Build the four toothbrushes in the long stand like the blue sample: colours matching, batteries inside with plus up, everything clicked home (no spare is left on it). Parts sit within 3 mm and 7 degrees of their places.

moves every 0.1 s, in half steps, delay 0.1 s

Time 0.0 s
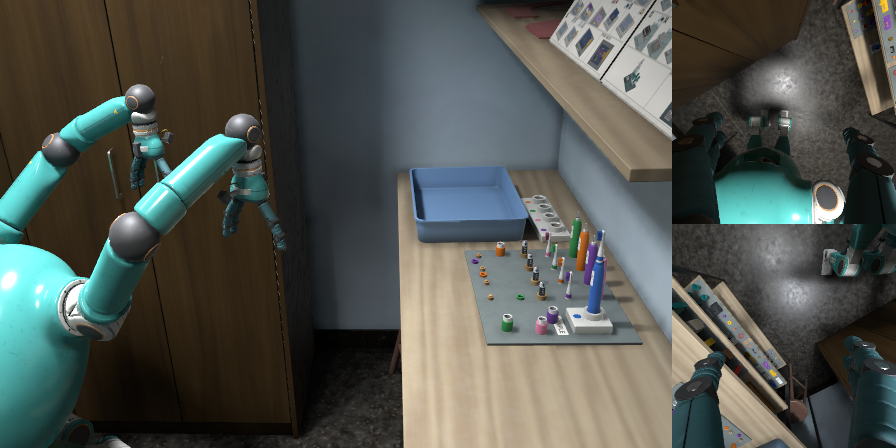C523 R450647578500600499418500557126t500425646i512574647m488574647e400623533 L376645658501600499582499442126t500575645i512426647m488426647e313623675

hold
R500496500 L500496500
R500488498e498488500 L500488498e498486496
R498476498e496474498 L498476498e496474494
R498466498e494462498 L498466498e496464492
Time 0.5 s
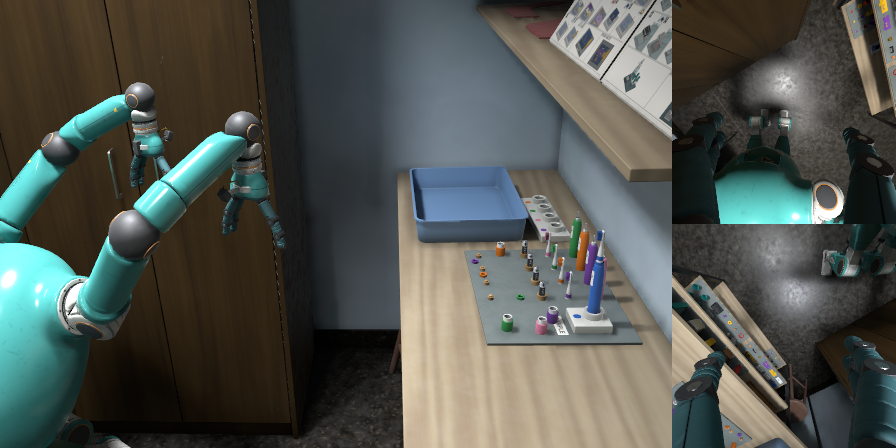C523 R450645577500600499418500557126t500425646i512574647m488574647e400622533 L376643657501600499582499442126t500575645i512426647m488426647e313622675

R498458500e494456500 L498458500e498460490
R500450500e494452504 L500450500e499456484
R500446500502500500500e494452506 L500446500502500500500e499452480
R500452500e494454504 L500452500e497456484
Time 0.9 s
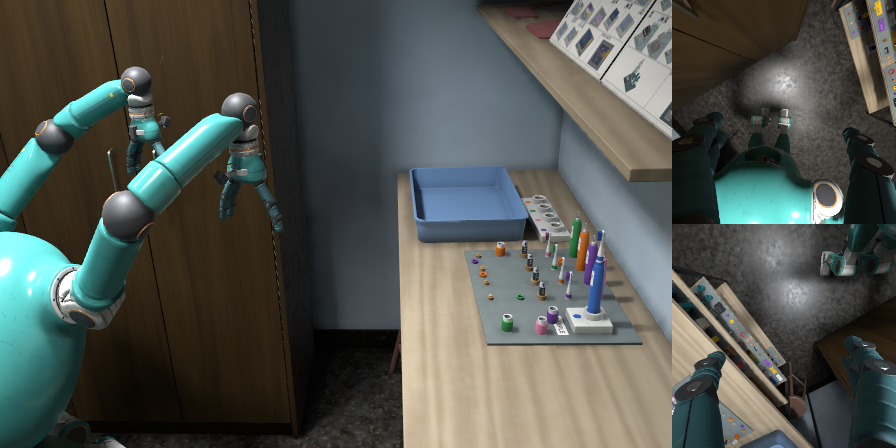C523 R449635577500600500418500557126t500425646i512574647m488574647e399613534 L375633657501600499582499442126t500575645i512426647m488426647e312613672

R500458500e496458500 L500458498e498458490
R500456500e496456502 L502456500e497458488
R500456500e496454502 L502454500e497456488
R500456500500500498500e494454500 L500456500e496456490
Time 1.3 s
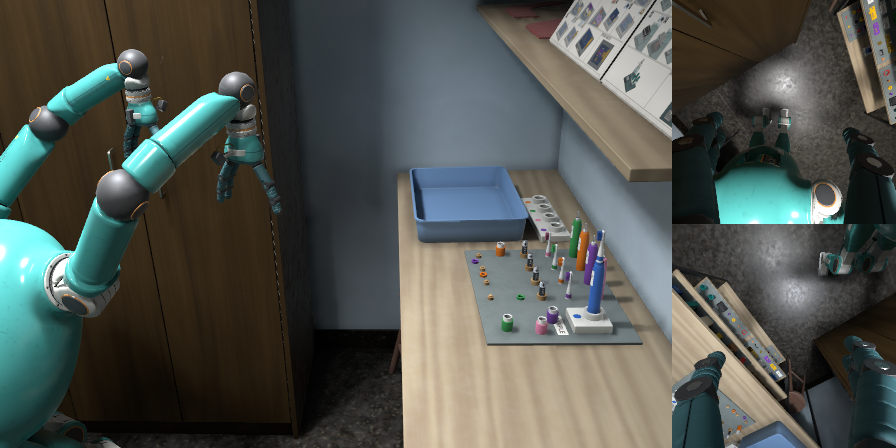C523 R449625577500600500418500557126t500425646i512574647m488574647e398602535 L375623657501600500582499442126t500575645i512426647m488426647e312603668

R500456500e496454500 L498456500e496456492
R500456500e496454500 L500456500500500498500e496456492
R500454500e496452502 L500454500e497456488
R500454498e494452500 L500454500e497456488
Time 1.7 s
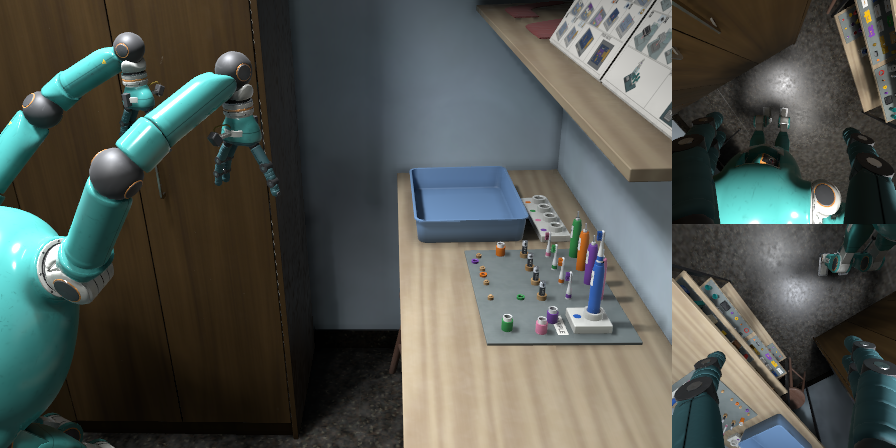C523 R449614577501600500418500557126t500425646i512574647m488574647e397590535 L375611657502600500582499442126t500575645i512426647m488426647e311591665

R500458498e494452498 L500458498e498458490
R500460500e496452496 L500460498502500500500e498458490
R500458500e496450498 L500458500e497456486
R500456500e494450498 L500456500e499456484
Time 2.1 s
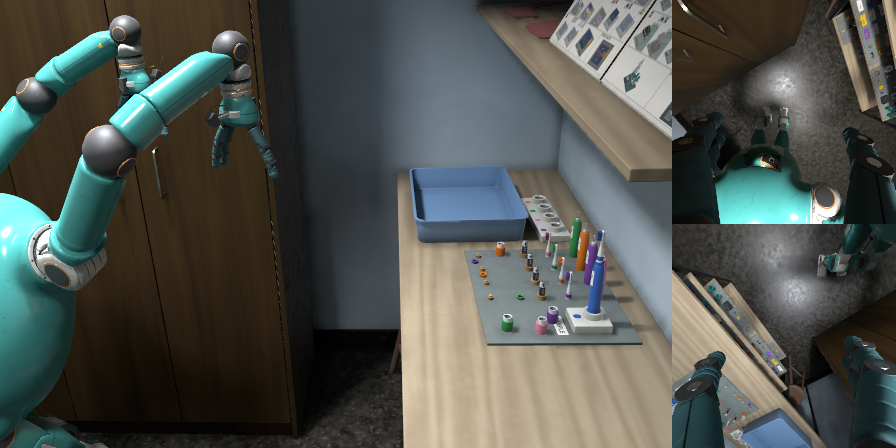C523 R449605577501600500418500557126t500425646i512574647m488574647e396582535 L375603657502600501582499442126t500575645i512426647m488426647e310584664

R500458502e494450500 L500460500e499458486
R502468502e494450498 L500470502498500500500e498462490
R502480504e496456496 L502482504e496468494
R502494506498500502500e498474500 L504494506498500500500e500484496
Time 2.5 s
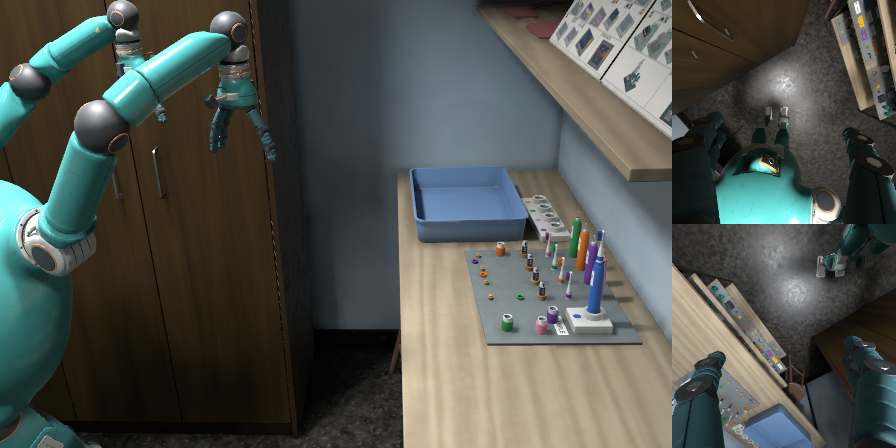C523 R449597577501600500418500557126t500425646i512574647m488574647e395570535 L375595657501600500582499442126t500575645i512426647m488426647e310575661

R502502504 L504502506
L502504504
R500496500 L498496498500500500500
hold
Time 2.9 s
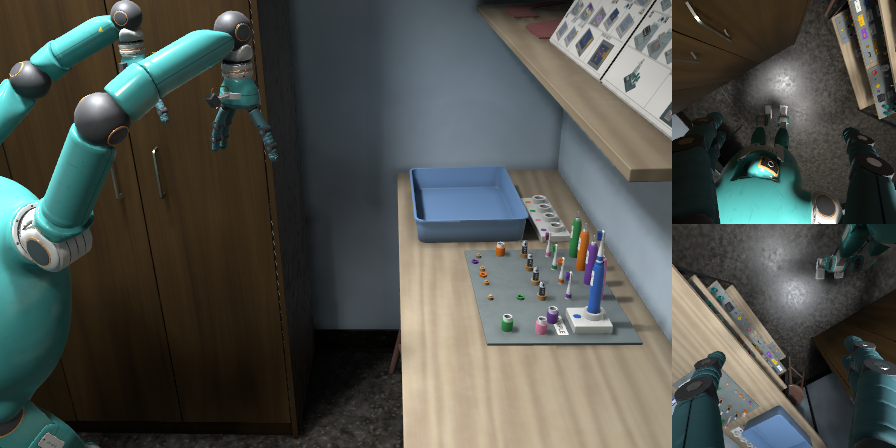C523 R450598578499600499418500557126t500425646i512574647m488574647e395567536 L376596658501600499582499442126t500575645i512426647m488426647e310573661

L498496498
R496502502 L498502502502498500500t500492500i500508500m500508500
R484514509e503508480 L494510508504492502500t500488500i500512500m500512500
R471530517e512520463 L489518513504486502500t500489500i500511500m500511500
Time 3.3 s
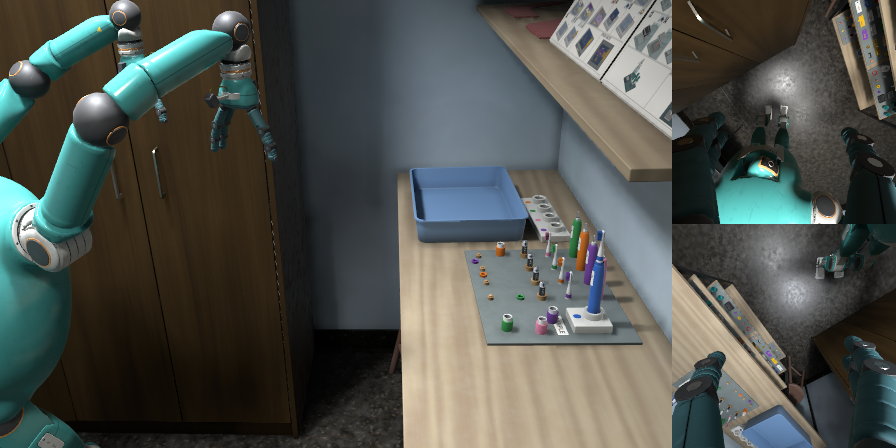C523 R449598578500600499418500557126t500425646i512574647m488574647e395567535 L375596658501600500582499443123t500571646i512431647m488431647e310573661

R455546526e524534453 L486524511506482502500t500491500i500511500m500511500
R445554533e526538457 L487526513506478502500t500493500i500511500m500511500
R442558537e513524469 L489526513508476502500t500494500i500511500m500511500
R440562539502500500500e503514480 L489526513508476504500t500494500i500511500m500511500
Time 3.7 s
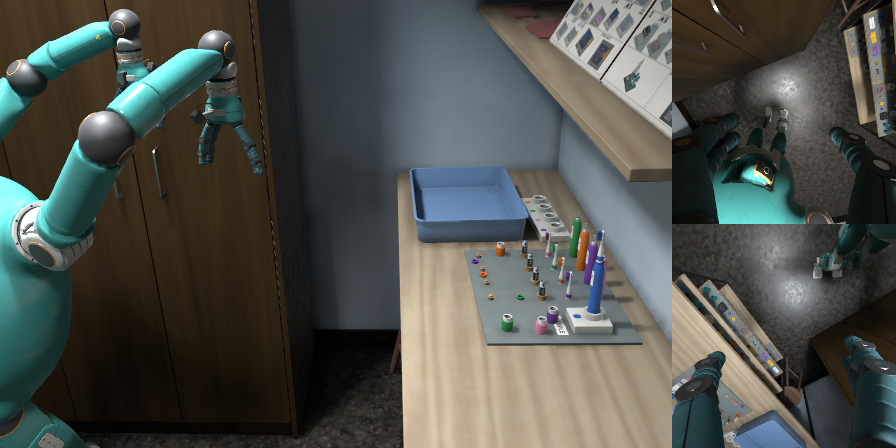C523 R439609584500600499418501557126t500425646i512574647m488574647e399573527 L373602661499600504590503456097t500559646i512445647m488445647e306573666

R440562539e515520485 L489526513508474504500t500494500i500511500m500511500
R440562539e520522493 L489528513510472502500t500493500i500511500m500511500
R440562539e514510501 L489526513510470502500t500492500i500511500m500511500
R440560539e520514507 L489526513510470504500t500491500i500512500m500512500
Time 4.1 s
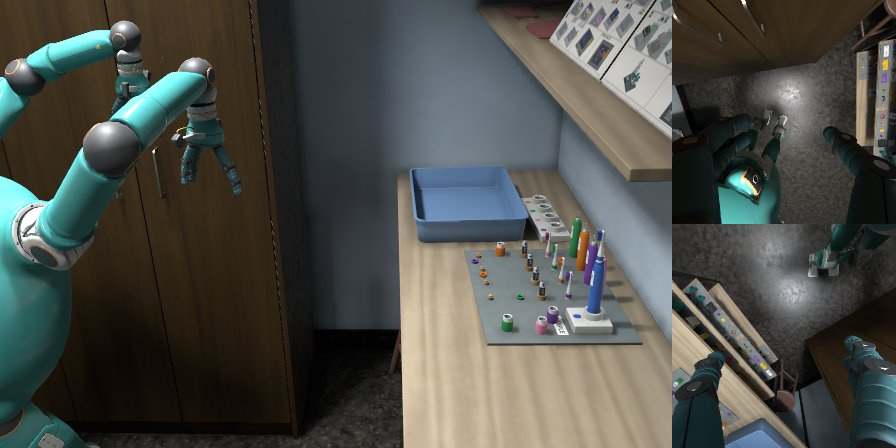C523 R426623593501600500418501557126t500425646i512574647m488574647e401577523 L370608664495599511597507476077t500552646i512457647m488457647e304573669

R442556537e521512511 L489524513510468504500t500491500i500512500m500512500
R453550530e509502514 L490528510510468504500t500491500i500512500m500512500
R467534522 L490526510510468504500t500491500i500506500m500506500
R479520513 L489526513512466503500t500489500i500505500m500505500
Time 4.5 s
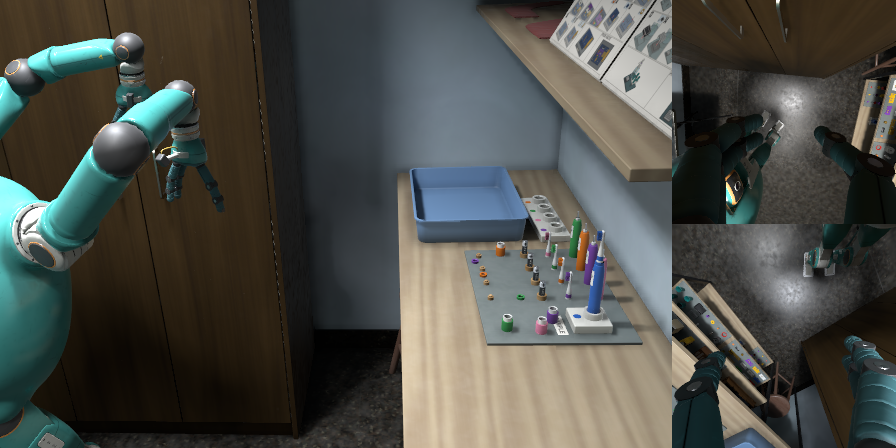C523 R413635601500600500418500557126t500425646i512574647m488574647e404578527 L367615667488598517599511504051t500540646i512472647m488472647e303574670

L488526511512466503500t500488500
L490526510510468504500t500496499i500505499m500505499
R502500500 L490526510510468504500t500483495i500514496m500514496
L491526512512466503500t500497500i500499500m500499500
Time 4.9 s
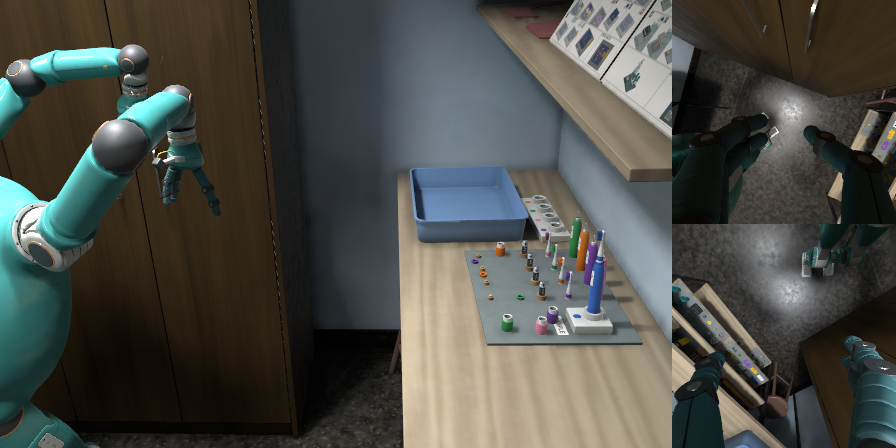C523 R412636602500600500418500557126t500425646i512574647m488574647e404577527 L365621670481596521595512530034t500529645i512478646m488478646e304574670

L491526512512466503500i500496501m500496501
L491526512510468504500t500504502
L491526512510468504500
L490526510510468504500i500499500m500499500
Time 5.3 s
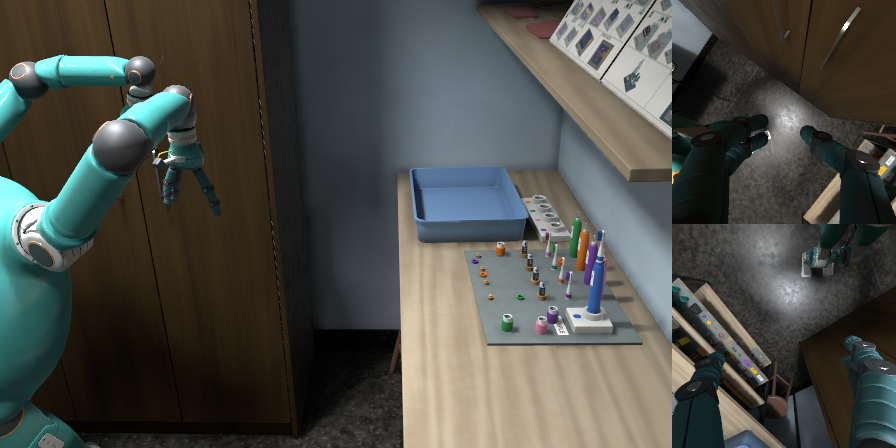C523 R412636602500600500418500557126t500425646i512574647m488574647e404577527 L363626672474594523585511551035t500527646i512475647m488475647e305575670

L488528511510468504500
L489528513510468504500
L491528514510468504500
L491528514510470504500
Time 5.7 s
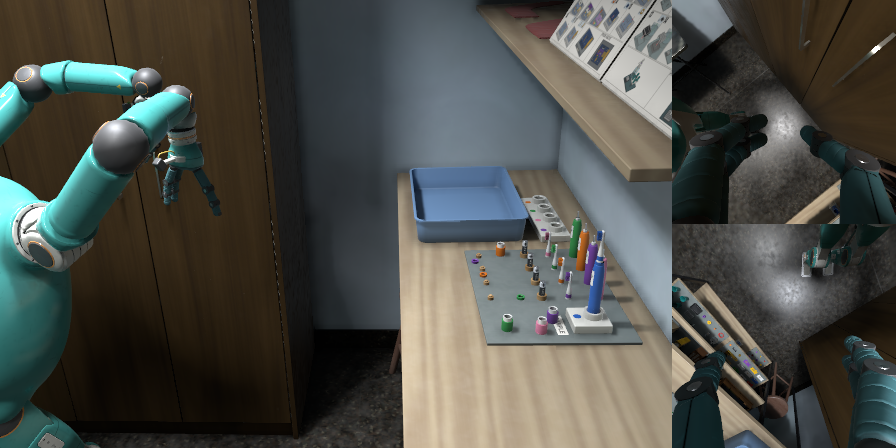C523 R412636602500600500418500557126t500425646i512574647m488574647e404577527 L360633675465591522567508573035t500527646i512474647m488474647e308578670

L489528513510472504500
L489528513510472504500
L491528512508474502500
L491528512508476502500
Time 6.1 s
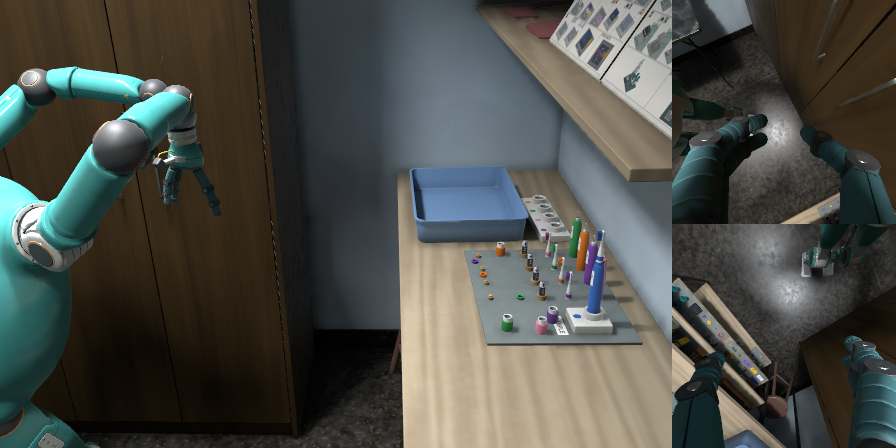C523 R412636602500600500418500557126t500425646i512574647m488574647e404577527 L358638678458588521552505585035t500527646i512474647m488474647e309580671

L489528513508478502500e502506504
L490528510506482502500e504506502
L492526508504484502500
L494522506504488502500
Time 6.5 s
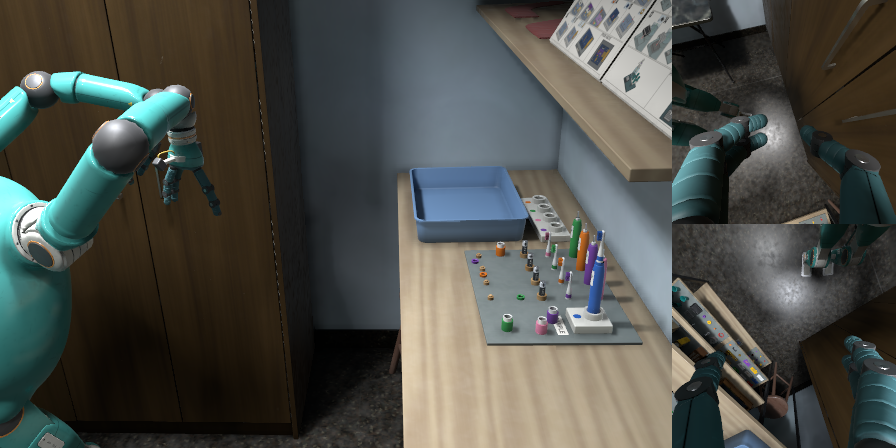C523 R412636602500600500418500557126t500425646i512574647m488574647e404577527 L356644680454587518538501592035t500527646i512474647m488474647e310582672

hold
L500502500
L500500500
hold
B501500498
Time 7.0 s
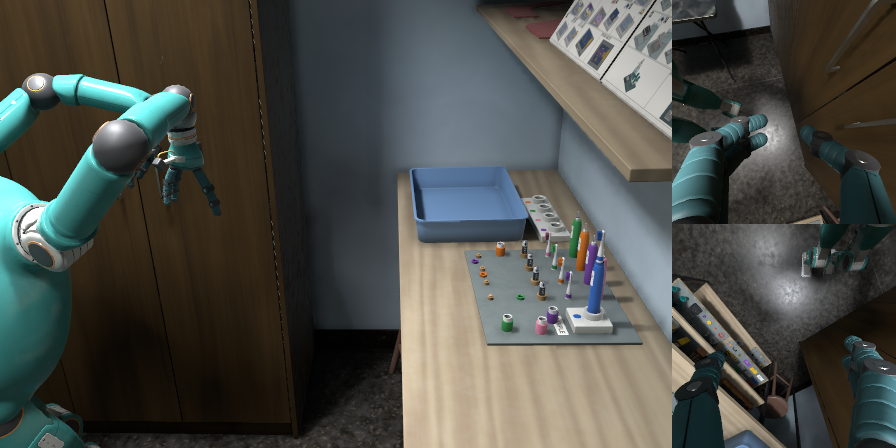C523 R412636602500600500418500557126t500425646i512574647m488574647e404577527 L356646681453586518535499594035t500527646i512474647m488474647e310583673

B504498493
B509496486
B514493477
B519491469
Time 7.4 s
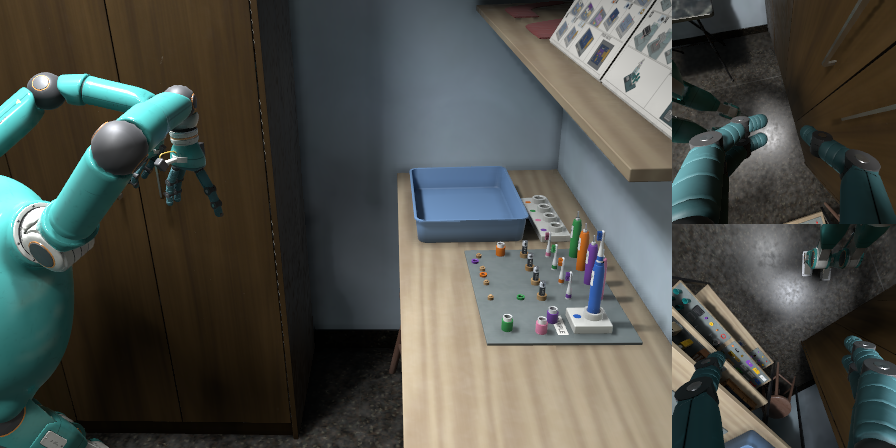C523 R415636600500600500420500559126t500425646i512574647m488574647e404577526 L361646680454586519537499593035t500527646i512474647m488474647e314583673

B524489461
B529487453
B532484447
B536482441
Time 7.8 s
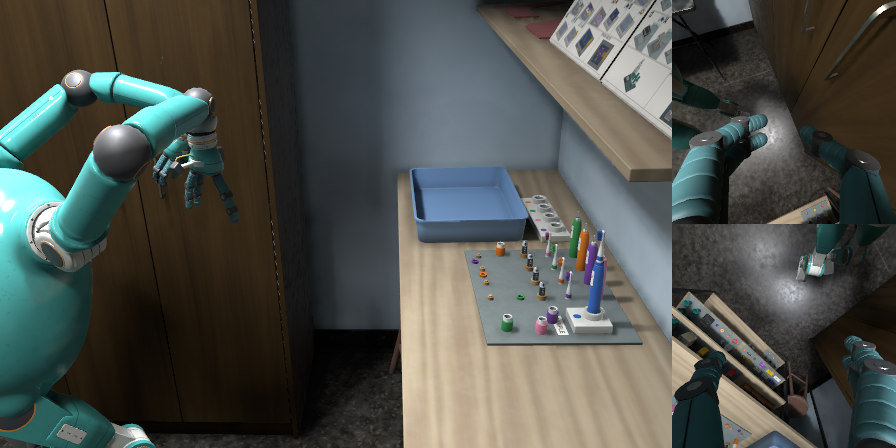C523 R427636590500600500428500569126t500425646i512574647m488574647e407578519 L384646678456586525549499587035t500527646i512474647m488474647e334583676

B538481436
B541479431
R500500500 B543477427
B546476423
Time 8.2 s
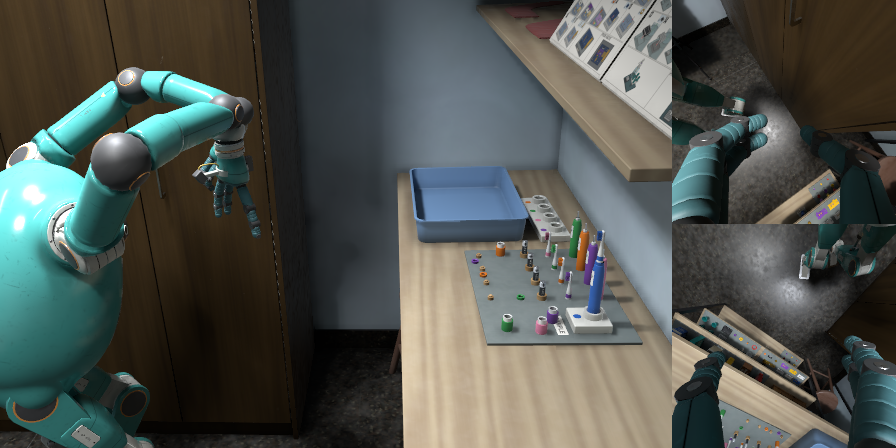C523 R444636573500600500443500582126t500425646i512574647m488574647e410578507 L419646667462586533565500576035t500527646i512474647m488474647e368583675

B548475420
B548475420
B549474418
B548474417
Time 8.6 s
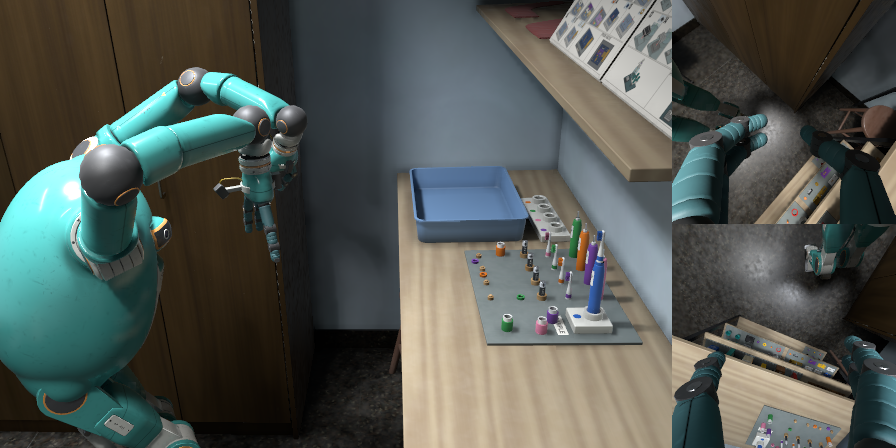C523 R459636547500600500465500594126t500425646i512574647m488574647e410578492 L457646644471586541582500558035t500527646i512474647m488474647e410583665

B547475419
B547476421
B546477424
B543478428
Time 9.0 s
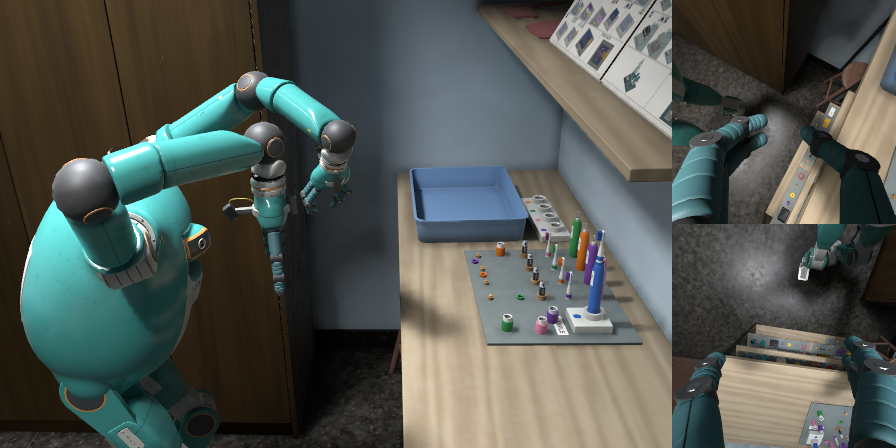C523 R467636518500600500489500599126t500425646i512574647m488574647e406578476 L490646612482586547593500536035t500527646i512474647m488474647e449583644

B541479431
B538480436
B535482441
B531485448
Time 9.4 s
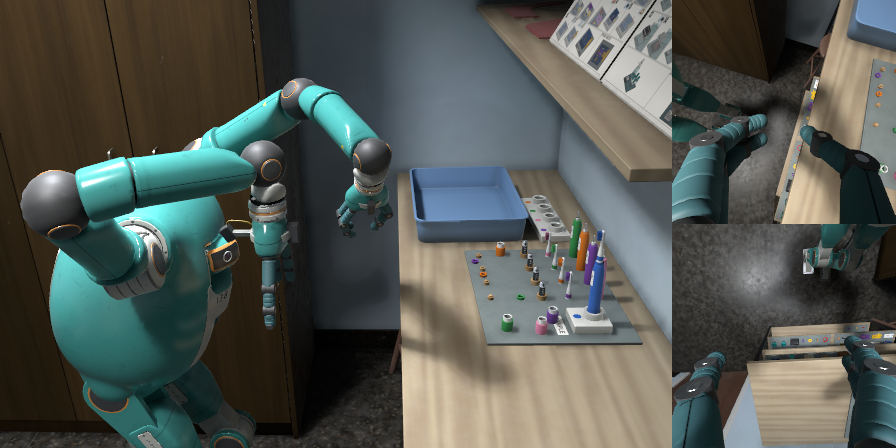C523 R469636492500600500510500600126t500425646i512574647m488574647e400578464 L510646580492586550599500516035t500527646i512474647m488474647e477583619

B528487454
B523489461
B519491469
B514494477
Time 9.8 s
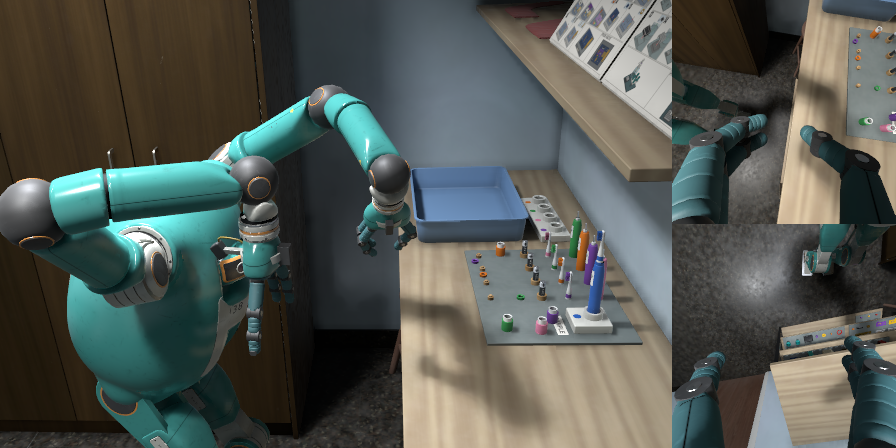C523 R466637475500600500524500597126t500425646i512574647m488574647e393578456 L520646556500586551600500501035t500527646i512474647m488474647e495583596

B509496486
B504498494
B501501497
B501505496
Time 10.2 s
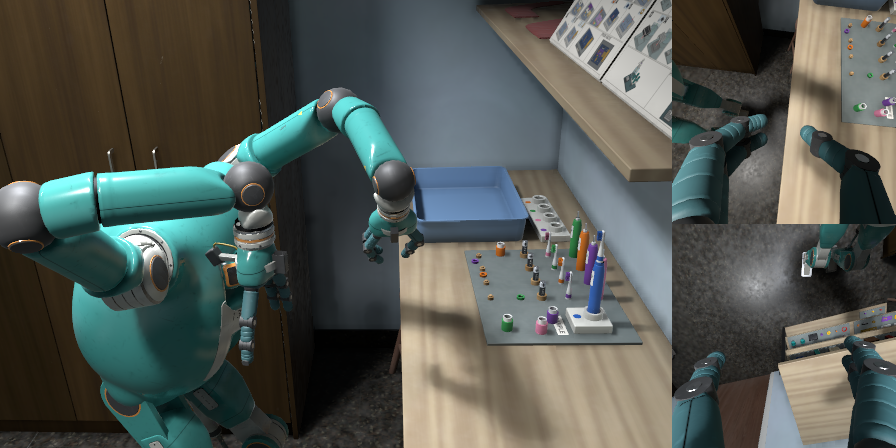C523 R465636472500600500527500596126t500425646i512574647m488574647e392577455 L521646551501586550600500498035t500527646i512474647m488474647e498583592

B503510492
B505514488
B506518485
B508521482
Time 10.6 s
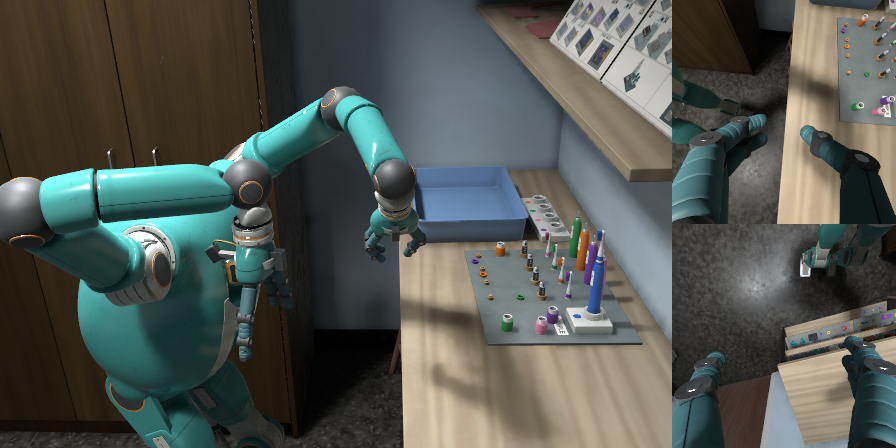C523 R465636474500600500529500596126t500425646i512574647m488574647e392577459 L523646553503586550600499496035t500527646i512474647m488474647e501583593

B509524479
B510527476
B510530474
B511533472
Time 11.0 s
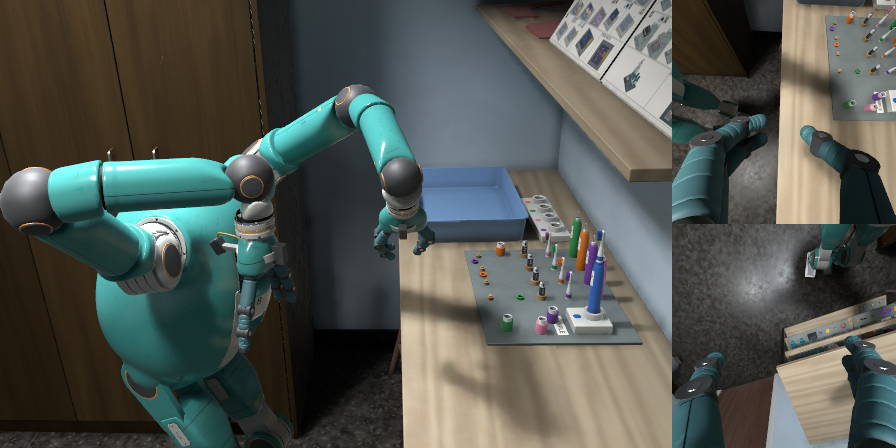C523 R465636481500600500536500593126t500425646i512574647m488574647e391578472 L529646554506586550599499488035t500527646i512474647m488474647e510583597

B512535471
B513536469
B513536469
B513537468
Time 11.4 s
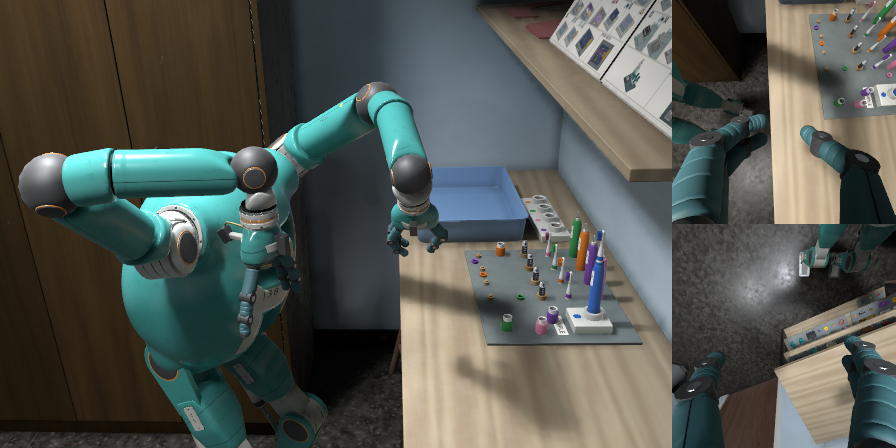C523 R466636490500600500545500589126t500425646i512574647m488574647e391578487 L537646557511586549598499479035t500527646i512474647m488474647e522583601

B513537468
B513537468
B513536469
B512535471
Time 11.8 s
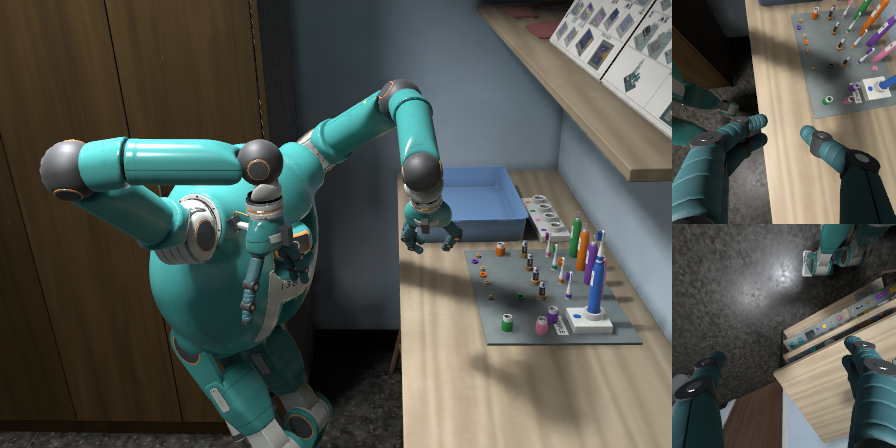C523 R468636497500600500552500585126t500425646i512574647m488574647e393578499 L544646558515586548596499471035t500527646i512474647m488474647e531583603

B512532473
B511530474
B509527476
B508524479
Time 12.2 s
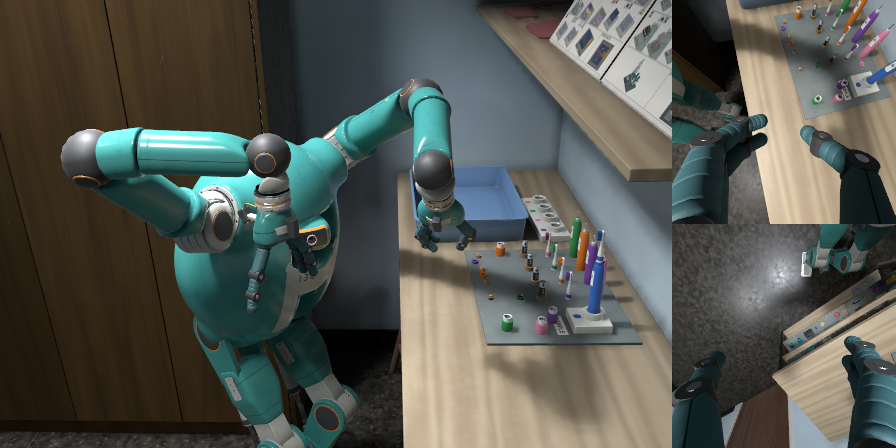C523 R470636505500600500560500580126t500425646i512574647m488574647e396578516 L552646559520586546592500462035t500527646i512474647m488474647e545583605

B507521482
B506517485
B505513489
B503509492
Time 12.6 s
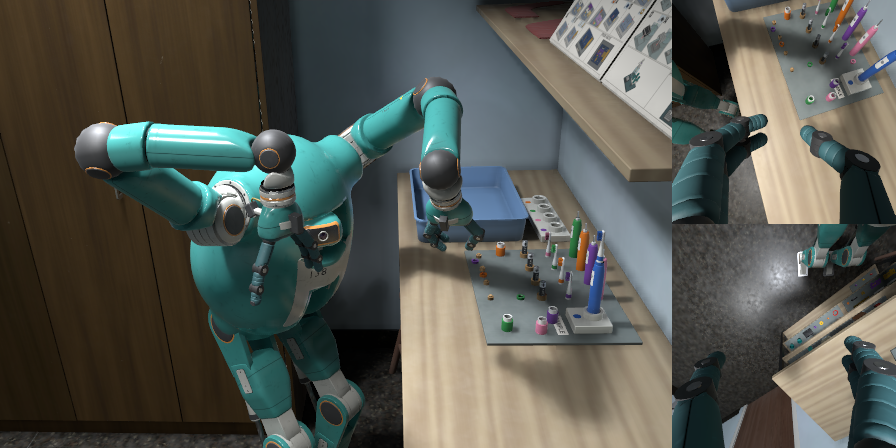C523 R472636509500600500563500577126t500425646i512574647m488574647e398577522 L555646559521586545591500458035t500527646i512474647m488474647e550583605

B501505496
hold
hold
hold
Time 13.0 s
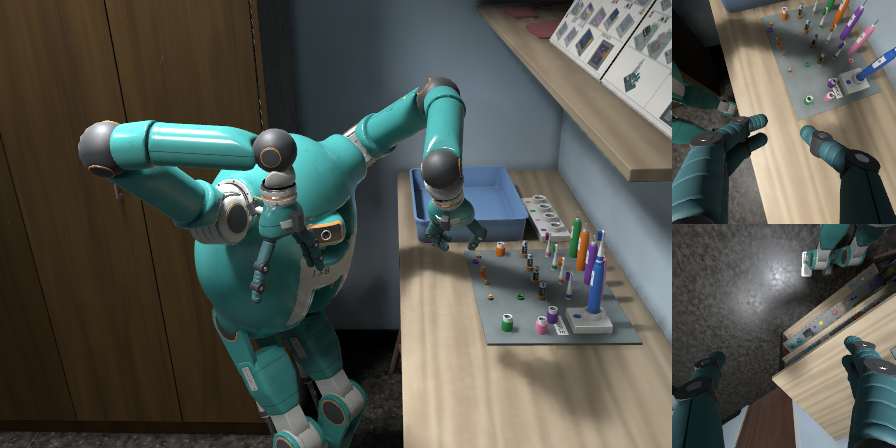C523 R472636510500600500564500577126t500425646i512574647m488574647e398577525 L556646559522586545590499457035t500527646i512474647m488474647e552583605

hold
hold
hold
hold
hold
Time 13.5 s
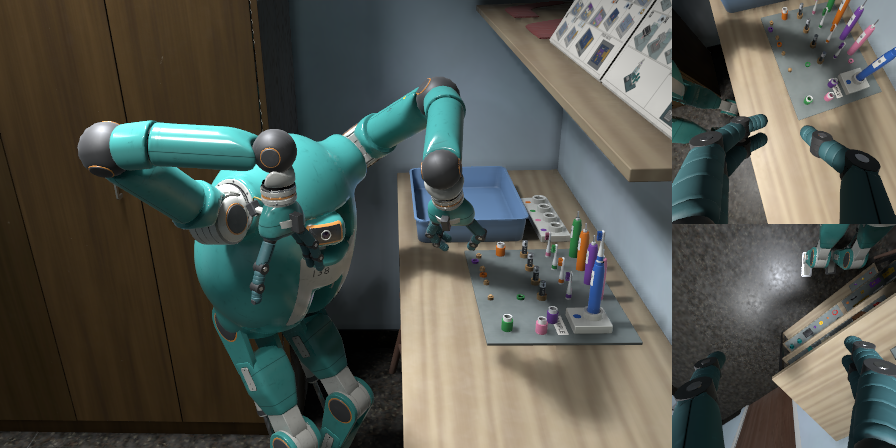C523 R472636510500600500564500577126t500425646i512574647m488574647e398577525 L556646559522586545590499457035t500527646i512474647m488474647e552583605

B498504498
B494512495
B491520492
B488526489
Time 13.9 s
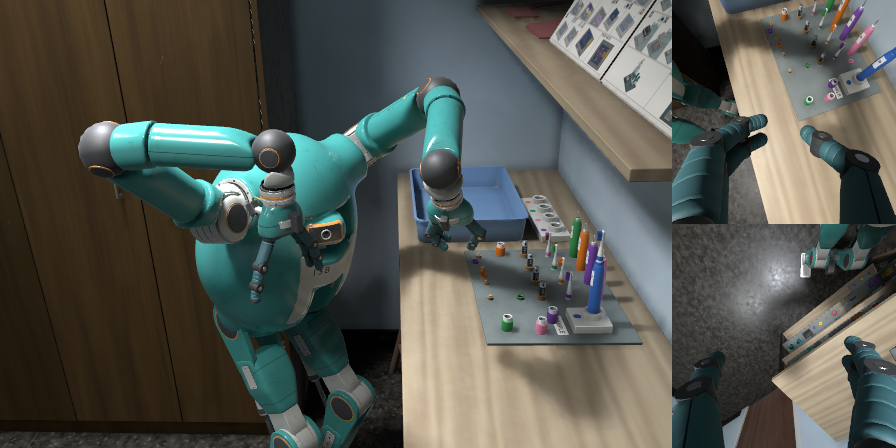C523 R471637512500600500565500576126t500425646i512574647m488574647e398578527 L556646561523586545590500456035t500527646i512474647m488474647e552583607

B487529488
B487528488
B489523490
B493515493
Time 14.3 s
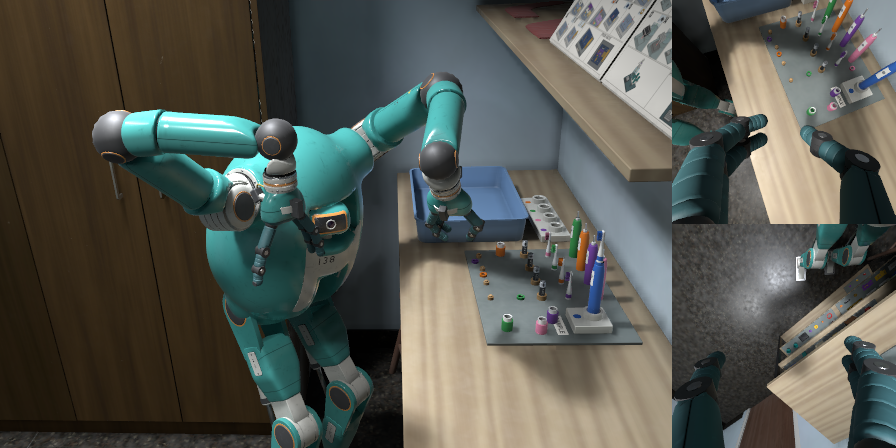C523 R472636526500600500568500574126t500425646i512574647m488574647e399577542 L558646571524586544588499453035t500527646i512474647m488474647e555583616

B497506497
hold
hold
hold
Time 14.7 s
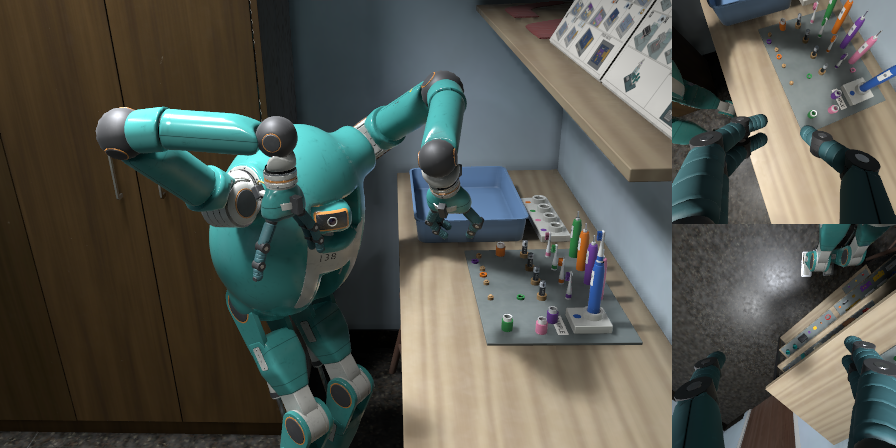C523 R471636528500600500568500573126t500425646i512574647m488574647e399577548 L558646573524586544588500452035t500527646i512474647m488474647e556583619

hold
hold
hold
hold
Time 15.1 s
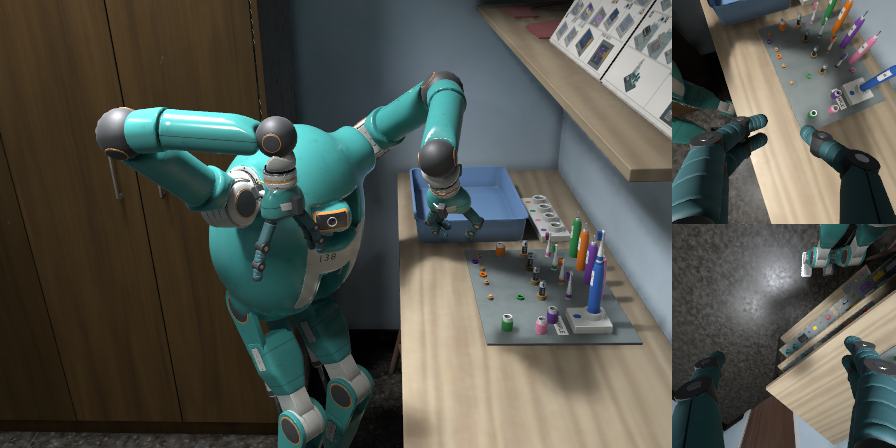C523 R471636528500600500568500573126t500425646i512574647m488574647e399577547 L558646573524586544588499452035t500527646i512474647m488474647e556583619

L500494500
L504490502
L512506501498502502500
L524530503496506504500
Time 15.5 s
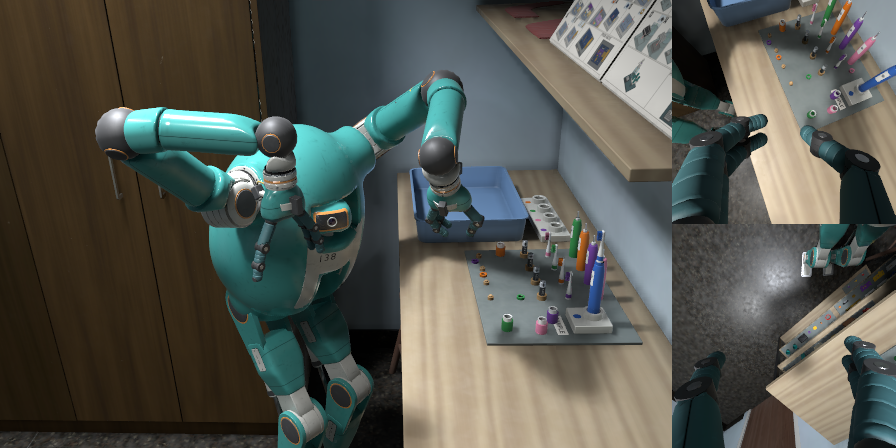C523 R471636528500600500568500573126t500425646i512574647m488574647e399577547 L559646573524587543588500452035t500527646i512474647m488474647e557583620

L536552506492510508500
L546566508487516513500
L549572510483520515500
L544570508481520517500
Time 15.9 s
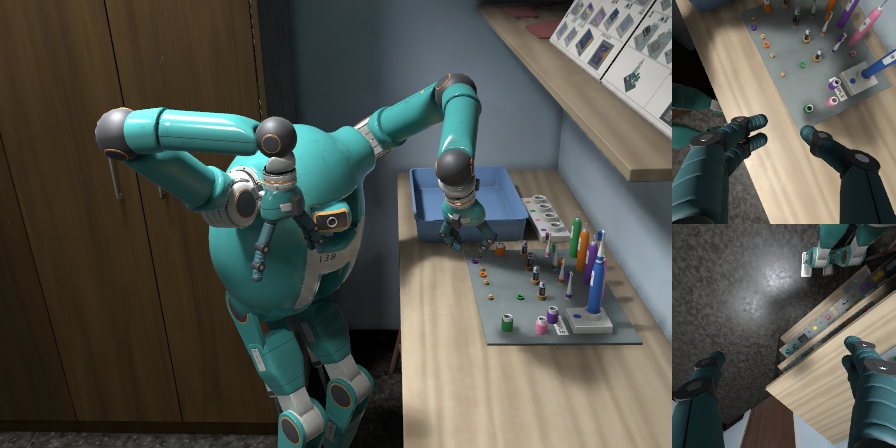C523 R471636528500600500568500573126t500425646i512574647m488574647e399578547 L568659574521592533582502442035t500527646i512474647m488474647e568587626

L542568508481520517500
L542566508481522517500
L542564508481522517500
L544566508481522519500
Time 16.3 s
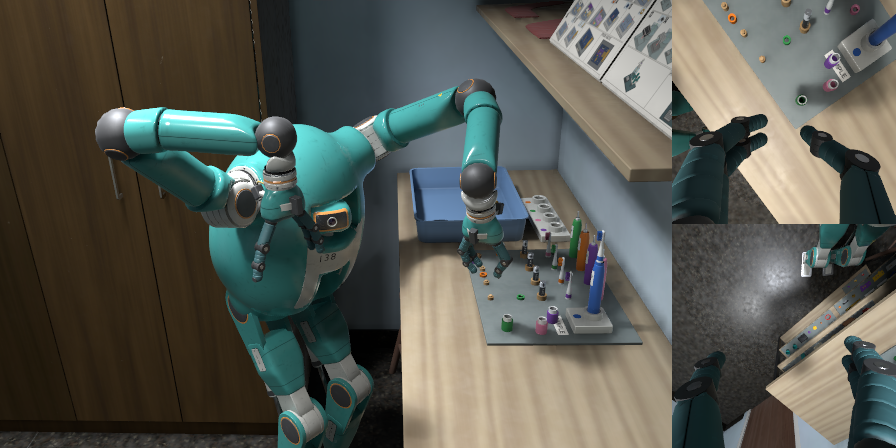C523 R471636528500600500568500573126t500425646i512574647m488574647e399578547 L576672575514597518572503431035t500527646i512474647m488474647e577592633

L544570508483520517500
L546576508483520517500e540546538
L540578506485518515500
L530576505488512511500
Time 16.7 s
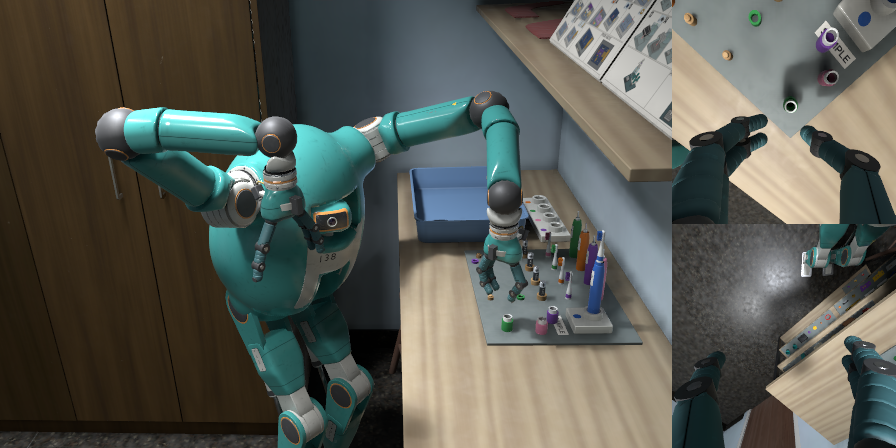C523 R471636528500600500568500573126t500425646i512574647m488574647e399578547 L586688576502600504560502420035t500527646i512474647m488474647e588602642

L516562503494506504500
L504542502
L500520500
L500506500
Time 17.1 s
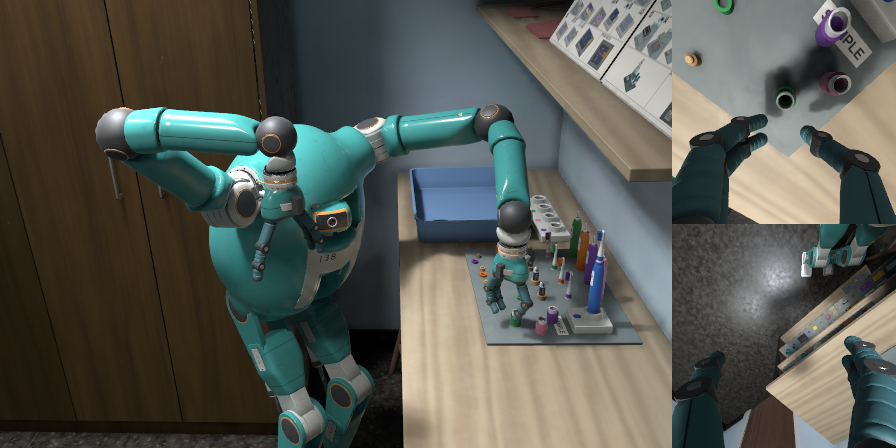C523 R471636528500600500568500573126t500425646i512574647m488574647e399578547 L589700577499600501557501418035t500527646i512474647m488474647e591610644

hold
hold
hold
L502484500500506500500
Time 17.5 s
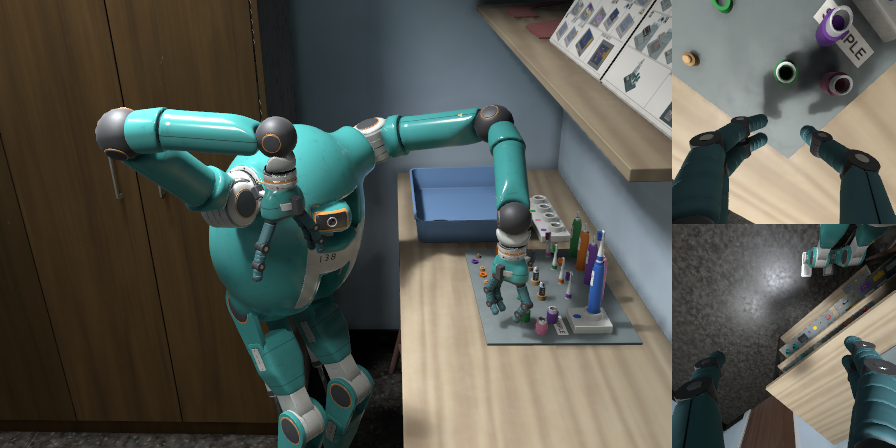C523 R471636528500600500568500573126t500425646i512574647m488574647e399578547 L589701577500600500557501418035t500527646i512474647m488474647e591611643

L504472502500512500500
L508474508498522500500
L515484511500530500500
L519492513500534500500
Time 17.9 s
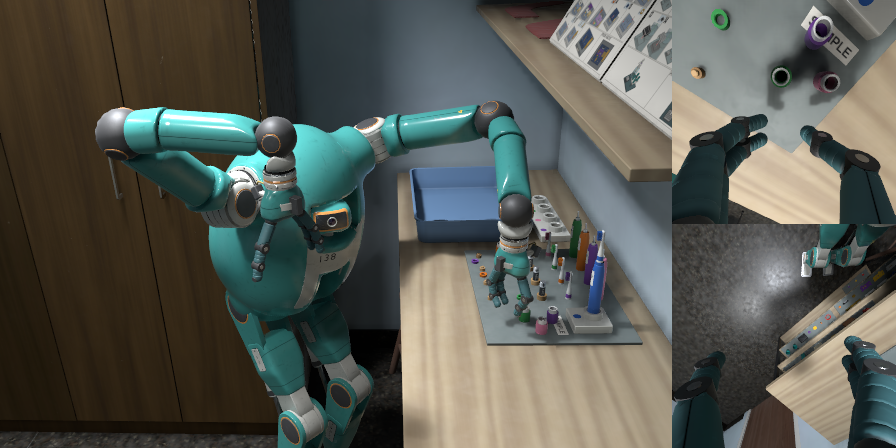C523 R471636528500600500568500573126t500425646i512574647m488574647e399577547 L590696578500600500546500411035t500527646i512474647m488474647e592609646

L517496511500536502500
L517498511500536502500
L517500511500536500500
L517500511500536500500
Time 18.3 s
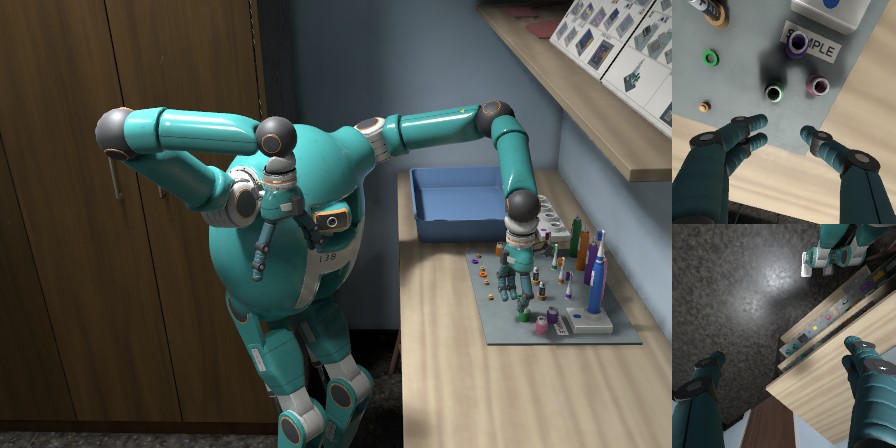C523 R471636528500600500568500573126t500425646i512574647m488574647e399578547 L594695580499600500521500402035t500527646i512474647m488474647e593610649

L515496511500534500500
L517496511500534500500
L517496511500536500500e503498512
L519500513500534500500e503498512
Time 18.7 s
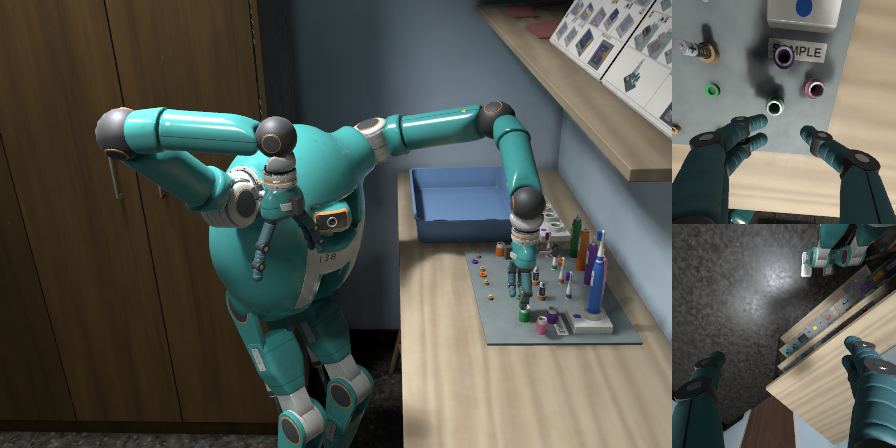C523 R471636528500600500568500573126t500425646i512574647m488574647e399578547 L598694583500600500494500400035t500527646i512474647m488474647e595611652

L519506513498532500500
L515520511500522500500
L508524504500512500500
L504518500
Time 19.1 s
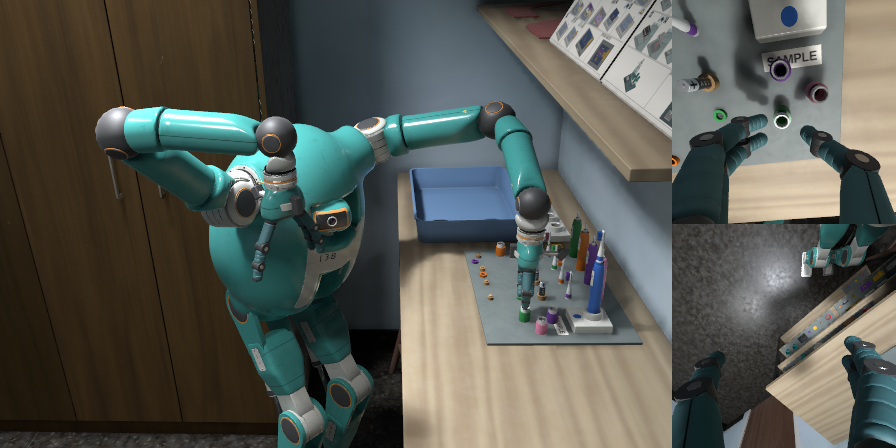C523 R471636528500600500568500573126t500425646i512574647m488574647e399577547 L601697585500600500475500403035t500527646i512474647m488474647e595612654

L500506500
hold
hold
L500514500t500499500i500501500m500501500
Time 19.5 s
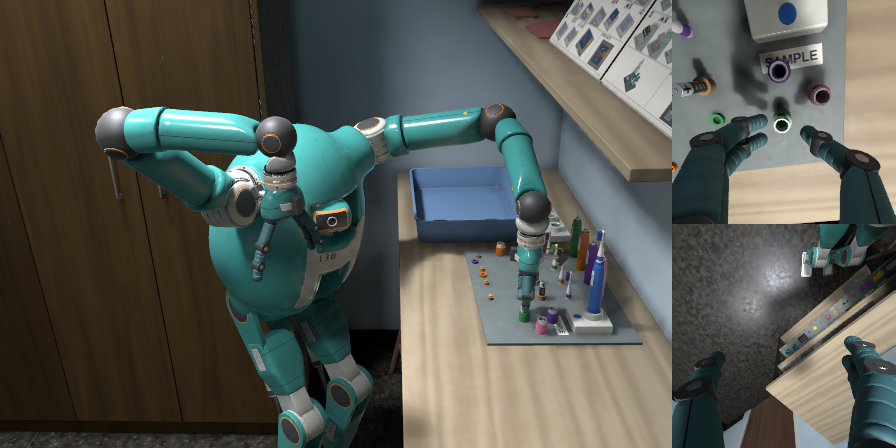C523 R471636528500600500568500573126t500425646i512574647m488574647e399577547 L601698585500600500473500404035t500527646i512474647m488474647e596613654

L500528502500500498500t500495499i500503499m500503499
L500532502t500498500i500502500m500502500
L500526500t500495499i500504499m500504499
L500516500t500501500i500501500m500501500
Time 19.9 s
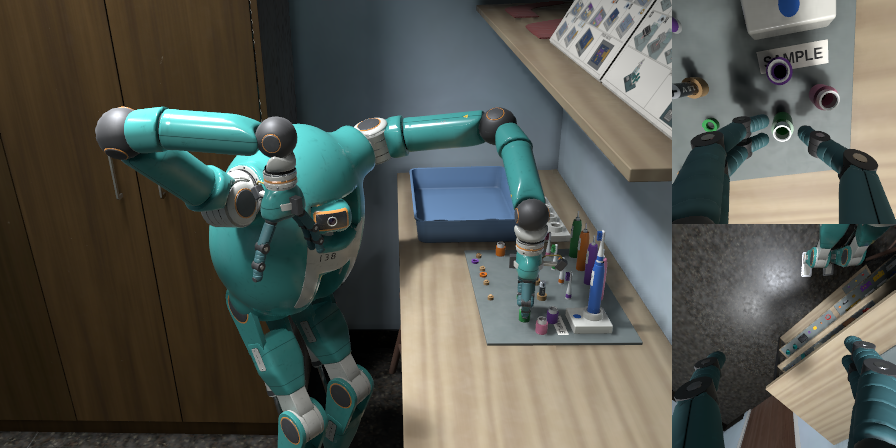C523 R471636528500600500568500573126t500425646i512574647m488574647e399577547 L602704585500600500473500404031t500524645i512476646m488476646e596615653

hold
hold
L500500500t500496500i500503500m500503500
Li500504500m500504500
hold
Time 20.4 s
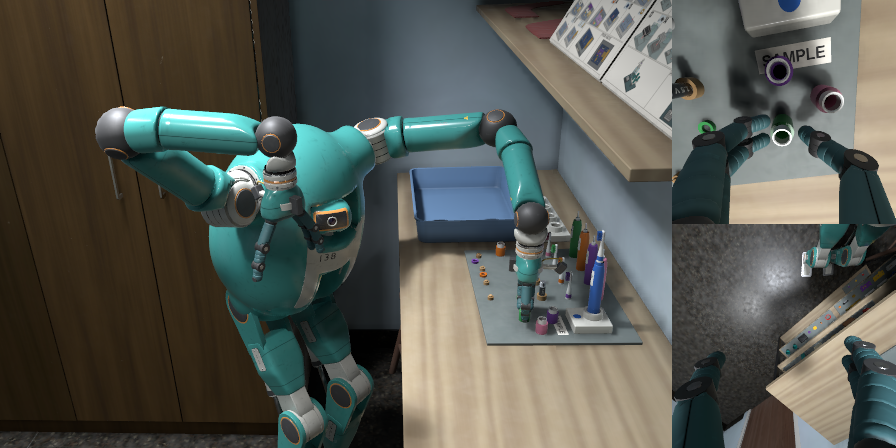C523 R471636528500600500568500573126t500425646i512574647m488574647e399577547 L602705585501600500474500404029t500524645i512477646m488477646e596616653

Lt500496500i500504500m500504500
Lt500496500i500504500m500504500
Lt500496500i500504500m500504500
Lt500501500i500499500m500504500
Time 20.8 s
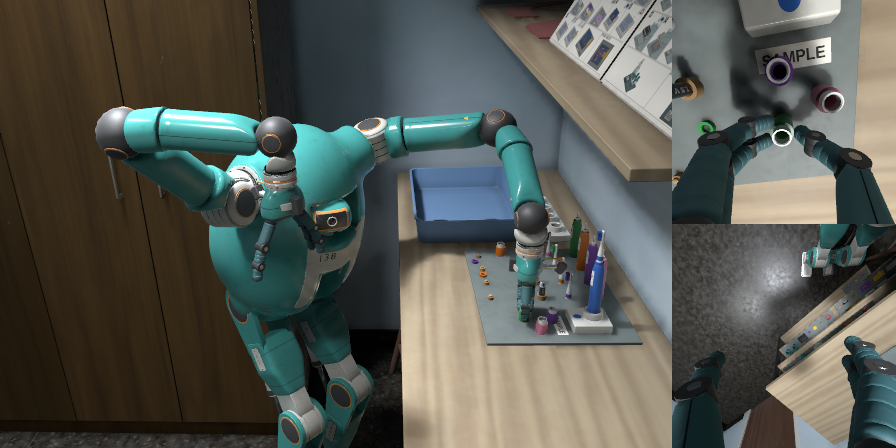C523 R471636528500600500568500573126t500425646i512574647m488574647e399577547 L602705585500600500474500404020t500519645i512482646m488482646e596616653

Lt500497499i500502499m500501499
Lt500492497i500506498m500504498
Lt500490496i500507498m500505498
Lt500493498i500505499m500504499
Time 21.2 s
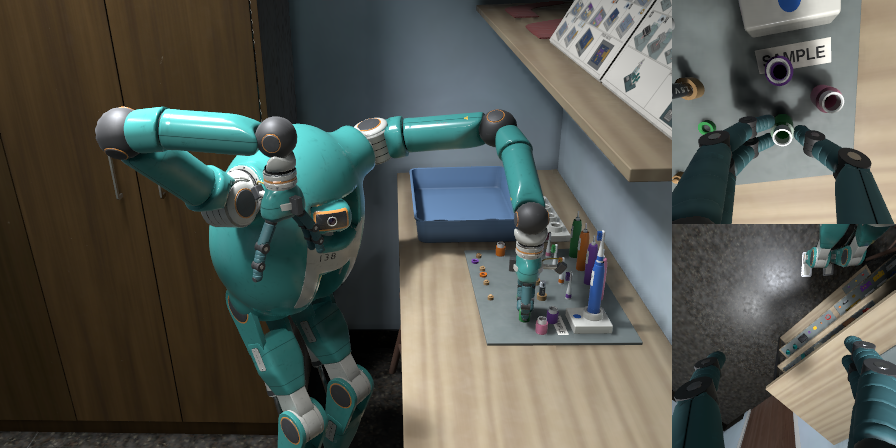C523 R471636528500600500568500573126t500425646i512574647m488574647e399577547 L602705585500600500474500404018t500518645i512482646m488483646e596616653

L500494500t500492497i500506498m500505498
L500486500i500507498m500506498
L500480500
L500482500
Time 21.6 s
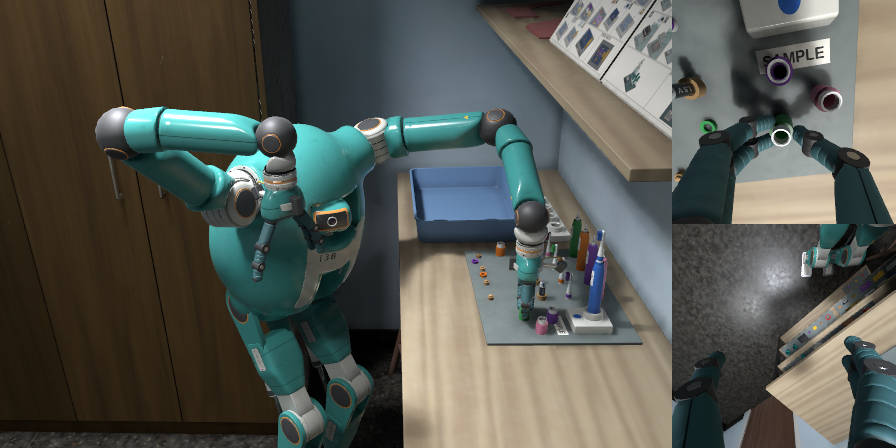C523 R471636528500600500568500573126t500425646i512574647m488574647e399577547 L602704585501600500474500404017t500517645i512482646m488483646e596616653

L500488500
hold
Lt500492497i500508498m500507498
Lt500491497
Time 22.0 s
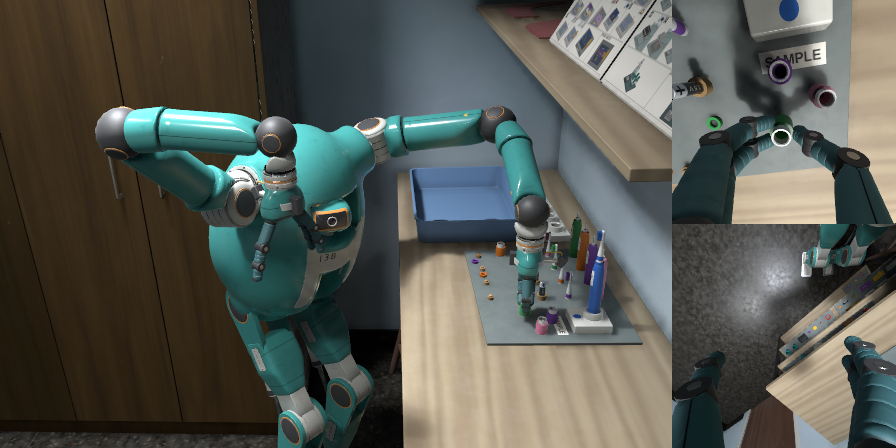C523 R471636528500600500568500573126t500425646i512574647m488574647e399577547 L602701585501600500474500404016t500517645i512483646m488483646e596614654

L500498500i500508497
L500482502
L502462506500498500500i500508497m500507498
L509446528500494500500t500490496
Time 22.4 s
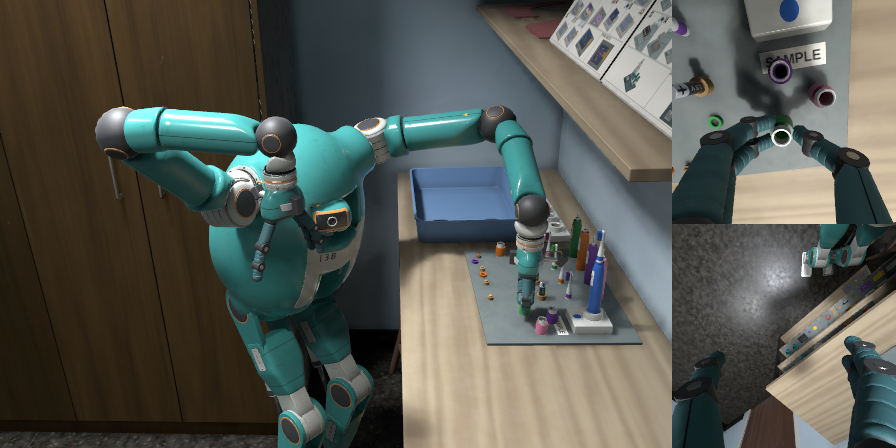C523 R471636528500600500568500573126t500425646i512574647m488574647e399577547 L602699586500600500474500404016t500517645i512483646m488484646e596614654

L518442551500488500500
L525450573500482500500e503464576
L530464589502478502500t500489496i500508497m500508497e502472586
L534478597502476502500i500509497e500482588
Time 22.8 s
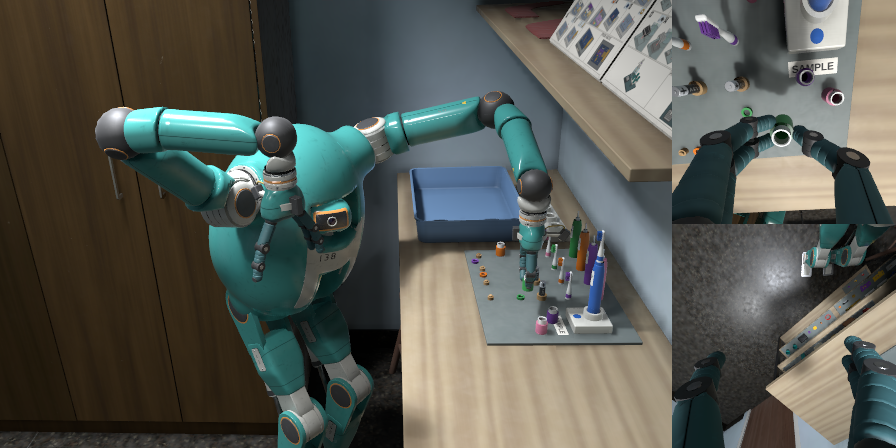C523 R471636528500600500568500573126t500425646i512574647m488574647e399577547 L605688596501600499482499402016t500517645i512483646m488484646e597606666

L535486599502474500500
L535488599502470500500
L533492599502468500500
L532496597502466500500
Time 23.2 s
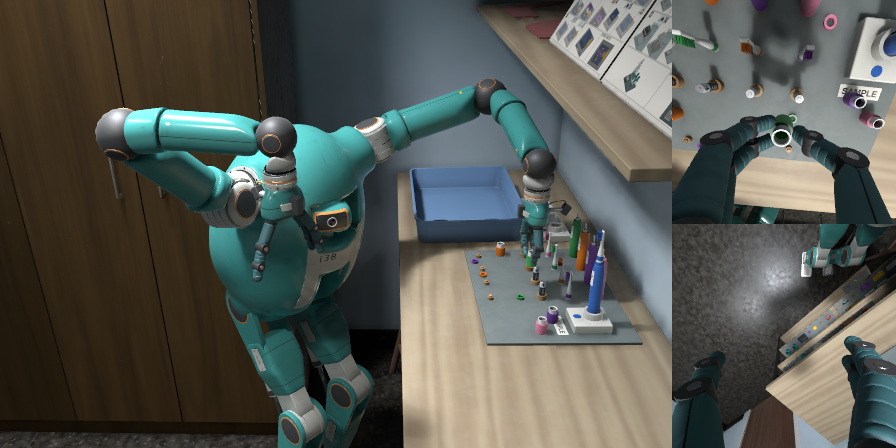C523 R471636528500600500568500573126t500425646i512574647m488574647e399578547 L614684620500600500505500400016t500516645i512483646m488484646e596604691

L532496595502466500500
L532494593502466500500
L532494591502466500500
L530492589502466500500
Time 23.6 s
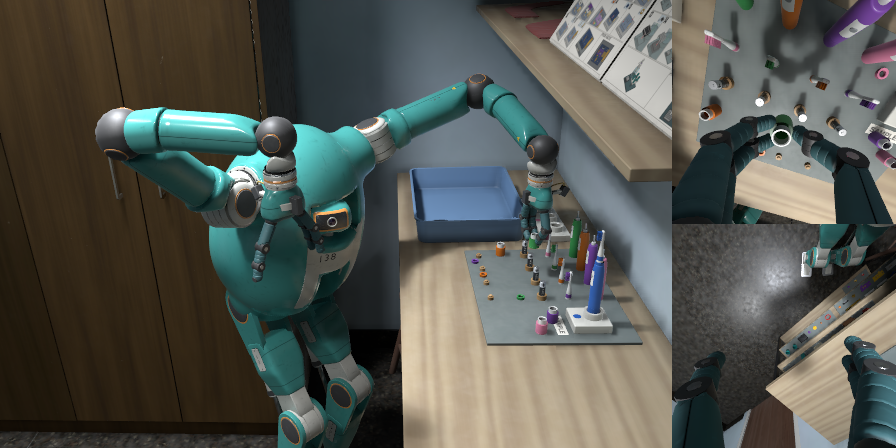C523 R471636528500600500568500573126t500425646i512574647m488574647e399578547 L621683640500600501531501405016t500516645i512483646m488484646e591605707

L530492587502466500500
L532492587502466500500
L532492589502466500500
L530492589500466500500
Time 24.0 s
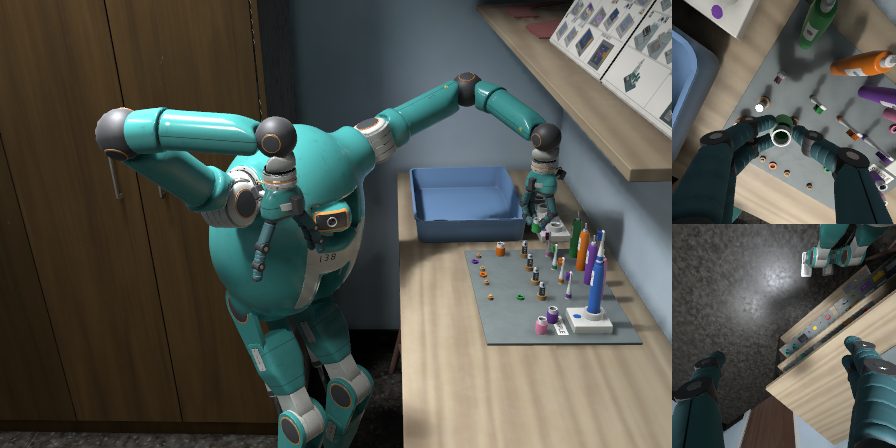C523 R471636528500600500568500573126t500425646i512574647m488574647e399578547 L627681657500600502552502414016t500516645i512483646m488484646e587606716

L530492589500466500500
L530490589502466500500
L532490591502466500500
L534488595502466498500
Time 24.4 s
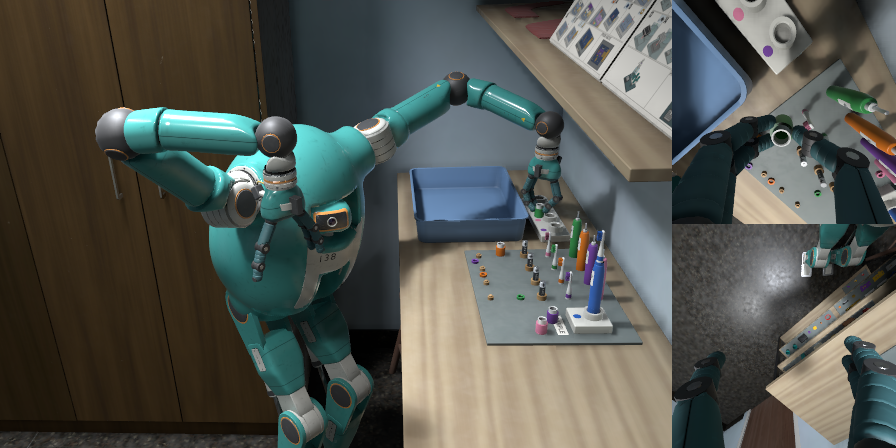C523 R471636528500600500568500573126t500425646i512574647m488574647e399578547 L634679677499600502572502431016t500516645i512483646m488484646e581608725

L534488597502468498500
L532488597502470500500
L533488599502470500500
L535490599502472500500
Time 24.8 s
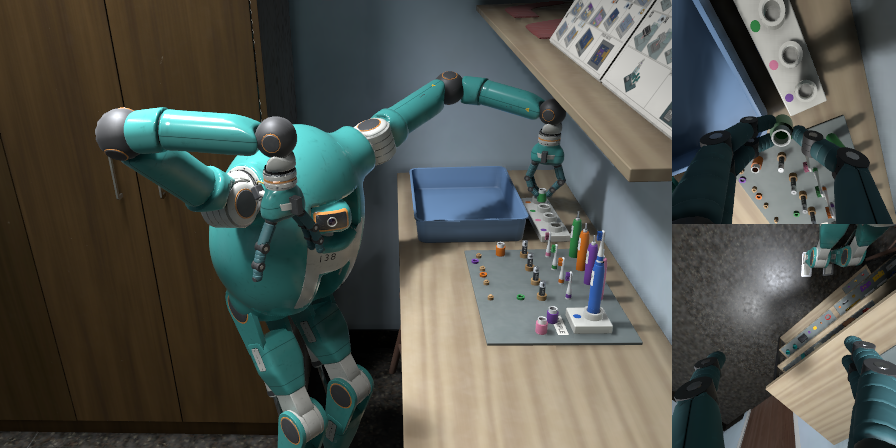C523 R471636528500600500568500573126t500425646i512574647m488574647e399578547 L642677698498600502587502451016t500516645i512483646m488484646e577608730

L535494599502474500500
L534504597502478500500
L532514595502482500500
L528532577502490498500
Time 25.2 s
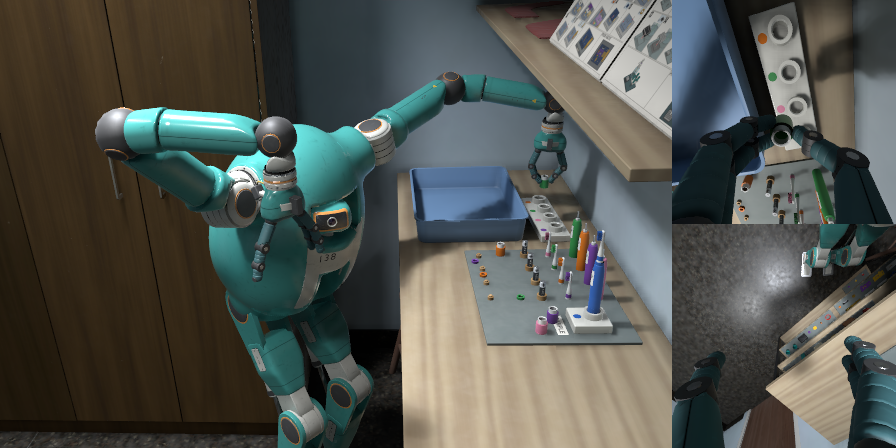C523 R471636528500600500568500573126t500425646i512574647m488574647e399578547 L650676720497600502595503469016t500516645i512483646m488484646e578609729

L521546557502496498500
L512548534
L505540514
L500524504
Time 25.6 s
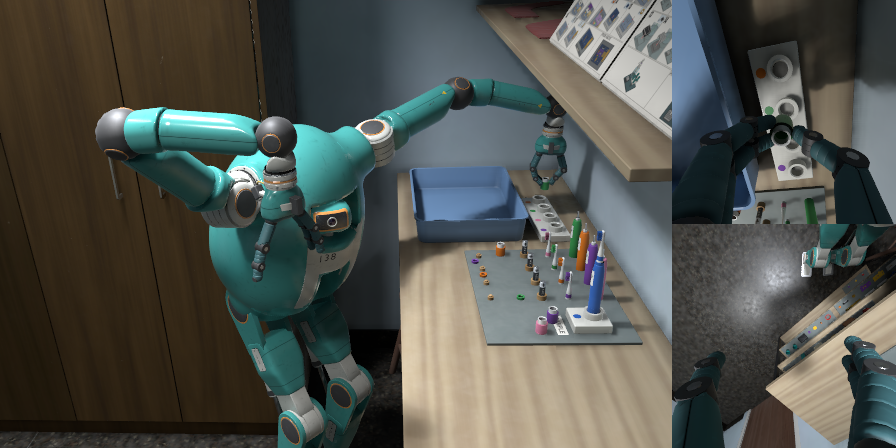C523 R471636528500600500568500573126t500425646i512574647m488574647e399578547 L654685733498600503596503474016t500516645i512483646m488484646e584612724

hold
hold
hold
hold
hold
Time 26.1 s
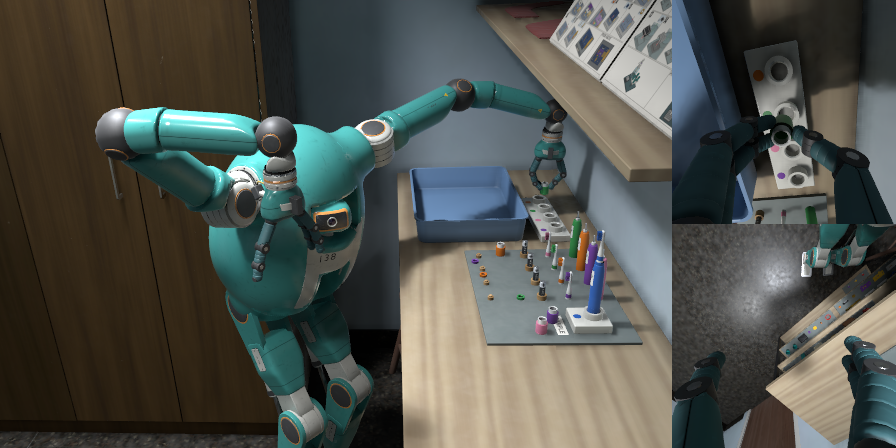C523 R471636528500600500568500573126t500425646i512574647m488574647e399578547 L654687733498600503596503474016t500516645i512483646m488484646e584612724

hold
L500500498
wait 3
L504518500498500500500
L506534498
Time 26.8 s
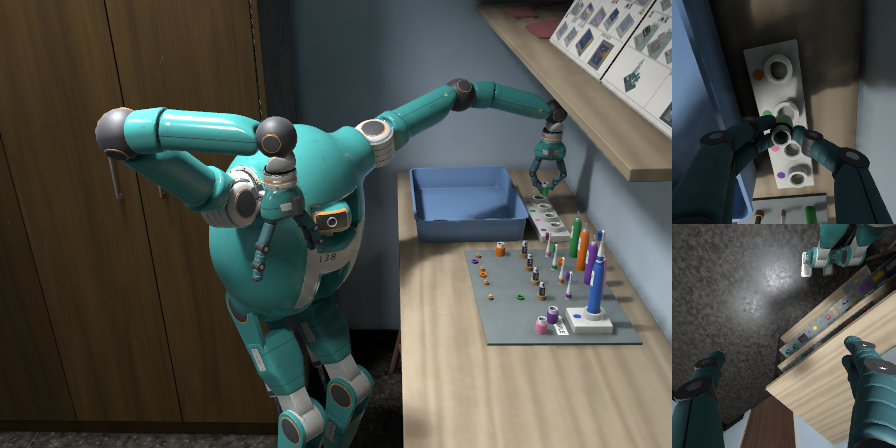C523 R471636528500600500568500573126t500425646i512574647m488574647e399578547 L654687733498600503596503474016t500516645i512483646m488484646e584612724

L504538498
L502532500
L500520500
hold
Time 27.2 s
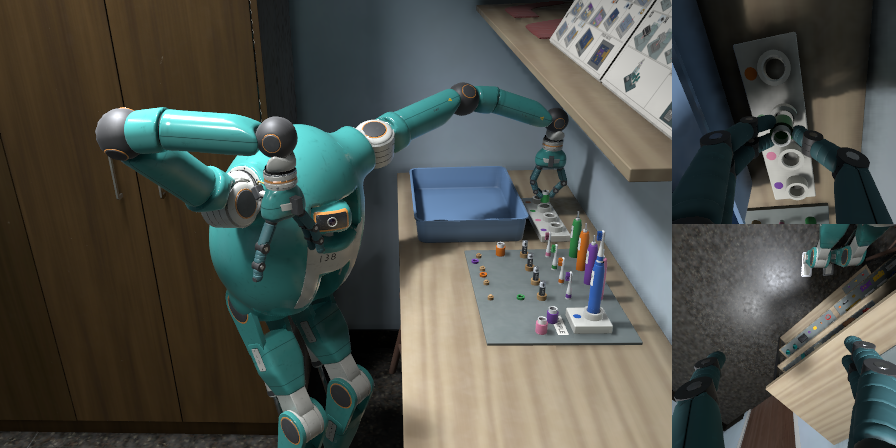C523 R471636528500600500568500573126t500425646i512574647m488574647e399578547 L655695733498600502596503474016t500516645i512483646m488484646e586615721

hold
hold
hold
L500504498498500500500
L500510498
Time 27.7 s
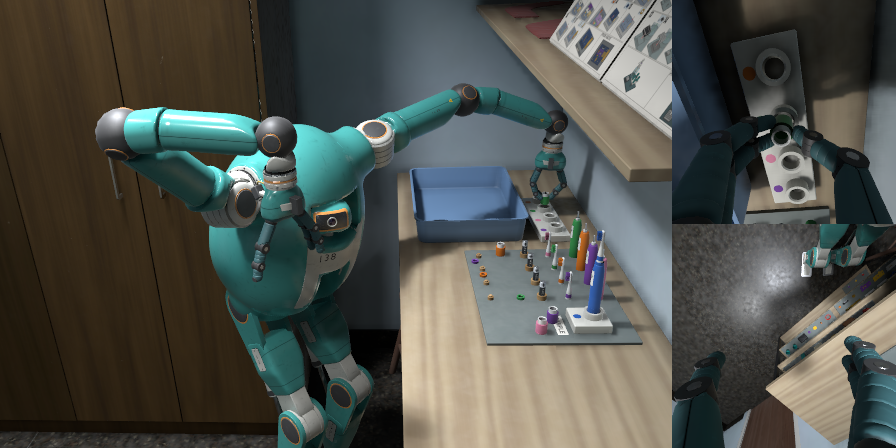C523 R471636528500600500568500573126t500425646i512574647m488574647e399578547 L655696733498600502596502474016t500516645i512483646m488484646e586615721

L500514500
L500514500
L500514500
L500512500
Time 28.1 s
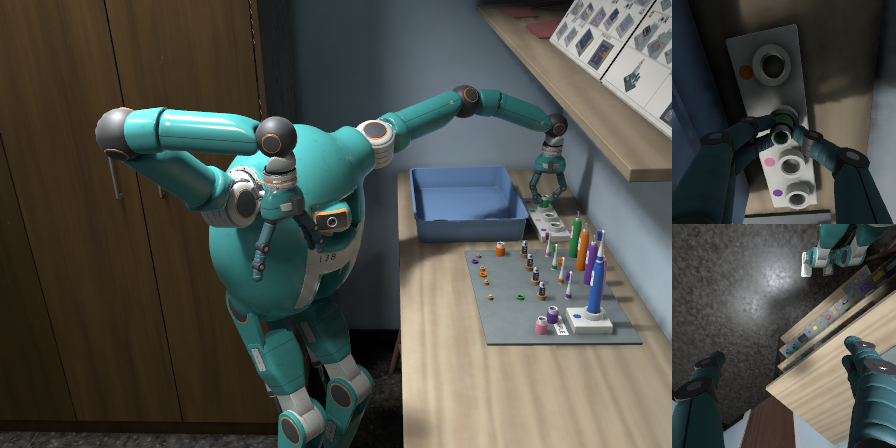C523 R471636528500600500568500573126t500425646i512574647m488574647e399578547 L655698732498600501596502474016t500516645i512483646m488484646e587616721

L500512500
L500512500
L500508500
hold
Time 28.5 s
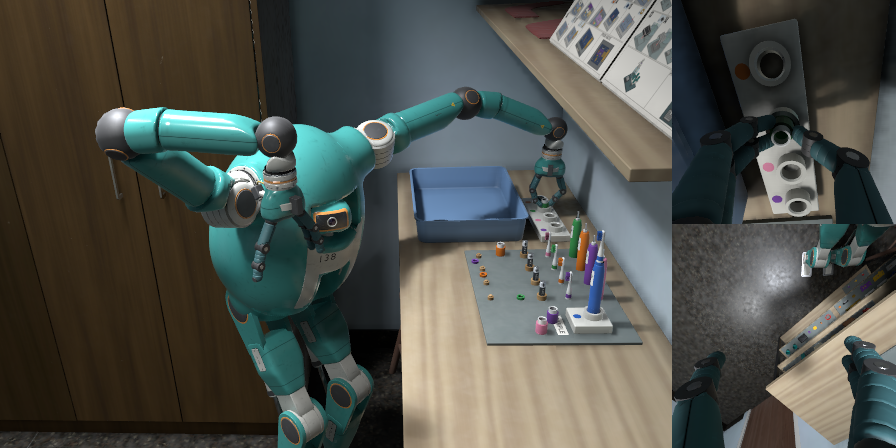C523 R471636528500600500568500573126t500425646i512574647m488574647e399578547 L655701732498600501596502474015t500516645i512483646m488484646e588617720

hold
Lt500495498i500505498m500505498
Lt500501500i500501500m500501500
Lt500502500i500498500m500499500
Lt500503500i500497500m500497500
L500502500t500502500i500496500m500496500
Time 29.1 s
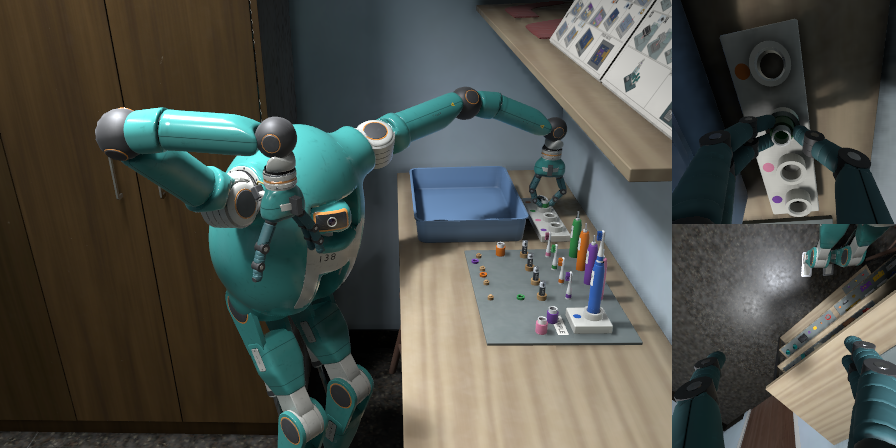C523 R471636528500600500568500573126t500425646i512574647m488574647e399578547 L655701732498600501596502474019t500519645i512482646m488483646e588617720

hold
Lt500501500
Li500498500m500497500
L500492500t500506500i500493500m500492500
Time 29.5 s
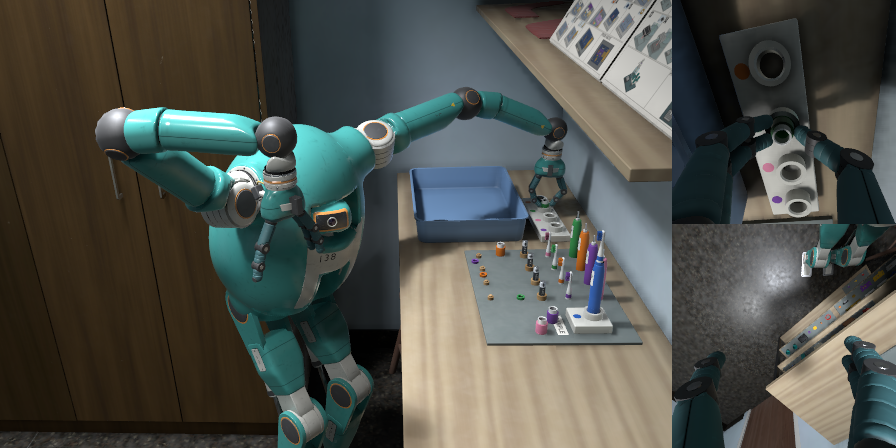C523 R471636528500600500568500573126t500425646i512574647m488574647e399578547 L655701732498600501596502474023t500520645i512480646m488481646e588617720

L500474500i500492501m500491501
L500452498i500495501m500495501
L498434494500502502500t500503501i500499501m500499501
L487436479498502504500i500501500m500501500
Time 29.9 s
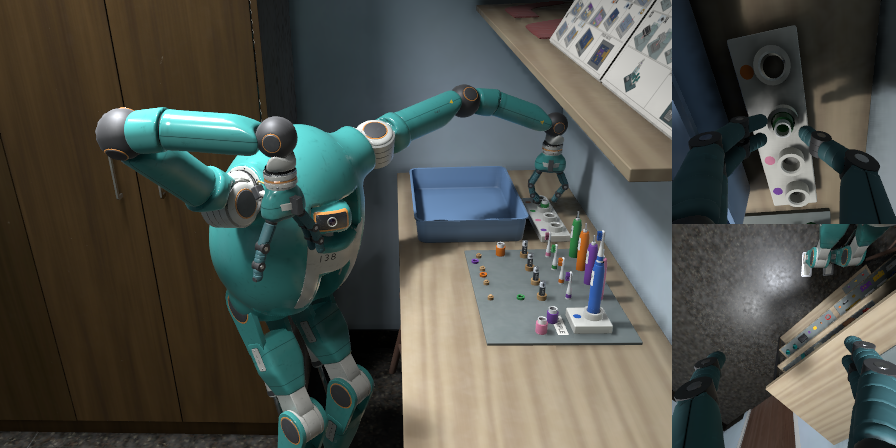C523 R471636528500600500568500573126t500425646i512574647m488574647e399578547 L655695732498600501596502474035t500525645i512473647m488473646e586615721

L472450457498506508500
L461470438499510512500
L452484422497514514500
L446494414497518512500
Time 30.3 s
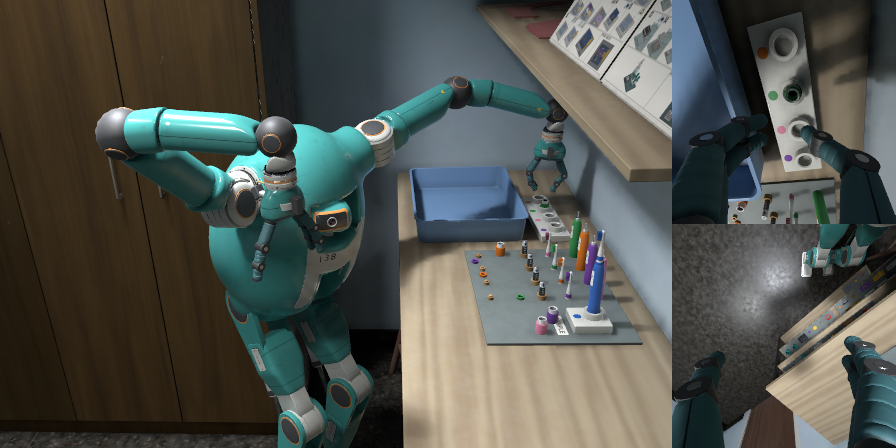C523 R471636528500600500568500573126t500425646i512574647m488574647e399577547 L650684724493600501595507469036t500527646i512474647m488474646e582610726

L444500412498522510500
L444502412500526508500
L444500412500530504500
L442498417498532498500
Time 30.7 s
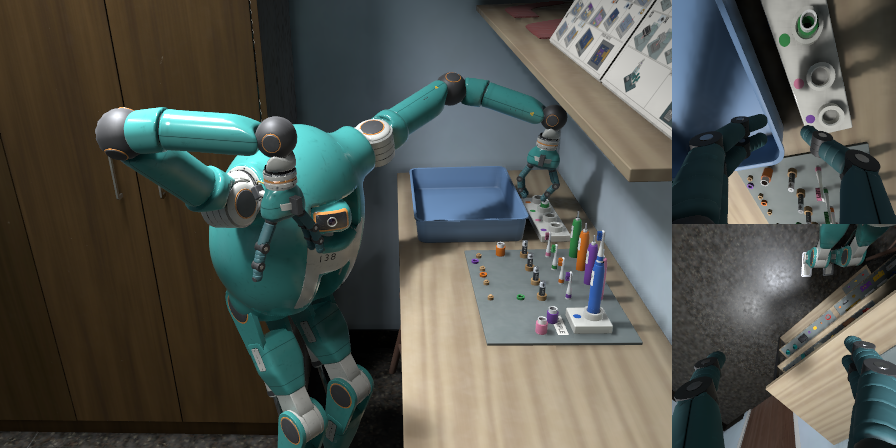C523 R471636528500600500568500573126t500425646i512574647m488574647e399577547 L637684705486599503588514454036t500527646i512474647m488474646e578608729

L440498421498532494500
L438500425500530490500
L436502425499530488500e489504513
L435510427497530486500
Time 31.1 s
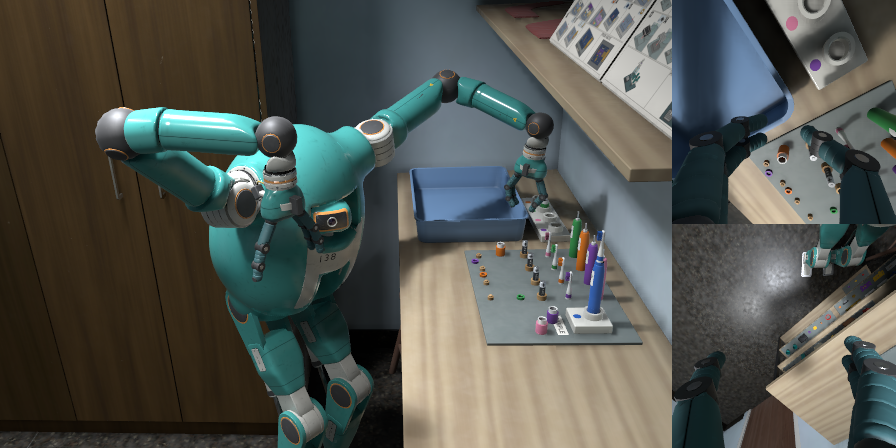C523 R471636528500600500568500573126t500425646i512574647m488574647e399577547 L624683688492599506575510434036t500527646i512474647m488474646e575607732

L433520429495528486500
L439536437495522488500
L454552452498516492500
L471556471498510496500
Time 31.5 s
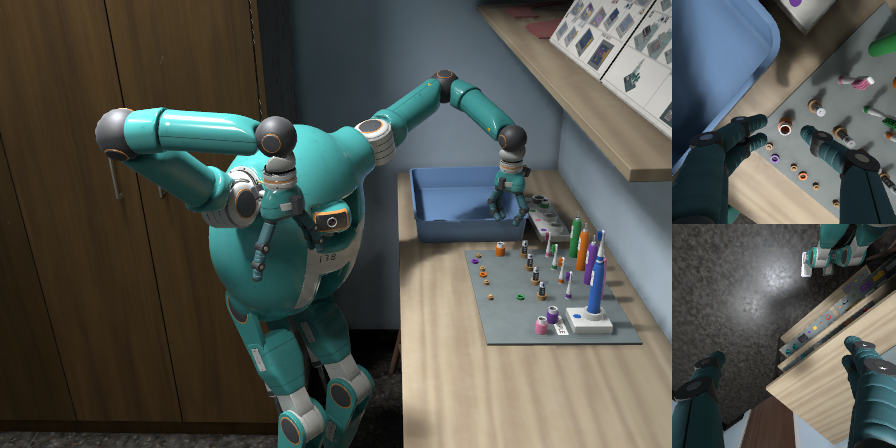C523 R471636528500600500568500573126t500425646i512574647m488574647e399578547 L610688672504600505560501420036t500527646i512474647m488474646e575608732

L487550489
L496532498
L500514500
hold
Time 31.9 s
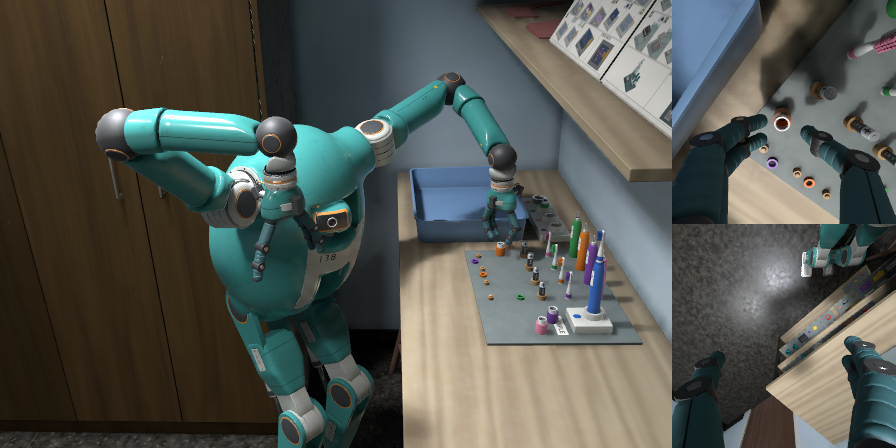C523 R471636528500600500568500573126t500425646i512574647m488574647e399578547 L606698669506600504557500418036t500527646i512474647m488474646e578609729

hold
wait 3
L500498502
hold
hold
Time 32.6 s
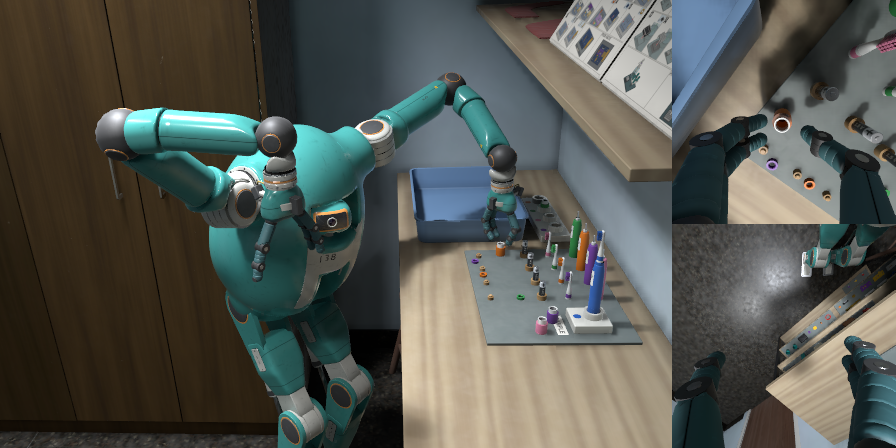C523 R471636528500600500568500573126t500425646i512574647m488574647e399578547 L607698669506600503557500418036t500527646i512474647m488474646e578609729

hold
L502516500t500497499i500502500m500501500
L502530500500500498500t500493498i500505499m500504499
L500532502t500497500i500502500m500501500
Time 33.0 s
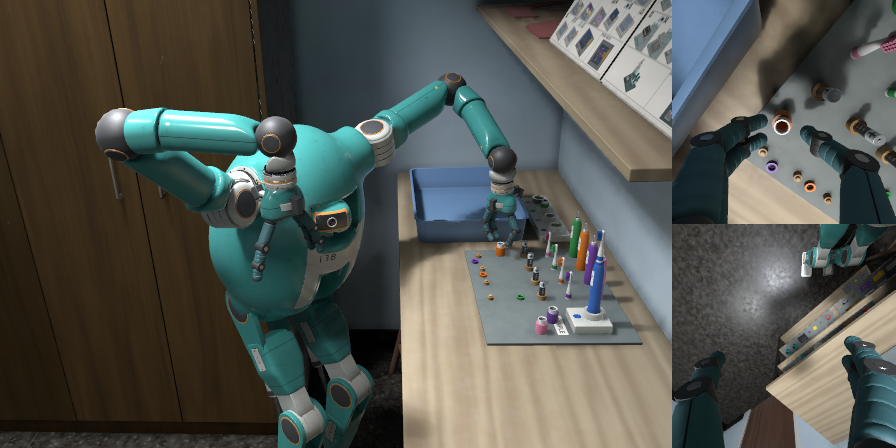C523 R471636528500600500568500573126t500425646i512574647m488574647e399578547 L607701669506600503557499418034t500526645i512475647m488474646e579609729

L500528500t500494499i500505499m500505499
L500516500t500502501i500500501m500501501
Li500499500
L500500500
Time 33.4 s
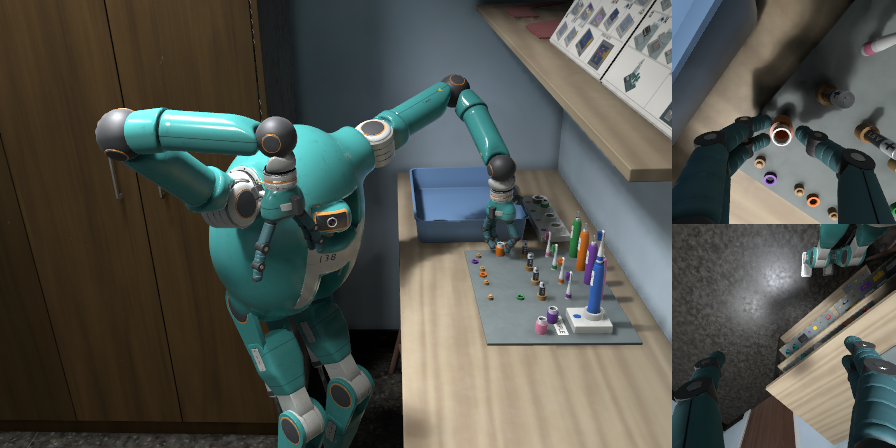C523 R471636528500600500568500573126t500425646i512574647m488574647e399578547 L607705669507600503557499418028t500523645i512478647m488477647e581610727

Lt500496500i500505500m500504500
Li500505500m500506500
Lt500495500
Lt500495500i500505500m500506500
Lt500495500i500505500m500506500
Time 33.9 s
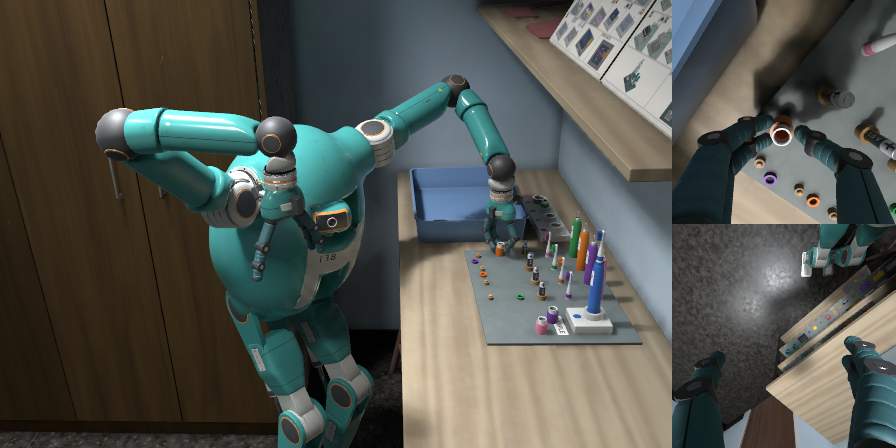C523 R471636528500600500568500573126t500425646i512574647m488574647e399578547 L607705669507600503557499418021t500520645i512481647m488481647e581610727

Lt500501500i500505500m500501500
Lt500495498i500503499m500504498
Lt500490496i500506497m500508497
L500500500t500485494i500508496m500510496
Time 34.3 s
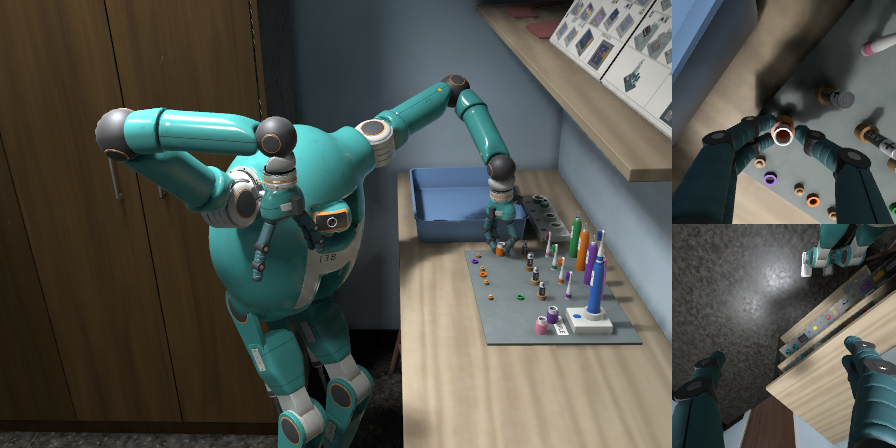C523 R471636528500600500568500573126t500425646i512574647m488574647e399578547 L607705669507600503557499418018t500519646i512484647m488483647e580610727

L500494500
L500486500i500509497m500511496
L500482500
L500482500
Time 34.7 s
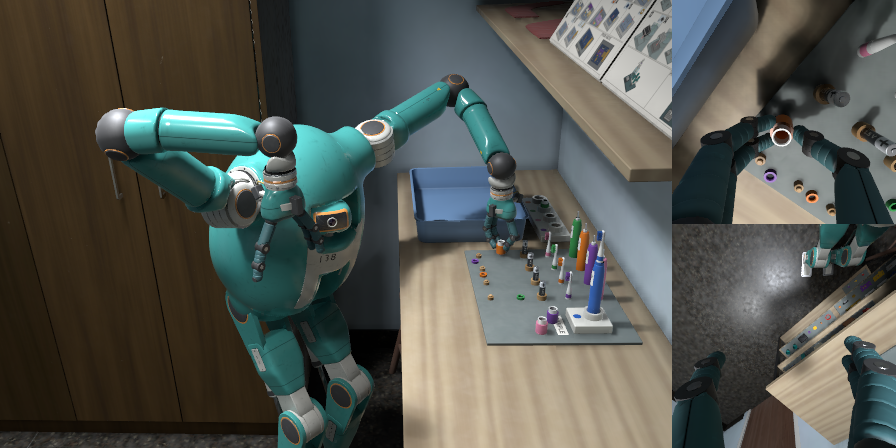C523 R471636528500600500568500573126t500425646i512574647m488574647e399578547 L607703669507600503557499418016t500517645i512484646m488483647e580609727

L500488500
hold
hold
L502480500
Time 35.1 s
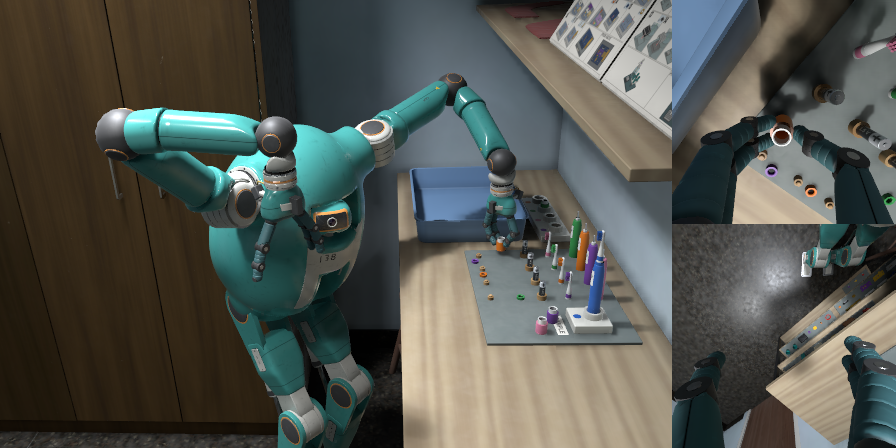C523 R471636528500600500568500573126t500425646i512574647m488574647e399578547 L607701669507600503557499418016t500517645i512484646m488483647e579609728

L510458504
L535444512500496500500
L563442523500492500500
L584454534500488502500
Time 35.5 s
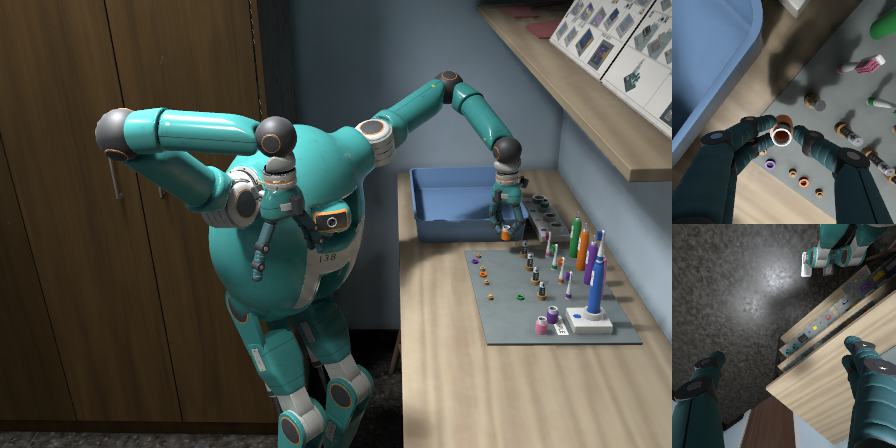C523 R471636528500600500568500573126t500425646i512574647m488574647e399578547 L612692671507600503559499419016t500517645i512484646m488483647e577608730

L592468544500486502500
L592480552500484500500
L591488564502482500500
L580494576502482500500
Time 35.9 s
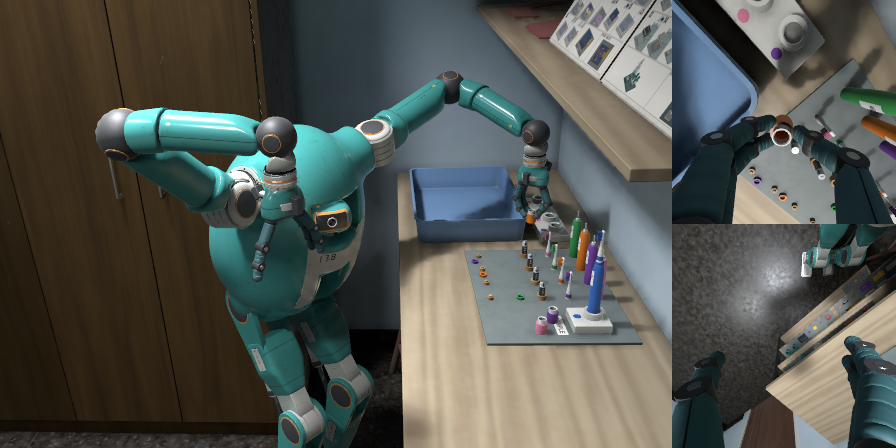C523 R471636528500600500568500573126t500425646i512574647m488574647e399578547 L632685681505600504567500426016t500517645i512484646m488483647e578608729

L564498589500482500500
L547502600500480500500
L533504607500480500500
L525502609500480500500
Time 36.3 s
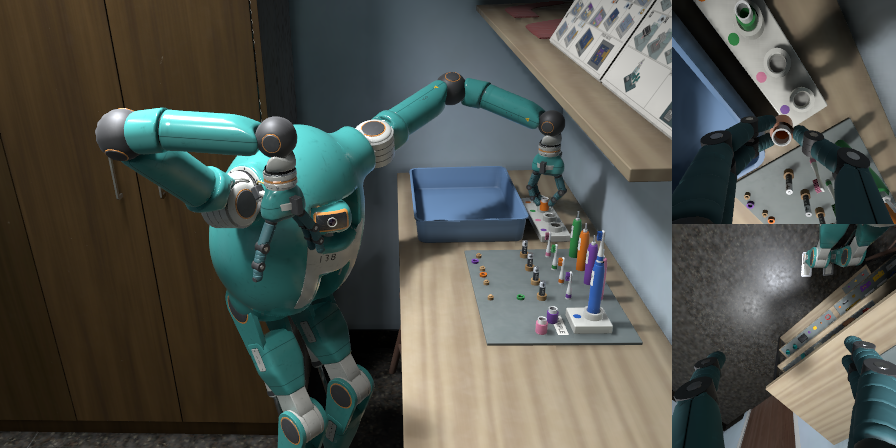C523 R471636528500600500568500573126t500425646i512574647m488574647e399578547 L645685701503600504577500437016t500517645i512484646m488483647e578608729

L521500609502480500500
L519496609502482500500
L521496609500484500500
L523500607500484502500
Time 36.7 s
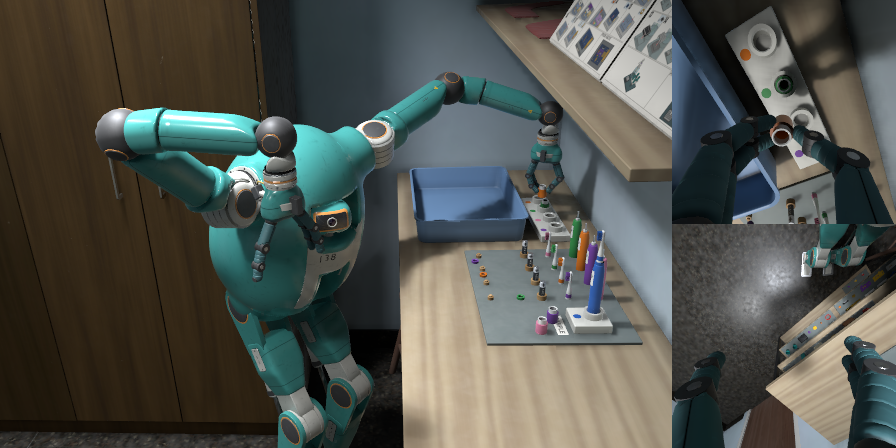C523 R471636528500600500568500573126t500425646i512574647m488574647e399578547 L650685725502600504586501448016t500517645i512484646m488483647e577608730

L525508603502486502500
L524524591502490500500e544532458
L519538573502492500500
L518540547502496498500
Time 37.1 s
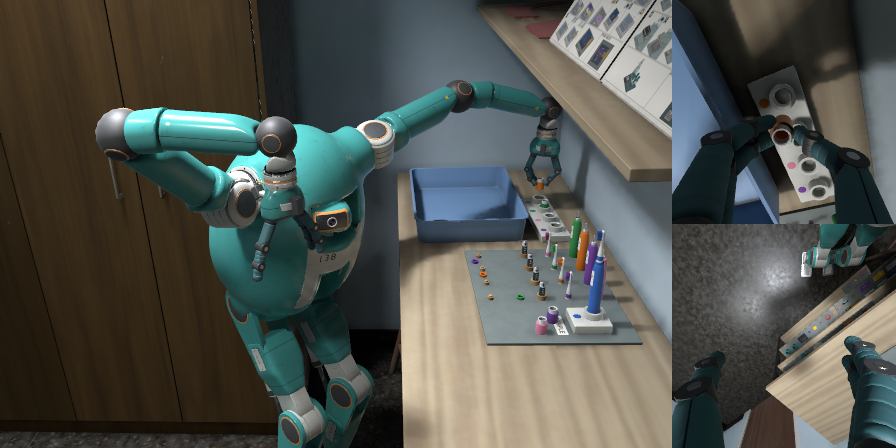C523 R471636528500600500568500573126t500425646i512574647m488574647e399578547 L655690747499600504590502457016t500517645i512484646m488483647e586616722

L509540520
L500524506500500498500
L498508502
hold
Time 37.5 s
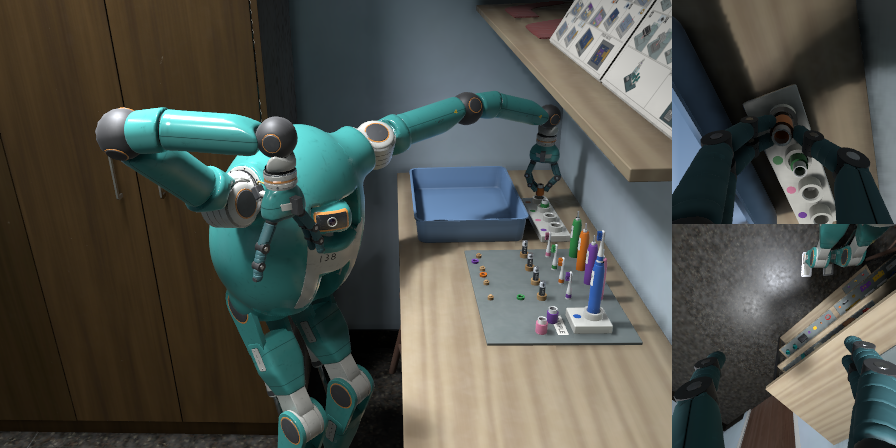C523 R471636528500600500568500573126t500425646i512574647m488574647e399578547 L656695750500600504590502457016t500517645i512484646m488483647e589621719

hold
L502506500
L500512500
L500514498
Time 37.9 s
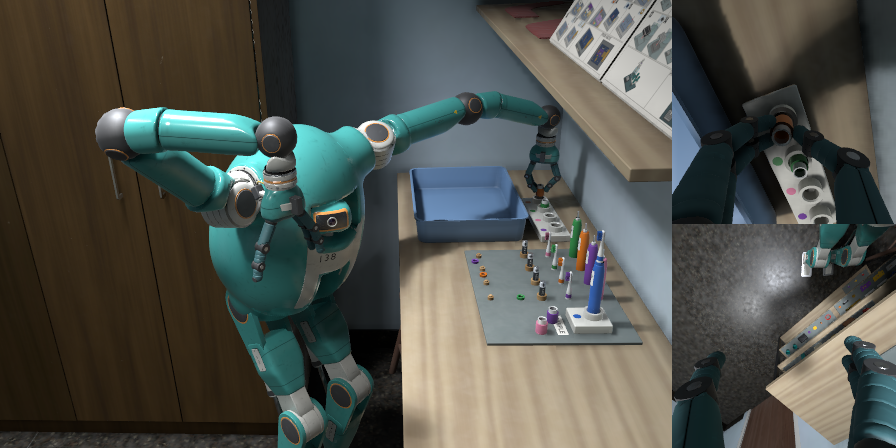C523 R471636528500600500568500573126t500425646i512574647m488574647e399578547 L656696750501600505590501457016t500517645i512484646m488483647e588621719

L500514498
L500514500
L500512502
L500512500
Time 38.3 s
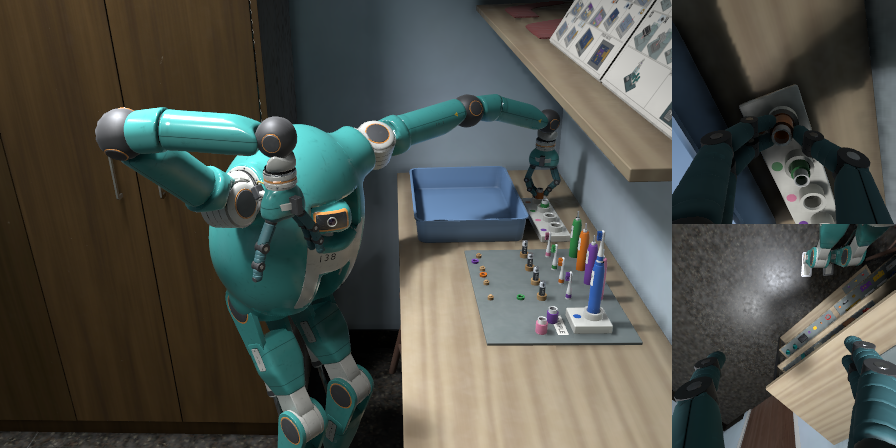C523 R471636528500600500568500573126t500425646i512574647m488574647e399578547 L656699750500600505590502457016t500517645i512484646m488483647e589623719

L500512500
hold
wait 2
Lt500494498i500505498m500506498
Lt500499500i500501500m500500501
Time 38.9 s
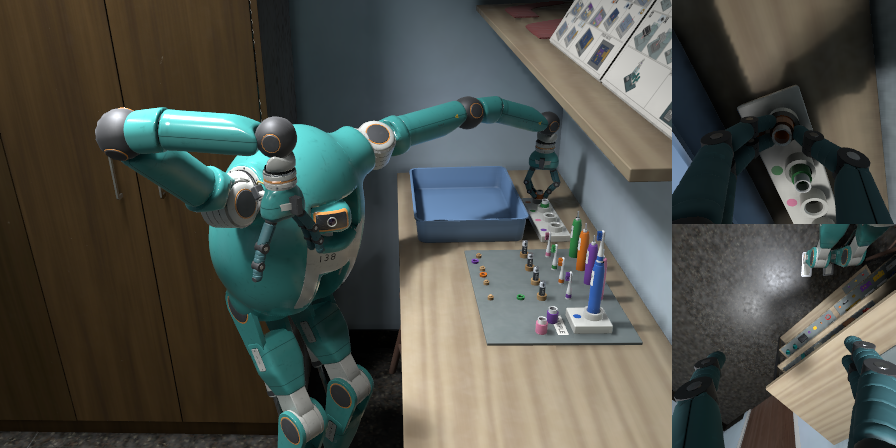C523 R471636528500600500568500573126t500425646i512574647m488574647e399578547 L656701750501600505590502457016t500517645i512484646m488484646e589624719

Lt500501500i500498500m500498500
Lt500502500i500497500m500497500
L500504500t500503499i500496500m500496500
Lm500496500
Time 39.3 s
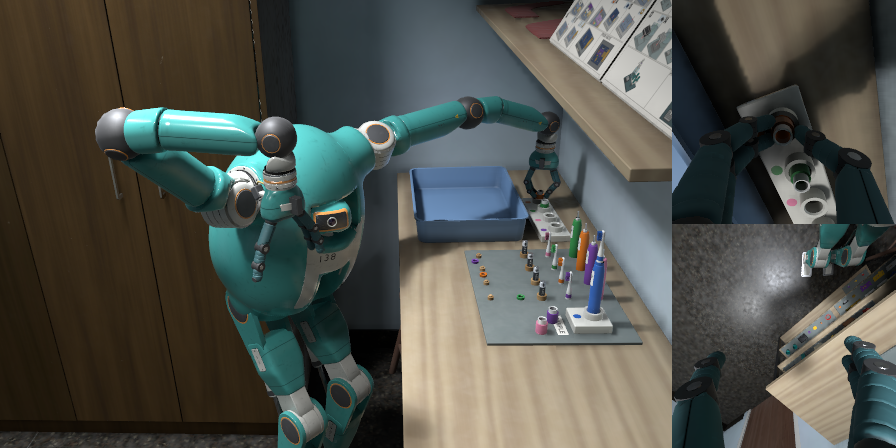C523 R471636528500600500568500573126t500425646i512574647m488574647e399578547 L656701749501600505590501457020t500520646i512482646m488483646e589624719

Lm500495501
hold
L500490500t500504500i500495500m500490501
L500472500t500505501m500488501
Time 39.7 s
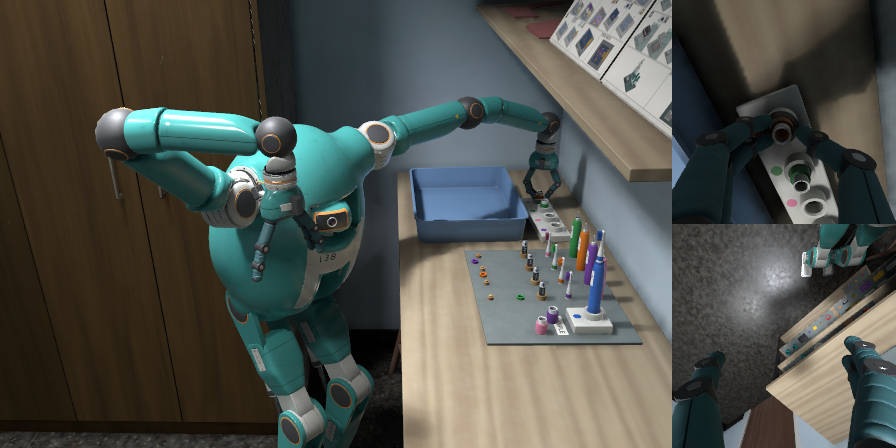C523 R471636528500600500568500573126t500425646i512574647m488574647e399578547 L656701749501600505590501457025t500522645i512479647m488481646e589624719

L500450494m500494500
L495436480m500499500
L488436457i500499500m500502500
L481450429
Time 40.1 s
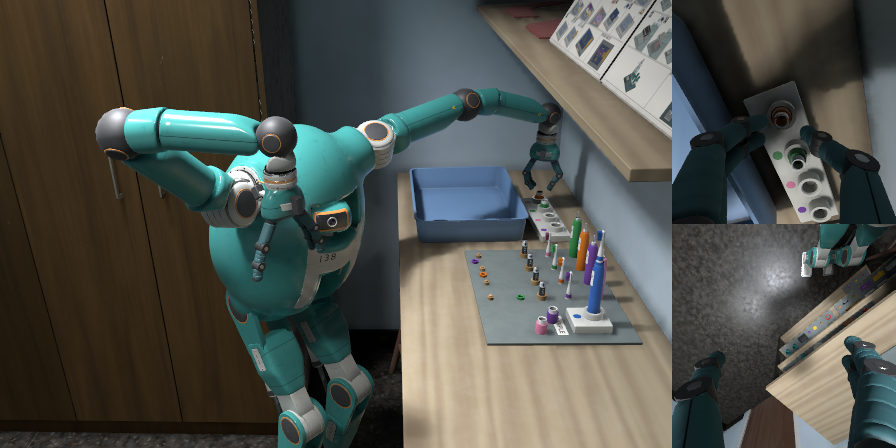C523 R471636528500600500568500573126t500425646i512574647m488574647e399578547 L656691748501600505590502457036t500527646i512475647m488472647e586617721

L478464409
L477478401
L475490399
L473496397498500500500
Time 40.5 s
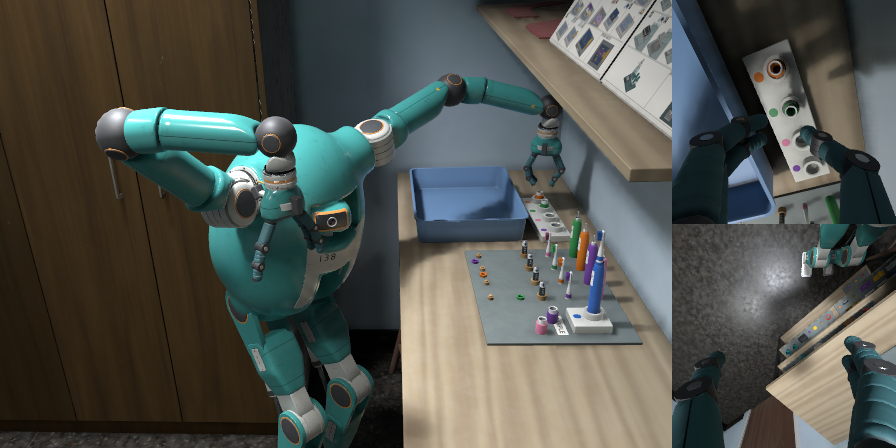C523 R471636528500600500568500573126t500425646i512574647m488574647e399577547 L650683727501600505590501457036t500527646i512474647m488474647e577609730

L471498397
L471500399
L473504397498500502500
L475504397
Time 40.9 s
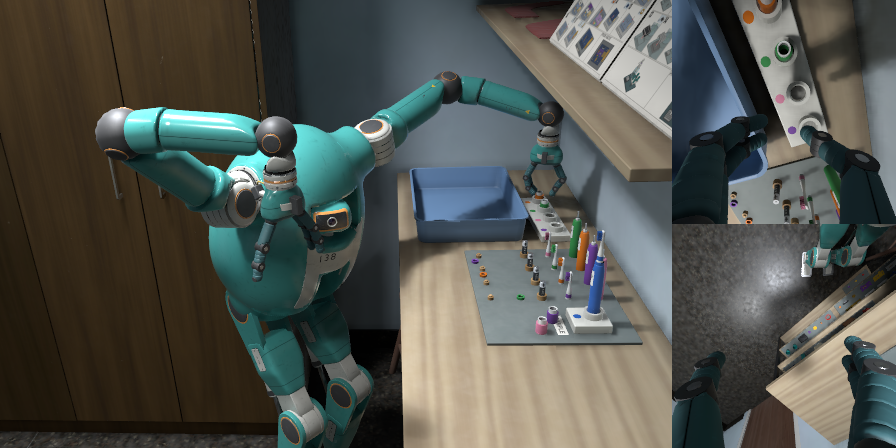C523 R471636528500600500568500573126t500425646i512574647m488574647e399577547 L645682707501600505590501457036t500527646i512474647m488474647e576608731

L475504397
L473502397498500500500
L473502399
L473502397496500500500
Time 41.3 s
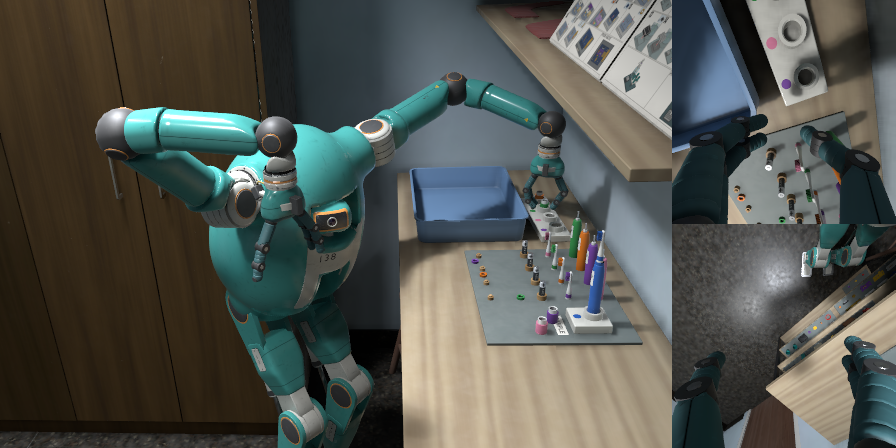C523 R471636528500600500568500573126t500425646i512574647m488574647e399578547 L639683685501600504590501457036t500527646i512474647m488474647e581608726

L473502395
L473502397e532498450
L473500397e531494444
L475498397498500500500
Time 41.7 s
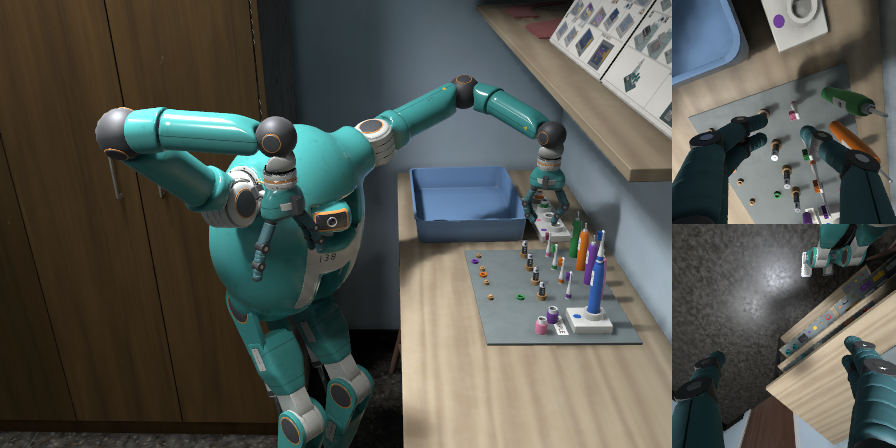C523 R471636528500600500568500573126t500425646i512574647m488574647e399577547 L633683662501600503590500457036t500527646i512474647m488474647e587609717

L473500397
L475500397498500500500
L475500399
L473500399498500500500
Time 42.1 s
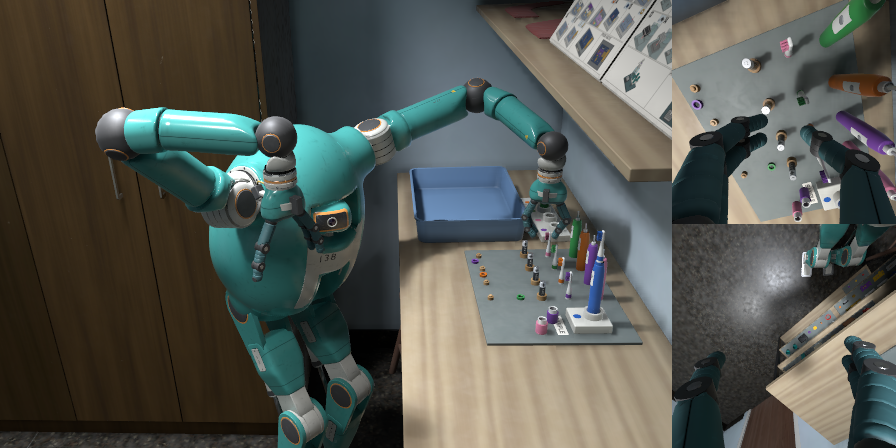C523 R471636528500600500568500573126t500425646i512574647m488574647e399578547 L626683637501600502590500457036t500527646i512474647m488474647e595609699

L473500399e518498421
L475498397e514496413
L475498397
L473502397498500500500
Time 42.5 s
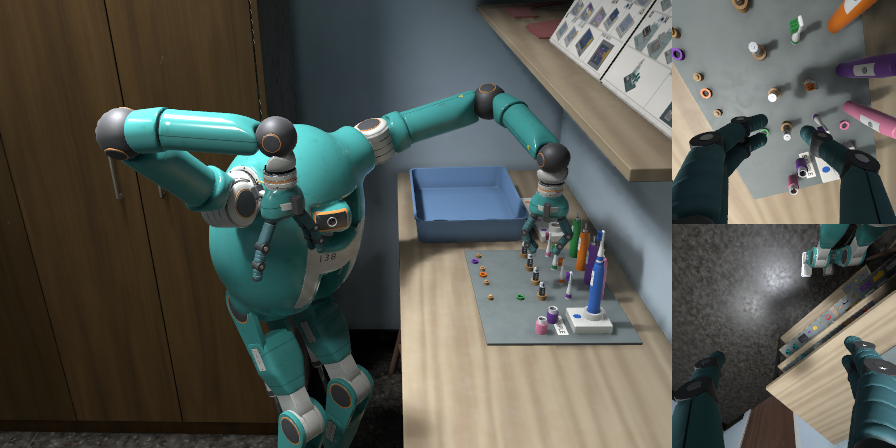C523 R471636528500600500568500573126t500425646i512574647m488574647e399577547 L621682617500600501590500457036t500527646i512474647m488474647e598608685

L473502397
L473506399498500498500
L475512399
L475520399
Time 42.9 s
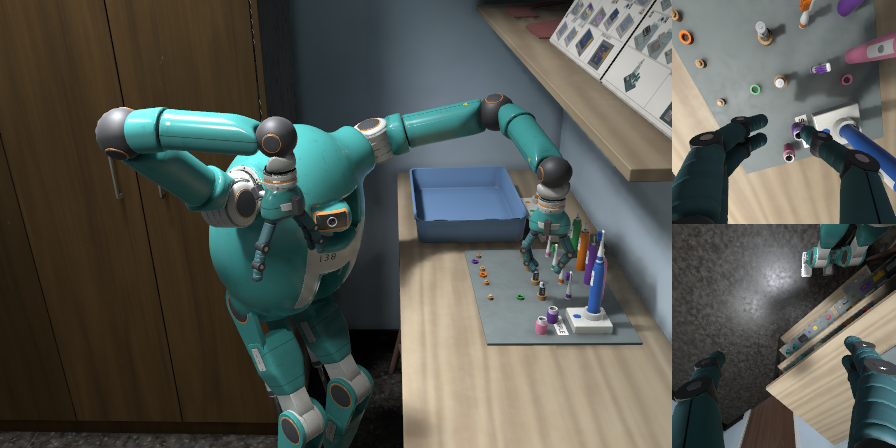C523 R471636528500600500568500573126t500425646i512574647m488574647e399577547 L614683595500600500590500457036t500527646i512474647m488474647e598611665

L476534411
L481550429
L490554454
L495546480
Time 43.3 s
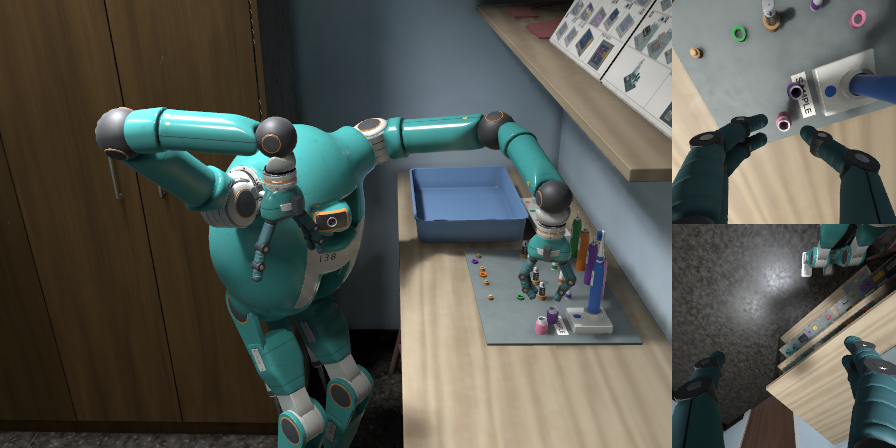C523 R471636528500600500568500573126t500425646i512574647m488574647e399577547 L609691575500600500590500457036t500527646i512474647m488474647e594617646

L500532496e498510492
L500514500
hold
hold
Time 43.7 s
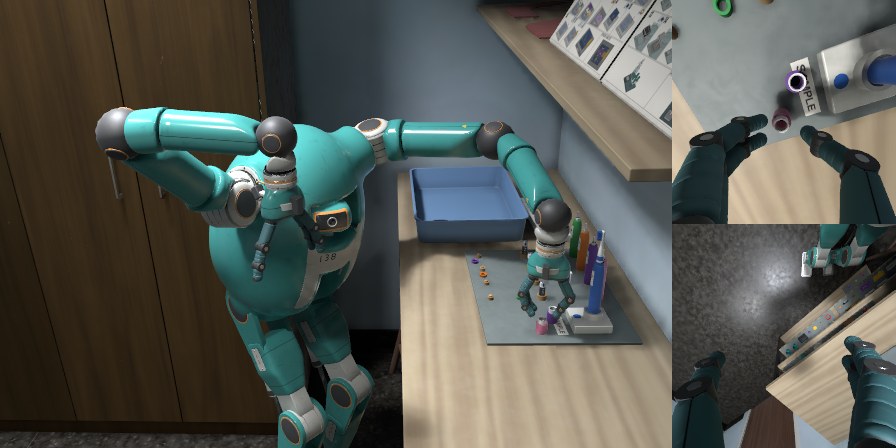C523 R471636528500600500568500573126t500425646i512574647m488574647e399577547 L609698573501600500590500457036t500527646i512474647m488474647e593621642

L500500500
L500508500t500498500i500501500m500501500
L498524500498500500500t500494498i500504499m500505499
L498534500t500498500i500502500m500502500
L498534502t500493498i500505499m500505499
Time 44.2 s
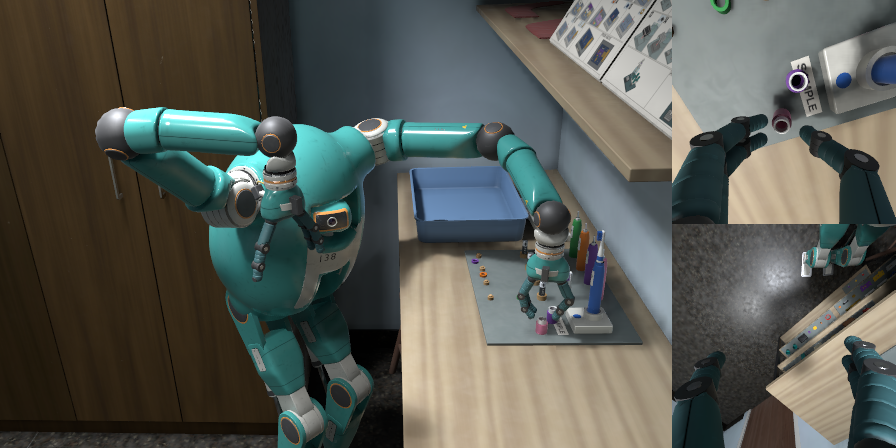C523 R471636528500600500568500573126t500425646i512574647m488574647e399577547 L608700572501600499590499457033t500525645i512475646m488475647e593622643

L500524500t500502501i500500501m500500501
hold
L500502500
Lt500496500i500504500m500504500
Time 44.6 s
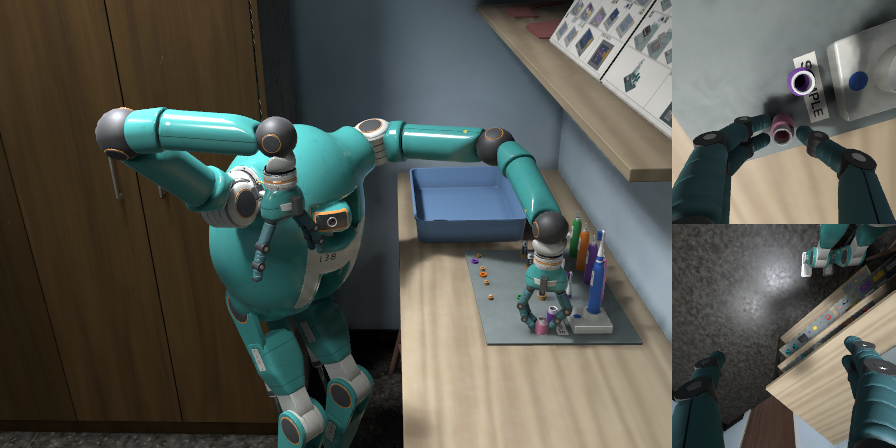C523 R471636528500600500568500573126t500425646i512574647m488574647e399578547 L608705572501600499590499457029t500523645i512477647m488477647e593625642

Li500506500m500506500
Lt500495500m500506500
Lt500495500i500506500m500506500
Lt500495500i500506499m500506499
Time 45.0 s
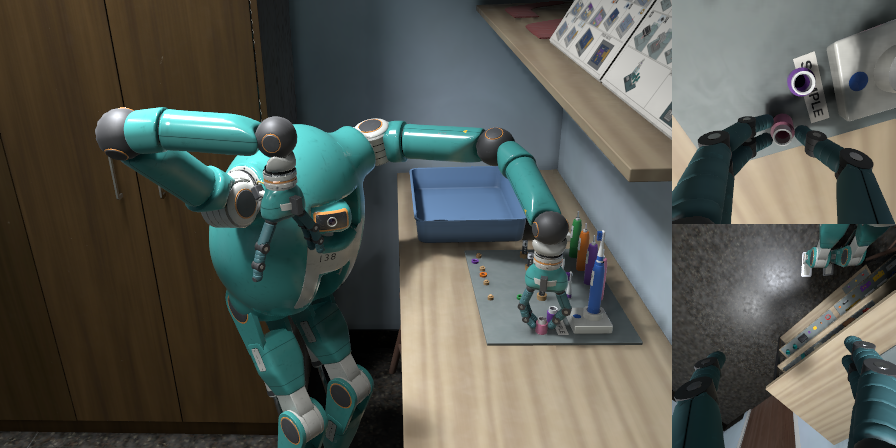C523 R471636528500600500568500573126t500425646i512574647m488574647e399577547 L608705572501600499590499457021t500520645i512481647m488481647e593625642

Lt500499500i500506500m500506500
Lt500497499i500503499m500503499
Lt500492497i500506498m500506498
Lt500486494i500508496m500508496
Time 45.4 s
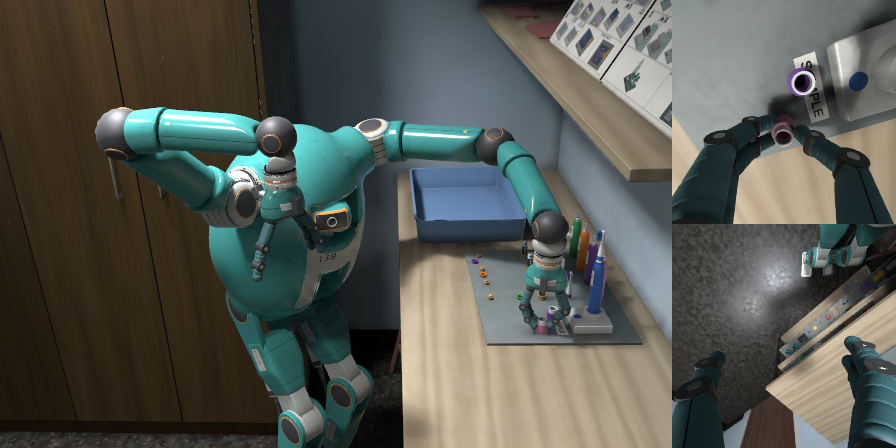C523 R471636528500600500568500573126t500425646i512574647m488574647e399577547 L608705572501600499590499457017t500519646i512485647m488485647e593625642

Lt500486494i500509496m500509496
Lt500486494i500510496m500510496
L500494500t500487495
L500486500
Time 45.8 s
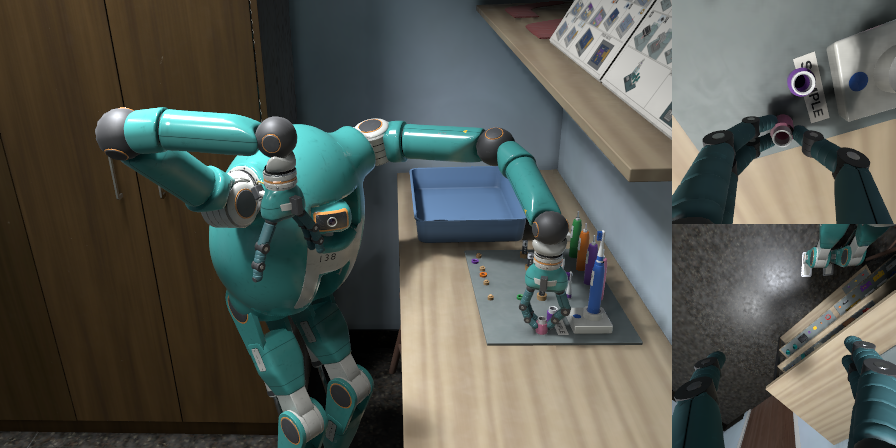C523 R471636528500600500568500573126t500425646i512574647m488574647e399577547 L608705572501600499590499457015t500517645i512485647m488485647e593625642

L500480500
L500482500
L500488500
hold
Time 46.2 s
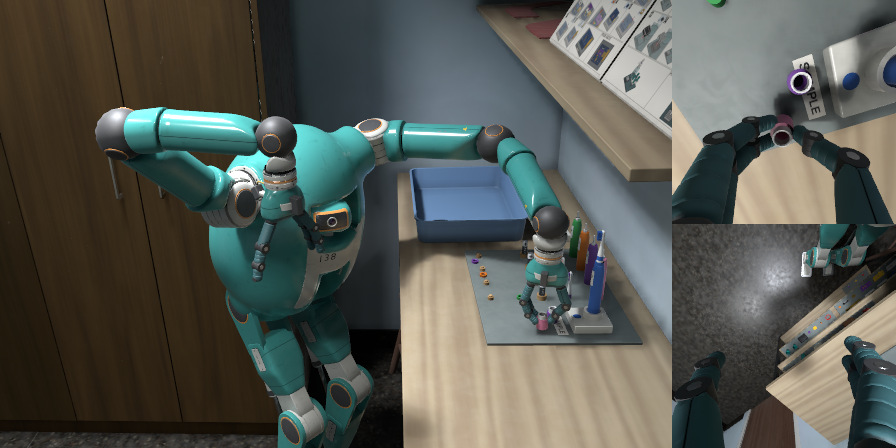C523 R471636528500600500568500573126t500425646i512574647m488574647e399577547 L608702573501600499590499457015t500517645i512485647m488485647e593623643

hold
hold
L500480502
L502458506
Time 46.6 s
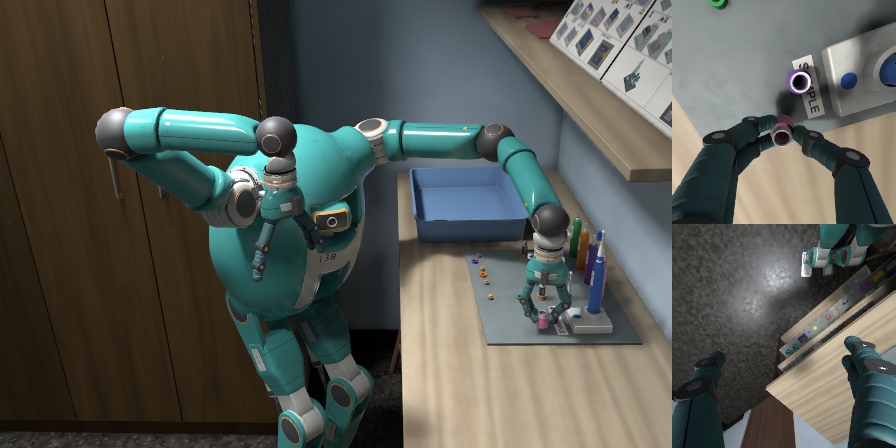C523 R471636528500600500568500573126t500425646i512574647m488574647e399577547 L608701573500600499590499457015t500517645i512485647m488485647e593622643

L507440522
L514436545500498502500
L521444569
L526456587500498500500
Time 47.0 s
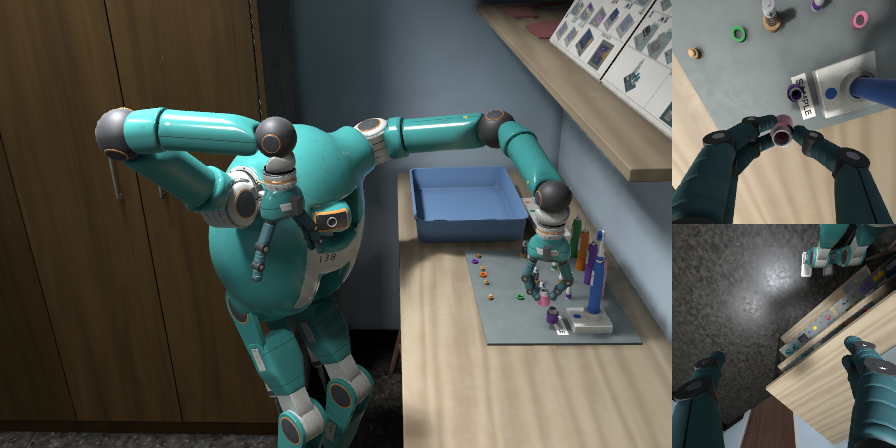C523 R471636528500600500568500573126t500425646i512574647m488574647e399577547 L611688580500600499591499458015t500517645i512485647m488485647e595616649

L528470597502496500500
L531480599502496502500
L531488601500496502500
L531492601e498486590
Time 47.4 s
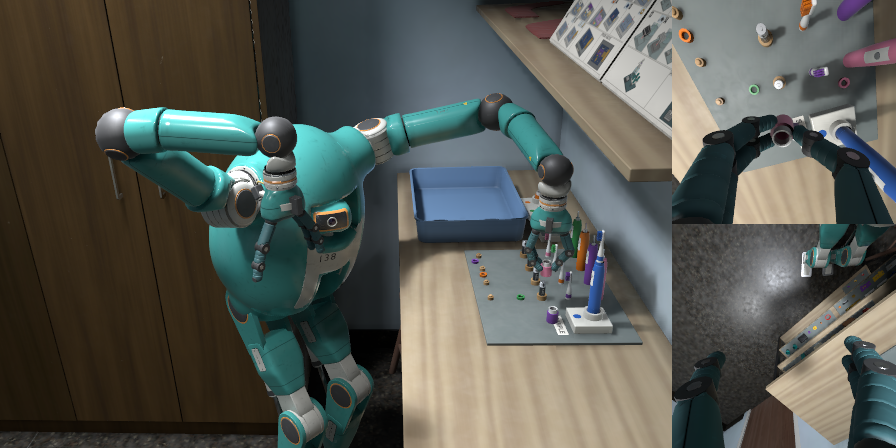C523 R471636528500600500568500573126t500425646i512574647m488574647e399578547 L617682601500600499592500460015t500517645i512485647m488485647e598610669

L531494603500496502500e492484586
L531494601502496502500e490492579
L531494601502496500500
L531494599500496500500
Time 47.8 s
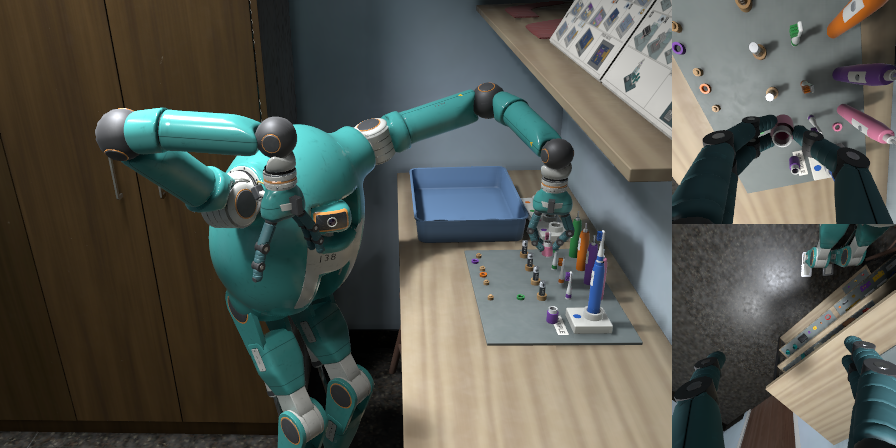C523 R471636528500600500568500573126t500425646i512574647m488574647e399578547 L625680626500600499593500463015t500517645i512485647m488485647e596608693

L531494599500496502500
L531496603502496502500
L531496601502496500500
L533496601500496500500
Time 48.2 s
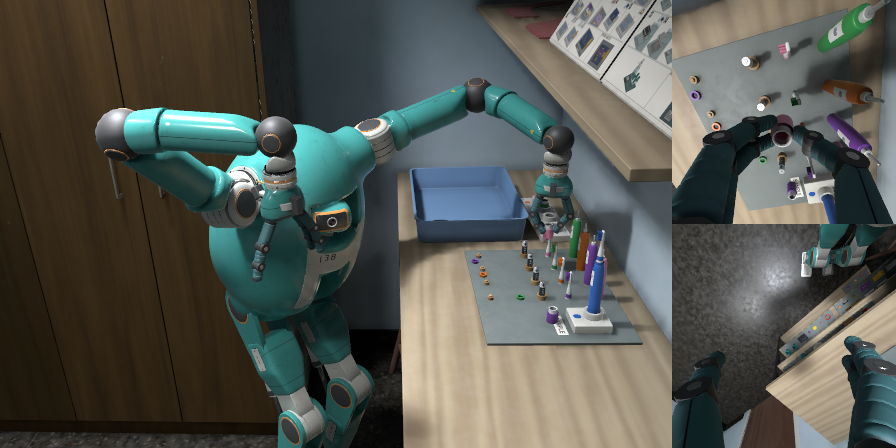C523 R471636528500600500568500573126t500425646i512574647m488574647e399578547 L632679648499600499594500466015t500517645i512485647m488485647e591608708

L533496601500496500500
L533496599502494500500
L533496601
L533496601500496500500
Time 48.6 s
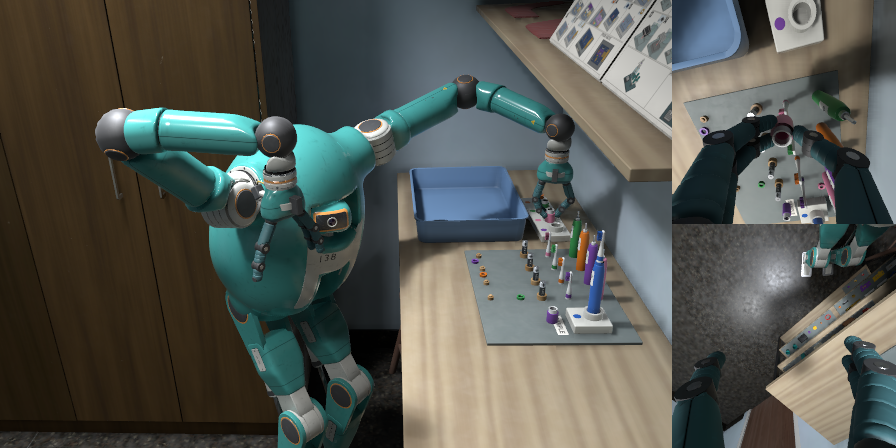C523 R471636528500600500568500573126t500425646i512574647m488574647e399578547 L639678670499600500595501469015t500517645i512485647m488485647e586608719

L531496601500496500500
L533498601500496500500
L533504599
L533510599502498500500
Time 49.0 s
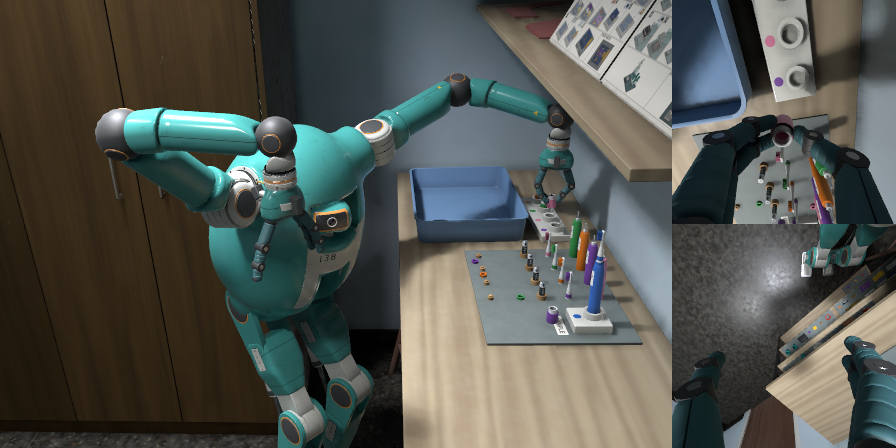C523 R471636528500600500568500573126t500425646i512574647m488574647e399578547 L647678692499600499596501472015t500517645i512485647m488485647e582609725

L530518597502496500500
L530530593
L523548573
L516560551
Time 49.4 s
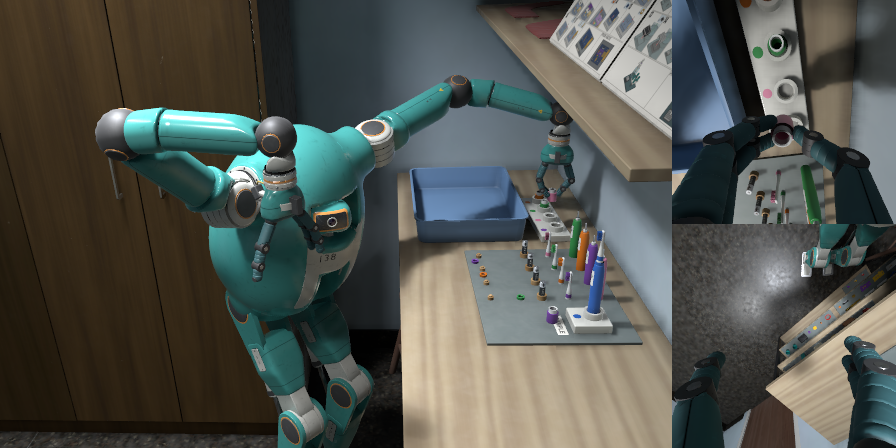C523 R471636528500600500568500573126t500425646i512574647m488574647e399578547 L653685711499600499596501473015t500517645i512485647m488485647e583611724

L509556528500500500500
L503544512e511506485
L500524502
hold
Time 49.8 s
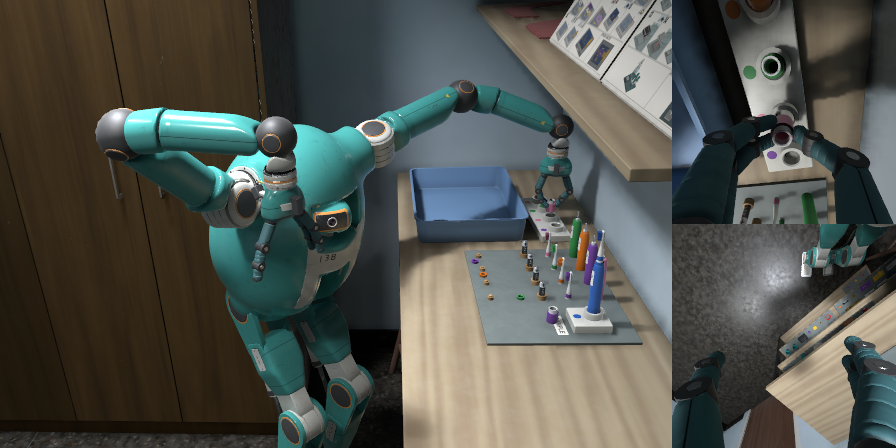C523 R471636528500600500568500573126t500425646i512574647m488574647e399578547 L654695715498600499596501473015t500517645i512485647m488485647e585613722

hold
L500500500
L500502500
L500508500
L500516500
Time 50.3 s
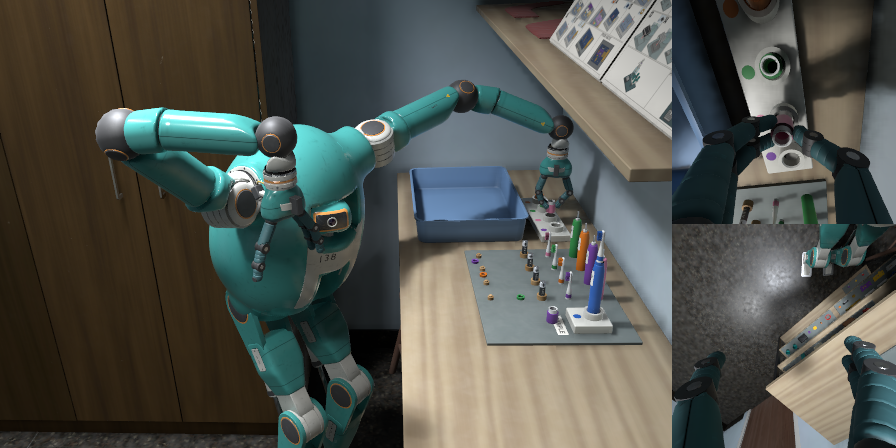C523 R471636528500600500568500573126t500425646i512574647m488574647e399578547 L655695715499600499596501474015t500517645i512485647m488485647e585613722

L500518500
L500514500
L500512500
L500512500
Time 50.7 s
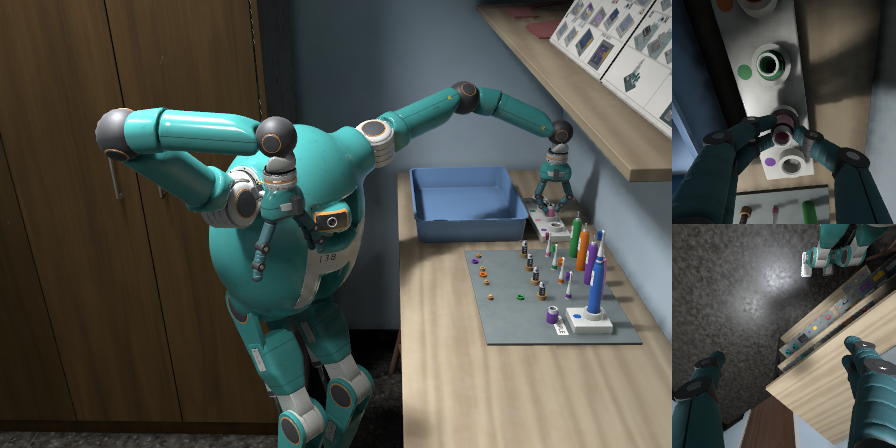C523 R471636528500600500568500573126t500425646i512574647m488574647e399578547 L655699715499600499596501473015t500517645i512485647m488485647e586613721

L500512500
L500512500
hold
hold
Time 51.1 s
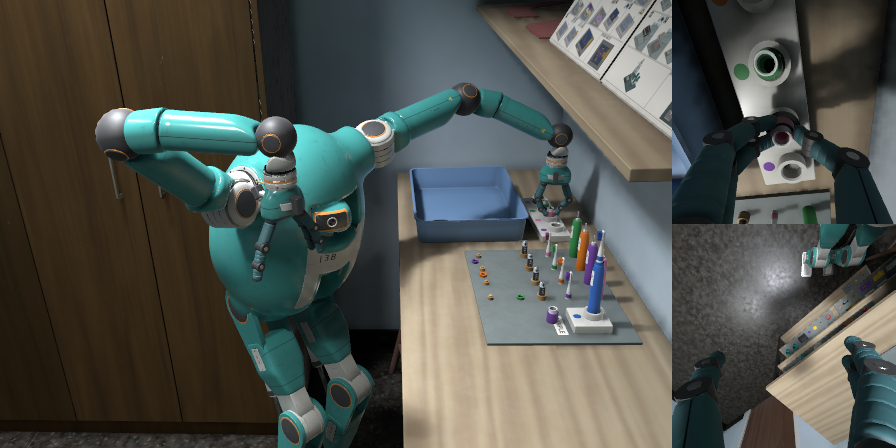C523 R471636528500600500568500573126t500425646i512574647m488574647e399578547 L655701715499600499596501474015t500517645i512485647m488485647e587614720

hold
Lt500491497i500508497m500508497
Lt500497499i500503499m500503499
Lt500501500i500499500m500499500
Lt500502500i500498500m500498500
Lt500503499i500496500m500496500
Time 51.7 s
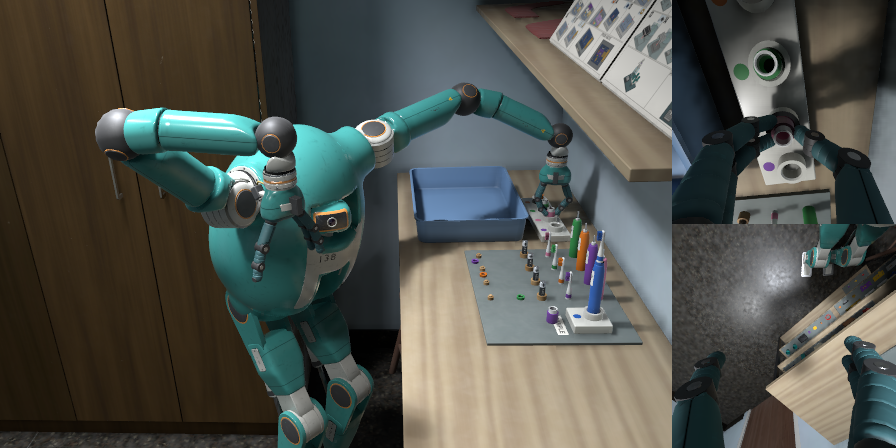C523 R471636528500600500568500573126t500425646i512574647m488574647e399578547 L655701715499600499596501474017t500519645i512484646m488484646e587614720

Lt500503499i500495500m500495500
Lt500503500
Lt500501500i500495501m500495501
L500498500t500503501i500491501m500491501
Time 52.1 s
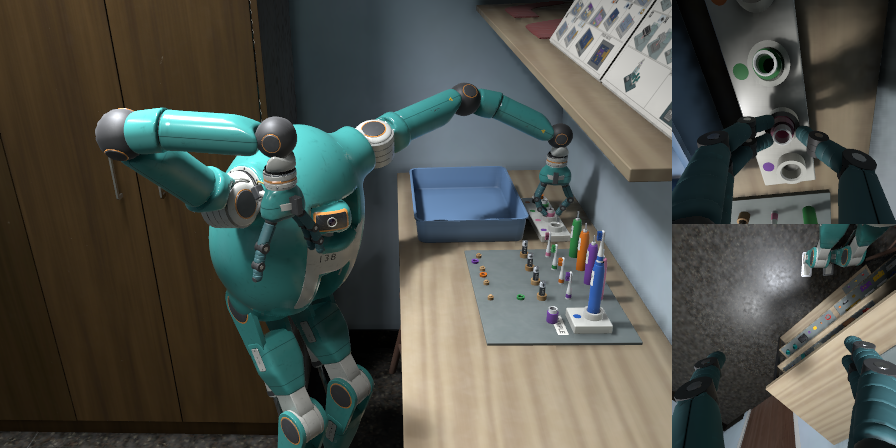C523 R471636528500600500568500573126t500425646i512574647m488574647e399578547 L655701715499600499596501474024t500522645i512481646m488481646e587614720

L500482500t500504501i500490501m500489501
L500462498i500493500m500492500
L495440488500502500500t500503500i500498500m500498500
L489428474500504500500i500501500m500502500
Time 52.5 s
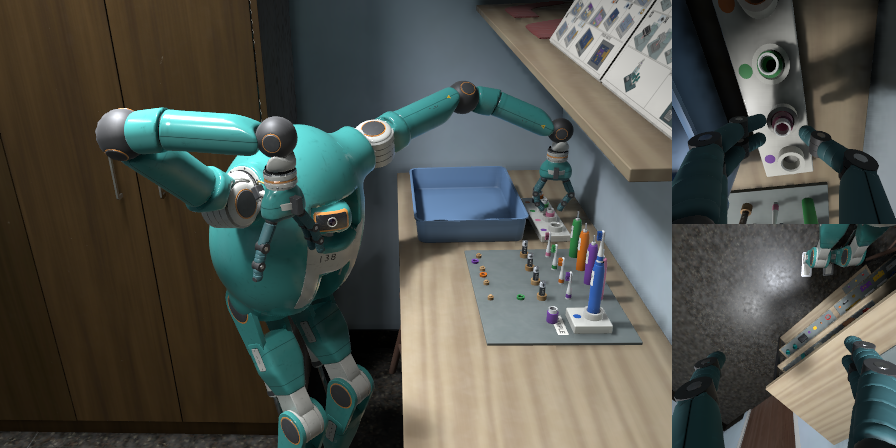C523 R471636528500600500568500573126t500425646i512574647m488574647e399578547 L654693714498600499596501473037t500526646i512472647m488472647e585612722

L478436449500508500500
L468452423500510500500
L464468408500514500500
L462484404500516500500
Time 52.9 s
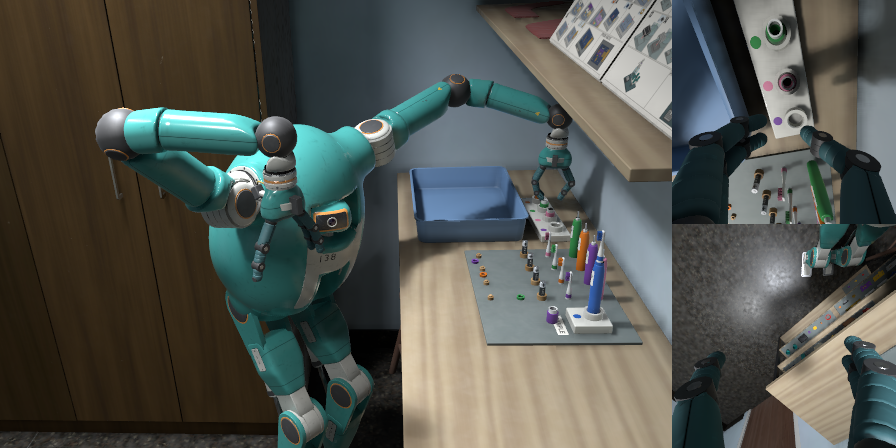C523 R471636528500600500568500573126t500425646i512574647m488574647e399578547 L649682702499600500594501467036t500527645i512473647m488474647e581609726

L461494400500518500500
L461500398500518502500
L463504398498520502500
L467506399498520500500
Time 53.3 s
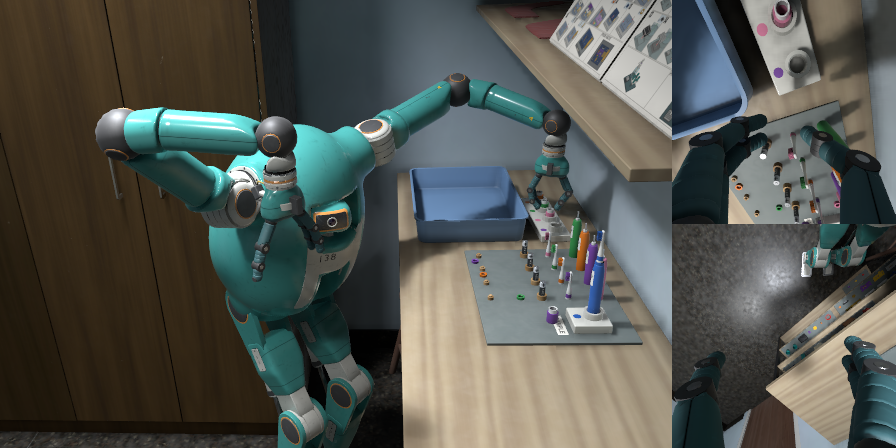C523 R471636528500600500568500573126t500425646i512574647m488574647e399578547 L640681680499600500589501454036t500527645i512474647m488474647e582608724

L469506397498522500500
L471506397500522500500e530496451
L475508395500522500500
L477506397498522500500
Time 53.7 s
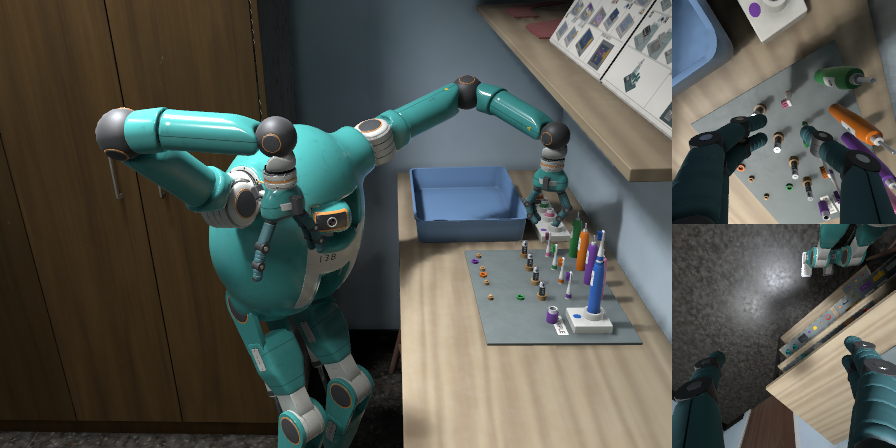C523 R471636528500600500568500573126t500425646i512574647m488574647e399578547 L633683657500600500580500440036t500527645i512474647m488474647e588608716

L477508397498522500500
L479506397500522500500
L481504395500524500500
L481504397498522498500e522502419
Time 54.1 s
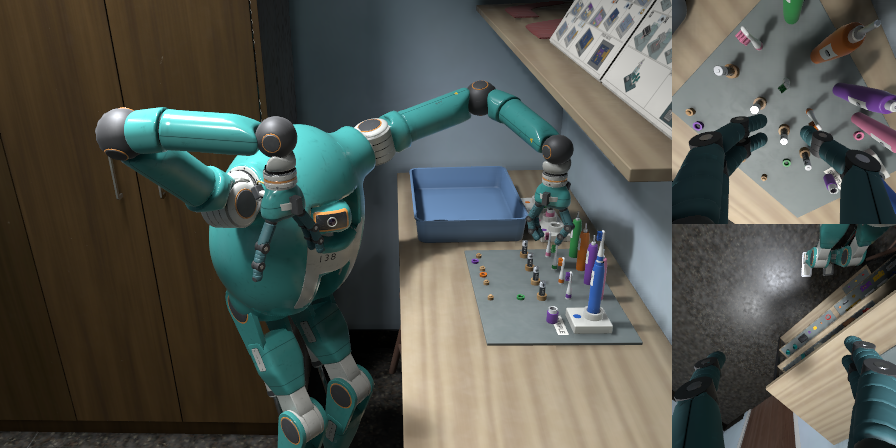C523 R471636528500600500568500573126t500425646i512574647m488574647e399578547 L628684635499600500569501428036t500527645i512474647m488474647e595609701

L479504395498520498500e518500413
L479502395500520500500
L481504397500520500500
L481504395498518498500
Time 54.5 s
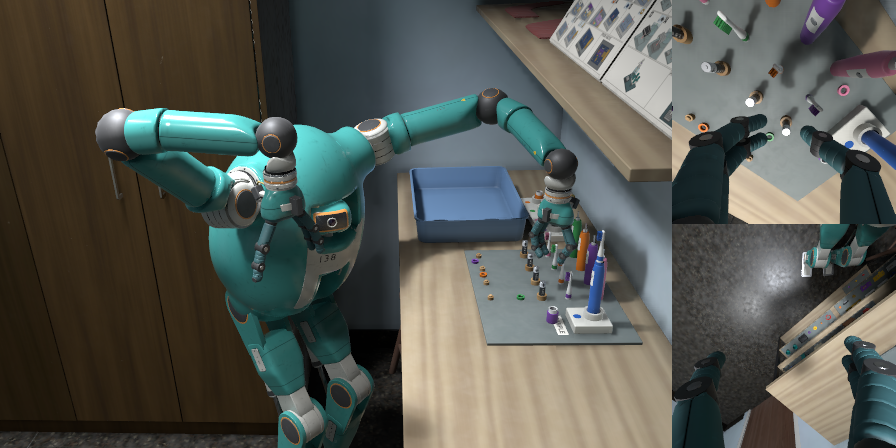C523 R471636528500600500568500573126t500425646i512574647m488574647e399578547 L623685611500600500556500417036t500527645i512474647m488474647e598610682

L479514397498516498500
L479520401500516500500
L482536417500514500500
L487550437498510498500
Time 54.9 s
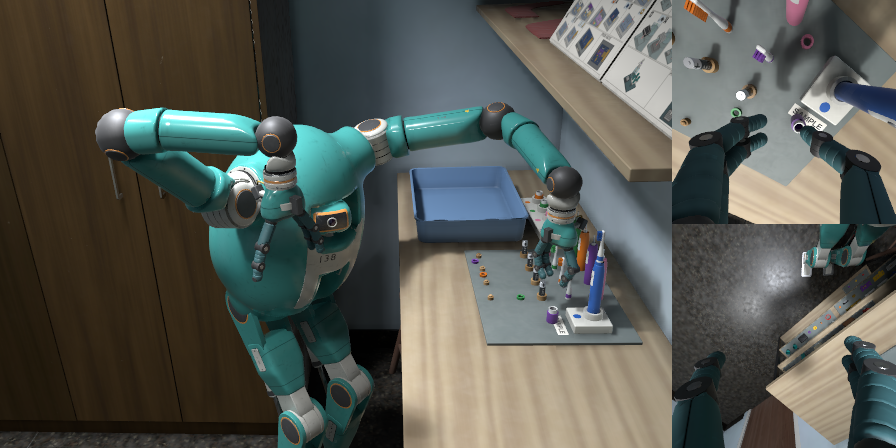C523 R471636528500600500568500573126t500425646i512574647m488574647e399578547 L618690587500600500545500410036t500527645i512474647m488474647e597616657

L494550464498506498500
L497540488
L500524498
hold
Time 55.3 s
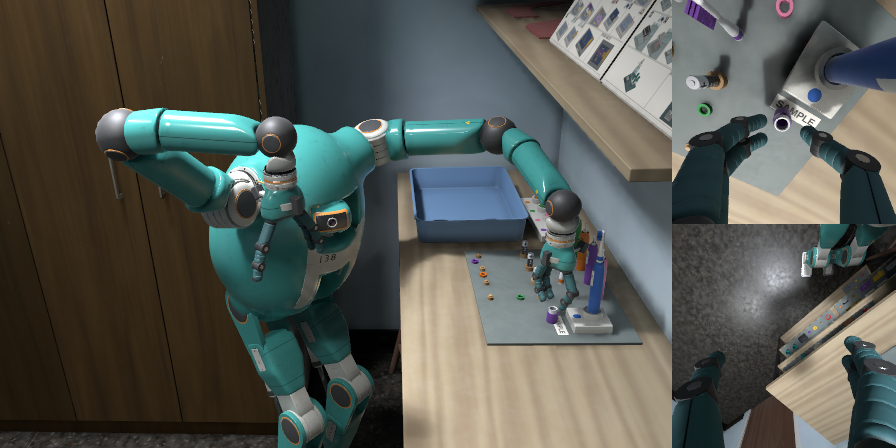C523 R471636528500600500568500573126t500425646i512574647m488574647e399578547 L617698583500600499542499409036t500527645i512474647m488474647e596621652

hold
hold
L500514502500500502500t500498500i500502500m500502500
L500528502t500494499i500505499m500505499
L498532500t500498499i500502499m500502499
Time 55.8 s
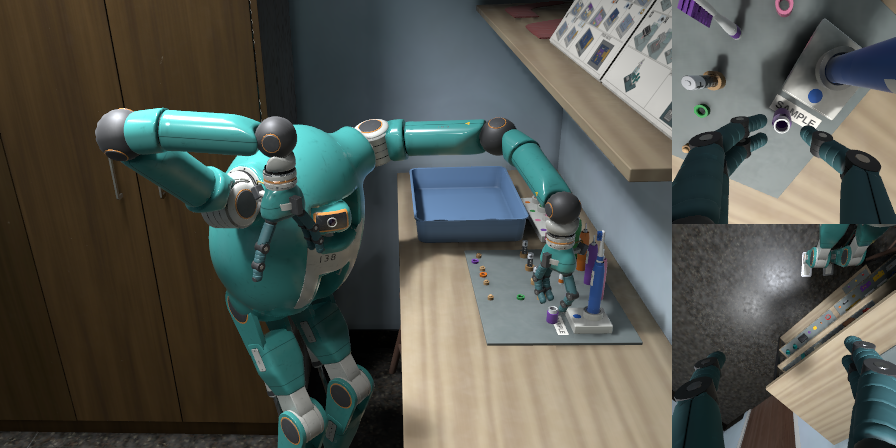C523 R471636528500600500568500573126t500425646i512574647m488574647e399578547 L617699583500600499542499409035t500527645i512474647m488474647e596622652

L500526500t500493498i500506498m500506498
L500516500t500502501i500500501m500499501
Lt500502501i500499501m500499501
hold
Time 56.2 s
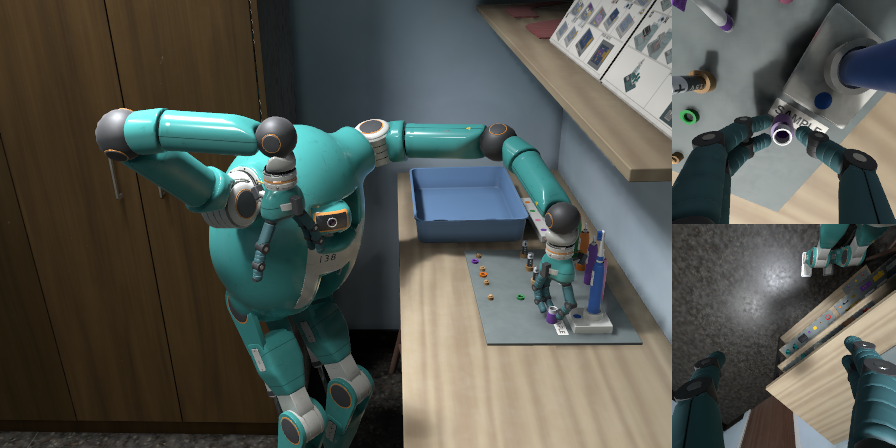C523 R471636528500600500568500573126t500425646i512574647m488574647e399578547 L617705583500600499542500409025t500521644i512479646m488479646e596625651

Lt500497500i500504500m500504500
Lt500496500i500505500m500505500
Lt500496500i500505500m500505500
Lt500496500i500505500m500505500
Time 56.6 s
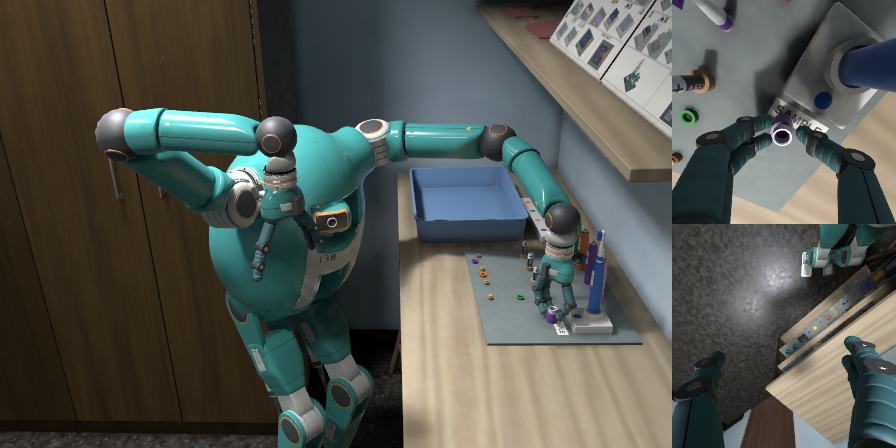C523 R471636528500600500568500573126t500425646i512574647m488574647e399578547 L617705583500600499542499409023t500521645i512480647m488481647e596625651

Lt500496500i500505500m500505500
Lt500496500i500505500m500505500
Lt500499499i500501499m500502499
Lt500494498i500505498m500504498
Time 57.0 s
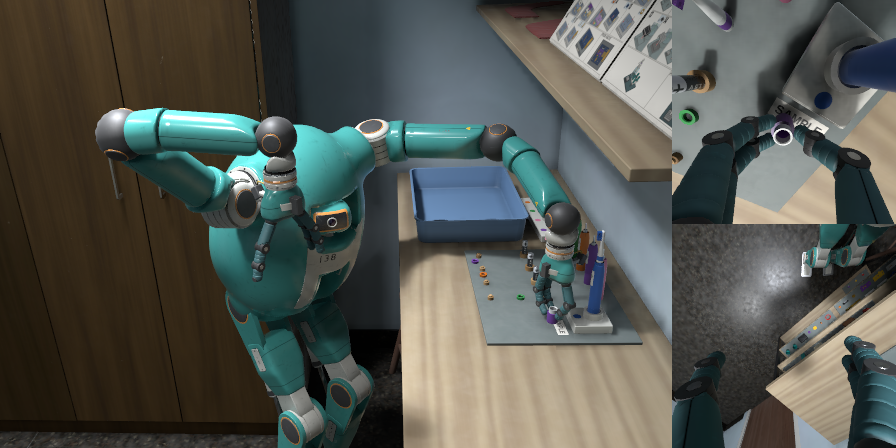C523 R471636528500600500568500573126t500425646i512574647m488574647e399578547 L617705583500600499542499409018t500519646i512484647m488484647e596625651

Lt500489496i500508497m500508497
Lt500487495i500509497m500509497
Li500510497m500509497
L500494500m500509497
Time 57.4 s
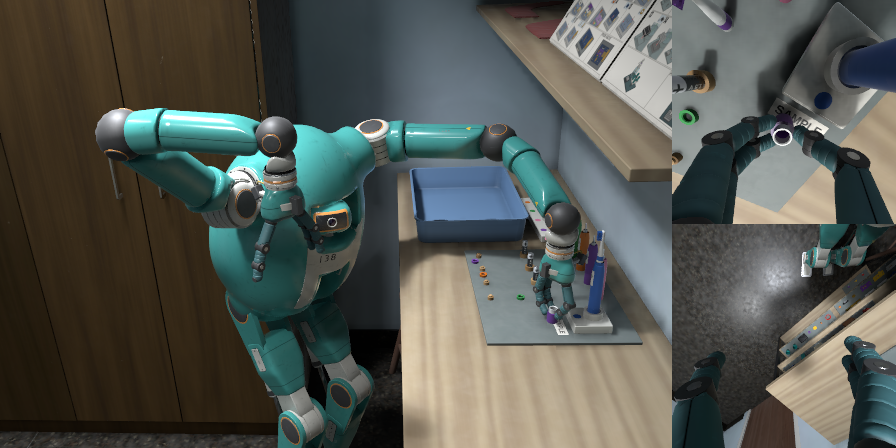C523 R471636528500600500568500573126t500425646i512574647m488574647e399578547 L617705583500600499542499409015t500517645i512484646m488485646e596625651

L500486500
L500480500i500510496
L500482502
L500488500
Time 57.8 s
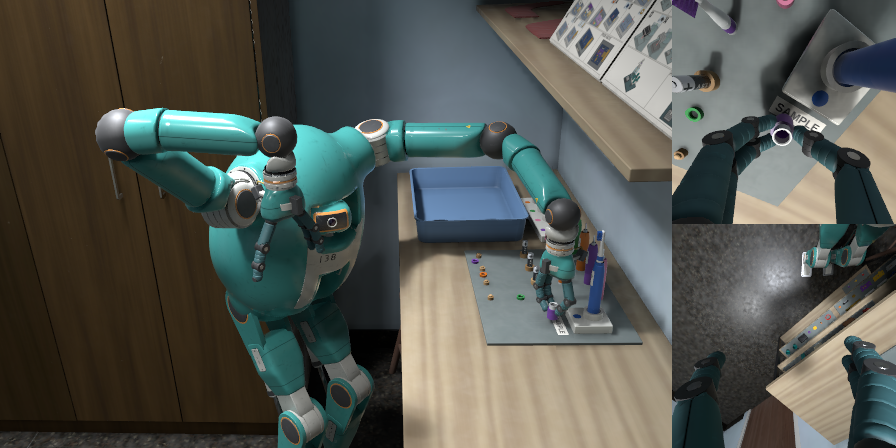C523 R471636528500600500568500573126t500425646i512574647m488574647e399578547 L617702583500600499542499409015t500517645i512484646m488485646e596624651

Le498492498
hold
hold
L500502502
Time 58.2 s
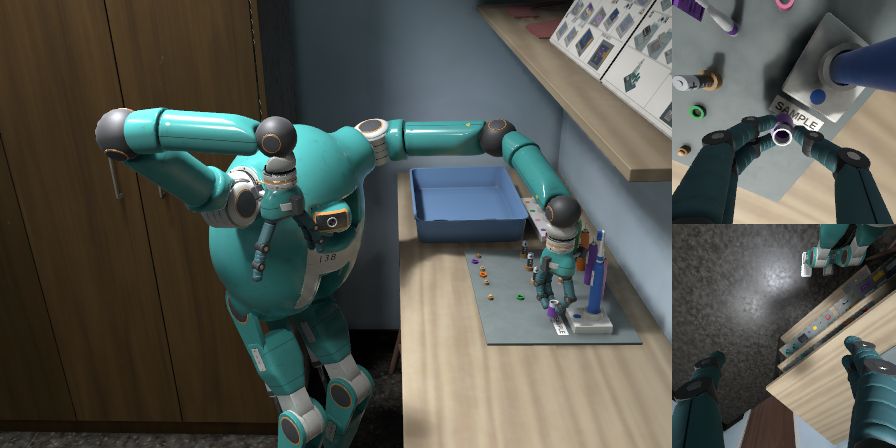C523 R471636528500600500568500573126t500425646i512574647m488574647e399578547 L617701583500600499542499409015t500517645i512484646m488485646e596622651

hold
hold
L500502502
hold
hold
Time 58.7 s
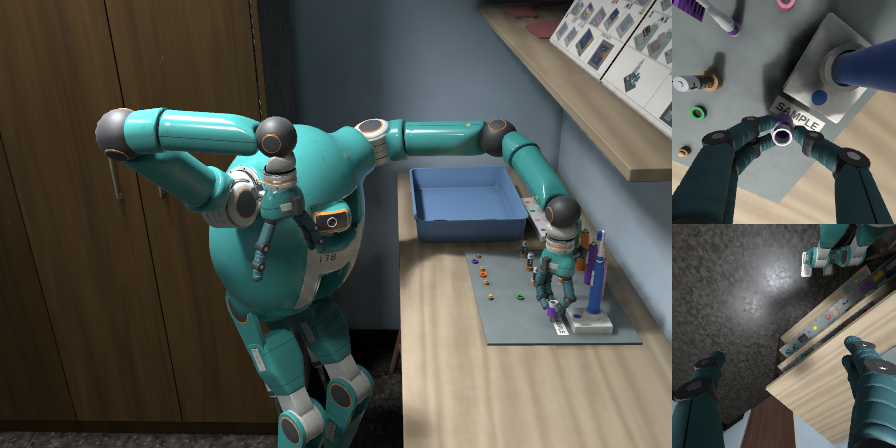C523 R471636528500600500568500573126t500425646i512574647m488574647e399578547 L617701583500600499542499409015t500517645i512484646m488485646e596622651

hold
L500478502
L502454506500498500500
L507434524498492500500
L512430547500488500500
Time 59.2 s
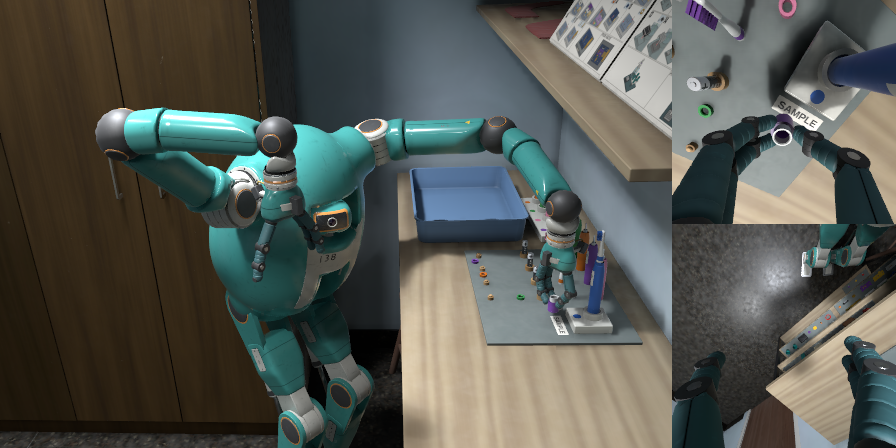C523 R471636528500600500568500573126t500425646i512574647m488574647e399578547 L618696584500600499543499410015t500517645i512484646m488485646e597620653

L519440573500484502500
L522456591500482502500
L525470603500478500500
L525480607502478500500e496476592
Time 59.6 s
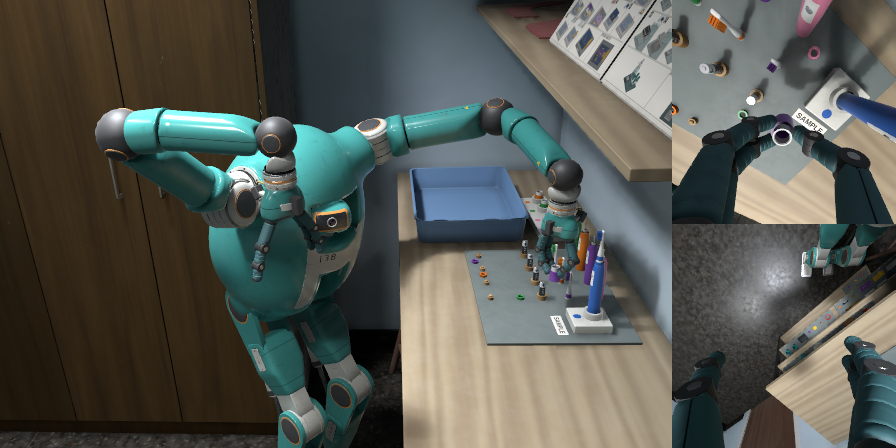C523 R471636528500600500568500573126t500425646i512574647m488574647e399578547 L621684598500600499553499415015t500517645i512484646m488485646e598612668

L525488609502476502500
L525490607502474502500
L527492609502474502500
L527492609502474502500
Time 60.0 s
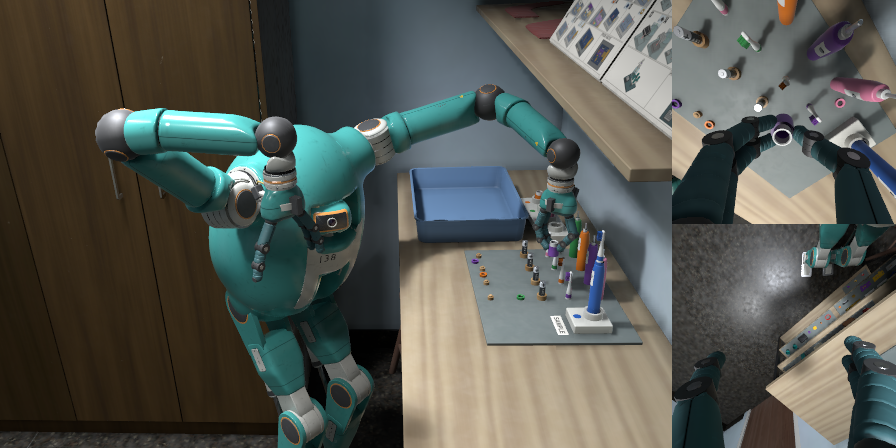C523 R471636528500600500568500573126t500425646i512574647m488574647e399578547 L627680622500600499567500426015t500517645i512484646m488485646e597608689

L527492607500474500500
L529492605500474500500
L531494607502472500500
L533494605502474500500
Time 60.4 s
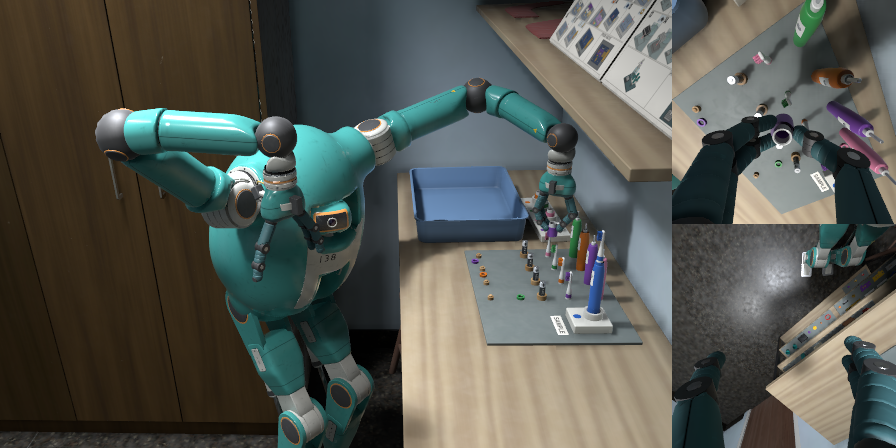C523 R471636528500600500568500573126t500425646i512574647m488574647e399578547 L634678646499600499581500441015t500517645i512484646m488485646e592608706

L535496605502476500500
L537496604502476502500
L539500602502478500500
L541506602502480500500
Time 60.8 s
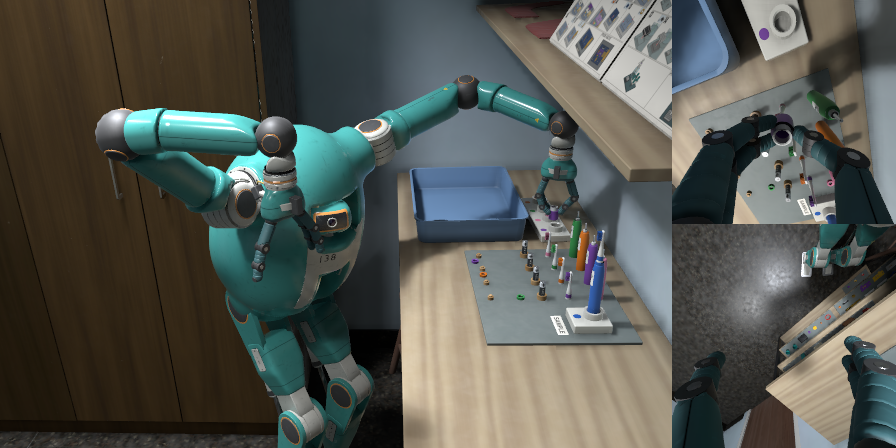C523 R471636528500600500568500573126t500425646i512574647m488574647e399578547 L641677669499600500591501458015t500517645i512484646m488485646e587609717

L541518600500482500500
L540530592500484500500
L533550575502488500500
L522566551e511508485
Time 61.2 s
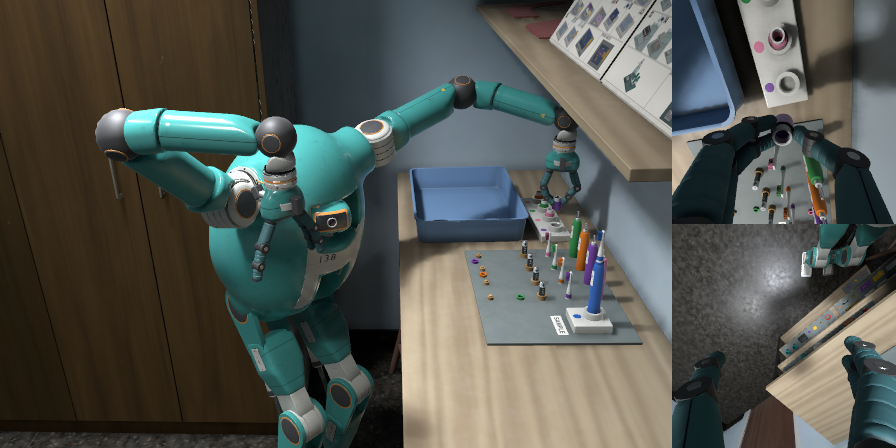C523 R471636528500600500568500573126t500425646i512574647m488574647e399578547 L652682693498600500596502472015t500517645i512485646m488485646e586611720

L511562526
L506546510500500498500
L500528504
hold
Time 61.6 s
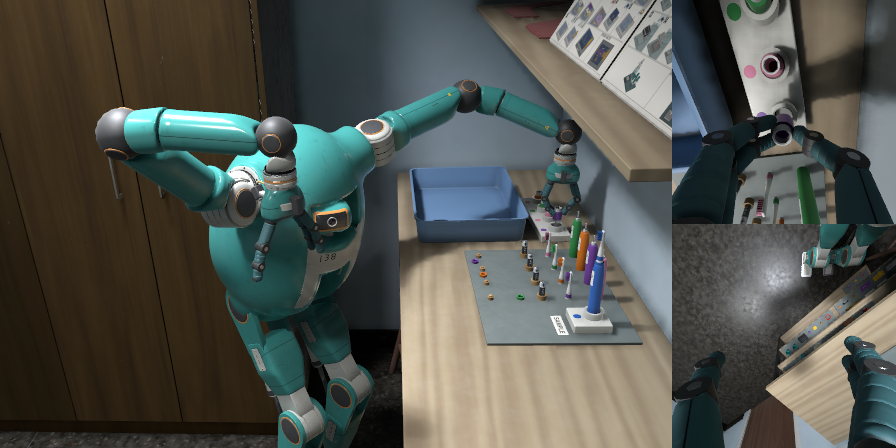C523 R471636528500600500568500573126t500425646i512574647m488574647e399577547 L654694697498600500596502473015t500517645i512485646m488485646e588612718

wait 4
L500500498
hold
hold
hold
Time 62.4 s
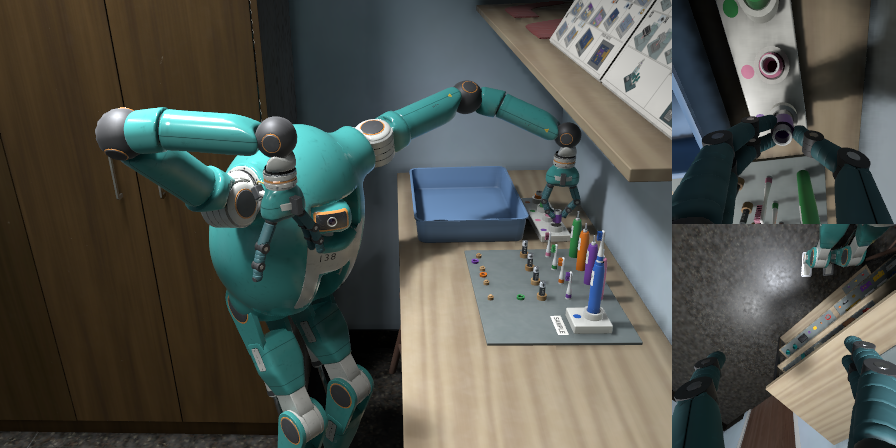C523 R471636528500600500568500573126t500425646i512574647m488574647e399578547 L654695697499600500596501473015t500517645i512485646m488485646e588612718

L498506498
L498514498
L498516500502500500500
L498514502
L500514500
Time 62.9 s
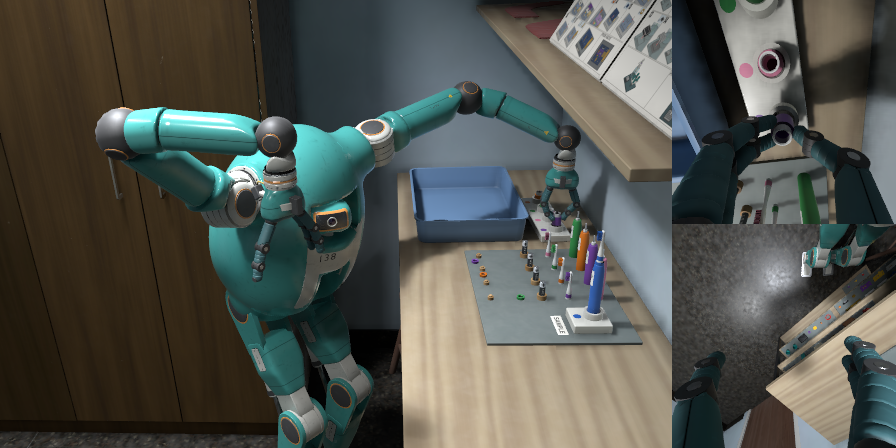C523 R471636528500600500568500573126t500425646i512574647m488574647e399578547 L654697697499600501596501473015t500517645i512485646m488485646e588613717

L500514500
L500514500
L500512500
L500508500
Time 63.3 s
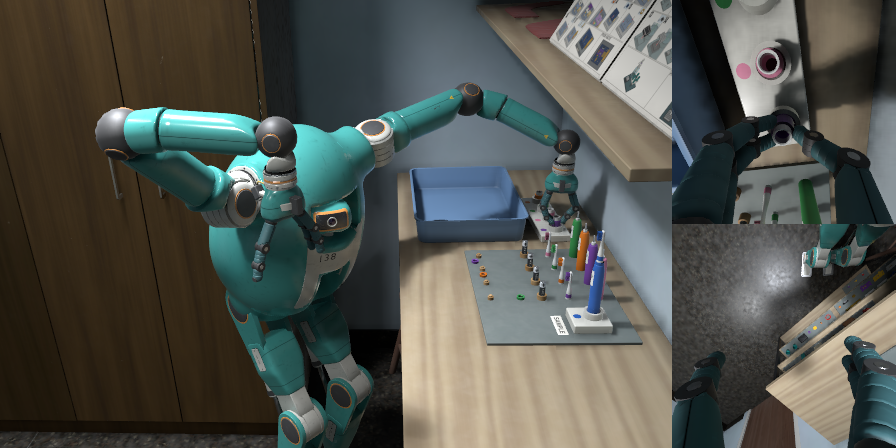C523 R471636528500600500568500573126t500425646i512574647m488574647e399578547 L654700697499600501596502473015t500517645i512485646m488485646e589614717

hold
hold
Lt500491497i500508497m500506498
Lt500497499i500503499m500502499
Lt500501500i500499500m500499500
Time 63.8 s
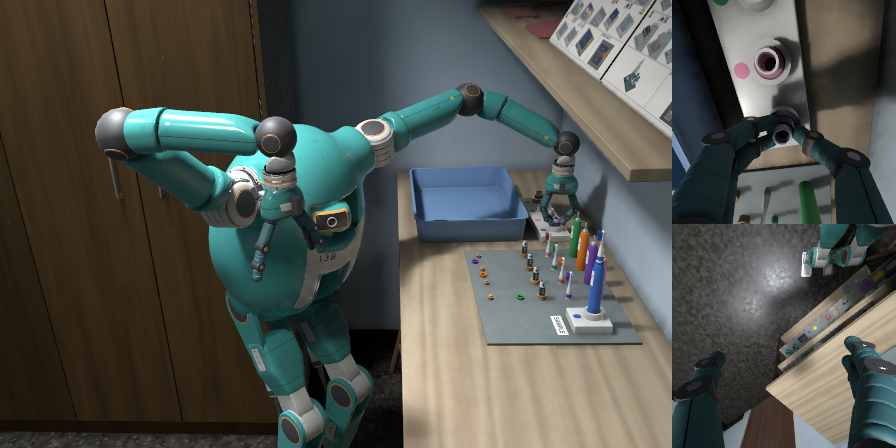C523 R471636528500600500568500573126t500425646i512574647m488574647e399577547 L654701697499600501596501473015t500517645i512485646m488485646e589614716

Lt500502500i500498500m500498500
Lt500503499i500496500m500496500
Li500496500m500495500
Lt500502500i500496501
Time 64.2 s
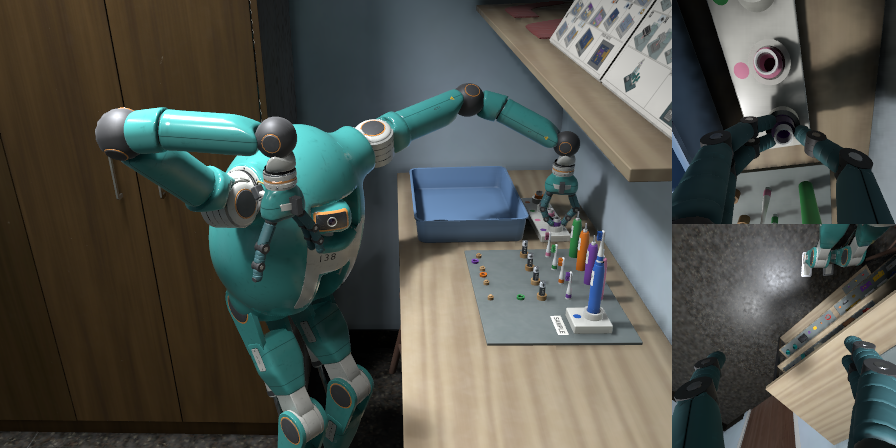C523 R471636528500600500568500573126t500425646i512574647m488574647e399578547 L654701697499600501596502473019t500520645i512483646m488484646e589614716

Li500496501m500496501
L500498500t500499500i500497501m500498501
L500482500
L500462498
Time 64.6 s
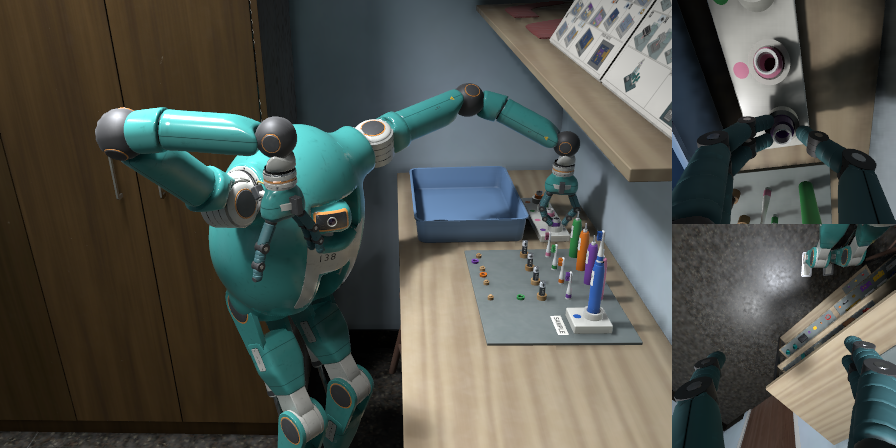C523 R471636528500600500568500573126t500425646i512574647m488574647e399578547 L654700697498600501596502473024t500521645i512480647m488480646e588614717

L496444494500504500500t500500501m500499500
L487438487500510500500t500501501
L473452469500516500500
L456474450502520498500
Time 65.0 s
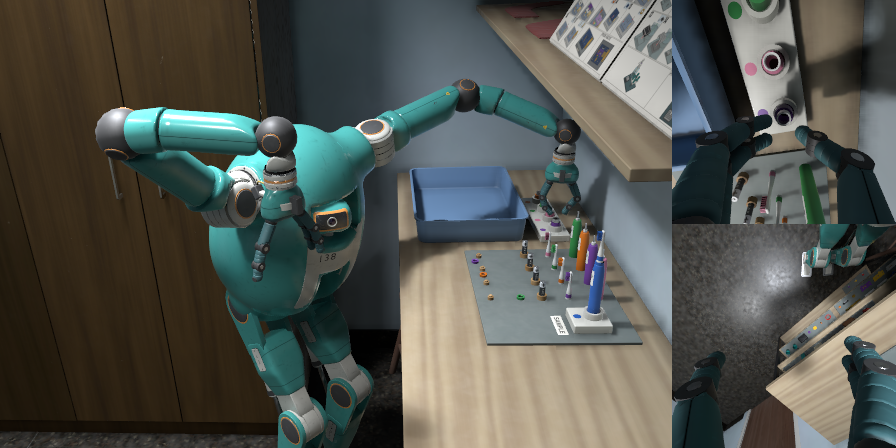C523 R471636528500600500568500573126t500425646i512574647m488574647e399577547 L652690696499600501595501470025t500521645i512479647m488480646e586611720

L445492438502526498500
L439500433502532498500
L435500431502534498500
L437494431502532498500
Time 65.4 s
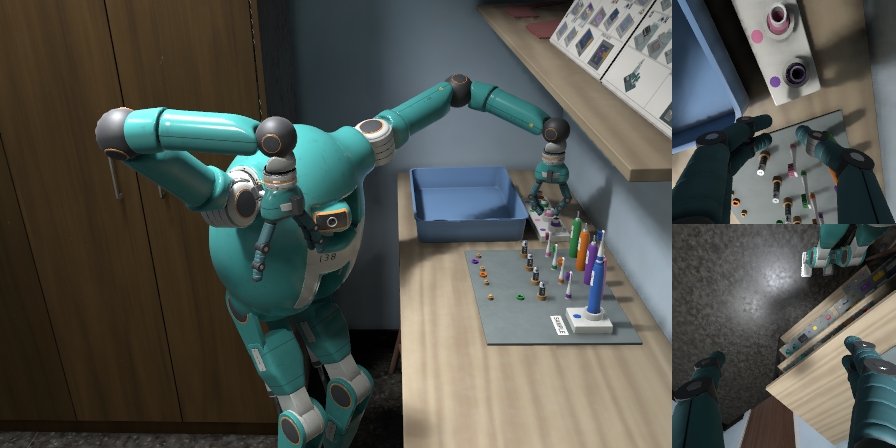C523 R471636528500600500568500573126t500425646i512574647m488574647e399577547 L639687682502600503586500449025t500522645i512479647m488479646e582609725

L439492431502530498500
L441496435502528500500
L454518450500520500500
L470538467500512500500
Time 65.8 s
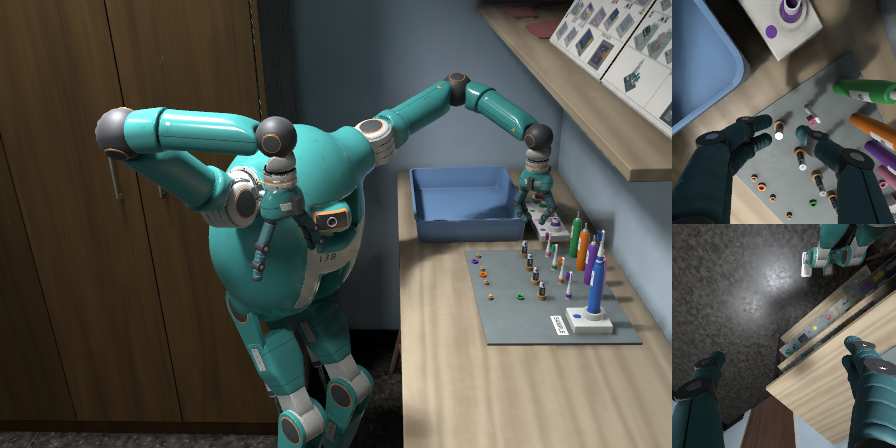C523 R471636528500600500568500573126t500425646i512574647m488574647e399577547 L627686669504600504574500433025t500522645i512479647m488479646e582608724

L483546485
L494540494
L500524500
hold
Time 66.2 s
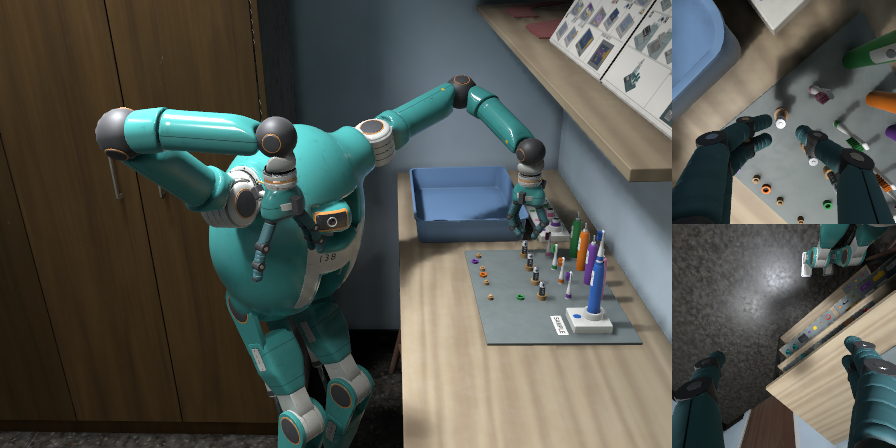C523 R471636528500600500568500573126t500425646i512574647m488574647e399577547 L623694664505600504571500429025t500522645i512479647m488479646e585610721

hold
hold
L500512500t500498500i500502500m500501500
L498524500t500495498i500504499m500503499
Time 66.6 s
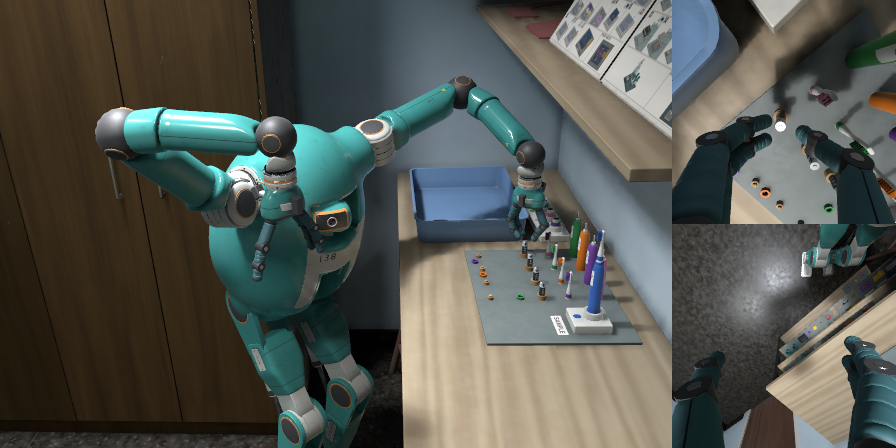C523 R471636528500600500568500573126t500425646i512574647m488574647e399577547 L623695664505600504571499429025t500522645i512479647m488479646e585610721

L498526502502500500500t500499500i500501500m500501500
L500522500t500496499i500503499m500503499
L500512500t500501500i500501500m500499500
Lt500497499i500503499m500502499
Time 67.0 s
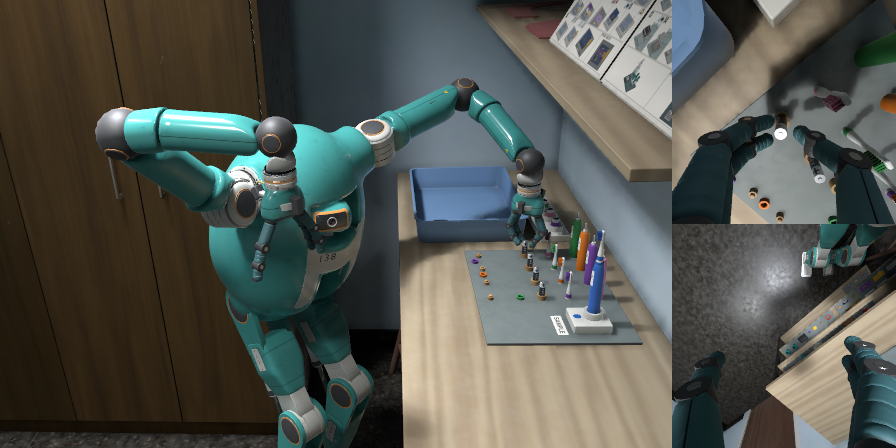C523 R471636528500600500568500573126t500425646i512574647m488574647e399578547 L623700664505600505571500429019t500518645i512482646m488481646e586611720

L500500500t500501501i500500501m500501501
Lt500499500i500501500m500501500
Lt500499501i500502501m500501501
Lt500496500i500505500m500504500
hold
Lt500496500i500505500m500504500
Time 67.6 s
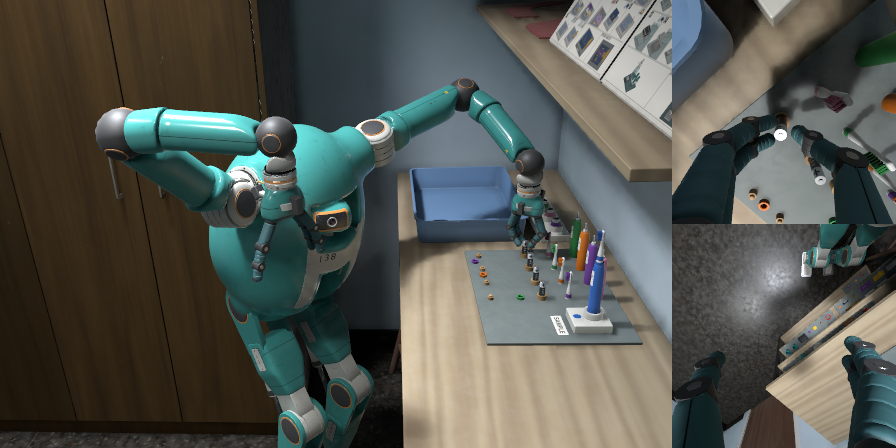C523 R471636528500600500568500573126t500425646i512574647m488574647e399578547 L623701664505600505571500429012t500515645i512486647m488485646e586611720

Lt500496500i500505500m500504500
Lt500496500i500505500m500504500
Lt500496500i500505500m500504500
Lt500501500i500506500m500502500
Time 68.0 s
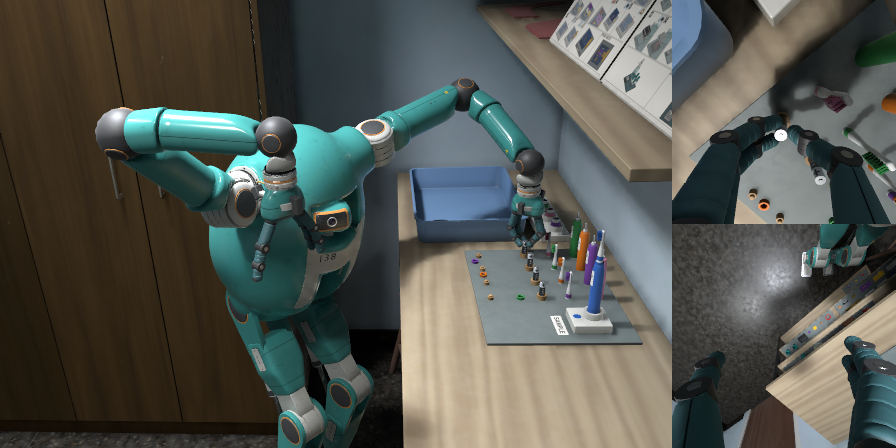C523 R471636528500600500568500573126t500425646i512574647m488574647e399578547 L623701664505600505571500429006t500512645i512490647m488488646e586611720

Lt500499499i500502499
Lt500495498i500503498m500503499
Lt500493497
Lt500495499i500502499
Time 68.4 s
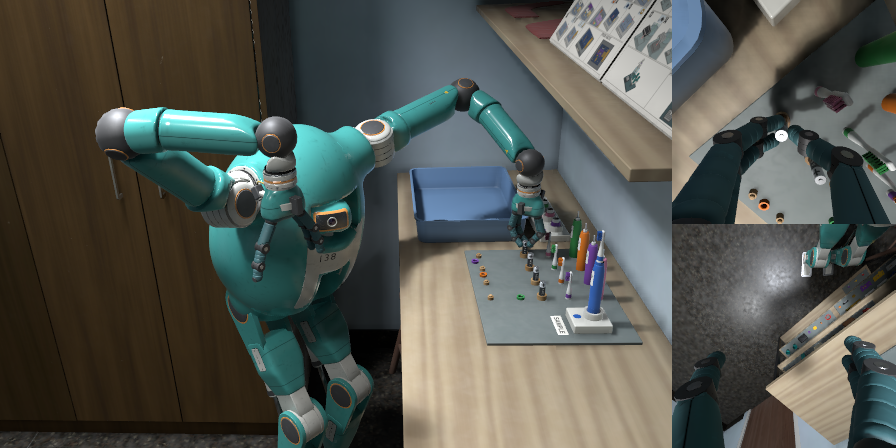C523 R471636528500600500568500573126t500425646i512574647m488574647e399578547 L623700664505600505571500429004t500511645i512492647m488488647e586611720

Lt500496499m500504499
L500498500i500503499m500504498
L500490500
L500482500t500495498m500505498
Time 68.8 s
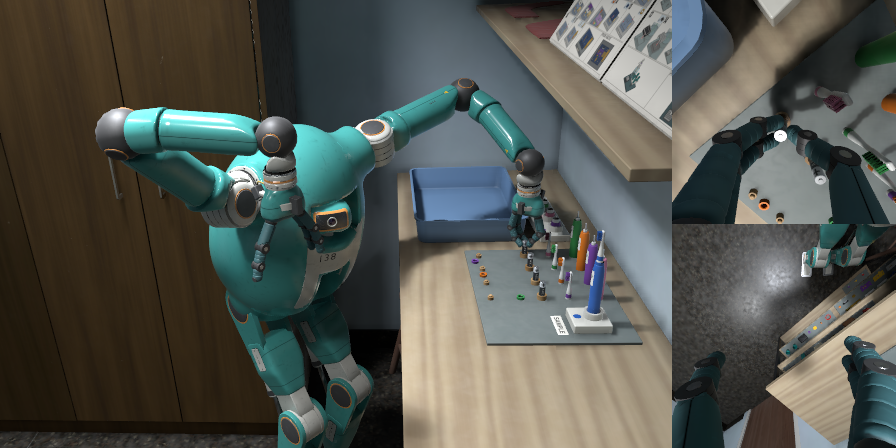C523 R471636528500600500568500573126t500425646i512574647m488574647e399578547 L623700664505600505571500429003t500511645i512492647m488489647e586611720

L500476500
L500474500
L500484500
hold
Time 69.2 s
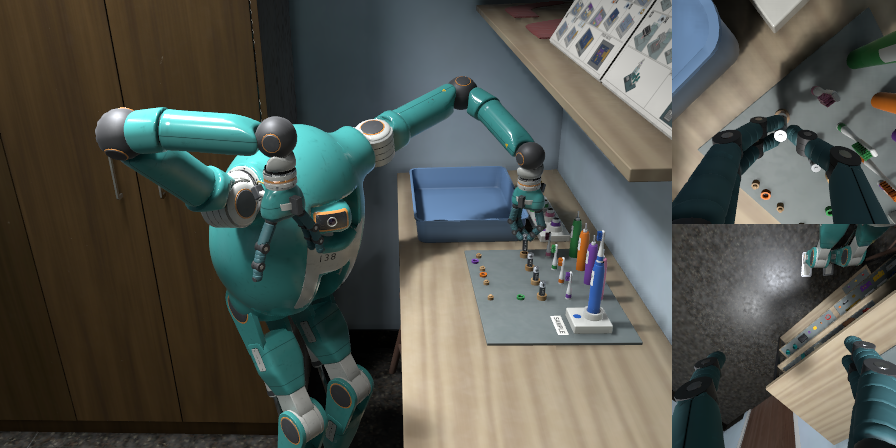C523 R471636528500600500568500573126t500425646i512574647m488574647e399578547 L623695664505600505571500429003t500511645i512492647m488489646e585610721

hold
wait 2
L500478500
L502456504
L509436520
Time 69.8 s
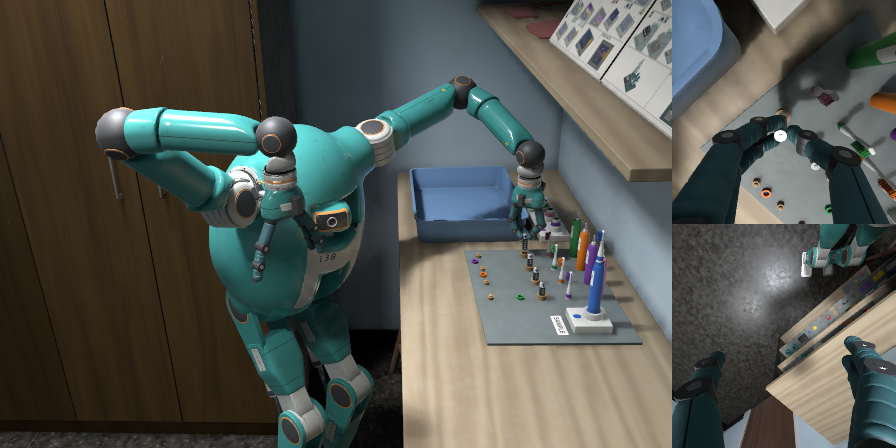C523 R471636528500600500568500573126t500425646i512574647m488574647e399578547 L623692665505600505571500429003t500511645i512492647m488489646e584609722

L516426539500498500500
L525436565500496500500
L532454585500494502500
L538470594500494502500
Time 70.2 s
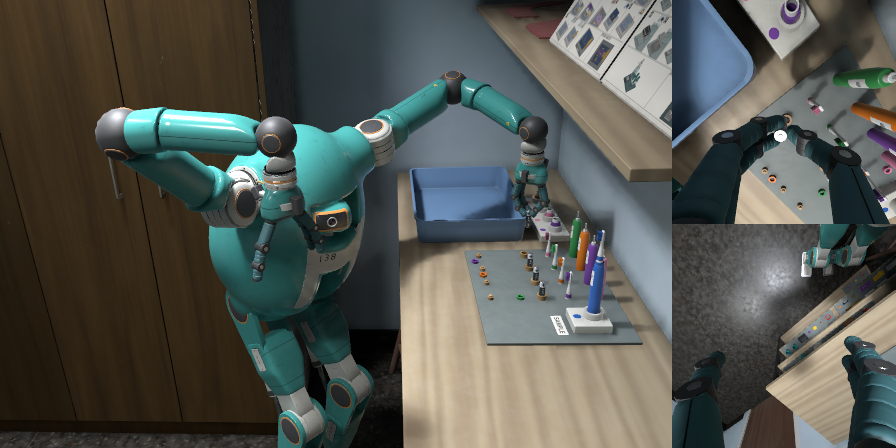C523 R471636528500600500568500573126t500425646i512574647m488574647e399577547 L626679673505600505572500430003t500511645i512492647m488489646e579607728

L539480598500494502500
L539486602500494500500
L539488600502494500500
L539488600502494502500e490504510
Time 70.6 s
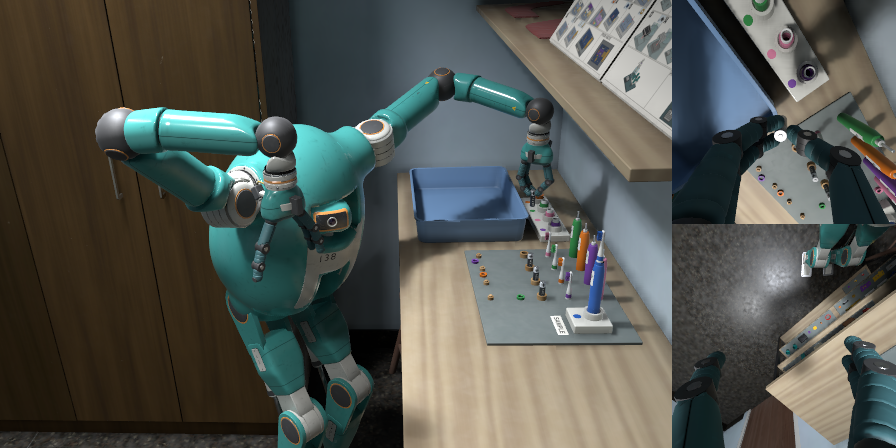C523 R471636528500600500568500573126t500425646i512574647m488574647e399578547 L635674694504600504575500434003t500511645i512492647m488489646e572606734

L539488600500492502500e496506506
L539486600500492500500e500502500
L537488602502494500500e508504494
L539488598502494500500t500495498
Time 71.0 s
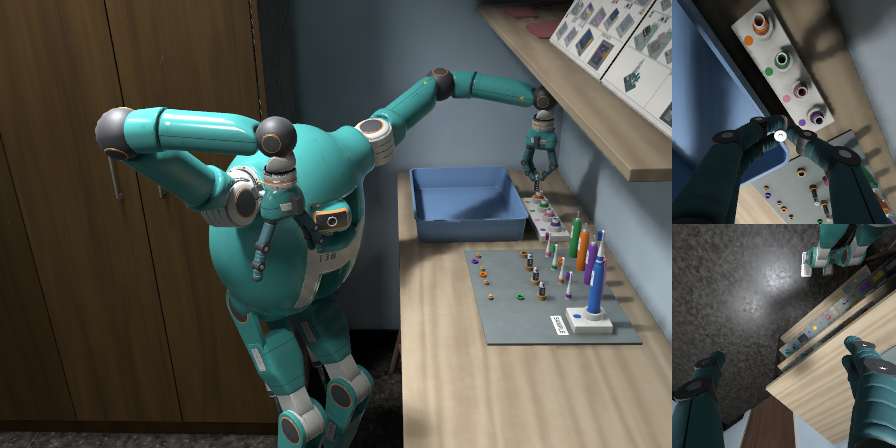C523 R471636528500600500568500573126t500425646i512574647m488574647e399577547 L643671717502600504578501438003t500511645i512492647m488489646e571606735

L541490598502494500500
L538502596502496500500t500494498i500504499m500506498
L534516593502496500500
L527538571
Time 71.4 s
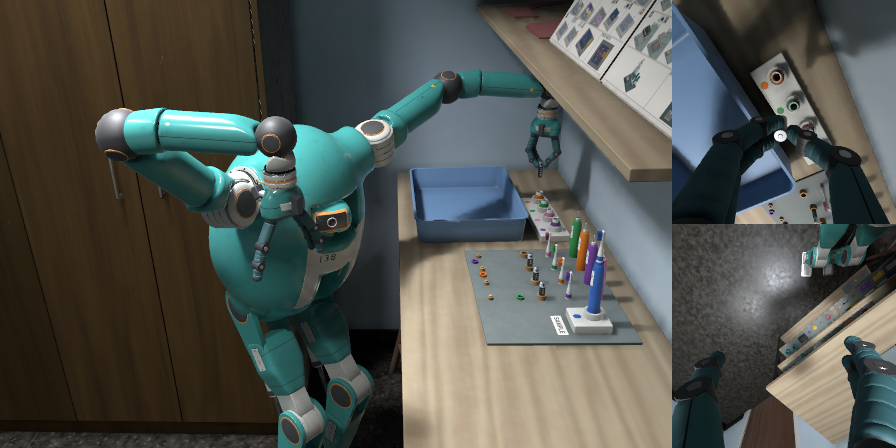C523 R471636528500600500568500573126t500425646i512574647m488574647e398578547 L652670738501600505581502441003t500510645i512492647m488489646e577608730

L518556549
L509556528
L505546512
L500526504
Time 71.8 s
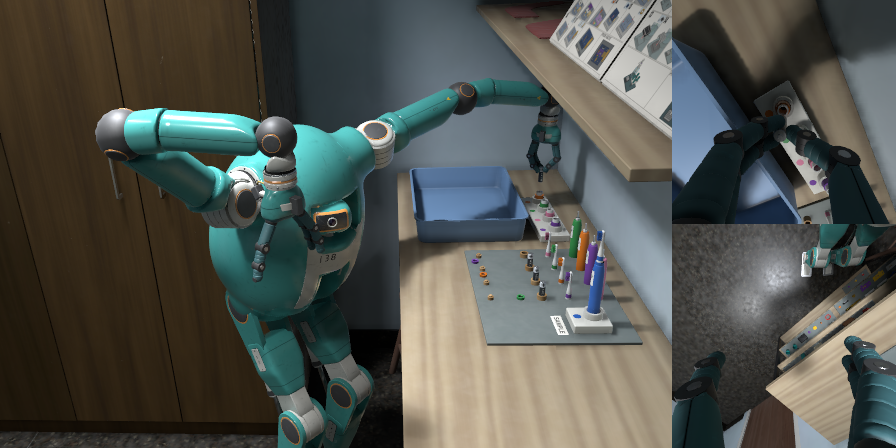C523 R471636528500600500568500573126t500425646i512574647m488574647e399578547 L656680749501600505581502442002t500510645i512493647m488488647e585615723

L500510500
L500500500
hold
L500500500
L500506500
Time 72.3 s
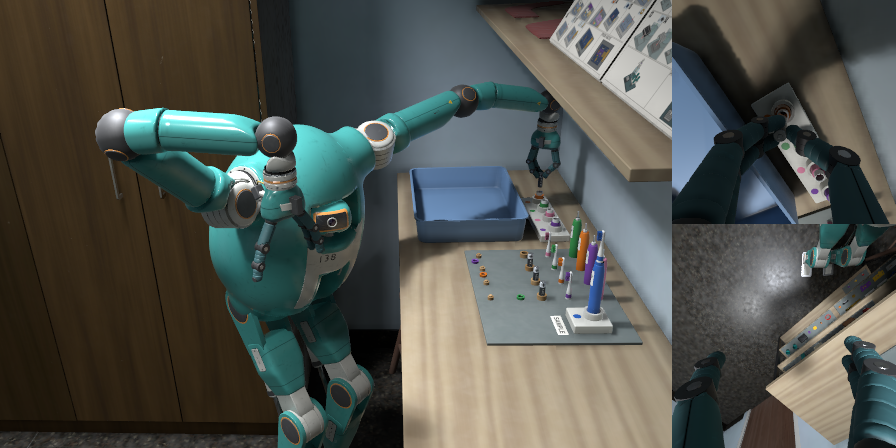C523 R471636528500600500568500573126t500425646i512574647m488574647e399578547 L656684750501600505581502442002t500510645i512493647m488488647e586616722

L500512500
L500516500
L500516500
L500516500
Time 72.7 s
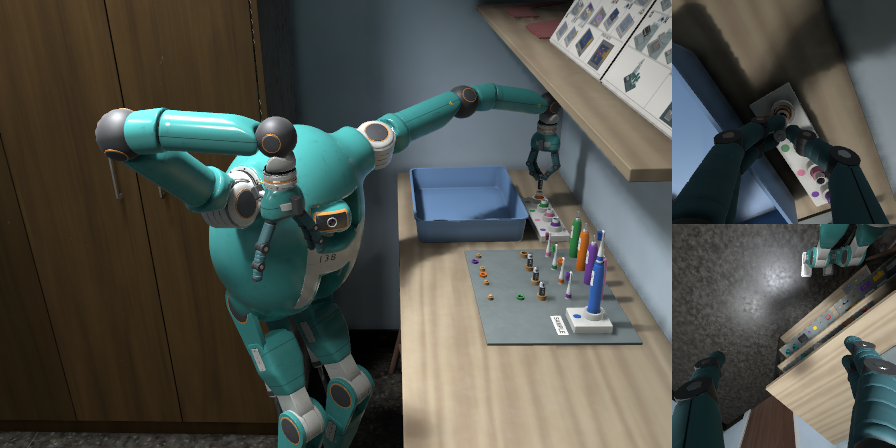C523 R471636528500600500568500573126t500425646i512574647m488574647e399578547 L656686750501600505581502442002t500510645i512493647m488488647e586617722

L500512500
L500512500
L500512500
L500508500
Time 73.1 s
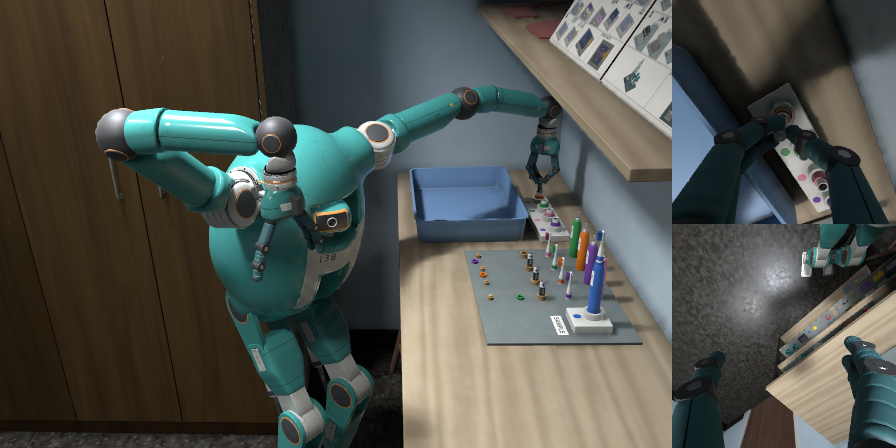C523 R471636528500600500568500573126t500425646i512574647m488574647e399578547 L656689750501600505581502442002t500510645i512493647m488488647e587618722

hold
hold
L500510500
L500520500
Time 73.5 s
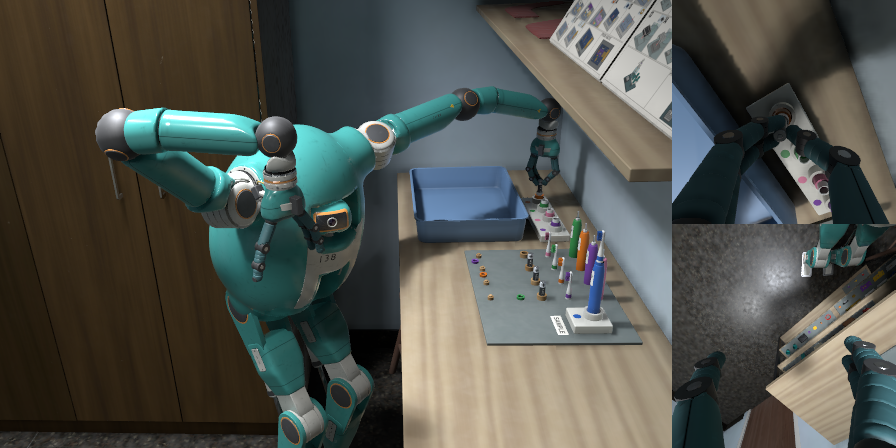C523 R471636528500600500568500573126t500425646i512574647m488574647e399578547 L656690750501600505581502442002t500510645i512493647m488488647e587619722

L500524500
L500522500
L500516500
L500510500t500496498i500501499m500505498
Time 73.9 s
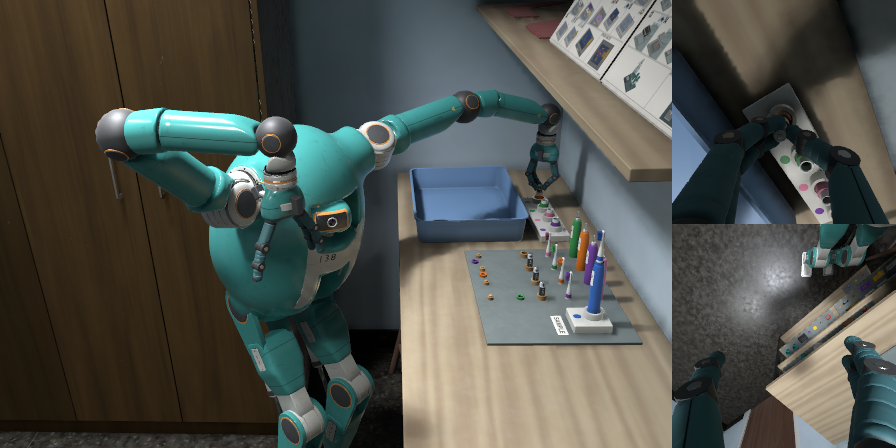C523 R471636528500600500568500573126t500425646i512574647m488574647e399578547 L656695750501600505581502442002t500510645i512493647m488488647e587621721

Lt500499500i500501500m500502500
Lt500501500i500499500m500499500
Lt500502500i500498500m500497500
Lt500503500i500496500m500496500
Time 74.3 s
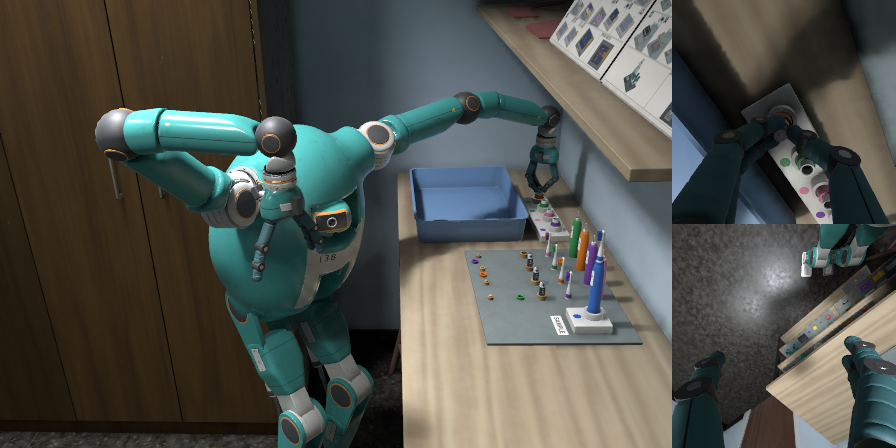C523 R471636528500600500568500573126t500425646i512574647m488574647e399578547 L656696750501600505581502442003t500511646i512493647m488488647e588621721

Lt500504500i500495500m500495500
L500502500
Li500496500
L500498500t500503500i500491501m500497501
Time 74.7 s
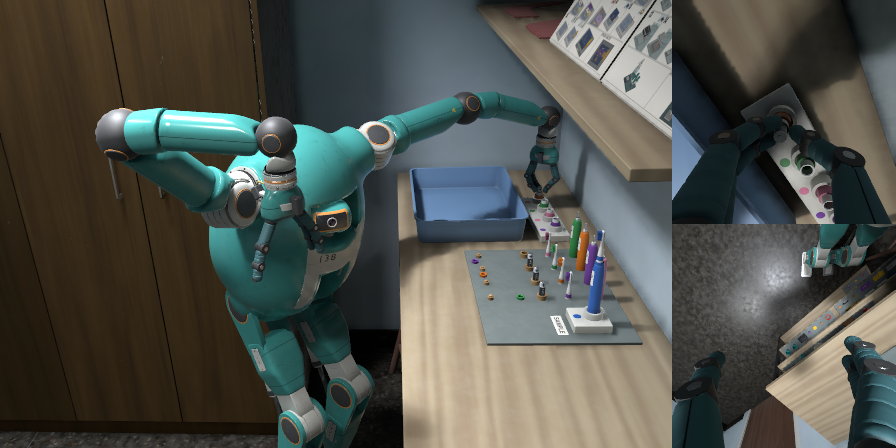C523 R471636528500600500568500573126t500425646i512574647m488574647e399578547 L656696750501600505581502442011t500515646i512490646m488484646e588621721

L500482500t500507500i500486501m500496500
L500462498t500506500i500490500
L495444488500502500500i500496500
L491438472498502500500
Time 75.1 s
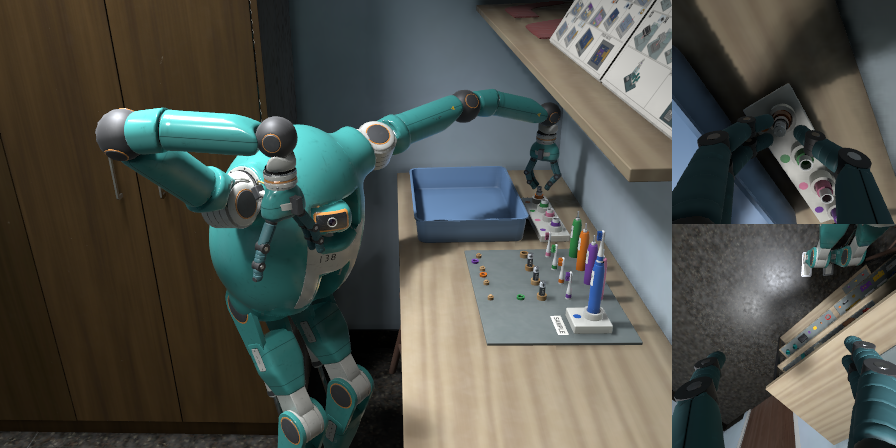C523 R471636528500600500568500573126t500425646i512574647m488574647e399578547 L656690749501600506581502442025t500521646i512478647m488480646e585617723

L484452447498504500500
L476470421498506500500
L472488407498508500500
L467500401498508502500
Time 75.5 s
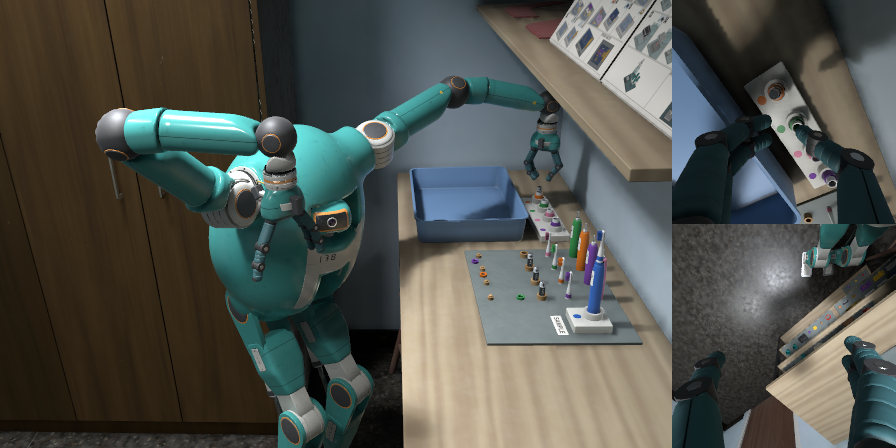C523 R471636528500600500568500573126t500425646i512574647m488574647e399578547 L653682738502600505579501439026t500522646i512479647m488479646e579610729

L467508399498510502500
L467510401498510502500
L467510401496510502500e496502506
L469508401496512502500
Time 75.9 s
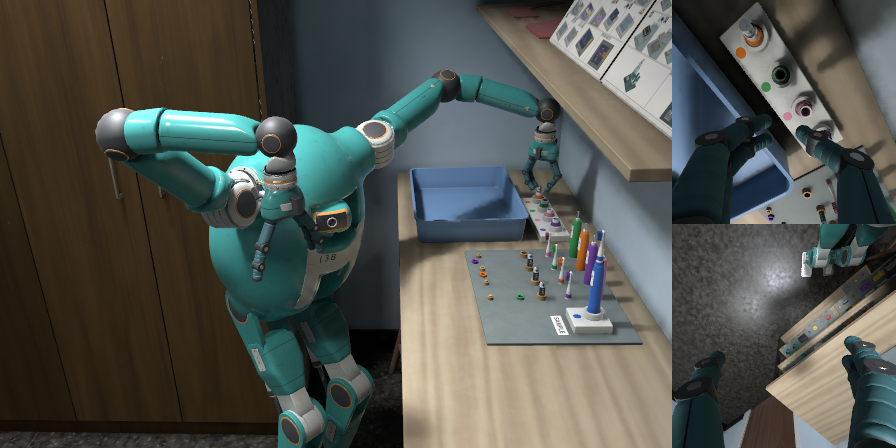C523 R471636528500600500568500573126t500425646i512574647m488574647e399578547 L646682717502600504575502434026t500522646i512479647m488479646e575607732

L469506397496512500500
L467506399498512502500
L467500401498512502500
L467498401498512502500
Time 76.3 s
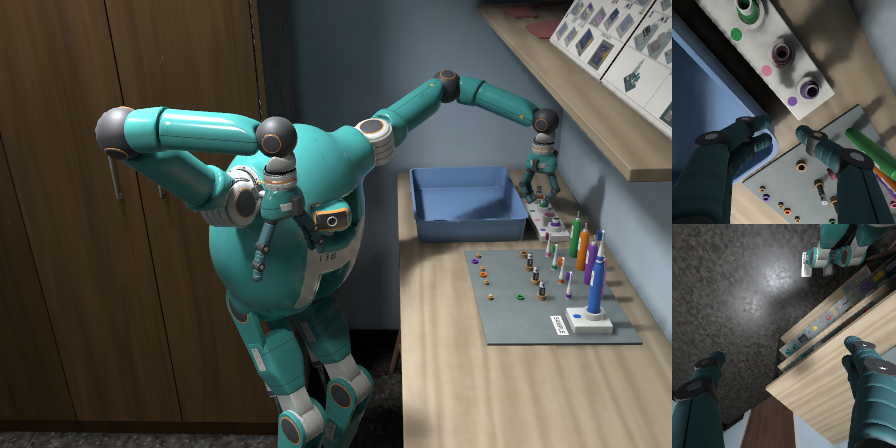C523 R471636528500600500568500573126t500425646i512574647m488574647e399577547 L637684693501600502568501427026t500522646i512479647m488479646e577607730

L467496401498510500500
L470494403498510500500
L469494401498510502500
L469496401498508502500
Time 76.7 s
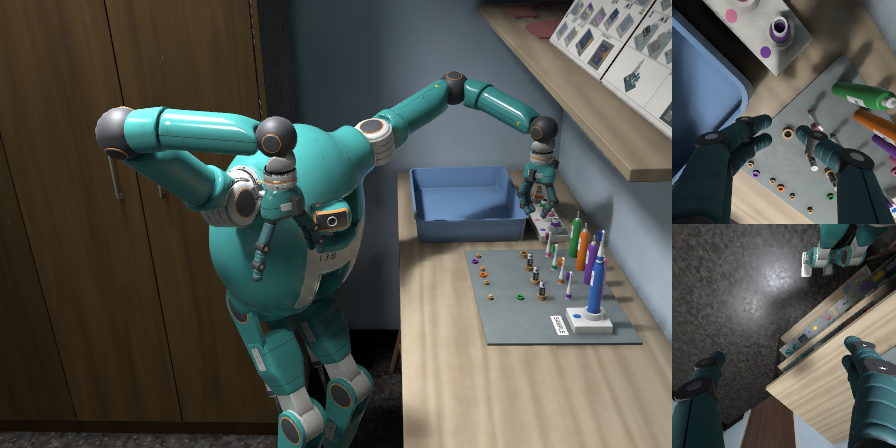C523 R471636528500600500568500573126t500425646i512574647m488574647e399577547 L631683674501600501563500422026t500522646i512479647m488479646e581608726

L470502403498508500500
L470514407498508500500
L477534427
L484550449
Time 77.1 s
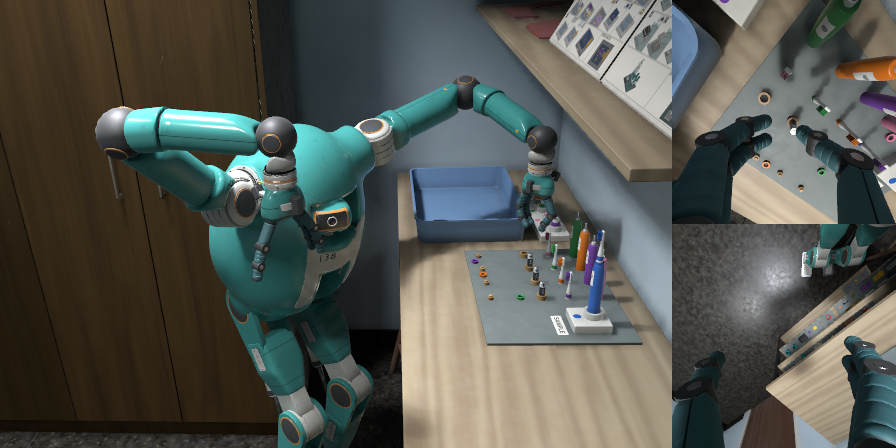C523 R471636528500600500568500573126t500425646i512574647m488574647e399577547 L624683653501600500558500418026t500522646i512479647m488479646e588609716

L491548476e513506475
L496540492
L500522498
hold
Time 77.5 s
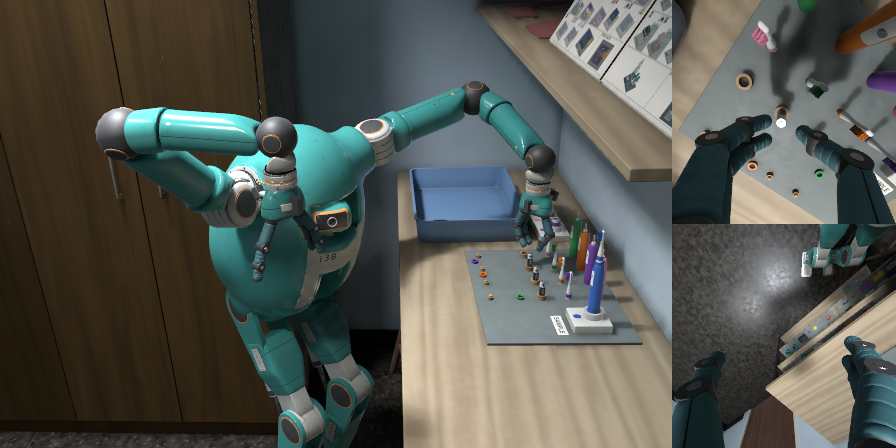C523 R471636528500600500568500573126t500425646i512574647m488574647e399578547 L622693645500600500557500418026t500522646i512479647m488479646e592611709

hold
hold
L500512502t500498500i500501500m500501500
L498526502t500495498i500504499m500503499
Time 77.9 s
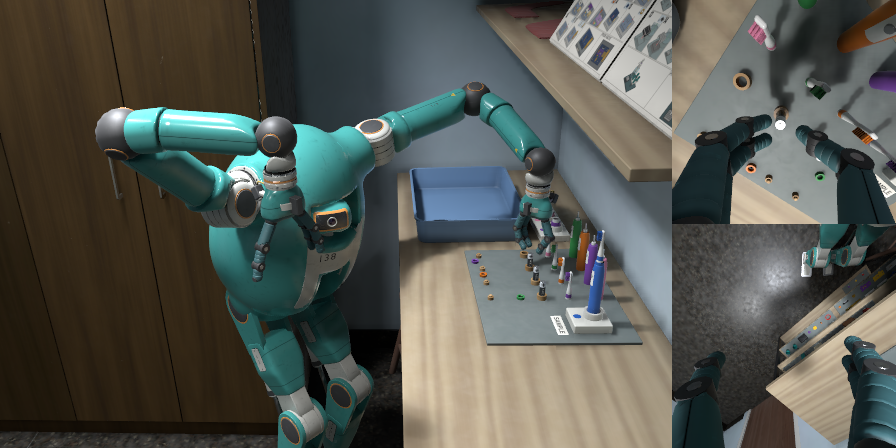C523 R471636528500600500568500573126t500425646i512574647m488574647e399577547 L622695645500600500557500418026t500522646i512479647m488479646e592612709

L498530502t500498500i500501500m500501500
L500524500t500496499i500503499m500503499
L500514500t500500501i500501500m500500501
Lt500497499i500503499m500503499
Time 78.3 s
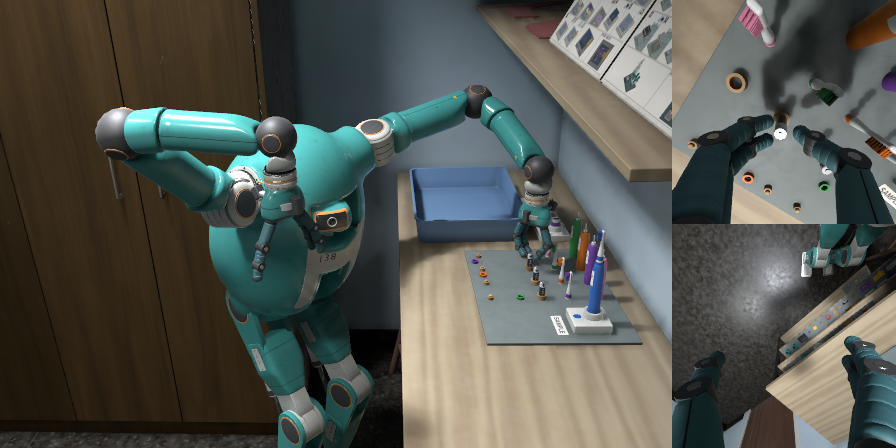C523 R471636528500600500568500573126t500425646i512574647m488574647e399578547 L622700646500600500557500418019t500518645i512481646m488481646e593613708

Lt500500501i500500501m500499500
Lt500497500i500503500m500503500
Lt500497501i500503501m500503501
Lt500496500i500505500
Lt500496500i500505500m500504500
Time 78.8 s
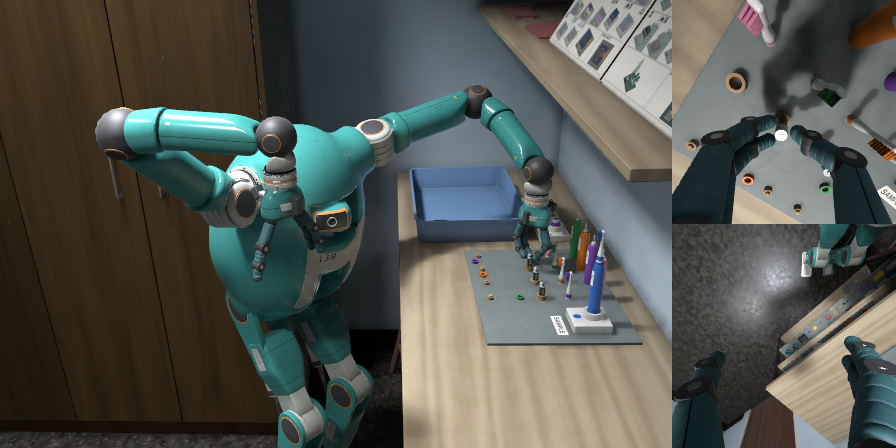C523 R471636528500600500568500573126t500425646i512574647m488574647e399577547 L621701646500600500557500418014t500515645i512484647m488484646e593613708

Lt500495500i500505500m500505500
Lt500495500i500505500m500505500
Lt500495500i500505500m500505500
Lt500498499i500501499m500501499
Lt500496497i500503498m500503498
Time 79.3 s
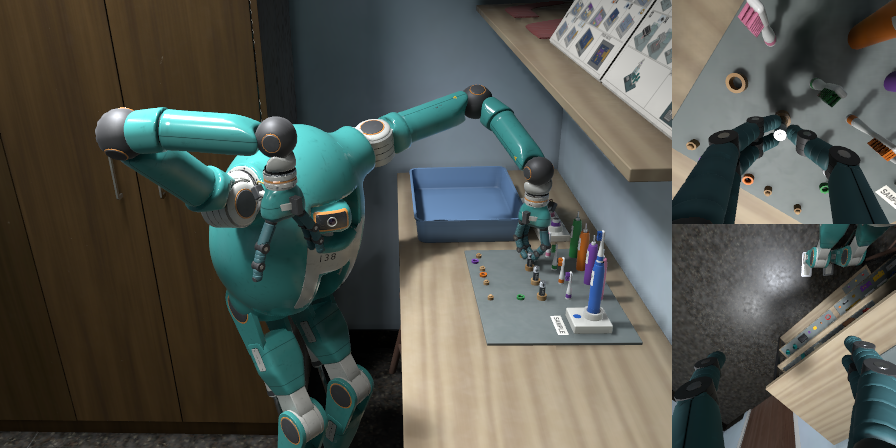C523 R471636528500600500568500573126t500425646i512574647m488574647e399577547 L621700646500600500557500418005t500511646i512489647m488488647e593613708

Lt500494497i500505498m500504498
Lt500494497i500505498
Lm500505498
L500498500
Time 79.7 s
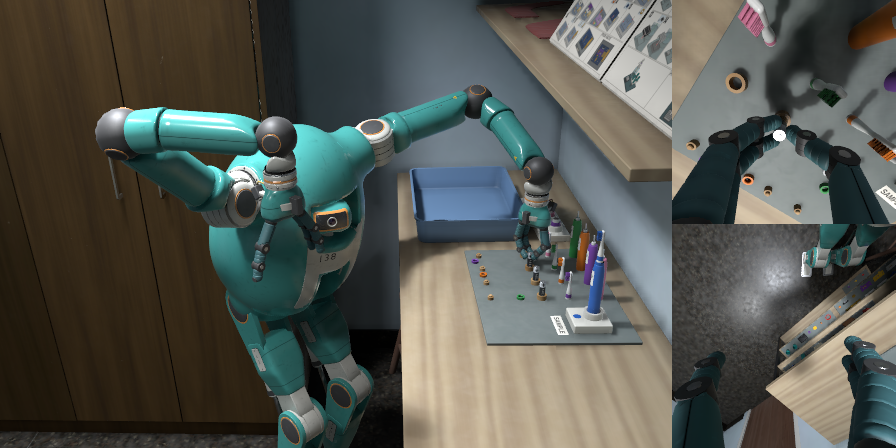C523 R471636528500600500568500573126t500425646i512574647m488574647e399577547 L621700646500600500557500418003t500509645i512490646m488489646e593613708

L500490500
L500480500
L500476500
L500476498
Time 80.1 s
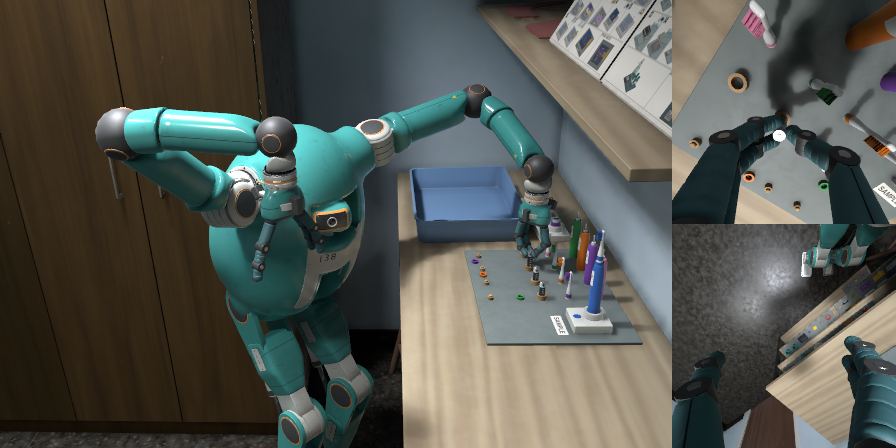C523 R471636528500600500568500573126t500425646i512574647m488574647e399577547 L622698646500600500557500418003t500509645i512490646m488489646e593613709

L500484498
hold
hold
hold
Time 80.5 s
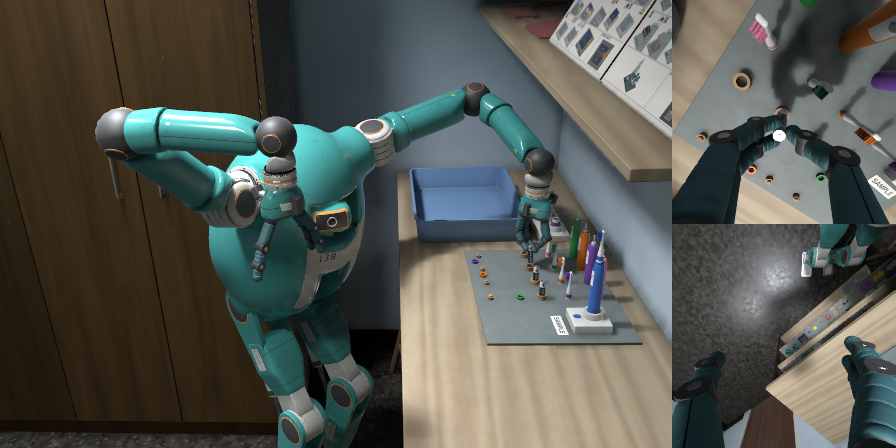C523 R471636528500600500568500573126t500425646i512574647m488574647e399577547 L621695646500600500557500418003t500509645i512490646m488489646e592612709

L500480502
L502458506
L509442524500496500500
L516436543500490502500
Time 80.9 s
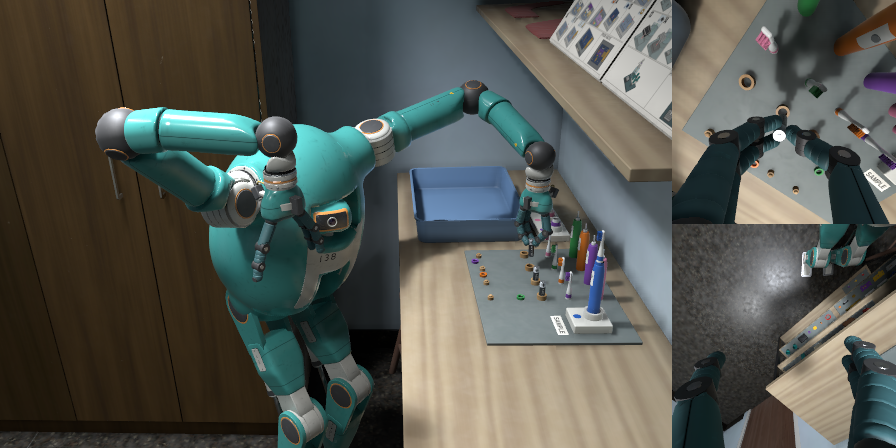C523 R471636528500600500568500573126t500425646i512574647m488574647e399577547 L622689647500600500558500418003t500509645i512490646m488489646e591611711

L523448569500484502500
L530466591502480502500
L535482601502478502500
L537490600500476502500
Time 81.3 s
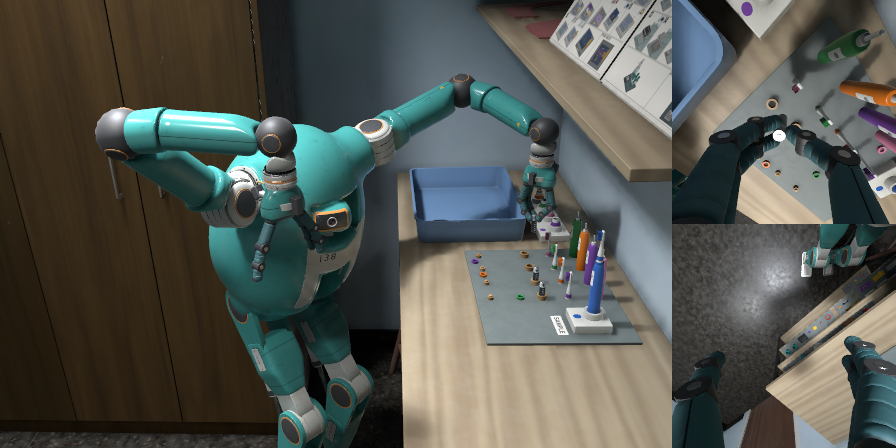C523 R471636528500600500568500573126t500425646i512574647m488574647e399578547 L628679663499600500567501426003t500509645i512490646m488489646e585608720

L537494602502474502500
L539494600502474502500
L539492598502472502500
L541490600502472502500
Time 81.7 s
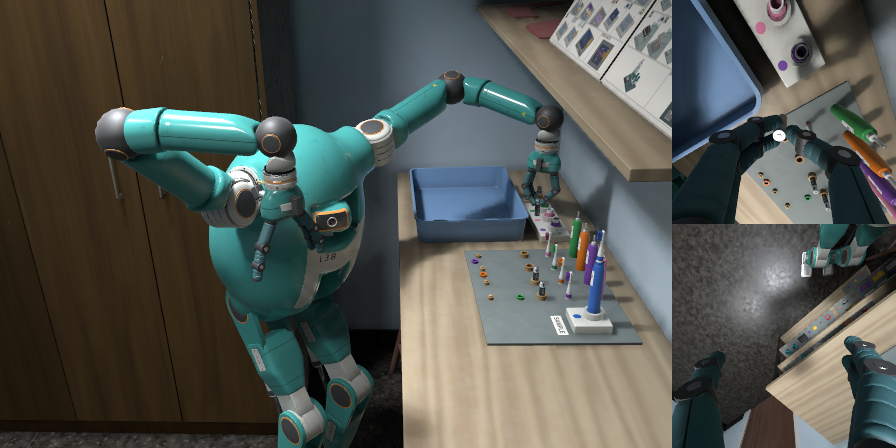C523 R471636528500600500568500573126t500425646i512574647m488574647e399578547 L636677685497600500581502441003t500509645i512490646m488489646e579607728

L541486598502472502500
L541484598502474502500
L542482596502476500500
L540482596502478500500
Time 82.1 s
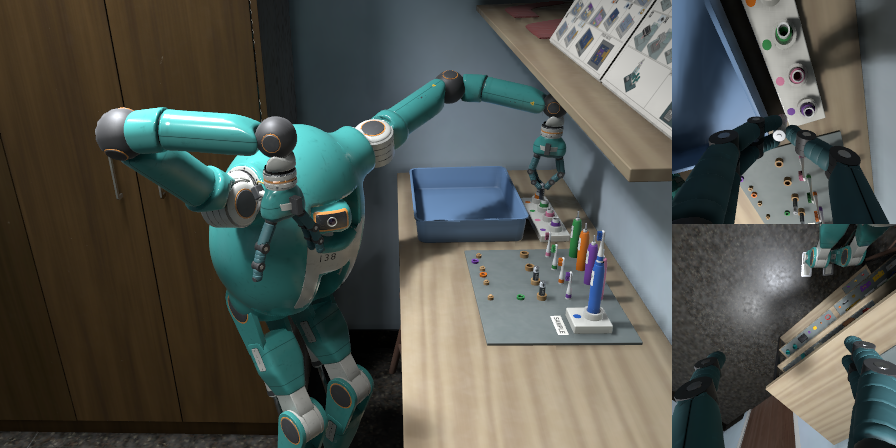C523 R471636528500600500568500573126t500425646i512574647m488574647e399578547 L646674710495600500592504461003t500509645i512490646m488489646e578607729

L540488596502480502500
L538500594502482502500
L529524575502488500500
L520544551e525520473
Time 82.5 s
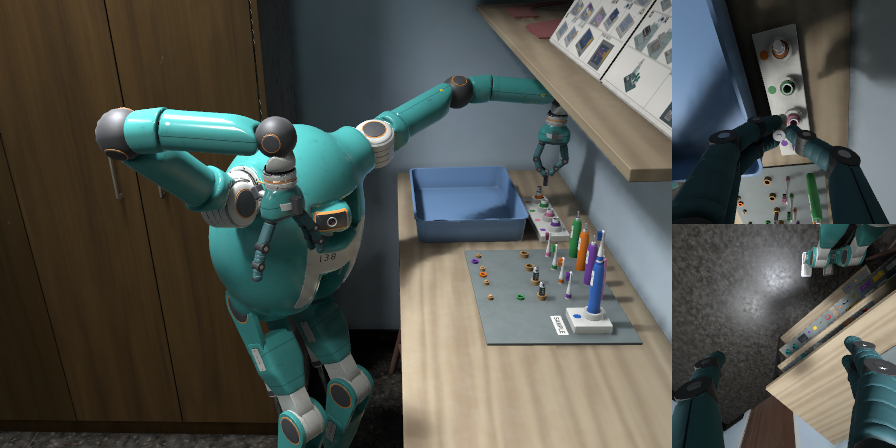C523 R471636528500600500568500573126t500425646i512574647m488574647e399578547 L654673727494600500596506472003t500509645i512490646m488489646e582610725

L511548528502498498500
L506540510
L500524504
hold
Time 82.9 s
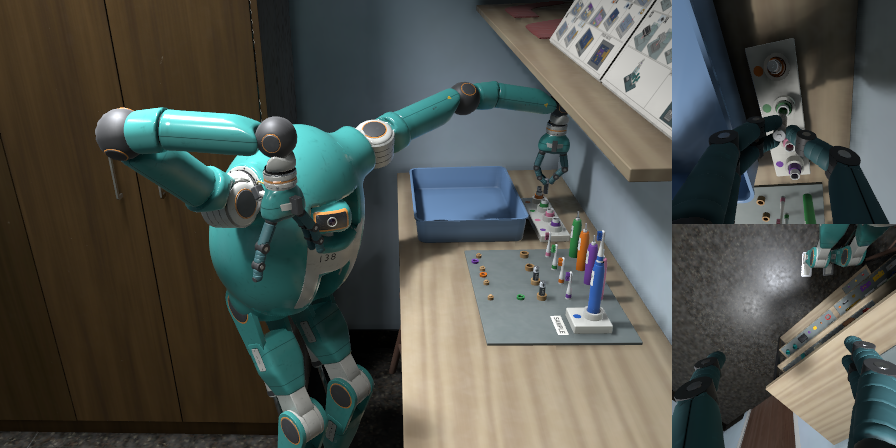C523 R471636528500600500568500573126t500425646i512574647m488574647e399578547 L656683732494600500596505474003t500509645i512490646m488489646e586614721

L500500500
hold
L500502500
L500508500500500502500
L500514502
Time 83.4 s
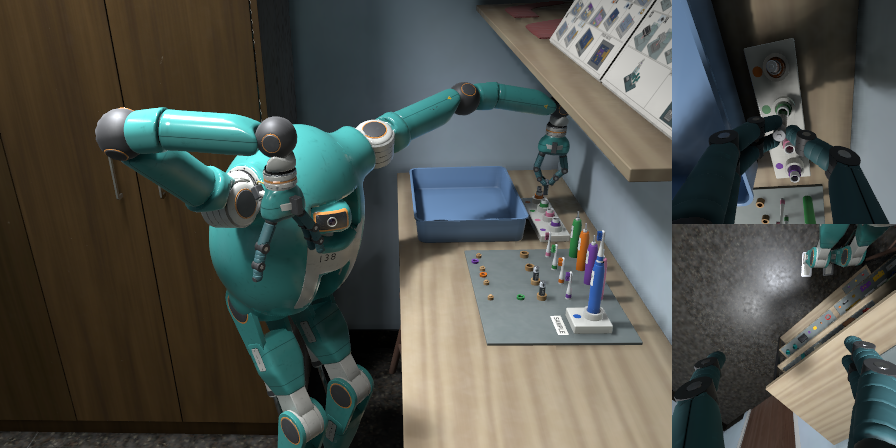C523 R471636528500600500568500573126t500425646i512574647m488574647e399578547 L656684732495600500596505474003t500509645i512490646m488489646e586614721

L500518502
L500520500
L500516500
L498512500
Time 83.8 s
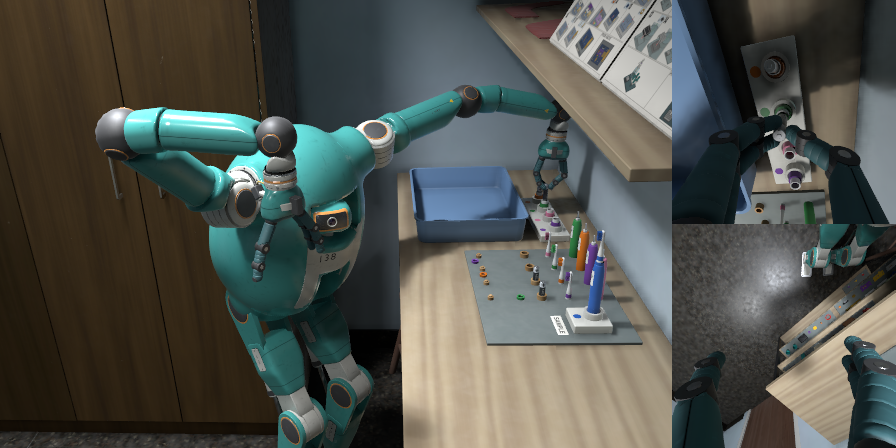C523 R471636528500600500568500573126t500425646i512574647m488574647e399578547 L656688733494600500596506474003t500509645i512490646m488489646e587616719

L500512500
L500512500
L500508500
hold
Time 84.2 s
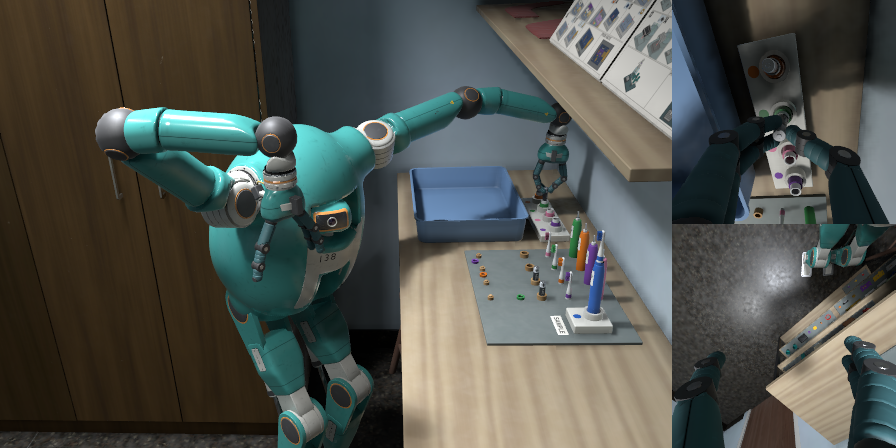C523 R471636528500600500568500573126t500425646i512574647m488574647e399578547 L656690733494600500596506474003t500509645i512490646m488489646e588617719

hold
L500510500
L500520500
L500524500
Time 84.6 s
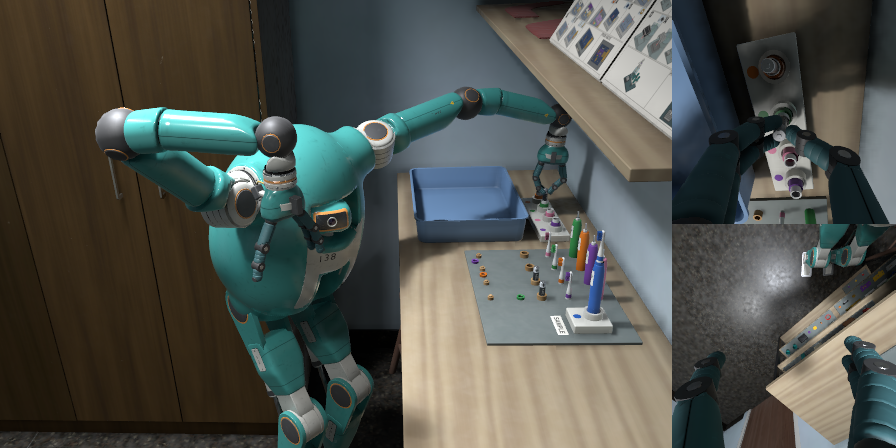C523 R471636528500600500568500573126t500425646i512574647m488574647e399578547 L656692733494600500596506474003t500509645i512490646m488489646e588617719

L500522500
L500516500
L500510500m500504499
Lt500498499i500502499m500502499
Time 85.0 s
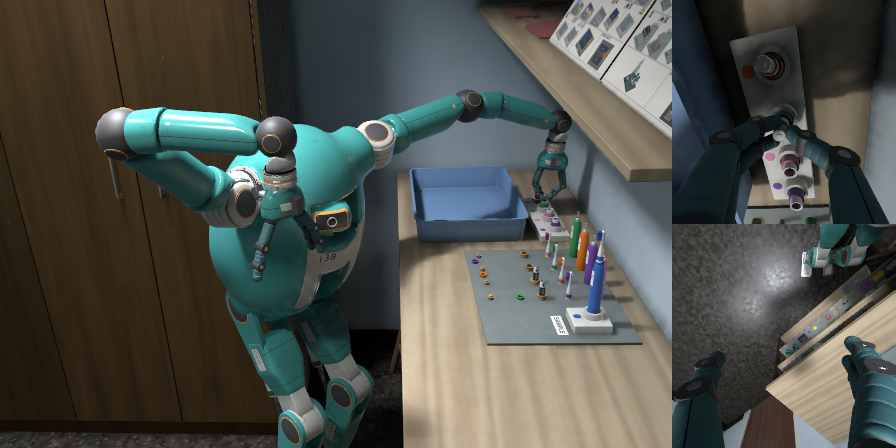C523 R471636528500600500568500573126t500425646i512574647m488574647e399578547 L656696733494600500596506474003t500509645i512490646m488489646e589619719

Lt500503500i500498500m500499500
Lt500506501i500495501m500497501
Lt500506501i500495501m500496501
Li500495501m500496501
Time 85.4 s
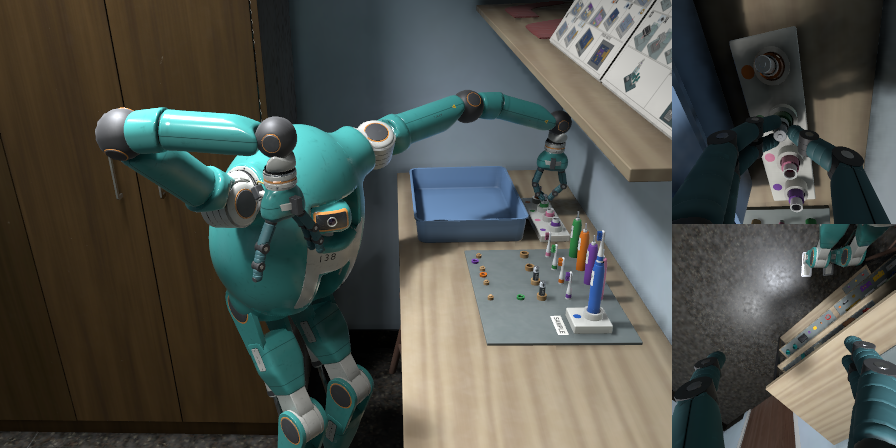C523 R471636528500600500568500573126t500425646i512574647m488574647e399578547 L656696733494600500596506474010t500514645i512487646m488488646e589619718

Lt500502500m500496500
Li500499500
L500498500t500503500i500497500m500494501
L500480500t500506500i500495500m500494500
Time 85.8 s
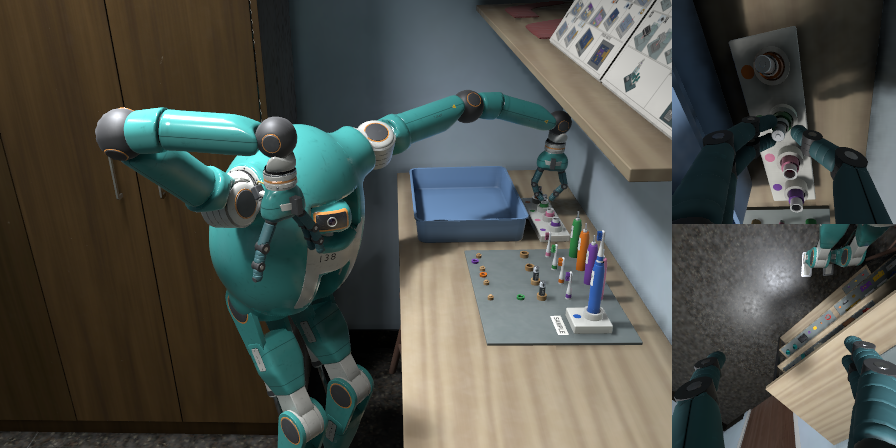C523 R471636528500600500568500573126t500425646i512574647m488574647e399578547 L656696733494600500596506474015t500516646i512484647m488484646e589619718

L500460496
L493452478500504500500
L486454455500506500500m500499500
L477464429500510500500
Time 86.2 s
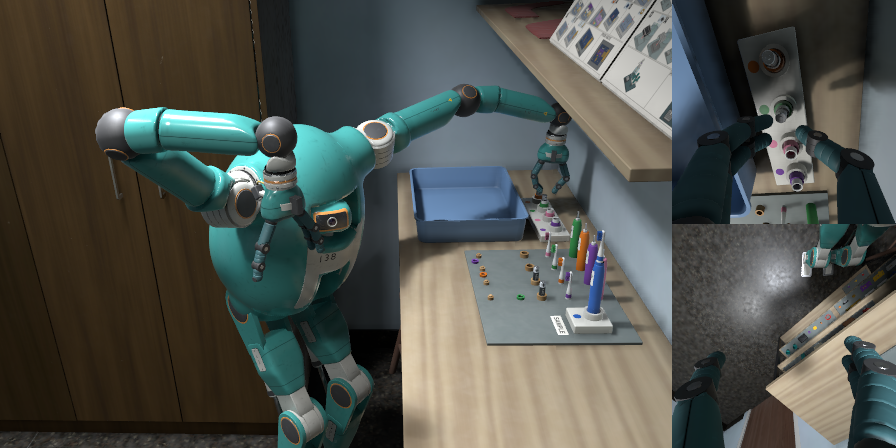C523 R471636528500600500568500573126t500425646i512574647m488574647e399578547 L655688729494600501596506472025t500522646i512480647m488479646e587615720

L470478407500514500500
L467488397498518500500
L465494393498520500500
L465500395498520498500
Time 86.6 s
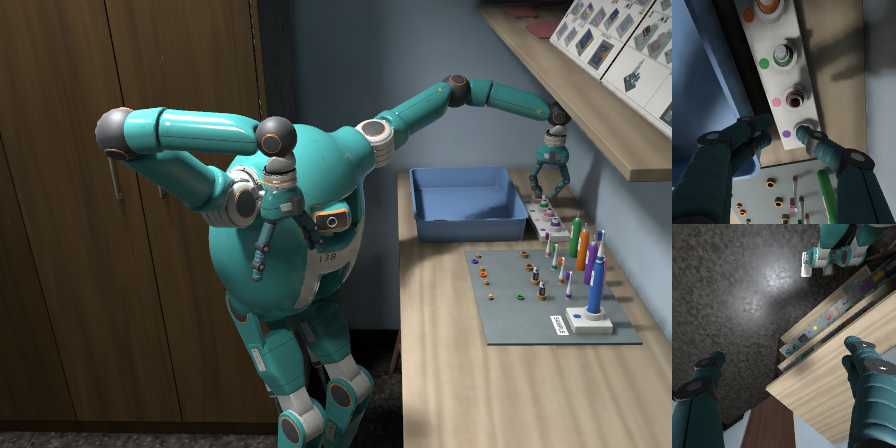C523 R471636528500600500568500573126t500425646i512574647m488574647e399578547 L647683706495600501591505459026t500522646i512480647m488479646e581609726

L465500393498522498500
L465500395498524500500
L465500397498524500500
L465500395498524498500
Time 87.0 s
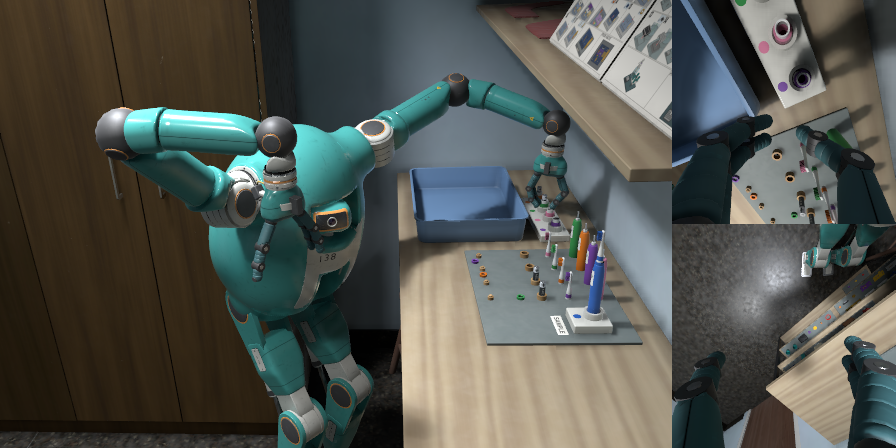C523 R471636528500600500568500573126t500425646i512574647m488574647e399578547 L640683686497600501584504446026t500522646i512480647m488479646e581609726

L467500395498524498500
L467502395498524498500e524498463
L467502395498522498500
L467502393498522498500
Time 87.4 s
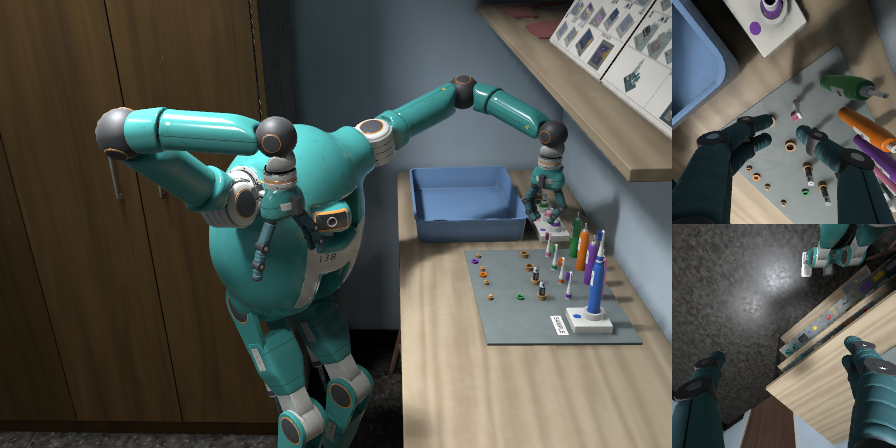C523 R471636528500600500568500573126t500425646i512574647m488574647e399577547 L633683663499600501573501432026t500522646i512480647m488479646e586609719

L465508397498520500500
L465512397498518500500
L467516399498516498500
L472526407498514498500e529506433
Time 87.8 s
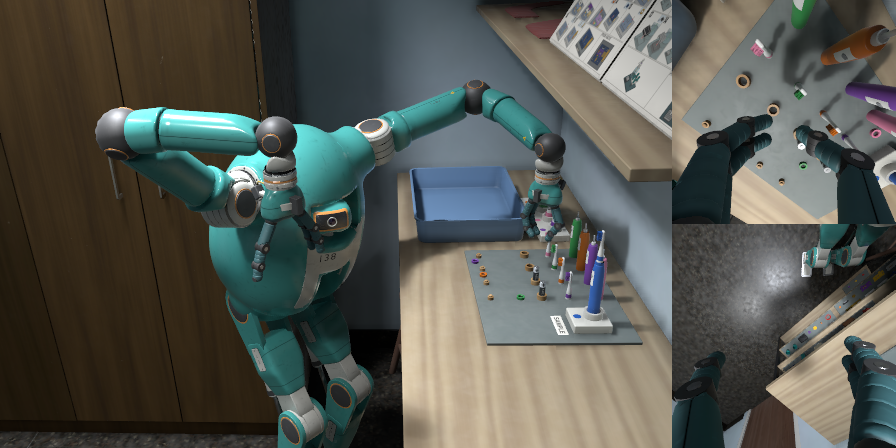C523 R471636528500600500568500573126t500425646i512574647m488574647e399577547 L624685638500600500561500421026t500522646i512480647m488479646e594611704

L476536423500510500500
L486538455
L493536484
L498522496
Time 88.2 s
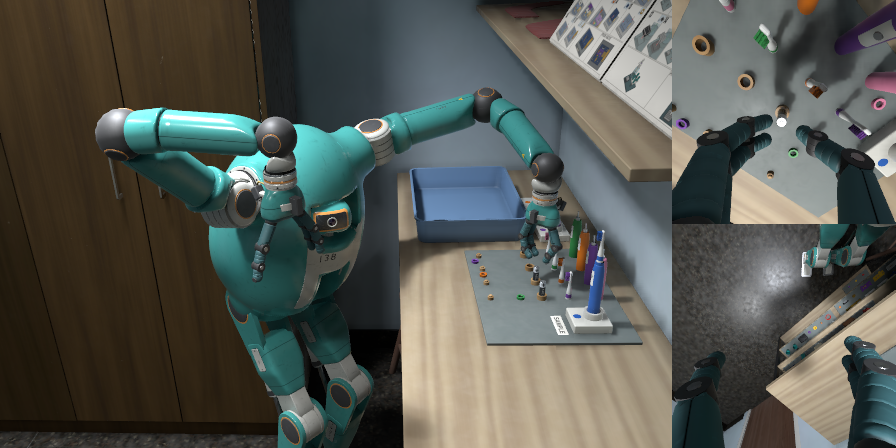C523 R471636528500600500568500573126t500425646i512574647m488574647e399578547 L620693627500600500557500418026t500522646i512480647m488479646e597613694

hold
hold
hold
L500514502t500498500i500502500m500501500
L500526504t500495498i500505498m500504499
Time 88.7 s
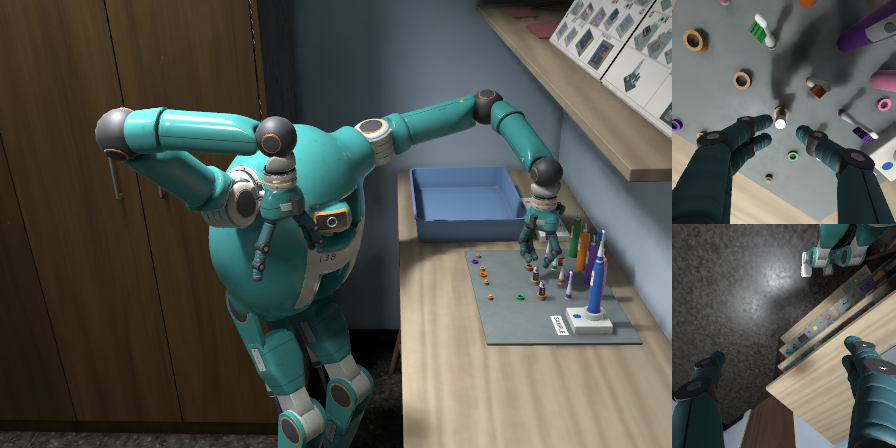C523 R471636528500600500568500573126t500425646i512574647m488574647e399578547 L620694627500600500557500418026t500522646i512480647m488479646e597614694

L500530502500502500500t500498500i500502500m500501500
L500524500t500496499i500504499m500503499
L500514500t500500501i500500501m500500501
Lt500496499i500503499m500503499
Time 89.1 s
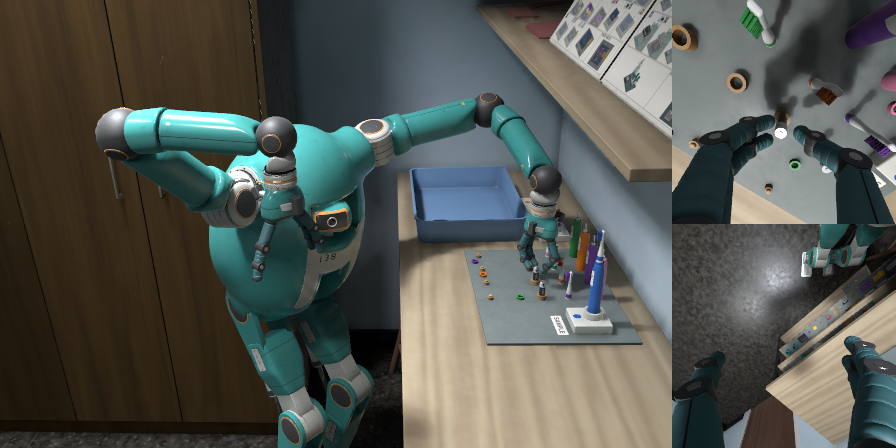C523 R471636528500600500568500573126t500425646i512574647m488574647e399578547 L620700627500600500557500418020t500519645i512483646m488481646e598616693

Lt500501501i500499501m500501501
Lt500497500i500504500m500503500
Lt500497501m500504501
Lt500496500i500505500m500505500
Lt500495500i500505500m500505500
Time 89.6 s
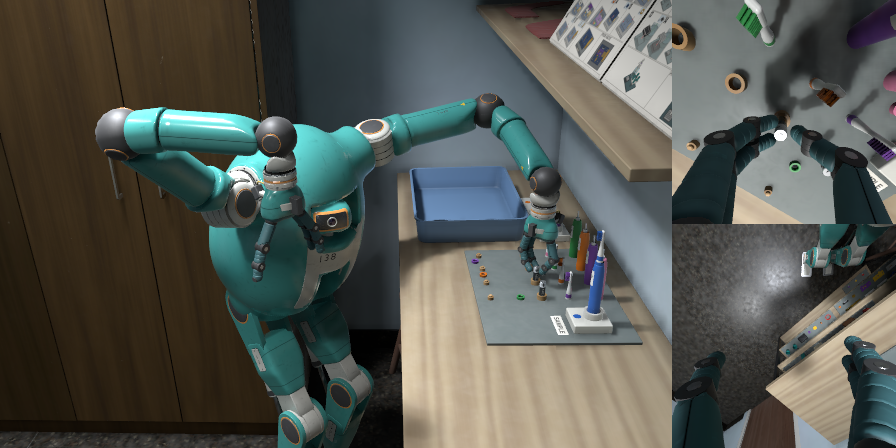C523 R471636528500600500568500573126t500425646i512574647m488574647e399578547 L620700627500600500557500418012t500515645i512486647m488485647e598616693

Lt500495500i500505500m500505500
Lt500495500i500505500m500505500
Lt500499500i500501500m500501500
Lt500497498i500503498m500503498
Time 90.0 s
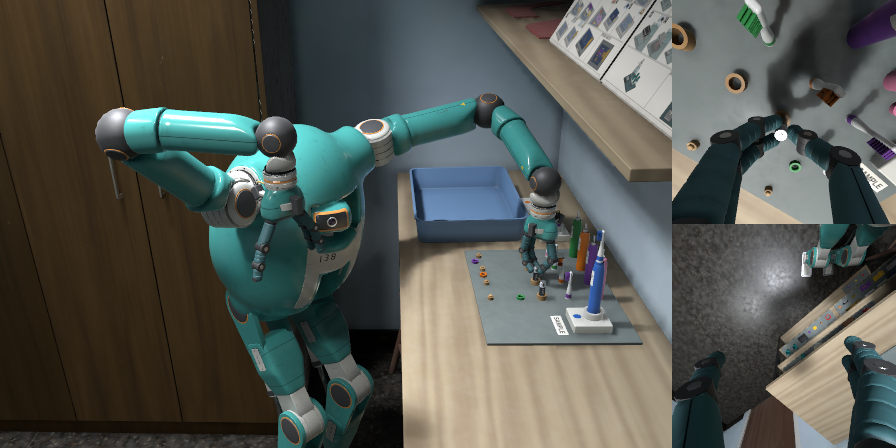C523 R471636528500600500568500573126t500425646i512574647m488574647e399578547 L620700627500600500557500418005t500511646i512490647m488489647e598616693

Lt500494496i500505497m500505497
hold
Lt500494498i500504499
hold
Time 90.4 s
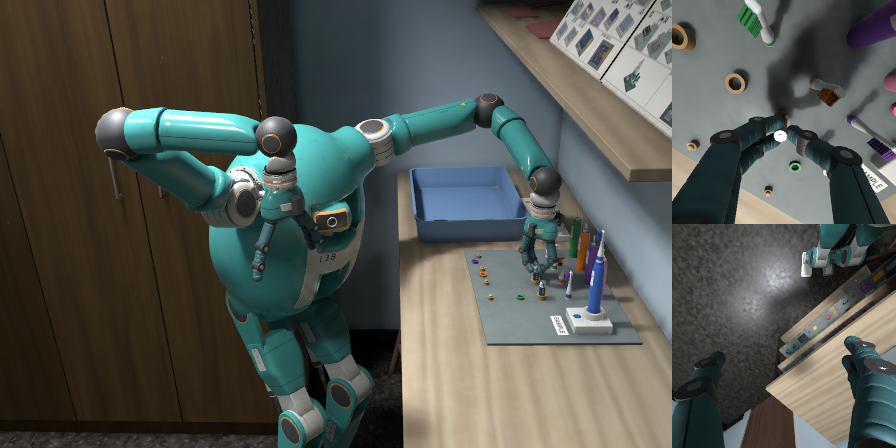C523 R471636528500600500568500573126t500425646i512574647m488574647e399578547 L620700627500600500557500418003t500510645i512492646m488489646e598616693

hold
L500490500
L500480500
L500474500
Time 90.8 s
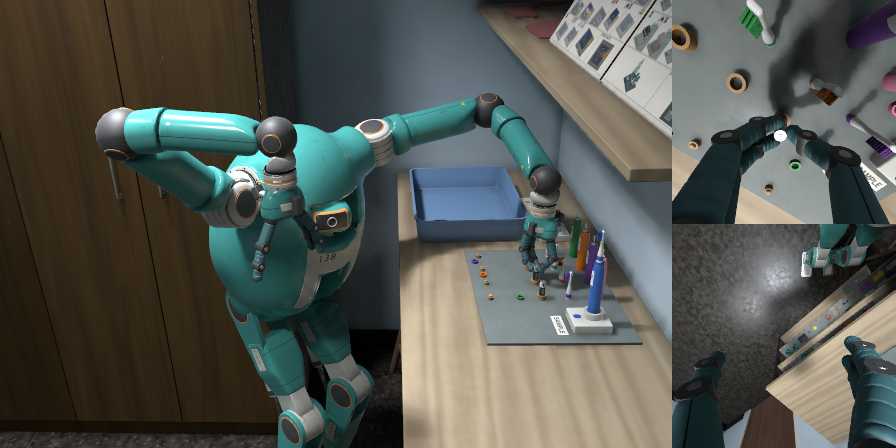C523 R471636528500600500568500573126t500425646i512574647m488574647e399578547 L620699627500600500557500418003t500510645i512492646m488489646e598616693

L502476500
L502484500
hold
hold
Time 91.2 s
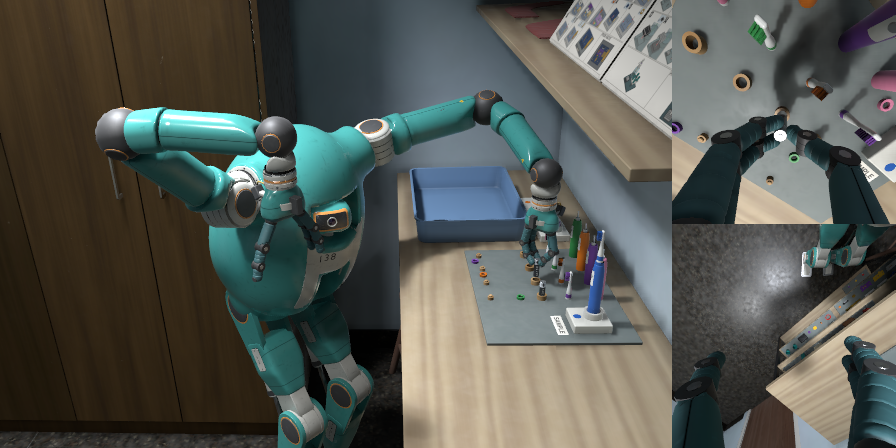C523 R471636528500600500568500573126t500425646i512574647m488574647e399578547 L620695627500600500557500418003t500510645i512492646m488489646e597614694

hold
L500480502
L500460508500498500500
L505446532500492500500
L509442558500488500500
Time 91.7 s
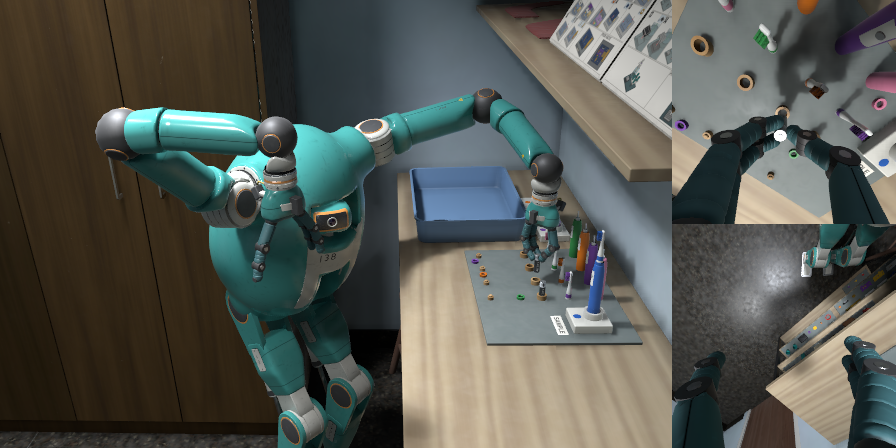C523 R471636528500600500568500573126t500425646i512574647m488574647e399578547 L621691628500600500557500418003t500510645i512492646m488489646e597613695

L514448579500484502500
L516460591500482502500
L518474597502478502500
L523482601502476500500
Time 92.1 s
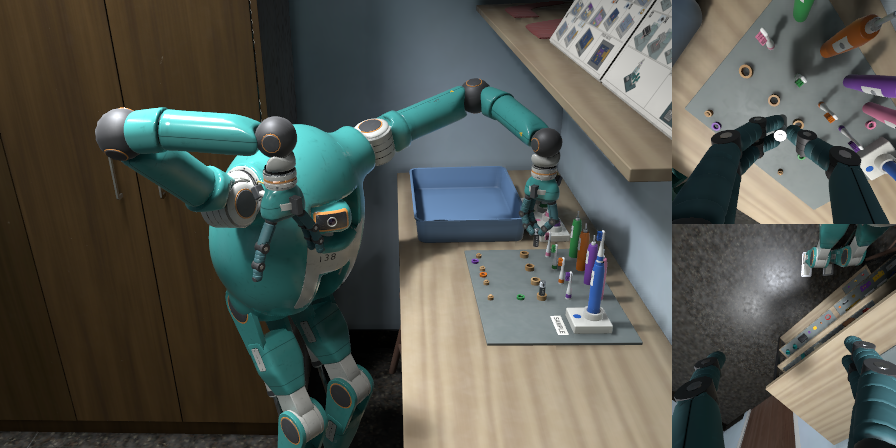C523 R471636528500600500568500573126t500425646i512574647m488574647e399578547 L623680644500600499566500425003t500510645i512492646m488489646e591609709

L527490601502476500500
L531496599502474502500
L538502596502472502500
L546504594502474500500
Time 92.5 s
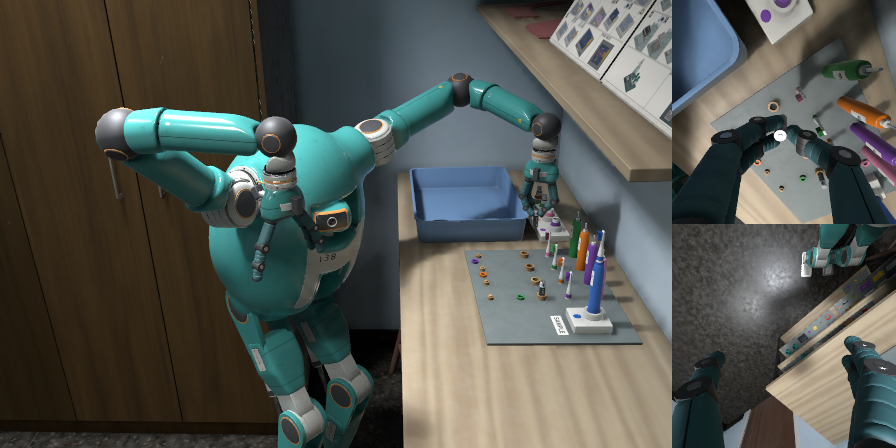C523 R471636528500600500568500573126t500425646i512574647m488574647e399578547 L629677666499600500579501439003t500510645i512492646m488489646e583608722

L548502594502474500500
L550496592502474500500
L550492592502476500500
L548490592502478500500
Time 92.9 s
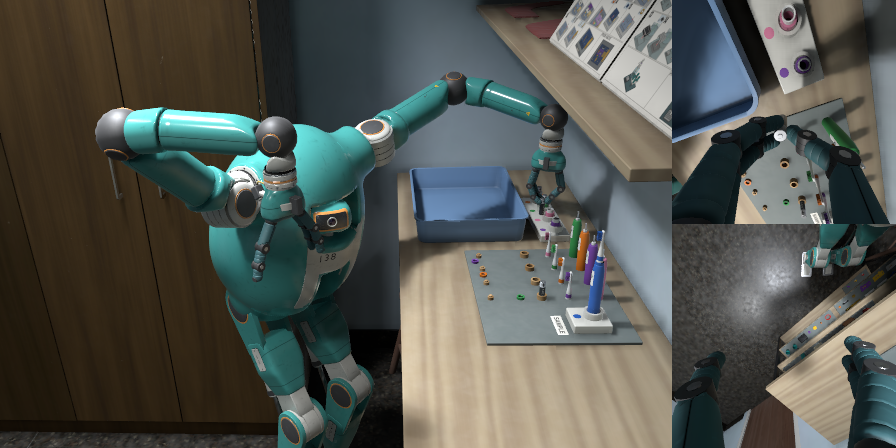C523 R471636528500600500568500573126t500425646i512574647m488574647e399578547 L640677686498600501590502456003t500510645i512492646m488489646e580608726

L546490594502480500500
L544496590500484500500
L540512578500488500500
L531526559502492500500
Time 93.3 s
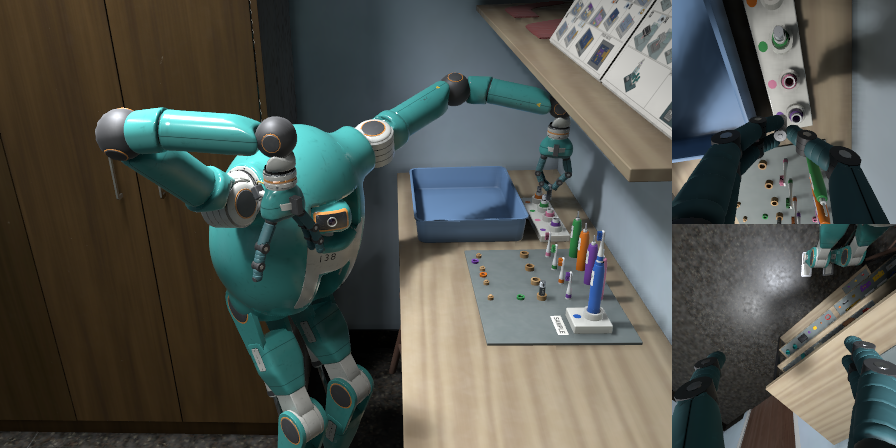C523 R471636528500600500568500573126t500425646i512574647m488574647e399578547 L650675707497600501595503470003t500510645i512492646m488489646e581609726

L516534533
L505534512
L500522504
hold
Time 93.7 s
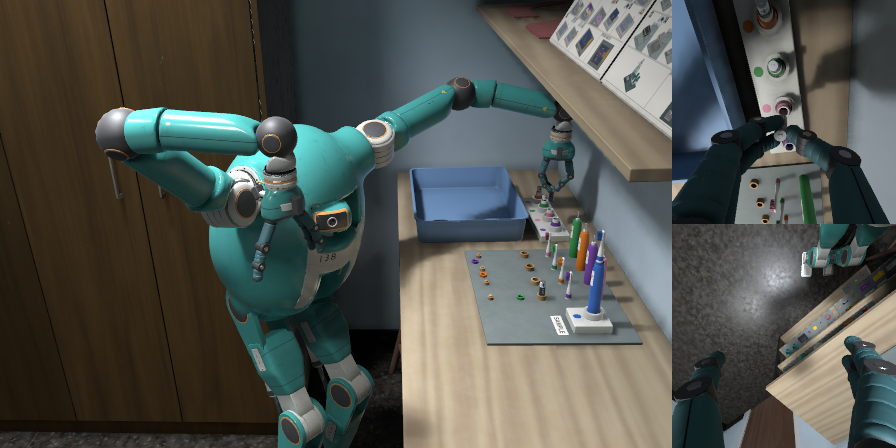C523 R471636528500600500568500573126t500425646i512574647m488574647e399578547 L655683715497600501596503474003t500510645i512492646m488489646e584611723

hold
hold
L500506498
L500514498
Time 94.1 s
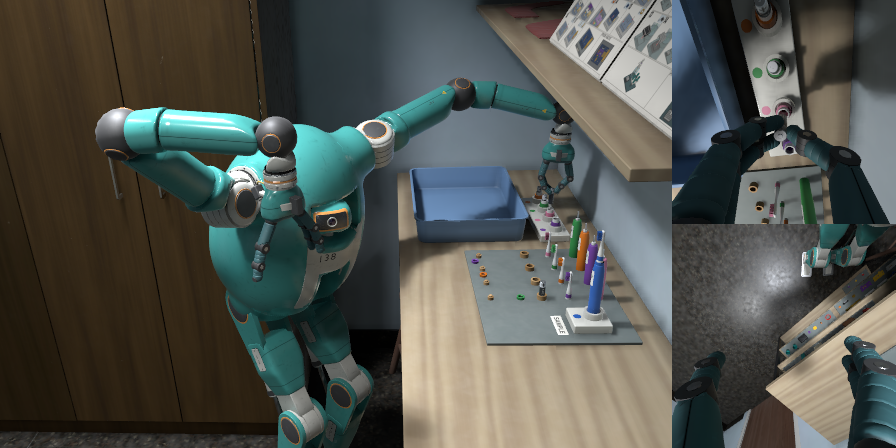C523 R471636528500600500568500573126t500425646i512574647m488574647e399578547 L655683715497600501596503474003t500510645i512492646m488489646e584611723

L500518498502500500500
L500518500
L500516500
L500512500
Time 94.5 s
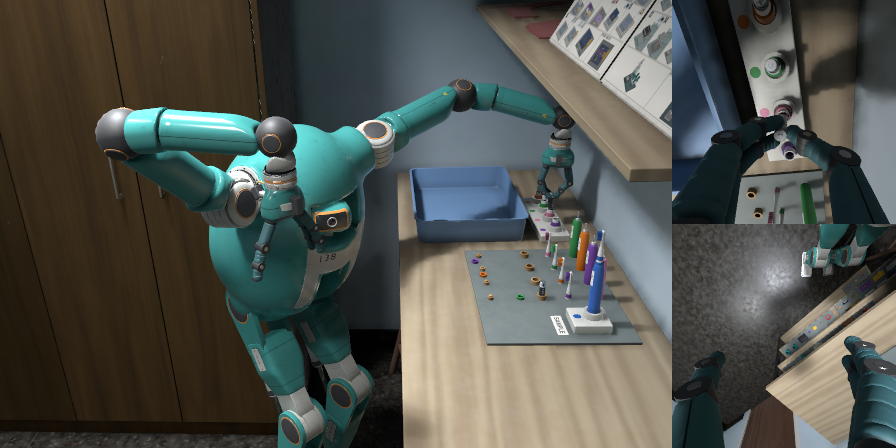C523 R471636528500600500568500573126t500425646i512574647m488574647e399578547 L655687715497600502596503474003t500510645i512492646m488489646e584612723

L500512500
L500512502
hold
L500502500
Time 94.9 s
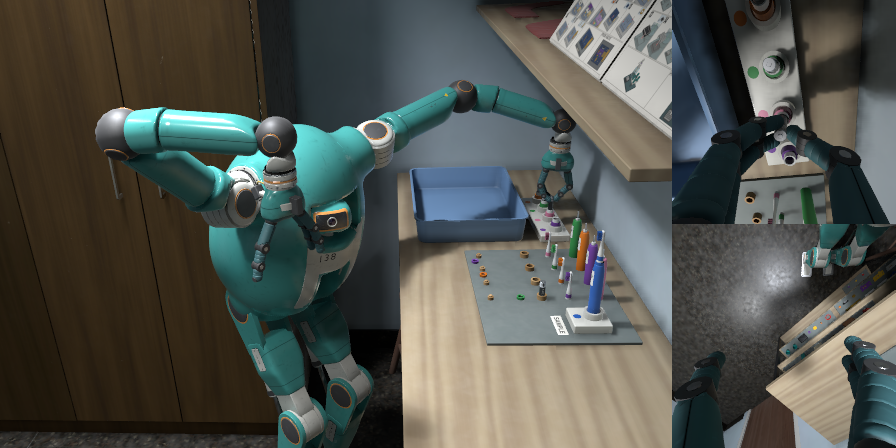C523 R471636528500600500568500573126t500425646i512574647m488574647e399578547 L655690715497600502596503474003t500510645i512492646m488489646e585613722

hold
hold
L500508500
L500518500
L500524500
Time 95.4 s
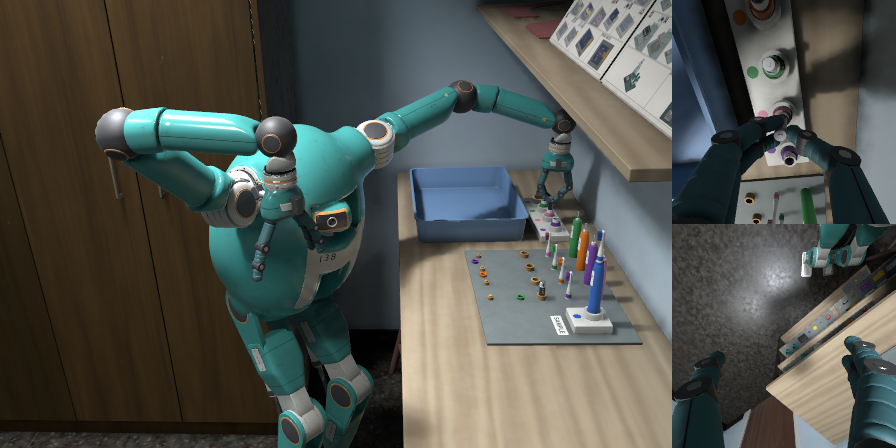C523 R471636528500600500568500573126t500425646i512574647m488574647e399578547 L655690715497600502596503474003t500510645i512492646m488489646e585613722

L500522500
L500516500
L500510500t500496498i500503499m500504499
L500506500t500499500i500501500m500501500
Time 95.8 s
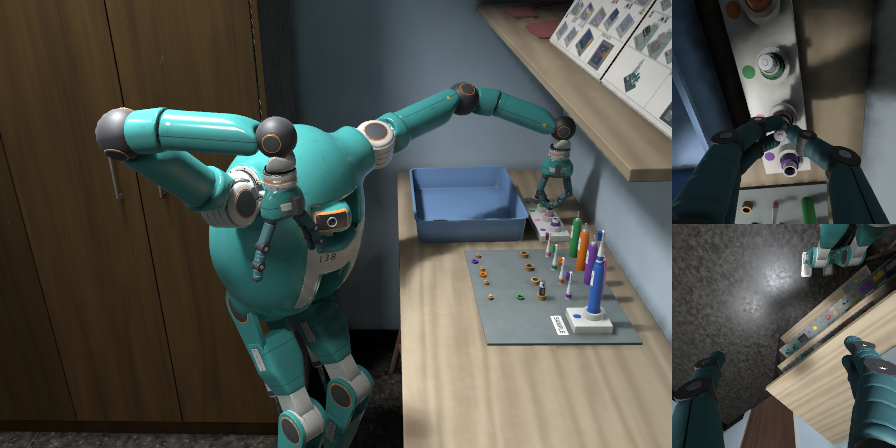C523 R471636528500600500568500573126t500425646i512574647m488574647e399578547 L655695715497600502596503474003t500510645i512492646m488489646e586614721

Lt500501500i500499500m500499500
Lt500502500i500498500m500498500
L500500500t500503500i500496500m500496500
Lt500503500
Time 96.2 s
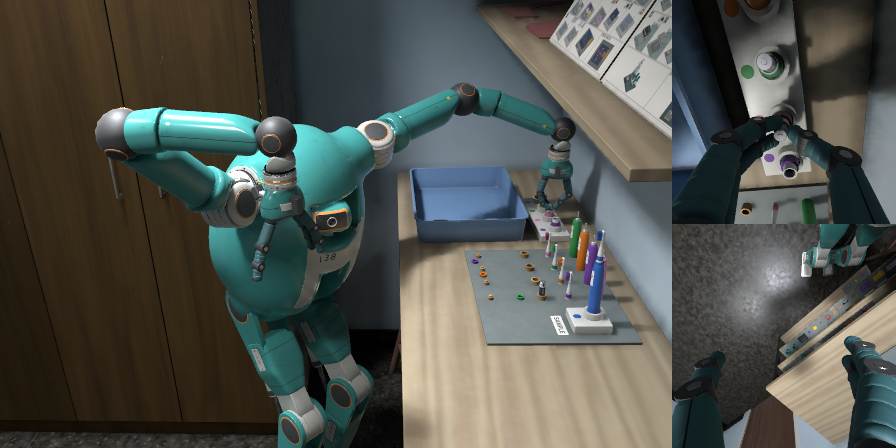C523 R471636528500600500568500573126t500425646i512574647m488574647e399578547 L655695715497600502596503474005t500512645i512491646m488488647e586615721

Li500497500
Lt500502500i500497500m500500499
L500496500t500504500i500495500m500498500
L500480500t500507500i500492500m500494500
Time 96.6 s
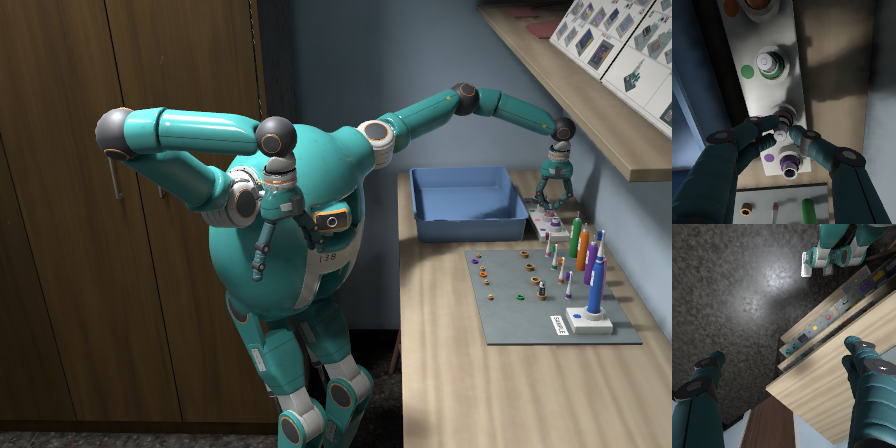C523 R471636528500600500568500573126t500425646i512574647m488574647e399578547 L655695715497600502596503474012t500515645i512487647m488485646e586615721

L500462498
L493446486500502500500
L487440471500506500500t500502500
L477450443500510500500
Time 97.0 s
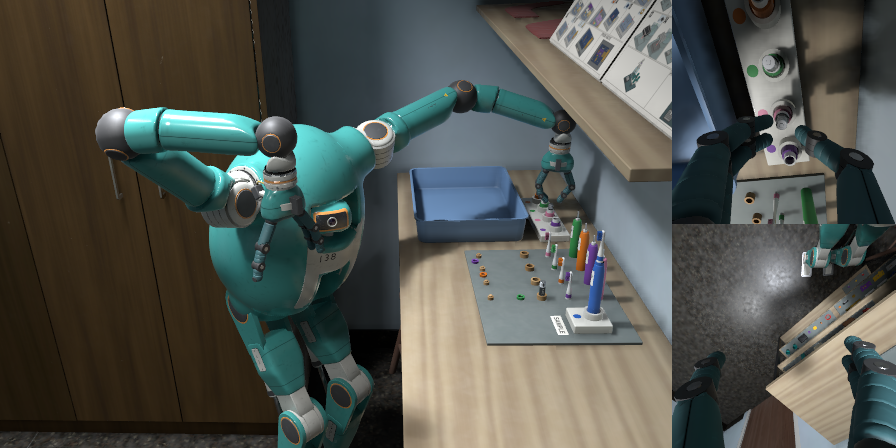C523 R471636528500600500568500573126t500425646i512574647m488574647e399578547 L654688714497600502596503473024t500521645i512480647m488480646e584612723

L466468419498512500500
L462488406498514500500
L460500404498518500500
L461506402498520500500
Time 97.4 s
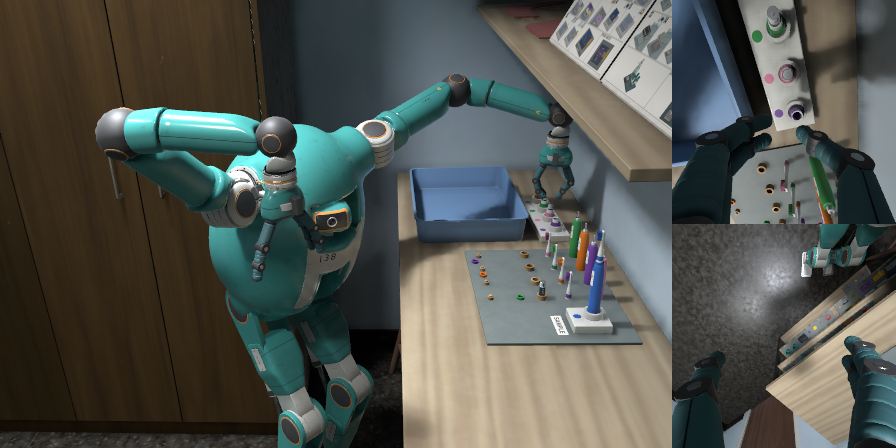C523 R471636528500600500568500573126t500425646i512574647m488574647e399578547 L647680698498600502594502465026t500522645i512479647m488479646e581609726

L463508402498520500500
L463508402498522500500
L465508399498522500500
L467506399498522500500
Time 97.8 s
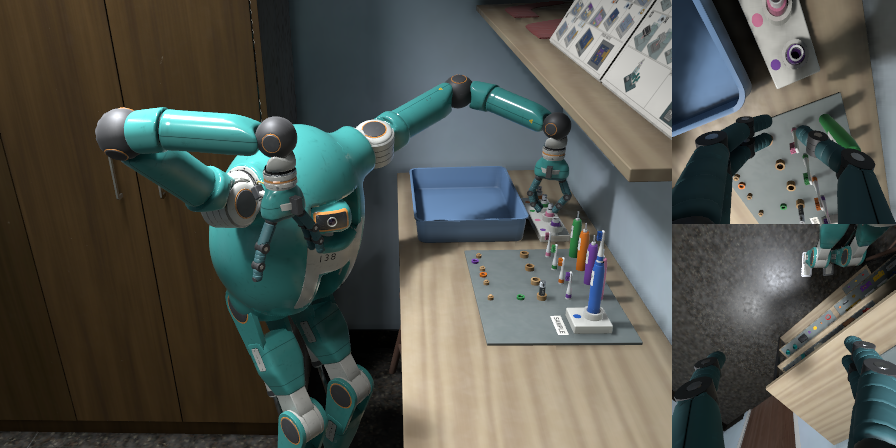C523 R471636528500600500568500573126t500425646i512574647m488574647e399578547 L639682677499600501587502450026t500522645i512479647m488479646e584610723

L469506399500524500500e528504457
L471502399500524500500
L471500399498522500500
L471500399498522500500
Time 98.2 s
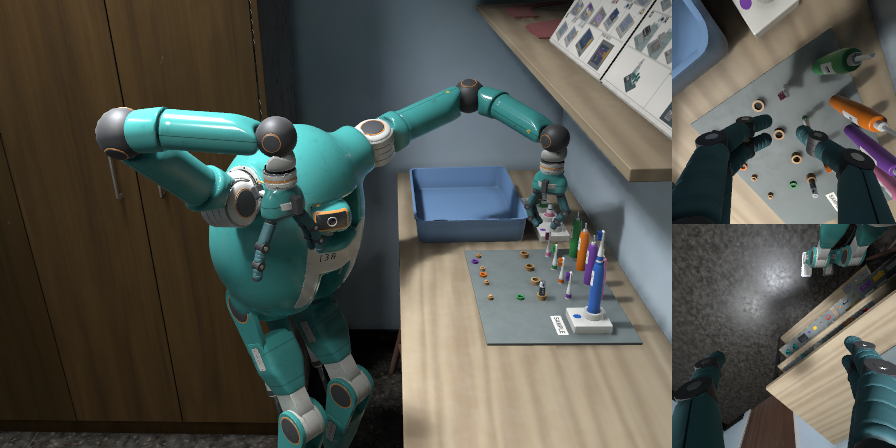C523 R471636528500600500568500573126t500425646i512574647m488574647e399577547 L632683655500600501577501436026t500522645i512479647m488479646e590611713

L473496399498522500500
L475496399498520500500
L475498399498518500500e523504427
L473504399500516500500
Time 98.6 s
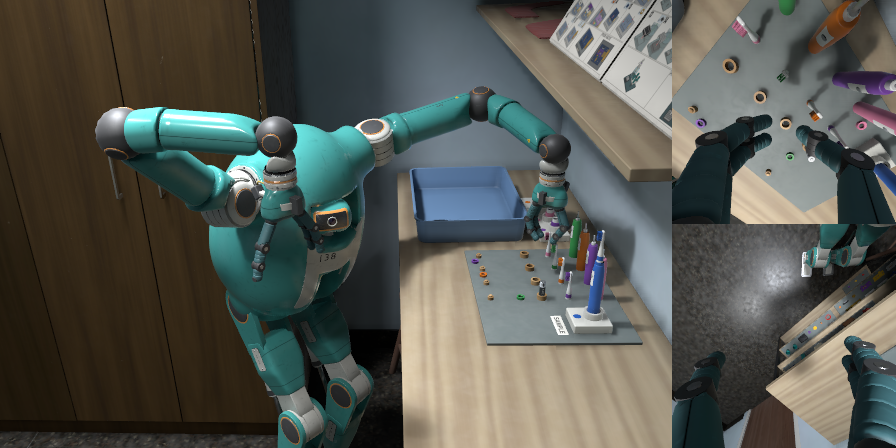C523 R471636528500600500568500573126t500425646i512574647m488574647e399577547 L626682632500600500565500424026t500522645i512479647m488479646e596614699

L476512405500512498500
L480532421498508498500
L485548445498504500500
L493550470500502500500
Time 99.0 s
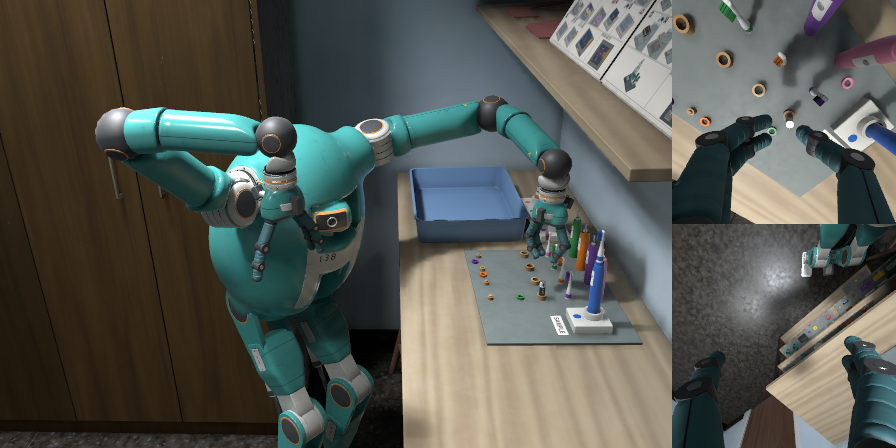C523 R471636528500600500568500573126t500425646i512574647m488574647e399577547 L620686612500600500558500418026t500522645i512479647m488479646e600616683

L498540490
L500522498
L500508500
hold
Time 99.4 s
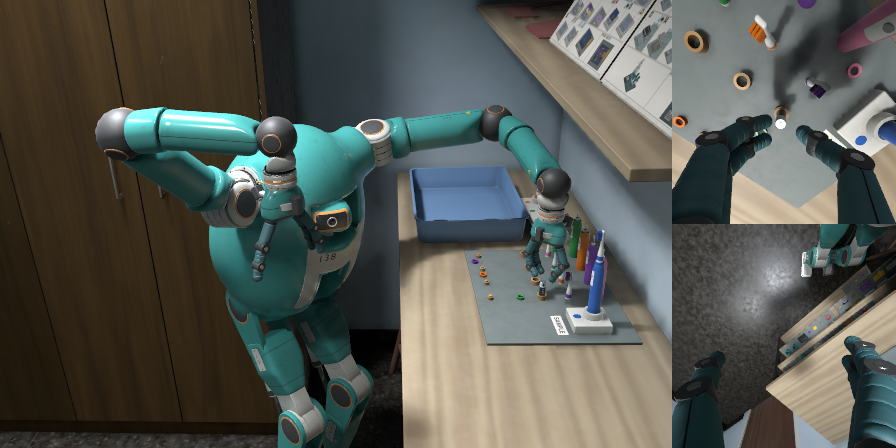C523 R471636528500600500568500573126t500425646i512574647m488574647e399578547 L619694608500600500557500418026t500522645i512479647m488479646e600621678

hold
L500512502t500497500i500503500m500503500
L500524504498500500500t500497499i500502499m500502499
L500530504t500498500i500503500m500503500
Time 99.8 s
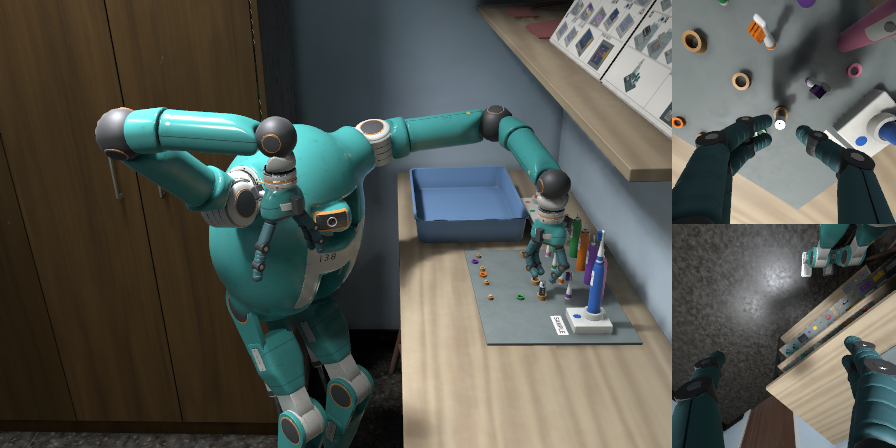C523 R471636528500600500568500573126t500425646i512574647m488574647e399577547 L619695608500600500557500418025t500522645i512479647m488479646e600621678

L500524502t500497500
L498514500t500500501
Lt500497499i500502499m500502499
L500500500t500501500i500500501m500500501
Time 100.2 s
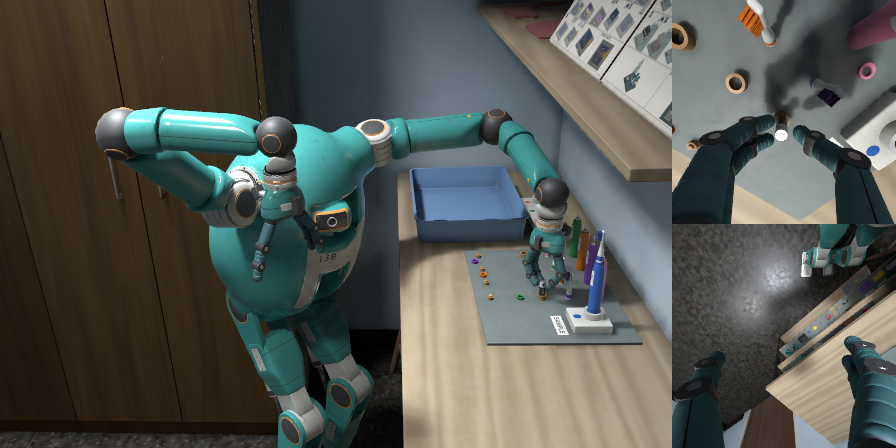C523 R471636528500600500568500573126t500425646i512574647m488574647e399578547 L619700608500600499557499418019t500519646i512482646m488482646e601623678

Lt500496500i500504500m500503500
Lm500504501
Lt500496500i500505500m500505500
Lt500495500i500505500m500505500
Lt500495500i500505500m500506500
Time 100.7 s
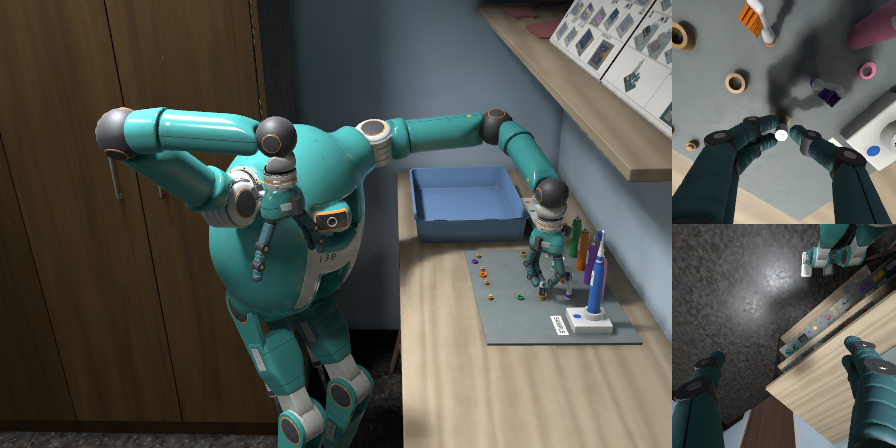C523 R471636528500600500568500573126t500425646i512574647m488574647e399578547 L619700609500600499557499418011t500515645i512486647m488486647e601623678

Lt500495500i500505500m500505500
Lt500501500i500505500m500503500
Lt500498499i500502499m500502499
Lt500494497i500503498m500504498
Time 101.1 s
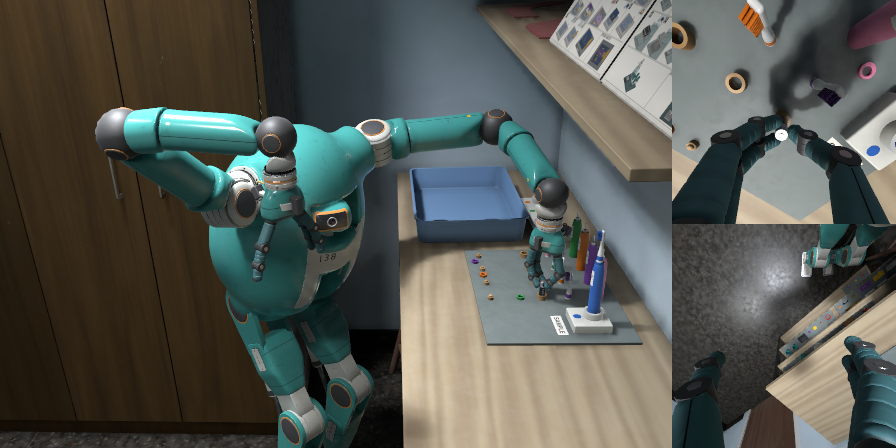C523 R471636528500600500568500573126t500425646i512574647m488574647e399578547 L619700609500600499557499418005t500513646i512490647m488490647e601623678

Lt500492497
Lt500494498
hold
L500498500i500504499
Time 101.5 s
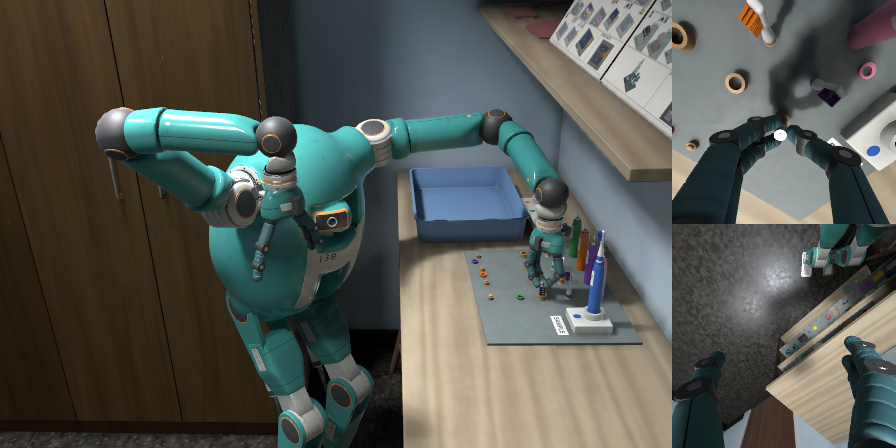C523 R471636528500600500568500573126t500425646i512574647m488574647e399578547 L619700609500600499557499418003t500510645i512490647m488490647e601623678

L500490500
L500480500
L500476500i500504498
L500476500
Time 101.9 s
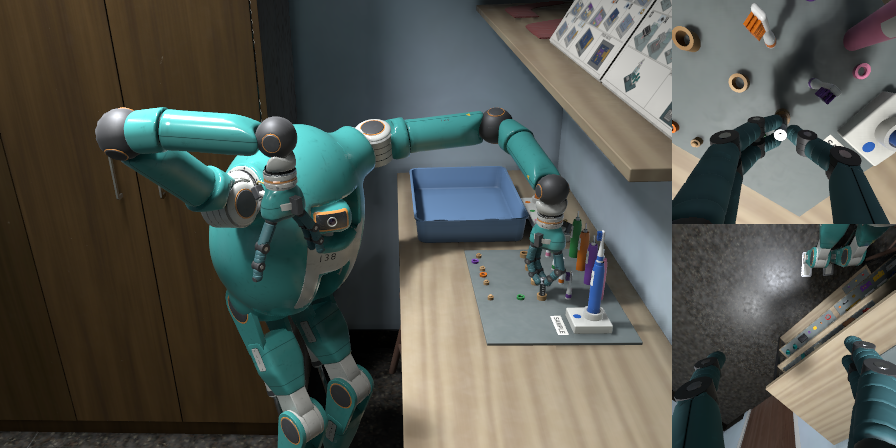C523 R471636528500600500568500573126t500425646i512574647m488574647e399578547 L619697609500600499557499418003t500511645i512490647m488490647e600622679

L500484500
hold
hold
L502478500
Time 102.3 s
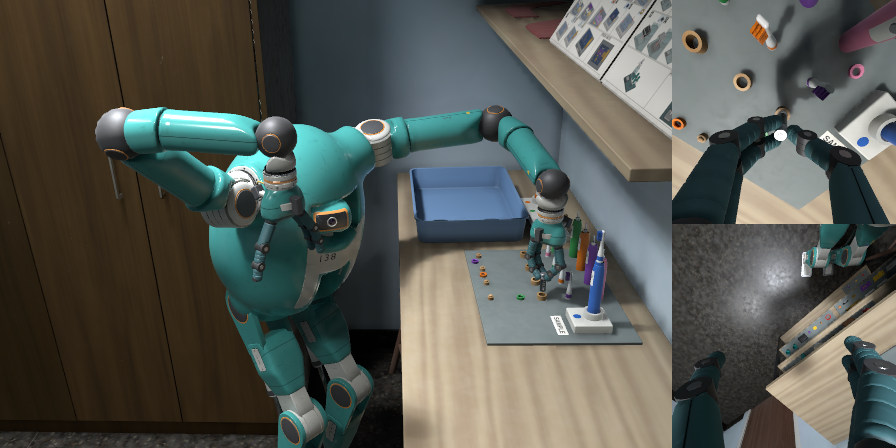C523 R471636528500600500568500573126t500425646i512574647m488574647e399578547 L619695609500600499557499418003t500511645i512490646m488490647e600621679

L502454504e496474506
L509436524500494500500
L518430545500488502500
L527442571500484502500
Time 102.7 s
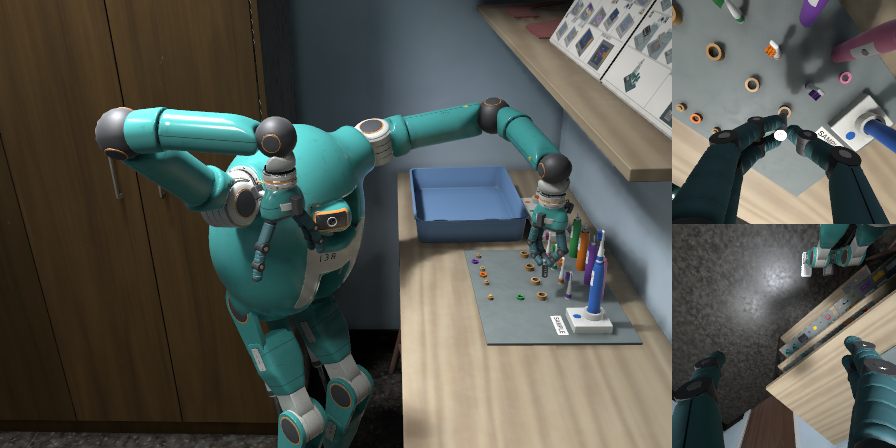C523 R471636528500600500568500573126t500425646i512574647m488574647e399577547 L621684612500600499560499420003t500511645i512490646m488490647e600616682

L534458591500482502500
L537474600502478502500
L539484602502476502500
L539488602500474502500
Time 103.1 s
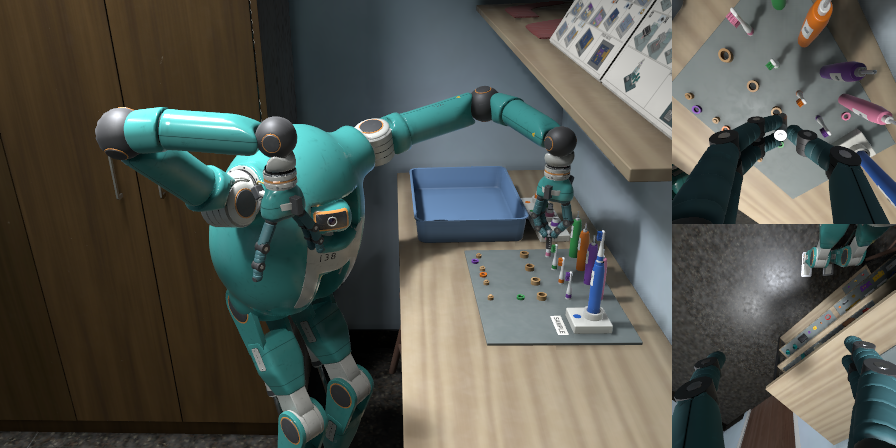C523 R471636528500600500568500573126t500425646i512574647m488574647e399577547 L628676632499600499571500429003t500511645i512490646m488490647e596612697

L539488602500474502500
L539488602500472502500
L541486602502472500500
L541486604502474500500
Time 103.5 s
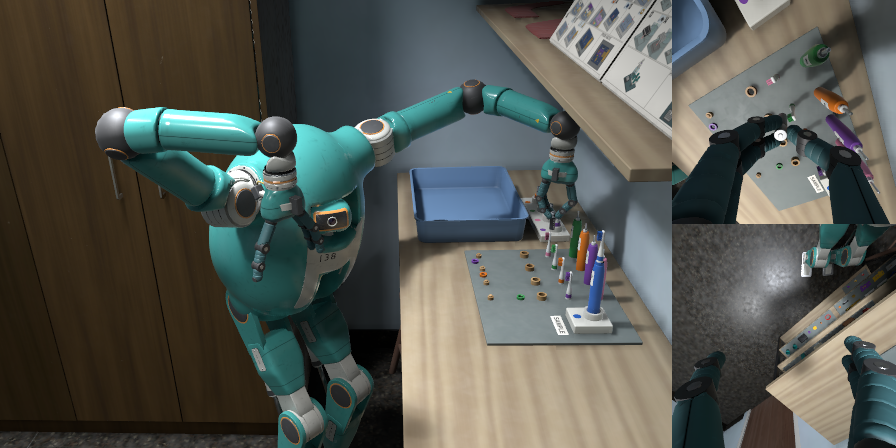C523 R471636528500600500568500573126t500425646i512574647m488574647e399577547 L637673654498600498584501446003t500511645i512490646m488490647e591611710

L539486602500474502500
L539486602500474502500
L539486602502478500500
L537496600502482500500
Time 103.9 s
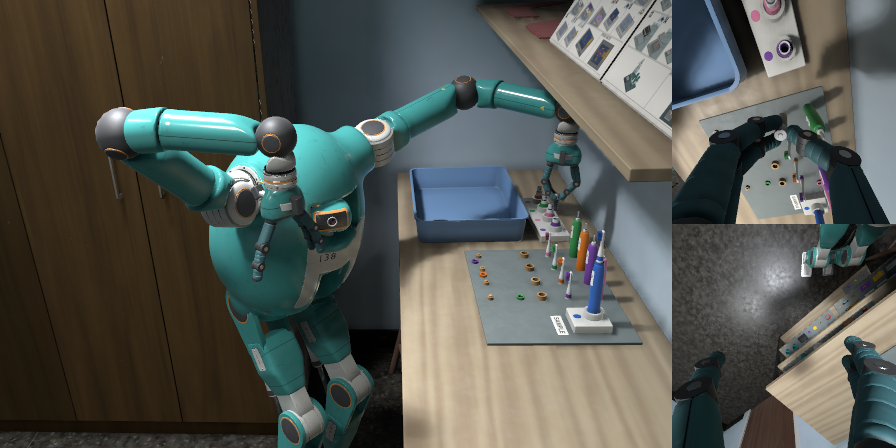C523 R471636528500600500568500573126t500425646i512574647m488574647e399577547 L646670677497600498593502463003t500511645i512490646m488490647e586609719

L536510594500484500500
L530534577500488500500
L520554553502492500500
L511556528
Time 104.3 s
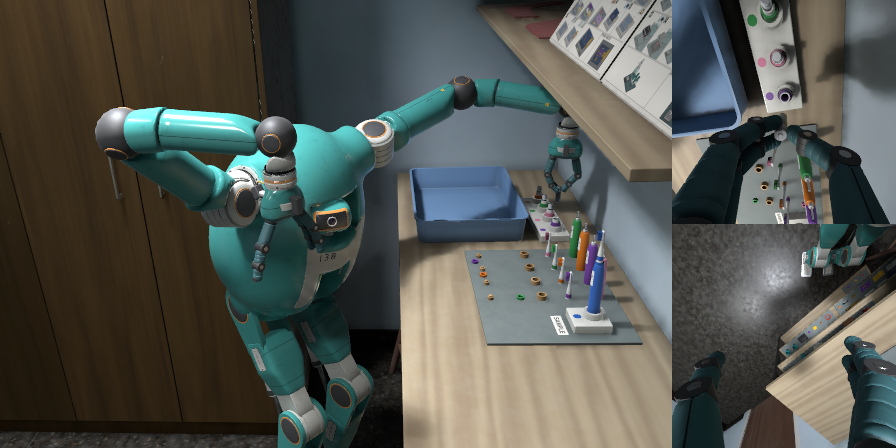C523 R471636528500600500568500573126t500425646i512574647m488574647e399577547 L653674695497600498596503473003t500511645i512490646m488490647e585610721

L502546508
L500526500
hold
hold
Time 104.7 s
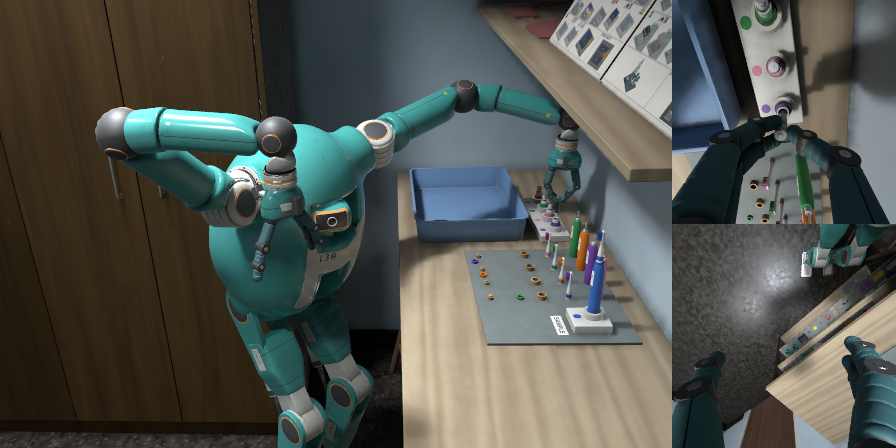C523 R471636528500600500568500573126t500425646i512574647m488574647e399577547 L654683698497600499596503474003t500511645i512490646m488490647e586612720

hold
L498506500
L498516500
L498520500500500502500
L500518500
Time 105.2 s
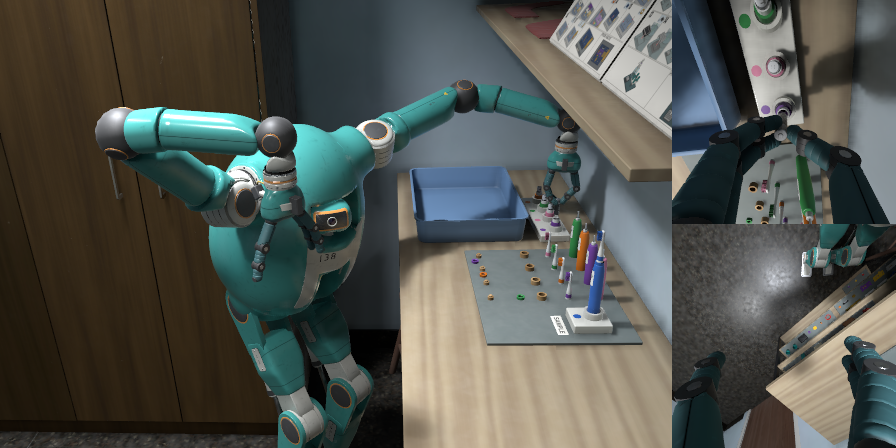C523 R471636528500600500568500573126t500425646i512574647m488574647e399577547 L654685698496600499596503474003t500511645i512490646m488490647e586613720

L502514500
L500512500
L498512500
L500512500
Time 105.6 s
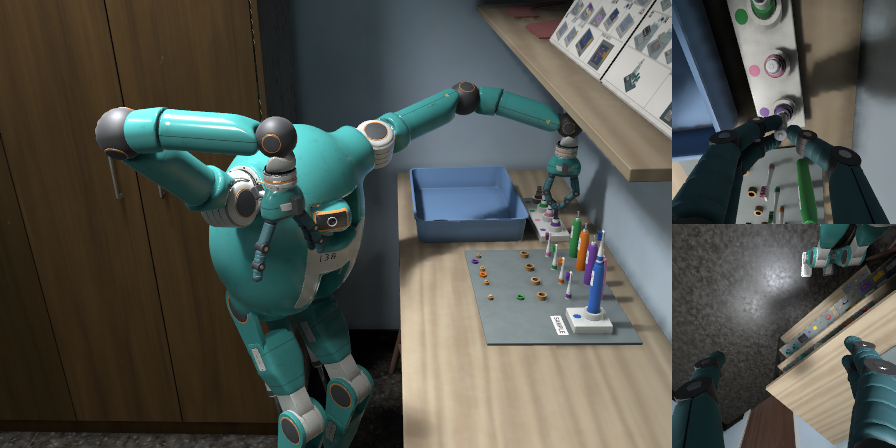C523 R471636528500600500568500573126t500425646i512574647m488574647e399577547 L654688698496600499596503474003t500511645i512490646m488490647e587614720

L500508500
hold
L500500500
hold
L500502498
L500510498
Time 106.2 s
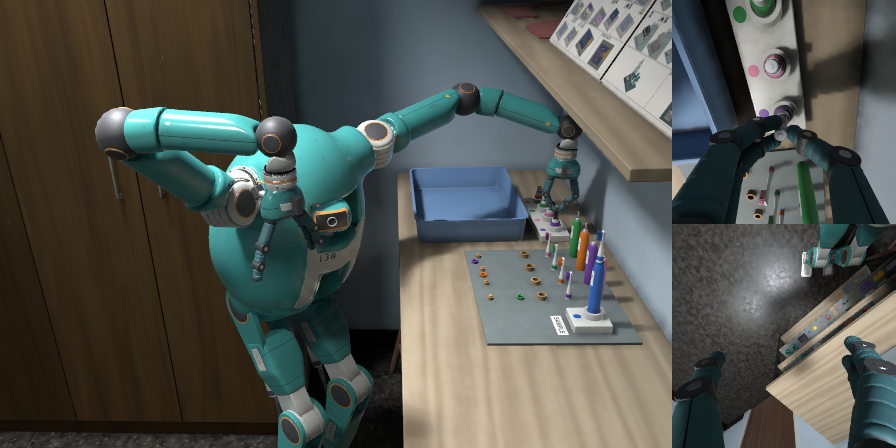C523 R471636528500600500568500573126t500425646i512574647m488574647e399577547 L654689698496600499596503474003t500511645i512490646m488490647e587614720

L500518500
L500522500
L500522500
L500516502
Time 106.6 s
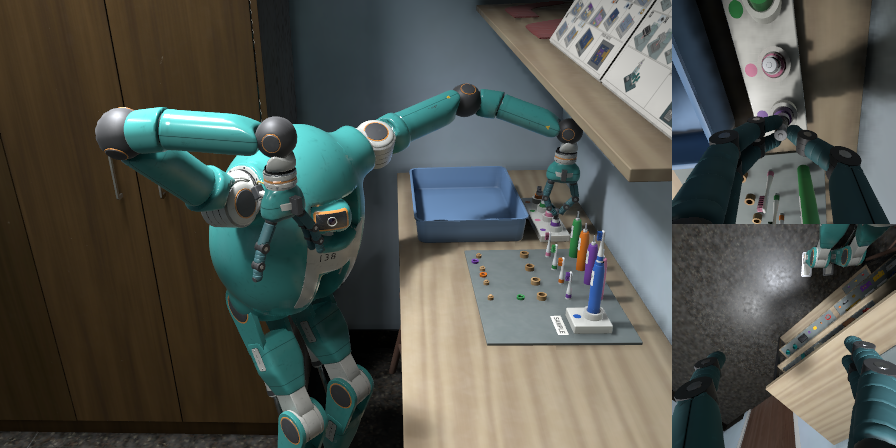C523 R471636528500600500568500573126t500425646i512574647m488574647e399577547 L654693697496600499596503474003t500511645i512490646m488490647e588615719

L500510502t500496499i500503499
Lt500499500i500501500m500501500
L500502500t500501500i500499500m500499500
Lt500502500i500498500m500498500
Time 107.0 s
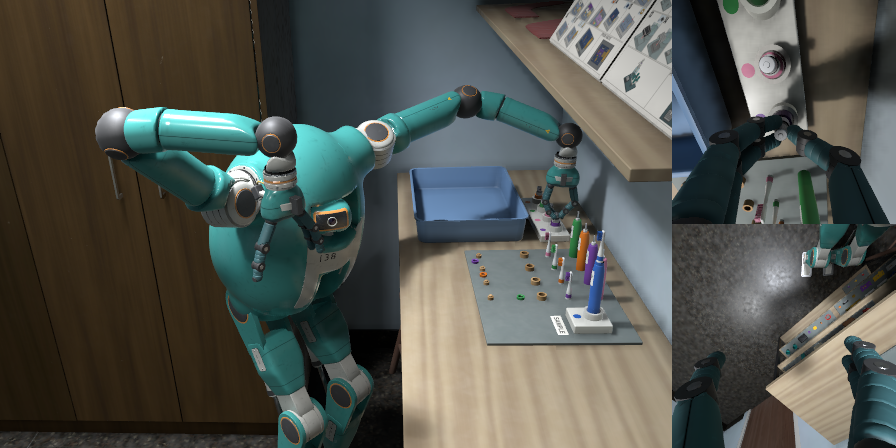C523 R471636528500600500568500573126t500425646i512574647m488574647e399577547 L654695698496600499596503474004t500511646i512490647m488490647e588616719

Lt500503500i500496500m500496500
Lt500504500m500496500
hold
hold
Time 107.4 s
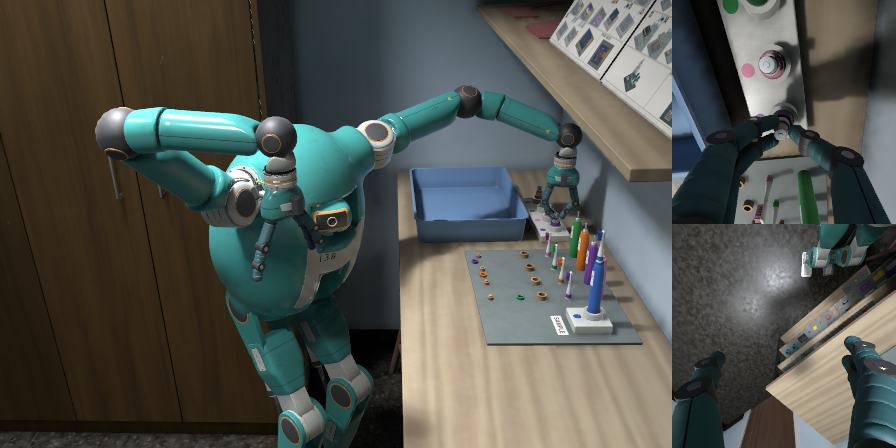C523 R471636528500600500568500573126t500425646i512574647m488574647e399577547 L654695698496600499596503474010t500514646i512487647m488487647e588616719

L500496500t500503500i500497500m500497500
L500478500t500511500i500489500m500489500
L502458496500502500500t500512500i500487500m500488500
L503442476500510498500
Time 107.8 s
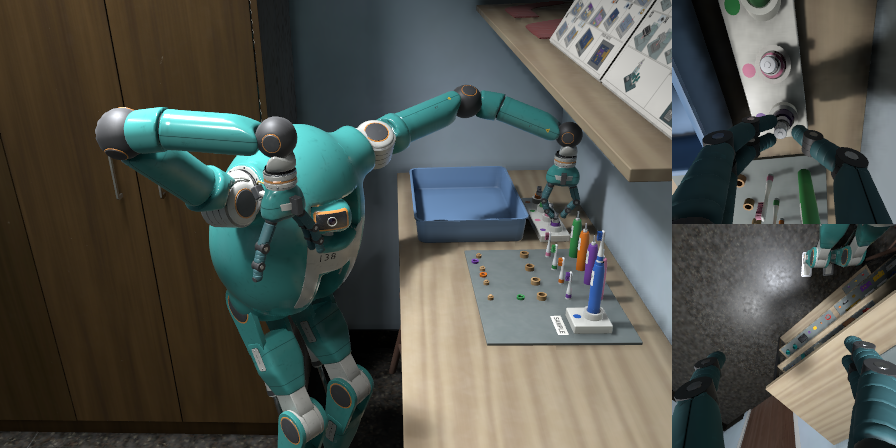C523 R471636528500600500568500573126t500425646i512574647m488574647e399577547 L654693698496600499596503474019t500519646i512483647m488483647e588615719

L506434454502518498500
L509436432502526498500
L510444417502532498500
L512452415504534496500
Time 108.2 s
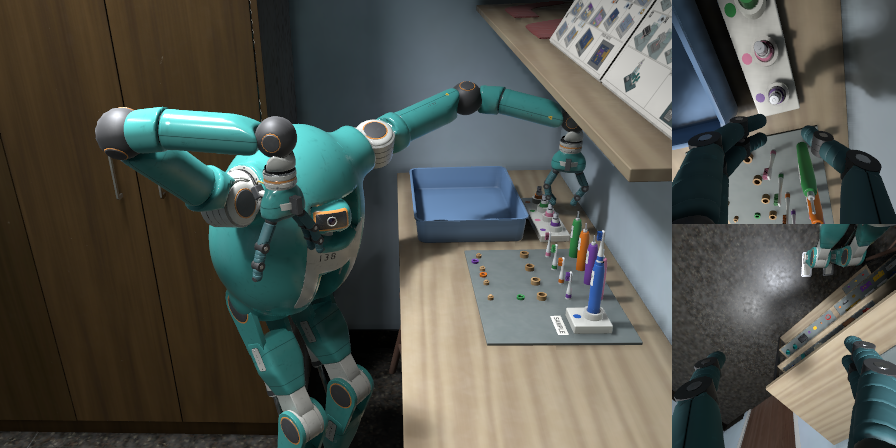C523 R471636528500600500568500573126t500425646i512574647m488574647e399577547 L655678686498600500591502459038t500528646i512472647m488473647e589613715

L512458417504536496500
L506466418502536496500
L500474414502536496500
L498480408502536496500e520494451
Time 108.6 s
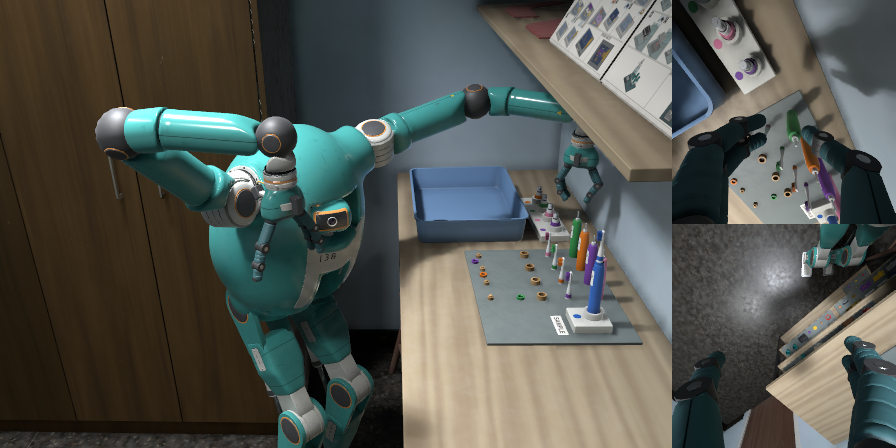C523 R471636528500600500568500573126t500425646i512574647m488574647e399577547 L657671670501600502579501439038t500528646i512472647m488473647e593613708

L496486404502534496500
L494498410502528496500
L495512424502520498500
L496526454500512498500
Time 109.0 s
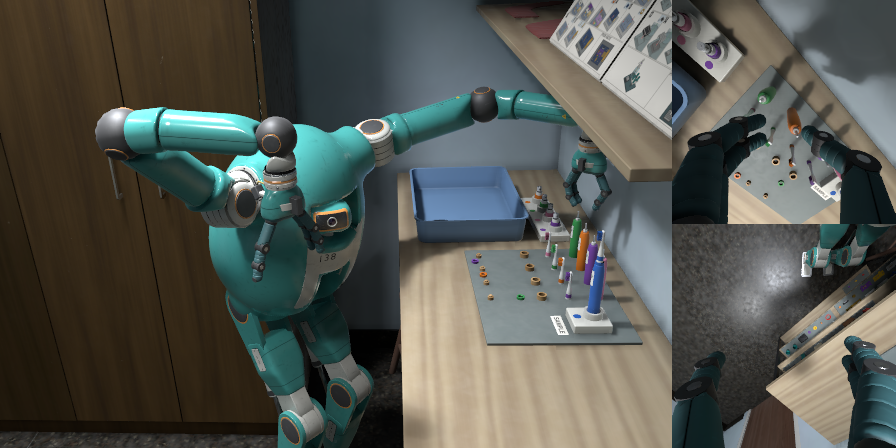C523 R471636528500600500568500573126t500425646i512574647m488574647e399577547 L656668650505600503561500421038t500528646i512472647m488473647e597613697

L499532482
L500520498
L500508500500500500500
hold
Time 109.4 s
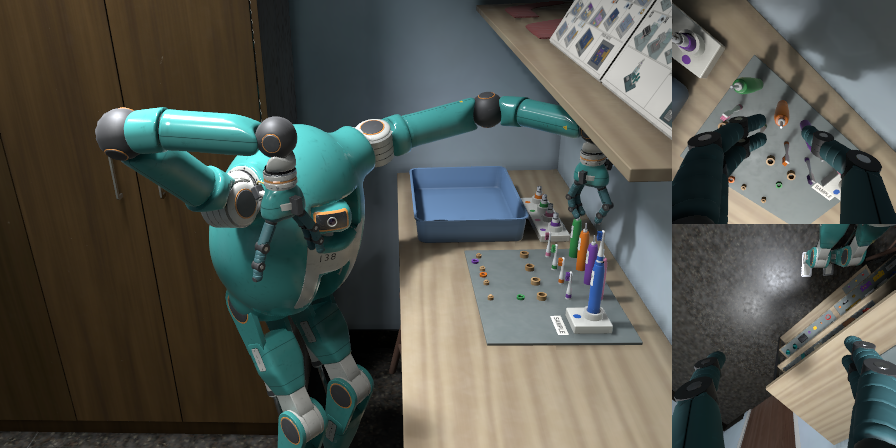C523 R471636528500600500568500573126t500425646i512574647m488574647e399578547 L655673644506600503557499418038t500528646i512472647m488473647e598615693

hold
L498516500
L494532500
L496548500
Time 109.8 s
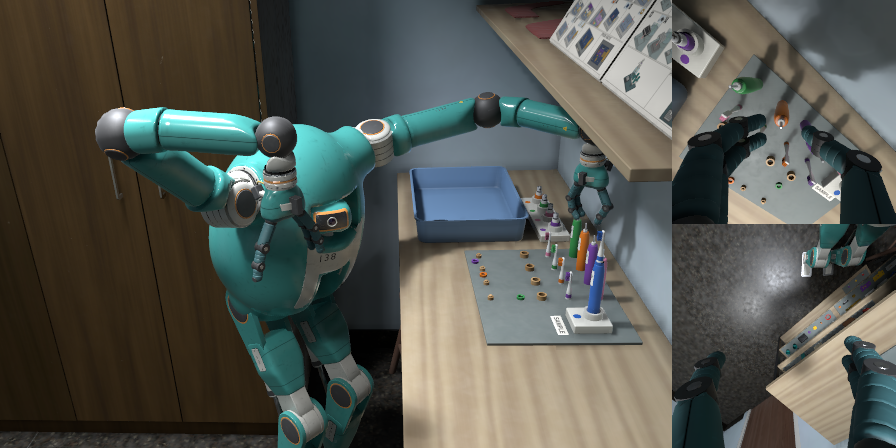C523 R471636528500600500568500573126t500425646i512574647m488574647e399577547 L655674644506600503557499418038t500528646i512472647m488473647e598616693

L500554500
L500548500
L500536500
L498520500
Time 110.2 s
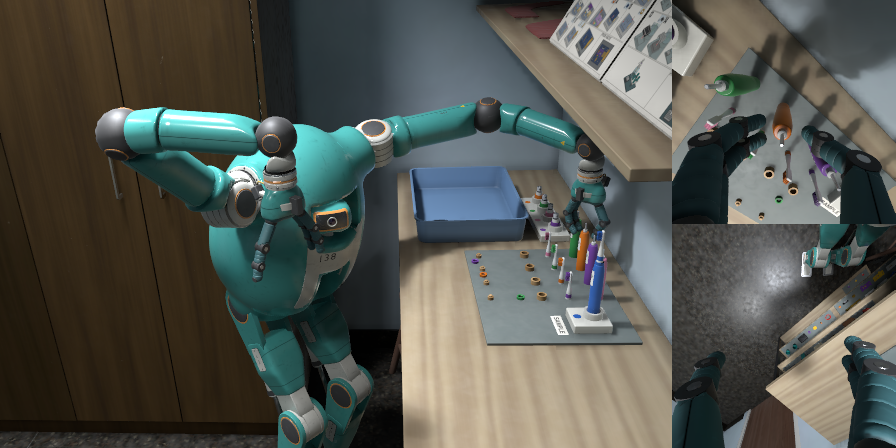C523 R471636528500600500568500573126t500425646i512574647m488574647e399578547 L655686644506600504557499418038t500528646i512472647m488473647e599620694

hold
hold
hold
L502506502t500497500i500504500m500503500
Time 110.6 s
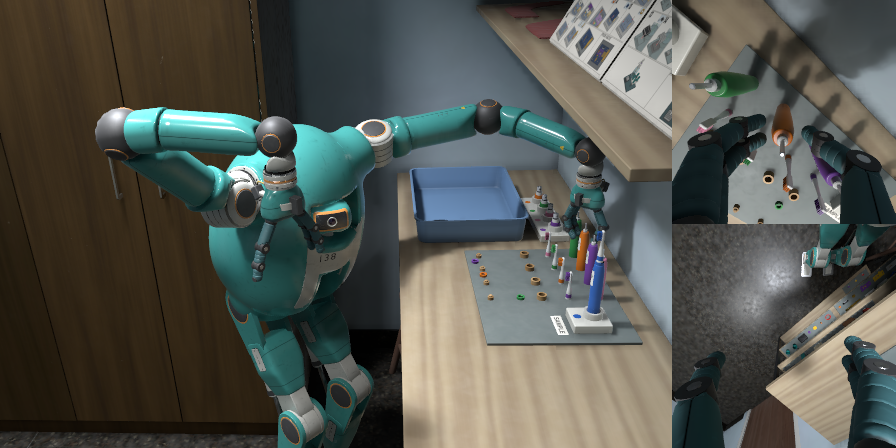C523 R471636528500600500568500573126t500425646i512574647m488574647e399578547 L654687644506600503557499418038t500528646i512472647m488473647e599621694

L502514502t500493499i500505499m500506499
L502512500t500496500i500503500m500504500
Lt500495500i500505500m500506500
Lt500495500i500504500m500505500
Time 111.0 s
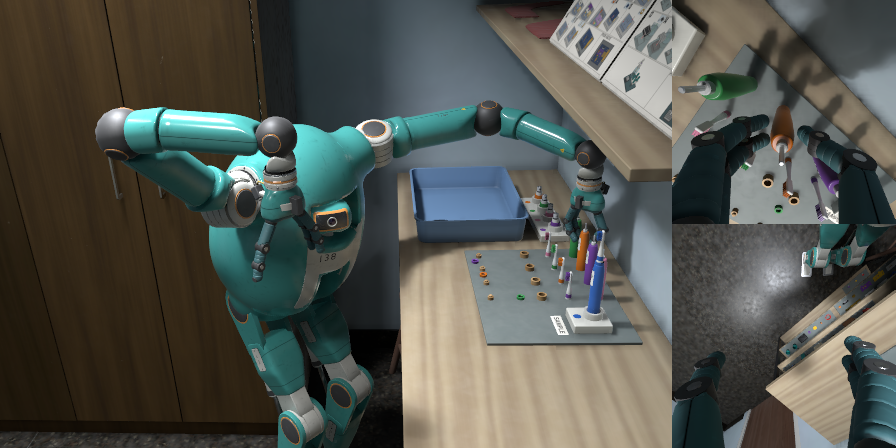C523 R471636528500600500568500573126t500425646i512574647m488574647e399578547 L655689644506600503557499418029t500523645i512476646m488477647e599621693

Lt500495500i500505500m500505500
Lt500495500i500505500m500506500
Lt500495500i500505500m500505500
Lt500501500i500505500m500500499
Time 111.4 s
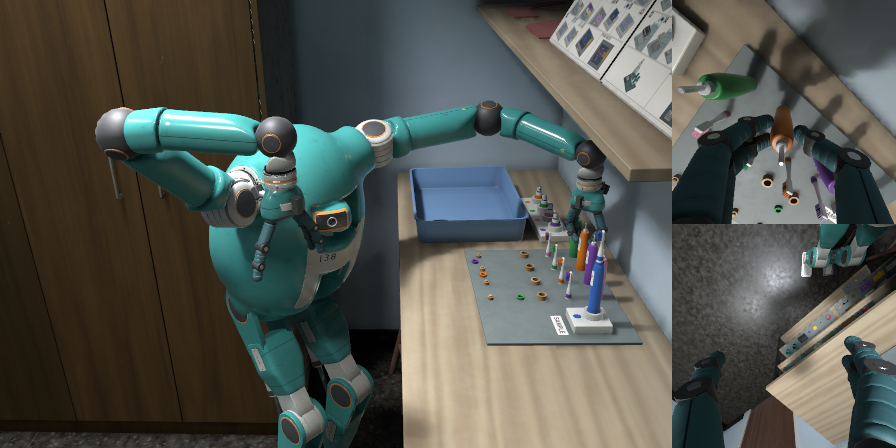C523 R471636528500600500568500573126t500425646i512574647m488574647e399578547 L655689644506600503557499418019t500518646i512482647m488482647e599621693

Lt500498499i500501500m500503499
Lt500486494i500509496m500512495
Lt500474488i500517493m500520492
Lt500476489i500516493m500519493
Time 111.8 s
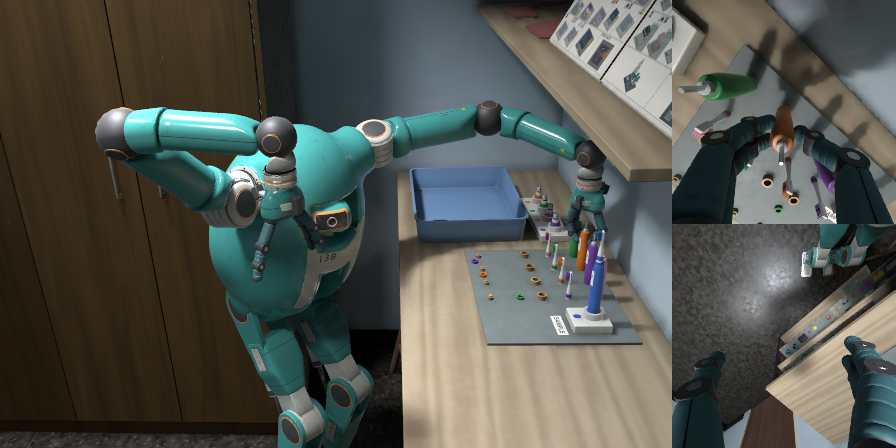C523 R471636528500600500568500573126t500425646i512574647m488574647e399578547 L655689644506600503557499418016t500517645i512484646m488483646e599621693

L500498500t500478490
L500490500
L500482500
L500474500
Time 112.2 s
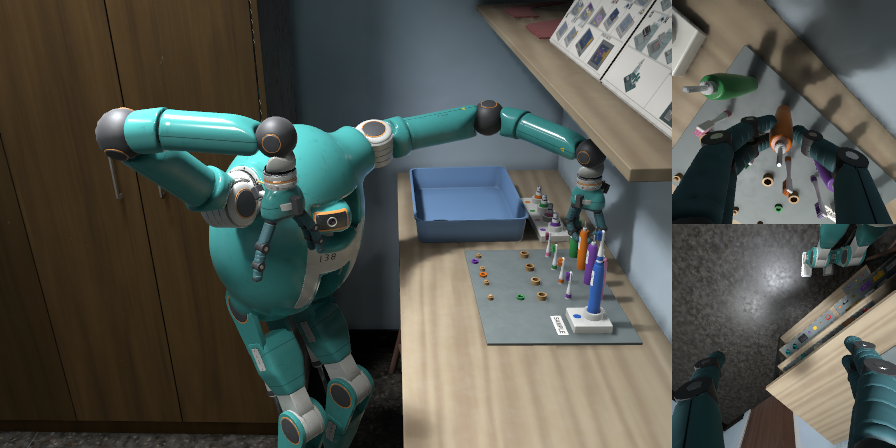C523 R471636528500600500568500573126t500425646i512574647m488574647e399578547 L655688644506600503557499418015t500516645i512484646m488483647e599621694

L500470500
L500470498
L500474500
L500486500
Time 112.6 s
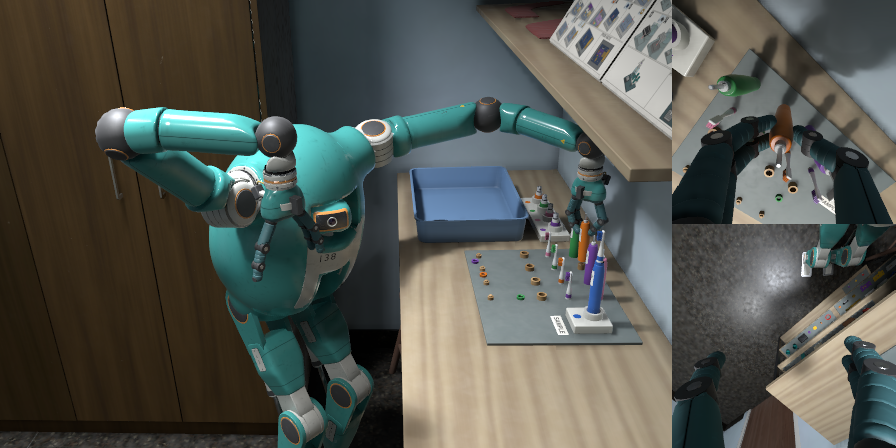C523 R471636528500600500568500573126t500425646i512574647m488574647e399578547 L655681644506600503557499418015t500516645i512484646m488483647e598619694

hold
hold
hold
L500480500
L498456500
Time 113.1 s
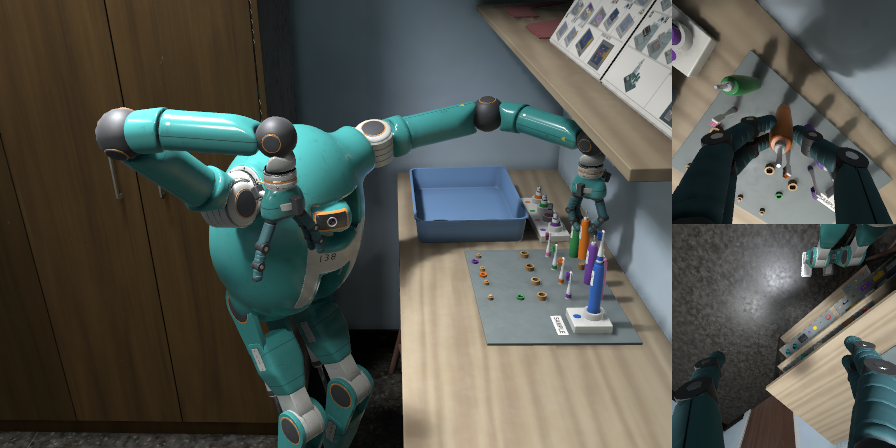C523 R471636528500600500568500573126t500425646i512574647m488574647e399578547 L655681644506600504557500418015t500516645i512484646m488483647e598618694

L492432508
L481420519
L468422538
L459434558t500476488i500518492m500521491
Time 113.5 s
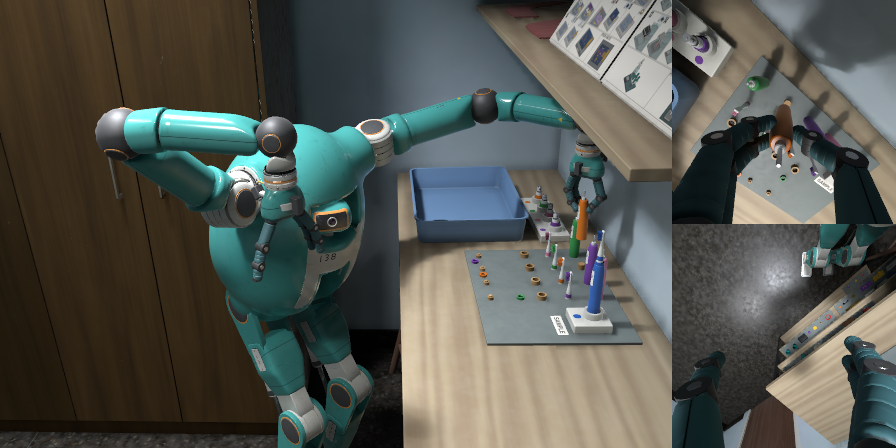C523 R471636528500600500568500573126t500425646i512574647m488574647e399577547 L651664648506600503557499418015t500516645i512484646m488483647e596612700

L462450578t500474486i500520491m500523490
L468468590502498502500t500471484i500522490m500526488
L480482597t500473486i500521491m500524490
L495490600500500504500t500479490i500516493m500519492
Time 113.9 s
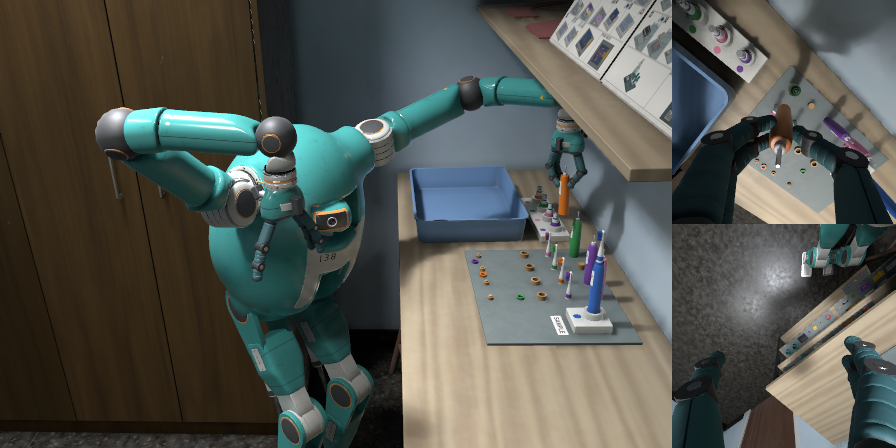C523 R471636528500600500568500573126t500425646i512574647m488574647e399578547 L644656665506600504558500418015t500516645i512484646m488484647e590608712

L507494604t500480491i500516494
L513498604
L517500603
L519500603502498502500
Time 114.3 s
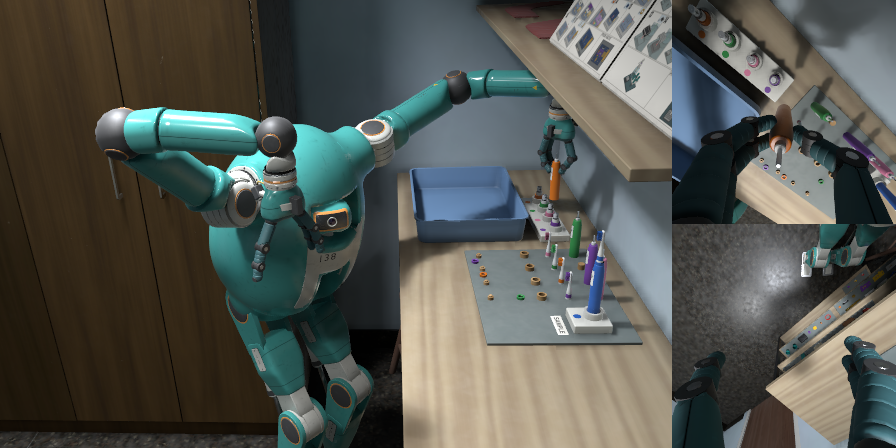C523 R471636528500600500568500573126t500425646i512574647m488574647e399578547 L646655687505600504557500418015t500516645i512484646m488484647e582606724

L521502601
L521502601
L517502603
L515502603500500500500
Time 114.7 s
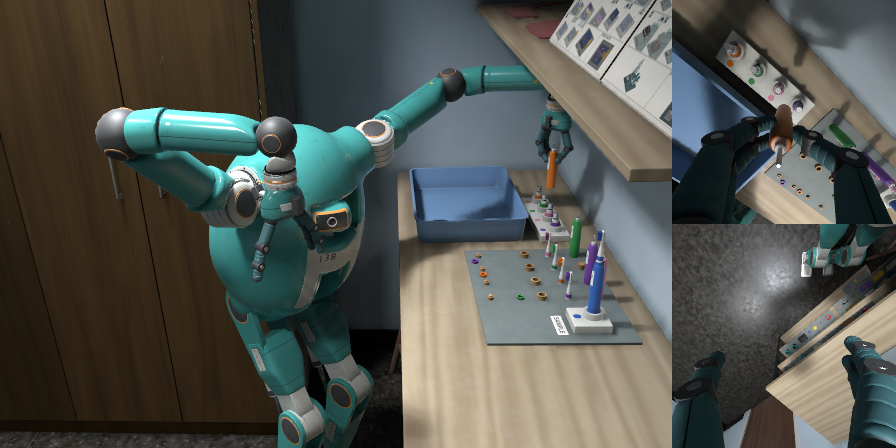C523 R471636528500600500568500573126t500425646i512574647m488574647e399578547 L650655710504600504558501418015t500516645i512484646m488484647e578606728

L515504603
L515508601
L515514601502500502500
L512522598t500478489i500517493m500520492
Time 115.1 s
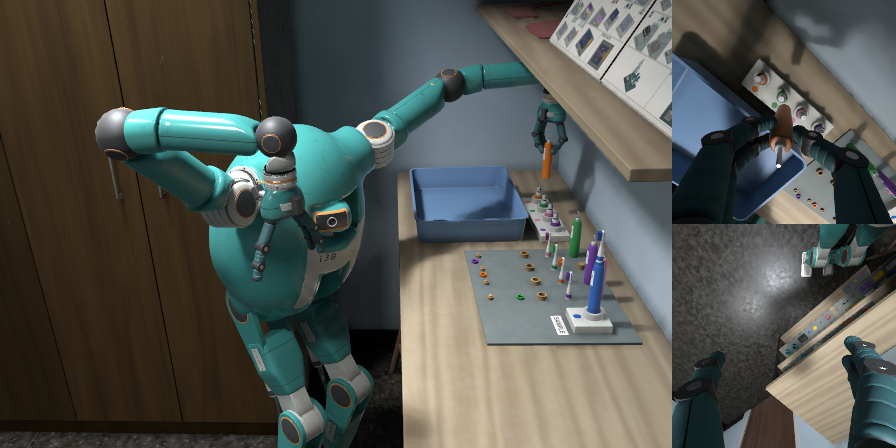C523 R471636528500600500568500573126t500425646i512574647m488574647e399578547 L654657735503600504558502419015t500516645i512484646m488484647e579607728

L510536582
L509546564t500475487i500519491m500522490
L506544538t500472485i500521490m500524489
L501538516t500473486i500521491
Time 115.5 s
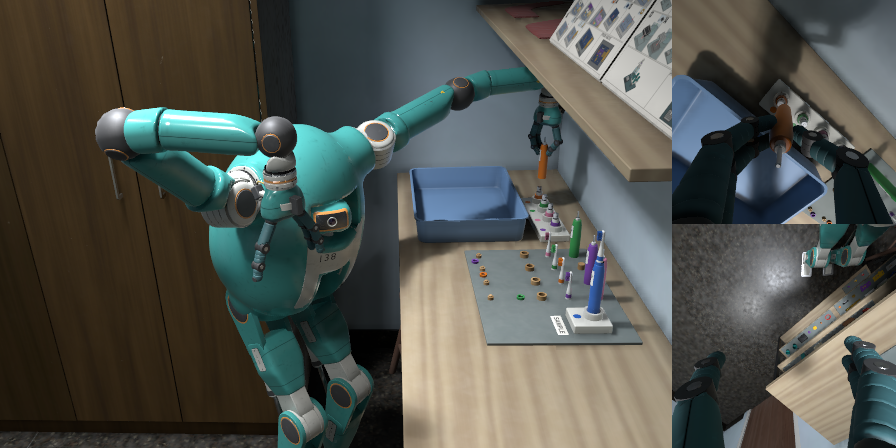C523 R471636528500600500568500573126t500425646i512574647m488574647e399578547 L656665749503600504558502418015t500516645i512484646m488484647e583611724

L500520504t500476488i500518492m500521491
L500506500t500480491i500515494m500519493
hold
hold
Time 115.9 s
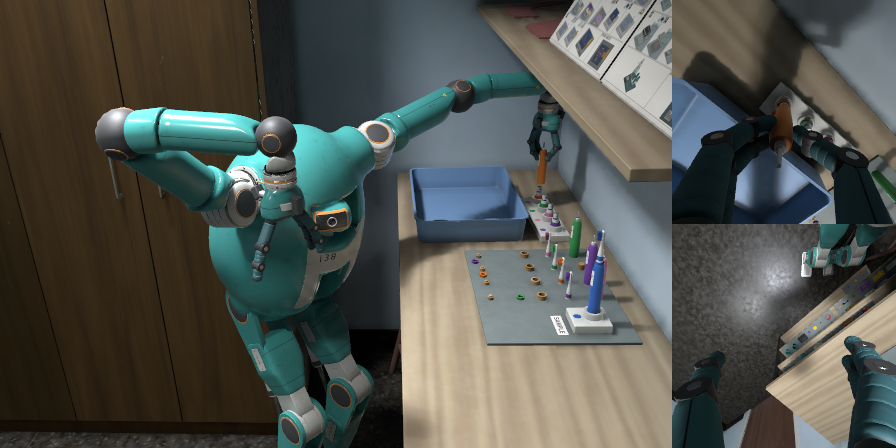C523 R471636528500600500568500573126t500425646i512574647m488574647e399578547 L656669750503600505558502418015t500516645i512484646m488484647e584613724

hold
hold
L498508502498498500500
L496518504
L496524502
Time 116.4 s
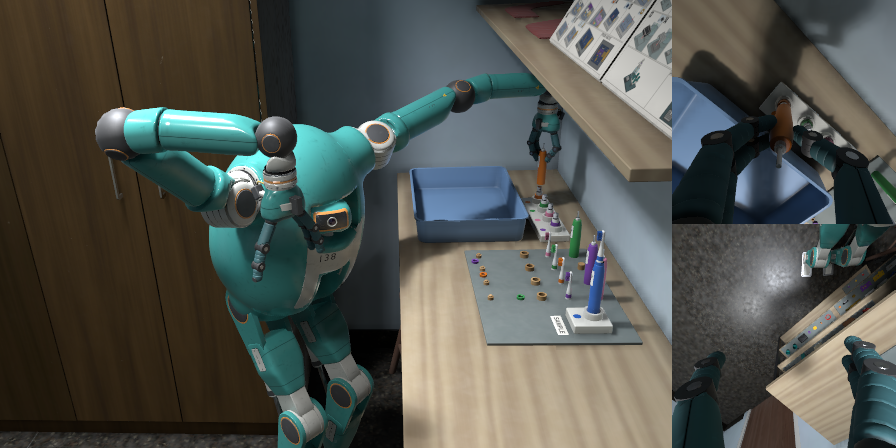C523 R471636528500600500568500573126t500425646i512574647m488574647e399578547 L656670750503600504559502419015t500516645i512484646m488484647e584613724

L498524500
L500522500
L500520500
L500518500
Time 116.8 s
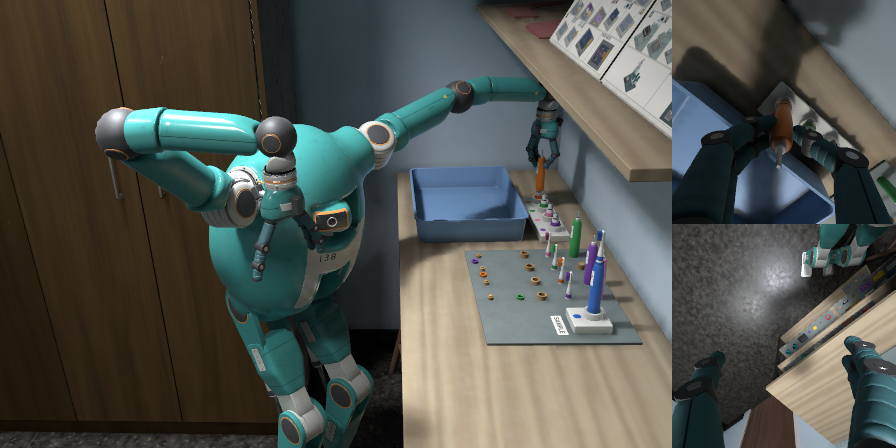C523 R471636528500600500568500573126t500425646i512574647m488574647e399578547 L656676750503600504559502419015t500516645i512484646m488484647e583614725

L500516500
L500524498t500478489i500517493m500520491
L500536498t500475488i500519492m500522490
L502544496t500472485i500521491m500524489
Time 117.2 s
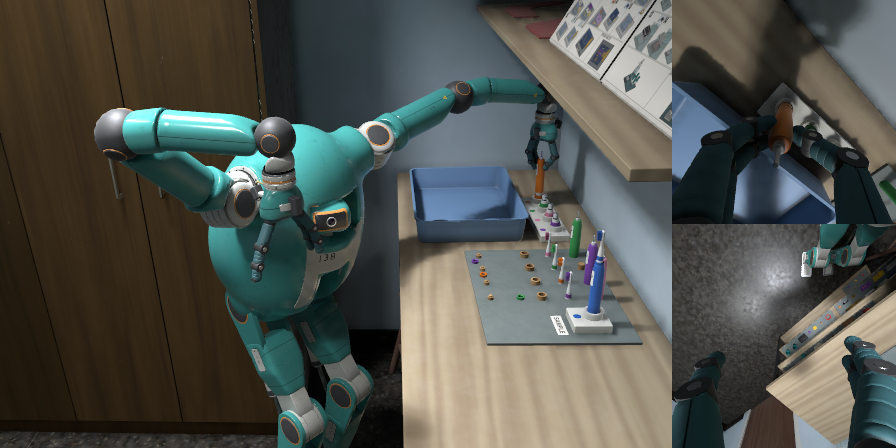C523 R471637528500600500568500573126t500425646i512574647m488574647e399577547 L655678750503600504559501419015t500515644i512484646m488483647e583614725

L504542496t500471484i500523490m500525489
L502532498
L502530498t500472485
L504518498
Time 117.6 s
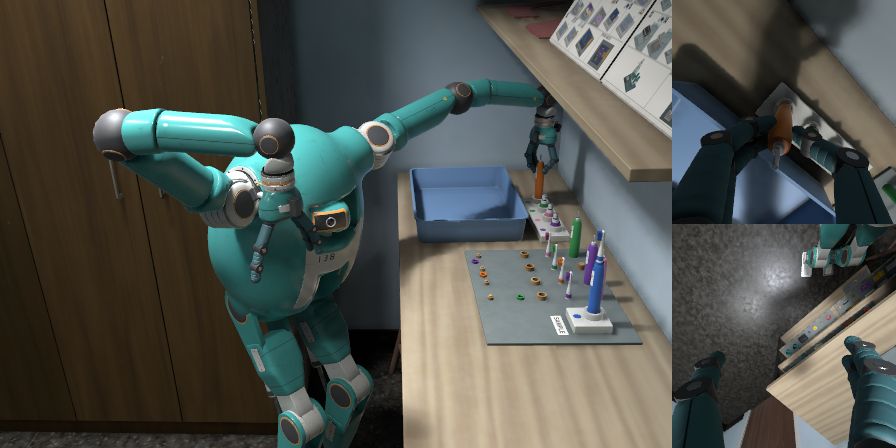C523 R470637528500600500568500573126t500425646i512574647m488574647e399577547 L655680750504600504559501419014t500515644i512484646m488483646e583615725

L502502498
L502490498
L502478498
L500478500t500474486i500521491m500524490
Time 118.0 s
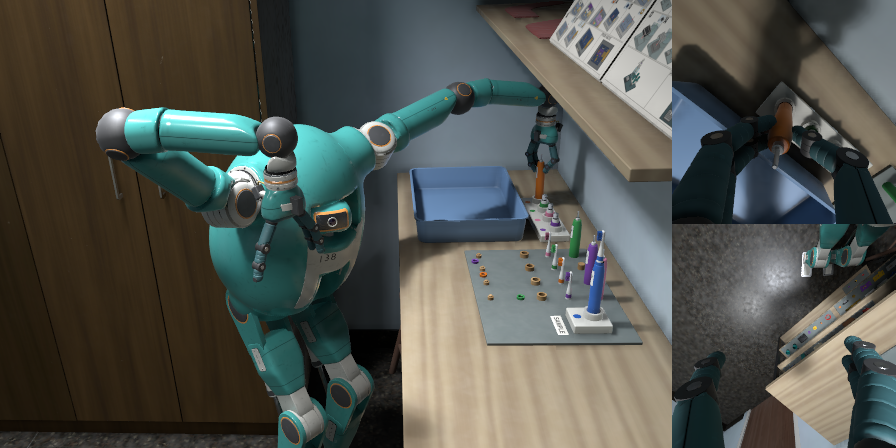C523 R471636528500600500568500573126t500425646i512574647m488574647e399578547 L656679750502600504558502419014t500515644i512484646m488483646e583615725

Lt500480491i500516494m500519493
hold
hold
hold
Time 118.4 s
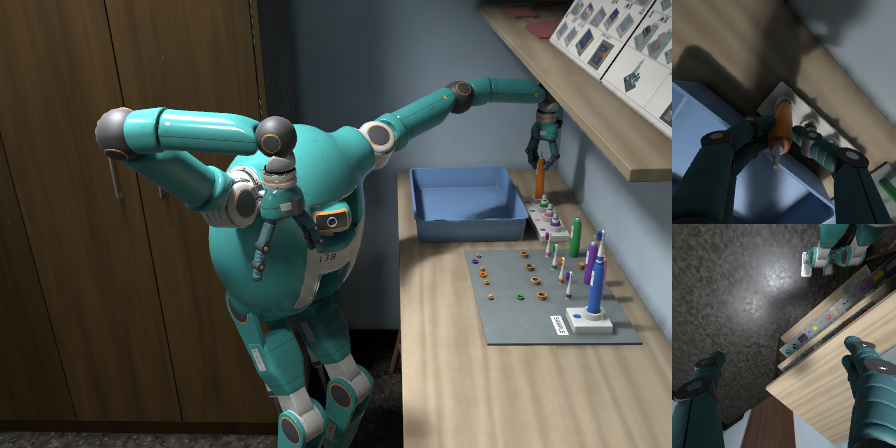C523 R471636528500600500568500573126t500425646i512574647m488574647e399578547 L656677750503600504559502419015t500516645i512484646m488483647e583614725

hold
L500506500
L500514500
L500514500
L500510500t500484493i500512496m500514495
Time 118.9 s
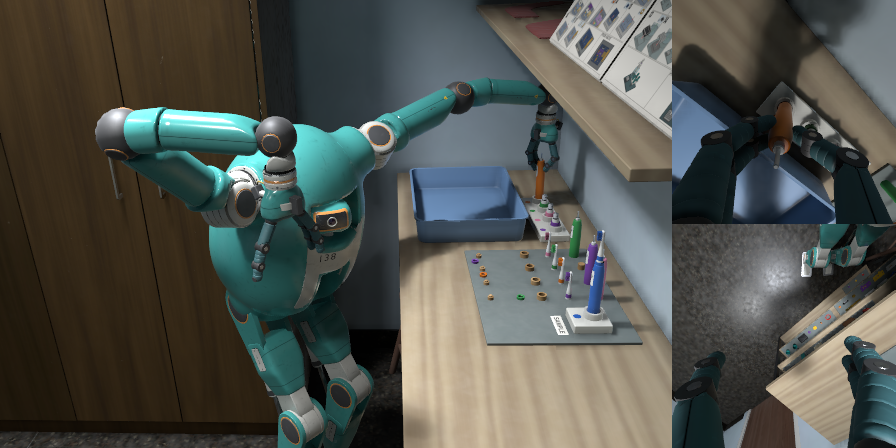C523 R471636528500600500568500573126t500425646i512574647m488574647e399578547 L656678750503600504559502419015t500516645i512484646m488483647e583614725

Lt500494498i500504499m500505499
Lt500501500i500499500m500499500
Lt500502500i500498500m500498500
Lt500503500i500497500m500497500
Lt500503500i500497500m500497500
hold
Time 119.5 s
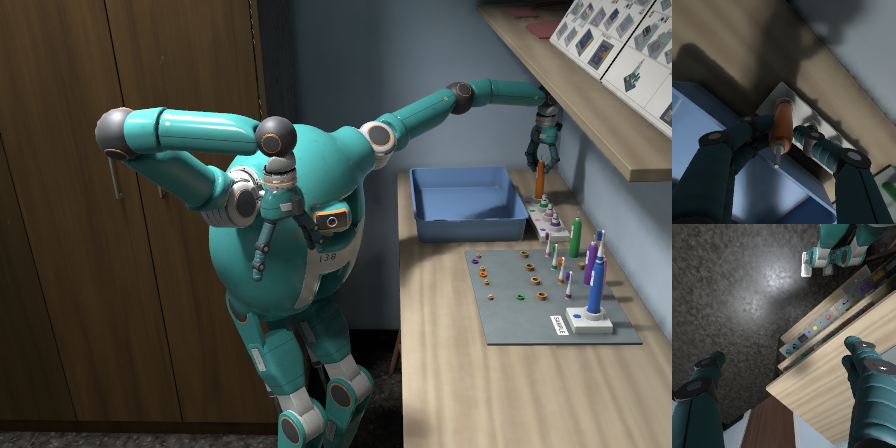C523 R471636528500600500568500573126t500425646i512574647m488574647e399578547 L656679750503600504559502419020t500519645i512481647m488480647e583615725

hold
hold
hold
L500498500t500503500i500497500m500497500
L500480500t500507500i500494500m500494500
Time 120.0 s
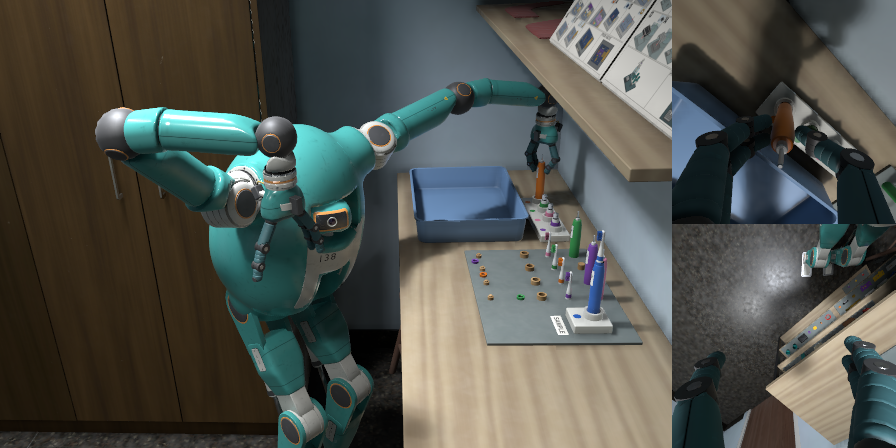C523 R471636528500600500568500573126t500425646i512574647m488574647e399578547 L656679750503600504559502419025t500521645i512479647m488478647e583615725

L500458498
L500434498t500505500i500496500m500496499
L502422496
L501432482500494500500
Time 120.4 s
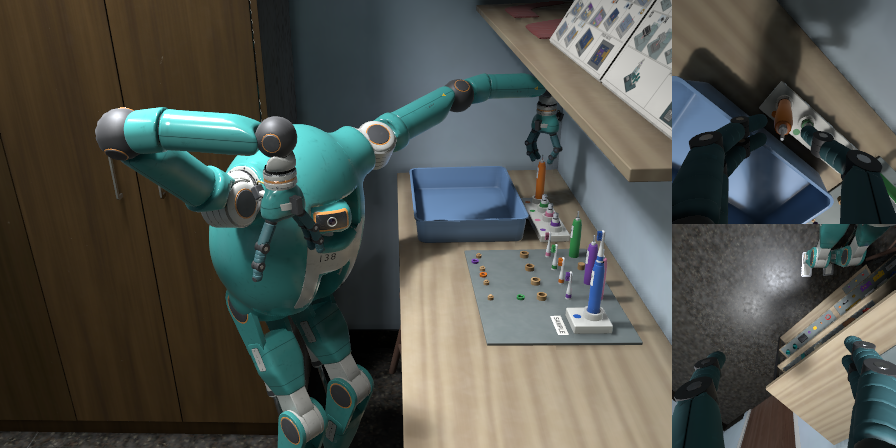C523 R471636528500600500568500573126t500425646i512574647m488574647e399577547 L656668750503600504559502419037t500528645i512473647m488473647e583613725

L500456462500488500500
L501478436498480500500
L502498414498472500500
L502508408498468500500
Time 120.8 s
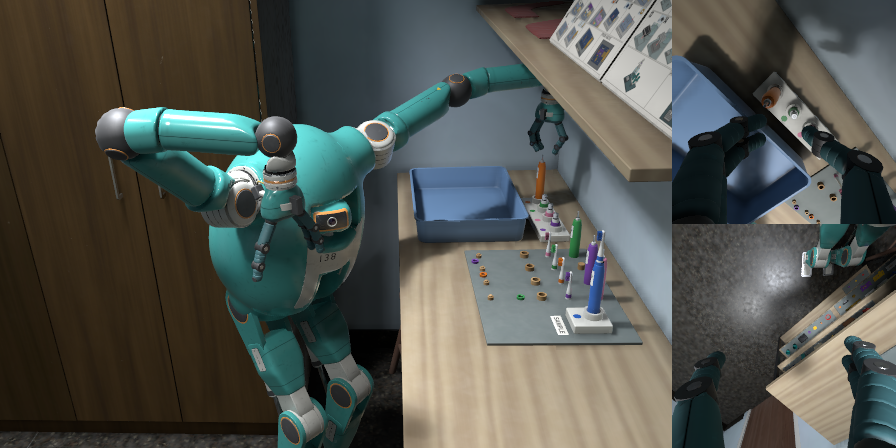C523 R471636528500600500568500573126t500425646i512574647m488574647e399577547 L656660739503600504568501426038t500528645i512473647m488472646e581609725

L502514410498466500500
L502516416498464500500
L502516420498464500500
L501514424498464500500
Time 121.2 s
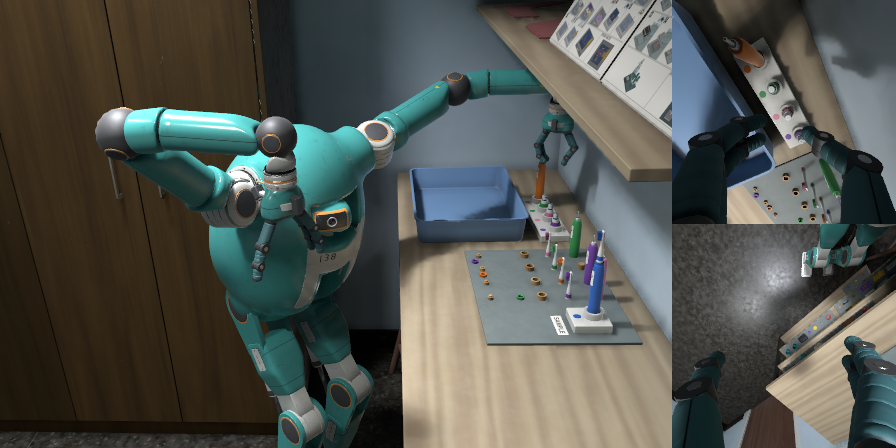C523 R471636528500600500568500573126t500425646i512574647m488574647e399577547 L656663720502600503584501446038t500528645i512473647m488472646e581608726

L501512424498464500500
L503508424498464500500
L503504426498466500500
L503500424498464498500
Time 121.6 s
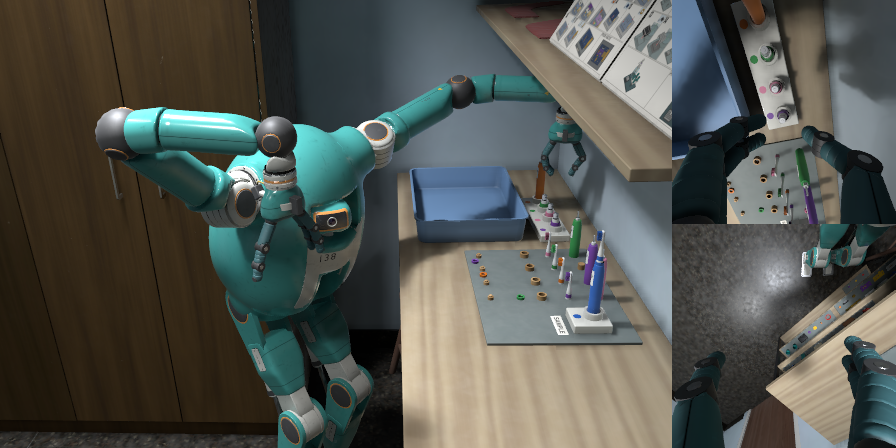C523 R471636528500600500568500573126t500425646i512574647m488574647e399577547 L656665702501600502596500473038t500528645i512473647m488472646e585610722

L502498422498464498500
L500496420498464500500e521502469
L500498418498466500500
L502500412498466500500
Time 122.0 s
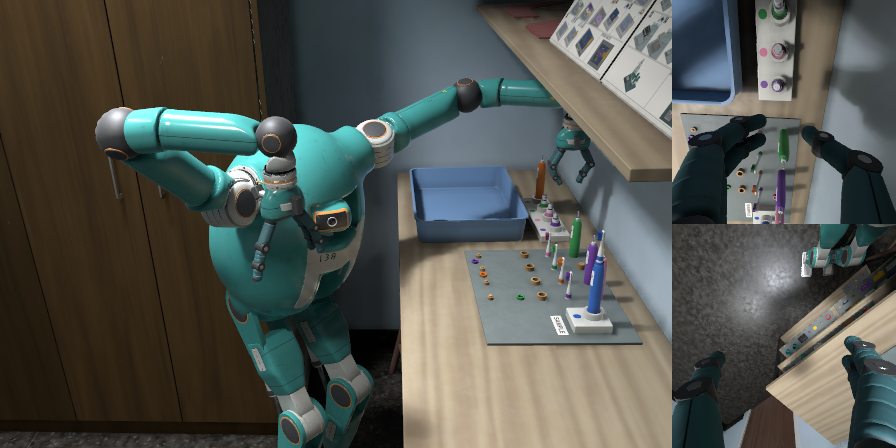C523 R471636528500600500568500573126t500425646i512574647m488574647e399577547 L656664686501600501600499497038t500528645i512473647m488472646e588611717

L502508410498466500500
L502518414498470498500
L503530426500476500500
L502536454500486500500
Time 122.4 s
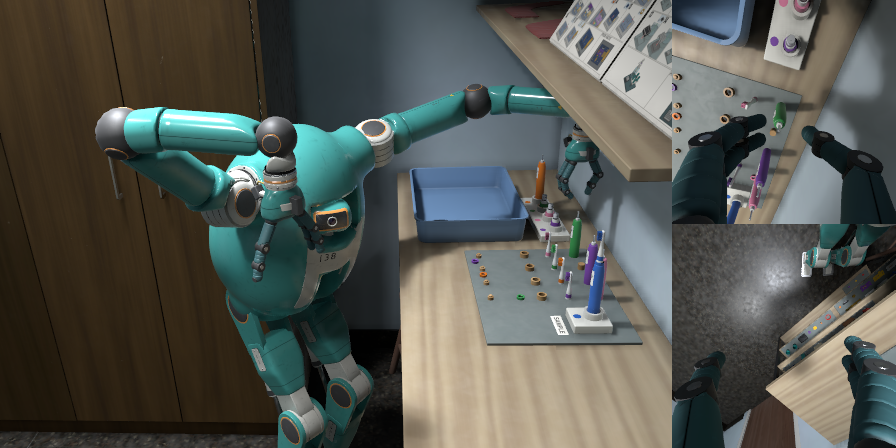C523 R471636528500600500568500573126t500425646i512574647m488574647e399577547 L656667667501600500598499520038t500528645i512473647m488472646e593613708

L501536482500494500500
L500522498
L498506502498498500500
hold
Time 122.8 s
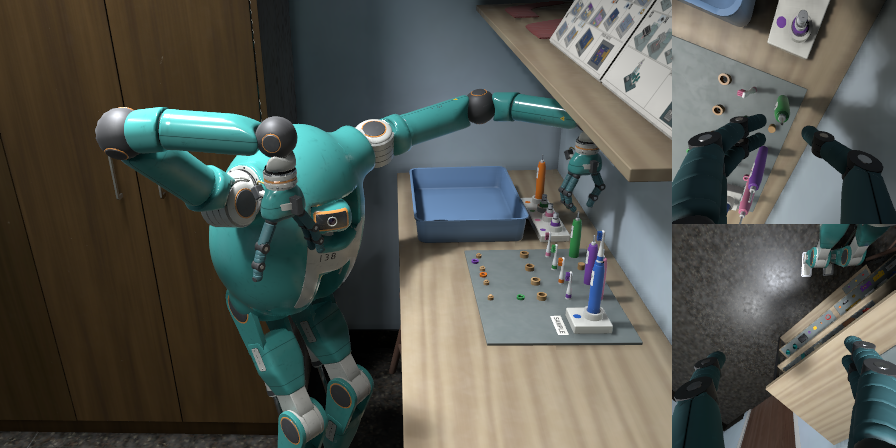C523 R471636528500600500568500573126t500425646i512574647m488574647e399577547 L656673663500600500597500525038t500528645i512473647m488472646e595616704

L500500500
hold
hold
L500516502
L500534502
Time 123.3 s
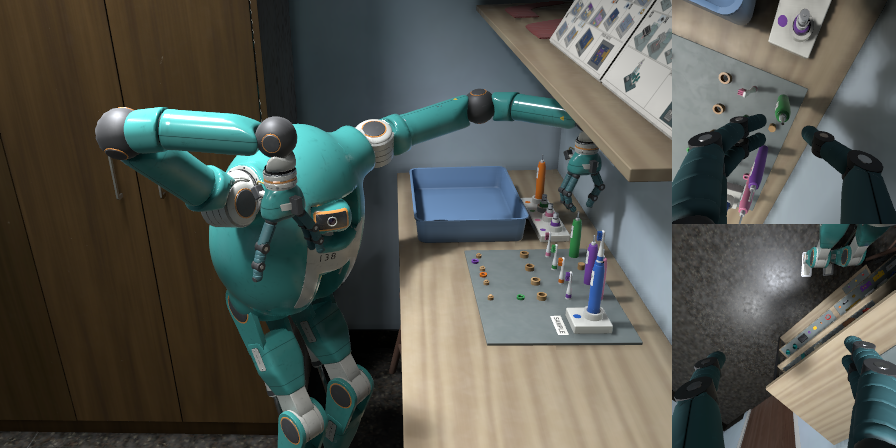C523 R471636528500600500568500573126t500425646i512574647m488574647e399577547 L656673663500600499597500526038t500528645i512473647m488472646e595616705

L500550500
L500556500
L498548500
L498534500
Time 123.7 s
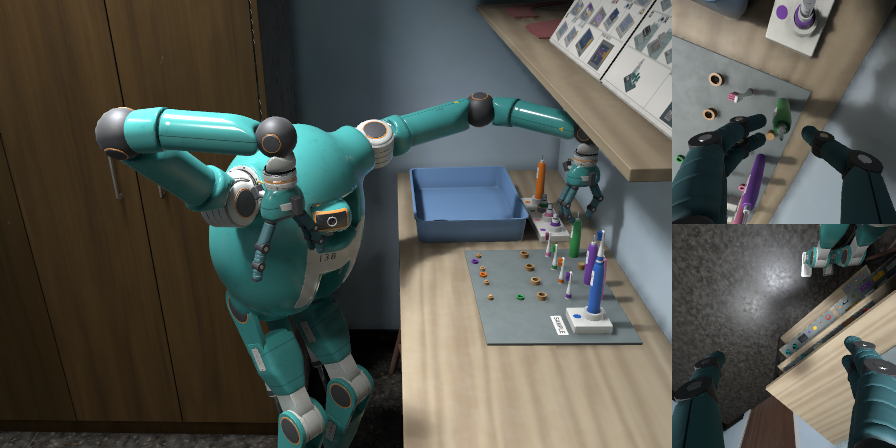C523 R471636528500600500568500573126t500425646i512574647m488574647e399577547 L656683663500600500597500526038t500528645i512473647m488472646e595619705

L500518500
L500506500
hold
L500500500
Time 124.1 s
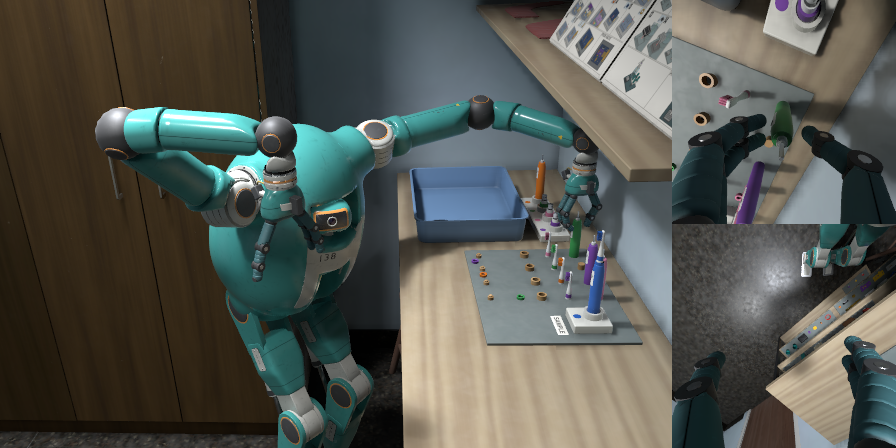C523 R471636528500600500568500573126t500425646i512574647m488574647e399577547 L656687663500600500597500526038t500528645i512473647m488472646e595620705

Lt500497500i500503500m500504500
L500508500t500493498i500506498m500505499
L500514500t500498500i500503500m500502500
L500512500t500496500i500505500m500504500
L500504500t500498501
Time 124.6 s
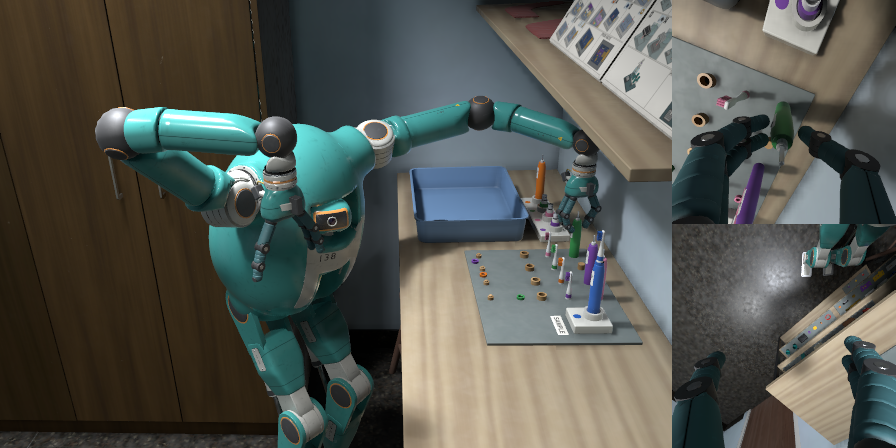C523 R471636528500600500568500573126t500425646i512574647m488574647e399577547 L656689663500600500597500526031t500524644i512477646m488476646e595621705

Lt500497501i500504501m500504501
Lt500496500i500505500m500504500
Lt500496500i500505500m500504500
Lt500495500i500506500m500505500
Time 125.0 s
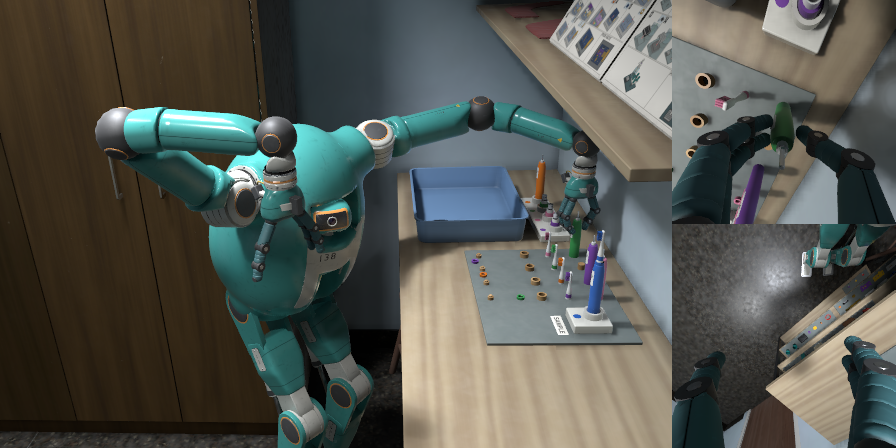C523 R471636528500600500568500573126t500425646i512574647m488574647e399577547 L656690663500600500597500526024t500521645i512481647m488479647e595621705

Lt500501500i500501500m500505500
Lt500501500m500505500
Lt500498500i500503499m500501500
Lt500485495i500512496m500508497
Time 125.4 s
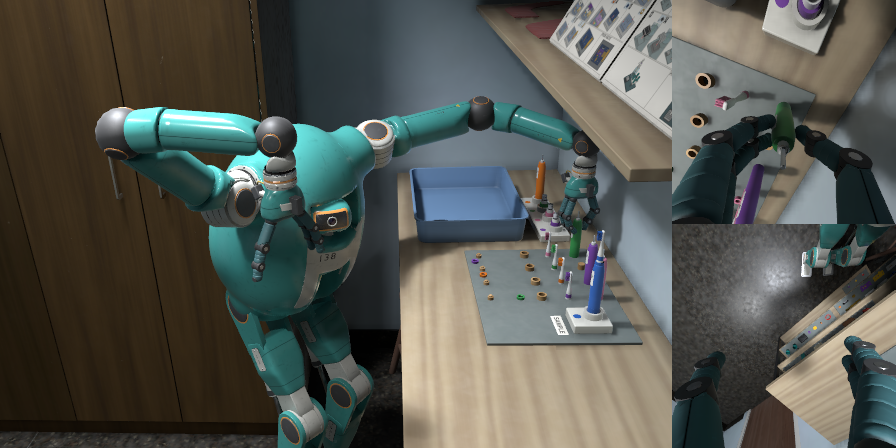C523 R471636528500600500568500573126t500425646i512574647m488574647e399577547 L656689663500600500597500526020t500521646i512483647m488484647e595621705

Lt500476490i500518493m500514494
L500498500t500477489i500518492m500516493
L500490500i500519492m500516493
L500482500t500479490
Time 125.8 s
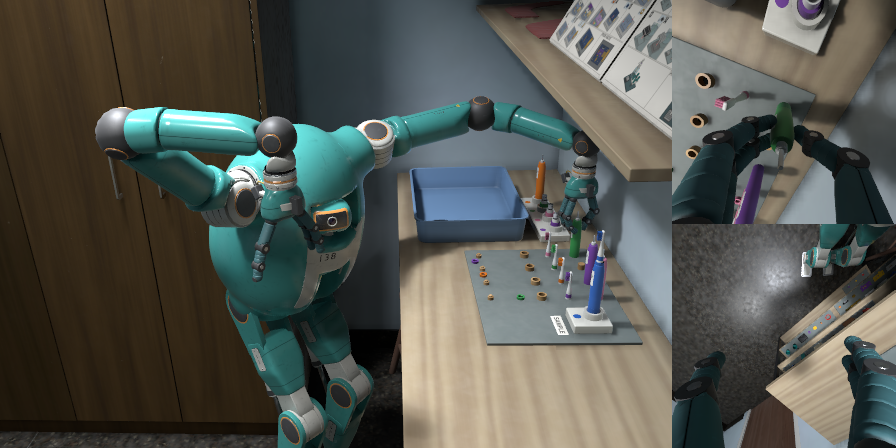C523 R471636528500600500568500573126t500425646i512574647m488574647e399577547 L656689663500600500597500526015t500517645i512484647m488484646e595621705

L500474500
L500470500
L500472500
L500476500
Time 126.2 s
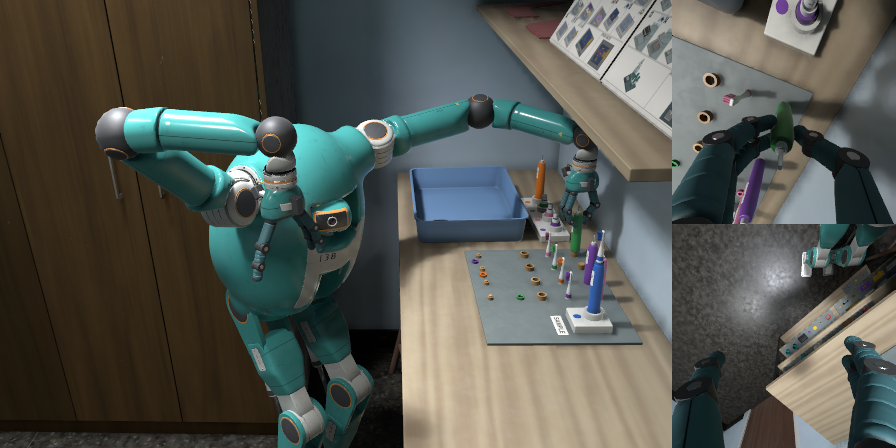C523 R471636528500600500568500573126t500425646i512574647m488574647e399577547 L656684663501600499597500526015t500517645i512484647m488485646e595619705

L500484500
hold
hold
hold
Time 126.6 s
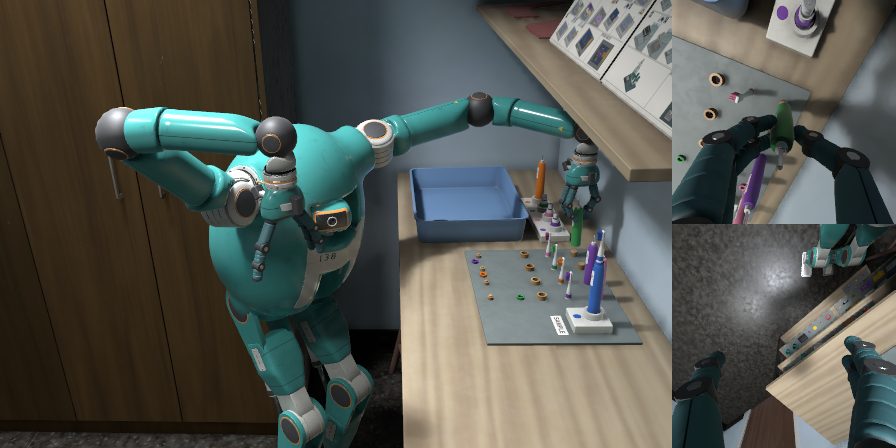C523 R471636528500600500568500573126t500425646i512574647m488574647e399577547 L656681663500600500597500526015t500517645i512484647m488485646e595618706

hold
hold
hold
L500502500
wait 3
L500478500
L500456506
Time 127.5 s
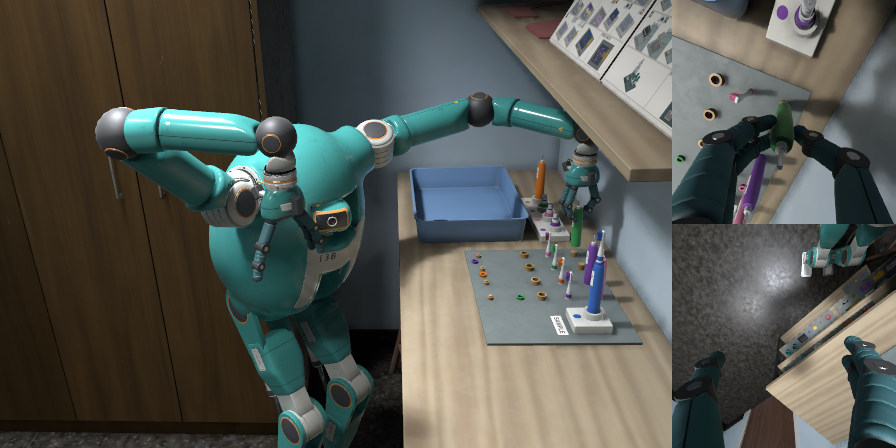C523 R471636528500600500568500573126t500425646i512574647m488574647e399577547 L656681663500600500597500526015t500517645i512484647m488485646e595619706

L499440526
L498436548
L498450578
L499468598t500476489i500521491m500519492
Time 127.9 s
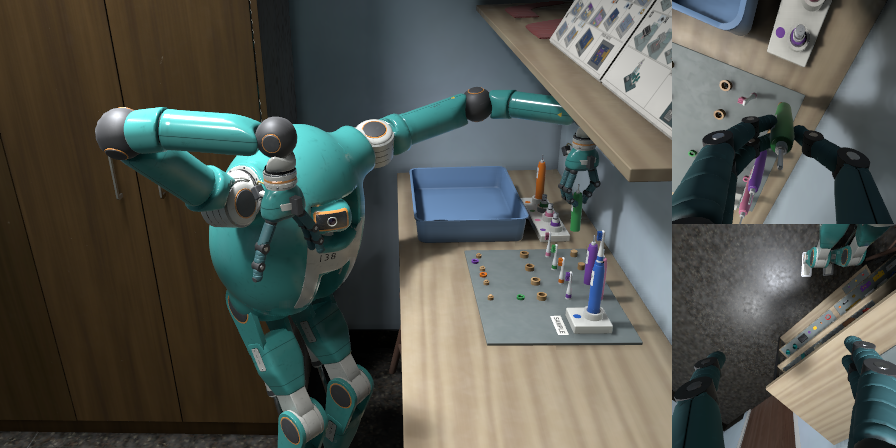C523 R471636528500600500568500573126t500425646i512574647m488574647e399577547 L656670669501600499597500526015t500517645i512484647m488485646e593615709

L497476608500500502500t500474486i500524489m500521490
L497478608t500472485i500525489m500522490
L499472606500498502500
L499468606
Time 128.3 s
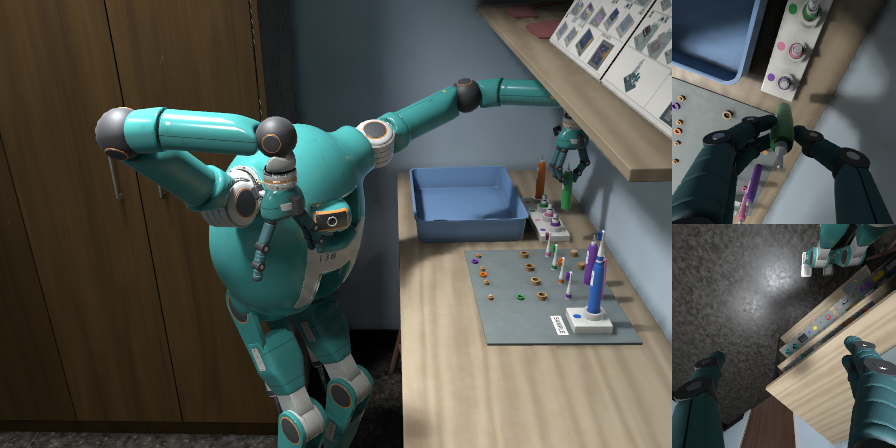C523 R471636528500600500568500573126t500425646i512574647m488574647e399577547 L656664691500600499597500526015t500517645i512485647m488485646e587611719

L497466606
L497470606502498502500
L497486604
L499504598
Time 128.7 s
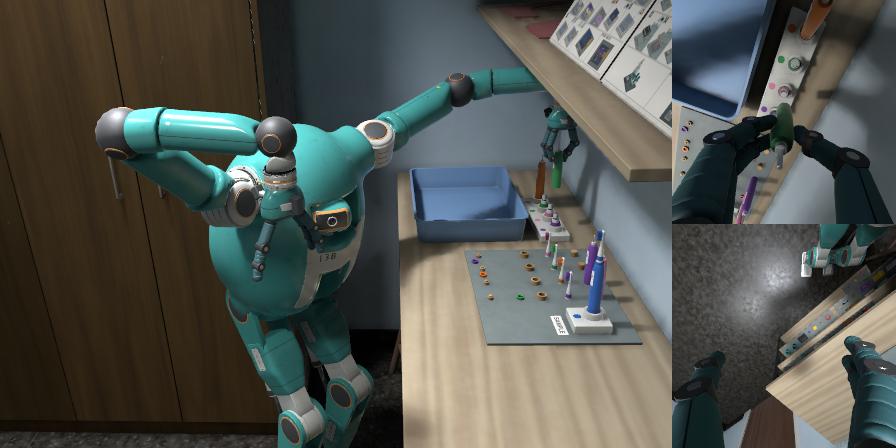C523 R471636528500600500568500573126t500425646i512574647m488574647e399577547 L655657715499600499596501527015t500517645i512485647m488485646e583608723

L499532576
L498556550
L499558526
L500546510t500471485i500526488m500523490
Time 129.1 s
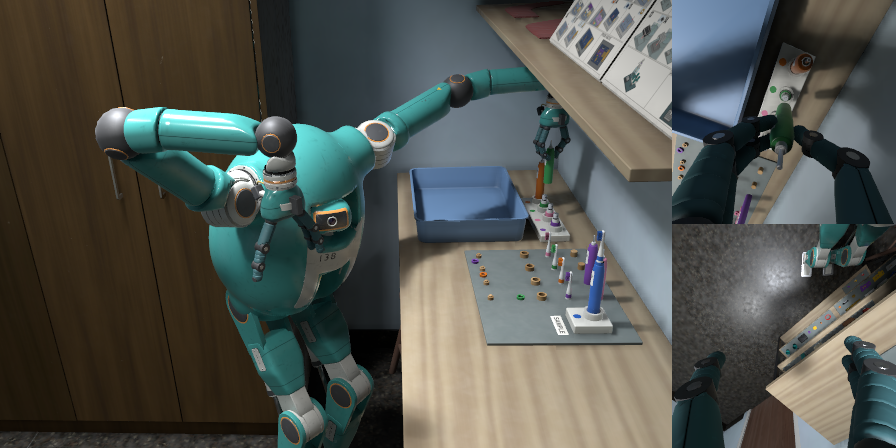C523 R471636528500600500568500573126t500425646i512574647m488574647e399577547 L655663731498600500596502527015t500517645i512485647m488485646e582610725

L500524500
L498508500
hold
hold
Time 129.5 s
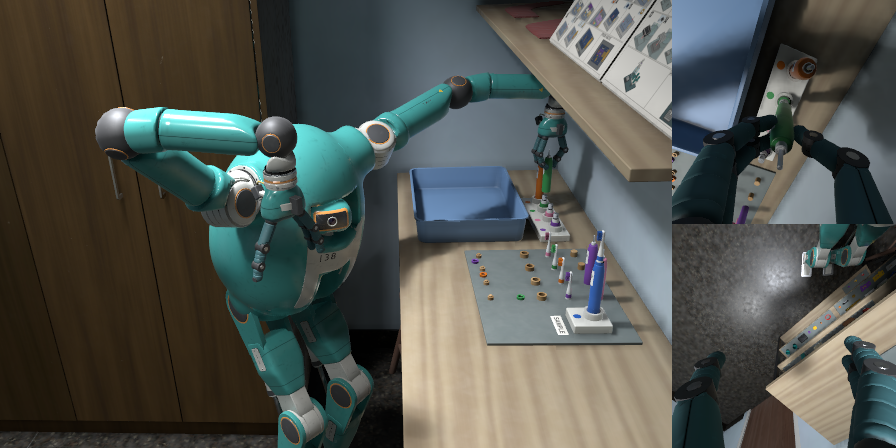C523 R471636528500600500568500573126t500425646i512574647m488574647e399577547 L655669733499600500596501527014t500517645i512485647m488485646e582610725

L500508500
L500518502
L500524502
L500524500
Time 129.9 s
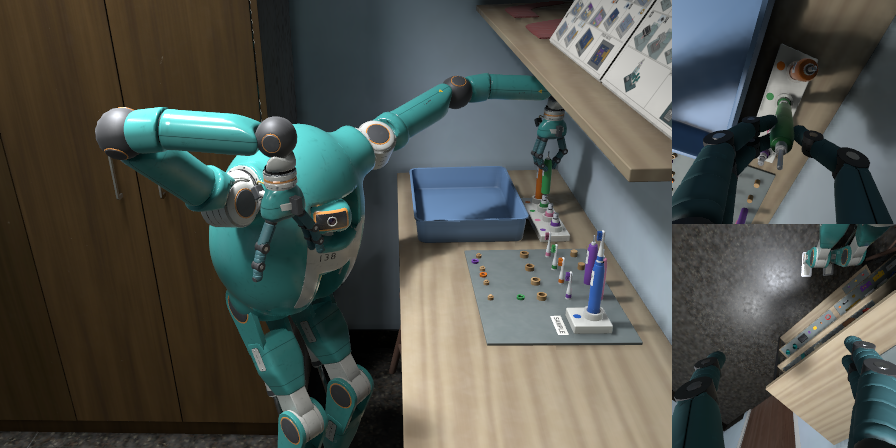C523 R471636528500600500568500573126t500425646i512574647m488574647e399577547 L655671733499600500596501527014t500517645i512485647m488485646e582611726

L500522500
L500518500
L500518500
L500518500
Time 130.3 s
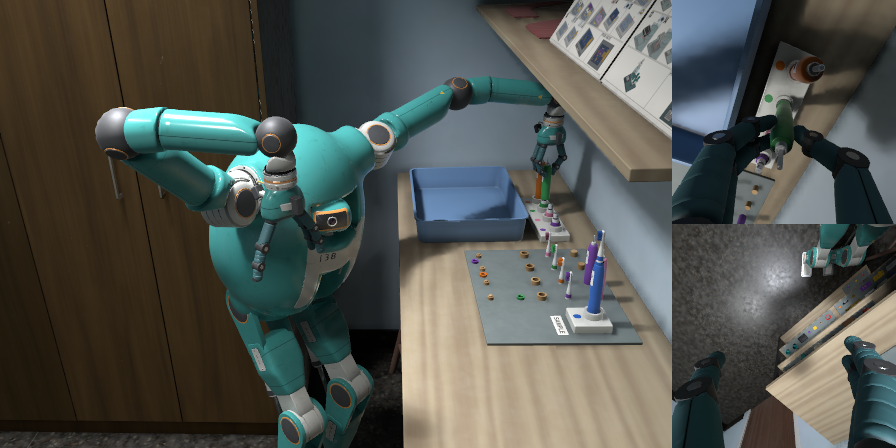C523 R471636528500600500568500573126t500425646i512574647m488574647e399577547 L655676733499600500596501527014t500517645i512485647m488485646e582612726

L500522498
L500526498
L500528500
L500534500
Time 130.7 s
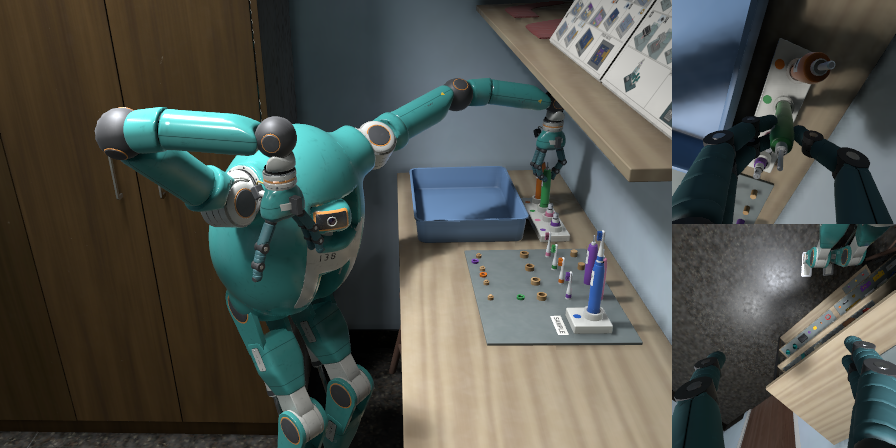C523 R471636528500600500568500573126t500425646i512574647m488574647e399577547 L655679733499600500596501527014t500517645i512485646m488485646e582612726

L500536500
L502532500500502504500
L502518498
L502504498
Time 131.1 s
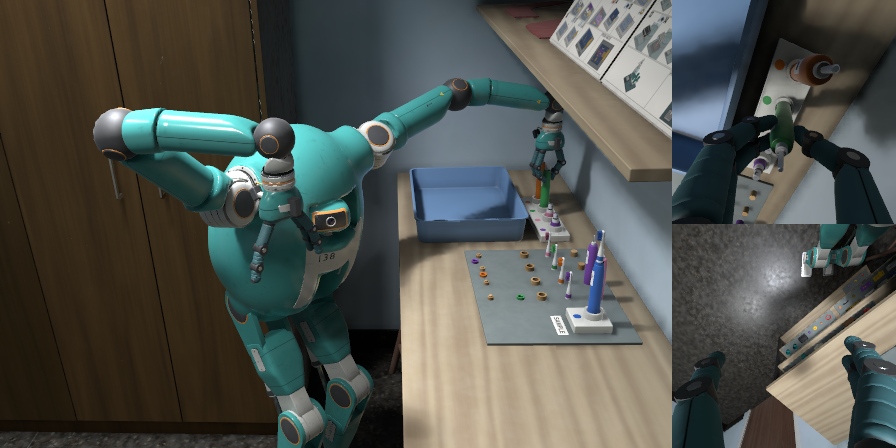C523 R470637528500600500568500573126t500425646i512574647m488574647e399577547 L655680733500600500596500528014t500516645i512485646m488485646e583613726

L502490500
L500480500
L500480500
hold
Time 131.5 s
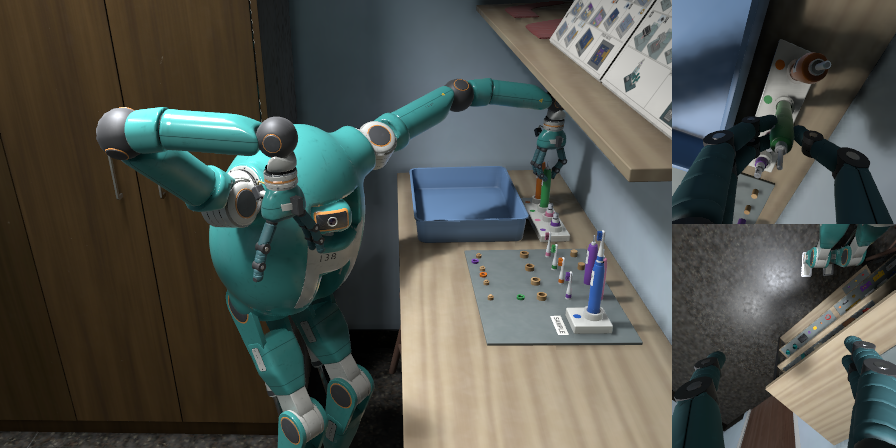C523 R471636528500600500568500573126t500425646i512574647m488574647e399577547 L655678733498600500596502527014t500517645i512485647m488485646e583612725

L500498500
hold
L500500500
L498508500
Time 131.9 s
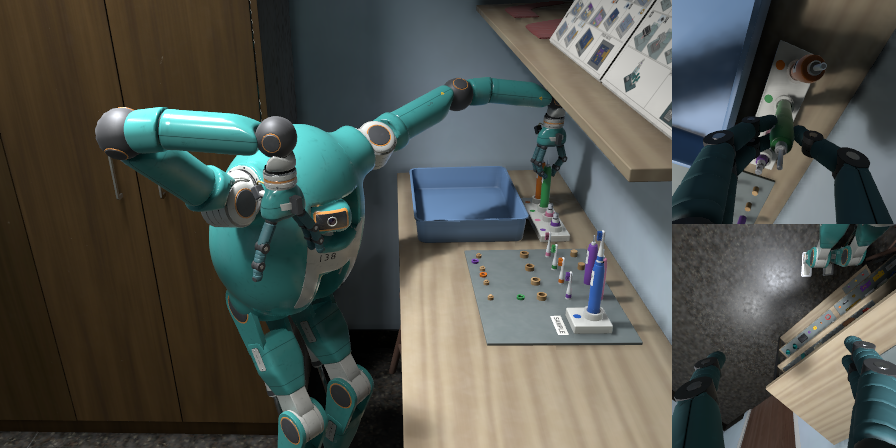C523 R471636528500600500568500573126t500425646i512574647m488574647e399577547 L655677733498600500596502527014t500517645i512485647m488485646e582612725

L500514500
L500514500
L500510500t500477489i500519492m500518493
Lt500492497i500507498m500506498
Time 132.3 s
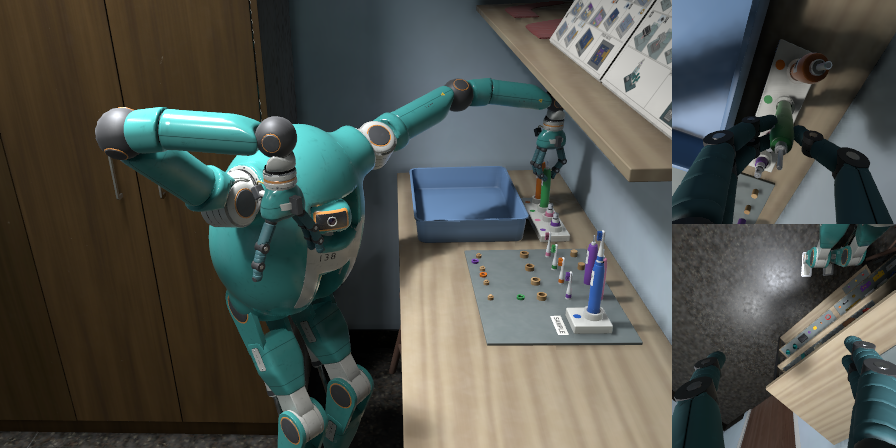C523 R471636528500600500568500573126t500425646i512574647m488574647e399577547 L655679733498600500596502527014t500517645i512485647m488485646e583612725

Lt500501500i500499500m500499500
Lt500502500i500498500m500498500
Lt500503500i500497500m500497500
Lt500503500i500497500m500496500
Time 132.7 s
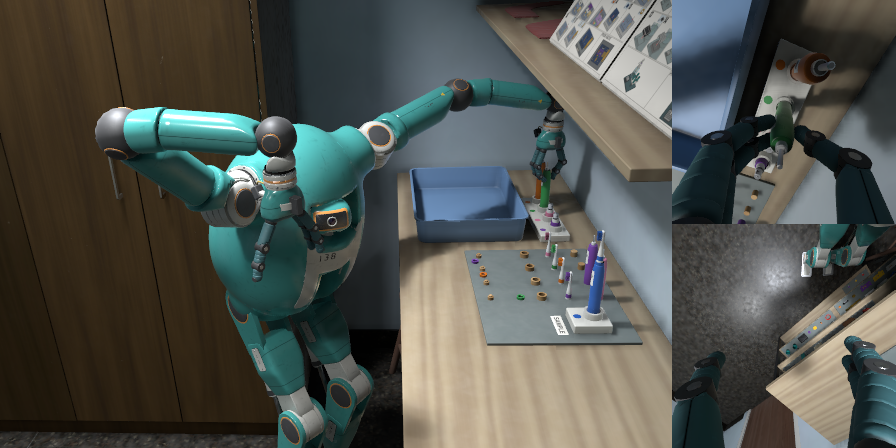C523 R471636528500600500568500573126t500425646i512574647m488574647e399577547 L655679733498600500596502527019t500519645i512482647m488483647e583612725

Lt500503500i500497500
Lt500501500i500496500m500497500
Lt500501500
Li500499499
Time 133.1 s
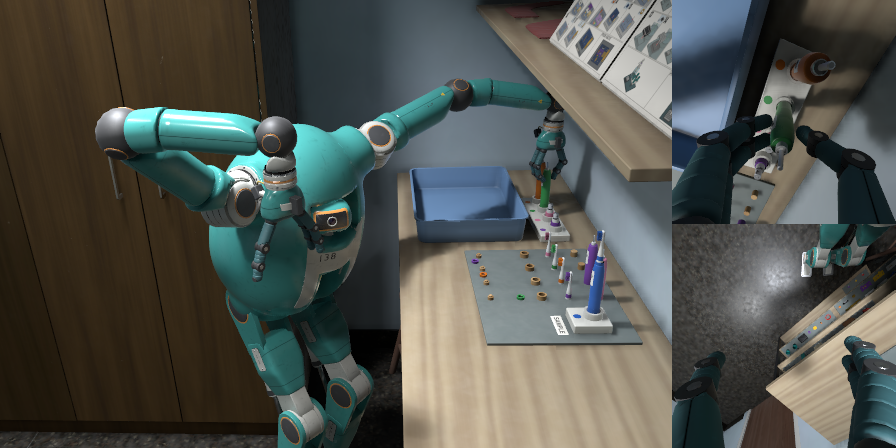C523 R471636528500600500568500573126t500425646i512574647m488574647e399577547 L655679733498600500596502527026t500522645i512479647m488479647e583612725

L500498500t500504500i500496499m500496500
L500482500t500506500i500495500m500494500
L500460500i500495500
L502438500
L502426496
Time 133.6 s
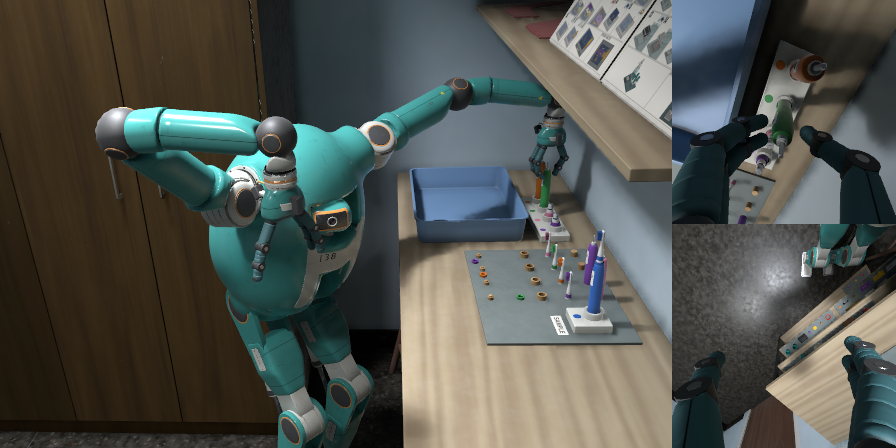C523 R471636528500600500568500573126t500425646i512574647m488574647e399577547 L655673733498600500596502527037t500527645i512474647m488474647e582611725

L499436482
L500452464
L501476436
L500494412
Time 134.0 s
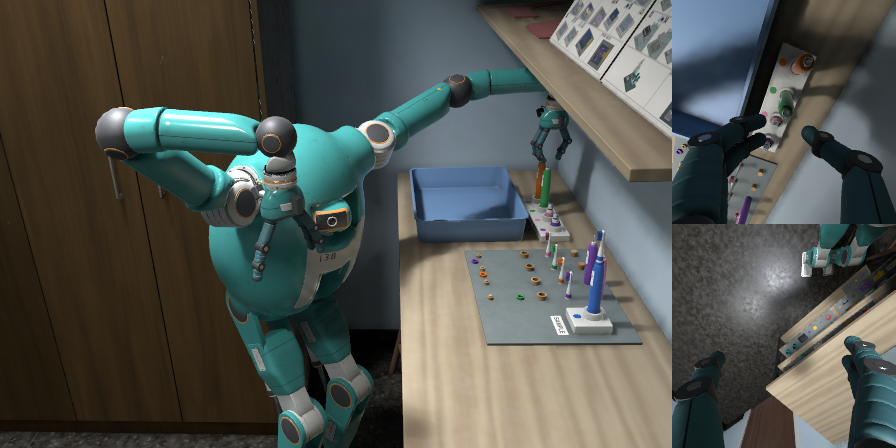C523 R471636528500600500568500573126t500425646i512574647m488574647e399577547 L655661729498600500596502527038t500528645i512473646m488473647e582609725

L497506400
L499512396
L499516396
L499518396
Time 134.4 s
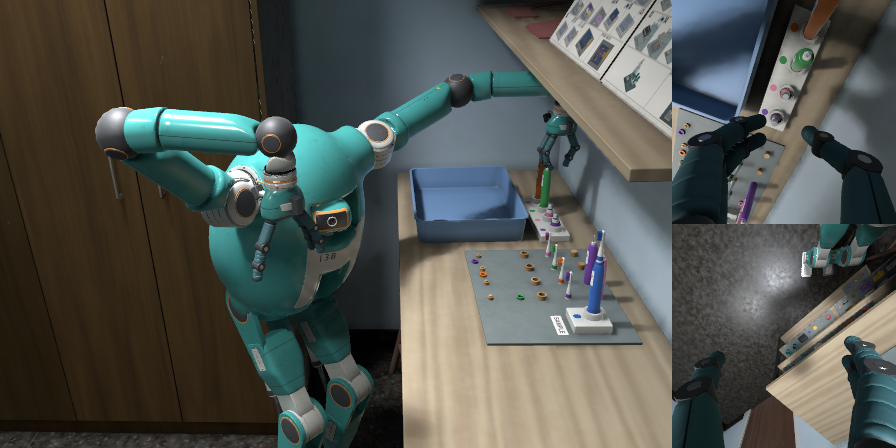C523 R471636528500600500568500573126t500425646i512574647m488574647e399577547 L655661709498600501596501527038t500528645i512473646m488473647e583609723

L499516396500502498500
L497514398
L497512396e526512461
L499512396498500500500e526510455
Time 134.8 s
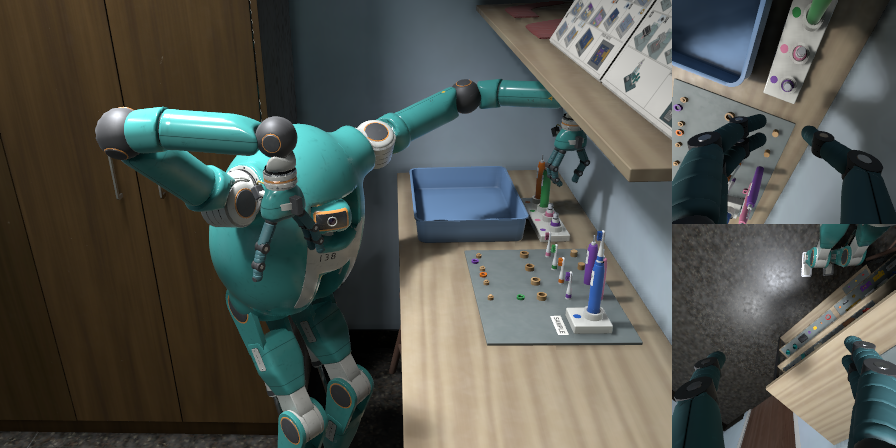C523 R471636528500600500568500573126t500425646i512574647m488574647e399577547 L654665686499600501597501526038t500528645i512473646m488473647e588612718

L499508396
L497504396500500498500
L497498396
L499498396
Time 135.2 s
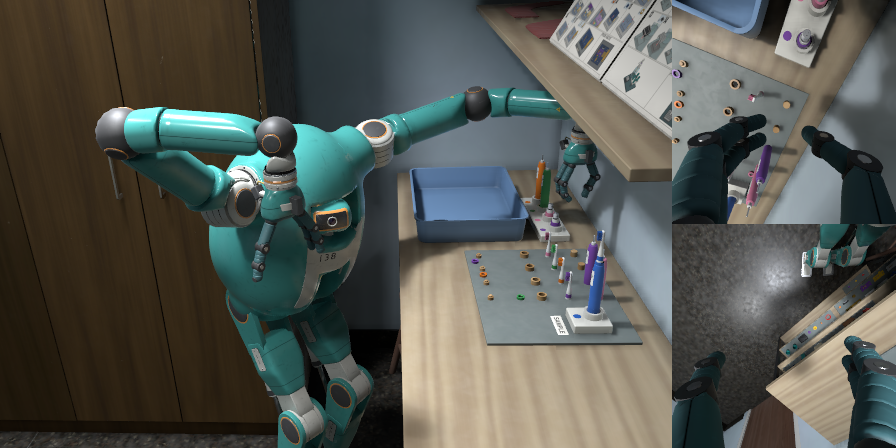C523 R471636528500600500568500573126t500425646i512574647m488574647e399577547 L653667660500600500596500526038t500528645i512473646m488473647e595616703

L499496396
L499494396500502498500
L499494396
L497496396
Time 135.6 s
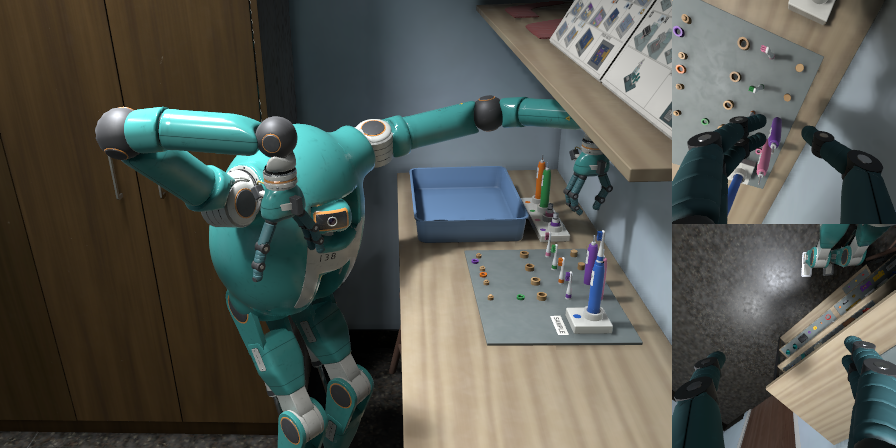C523 R471636528500600500568500573126t500425646i512574647m488574647e399577547 L653666637500600500597500525038t500528645i512473646m488473647e600618685

L499498396
L499504400
L498514412
L499524428500500498500
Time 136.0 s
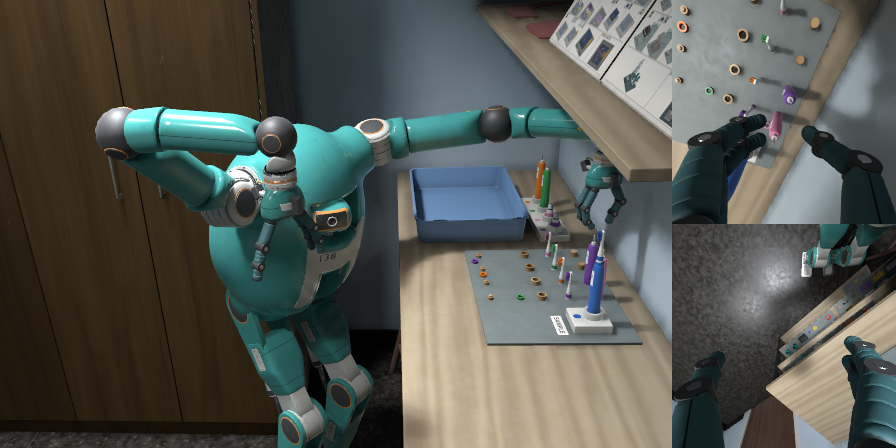C523 R471636528500600500568500573126t500425646i512574647m488574647e399577547 L652666615500600500597500525038t500528645i512473646m488473647e599620664

L500530456
L501530482498500498500
L502520498
hold
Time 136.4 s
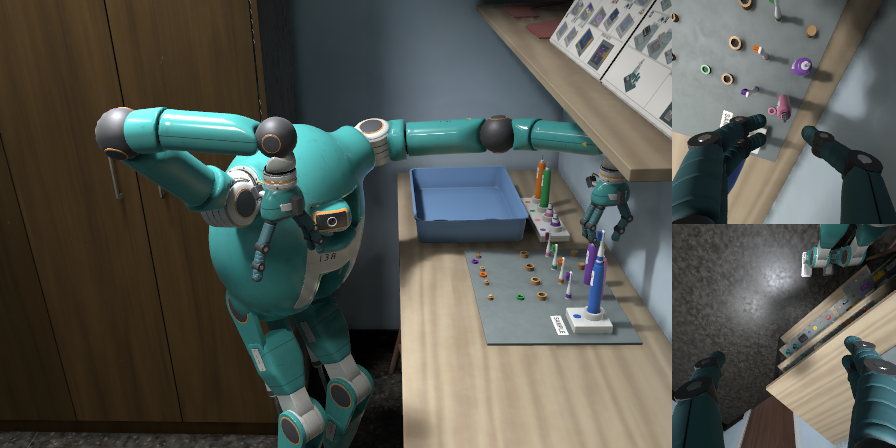C523 R471636528500600500568500573126t500425646i512574647m488574647e399577547 L652672607501600500597499526038t500528645i512473646m488473647e598622658

hold
hold
L500518502
L502538504500500502500
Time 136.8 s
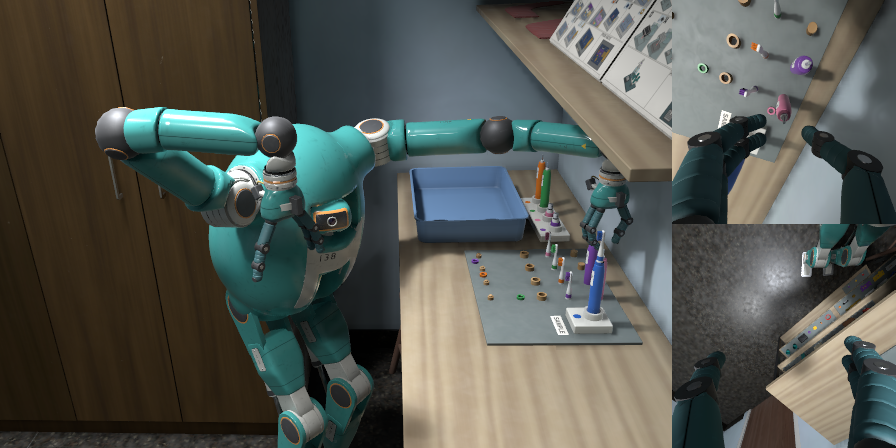C523 R471636528500600500568500573126t500425646i512574647m488574647e399577547 L652673607501600499597499526038t500528645i512473646m488473647e598622658

L502552504
L500556500
L498552500
L500538500
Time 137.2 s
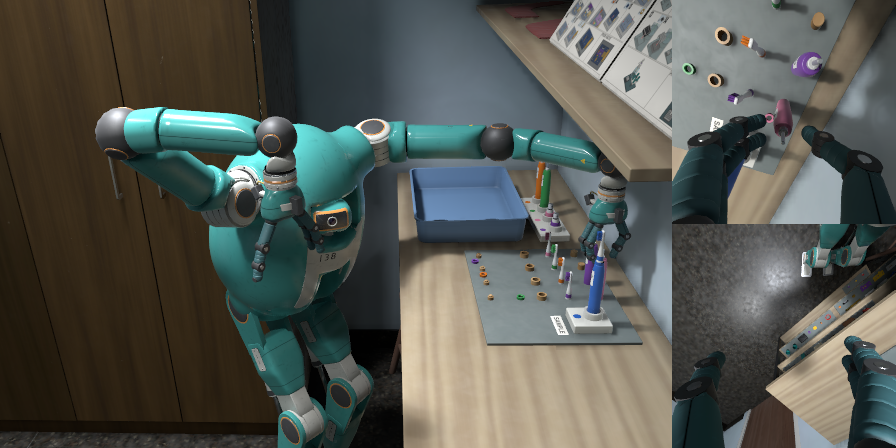C523 R471636528500600500568500573126t500425646i512574647m488574647e399577547 L652684607500600499597500526038t500528645i512473646m488473647e599627659

L500520500
hold
hold
hold
hold
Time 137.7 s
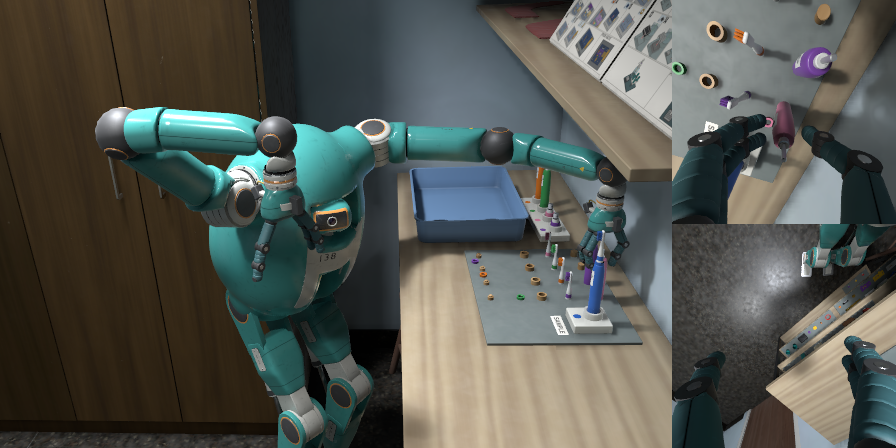C523 R471636528500600500568500573126t500425646i512574647m488574647e399577547 L652688607500600499597500526038t500528645i512473646m488473647e599630659

hold
L502498500
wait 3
L500508500t500498500i500502500m500502500
L500516498t500489497i500508498m500509498
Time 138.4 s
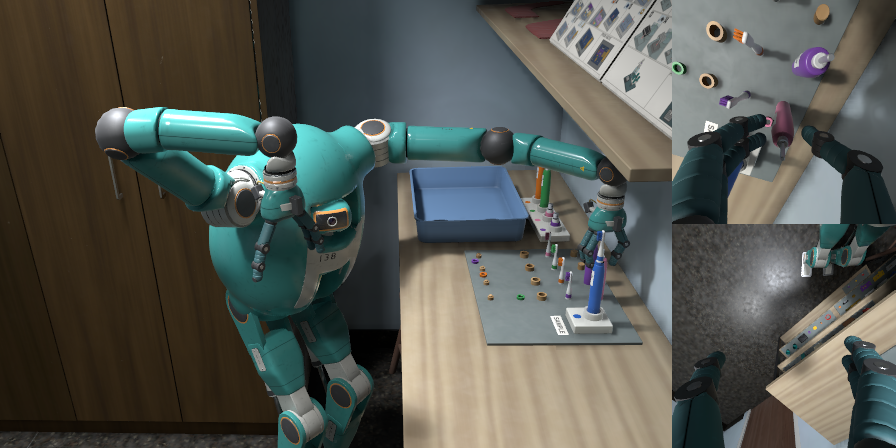C523 R471636528500600500568500573126t500425646i512574647m488574647e399577547 L652688607500600499597500526038t500528645i512473646m488473647e599630659

Lt500496500i500505500m500505500
L500504500t500497500i500504500m500504500
L500500500t500499502i500503501m500503501
Lt500497501i500504501m500504501
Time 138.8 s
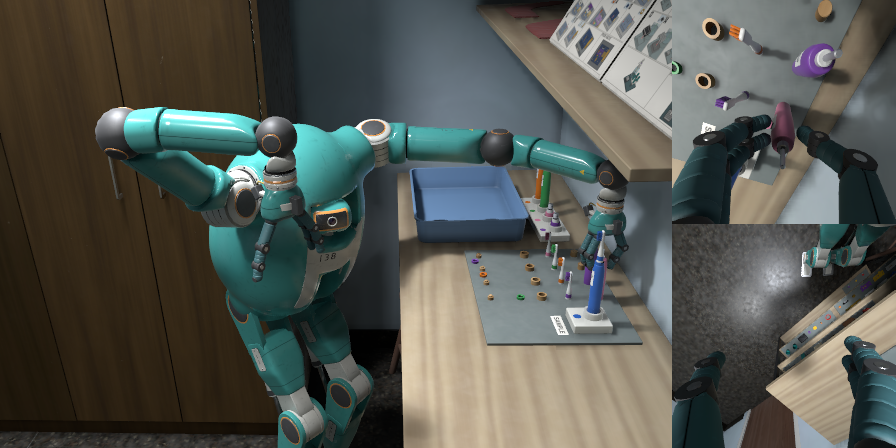C523 R471636528500600500568500573126t500425646i512574647m488574647e399577547 L652690607500600499597500526026t500522645i512479646m488479646e599631659

Lt500496500i500504500m500505500
Lt500495500i500505500m500505500
Lt500495500i500505500m500506500
Lt500499500i500501500m500501500
Lt500488495i500509496m500510496
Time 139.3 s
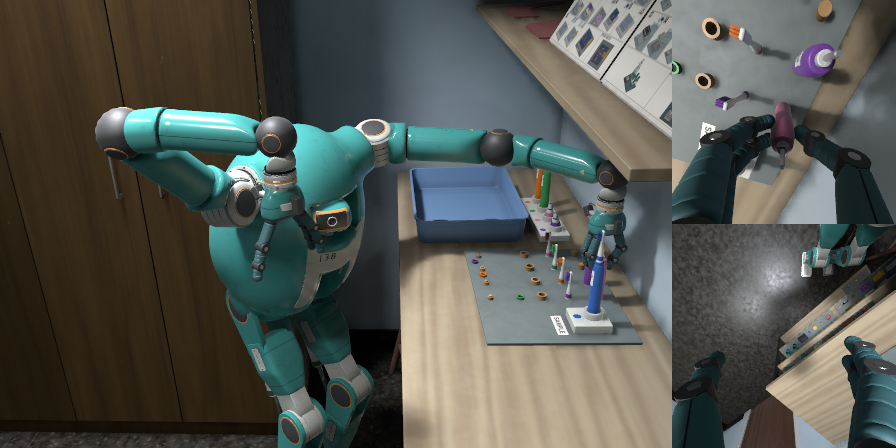C523 R471636528500600500568500573126t500425646i512574647m488574647e399577547 L652690607500600499597500526019t500519646i512483647m488483647e599631659

Lt500476488i500518492m500519491
Lt500470483i500523489m500524488
L500498500m500523489
L500490500i500523489m500523489
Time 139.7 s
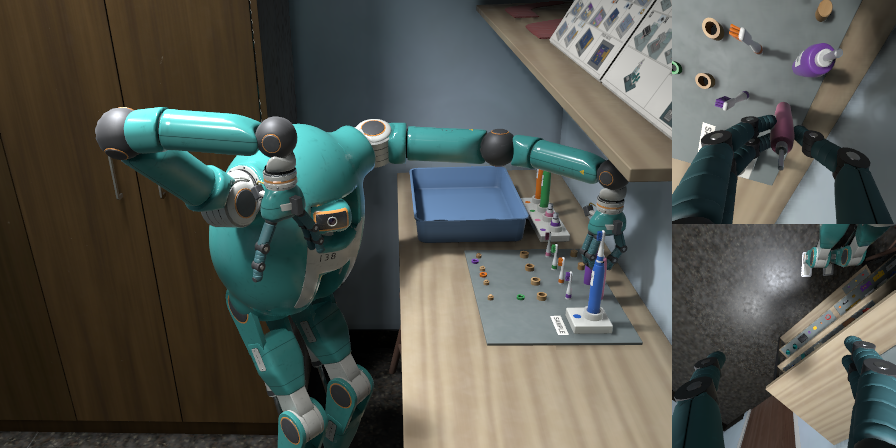C523 R471636528500600500568500573126t500425646i512574647m488574647e399577547 L652690607500600499597500526015t500517645i512484646m488485646e599631659

L500482500t500472485
L500474500m500524489
L500470500
L500470500
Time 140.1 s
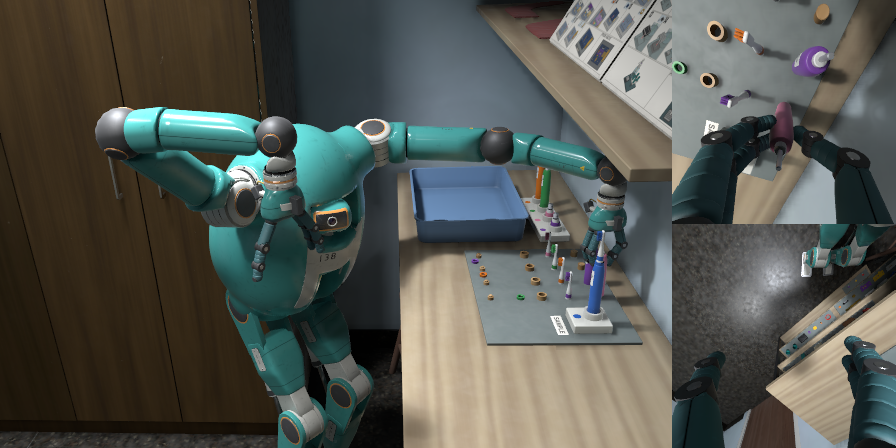C523 R471636528500600500568500573126t500425646i512574647m488574647e399577547 L652685607500600499597500526015t500516644i512484646m488485646e599628659

L500476500
L500486500
hold
hold
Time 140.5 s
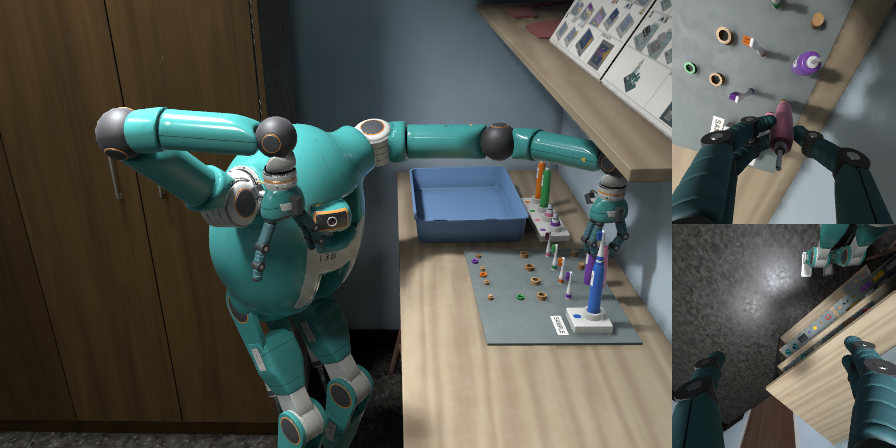C523 R471636528500600500568500573126t500425646i512574647m488574647e399577547 L652681607500600499597500526015t500516644i512484646m488485646e599627659

L500500500
hold
L500488500
L500468500
L494444506
L485424515
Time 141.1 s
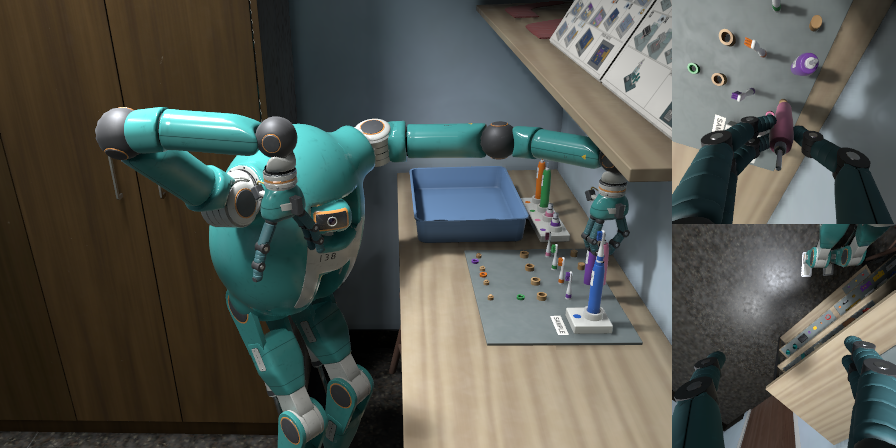C523 R471636528500600500568500573126t500425646i512574647m488574647e399577547 L652678607500600499597500526015t500516644i512484646m488485646e598625658

L473420531
L460426552
L455442574500500502500
L458460588
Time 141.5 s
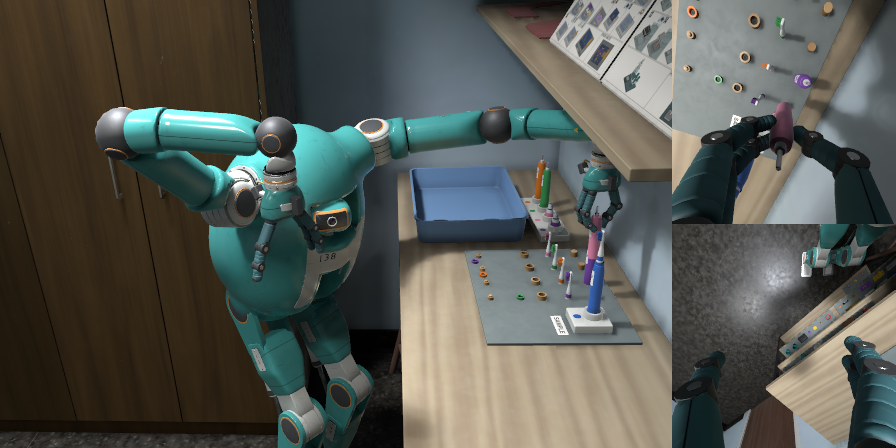C523 R471636528500600500568500573126t500425646i512574647m488574647e399577547 L647662614501600499597499526015t500516644i512484646m488485646e600618670

L468476598500498504500
L483488603
L497494608
L509496608498498502500
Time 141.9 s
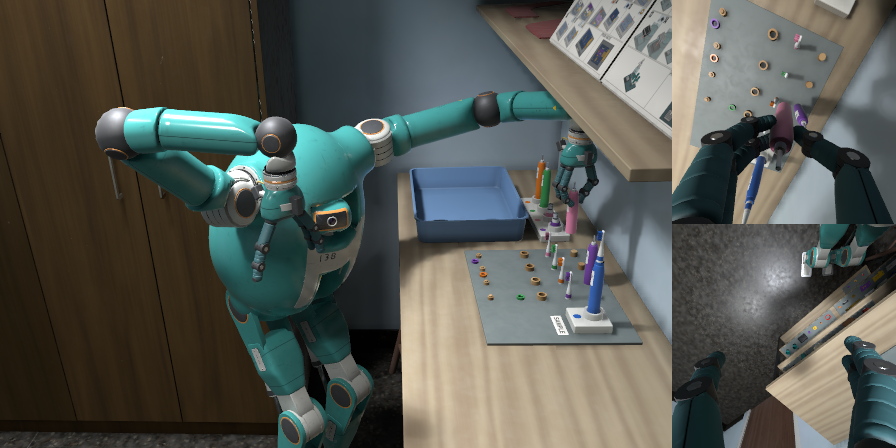C523 R471636528500600500568500573126t500425646i512574647m488574647e399577547 L640655635500600499596500526015t500516644i512484646m488485646e598614693

L517498607
L521502605
L523502605500500502500
L523500605500498502500
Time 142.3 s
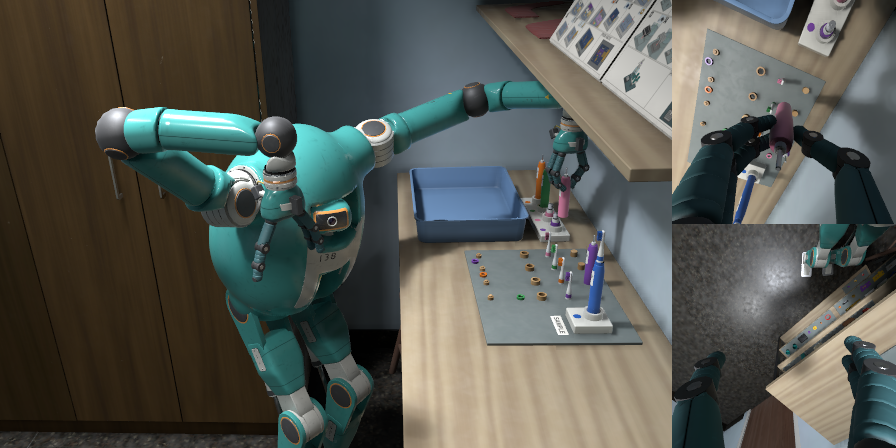C523 R471636528500600500568500573126t500425646i512574647m488574647e399577547 L643655658499600498596501527015t500516644i512484646m488485646e592612710

L523498605
L521498605
L519500605
L519500607
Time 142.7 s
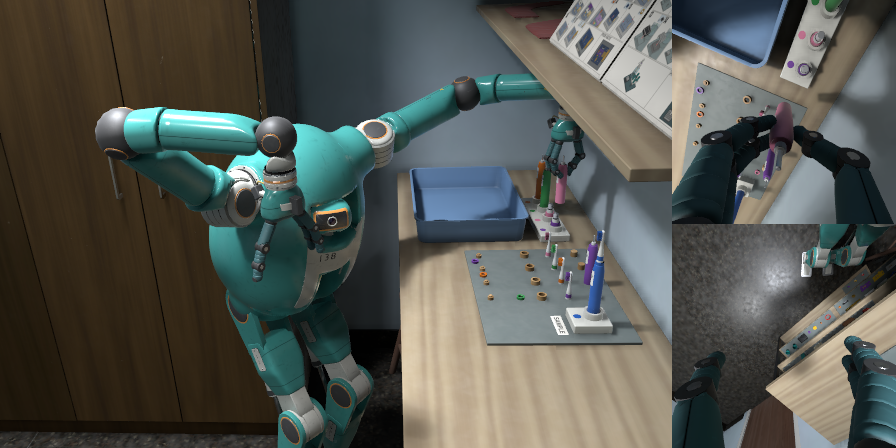C523 R471636528500600500568500573126t500425646i512574647m488574647e399577547 L648655681498600498596502528015t500516644i512484646m488485646e586609719

L519506605
L517514603
L512528592
L509546572502498500500
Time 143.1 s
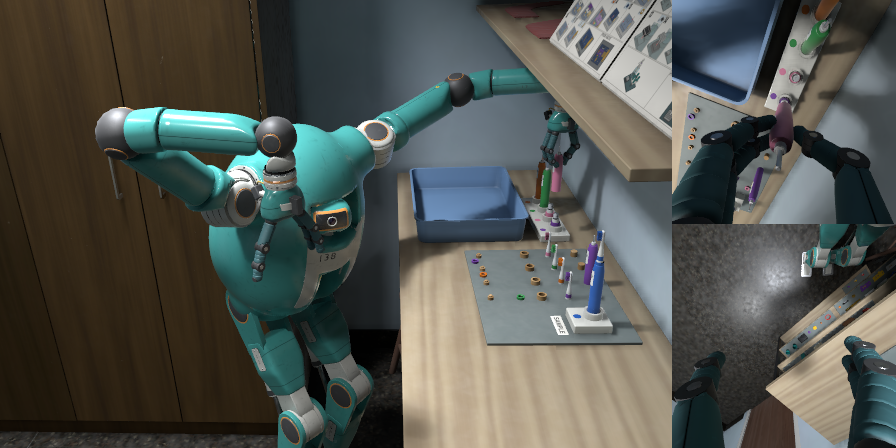C523 R471636528500600500568500573126t500425646i512574647m488574647e399577547 L653657704498600498596502528015t500516644i512484646m488485646e582608724

L506554546
L503550522
L500534506500500500500
L500514500
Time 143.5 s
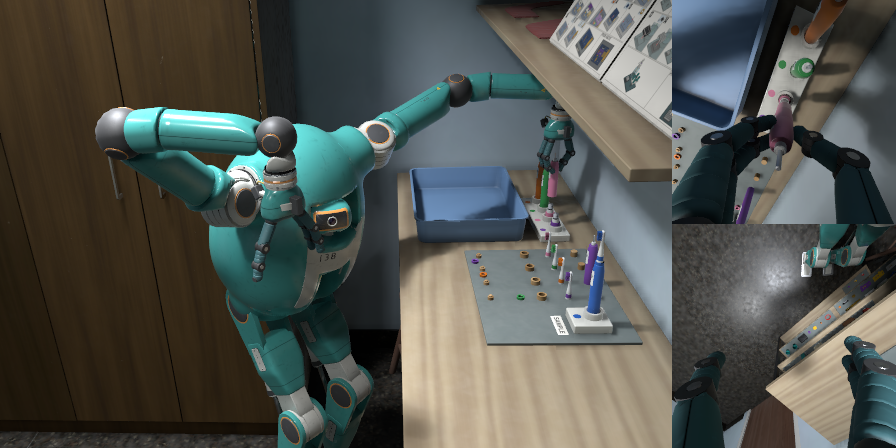C523 R471636528500600500568500573126t500425646i512574647m488574647e399577547 L654667715498600499596502529015t500516644i512484646m488485646e582609725

hold
hold
L498510500
L498520500
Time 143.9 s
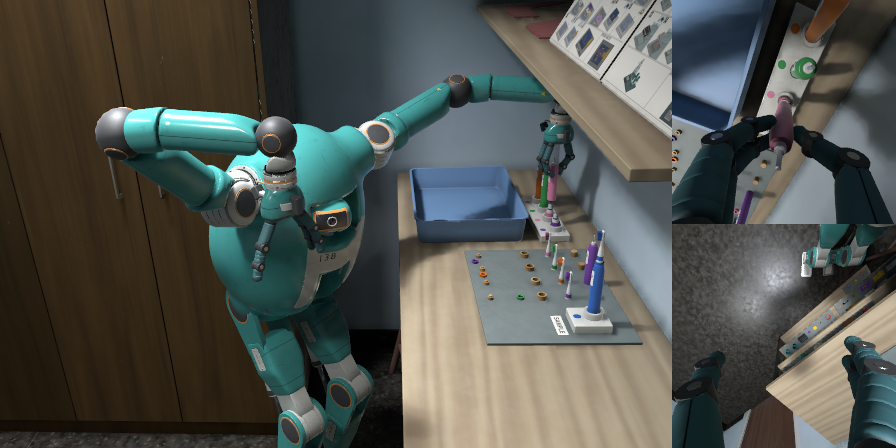C523 R471636528500600500568500573126t500425646i512574647m488574647e399577547 L654669715498600499596502528015t500516644i512484646m488485646e582610725

L498526502
L500526500
L500522500
L500518500
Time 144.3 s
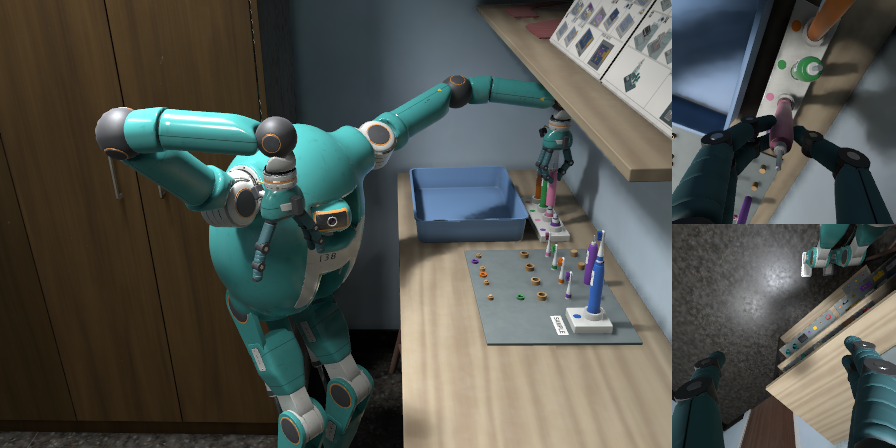C523 R471636528500600500568500573126t500425646i512574647m488574647e399577547 L654674715498600499596502528015t500516644i512484646m488485646e582610725

L500516500
L500518500
L500522500
L500526500
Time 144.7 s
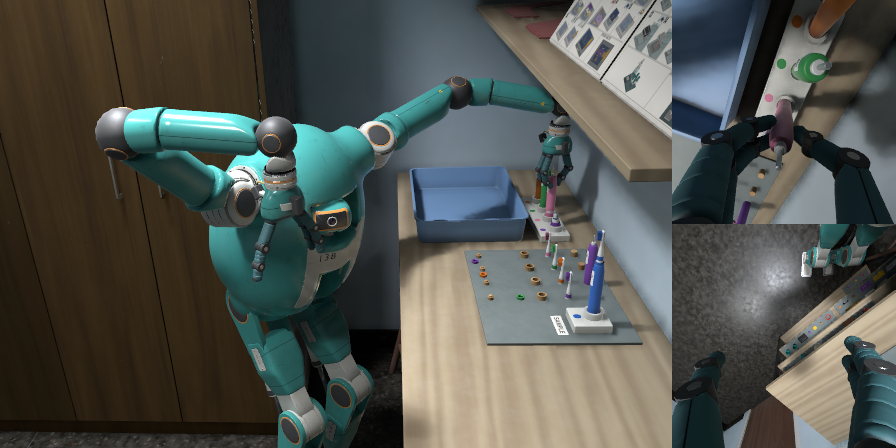C523 R471636528500600500568500573126t500425646i512574647m488574647e399577547 L654678716498600499596502528015t500516644i512484646m488485646e582611725

L500528500
L500534498
L500536500
L500530500
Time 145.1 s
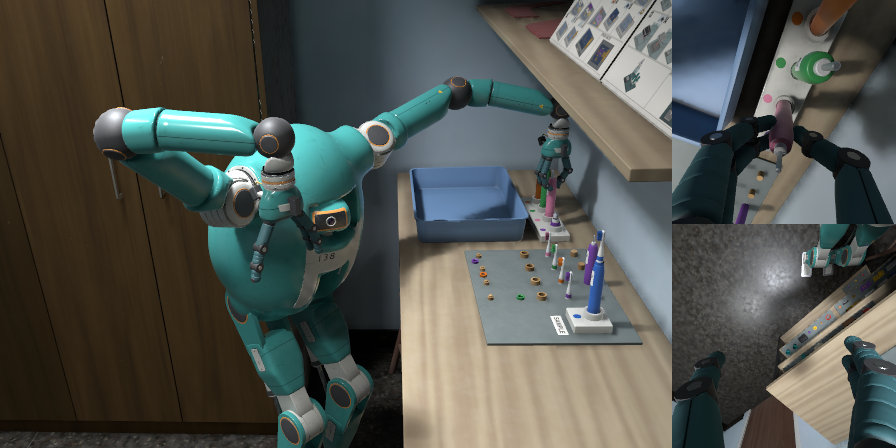C523 R470637528500600500568500573126t500425646i512574647m488574647e399577547 L654680715499600498596501529014t500516644i512484645m488485646e582611725

L500518500
L500504500
L500490500
L500480500
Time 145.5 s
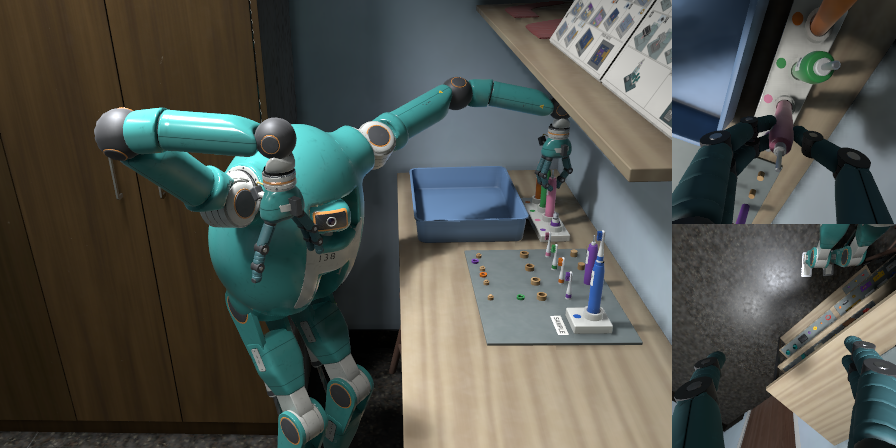C523 R471637528500600500568500573126t500425646i512574647m488574647e399577547 L654679715498600499596502529014t500516644i512484645m488485646e582611725

L500480500
hold
hold
hold
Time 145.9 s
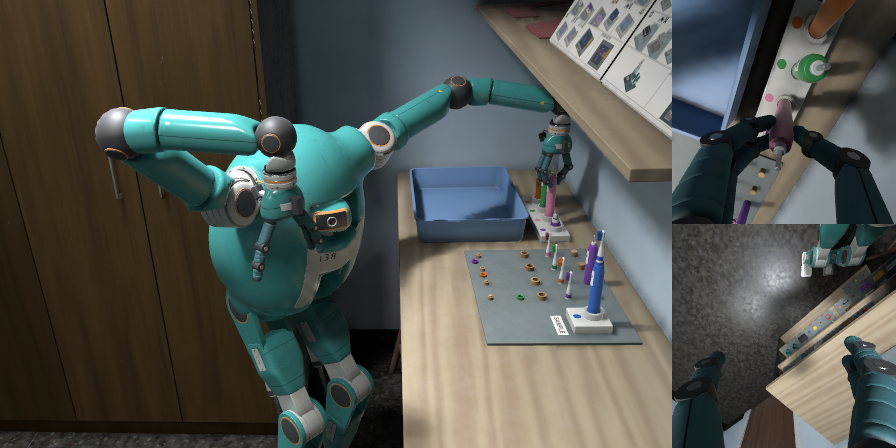C523 R471636528500600500568500573126t500425646i512574647m488574647e399577547 L654677715498600499596502528014t500516644i512484645m488485646e582611725

hold
hold
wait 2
L500508500
L500516500
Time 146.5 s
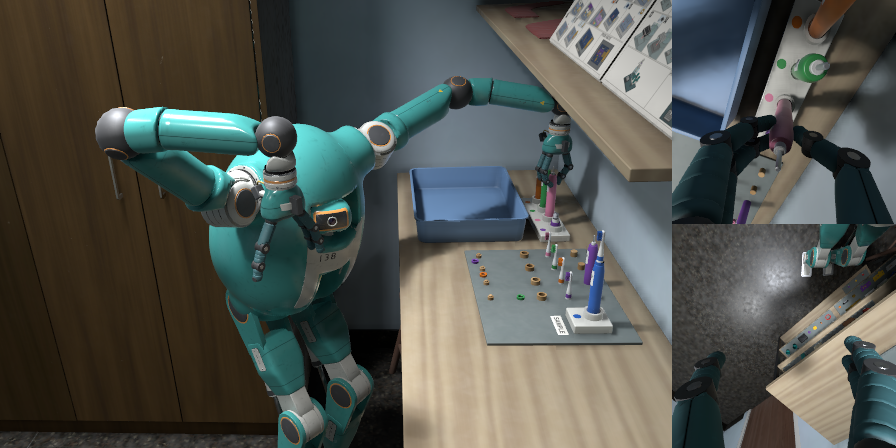C523 R471636528500600500568500573126t500425646i512574647m488574647e399577547 L654677715498600499596502528014t500516644i512484645m488485646e582611725

L498514500
L498508500t500478490i500518493m500518493
L500504500t500492497i500506498m500506498
Lt500501500i500499500m500499500
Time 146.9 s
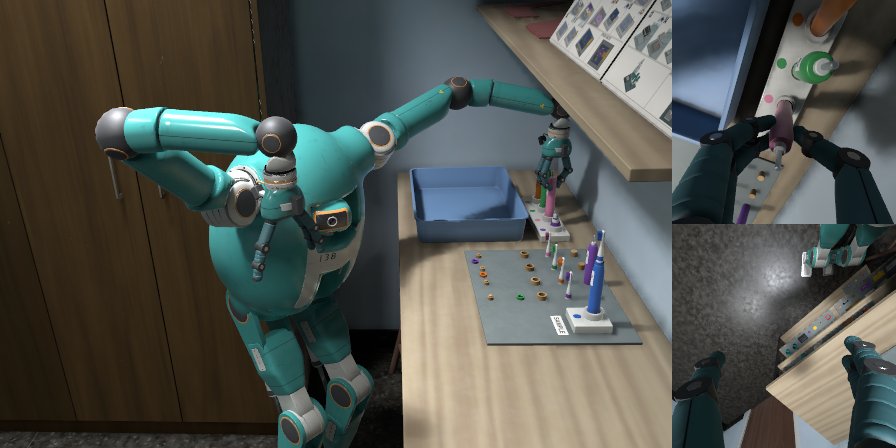C523 R471636528500600500568500573126t500425646i512574647m488574647e399577547 L654679715498600499596502528015t500516644i512484646m488484646e582611725

Lt500502500i500498500m500498500
Lt500503500i500497500m500497500
hold
hold
Lm500499500
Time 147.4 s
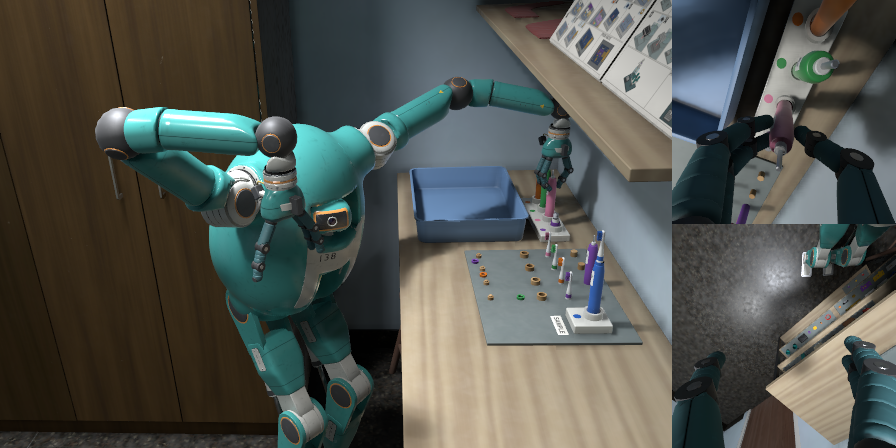C523 R471636528500600500568500573126t500425646i512574647m488574647e399577547 L654679715498600499596502528022t500520644i512480646m488481647e582611725

L500498500t500504500i500496500m500495500
L500482500t500507501i500493500m500492500
L500460500t500507501
L500438500t500505501
L500426498
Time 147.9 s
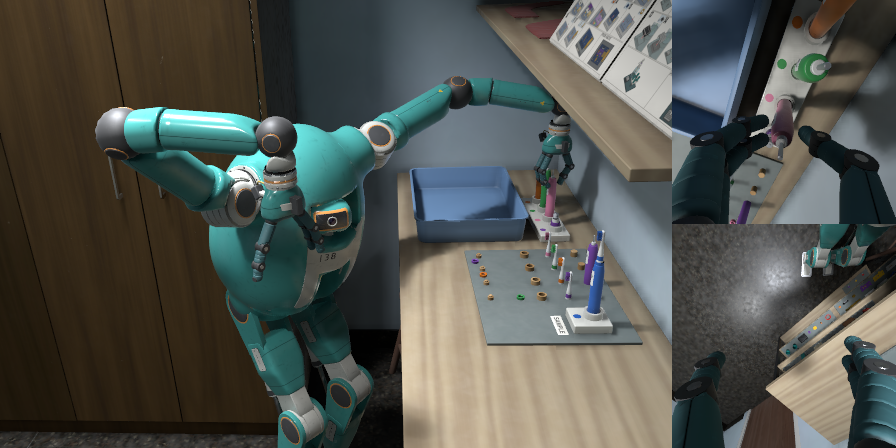C523 R471636528500600500568500573126t500425646i512574647m488574647e399577547 L654675715498600499596502528034t500526645i512475646m488475647e582610726

L499432486
L499450468t500501500
L499476440
L500494416500502500500
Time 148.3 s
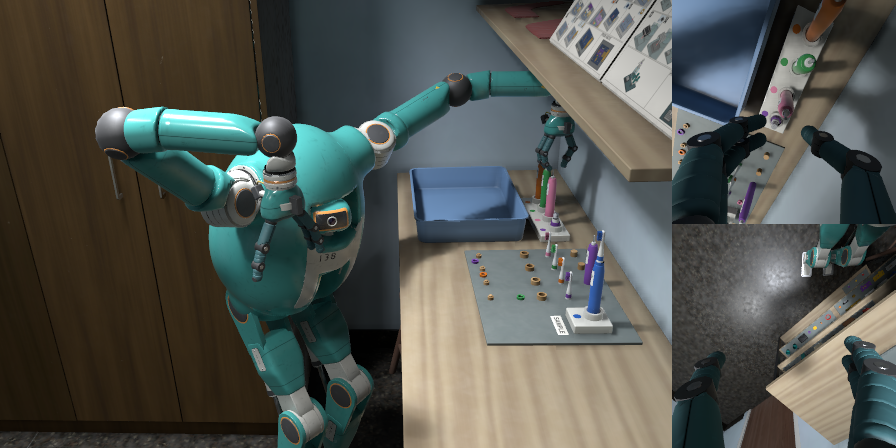C523 R471636528500600500568500573126t500425646i512574647m488574647e399577547 L654661712498600499596502529038t500528646i512473646m488473647e582609725

L498508402
L497516398
L499520396500502500500
L503520398500502498500
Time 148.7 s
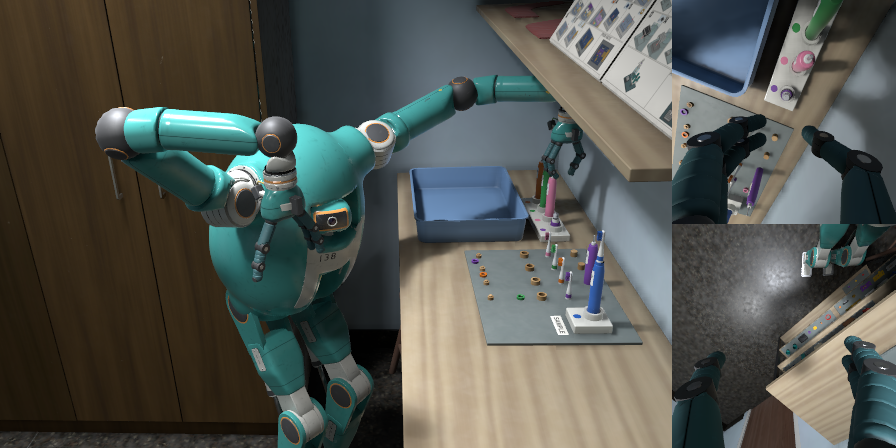C523 R471636528500600500568500573126t500425646i512574647m488574647e399577547 L653662692498600499596502528038t500528646i512473646m488473647e586611720

L505518398
L507512396i500500501
L505504398500502498500
L505500396e529510433
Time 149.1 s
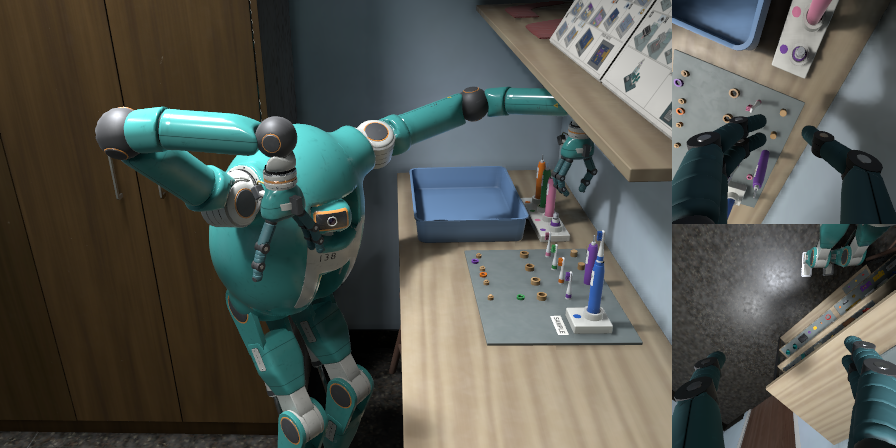C523 R471636528500600500568500573126t500425646i512574647m488574647e399577547 L654666670499600499596501527038t500528646i512473646m488473647e593617710

L503498398
L501496398500502498500
L499502398
L499506400
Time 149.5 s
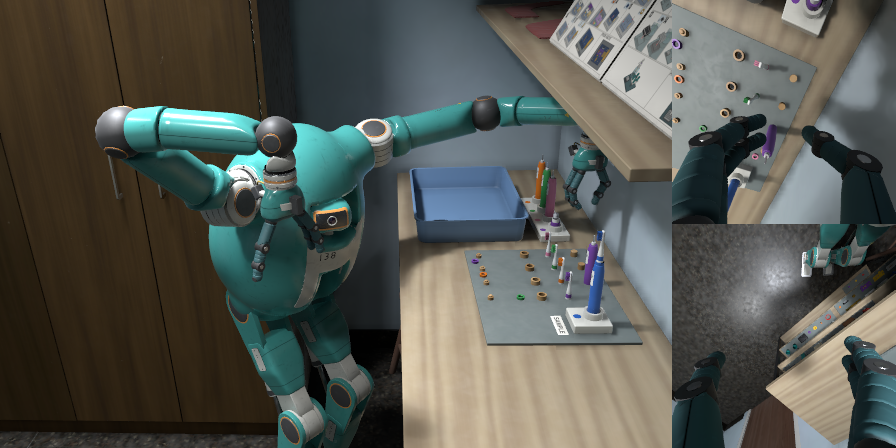C523 R471636528500600500568500573126t500425646i512574647m488574647e399577547 L654665647500600499597500526038t500528646i512473647m488473647e598619694

L498518410
L497528430
L498534460
L499532486
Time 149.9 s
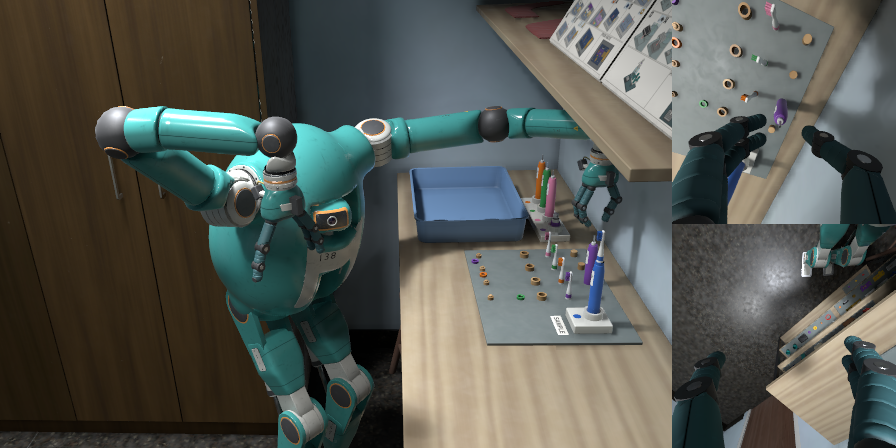C523 R471636528500600500568500573126t500425646i512574647m488574647e399577547 L654669628500600499597500525038t500528646i512473647m488473647e600622679

L500522498
hold
hold
hold
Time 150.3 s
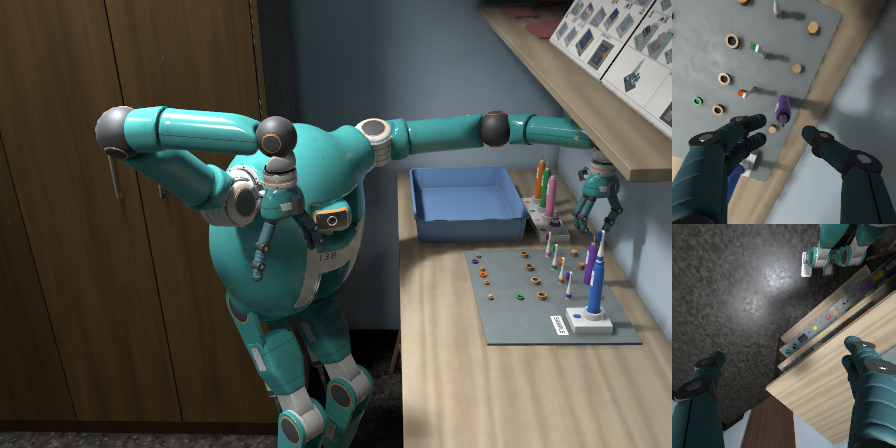C523 R471636528500600500568500573126t500425646i512574647m488574647e399577547 L654674626500600499597500525038t500528646i512473647m488473647e600624677

hold
hold
L500516502
L500532502502500498500
L500548502
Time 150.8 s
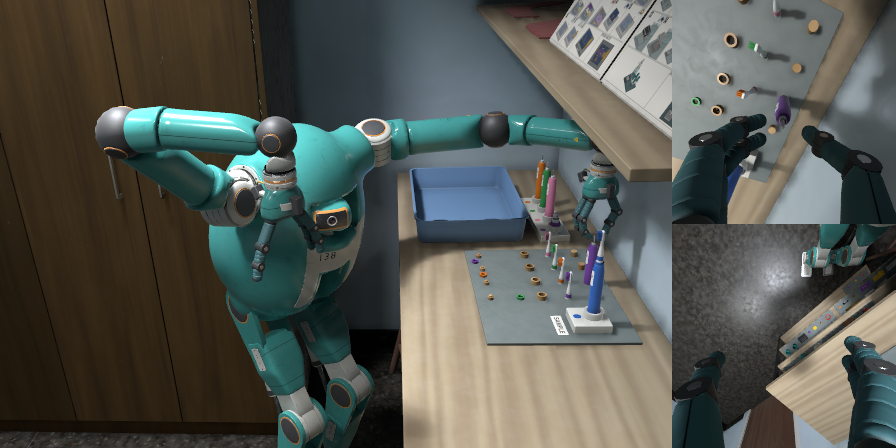C523 R471636528500600500568500573126t500425646i512574647m488574647e399577547 L654676626500600499597500526038t500528646i512473647m488473647e600625678

L500552500
L500548500
L500534500
L500518500
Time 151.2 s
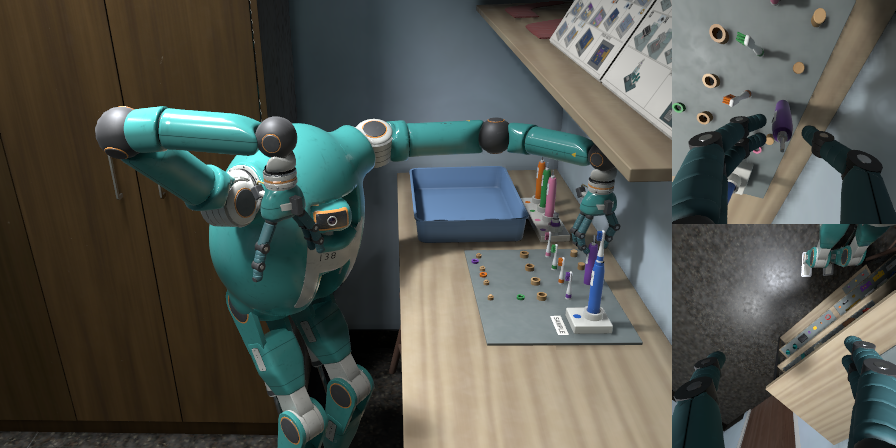C523 R471636528500600500568500573126t500425646i512574647m488574647e399577547 L654687626501600500597499526038t500528646i512473647m488473647e601630679

L500506500
hold
hold
L500508500t500497500i500503500m500503500
L500514498t500493498i500506498m500505499
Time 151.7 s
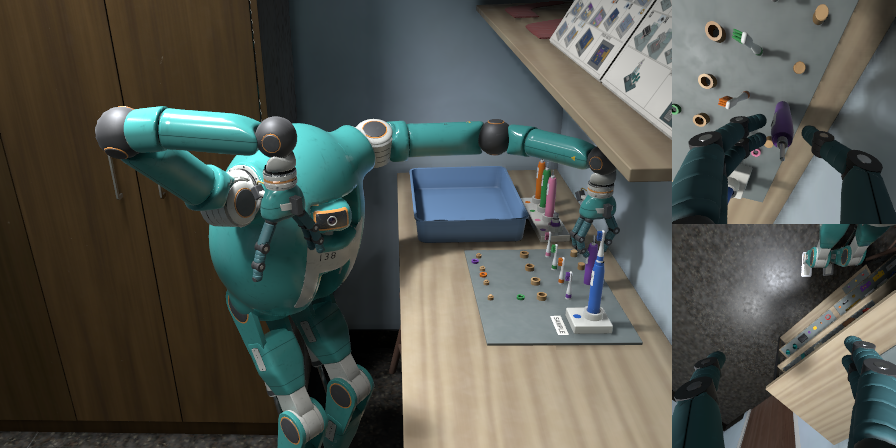C523 R471636528500600500568500573126t500425646i512574647m488574647e399577547 L654688626501600500597499526038t500528645i512473647m488473647e601630679

L500512498t500497500i500504500m500503500
L500504500t500496500i500505500m500505500
Lt500497501i500504501
Lt500496500i500505500m500504500
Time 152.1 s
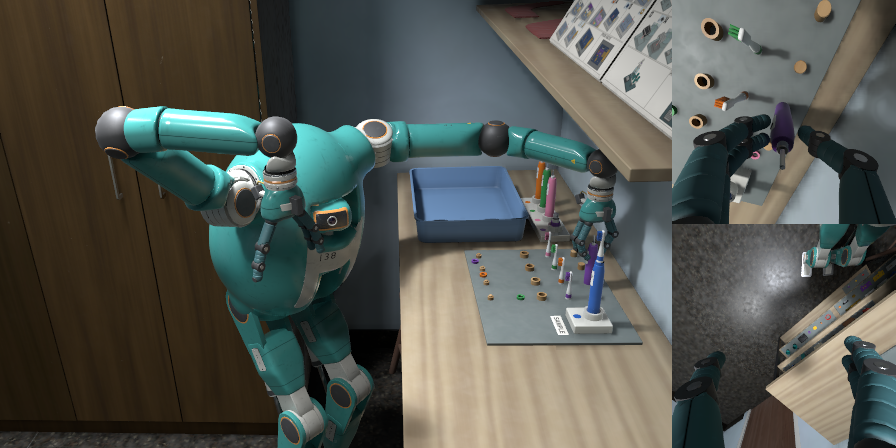C523 R471636528500600500568500573126t500425646i512574647m488574647e399577547 L654690626501600500597499526028t500523645i512478647m488478646e601631678

Lt500496500i500505500m500505500
Lt500495500i500506500
Li500505500m500505500
Lt500501500i500501500m500505500
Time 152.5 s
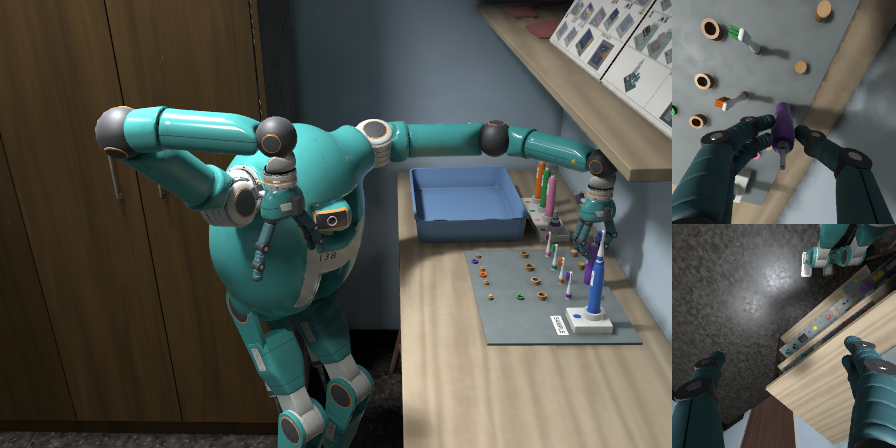C523 R471636528500600500568500573126t500425646i512574647m488574647e399577547 L654689626501600500597499526019t500519646i512483647m488482647e601631679

Lt500493497i500507497m500505498
Lt500480492i500515494m500513495
Lt500476489i500518492m500515493
L500498500i500517493
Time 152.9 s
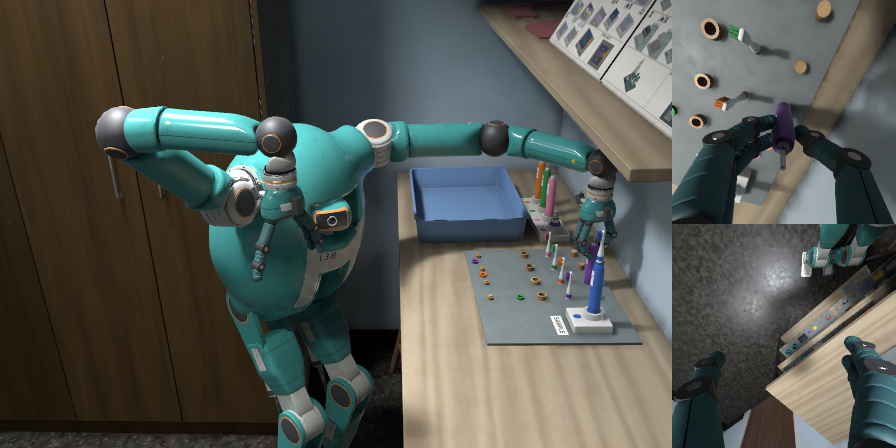C523 R471636528500600500568500573126t500425646i512574647m488574647e399577547 L654690626501600500597499526016t500518645i512485646m488484646e601631679

L500490500i500518493m500516494
L500482500
L500474500
L500470500
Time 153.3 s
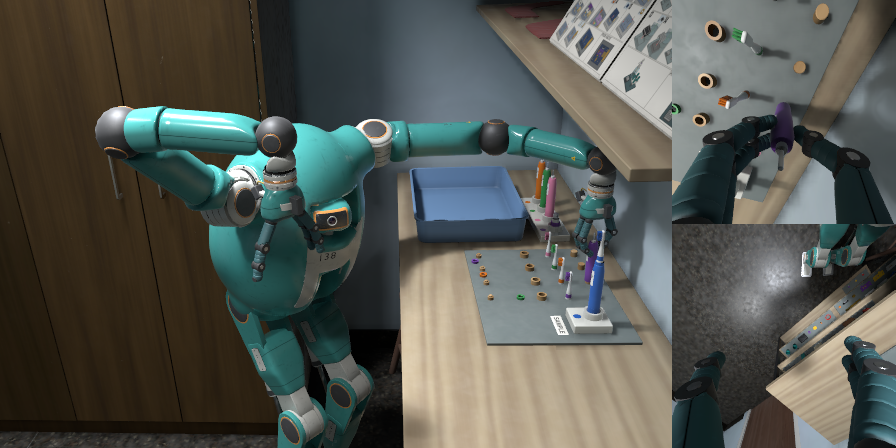C523 R471636528500600500568500573126t500425646i512574647m488574647e399577547 L654687626501600500597499525015t500517645i512485646m488484646e601630679

L500470500
L500474500
L500484500
hold
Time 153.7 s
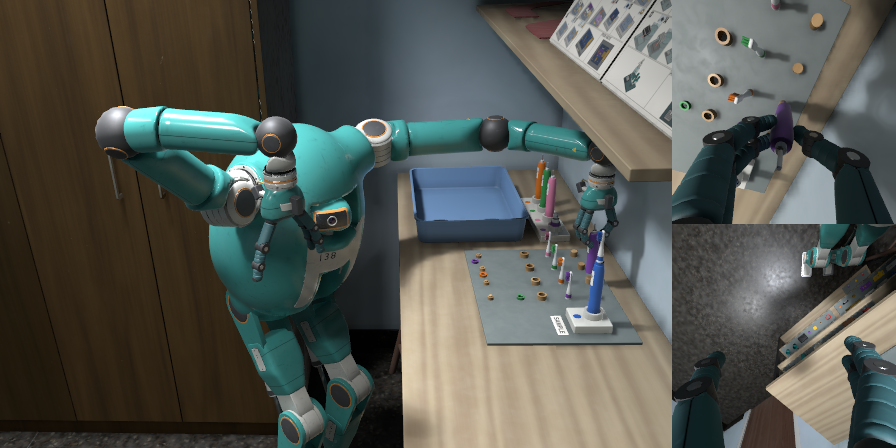C523 R471636528500600500568500573126t500425646i512574647m488574647e399577547 L654681626501600500597499525015t500517645i512485647m488484646e601628679

hold
L500482502
L500466510
L500460536500500502500
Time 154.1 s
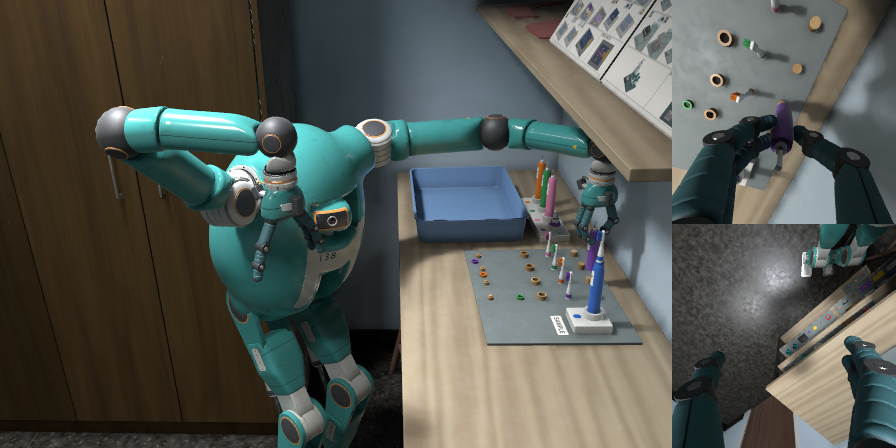C523 R471636528500600500568500573126t500425646i512574647m488574647e399577547 L654678626501600500597499526015t500517645i512485647m488484646e601627678

L499466562
L498476586
L499486600
L499494604498500502500
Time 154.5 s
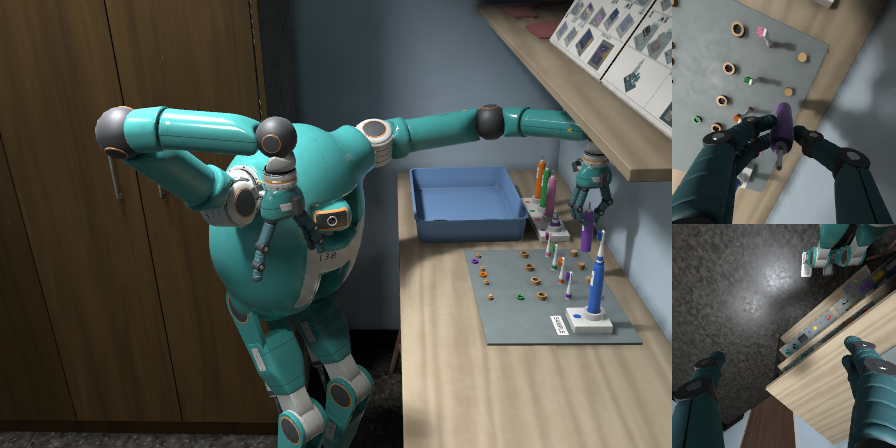C523 R471636528500600500568500573126t500425646i512574647m488574647e399577547 L654672641501600500597499526015t500517645i512485647m488484646e600623689

L497496604
L497492604500498502500
L499482602t500480491m500517493
L499476600500500502500
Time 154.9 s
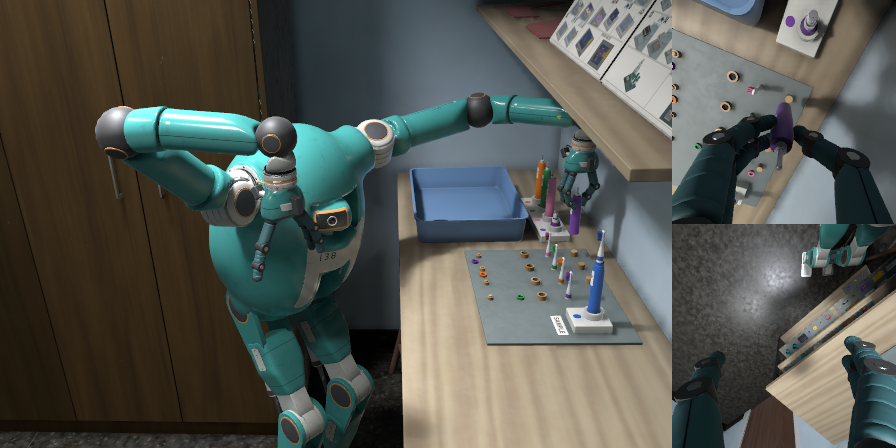C523 R471636528500600500568500573126t500425646i512574647m488574647e399577547 L653670664500600499597500526015t500517645i512485647m488484646e595619706

L499472600500500502500
L499472600
L498478596
L500494584500500502500
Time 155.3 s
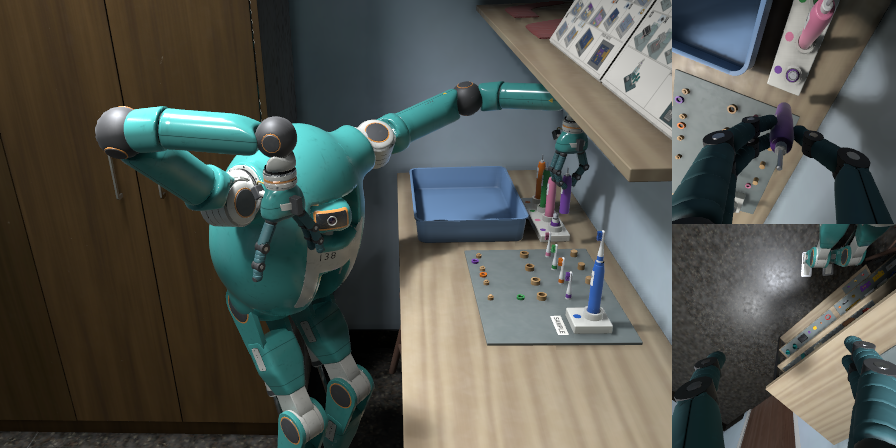C523 R471636528500600500568500573126t500425646i512574647m488574647e399577547 L653664686499600499597501526015t500517645i512485647m488484646e588613718

L499510566
L500524538
L501528514
L500520502
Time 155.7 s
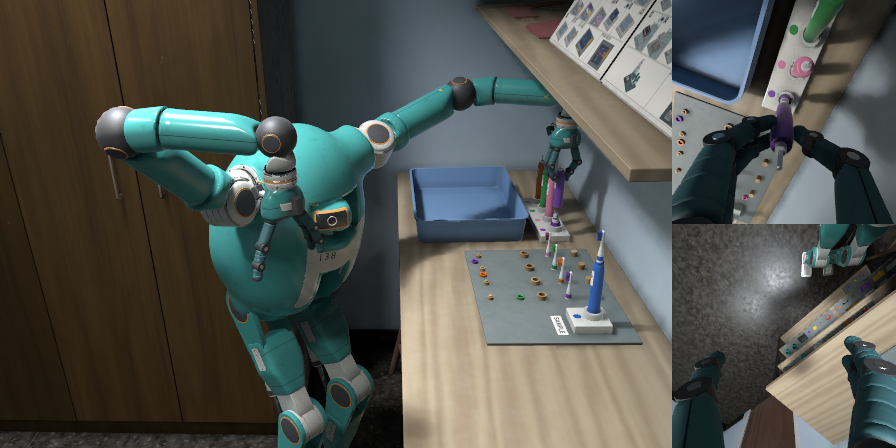C523 R471636528500600500568500573126t500425646i512574647m488574647e399577547 L653667698498600499597502526015t500517645i512485647m488484646e584611723

hold
L500500500
hold
L500500500
L498508502
L498518502
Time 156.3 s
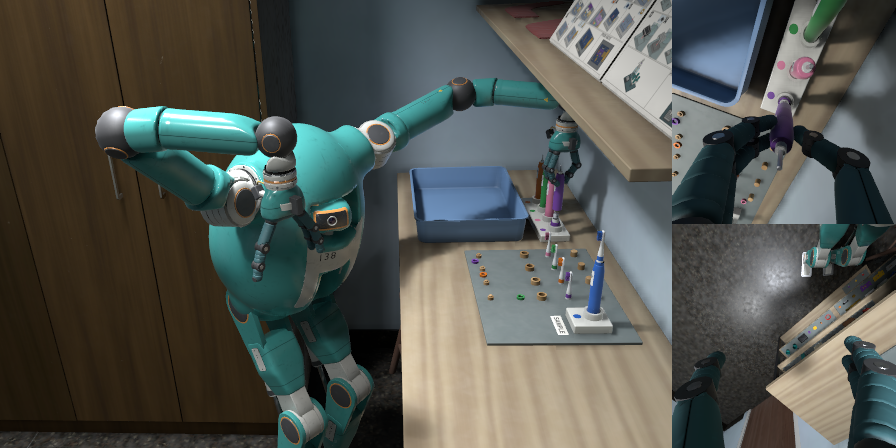C523 R471636528500600500568500573126t500425646i512574647m488574647e399577547 L653669698498600499597502526015t500517645i512485647m488484646e584611723

L498524502
L498526500
L500524500
L500520500500498498500
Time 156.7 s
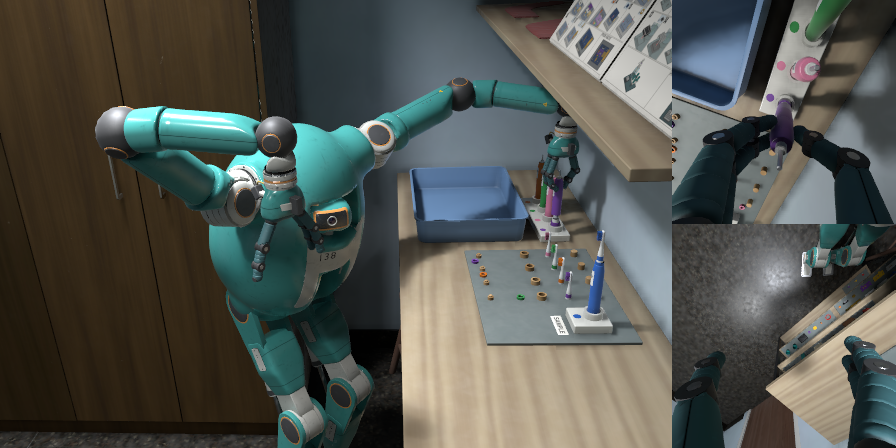C523 R471636528500600500568500573126t500425646i512574647m488574647e399577547 L653674698498600499597502526015t500517645i512485647m488484646e584612723

L500516500
L500516500500500500500
L500522498
L500528500
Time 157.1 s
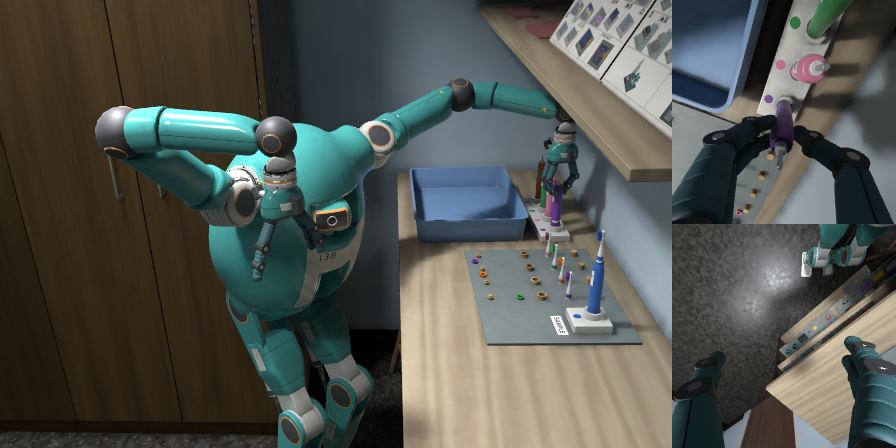C523 R471636528500600500568500573126t500425646i512574647m488574647e399577547 L653678698499600499596501527015t500517645i512485647m488484646e584613723

L500528502t500479490i500519492m500518492
L500534502t500476488i500521491m500520491
L500534500t500472486i500523490m500521491
L500530500t500471484i500524489m500522490
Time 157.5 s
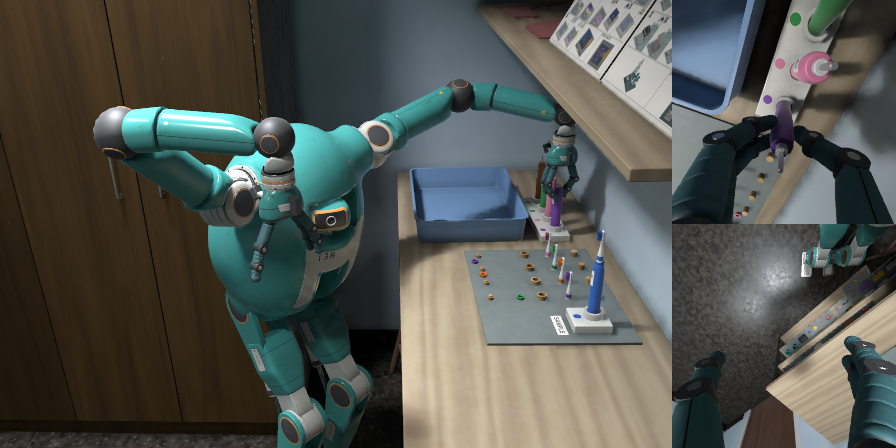C523 R470637528500600500568500573126t500425646i512574647m488574647e399577547 L653680698500600499596500527014t500517644i512485646m488485645e584613723

L500518500t500471485
L500502500
L500490500
L500478502
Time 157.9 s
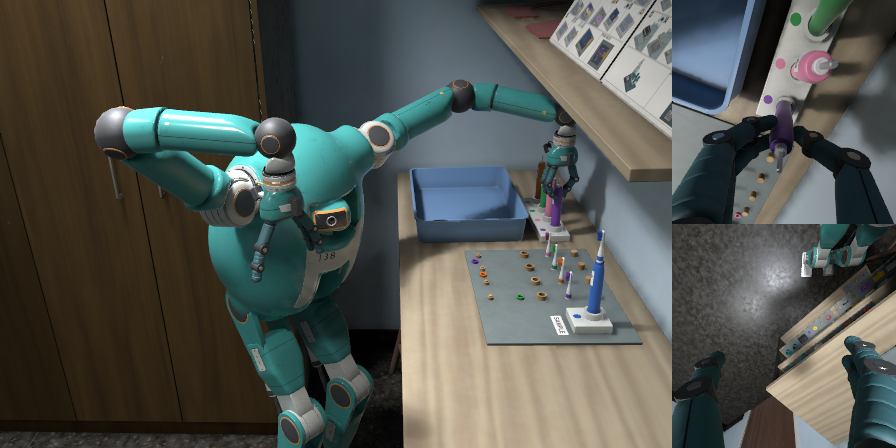C523 R471637528500600500568500573126t500425646i512574647m488574647e399577547 L653679698499600499596501527014t500516644i512485646m488484645e584613723

L500478502
L498490500
hold
hold
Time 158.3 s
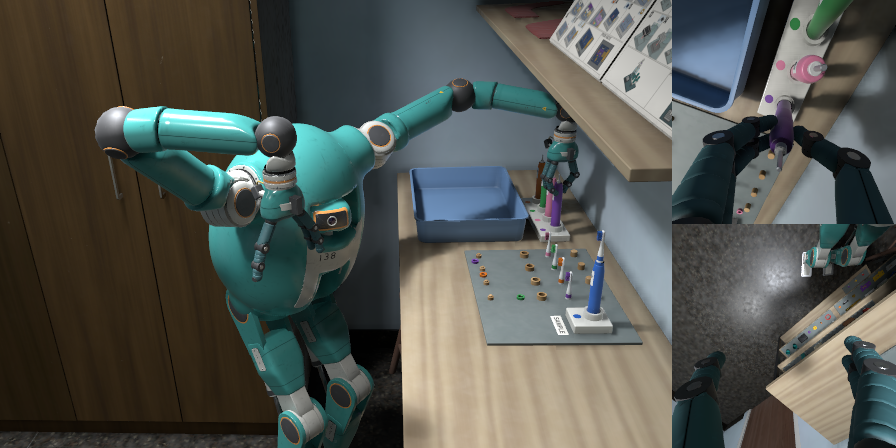C523 R471636528500600500568500573126t500425646i512574647m488574647e399577547 L653676698499600499596501527014t500516644i512485646m488484645e584612723

L500510500
L500516500
L500516500
L500510500t500478489i500519492m500517493
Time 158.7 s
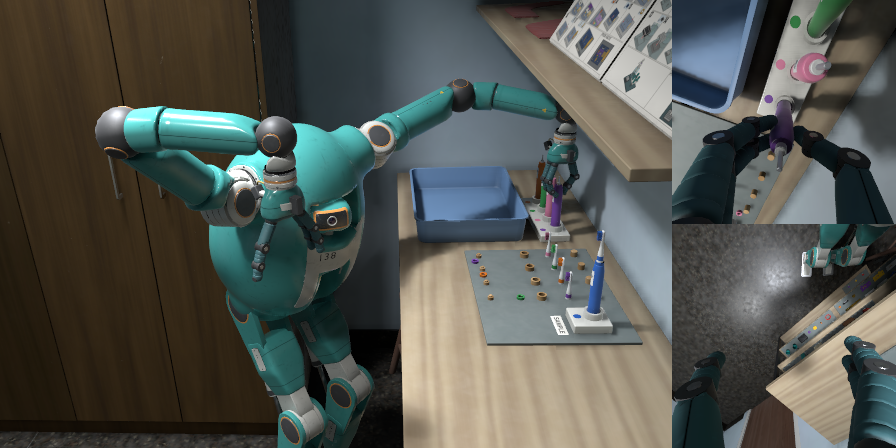C523 R471636528500600500568500573126t500425646i512574647m488574647e399577547 L653678698499600499596501527014t500516644i512485646m488484645e584613723

Lt500492497i500507498m500506498
Lt500501500i500499500m500499500
L500502500t500502500i500498500m500498500
Lt500503500i500497500m500497500
hold
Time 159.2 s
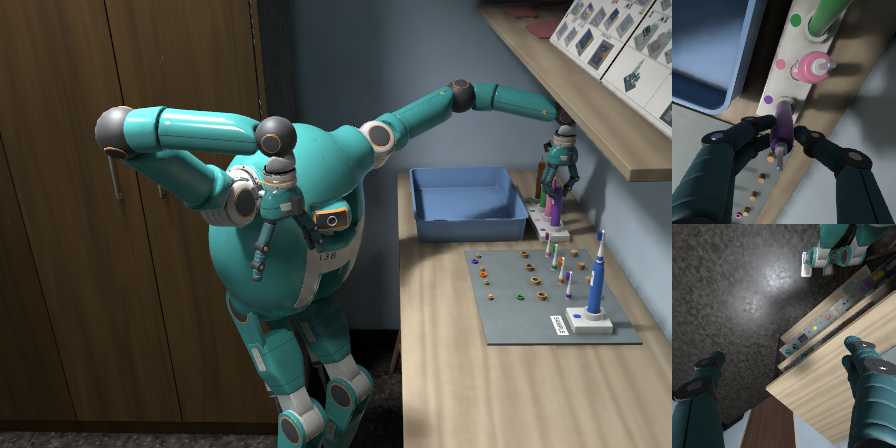C523 R471636528500600500568500573126t500425646i512574647m488574647e399577547 L653679698499600499596501527019t500519644i512483647m488482646e584613723

hold
Li500498500
L500498500t500504501i500494500m500496501
L500482500t500507501i500492500m500493501
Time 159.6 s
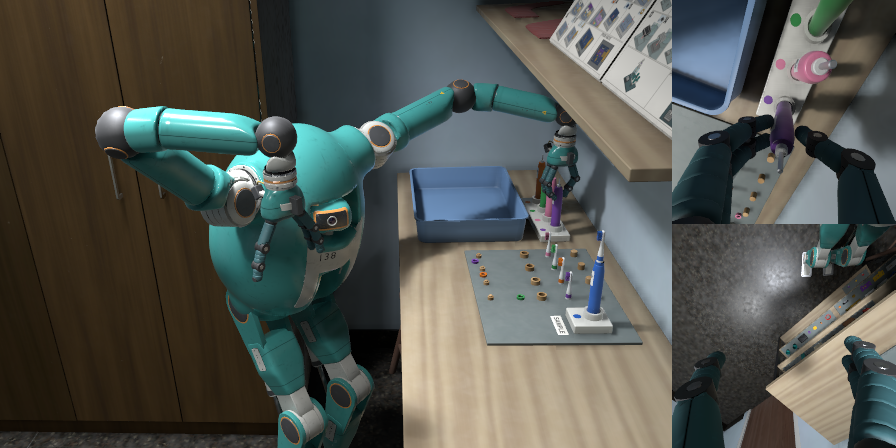C523 R471636528500600500568500573126t500425646i512574647m488574647e399577547 L653679698499600499596501527024t500521645i512480647m488480646e584613723

L500462500t500507501i500493500
L500442500m500495500
L500430498
L500434500i500499500
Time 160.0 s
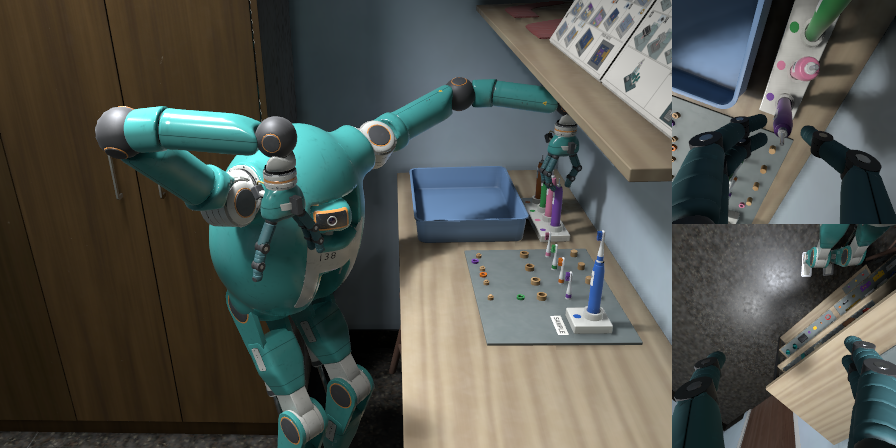C523 R471636528500600500568500573126t500425646i512574647m488574647e399577547 L653670698499600499596501527037t500528645i512473647m488474647e584611723

L500450500t500501500
L502472498
L500492498
hold
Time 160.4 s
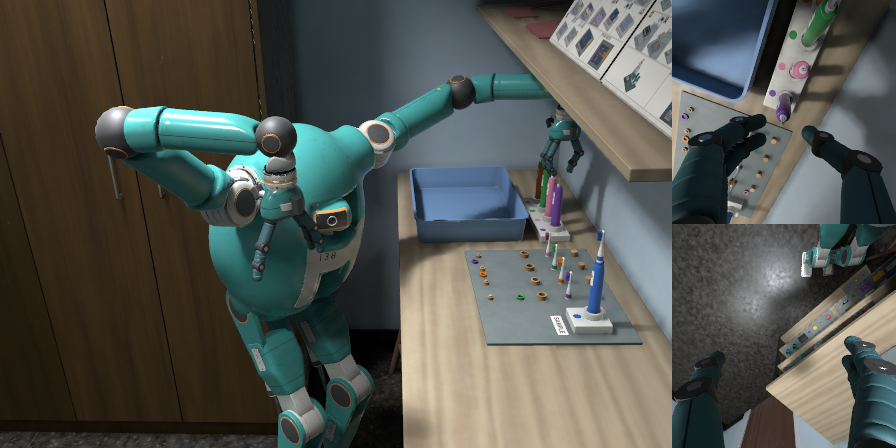C523 R471636528500600500568500573126t500425646i512574647m488574647e399577547 L653661698499600499596501527038t500528646i512473647m488473647e584610723

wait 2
Lt500507502i500493502m500493502
Lt500522505i500478504m500478504
Lt500537502i500463502m500463502
Lt500535499i500464498m500462498
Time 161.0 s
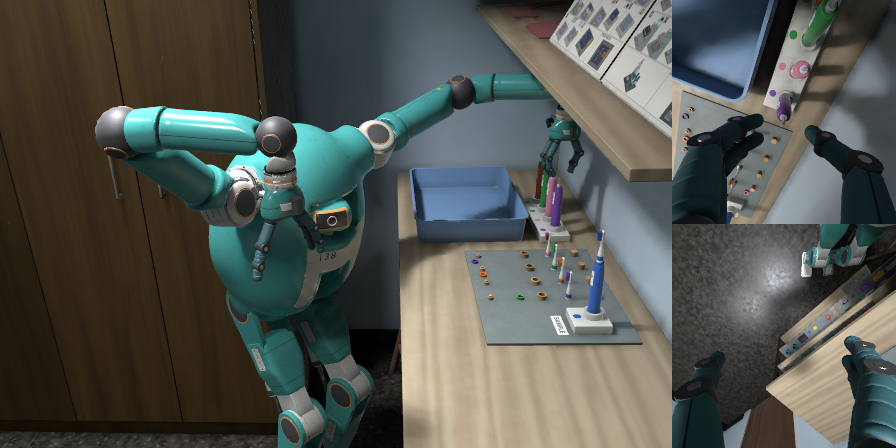C523 R471636528500600500568500573126t500425646i512574647m488574647e399577547 L653661698499600499596501527053t500536648i512466649m488466649e584610723

Lt500527496i500473496m500473496
Lt500514496
Li500493498
Lm500498499
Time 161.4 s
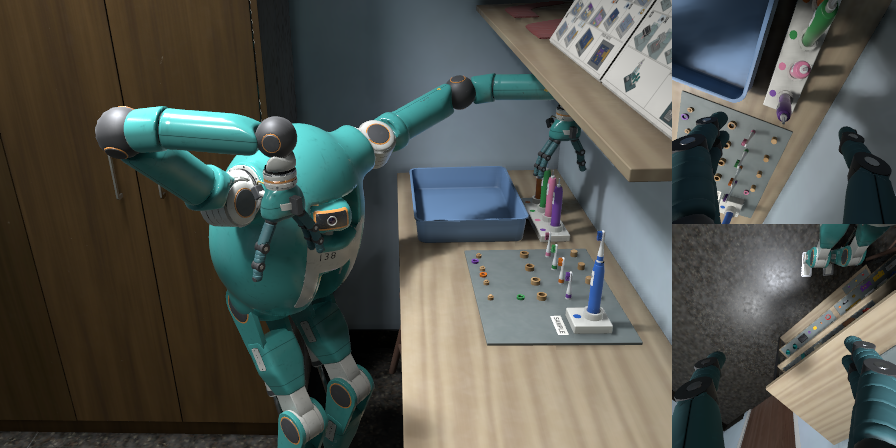C523 R471636528500600500568500573126t500425646i512574647m488574647e399577547 L653661698499600499596501527126t500573647i512429647m488428647e584610723

L500498500t500497500i500503500m500503500
L500482498t500488500i500512500m500512500
L496470492t500488500
L483478481502500500500t500490499i500510499m500510499
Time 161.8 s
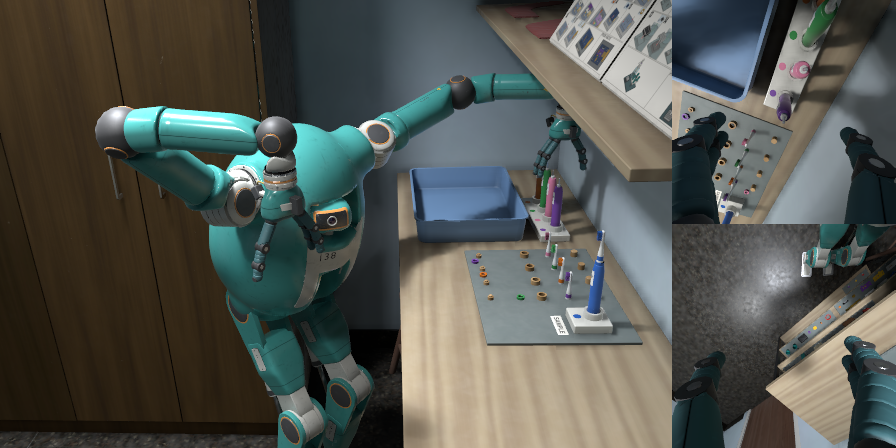C523 R471636528500600500568500573126t500425646i512574647m488574647e399577547 L653659698499600499596501527122t500570646i512431647m488431647e584610723

L473494471502502500500t500493499i500510499m500510499
L468508465t500494500i500511500m500511500
L468520465500504500500t500495500i500512500m500512500
L466528466t500494500i500512498m500512498
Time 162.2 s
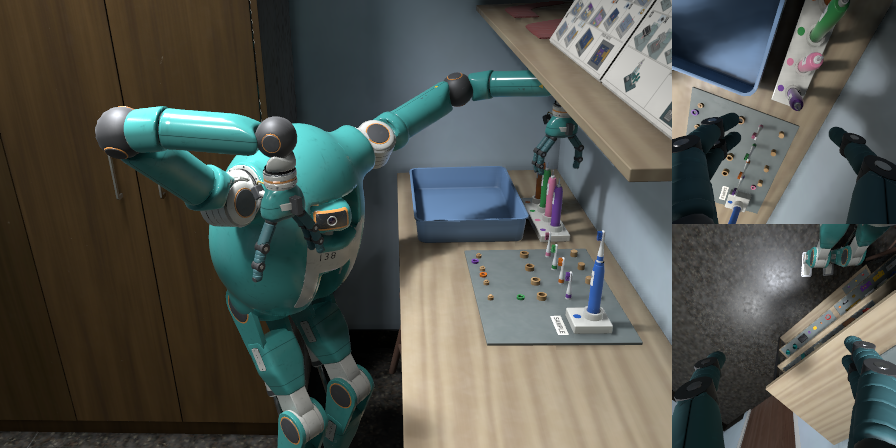C523 R471636528500600500568500573126t500425646i512574647m488574647e399577547 L648657692499600500597501526096t500558645i512445646m488445646e582608724

L468528467502504500500t500493500i500512494m500512494
L470528467502506502500t500492500i500513488m500513488
L470530467500506502500t500491499i500513486m500513486
L468530467500504500500t500491496i500511490m500511490
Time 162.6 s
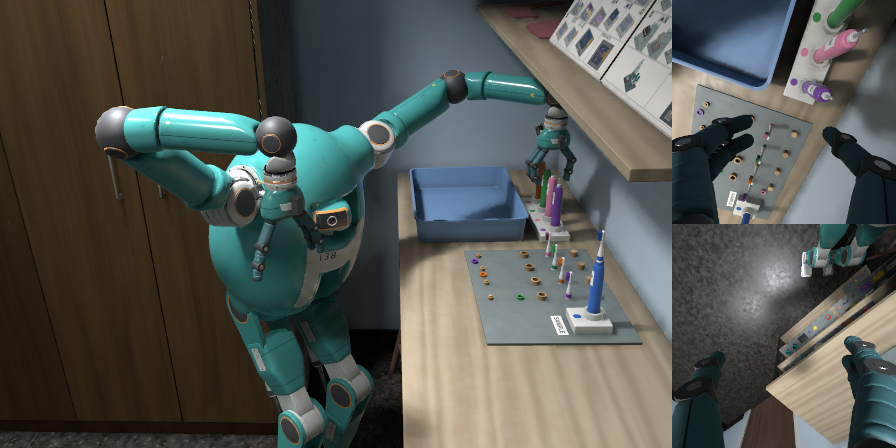C523 R471636528500600500568500573126t500425646i512574647m488574647e399577547 L641663685499600502598500522072t500551646i512461641m488461641e580607726

L469530469502504500500t500491492i500510495m500510495
L469530471502506500500t500490488i500502498m500502498
L469528469500506500500t500488487i500505499m500505499
L469528469500506500500t500490492
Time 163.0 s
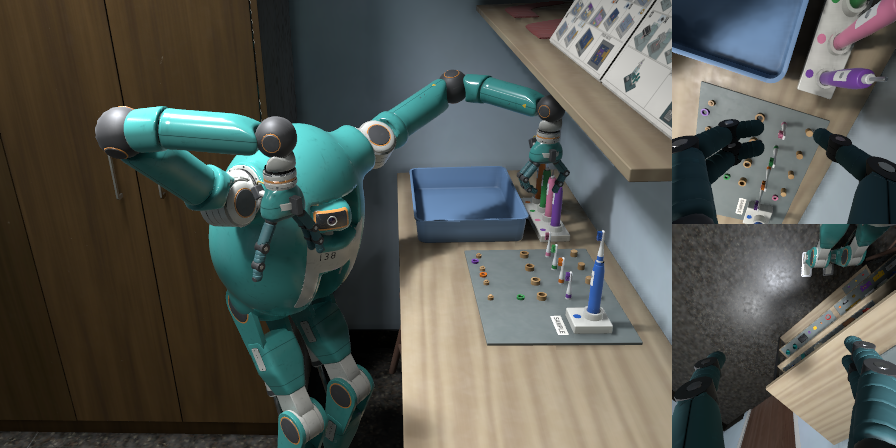C523 R471636528500600500568500573126t500425646i512574647m488574647e399577547 L633671677499600503598500518046t500536636i512473631m488473631e580606726

L467528470502506500500t500492496m500503500
L465526472502504500500t500494499
L463522472500504500500t500505503i500502500m500502500
L463522470500506500500t500497500i500501500m500501500
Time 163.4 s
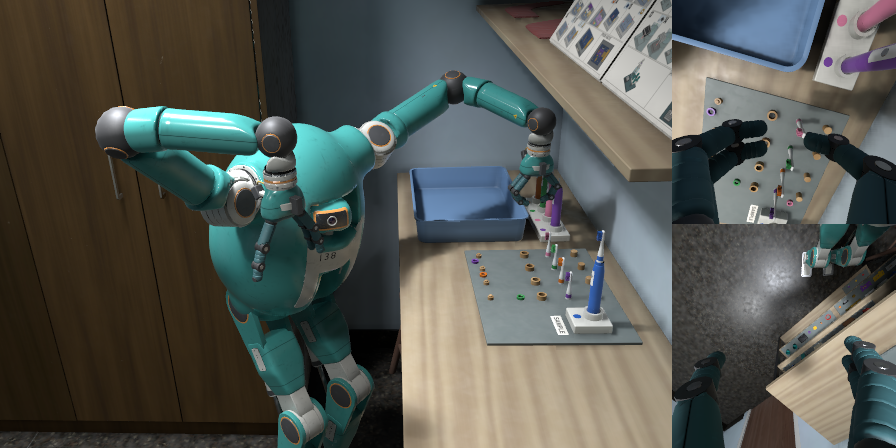C523 R471636528500600500568500573126t500425646i512574647m488574647e399577547 L625677671500600505599499514033t500527630i512476630m488476630e580607726

L463520470
L460520468502504502500t500495498i500499500m500499500
L460520468502504502500
L463520470502504500500
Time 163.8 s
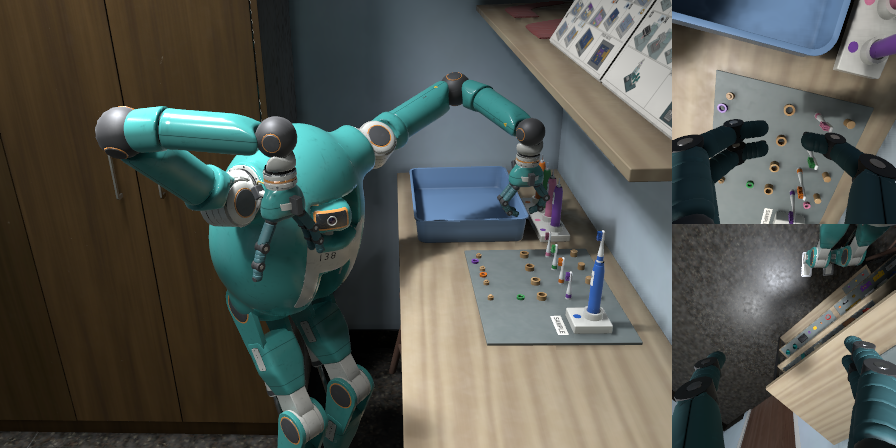C523 R471636528500600500568500573126t500425646i512574647m488574647e399577547 L617681664500600506599500510031t500525630i512477630m488477630e582609725

L463520470
L463520470500502500500e511508487
L462520468e513510485
L462520468500502500500e515514483
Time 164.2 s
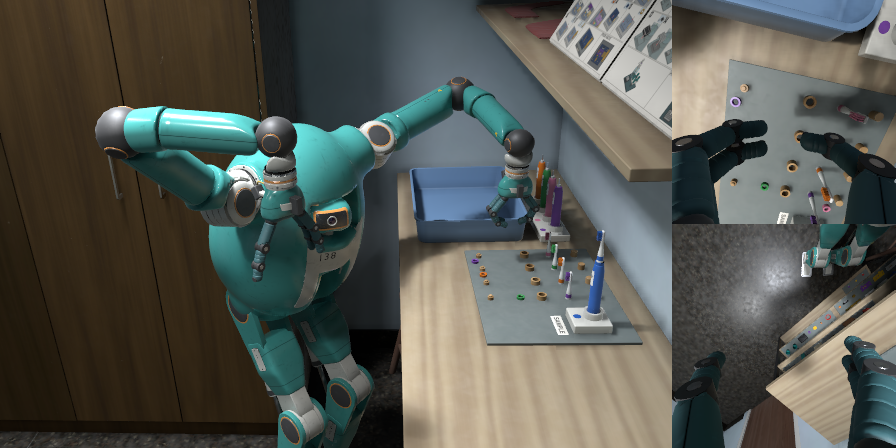C523 R471636528500600500568500573126t500425646i512574647m488574647e399577547 L610685659500600507600499509031t500525629i512476630m488476630e584611723

L463522470e515516485
L465522470e517518479
L465524470
L465524470
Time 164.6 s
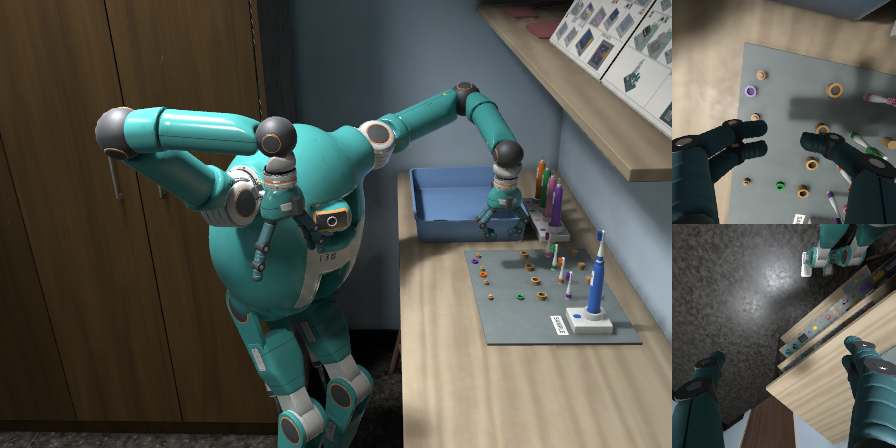C523 R471636528500600500568500573126t500425646i512574647m488574647e399577547 L601690652500600507600499508031t500525629i512476630m488476630e588615719

L465528470
L467532471
L469532473
L473536477
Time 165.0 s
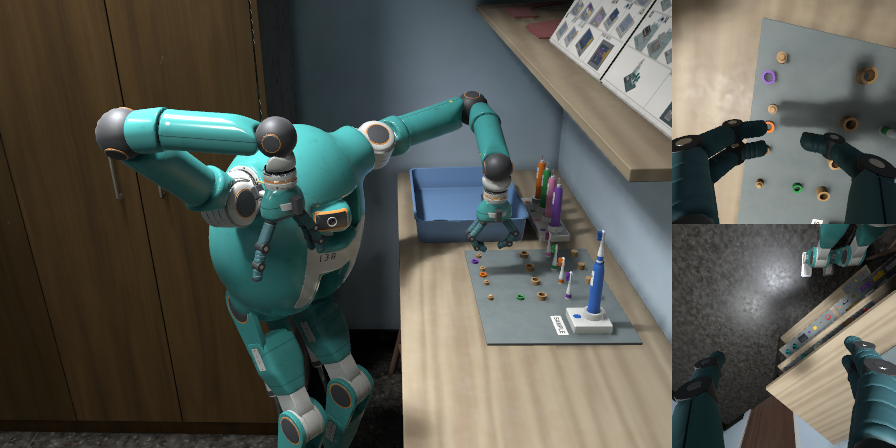C523 R471636528500600500568500573126t500425646i512574647m488574647e399577547 L594696645500600507600499508031t500525629i512476630m488476630e592620713

L477542481
L485542489
L494536496
L498522500
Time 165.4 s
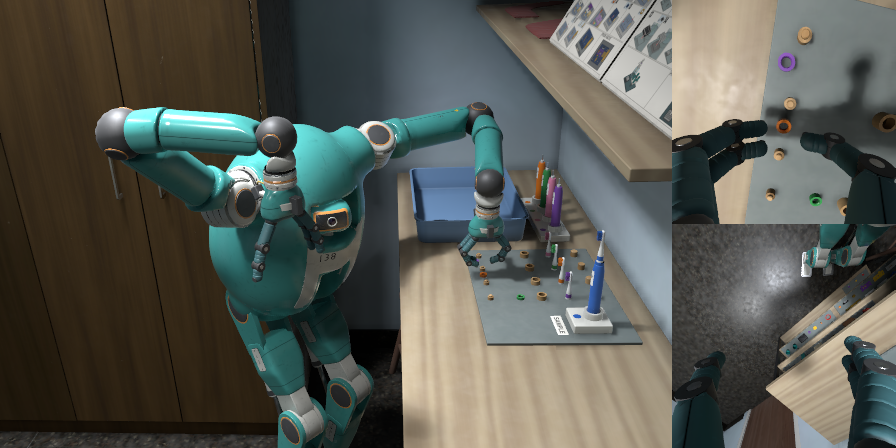C523 R471636528500600500568500573126t500425646i512574647m488574647e399577547 L589705641500600507600499508031t500525629i512476630m488476630e595627709

L500508500
hold
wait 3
L500498500
hold
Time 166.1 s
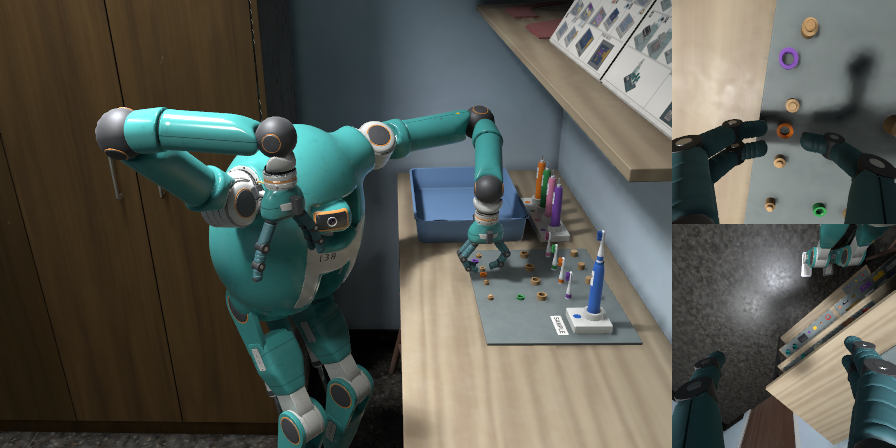C523 R471636528500600500568500573126t500425646i512574647m488574647e399577547 L589708641500600506600499508031t500525629i512476630m488476630e595628708

hold
L502500500
hold
hold
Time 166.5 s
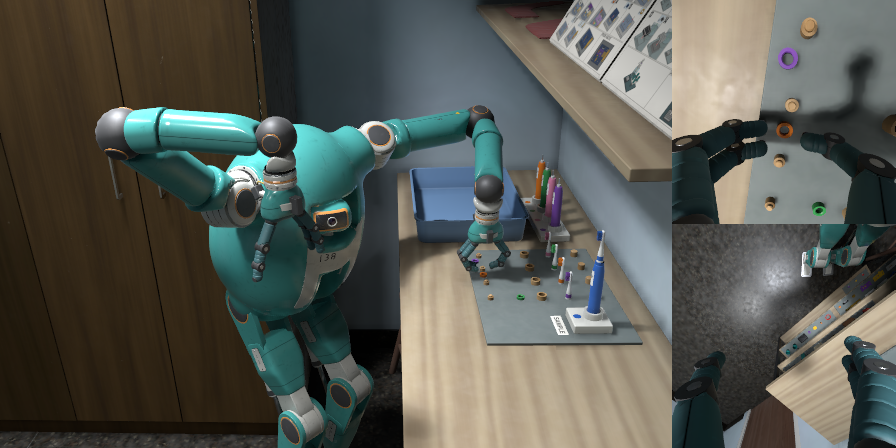C523 R471636528500600500568500573126t500425646i512574647m488574647e399577547 L589707641500600506600499508031t500525629i512476630m488476630e595628708

L500512498
L500524498
L500528500
L500524500
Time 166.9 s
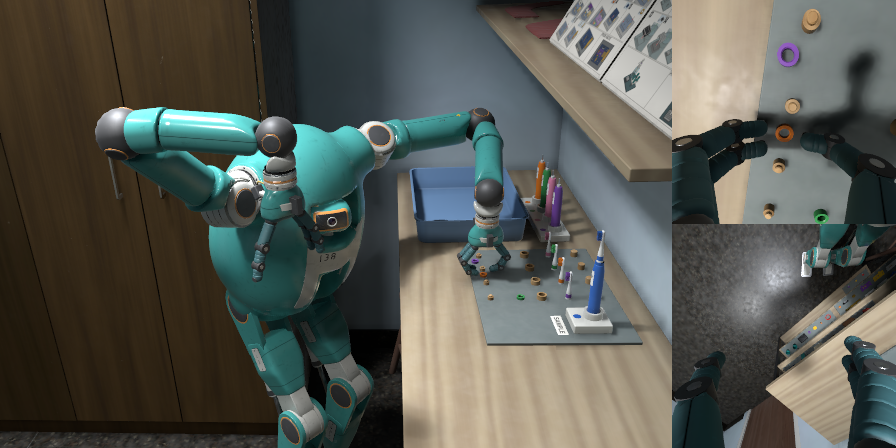C523 R471636528500600500568500573126t500425646i512574647m488574647e399577547 L589711641500600507600499508031t500525629i512476630m488476630e595630708

hold
L500504500
Lm500500501
Lt500497500i500504500m500503501
Lt500496500i500505500m500504501
Lt500496500
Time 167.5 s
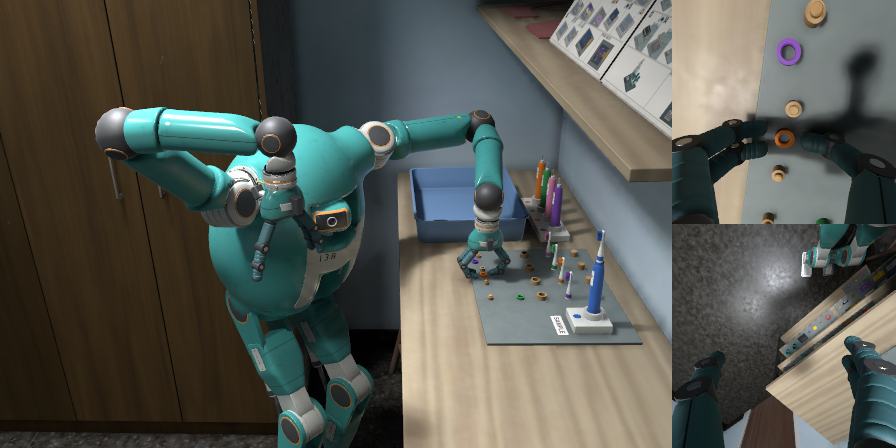C523 R471636528500600500568500573126t500425646i512574647m488574647e399577547 L589713641500600506600499508030t500524629i512477630m488477630e595631707

L502502500502500498500t500497500i500505500m500504501
Lt500497500i500505500m500504501
Li500505500m500504501
Lt500497500i500505500m500504501
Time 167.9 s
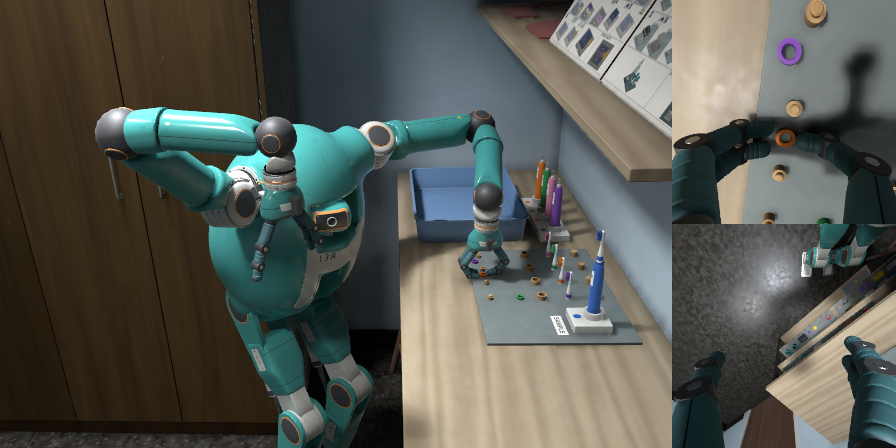C523 R471636528500600500568500573126t500425646i512574647m488574647e399577547 L589713641501600507600499508021t500520629i512483630m488480630e595632707

Lt500497500i500505500m500504501
Lt500497500i500505500m500504501
Lt500496500i500505500m500504501
Lt500496500i500505500m500504501
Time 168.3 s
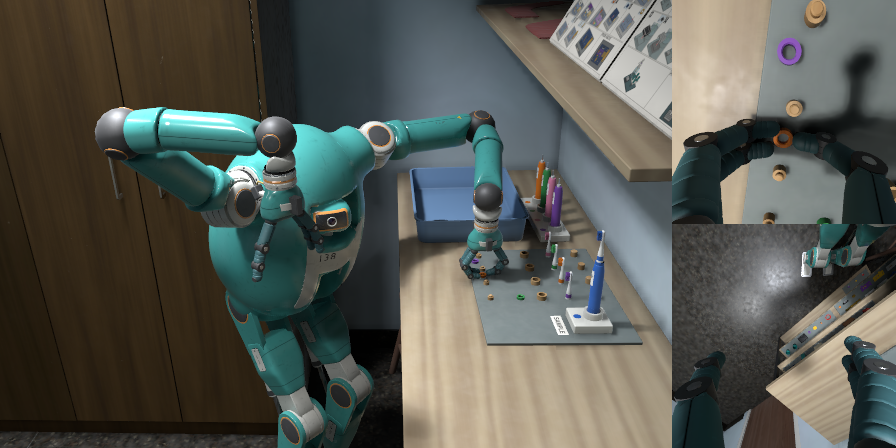C523 R471636528500600500568500573126t500425646i512574647m488574647e399577547 L589713641501600507600499508014t500517630i512488630m488483630e595632707

Lt500501500i500499500m500505501
Li500499500m500502501
Lt500499499i500502499m500501500
Lt500496498i500504498m500501499
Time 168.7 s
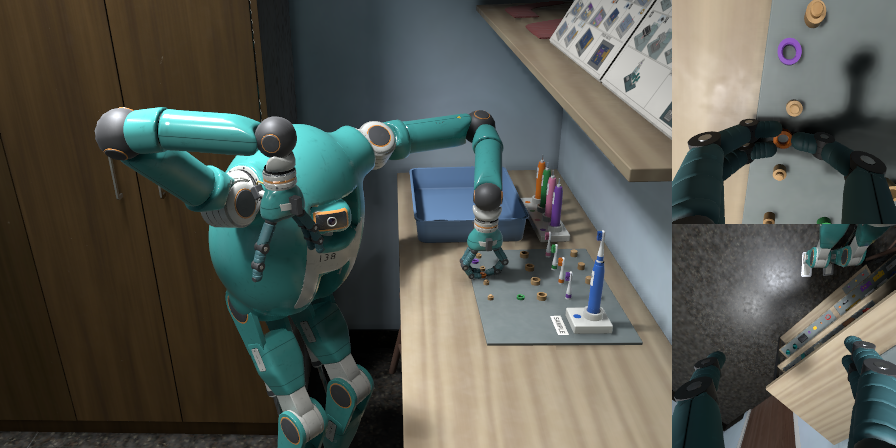C523 R471636528500600500568500573126t500425646i512574647m488574647e399577547 L589713641501600507600499508011t500516630i512490631m488486631e595632707

Lm500502499
hold
L500496500
L500488500
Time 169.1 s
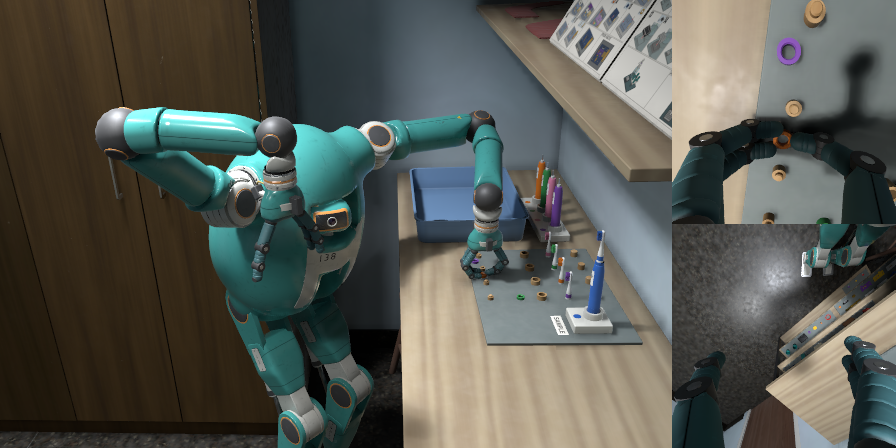C523 R471636528500600500568500573126t500425646i512574647m488574647e399577547 L589713641501600507600499508009t500515629i512491630m488485630e595632707

L502482500i500502500m500503499
L500482500
L500488500
L500496500
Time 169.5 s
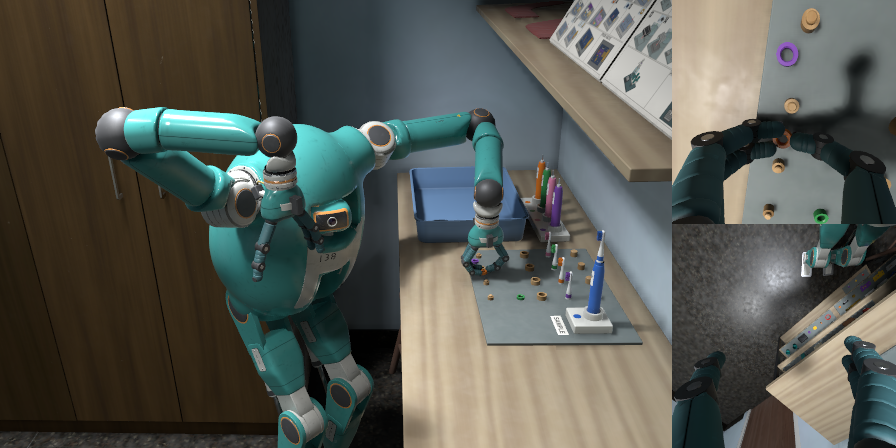C523 R471636528500600500568500573126t500425646i512574647m488574647e399577547 L589710641501600507600498508008t500514629i512493630m488485631e595630707

Lt500499500
hold
Li500499500
hold
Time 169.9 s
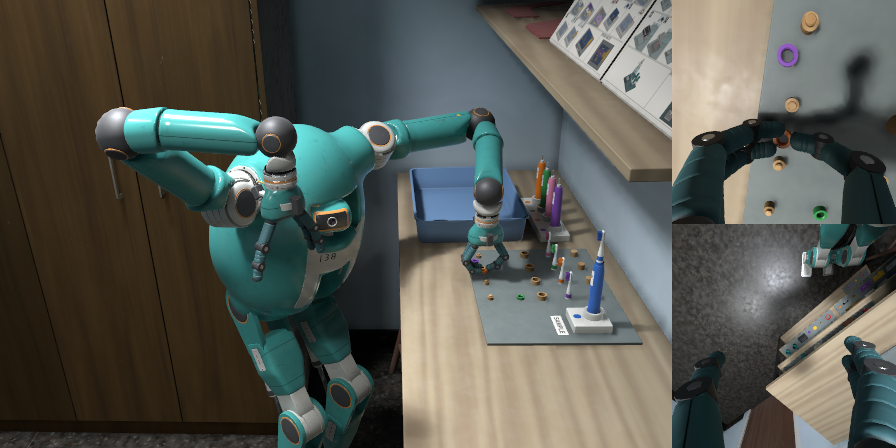C523 R471636528500600500568500573126t500425646i512574647m488574647e399577547 L589709641501600507600498508008t500515629i512493630m488486631e595630707

L500490502
L502470504
L515448513502502502500
L531432531506508502500
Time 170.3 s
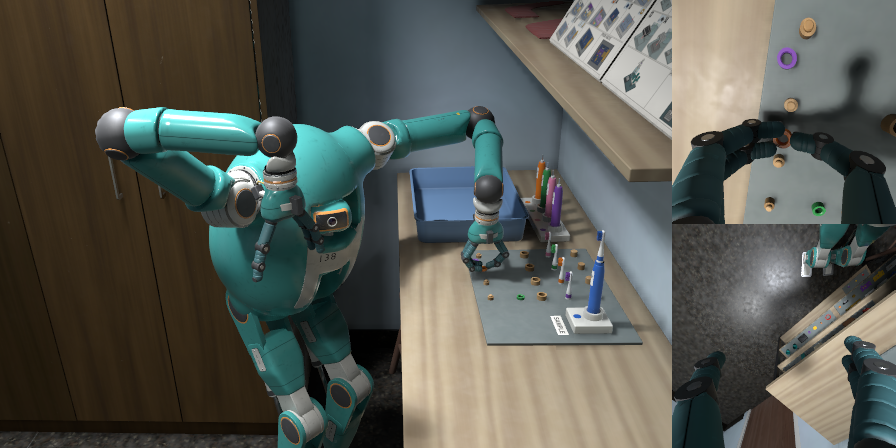C523 R471636528500600500568500573126t500425646i512574647m488574647e399577547 L589706641501600507600498508008t500514629i512492630m488486631e595628708

L546428550508512502500
L555434562510514502500
L561442569512514503500
L565448571512516505500
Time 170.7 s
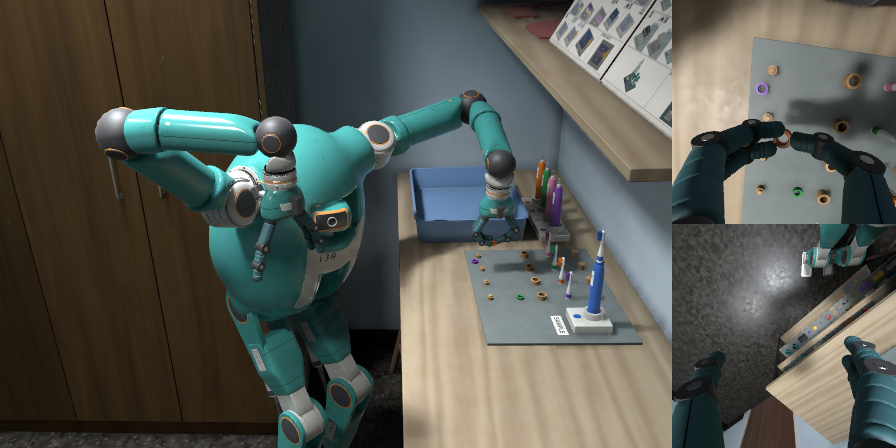C523 R471636528500600500568500573126t500425646i512574647m488574647e399577547 L600690653501599514600500499008t500514629i512492630m488486631e588616718

L567450573512518505500
L566454575510520508500t500498499m500504498
L568456577508520510500
L568456577506520510500i500500501
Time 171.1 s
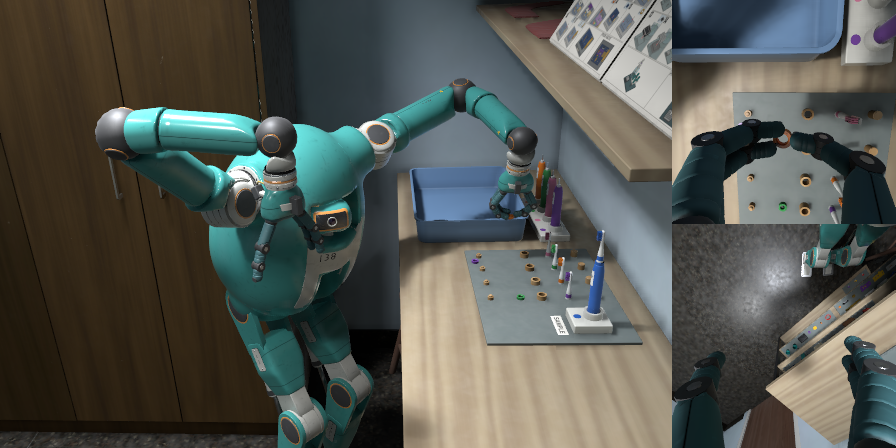C523 R471636528500600500568500573126t500425646i512574647m488574647e399577547 L613680667498598521599504487008t500514629i512492630m488486631e585611722

L566458579504520510500
L564458581500522510500
L562458581498522508500
L558458583496522506500i500499500
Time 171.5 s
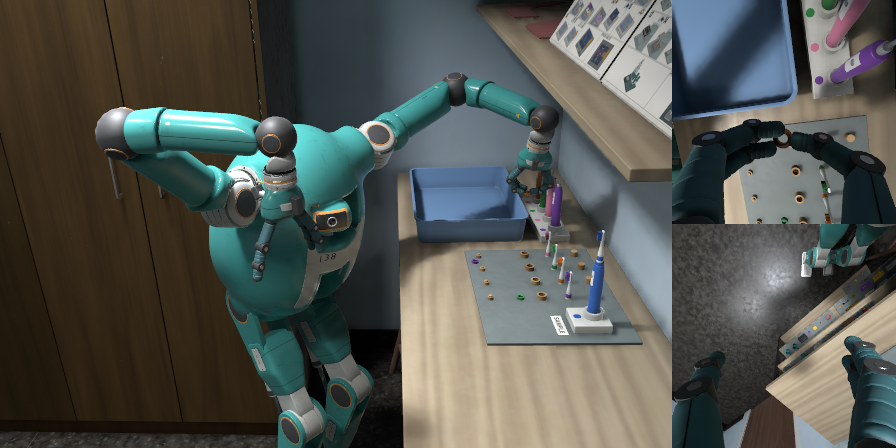C523 R471636528500600500568500573126t500425646i512574647m488574647e399577547 L627670684494597524595513472008t500514629i512493631m488486631e581608725

L554462590494522506500
L550464594494522504500
L546470596494522500500
L543474598492522498500i500501500
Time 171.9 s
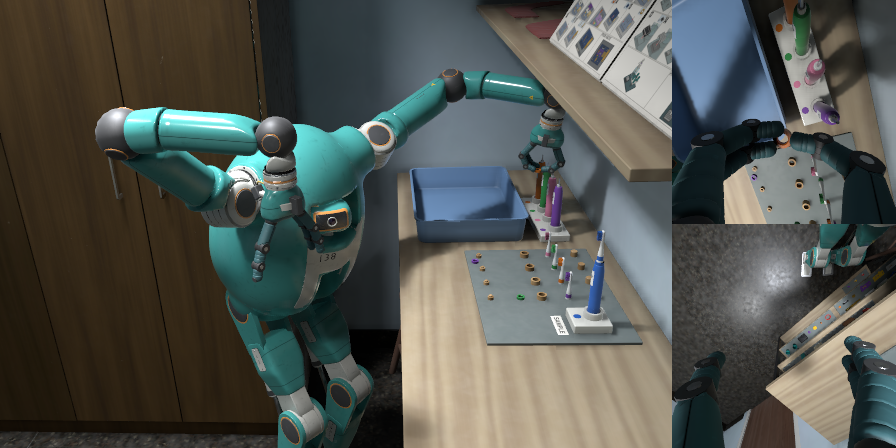C523 R471636528500600500568500573126t500425646i512574647m488574647e399577547 L639662704493598521589516457008t500514629i512492631m488486631e579606727

L539476602492520496500
L535480605494520496500
L535486605496518494500
L533494605496516494500
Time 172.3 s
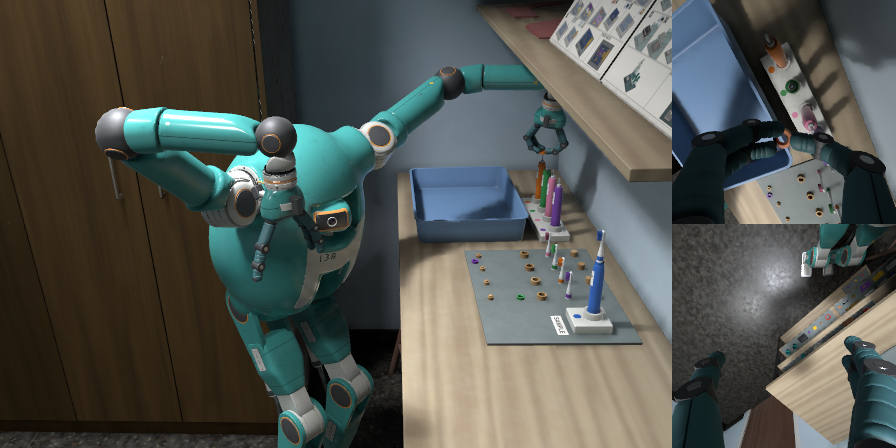C523 R471636528500600500568500573126t500425646i512574647m488574647e399577547 L648656726497599515582511443008t500514629i512492631m488486631e577604728

L530508597498514496500m500504497
L526526583
L519538559502504498500t500497499i500501500m500505497
L509542530
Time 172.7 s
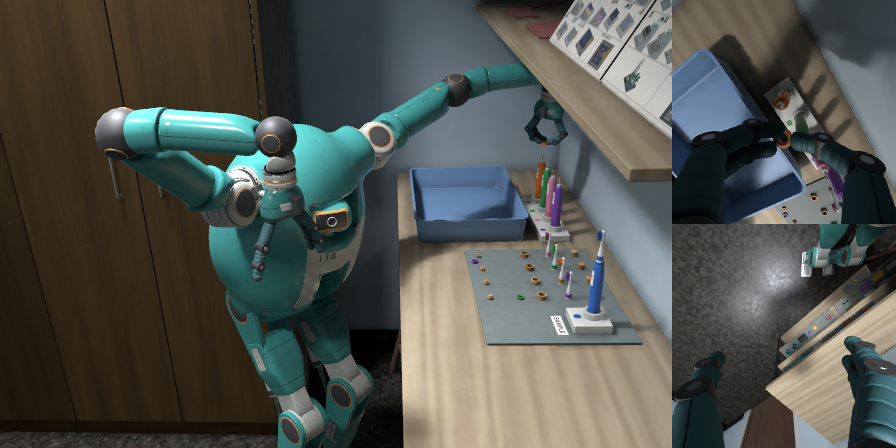C523 R471636528500600500568500573126t500425646i512574647m488574647e399577547 L655658746501599513576508436008t500515629i512492631m488486630e582610725

L502530510
L500514502t500498499m500504499
hold
hold
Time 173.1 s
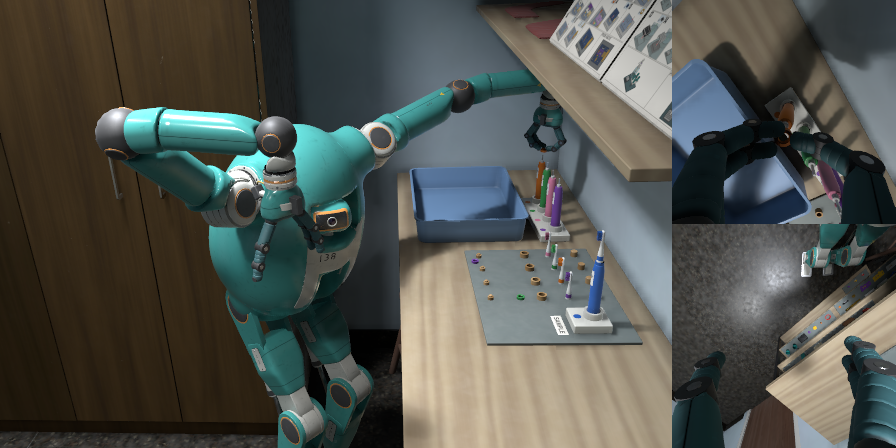C523 R471636528500600500568500573126t500425646i512574647m488574647e399577547 L656665750502599513576507435008t500515630i512493631m488486630e584613724

L500510500500500496500
L498520502498500494500
L496522502
L498522500
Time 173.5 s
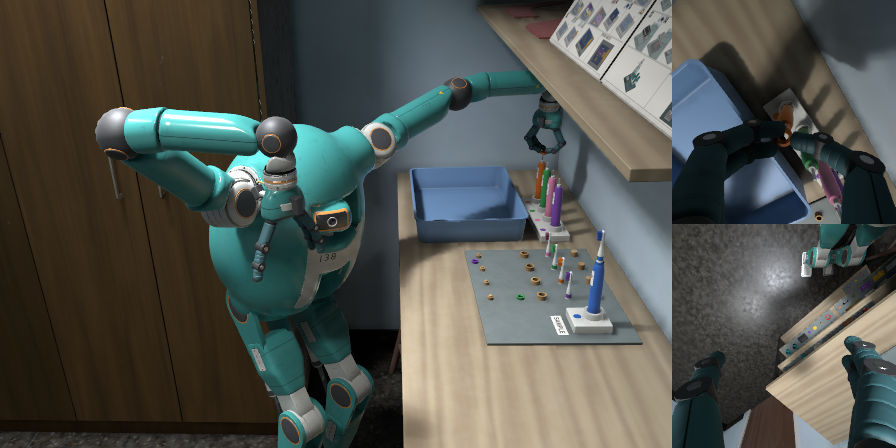C523 R471636528500600500568500573126t500425646i512574647m488574647e399577547 L656667751504599513576506435008t500515630i512493631m488486630e582611726

L502520500
L500520500
L500516500
L500512500
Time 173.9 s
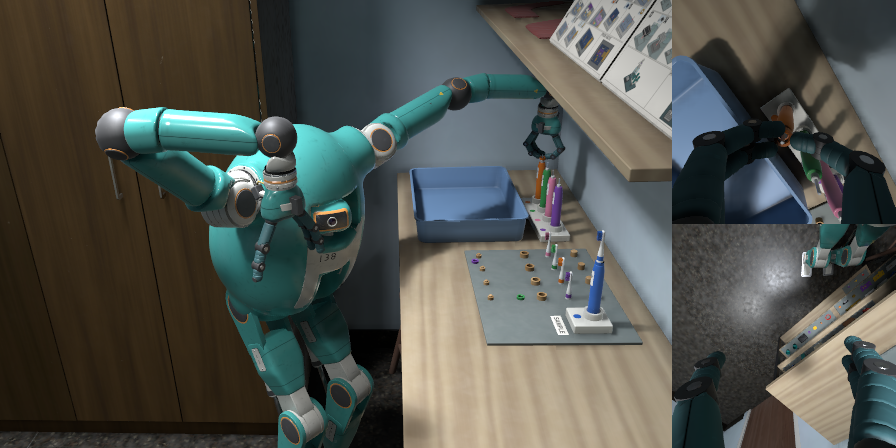C523 R471636528500600500568500573126t500425646i512574647m488574647e399577547 L656671750504599512576505435008t500515630i512493631m488486630e581612727

L500512500
L500510500
hold
L500506500m500503498
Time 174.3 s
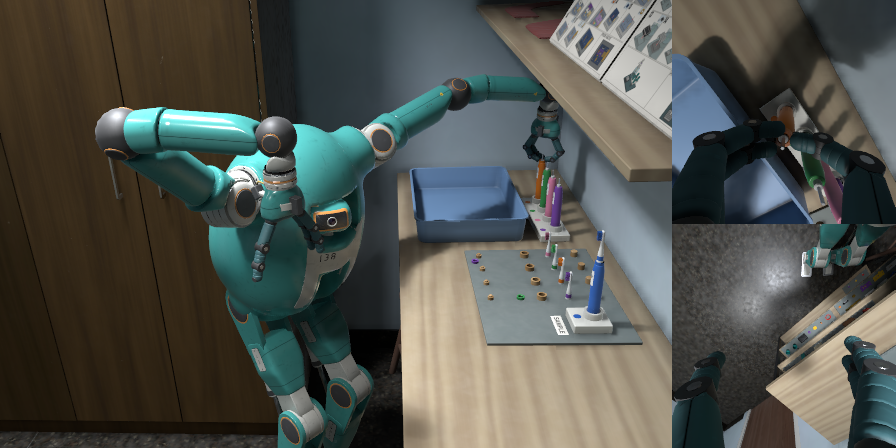C523 R471636528500600500568500573126t500425646i512574647m488574647e399577547 L656674750504599512576505435008t500514629i512493631m488486630e581612727

Lt500497499m500504498
hold
hold
Lt500499500m500502499
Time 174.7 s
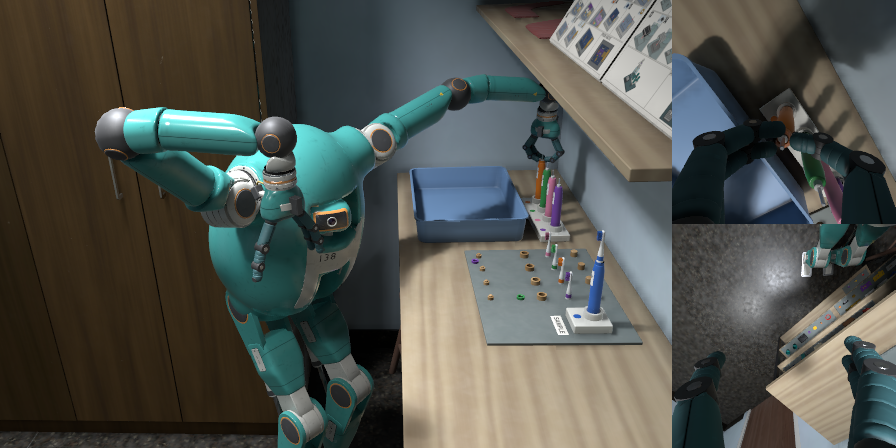C523 R471636528500600500568500573126t500425646i512574647m488574647e399577547 L656674751504599512576505435008t500514629i512493630m488486631e581612727

Lt500499500m500501500
Lt500502500i500498500m500499500
Lt500503500i500497500m500497500
Lt500505500i500495501m500496500
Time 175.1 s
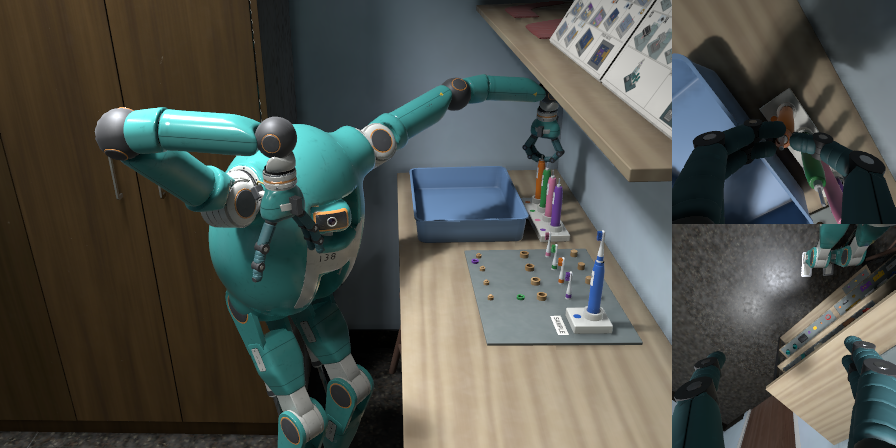C523 R471636528500600500568500573126t500425646i512574647m488574647e399577547 L656674751504599512576505435008t500514629i512493630m488485631e581612727

Lt500506501i500490501m500494500
Lt500504500i500490500m500496500
Lt500502500m500499500
Lm500501500
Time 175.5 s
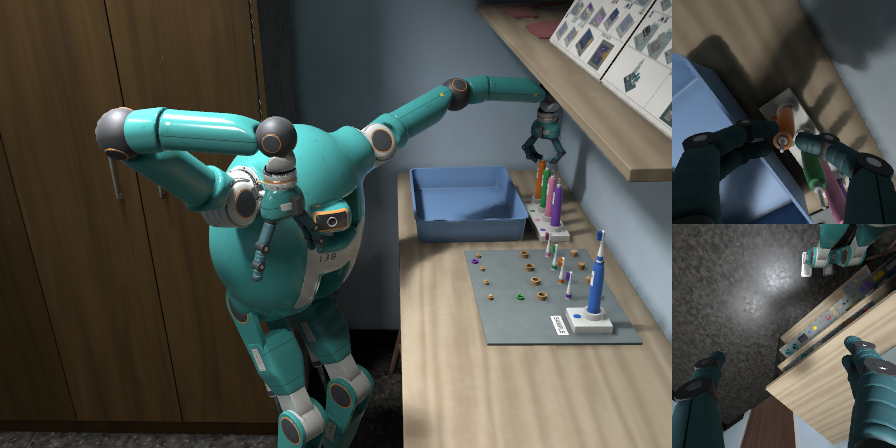C523 R471636528500600500568500573126t500425646i512574647m488574647e399577547 L656674750504599512576505435021t500520629i512485631m488480631e581612727

hold
L500490500t500504500i500495500m500496499
L500470500m500496499
L498456494m500496500
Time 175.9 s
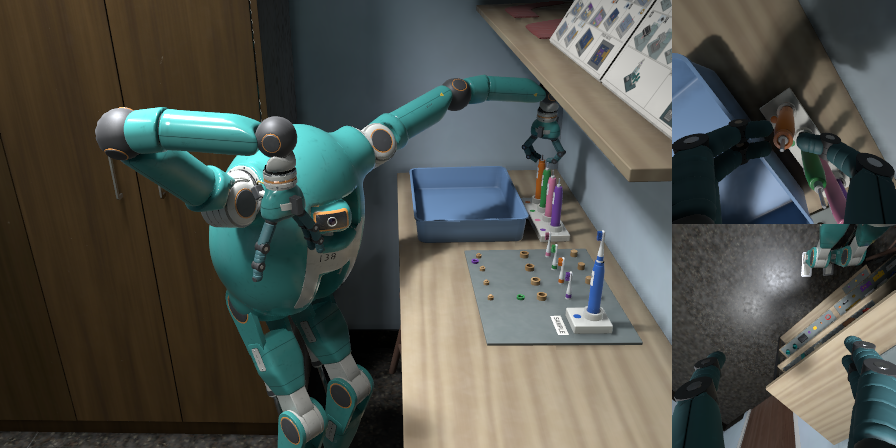C523 R471636528500600500568500573126t500425646i512574647m488574647e399577547 L656673751504599512576505435026t500522629i512479630m488479630e581612727

L493452486500502500500
L483456469500504500500
L467468439498506500500
L454482418498510502500
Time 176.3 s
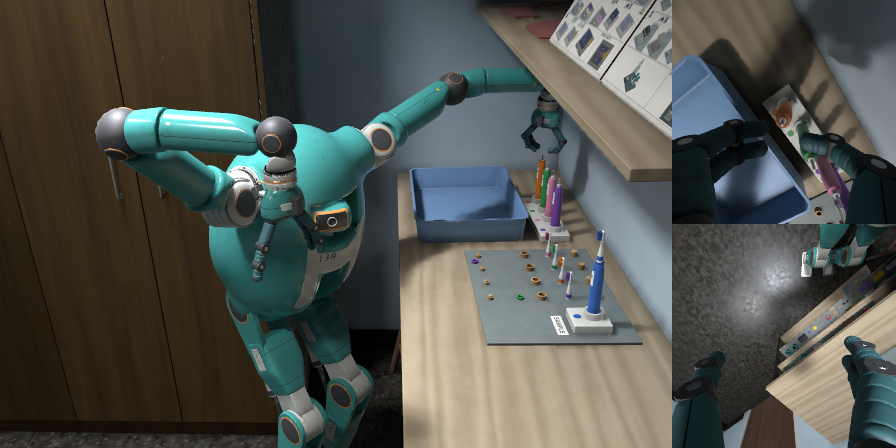C523 R471636528500600500568500573126t500425646i512574647m488574647e399577547 L653663745505599512574505433031t500525629i512477630m488476631e575603730

L450494406498512502500
L449504402496512502500
L449512402496514502500
L454518404496516502500e480486507
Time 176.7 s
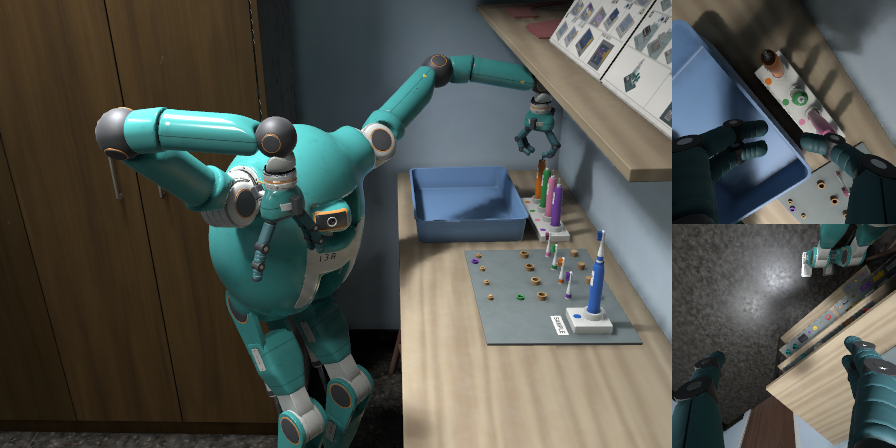C523 R471636528500600500568500573126t500425646i512574647m488574647e399577547 L644662728505599511569505428031t500525629i512477630m488476631e568595731

L457520402496518502500
L461526400496518502500
L463530402496518504500
L467536401496518504500
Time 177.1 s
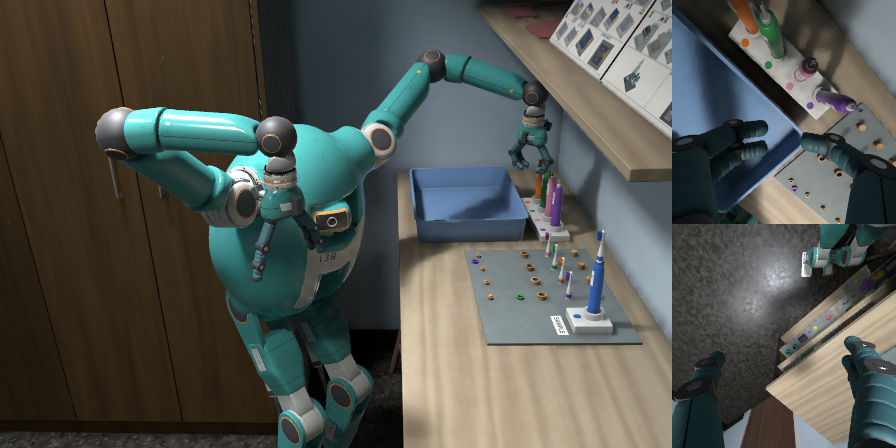C523 R471636528500600500568500573126t500425646i512574647m488574647e399577547 L634666706505599509559504419031t500525629i512477630m488476631e565592732

L472540403496518502500
L474542403496520502500
L477544401496520502500
L479544401496520502500
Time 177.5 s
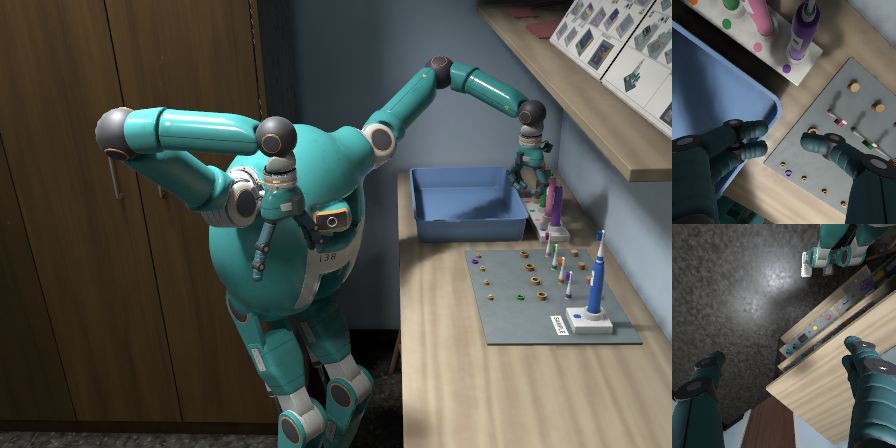C523 R471636528500600500568500573126t500425646i512574647m488574647e399577547 L626676682504600506545504411031t500525629i512477630m488476631e575601729

L480542403496520502500
L477540401496520502500
L477536399496518502500
L475534397498518502500e552568448
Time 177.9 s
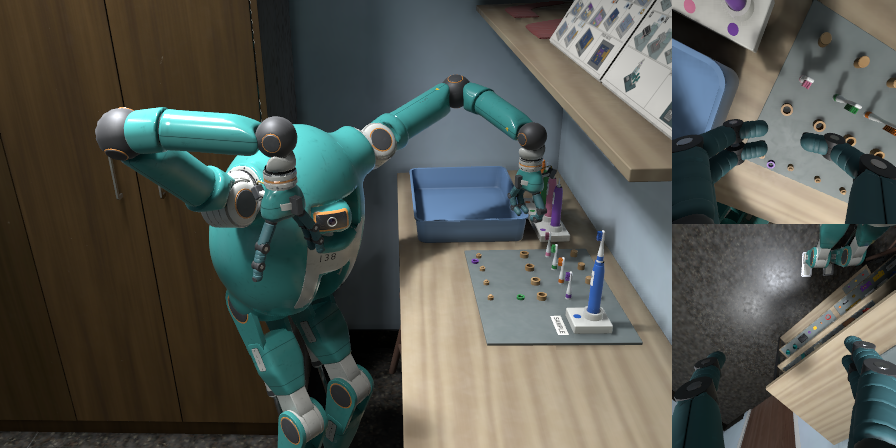C523 R471636528500600500568500573126t500425646i512574647m488574647e399577547 L621685660503600503531502405031t500525629i512477630m488476631e586616722

L473530399498518502500
L471528397498516502500
L471528399498514502500
L471528399498514500500
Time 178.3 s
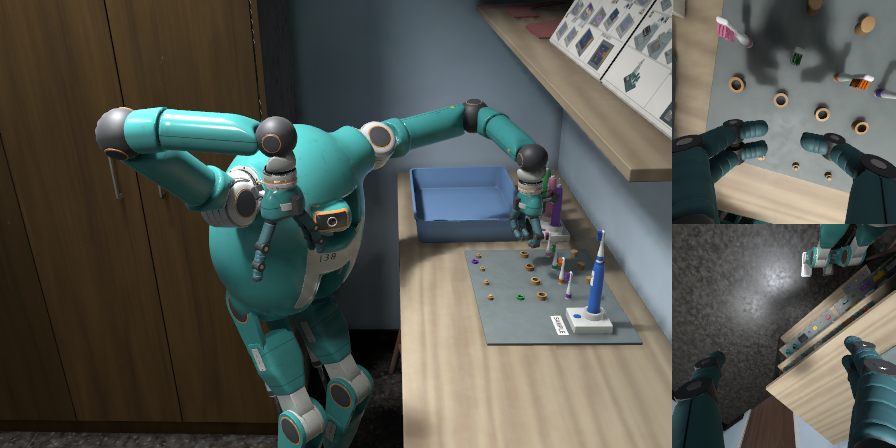C523 R471636528500600500568500573126t500425646i512574647m488574647e399577547 L616691641502600502521502402031t500525629i512477630m488476631e594627711

L469530399498514500500
L470536405498512500500
L474542417498508500500
L479546437498506500500
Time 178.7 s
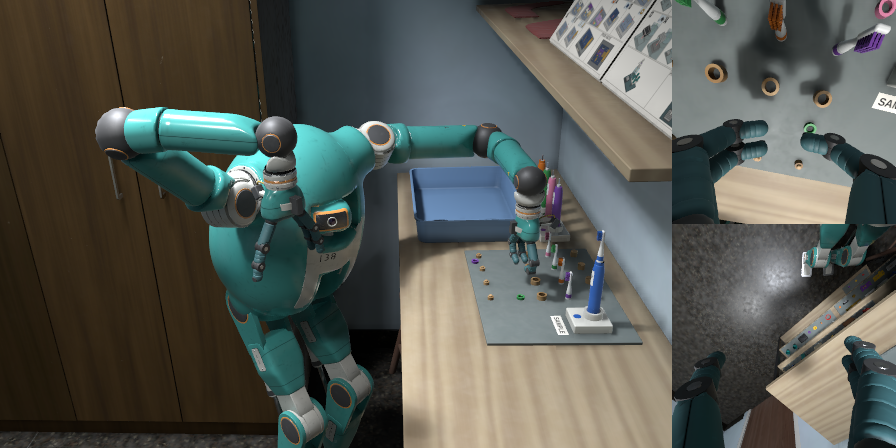C523 R471636528500600500568500573126t500425646i512574647m488574647e399577547 L609698619501600501511501401031t500525629i512477630m488476631e599639692

L488546466
L498534490
L500516500
hold
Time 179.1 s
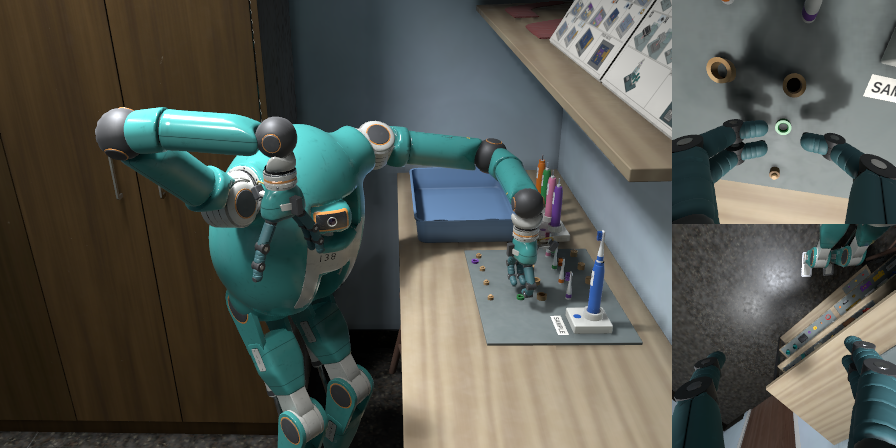C523 R471636528500600500568500573126t500425646i512574647m488574647e399577547 L607707610501600500508500400031t500525629i512477630m488476631e599645684

hold
L500500500
L500506500
L498518502
L498526502
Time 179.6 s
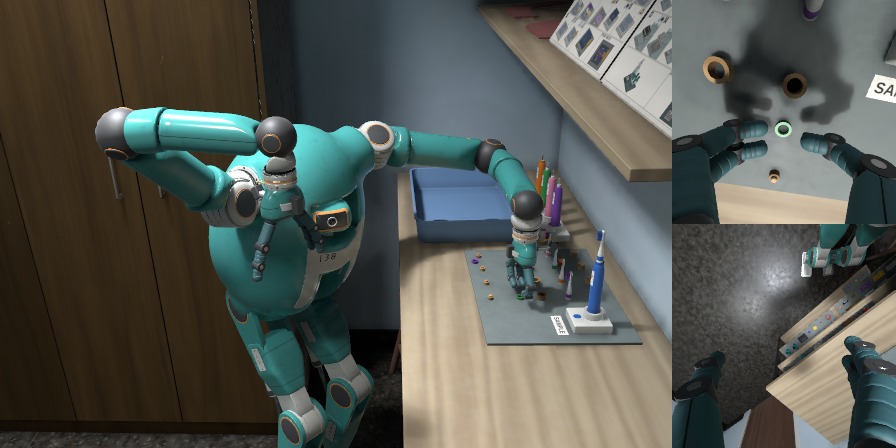C523 R471636528500600500568500573126t500425646i512574647m488574647e399577547 L606708610501600500508500400031t500525629i512477630m488476631e599646684

L500526500
L500518500
L500508500
L500504500t500496500i500503500m500503500
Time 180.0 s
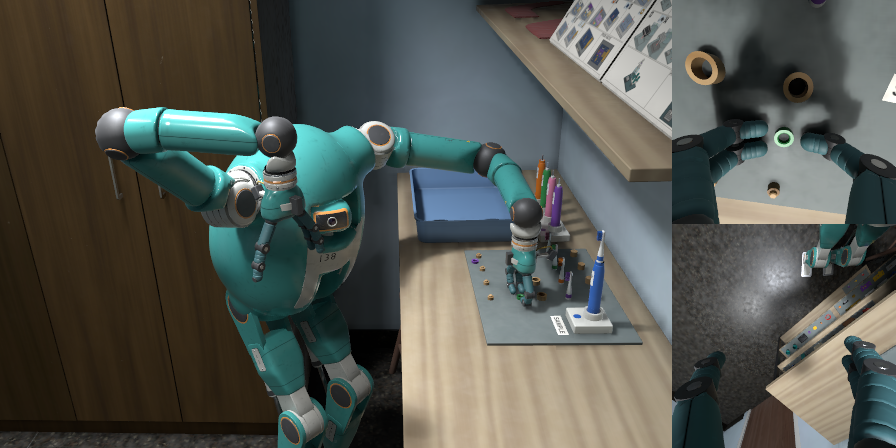C523 R471636528500600500568500573126t500425646i512574647m488574647e399577547 L606713610501600500508500400031t500525629i512477630m488476630e599648684

Lt500494500i500505500m500505500
hold
Li500504501m500504501
Li500504501m500504501
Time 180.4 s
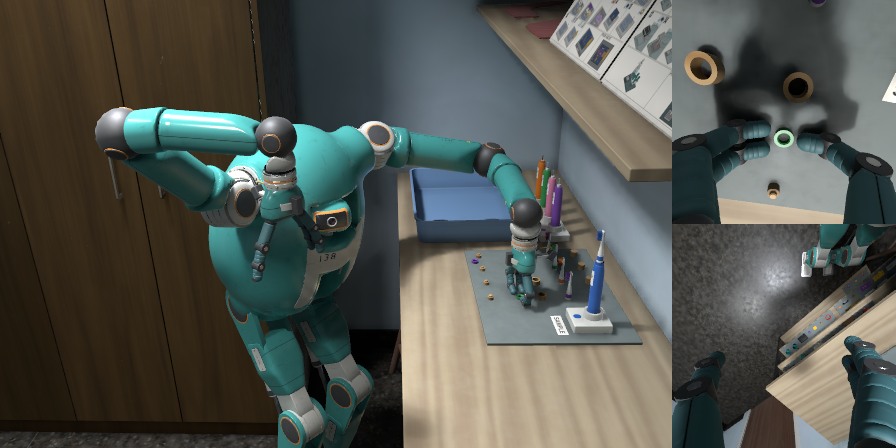C523 R471636528500600500568500573126t500425646i512574647m488574647e399577547 L606713610501600500508500400023t500520629i512480630m488480630e599648684

Lt500498501i500505501m500504501
Lt500498500i500505500m500505500
Lt500497500i500505500m500505500
Lt500496500i500505500m500505500
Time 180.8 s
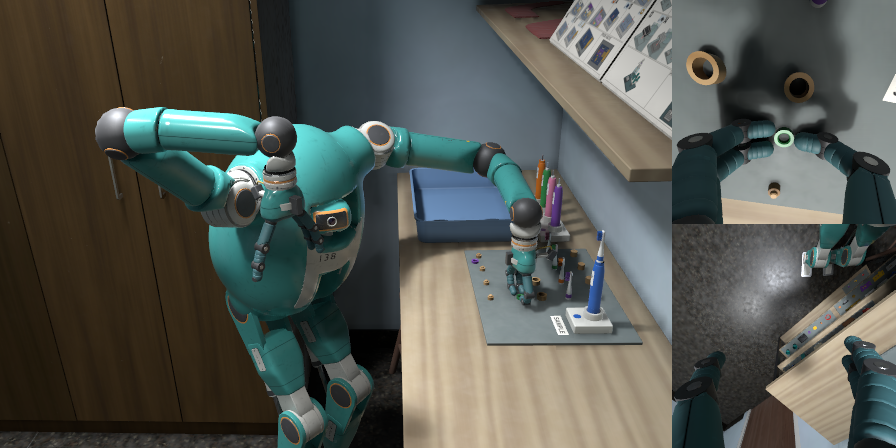C523 R471636528500600500568500573126t500425646i512574647m488574647e399577547 L606713611501600500508500400017t500518629i512484631m488483631e599648684

Li500505500m500505500
Lt500499500i500505500m500505500
Li500501500m500500499
Lt500498499i500501499m500501499
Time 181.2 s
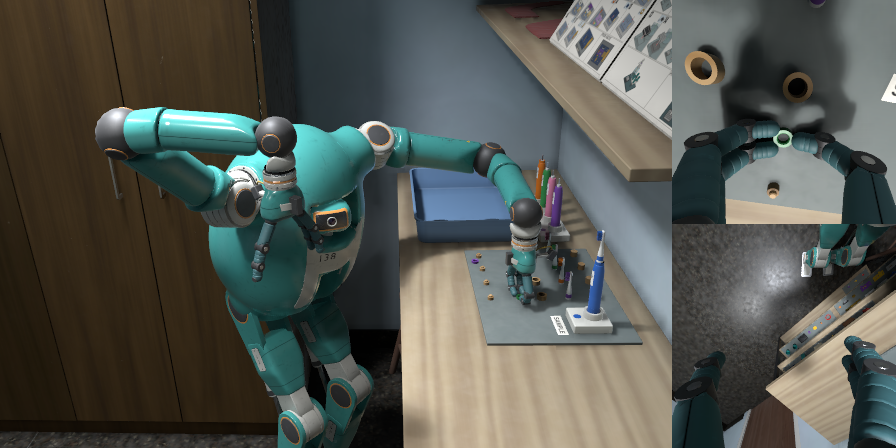C523 R471636528500600500568500573126t500425646i512574647m488574647e399577547 L606713610501600500508500400011t500516630i512488631m488488631e599648684

Lt500497498i500501498
Lt500497499i500503499m500502500
hold
hold
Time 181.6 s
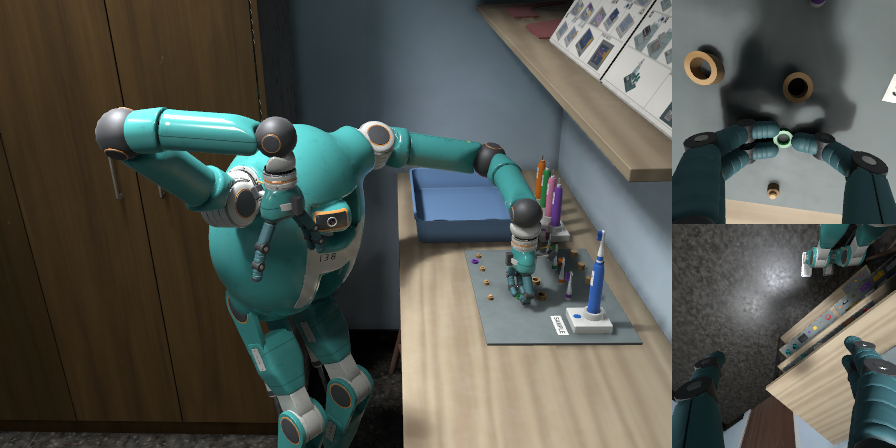C523 R471636528500600500568500573126t500425646i512574647m488574647e399577547 L606713610501600500508500400011t500516629i512488630m488487630e599648684

L500498500
L500490500
L500482500t500497499m500503499
L500480500
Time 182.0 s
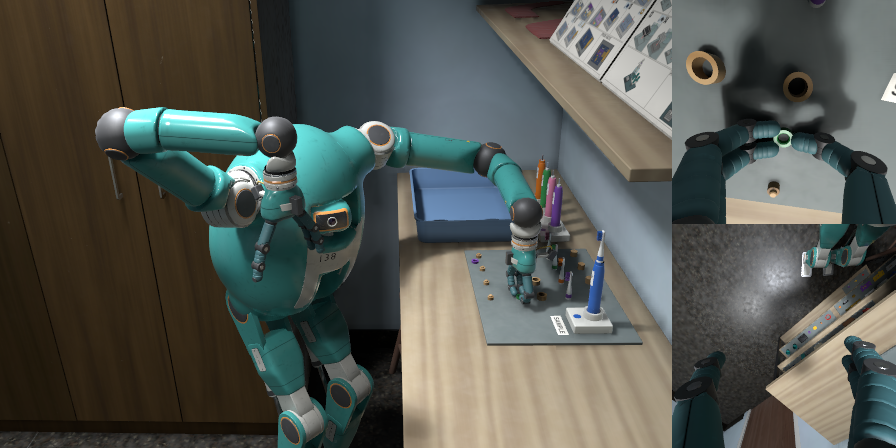C523 R471636528500600500568500573126t500425646i512574647m488574647e399577547 L606711610501600500508500400010t500515629i512488631m488488631e599647684

L500488500
L500496500m500502499
hold
hold
L502480502
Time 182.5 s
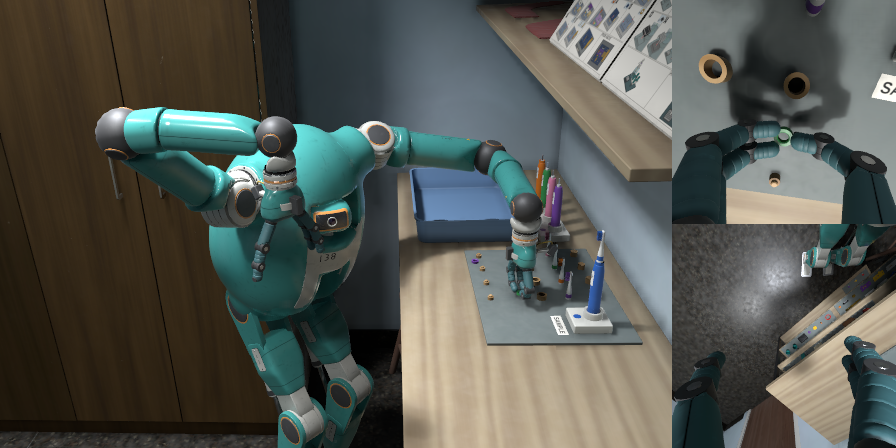C523 R471636528500600500568500573126t500425646i512574647m488574647e399577547 L606709610501600500508500400010t500515629i512488631m488488631e599646684

L504460508502496502500
L513444525502492502500i500503498
L526440549502486500500
L535440568502482500500
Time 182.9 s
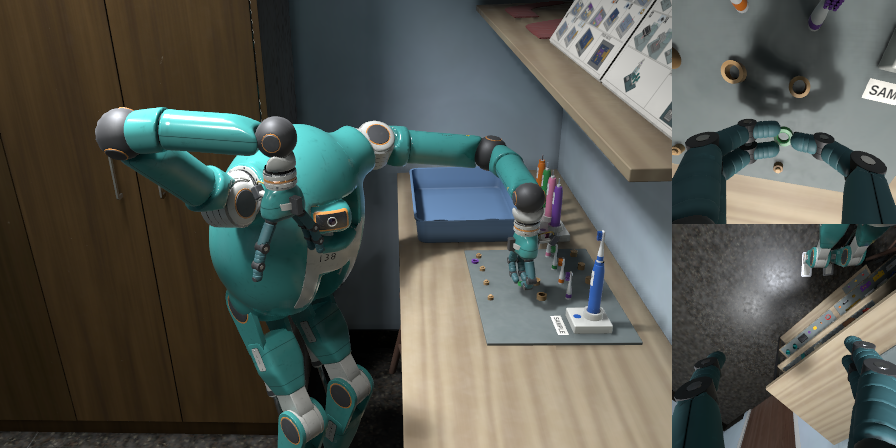C523 R471636528500600500568500573126t500425646i512574647m488574647e399577547 L608702613501600501511501401010t500515629i512488631m488488631e599642686

L540448578502480500500
L542456584502478500500
L542460588502476502500
L542462588504474502500
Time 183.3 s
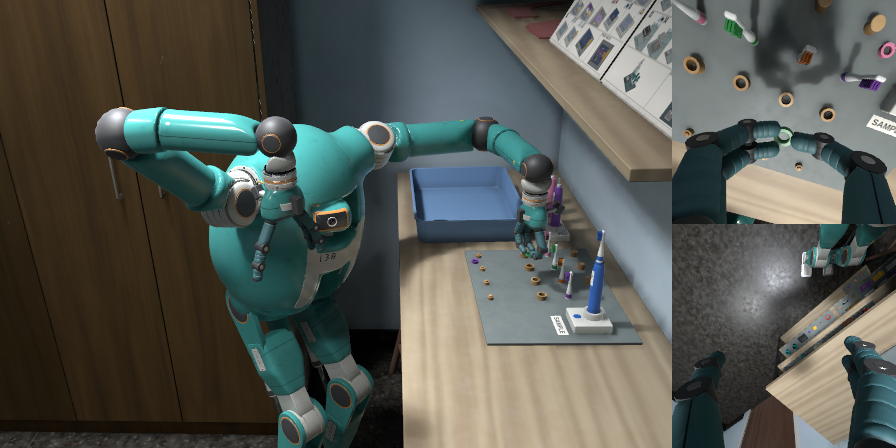C523 R471636528500600500568500573126t500425646i512574647m488574647e399577547 L616690629501600502526501403010t500515629i512488631m488488631e598633700

L542464588504472500500
L540466590504470500500
L538464590504470500500
L538464590504470500500
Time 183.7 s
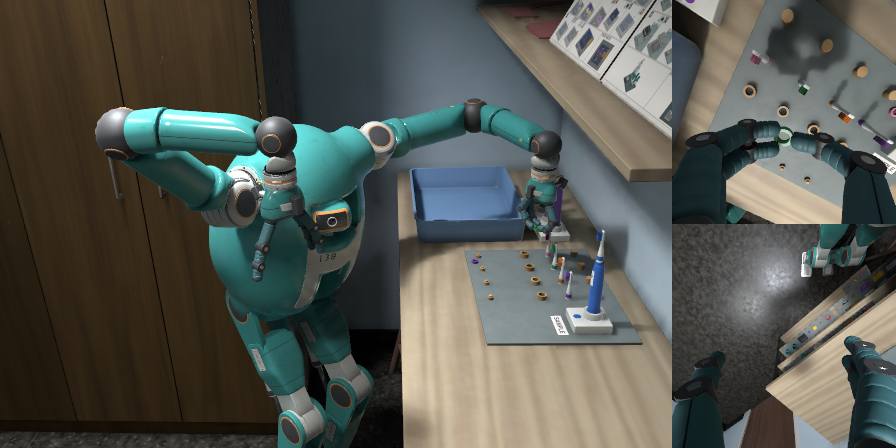C523 R471636528500600500568500573126t500425646i512574647m488574647e399577547 L625682649500600504545504411009t500515629i512488631m488488631e592623713

L536464592504470500500
L534462593504470500500
L532462593504468500500
L530462591504468500500
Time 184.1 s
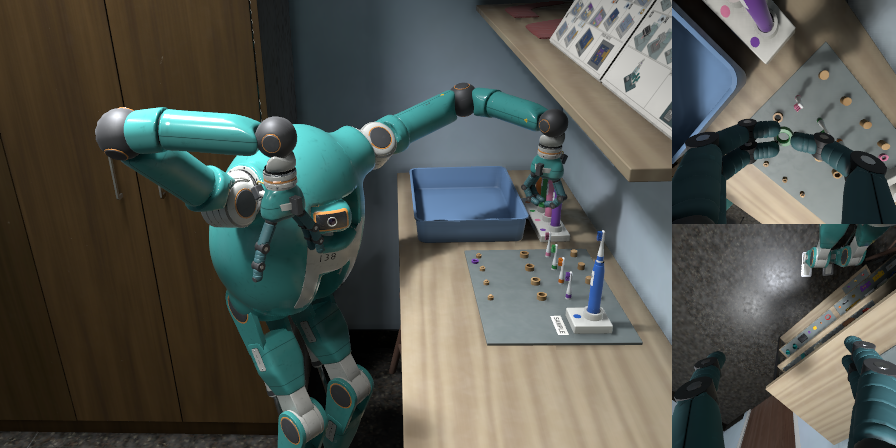C523 R471636528500600500568500573126t500425646i512574647m488574647e399577547 L633673669499600506565506424009t500515629i512488631m488488631e586614722

L530462593504470500500
L528462593504472500500
L528462595504472500500
L530464593504472500500
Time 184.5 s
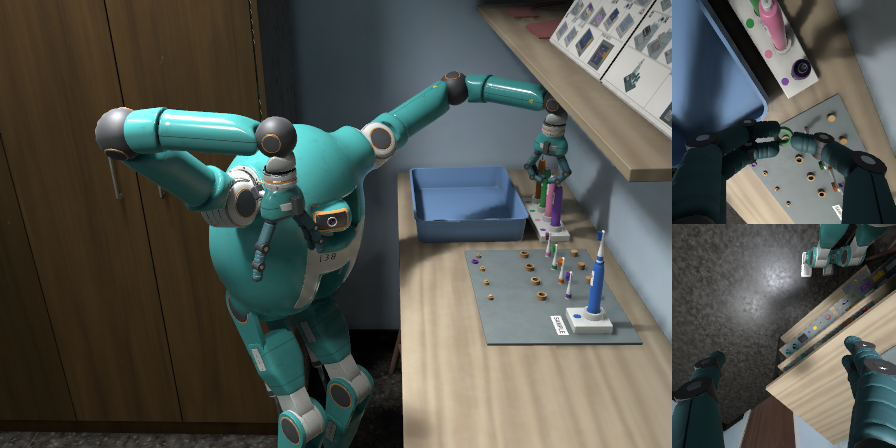C523 R471636528500600500568500573126t500425646i512574647m488574647e399577547 L640665689497600508580507441009t500515629i512488631m488488631e580607726

L532464593504472500500
L532468593504476500500
L532472597504478500500
L534482595504480500500
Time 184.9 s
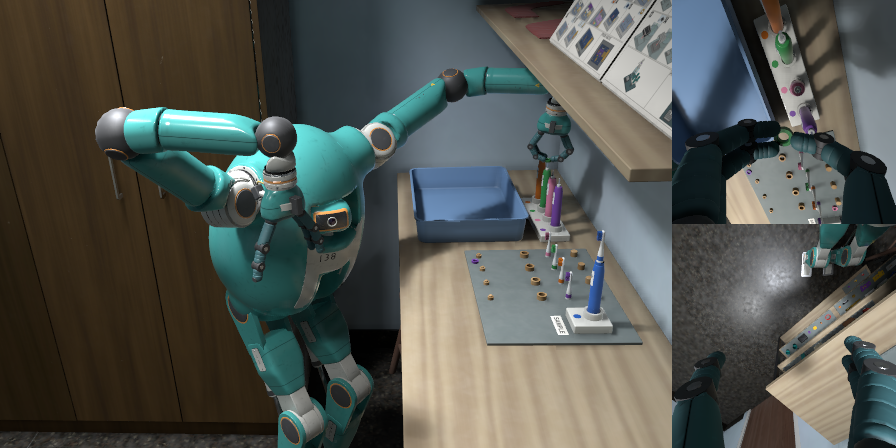C523 R471636528500600500568500573126t500425646i512574647m488574647e399577547 L647657710495599509591508459009t500515629i512488631m488488631e579606727

L534492591502482500500
L527516573502486500500
L518538551504492500500
L511544530504496500500
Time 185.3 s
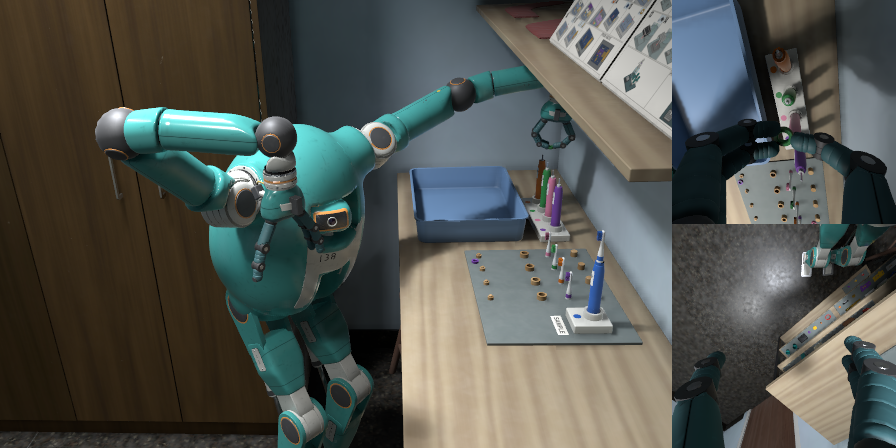C523 R471636528500600500568500573126t500425646i512574647m488574647e399577547 L654656729493599508595509472009t500515629i512488631m488488631e585612723

L505538512
L500522502
L500506500
hold
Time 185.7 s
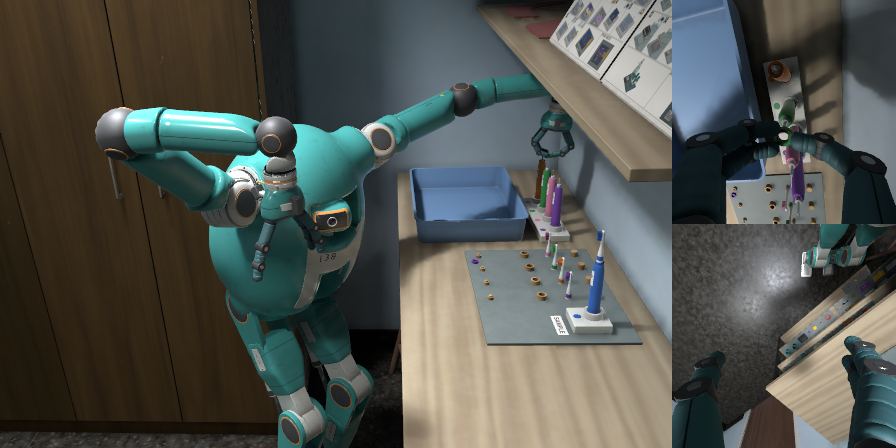C523 R471636528500600500568500573126t500425646i512574647m488574647e399577547 L655664733493599510596510473009t500515629i512488631m488488631e585615722

L500500500498500500500m500503498
hold
hold
L500506500504500498500
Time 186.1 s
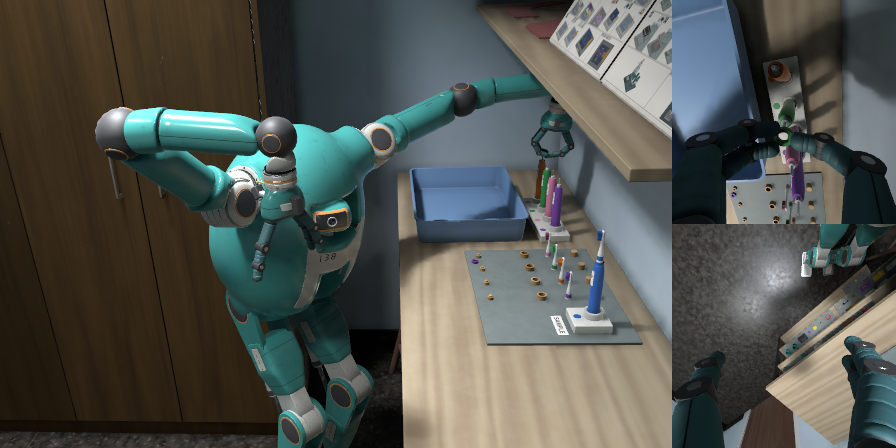C523 R471636528500600500568500573126t500425646i512574647m488574647e399577547 L655664733493599509596509473009t500515629i512489631m488488630e585615722

L498514502506502498500
L496516502506502498500
L498516500
L498518500
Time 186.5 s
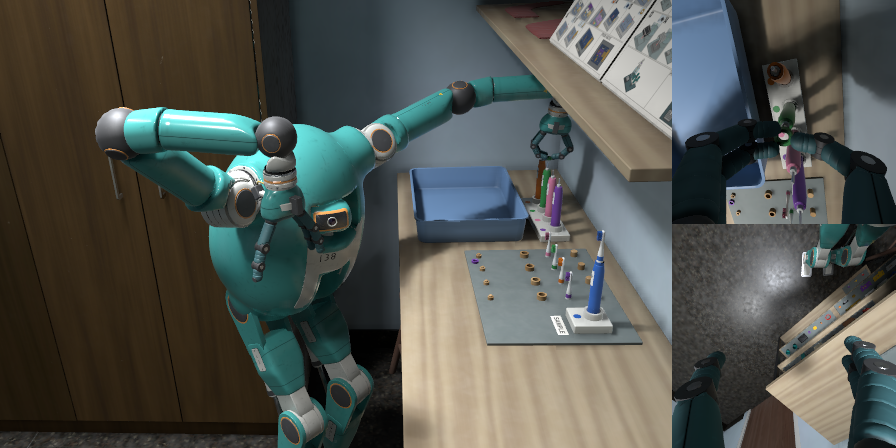C523 R471636528500600500568500573126t500425646i512574647m488574647e399577547 L655666733495599513596509473009t500515629i512489631m488488630e584614724

L500520500
L500520502
L500520500
L500516500
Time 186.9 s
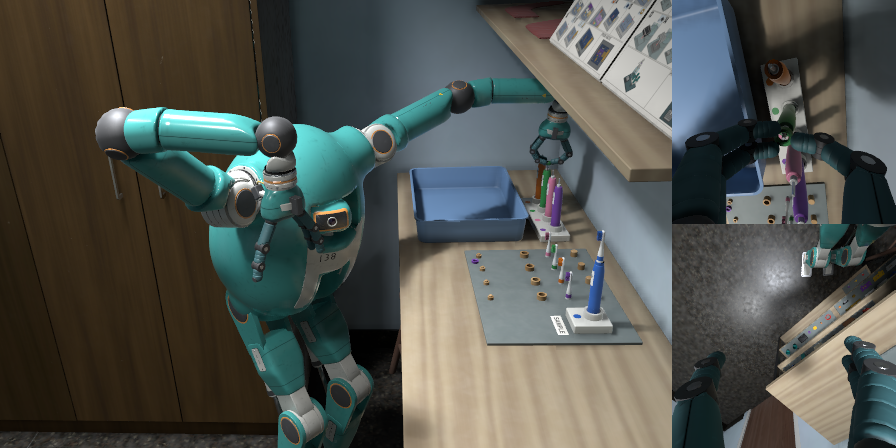C523 R471636528500600500568500573126t500425646i512574647m488574647e399577547 L655670733495599513596508473009t500515629i512489631m488488630e583614725

L500512500
L500512500
L500512500
hold
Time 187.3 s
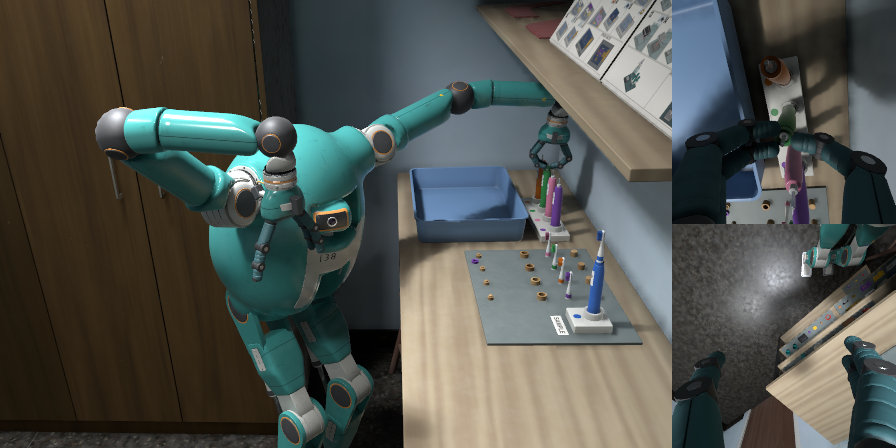C523 R471636528500600500568500573126t500425646i512574647m488574647e399577547 L655673733495599513596508473009t500515629i512489631m488488630e583615725

hold
hold
hold
hold
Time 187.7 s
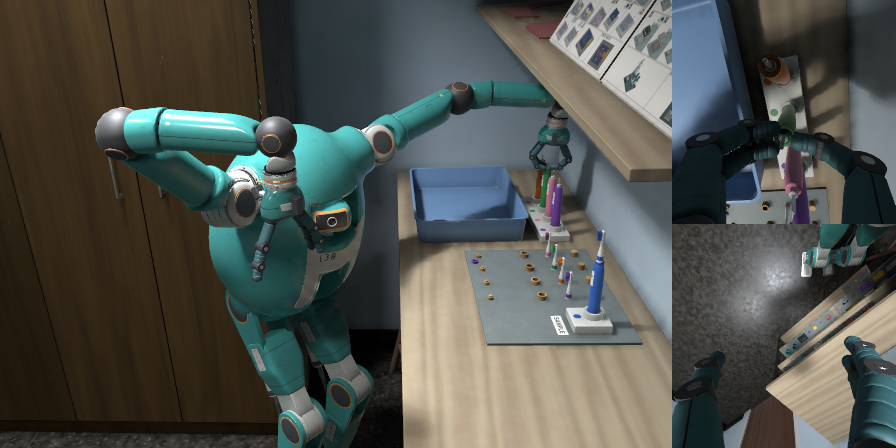C523 R471636528500600500568500573126t500425646i512574647m488574647e399577547 L655674733495599513596508473009t500515629i512489631m488489630e583615725

L500502502
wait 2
L500502500
hold
Lt500498500m500502499
Lt500499500i500501500m500501500
Lt500501500i500499500m500499500
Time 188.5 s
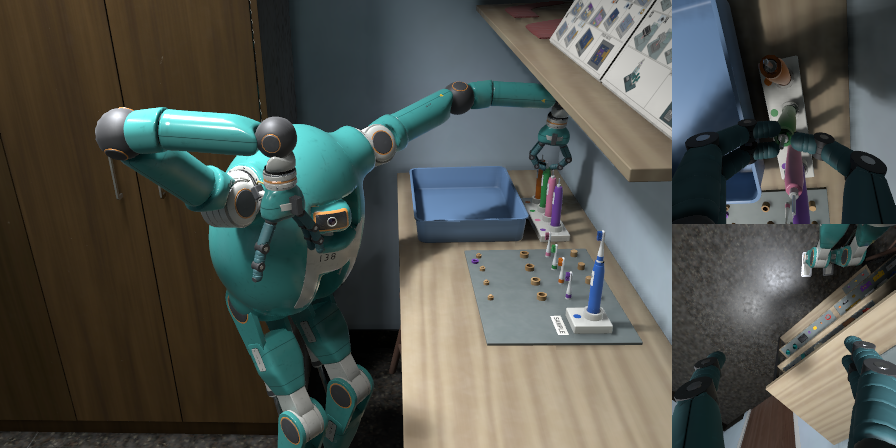C523 R471636528500600500568500573126t500425646i512574647m488574647e399577547 L655674733495599513596508473009t500515629i512489631m488489630e583615725

Lt500502500i500497500m500498500
Lt500504500i500496500m500496500
Lt500505500i500495500m500495500
Lt500503500i500495500m500494500
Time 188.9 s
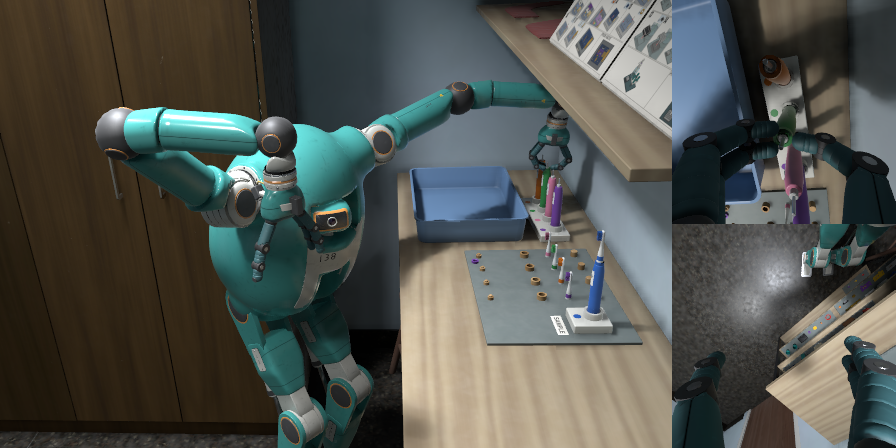C523 R471636528500600500568500573126t500425646i512574647m488574647e399577547 L655674733495599513596509473013t500517629i512486631m488487630e583615725

Li500496500
hold
hold
L500496500t500503500i500496500m500497500
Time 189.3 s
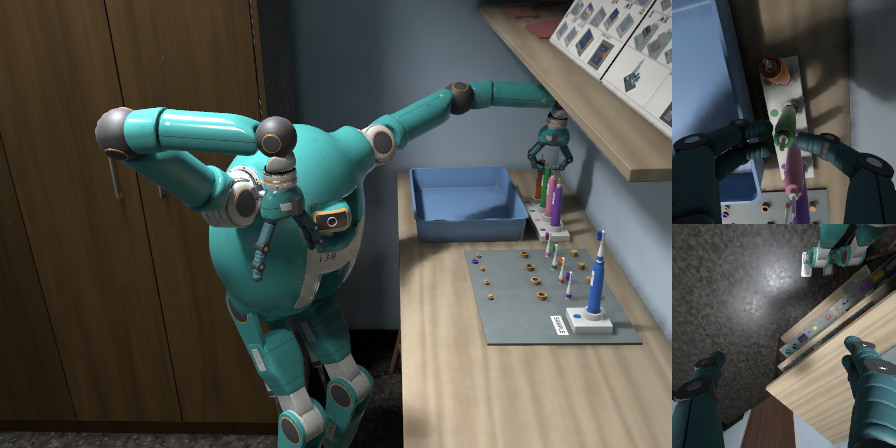C523 R471636528500600500568500573126t500425646i512574647m488574647e399577547 L655674733495599513596509473022t500520629i512481631m488481630e583615725

L500480500t500504500i500495500m500495500
L500462498t500504500
L500452490
L499452476
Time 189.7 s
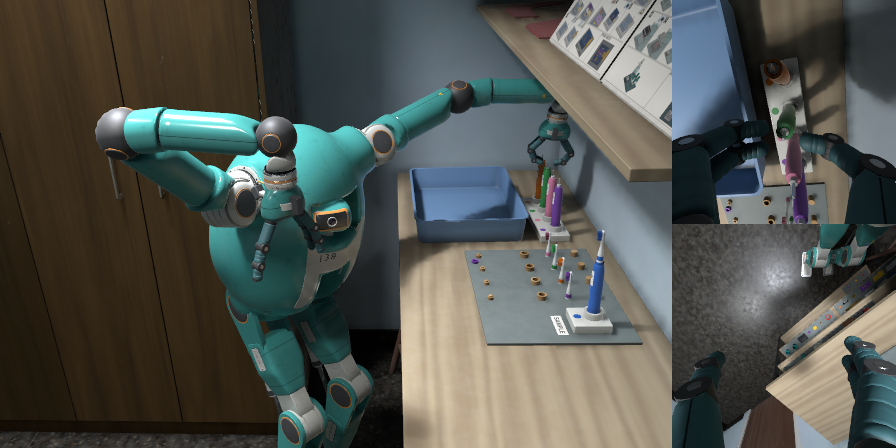C523 R471636528500600500568500573126t500425646i512574647m488574647e399577547 L655667732495599513596508473030t500524629i512477631m488477630e583613725

L500460446498498500500
L498472418498496500500
L498484402498494498500
L497494396498494498500e513504485
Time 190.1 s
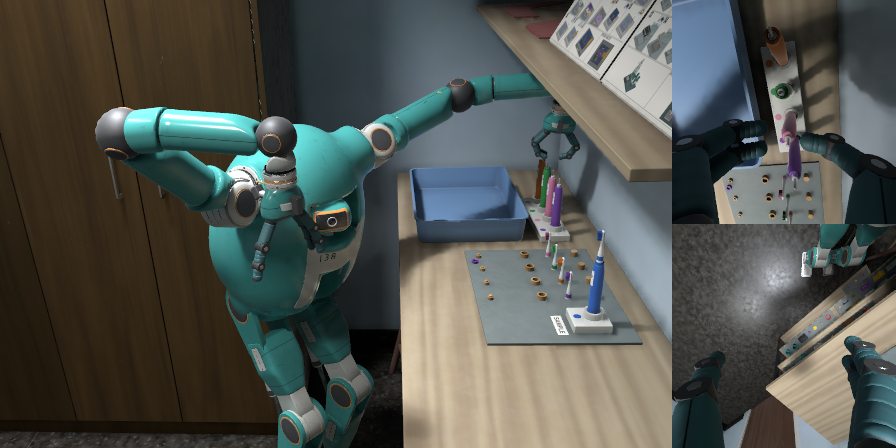C523 R471636528500600500568500573126t500425646i512574647m488574647e399577547 L654661719495599512596508475031t500524629i512476631m488476630e584612724

L499500394498492498500e519508477
L499506392498492498500e523516473
L497512394498492500500
L497516394496492498500
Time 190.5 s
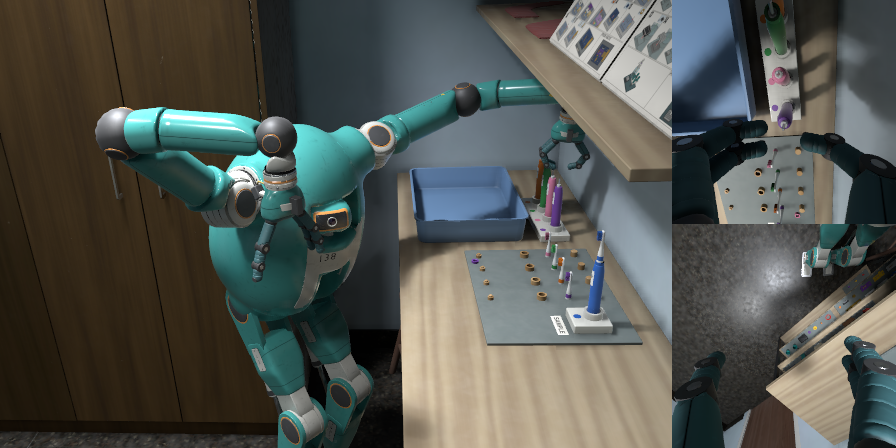C523 R471636528500600500568500573126t500425646i512574647m488574647e399577547 L653661696496599511598506480031t500524629i512476631m488476630e587614719

L499522396496492498500
L499526398496492498500
L499532398496490498500
L499536400496490498500
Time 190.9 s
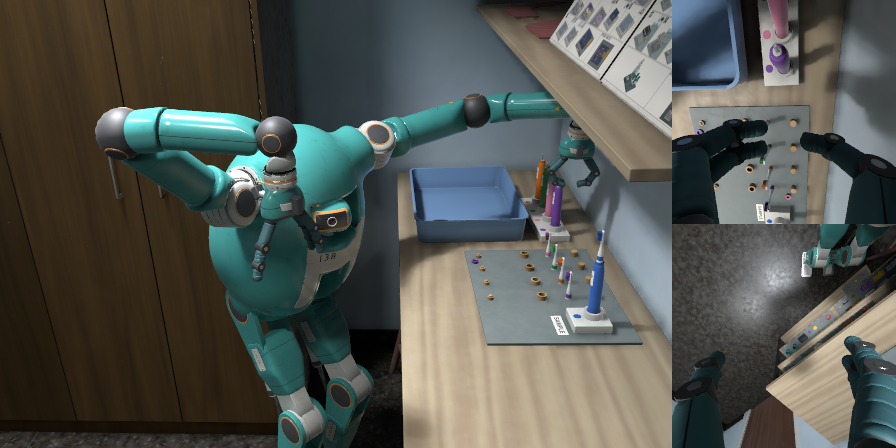C523 R471636528500600500568500573126t500425646i512574647m488574647e399577547 L653666674497600508599504487031t500524629i512476631m488476630e593621711

L499538400498492496500
L499542402498492496500
L498542402496490498500
L498542404496490498500
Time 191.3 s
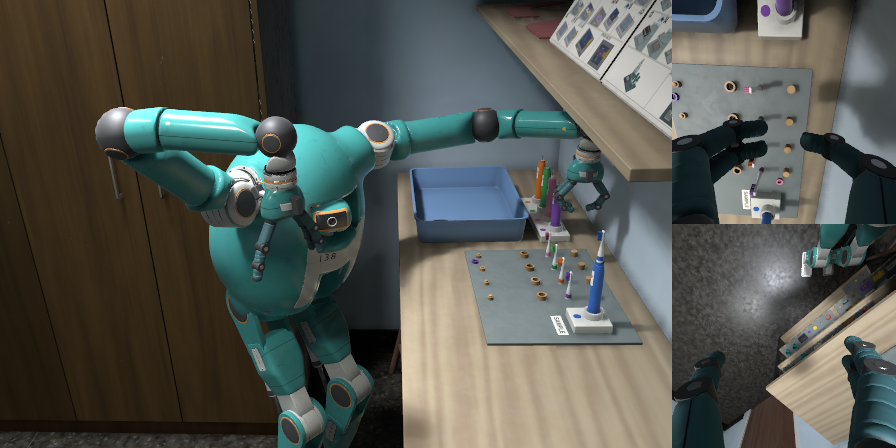C523 R471636528500600500568500573126t500425646i512574647m488574647e399577547 L652675652498600505600502494031t500524629i512476631m488476630e598628699

L496538404496492496500
L494538402498492496500
L493534400498492498500
L491530398498492498500
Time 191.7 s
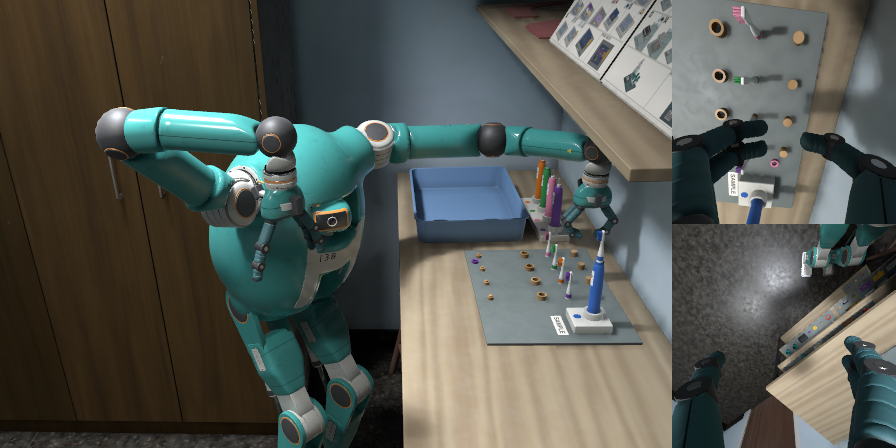C523 R471636528500600500568500573126t500425646i512574647m488574647e399577547 L651684627499600503600501501031t500524629i512476631m488476630e601635679

L489530398498494498500
L490532402498494496500
L490538410498494496500
L491544424498496498500
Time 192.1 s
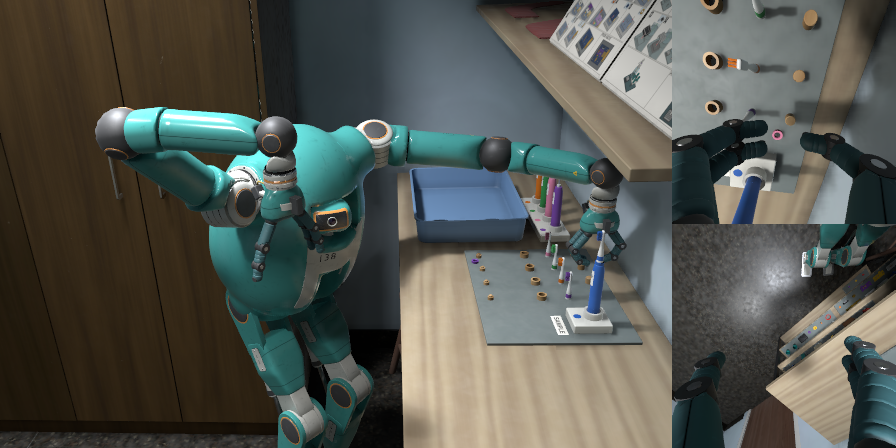C523 R471636528500600500568500573126t500425646i512574647m488574647e399577547 L649691608500600502600500506031t500524629i512476631m488476630e599638665

L494556446
L497562470498498498500
L499558488
L502544498
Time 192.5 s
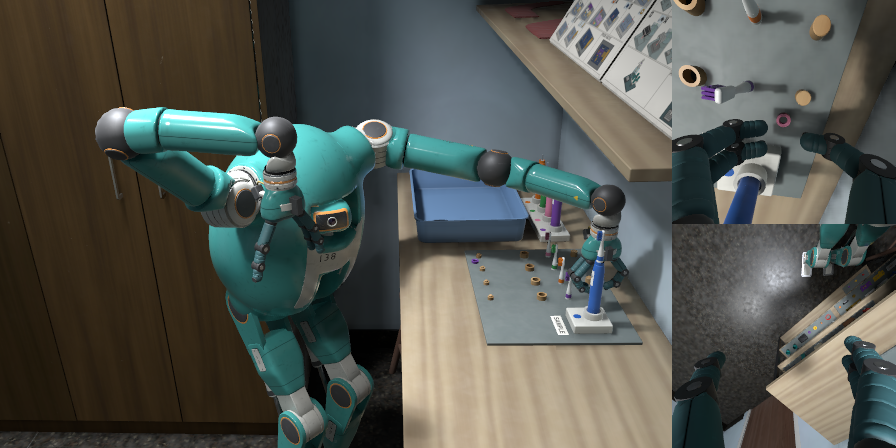C523 R471636528500600500568500573126t500425646i512574647m488574647e399577547 L647703598501600501600499508031t500524629i512476631m488476630e596642652

L500522500
hold
L500500500
hold
L500502500
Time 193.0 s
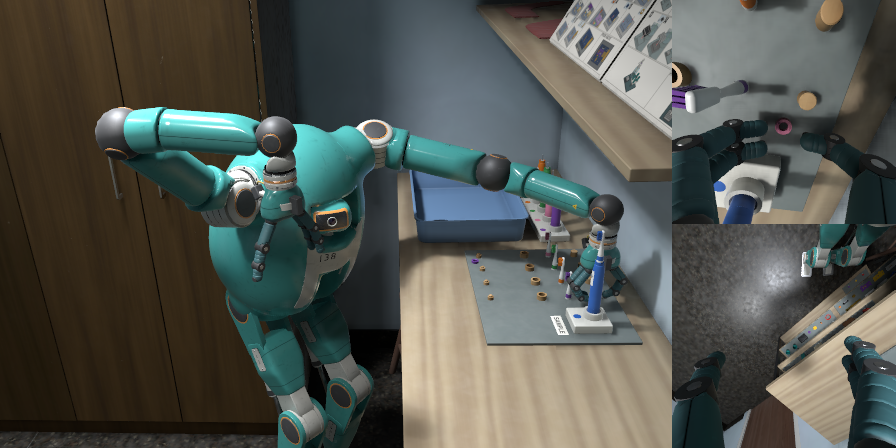C523 R471636528500600500568500573126t500425646i512574647m488574647e399577547 L648707598501600500600499508031t500524629i512476631m488476630e595645651

L500512502498500502500
L498524502
L498528502
L498524502
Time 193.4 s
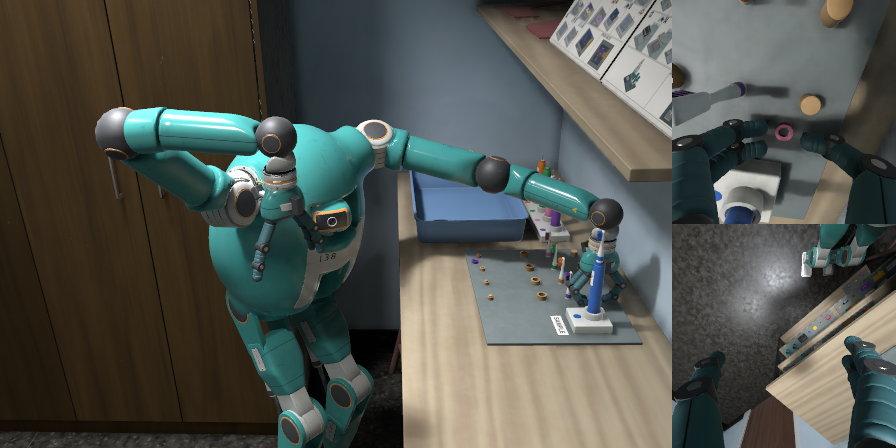C523 R471636528500600500568500573126t500425646i512574647m488574647e399577547 L647711598500600499600500508031t500524629i512476631m488476630e595646651

L500516500
hold
Lm500500501
Lt500495501i500504501m500504501
Lt500494501
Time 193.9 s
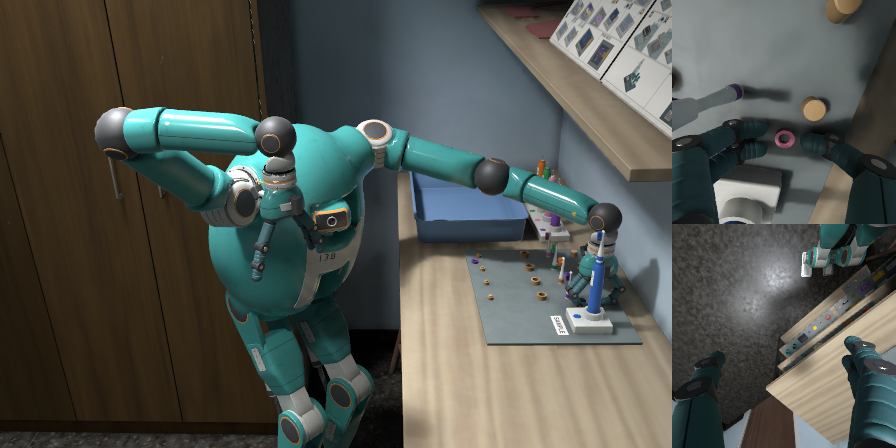C523 R471636528500600500568500573126t500425646i512574647m488574647e399577547 L647713598500600499600500508031t500525629i512476630m488476630e594647650

Lt500495500i500505500m500505500
Lt500497500i500505500m500505500
Li500505500m500505500
Lt500498500i500505500m500505500
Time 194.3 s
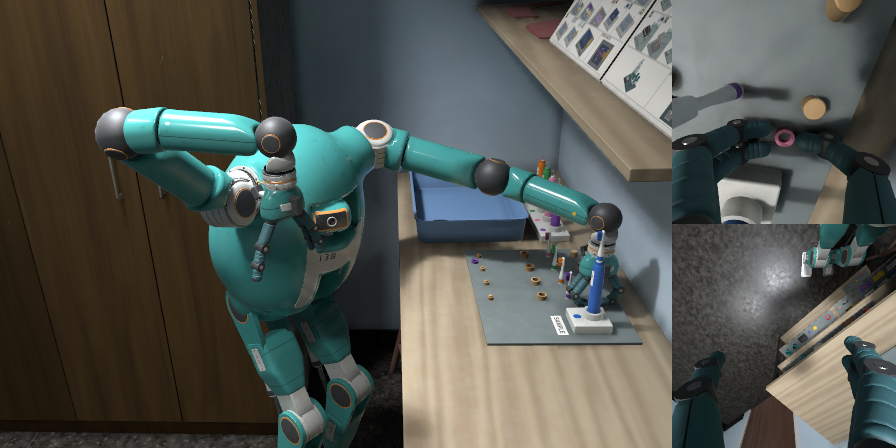C523 R471636528500600500568500573126t500425646i512574647m488574647e399577547 L647713598500600499600500508022t500520629i512480630m488480630e594647650

Lt500497500i500505500m500505500
Lt500497500i500505500m500505500
Lt500497500i500505500m500504500
Lt500496500i500504500m500504500
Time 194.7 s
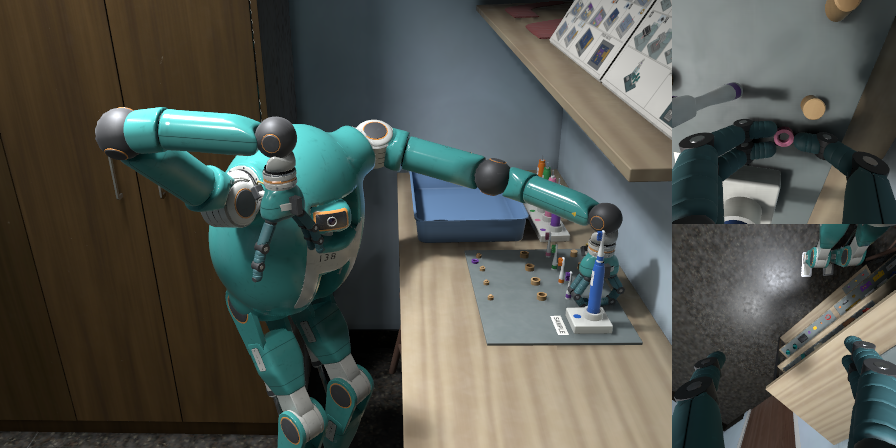C523 R471636528500600500568500573126t500425646i512574647m488574647e399577547 L647713598500600499600500508015t500518629i512486630m488486630e594647650

Li500504500m500504500
Lt500501500i500502500m500500501
Lt500499499i500501499m500501499
Lt500498498i500502499m500502499
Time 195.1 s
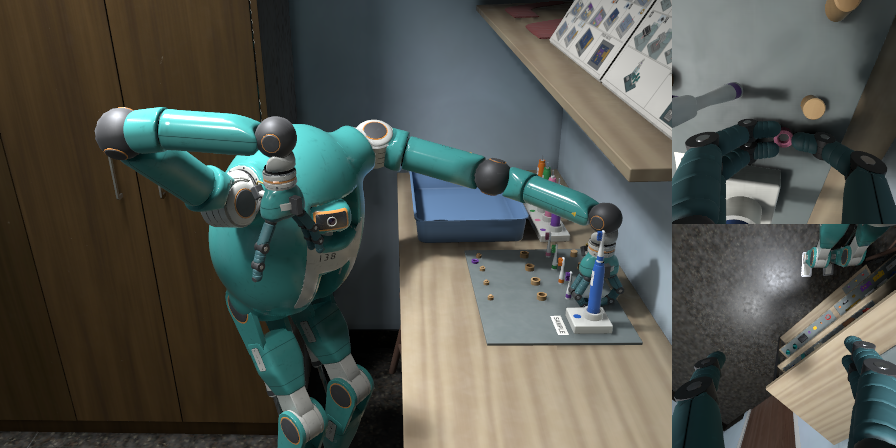C523 R471636528500600500568500573126t500425646i512574647m488574647e399577547 L647713598500600499600500508011t500516629i512489631m488488631e594647650

Li500501499
L500504502t500497499i500502499
hold
L500496502
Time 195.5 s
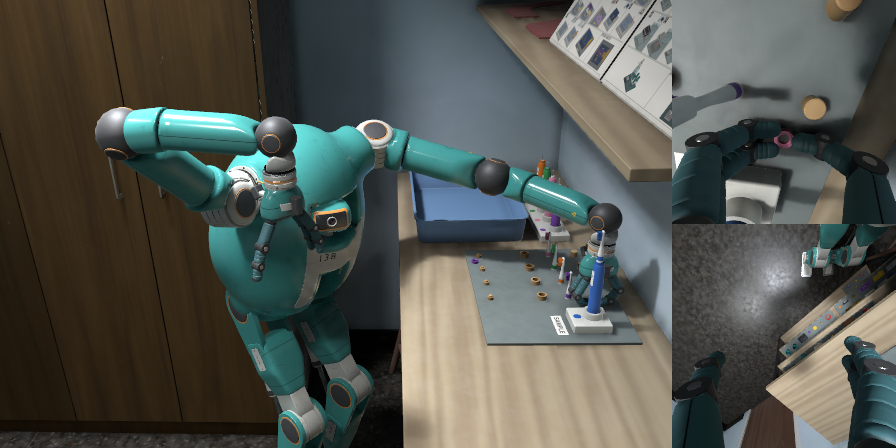C523 R471636528500600500568500573126t500425646i512574647m488574647e399577547 L647713598500600499600500508010t500516628i512489630m488488630e594647650

L500490502
L500484500
L500482500m500503499
L500488500
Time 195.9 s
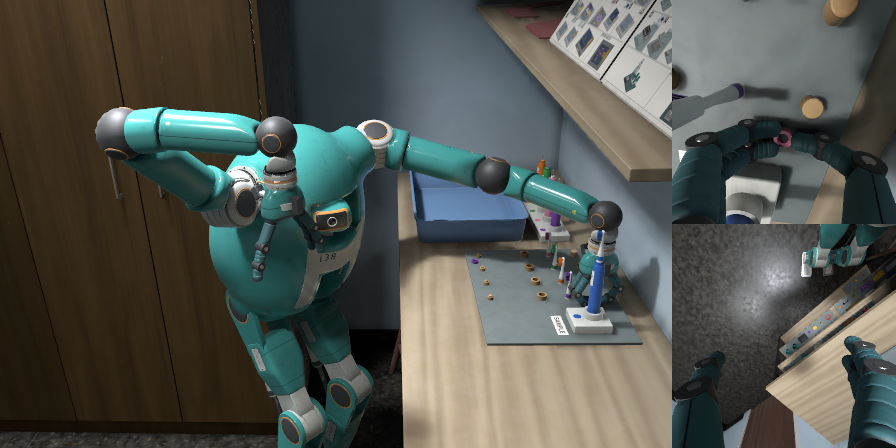C523 R471636528500600500568500573126t500425646i512574647m488574647e399577547 L647711598500600499600500508010t500515629i512489630m488488631e595647651

hold
hold
hold
L500480502
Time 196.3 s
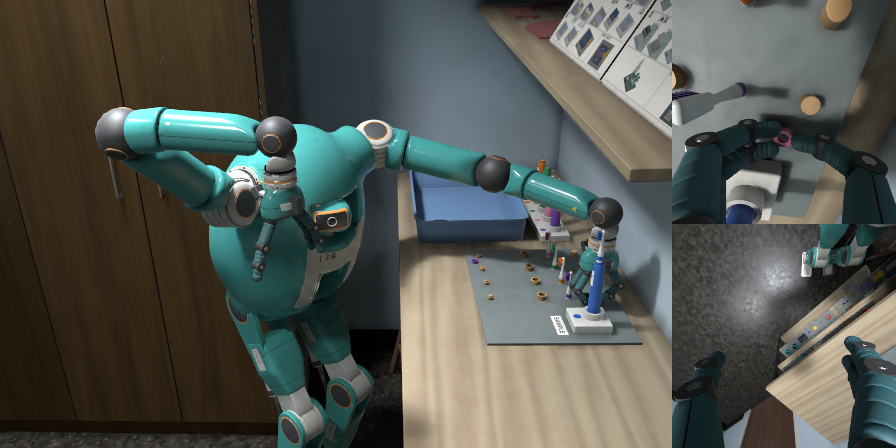C523 R471636528500600500568500573126t500425646i512574647m488574647e399577547 L647710598500600500600500508010t500515629i512489630m488488631e595646651

L502460504
L505446516500502500500
L505442528500504502500
L510442550500504504500t500498500i500502500m500504498
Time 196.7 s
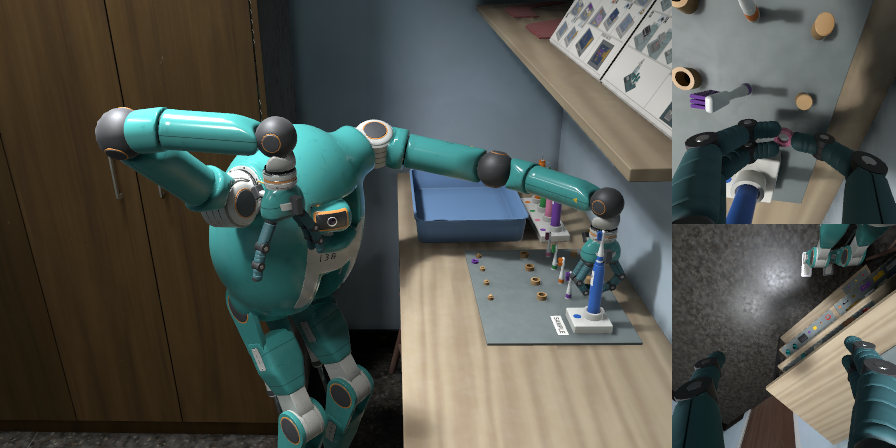C523 R471636528500600500568500573126t500425646i512574647m488574647e399577547 L648702600500600500600500507010t500515629i512489630m488488631e596643654

L513448565500504504500
L516456583500506502500
L514460593500508504500m500503498
L515462601500508504500
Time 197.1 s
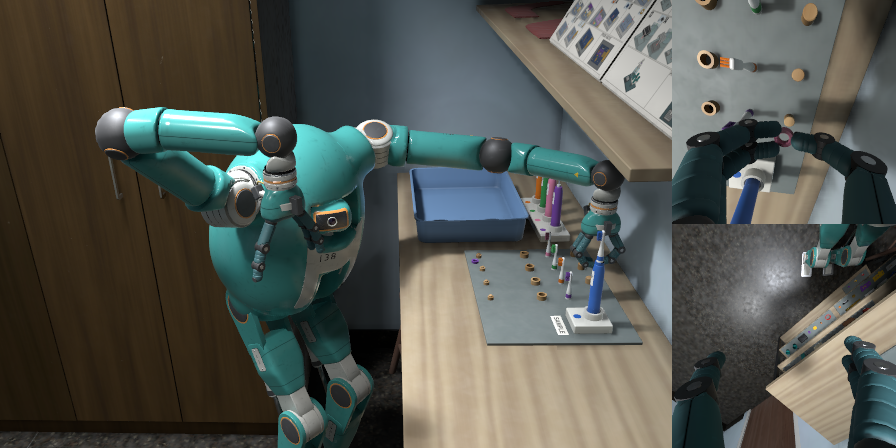C523 R471636528500600500568500573126t500425646i512574647m488574647e399577547 L650691613499600500600501504009t500516629i512489630m488489631e600638667

L513466602502510504500t500498499
L509466602502510506500
L505466600500510506500
L503464602502510504500
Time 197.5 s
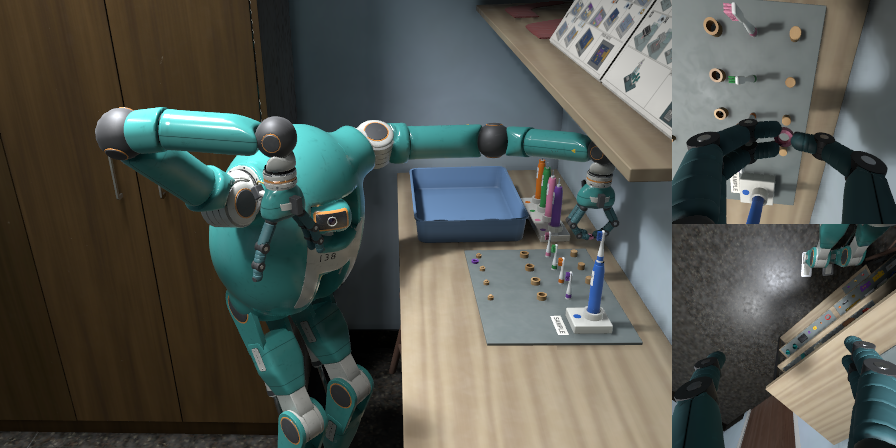C523 R471636528500600500568500573126t500425646i512574647m488574647e399577547 L653682636496600501600504497009t500516629i512489630m488488631e600633684

L501462602502510504500
L499462600500510506500
L499460600500510506500
L499458600502510504500
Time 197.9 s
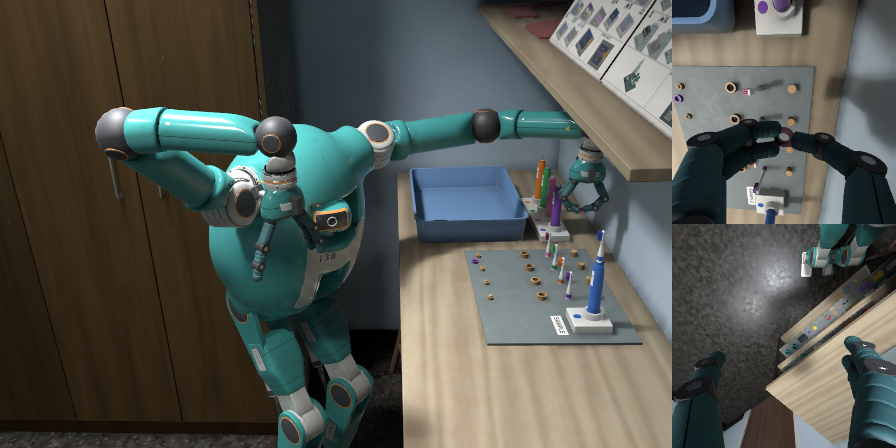C523 R471636528500600500568500573126t500425646i512574647m488574647e399577547 L653674658493600502599507489009t500516629i512489630m488488631e598627699

L497458598502510504500
L497458598502510504500
L499456600502510504500
L501458598500508504500
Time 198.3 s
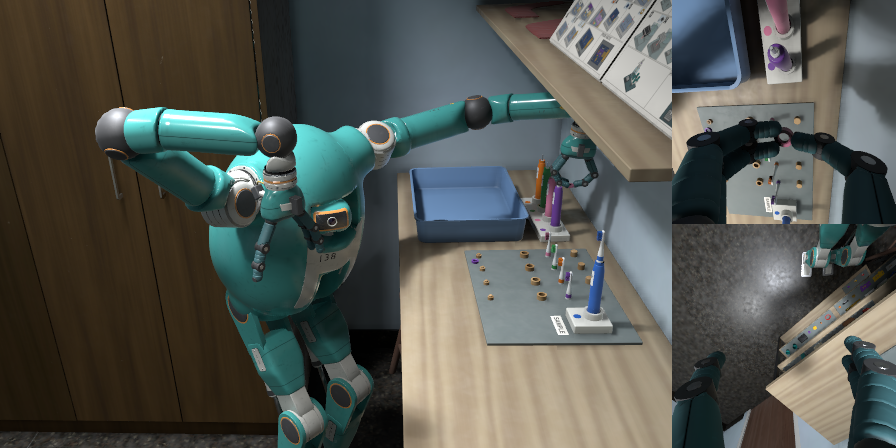C523 R471636528500600500568500573126t500425646i512574647m488574647e399577547 L653665680491599504598510481009t500516629i512489630m488488631e593621710

L501462600500506504500
L503468600502506502500
L502480598502506502500
L502506580
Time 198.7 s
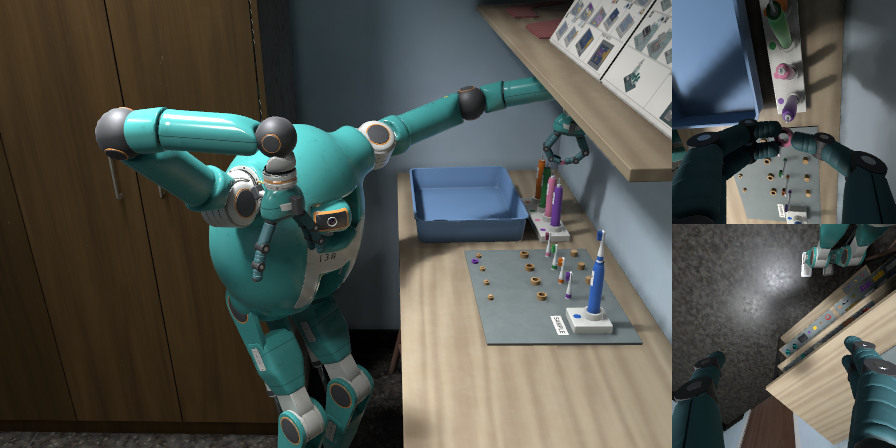C523 R471636528500600500568500573126t500425646i512574647m488574647e399577547 L653656702489599504596512476009t500516629i512489630m488488631e590616716

L503530560
L501542532502502500500
L501540512
L500524502500500500500
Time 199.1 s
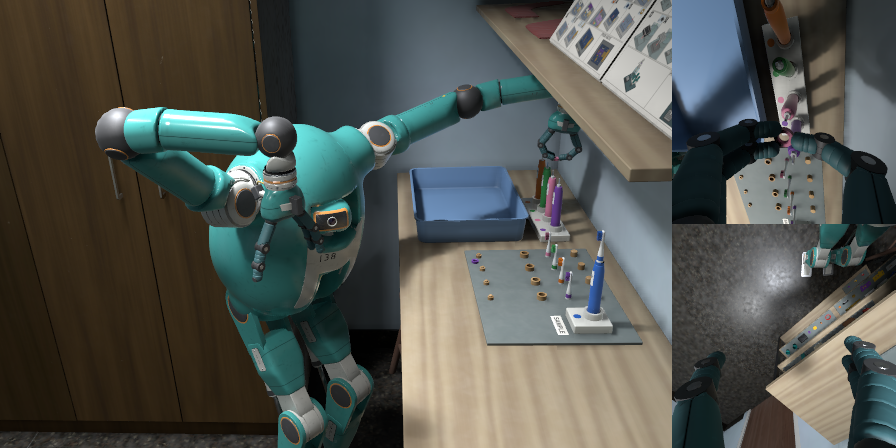C523 R471636528500600500568500573126t500425646i512574647m488574647e399577547 L654661715488599505596513474009t500516629i512489630m488488631e588616719

L500508500
hold
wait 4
L500498498
hold
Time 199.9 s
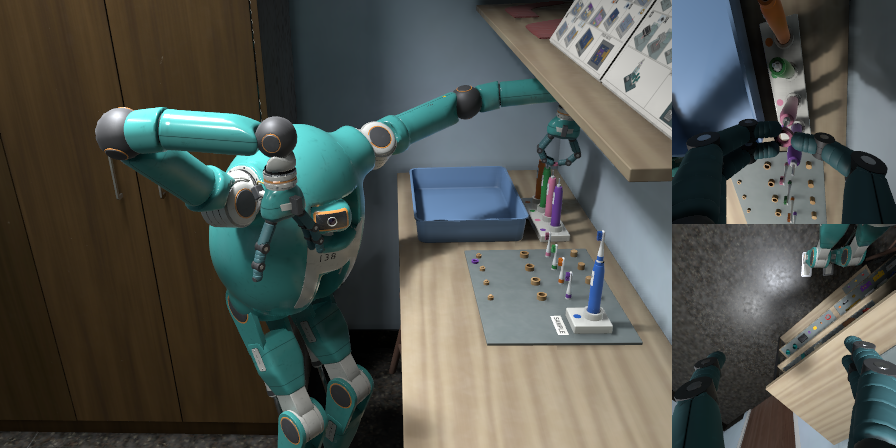C523 R471636528500600500568500573126t500425646i512574647m488574647e399577547 L654664715488599505596513474009t500516629i512489630m488488631e588616719

hold
hold
L500508504500500496500
L498514506502502494500
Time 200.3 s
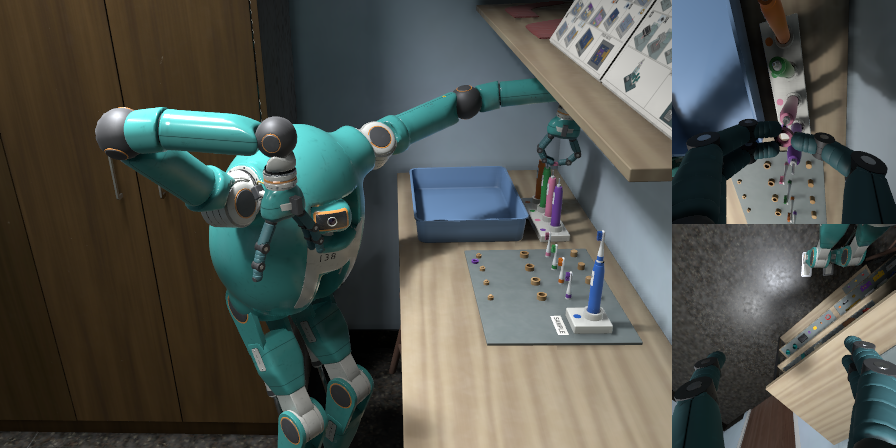C523 R471636528500600500568500573126t500425646i512574647m488574647e399577547 L654664715489599505596512474009t500516629i512489630m488488631e587616720

L496516504502500496500
L496516502500500498500
L498518500
L500520500
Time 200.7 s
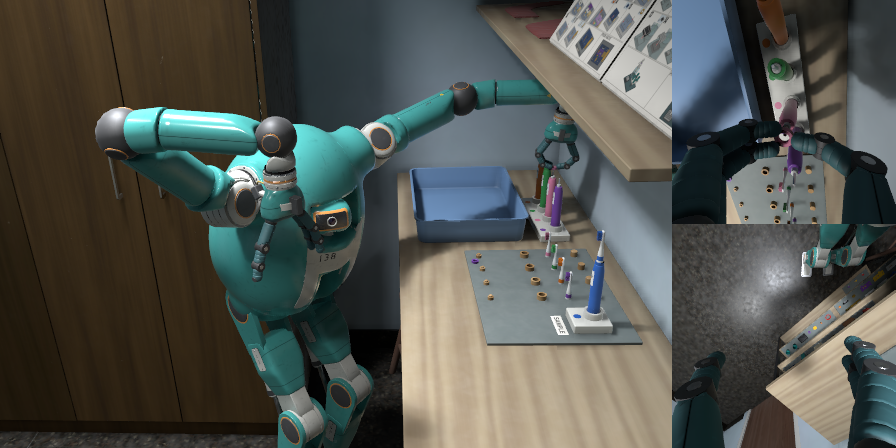C523 R471636528500600500568500573126t500425646i512574647m488574647e399577547 L653667716491599506596510473009t500516629i512489630m488488631e585615722

L500522502
L500520500
L500516500
L500512500
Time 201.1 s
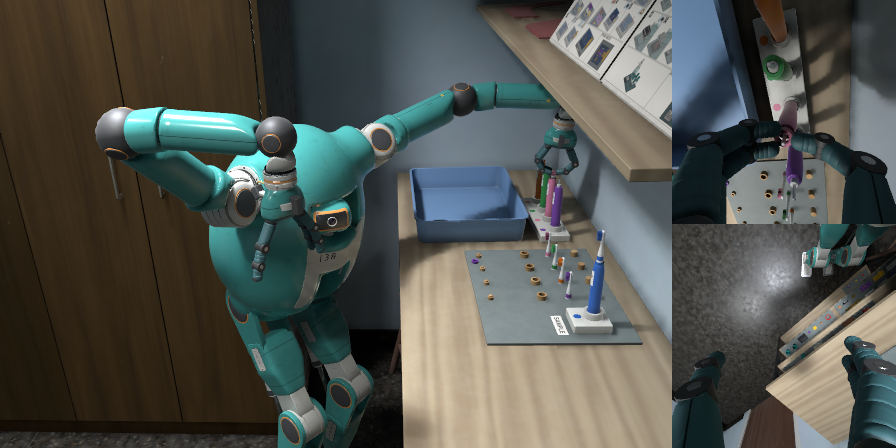C523 R471636528500600500568500573126t500425646i512574647m488574647e399577547 L654672716491599506596510473009t500516629i512489630m488488631e585615723

L500510500
L500510500
L500508500
hold
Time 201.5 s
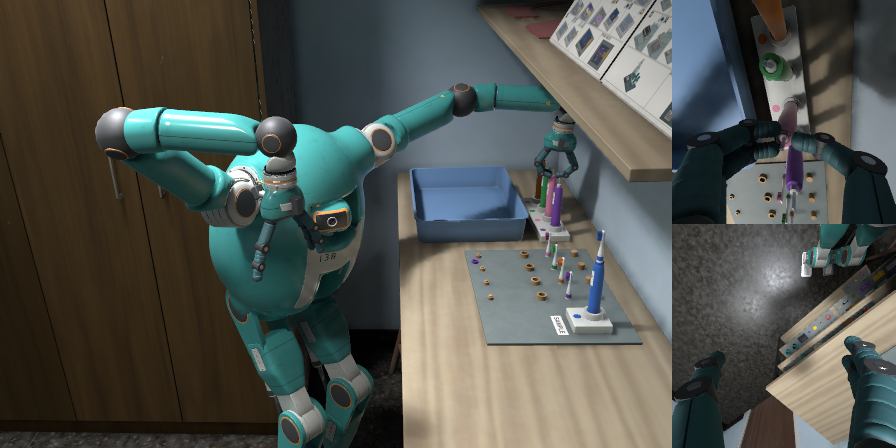C523 R471636528500600500568500573126t500425646i512574647m488574647e399577547 L654674716491599506596510473009t500516629i512489631m488489630e585616723

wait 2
Lt500499500i500501500m500501499
Lt500500501i500501500m500501500
Lt500502500i500498500m500499500
Lt500503500i500497500m500497500
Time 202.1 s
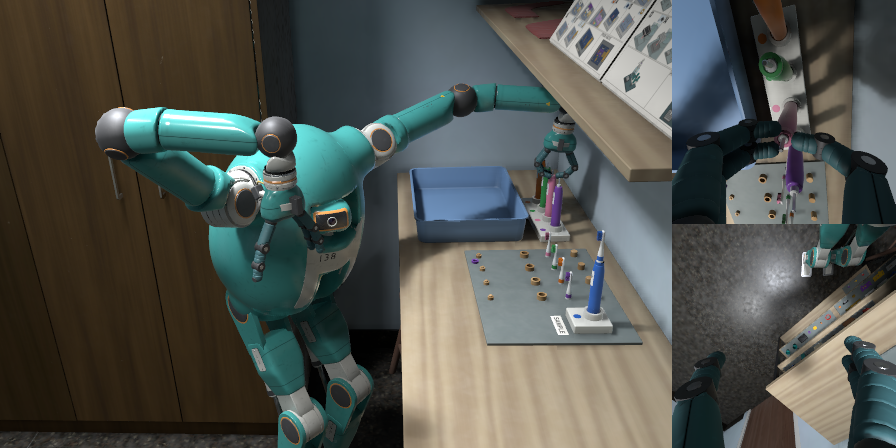C523 R471636528500600500568500573126t500425646i512574647m488574647e399577547 L654674716491599506596510473010t500516630i512489631m488488630e585616723

Lt500504500i500495500m500495500
L500500500t500505500i500493500m500493500
Lt500502500m500495500
hold
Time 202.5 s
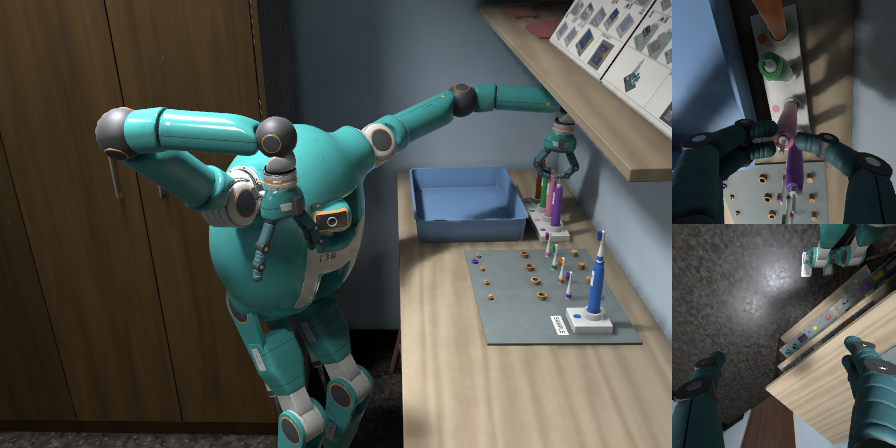C523 R471636528500600500568500573126t500425646i512574647m488574647e399577547 L654674716491599506596510473018t500520630i512485631m488484630e585616723

hold
hold
L500488500t500504500i500495500m500495500
L500470500
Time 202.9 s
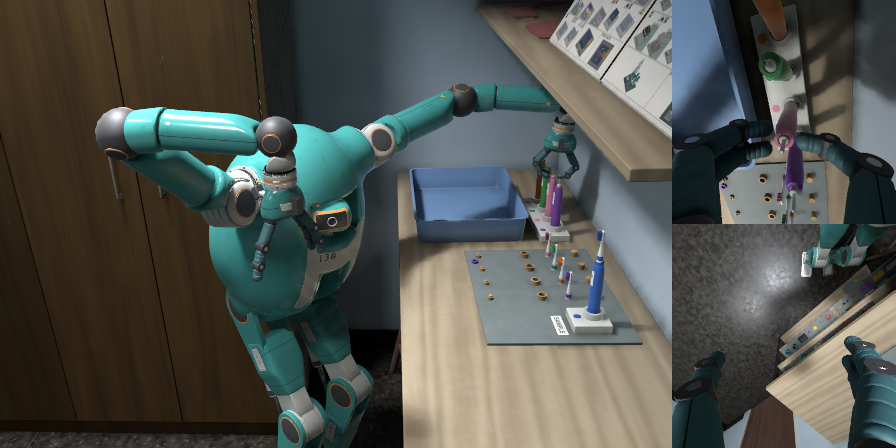C523 R471636528500600500568500573126t500425646i512574647m488574647e399577547 L654674716491599506596510473022t500521630i512481631m488481630e585616723

L500450496
L502438490
L499444470
L495464440
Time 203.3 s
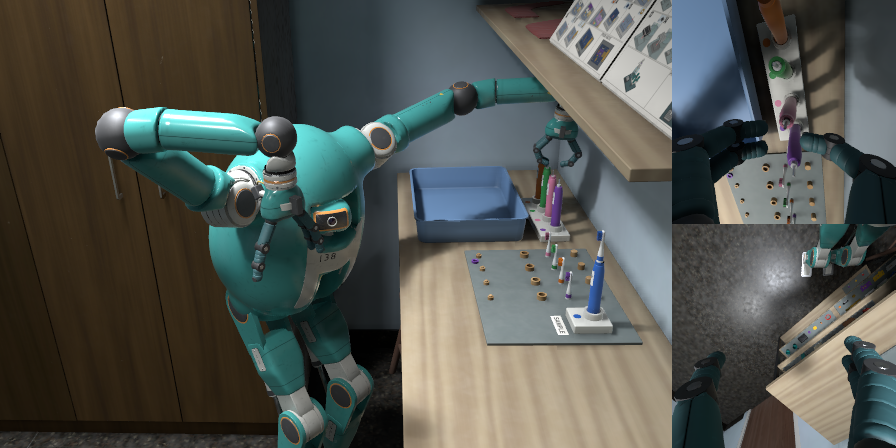C523 R471636528500600500568500573126t500425646i512574647m488574647e399577547 L653663714491599506596510473031t500525629i512477631m488477630e585614722

L494490416504500498500
L492510402508500496500
L484522411510500494500
L473528429510498494500
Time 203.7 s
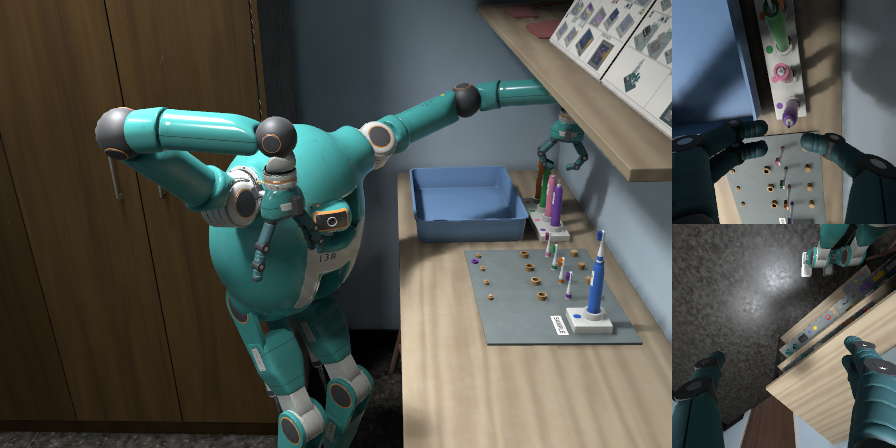C523 R471636528500600500568500573126t500425646i512574647m488574647e399577547 L651662696494599510596509474031t500525630i512477631m488476630e587615719

L454532450510498492500
L428536461508500490500
L410538466504502490500
L406540462500502490500
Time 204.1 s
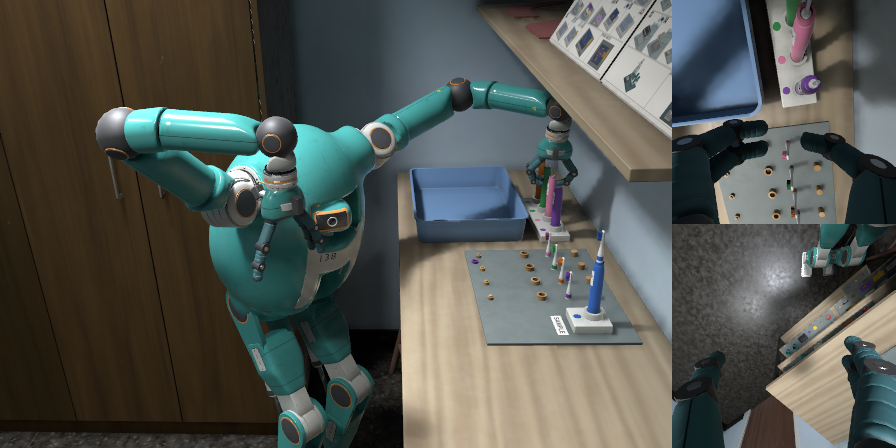C523 R471636528500600500568500573126t500425646i512574647m488574647e399577547 L639669686501599517597503475031t500525630i512477631m488476630e584612723

L406542458494502492500
L406540456490502496500
L408540456486502501500
L410542458484500505500
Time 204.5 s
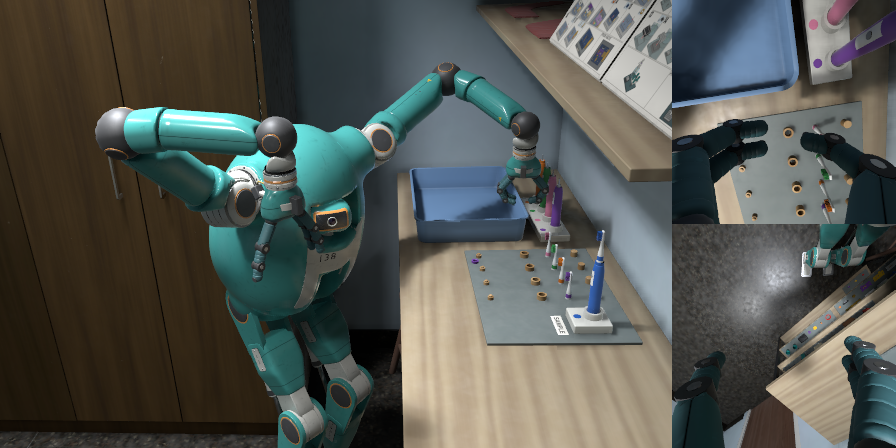C523 R471636528500600500568500573126t500425646i512574647m488574647e399577547 L619678676507599513596497473031t500525630i512477631m488476630e576601728

L412546456482500507500
L414546456484500509500
L418548456488500509500
L420556458492500506500
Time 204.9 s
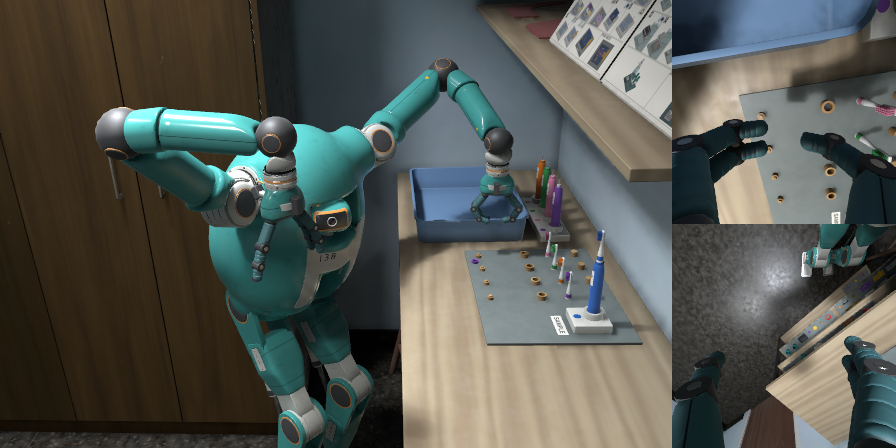C523 R471636528500600500568500573126t500425646i512574647m488574647e399577547 L600688667503600502596498473031t500525630i512477631m488476630e573598729

L436562465
L461566478
L482562491
L492552498
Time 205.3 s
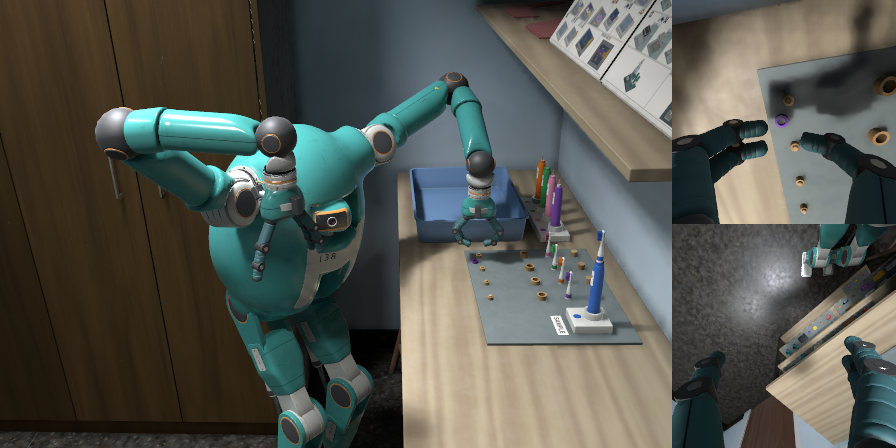C523 R471636528500600500568500573126t500425646i512574647m488574647e399577547 L588702661501600500596499473031t500525630i512477631m488476630e580608727

L498534500
hold
hold
hold
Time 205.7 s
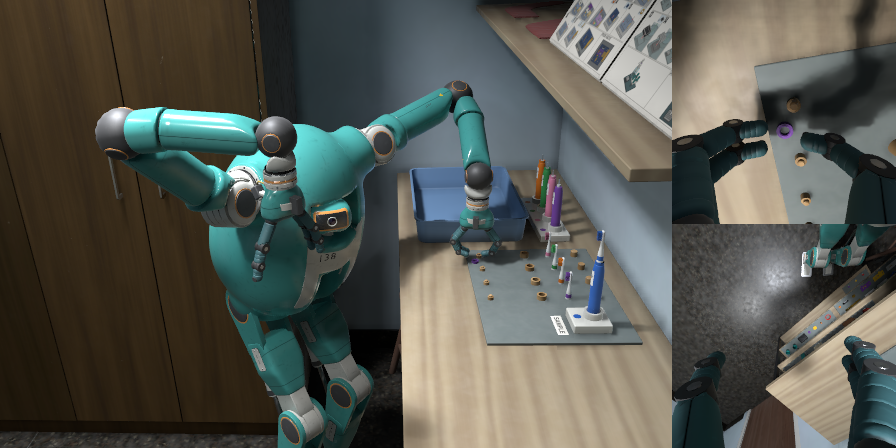C523 R471636528500600500568500573126t500425646i512574647m488574647e399577547 L587708661501600499596499473031t500525630i512477631m488476630e582614726

L500512498
L500524496
L500528496
L502522498
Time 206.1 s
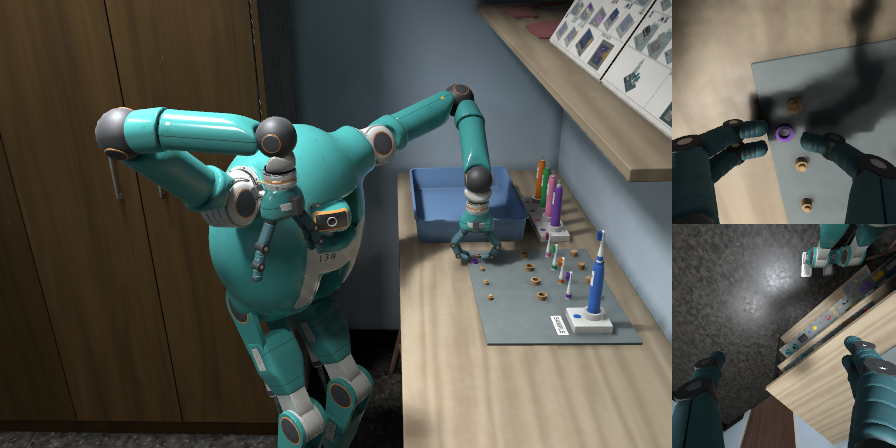C523 R471636528500600500568500573126t500425646i512574647m488574647e399577547 L587711660501600499596499473031t500525630i512477631m488476630e583616726

L500514500
L500506502500500498500
Lt500494500i500505500m500505500
hold
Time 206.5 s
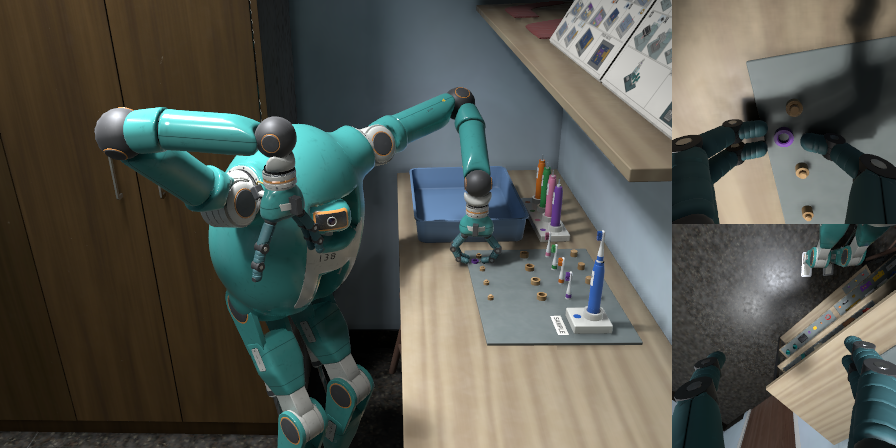C523 R471636528500600500568500573126t500425646i512574647m488574647e399577547 L588713660501600499596498473030t500524629i512477630m488477630e584619725

hold
Li500504501m500504501
L500504500i500504501m500504501
Lt500498501i500504501m500504501
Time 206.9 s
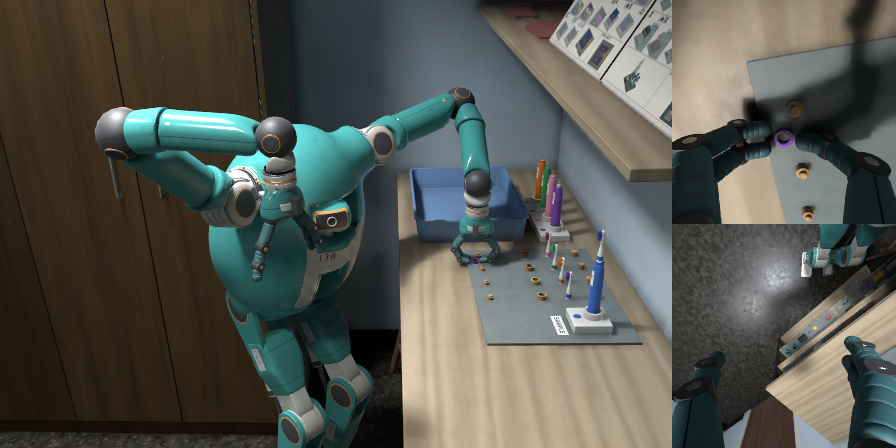C523 R471636528500600500568500573126t500425646i512574647m488574647e399577547 L587713660501600499596499473022t500519629i512481630m488481630e584619725

Lt500497500i500504500m500505500
Lt500497500i500505500m500505500
Lt500497500m500505500
Lt500497500i500504500m500504500
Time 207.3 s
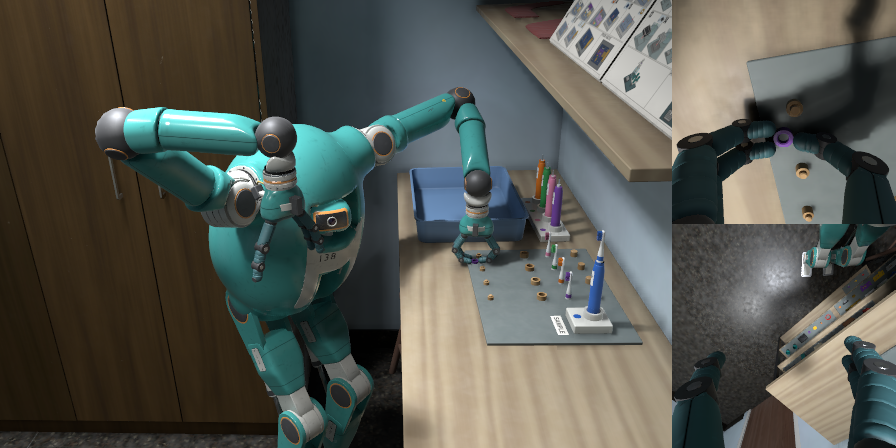C523 R471636528500600500568500573126t500425646i512574647m488574647e399577547 L588713660501600499596498473015t500517629i512485630m488485630e584619725

Lt500497501i500504501m500504501
Lt500496501i500504501m500504501
Lt500501500i500500501m500505500
Lt500500499i500501499m500501499
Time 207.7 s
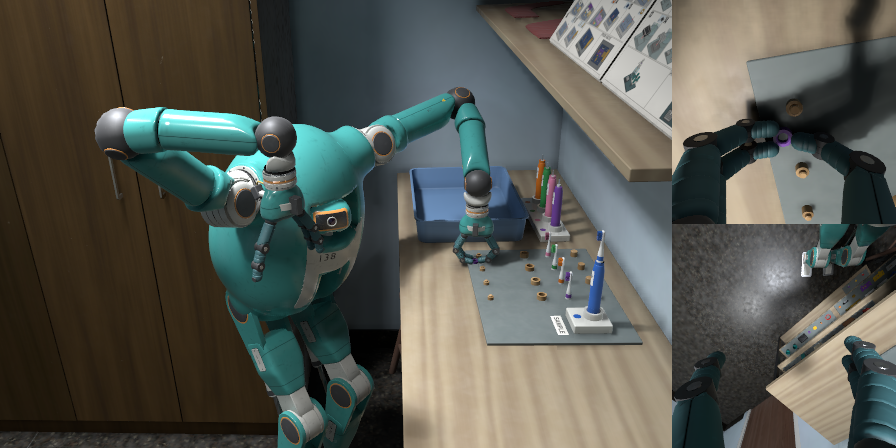C523 R471636528500600500568500573126t500425646i512574647m488574647e399577547 L588713660502600499596498473010t500515630i512487631m488488631e584619725

Lt500498498i500502498m500502498
Lm500501499
Lt500496499i500502500
Lt500497499m500502500
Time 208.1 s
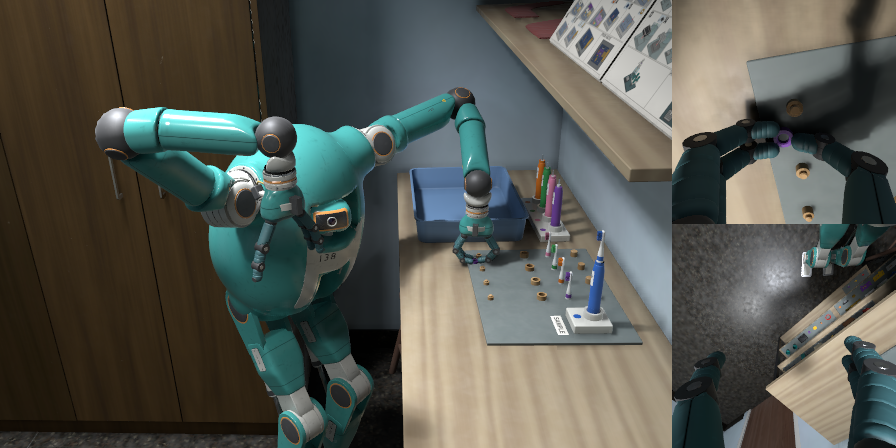C523 R471636528500600500568500573126t500425646i512574647m488574647e399577547 L587713660501600499596498473010t500516629i512487630m488489630e584619725

L500500502
L500492502
L500486500
L502482500
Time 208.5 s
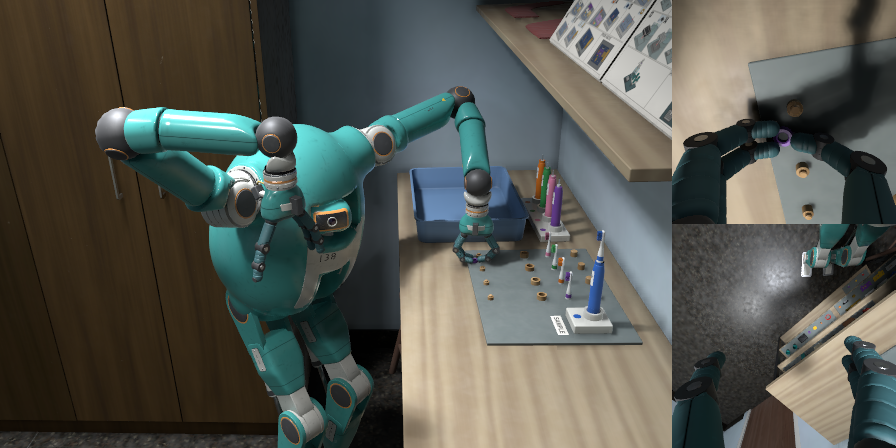C523 R471636528500600500568500573126t500425646i512574647m488574647e399577547 L587712660501600499596499473010t500515629i512487631m488489631e584618725

L500486500t500497499i500503498m500503498
L500492500
hold
hold
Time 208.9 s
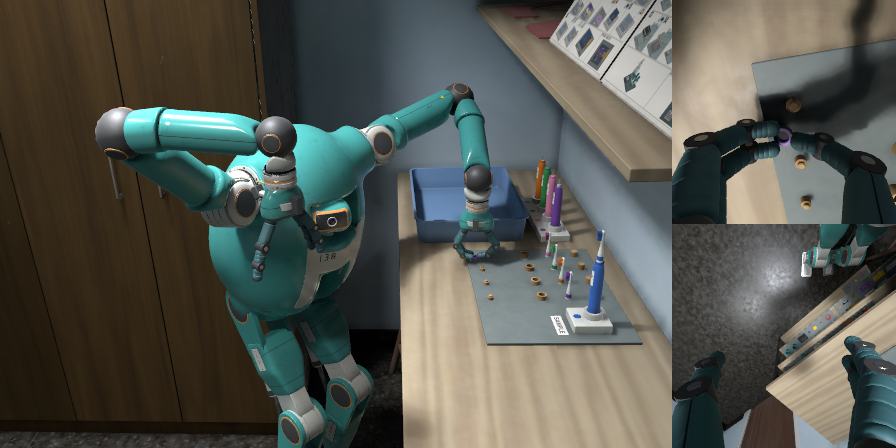C523 R471636528500600500568500573126t500425646i512574647m488574647e399577547 L587710660501600499596499473010t500515629i512488631m488489630e583616726

hold
L502480500
L510460504
L533448517502500502500
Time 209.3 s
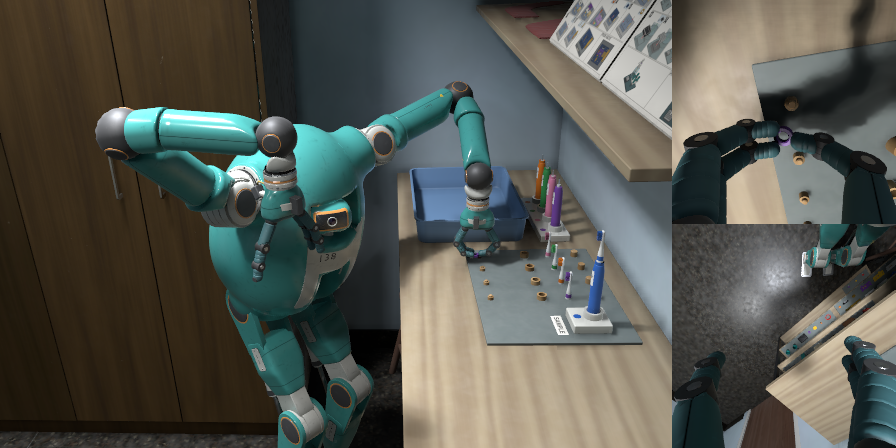C523 R471636528500600500568500573126t500425646i512574647m488574647e399577547 L588705660501600499596498473010t500515629i512488630m488489630e582612726

L555444529502500504500
L574446539504500504500
L584454544504500504500
L588460548504500506500
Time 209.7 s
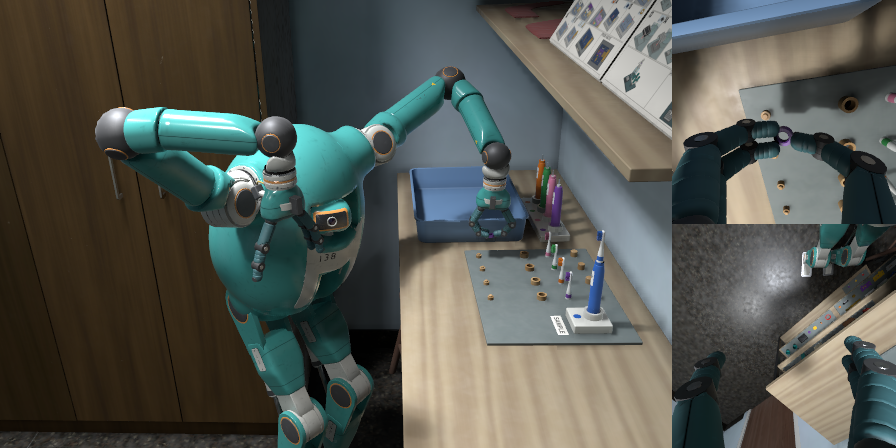C523 R471636528500600500568500573126t500425646i512574647m488574647e399577547 L601695667499600502596501473010t500515629i512488630m488489630e577604728

L586462550506500506500
L584458548506500504500
L580452548506502504500
L576444547506502504500
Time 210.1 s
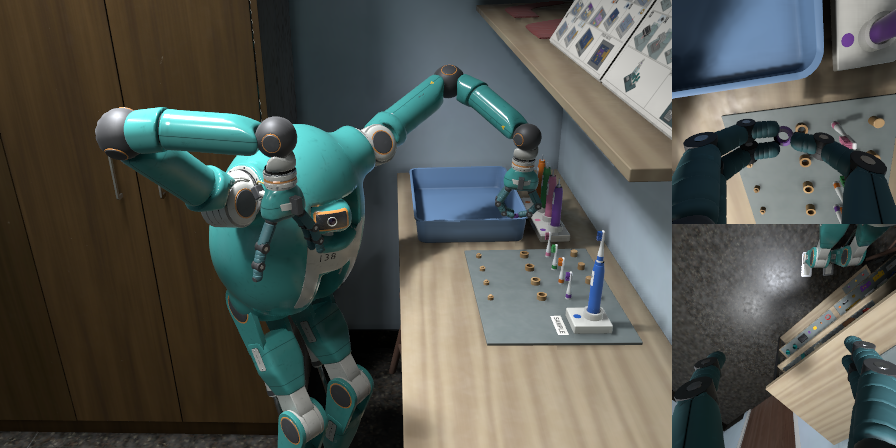C523 R471636528500600500568500573126t500425646i512574647m488574647e399577547 L620685677495600505596506474010t500515629i512488630m488489630e577603728

L574438545506500504500
L574436543506500504500
L574436543506500504500
L574438543506500504500e537540470
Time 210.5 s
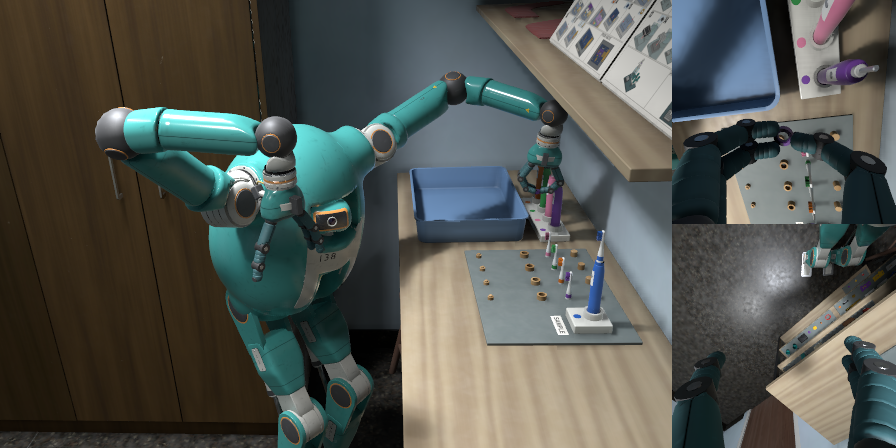C523 R471636528500600500568500573126t500425646i512574647m488574647e399577547 L636671687491599509596511473010t500515629i512488630m488489630e580608726

L572444543506500502500
L564460535506502502500
L551482530
L531506519
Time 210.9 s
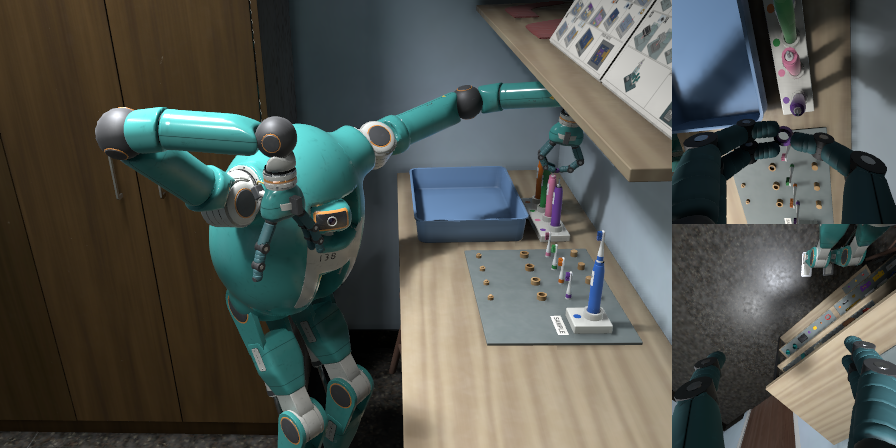C523 R471636528500600500568500573126t500425646i512574647m488574647e399577547 L650661696488599512595514473010t500515629i512488630m488489630e588616718

L512522509
L504518504
hold
L500502500
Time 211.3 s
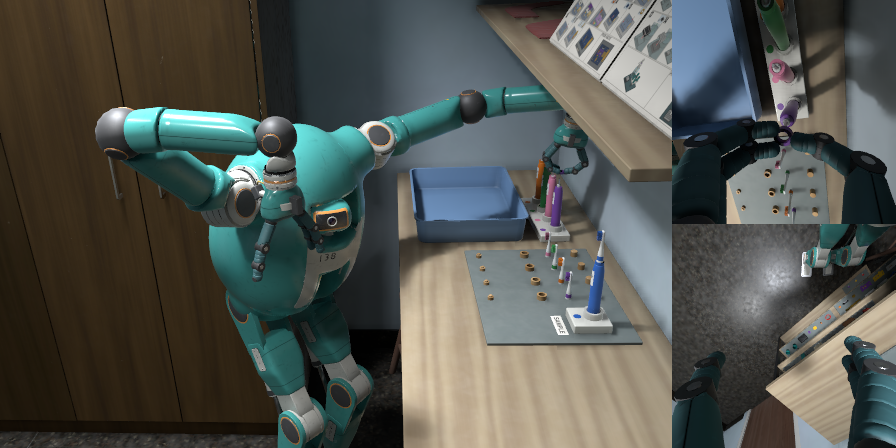C523 R471636528500600500568500573126t500425646i512574647m488574647e399577547 L653664698489599512595514473010t500515629i512488630m488489630e591619715

hold
L500502500
L498506500504500500500
L496512502506502498500
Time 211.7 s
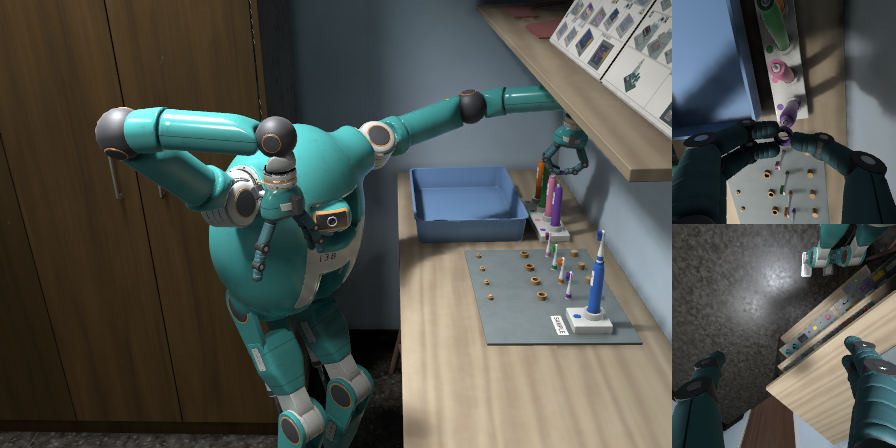C523 R471636528500600500568500573126t500425646i512574647m488574647e399577547 L653664698489599513595514473010t500515629i512488630m488489630e590619715

L498516502
L500516504
L500518500t500498500i500504498m500503499
L500520500
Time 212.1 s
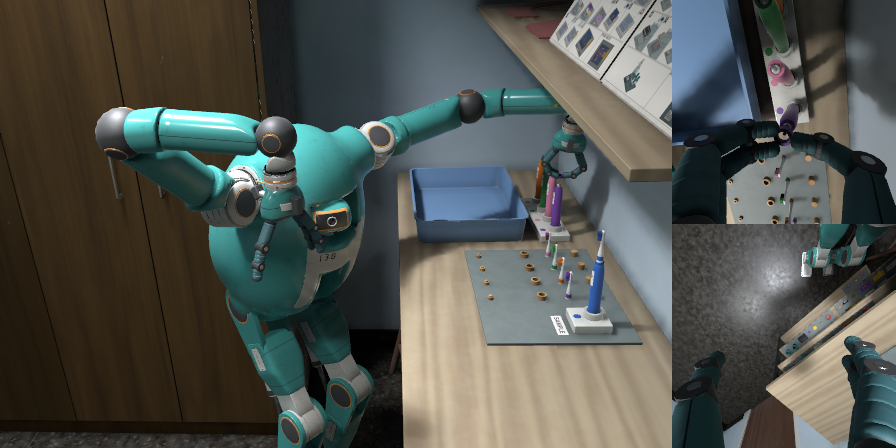C523 R471636528500600500568500573126t500425646i512574647m488574647e399577547 L653668698490598515595514473010t500515629i512488630m488489630e590619716

L500520500
L500520500
L500516500
L500512500
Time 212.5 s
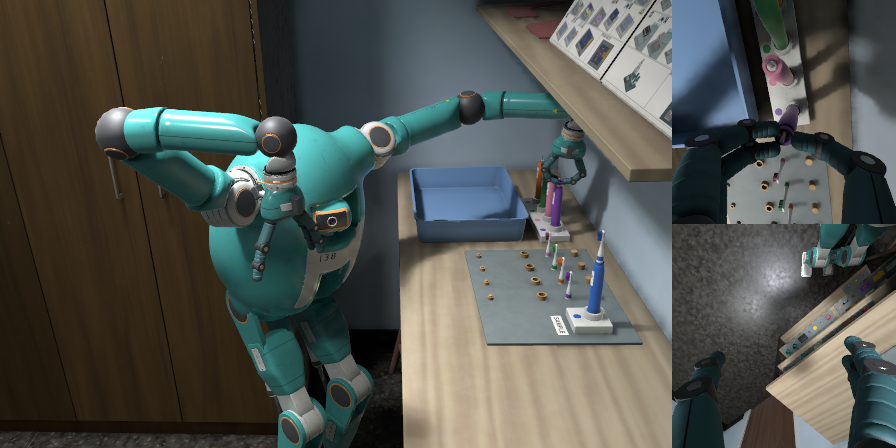C523 R471636528500600500568500573126t500425646i512574647m488574647e399577547 L653672698490598515595514473009t500515630i512488630m488489630e590620717

L500512500
L500512500
hold
hold
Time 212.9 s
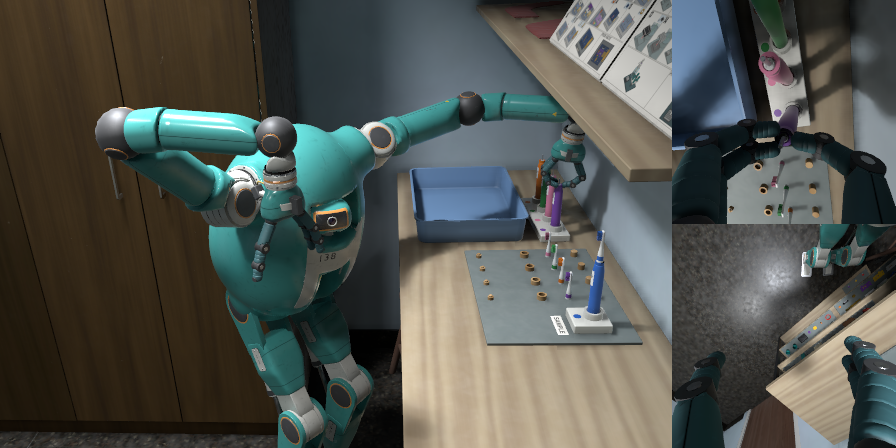C523 R471636528500600500568500573126t500425646i512574647m488574647e399577547 L653674698490598515595514473009t500515630i512488630m488489630e590621717

hold
Lt500498499i500502499m500501499
Lt500500501i500501500m500501500
Lt500502500i500498500m500498500
Lt500503500i500497500m500497500
Lt500504500i500495500m500496500
Lt500504500i500494500m500493500
Lt500502500
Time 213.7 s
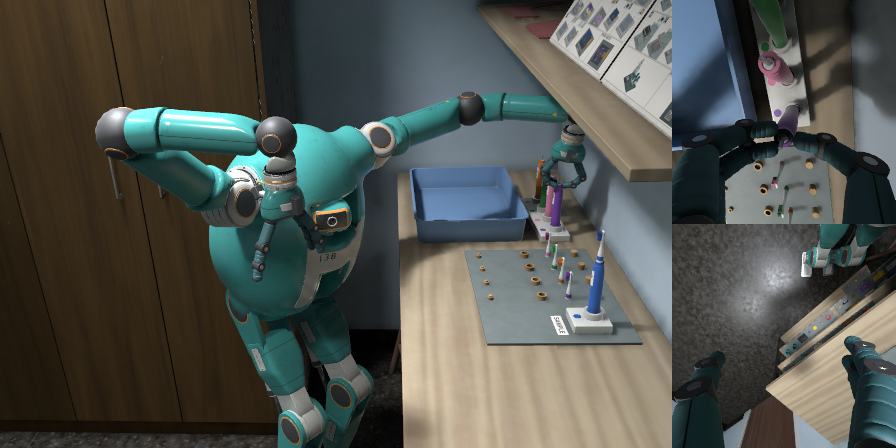C523 R471636528500600500568500573126t500425646i512574647m488574647e399577547 L653674698490598515595514473015t500518630i512486630m488487630e590621717

hold
hold
L500500500
L500490500t500504499i500495500m500495500
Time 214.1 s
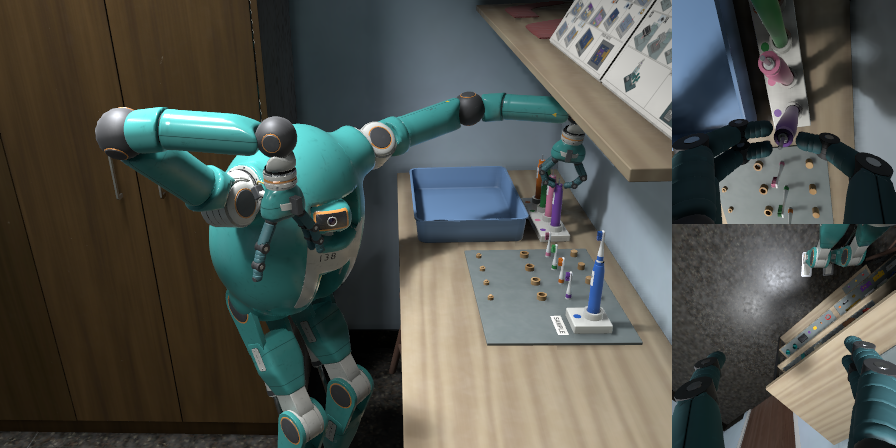C523 R471636528500600500568500573126t500425646i512574647m488574647e399577547 L653674698490598515595514473022t500520630i512481630m488481630e590621717

L500472500
L500458496t500504500i500496500
L497452488
L495464472
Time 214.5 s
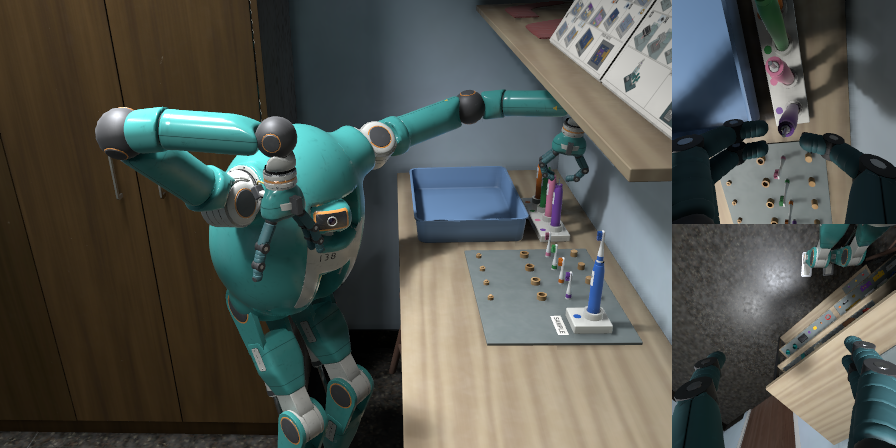C523 R471636528500600500568500573126t500425646i512574647m488574647e399577547 L653668698490598515595514473030t500524629i512477631m488477630e590619717

L488488449
L483512429
L480526417
L480534409
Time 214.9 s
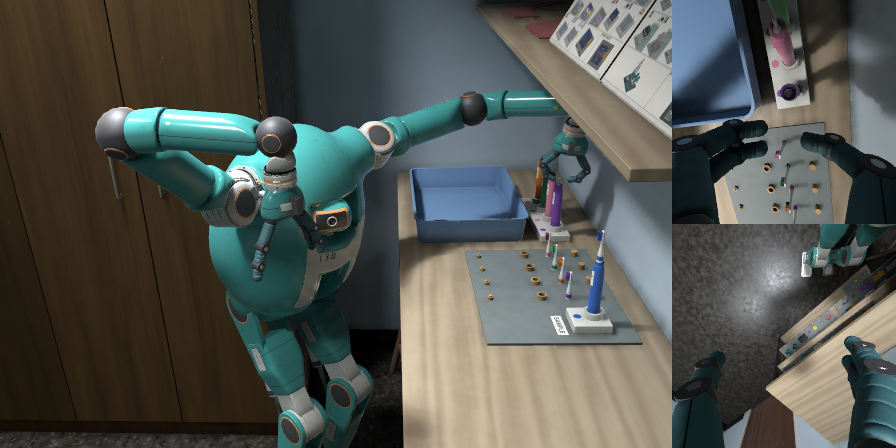C523 R471636528500600500568500573126t500425646i512574647m488574647e399577547 L649666685490598515595514473031t500525630i512476631m488477630e591620714

L480536407
L478534407500500500500
L478530405
L478526405
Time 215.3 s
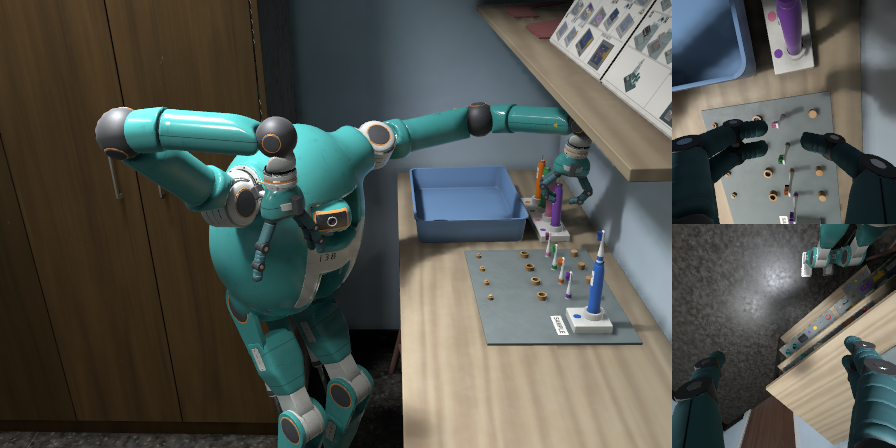C523 R471636528500600500568500573126t500425646i512574647m488574647e399577547 L645674665490598516595514473031t500525630i512476631m488477630e595626707

L478522403e518510445
L478520405e517504439
L476518405500500500500e515512435
L478520407e511508435
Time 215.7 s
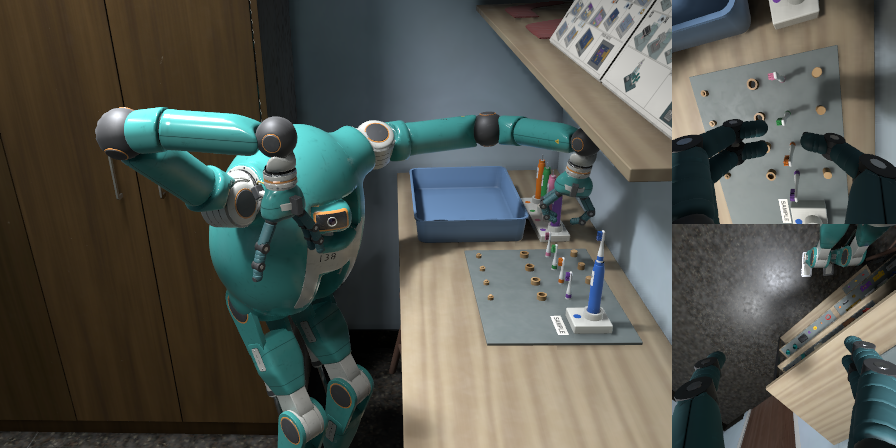C523 R471636528500600500568500573126t500425646i512574647m488574647e399577547 L639679644490598516595514473031t500525630i512476631m488477630e599629694

L480522413e509506436
L483520429
L488516451
L493510470
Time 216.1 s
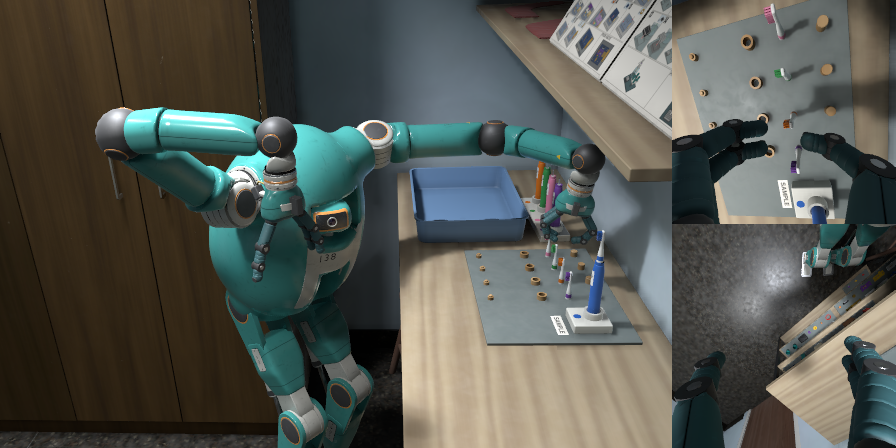C523 R471636528500600500568500573126t500425646i512574647m488574647e399578547 L635683627490598516595514473031t500525630i512476631m488477630e601631681

hold
hold
hold
hold
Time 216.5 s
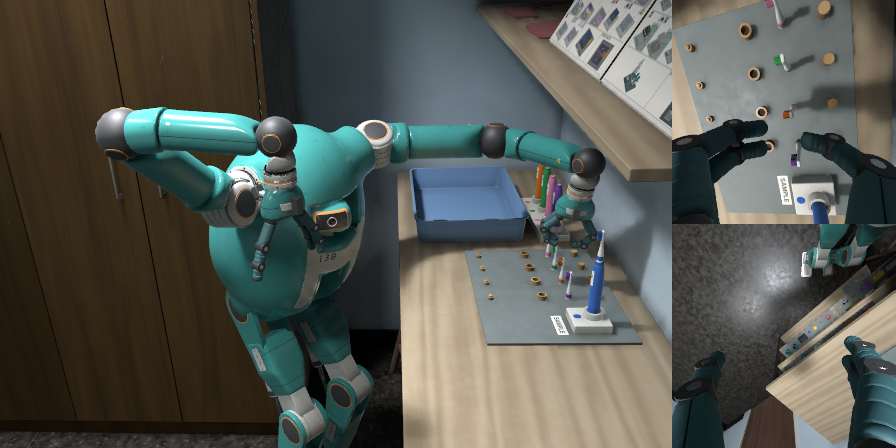C523 R471636528500600500568500573126t500425646i512574647m488574647e399578547 L634684624490598516595514473031t500525630i512476631m488477630e601632678

B500500501
B500500510
B500500526
B500500543
B500500555
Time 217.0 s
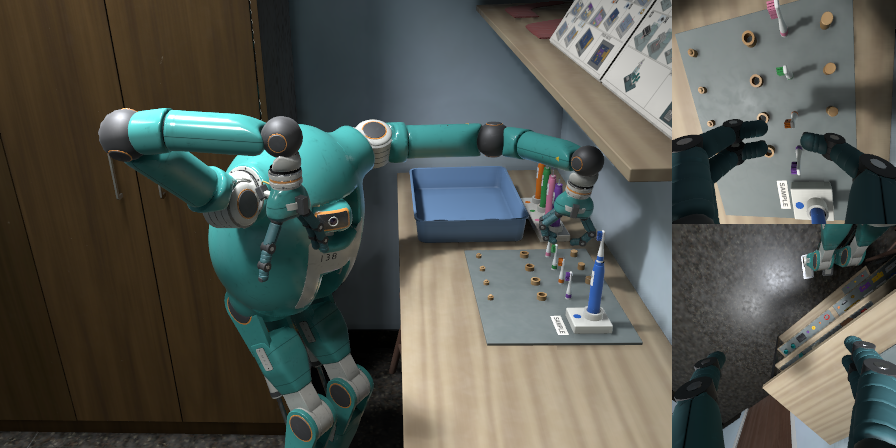C523 R475636528500600500566500575126t500425646i512574647m488574647e402578545 L635684630489598515596514476031t500525630i512476631m488476630e600632683

B500500562
B500500563
B500500558
B500500546
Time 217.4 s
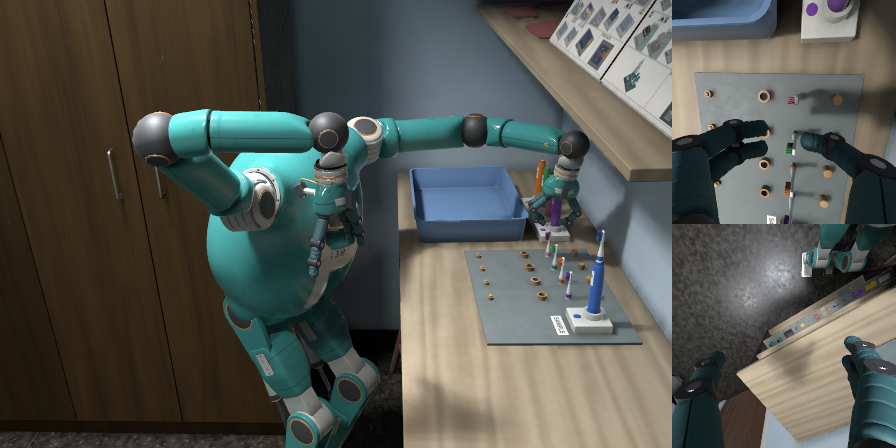C523 R496636532500600500551500586126t500425646i512574647m488574647e421577535 L635684661487598513599514494031t500525630i512476631m488476630e591632706

B500500530
B500500513
hold
hold
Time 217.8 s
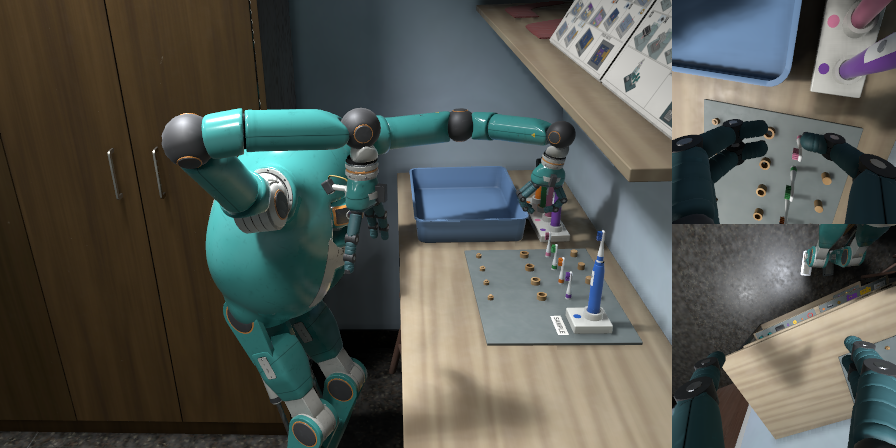C523 R508636535500600500542500591126t500425646i512574647m488574647e433577531 L633684678486598511599514504031t500525630i512476631m488476630e584632718

hold
hold
hold
Lt500505506i500494506m500494506
Lt500519514i500479515m500479515
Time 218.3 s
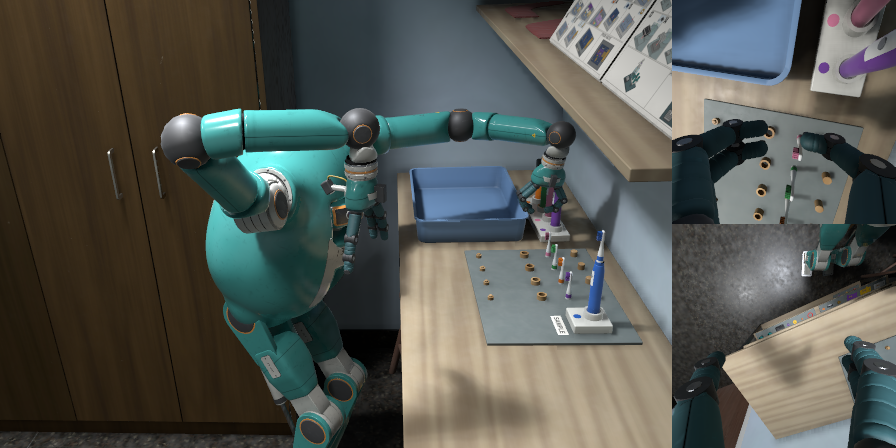C523 R507636535500600500542500591126t500425646i512574647m488574647e432578531 L633684677485598512599514504033t500526631i512475632m488475632e584632717

Lt500539516i500461516m500461516
Lt500539511i500457510m500457510
Lt500532502
Li500486499m500485499
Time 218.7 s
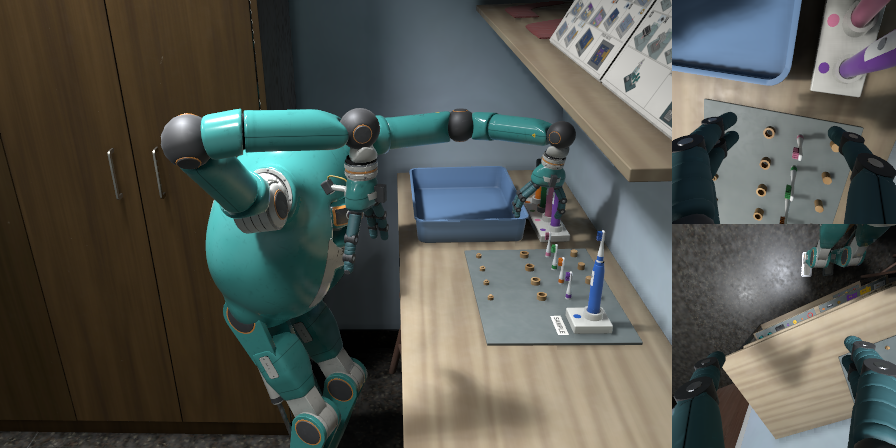C523 R507636535500600500542500591126t500425646i512574647m488574647e432578531 L633684677485598512599514504113t500564647i512434648m488434648e584632717

Li500496499m500496499
hold
L500500498t500496500i500504500m500504500
L498498490502502498500t500487500i500512500m500512500
L495496480506506496500
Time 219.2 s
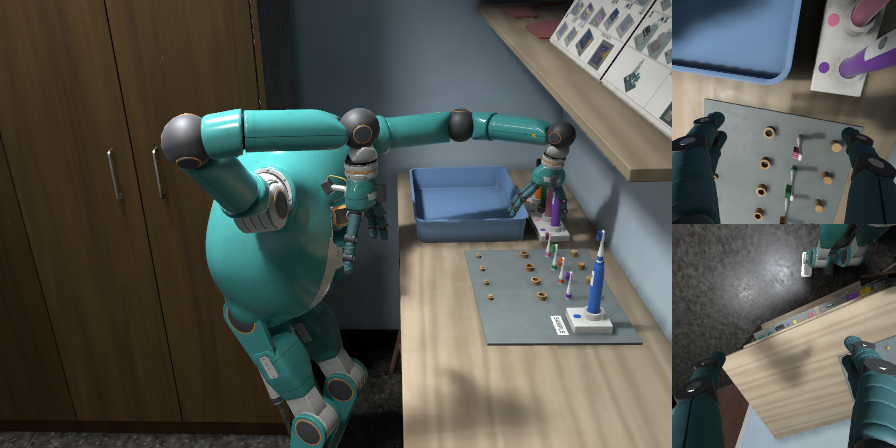C523 R507636535500600500542500591126t500425646i512574647m488574647e432578531 L633684677486598512599514504126t500572646i512429647m488429647e584632717

L495496472510508496500t500490499i500510499m500510499
L493498470510510494500t500493499i500510499m500510499e507490480
L493502472512514493500t500495500i500510500m500511500e505484480
L493500472514514491500t500495500i500511500m500512500e507488478
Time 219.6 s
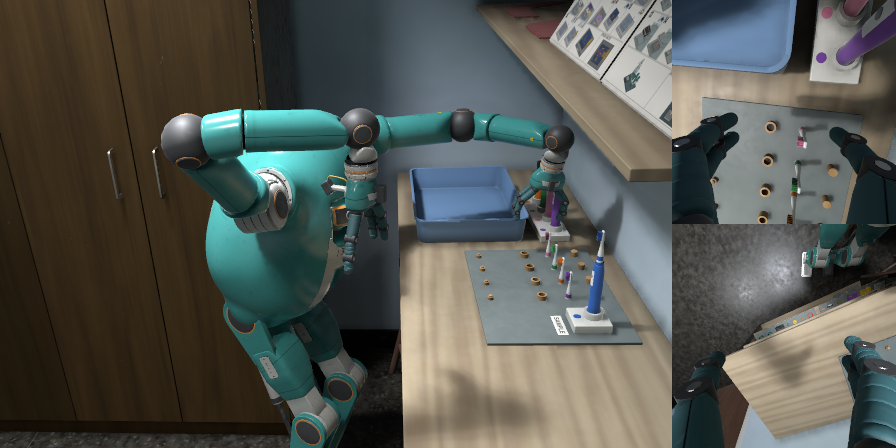C523 R507636535500600500542500591126t500425646i512574647m488574647e432578531 L631683671491598519600510498098t500559645i512444647m488443647e585631714

L493502470514516491500t500494500i500512500m500512500e507494476
L493504470514516491500t500493500i500511500m500511500e507492476
L495498472514518489500t500492500i500511500m500512500e505482476
L491504472516520489500t500491500i500512500m500512500e505488476
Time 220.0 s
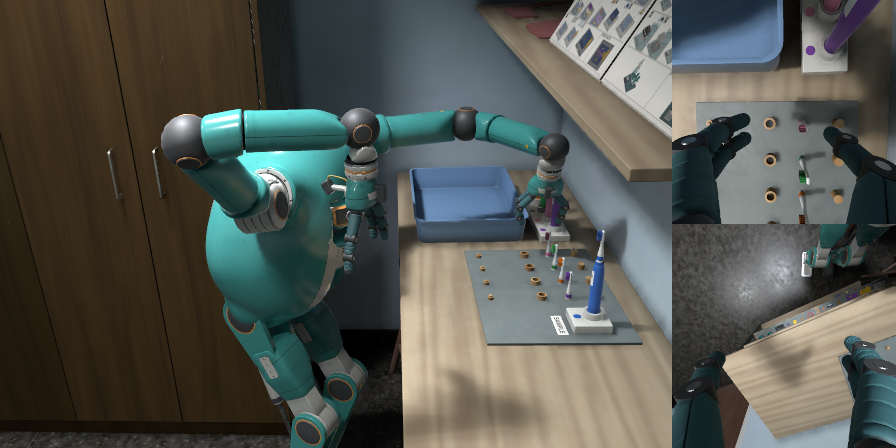C523 R507636535500600500542500591126t500425646i512574647m488574647e432578531 L630684665501595530599504487078t500552645i512457647m488457647e587629709

L491502470516520489500t500491500i500512500m500512500e505492474
L491504470516520489500t500491500i500512500m500512500e503490474
L493500472513522487500t500491500i500512500m500512500e503482474
L493502472515524487500t500488500i500506500m500505500e503490474
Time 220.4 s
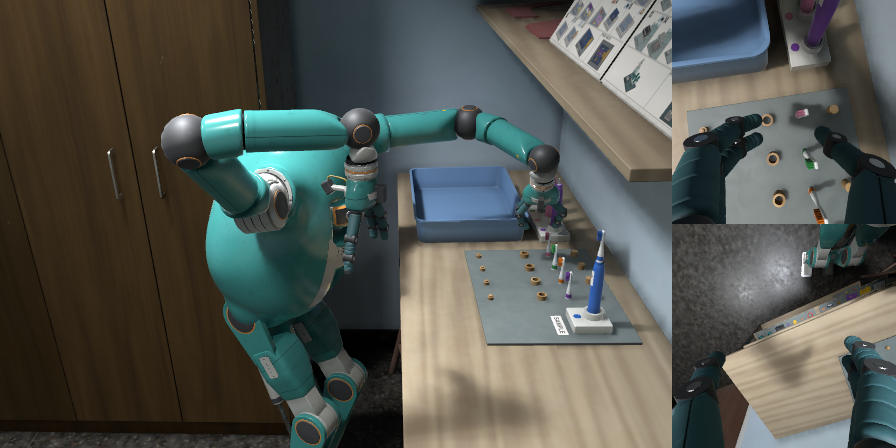C523 R507636535500600500542500591126t500425646i512574647m488574647e432578531 L628684659515591540596497471054t500541645i512470647m488471647e588626703

L491506472515524487500t500488500i500506500m500505500e503498476
L491502472515526487500t500488500m500503500
L491500472513526487500t500499500
L489504472513526487500t500497499i500505499m500505499e501490478
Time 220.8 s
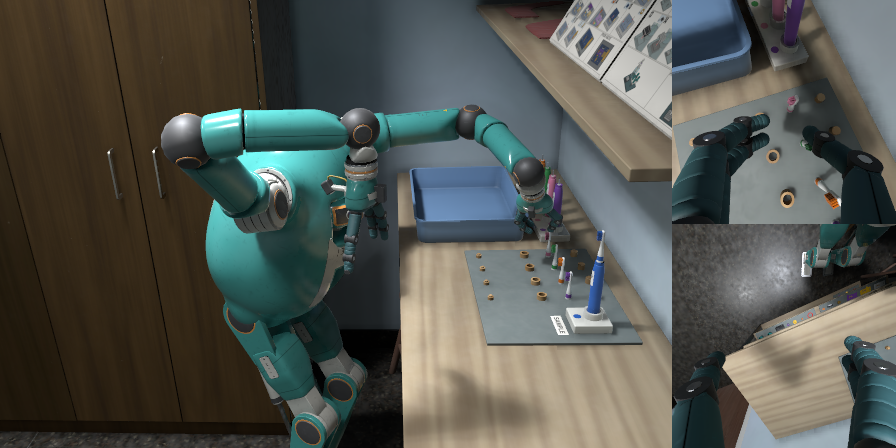C523 R507636535500600500542500591126t500425646i512574647m488574647e432577531 L627685653531583545588492453034t500528646i512477647m488477647e588625698

L491504474513528485500t500498500i500501500m500501500e501480476
L491502472513528485500t500495499i500503499m500502499e499484476
L491504474513528487500t500498500i500499500m500499500
L491504474511528487500t500499500i500501500m500501500
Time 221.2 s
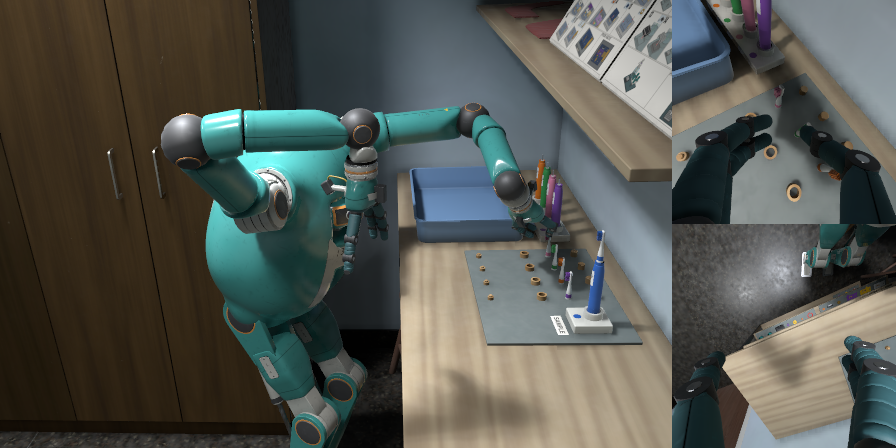C523 R507636535500600500542500591126t500425646i512574647m488574647e432578531 L625685647550574545575489435029t500525645i512480646m488480646e588622692

L491508474512528489500t500497499i500502499m500502499
L493504474511528487500t500499500i500499500m500499500
L495506474511528487500t500497499i500502499m500502499
L495508476510528490500t500496500m500502500
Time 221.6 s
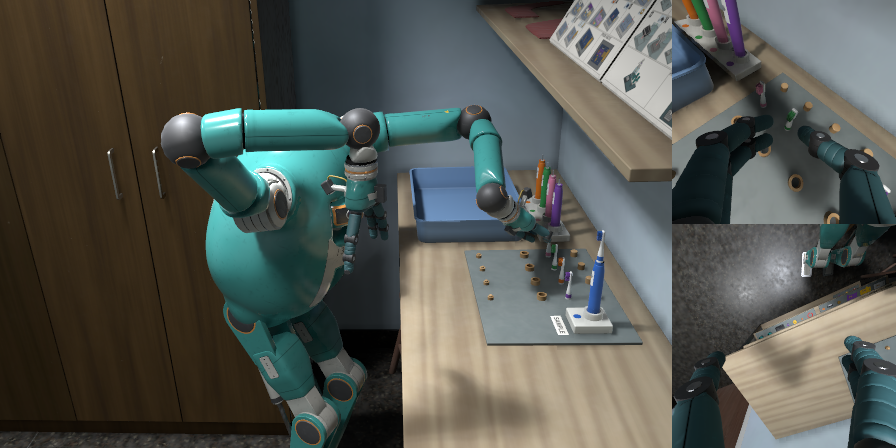C523 R507636535500600500542500591126t500425646i512574647m488574647e432577531 L624686641565565539558489419026t500524645i512480646m488480646e588622688

L495512476510528492500
L497514476510526490500t500501501i500497501m500497501
L499514476510526490500
L501516478508524492500
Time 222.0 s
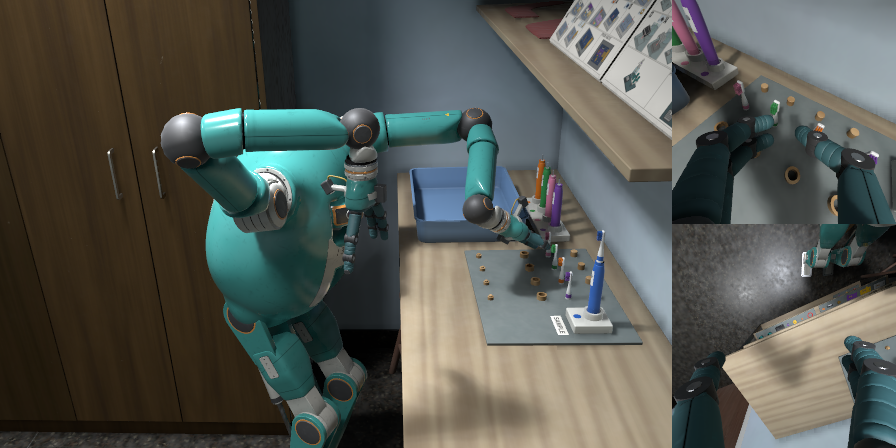C523 R507636535500600500542500591126t500425646i512574647m488574647e432577531 L623688636577557529540492409024t500521645i512480646m488481646e588624685

L503518480506524494500
L505520482508522494500
L505520484508520494500
L505520484506520494500
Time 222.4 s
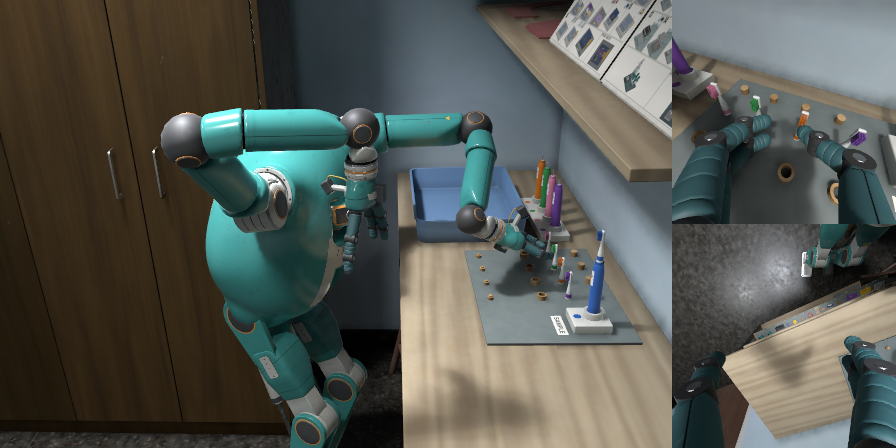C523 R507636535500600500542500591126t500425646i512574647m488574647e432577531 L624692631584551518523496403028t500523645i512478647m488478646e588625684

L505520484504518496500
L505522484504514496500
L507524486502510498500
L507524488
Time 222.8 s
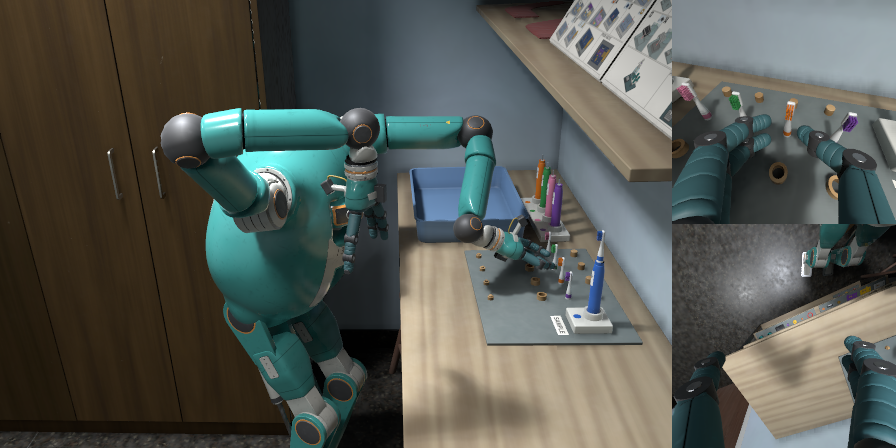C523 R507636535500600500542500591126t500425646i512574647m488574647e432577531 L625697627588547509511498401028t500523645i512478647m488478646e588628682

L506522490
L504522494
L502514498
hold
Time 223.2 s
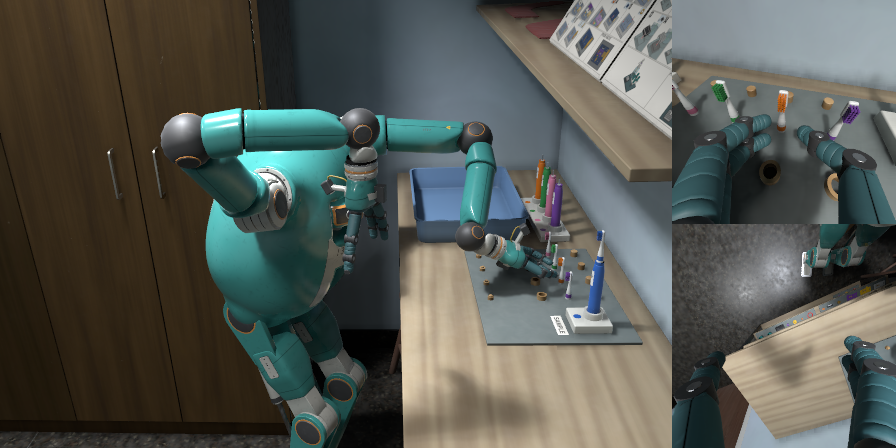C523 R507636535500600500542500591126t500425646i512574647m488574647e432577531 L627702625588547508510498401028t500523645i512478647m488478646e587631680

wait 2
L506502502502500500500
L514506503
L518512503
L522514503t500496500i500504500m500504500
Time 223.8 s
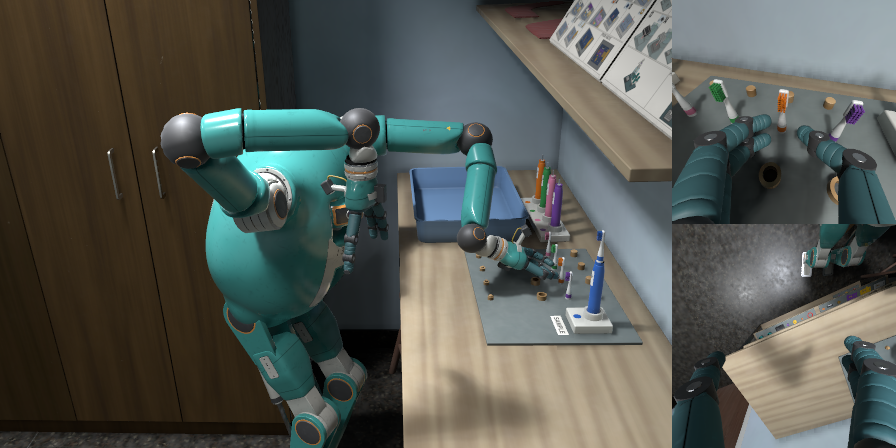C523 R507636535500600500542500591126t500425646i512574647m488574647e432577531 L628702626588547509510499401028t500523645i512478647m488478646e587632680

L524512503t500498500i500502500m500502500
L522512503t500494498i500505499m500505499e500500498
L516510503t500498500i500501500m500501500
L510506500t500496499i500503499m500503499
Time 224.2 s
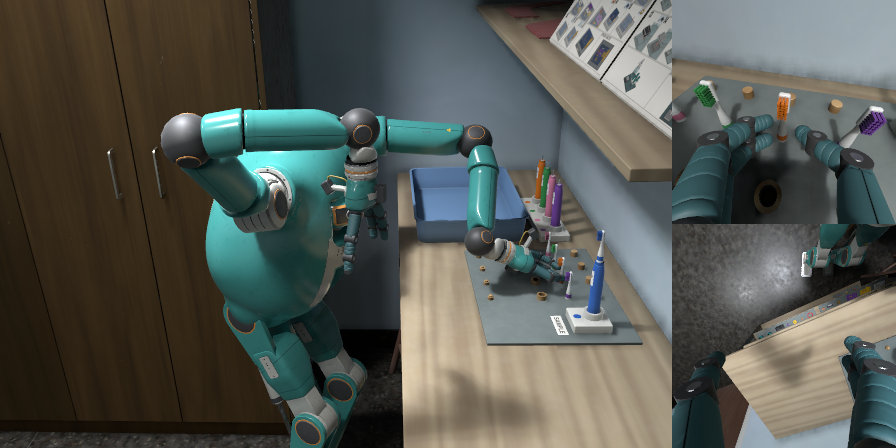C523 R507636535500600500542500591126t500425646i512574647m488574647e432577531 L633705626588547509510499401022t500520645i512481646m488481646e587633680

L506502500t500499501i500502500m500502500
Lt500498500
Lt500493498i500506499m500506499
Lt500496501i500504501m500504501
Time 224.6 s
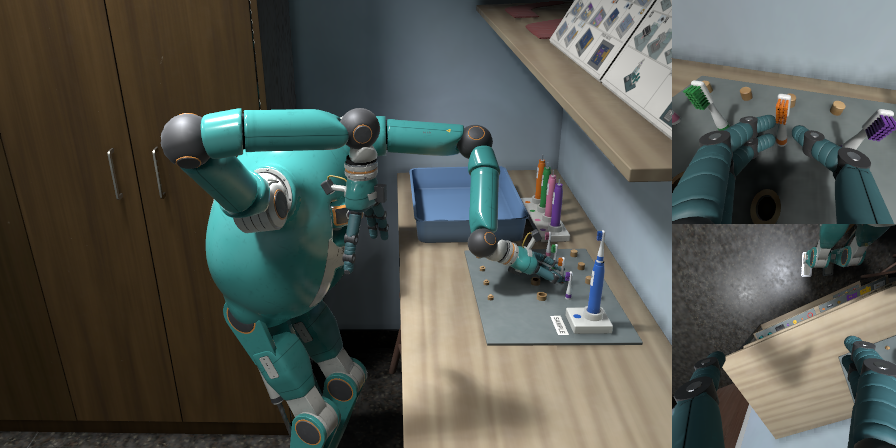C523 R507636535500600500542500591126t500425646i512574647m488574647e432577531 L634706626588547509510499401017t500517645i512483646m488483646e587633680

L500500502502500500500
Lt500499502i500503501m500503501
Lt500496500i500505500m500505500
Lt500495500i500506500m500506500
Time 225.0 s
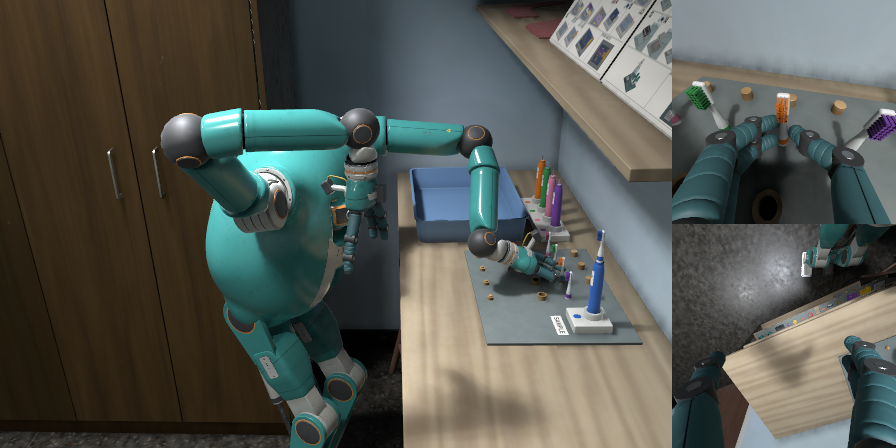C523 R507636535500600500542500591126t500425646i512574647m488574647e432577531 L634706627588547509510500401009t500513646i512487647m488487647e587633680

Lt500498499i500501499m500501499
Lt500494497i500504498m500505498
Lt500488494i500508496m500509496
L500498498t500485493i500511495m500512495
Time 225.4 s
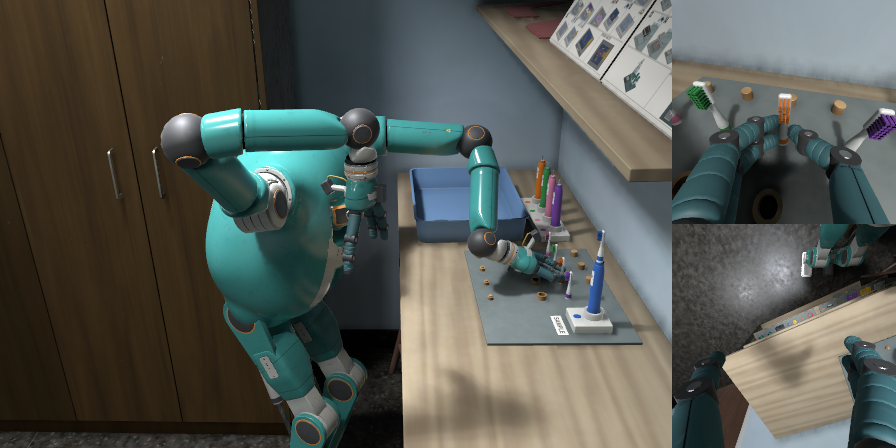C523 R507636535500600500542500591126t500425646i512574647m488574647e432577531 L634706627588547509510500401006t500512646i512489647m488488647e587633680

L500490500
L500482500
L502476500t500487494
L500474500
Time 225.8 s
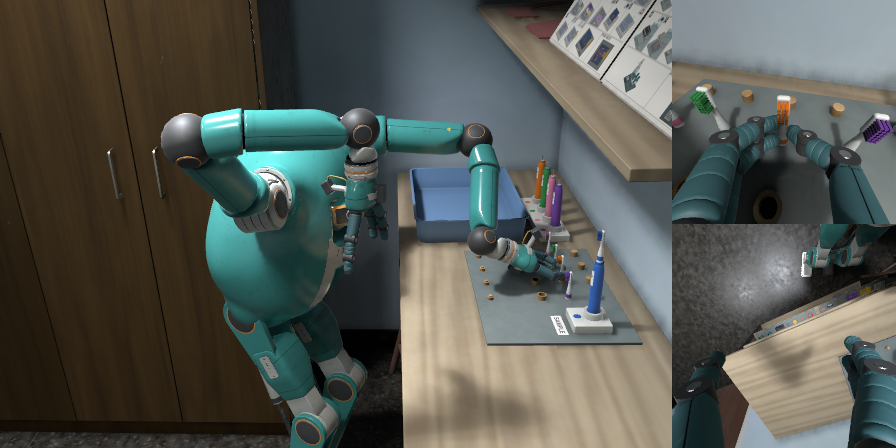C523 R507636535500600500542500591126t500425646i512574647m488574647e432577531 L634703626588547509510500401004t500511645i512490646m488489647e588631681

L500484500
hold
hold
L500478502
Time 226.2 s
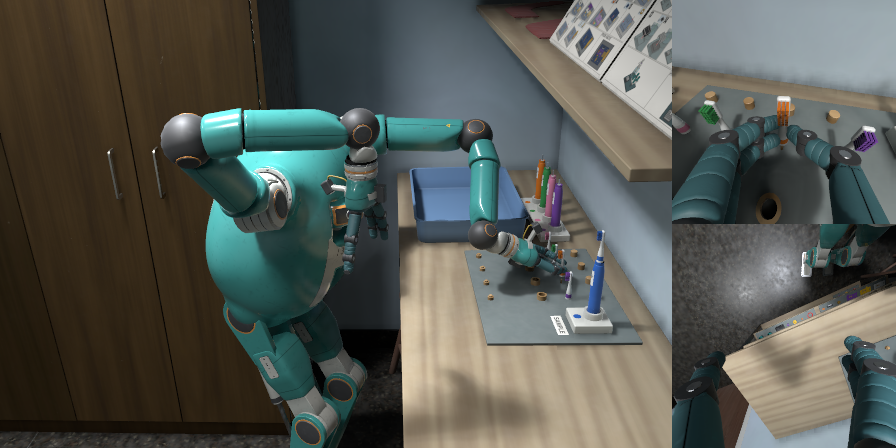C523 R507636535500600500542500591126t500425646i512574647m488574647e432577531 L634701626588547509510500401004t500511645i512490646m488489647e588630681

L500456508
L501438528
L502430552500502502500
L505432574
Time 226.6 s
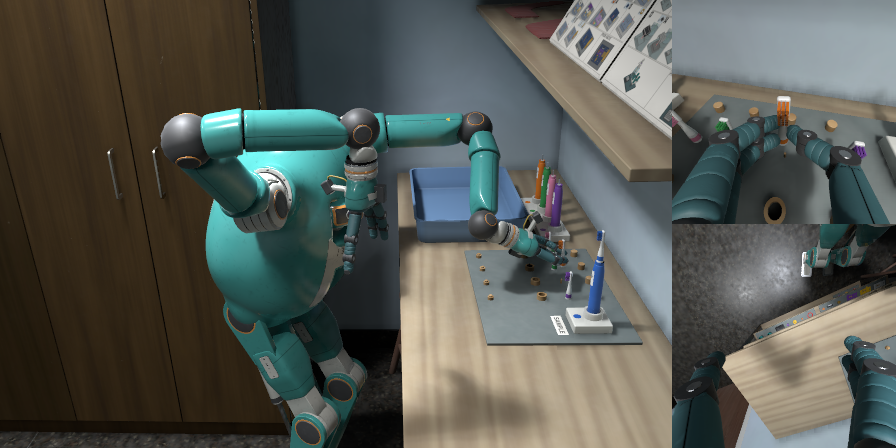C523 R507636535500600500542500591126t500425646i512574647m488574647e432577531 L634692629588547509510500400004t500511645i512490646m488489647e588624686

L504442588
L504454596500502502500e477452605
L507460600500504502500e467458610
L507464604e459468612
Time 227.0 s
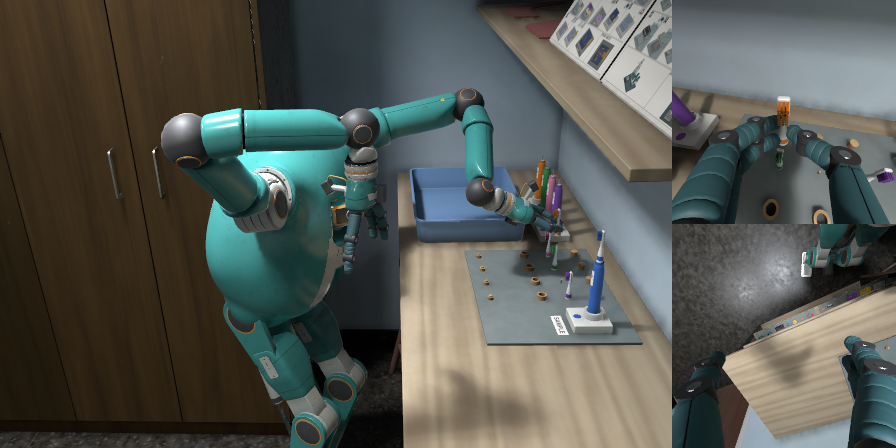C523 R507636535500600500542500591126t500425646i512574647m488574647e432577531 L635679647587548507508500400004t500511645i512490646m488489647e585613707

L505470604502502502500e451476610
L507468602500502502500e437482611
L509466604500504502500e429486605
L509468604
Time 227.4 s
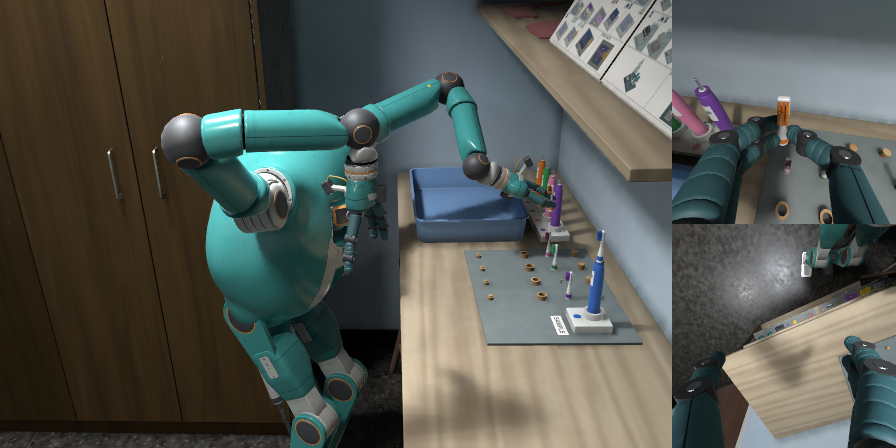C523 R507636535500600500542500591126t500425646i512574647m488574647e432577531 L637672670587549505505500400004t500511645i512490646m488489647e575607731

L509466604500504502500
L511464604
L513466602500504500500
L517466601500504502500
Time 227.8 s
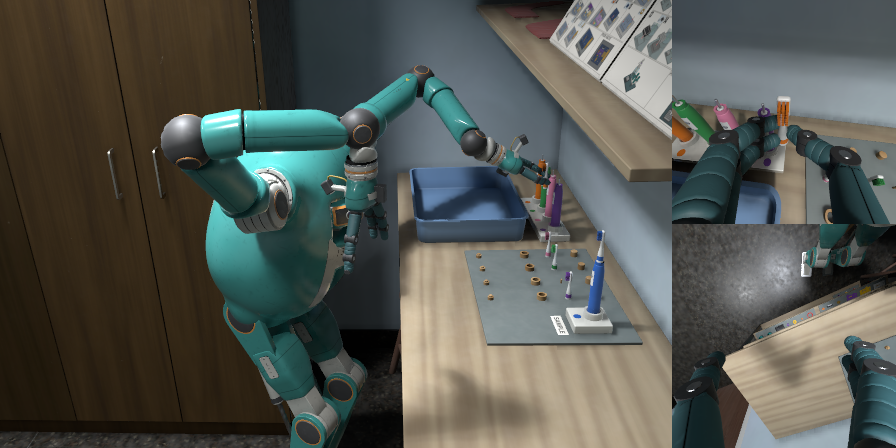C523 R507636535500600500542500591126t500425646i512574647m488574647e432578531 L639664693587550502503500400004t500511645i512490646m488489647e557607752

L519466603500504502500
L521464601
L523466599500502500500e441512529
L527466599500502502500e455512520
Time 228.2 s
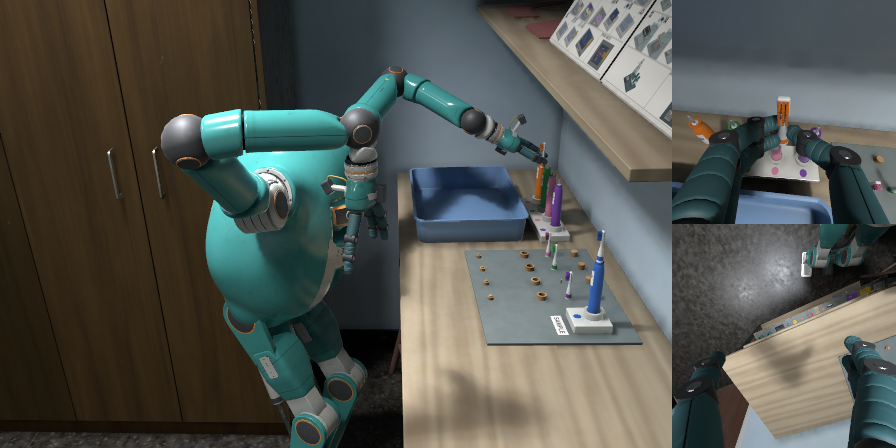C523 R507636535500600500542500591126t500425646i512574647m488574647e432578531 L643657715586551500500501400004t500511645i512490646m488489647e539609763

L529468601502504502500
L529476603
L529488599
L526510579
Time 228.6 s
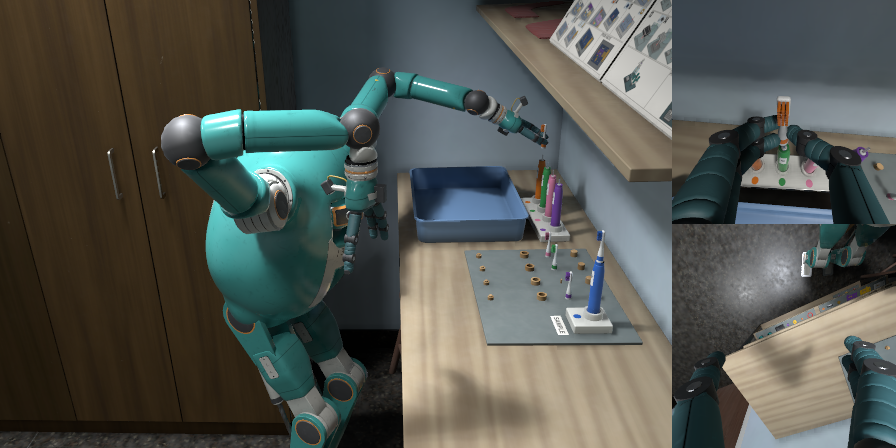C523 R507636535500600500542500591126t500425646i512574647m488574647e432578531 L650650737586552498497501400004t500511645i512490646m488489647e532610766

L519530559
L509542532
L503540512500500500500e508508500
L500524500
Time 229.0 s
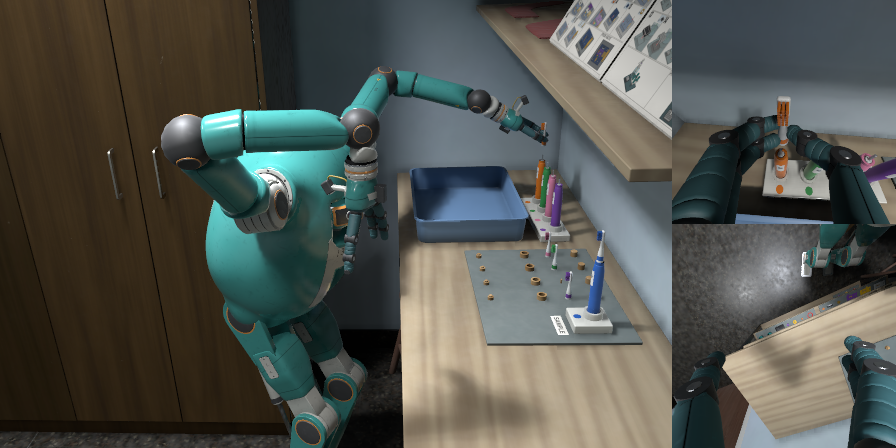C523 R507636535500600500542500591126t500425646i512574647m488574647e432578531 L654655750586551498497501400004t500511645i512490646m488489647e533609766

hold
Li500509497m500512495
hold
L500502500500502502500
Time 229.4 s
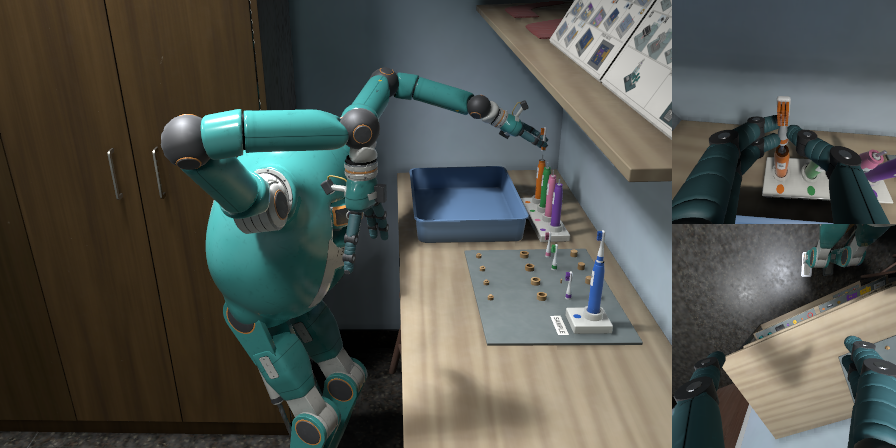C523 R507636535500600500542500591126t500425646i512574647m488574647e432578531 L654658751586551498497501400004t500511645i512490646m488489647e533610766

L500508502500506502500
L500512502500508500500
L500514502500506500500
L500514500
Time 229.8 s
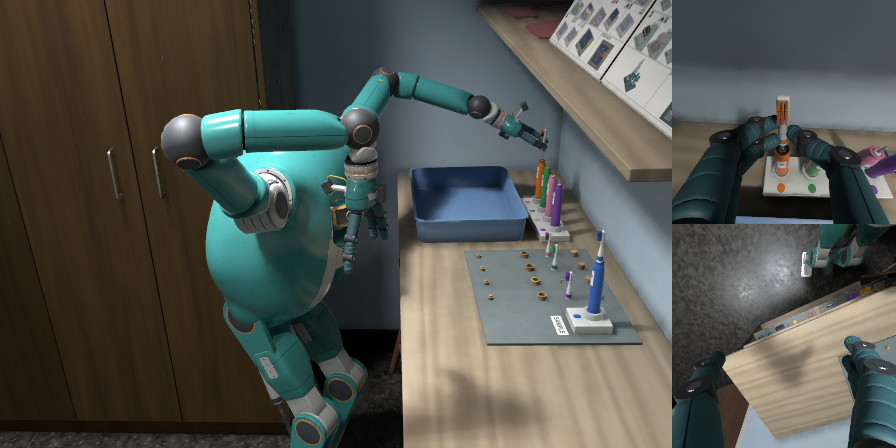C523 R507636535500600500542500591126t500425646i512574647m488574647e432578531 L654660751585552495494501400004t500511645i512490647m488489647e533610766

L500512500
L500510500
L500508500
L498508500
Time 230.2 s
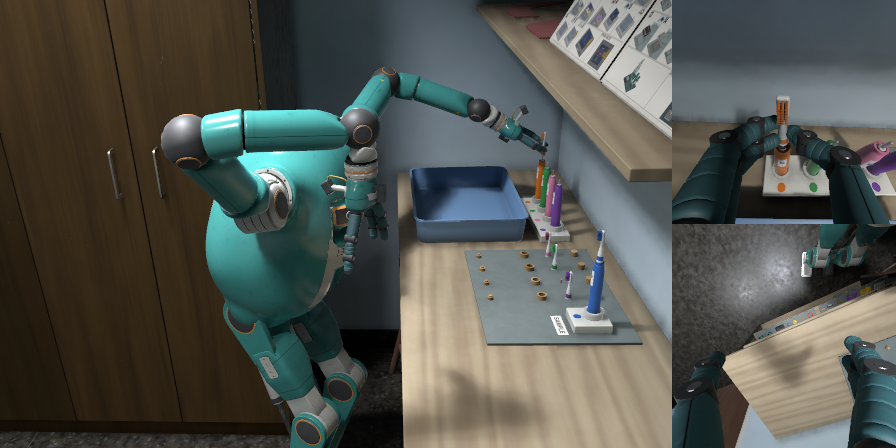C523 R507636535500600500542500591126t500425646i512574647m488574647e432578531 L654662751585552494492501400004t500511645i512490647m488489647e534610765

L498506500
hold
hold
L500512500
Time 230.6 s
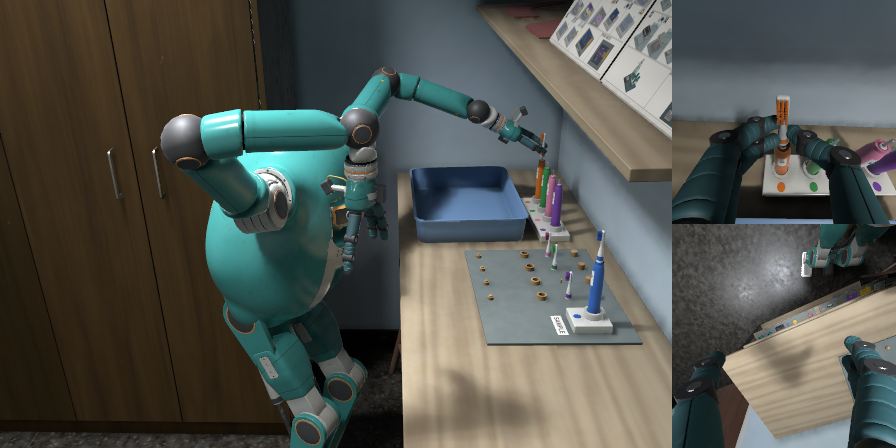C523 R507636535500600500542500591126t500425646i512574647m488574647e432578531 L654663751585552494492501400004t500511645i512490647m488489647e534610766

L500520500
L500524500
L502524502
L500528502502502502500
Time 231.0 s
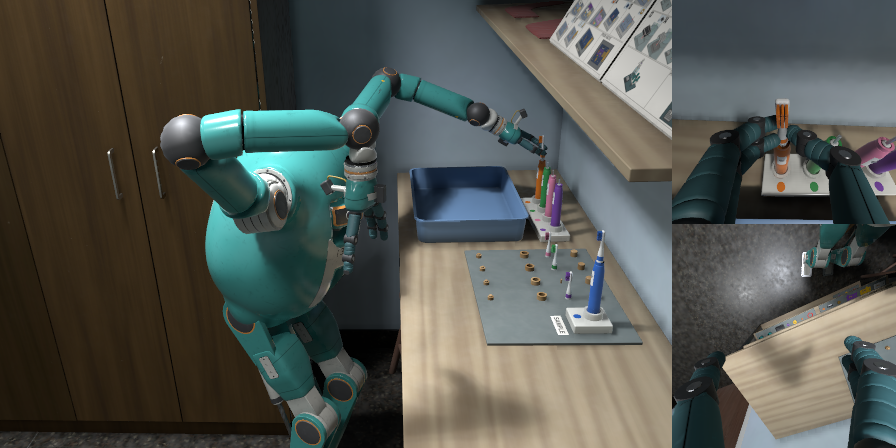C523 R507636535500600500542500591126t500425646i512574647m488574647e432578531 L654665750586551494492501400003t500510645i512490646m488489647e535610765

L500534502
L500538504i500510496m500511496
L500536506
L498532506
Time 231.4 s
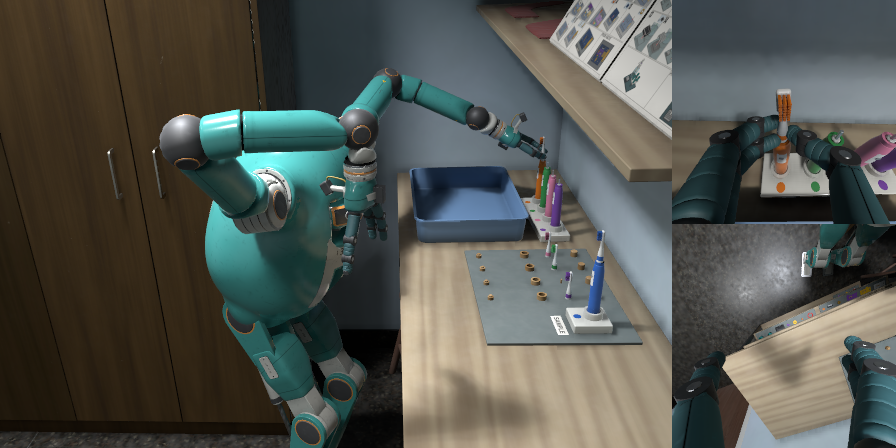C523 R507637535500600500542500591126t500425646i512574647m488574647e432578531 L654667750586551493491502400004t500510645i512489647m488490646e536611765

L498530506
L500516508498498506500
L502500508
L502492506
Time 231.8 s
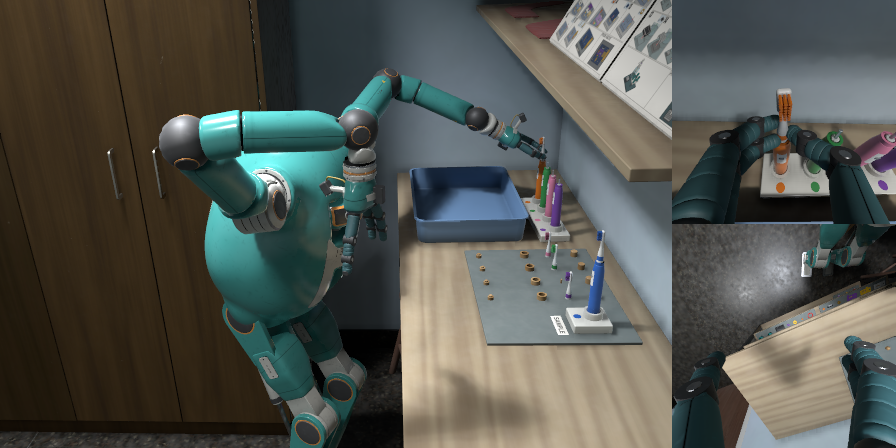C523 R507637535500600500542500591126t500425646i512574647m488574647e432578531 L654667750586551494491502400004t500510645i512489647m488489646e536611765

L502484502
L500482500
L500484500
hold
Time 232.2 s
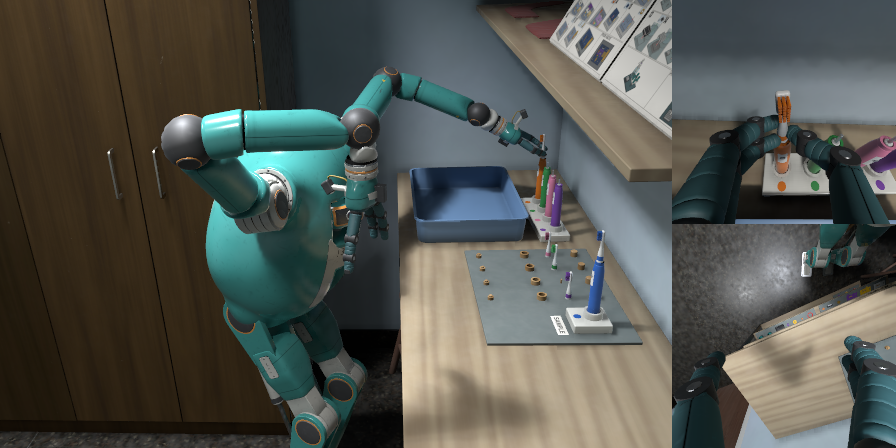C523 R507636535500600500542500591126t500425646i512574647m488574647e432578531 L654665751585552494492502400004t500510645i512489647m488490646e535610765

hold
hold
hold
L500486500
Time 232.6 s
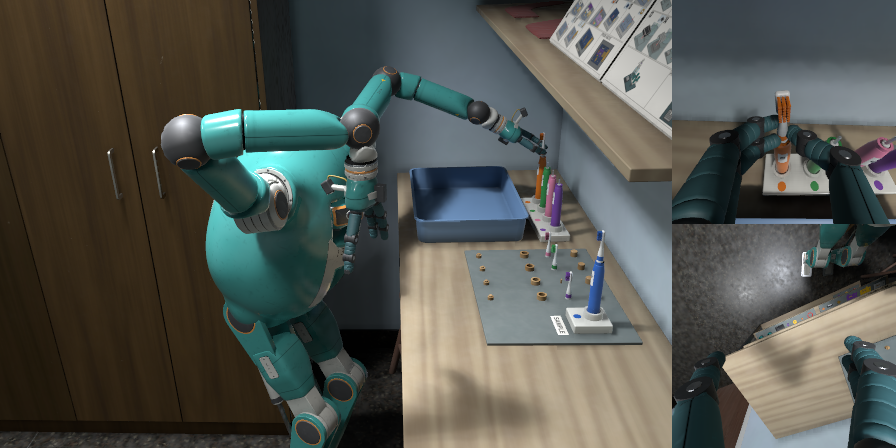C523 R507636535500600500542500591126t500425646i512574647m488574647e432578531 L654664751585552494492502400004t500510645i512489647m488490646e535609765

L500474500
L500472500
L500476500
L500486502
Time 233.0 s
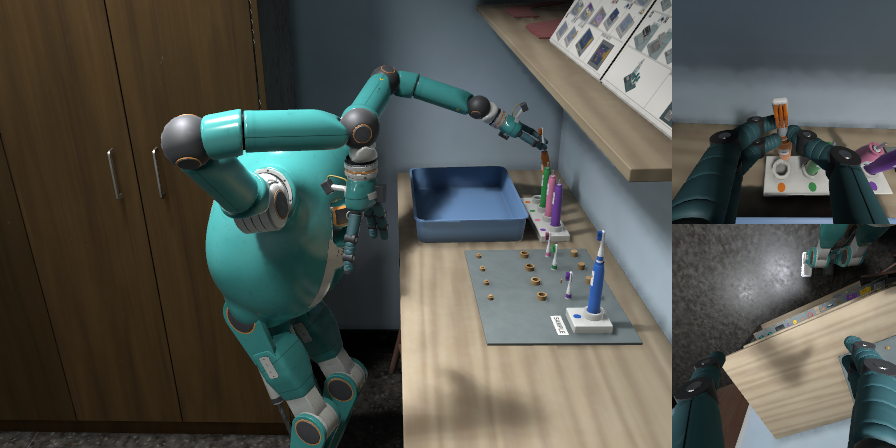C523 R507636535500600500542500591126t500425646i512574647m488574647e432578531 L654658751585552494492502400003t500510645i512489647m488490646e533609765

hold
L500500500
hold
hold
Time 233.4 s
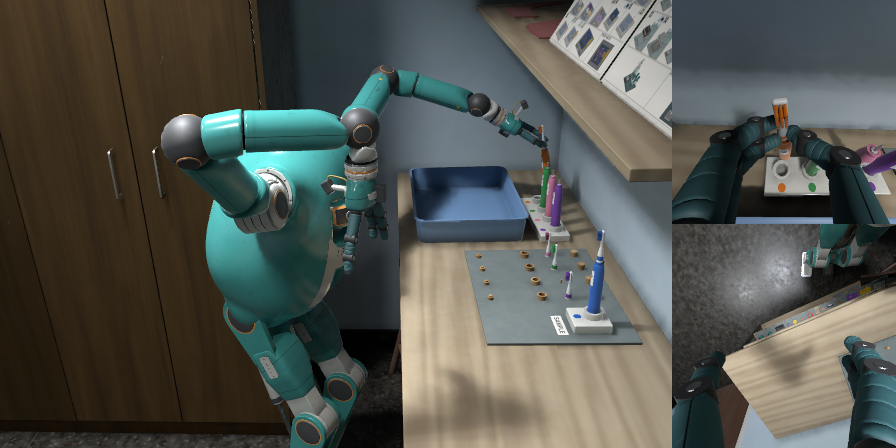C523 R507636535500600500542500591126t500425646i512574647m488574647e432578531 L654658751585552494492502400003t500510645i512489647m488491646e533609765

hold
hold
L500500498504510502500
L500500496508520502500
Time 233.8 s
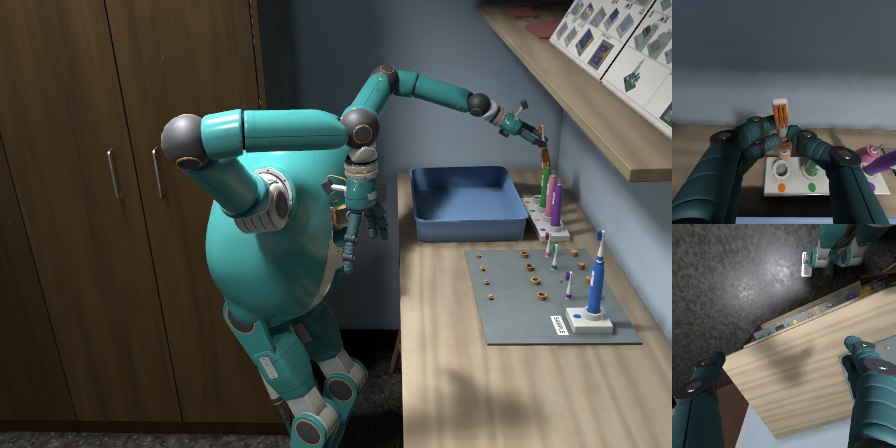C523 R507636535500600500542500591126t500425646i512574647m488574647e432578531 L654658751585553493491502400003t500510645i512489647m488491646e533609765

L500498496508522502500
L498496496506520502500
hold
hold
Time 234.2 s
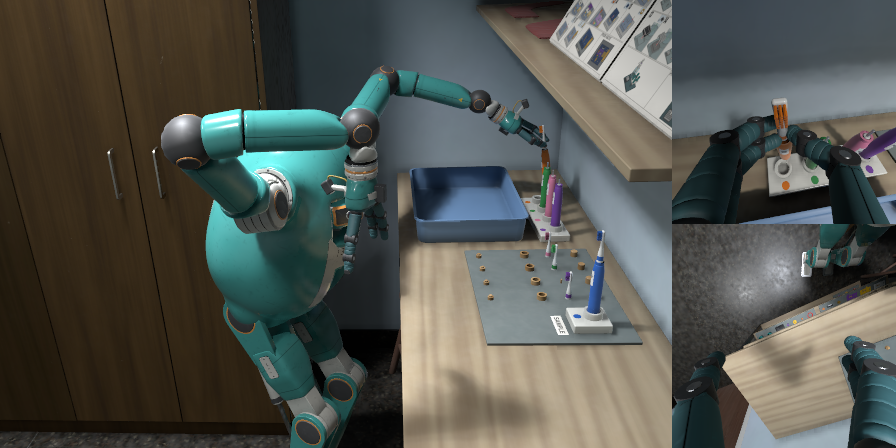C523 R507636535500600500542500591126t500425646i512574647m488574647e432578531 L653657749582554483476507403003t500510645i512489647m488491646e533609766

hold
hold
hold
L500500500500502500500
L500506500502504500500
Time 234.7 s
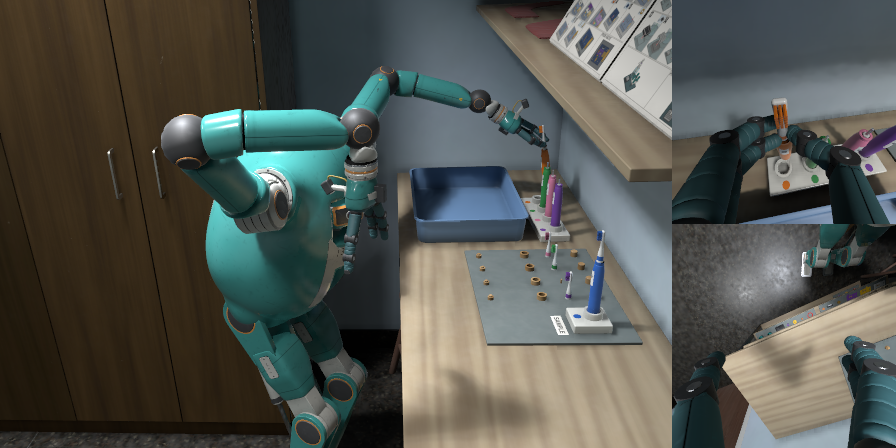C523 R507636535500600500542500591126t500425646i512574647m488574647e432578531 L653657749582554483476507403003t500510645i512489647m488491646e533609766

L498512500502506498500
L498516500
L498514502500504500500
L500512500
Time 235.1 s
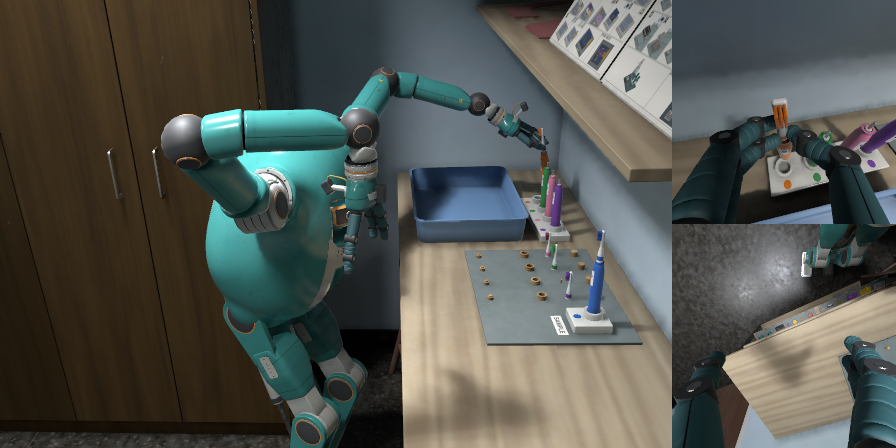C523 R507636535500600500542500591126t500425646i512574647m488574647e432578531 L653660750582554481473508404003t500510645i512489647m488491646e533610766

L500510500
L500510500
L500510500
hold
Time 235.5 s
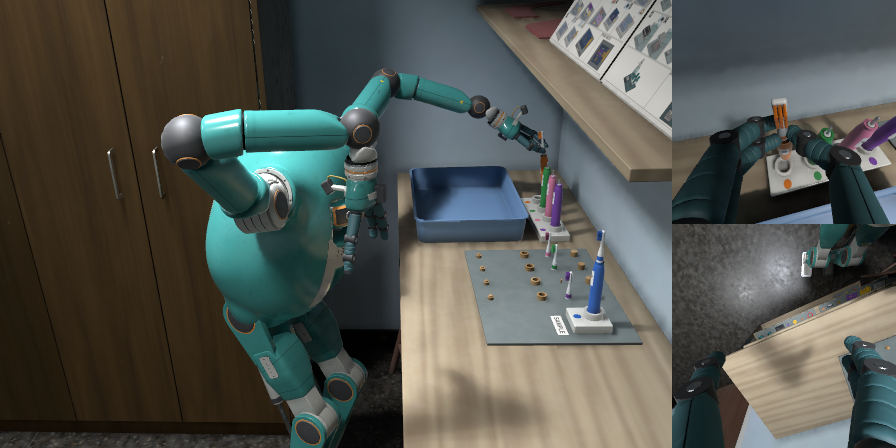C523 R507636535500600500542500591126t500425646i512574647m488574647e432578531 L653663749582554480471508404003t500510645i512489647m488491646e534611766

hold
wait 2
L498510500
L498518500
L500524500
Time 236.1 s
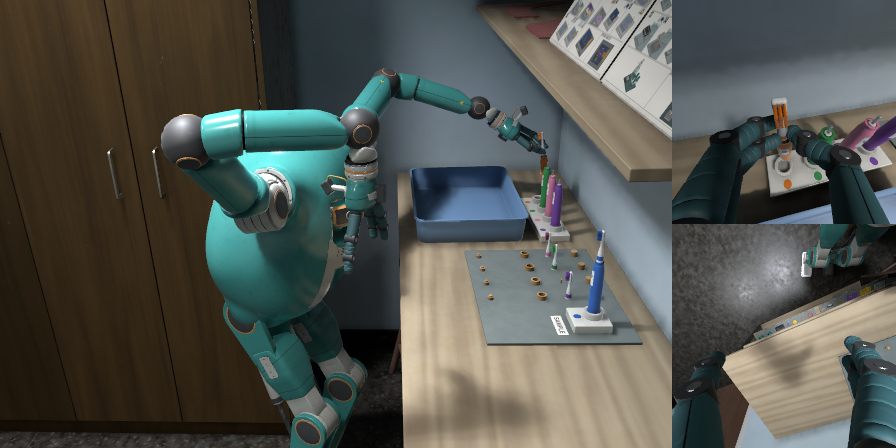C523 R507636535500600500542500591126t500425646i512574647m488574647e432578531 L653663750582554480472508404003t500510645i512489647m488491646e534611766

L500532502
L500540502502500504500
L498546500
L498554498
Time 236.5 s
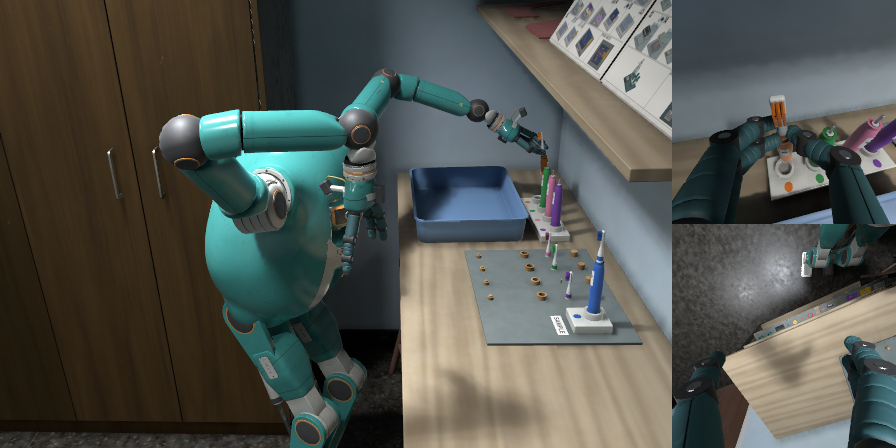C523 R507637535500600500542500591126t500425646i512574647m488574647e432578531 L653664750584551480472509404003t500510645i512489647m488490646e535611766

L498562498
L496562500
R510500504 L508508504500500502500
hold
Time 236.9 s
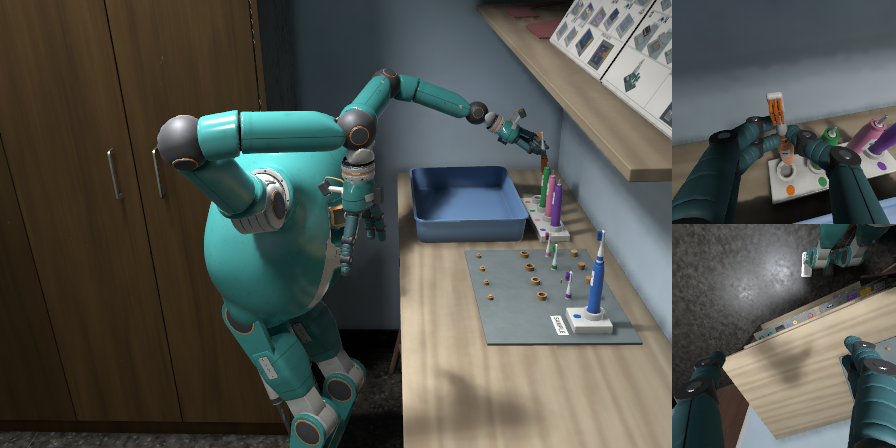C523 R506637535501600500542499591126t500425646i512574647m488574647e433577531 L654664750585549481473510404003t500510644i512488647m488490645e535612765

hold
hold
R498498500
L500508498
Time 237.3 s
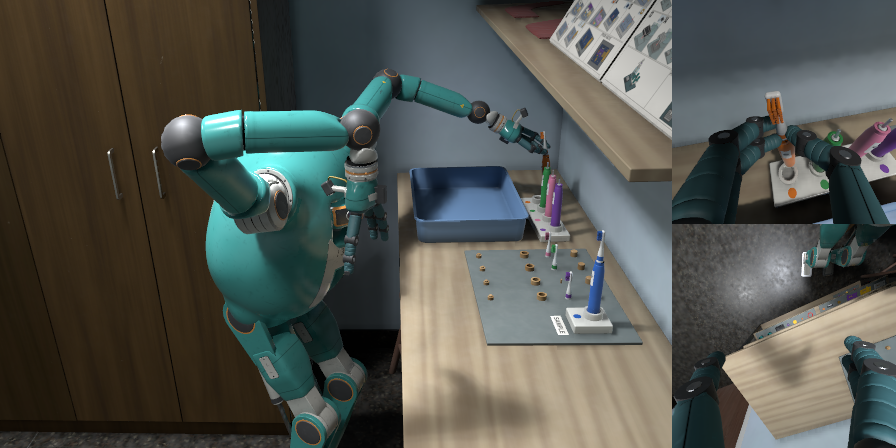C523 R507637535500600500542500591126t500425646i512574647m488574647e432578531 L655664750585549481473510404003t500509644i512488648m488490646e535611765

hold
L500504500
hold
L500504500
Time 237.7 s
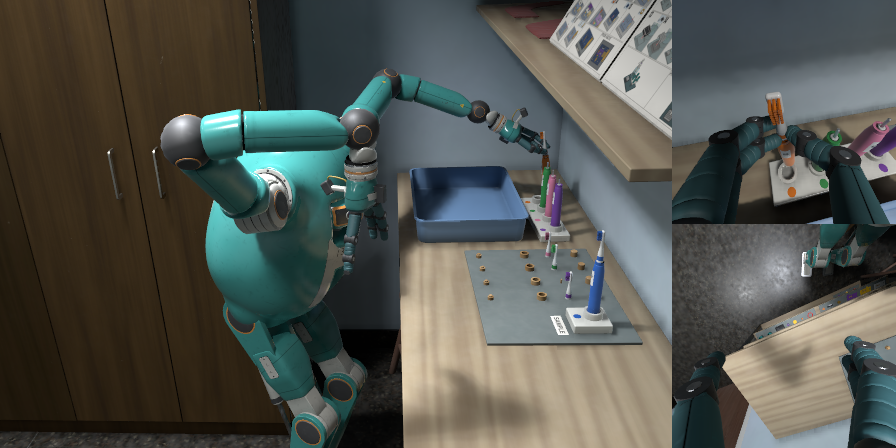C523 R507637535500600500542500591126t500425646i512574647m488574647e432578531 L655664750585550481473510404003t500509644i512488648m488490646e535611765

L496510496498500504500
L490520492498500510500
L488522495501502512500
L492514496
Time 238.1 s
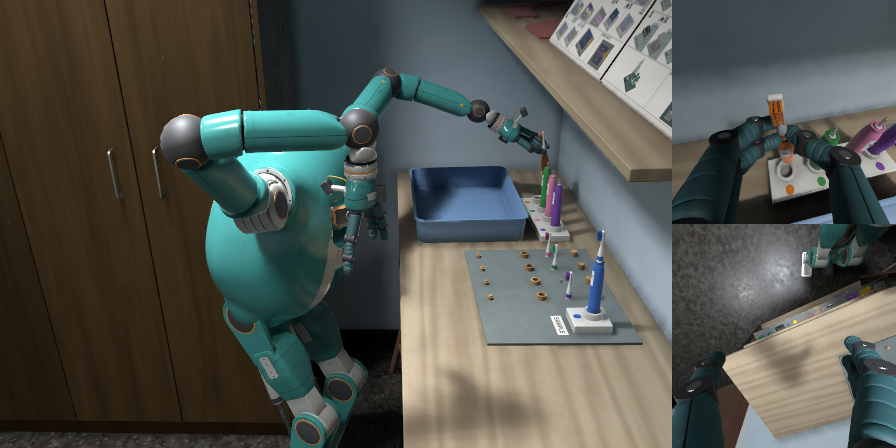C523 R507636535500600500542500591126t500425646i512574647m488574647e432578531 L654664750583552481473509404003t500510644i512488647m488490646e535611765

L498506498
L502502498
L500500498498500502500
hold
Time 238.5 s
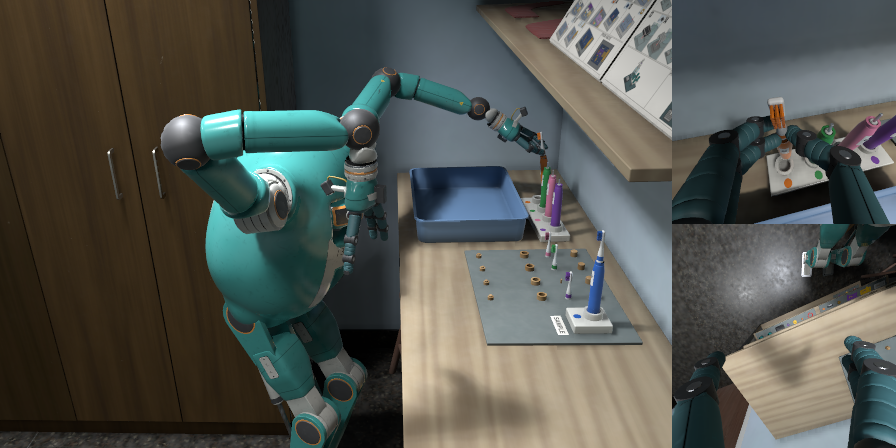C523 R507637535500600500542500591126t500425646i512574647m488574647e432578531 L653664750582554480472508404003t500510644i512489647m488490646e534610765

hold
Lm500511495
hold
L500494500
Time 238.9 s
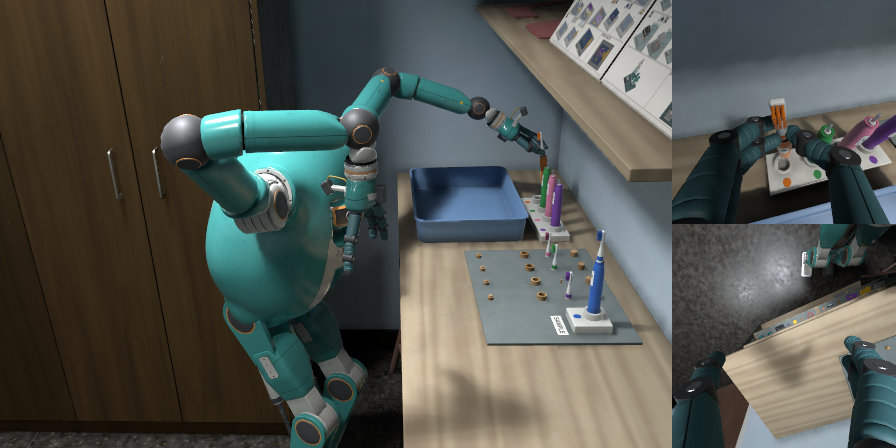C523 R507636535500600500542500591126t500425646i512574647m488574647e432578531 L653664749581554480472508404003t500510645i512489647m488490646e534610766

L500482500
L500474500
L500474500
L500480500
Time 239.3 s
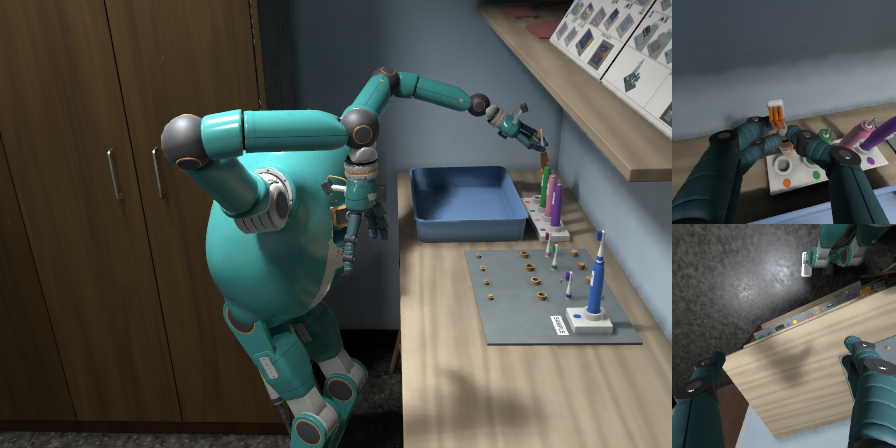C523 R507636535500600500542500591126t500425646i512574647m488574647e432578531 L653660749581555480472508404003t500510645i512489647m488491646e534610766

L500490500
hold
hold
hold
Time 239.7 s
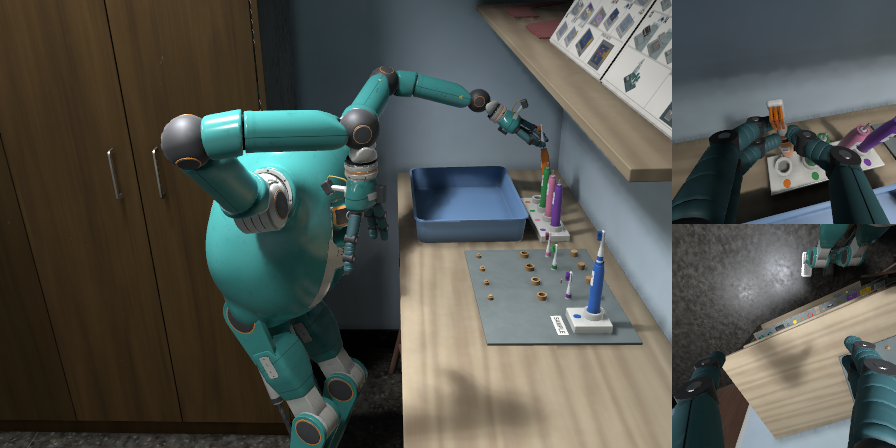C523 R507637535500600500542500591126t500425646i512574647m488574647e432578531 L653658749581555480472507404003t500510645i512489647m488491646e533609766

hold
L502506496504504500500
L502512494508506500500
L502516496506504500500
L500516498
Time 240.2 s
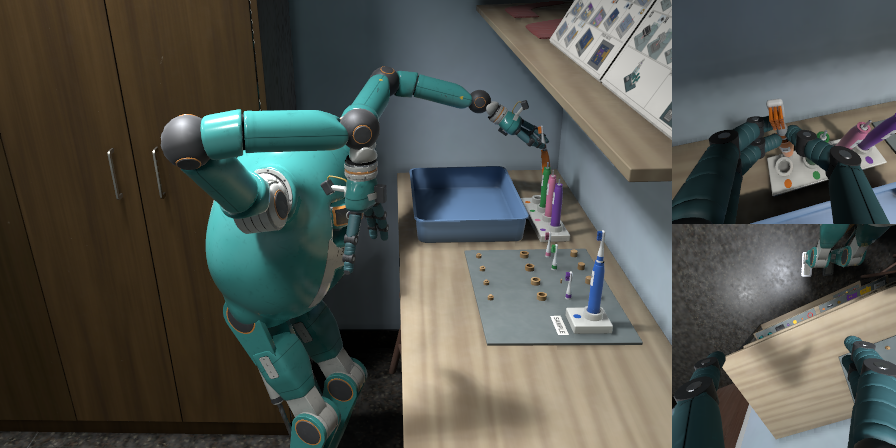C523 R507637535500600500542500591126t500425646i512574647m488574647e432578531 L653659749581555480469510405003t500510645i512489647m488491646e534610766

L500512500500502500500
L500510500
L500508500
L500510500
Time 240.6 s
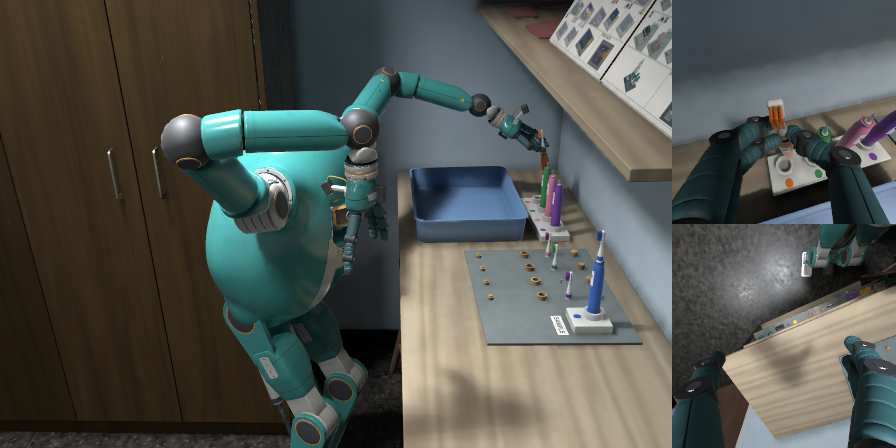C523 R507637535500600500542500591126t500425646i512574647m488574647e432578531 L653662748581555479468511406003t500510645i512489647m488491646e535610765

hold
hold
hold
hold
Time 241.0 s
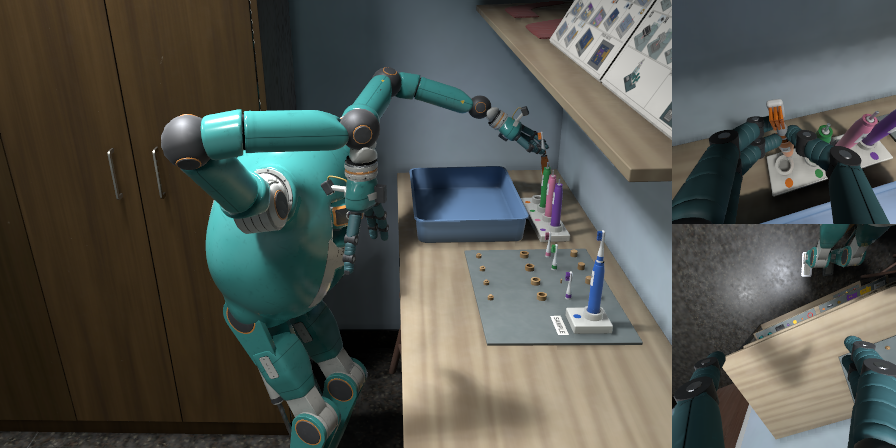C523 R507637535500600500542500591126t500425646i512574647m488574647e432578531 L653663748581555479468511406003t500510645i512489647m488491646e535610765

hold
L498500500
hold
hold
Li500510496m500511495
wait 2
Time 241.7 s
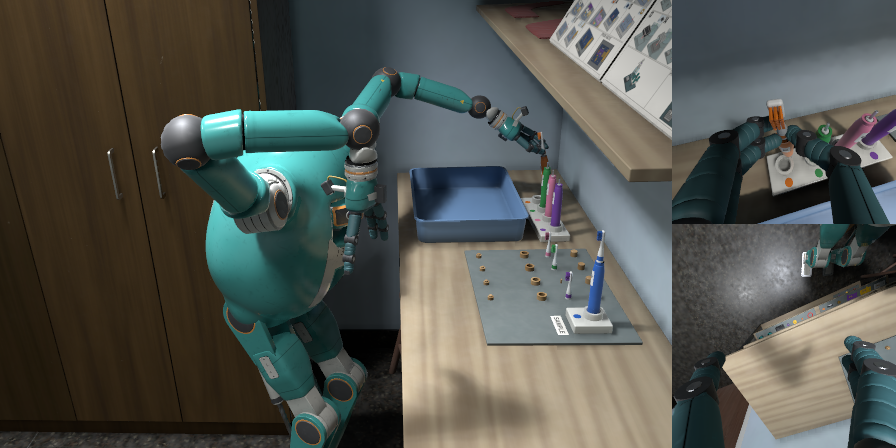C523 R507637535500600500542500591126t500425646i512574647m488574647e432578531 L653663748581555479468511406003t500510645i512489647m488491646e535610765

L500490500
L500478500
L498474500
L500476500
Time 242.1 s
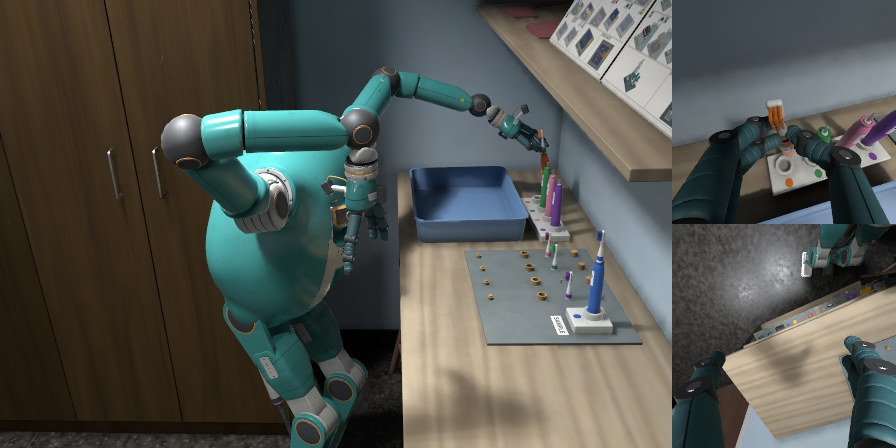C523 R507637535500600500542500591126t500425646i512574647m488574647e432578531 L653660748581555479468511406003t500510645i512489647m488491646e534610766

L500484500
hold
hold
hold
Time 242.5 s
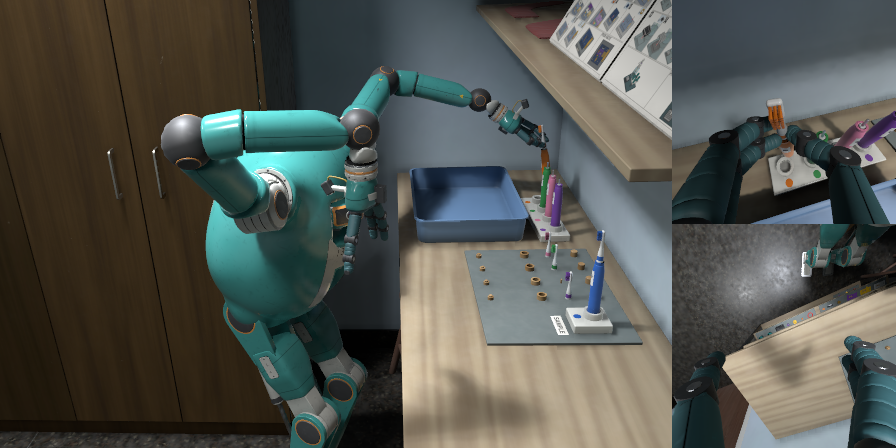C523 R507637535500600500542500591126t500425646i512574647m488574647e432578531 L653657749581555479468511406003t500510645i512489647m488491646e533609766

hold
hold
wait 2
L502498510500502500500
L505498516500506500500
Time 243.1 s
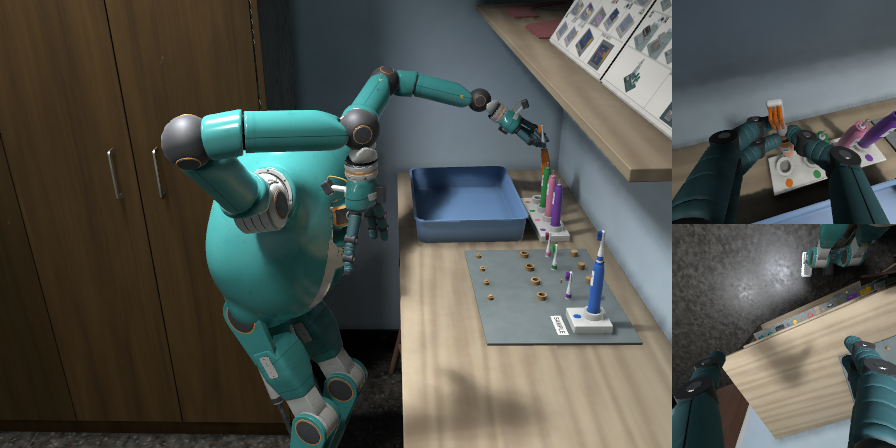C523 R507637535500600500542500591126t500425646i512574647m488574647e432578531 L653657749581555479468511406003t500510645i512489647m488491646e533610766

hold
hold
L500500500
hold
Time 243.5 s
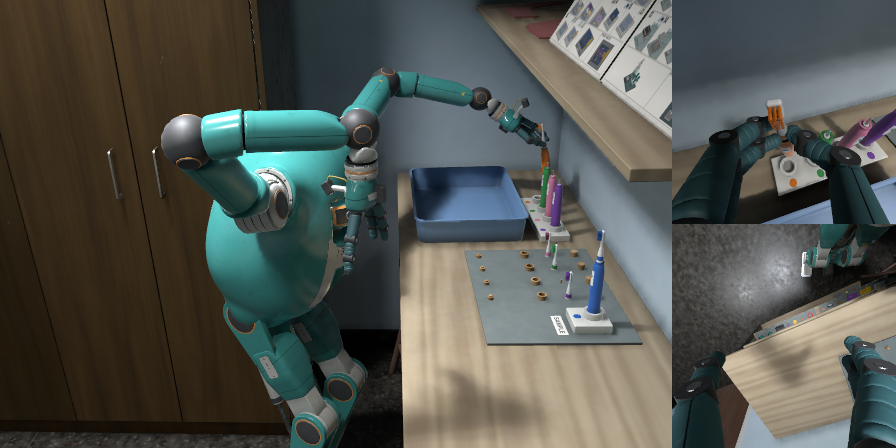C523 R507637535500600500542500591126t500425646i512574647m488574647e432578531 L653657751580555477465511407003t500510645i512489647m488491646e534611766

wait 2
L500498500
Lm500512494
L500500498502498510500
L498502494505494520500
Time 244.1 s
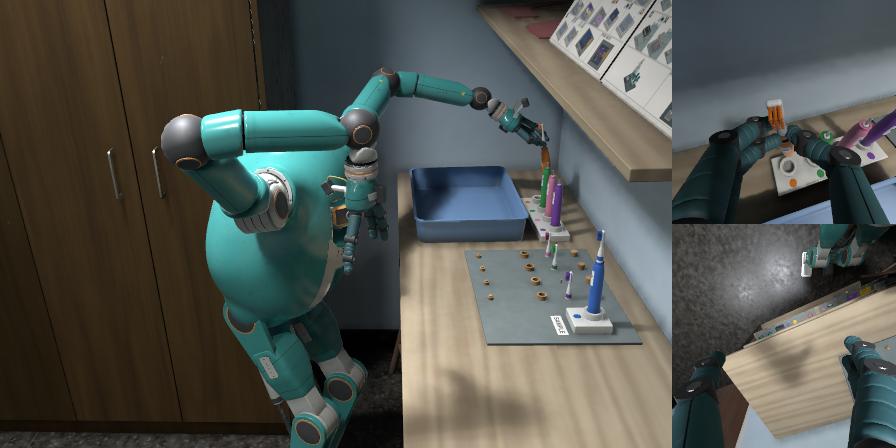C523 R507637535500600500542500591126t500425646i512574647m488574647e432578531 L653657751580556477466511407003t500510645i512489647m488491646e535610765

L498506494505492520500
L498508496505494516500
L500506498502496508500
hold
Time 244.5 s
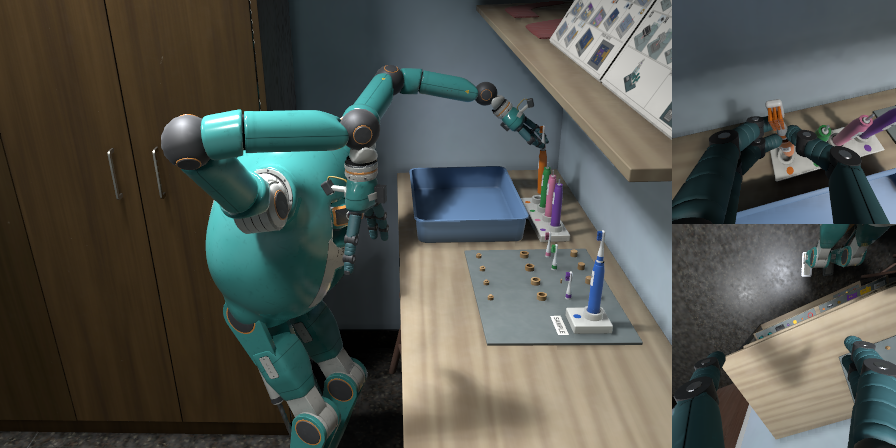C523 R507637535500600500542500591126t500425646i512574647m488574647e432578531 L653659750573566483468510406003t500510645i512489647m488491646e537608764

L500500500500500500500
hold
hold
hold
hold
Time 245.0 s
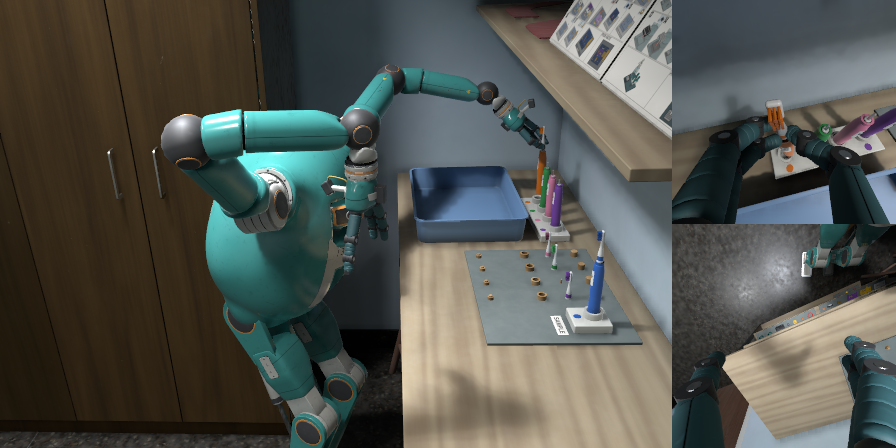C523 R507637535500600500542500591126t500425646i512574647m488574647e432578531 L653659750572567483469510405003t500510645i512489647m488491646e538608764

L500506502502496502500
L500514504502494502500
L500516504502494502500
L500516504
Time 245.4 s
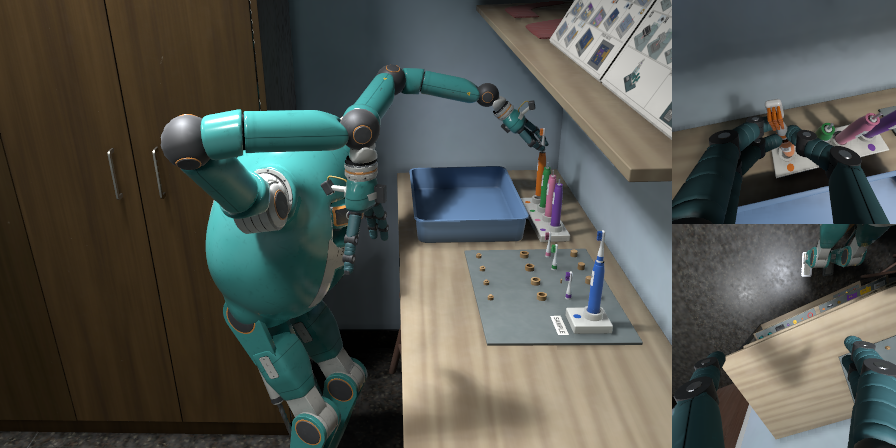C523 R507637535500600500542500591126t500425646i512574647m488574647e432578531 L653661750572568486472511405003t500510645i512489647m488491646e538608763

L500514502
L500510502
L500508500
L498508500
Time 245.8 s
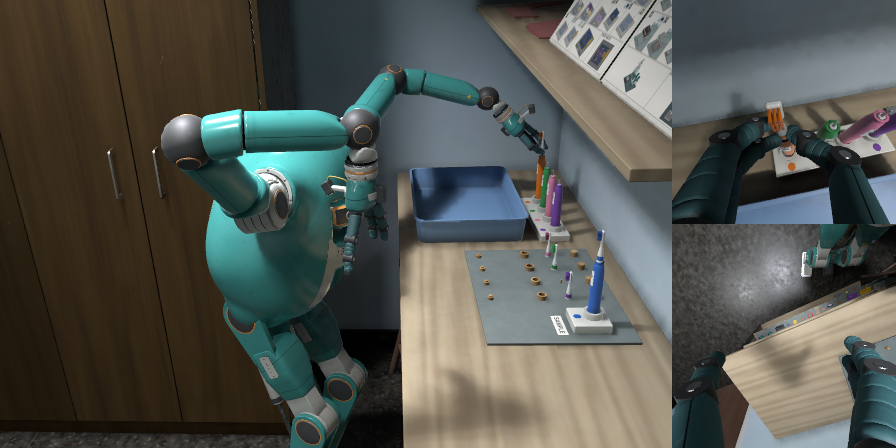C523 R507637535500600500542500591126t500425646i512574647m488574647e432578531 L653664751572568487473511404003t500510645i512489647m488491646e539608763

L498506500
hold
hold
hold
L500510500
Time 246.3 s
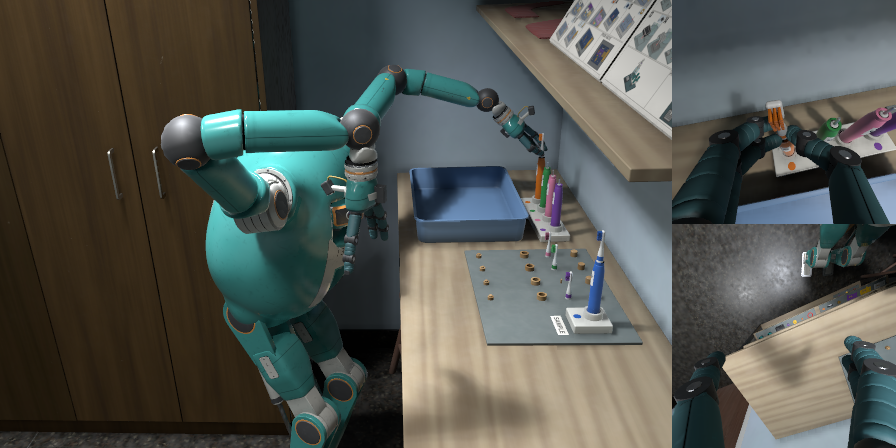C523 R507637535500600500542500591126t500425646i512574647m488574647e432578531 L653665751572568487472511404003t500510645i512489647m488491646e539608763

L500518500
L500522500
L500520498
L498528500
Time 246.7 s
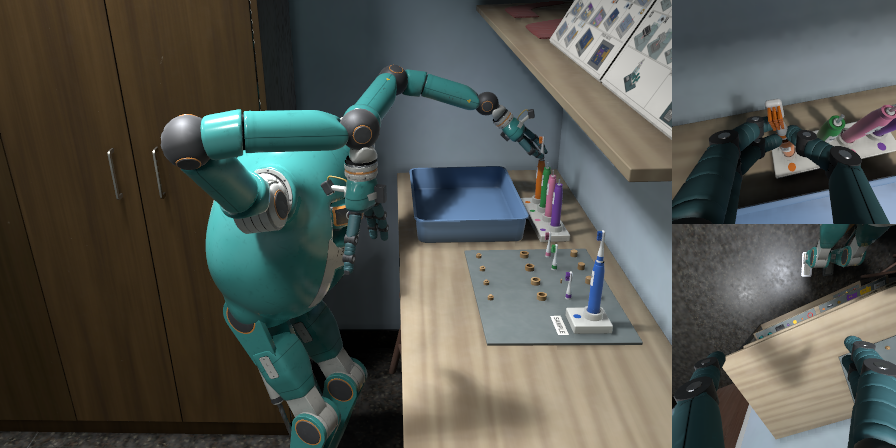C523 R507637535500600500542500591126t500425646i512574647m488574647e432578531 L653667751573568487473511404003t500510645i512489647m488491646e540608763

L498534502
L498542502
L498544502i500512495m500510497
L498538500
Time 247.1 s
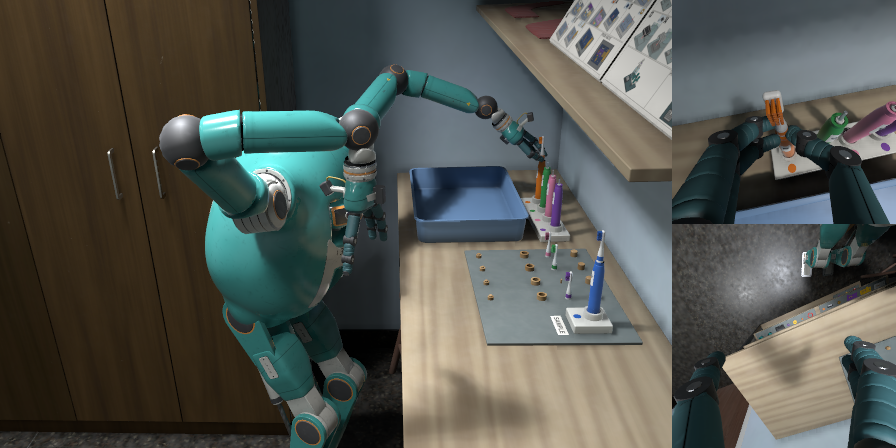C523 R507637535500600500542500591126t500425646i512574647m488574647e432578531 L653670751573567487473511404004t500509644i512486648m488489646e540608762

L498526502
L498506502
L500486502
L502476500
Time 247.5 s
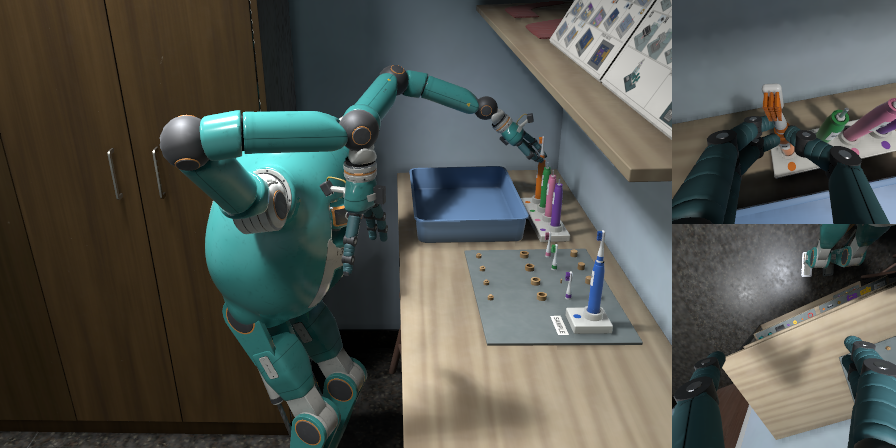C523 R507637535500600500542500591126t500425646i512574647m488574647e432578531 L653670751572569487472511404004t500509644i512486648m488489647e540608762

L502472500
L498478498
L500486498
L500494500
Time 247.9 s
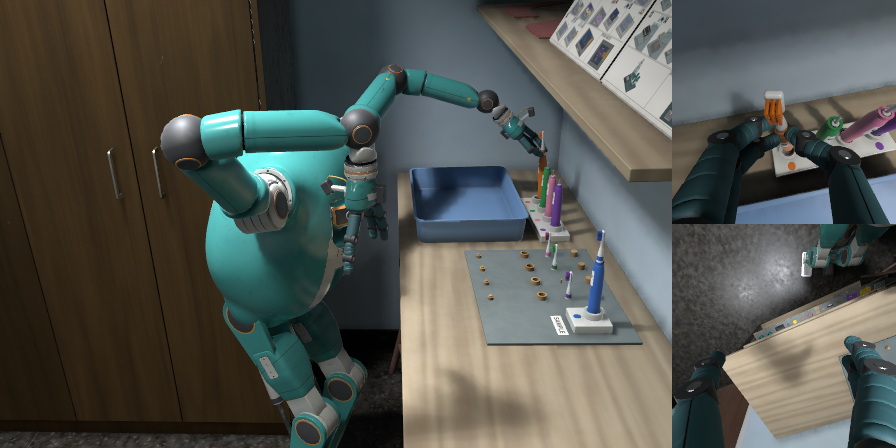C523 R507636535500600500542500591126t500425646i512574647m488574647e432578531 L653665751572568487473511404003t500508644i512486648m488490646e539608763

Lt500489495i500515494m500507497
Lt500489495i500516493m500500501
Lm500496502
hold
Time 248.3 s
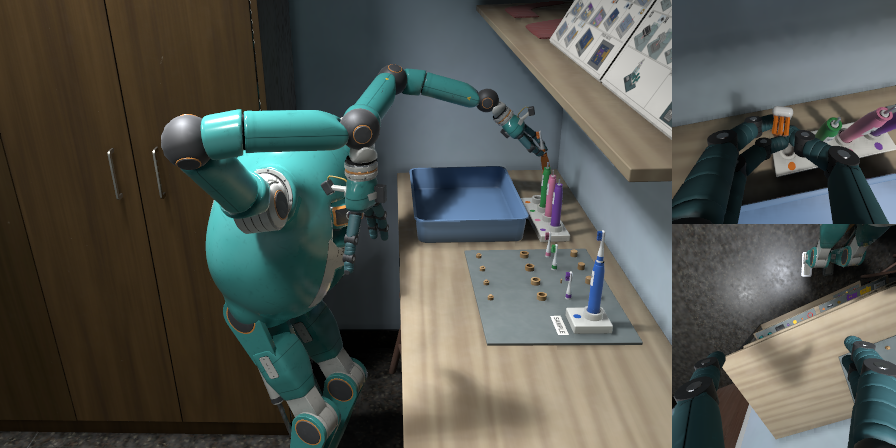C523 R507637535500600500542500591126t500425646i512574647m488574647e432578531 L653665751572568487472511404000t500507644i512486648m488498644e539608763

hold
L500488500
L500476500
L500472500
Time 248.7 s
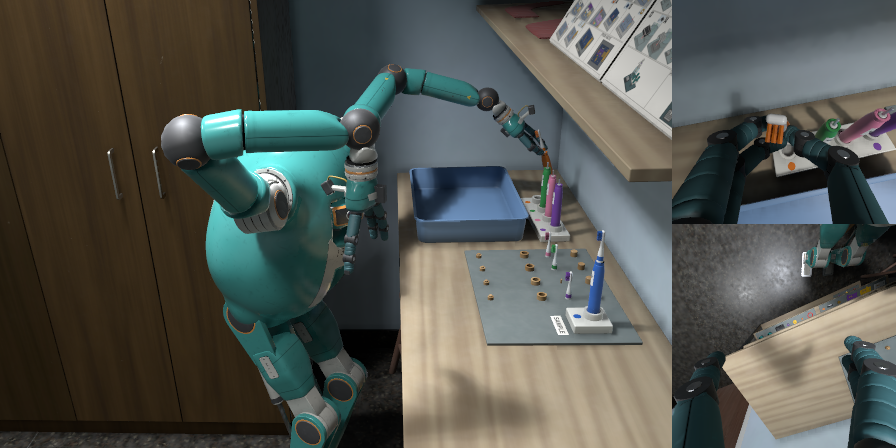C523 R507637535500600500542500591126t500425646i512574647m488574647e432578531 L653663751572568487472511405000t500507644i512486648m488496644e539608763

L500476500
L500484500
hold
Lt500488494i500517493
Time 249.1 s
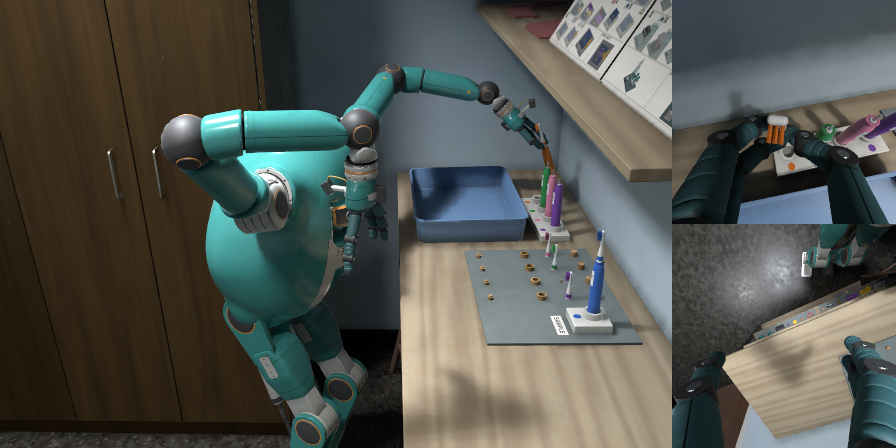C523 R507637535500600500542500591126t500425646i512574647m488574647e432578531 L653659750572568487472511405000t500507644i512486648m488496644e538607763

hold
hold
hold
L504502498498488510500m500497502
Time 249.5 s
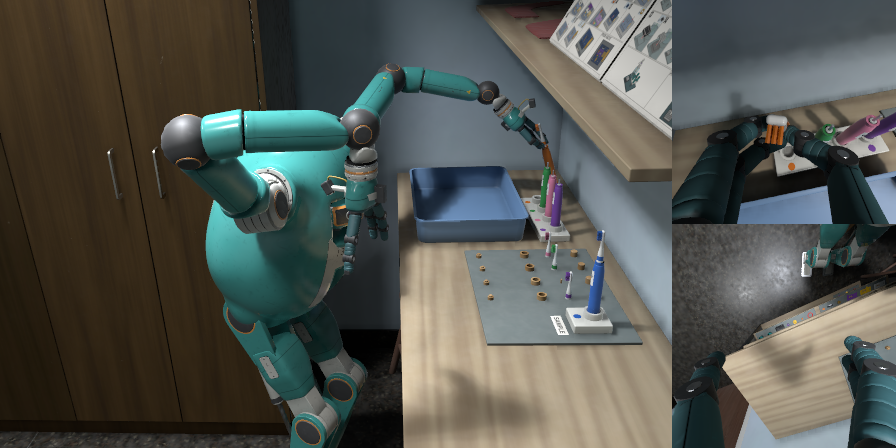C523 R507637535500600500542500591126t500425646i512574647m488574647e432578531 L653659751572568487472511404000t500507644i512486648m488496644e538607763

L506502496497478518500
L508502496495474520500
L508504496495474520500
L506510496497478518500
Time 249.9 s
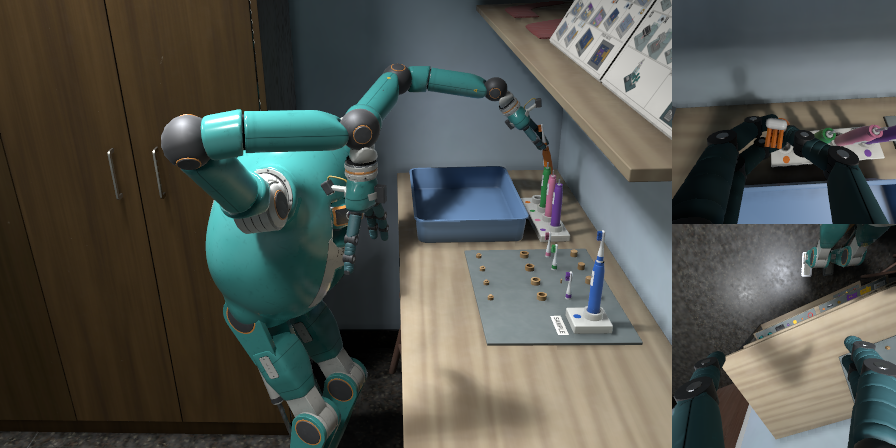C523 R507637535500600500542500591126t500425646i512574647m488574647e432578531 L654660750564577496487505401000t500507644i512486648m488496645e543607761

L504514498499484512500
hold
L500502500500498502500
hold
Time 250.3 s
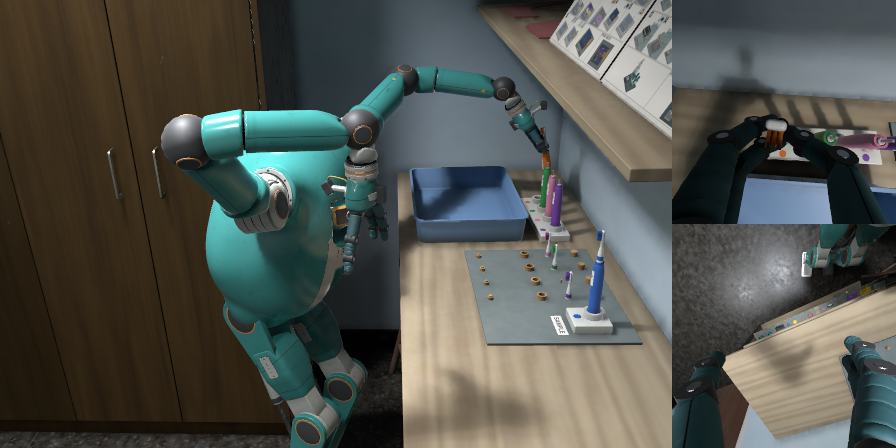C523 R507637535500600500542500591126t500425646i512574647m488574647e432578531 L655662750558582500496504400000t500507644i512486648m488496645e547607758

hold
Lm500496502
hold
hold
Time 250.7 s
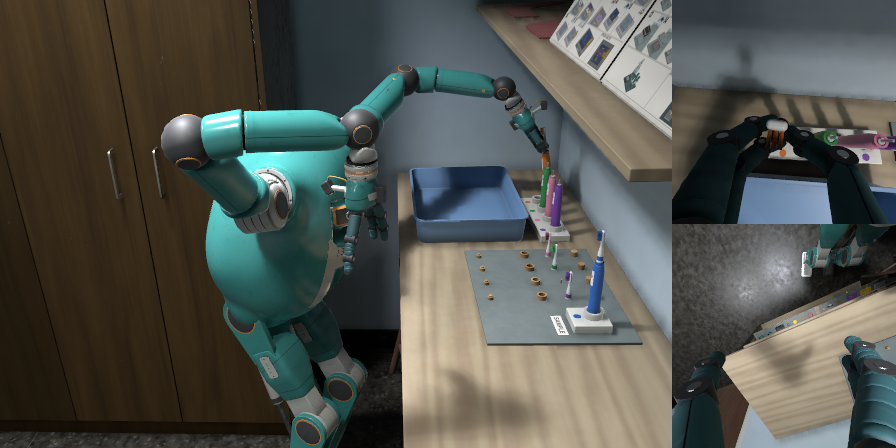C523 R507637535500600500542500591126t500425646i512574647m488574647e432578531 L655662750558582501496504400000t500507644i512486648m488495645e548607758

hold
hold
hold
hold
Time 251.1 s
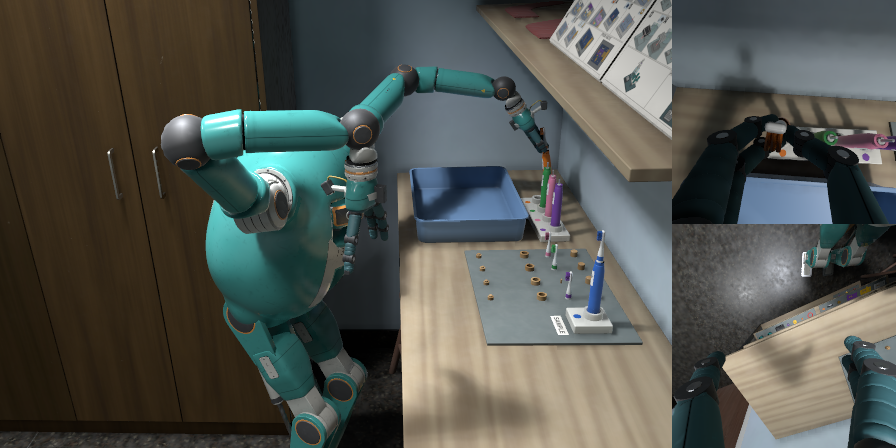C523 R507637535500600500542500591126t500425646i512574647m488574647e432578531 L655662750558582501496504400000t500507644i512486648m488495645e548607758

hold
hold
hold
L500506498498496502500
L500512496498494506500
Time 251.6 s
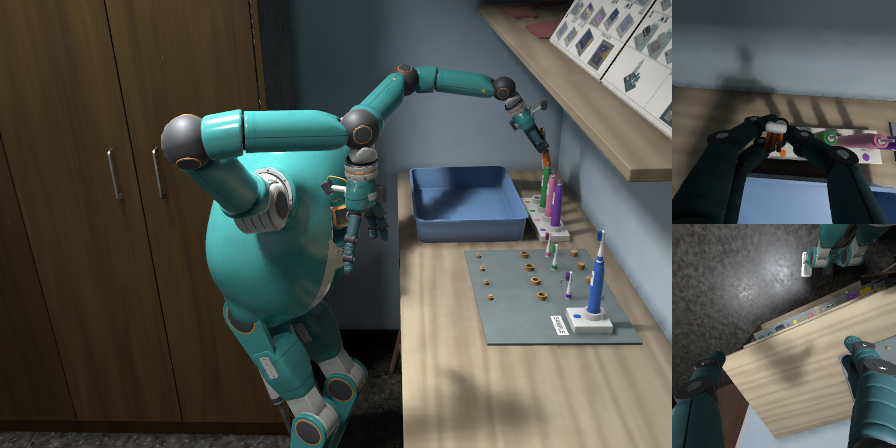C523 R507637535500600500542500591126t500425646i512574647m488574647e432578531 L655662750557582501496503400000t500507644i512486648m488495645e548607758

L500514498498496504500t500488493
L500514498498498502500
L498512500
L500510500
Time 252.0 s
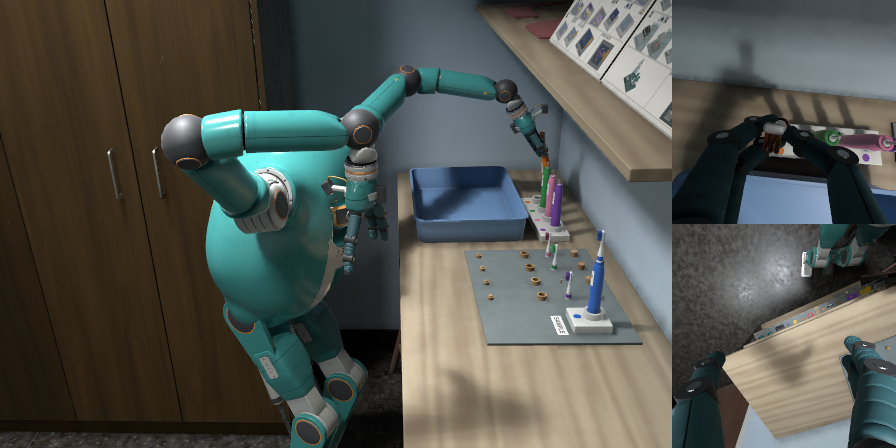C523 R507637535500600500542500591126t500425646i512574647m488574647e432578531 L654665749555584501499502400000t500506643i512486648m488495645e549608758

L500510500
L500512500
L500512500
hold
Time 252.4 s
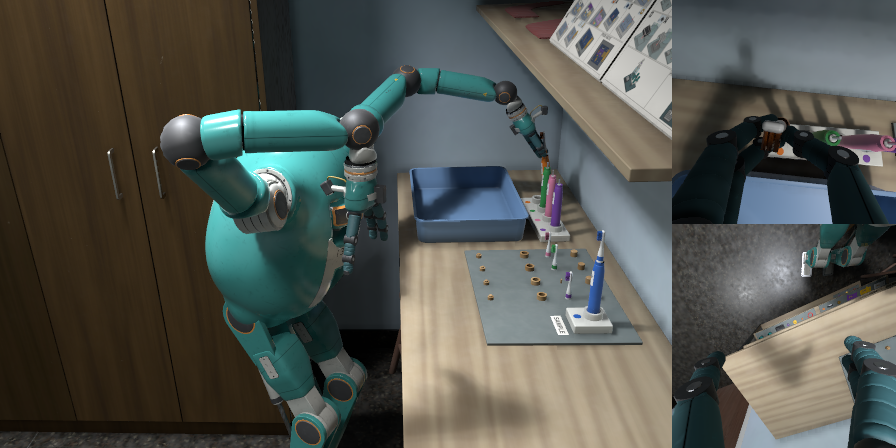C523 R507637535500600500542500591126t500425646i512574647m488574647e432578531 L655666749556583501499502400000t500506643i512485648m488495645e549608758

hold
L500506500
L500502502
L500498502500498502500
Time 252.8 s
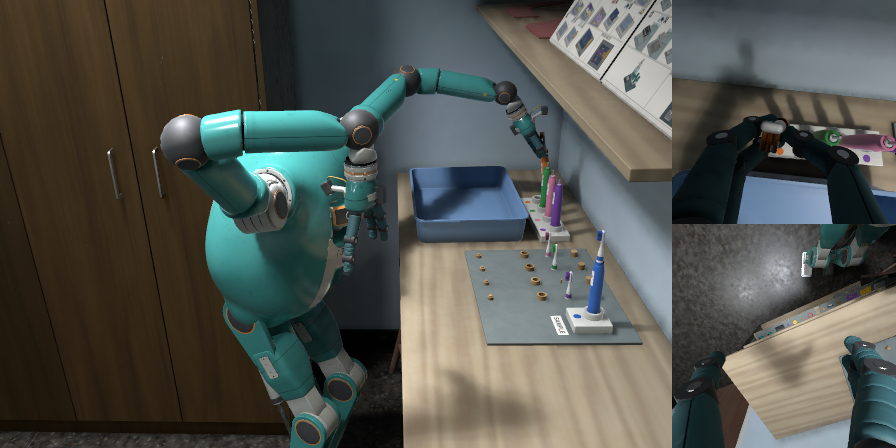C523 R507637535500600500542500591126t500425646i512574647m488574647e432578531 L654666749555583501499502400000t500505643i512485648m488494645e549608758

L500496500
L500494498500498504500
L500494500500496506500
L498496500500492506500
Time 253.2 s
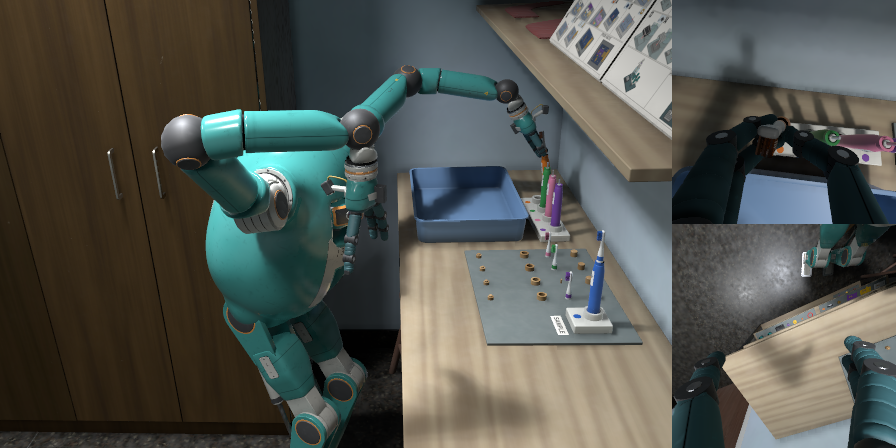C523 R507637535500600500542500591126t500425646i512574647m488574647e432578531 L654665749553585502501502400000t500505643i512485648m488494646e550608757

L498498498500492506500
L498500498500492506500
L498500500500492508500
L498498500502492508500
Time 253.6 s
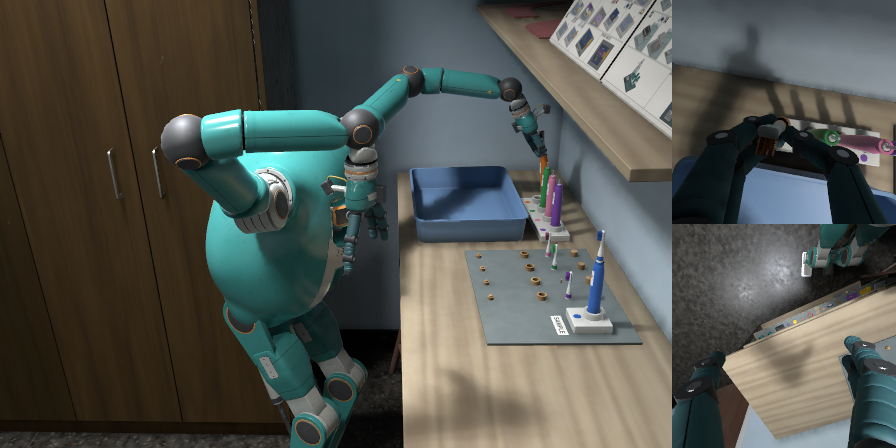C523 R507637535500600500542500591126t500425646i512574647m488574647e432578531 L654665749548588506508502400000t500505643i512485648m488494646e552608756

L500498498500492506500
L500500498500494504500t500490495i500519492m500499501
hold
L498498502500498502500
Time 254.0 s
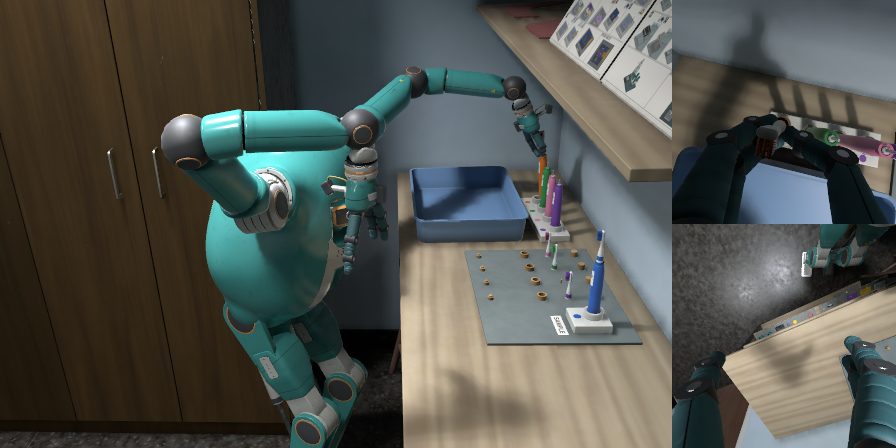C523 R507637535500600500542500591126t500425646i512574647m488574647e432578531 L653665749544589508512503401000t500505643i512485648m488494646e554608754

L500498500500498502500
Li500520491
hold
hold
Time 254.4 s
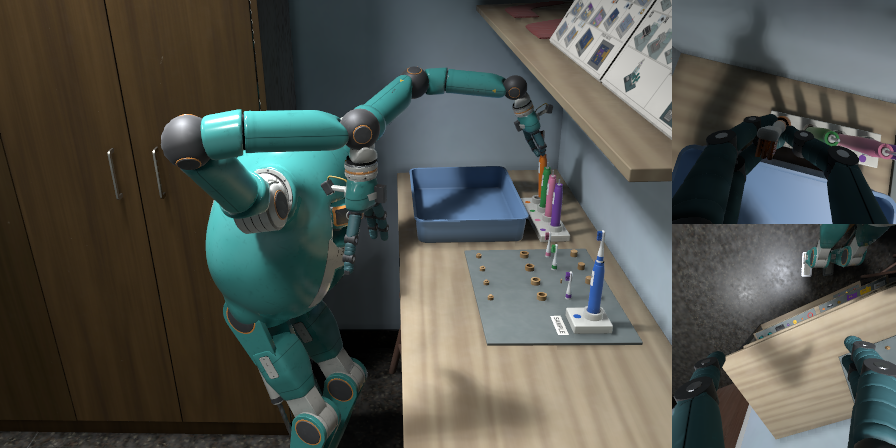C523 R507637535500600500542500591126t500425646i512574647m488574647e432578531 L654665749544590509513503401000t500506643i512485648m488494646e555608754

Li500518492
hold
hold
hold
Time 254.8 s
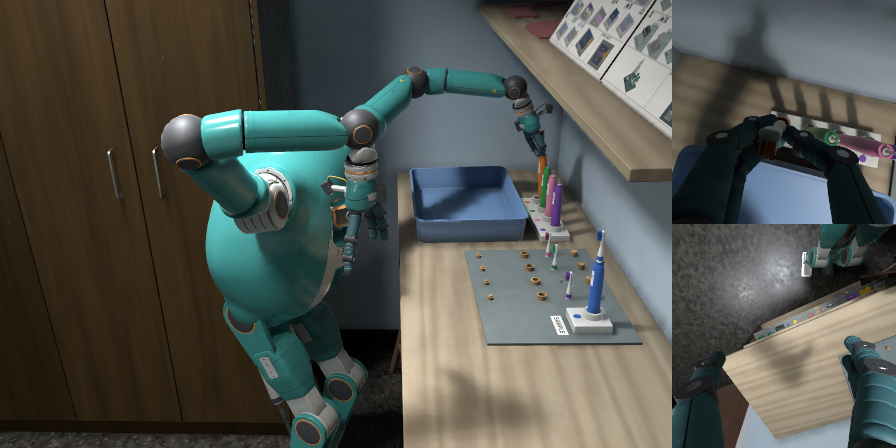C523 R507637535500600500542500591126t500425646i512574647m488574647e432578531 L653665749544590509513503401000t500506643i512485648m488494646e555608754

Li500519491
hold
L498500500
L498498500
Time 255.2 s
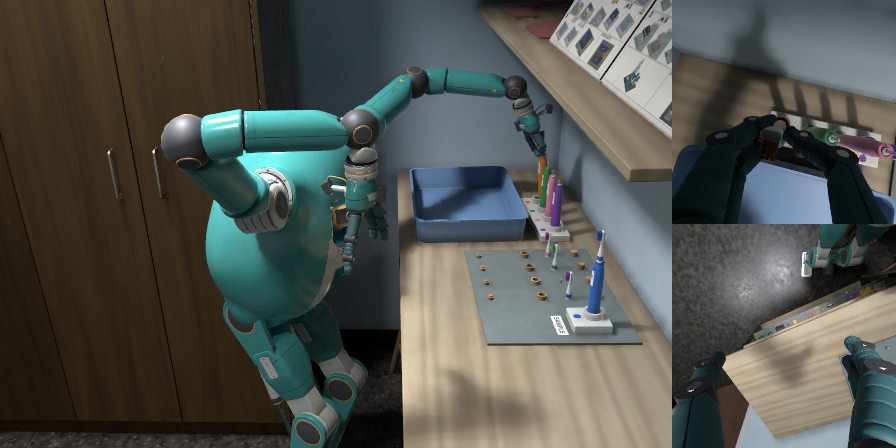C523 R507637535500600500542500591126t500425646i512574647m488574647e432578531 L653665749544590509513503401000t500506643i512485648m488494646e555608754

L496496502
L494496502
L494498502
L492500502
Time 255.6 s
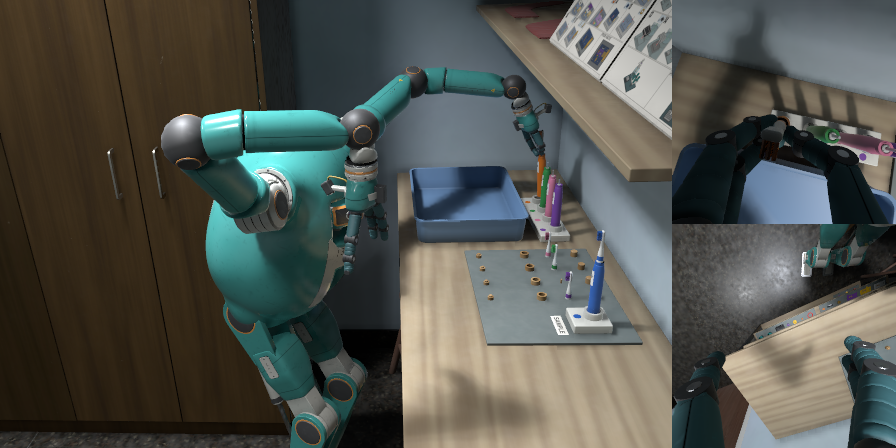C523 R507637535500600500542500591126t500425646i512574647m488574647e432578531 L652664749544590509513503401000t500506643i512485648m488494646e554608755

L492500500
L494500500
hold
hold
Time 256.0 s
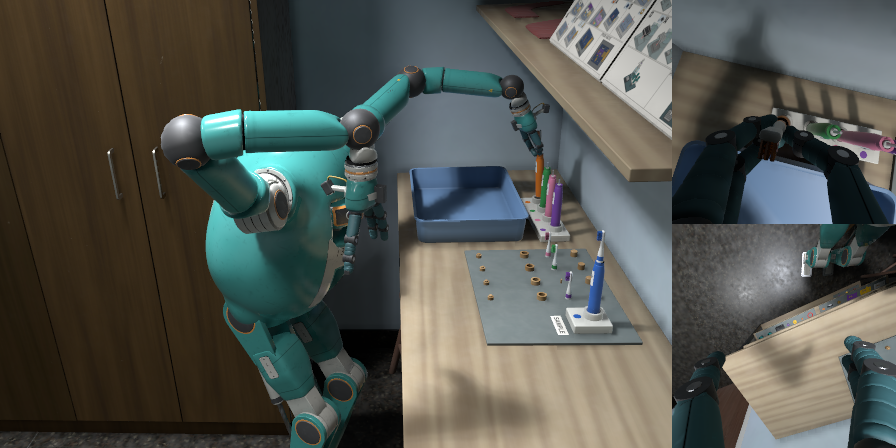C523 R507637535500600500542500591126t500425646i512574647m488574647e432578531 L651665750544590509513503401000t500506643i512485648m488494646e552608755

hold
hold
L498500498
L498500496
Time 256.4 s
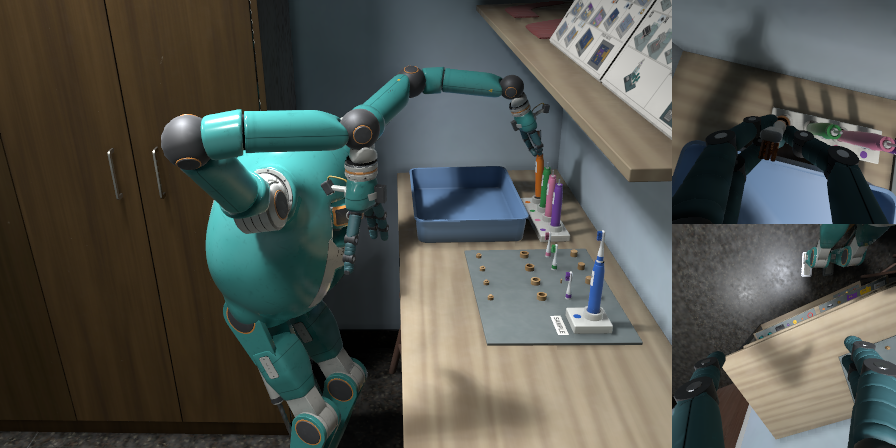C523 R507637535500600500542500591126t500425646i512574647m488574647e432578531 L651665750544590509513503401000t500506643i512485648m488494646e552608755

L498502498
L500504500
L500508500
L500508498
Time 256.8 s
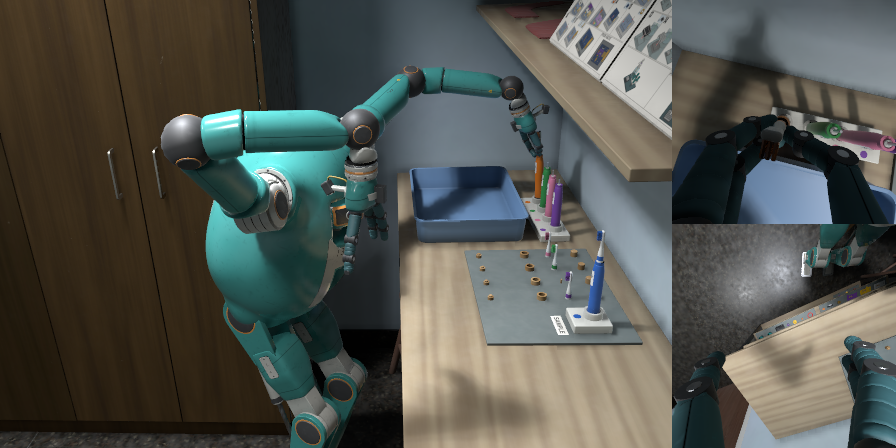C523 R507637535500600500542500591126t500425646i512574647m488574647e432578531 L651665749544590509513503401000t500506643i512485648m488494646e552608756

L500508498
L500506500
L500504500
hold
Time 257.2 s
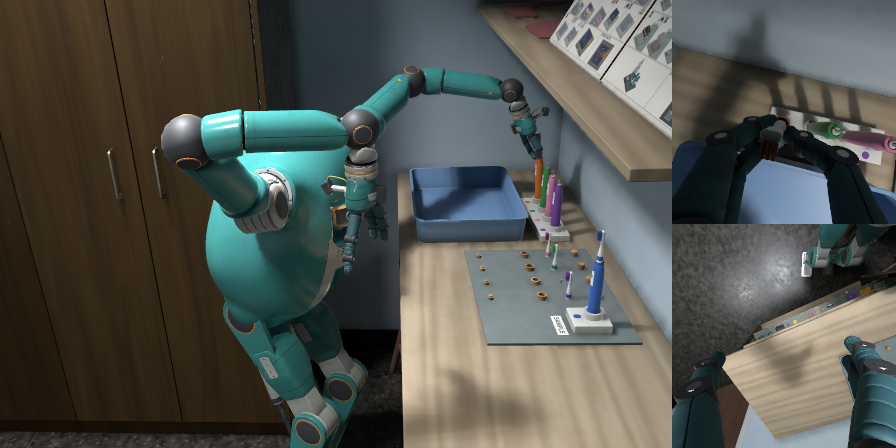C523 R507637535500600500542500591126t500425646i512574647m488574647e432578531 L651667749544590509513503401000t500506643i512485648m488494646e552608756

hold
hold
L504500500500498502500
L508502500500496506500
L510504498500496508500
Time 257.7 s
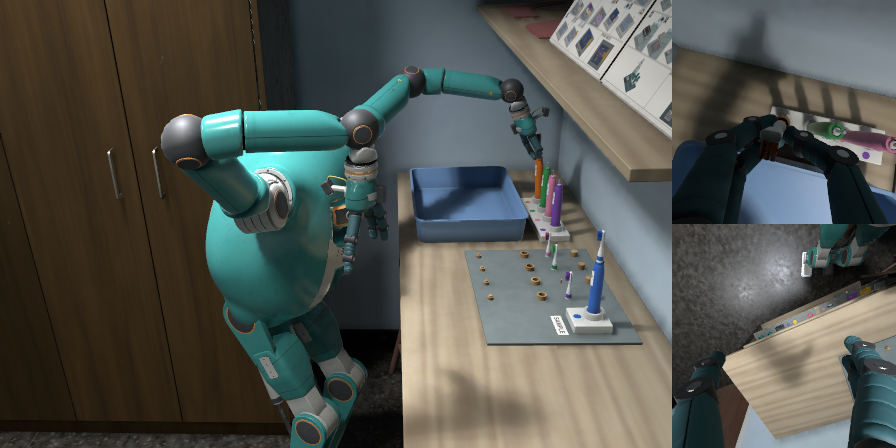C523 R507637535500600500542500591126t500425646i512574647m488574647e432578531 L651667749543590509513503401000t500506643i512485648m488494646e553608755

L510504500500496508500
L510504500500496506500
L506504500500496504500
L502506500
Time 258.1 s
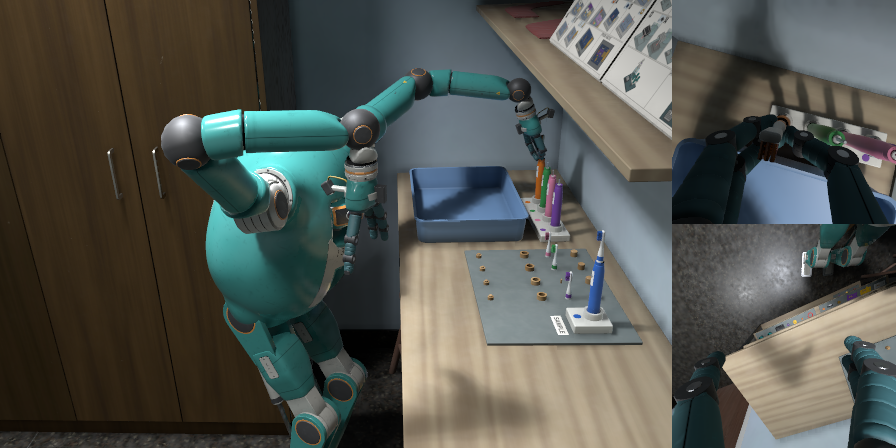C523 R507637535500600500542500591126t500425646i512574647m488574647e432578531 L653668749537592510516504401000t500506643i512485648m488494646e558610752

L500506500
hold
hold
hold
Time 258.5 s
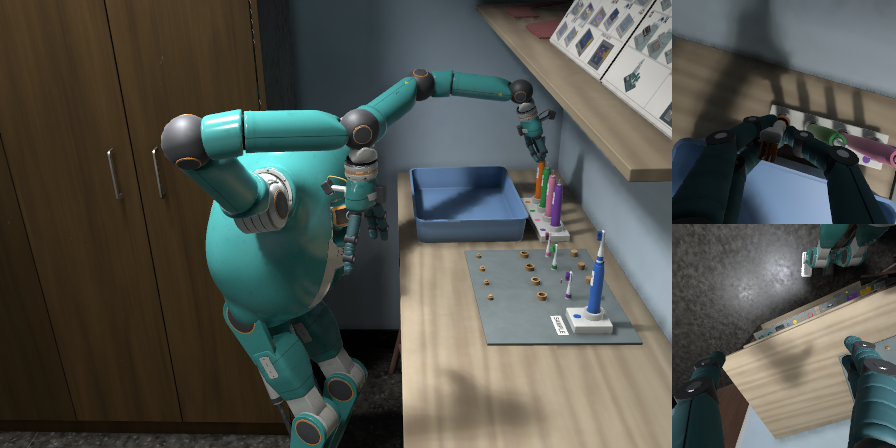C523 R507637535500600500542500591126t500425646i512574647m488574647e432578531 L654669749537592510517504402000t500506643i512485648m488494646e559610751

L500502500
L500504500t500493497i500514495
L500504500t500498499i500505498m500499500
Lt500501500i500499500
Lt500502500i500498500m500498500
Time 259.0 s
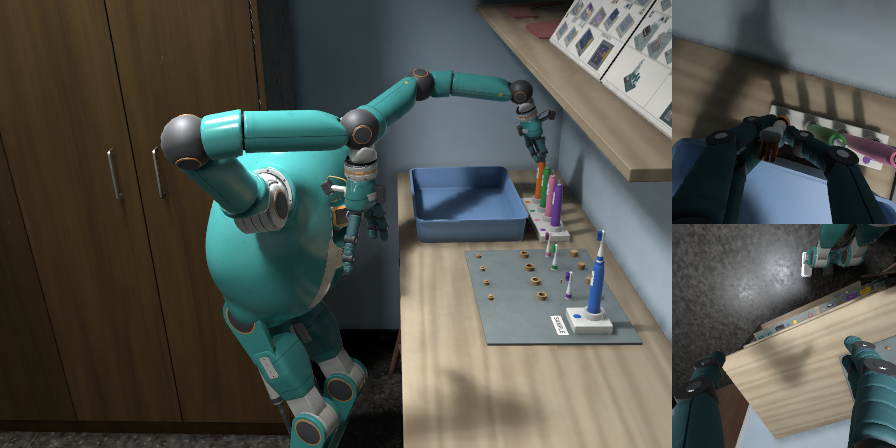C523 R507637535500600500542500591126t500425646i512574647m488574647e432578531 L654670749537592510517504402000t500506643i512485648m488494646e559610751

Lt500503500i500497500m500496500
Lt500504500i500497499m500495500
Lt500515501i500491498m500486500
Lt500513502i500493499
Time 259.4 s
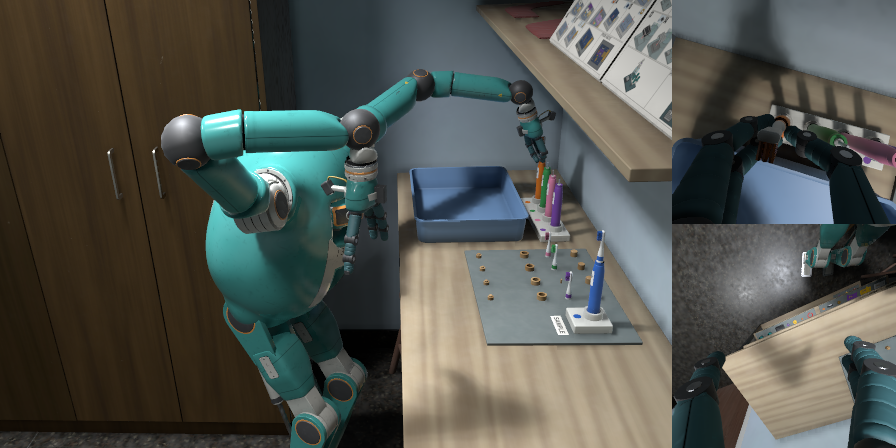C523 R507637535500600500542500591126t500425646i512574647m488574647e432578531 L654670749537592511517504402006t500509643i512481648m488491646e559610751

Lt500511502i500497500
Li500501500m500495500
Lt500506501i500498500m500494501
L500500504m500495500
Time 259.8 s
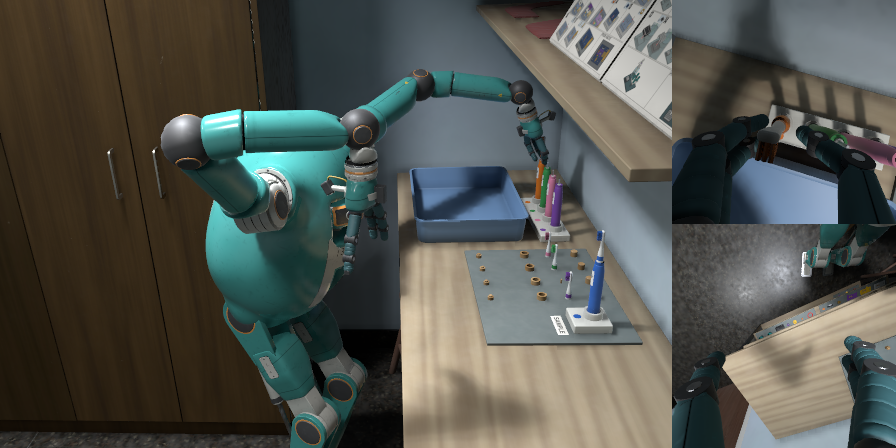C523 R507637535500600500542500591126t500425646i512574647m488574647e432578531 L654670749537592510517504402028t500522645i512476647m488479646e559610751

L498500506i500498500
L494498502
L488496499
L482494497502502492500
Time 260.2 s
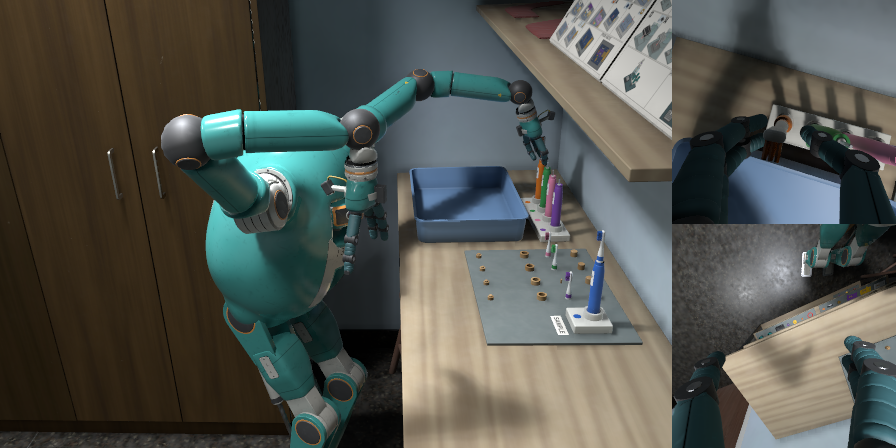C523 R507637535500600500542500591126t500425646i512574647m488574647e432578531 L653670749537592510517504402035t500527646i512474647m488474646e557610752

L476490497501506484500
L470486497499510476500
L470484499499512470500
L470482501499514468500
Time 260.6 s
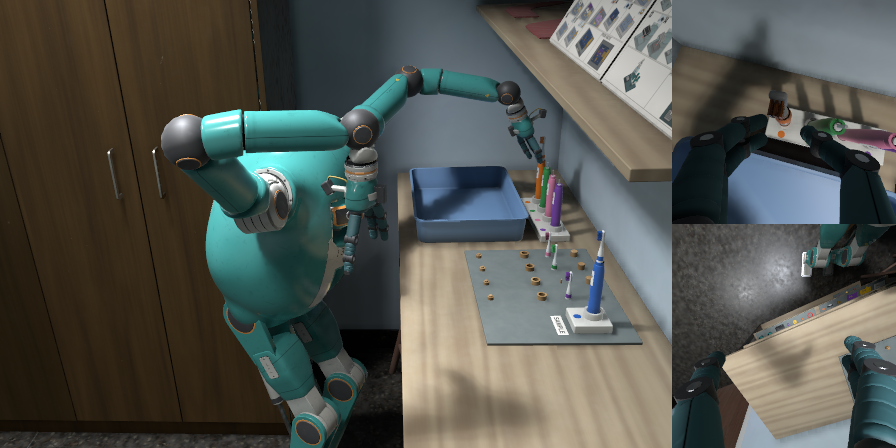C523 R507637535500600500542500591126t500425646i512574647m488574647e432578531 L648668749547588509513503401036t500527646i512474647m488474646e549608758

L472480501499514468500
L474476503500512466500
L476474505500512466500e433496521
L478476505499512470500e441502517
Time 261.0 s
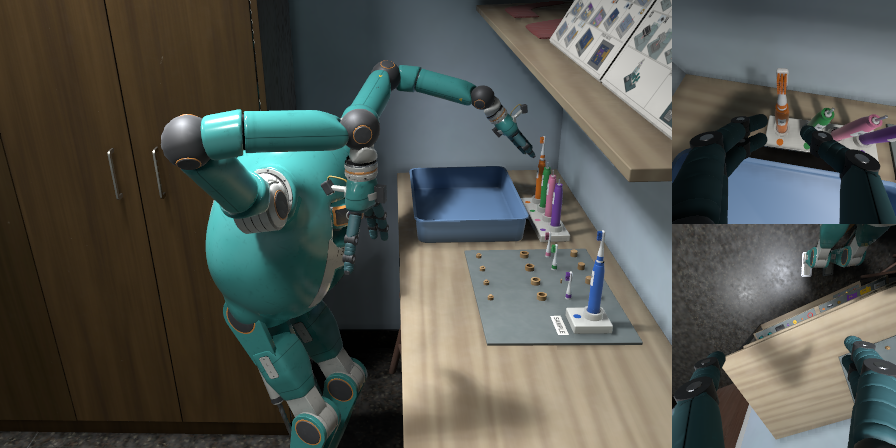C523 R507637535500600500542500591126t500425646i512574647m488574647e432578531 L642662749571571503503501400036t500527646i512474647m488474646e529604766

L482478505499510474500
L486482505499508482500
L490484504499506486500
hold
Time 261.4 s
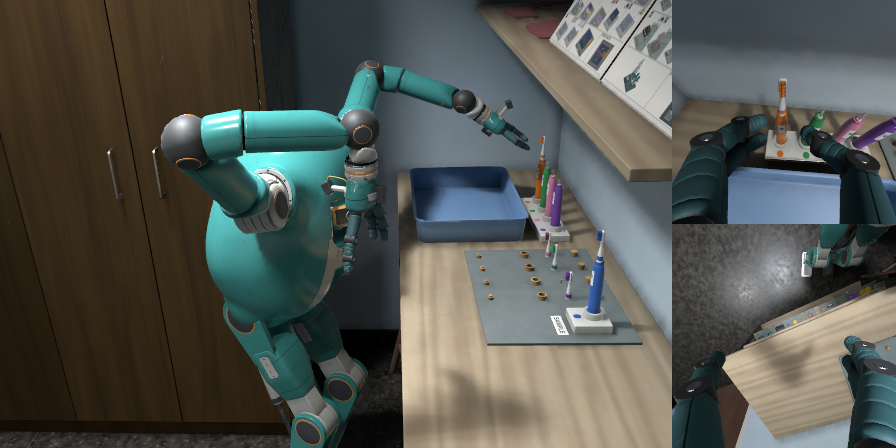C523 R507637535500600500542500591126t500425646i512574647m488574647e432578531 L639657750581558498497501400036t500527646i512474647m488474646e522605767

L498498502
hold
hold
L508504500500498496500t500496500i500504500m500503501
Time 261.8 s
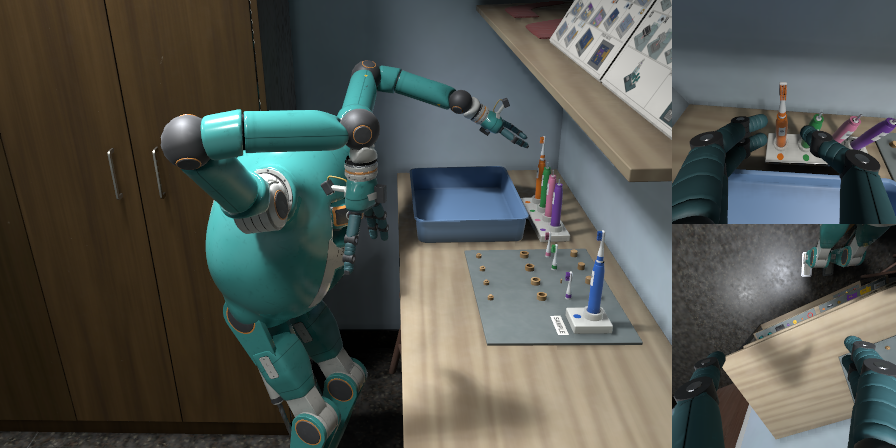C523 R507637535500600500542500591126t500425646i512574647m488574647e432578531 L638656751583556497496501400036t500527646i512474647m488474646e520605768

L518510499500494492500t500497499i500503499m500501500
L526514497500492490500t500492498i500506499m500505499
L530512497499492488500t500498500i500501500m500501500
L530512497500494490500t500495499i500504499m500505499
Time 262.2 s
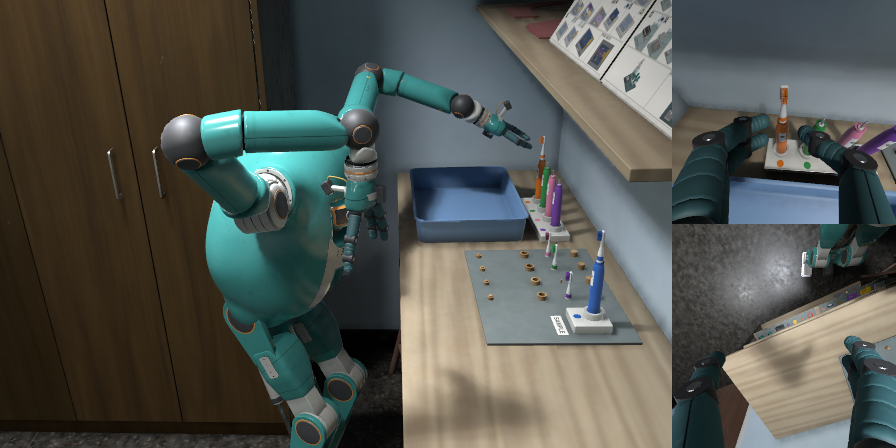C523 R507637535500600500542500591126t500425646i512574647m488574647e432578531 L642658751586552500499500400029t500523645i512477646m488476646e523607768

L530512499t500501501i500500501m500502501
L530514501500498498500t500498500i500502500m500502500
L528514503t500499501i500502501m500502501
L526514501t500498500i500502500m500502500
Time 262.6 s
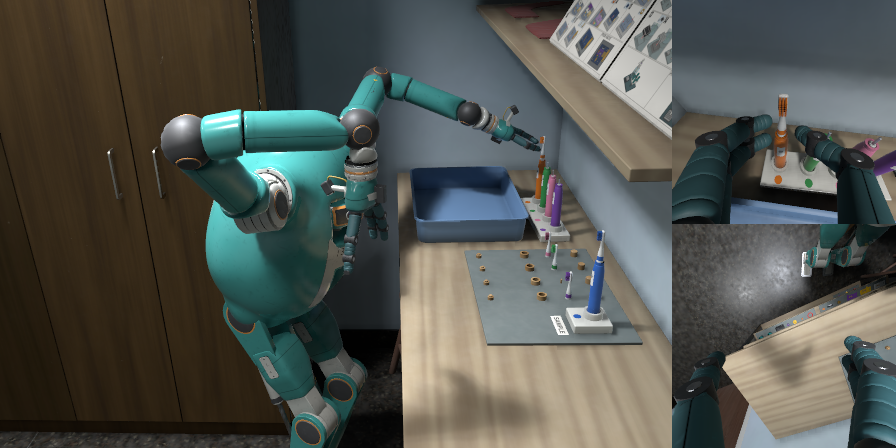C523 R507637535500600500542500591126t500425646i512574647m488574647e432578531 L649661750588547502503500400024t500521645i512479647m488479647e529610767

L522512501t500494499i500505499m500505499
L514508501t500499500i500501500m500501500
L510504500t500496499i500504499m500504499
Lt500501501i500501501m500502501
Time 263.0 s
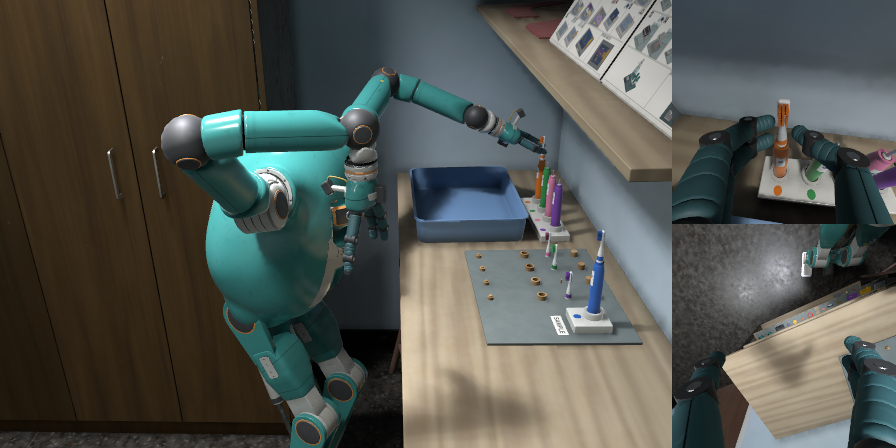C523 R507637535500600500542500591126t500425646i512574647m488574647e432578531 L653663750588547502503500400017t500517645i512483646m488482646e534610766

Lt500497499i500503499m500503499
Lt500498501i500502501m500502501
Lt500496500i500505500m500505500
Lt500497501
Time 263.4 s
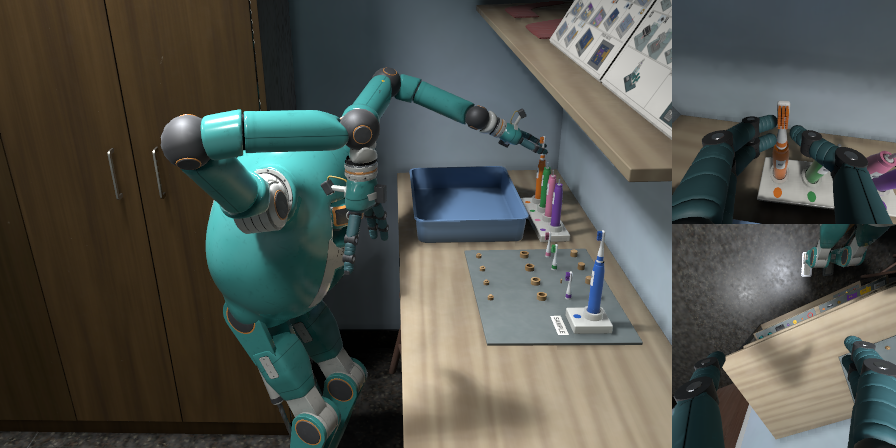C523 R507637535500600500542500591126t500425646i512574647m488574647e432578531 L654663750588547502503500400012t500515645i512485646m488485647e535610765

Lt500496500i500505500m500505500
Lt500495500i500505500m500505500
Lt500500499i500505500m500501500
Lt500501500i500505500m500500499
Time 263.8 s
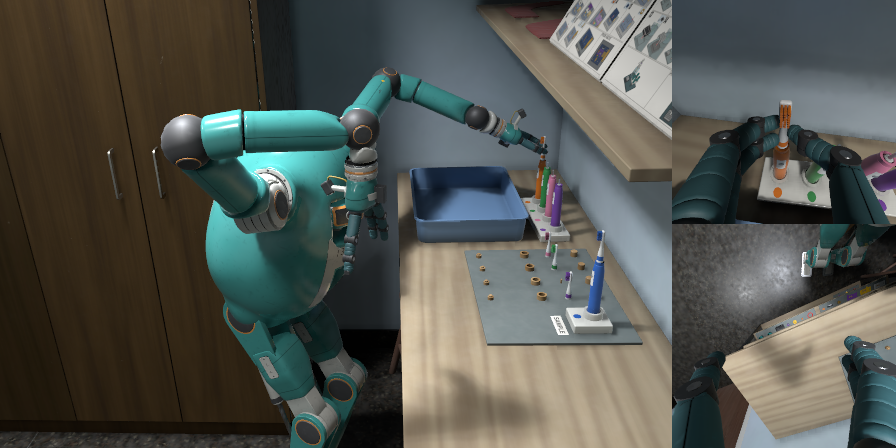C523 R507637535500600500542500591126t500425646i512574647m488574647e432578531 L654663750588547502503500400005t500512646i512490647m488488648e535610765

Lt500495498i500502499m500505498
Lt500489496i500504497m500508497
Lt500486494i500506496m500510496
Lt500488495i500508497
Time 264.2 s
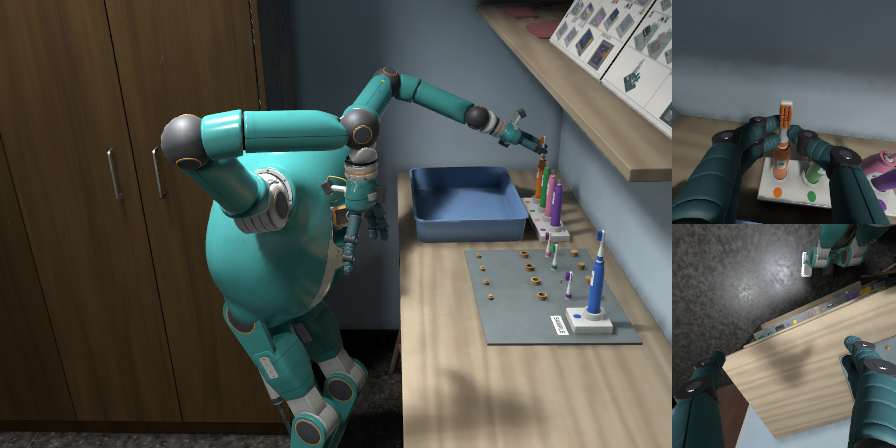C523 R507637535500600500542500591126t500425646i512574647m488574647e432578531 L654663750588547502503500400003t500511645i512491647m488489647e535610765

Li500508497m500510496
hold
Lt500488495i500508496
Lm500511496
Lt500485493i500511495m500513495
L500502500t500478488i500516492m500519491
L500504500t500476487i500518491m500520491
L500510500m500521490
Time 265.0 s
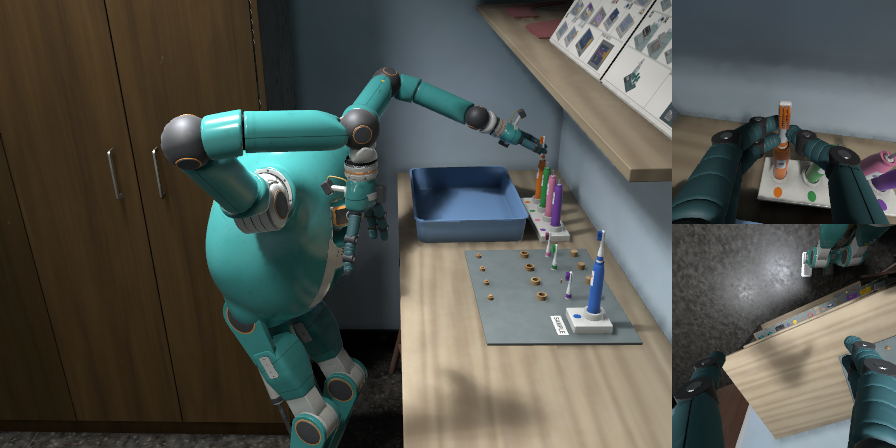C523 R507637535500600500542500591126t500425646i512574647m488574647e432578531 L654663750588547502503500400002t500509645i512492646m488489646e535610765

L500516500
L500522502
L500526502
L500530504
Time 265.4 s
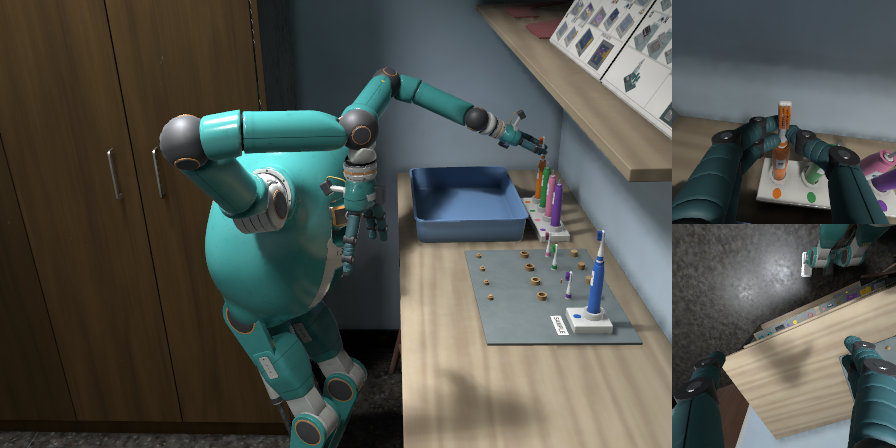C523 R507637535500600500542500591126t500425646i512574647m488574647e432578531 L654664750589546502502500400001t500509645i512492646m488490646e535611765

L502530504
L500528504
L500528506500500504500
hold
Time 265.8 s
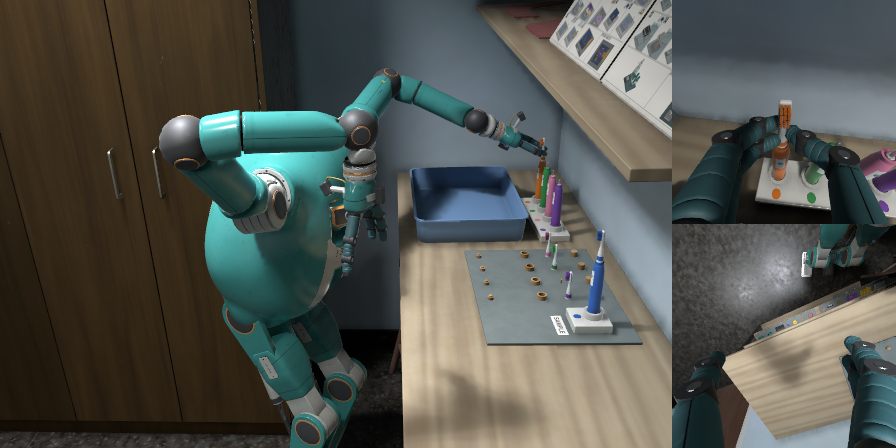C523 R507637535500600500542500591126t500425646i512574647m488574647e432578531 L654665749589546502502500400001t500509645i512492646m488490646e536611765

hold
hold
L498518506
L500510506
L502504506498502504500
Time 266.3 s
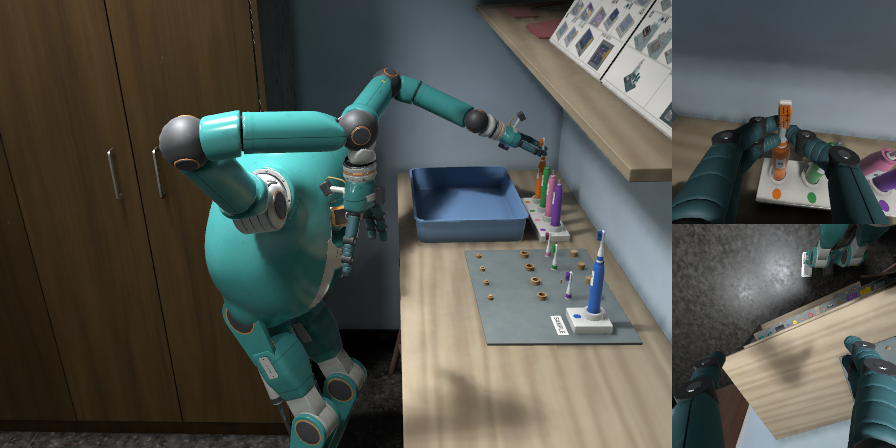C523 R507637535500600500542500591126t500425646i512574647m488574647e432578531 L654665750589546502502500400001t500509645i512492646m488490646e535611765

L502500506500506502500
L500496504500510500500
L500494502500512500500
L500494504500510500500
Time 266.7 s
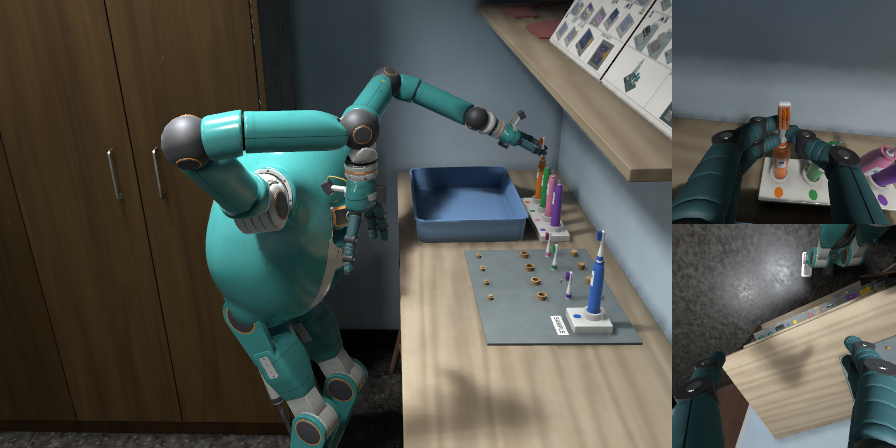C523 R507637535500600500542500591126t500425646i512574647m488574647e432578531 L654664750588547498498500400001t500509645i512492646m488490646e535610765

L500496502498508500500
hold
L502498500500502500500
hold
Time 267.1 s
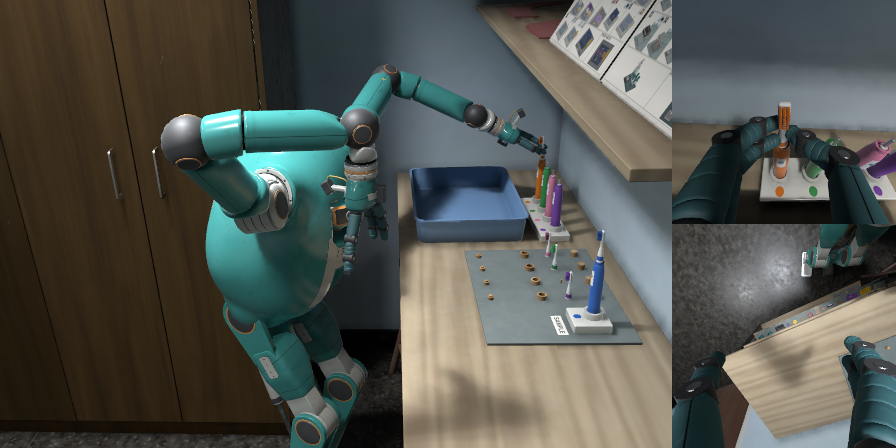C523 R507636535500600500542500591126t500425646i512574647m488574647e432578531 L654664751588548493492500400001t500509645i512492646m488490646e535608765

L500500500
hold
L500502500
L502506500
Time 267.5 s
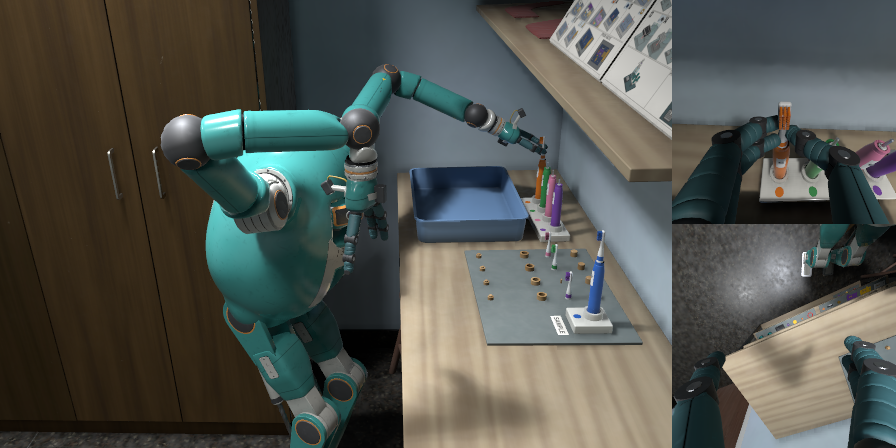C523 R507636535500600500542500591126t500425646i512574647m488574647e432578531 L654663750588548492491500400001t500509645i512492646m488490646e535608765

L502510500
L502508500
L500508502
hold
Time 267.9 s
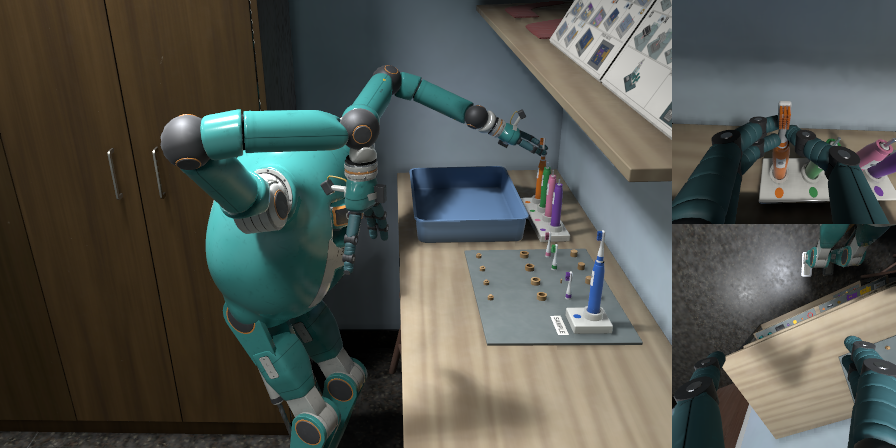C523 R507636535500600500542500591126t500425646i512574647m488574647e432578531 L654664750588547492491500400001t500509645i512492646m488490646e535608765

L500508502500500500500
hold
hold
hold
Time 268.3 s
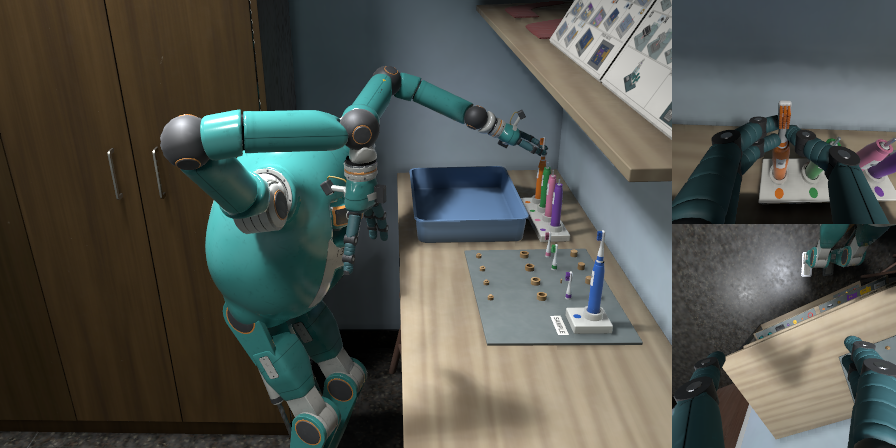C523 R507637535500600500542500591126t500425646i512574647m488574647e432578531 L654665750588547492491500400001t500509645i512492646m488490646e535609765

Lt500487494i500510496m500511496
Lt500499500i500501500m500501500
Lt500501500i500499500m500499500
Lt500502500i500498500m500498500
Lt500503499i500497499m500497499
Lt500507499i500493499m500493499
Lt500508500i500492500m500493500
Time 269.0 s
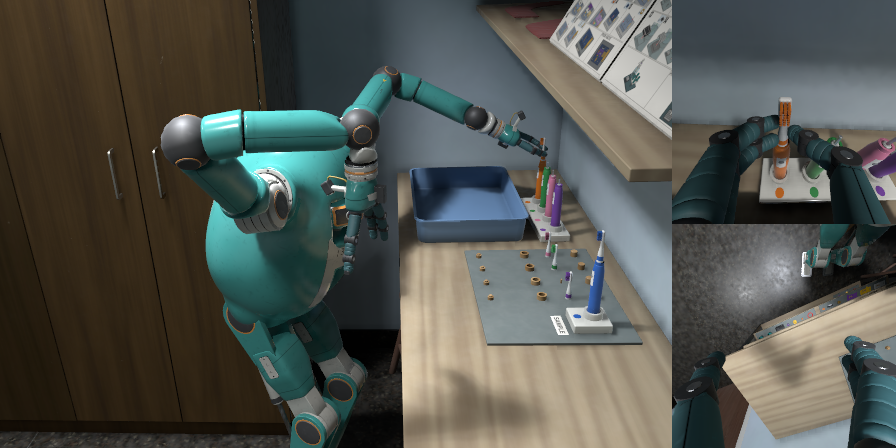C523 R507637535500600500542500591126t500425646i512574647m488574647e432578531 L654665751588547492491500400007t500512645i512489647m488487646e535609765

Lt500505500i500494500m500496500
Lm500499501
hold
L498500500t500504500i500496500m500497500
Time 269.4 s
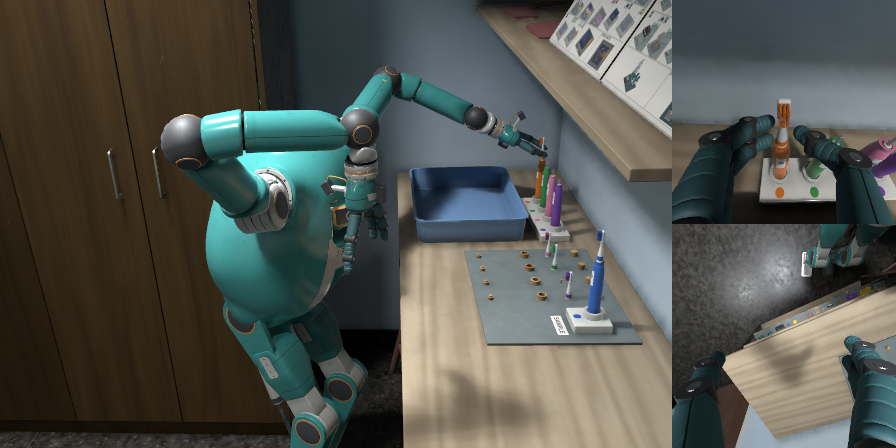C523 R507637535500600500542500591126t500425646i512574647m488574647e432578531 L654665751588547492491500400020t500519645i512482646m488481646e535609765

L494496500
L488494501m500497500
L480490501
L474486503
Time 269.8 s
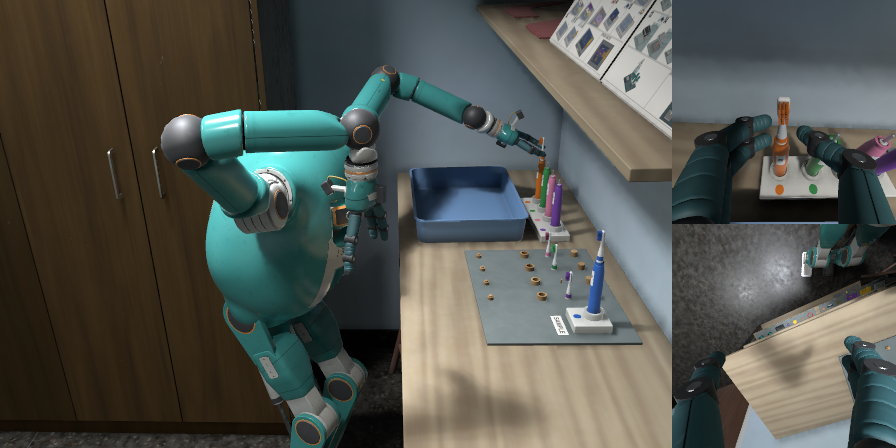C523 R507637535500600500542500591126t500425646i512574647m488574647e432578531 L652664751588547492491500400027t500523645i512478646m488479646e532608766

L468484503
L468488493
L471500477498498502500
L474512453496494506500e486520509
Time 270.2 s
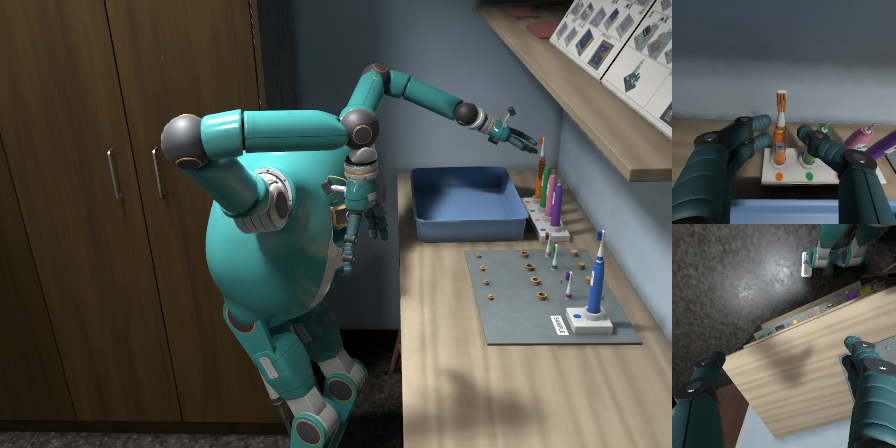C523 R507637535500600500542500591126t500425646i512574647m488574647e432578531 L645662750588547493492500400027t500523645i512478646m488479647e527607767

L473522427495488512500e502522506
L474526407493484516500e524514497
L477528397493480518500
L483528395493474518500
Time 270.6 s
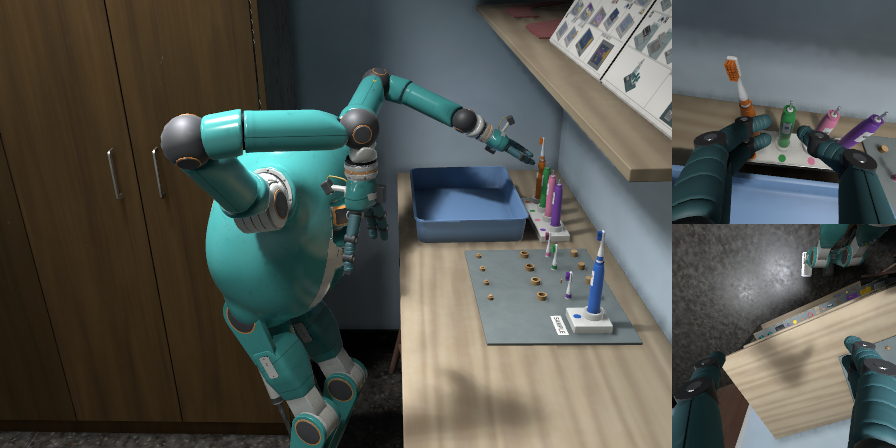C523 R507637535500600500542500591126t500425646i512574647m488574647e432578531 L639667734583555499502495400027t500523645i512478646m488479647e527611768

L489522392495472518500
L493522394499470518500
L495522392499468518500
L497522390501466514500e624480402
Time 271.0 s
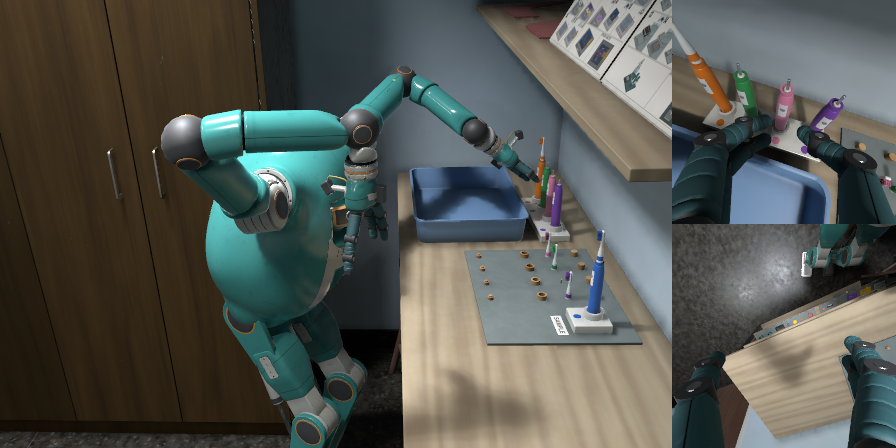C523 R507636535500600500542500591126t500425646i512574647m488574647e432578531 L637672710574566513524493403027t500523645i512478646m488479647e547609759

L501522392504466510500e619480382
L501520390508466506500
L499524392510466504500
L499520388510468498500
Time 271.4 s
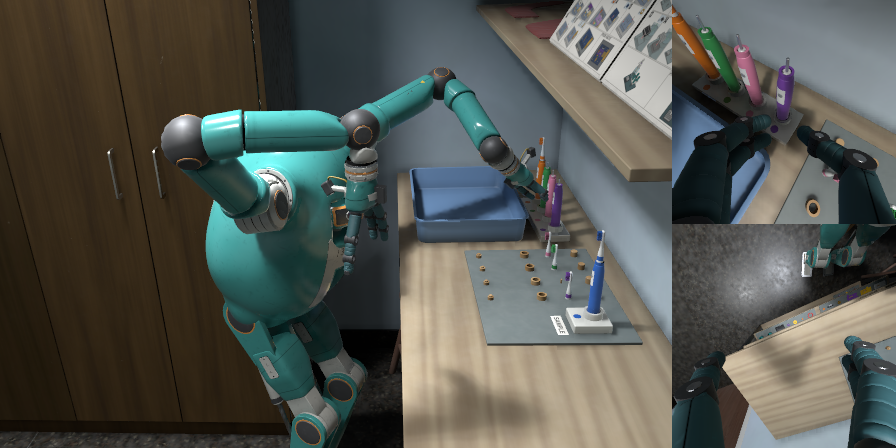C523 R507637535500600500542500591126t500425646i512574647m488574647e432578531 L636677687563570533548498412027t500523645i512478646m488479647e572606734

L497522388512470493500
L495524388514472491500e545530342
L493526388513476487500e527536343
L489528390513480485500
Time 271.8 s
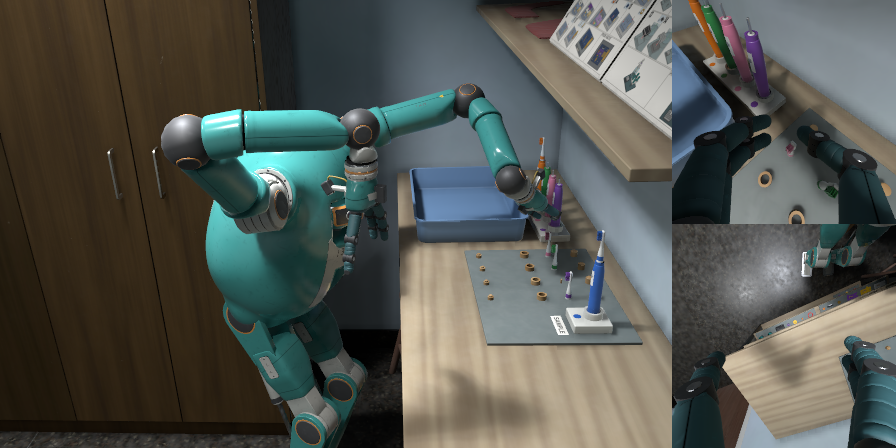C523 R507637535500600500542500591126t500425646i512574647m488574647e432578531 L635682663556563553567503426027t500523645i512478646m488479647e586610701

L487536396511484485500
L486548409511488485500
L489560430509492486500
L492562454505494488500
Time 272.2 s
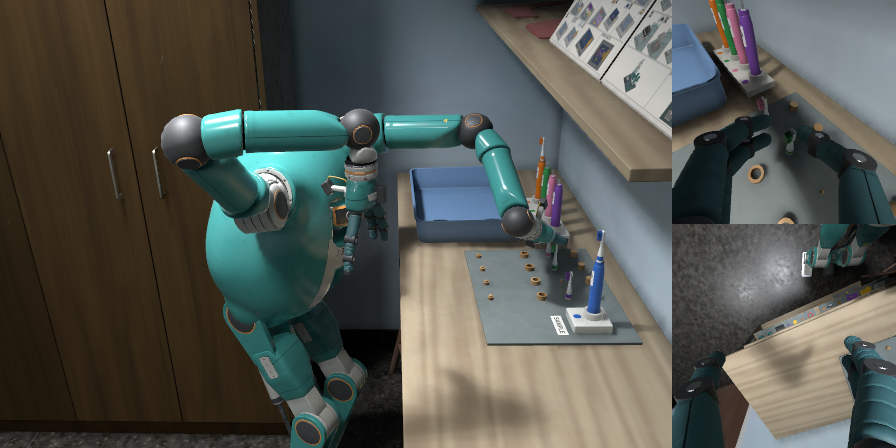C523 R507637535500600500542500591126t500425646i512574647m488574647e432578531 L631691642555552565576502435027t500523645i512478646m488479647e585623670

L495554478504496494500
L500536494502500496500
L502518500
hold
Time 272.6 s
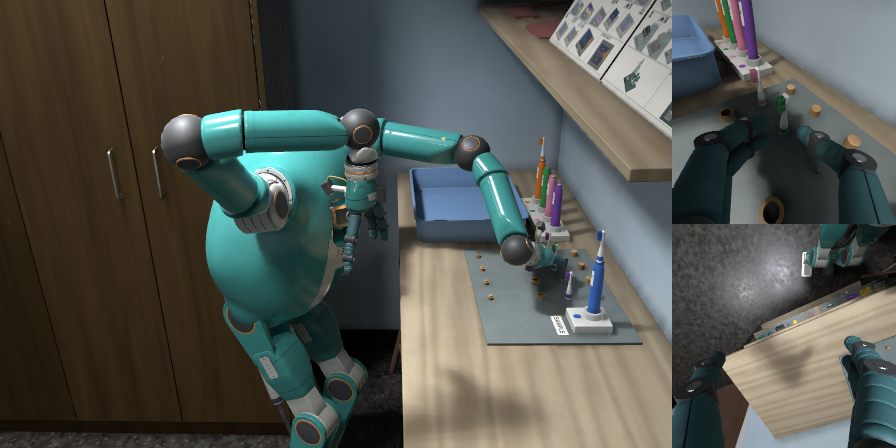C523 R507637535500600500542500591126t500425646i512574647m488574647e432578531 L631701638556547568577499437027t500523645i512478646m488479647e582634659

L500500500
hold
L502502502
L506506506500500502500
L511510512
L513512515
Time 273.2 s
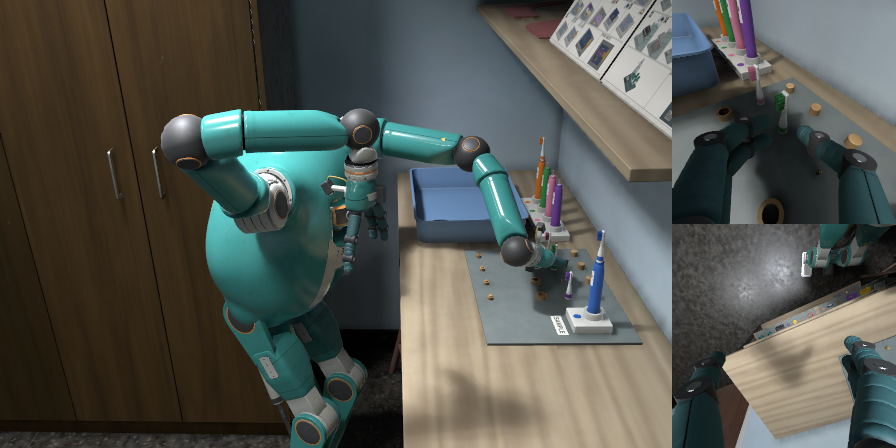C523 R507637535500600500542500591126t500425646i512574647m488574647e432578531 L631702639556548568577500436027t500523645i512478646m488479647e582635660

L515514517
L515514519t500497499i500503499m500503499
L513512517t500499500i500502500m500502500
L509508512t500497500i500504500m500505500
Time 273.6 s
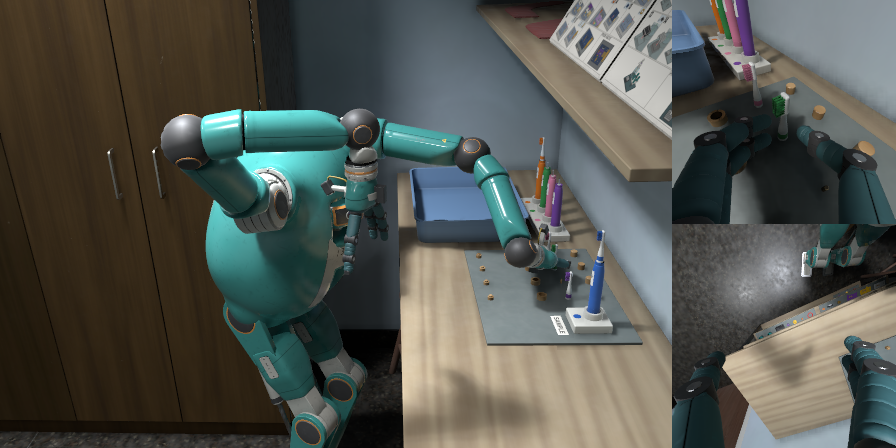C523 R507637535500600500542500591126t500425646i512574647m488574647e432578531 L634705642556548568577500437027t500523645i512478646m488479646e582636662

L506504506t500497501i500503501
Li500504500
Lt500500501i500501500m500501500
Lt500495499i500505499m500505499
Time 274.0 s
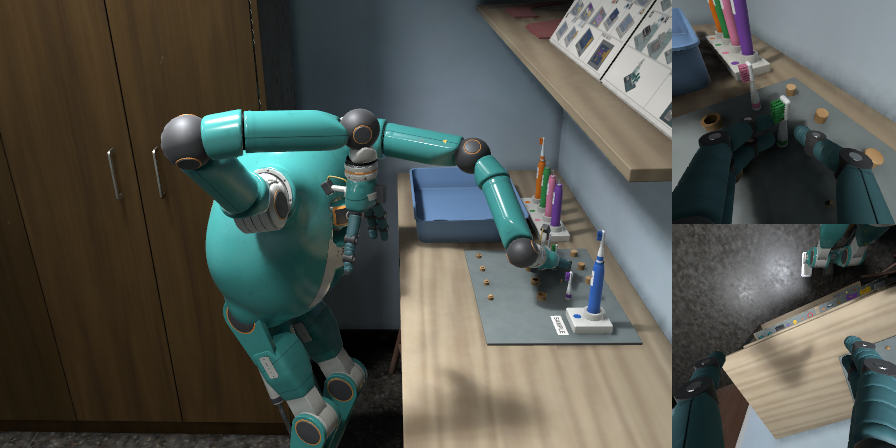C523 R507637535500600500542500591126t500425646i512574647m488574647e432578531 L636706644556548568577500437019t500519645i512482647m488483646e583637663

Lt500495500i500505500m500504500
Lt500495500m500504500
Lt500496501i500504501m500504501
Lt500495500i500504500m500504500
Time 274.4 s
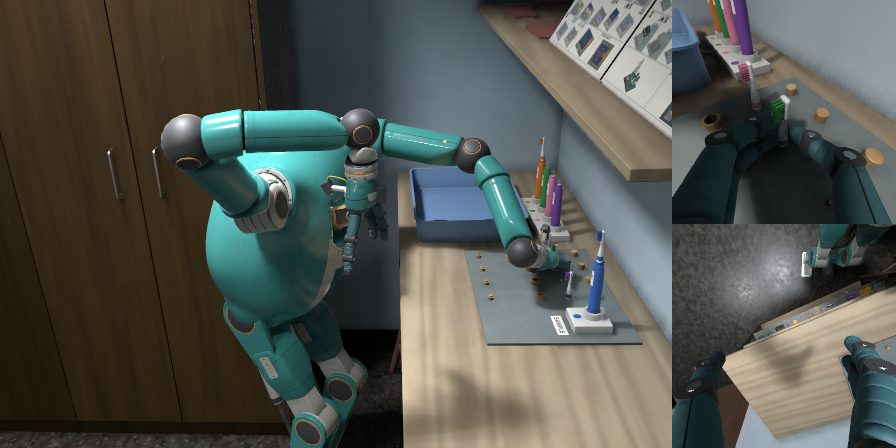C523 R507637535500600500542500591126t500425646i512574647m488574647e432578531 L636706644556548568577500437010t500514645i512487646m488487646e583637663

Lt500495500i500505500m500505500
Lt500499500i500506500m500500499
Lt500496498i500502499m500503499
Lt500491496i500506497m500507497
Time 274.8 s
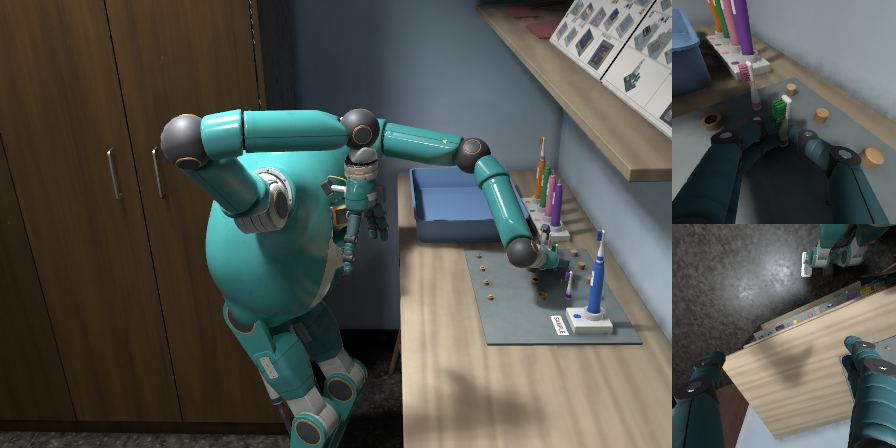C523 R507637535500600500542500591126t500425646i512574647m488574647e432578531 L636706644556548568577500437006t500512646i512490648m488489647e583637663

Lt500486493i500508495m500511496
Lt500486493i500510495m500511495
L500492502
L500482502i500510496m500511496
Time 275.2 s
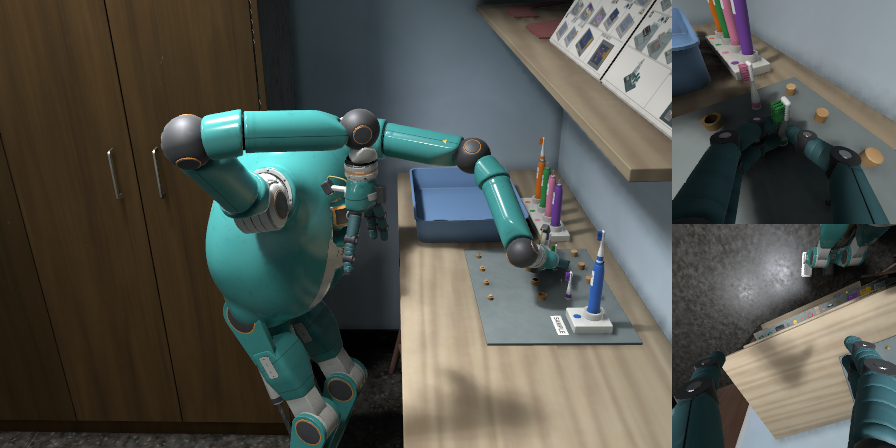C523 R507637535500600500542500591126t500425646i512574647m488574647e432578531 L636706644556548568577500436002t500510645i512491646m488490646e583637663

L502474502m500509497
L502474502
L500484502
hold
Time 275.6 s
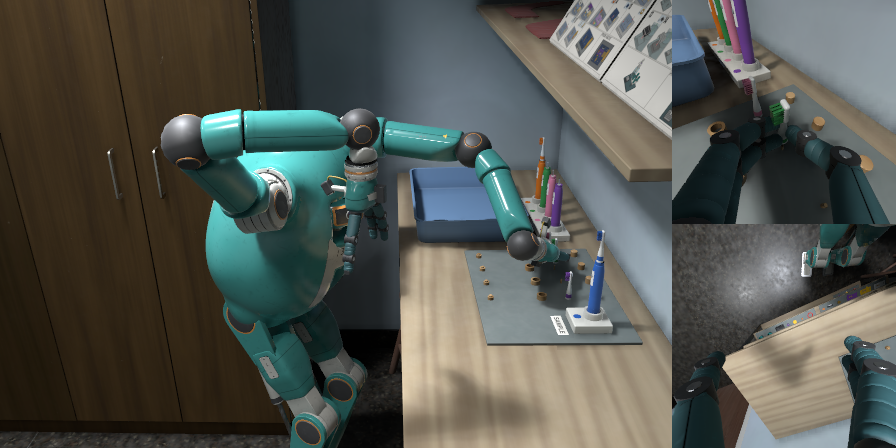C523 R507637535500600500542500591126t500425646i512574647m488574647e432578531 L636700644556548568577500436002t500510645i512491646m488491646e584633664

hold
L500480500
L500456504
L503436524500498502500
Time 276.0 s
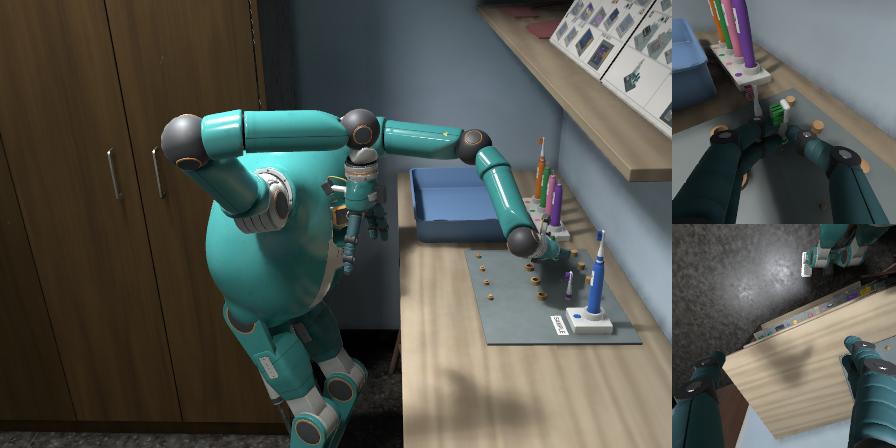C523 R507637535500600500542500591126t500425646i512574647m488574647e432578531 L636697644556548568577500436002t500510645i512491646m488491646e584632665

L504426546498496502500
L505430568498496502500
L508440586498496502500i500511495
L508448596498496502500
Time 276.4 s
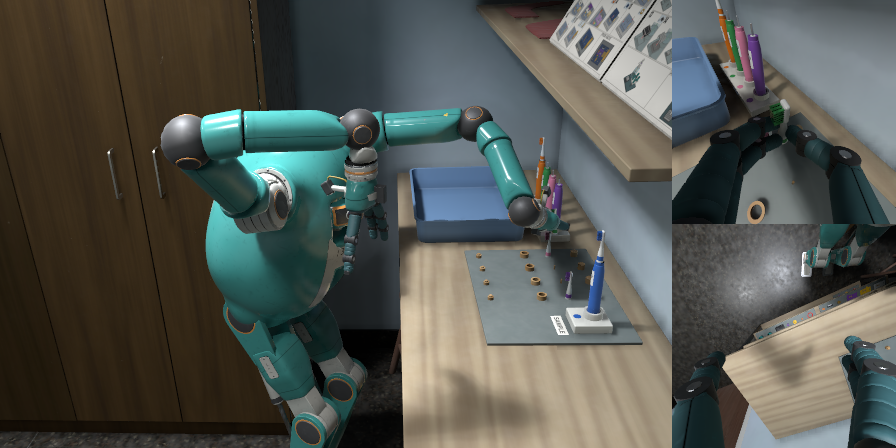C523 R507637535500600500542500591126t500425646i512574647m488574647e432578531 L637682656554550568578500438002t500510645i512491646m488491646e586620676

L506452598498496502500
L504454598496494502500
L504454596496494502500e482458587
L506450596496494502500
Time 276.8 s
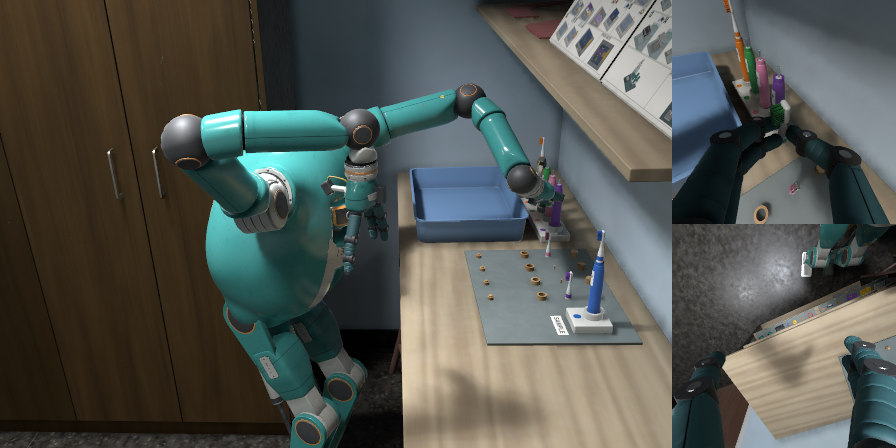C523 R507637535500600500542500591126t500425646i512574647m488574647e432578531 L638672677551552568580499440002t500510645i512491646m488491646e586610697

L508450594496494502500
L514450595498494502500
L518452595498496502500
L524458595498496502500
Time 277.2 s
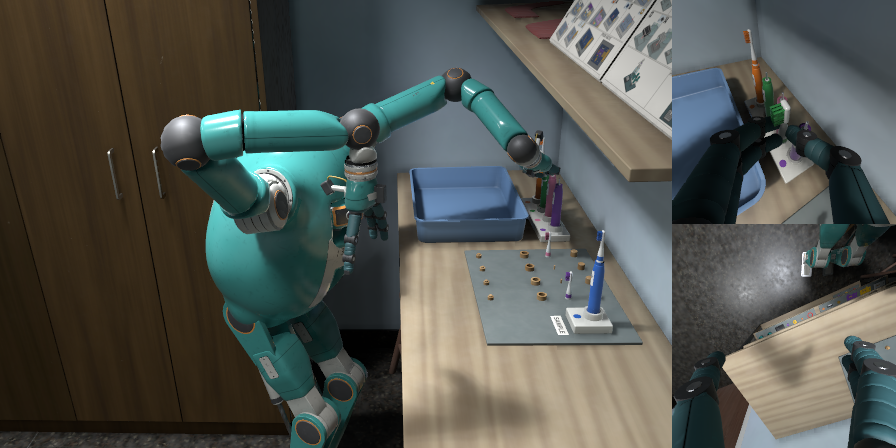C523 R507637535500600500542500591126t500425646i512574647m488574647e432578531 L641661698548555569582499443002t500510645i512491646m488491646e580603716

L528464597498496502500
L534470597498496500500
L538476594498496500500e474498541
L536490582498498500500e481500529
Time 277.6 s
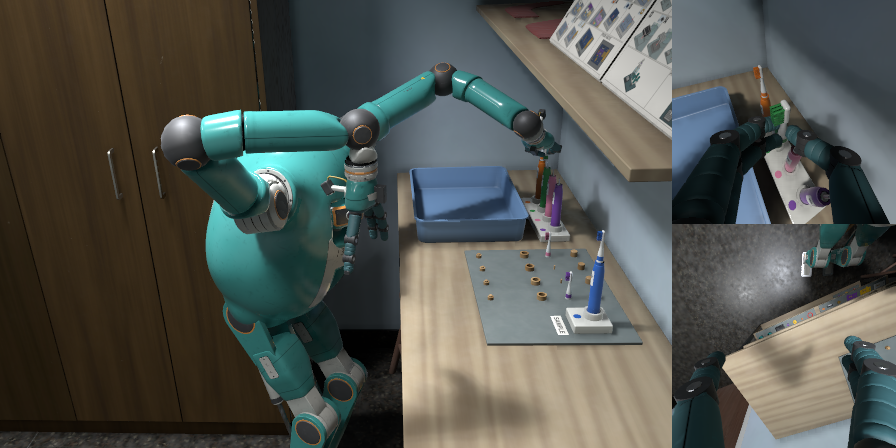C523 R507637535500600500542500591126t500425646i512574647m488574647e432578530 L648653719545557569584499446002t500510645i512491646m488491646e573602730

L529504565
L516518539500500500500
L507524516
L502516502
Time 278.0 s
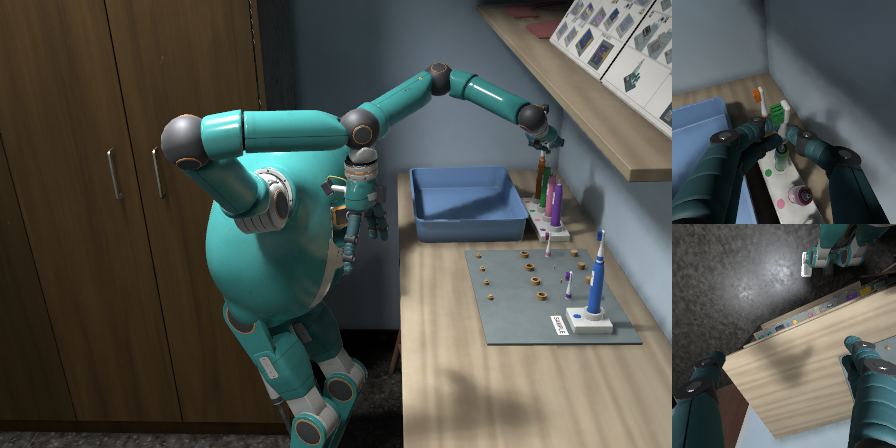C523 R507637535500600500542500591126t500425646i512574647m488574647e432578531 L653655731544558569585499447002t500510645i512491646m488491646e571603735

R500500500
hold
L500500500
hold
L500508500498502502500
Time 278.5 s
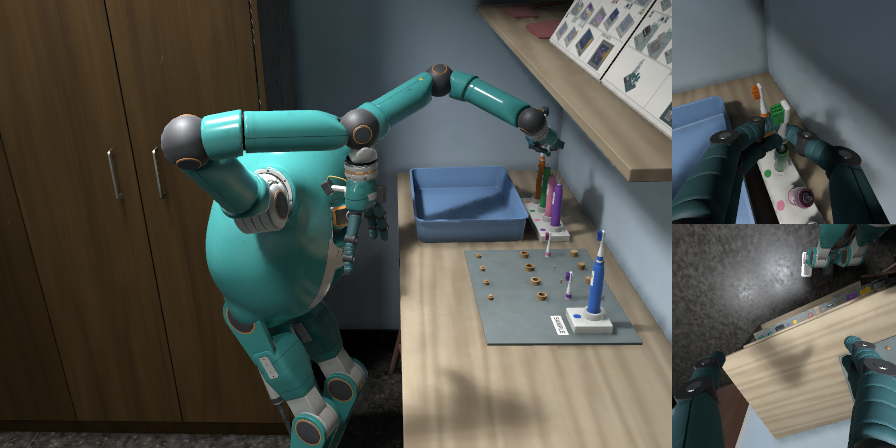C523 R507637535500600500542500591126t500425646i512574647m488574647e432578531 L653657731544557569585499447002t500510645i512491646m488491646e571603735

L500516500494504502500
L500520500
L500518500
L500514500498500502500
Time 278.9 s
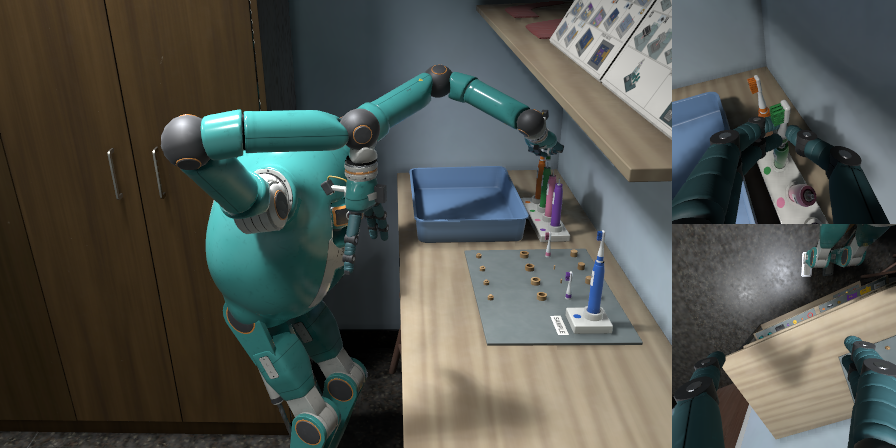C523 R507637535500600500542500591126t500425646i512574647m488574647e432578531 L653660731545559567584498445002t500510645i512491646m488491646e571604736

L500512500
L500510500
L500510500
hold
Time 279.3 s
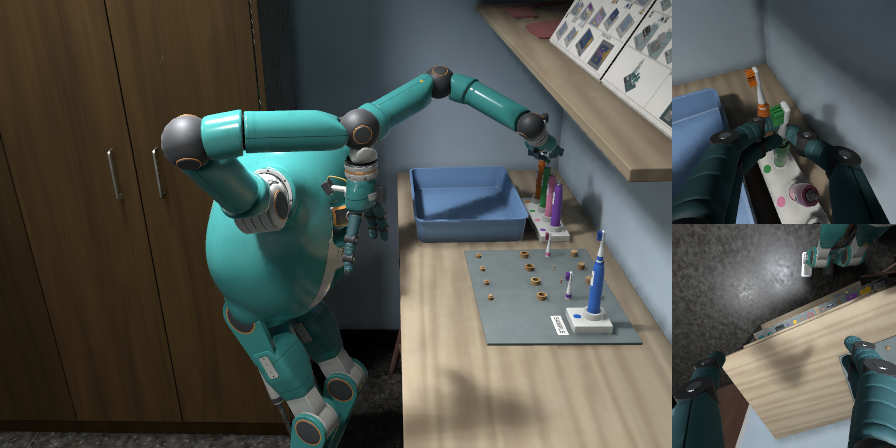C523 R507637535500600500542500591126t500425646i512574647m488574647e432578531 L653662731544560566584498445001t500510645i512491646m488491646e571605735

hold
hold
L500508500t500482491i500517492m500513494
L500512500t500478488i500519490m500516492
L500516502i500520490m500517492
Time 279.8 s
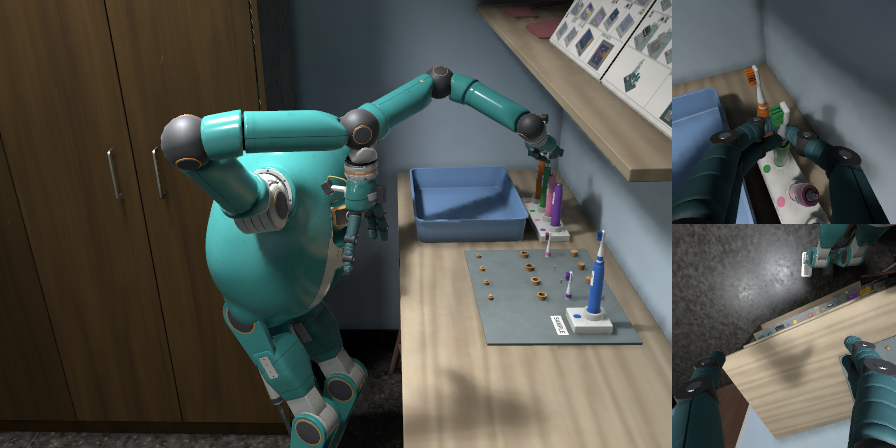C523 R507637535500600500542500591126t500425646i512574647m488574647e432578531 L653663731545560566584498445001t500510644i512491646m488491646e571605735

L500520502
L500522502
L498528500
L500534502
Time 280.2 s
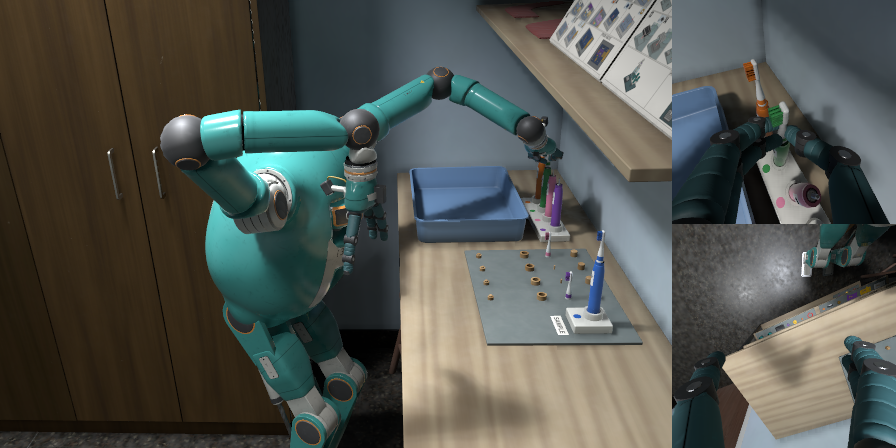C523 R507637535500600500542500591126t500425646i512574647m488574647e432578531 L653665731545560566584498445001t500509644i512491646m488491646e572606735

L500536504t500478487i500518491m500518491
L500530504
hold
hold
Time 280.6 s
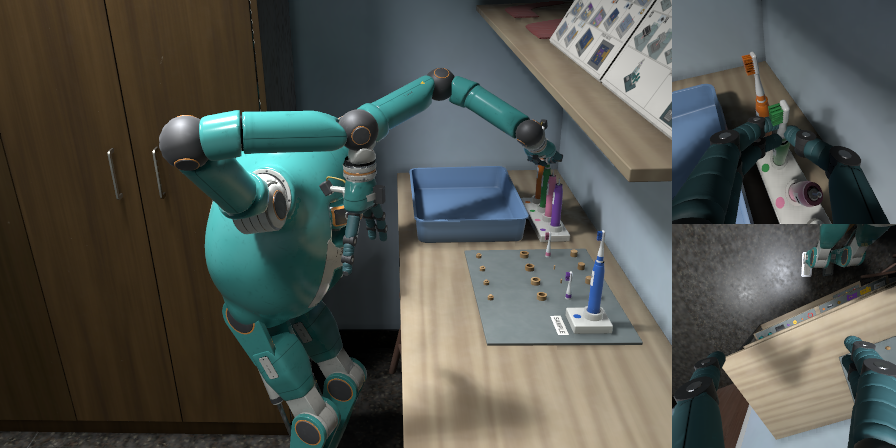C523 R507637535500600500542500591126t500425646i512574647m488574647e432578531 L653666731545559567584498445000t500508644i512491646m488491646e572606734

hold
L502530508496500506500
L502530508494500508500
L502522508
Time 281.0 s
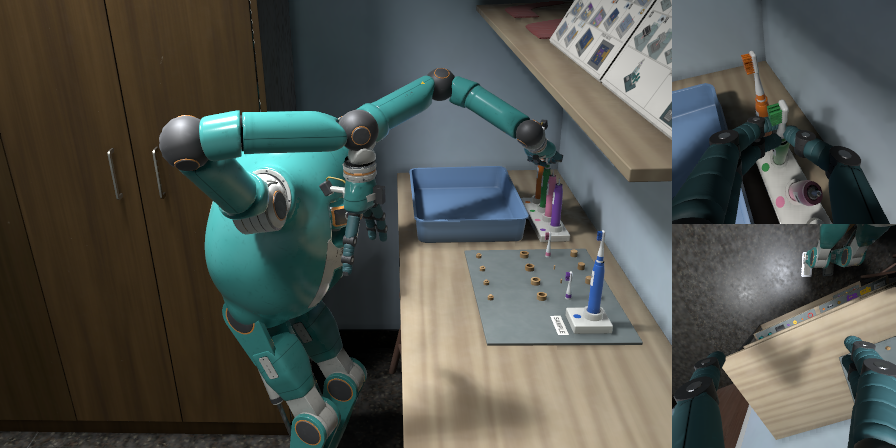C523 R507637535500600500542500591126t500425646i512574647m488574647e432578531 L653666731545560566584498445000t500508643i512490646m488490646e572606734

L500512508496500506500
L502504508496496504500
L502498506498494502500
L502494502500492500500
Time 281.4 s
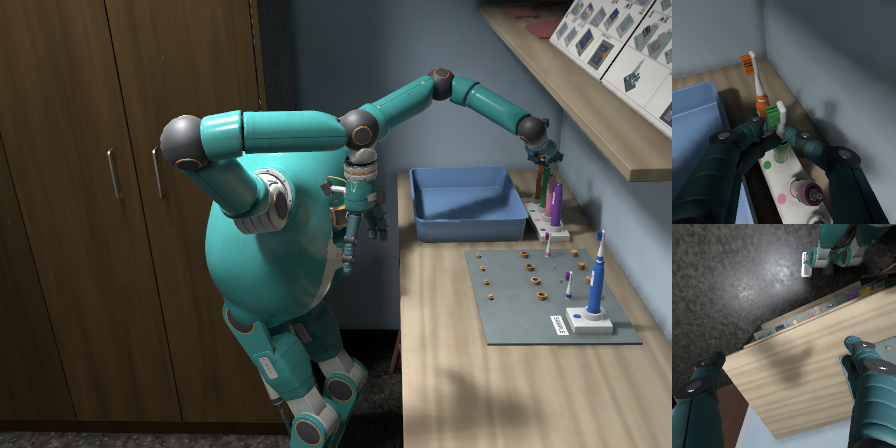C523 R507637535500600500542500591126t500425646i512574647m488574647e432578531 L653666731542563565584499446000t500507643i512490646m488490646e572606734

L502492500500490500500
L500492498
hold
L500500500
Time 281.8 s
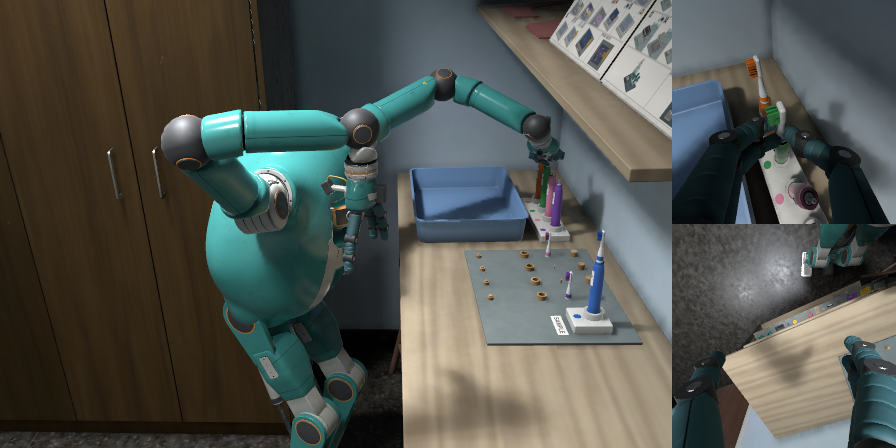C523 R507636535500600500542500591126t500425646i512574647m488574647e432578531 L654665731538563567587500451000t500507643i512490646m488490646e573606733

hold
hold
hold
L502506500500496498500
L502510498500492498500
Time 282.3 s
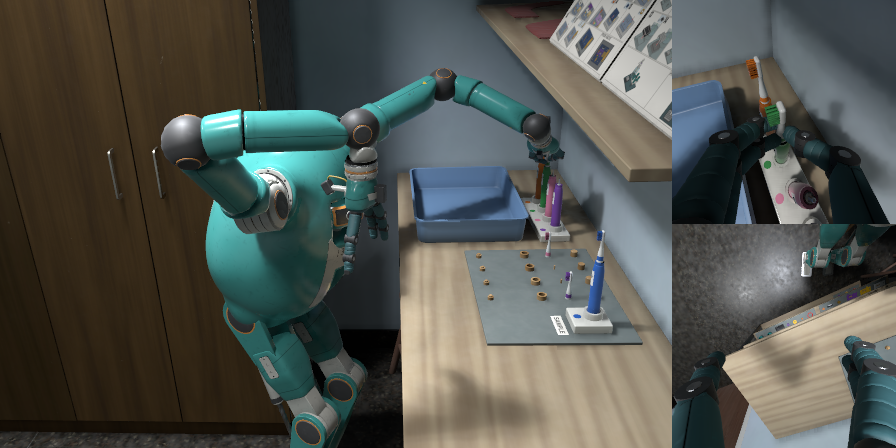C523 R507636535500600500542500591126t500425646i512574647m488574647e432578531 L654665731538563567587500451000t500507643i512490646m488490646e573606733

L502510498e509500486
L502508500500498500500t500484492i500515493m500515493e506496490
L500508500t500495498i500505498m500505498
Lt500501500i500499500m500499500
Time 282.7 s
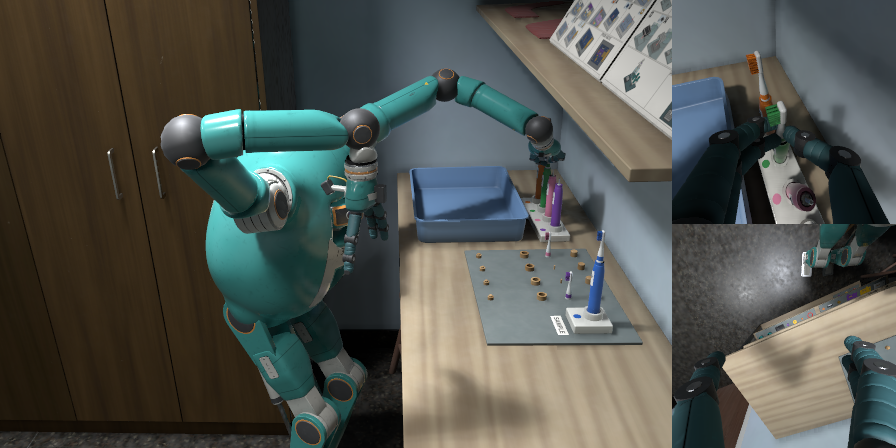C523 R507636535500600500542500591126t500425646i512574647m488574647e432577531 L654666731536563569589499454001t500508643i512490646m488490646e575606730

Lt500502500i500498500m500498500
Lt500503500i500497500m500496500
Lt500504500i500497500m500495500
Lt500508501i500495499m500494500
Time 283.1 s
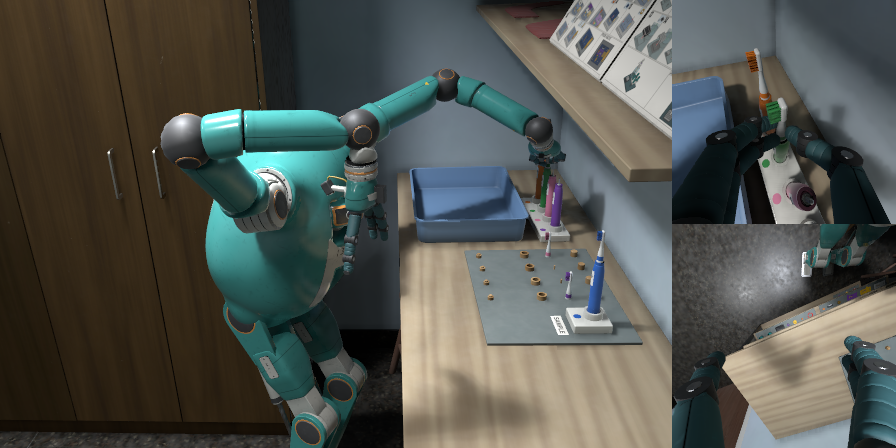C523 R507637535500600500542500591126t500425646i512574647m488574647e432577531 L654667731536563569589499454006t500510643i512487647m488488646e575606730

Lt500508501
Lt500505501i500497500
Lt500502501
L500500500t500505501i500496500m500495500
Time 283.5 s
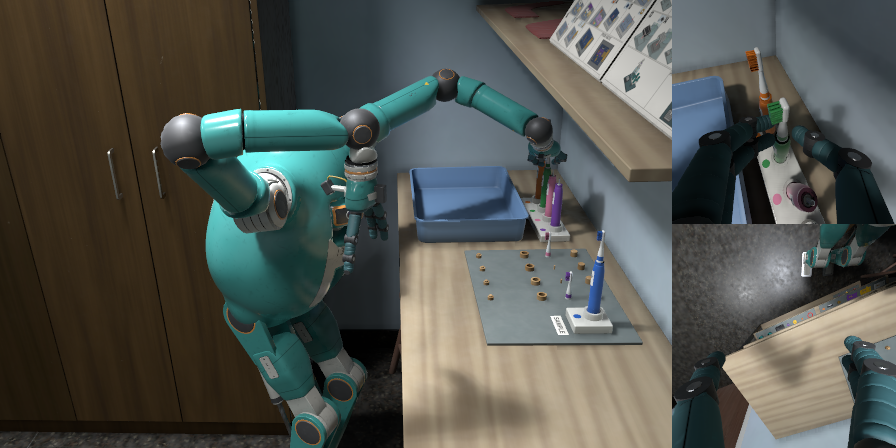C523 R507637535500600500542500591126t500425646i512574647m488574647e432577531 L654667731536563569589499454019t500518645i512482646m488483646e575606730

L498498496i500496500
L496494492
L493488486
L491482482
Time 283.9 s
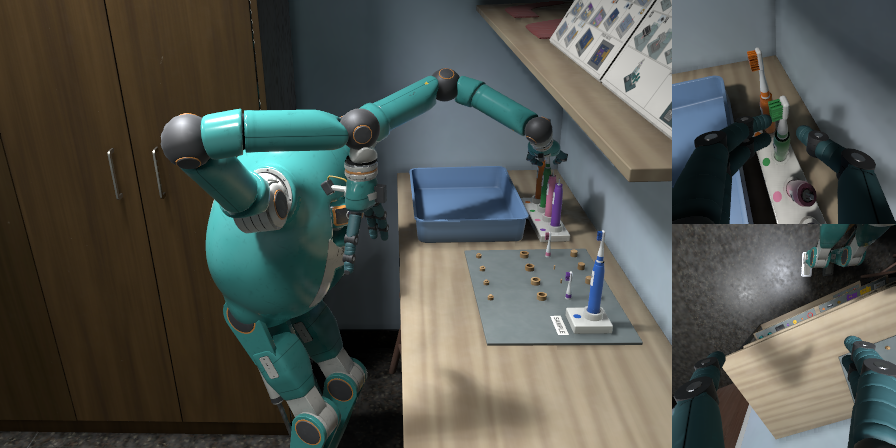C523 R507637535500600500542500591126t500425646i512574647m488574647e432577531 L653666730536563569589499454027t500523645i512478646m488478646e575605730

L489478476
L487478475
L485484477
L481494479
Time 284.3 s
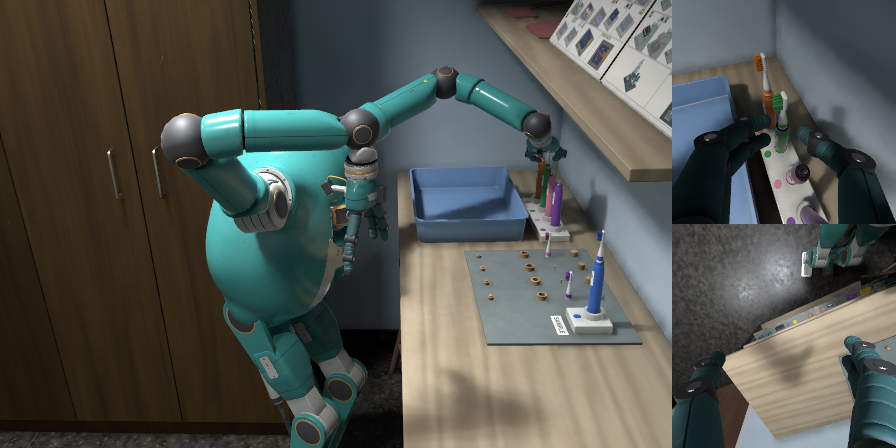C523 R507637535500600500542500591126t500425646i512574647m488574647e432577531 L651661725536563569589499454028t500523645i512478646m488478646e574604730

L469508469502498500500
L458520454
L453530438504496500500
L453534428506492500500
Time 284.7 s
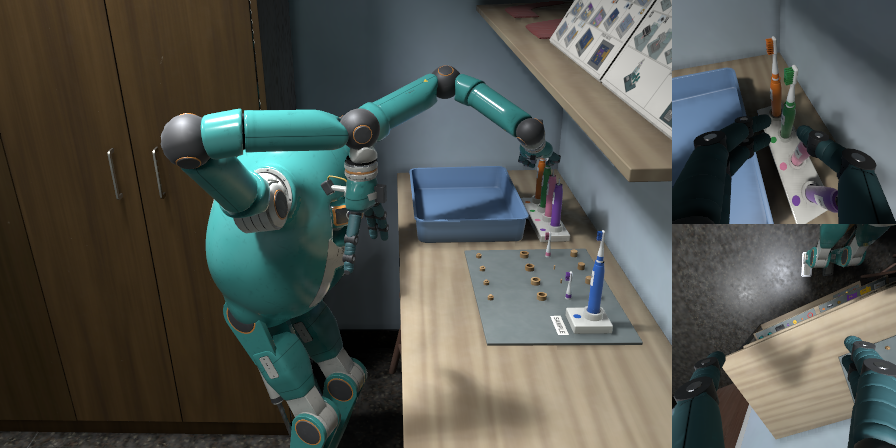C523 R507637535500600500542500591126t500425646i512574647m488574647e432577531 L643664717536562570589499455028t500523645i512478646m488478646e575604729

L460534420506490498500e533506434
L470536413506490498500
L484536407508490498500
L494536404508490498500
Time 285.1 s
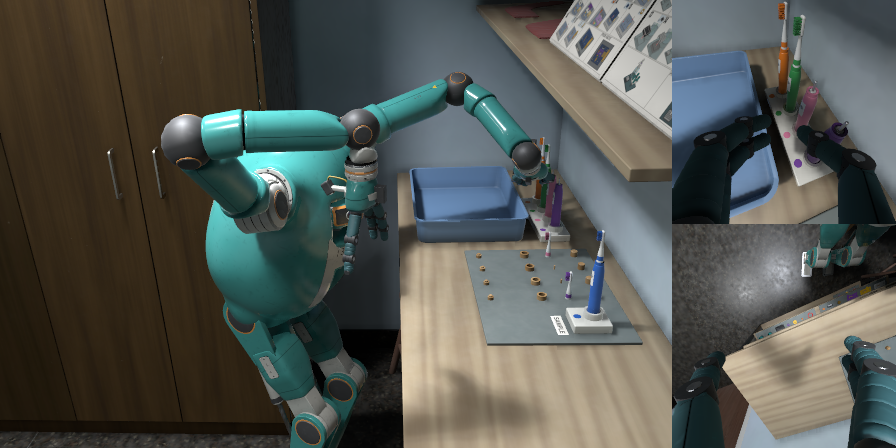C523 R507637535500600500542500591126t500425646i512574647m488574647e432578531 L635671699532558575592500461028t500523645i512478646m488478646e581606715

L502538404508490498500e526526379
L506538404508490498500e516528375
L508538406508490498500
L506546408506490498500
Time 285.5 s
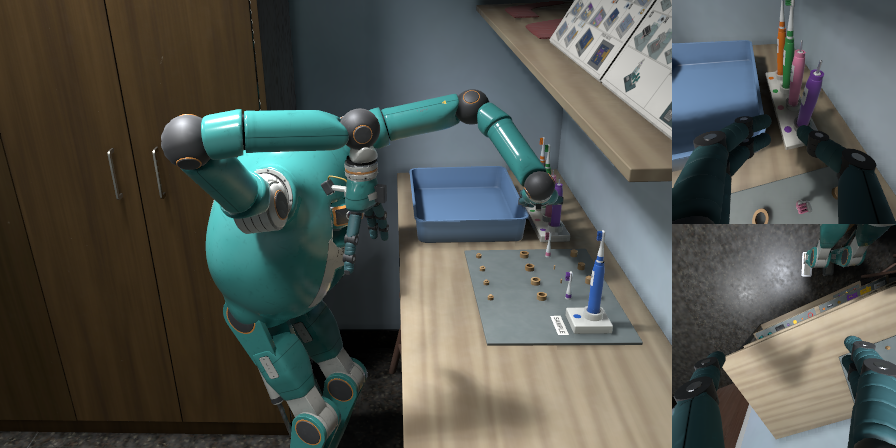C523 R507637535500600500542500591126t500425646i512574647m488574647e432578531 L635679678526553581595501469028t500523645i512478646m488478646e587612690

L504550414506492498500
L504554420506494498500
L501560436
L500562452502500498500
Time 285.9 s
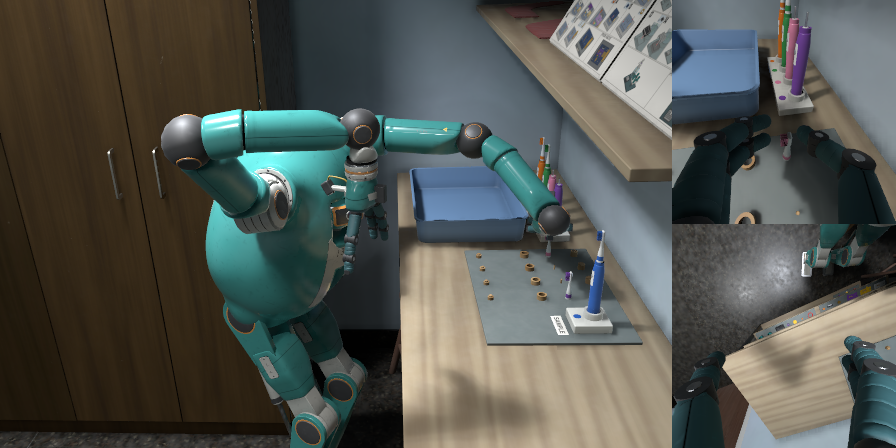C523 R507637535500600500542500591126t500425646i512574647m488574647e432578531 L635691660521548585597501475028t500523645i512478646m488478646e584628666

L501552474
L502540492
L502520500
hold
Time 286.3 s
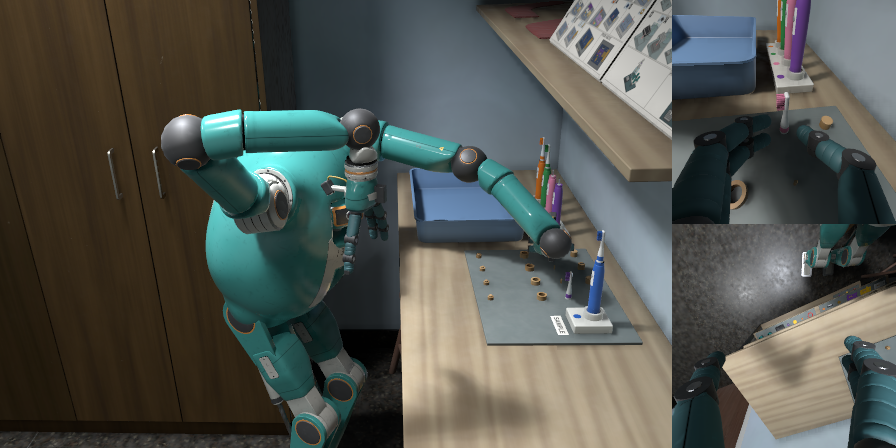C523 R507637535500600500542500591126t500425646i512574647m488574647e432578531 L635701655522548585597501475028t500523645i512478646m488478646e580640656

hold
L504504508
L507508514
L509510520498498502500
L509512522t500496500i500504500m500504500
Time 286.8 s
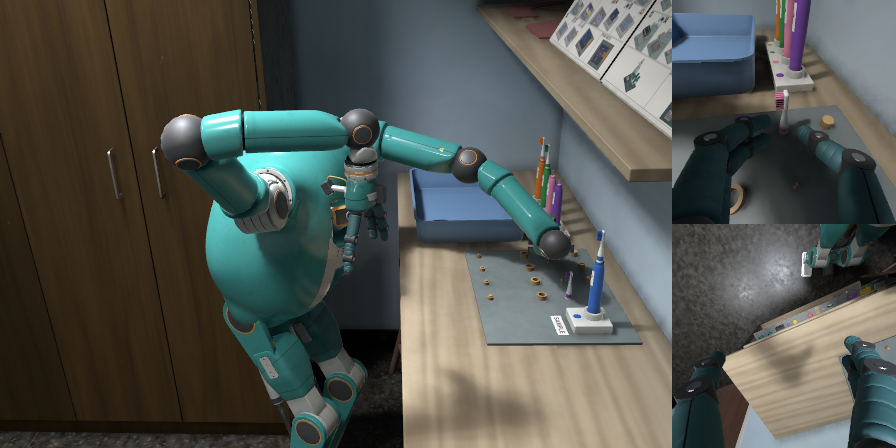C523 R507637535500600500542500591126t500425646i512574647m488574647e432578531 L636702656522548585597501475028t500523645i512478646m488478646e580641657

L507514524t500497500i500502500m500502500
L505514524t500494498i500505499m500504499
L503510518t500499500i500501500m500501500
L503506512t500496499i500503499m500503499
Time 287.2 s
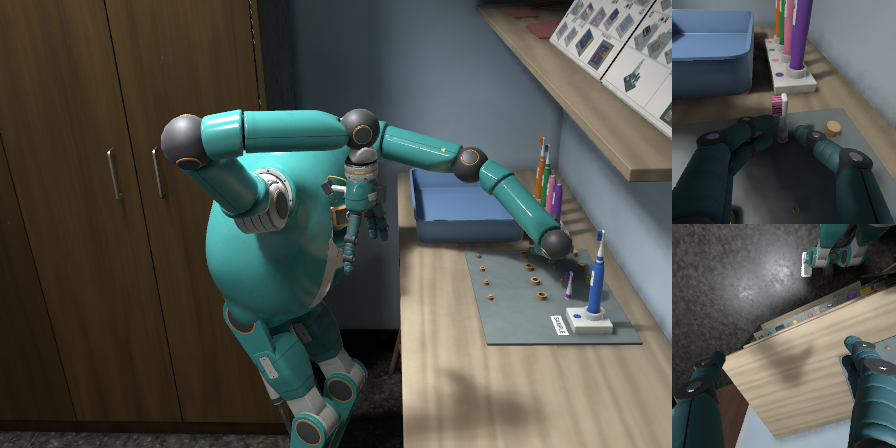C523 R507637535500600500542500591126t500425646i512574647m488574647e432578531 L638705661521549585597501476022t500519645i512481646m488480646e581642660

Lt500499501i500502501m500502501
Lt500498500i500502500m500502500
Lt500494498i500505499m500505499
Lt500496500i500505500m500505500
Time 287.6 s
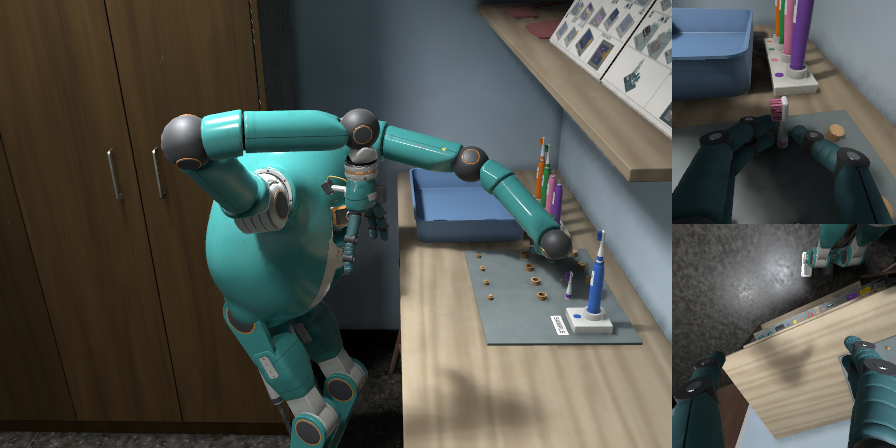C523 R507637535500600500542500591126t500425646i512574647m488574647e432578531 L638706663521549585597501476017t500517645i512483646m488483646e582642662

Lt500497501
Lt500499502i500503501m500503501
L500502500t500497501i500504501m500504501
Lt500495500i500505500m500505500
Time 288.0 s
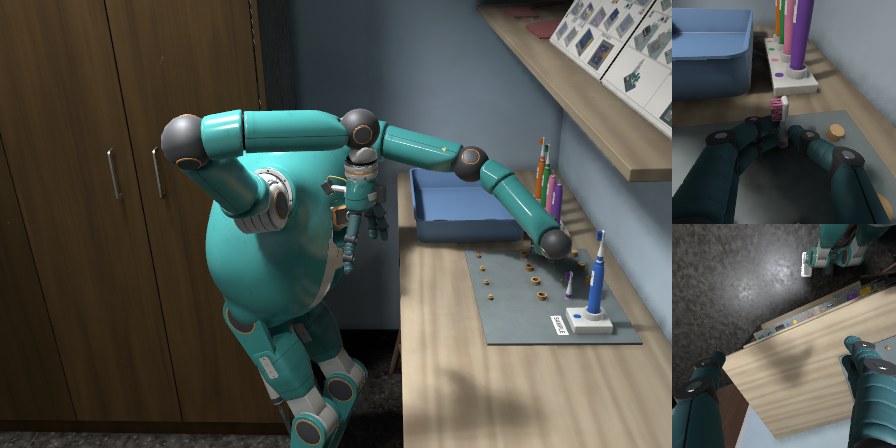C523 R507637535500600500542500591126t500425646i512574647m488574647e432578531 L638706663521549585597501476008t500513645i512488646m488487646e582642661

Lt500499500i500506500m500500499
Lt500497499i500503499m500503499
Lt500492496i500506497m500507497
Lt500486493i500509495m500511496
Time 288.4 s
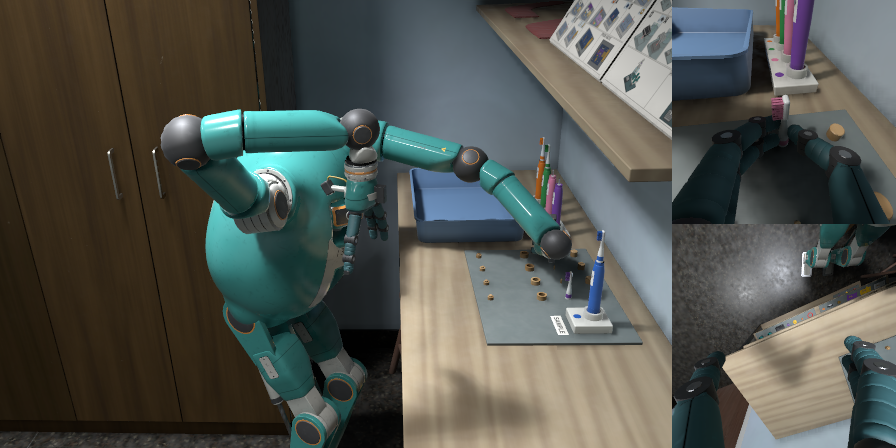C523 R507637535500600500542500591126t500425646i512574647m488574647e432578531 L638706663521549585597501476006t500512646i512490648m488488647e582642661

L500498500t500487494
L500490500
L500480502
L500476502
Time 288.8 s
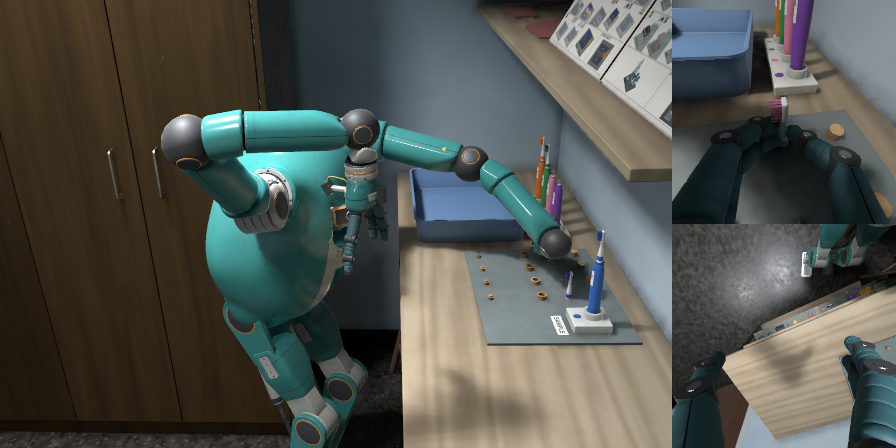C523 R507637535500600500542500591126t500425646i512574647m488574647e432578531 L638705663521549585597501476003t500510645i512491646m488489646e582642662

L500476502i500509496
L500484500
Lt500487494m500510496
Li500510496m500511496
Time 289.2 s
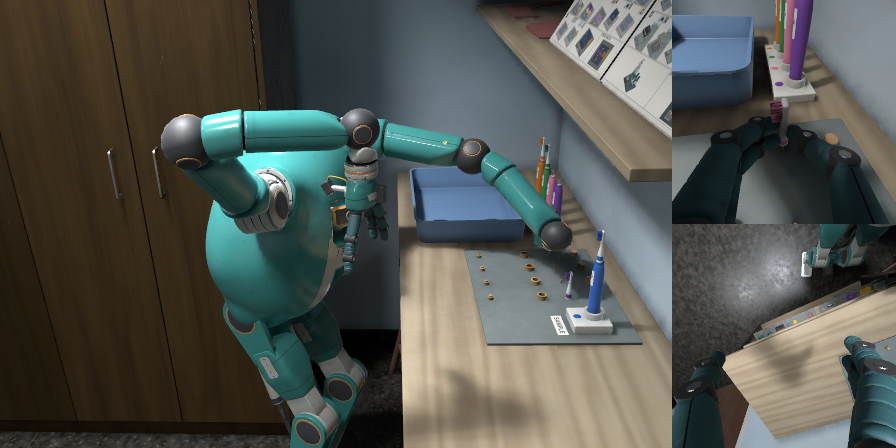C523 R507637535500600500542500591126t500425646i512574647m488574647e432578531 L638701663521549585597501476003t500510645i512491646m488489646e583637663

hold
L500496500t500486494
L500480502
L500462506
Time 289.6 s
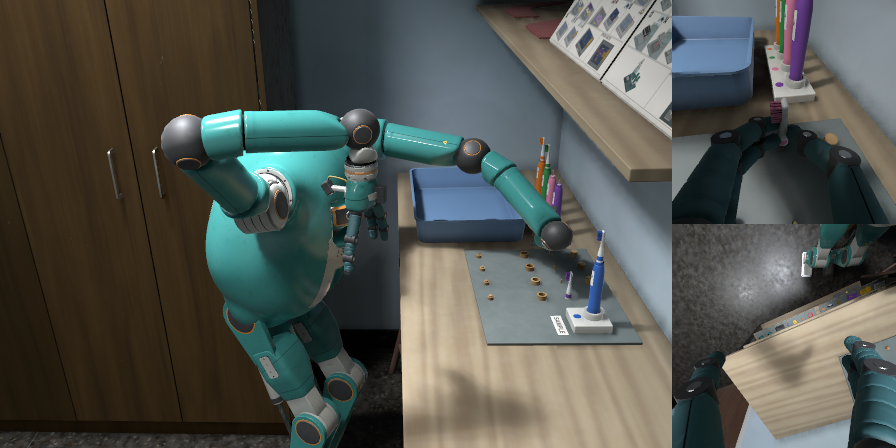C523 R507637535500600500542500591126t500425646i512574647m488574647e432578531 L638700663521549585597501476003t500510645i512491646m488490647e583637663

L501440518
L502426538
L503426560498500500500
L501434574496500500500
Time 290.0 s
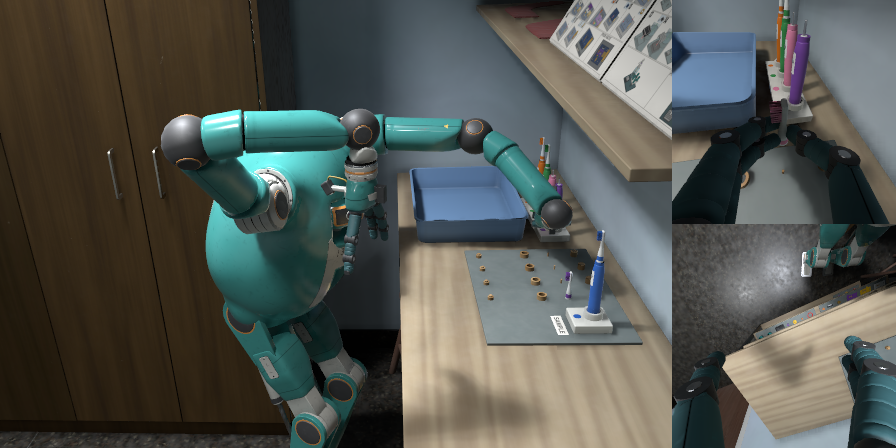C523 R507637535500600500542500591126t500425646i512574647m488574647e432578531 L638684671522549584597501475003t500510645i512491646m488489647e587622675

L502438582496500502500
L502440584
L504438584498500500500
L508434582496502500500
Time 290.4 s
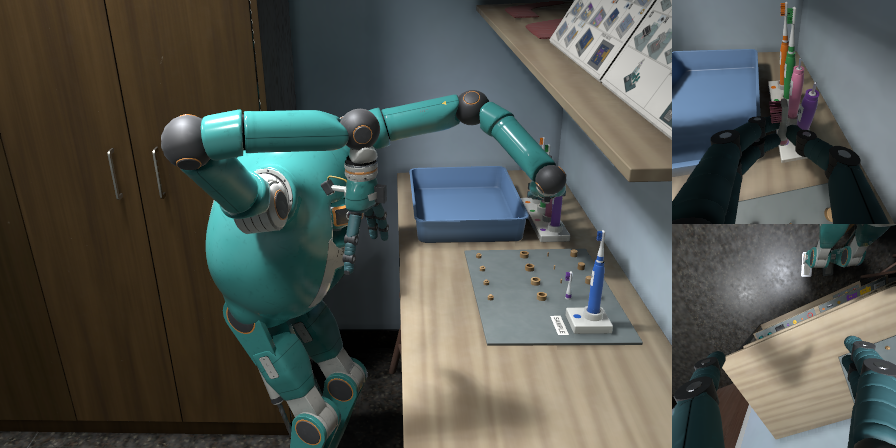C523 R507637535500600500542500591126t500425646i512574647m488574647e432578531 L639672687522551583597501474003t500510645i512491646m488489647e587612690

L520436579496500500500
L532442577498500500500e482468551
L543454572498500500500e484478539
L549466566e491494526
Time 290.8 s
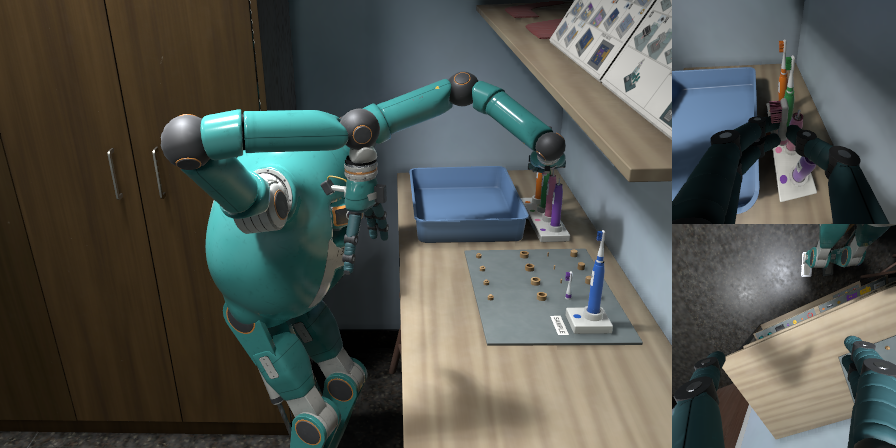C523 R507637535500600500542500591126t500425646i512574647m488574647e432578531 L644659704522554581596500474003t500510645i512491646m488489647e583603705

L542480552500500500500e497502514
L532492535e500502502
L517504515e502504498
L506514504
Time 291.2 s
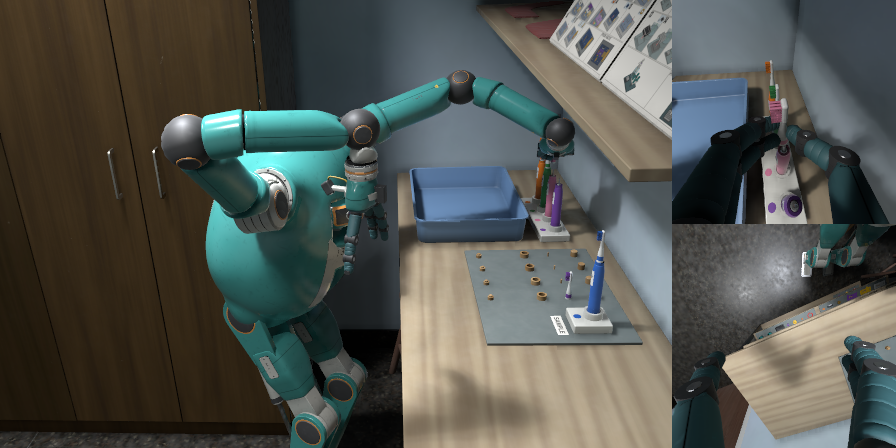C523 R507637535500600500542500591126t500425646i512574647m488574647e432578531 L653656714522554581597500474003t500510645i512491646m488489647e582603708

hold
L500504500
hold
hold
L500506500498492500500
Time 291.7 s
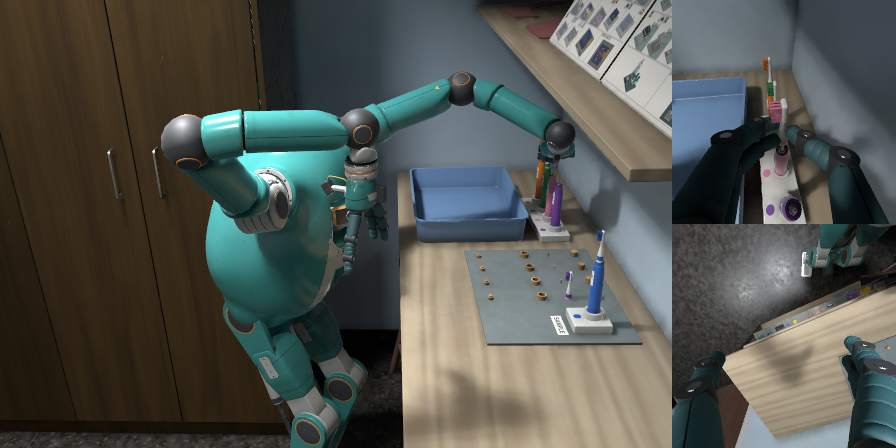C523 R507637535500600500542500591126t500425646i512574647m488574647e432578531 L653658714522554581596500474003t500510645i512491646m488489647e583604708

L502512500496486502500
L504516500496488502500
L502516500498492500500
L500514500
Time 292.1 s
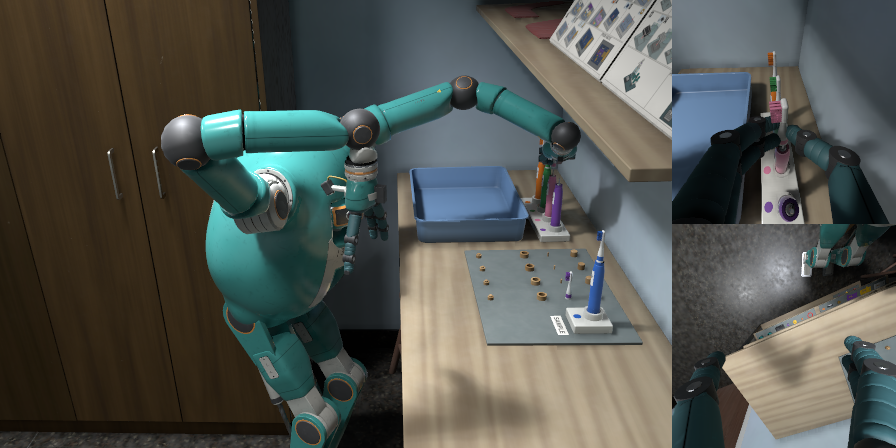C523 R507637535500600500542500591126t500425646i512574647m488574647e432578531 L653660714516556581598500481003t500510645i512491646m488489647e584606705

L500510500500500500500
L500510500
L500510500
hold
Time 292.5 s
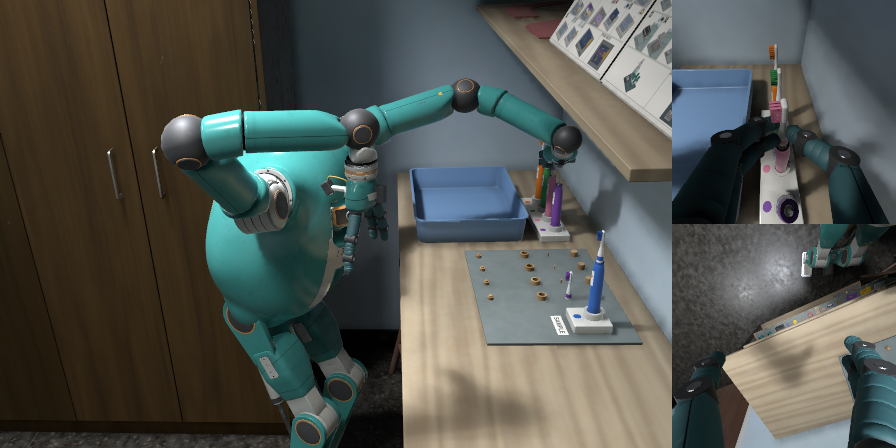C523 R507637535500600500542500591126t500425646i512574647m488574647e432578531 L653662714515556581598500482003t500510645i512491646m488489647e585608705

hold
L500502500
hold
Lt500484492i500512495m500513494
L500506500t500478487i500518491m500519491
L500510500498500500500t500477486
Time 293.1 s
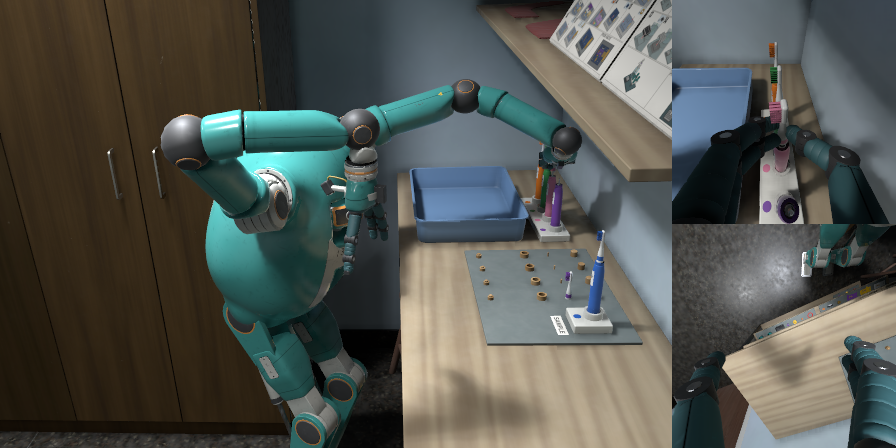C523 R507637535500600500542500591126t500425646i512574647m488574647e432578531 L653663714515556581598500482002t500510645i512491646m488490646e585608704

L500514502496500502500t500477487i500518491m500520490
L500520504t500478488
L500526504
L502532504
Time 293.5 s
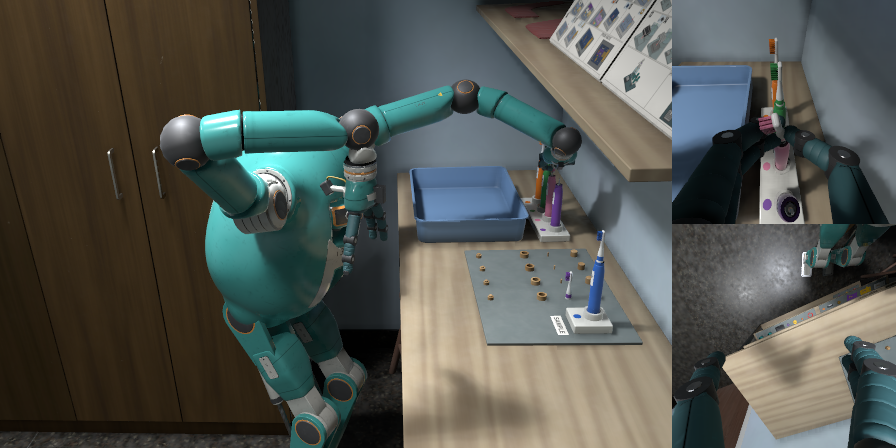C523 R507637535500600500542500591126t500425646i512574647m488574647e432578531 L653664714515557581598500482000t500507644i512493645m488490646e585609705

L502540506
L502546508
L502546510
L502538510
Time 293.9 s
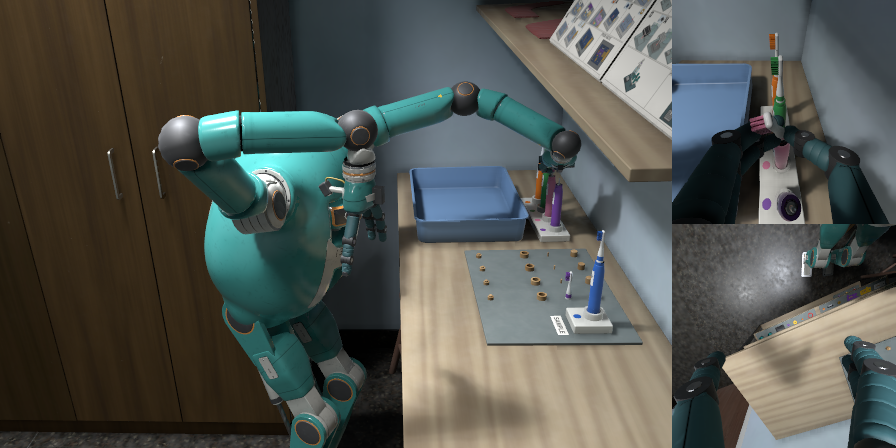C523 R506637535500600500542500591126t500425646i512574647m488574647e432578531 L653666713515557581598500482000t500507643i512492646m488489646e585610704

hold
hold
hold
L502524506t500481490i500517492m500519492
L500516504t500483491i500515493m500517493
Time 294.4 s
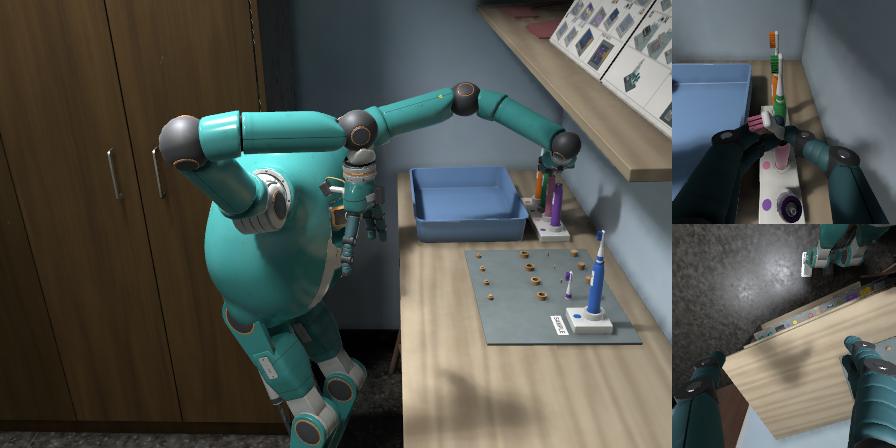C523 R507637535500600500542500591126t500425646i512574647m488574647e432578531 L653666713515557581598500482000t500507643i512492646m488489646e585610704

L500510504496502502500t500485493i500513494m500515494
L500502504494502504500t500486494i500512495m500514495
L502502504488504509500t500487494i500511495m500513495
L504502506483508513500t500487494
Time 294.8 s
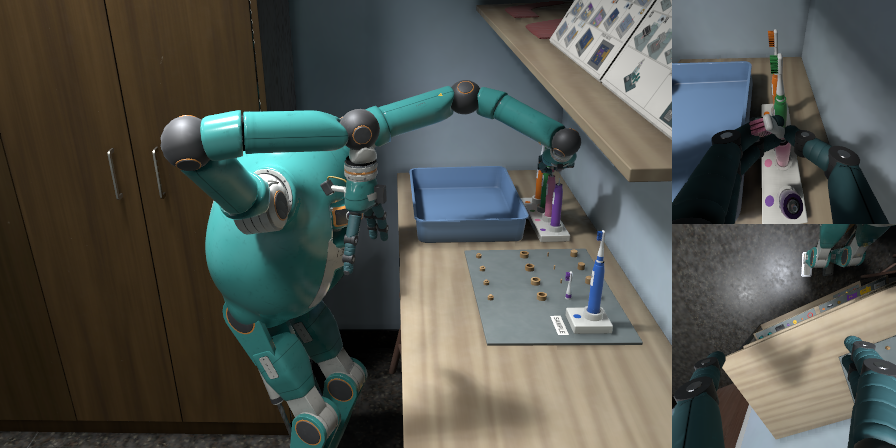C523 R507637535500600500542500591126t500425646i512574647m488574647e432578531 L653666713514560579598502481000t500508644i512492646m488489646e585609705

L504502508479510515500t500488494m500512495
L504504508479508515500i500510495
L504504506479508515500
L502504506481508515500i500509496m500511496
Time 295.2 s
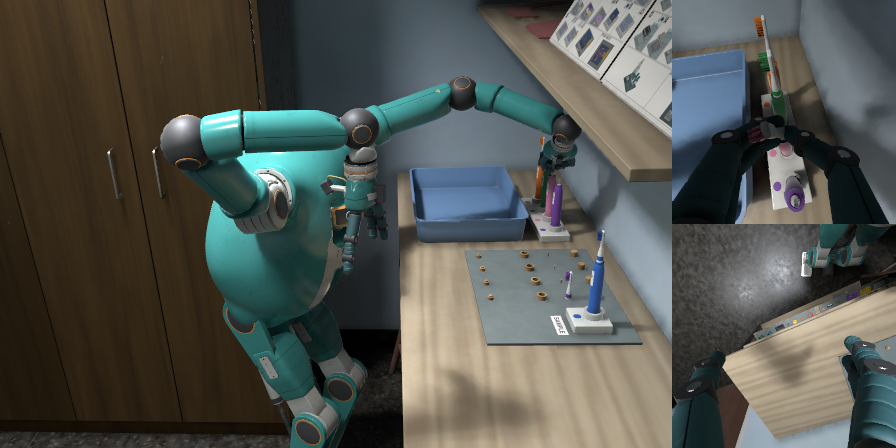C523 R507636535500600500542500591126t500425646i512574647m488574647e432578531 L653665714512573568596509474000t500508644i512492646m488489646e583608710

L502506506486506511500t500489495
L502506506490504506500
hold
hold
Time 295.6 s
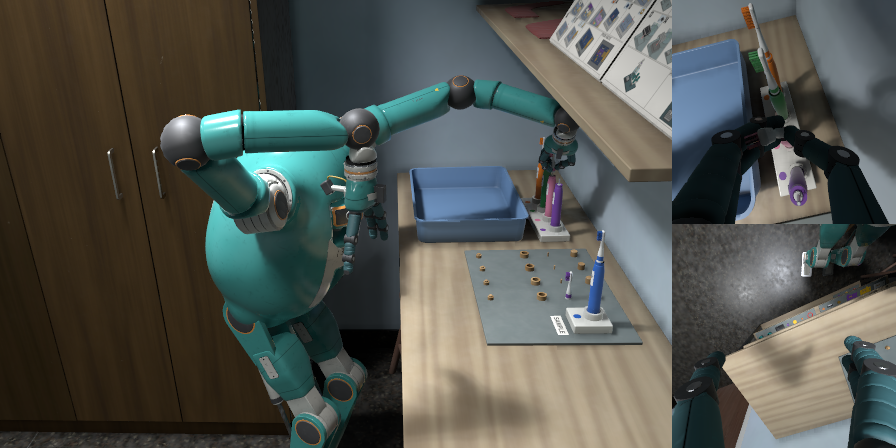C523 R507636535500600500542500591126t500425646i512574647m488574647e432578531 L654665715509579560594512469000t500507644i512492646m488489647e583607712

hold
L500504500494502504500
L500500500490504506500
L502500504486504507500
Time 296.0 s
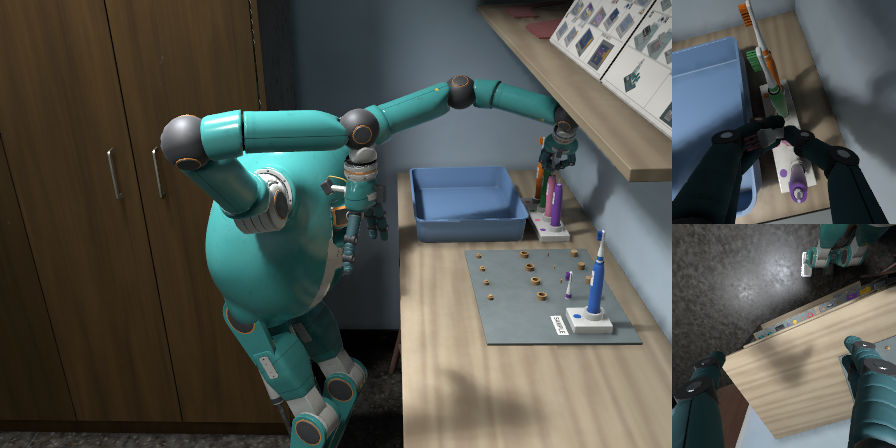C523 R507637535500600500542500591126t500425646i512574647m488574647e432578531 L654665714509581557594513467000t500507644i512493646m488489647e583607712

L502500504484504507500
L500502502484504509500
L502502502486504507500
L502502502490502504500
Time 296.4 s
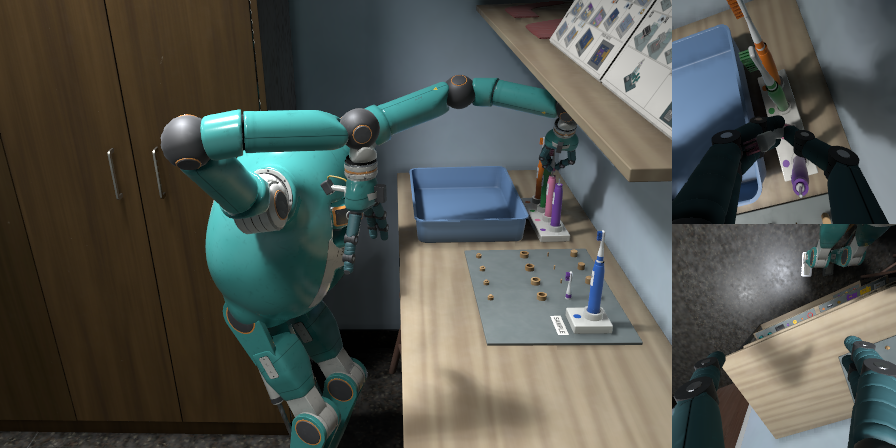C523 R507636535500600500542500591126t500425646i512574647m488574647e432578531 L654665714505588547592514462000t500507644i512493646m488489647e582608714

L500504500494502504500
L500504500
Li500507497m500513495
hold
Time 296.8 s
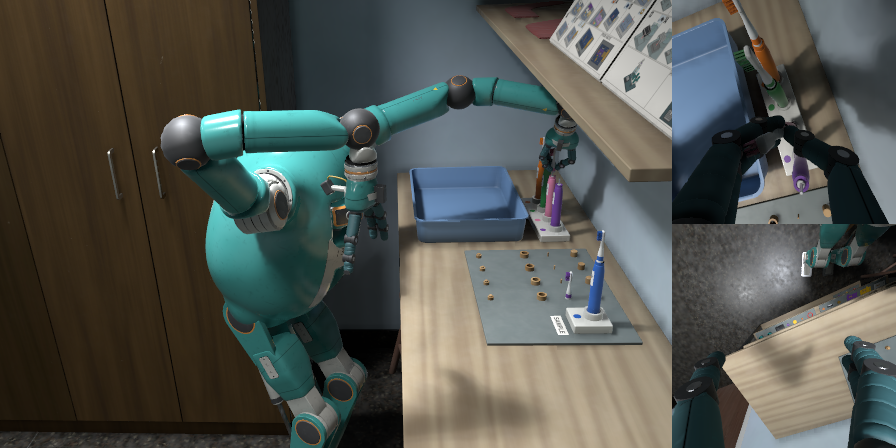C523 R507637535500600500542500591126t500425646i512574647m488574647e432578531 L654665715504589545591515461000t500507644i512493646m488489647e582608714

hold
L500502500494502500500
L500502500490502500500
L502504502492502500500
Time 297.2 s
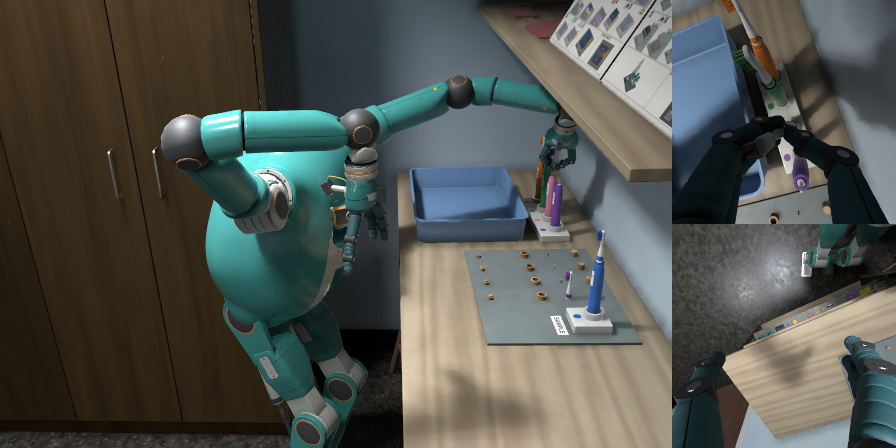C523 R507637535500600500542500591126t500425646i512574647m488574647e432578531 L654665714504591542591514460000t500507644i512493646m488489647e582608715

L502506502
L500510502
L500512500
L500510502500500500500
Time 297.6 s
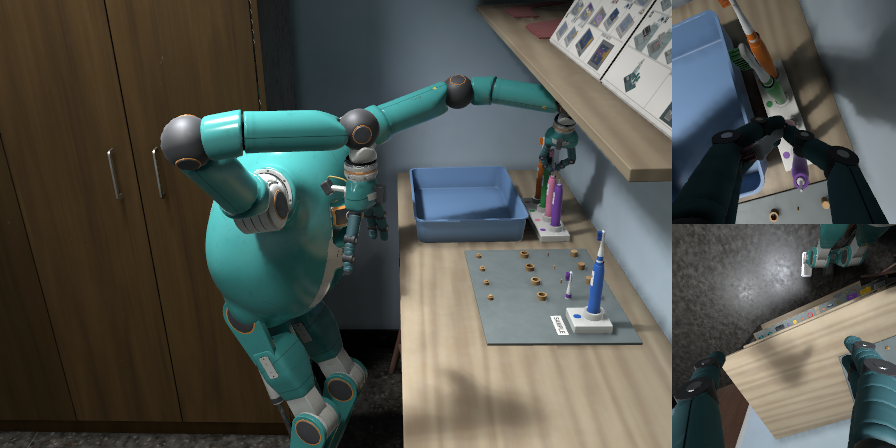C523 R507637535500600500542500591126t500425646i512574647m488574647e432578531 L654665714505592540590513459000t500507644i512493645m488489647e582608716

hold
hold
hold
L502506502496500504500t500491496i500505499
L502504504492500508500i500504499m500512494
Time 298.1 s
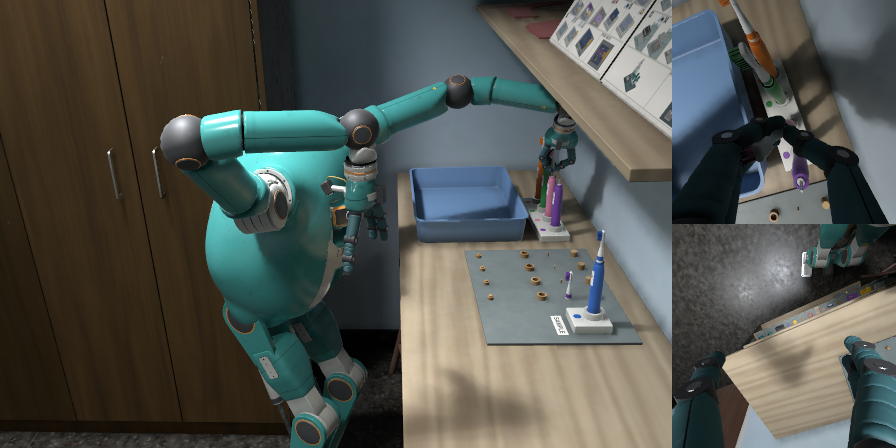C523 R507637535500600500542500591126t500425646i512574647m488574647e432578531 L654666714505592540590513459000t500506643i512493645m488489647e582608716

L502506504490500508500t500492496
L504506504490500508500
L502508502494500506500t500493497
L502510502498500504500i500503499
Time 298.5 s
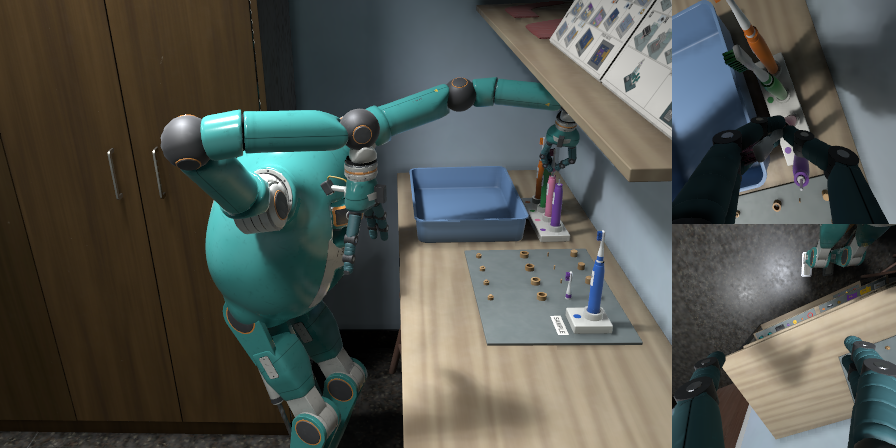C523 R507637535500600500542500591126t500425646i512574647m488574647e432578531 L654666715499594533589515458000t500506643i512493646m488489647e583610714

hold
L500508500
hold
hold
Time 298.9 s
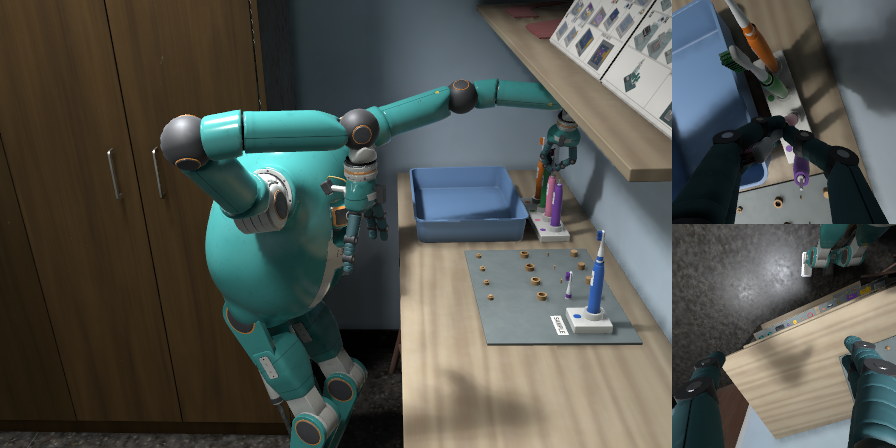C523 R507637535500600500542500591126t500425646i512574647m488574647e432578531 L654666715498595532589517458000t500506643i512493646m488488646e583611713

L502510502t500493497m500514495
L502514502t500492496i500504498m500514494
L502516500
L502512500
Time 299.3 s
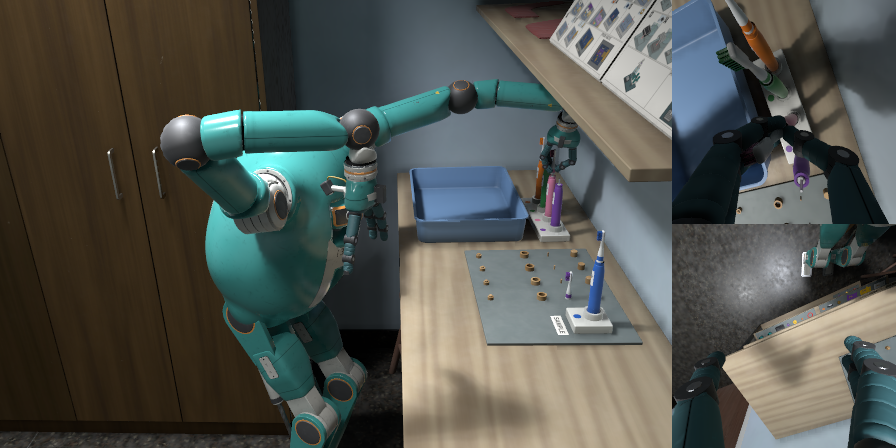C523 R507637535500600500542500591126t500425646i512574647m488574647e432578531 L654667715498595532589517458000t500506643i512494646m488488647e584611713

L500510500
L500512502
hold
hold
hold
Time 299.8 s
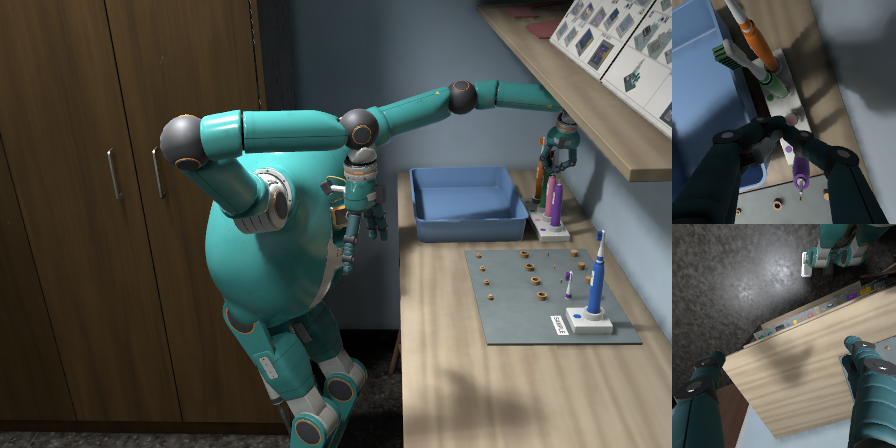C523 R507637535500600500542500591126t500425646i512574647m488574647e432578531 L655667715498595532589516458000t500506643i512494645m488488646e584611713

L502512502t500487493i500507497m500519491
L502516502t500485492i500509497m500521490
L502522502t500484492
L502528502
L502532504i500507497m500522489
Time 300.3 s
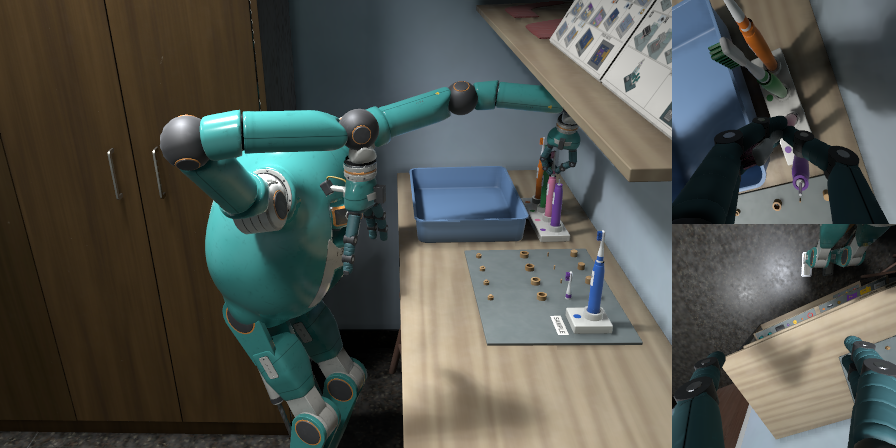C523 R507637535500600500542500591126t500425646i512574647m488574647e432578531 L655668715498595532589516458000t500505643i512496645m488488647e584612712

L502534506i500511494m500519492
L502530506
hold
hold
hold
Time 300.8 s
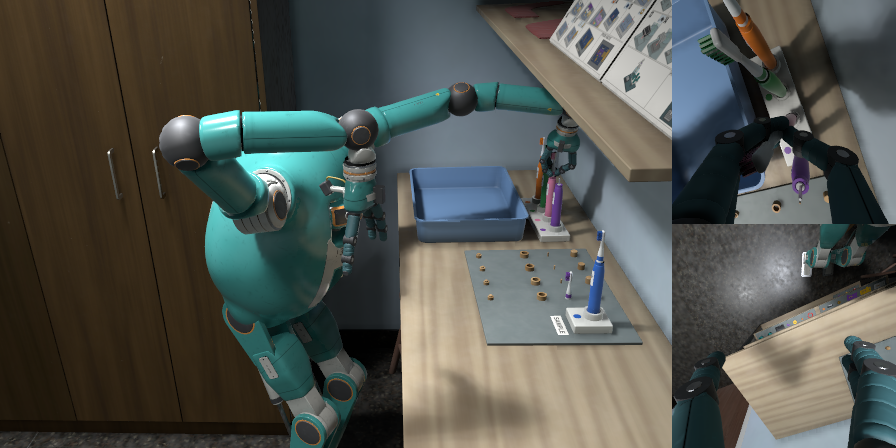C523 R507637535500600500542500591126t500425646i512574647m488574647e432578531 L655670715498595532589516458000t500505643i512497644m488489645e584613712

L502520504
L500512502
L500506502500500500500
L500502502t500489495i500507497m500513496
L500500502t500496498i500502499m500505498
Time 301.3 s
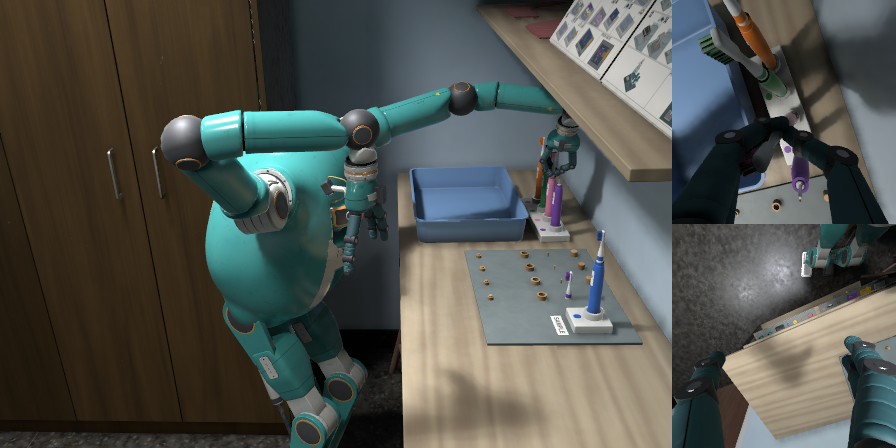C523 R507637535500600500542500591126t500425646i512574647m488574647e432578531 L655669714498595531589516458000t500505643i512497644m488488646e584612713

L500498504t500501500i500499500m500500499
Lt500502500i500498500m500499500
Lt500503500i500497500m500497500
Lt500503500i500496500m500496500
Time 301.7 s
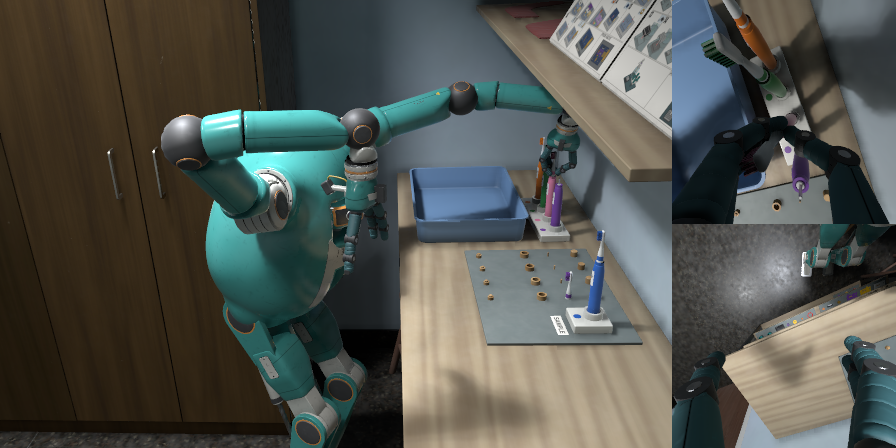C523 R507636535500600500542500591126t500425646i512574647m488574647e432578531 L655669715498595532589516458000t500508643i512496645m488487646e584612713

Lt500510501i500486501m500491500
Lt500511501i500484501m500491500
Lt500509502i500486502
Li500494501m500500501
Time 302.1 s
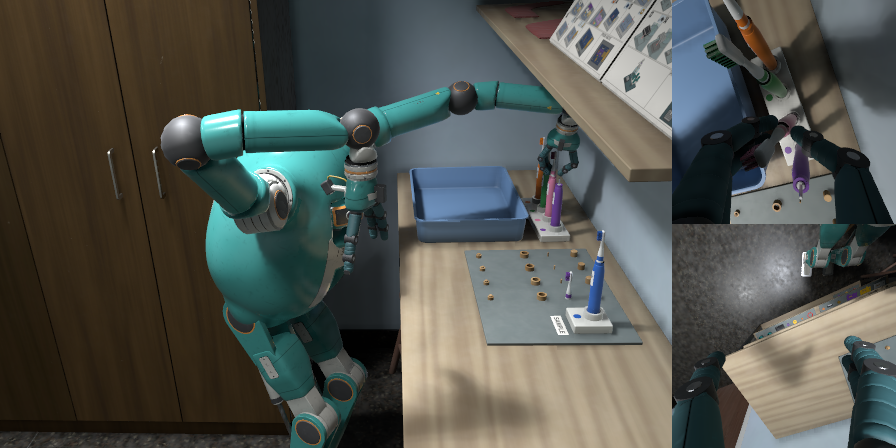C523 R507636535500600500542500591126t500425646i512574647m488574647e432578531 L655669715498595532589516458022t500519645i512481646m488477646e584612713

Lt500504501i500497501m500501501
L498500498508500496500m500501500
L496496496518500489500
L496494496521498487500
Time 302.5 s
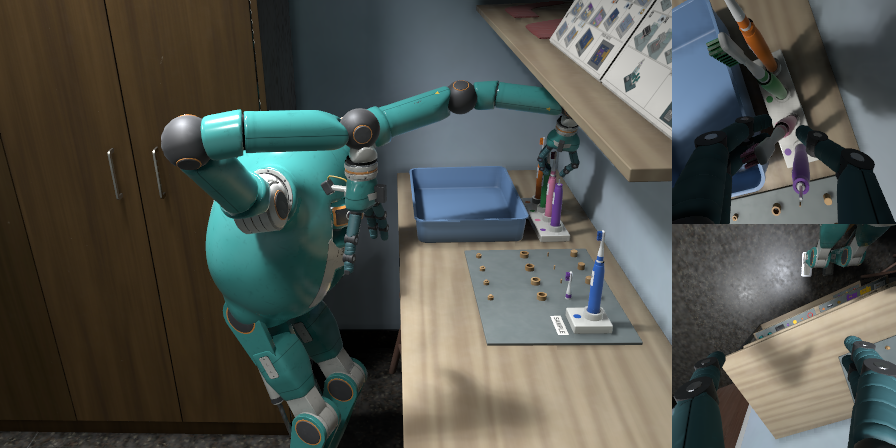C523 R507636535500600500542500591126t500425646i512574647m488574647e432578531 L654669715500593536590516458026t500522646i512479646m488478647e583611714

L496494496525498485500t500501500
L496496496527498485500e496484498
L496494496529498485500
L494494496531498483500
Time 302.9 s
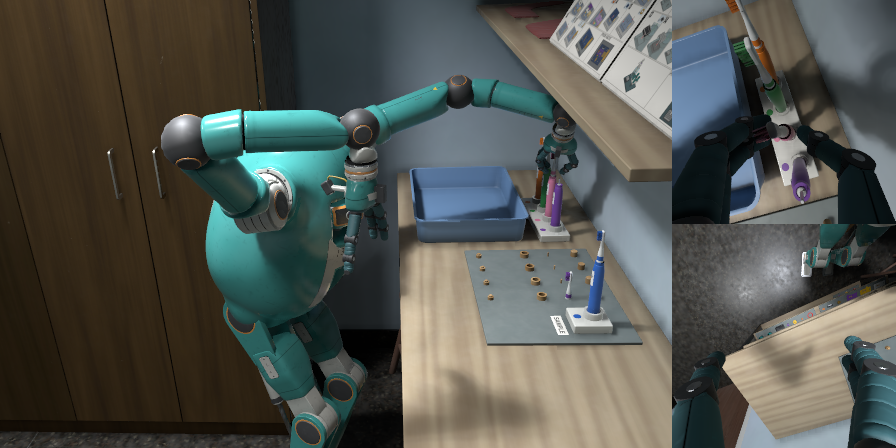C523 R507636535500600500542500591126t500425646i512574647m488574647e432578531 L654667714510584553592513463028t500523646i512478646m488478646e582608715

L494496496531498483500
L496496496531498483500
L496496496531498483500
L498498496531498483500
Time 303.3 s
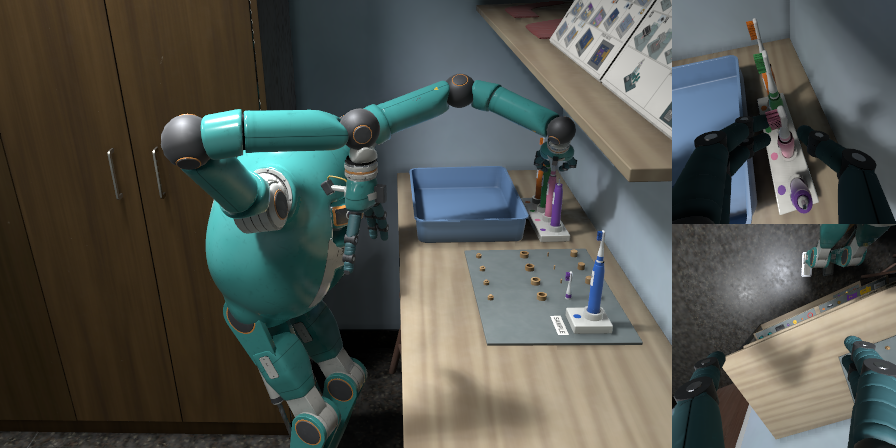C523 R507637535500600500542500591126t500425646i512574647m488574647e432578531 L653666714519567572594508467028t500523646i512478646m488478646e582606713

L500502496529498483500t500498500i500502500m500503500
L498504498529498485500t500494498i500504499m500503499
L498504498527500485500t500498500i500502500m500502500
L500504498523500487500t500493498i500505499m500504499
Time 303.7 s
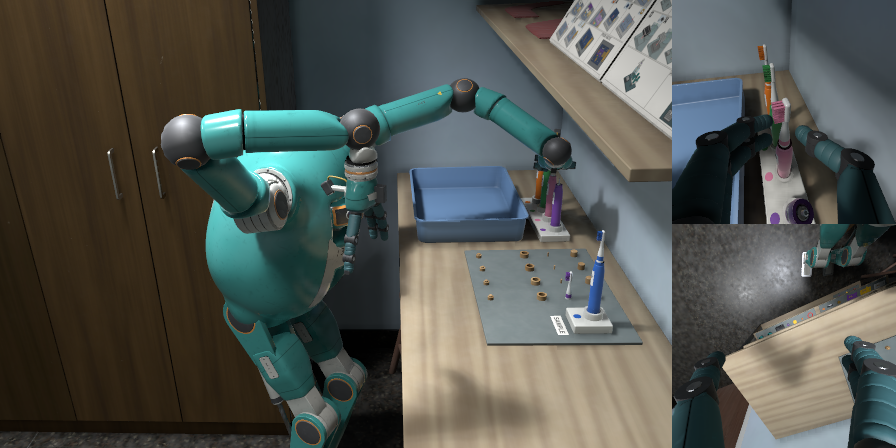C523 R507637535500600500542500591126t500425646i512574647m488574647e432578531 L653665714527544586595502469022t500519645i512481646m488480646e585609706

L500502500520498489500t500501501i500500501m500500501
L500502500512498493500
hold
Li500499500
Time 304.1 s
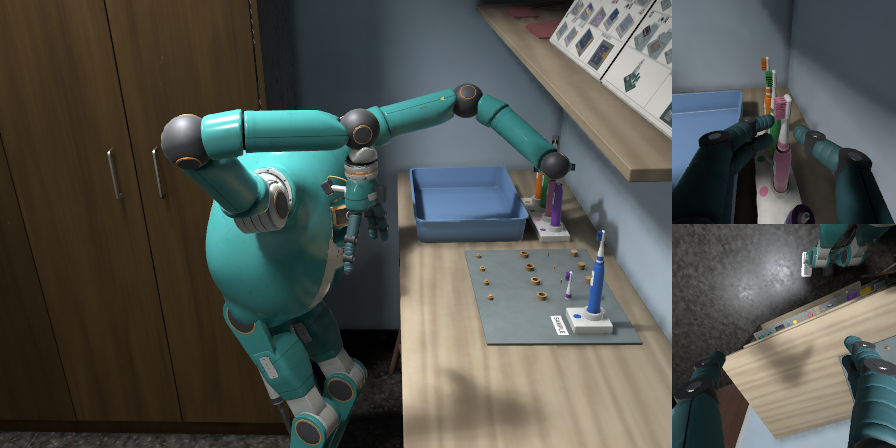C523 R507637535500600500542500591126t500425646i512574647m488574647e432578531 L653665714528534590596500470022t500520645i512481647m488480647e586611703

L500500500
Lt500498500i500502500m500503500
L502502500t500494498i500505498m500505498
L504502500t500497500i500504500m500504500
L504502500t500496500i500505500m500505500
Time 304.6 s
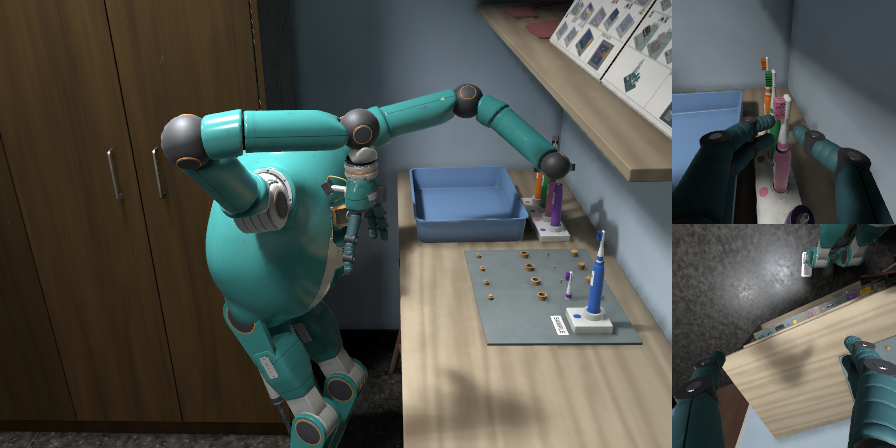C523 R507637535500600500542500591126t500425646i512574647m488574647e432578531 L653666714528534590596500471016t500517645i512484646m488483646e586611703

Lt500497501
Lt500496500i500504500m500505500
Lt500496500i500505500m500505500
Lt500495500i500505500m500505500
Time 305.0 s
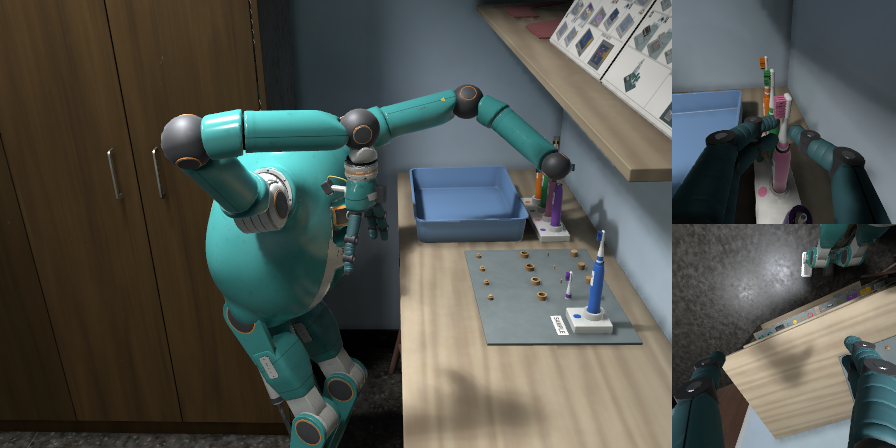C523 R507637535500600500542500591126t500425646i512574647m488574647e432578531 L653666714528534590596500470008t500513645i512488647m488488647e586612703

Lt500501500i500505500m500500499
Lt500501500i500505500m500499499
Lt500491496i500506497m500508497
Lt500481491i500511494m500515494
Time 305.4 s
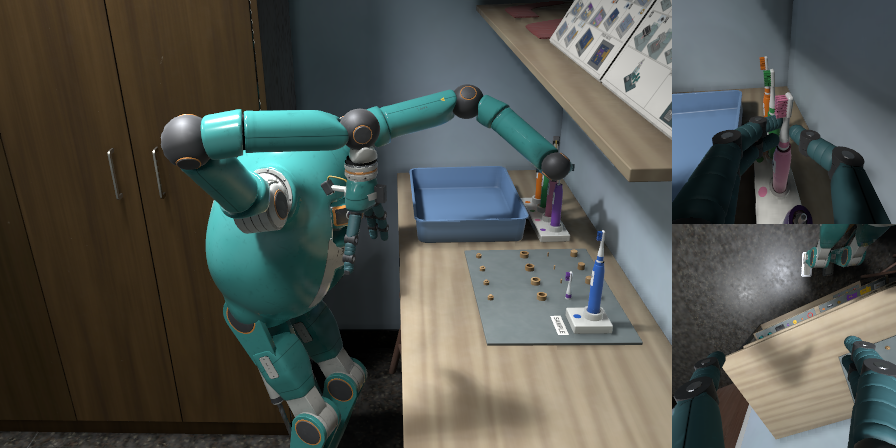C523 R507637535500600500542500591126t500425646i512574647m488574647e432578531 L653666714528534590596500470006t500514646i512492647m488489646e586612703

Lt500480491i500511494
Lt500483492m500512496
Lm500512495
Lt500483492i500512494m500513495
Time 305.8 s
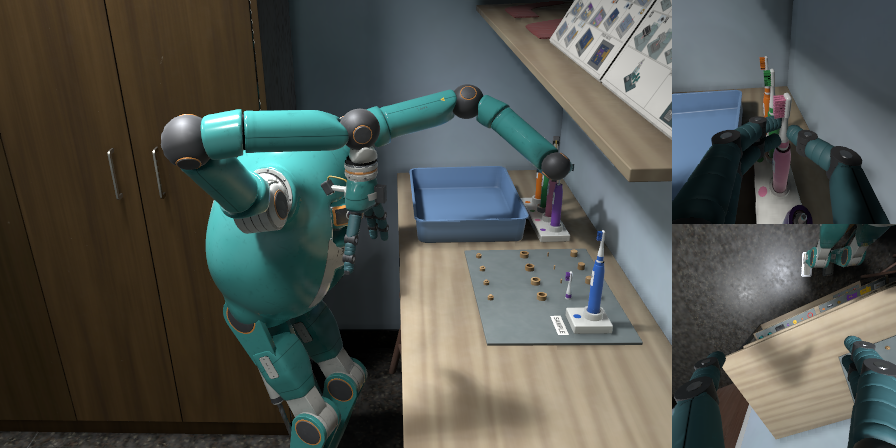C523 R507637535500600500542500591126t500425646i512574647m488574647e432578531 L653666714528535590596500470003t500511645i512492646m488490646e586612703

hold
L500502502t500482491i500514493m500515494
L500506502t500481490i500515493m500516493
L500510502500502500500t500480490
L500512500500506500500t500479489i500516492m500517493
L498514502500512502500t500477487i500518490m500519491e496490510
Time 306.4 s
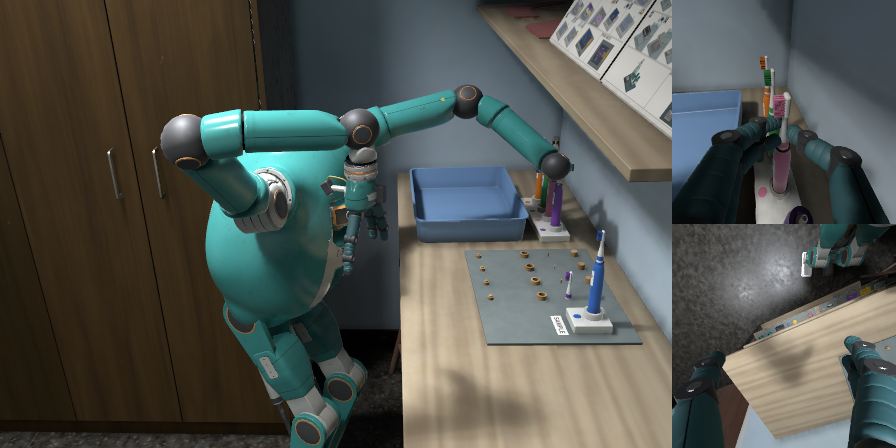C523 R507637535500600500542500591126t500425646i512574647m488574647e432578531 L653666714528534590595500470003t500511645i512492646m488490646e586612703

L498518502500514502500
L498520504500512502500
L500524504498508502500t500477487i500518491
L500526504498504502500
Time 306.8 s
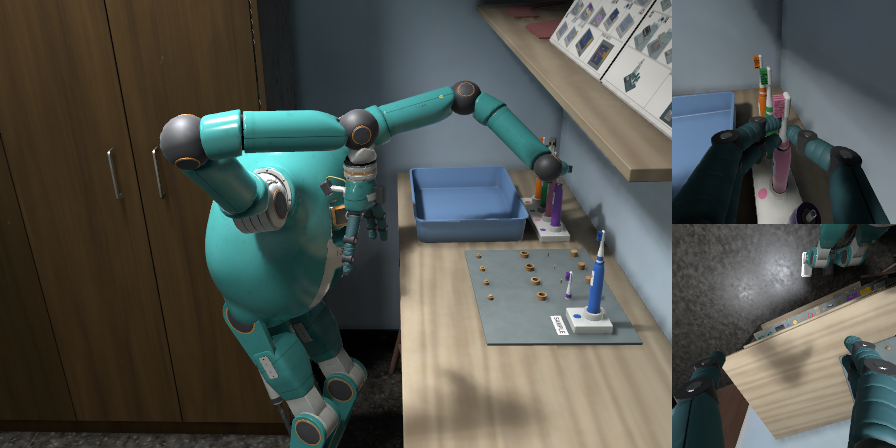C523 R507637535500600500542500591126t500425646i512574647m488574647e432578531 L653667714536533587593500462002t500511645i512492646m488491646e585609706

L500526504
L502526504
L502526504
hold
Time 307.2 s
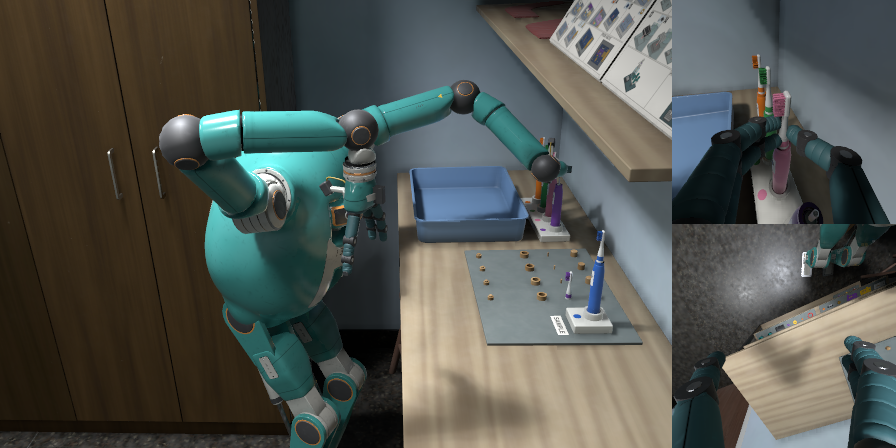C523 R507637535500600500542500591126t500425646i512574647m488574647e432578531 L653667714537533587592499461002t500511645i512492646m488491645e585610706

hold
L502518504
L500512502
L500506502
L500500502
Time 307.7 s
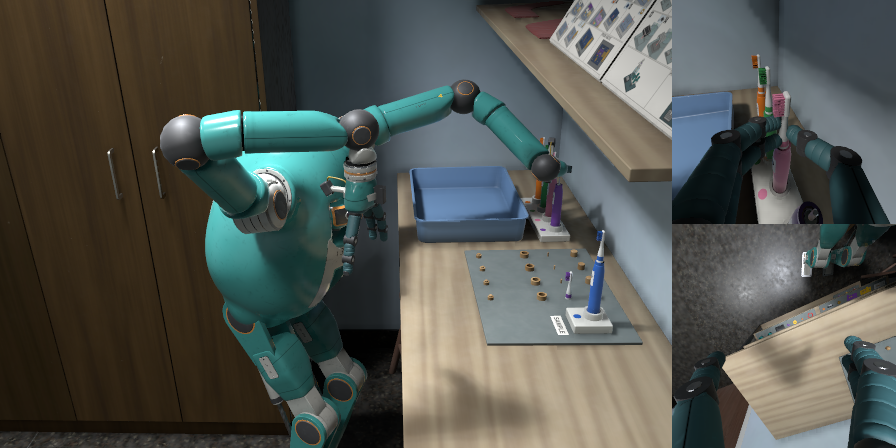C523 R507637535500600500542500591126t500425646i512574647m488574647e432578531 L653667714537534586592500461002t500511645i512492646m488491645e584609707

L500496502
L500492502
hold
hold
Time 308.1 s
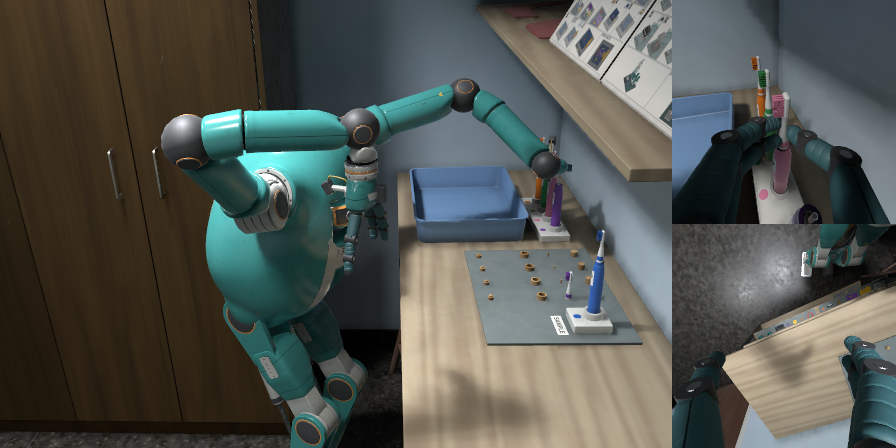C523 R507636535500600500542500591126t500425646i512574647m488574647e432578531 L653665714537535586592500460002t500510645i512492646m488491645e584608707

hold
hold
L500504498500496500500
L500508496500492500500
L500510496
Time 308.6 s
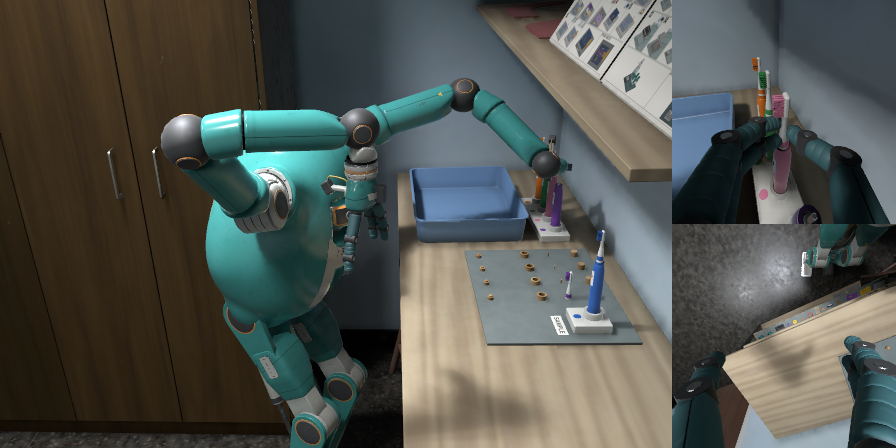C523 R507636535500600500542500591126t500425646i512574647m488574647e432578531 L653665714536535586592500462002t500510645i512492646m488491645e584608707

L500510500502498500500t500482491i500514493m500514494
Lt500494497i500505498m500505498
Lt500501500i500499500m500499500
Lt500502500i500498500m500498500
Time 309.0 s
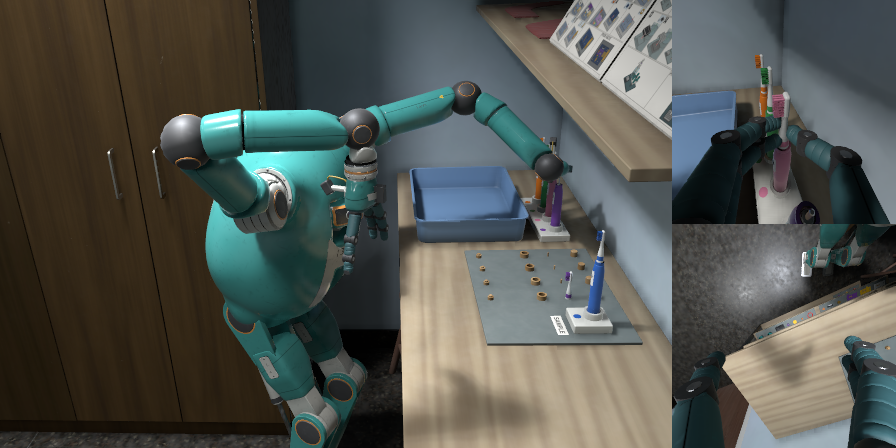C523 R507637535500600500542500591126t500425646i512574647m488574647e432578531 L653666714534534588593500464003t500511645i512491646m488491646e585610705

Lt500503500i500497500m500497500
Lt500504500i500496500m500496500
Lt500506500i500492500m500493501
Lt500504500i500494500m500495501
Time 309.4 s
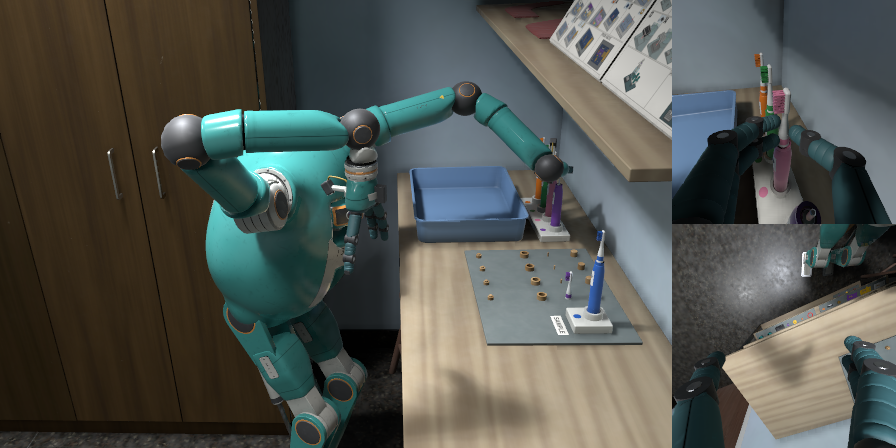C523 R507637535500600500542500591126t500425646i512574647m488574647e432578531 L653667714534534588593500464010t500515645i512488647m488488646e585610705

hold
hold
L500500498t500504500i500496500m500495500
L498500496t500505500i500496500
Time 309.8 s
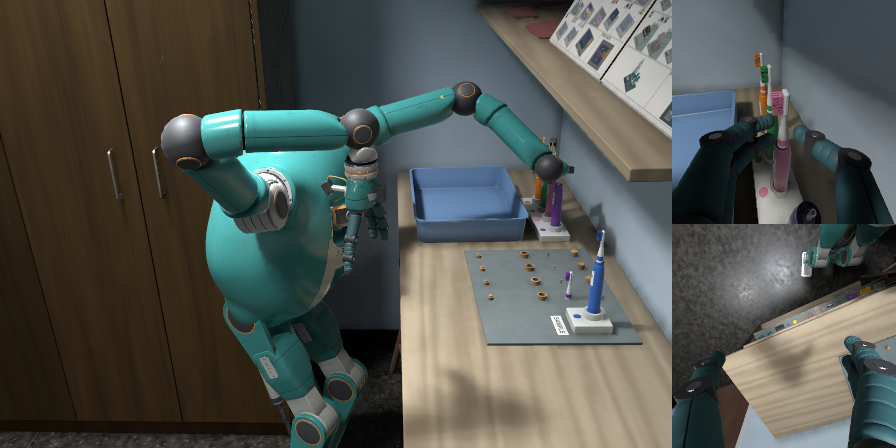C523 R507637535500600500542500591126t500425646i512574647m488574647e432578531 L653667714534534588593500464019t500519645i512482647m488483647e585610705

L498498490
L495494482
L491490476
L489488470
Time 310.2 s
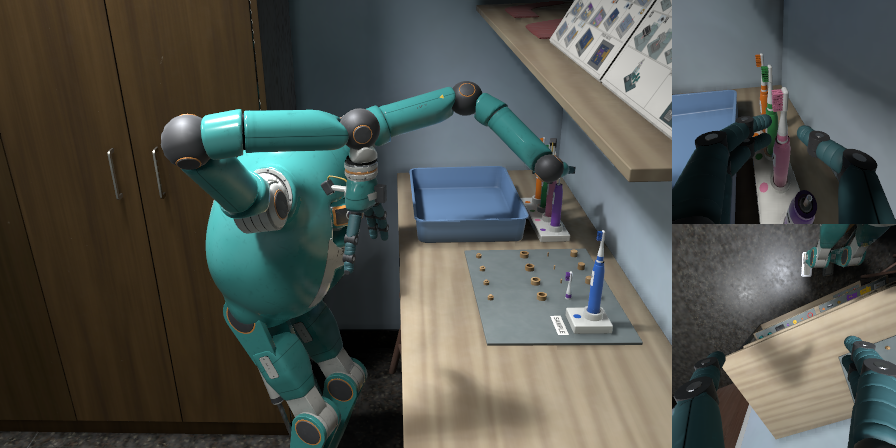C523 R507637535500600500542500591126t500425646i512574647m488574647e432578531 L652666711534534588593500464028t500523645i512478647m488478647e585610704

L488488464
L490484462
L490482460500504500500
L487494437502510498500
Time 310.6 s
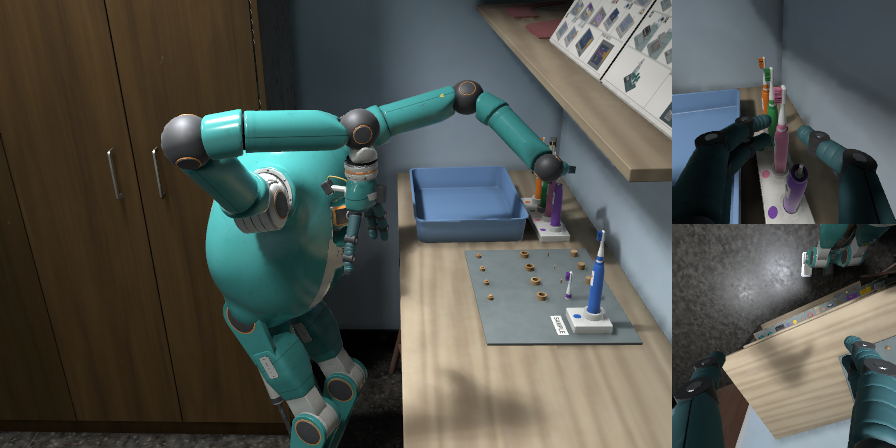C523 R507637535500600500542500591126t500425646i512574647m488574647e432578531 L649663703534534587593500463028t500523645i512478647m488478647e585608701

L480510413502514498500
L475522401502518500500
L471528399502522500500e503506442
L467534401502526498500
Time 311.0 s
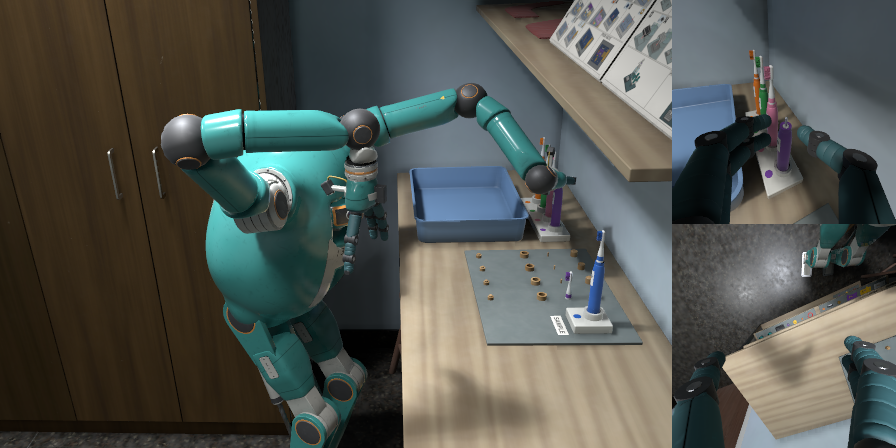C523 R507637535500600500542500591126t500425646i512574647m488574647e432578531 L645665684545533583588500452028t500523645i512478647m488478647e586608692

L463536402502528498500
L458536404502528500500
L454542408500530502500
L452546412500530502500
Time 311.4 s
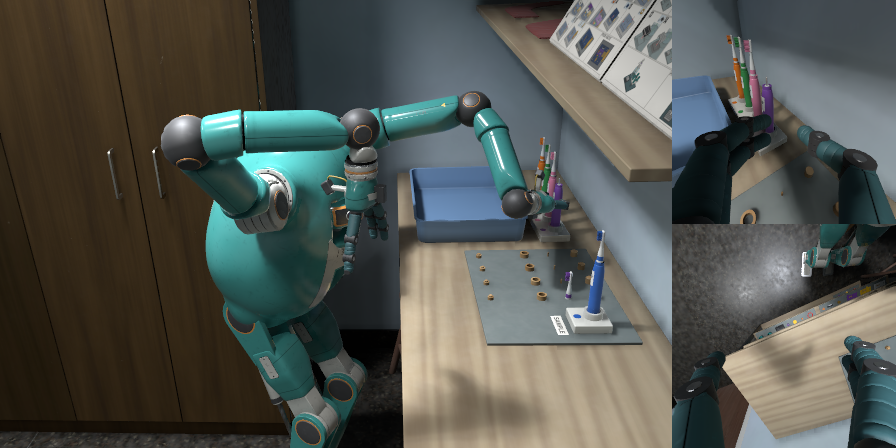C523 R507637535500600500542500591126t500425646i512574647m488574647e432578531 L635674660564531570574500433028t500523645i512478647m488478647e585612678

L450546412498530502500
L452546414498530502500
L454548414498530504500
L460550412496528504500
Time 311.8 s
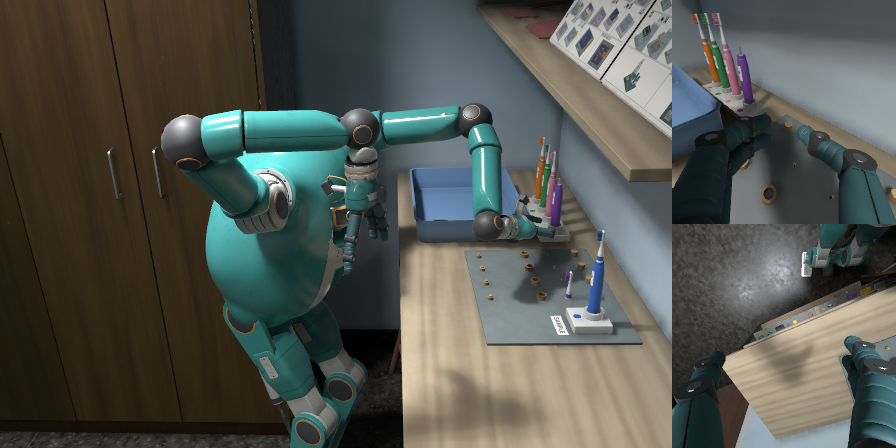C523 R507637535500600500542500591126t500425646i512574647m488574647e432578531 L626683643576533556559500419028t500523645i512478647m488478647e584616669

L470550407496526504500
L484548407496524506500e477532439
L496546402496522506500
L510542407496518504500
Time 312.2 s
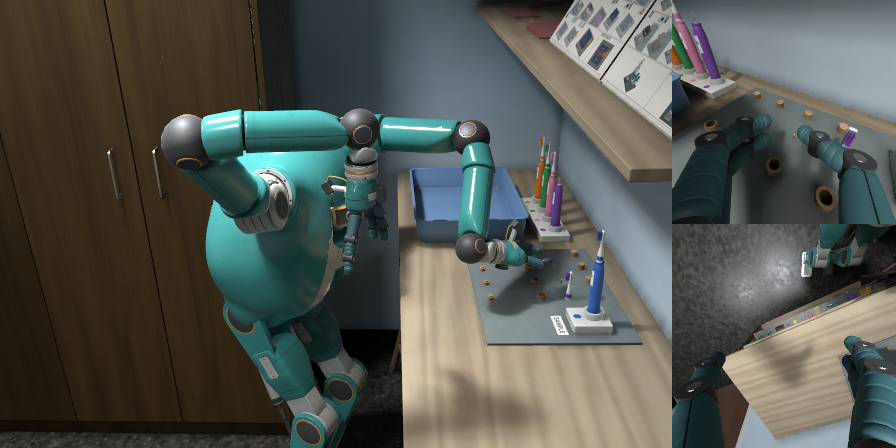C523 R507636535500600500542500591126t500425646i512574647m488574647e432578531 L621694622584537540543500410028t500523645i512478647m488478647e580623656

L518540417498514504500
L521528437
L516520459
L509508480
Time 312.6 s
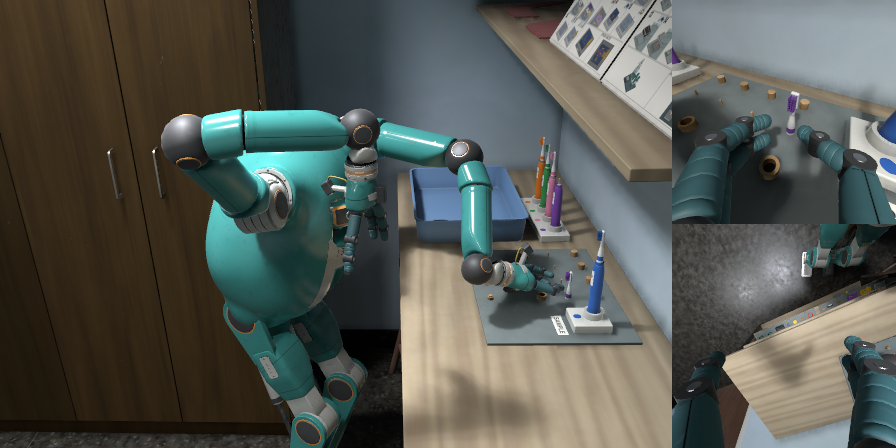C523 R507637535500600500542500591126t500425646i512574647m488574647e432578531 L624701606586539533536500407028t500523645i512478647m488478647e574632646

hold
L500500500
hold
L502500502
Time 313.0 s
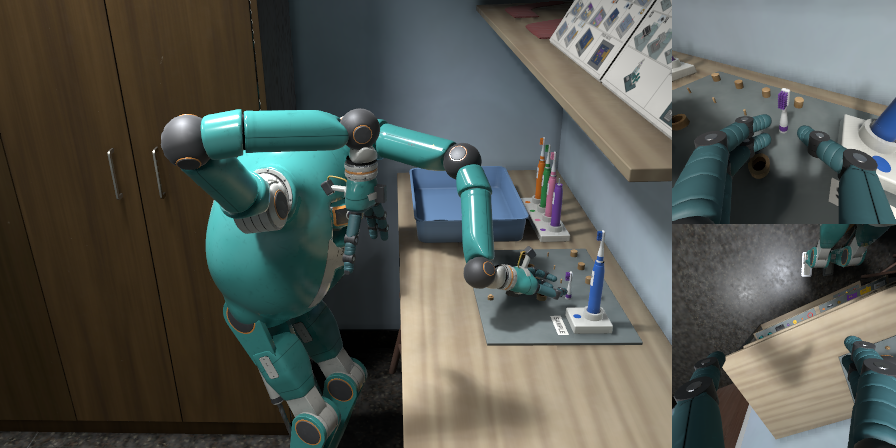C523 R507637535500600500542500591126t500425646i512574647m488574647e432578531 L625702605586539533536500407028t500523645i512478647m488478647e573634644

L506504502
L514506503
L520510507
L524510509t500497500i500504500m500504500
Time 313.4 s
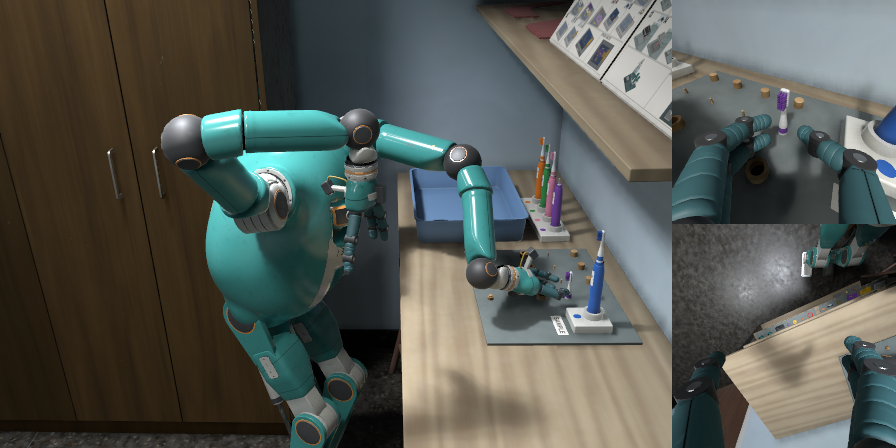C523 R507637535500600500542500591126t500425646i512574647m488574647e432578531 L627703605586539533536500407028t500523645i512478647m488478647e573635644

L525512511t500498500i500502500m500502500
L525510511t500494499i500505499m500505499
L518510507t500496500i500504500m500504500
L512506503t500500501i500501500m500501500
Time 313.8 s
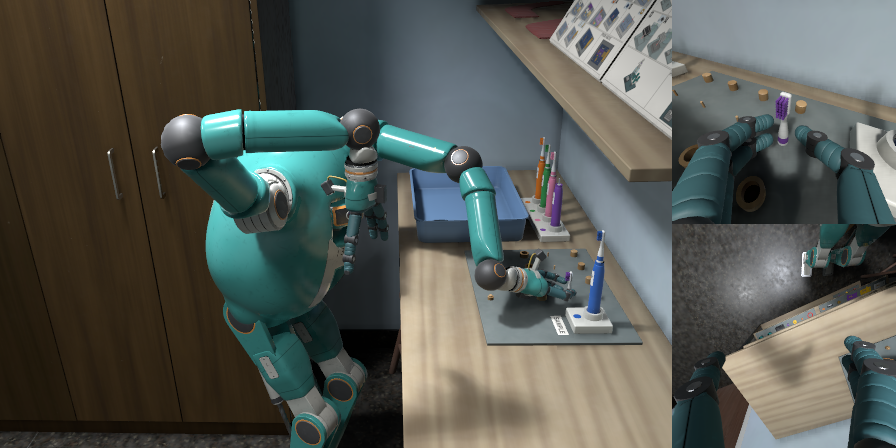C523 R507637535500600500542500591126t500425646i512574647m488574647e432578531 L632705607586539533536500407021t500520645i512482646m488482646e574637646

Lt500496499i500504499m500504499
Lt500499500i500501500m500501500
Lt500496499i500503499m500503499
Lt500499501i500502501m500502501
Lt500497501i500504501m500504501
Lt500497501
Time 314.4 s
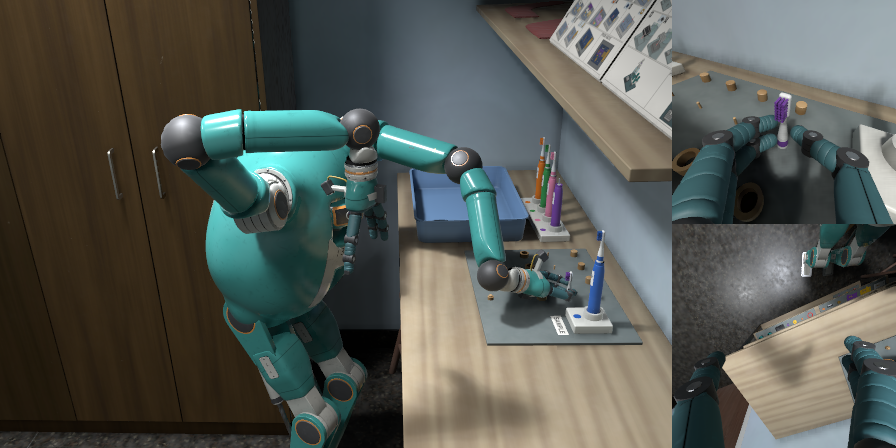C523 R507637535500600500542500591126t500425646i512574647m488574647e432578531 L633706607586539533536500407013t500516645i512486646m488486646e574637646

Lt500495500i500505500m500505500
Lt500495500i500506500m500501500
Lt500495500i500506500
Lt500497499i500502499m500504499
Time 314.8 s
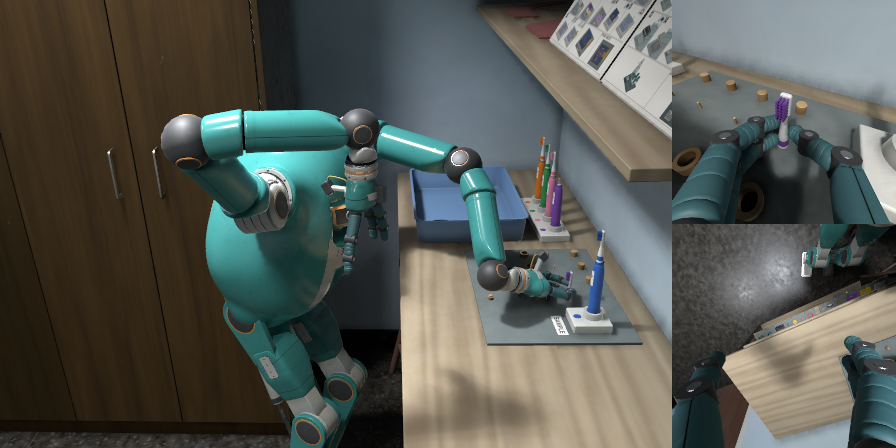C523 R507637535500600500542500591126t500425646i512574647m488574647e432578531 L633706607586539533536500407007t500512646i512490648m488488647e574637646

Lt500493496i500506497m500509497
Lt500488494i500510495m500513495
L502498500t500486493i500511495m500513495
L502490500i500511495
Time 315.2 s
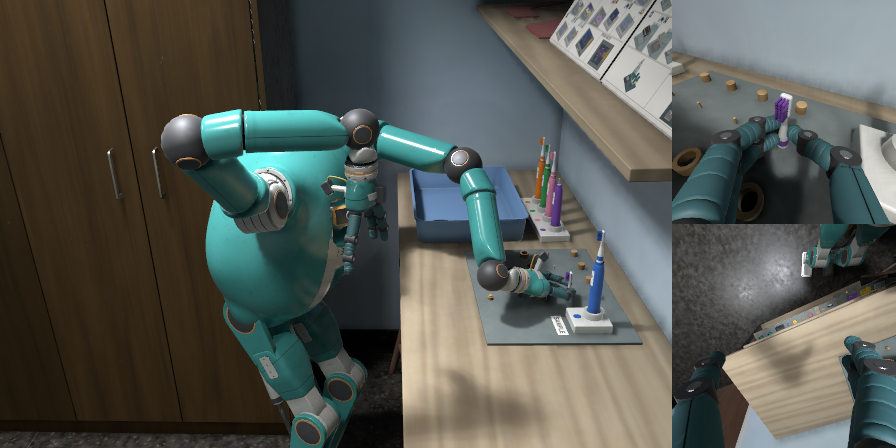C523 R507637535500600500542500591126t500425646i512574647m488574647e432578531 L633706607586539533536500407004t500511645i512491647m488489647e574637646

L502480500
L502474502
L500476502i500511495
L498486500
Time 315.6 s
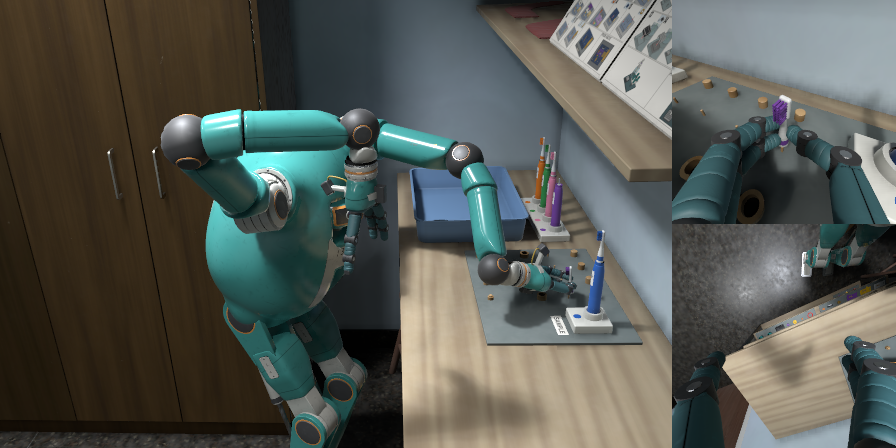C523 R507637535500600500542500591126t500425646i512574647m488574647e432578531 L633702608586539533536500407003t500511645i512491647m488490647e575634647

hold
hold
hold
L502482504
L503460512
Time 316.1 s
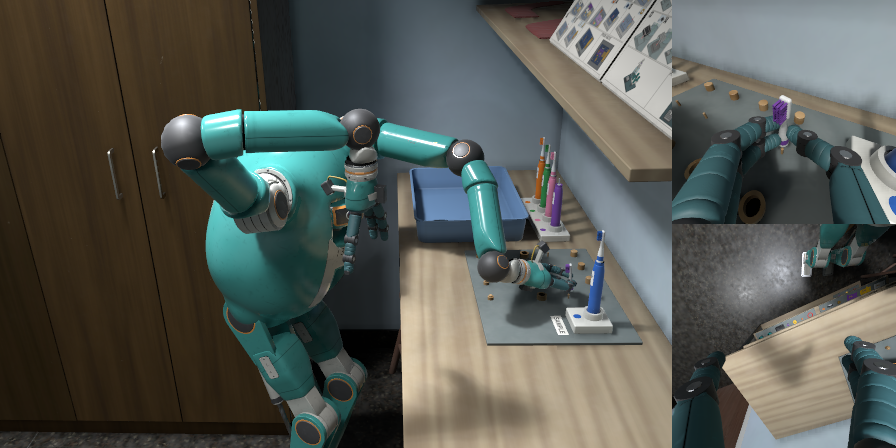C523 R507637535500600500542500591126t500425646i512574647m488574647e432578531 L633700608586539533536500407003t500511645i512491647m488490647e575633647

L508446536498498500500
L513444563498496502500
L518448583500496502500
L518454593500494502500
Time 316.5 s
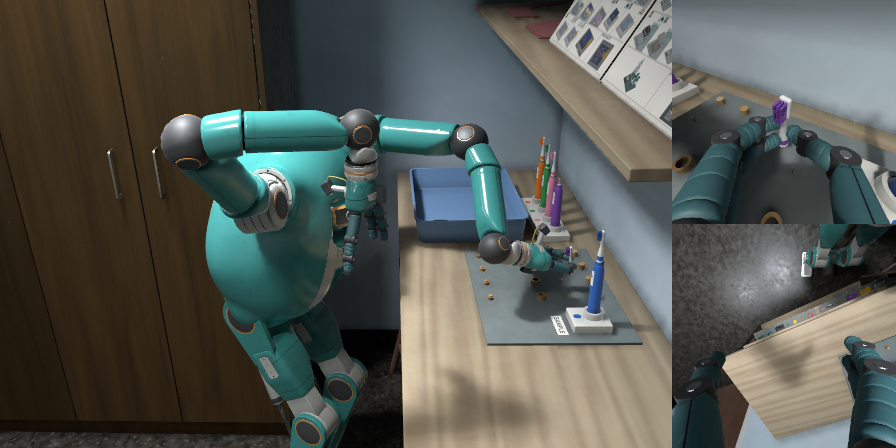C523 R507637535500600500542500591126t500425646i512574647m488574647e432578531 L635688617585540533537499407003t500511645i512491647m488490647e581619659

L518460597500494504500
L518460597498494504500
L518462597498492504500e508456582
L518460597498492504500e500452582
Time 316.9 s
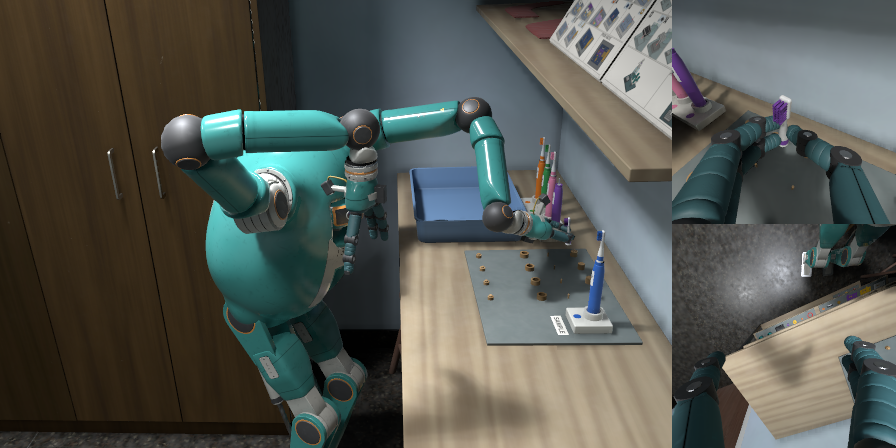C523 R507637535500600500542500591126t500425646i512574647m488574647e432578531 L639680636584542536540499408003t500511645i512491647m488490647e585611674

L518458595500492504500
L518454595500492502500
L516456595498492502500
L518454595498492504500
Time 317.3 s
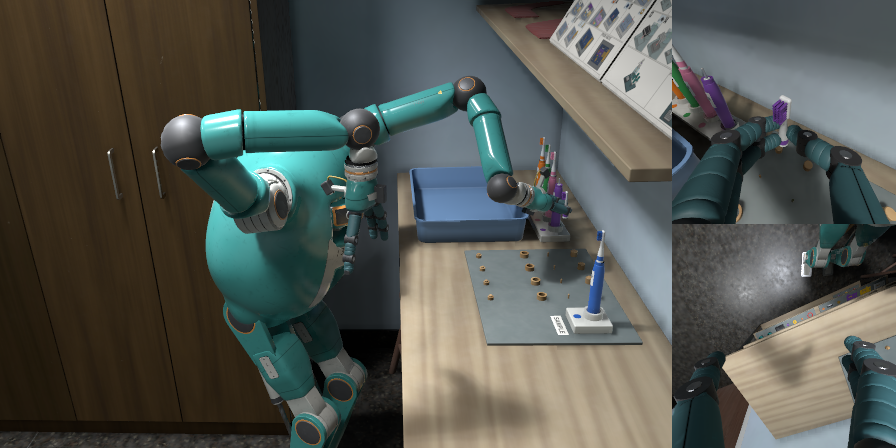C523 R507637535500600500542500591126t500425646i512574647m488574647e432578531 L643670660580544540545499411003t500511645i512491647m488490647e583600698

L518456595500492504500
L516458597500494502500
L516464595500496502500
L516470591500496502500e468504586
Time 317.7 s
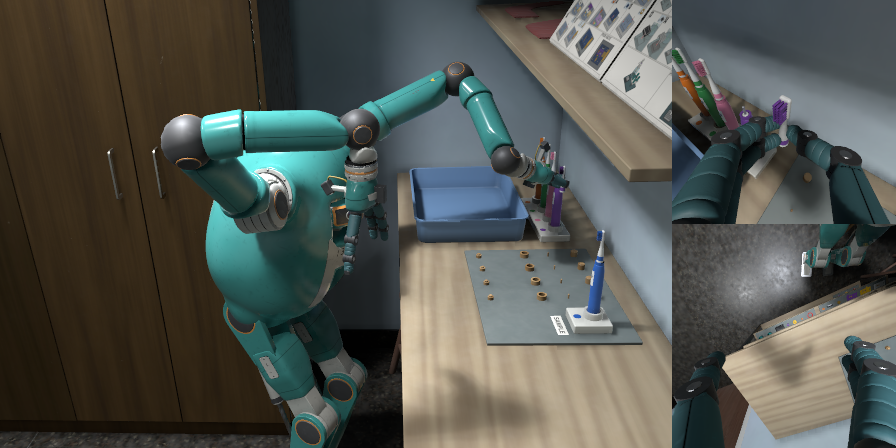C523 R507637535500600500542500591126t500425646i512574647m488574647e432578531 L647662678577546544549500413003t500511645i512491647m488490647e579597713

L514476577
L511484560
L505498532
L503510512
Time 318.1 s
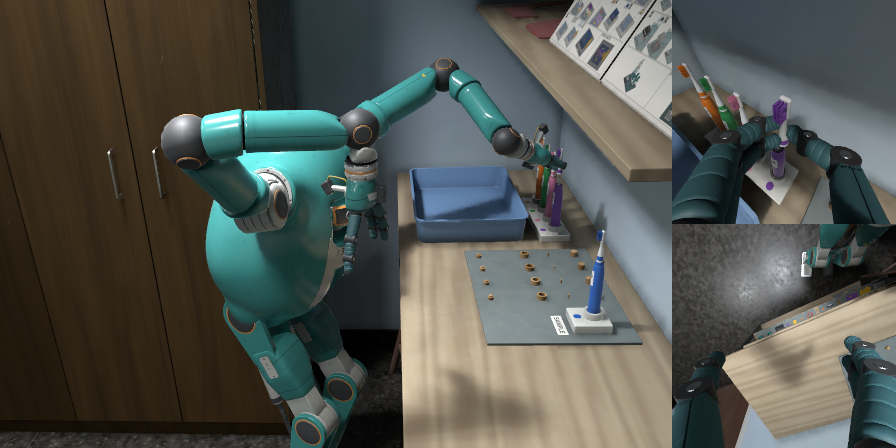C523 R507637535500600500542500591126t500425646i512574647m488574647e432578531 L650656695576547545551500414003t500511645i512491647m488490647e573598728

L500512502
L500504500
hold
hold
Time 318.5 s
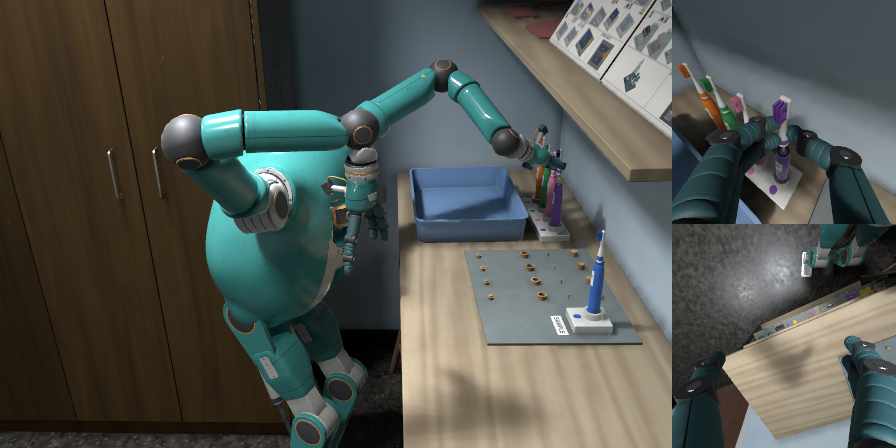C523 R507637535500600500542500591126t500425646i512574647m488574647e432578531 L650658697576547545551500414003t500511645i512491647m488490647e573599729

L502512498498496500500
L504522498498494500500
L504520500
L502512500500498500500
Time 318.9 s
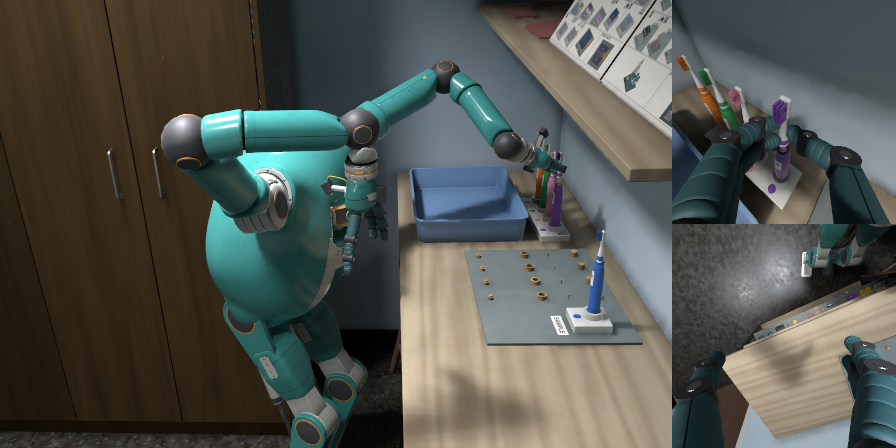C523 R507637535500600500542500591126t500425646i512574647m488574647e432578531 L651661697575547547553500415003t500511645i512491647m488490647e574600727

L500508500
L500508500
L500506500
hold
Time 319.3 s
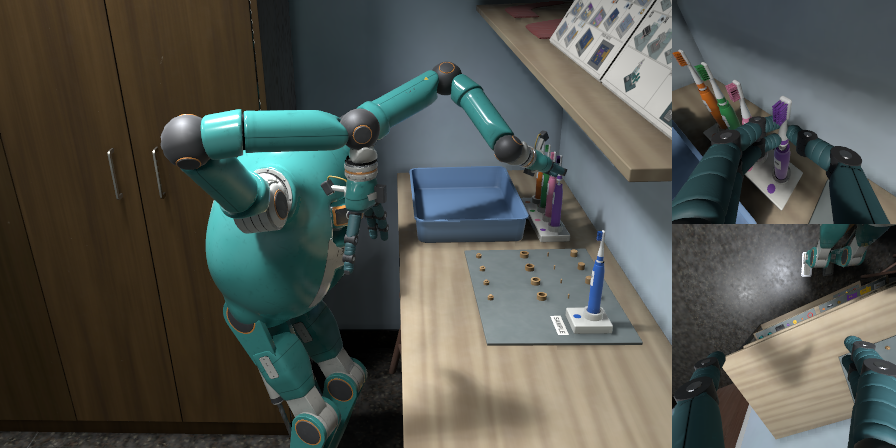C523 R507637535500600500542500591126t500425646i512574647m488574647e432578531 L651663697575547547554499416003t500511645i512491647m488490647e575600726

hold
L500504500496500504500
L502506500494500506500
L502508502
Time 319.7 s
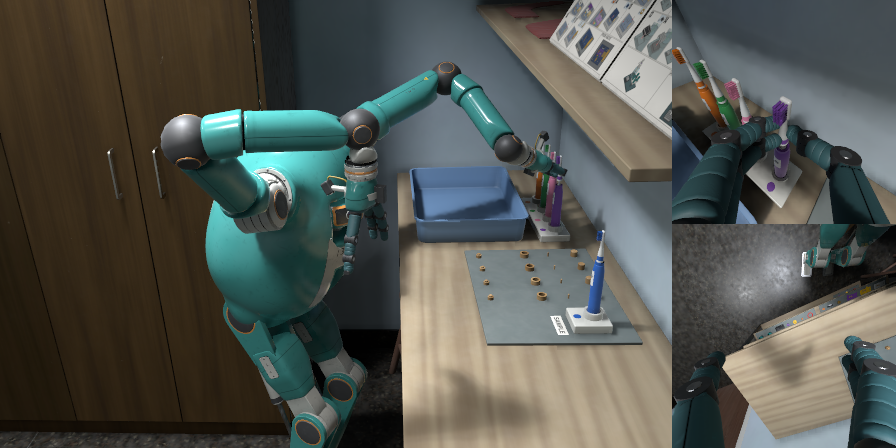C523 R507637535500600500542500591126t500425646i512574647m488574647e432578531 L651663697574549546554499416003t500511645i512491647m488491647e575600727

L502512504
L502516504500500502500
L500518502
hold
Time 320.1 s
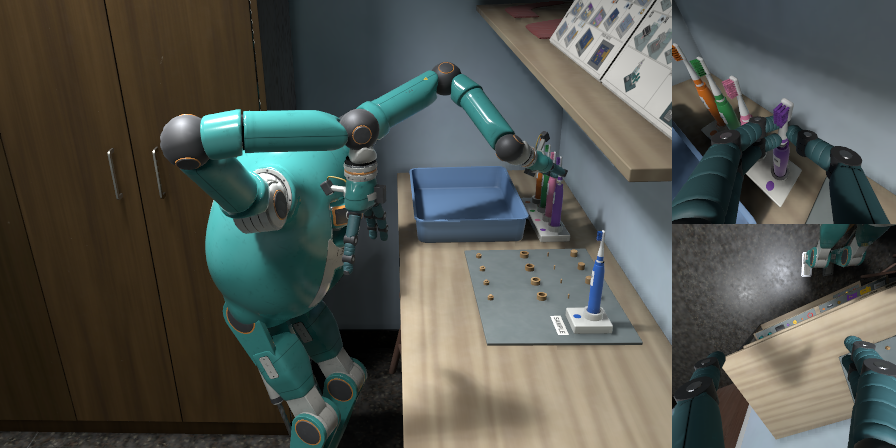C523 R507637535500600500542500591126t500425646i512574647m488574647e432578531 L651664697574550546554499416002t500511645i512491646m488490647e575601727

hold
hold
hold
L502512504496500504500t500481491i500516492m500515493
L502516504494500504500t500477488i500519490m500518491
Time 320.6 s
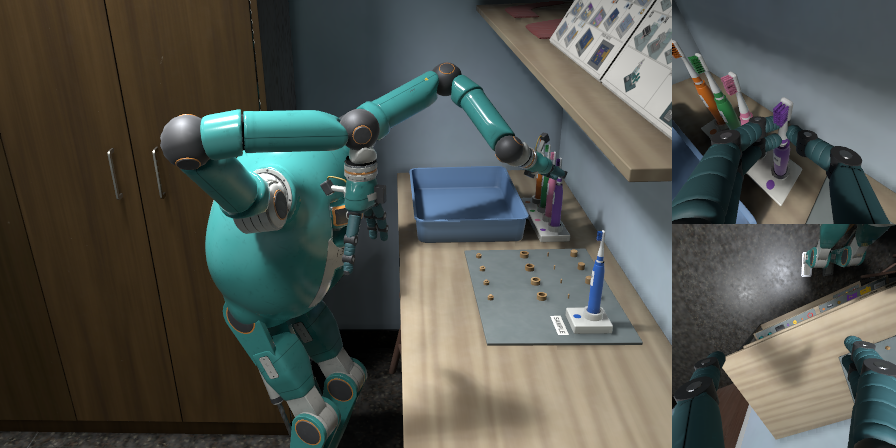C523 R507637535500600500542500591126t500425646i512574647m488574647e432578531 L651665697573550546554499416002t500511645i512491646m488491647e575601727

L502522506496500504500
L502528506i500519490m500518491
L502534506t500477487i500519491m500519491
L500538506
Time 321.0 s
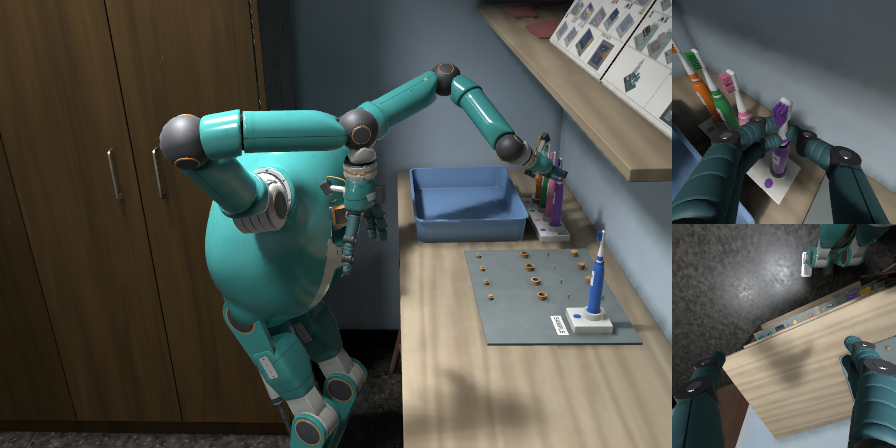C523 R507637535500600500542500591126t500425646i512574647m488574647e432578531 L651665697573552544553497415002t500510645i512492646m488491646e575601727

L500538506
hold
hold
hold
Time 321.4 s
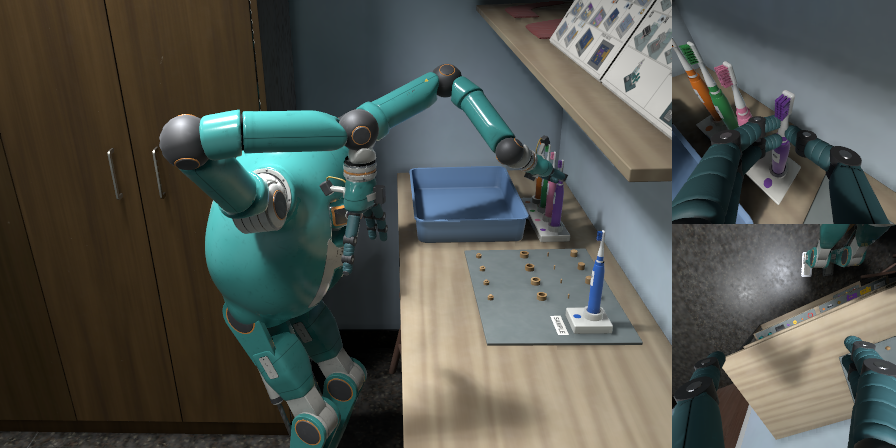C523 R507637535500600500542500591126t500425646i512574647m488574647e432578531 L651667697573551545553497416001t500509644i512491647m488491646e575602727

L500530506t500475485i500522488m500521489
L500534506i500523488
Lt500474485
Lm500522489
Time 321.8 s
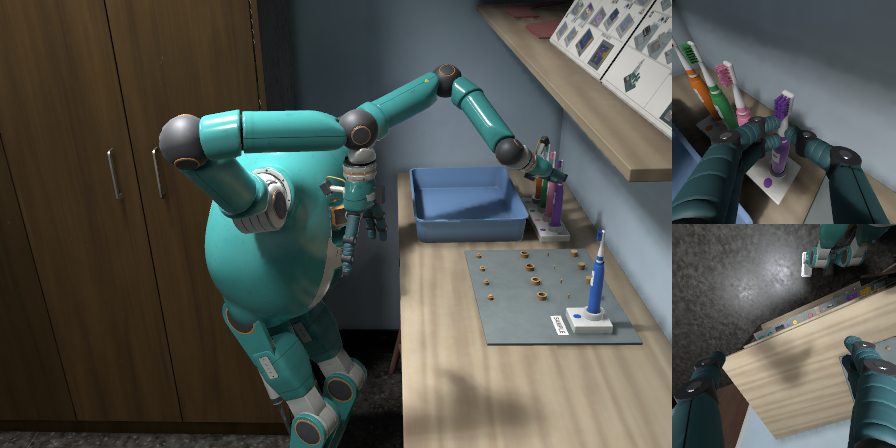C523 R507637535500600500542500591126t500425646i512574647m488574647e432578531 L651667697574551545553497416001t500509644i512491647m488491646e576602726

hold
hold
hold
hold
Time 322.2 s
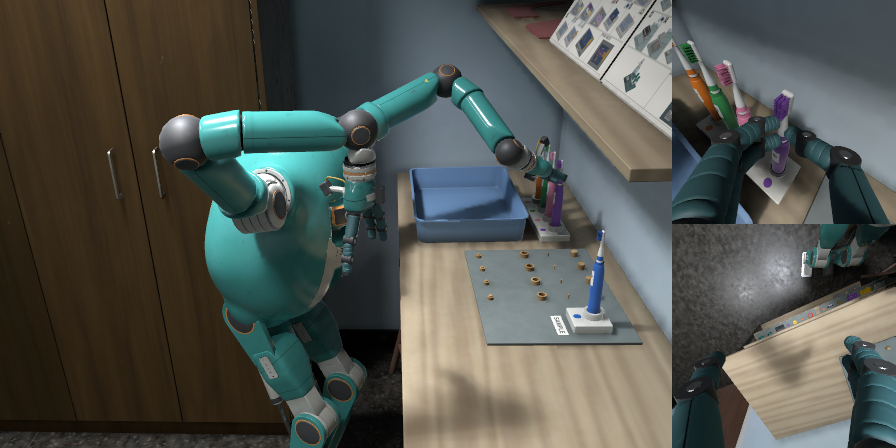C523 R507637535500600500542500591126t500425646i512574647m488574647e432578531 L651667696574551545553497416001t500509644i512490647m488491646e576602726

hold
L500524506t500476486i500522488m500521489
L498516504t500478487i500521489m500520490e500498498
L498510504498498504500t500479489i500520490m500519491e500492494
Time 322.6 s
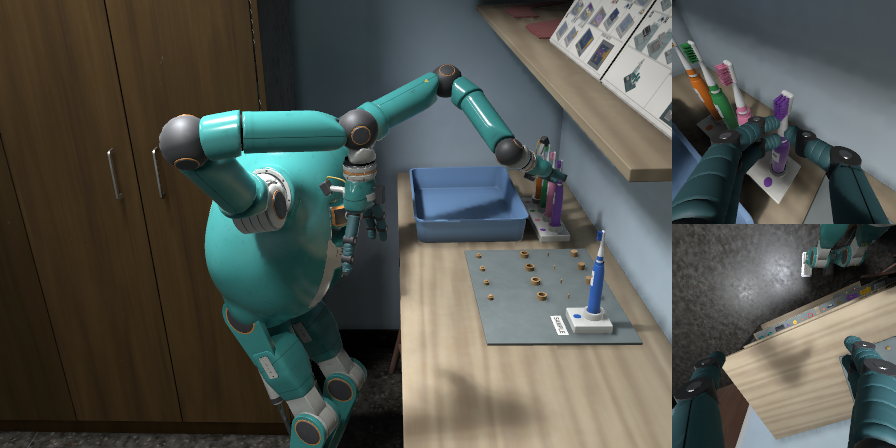C523 R507637535500600500542500591126t500425646i512574647m488574647e432578531 L651667696573551545553497416001t500509644i512490647m488491646e575602726

L498502502t500480489m500518491e500492494
L500498500500498504500t500481490i500519491m500517492e500498498
L500496502500498502500
L500494502i500518491
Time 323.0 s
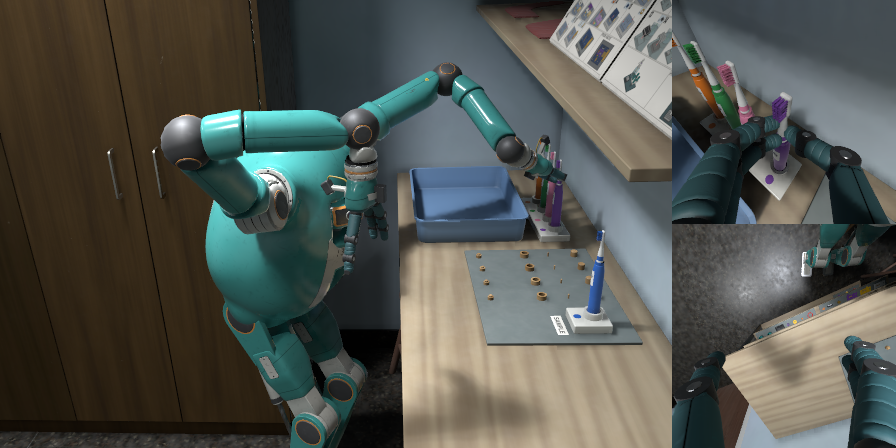C523 R507637535500600500542500591126t500425646i512574647m488574647e432578531 L651667696571553545555498416001t500509644i512490647m488491646e575601726

L500492500m500516492
Lt500482491
hold
Lm500516493
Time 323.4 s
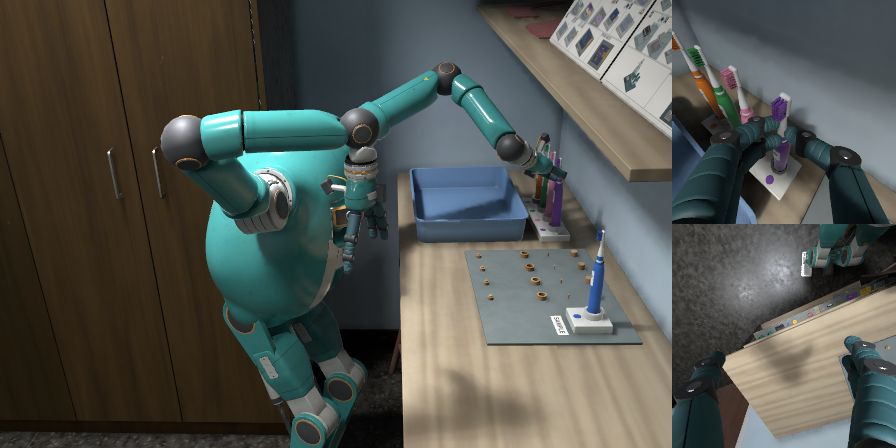C523 R507636535500600500542500591126t500425646i512574647m488574647e432578531 L651665697571553545555498417001t500509644i512490647m488491646e575601727

hold
hold
hold
L502504498500492500500
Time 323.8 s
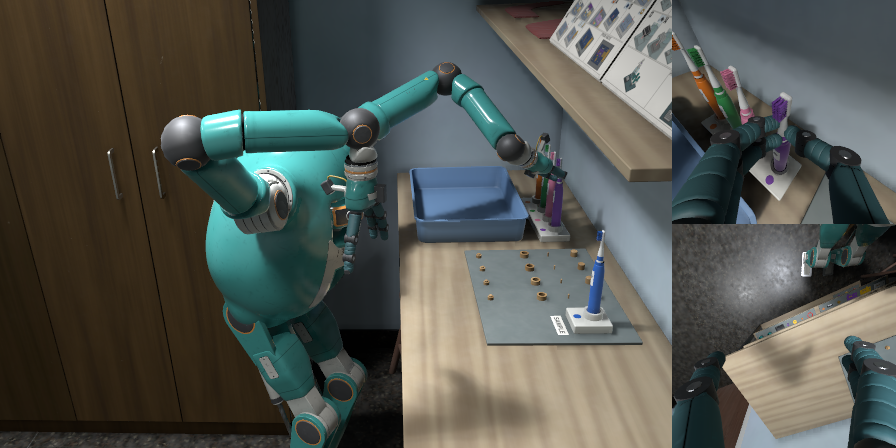C523 R507636535500600500542500591126t500425646i512574647m488574647e432578531 L651665697571553545555498417001t500509644i512490647m488491647e575601726

L502508496500486500500
L502510496500490500500
L500510500502494500500t500486494i500514494m500512495
Lt500495498i500505498m500504498
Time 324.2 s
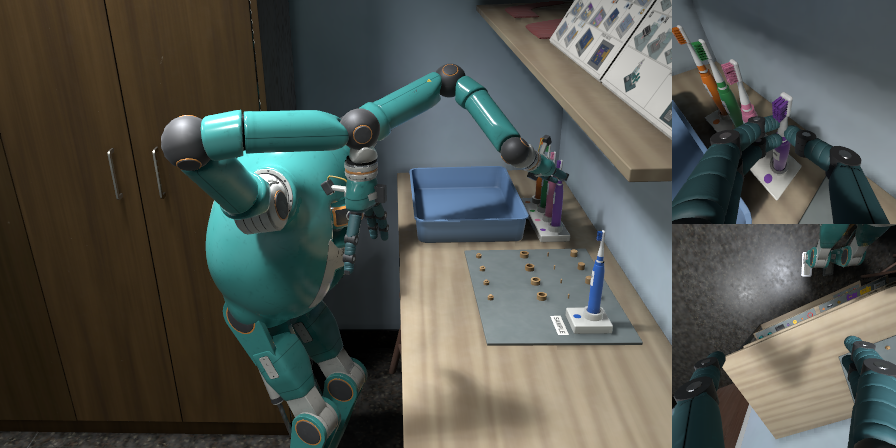C523 R507637535500600500542500591126t500425646i512574647m488574647e432578531 L651667696568553550561498421001t500509644i512490647m488491647e577601723

L500506500500500500500t500501500i500499500m500499500
Lt500502500i500498500m500498500
Lt500503500i500497500m500496500
Lt500504500i500497499m500495500
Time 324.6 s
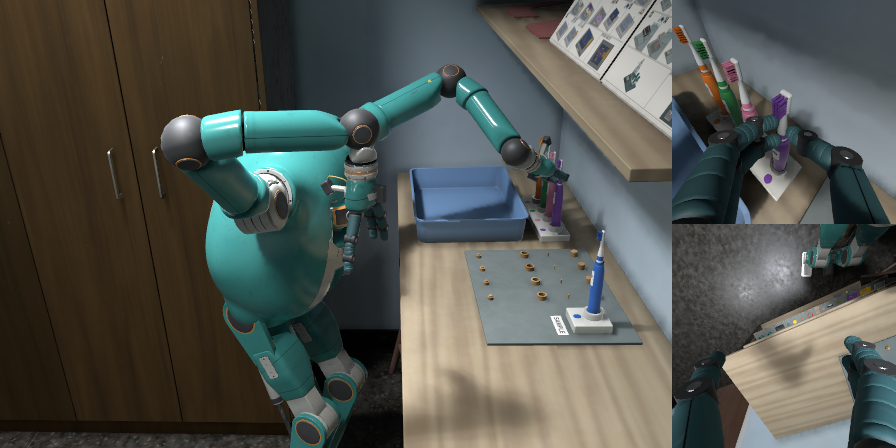C523 R507637535500600500542500591126t500425646i512574647m488574647e432578531 L651667696568553551561498421005t500511644i512487648m488490647e577601722

Lt500508500i500494499m500493500
Lt500507501i500495499
Lt500504501i500497500m500496500
Li500499500
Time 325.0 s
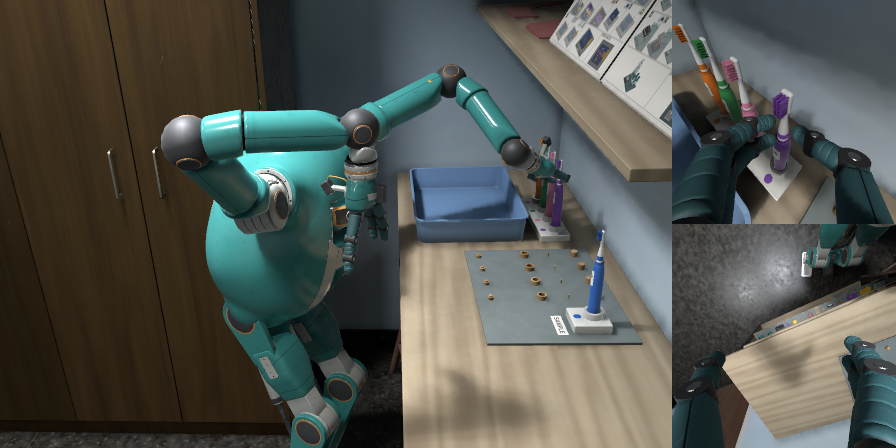C523 R507637535500600500542500591126t500425646i512574647m488574647e432578531 L651667696568553551561498421019t500518645i512482647m488483647e577601722

Lt500505500i500496500m500495500
L496498498
L492494494t500504500
L487490489
L481486487
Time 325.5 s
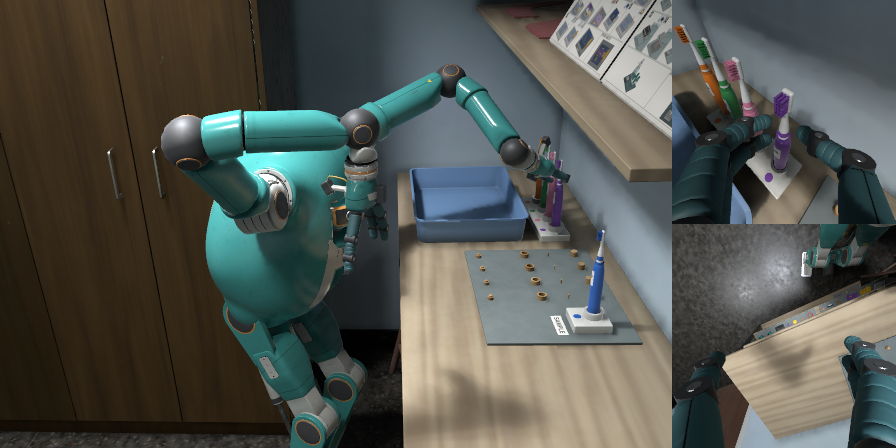C523 R507637535500600500542500591126t500425646i512574647m488574647e432578531 L650667696568553551561498421027t500523645i512479647m488479647e577601722

L477482483
L473480483
L472484499500504502500
L471486521498510504500
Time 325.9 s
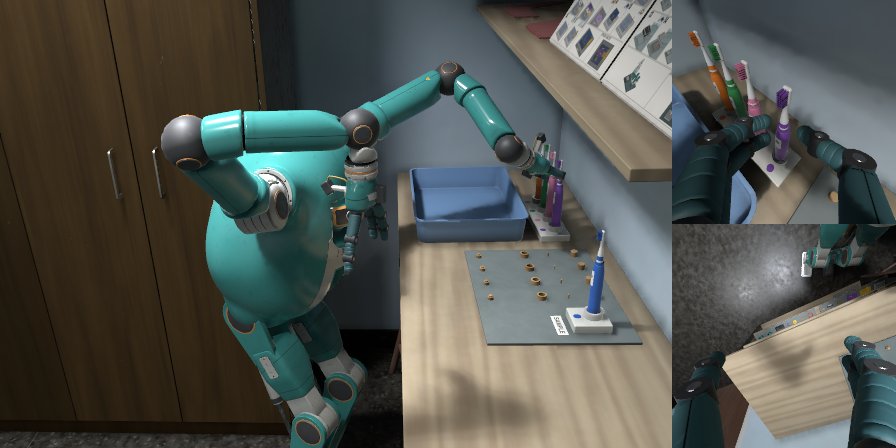C523 R507637535500600500542500591126t500425646i512574647m488574647e432578531 L645663692568553551561498421028t500523645i512478647m488478647e576599722

L466486540498520506500
L460484548496526510500
L458486546497530512500
L462484542497532512500
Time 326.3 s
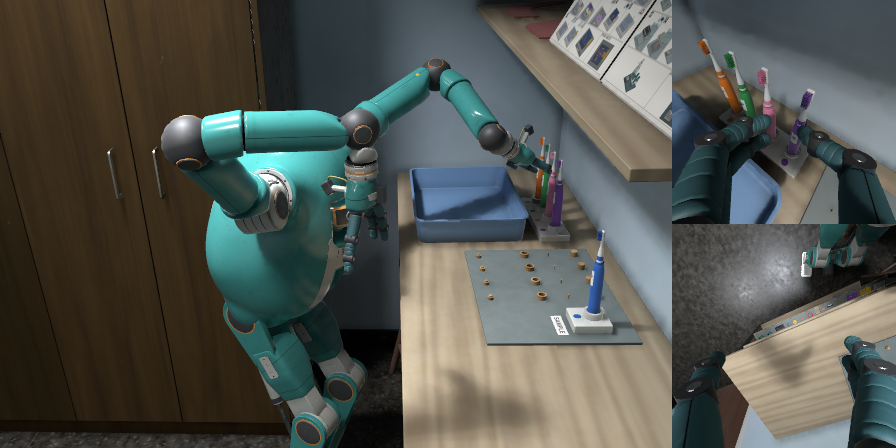C523 R507637535500600500542500591126t500425646i512574647m488574647e432578530 L638660699572557541550499413028t500523645i512478647m488478647e567600738

L464482540496532510500
L464482540496532510500
L460480544496530510500
L460476546496528508500
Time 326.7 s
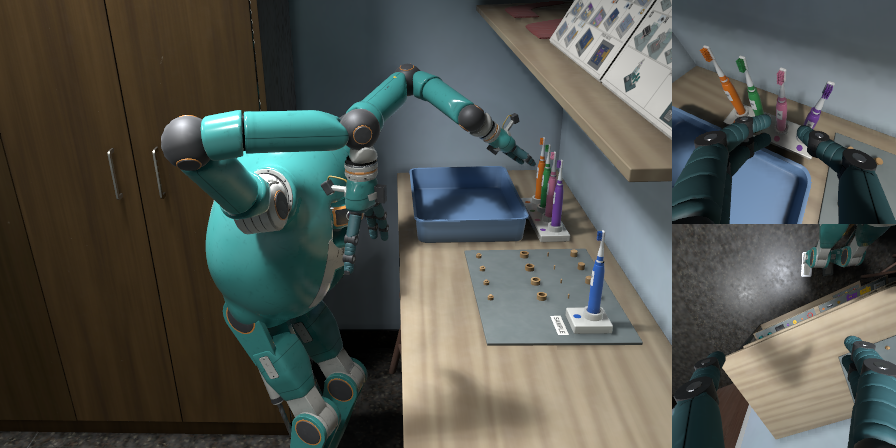C523 R507637535500600500542500591126t500425646i512574647m488574647e432578530 L630656708574563521527500404028t500523645i512478647m488478647e548608758

L466482540498520506500
L473488529500510504500
L487496515
L496500504
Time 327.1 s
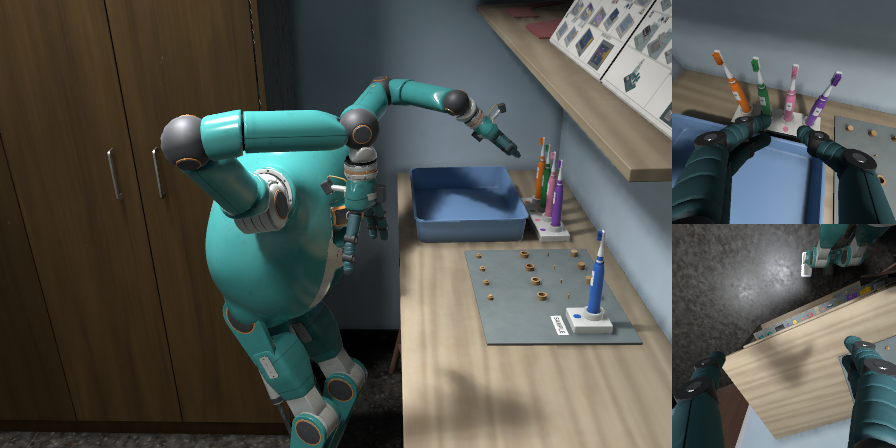C523 R507637535500600500542500591126t500425646i512574647m488574647e432578531 L622652717574567509513500401028t500523645i512478647m488478647e531618768

hold
hold
hold
hold
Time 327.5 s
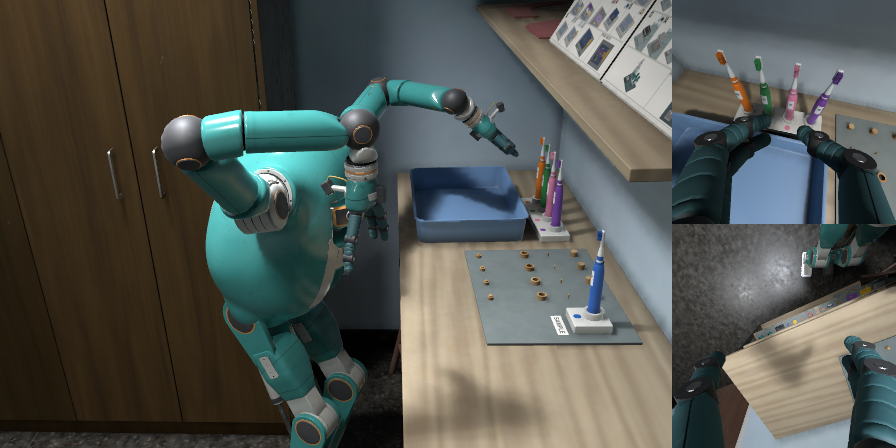C523 R507637535500600500542500591126t500425646i512574647m488574647e432578531 L621652717574567509513500401028t500523645i512478647m488478647e530618768

hold
hold
hold
hold
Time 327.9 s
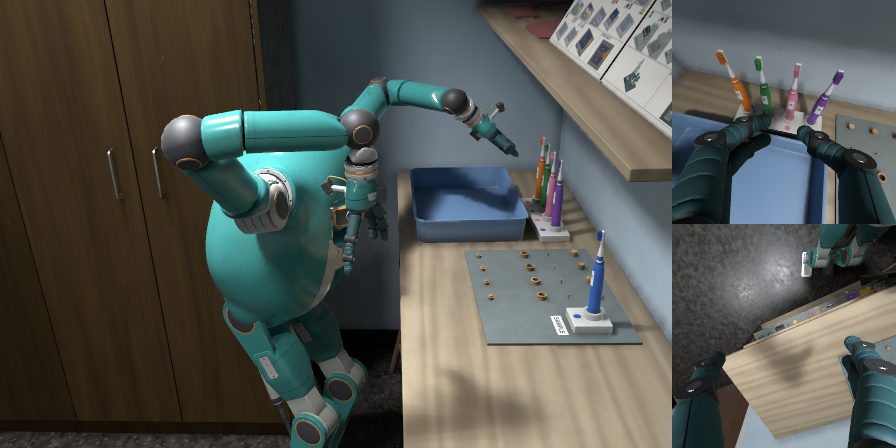C523 R507637535500600500542500591126t500425646i512574647m488574647e432578531 L621652717574567509513500401028t500523645i512478647m488478647e531618768

done
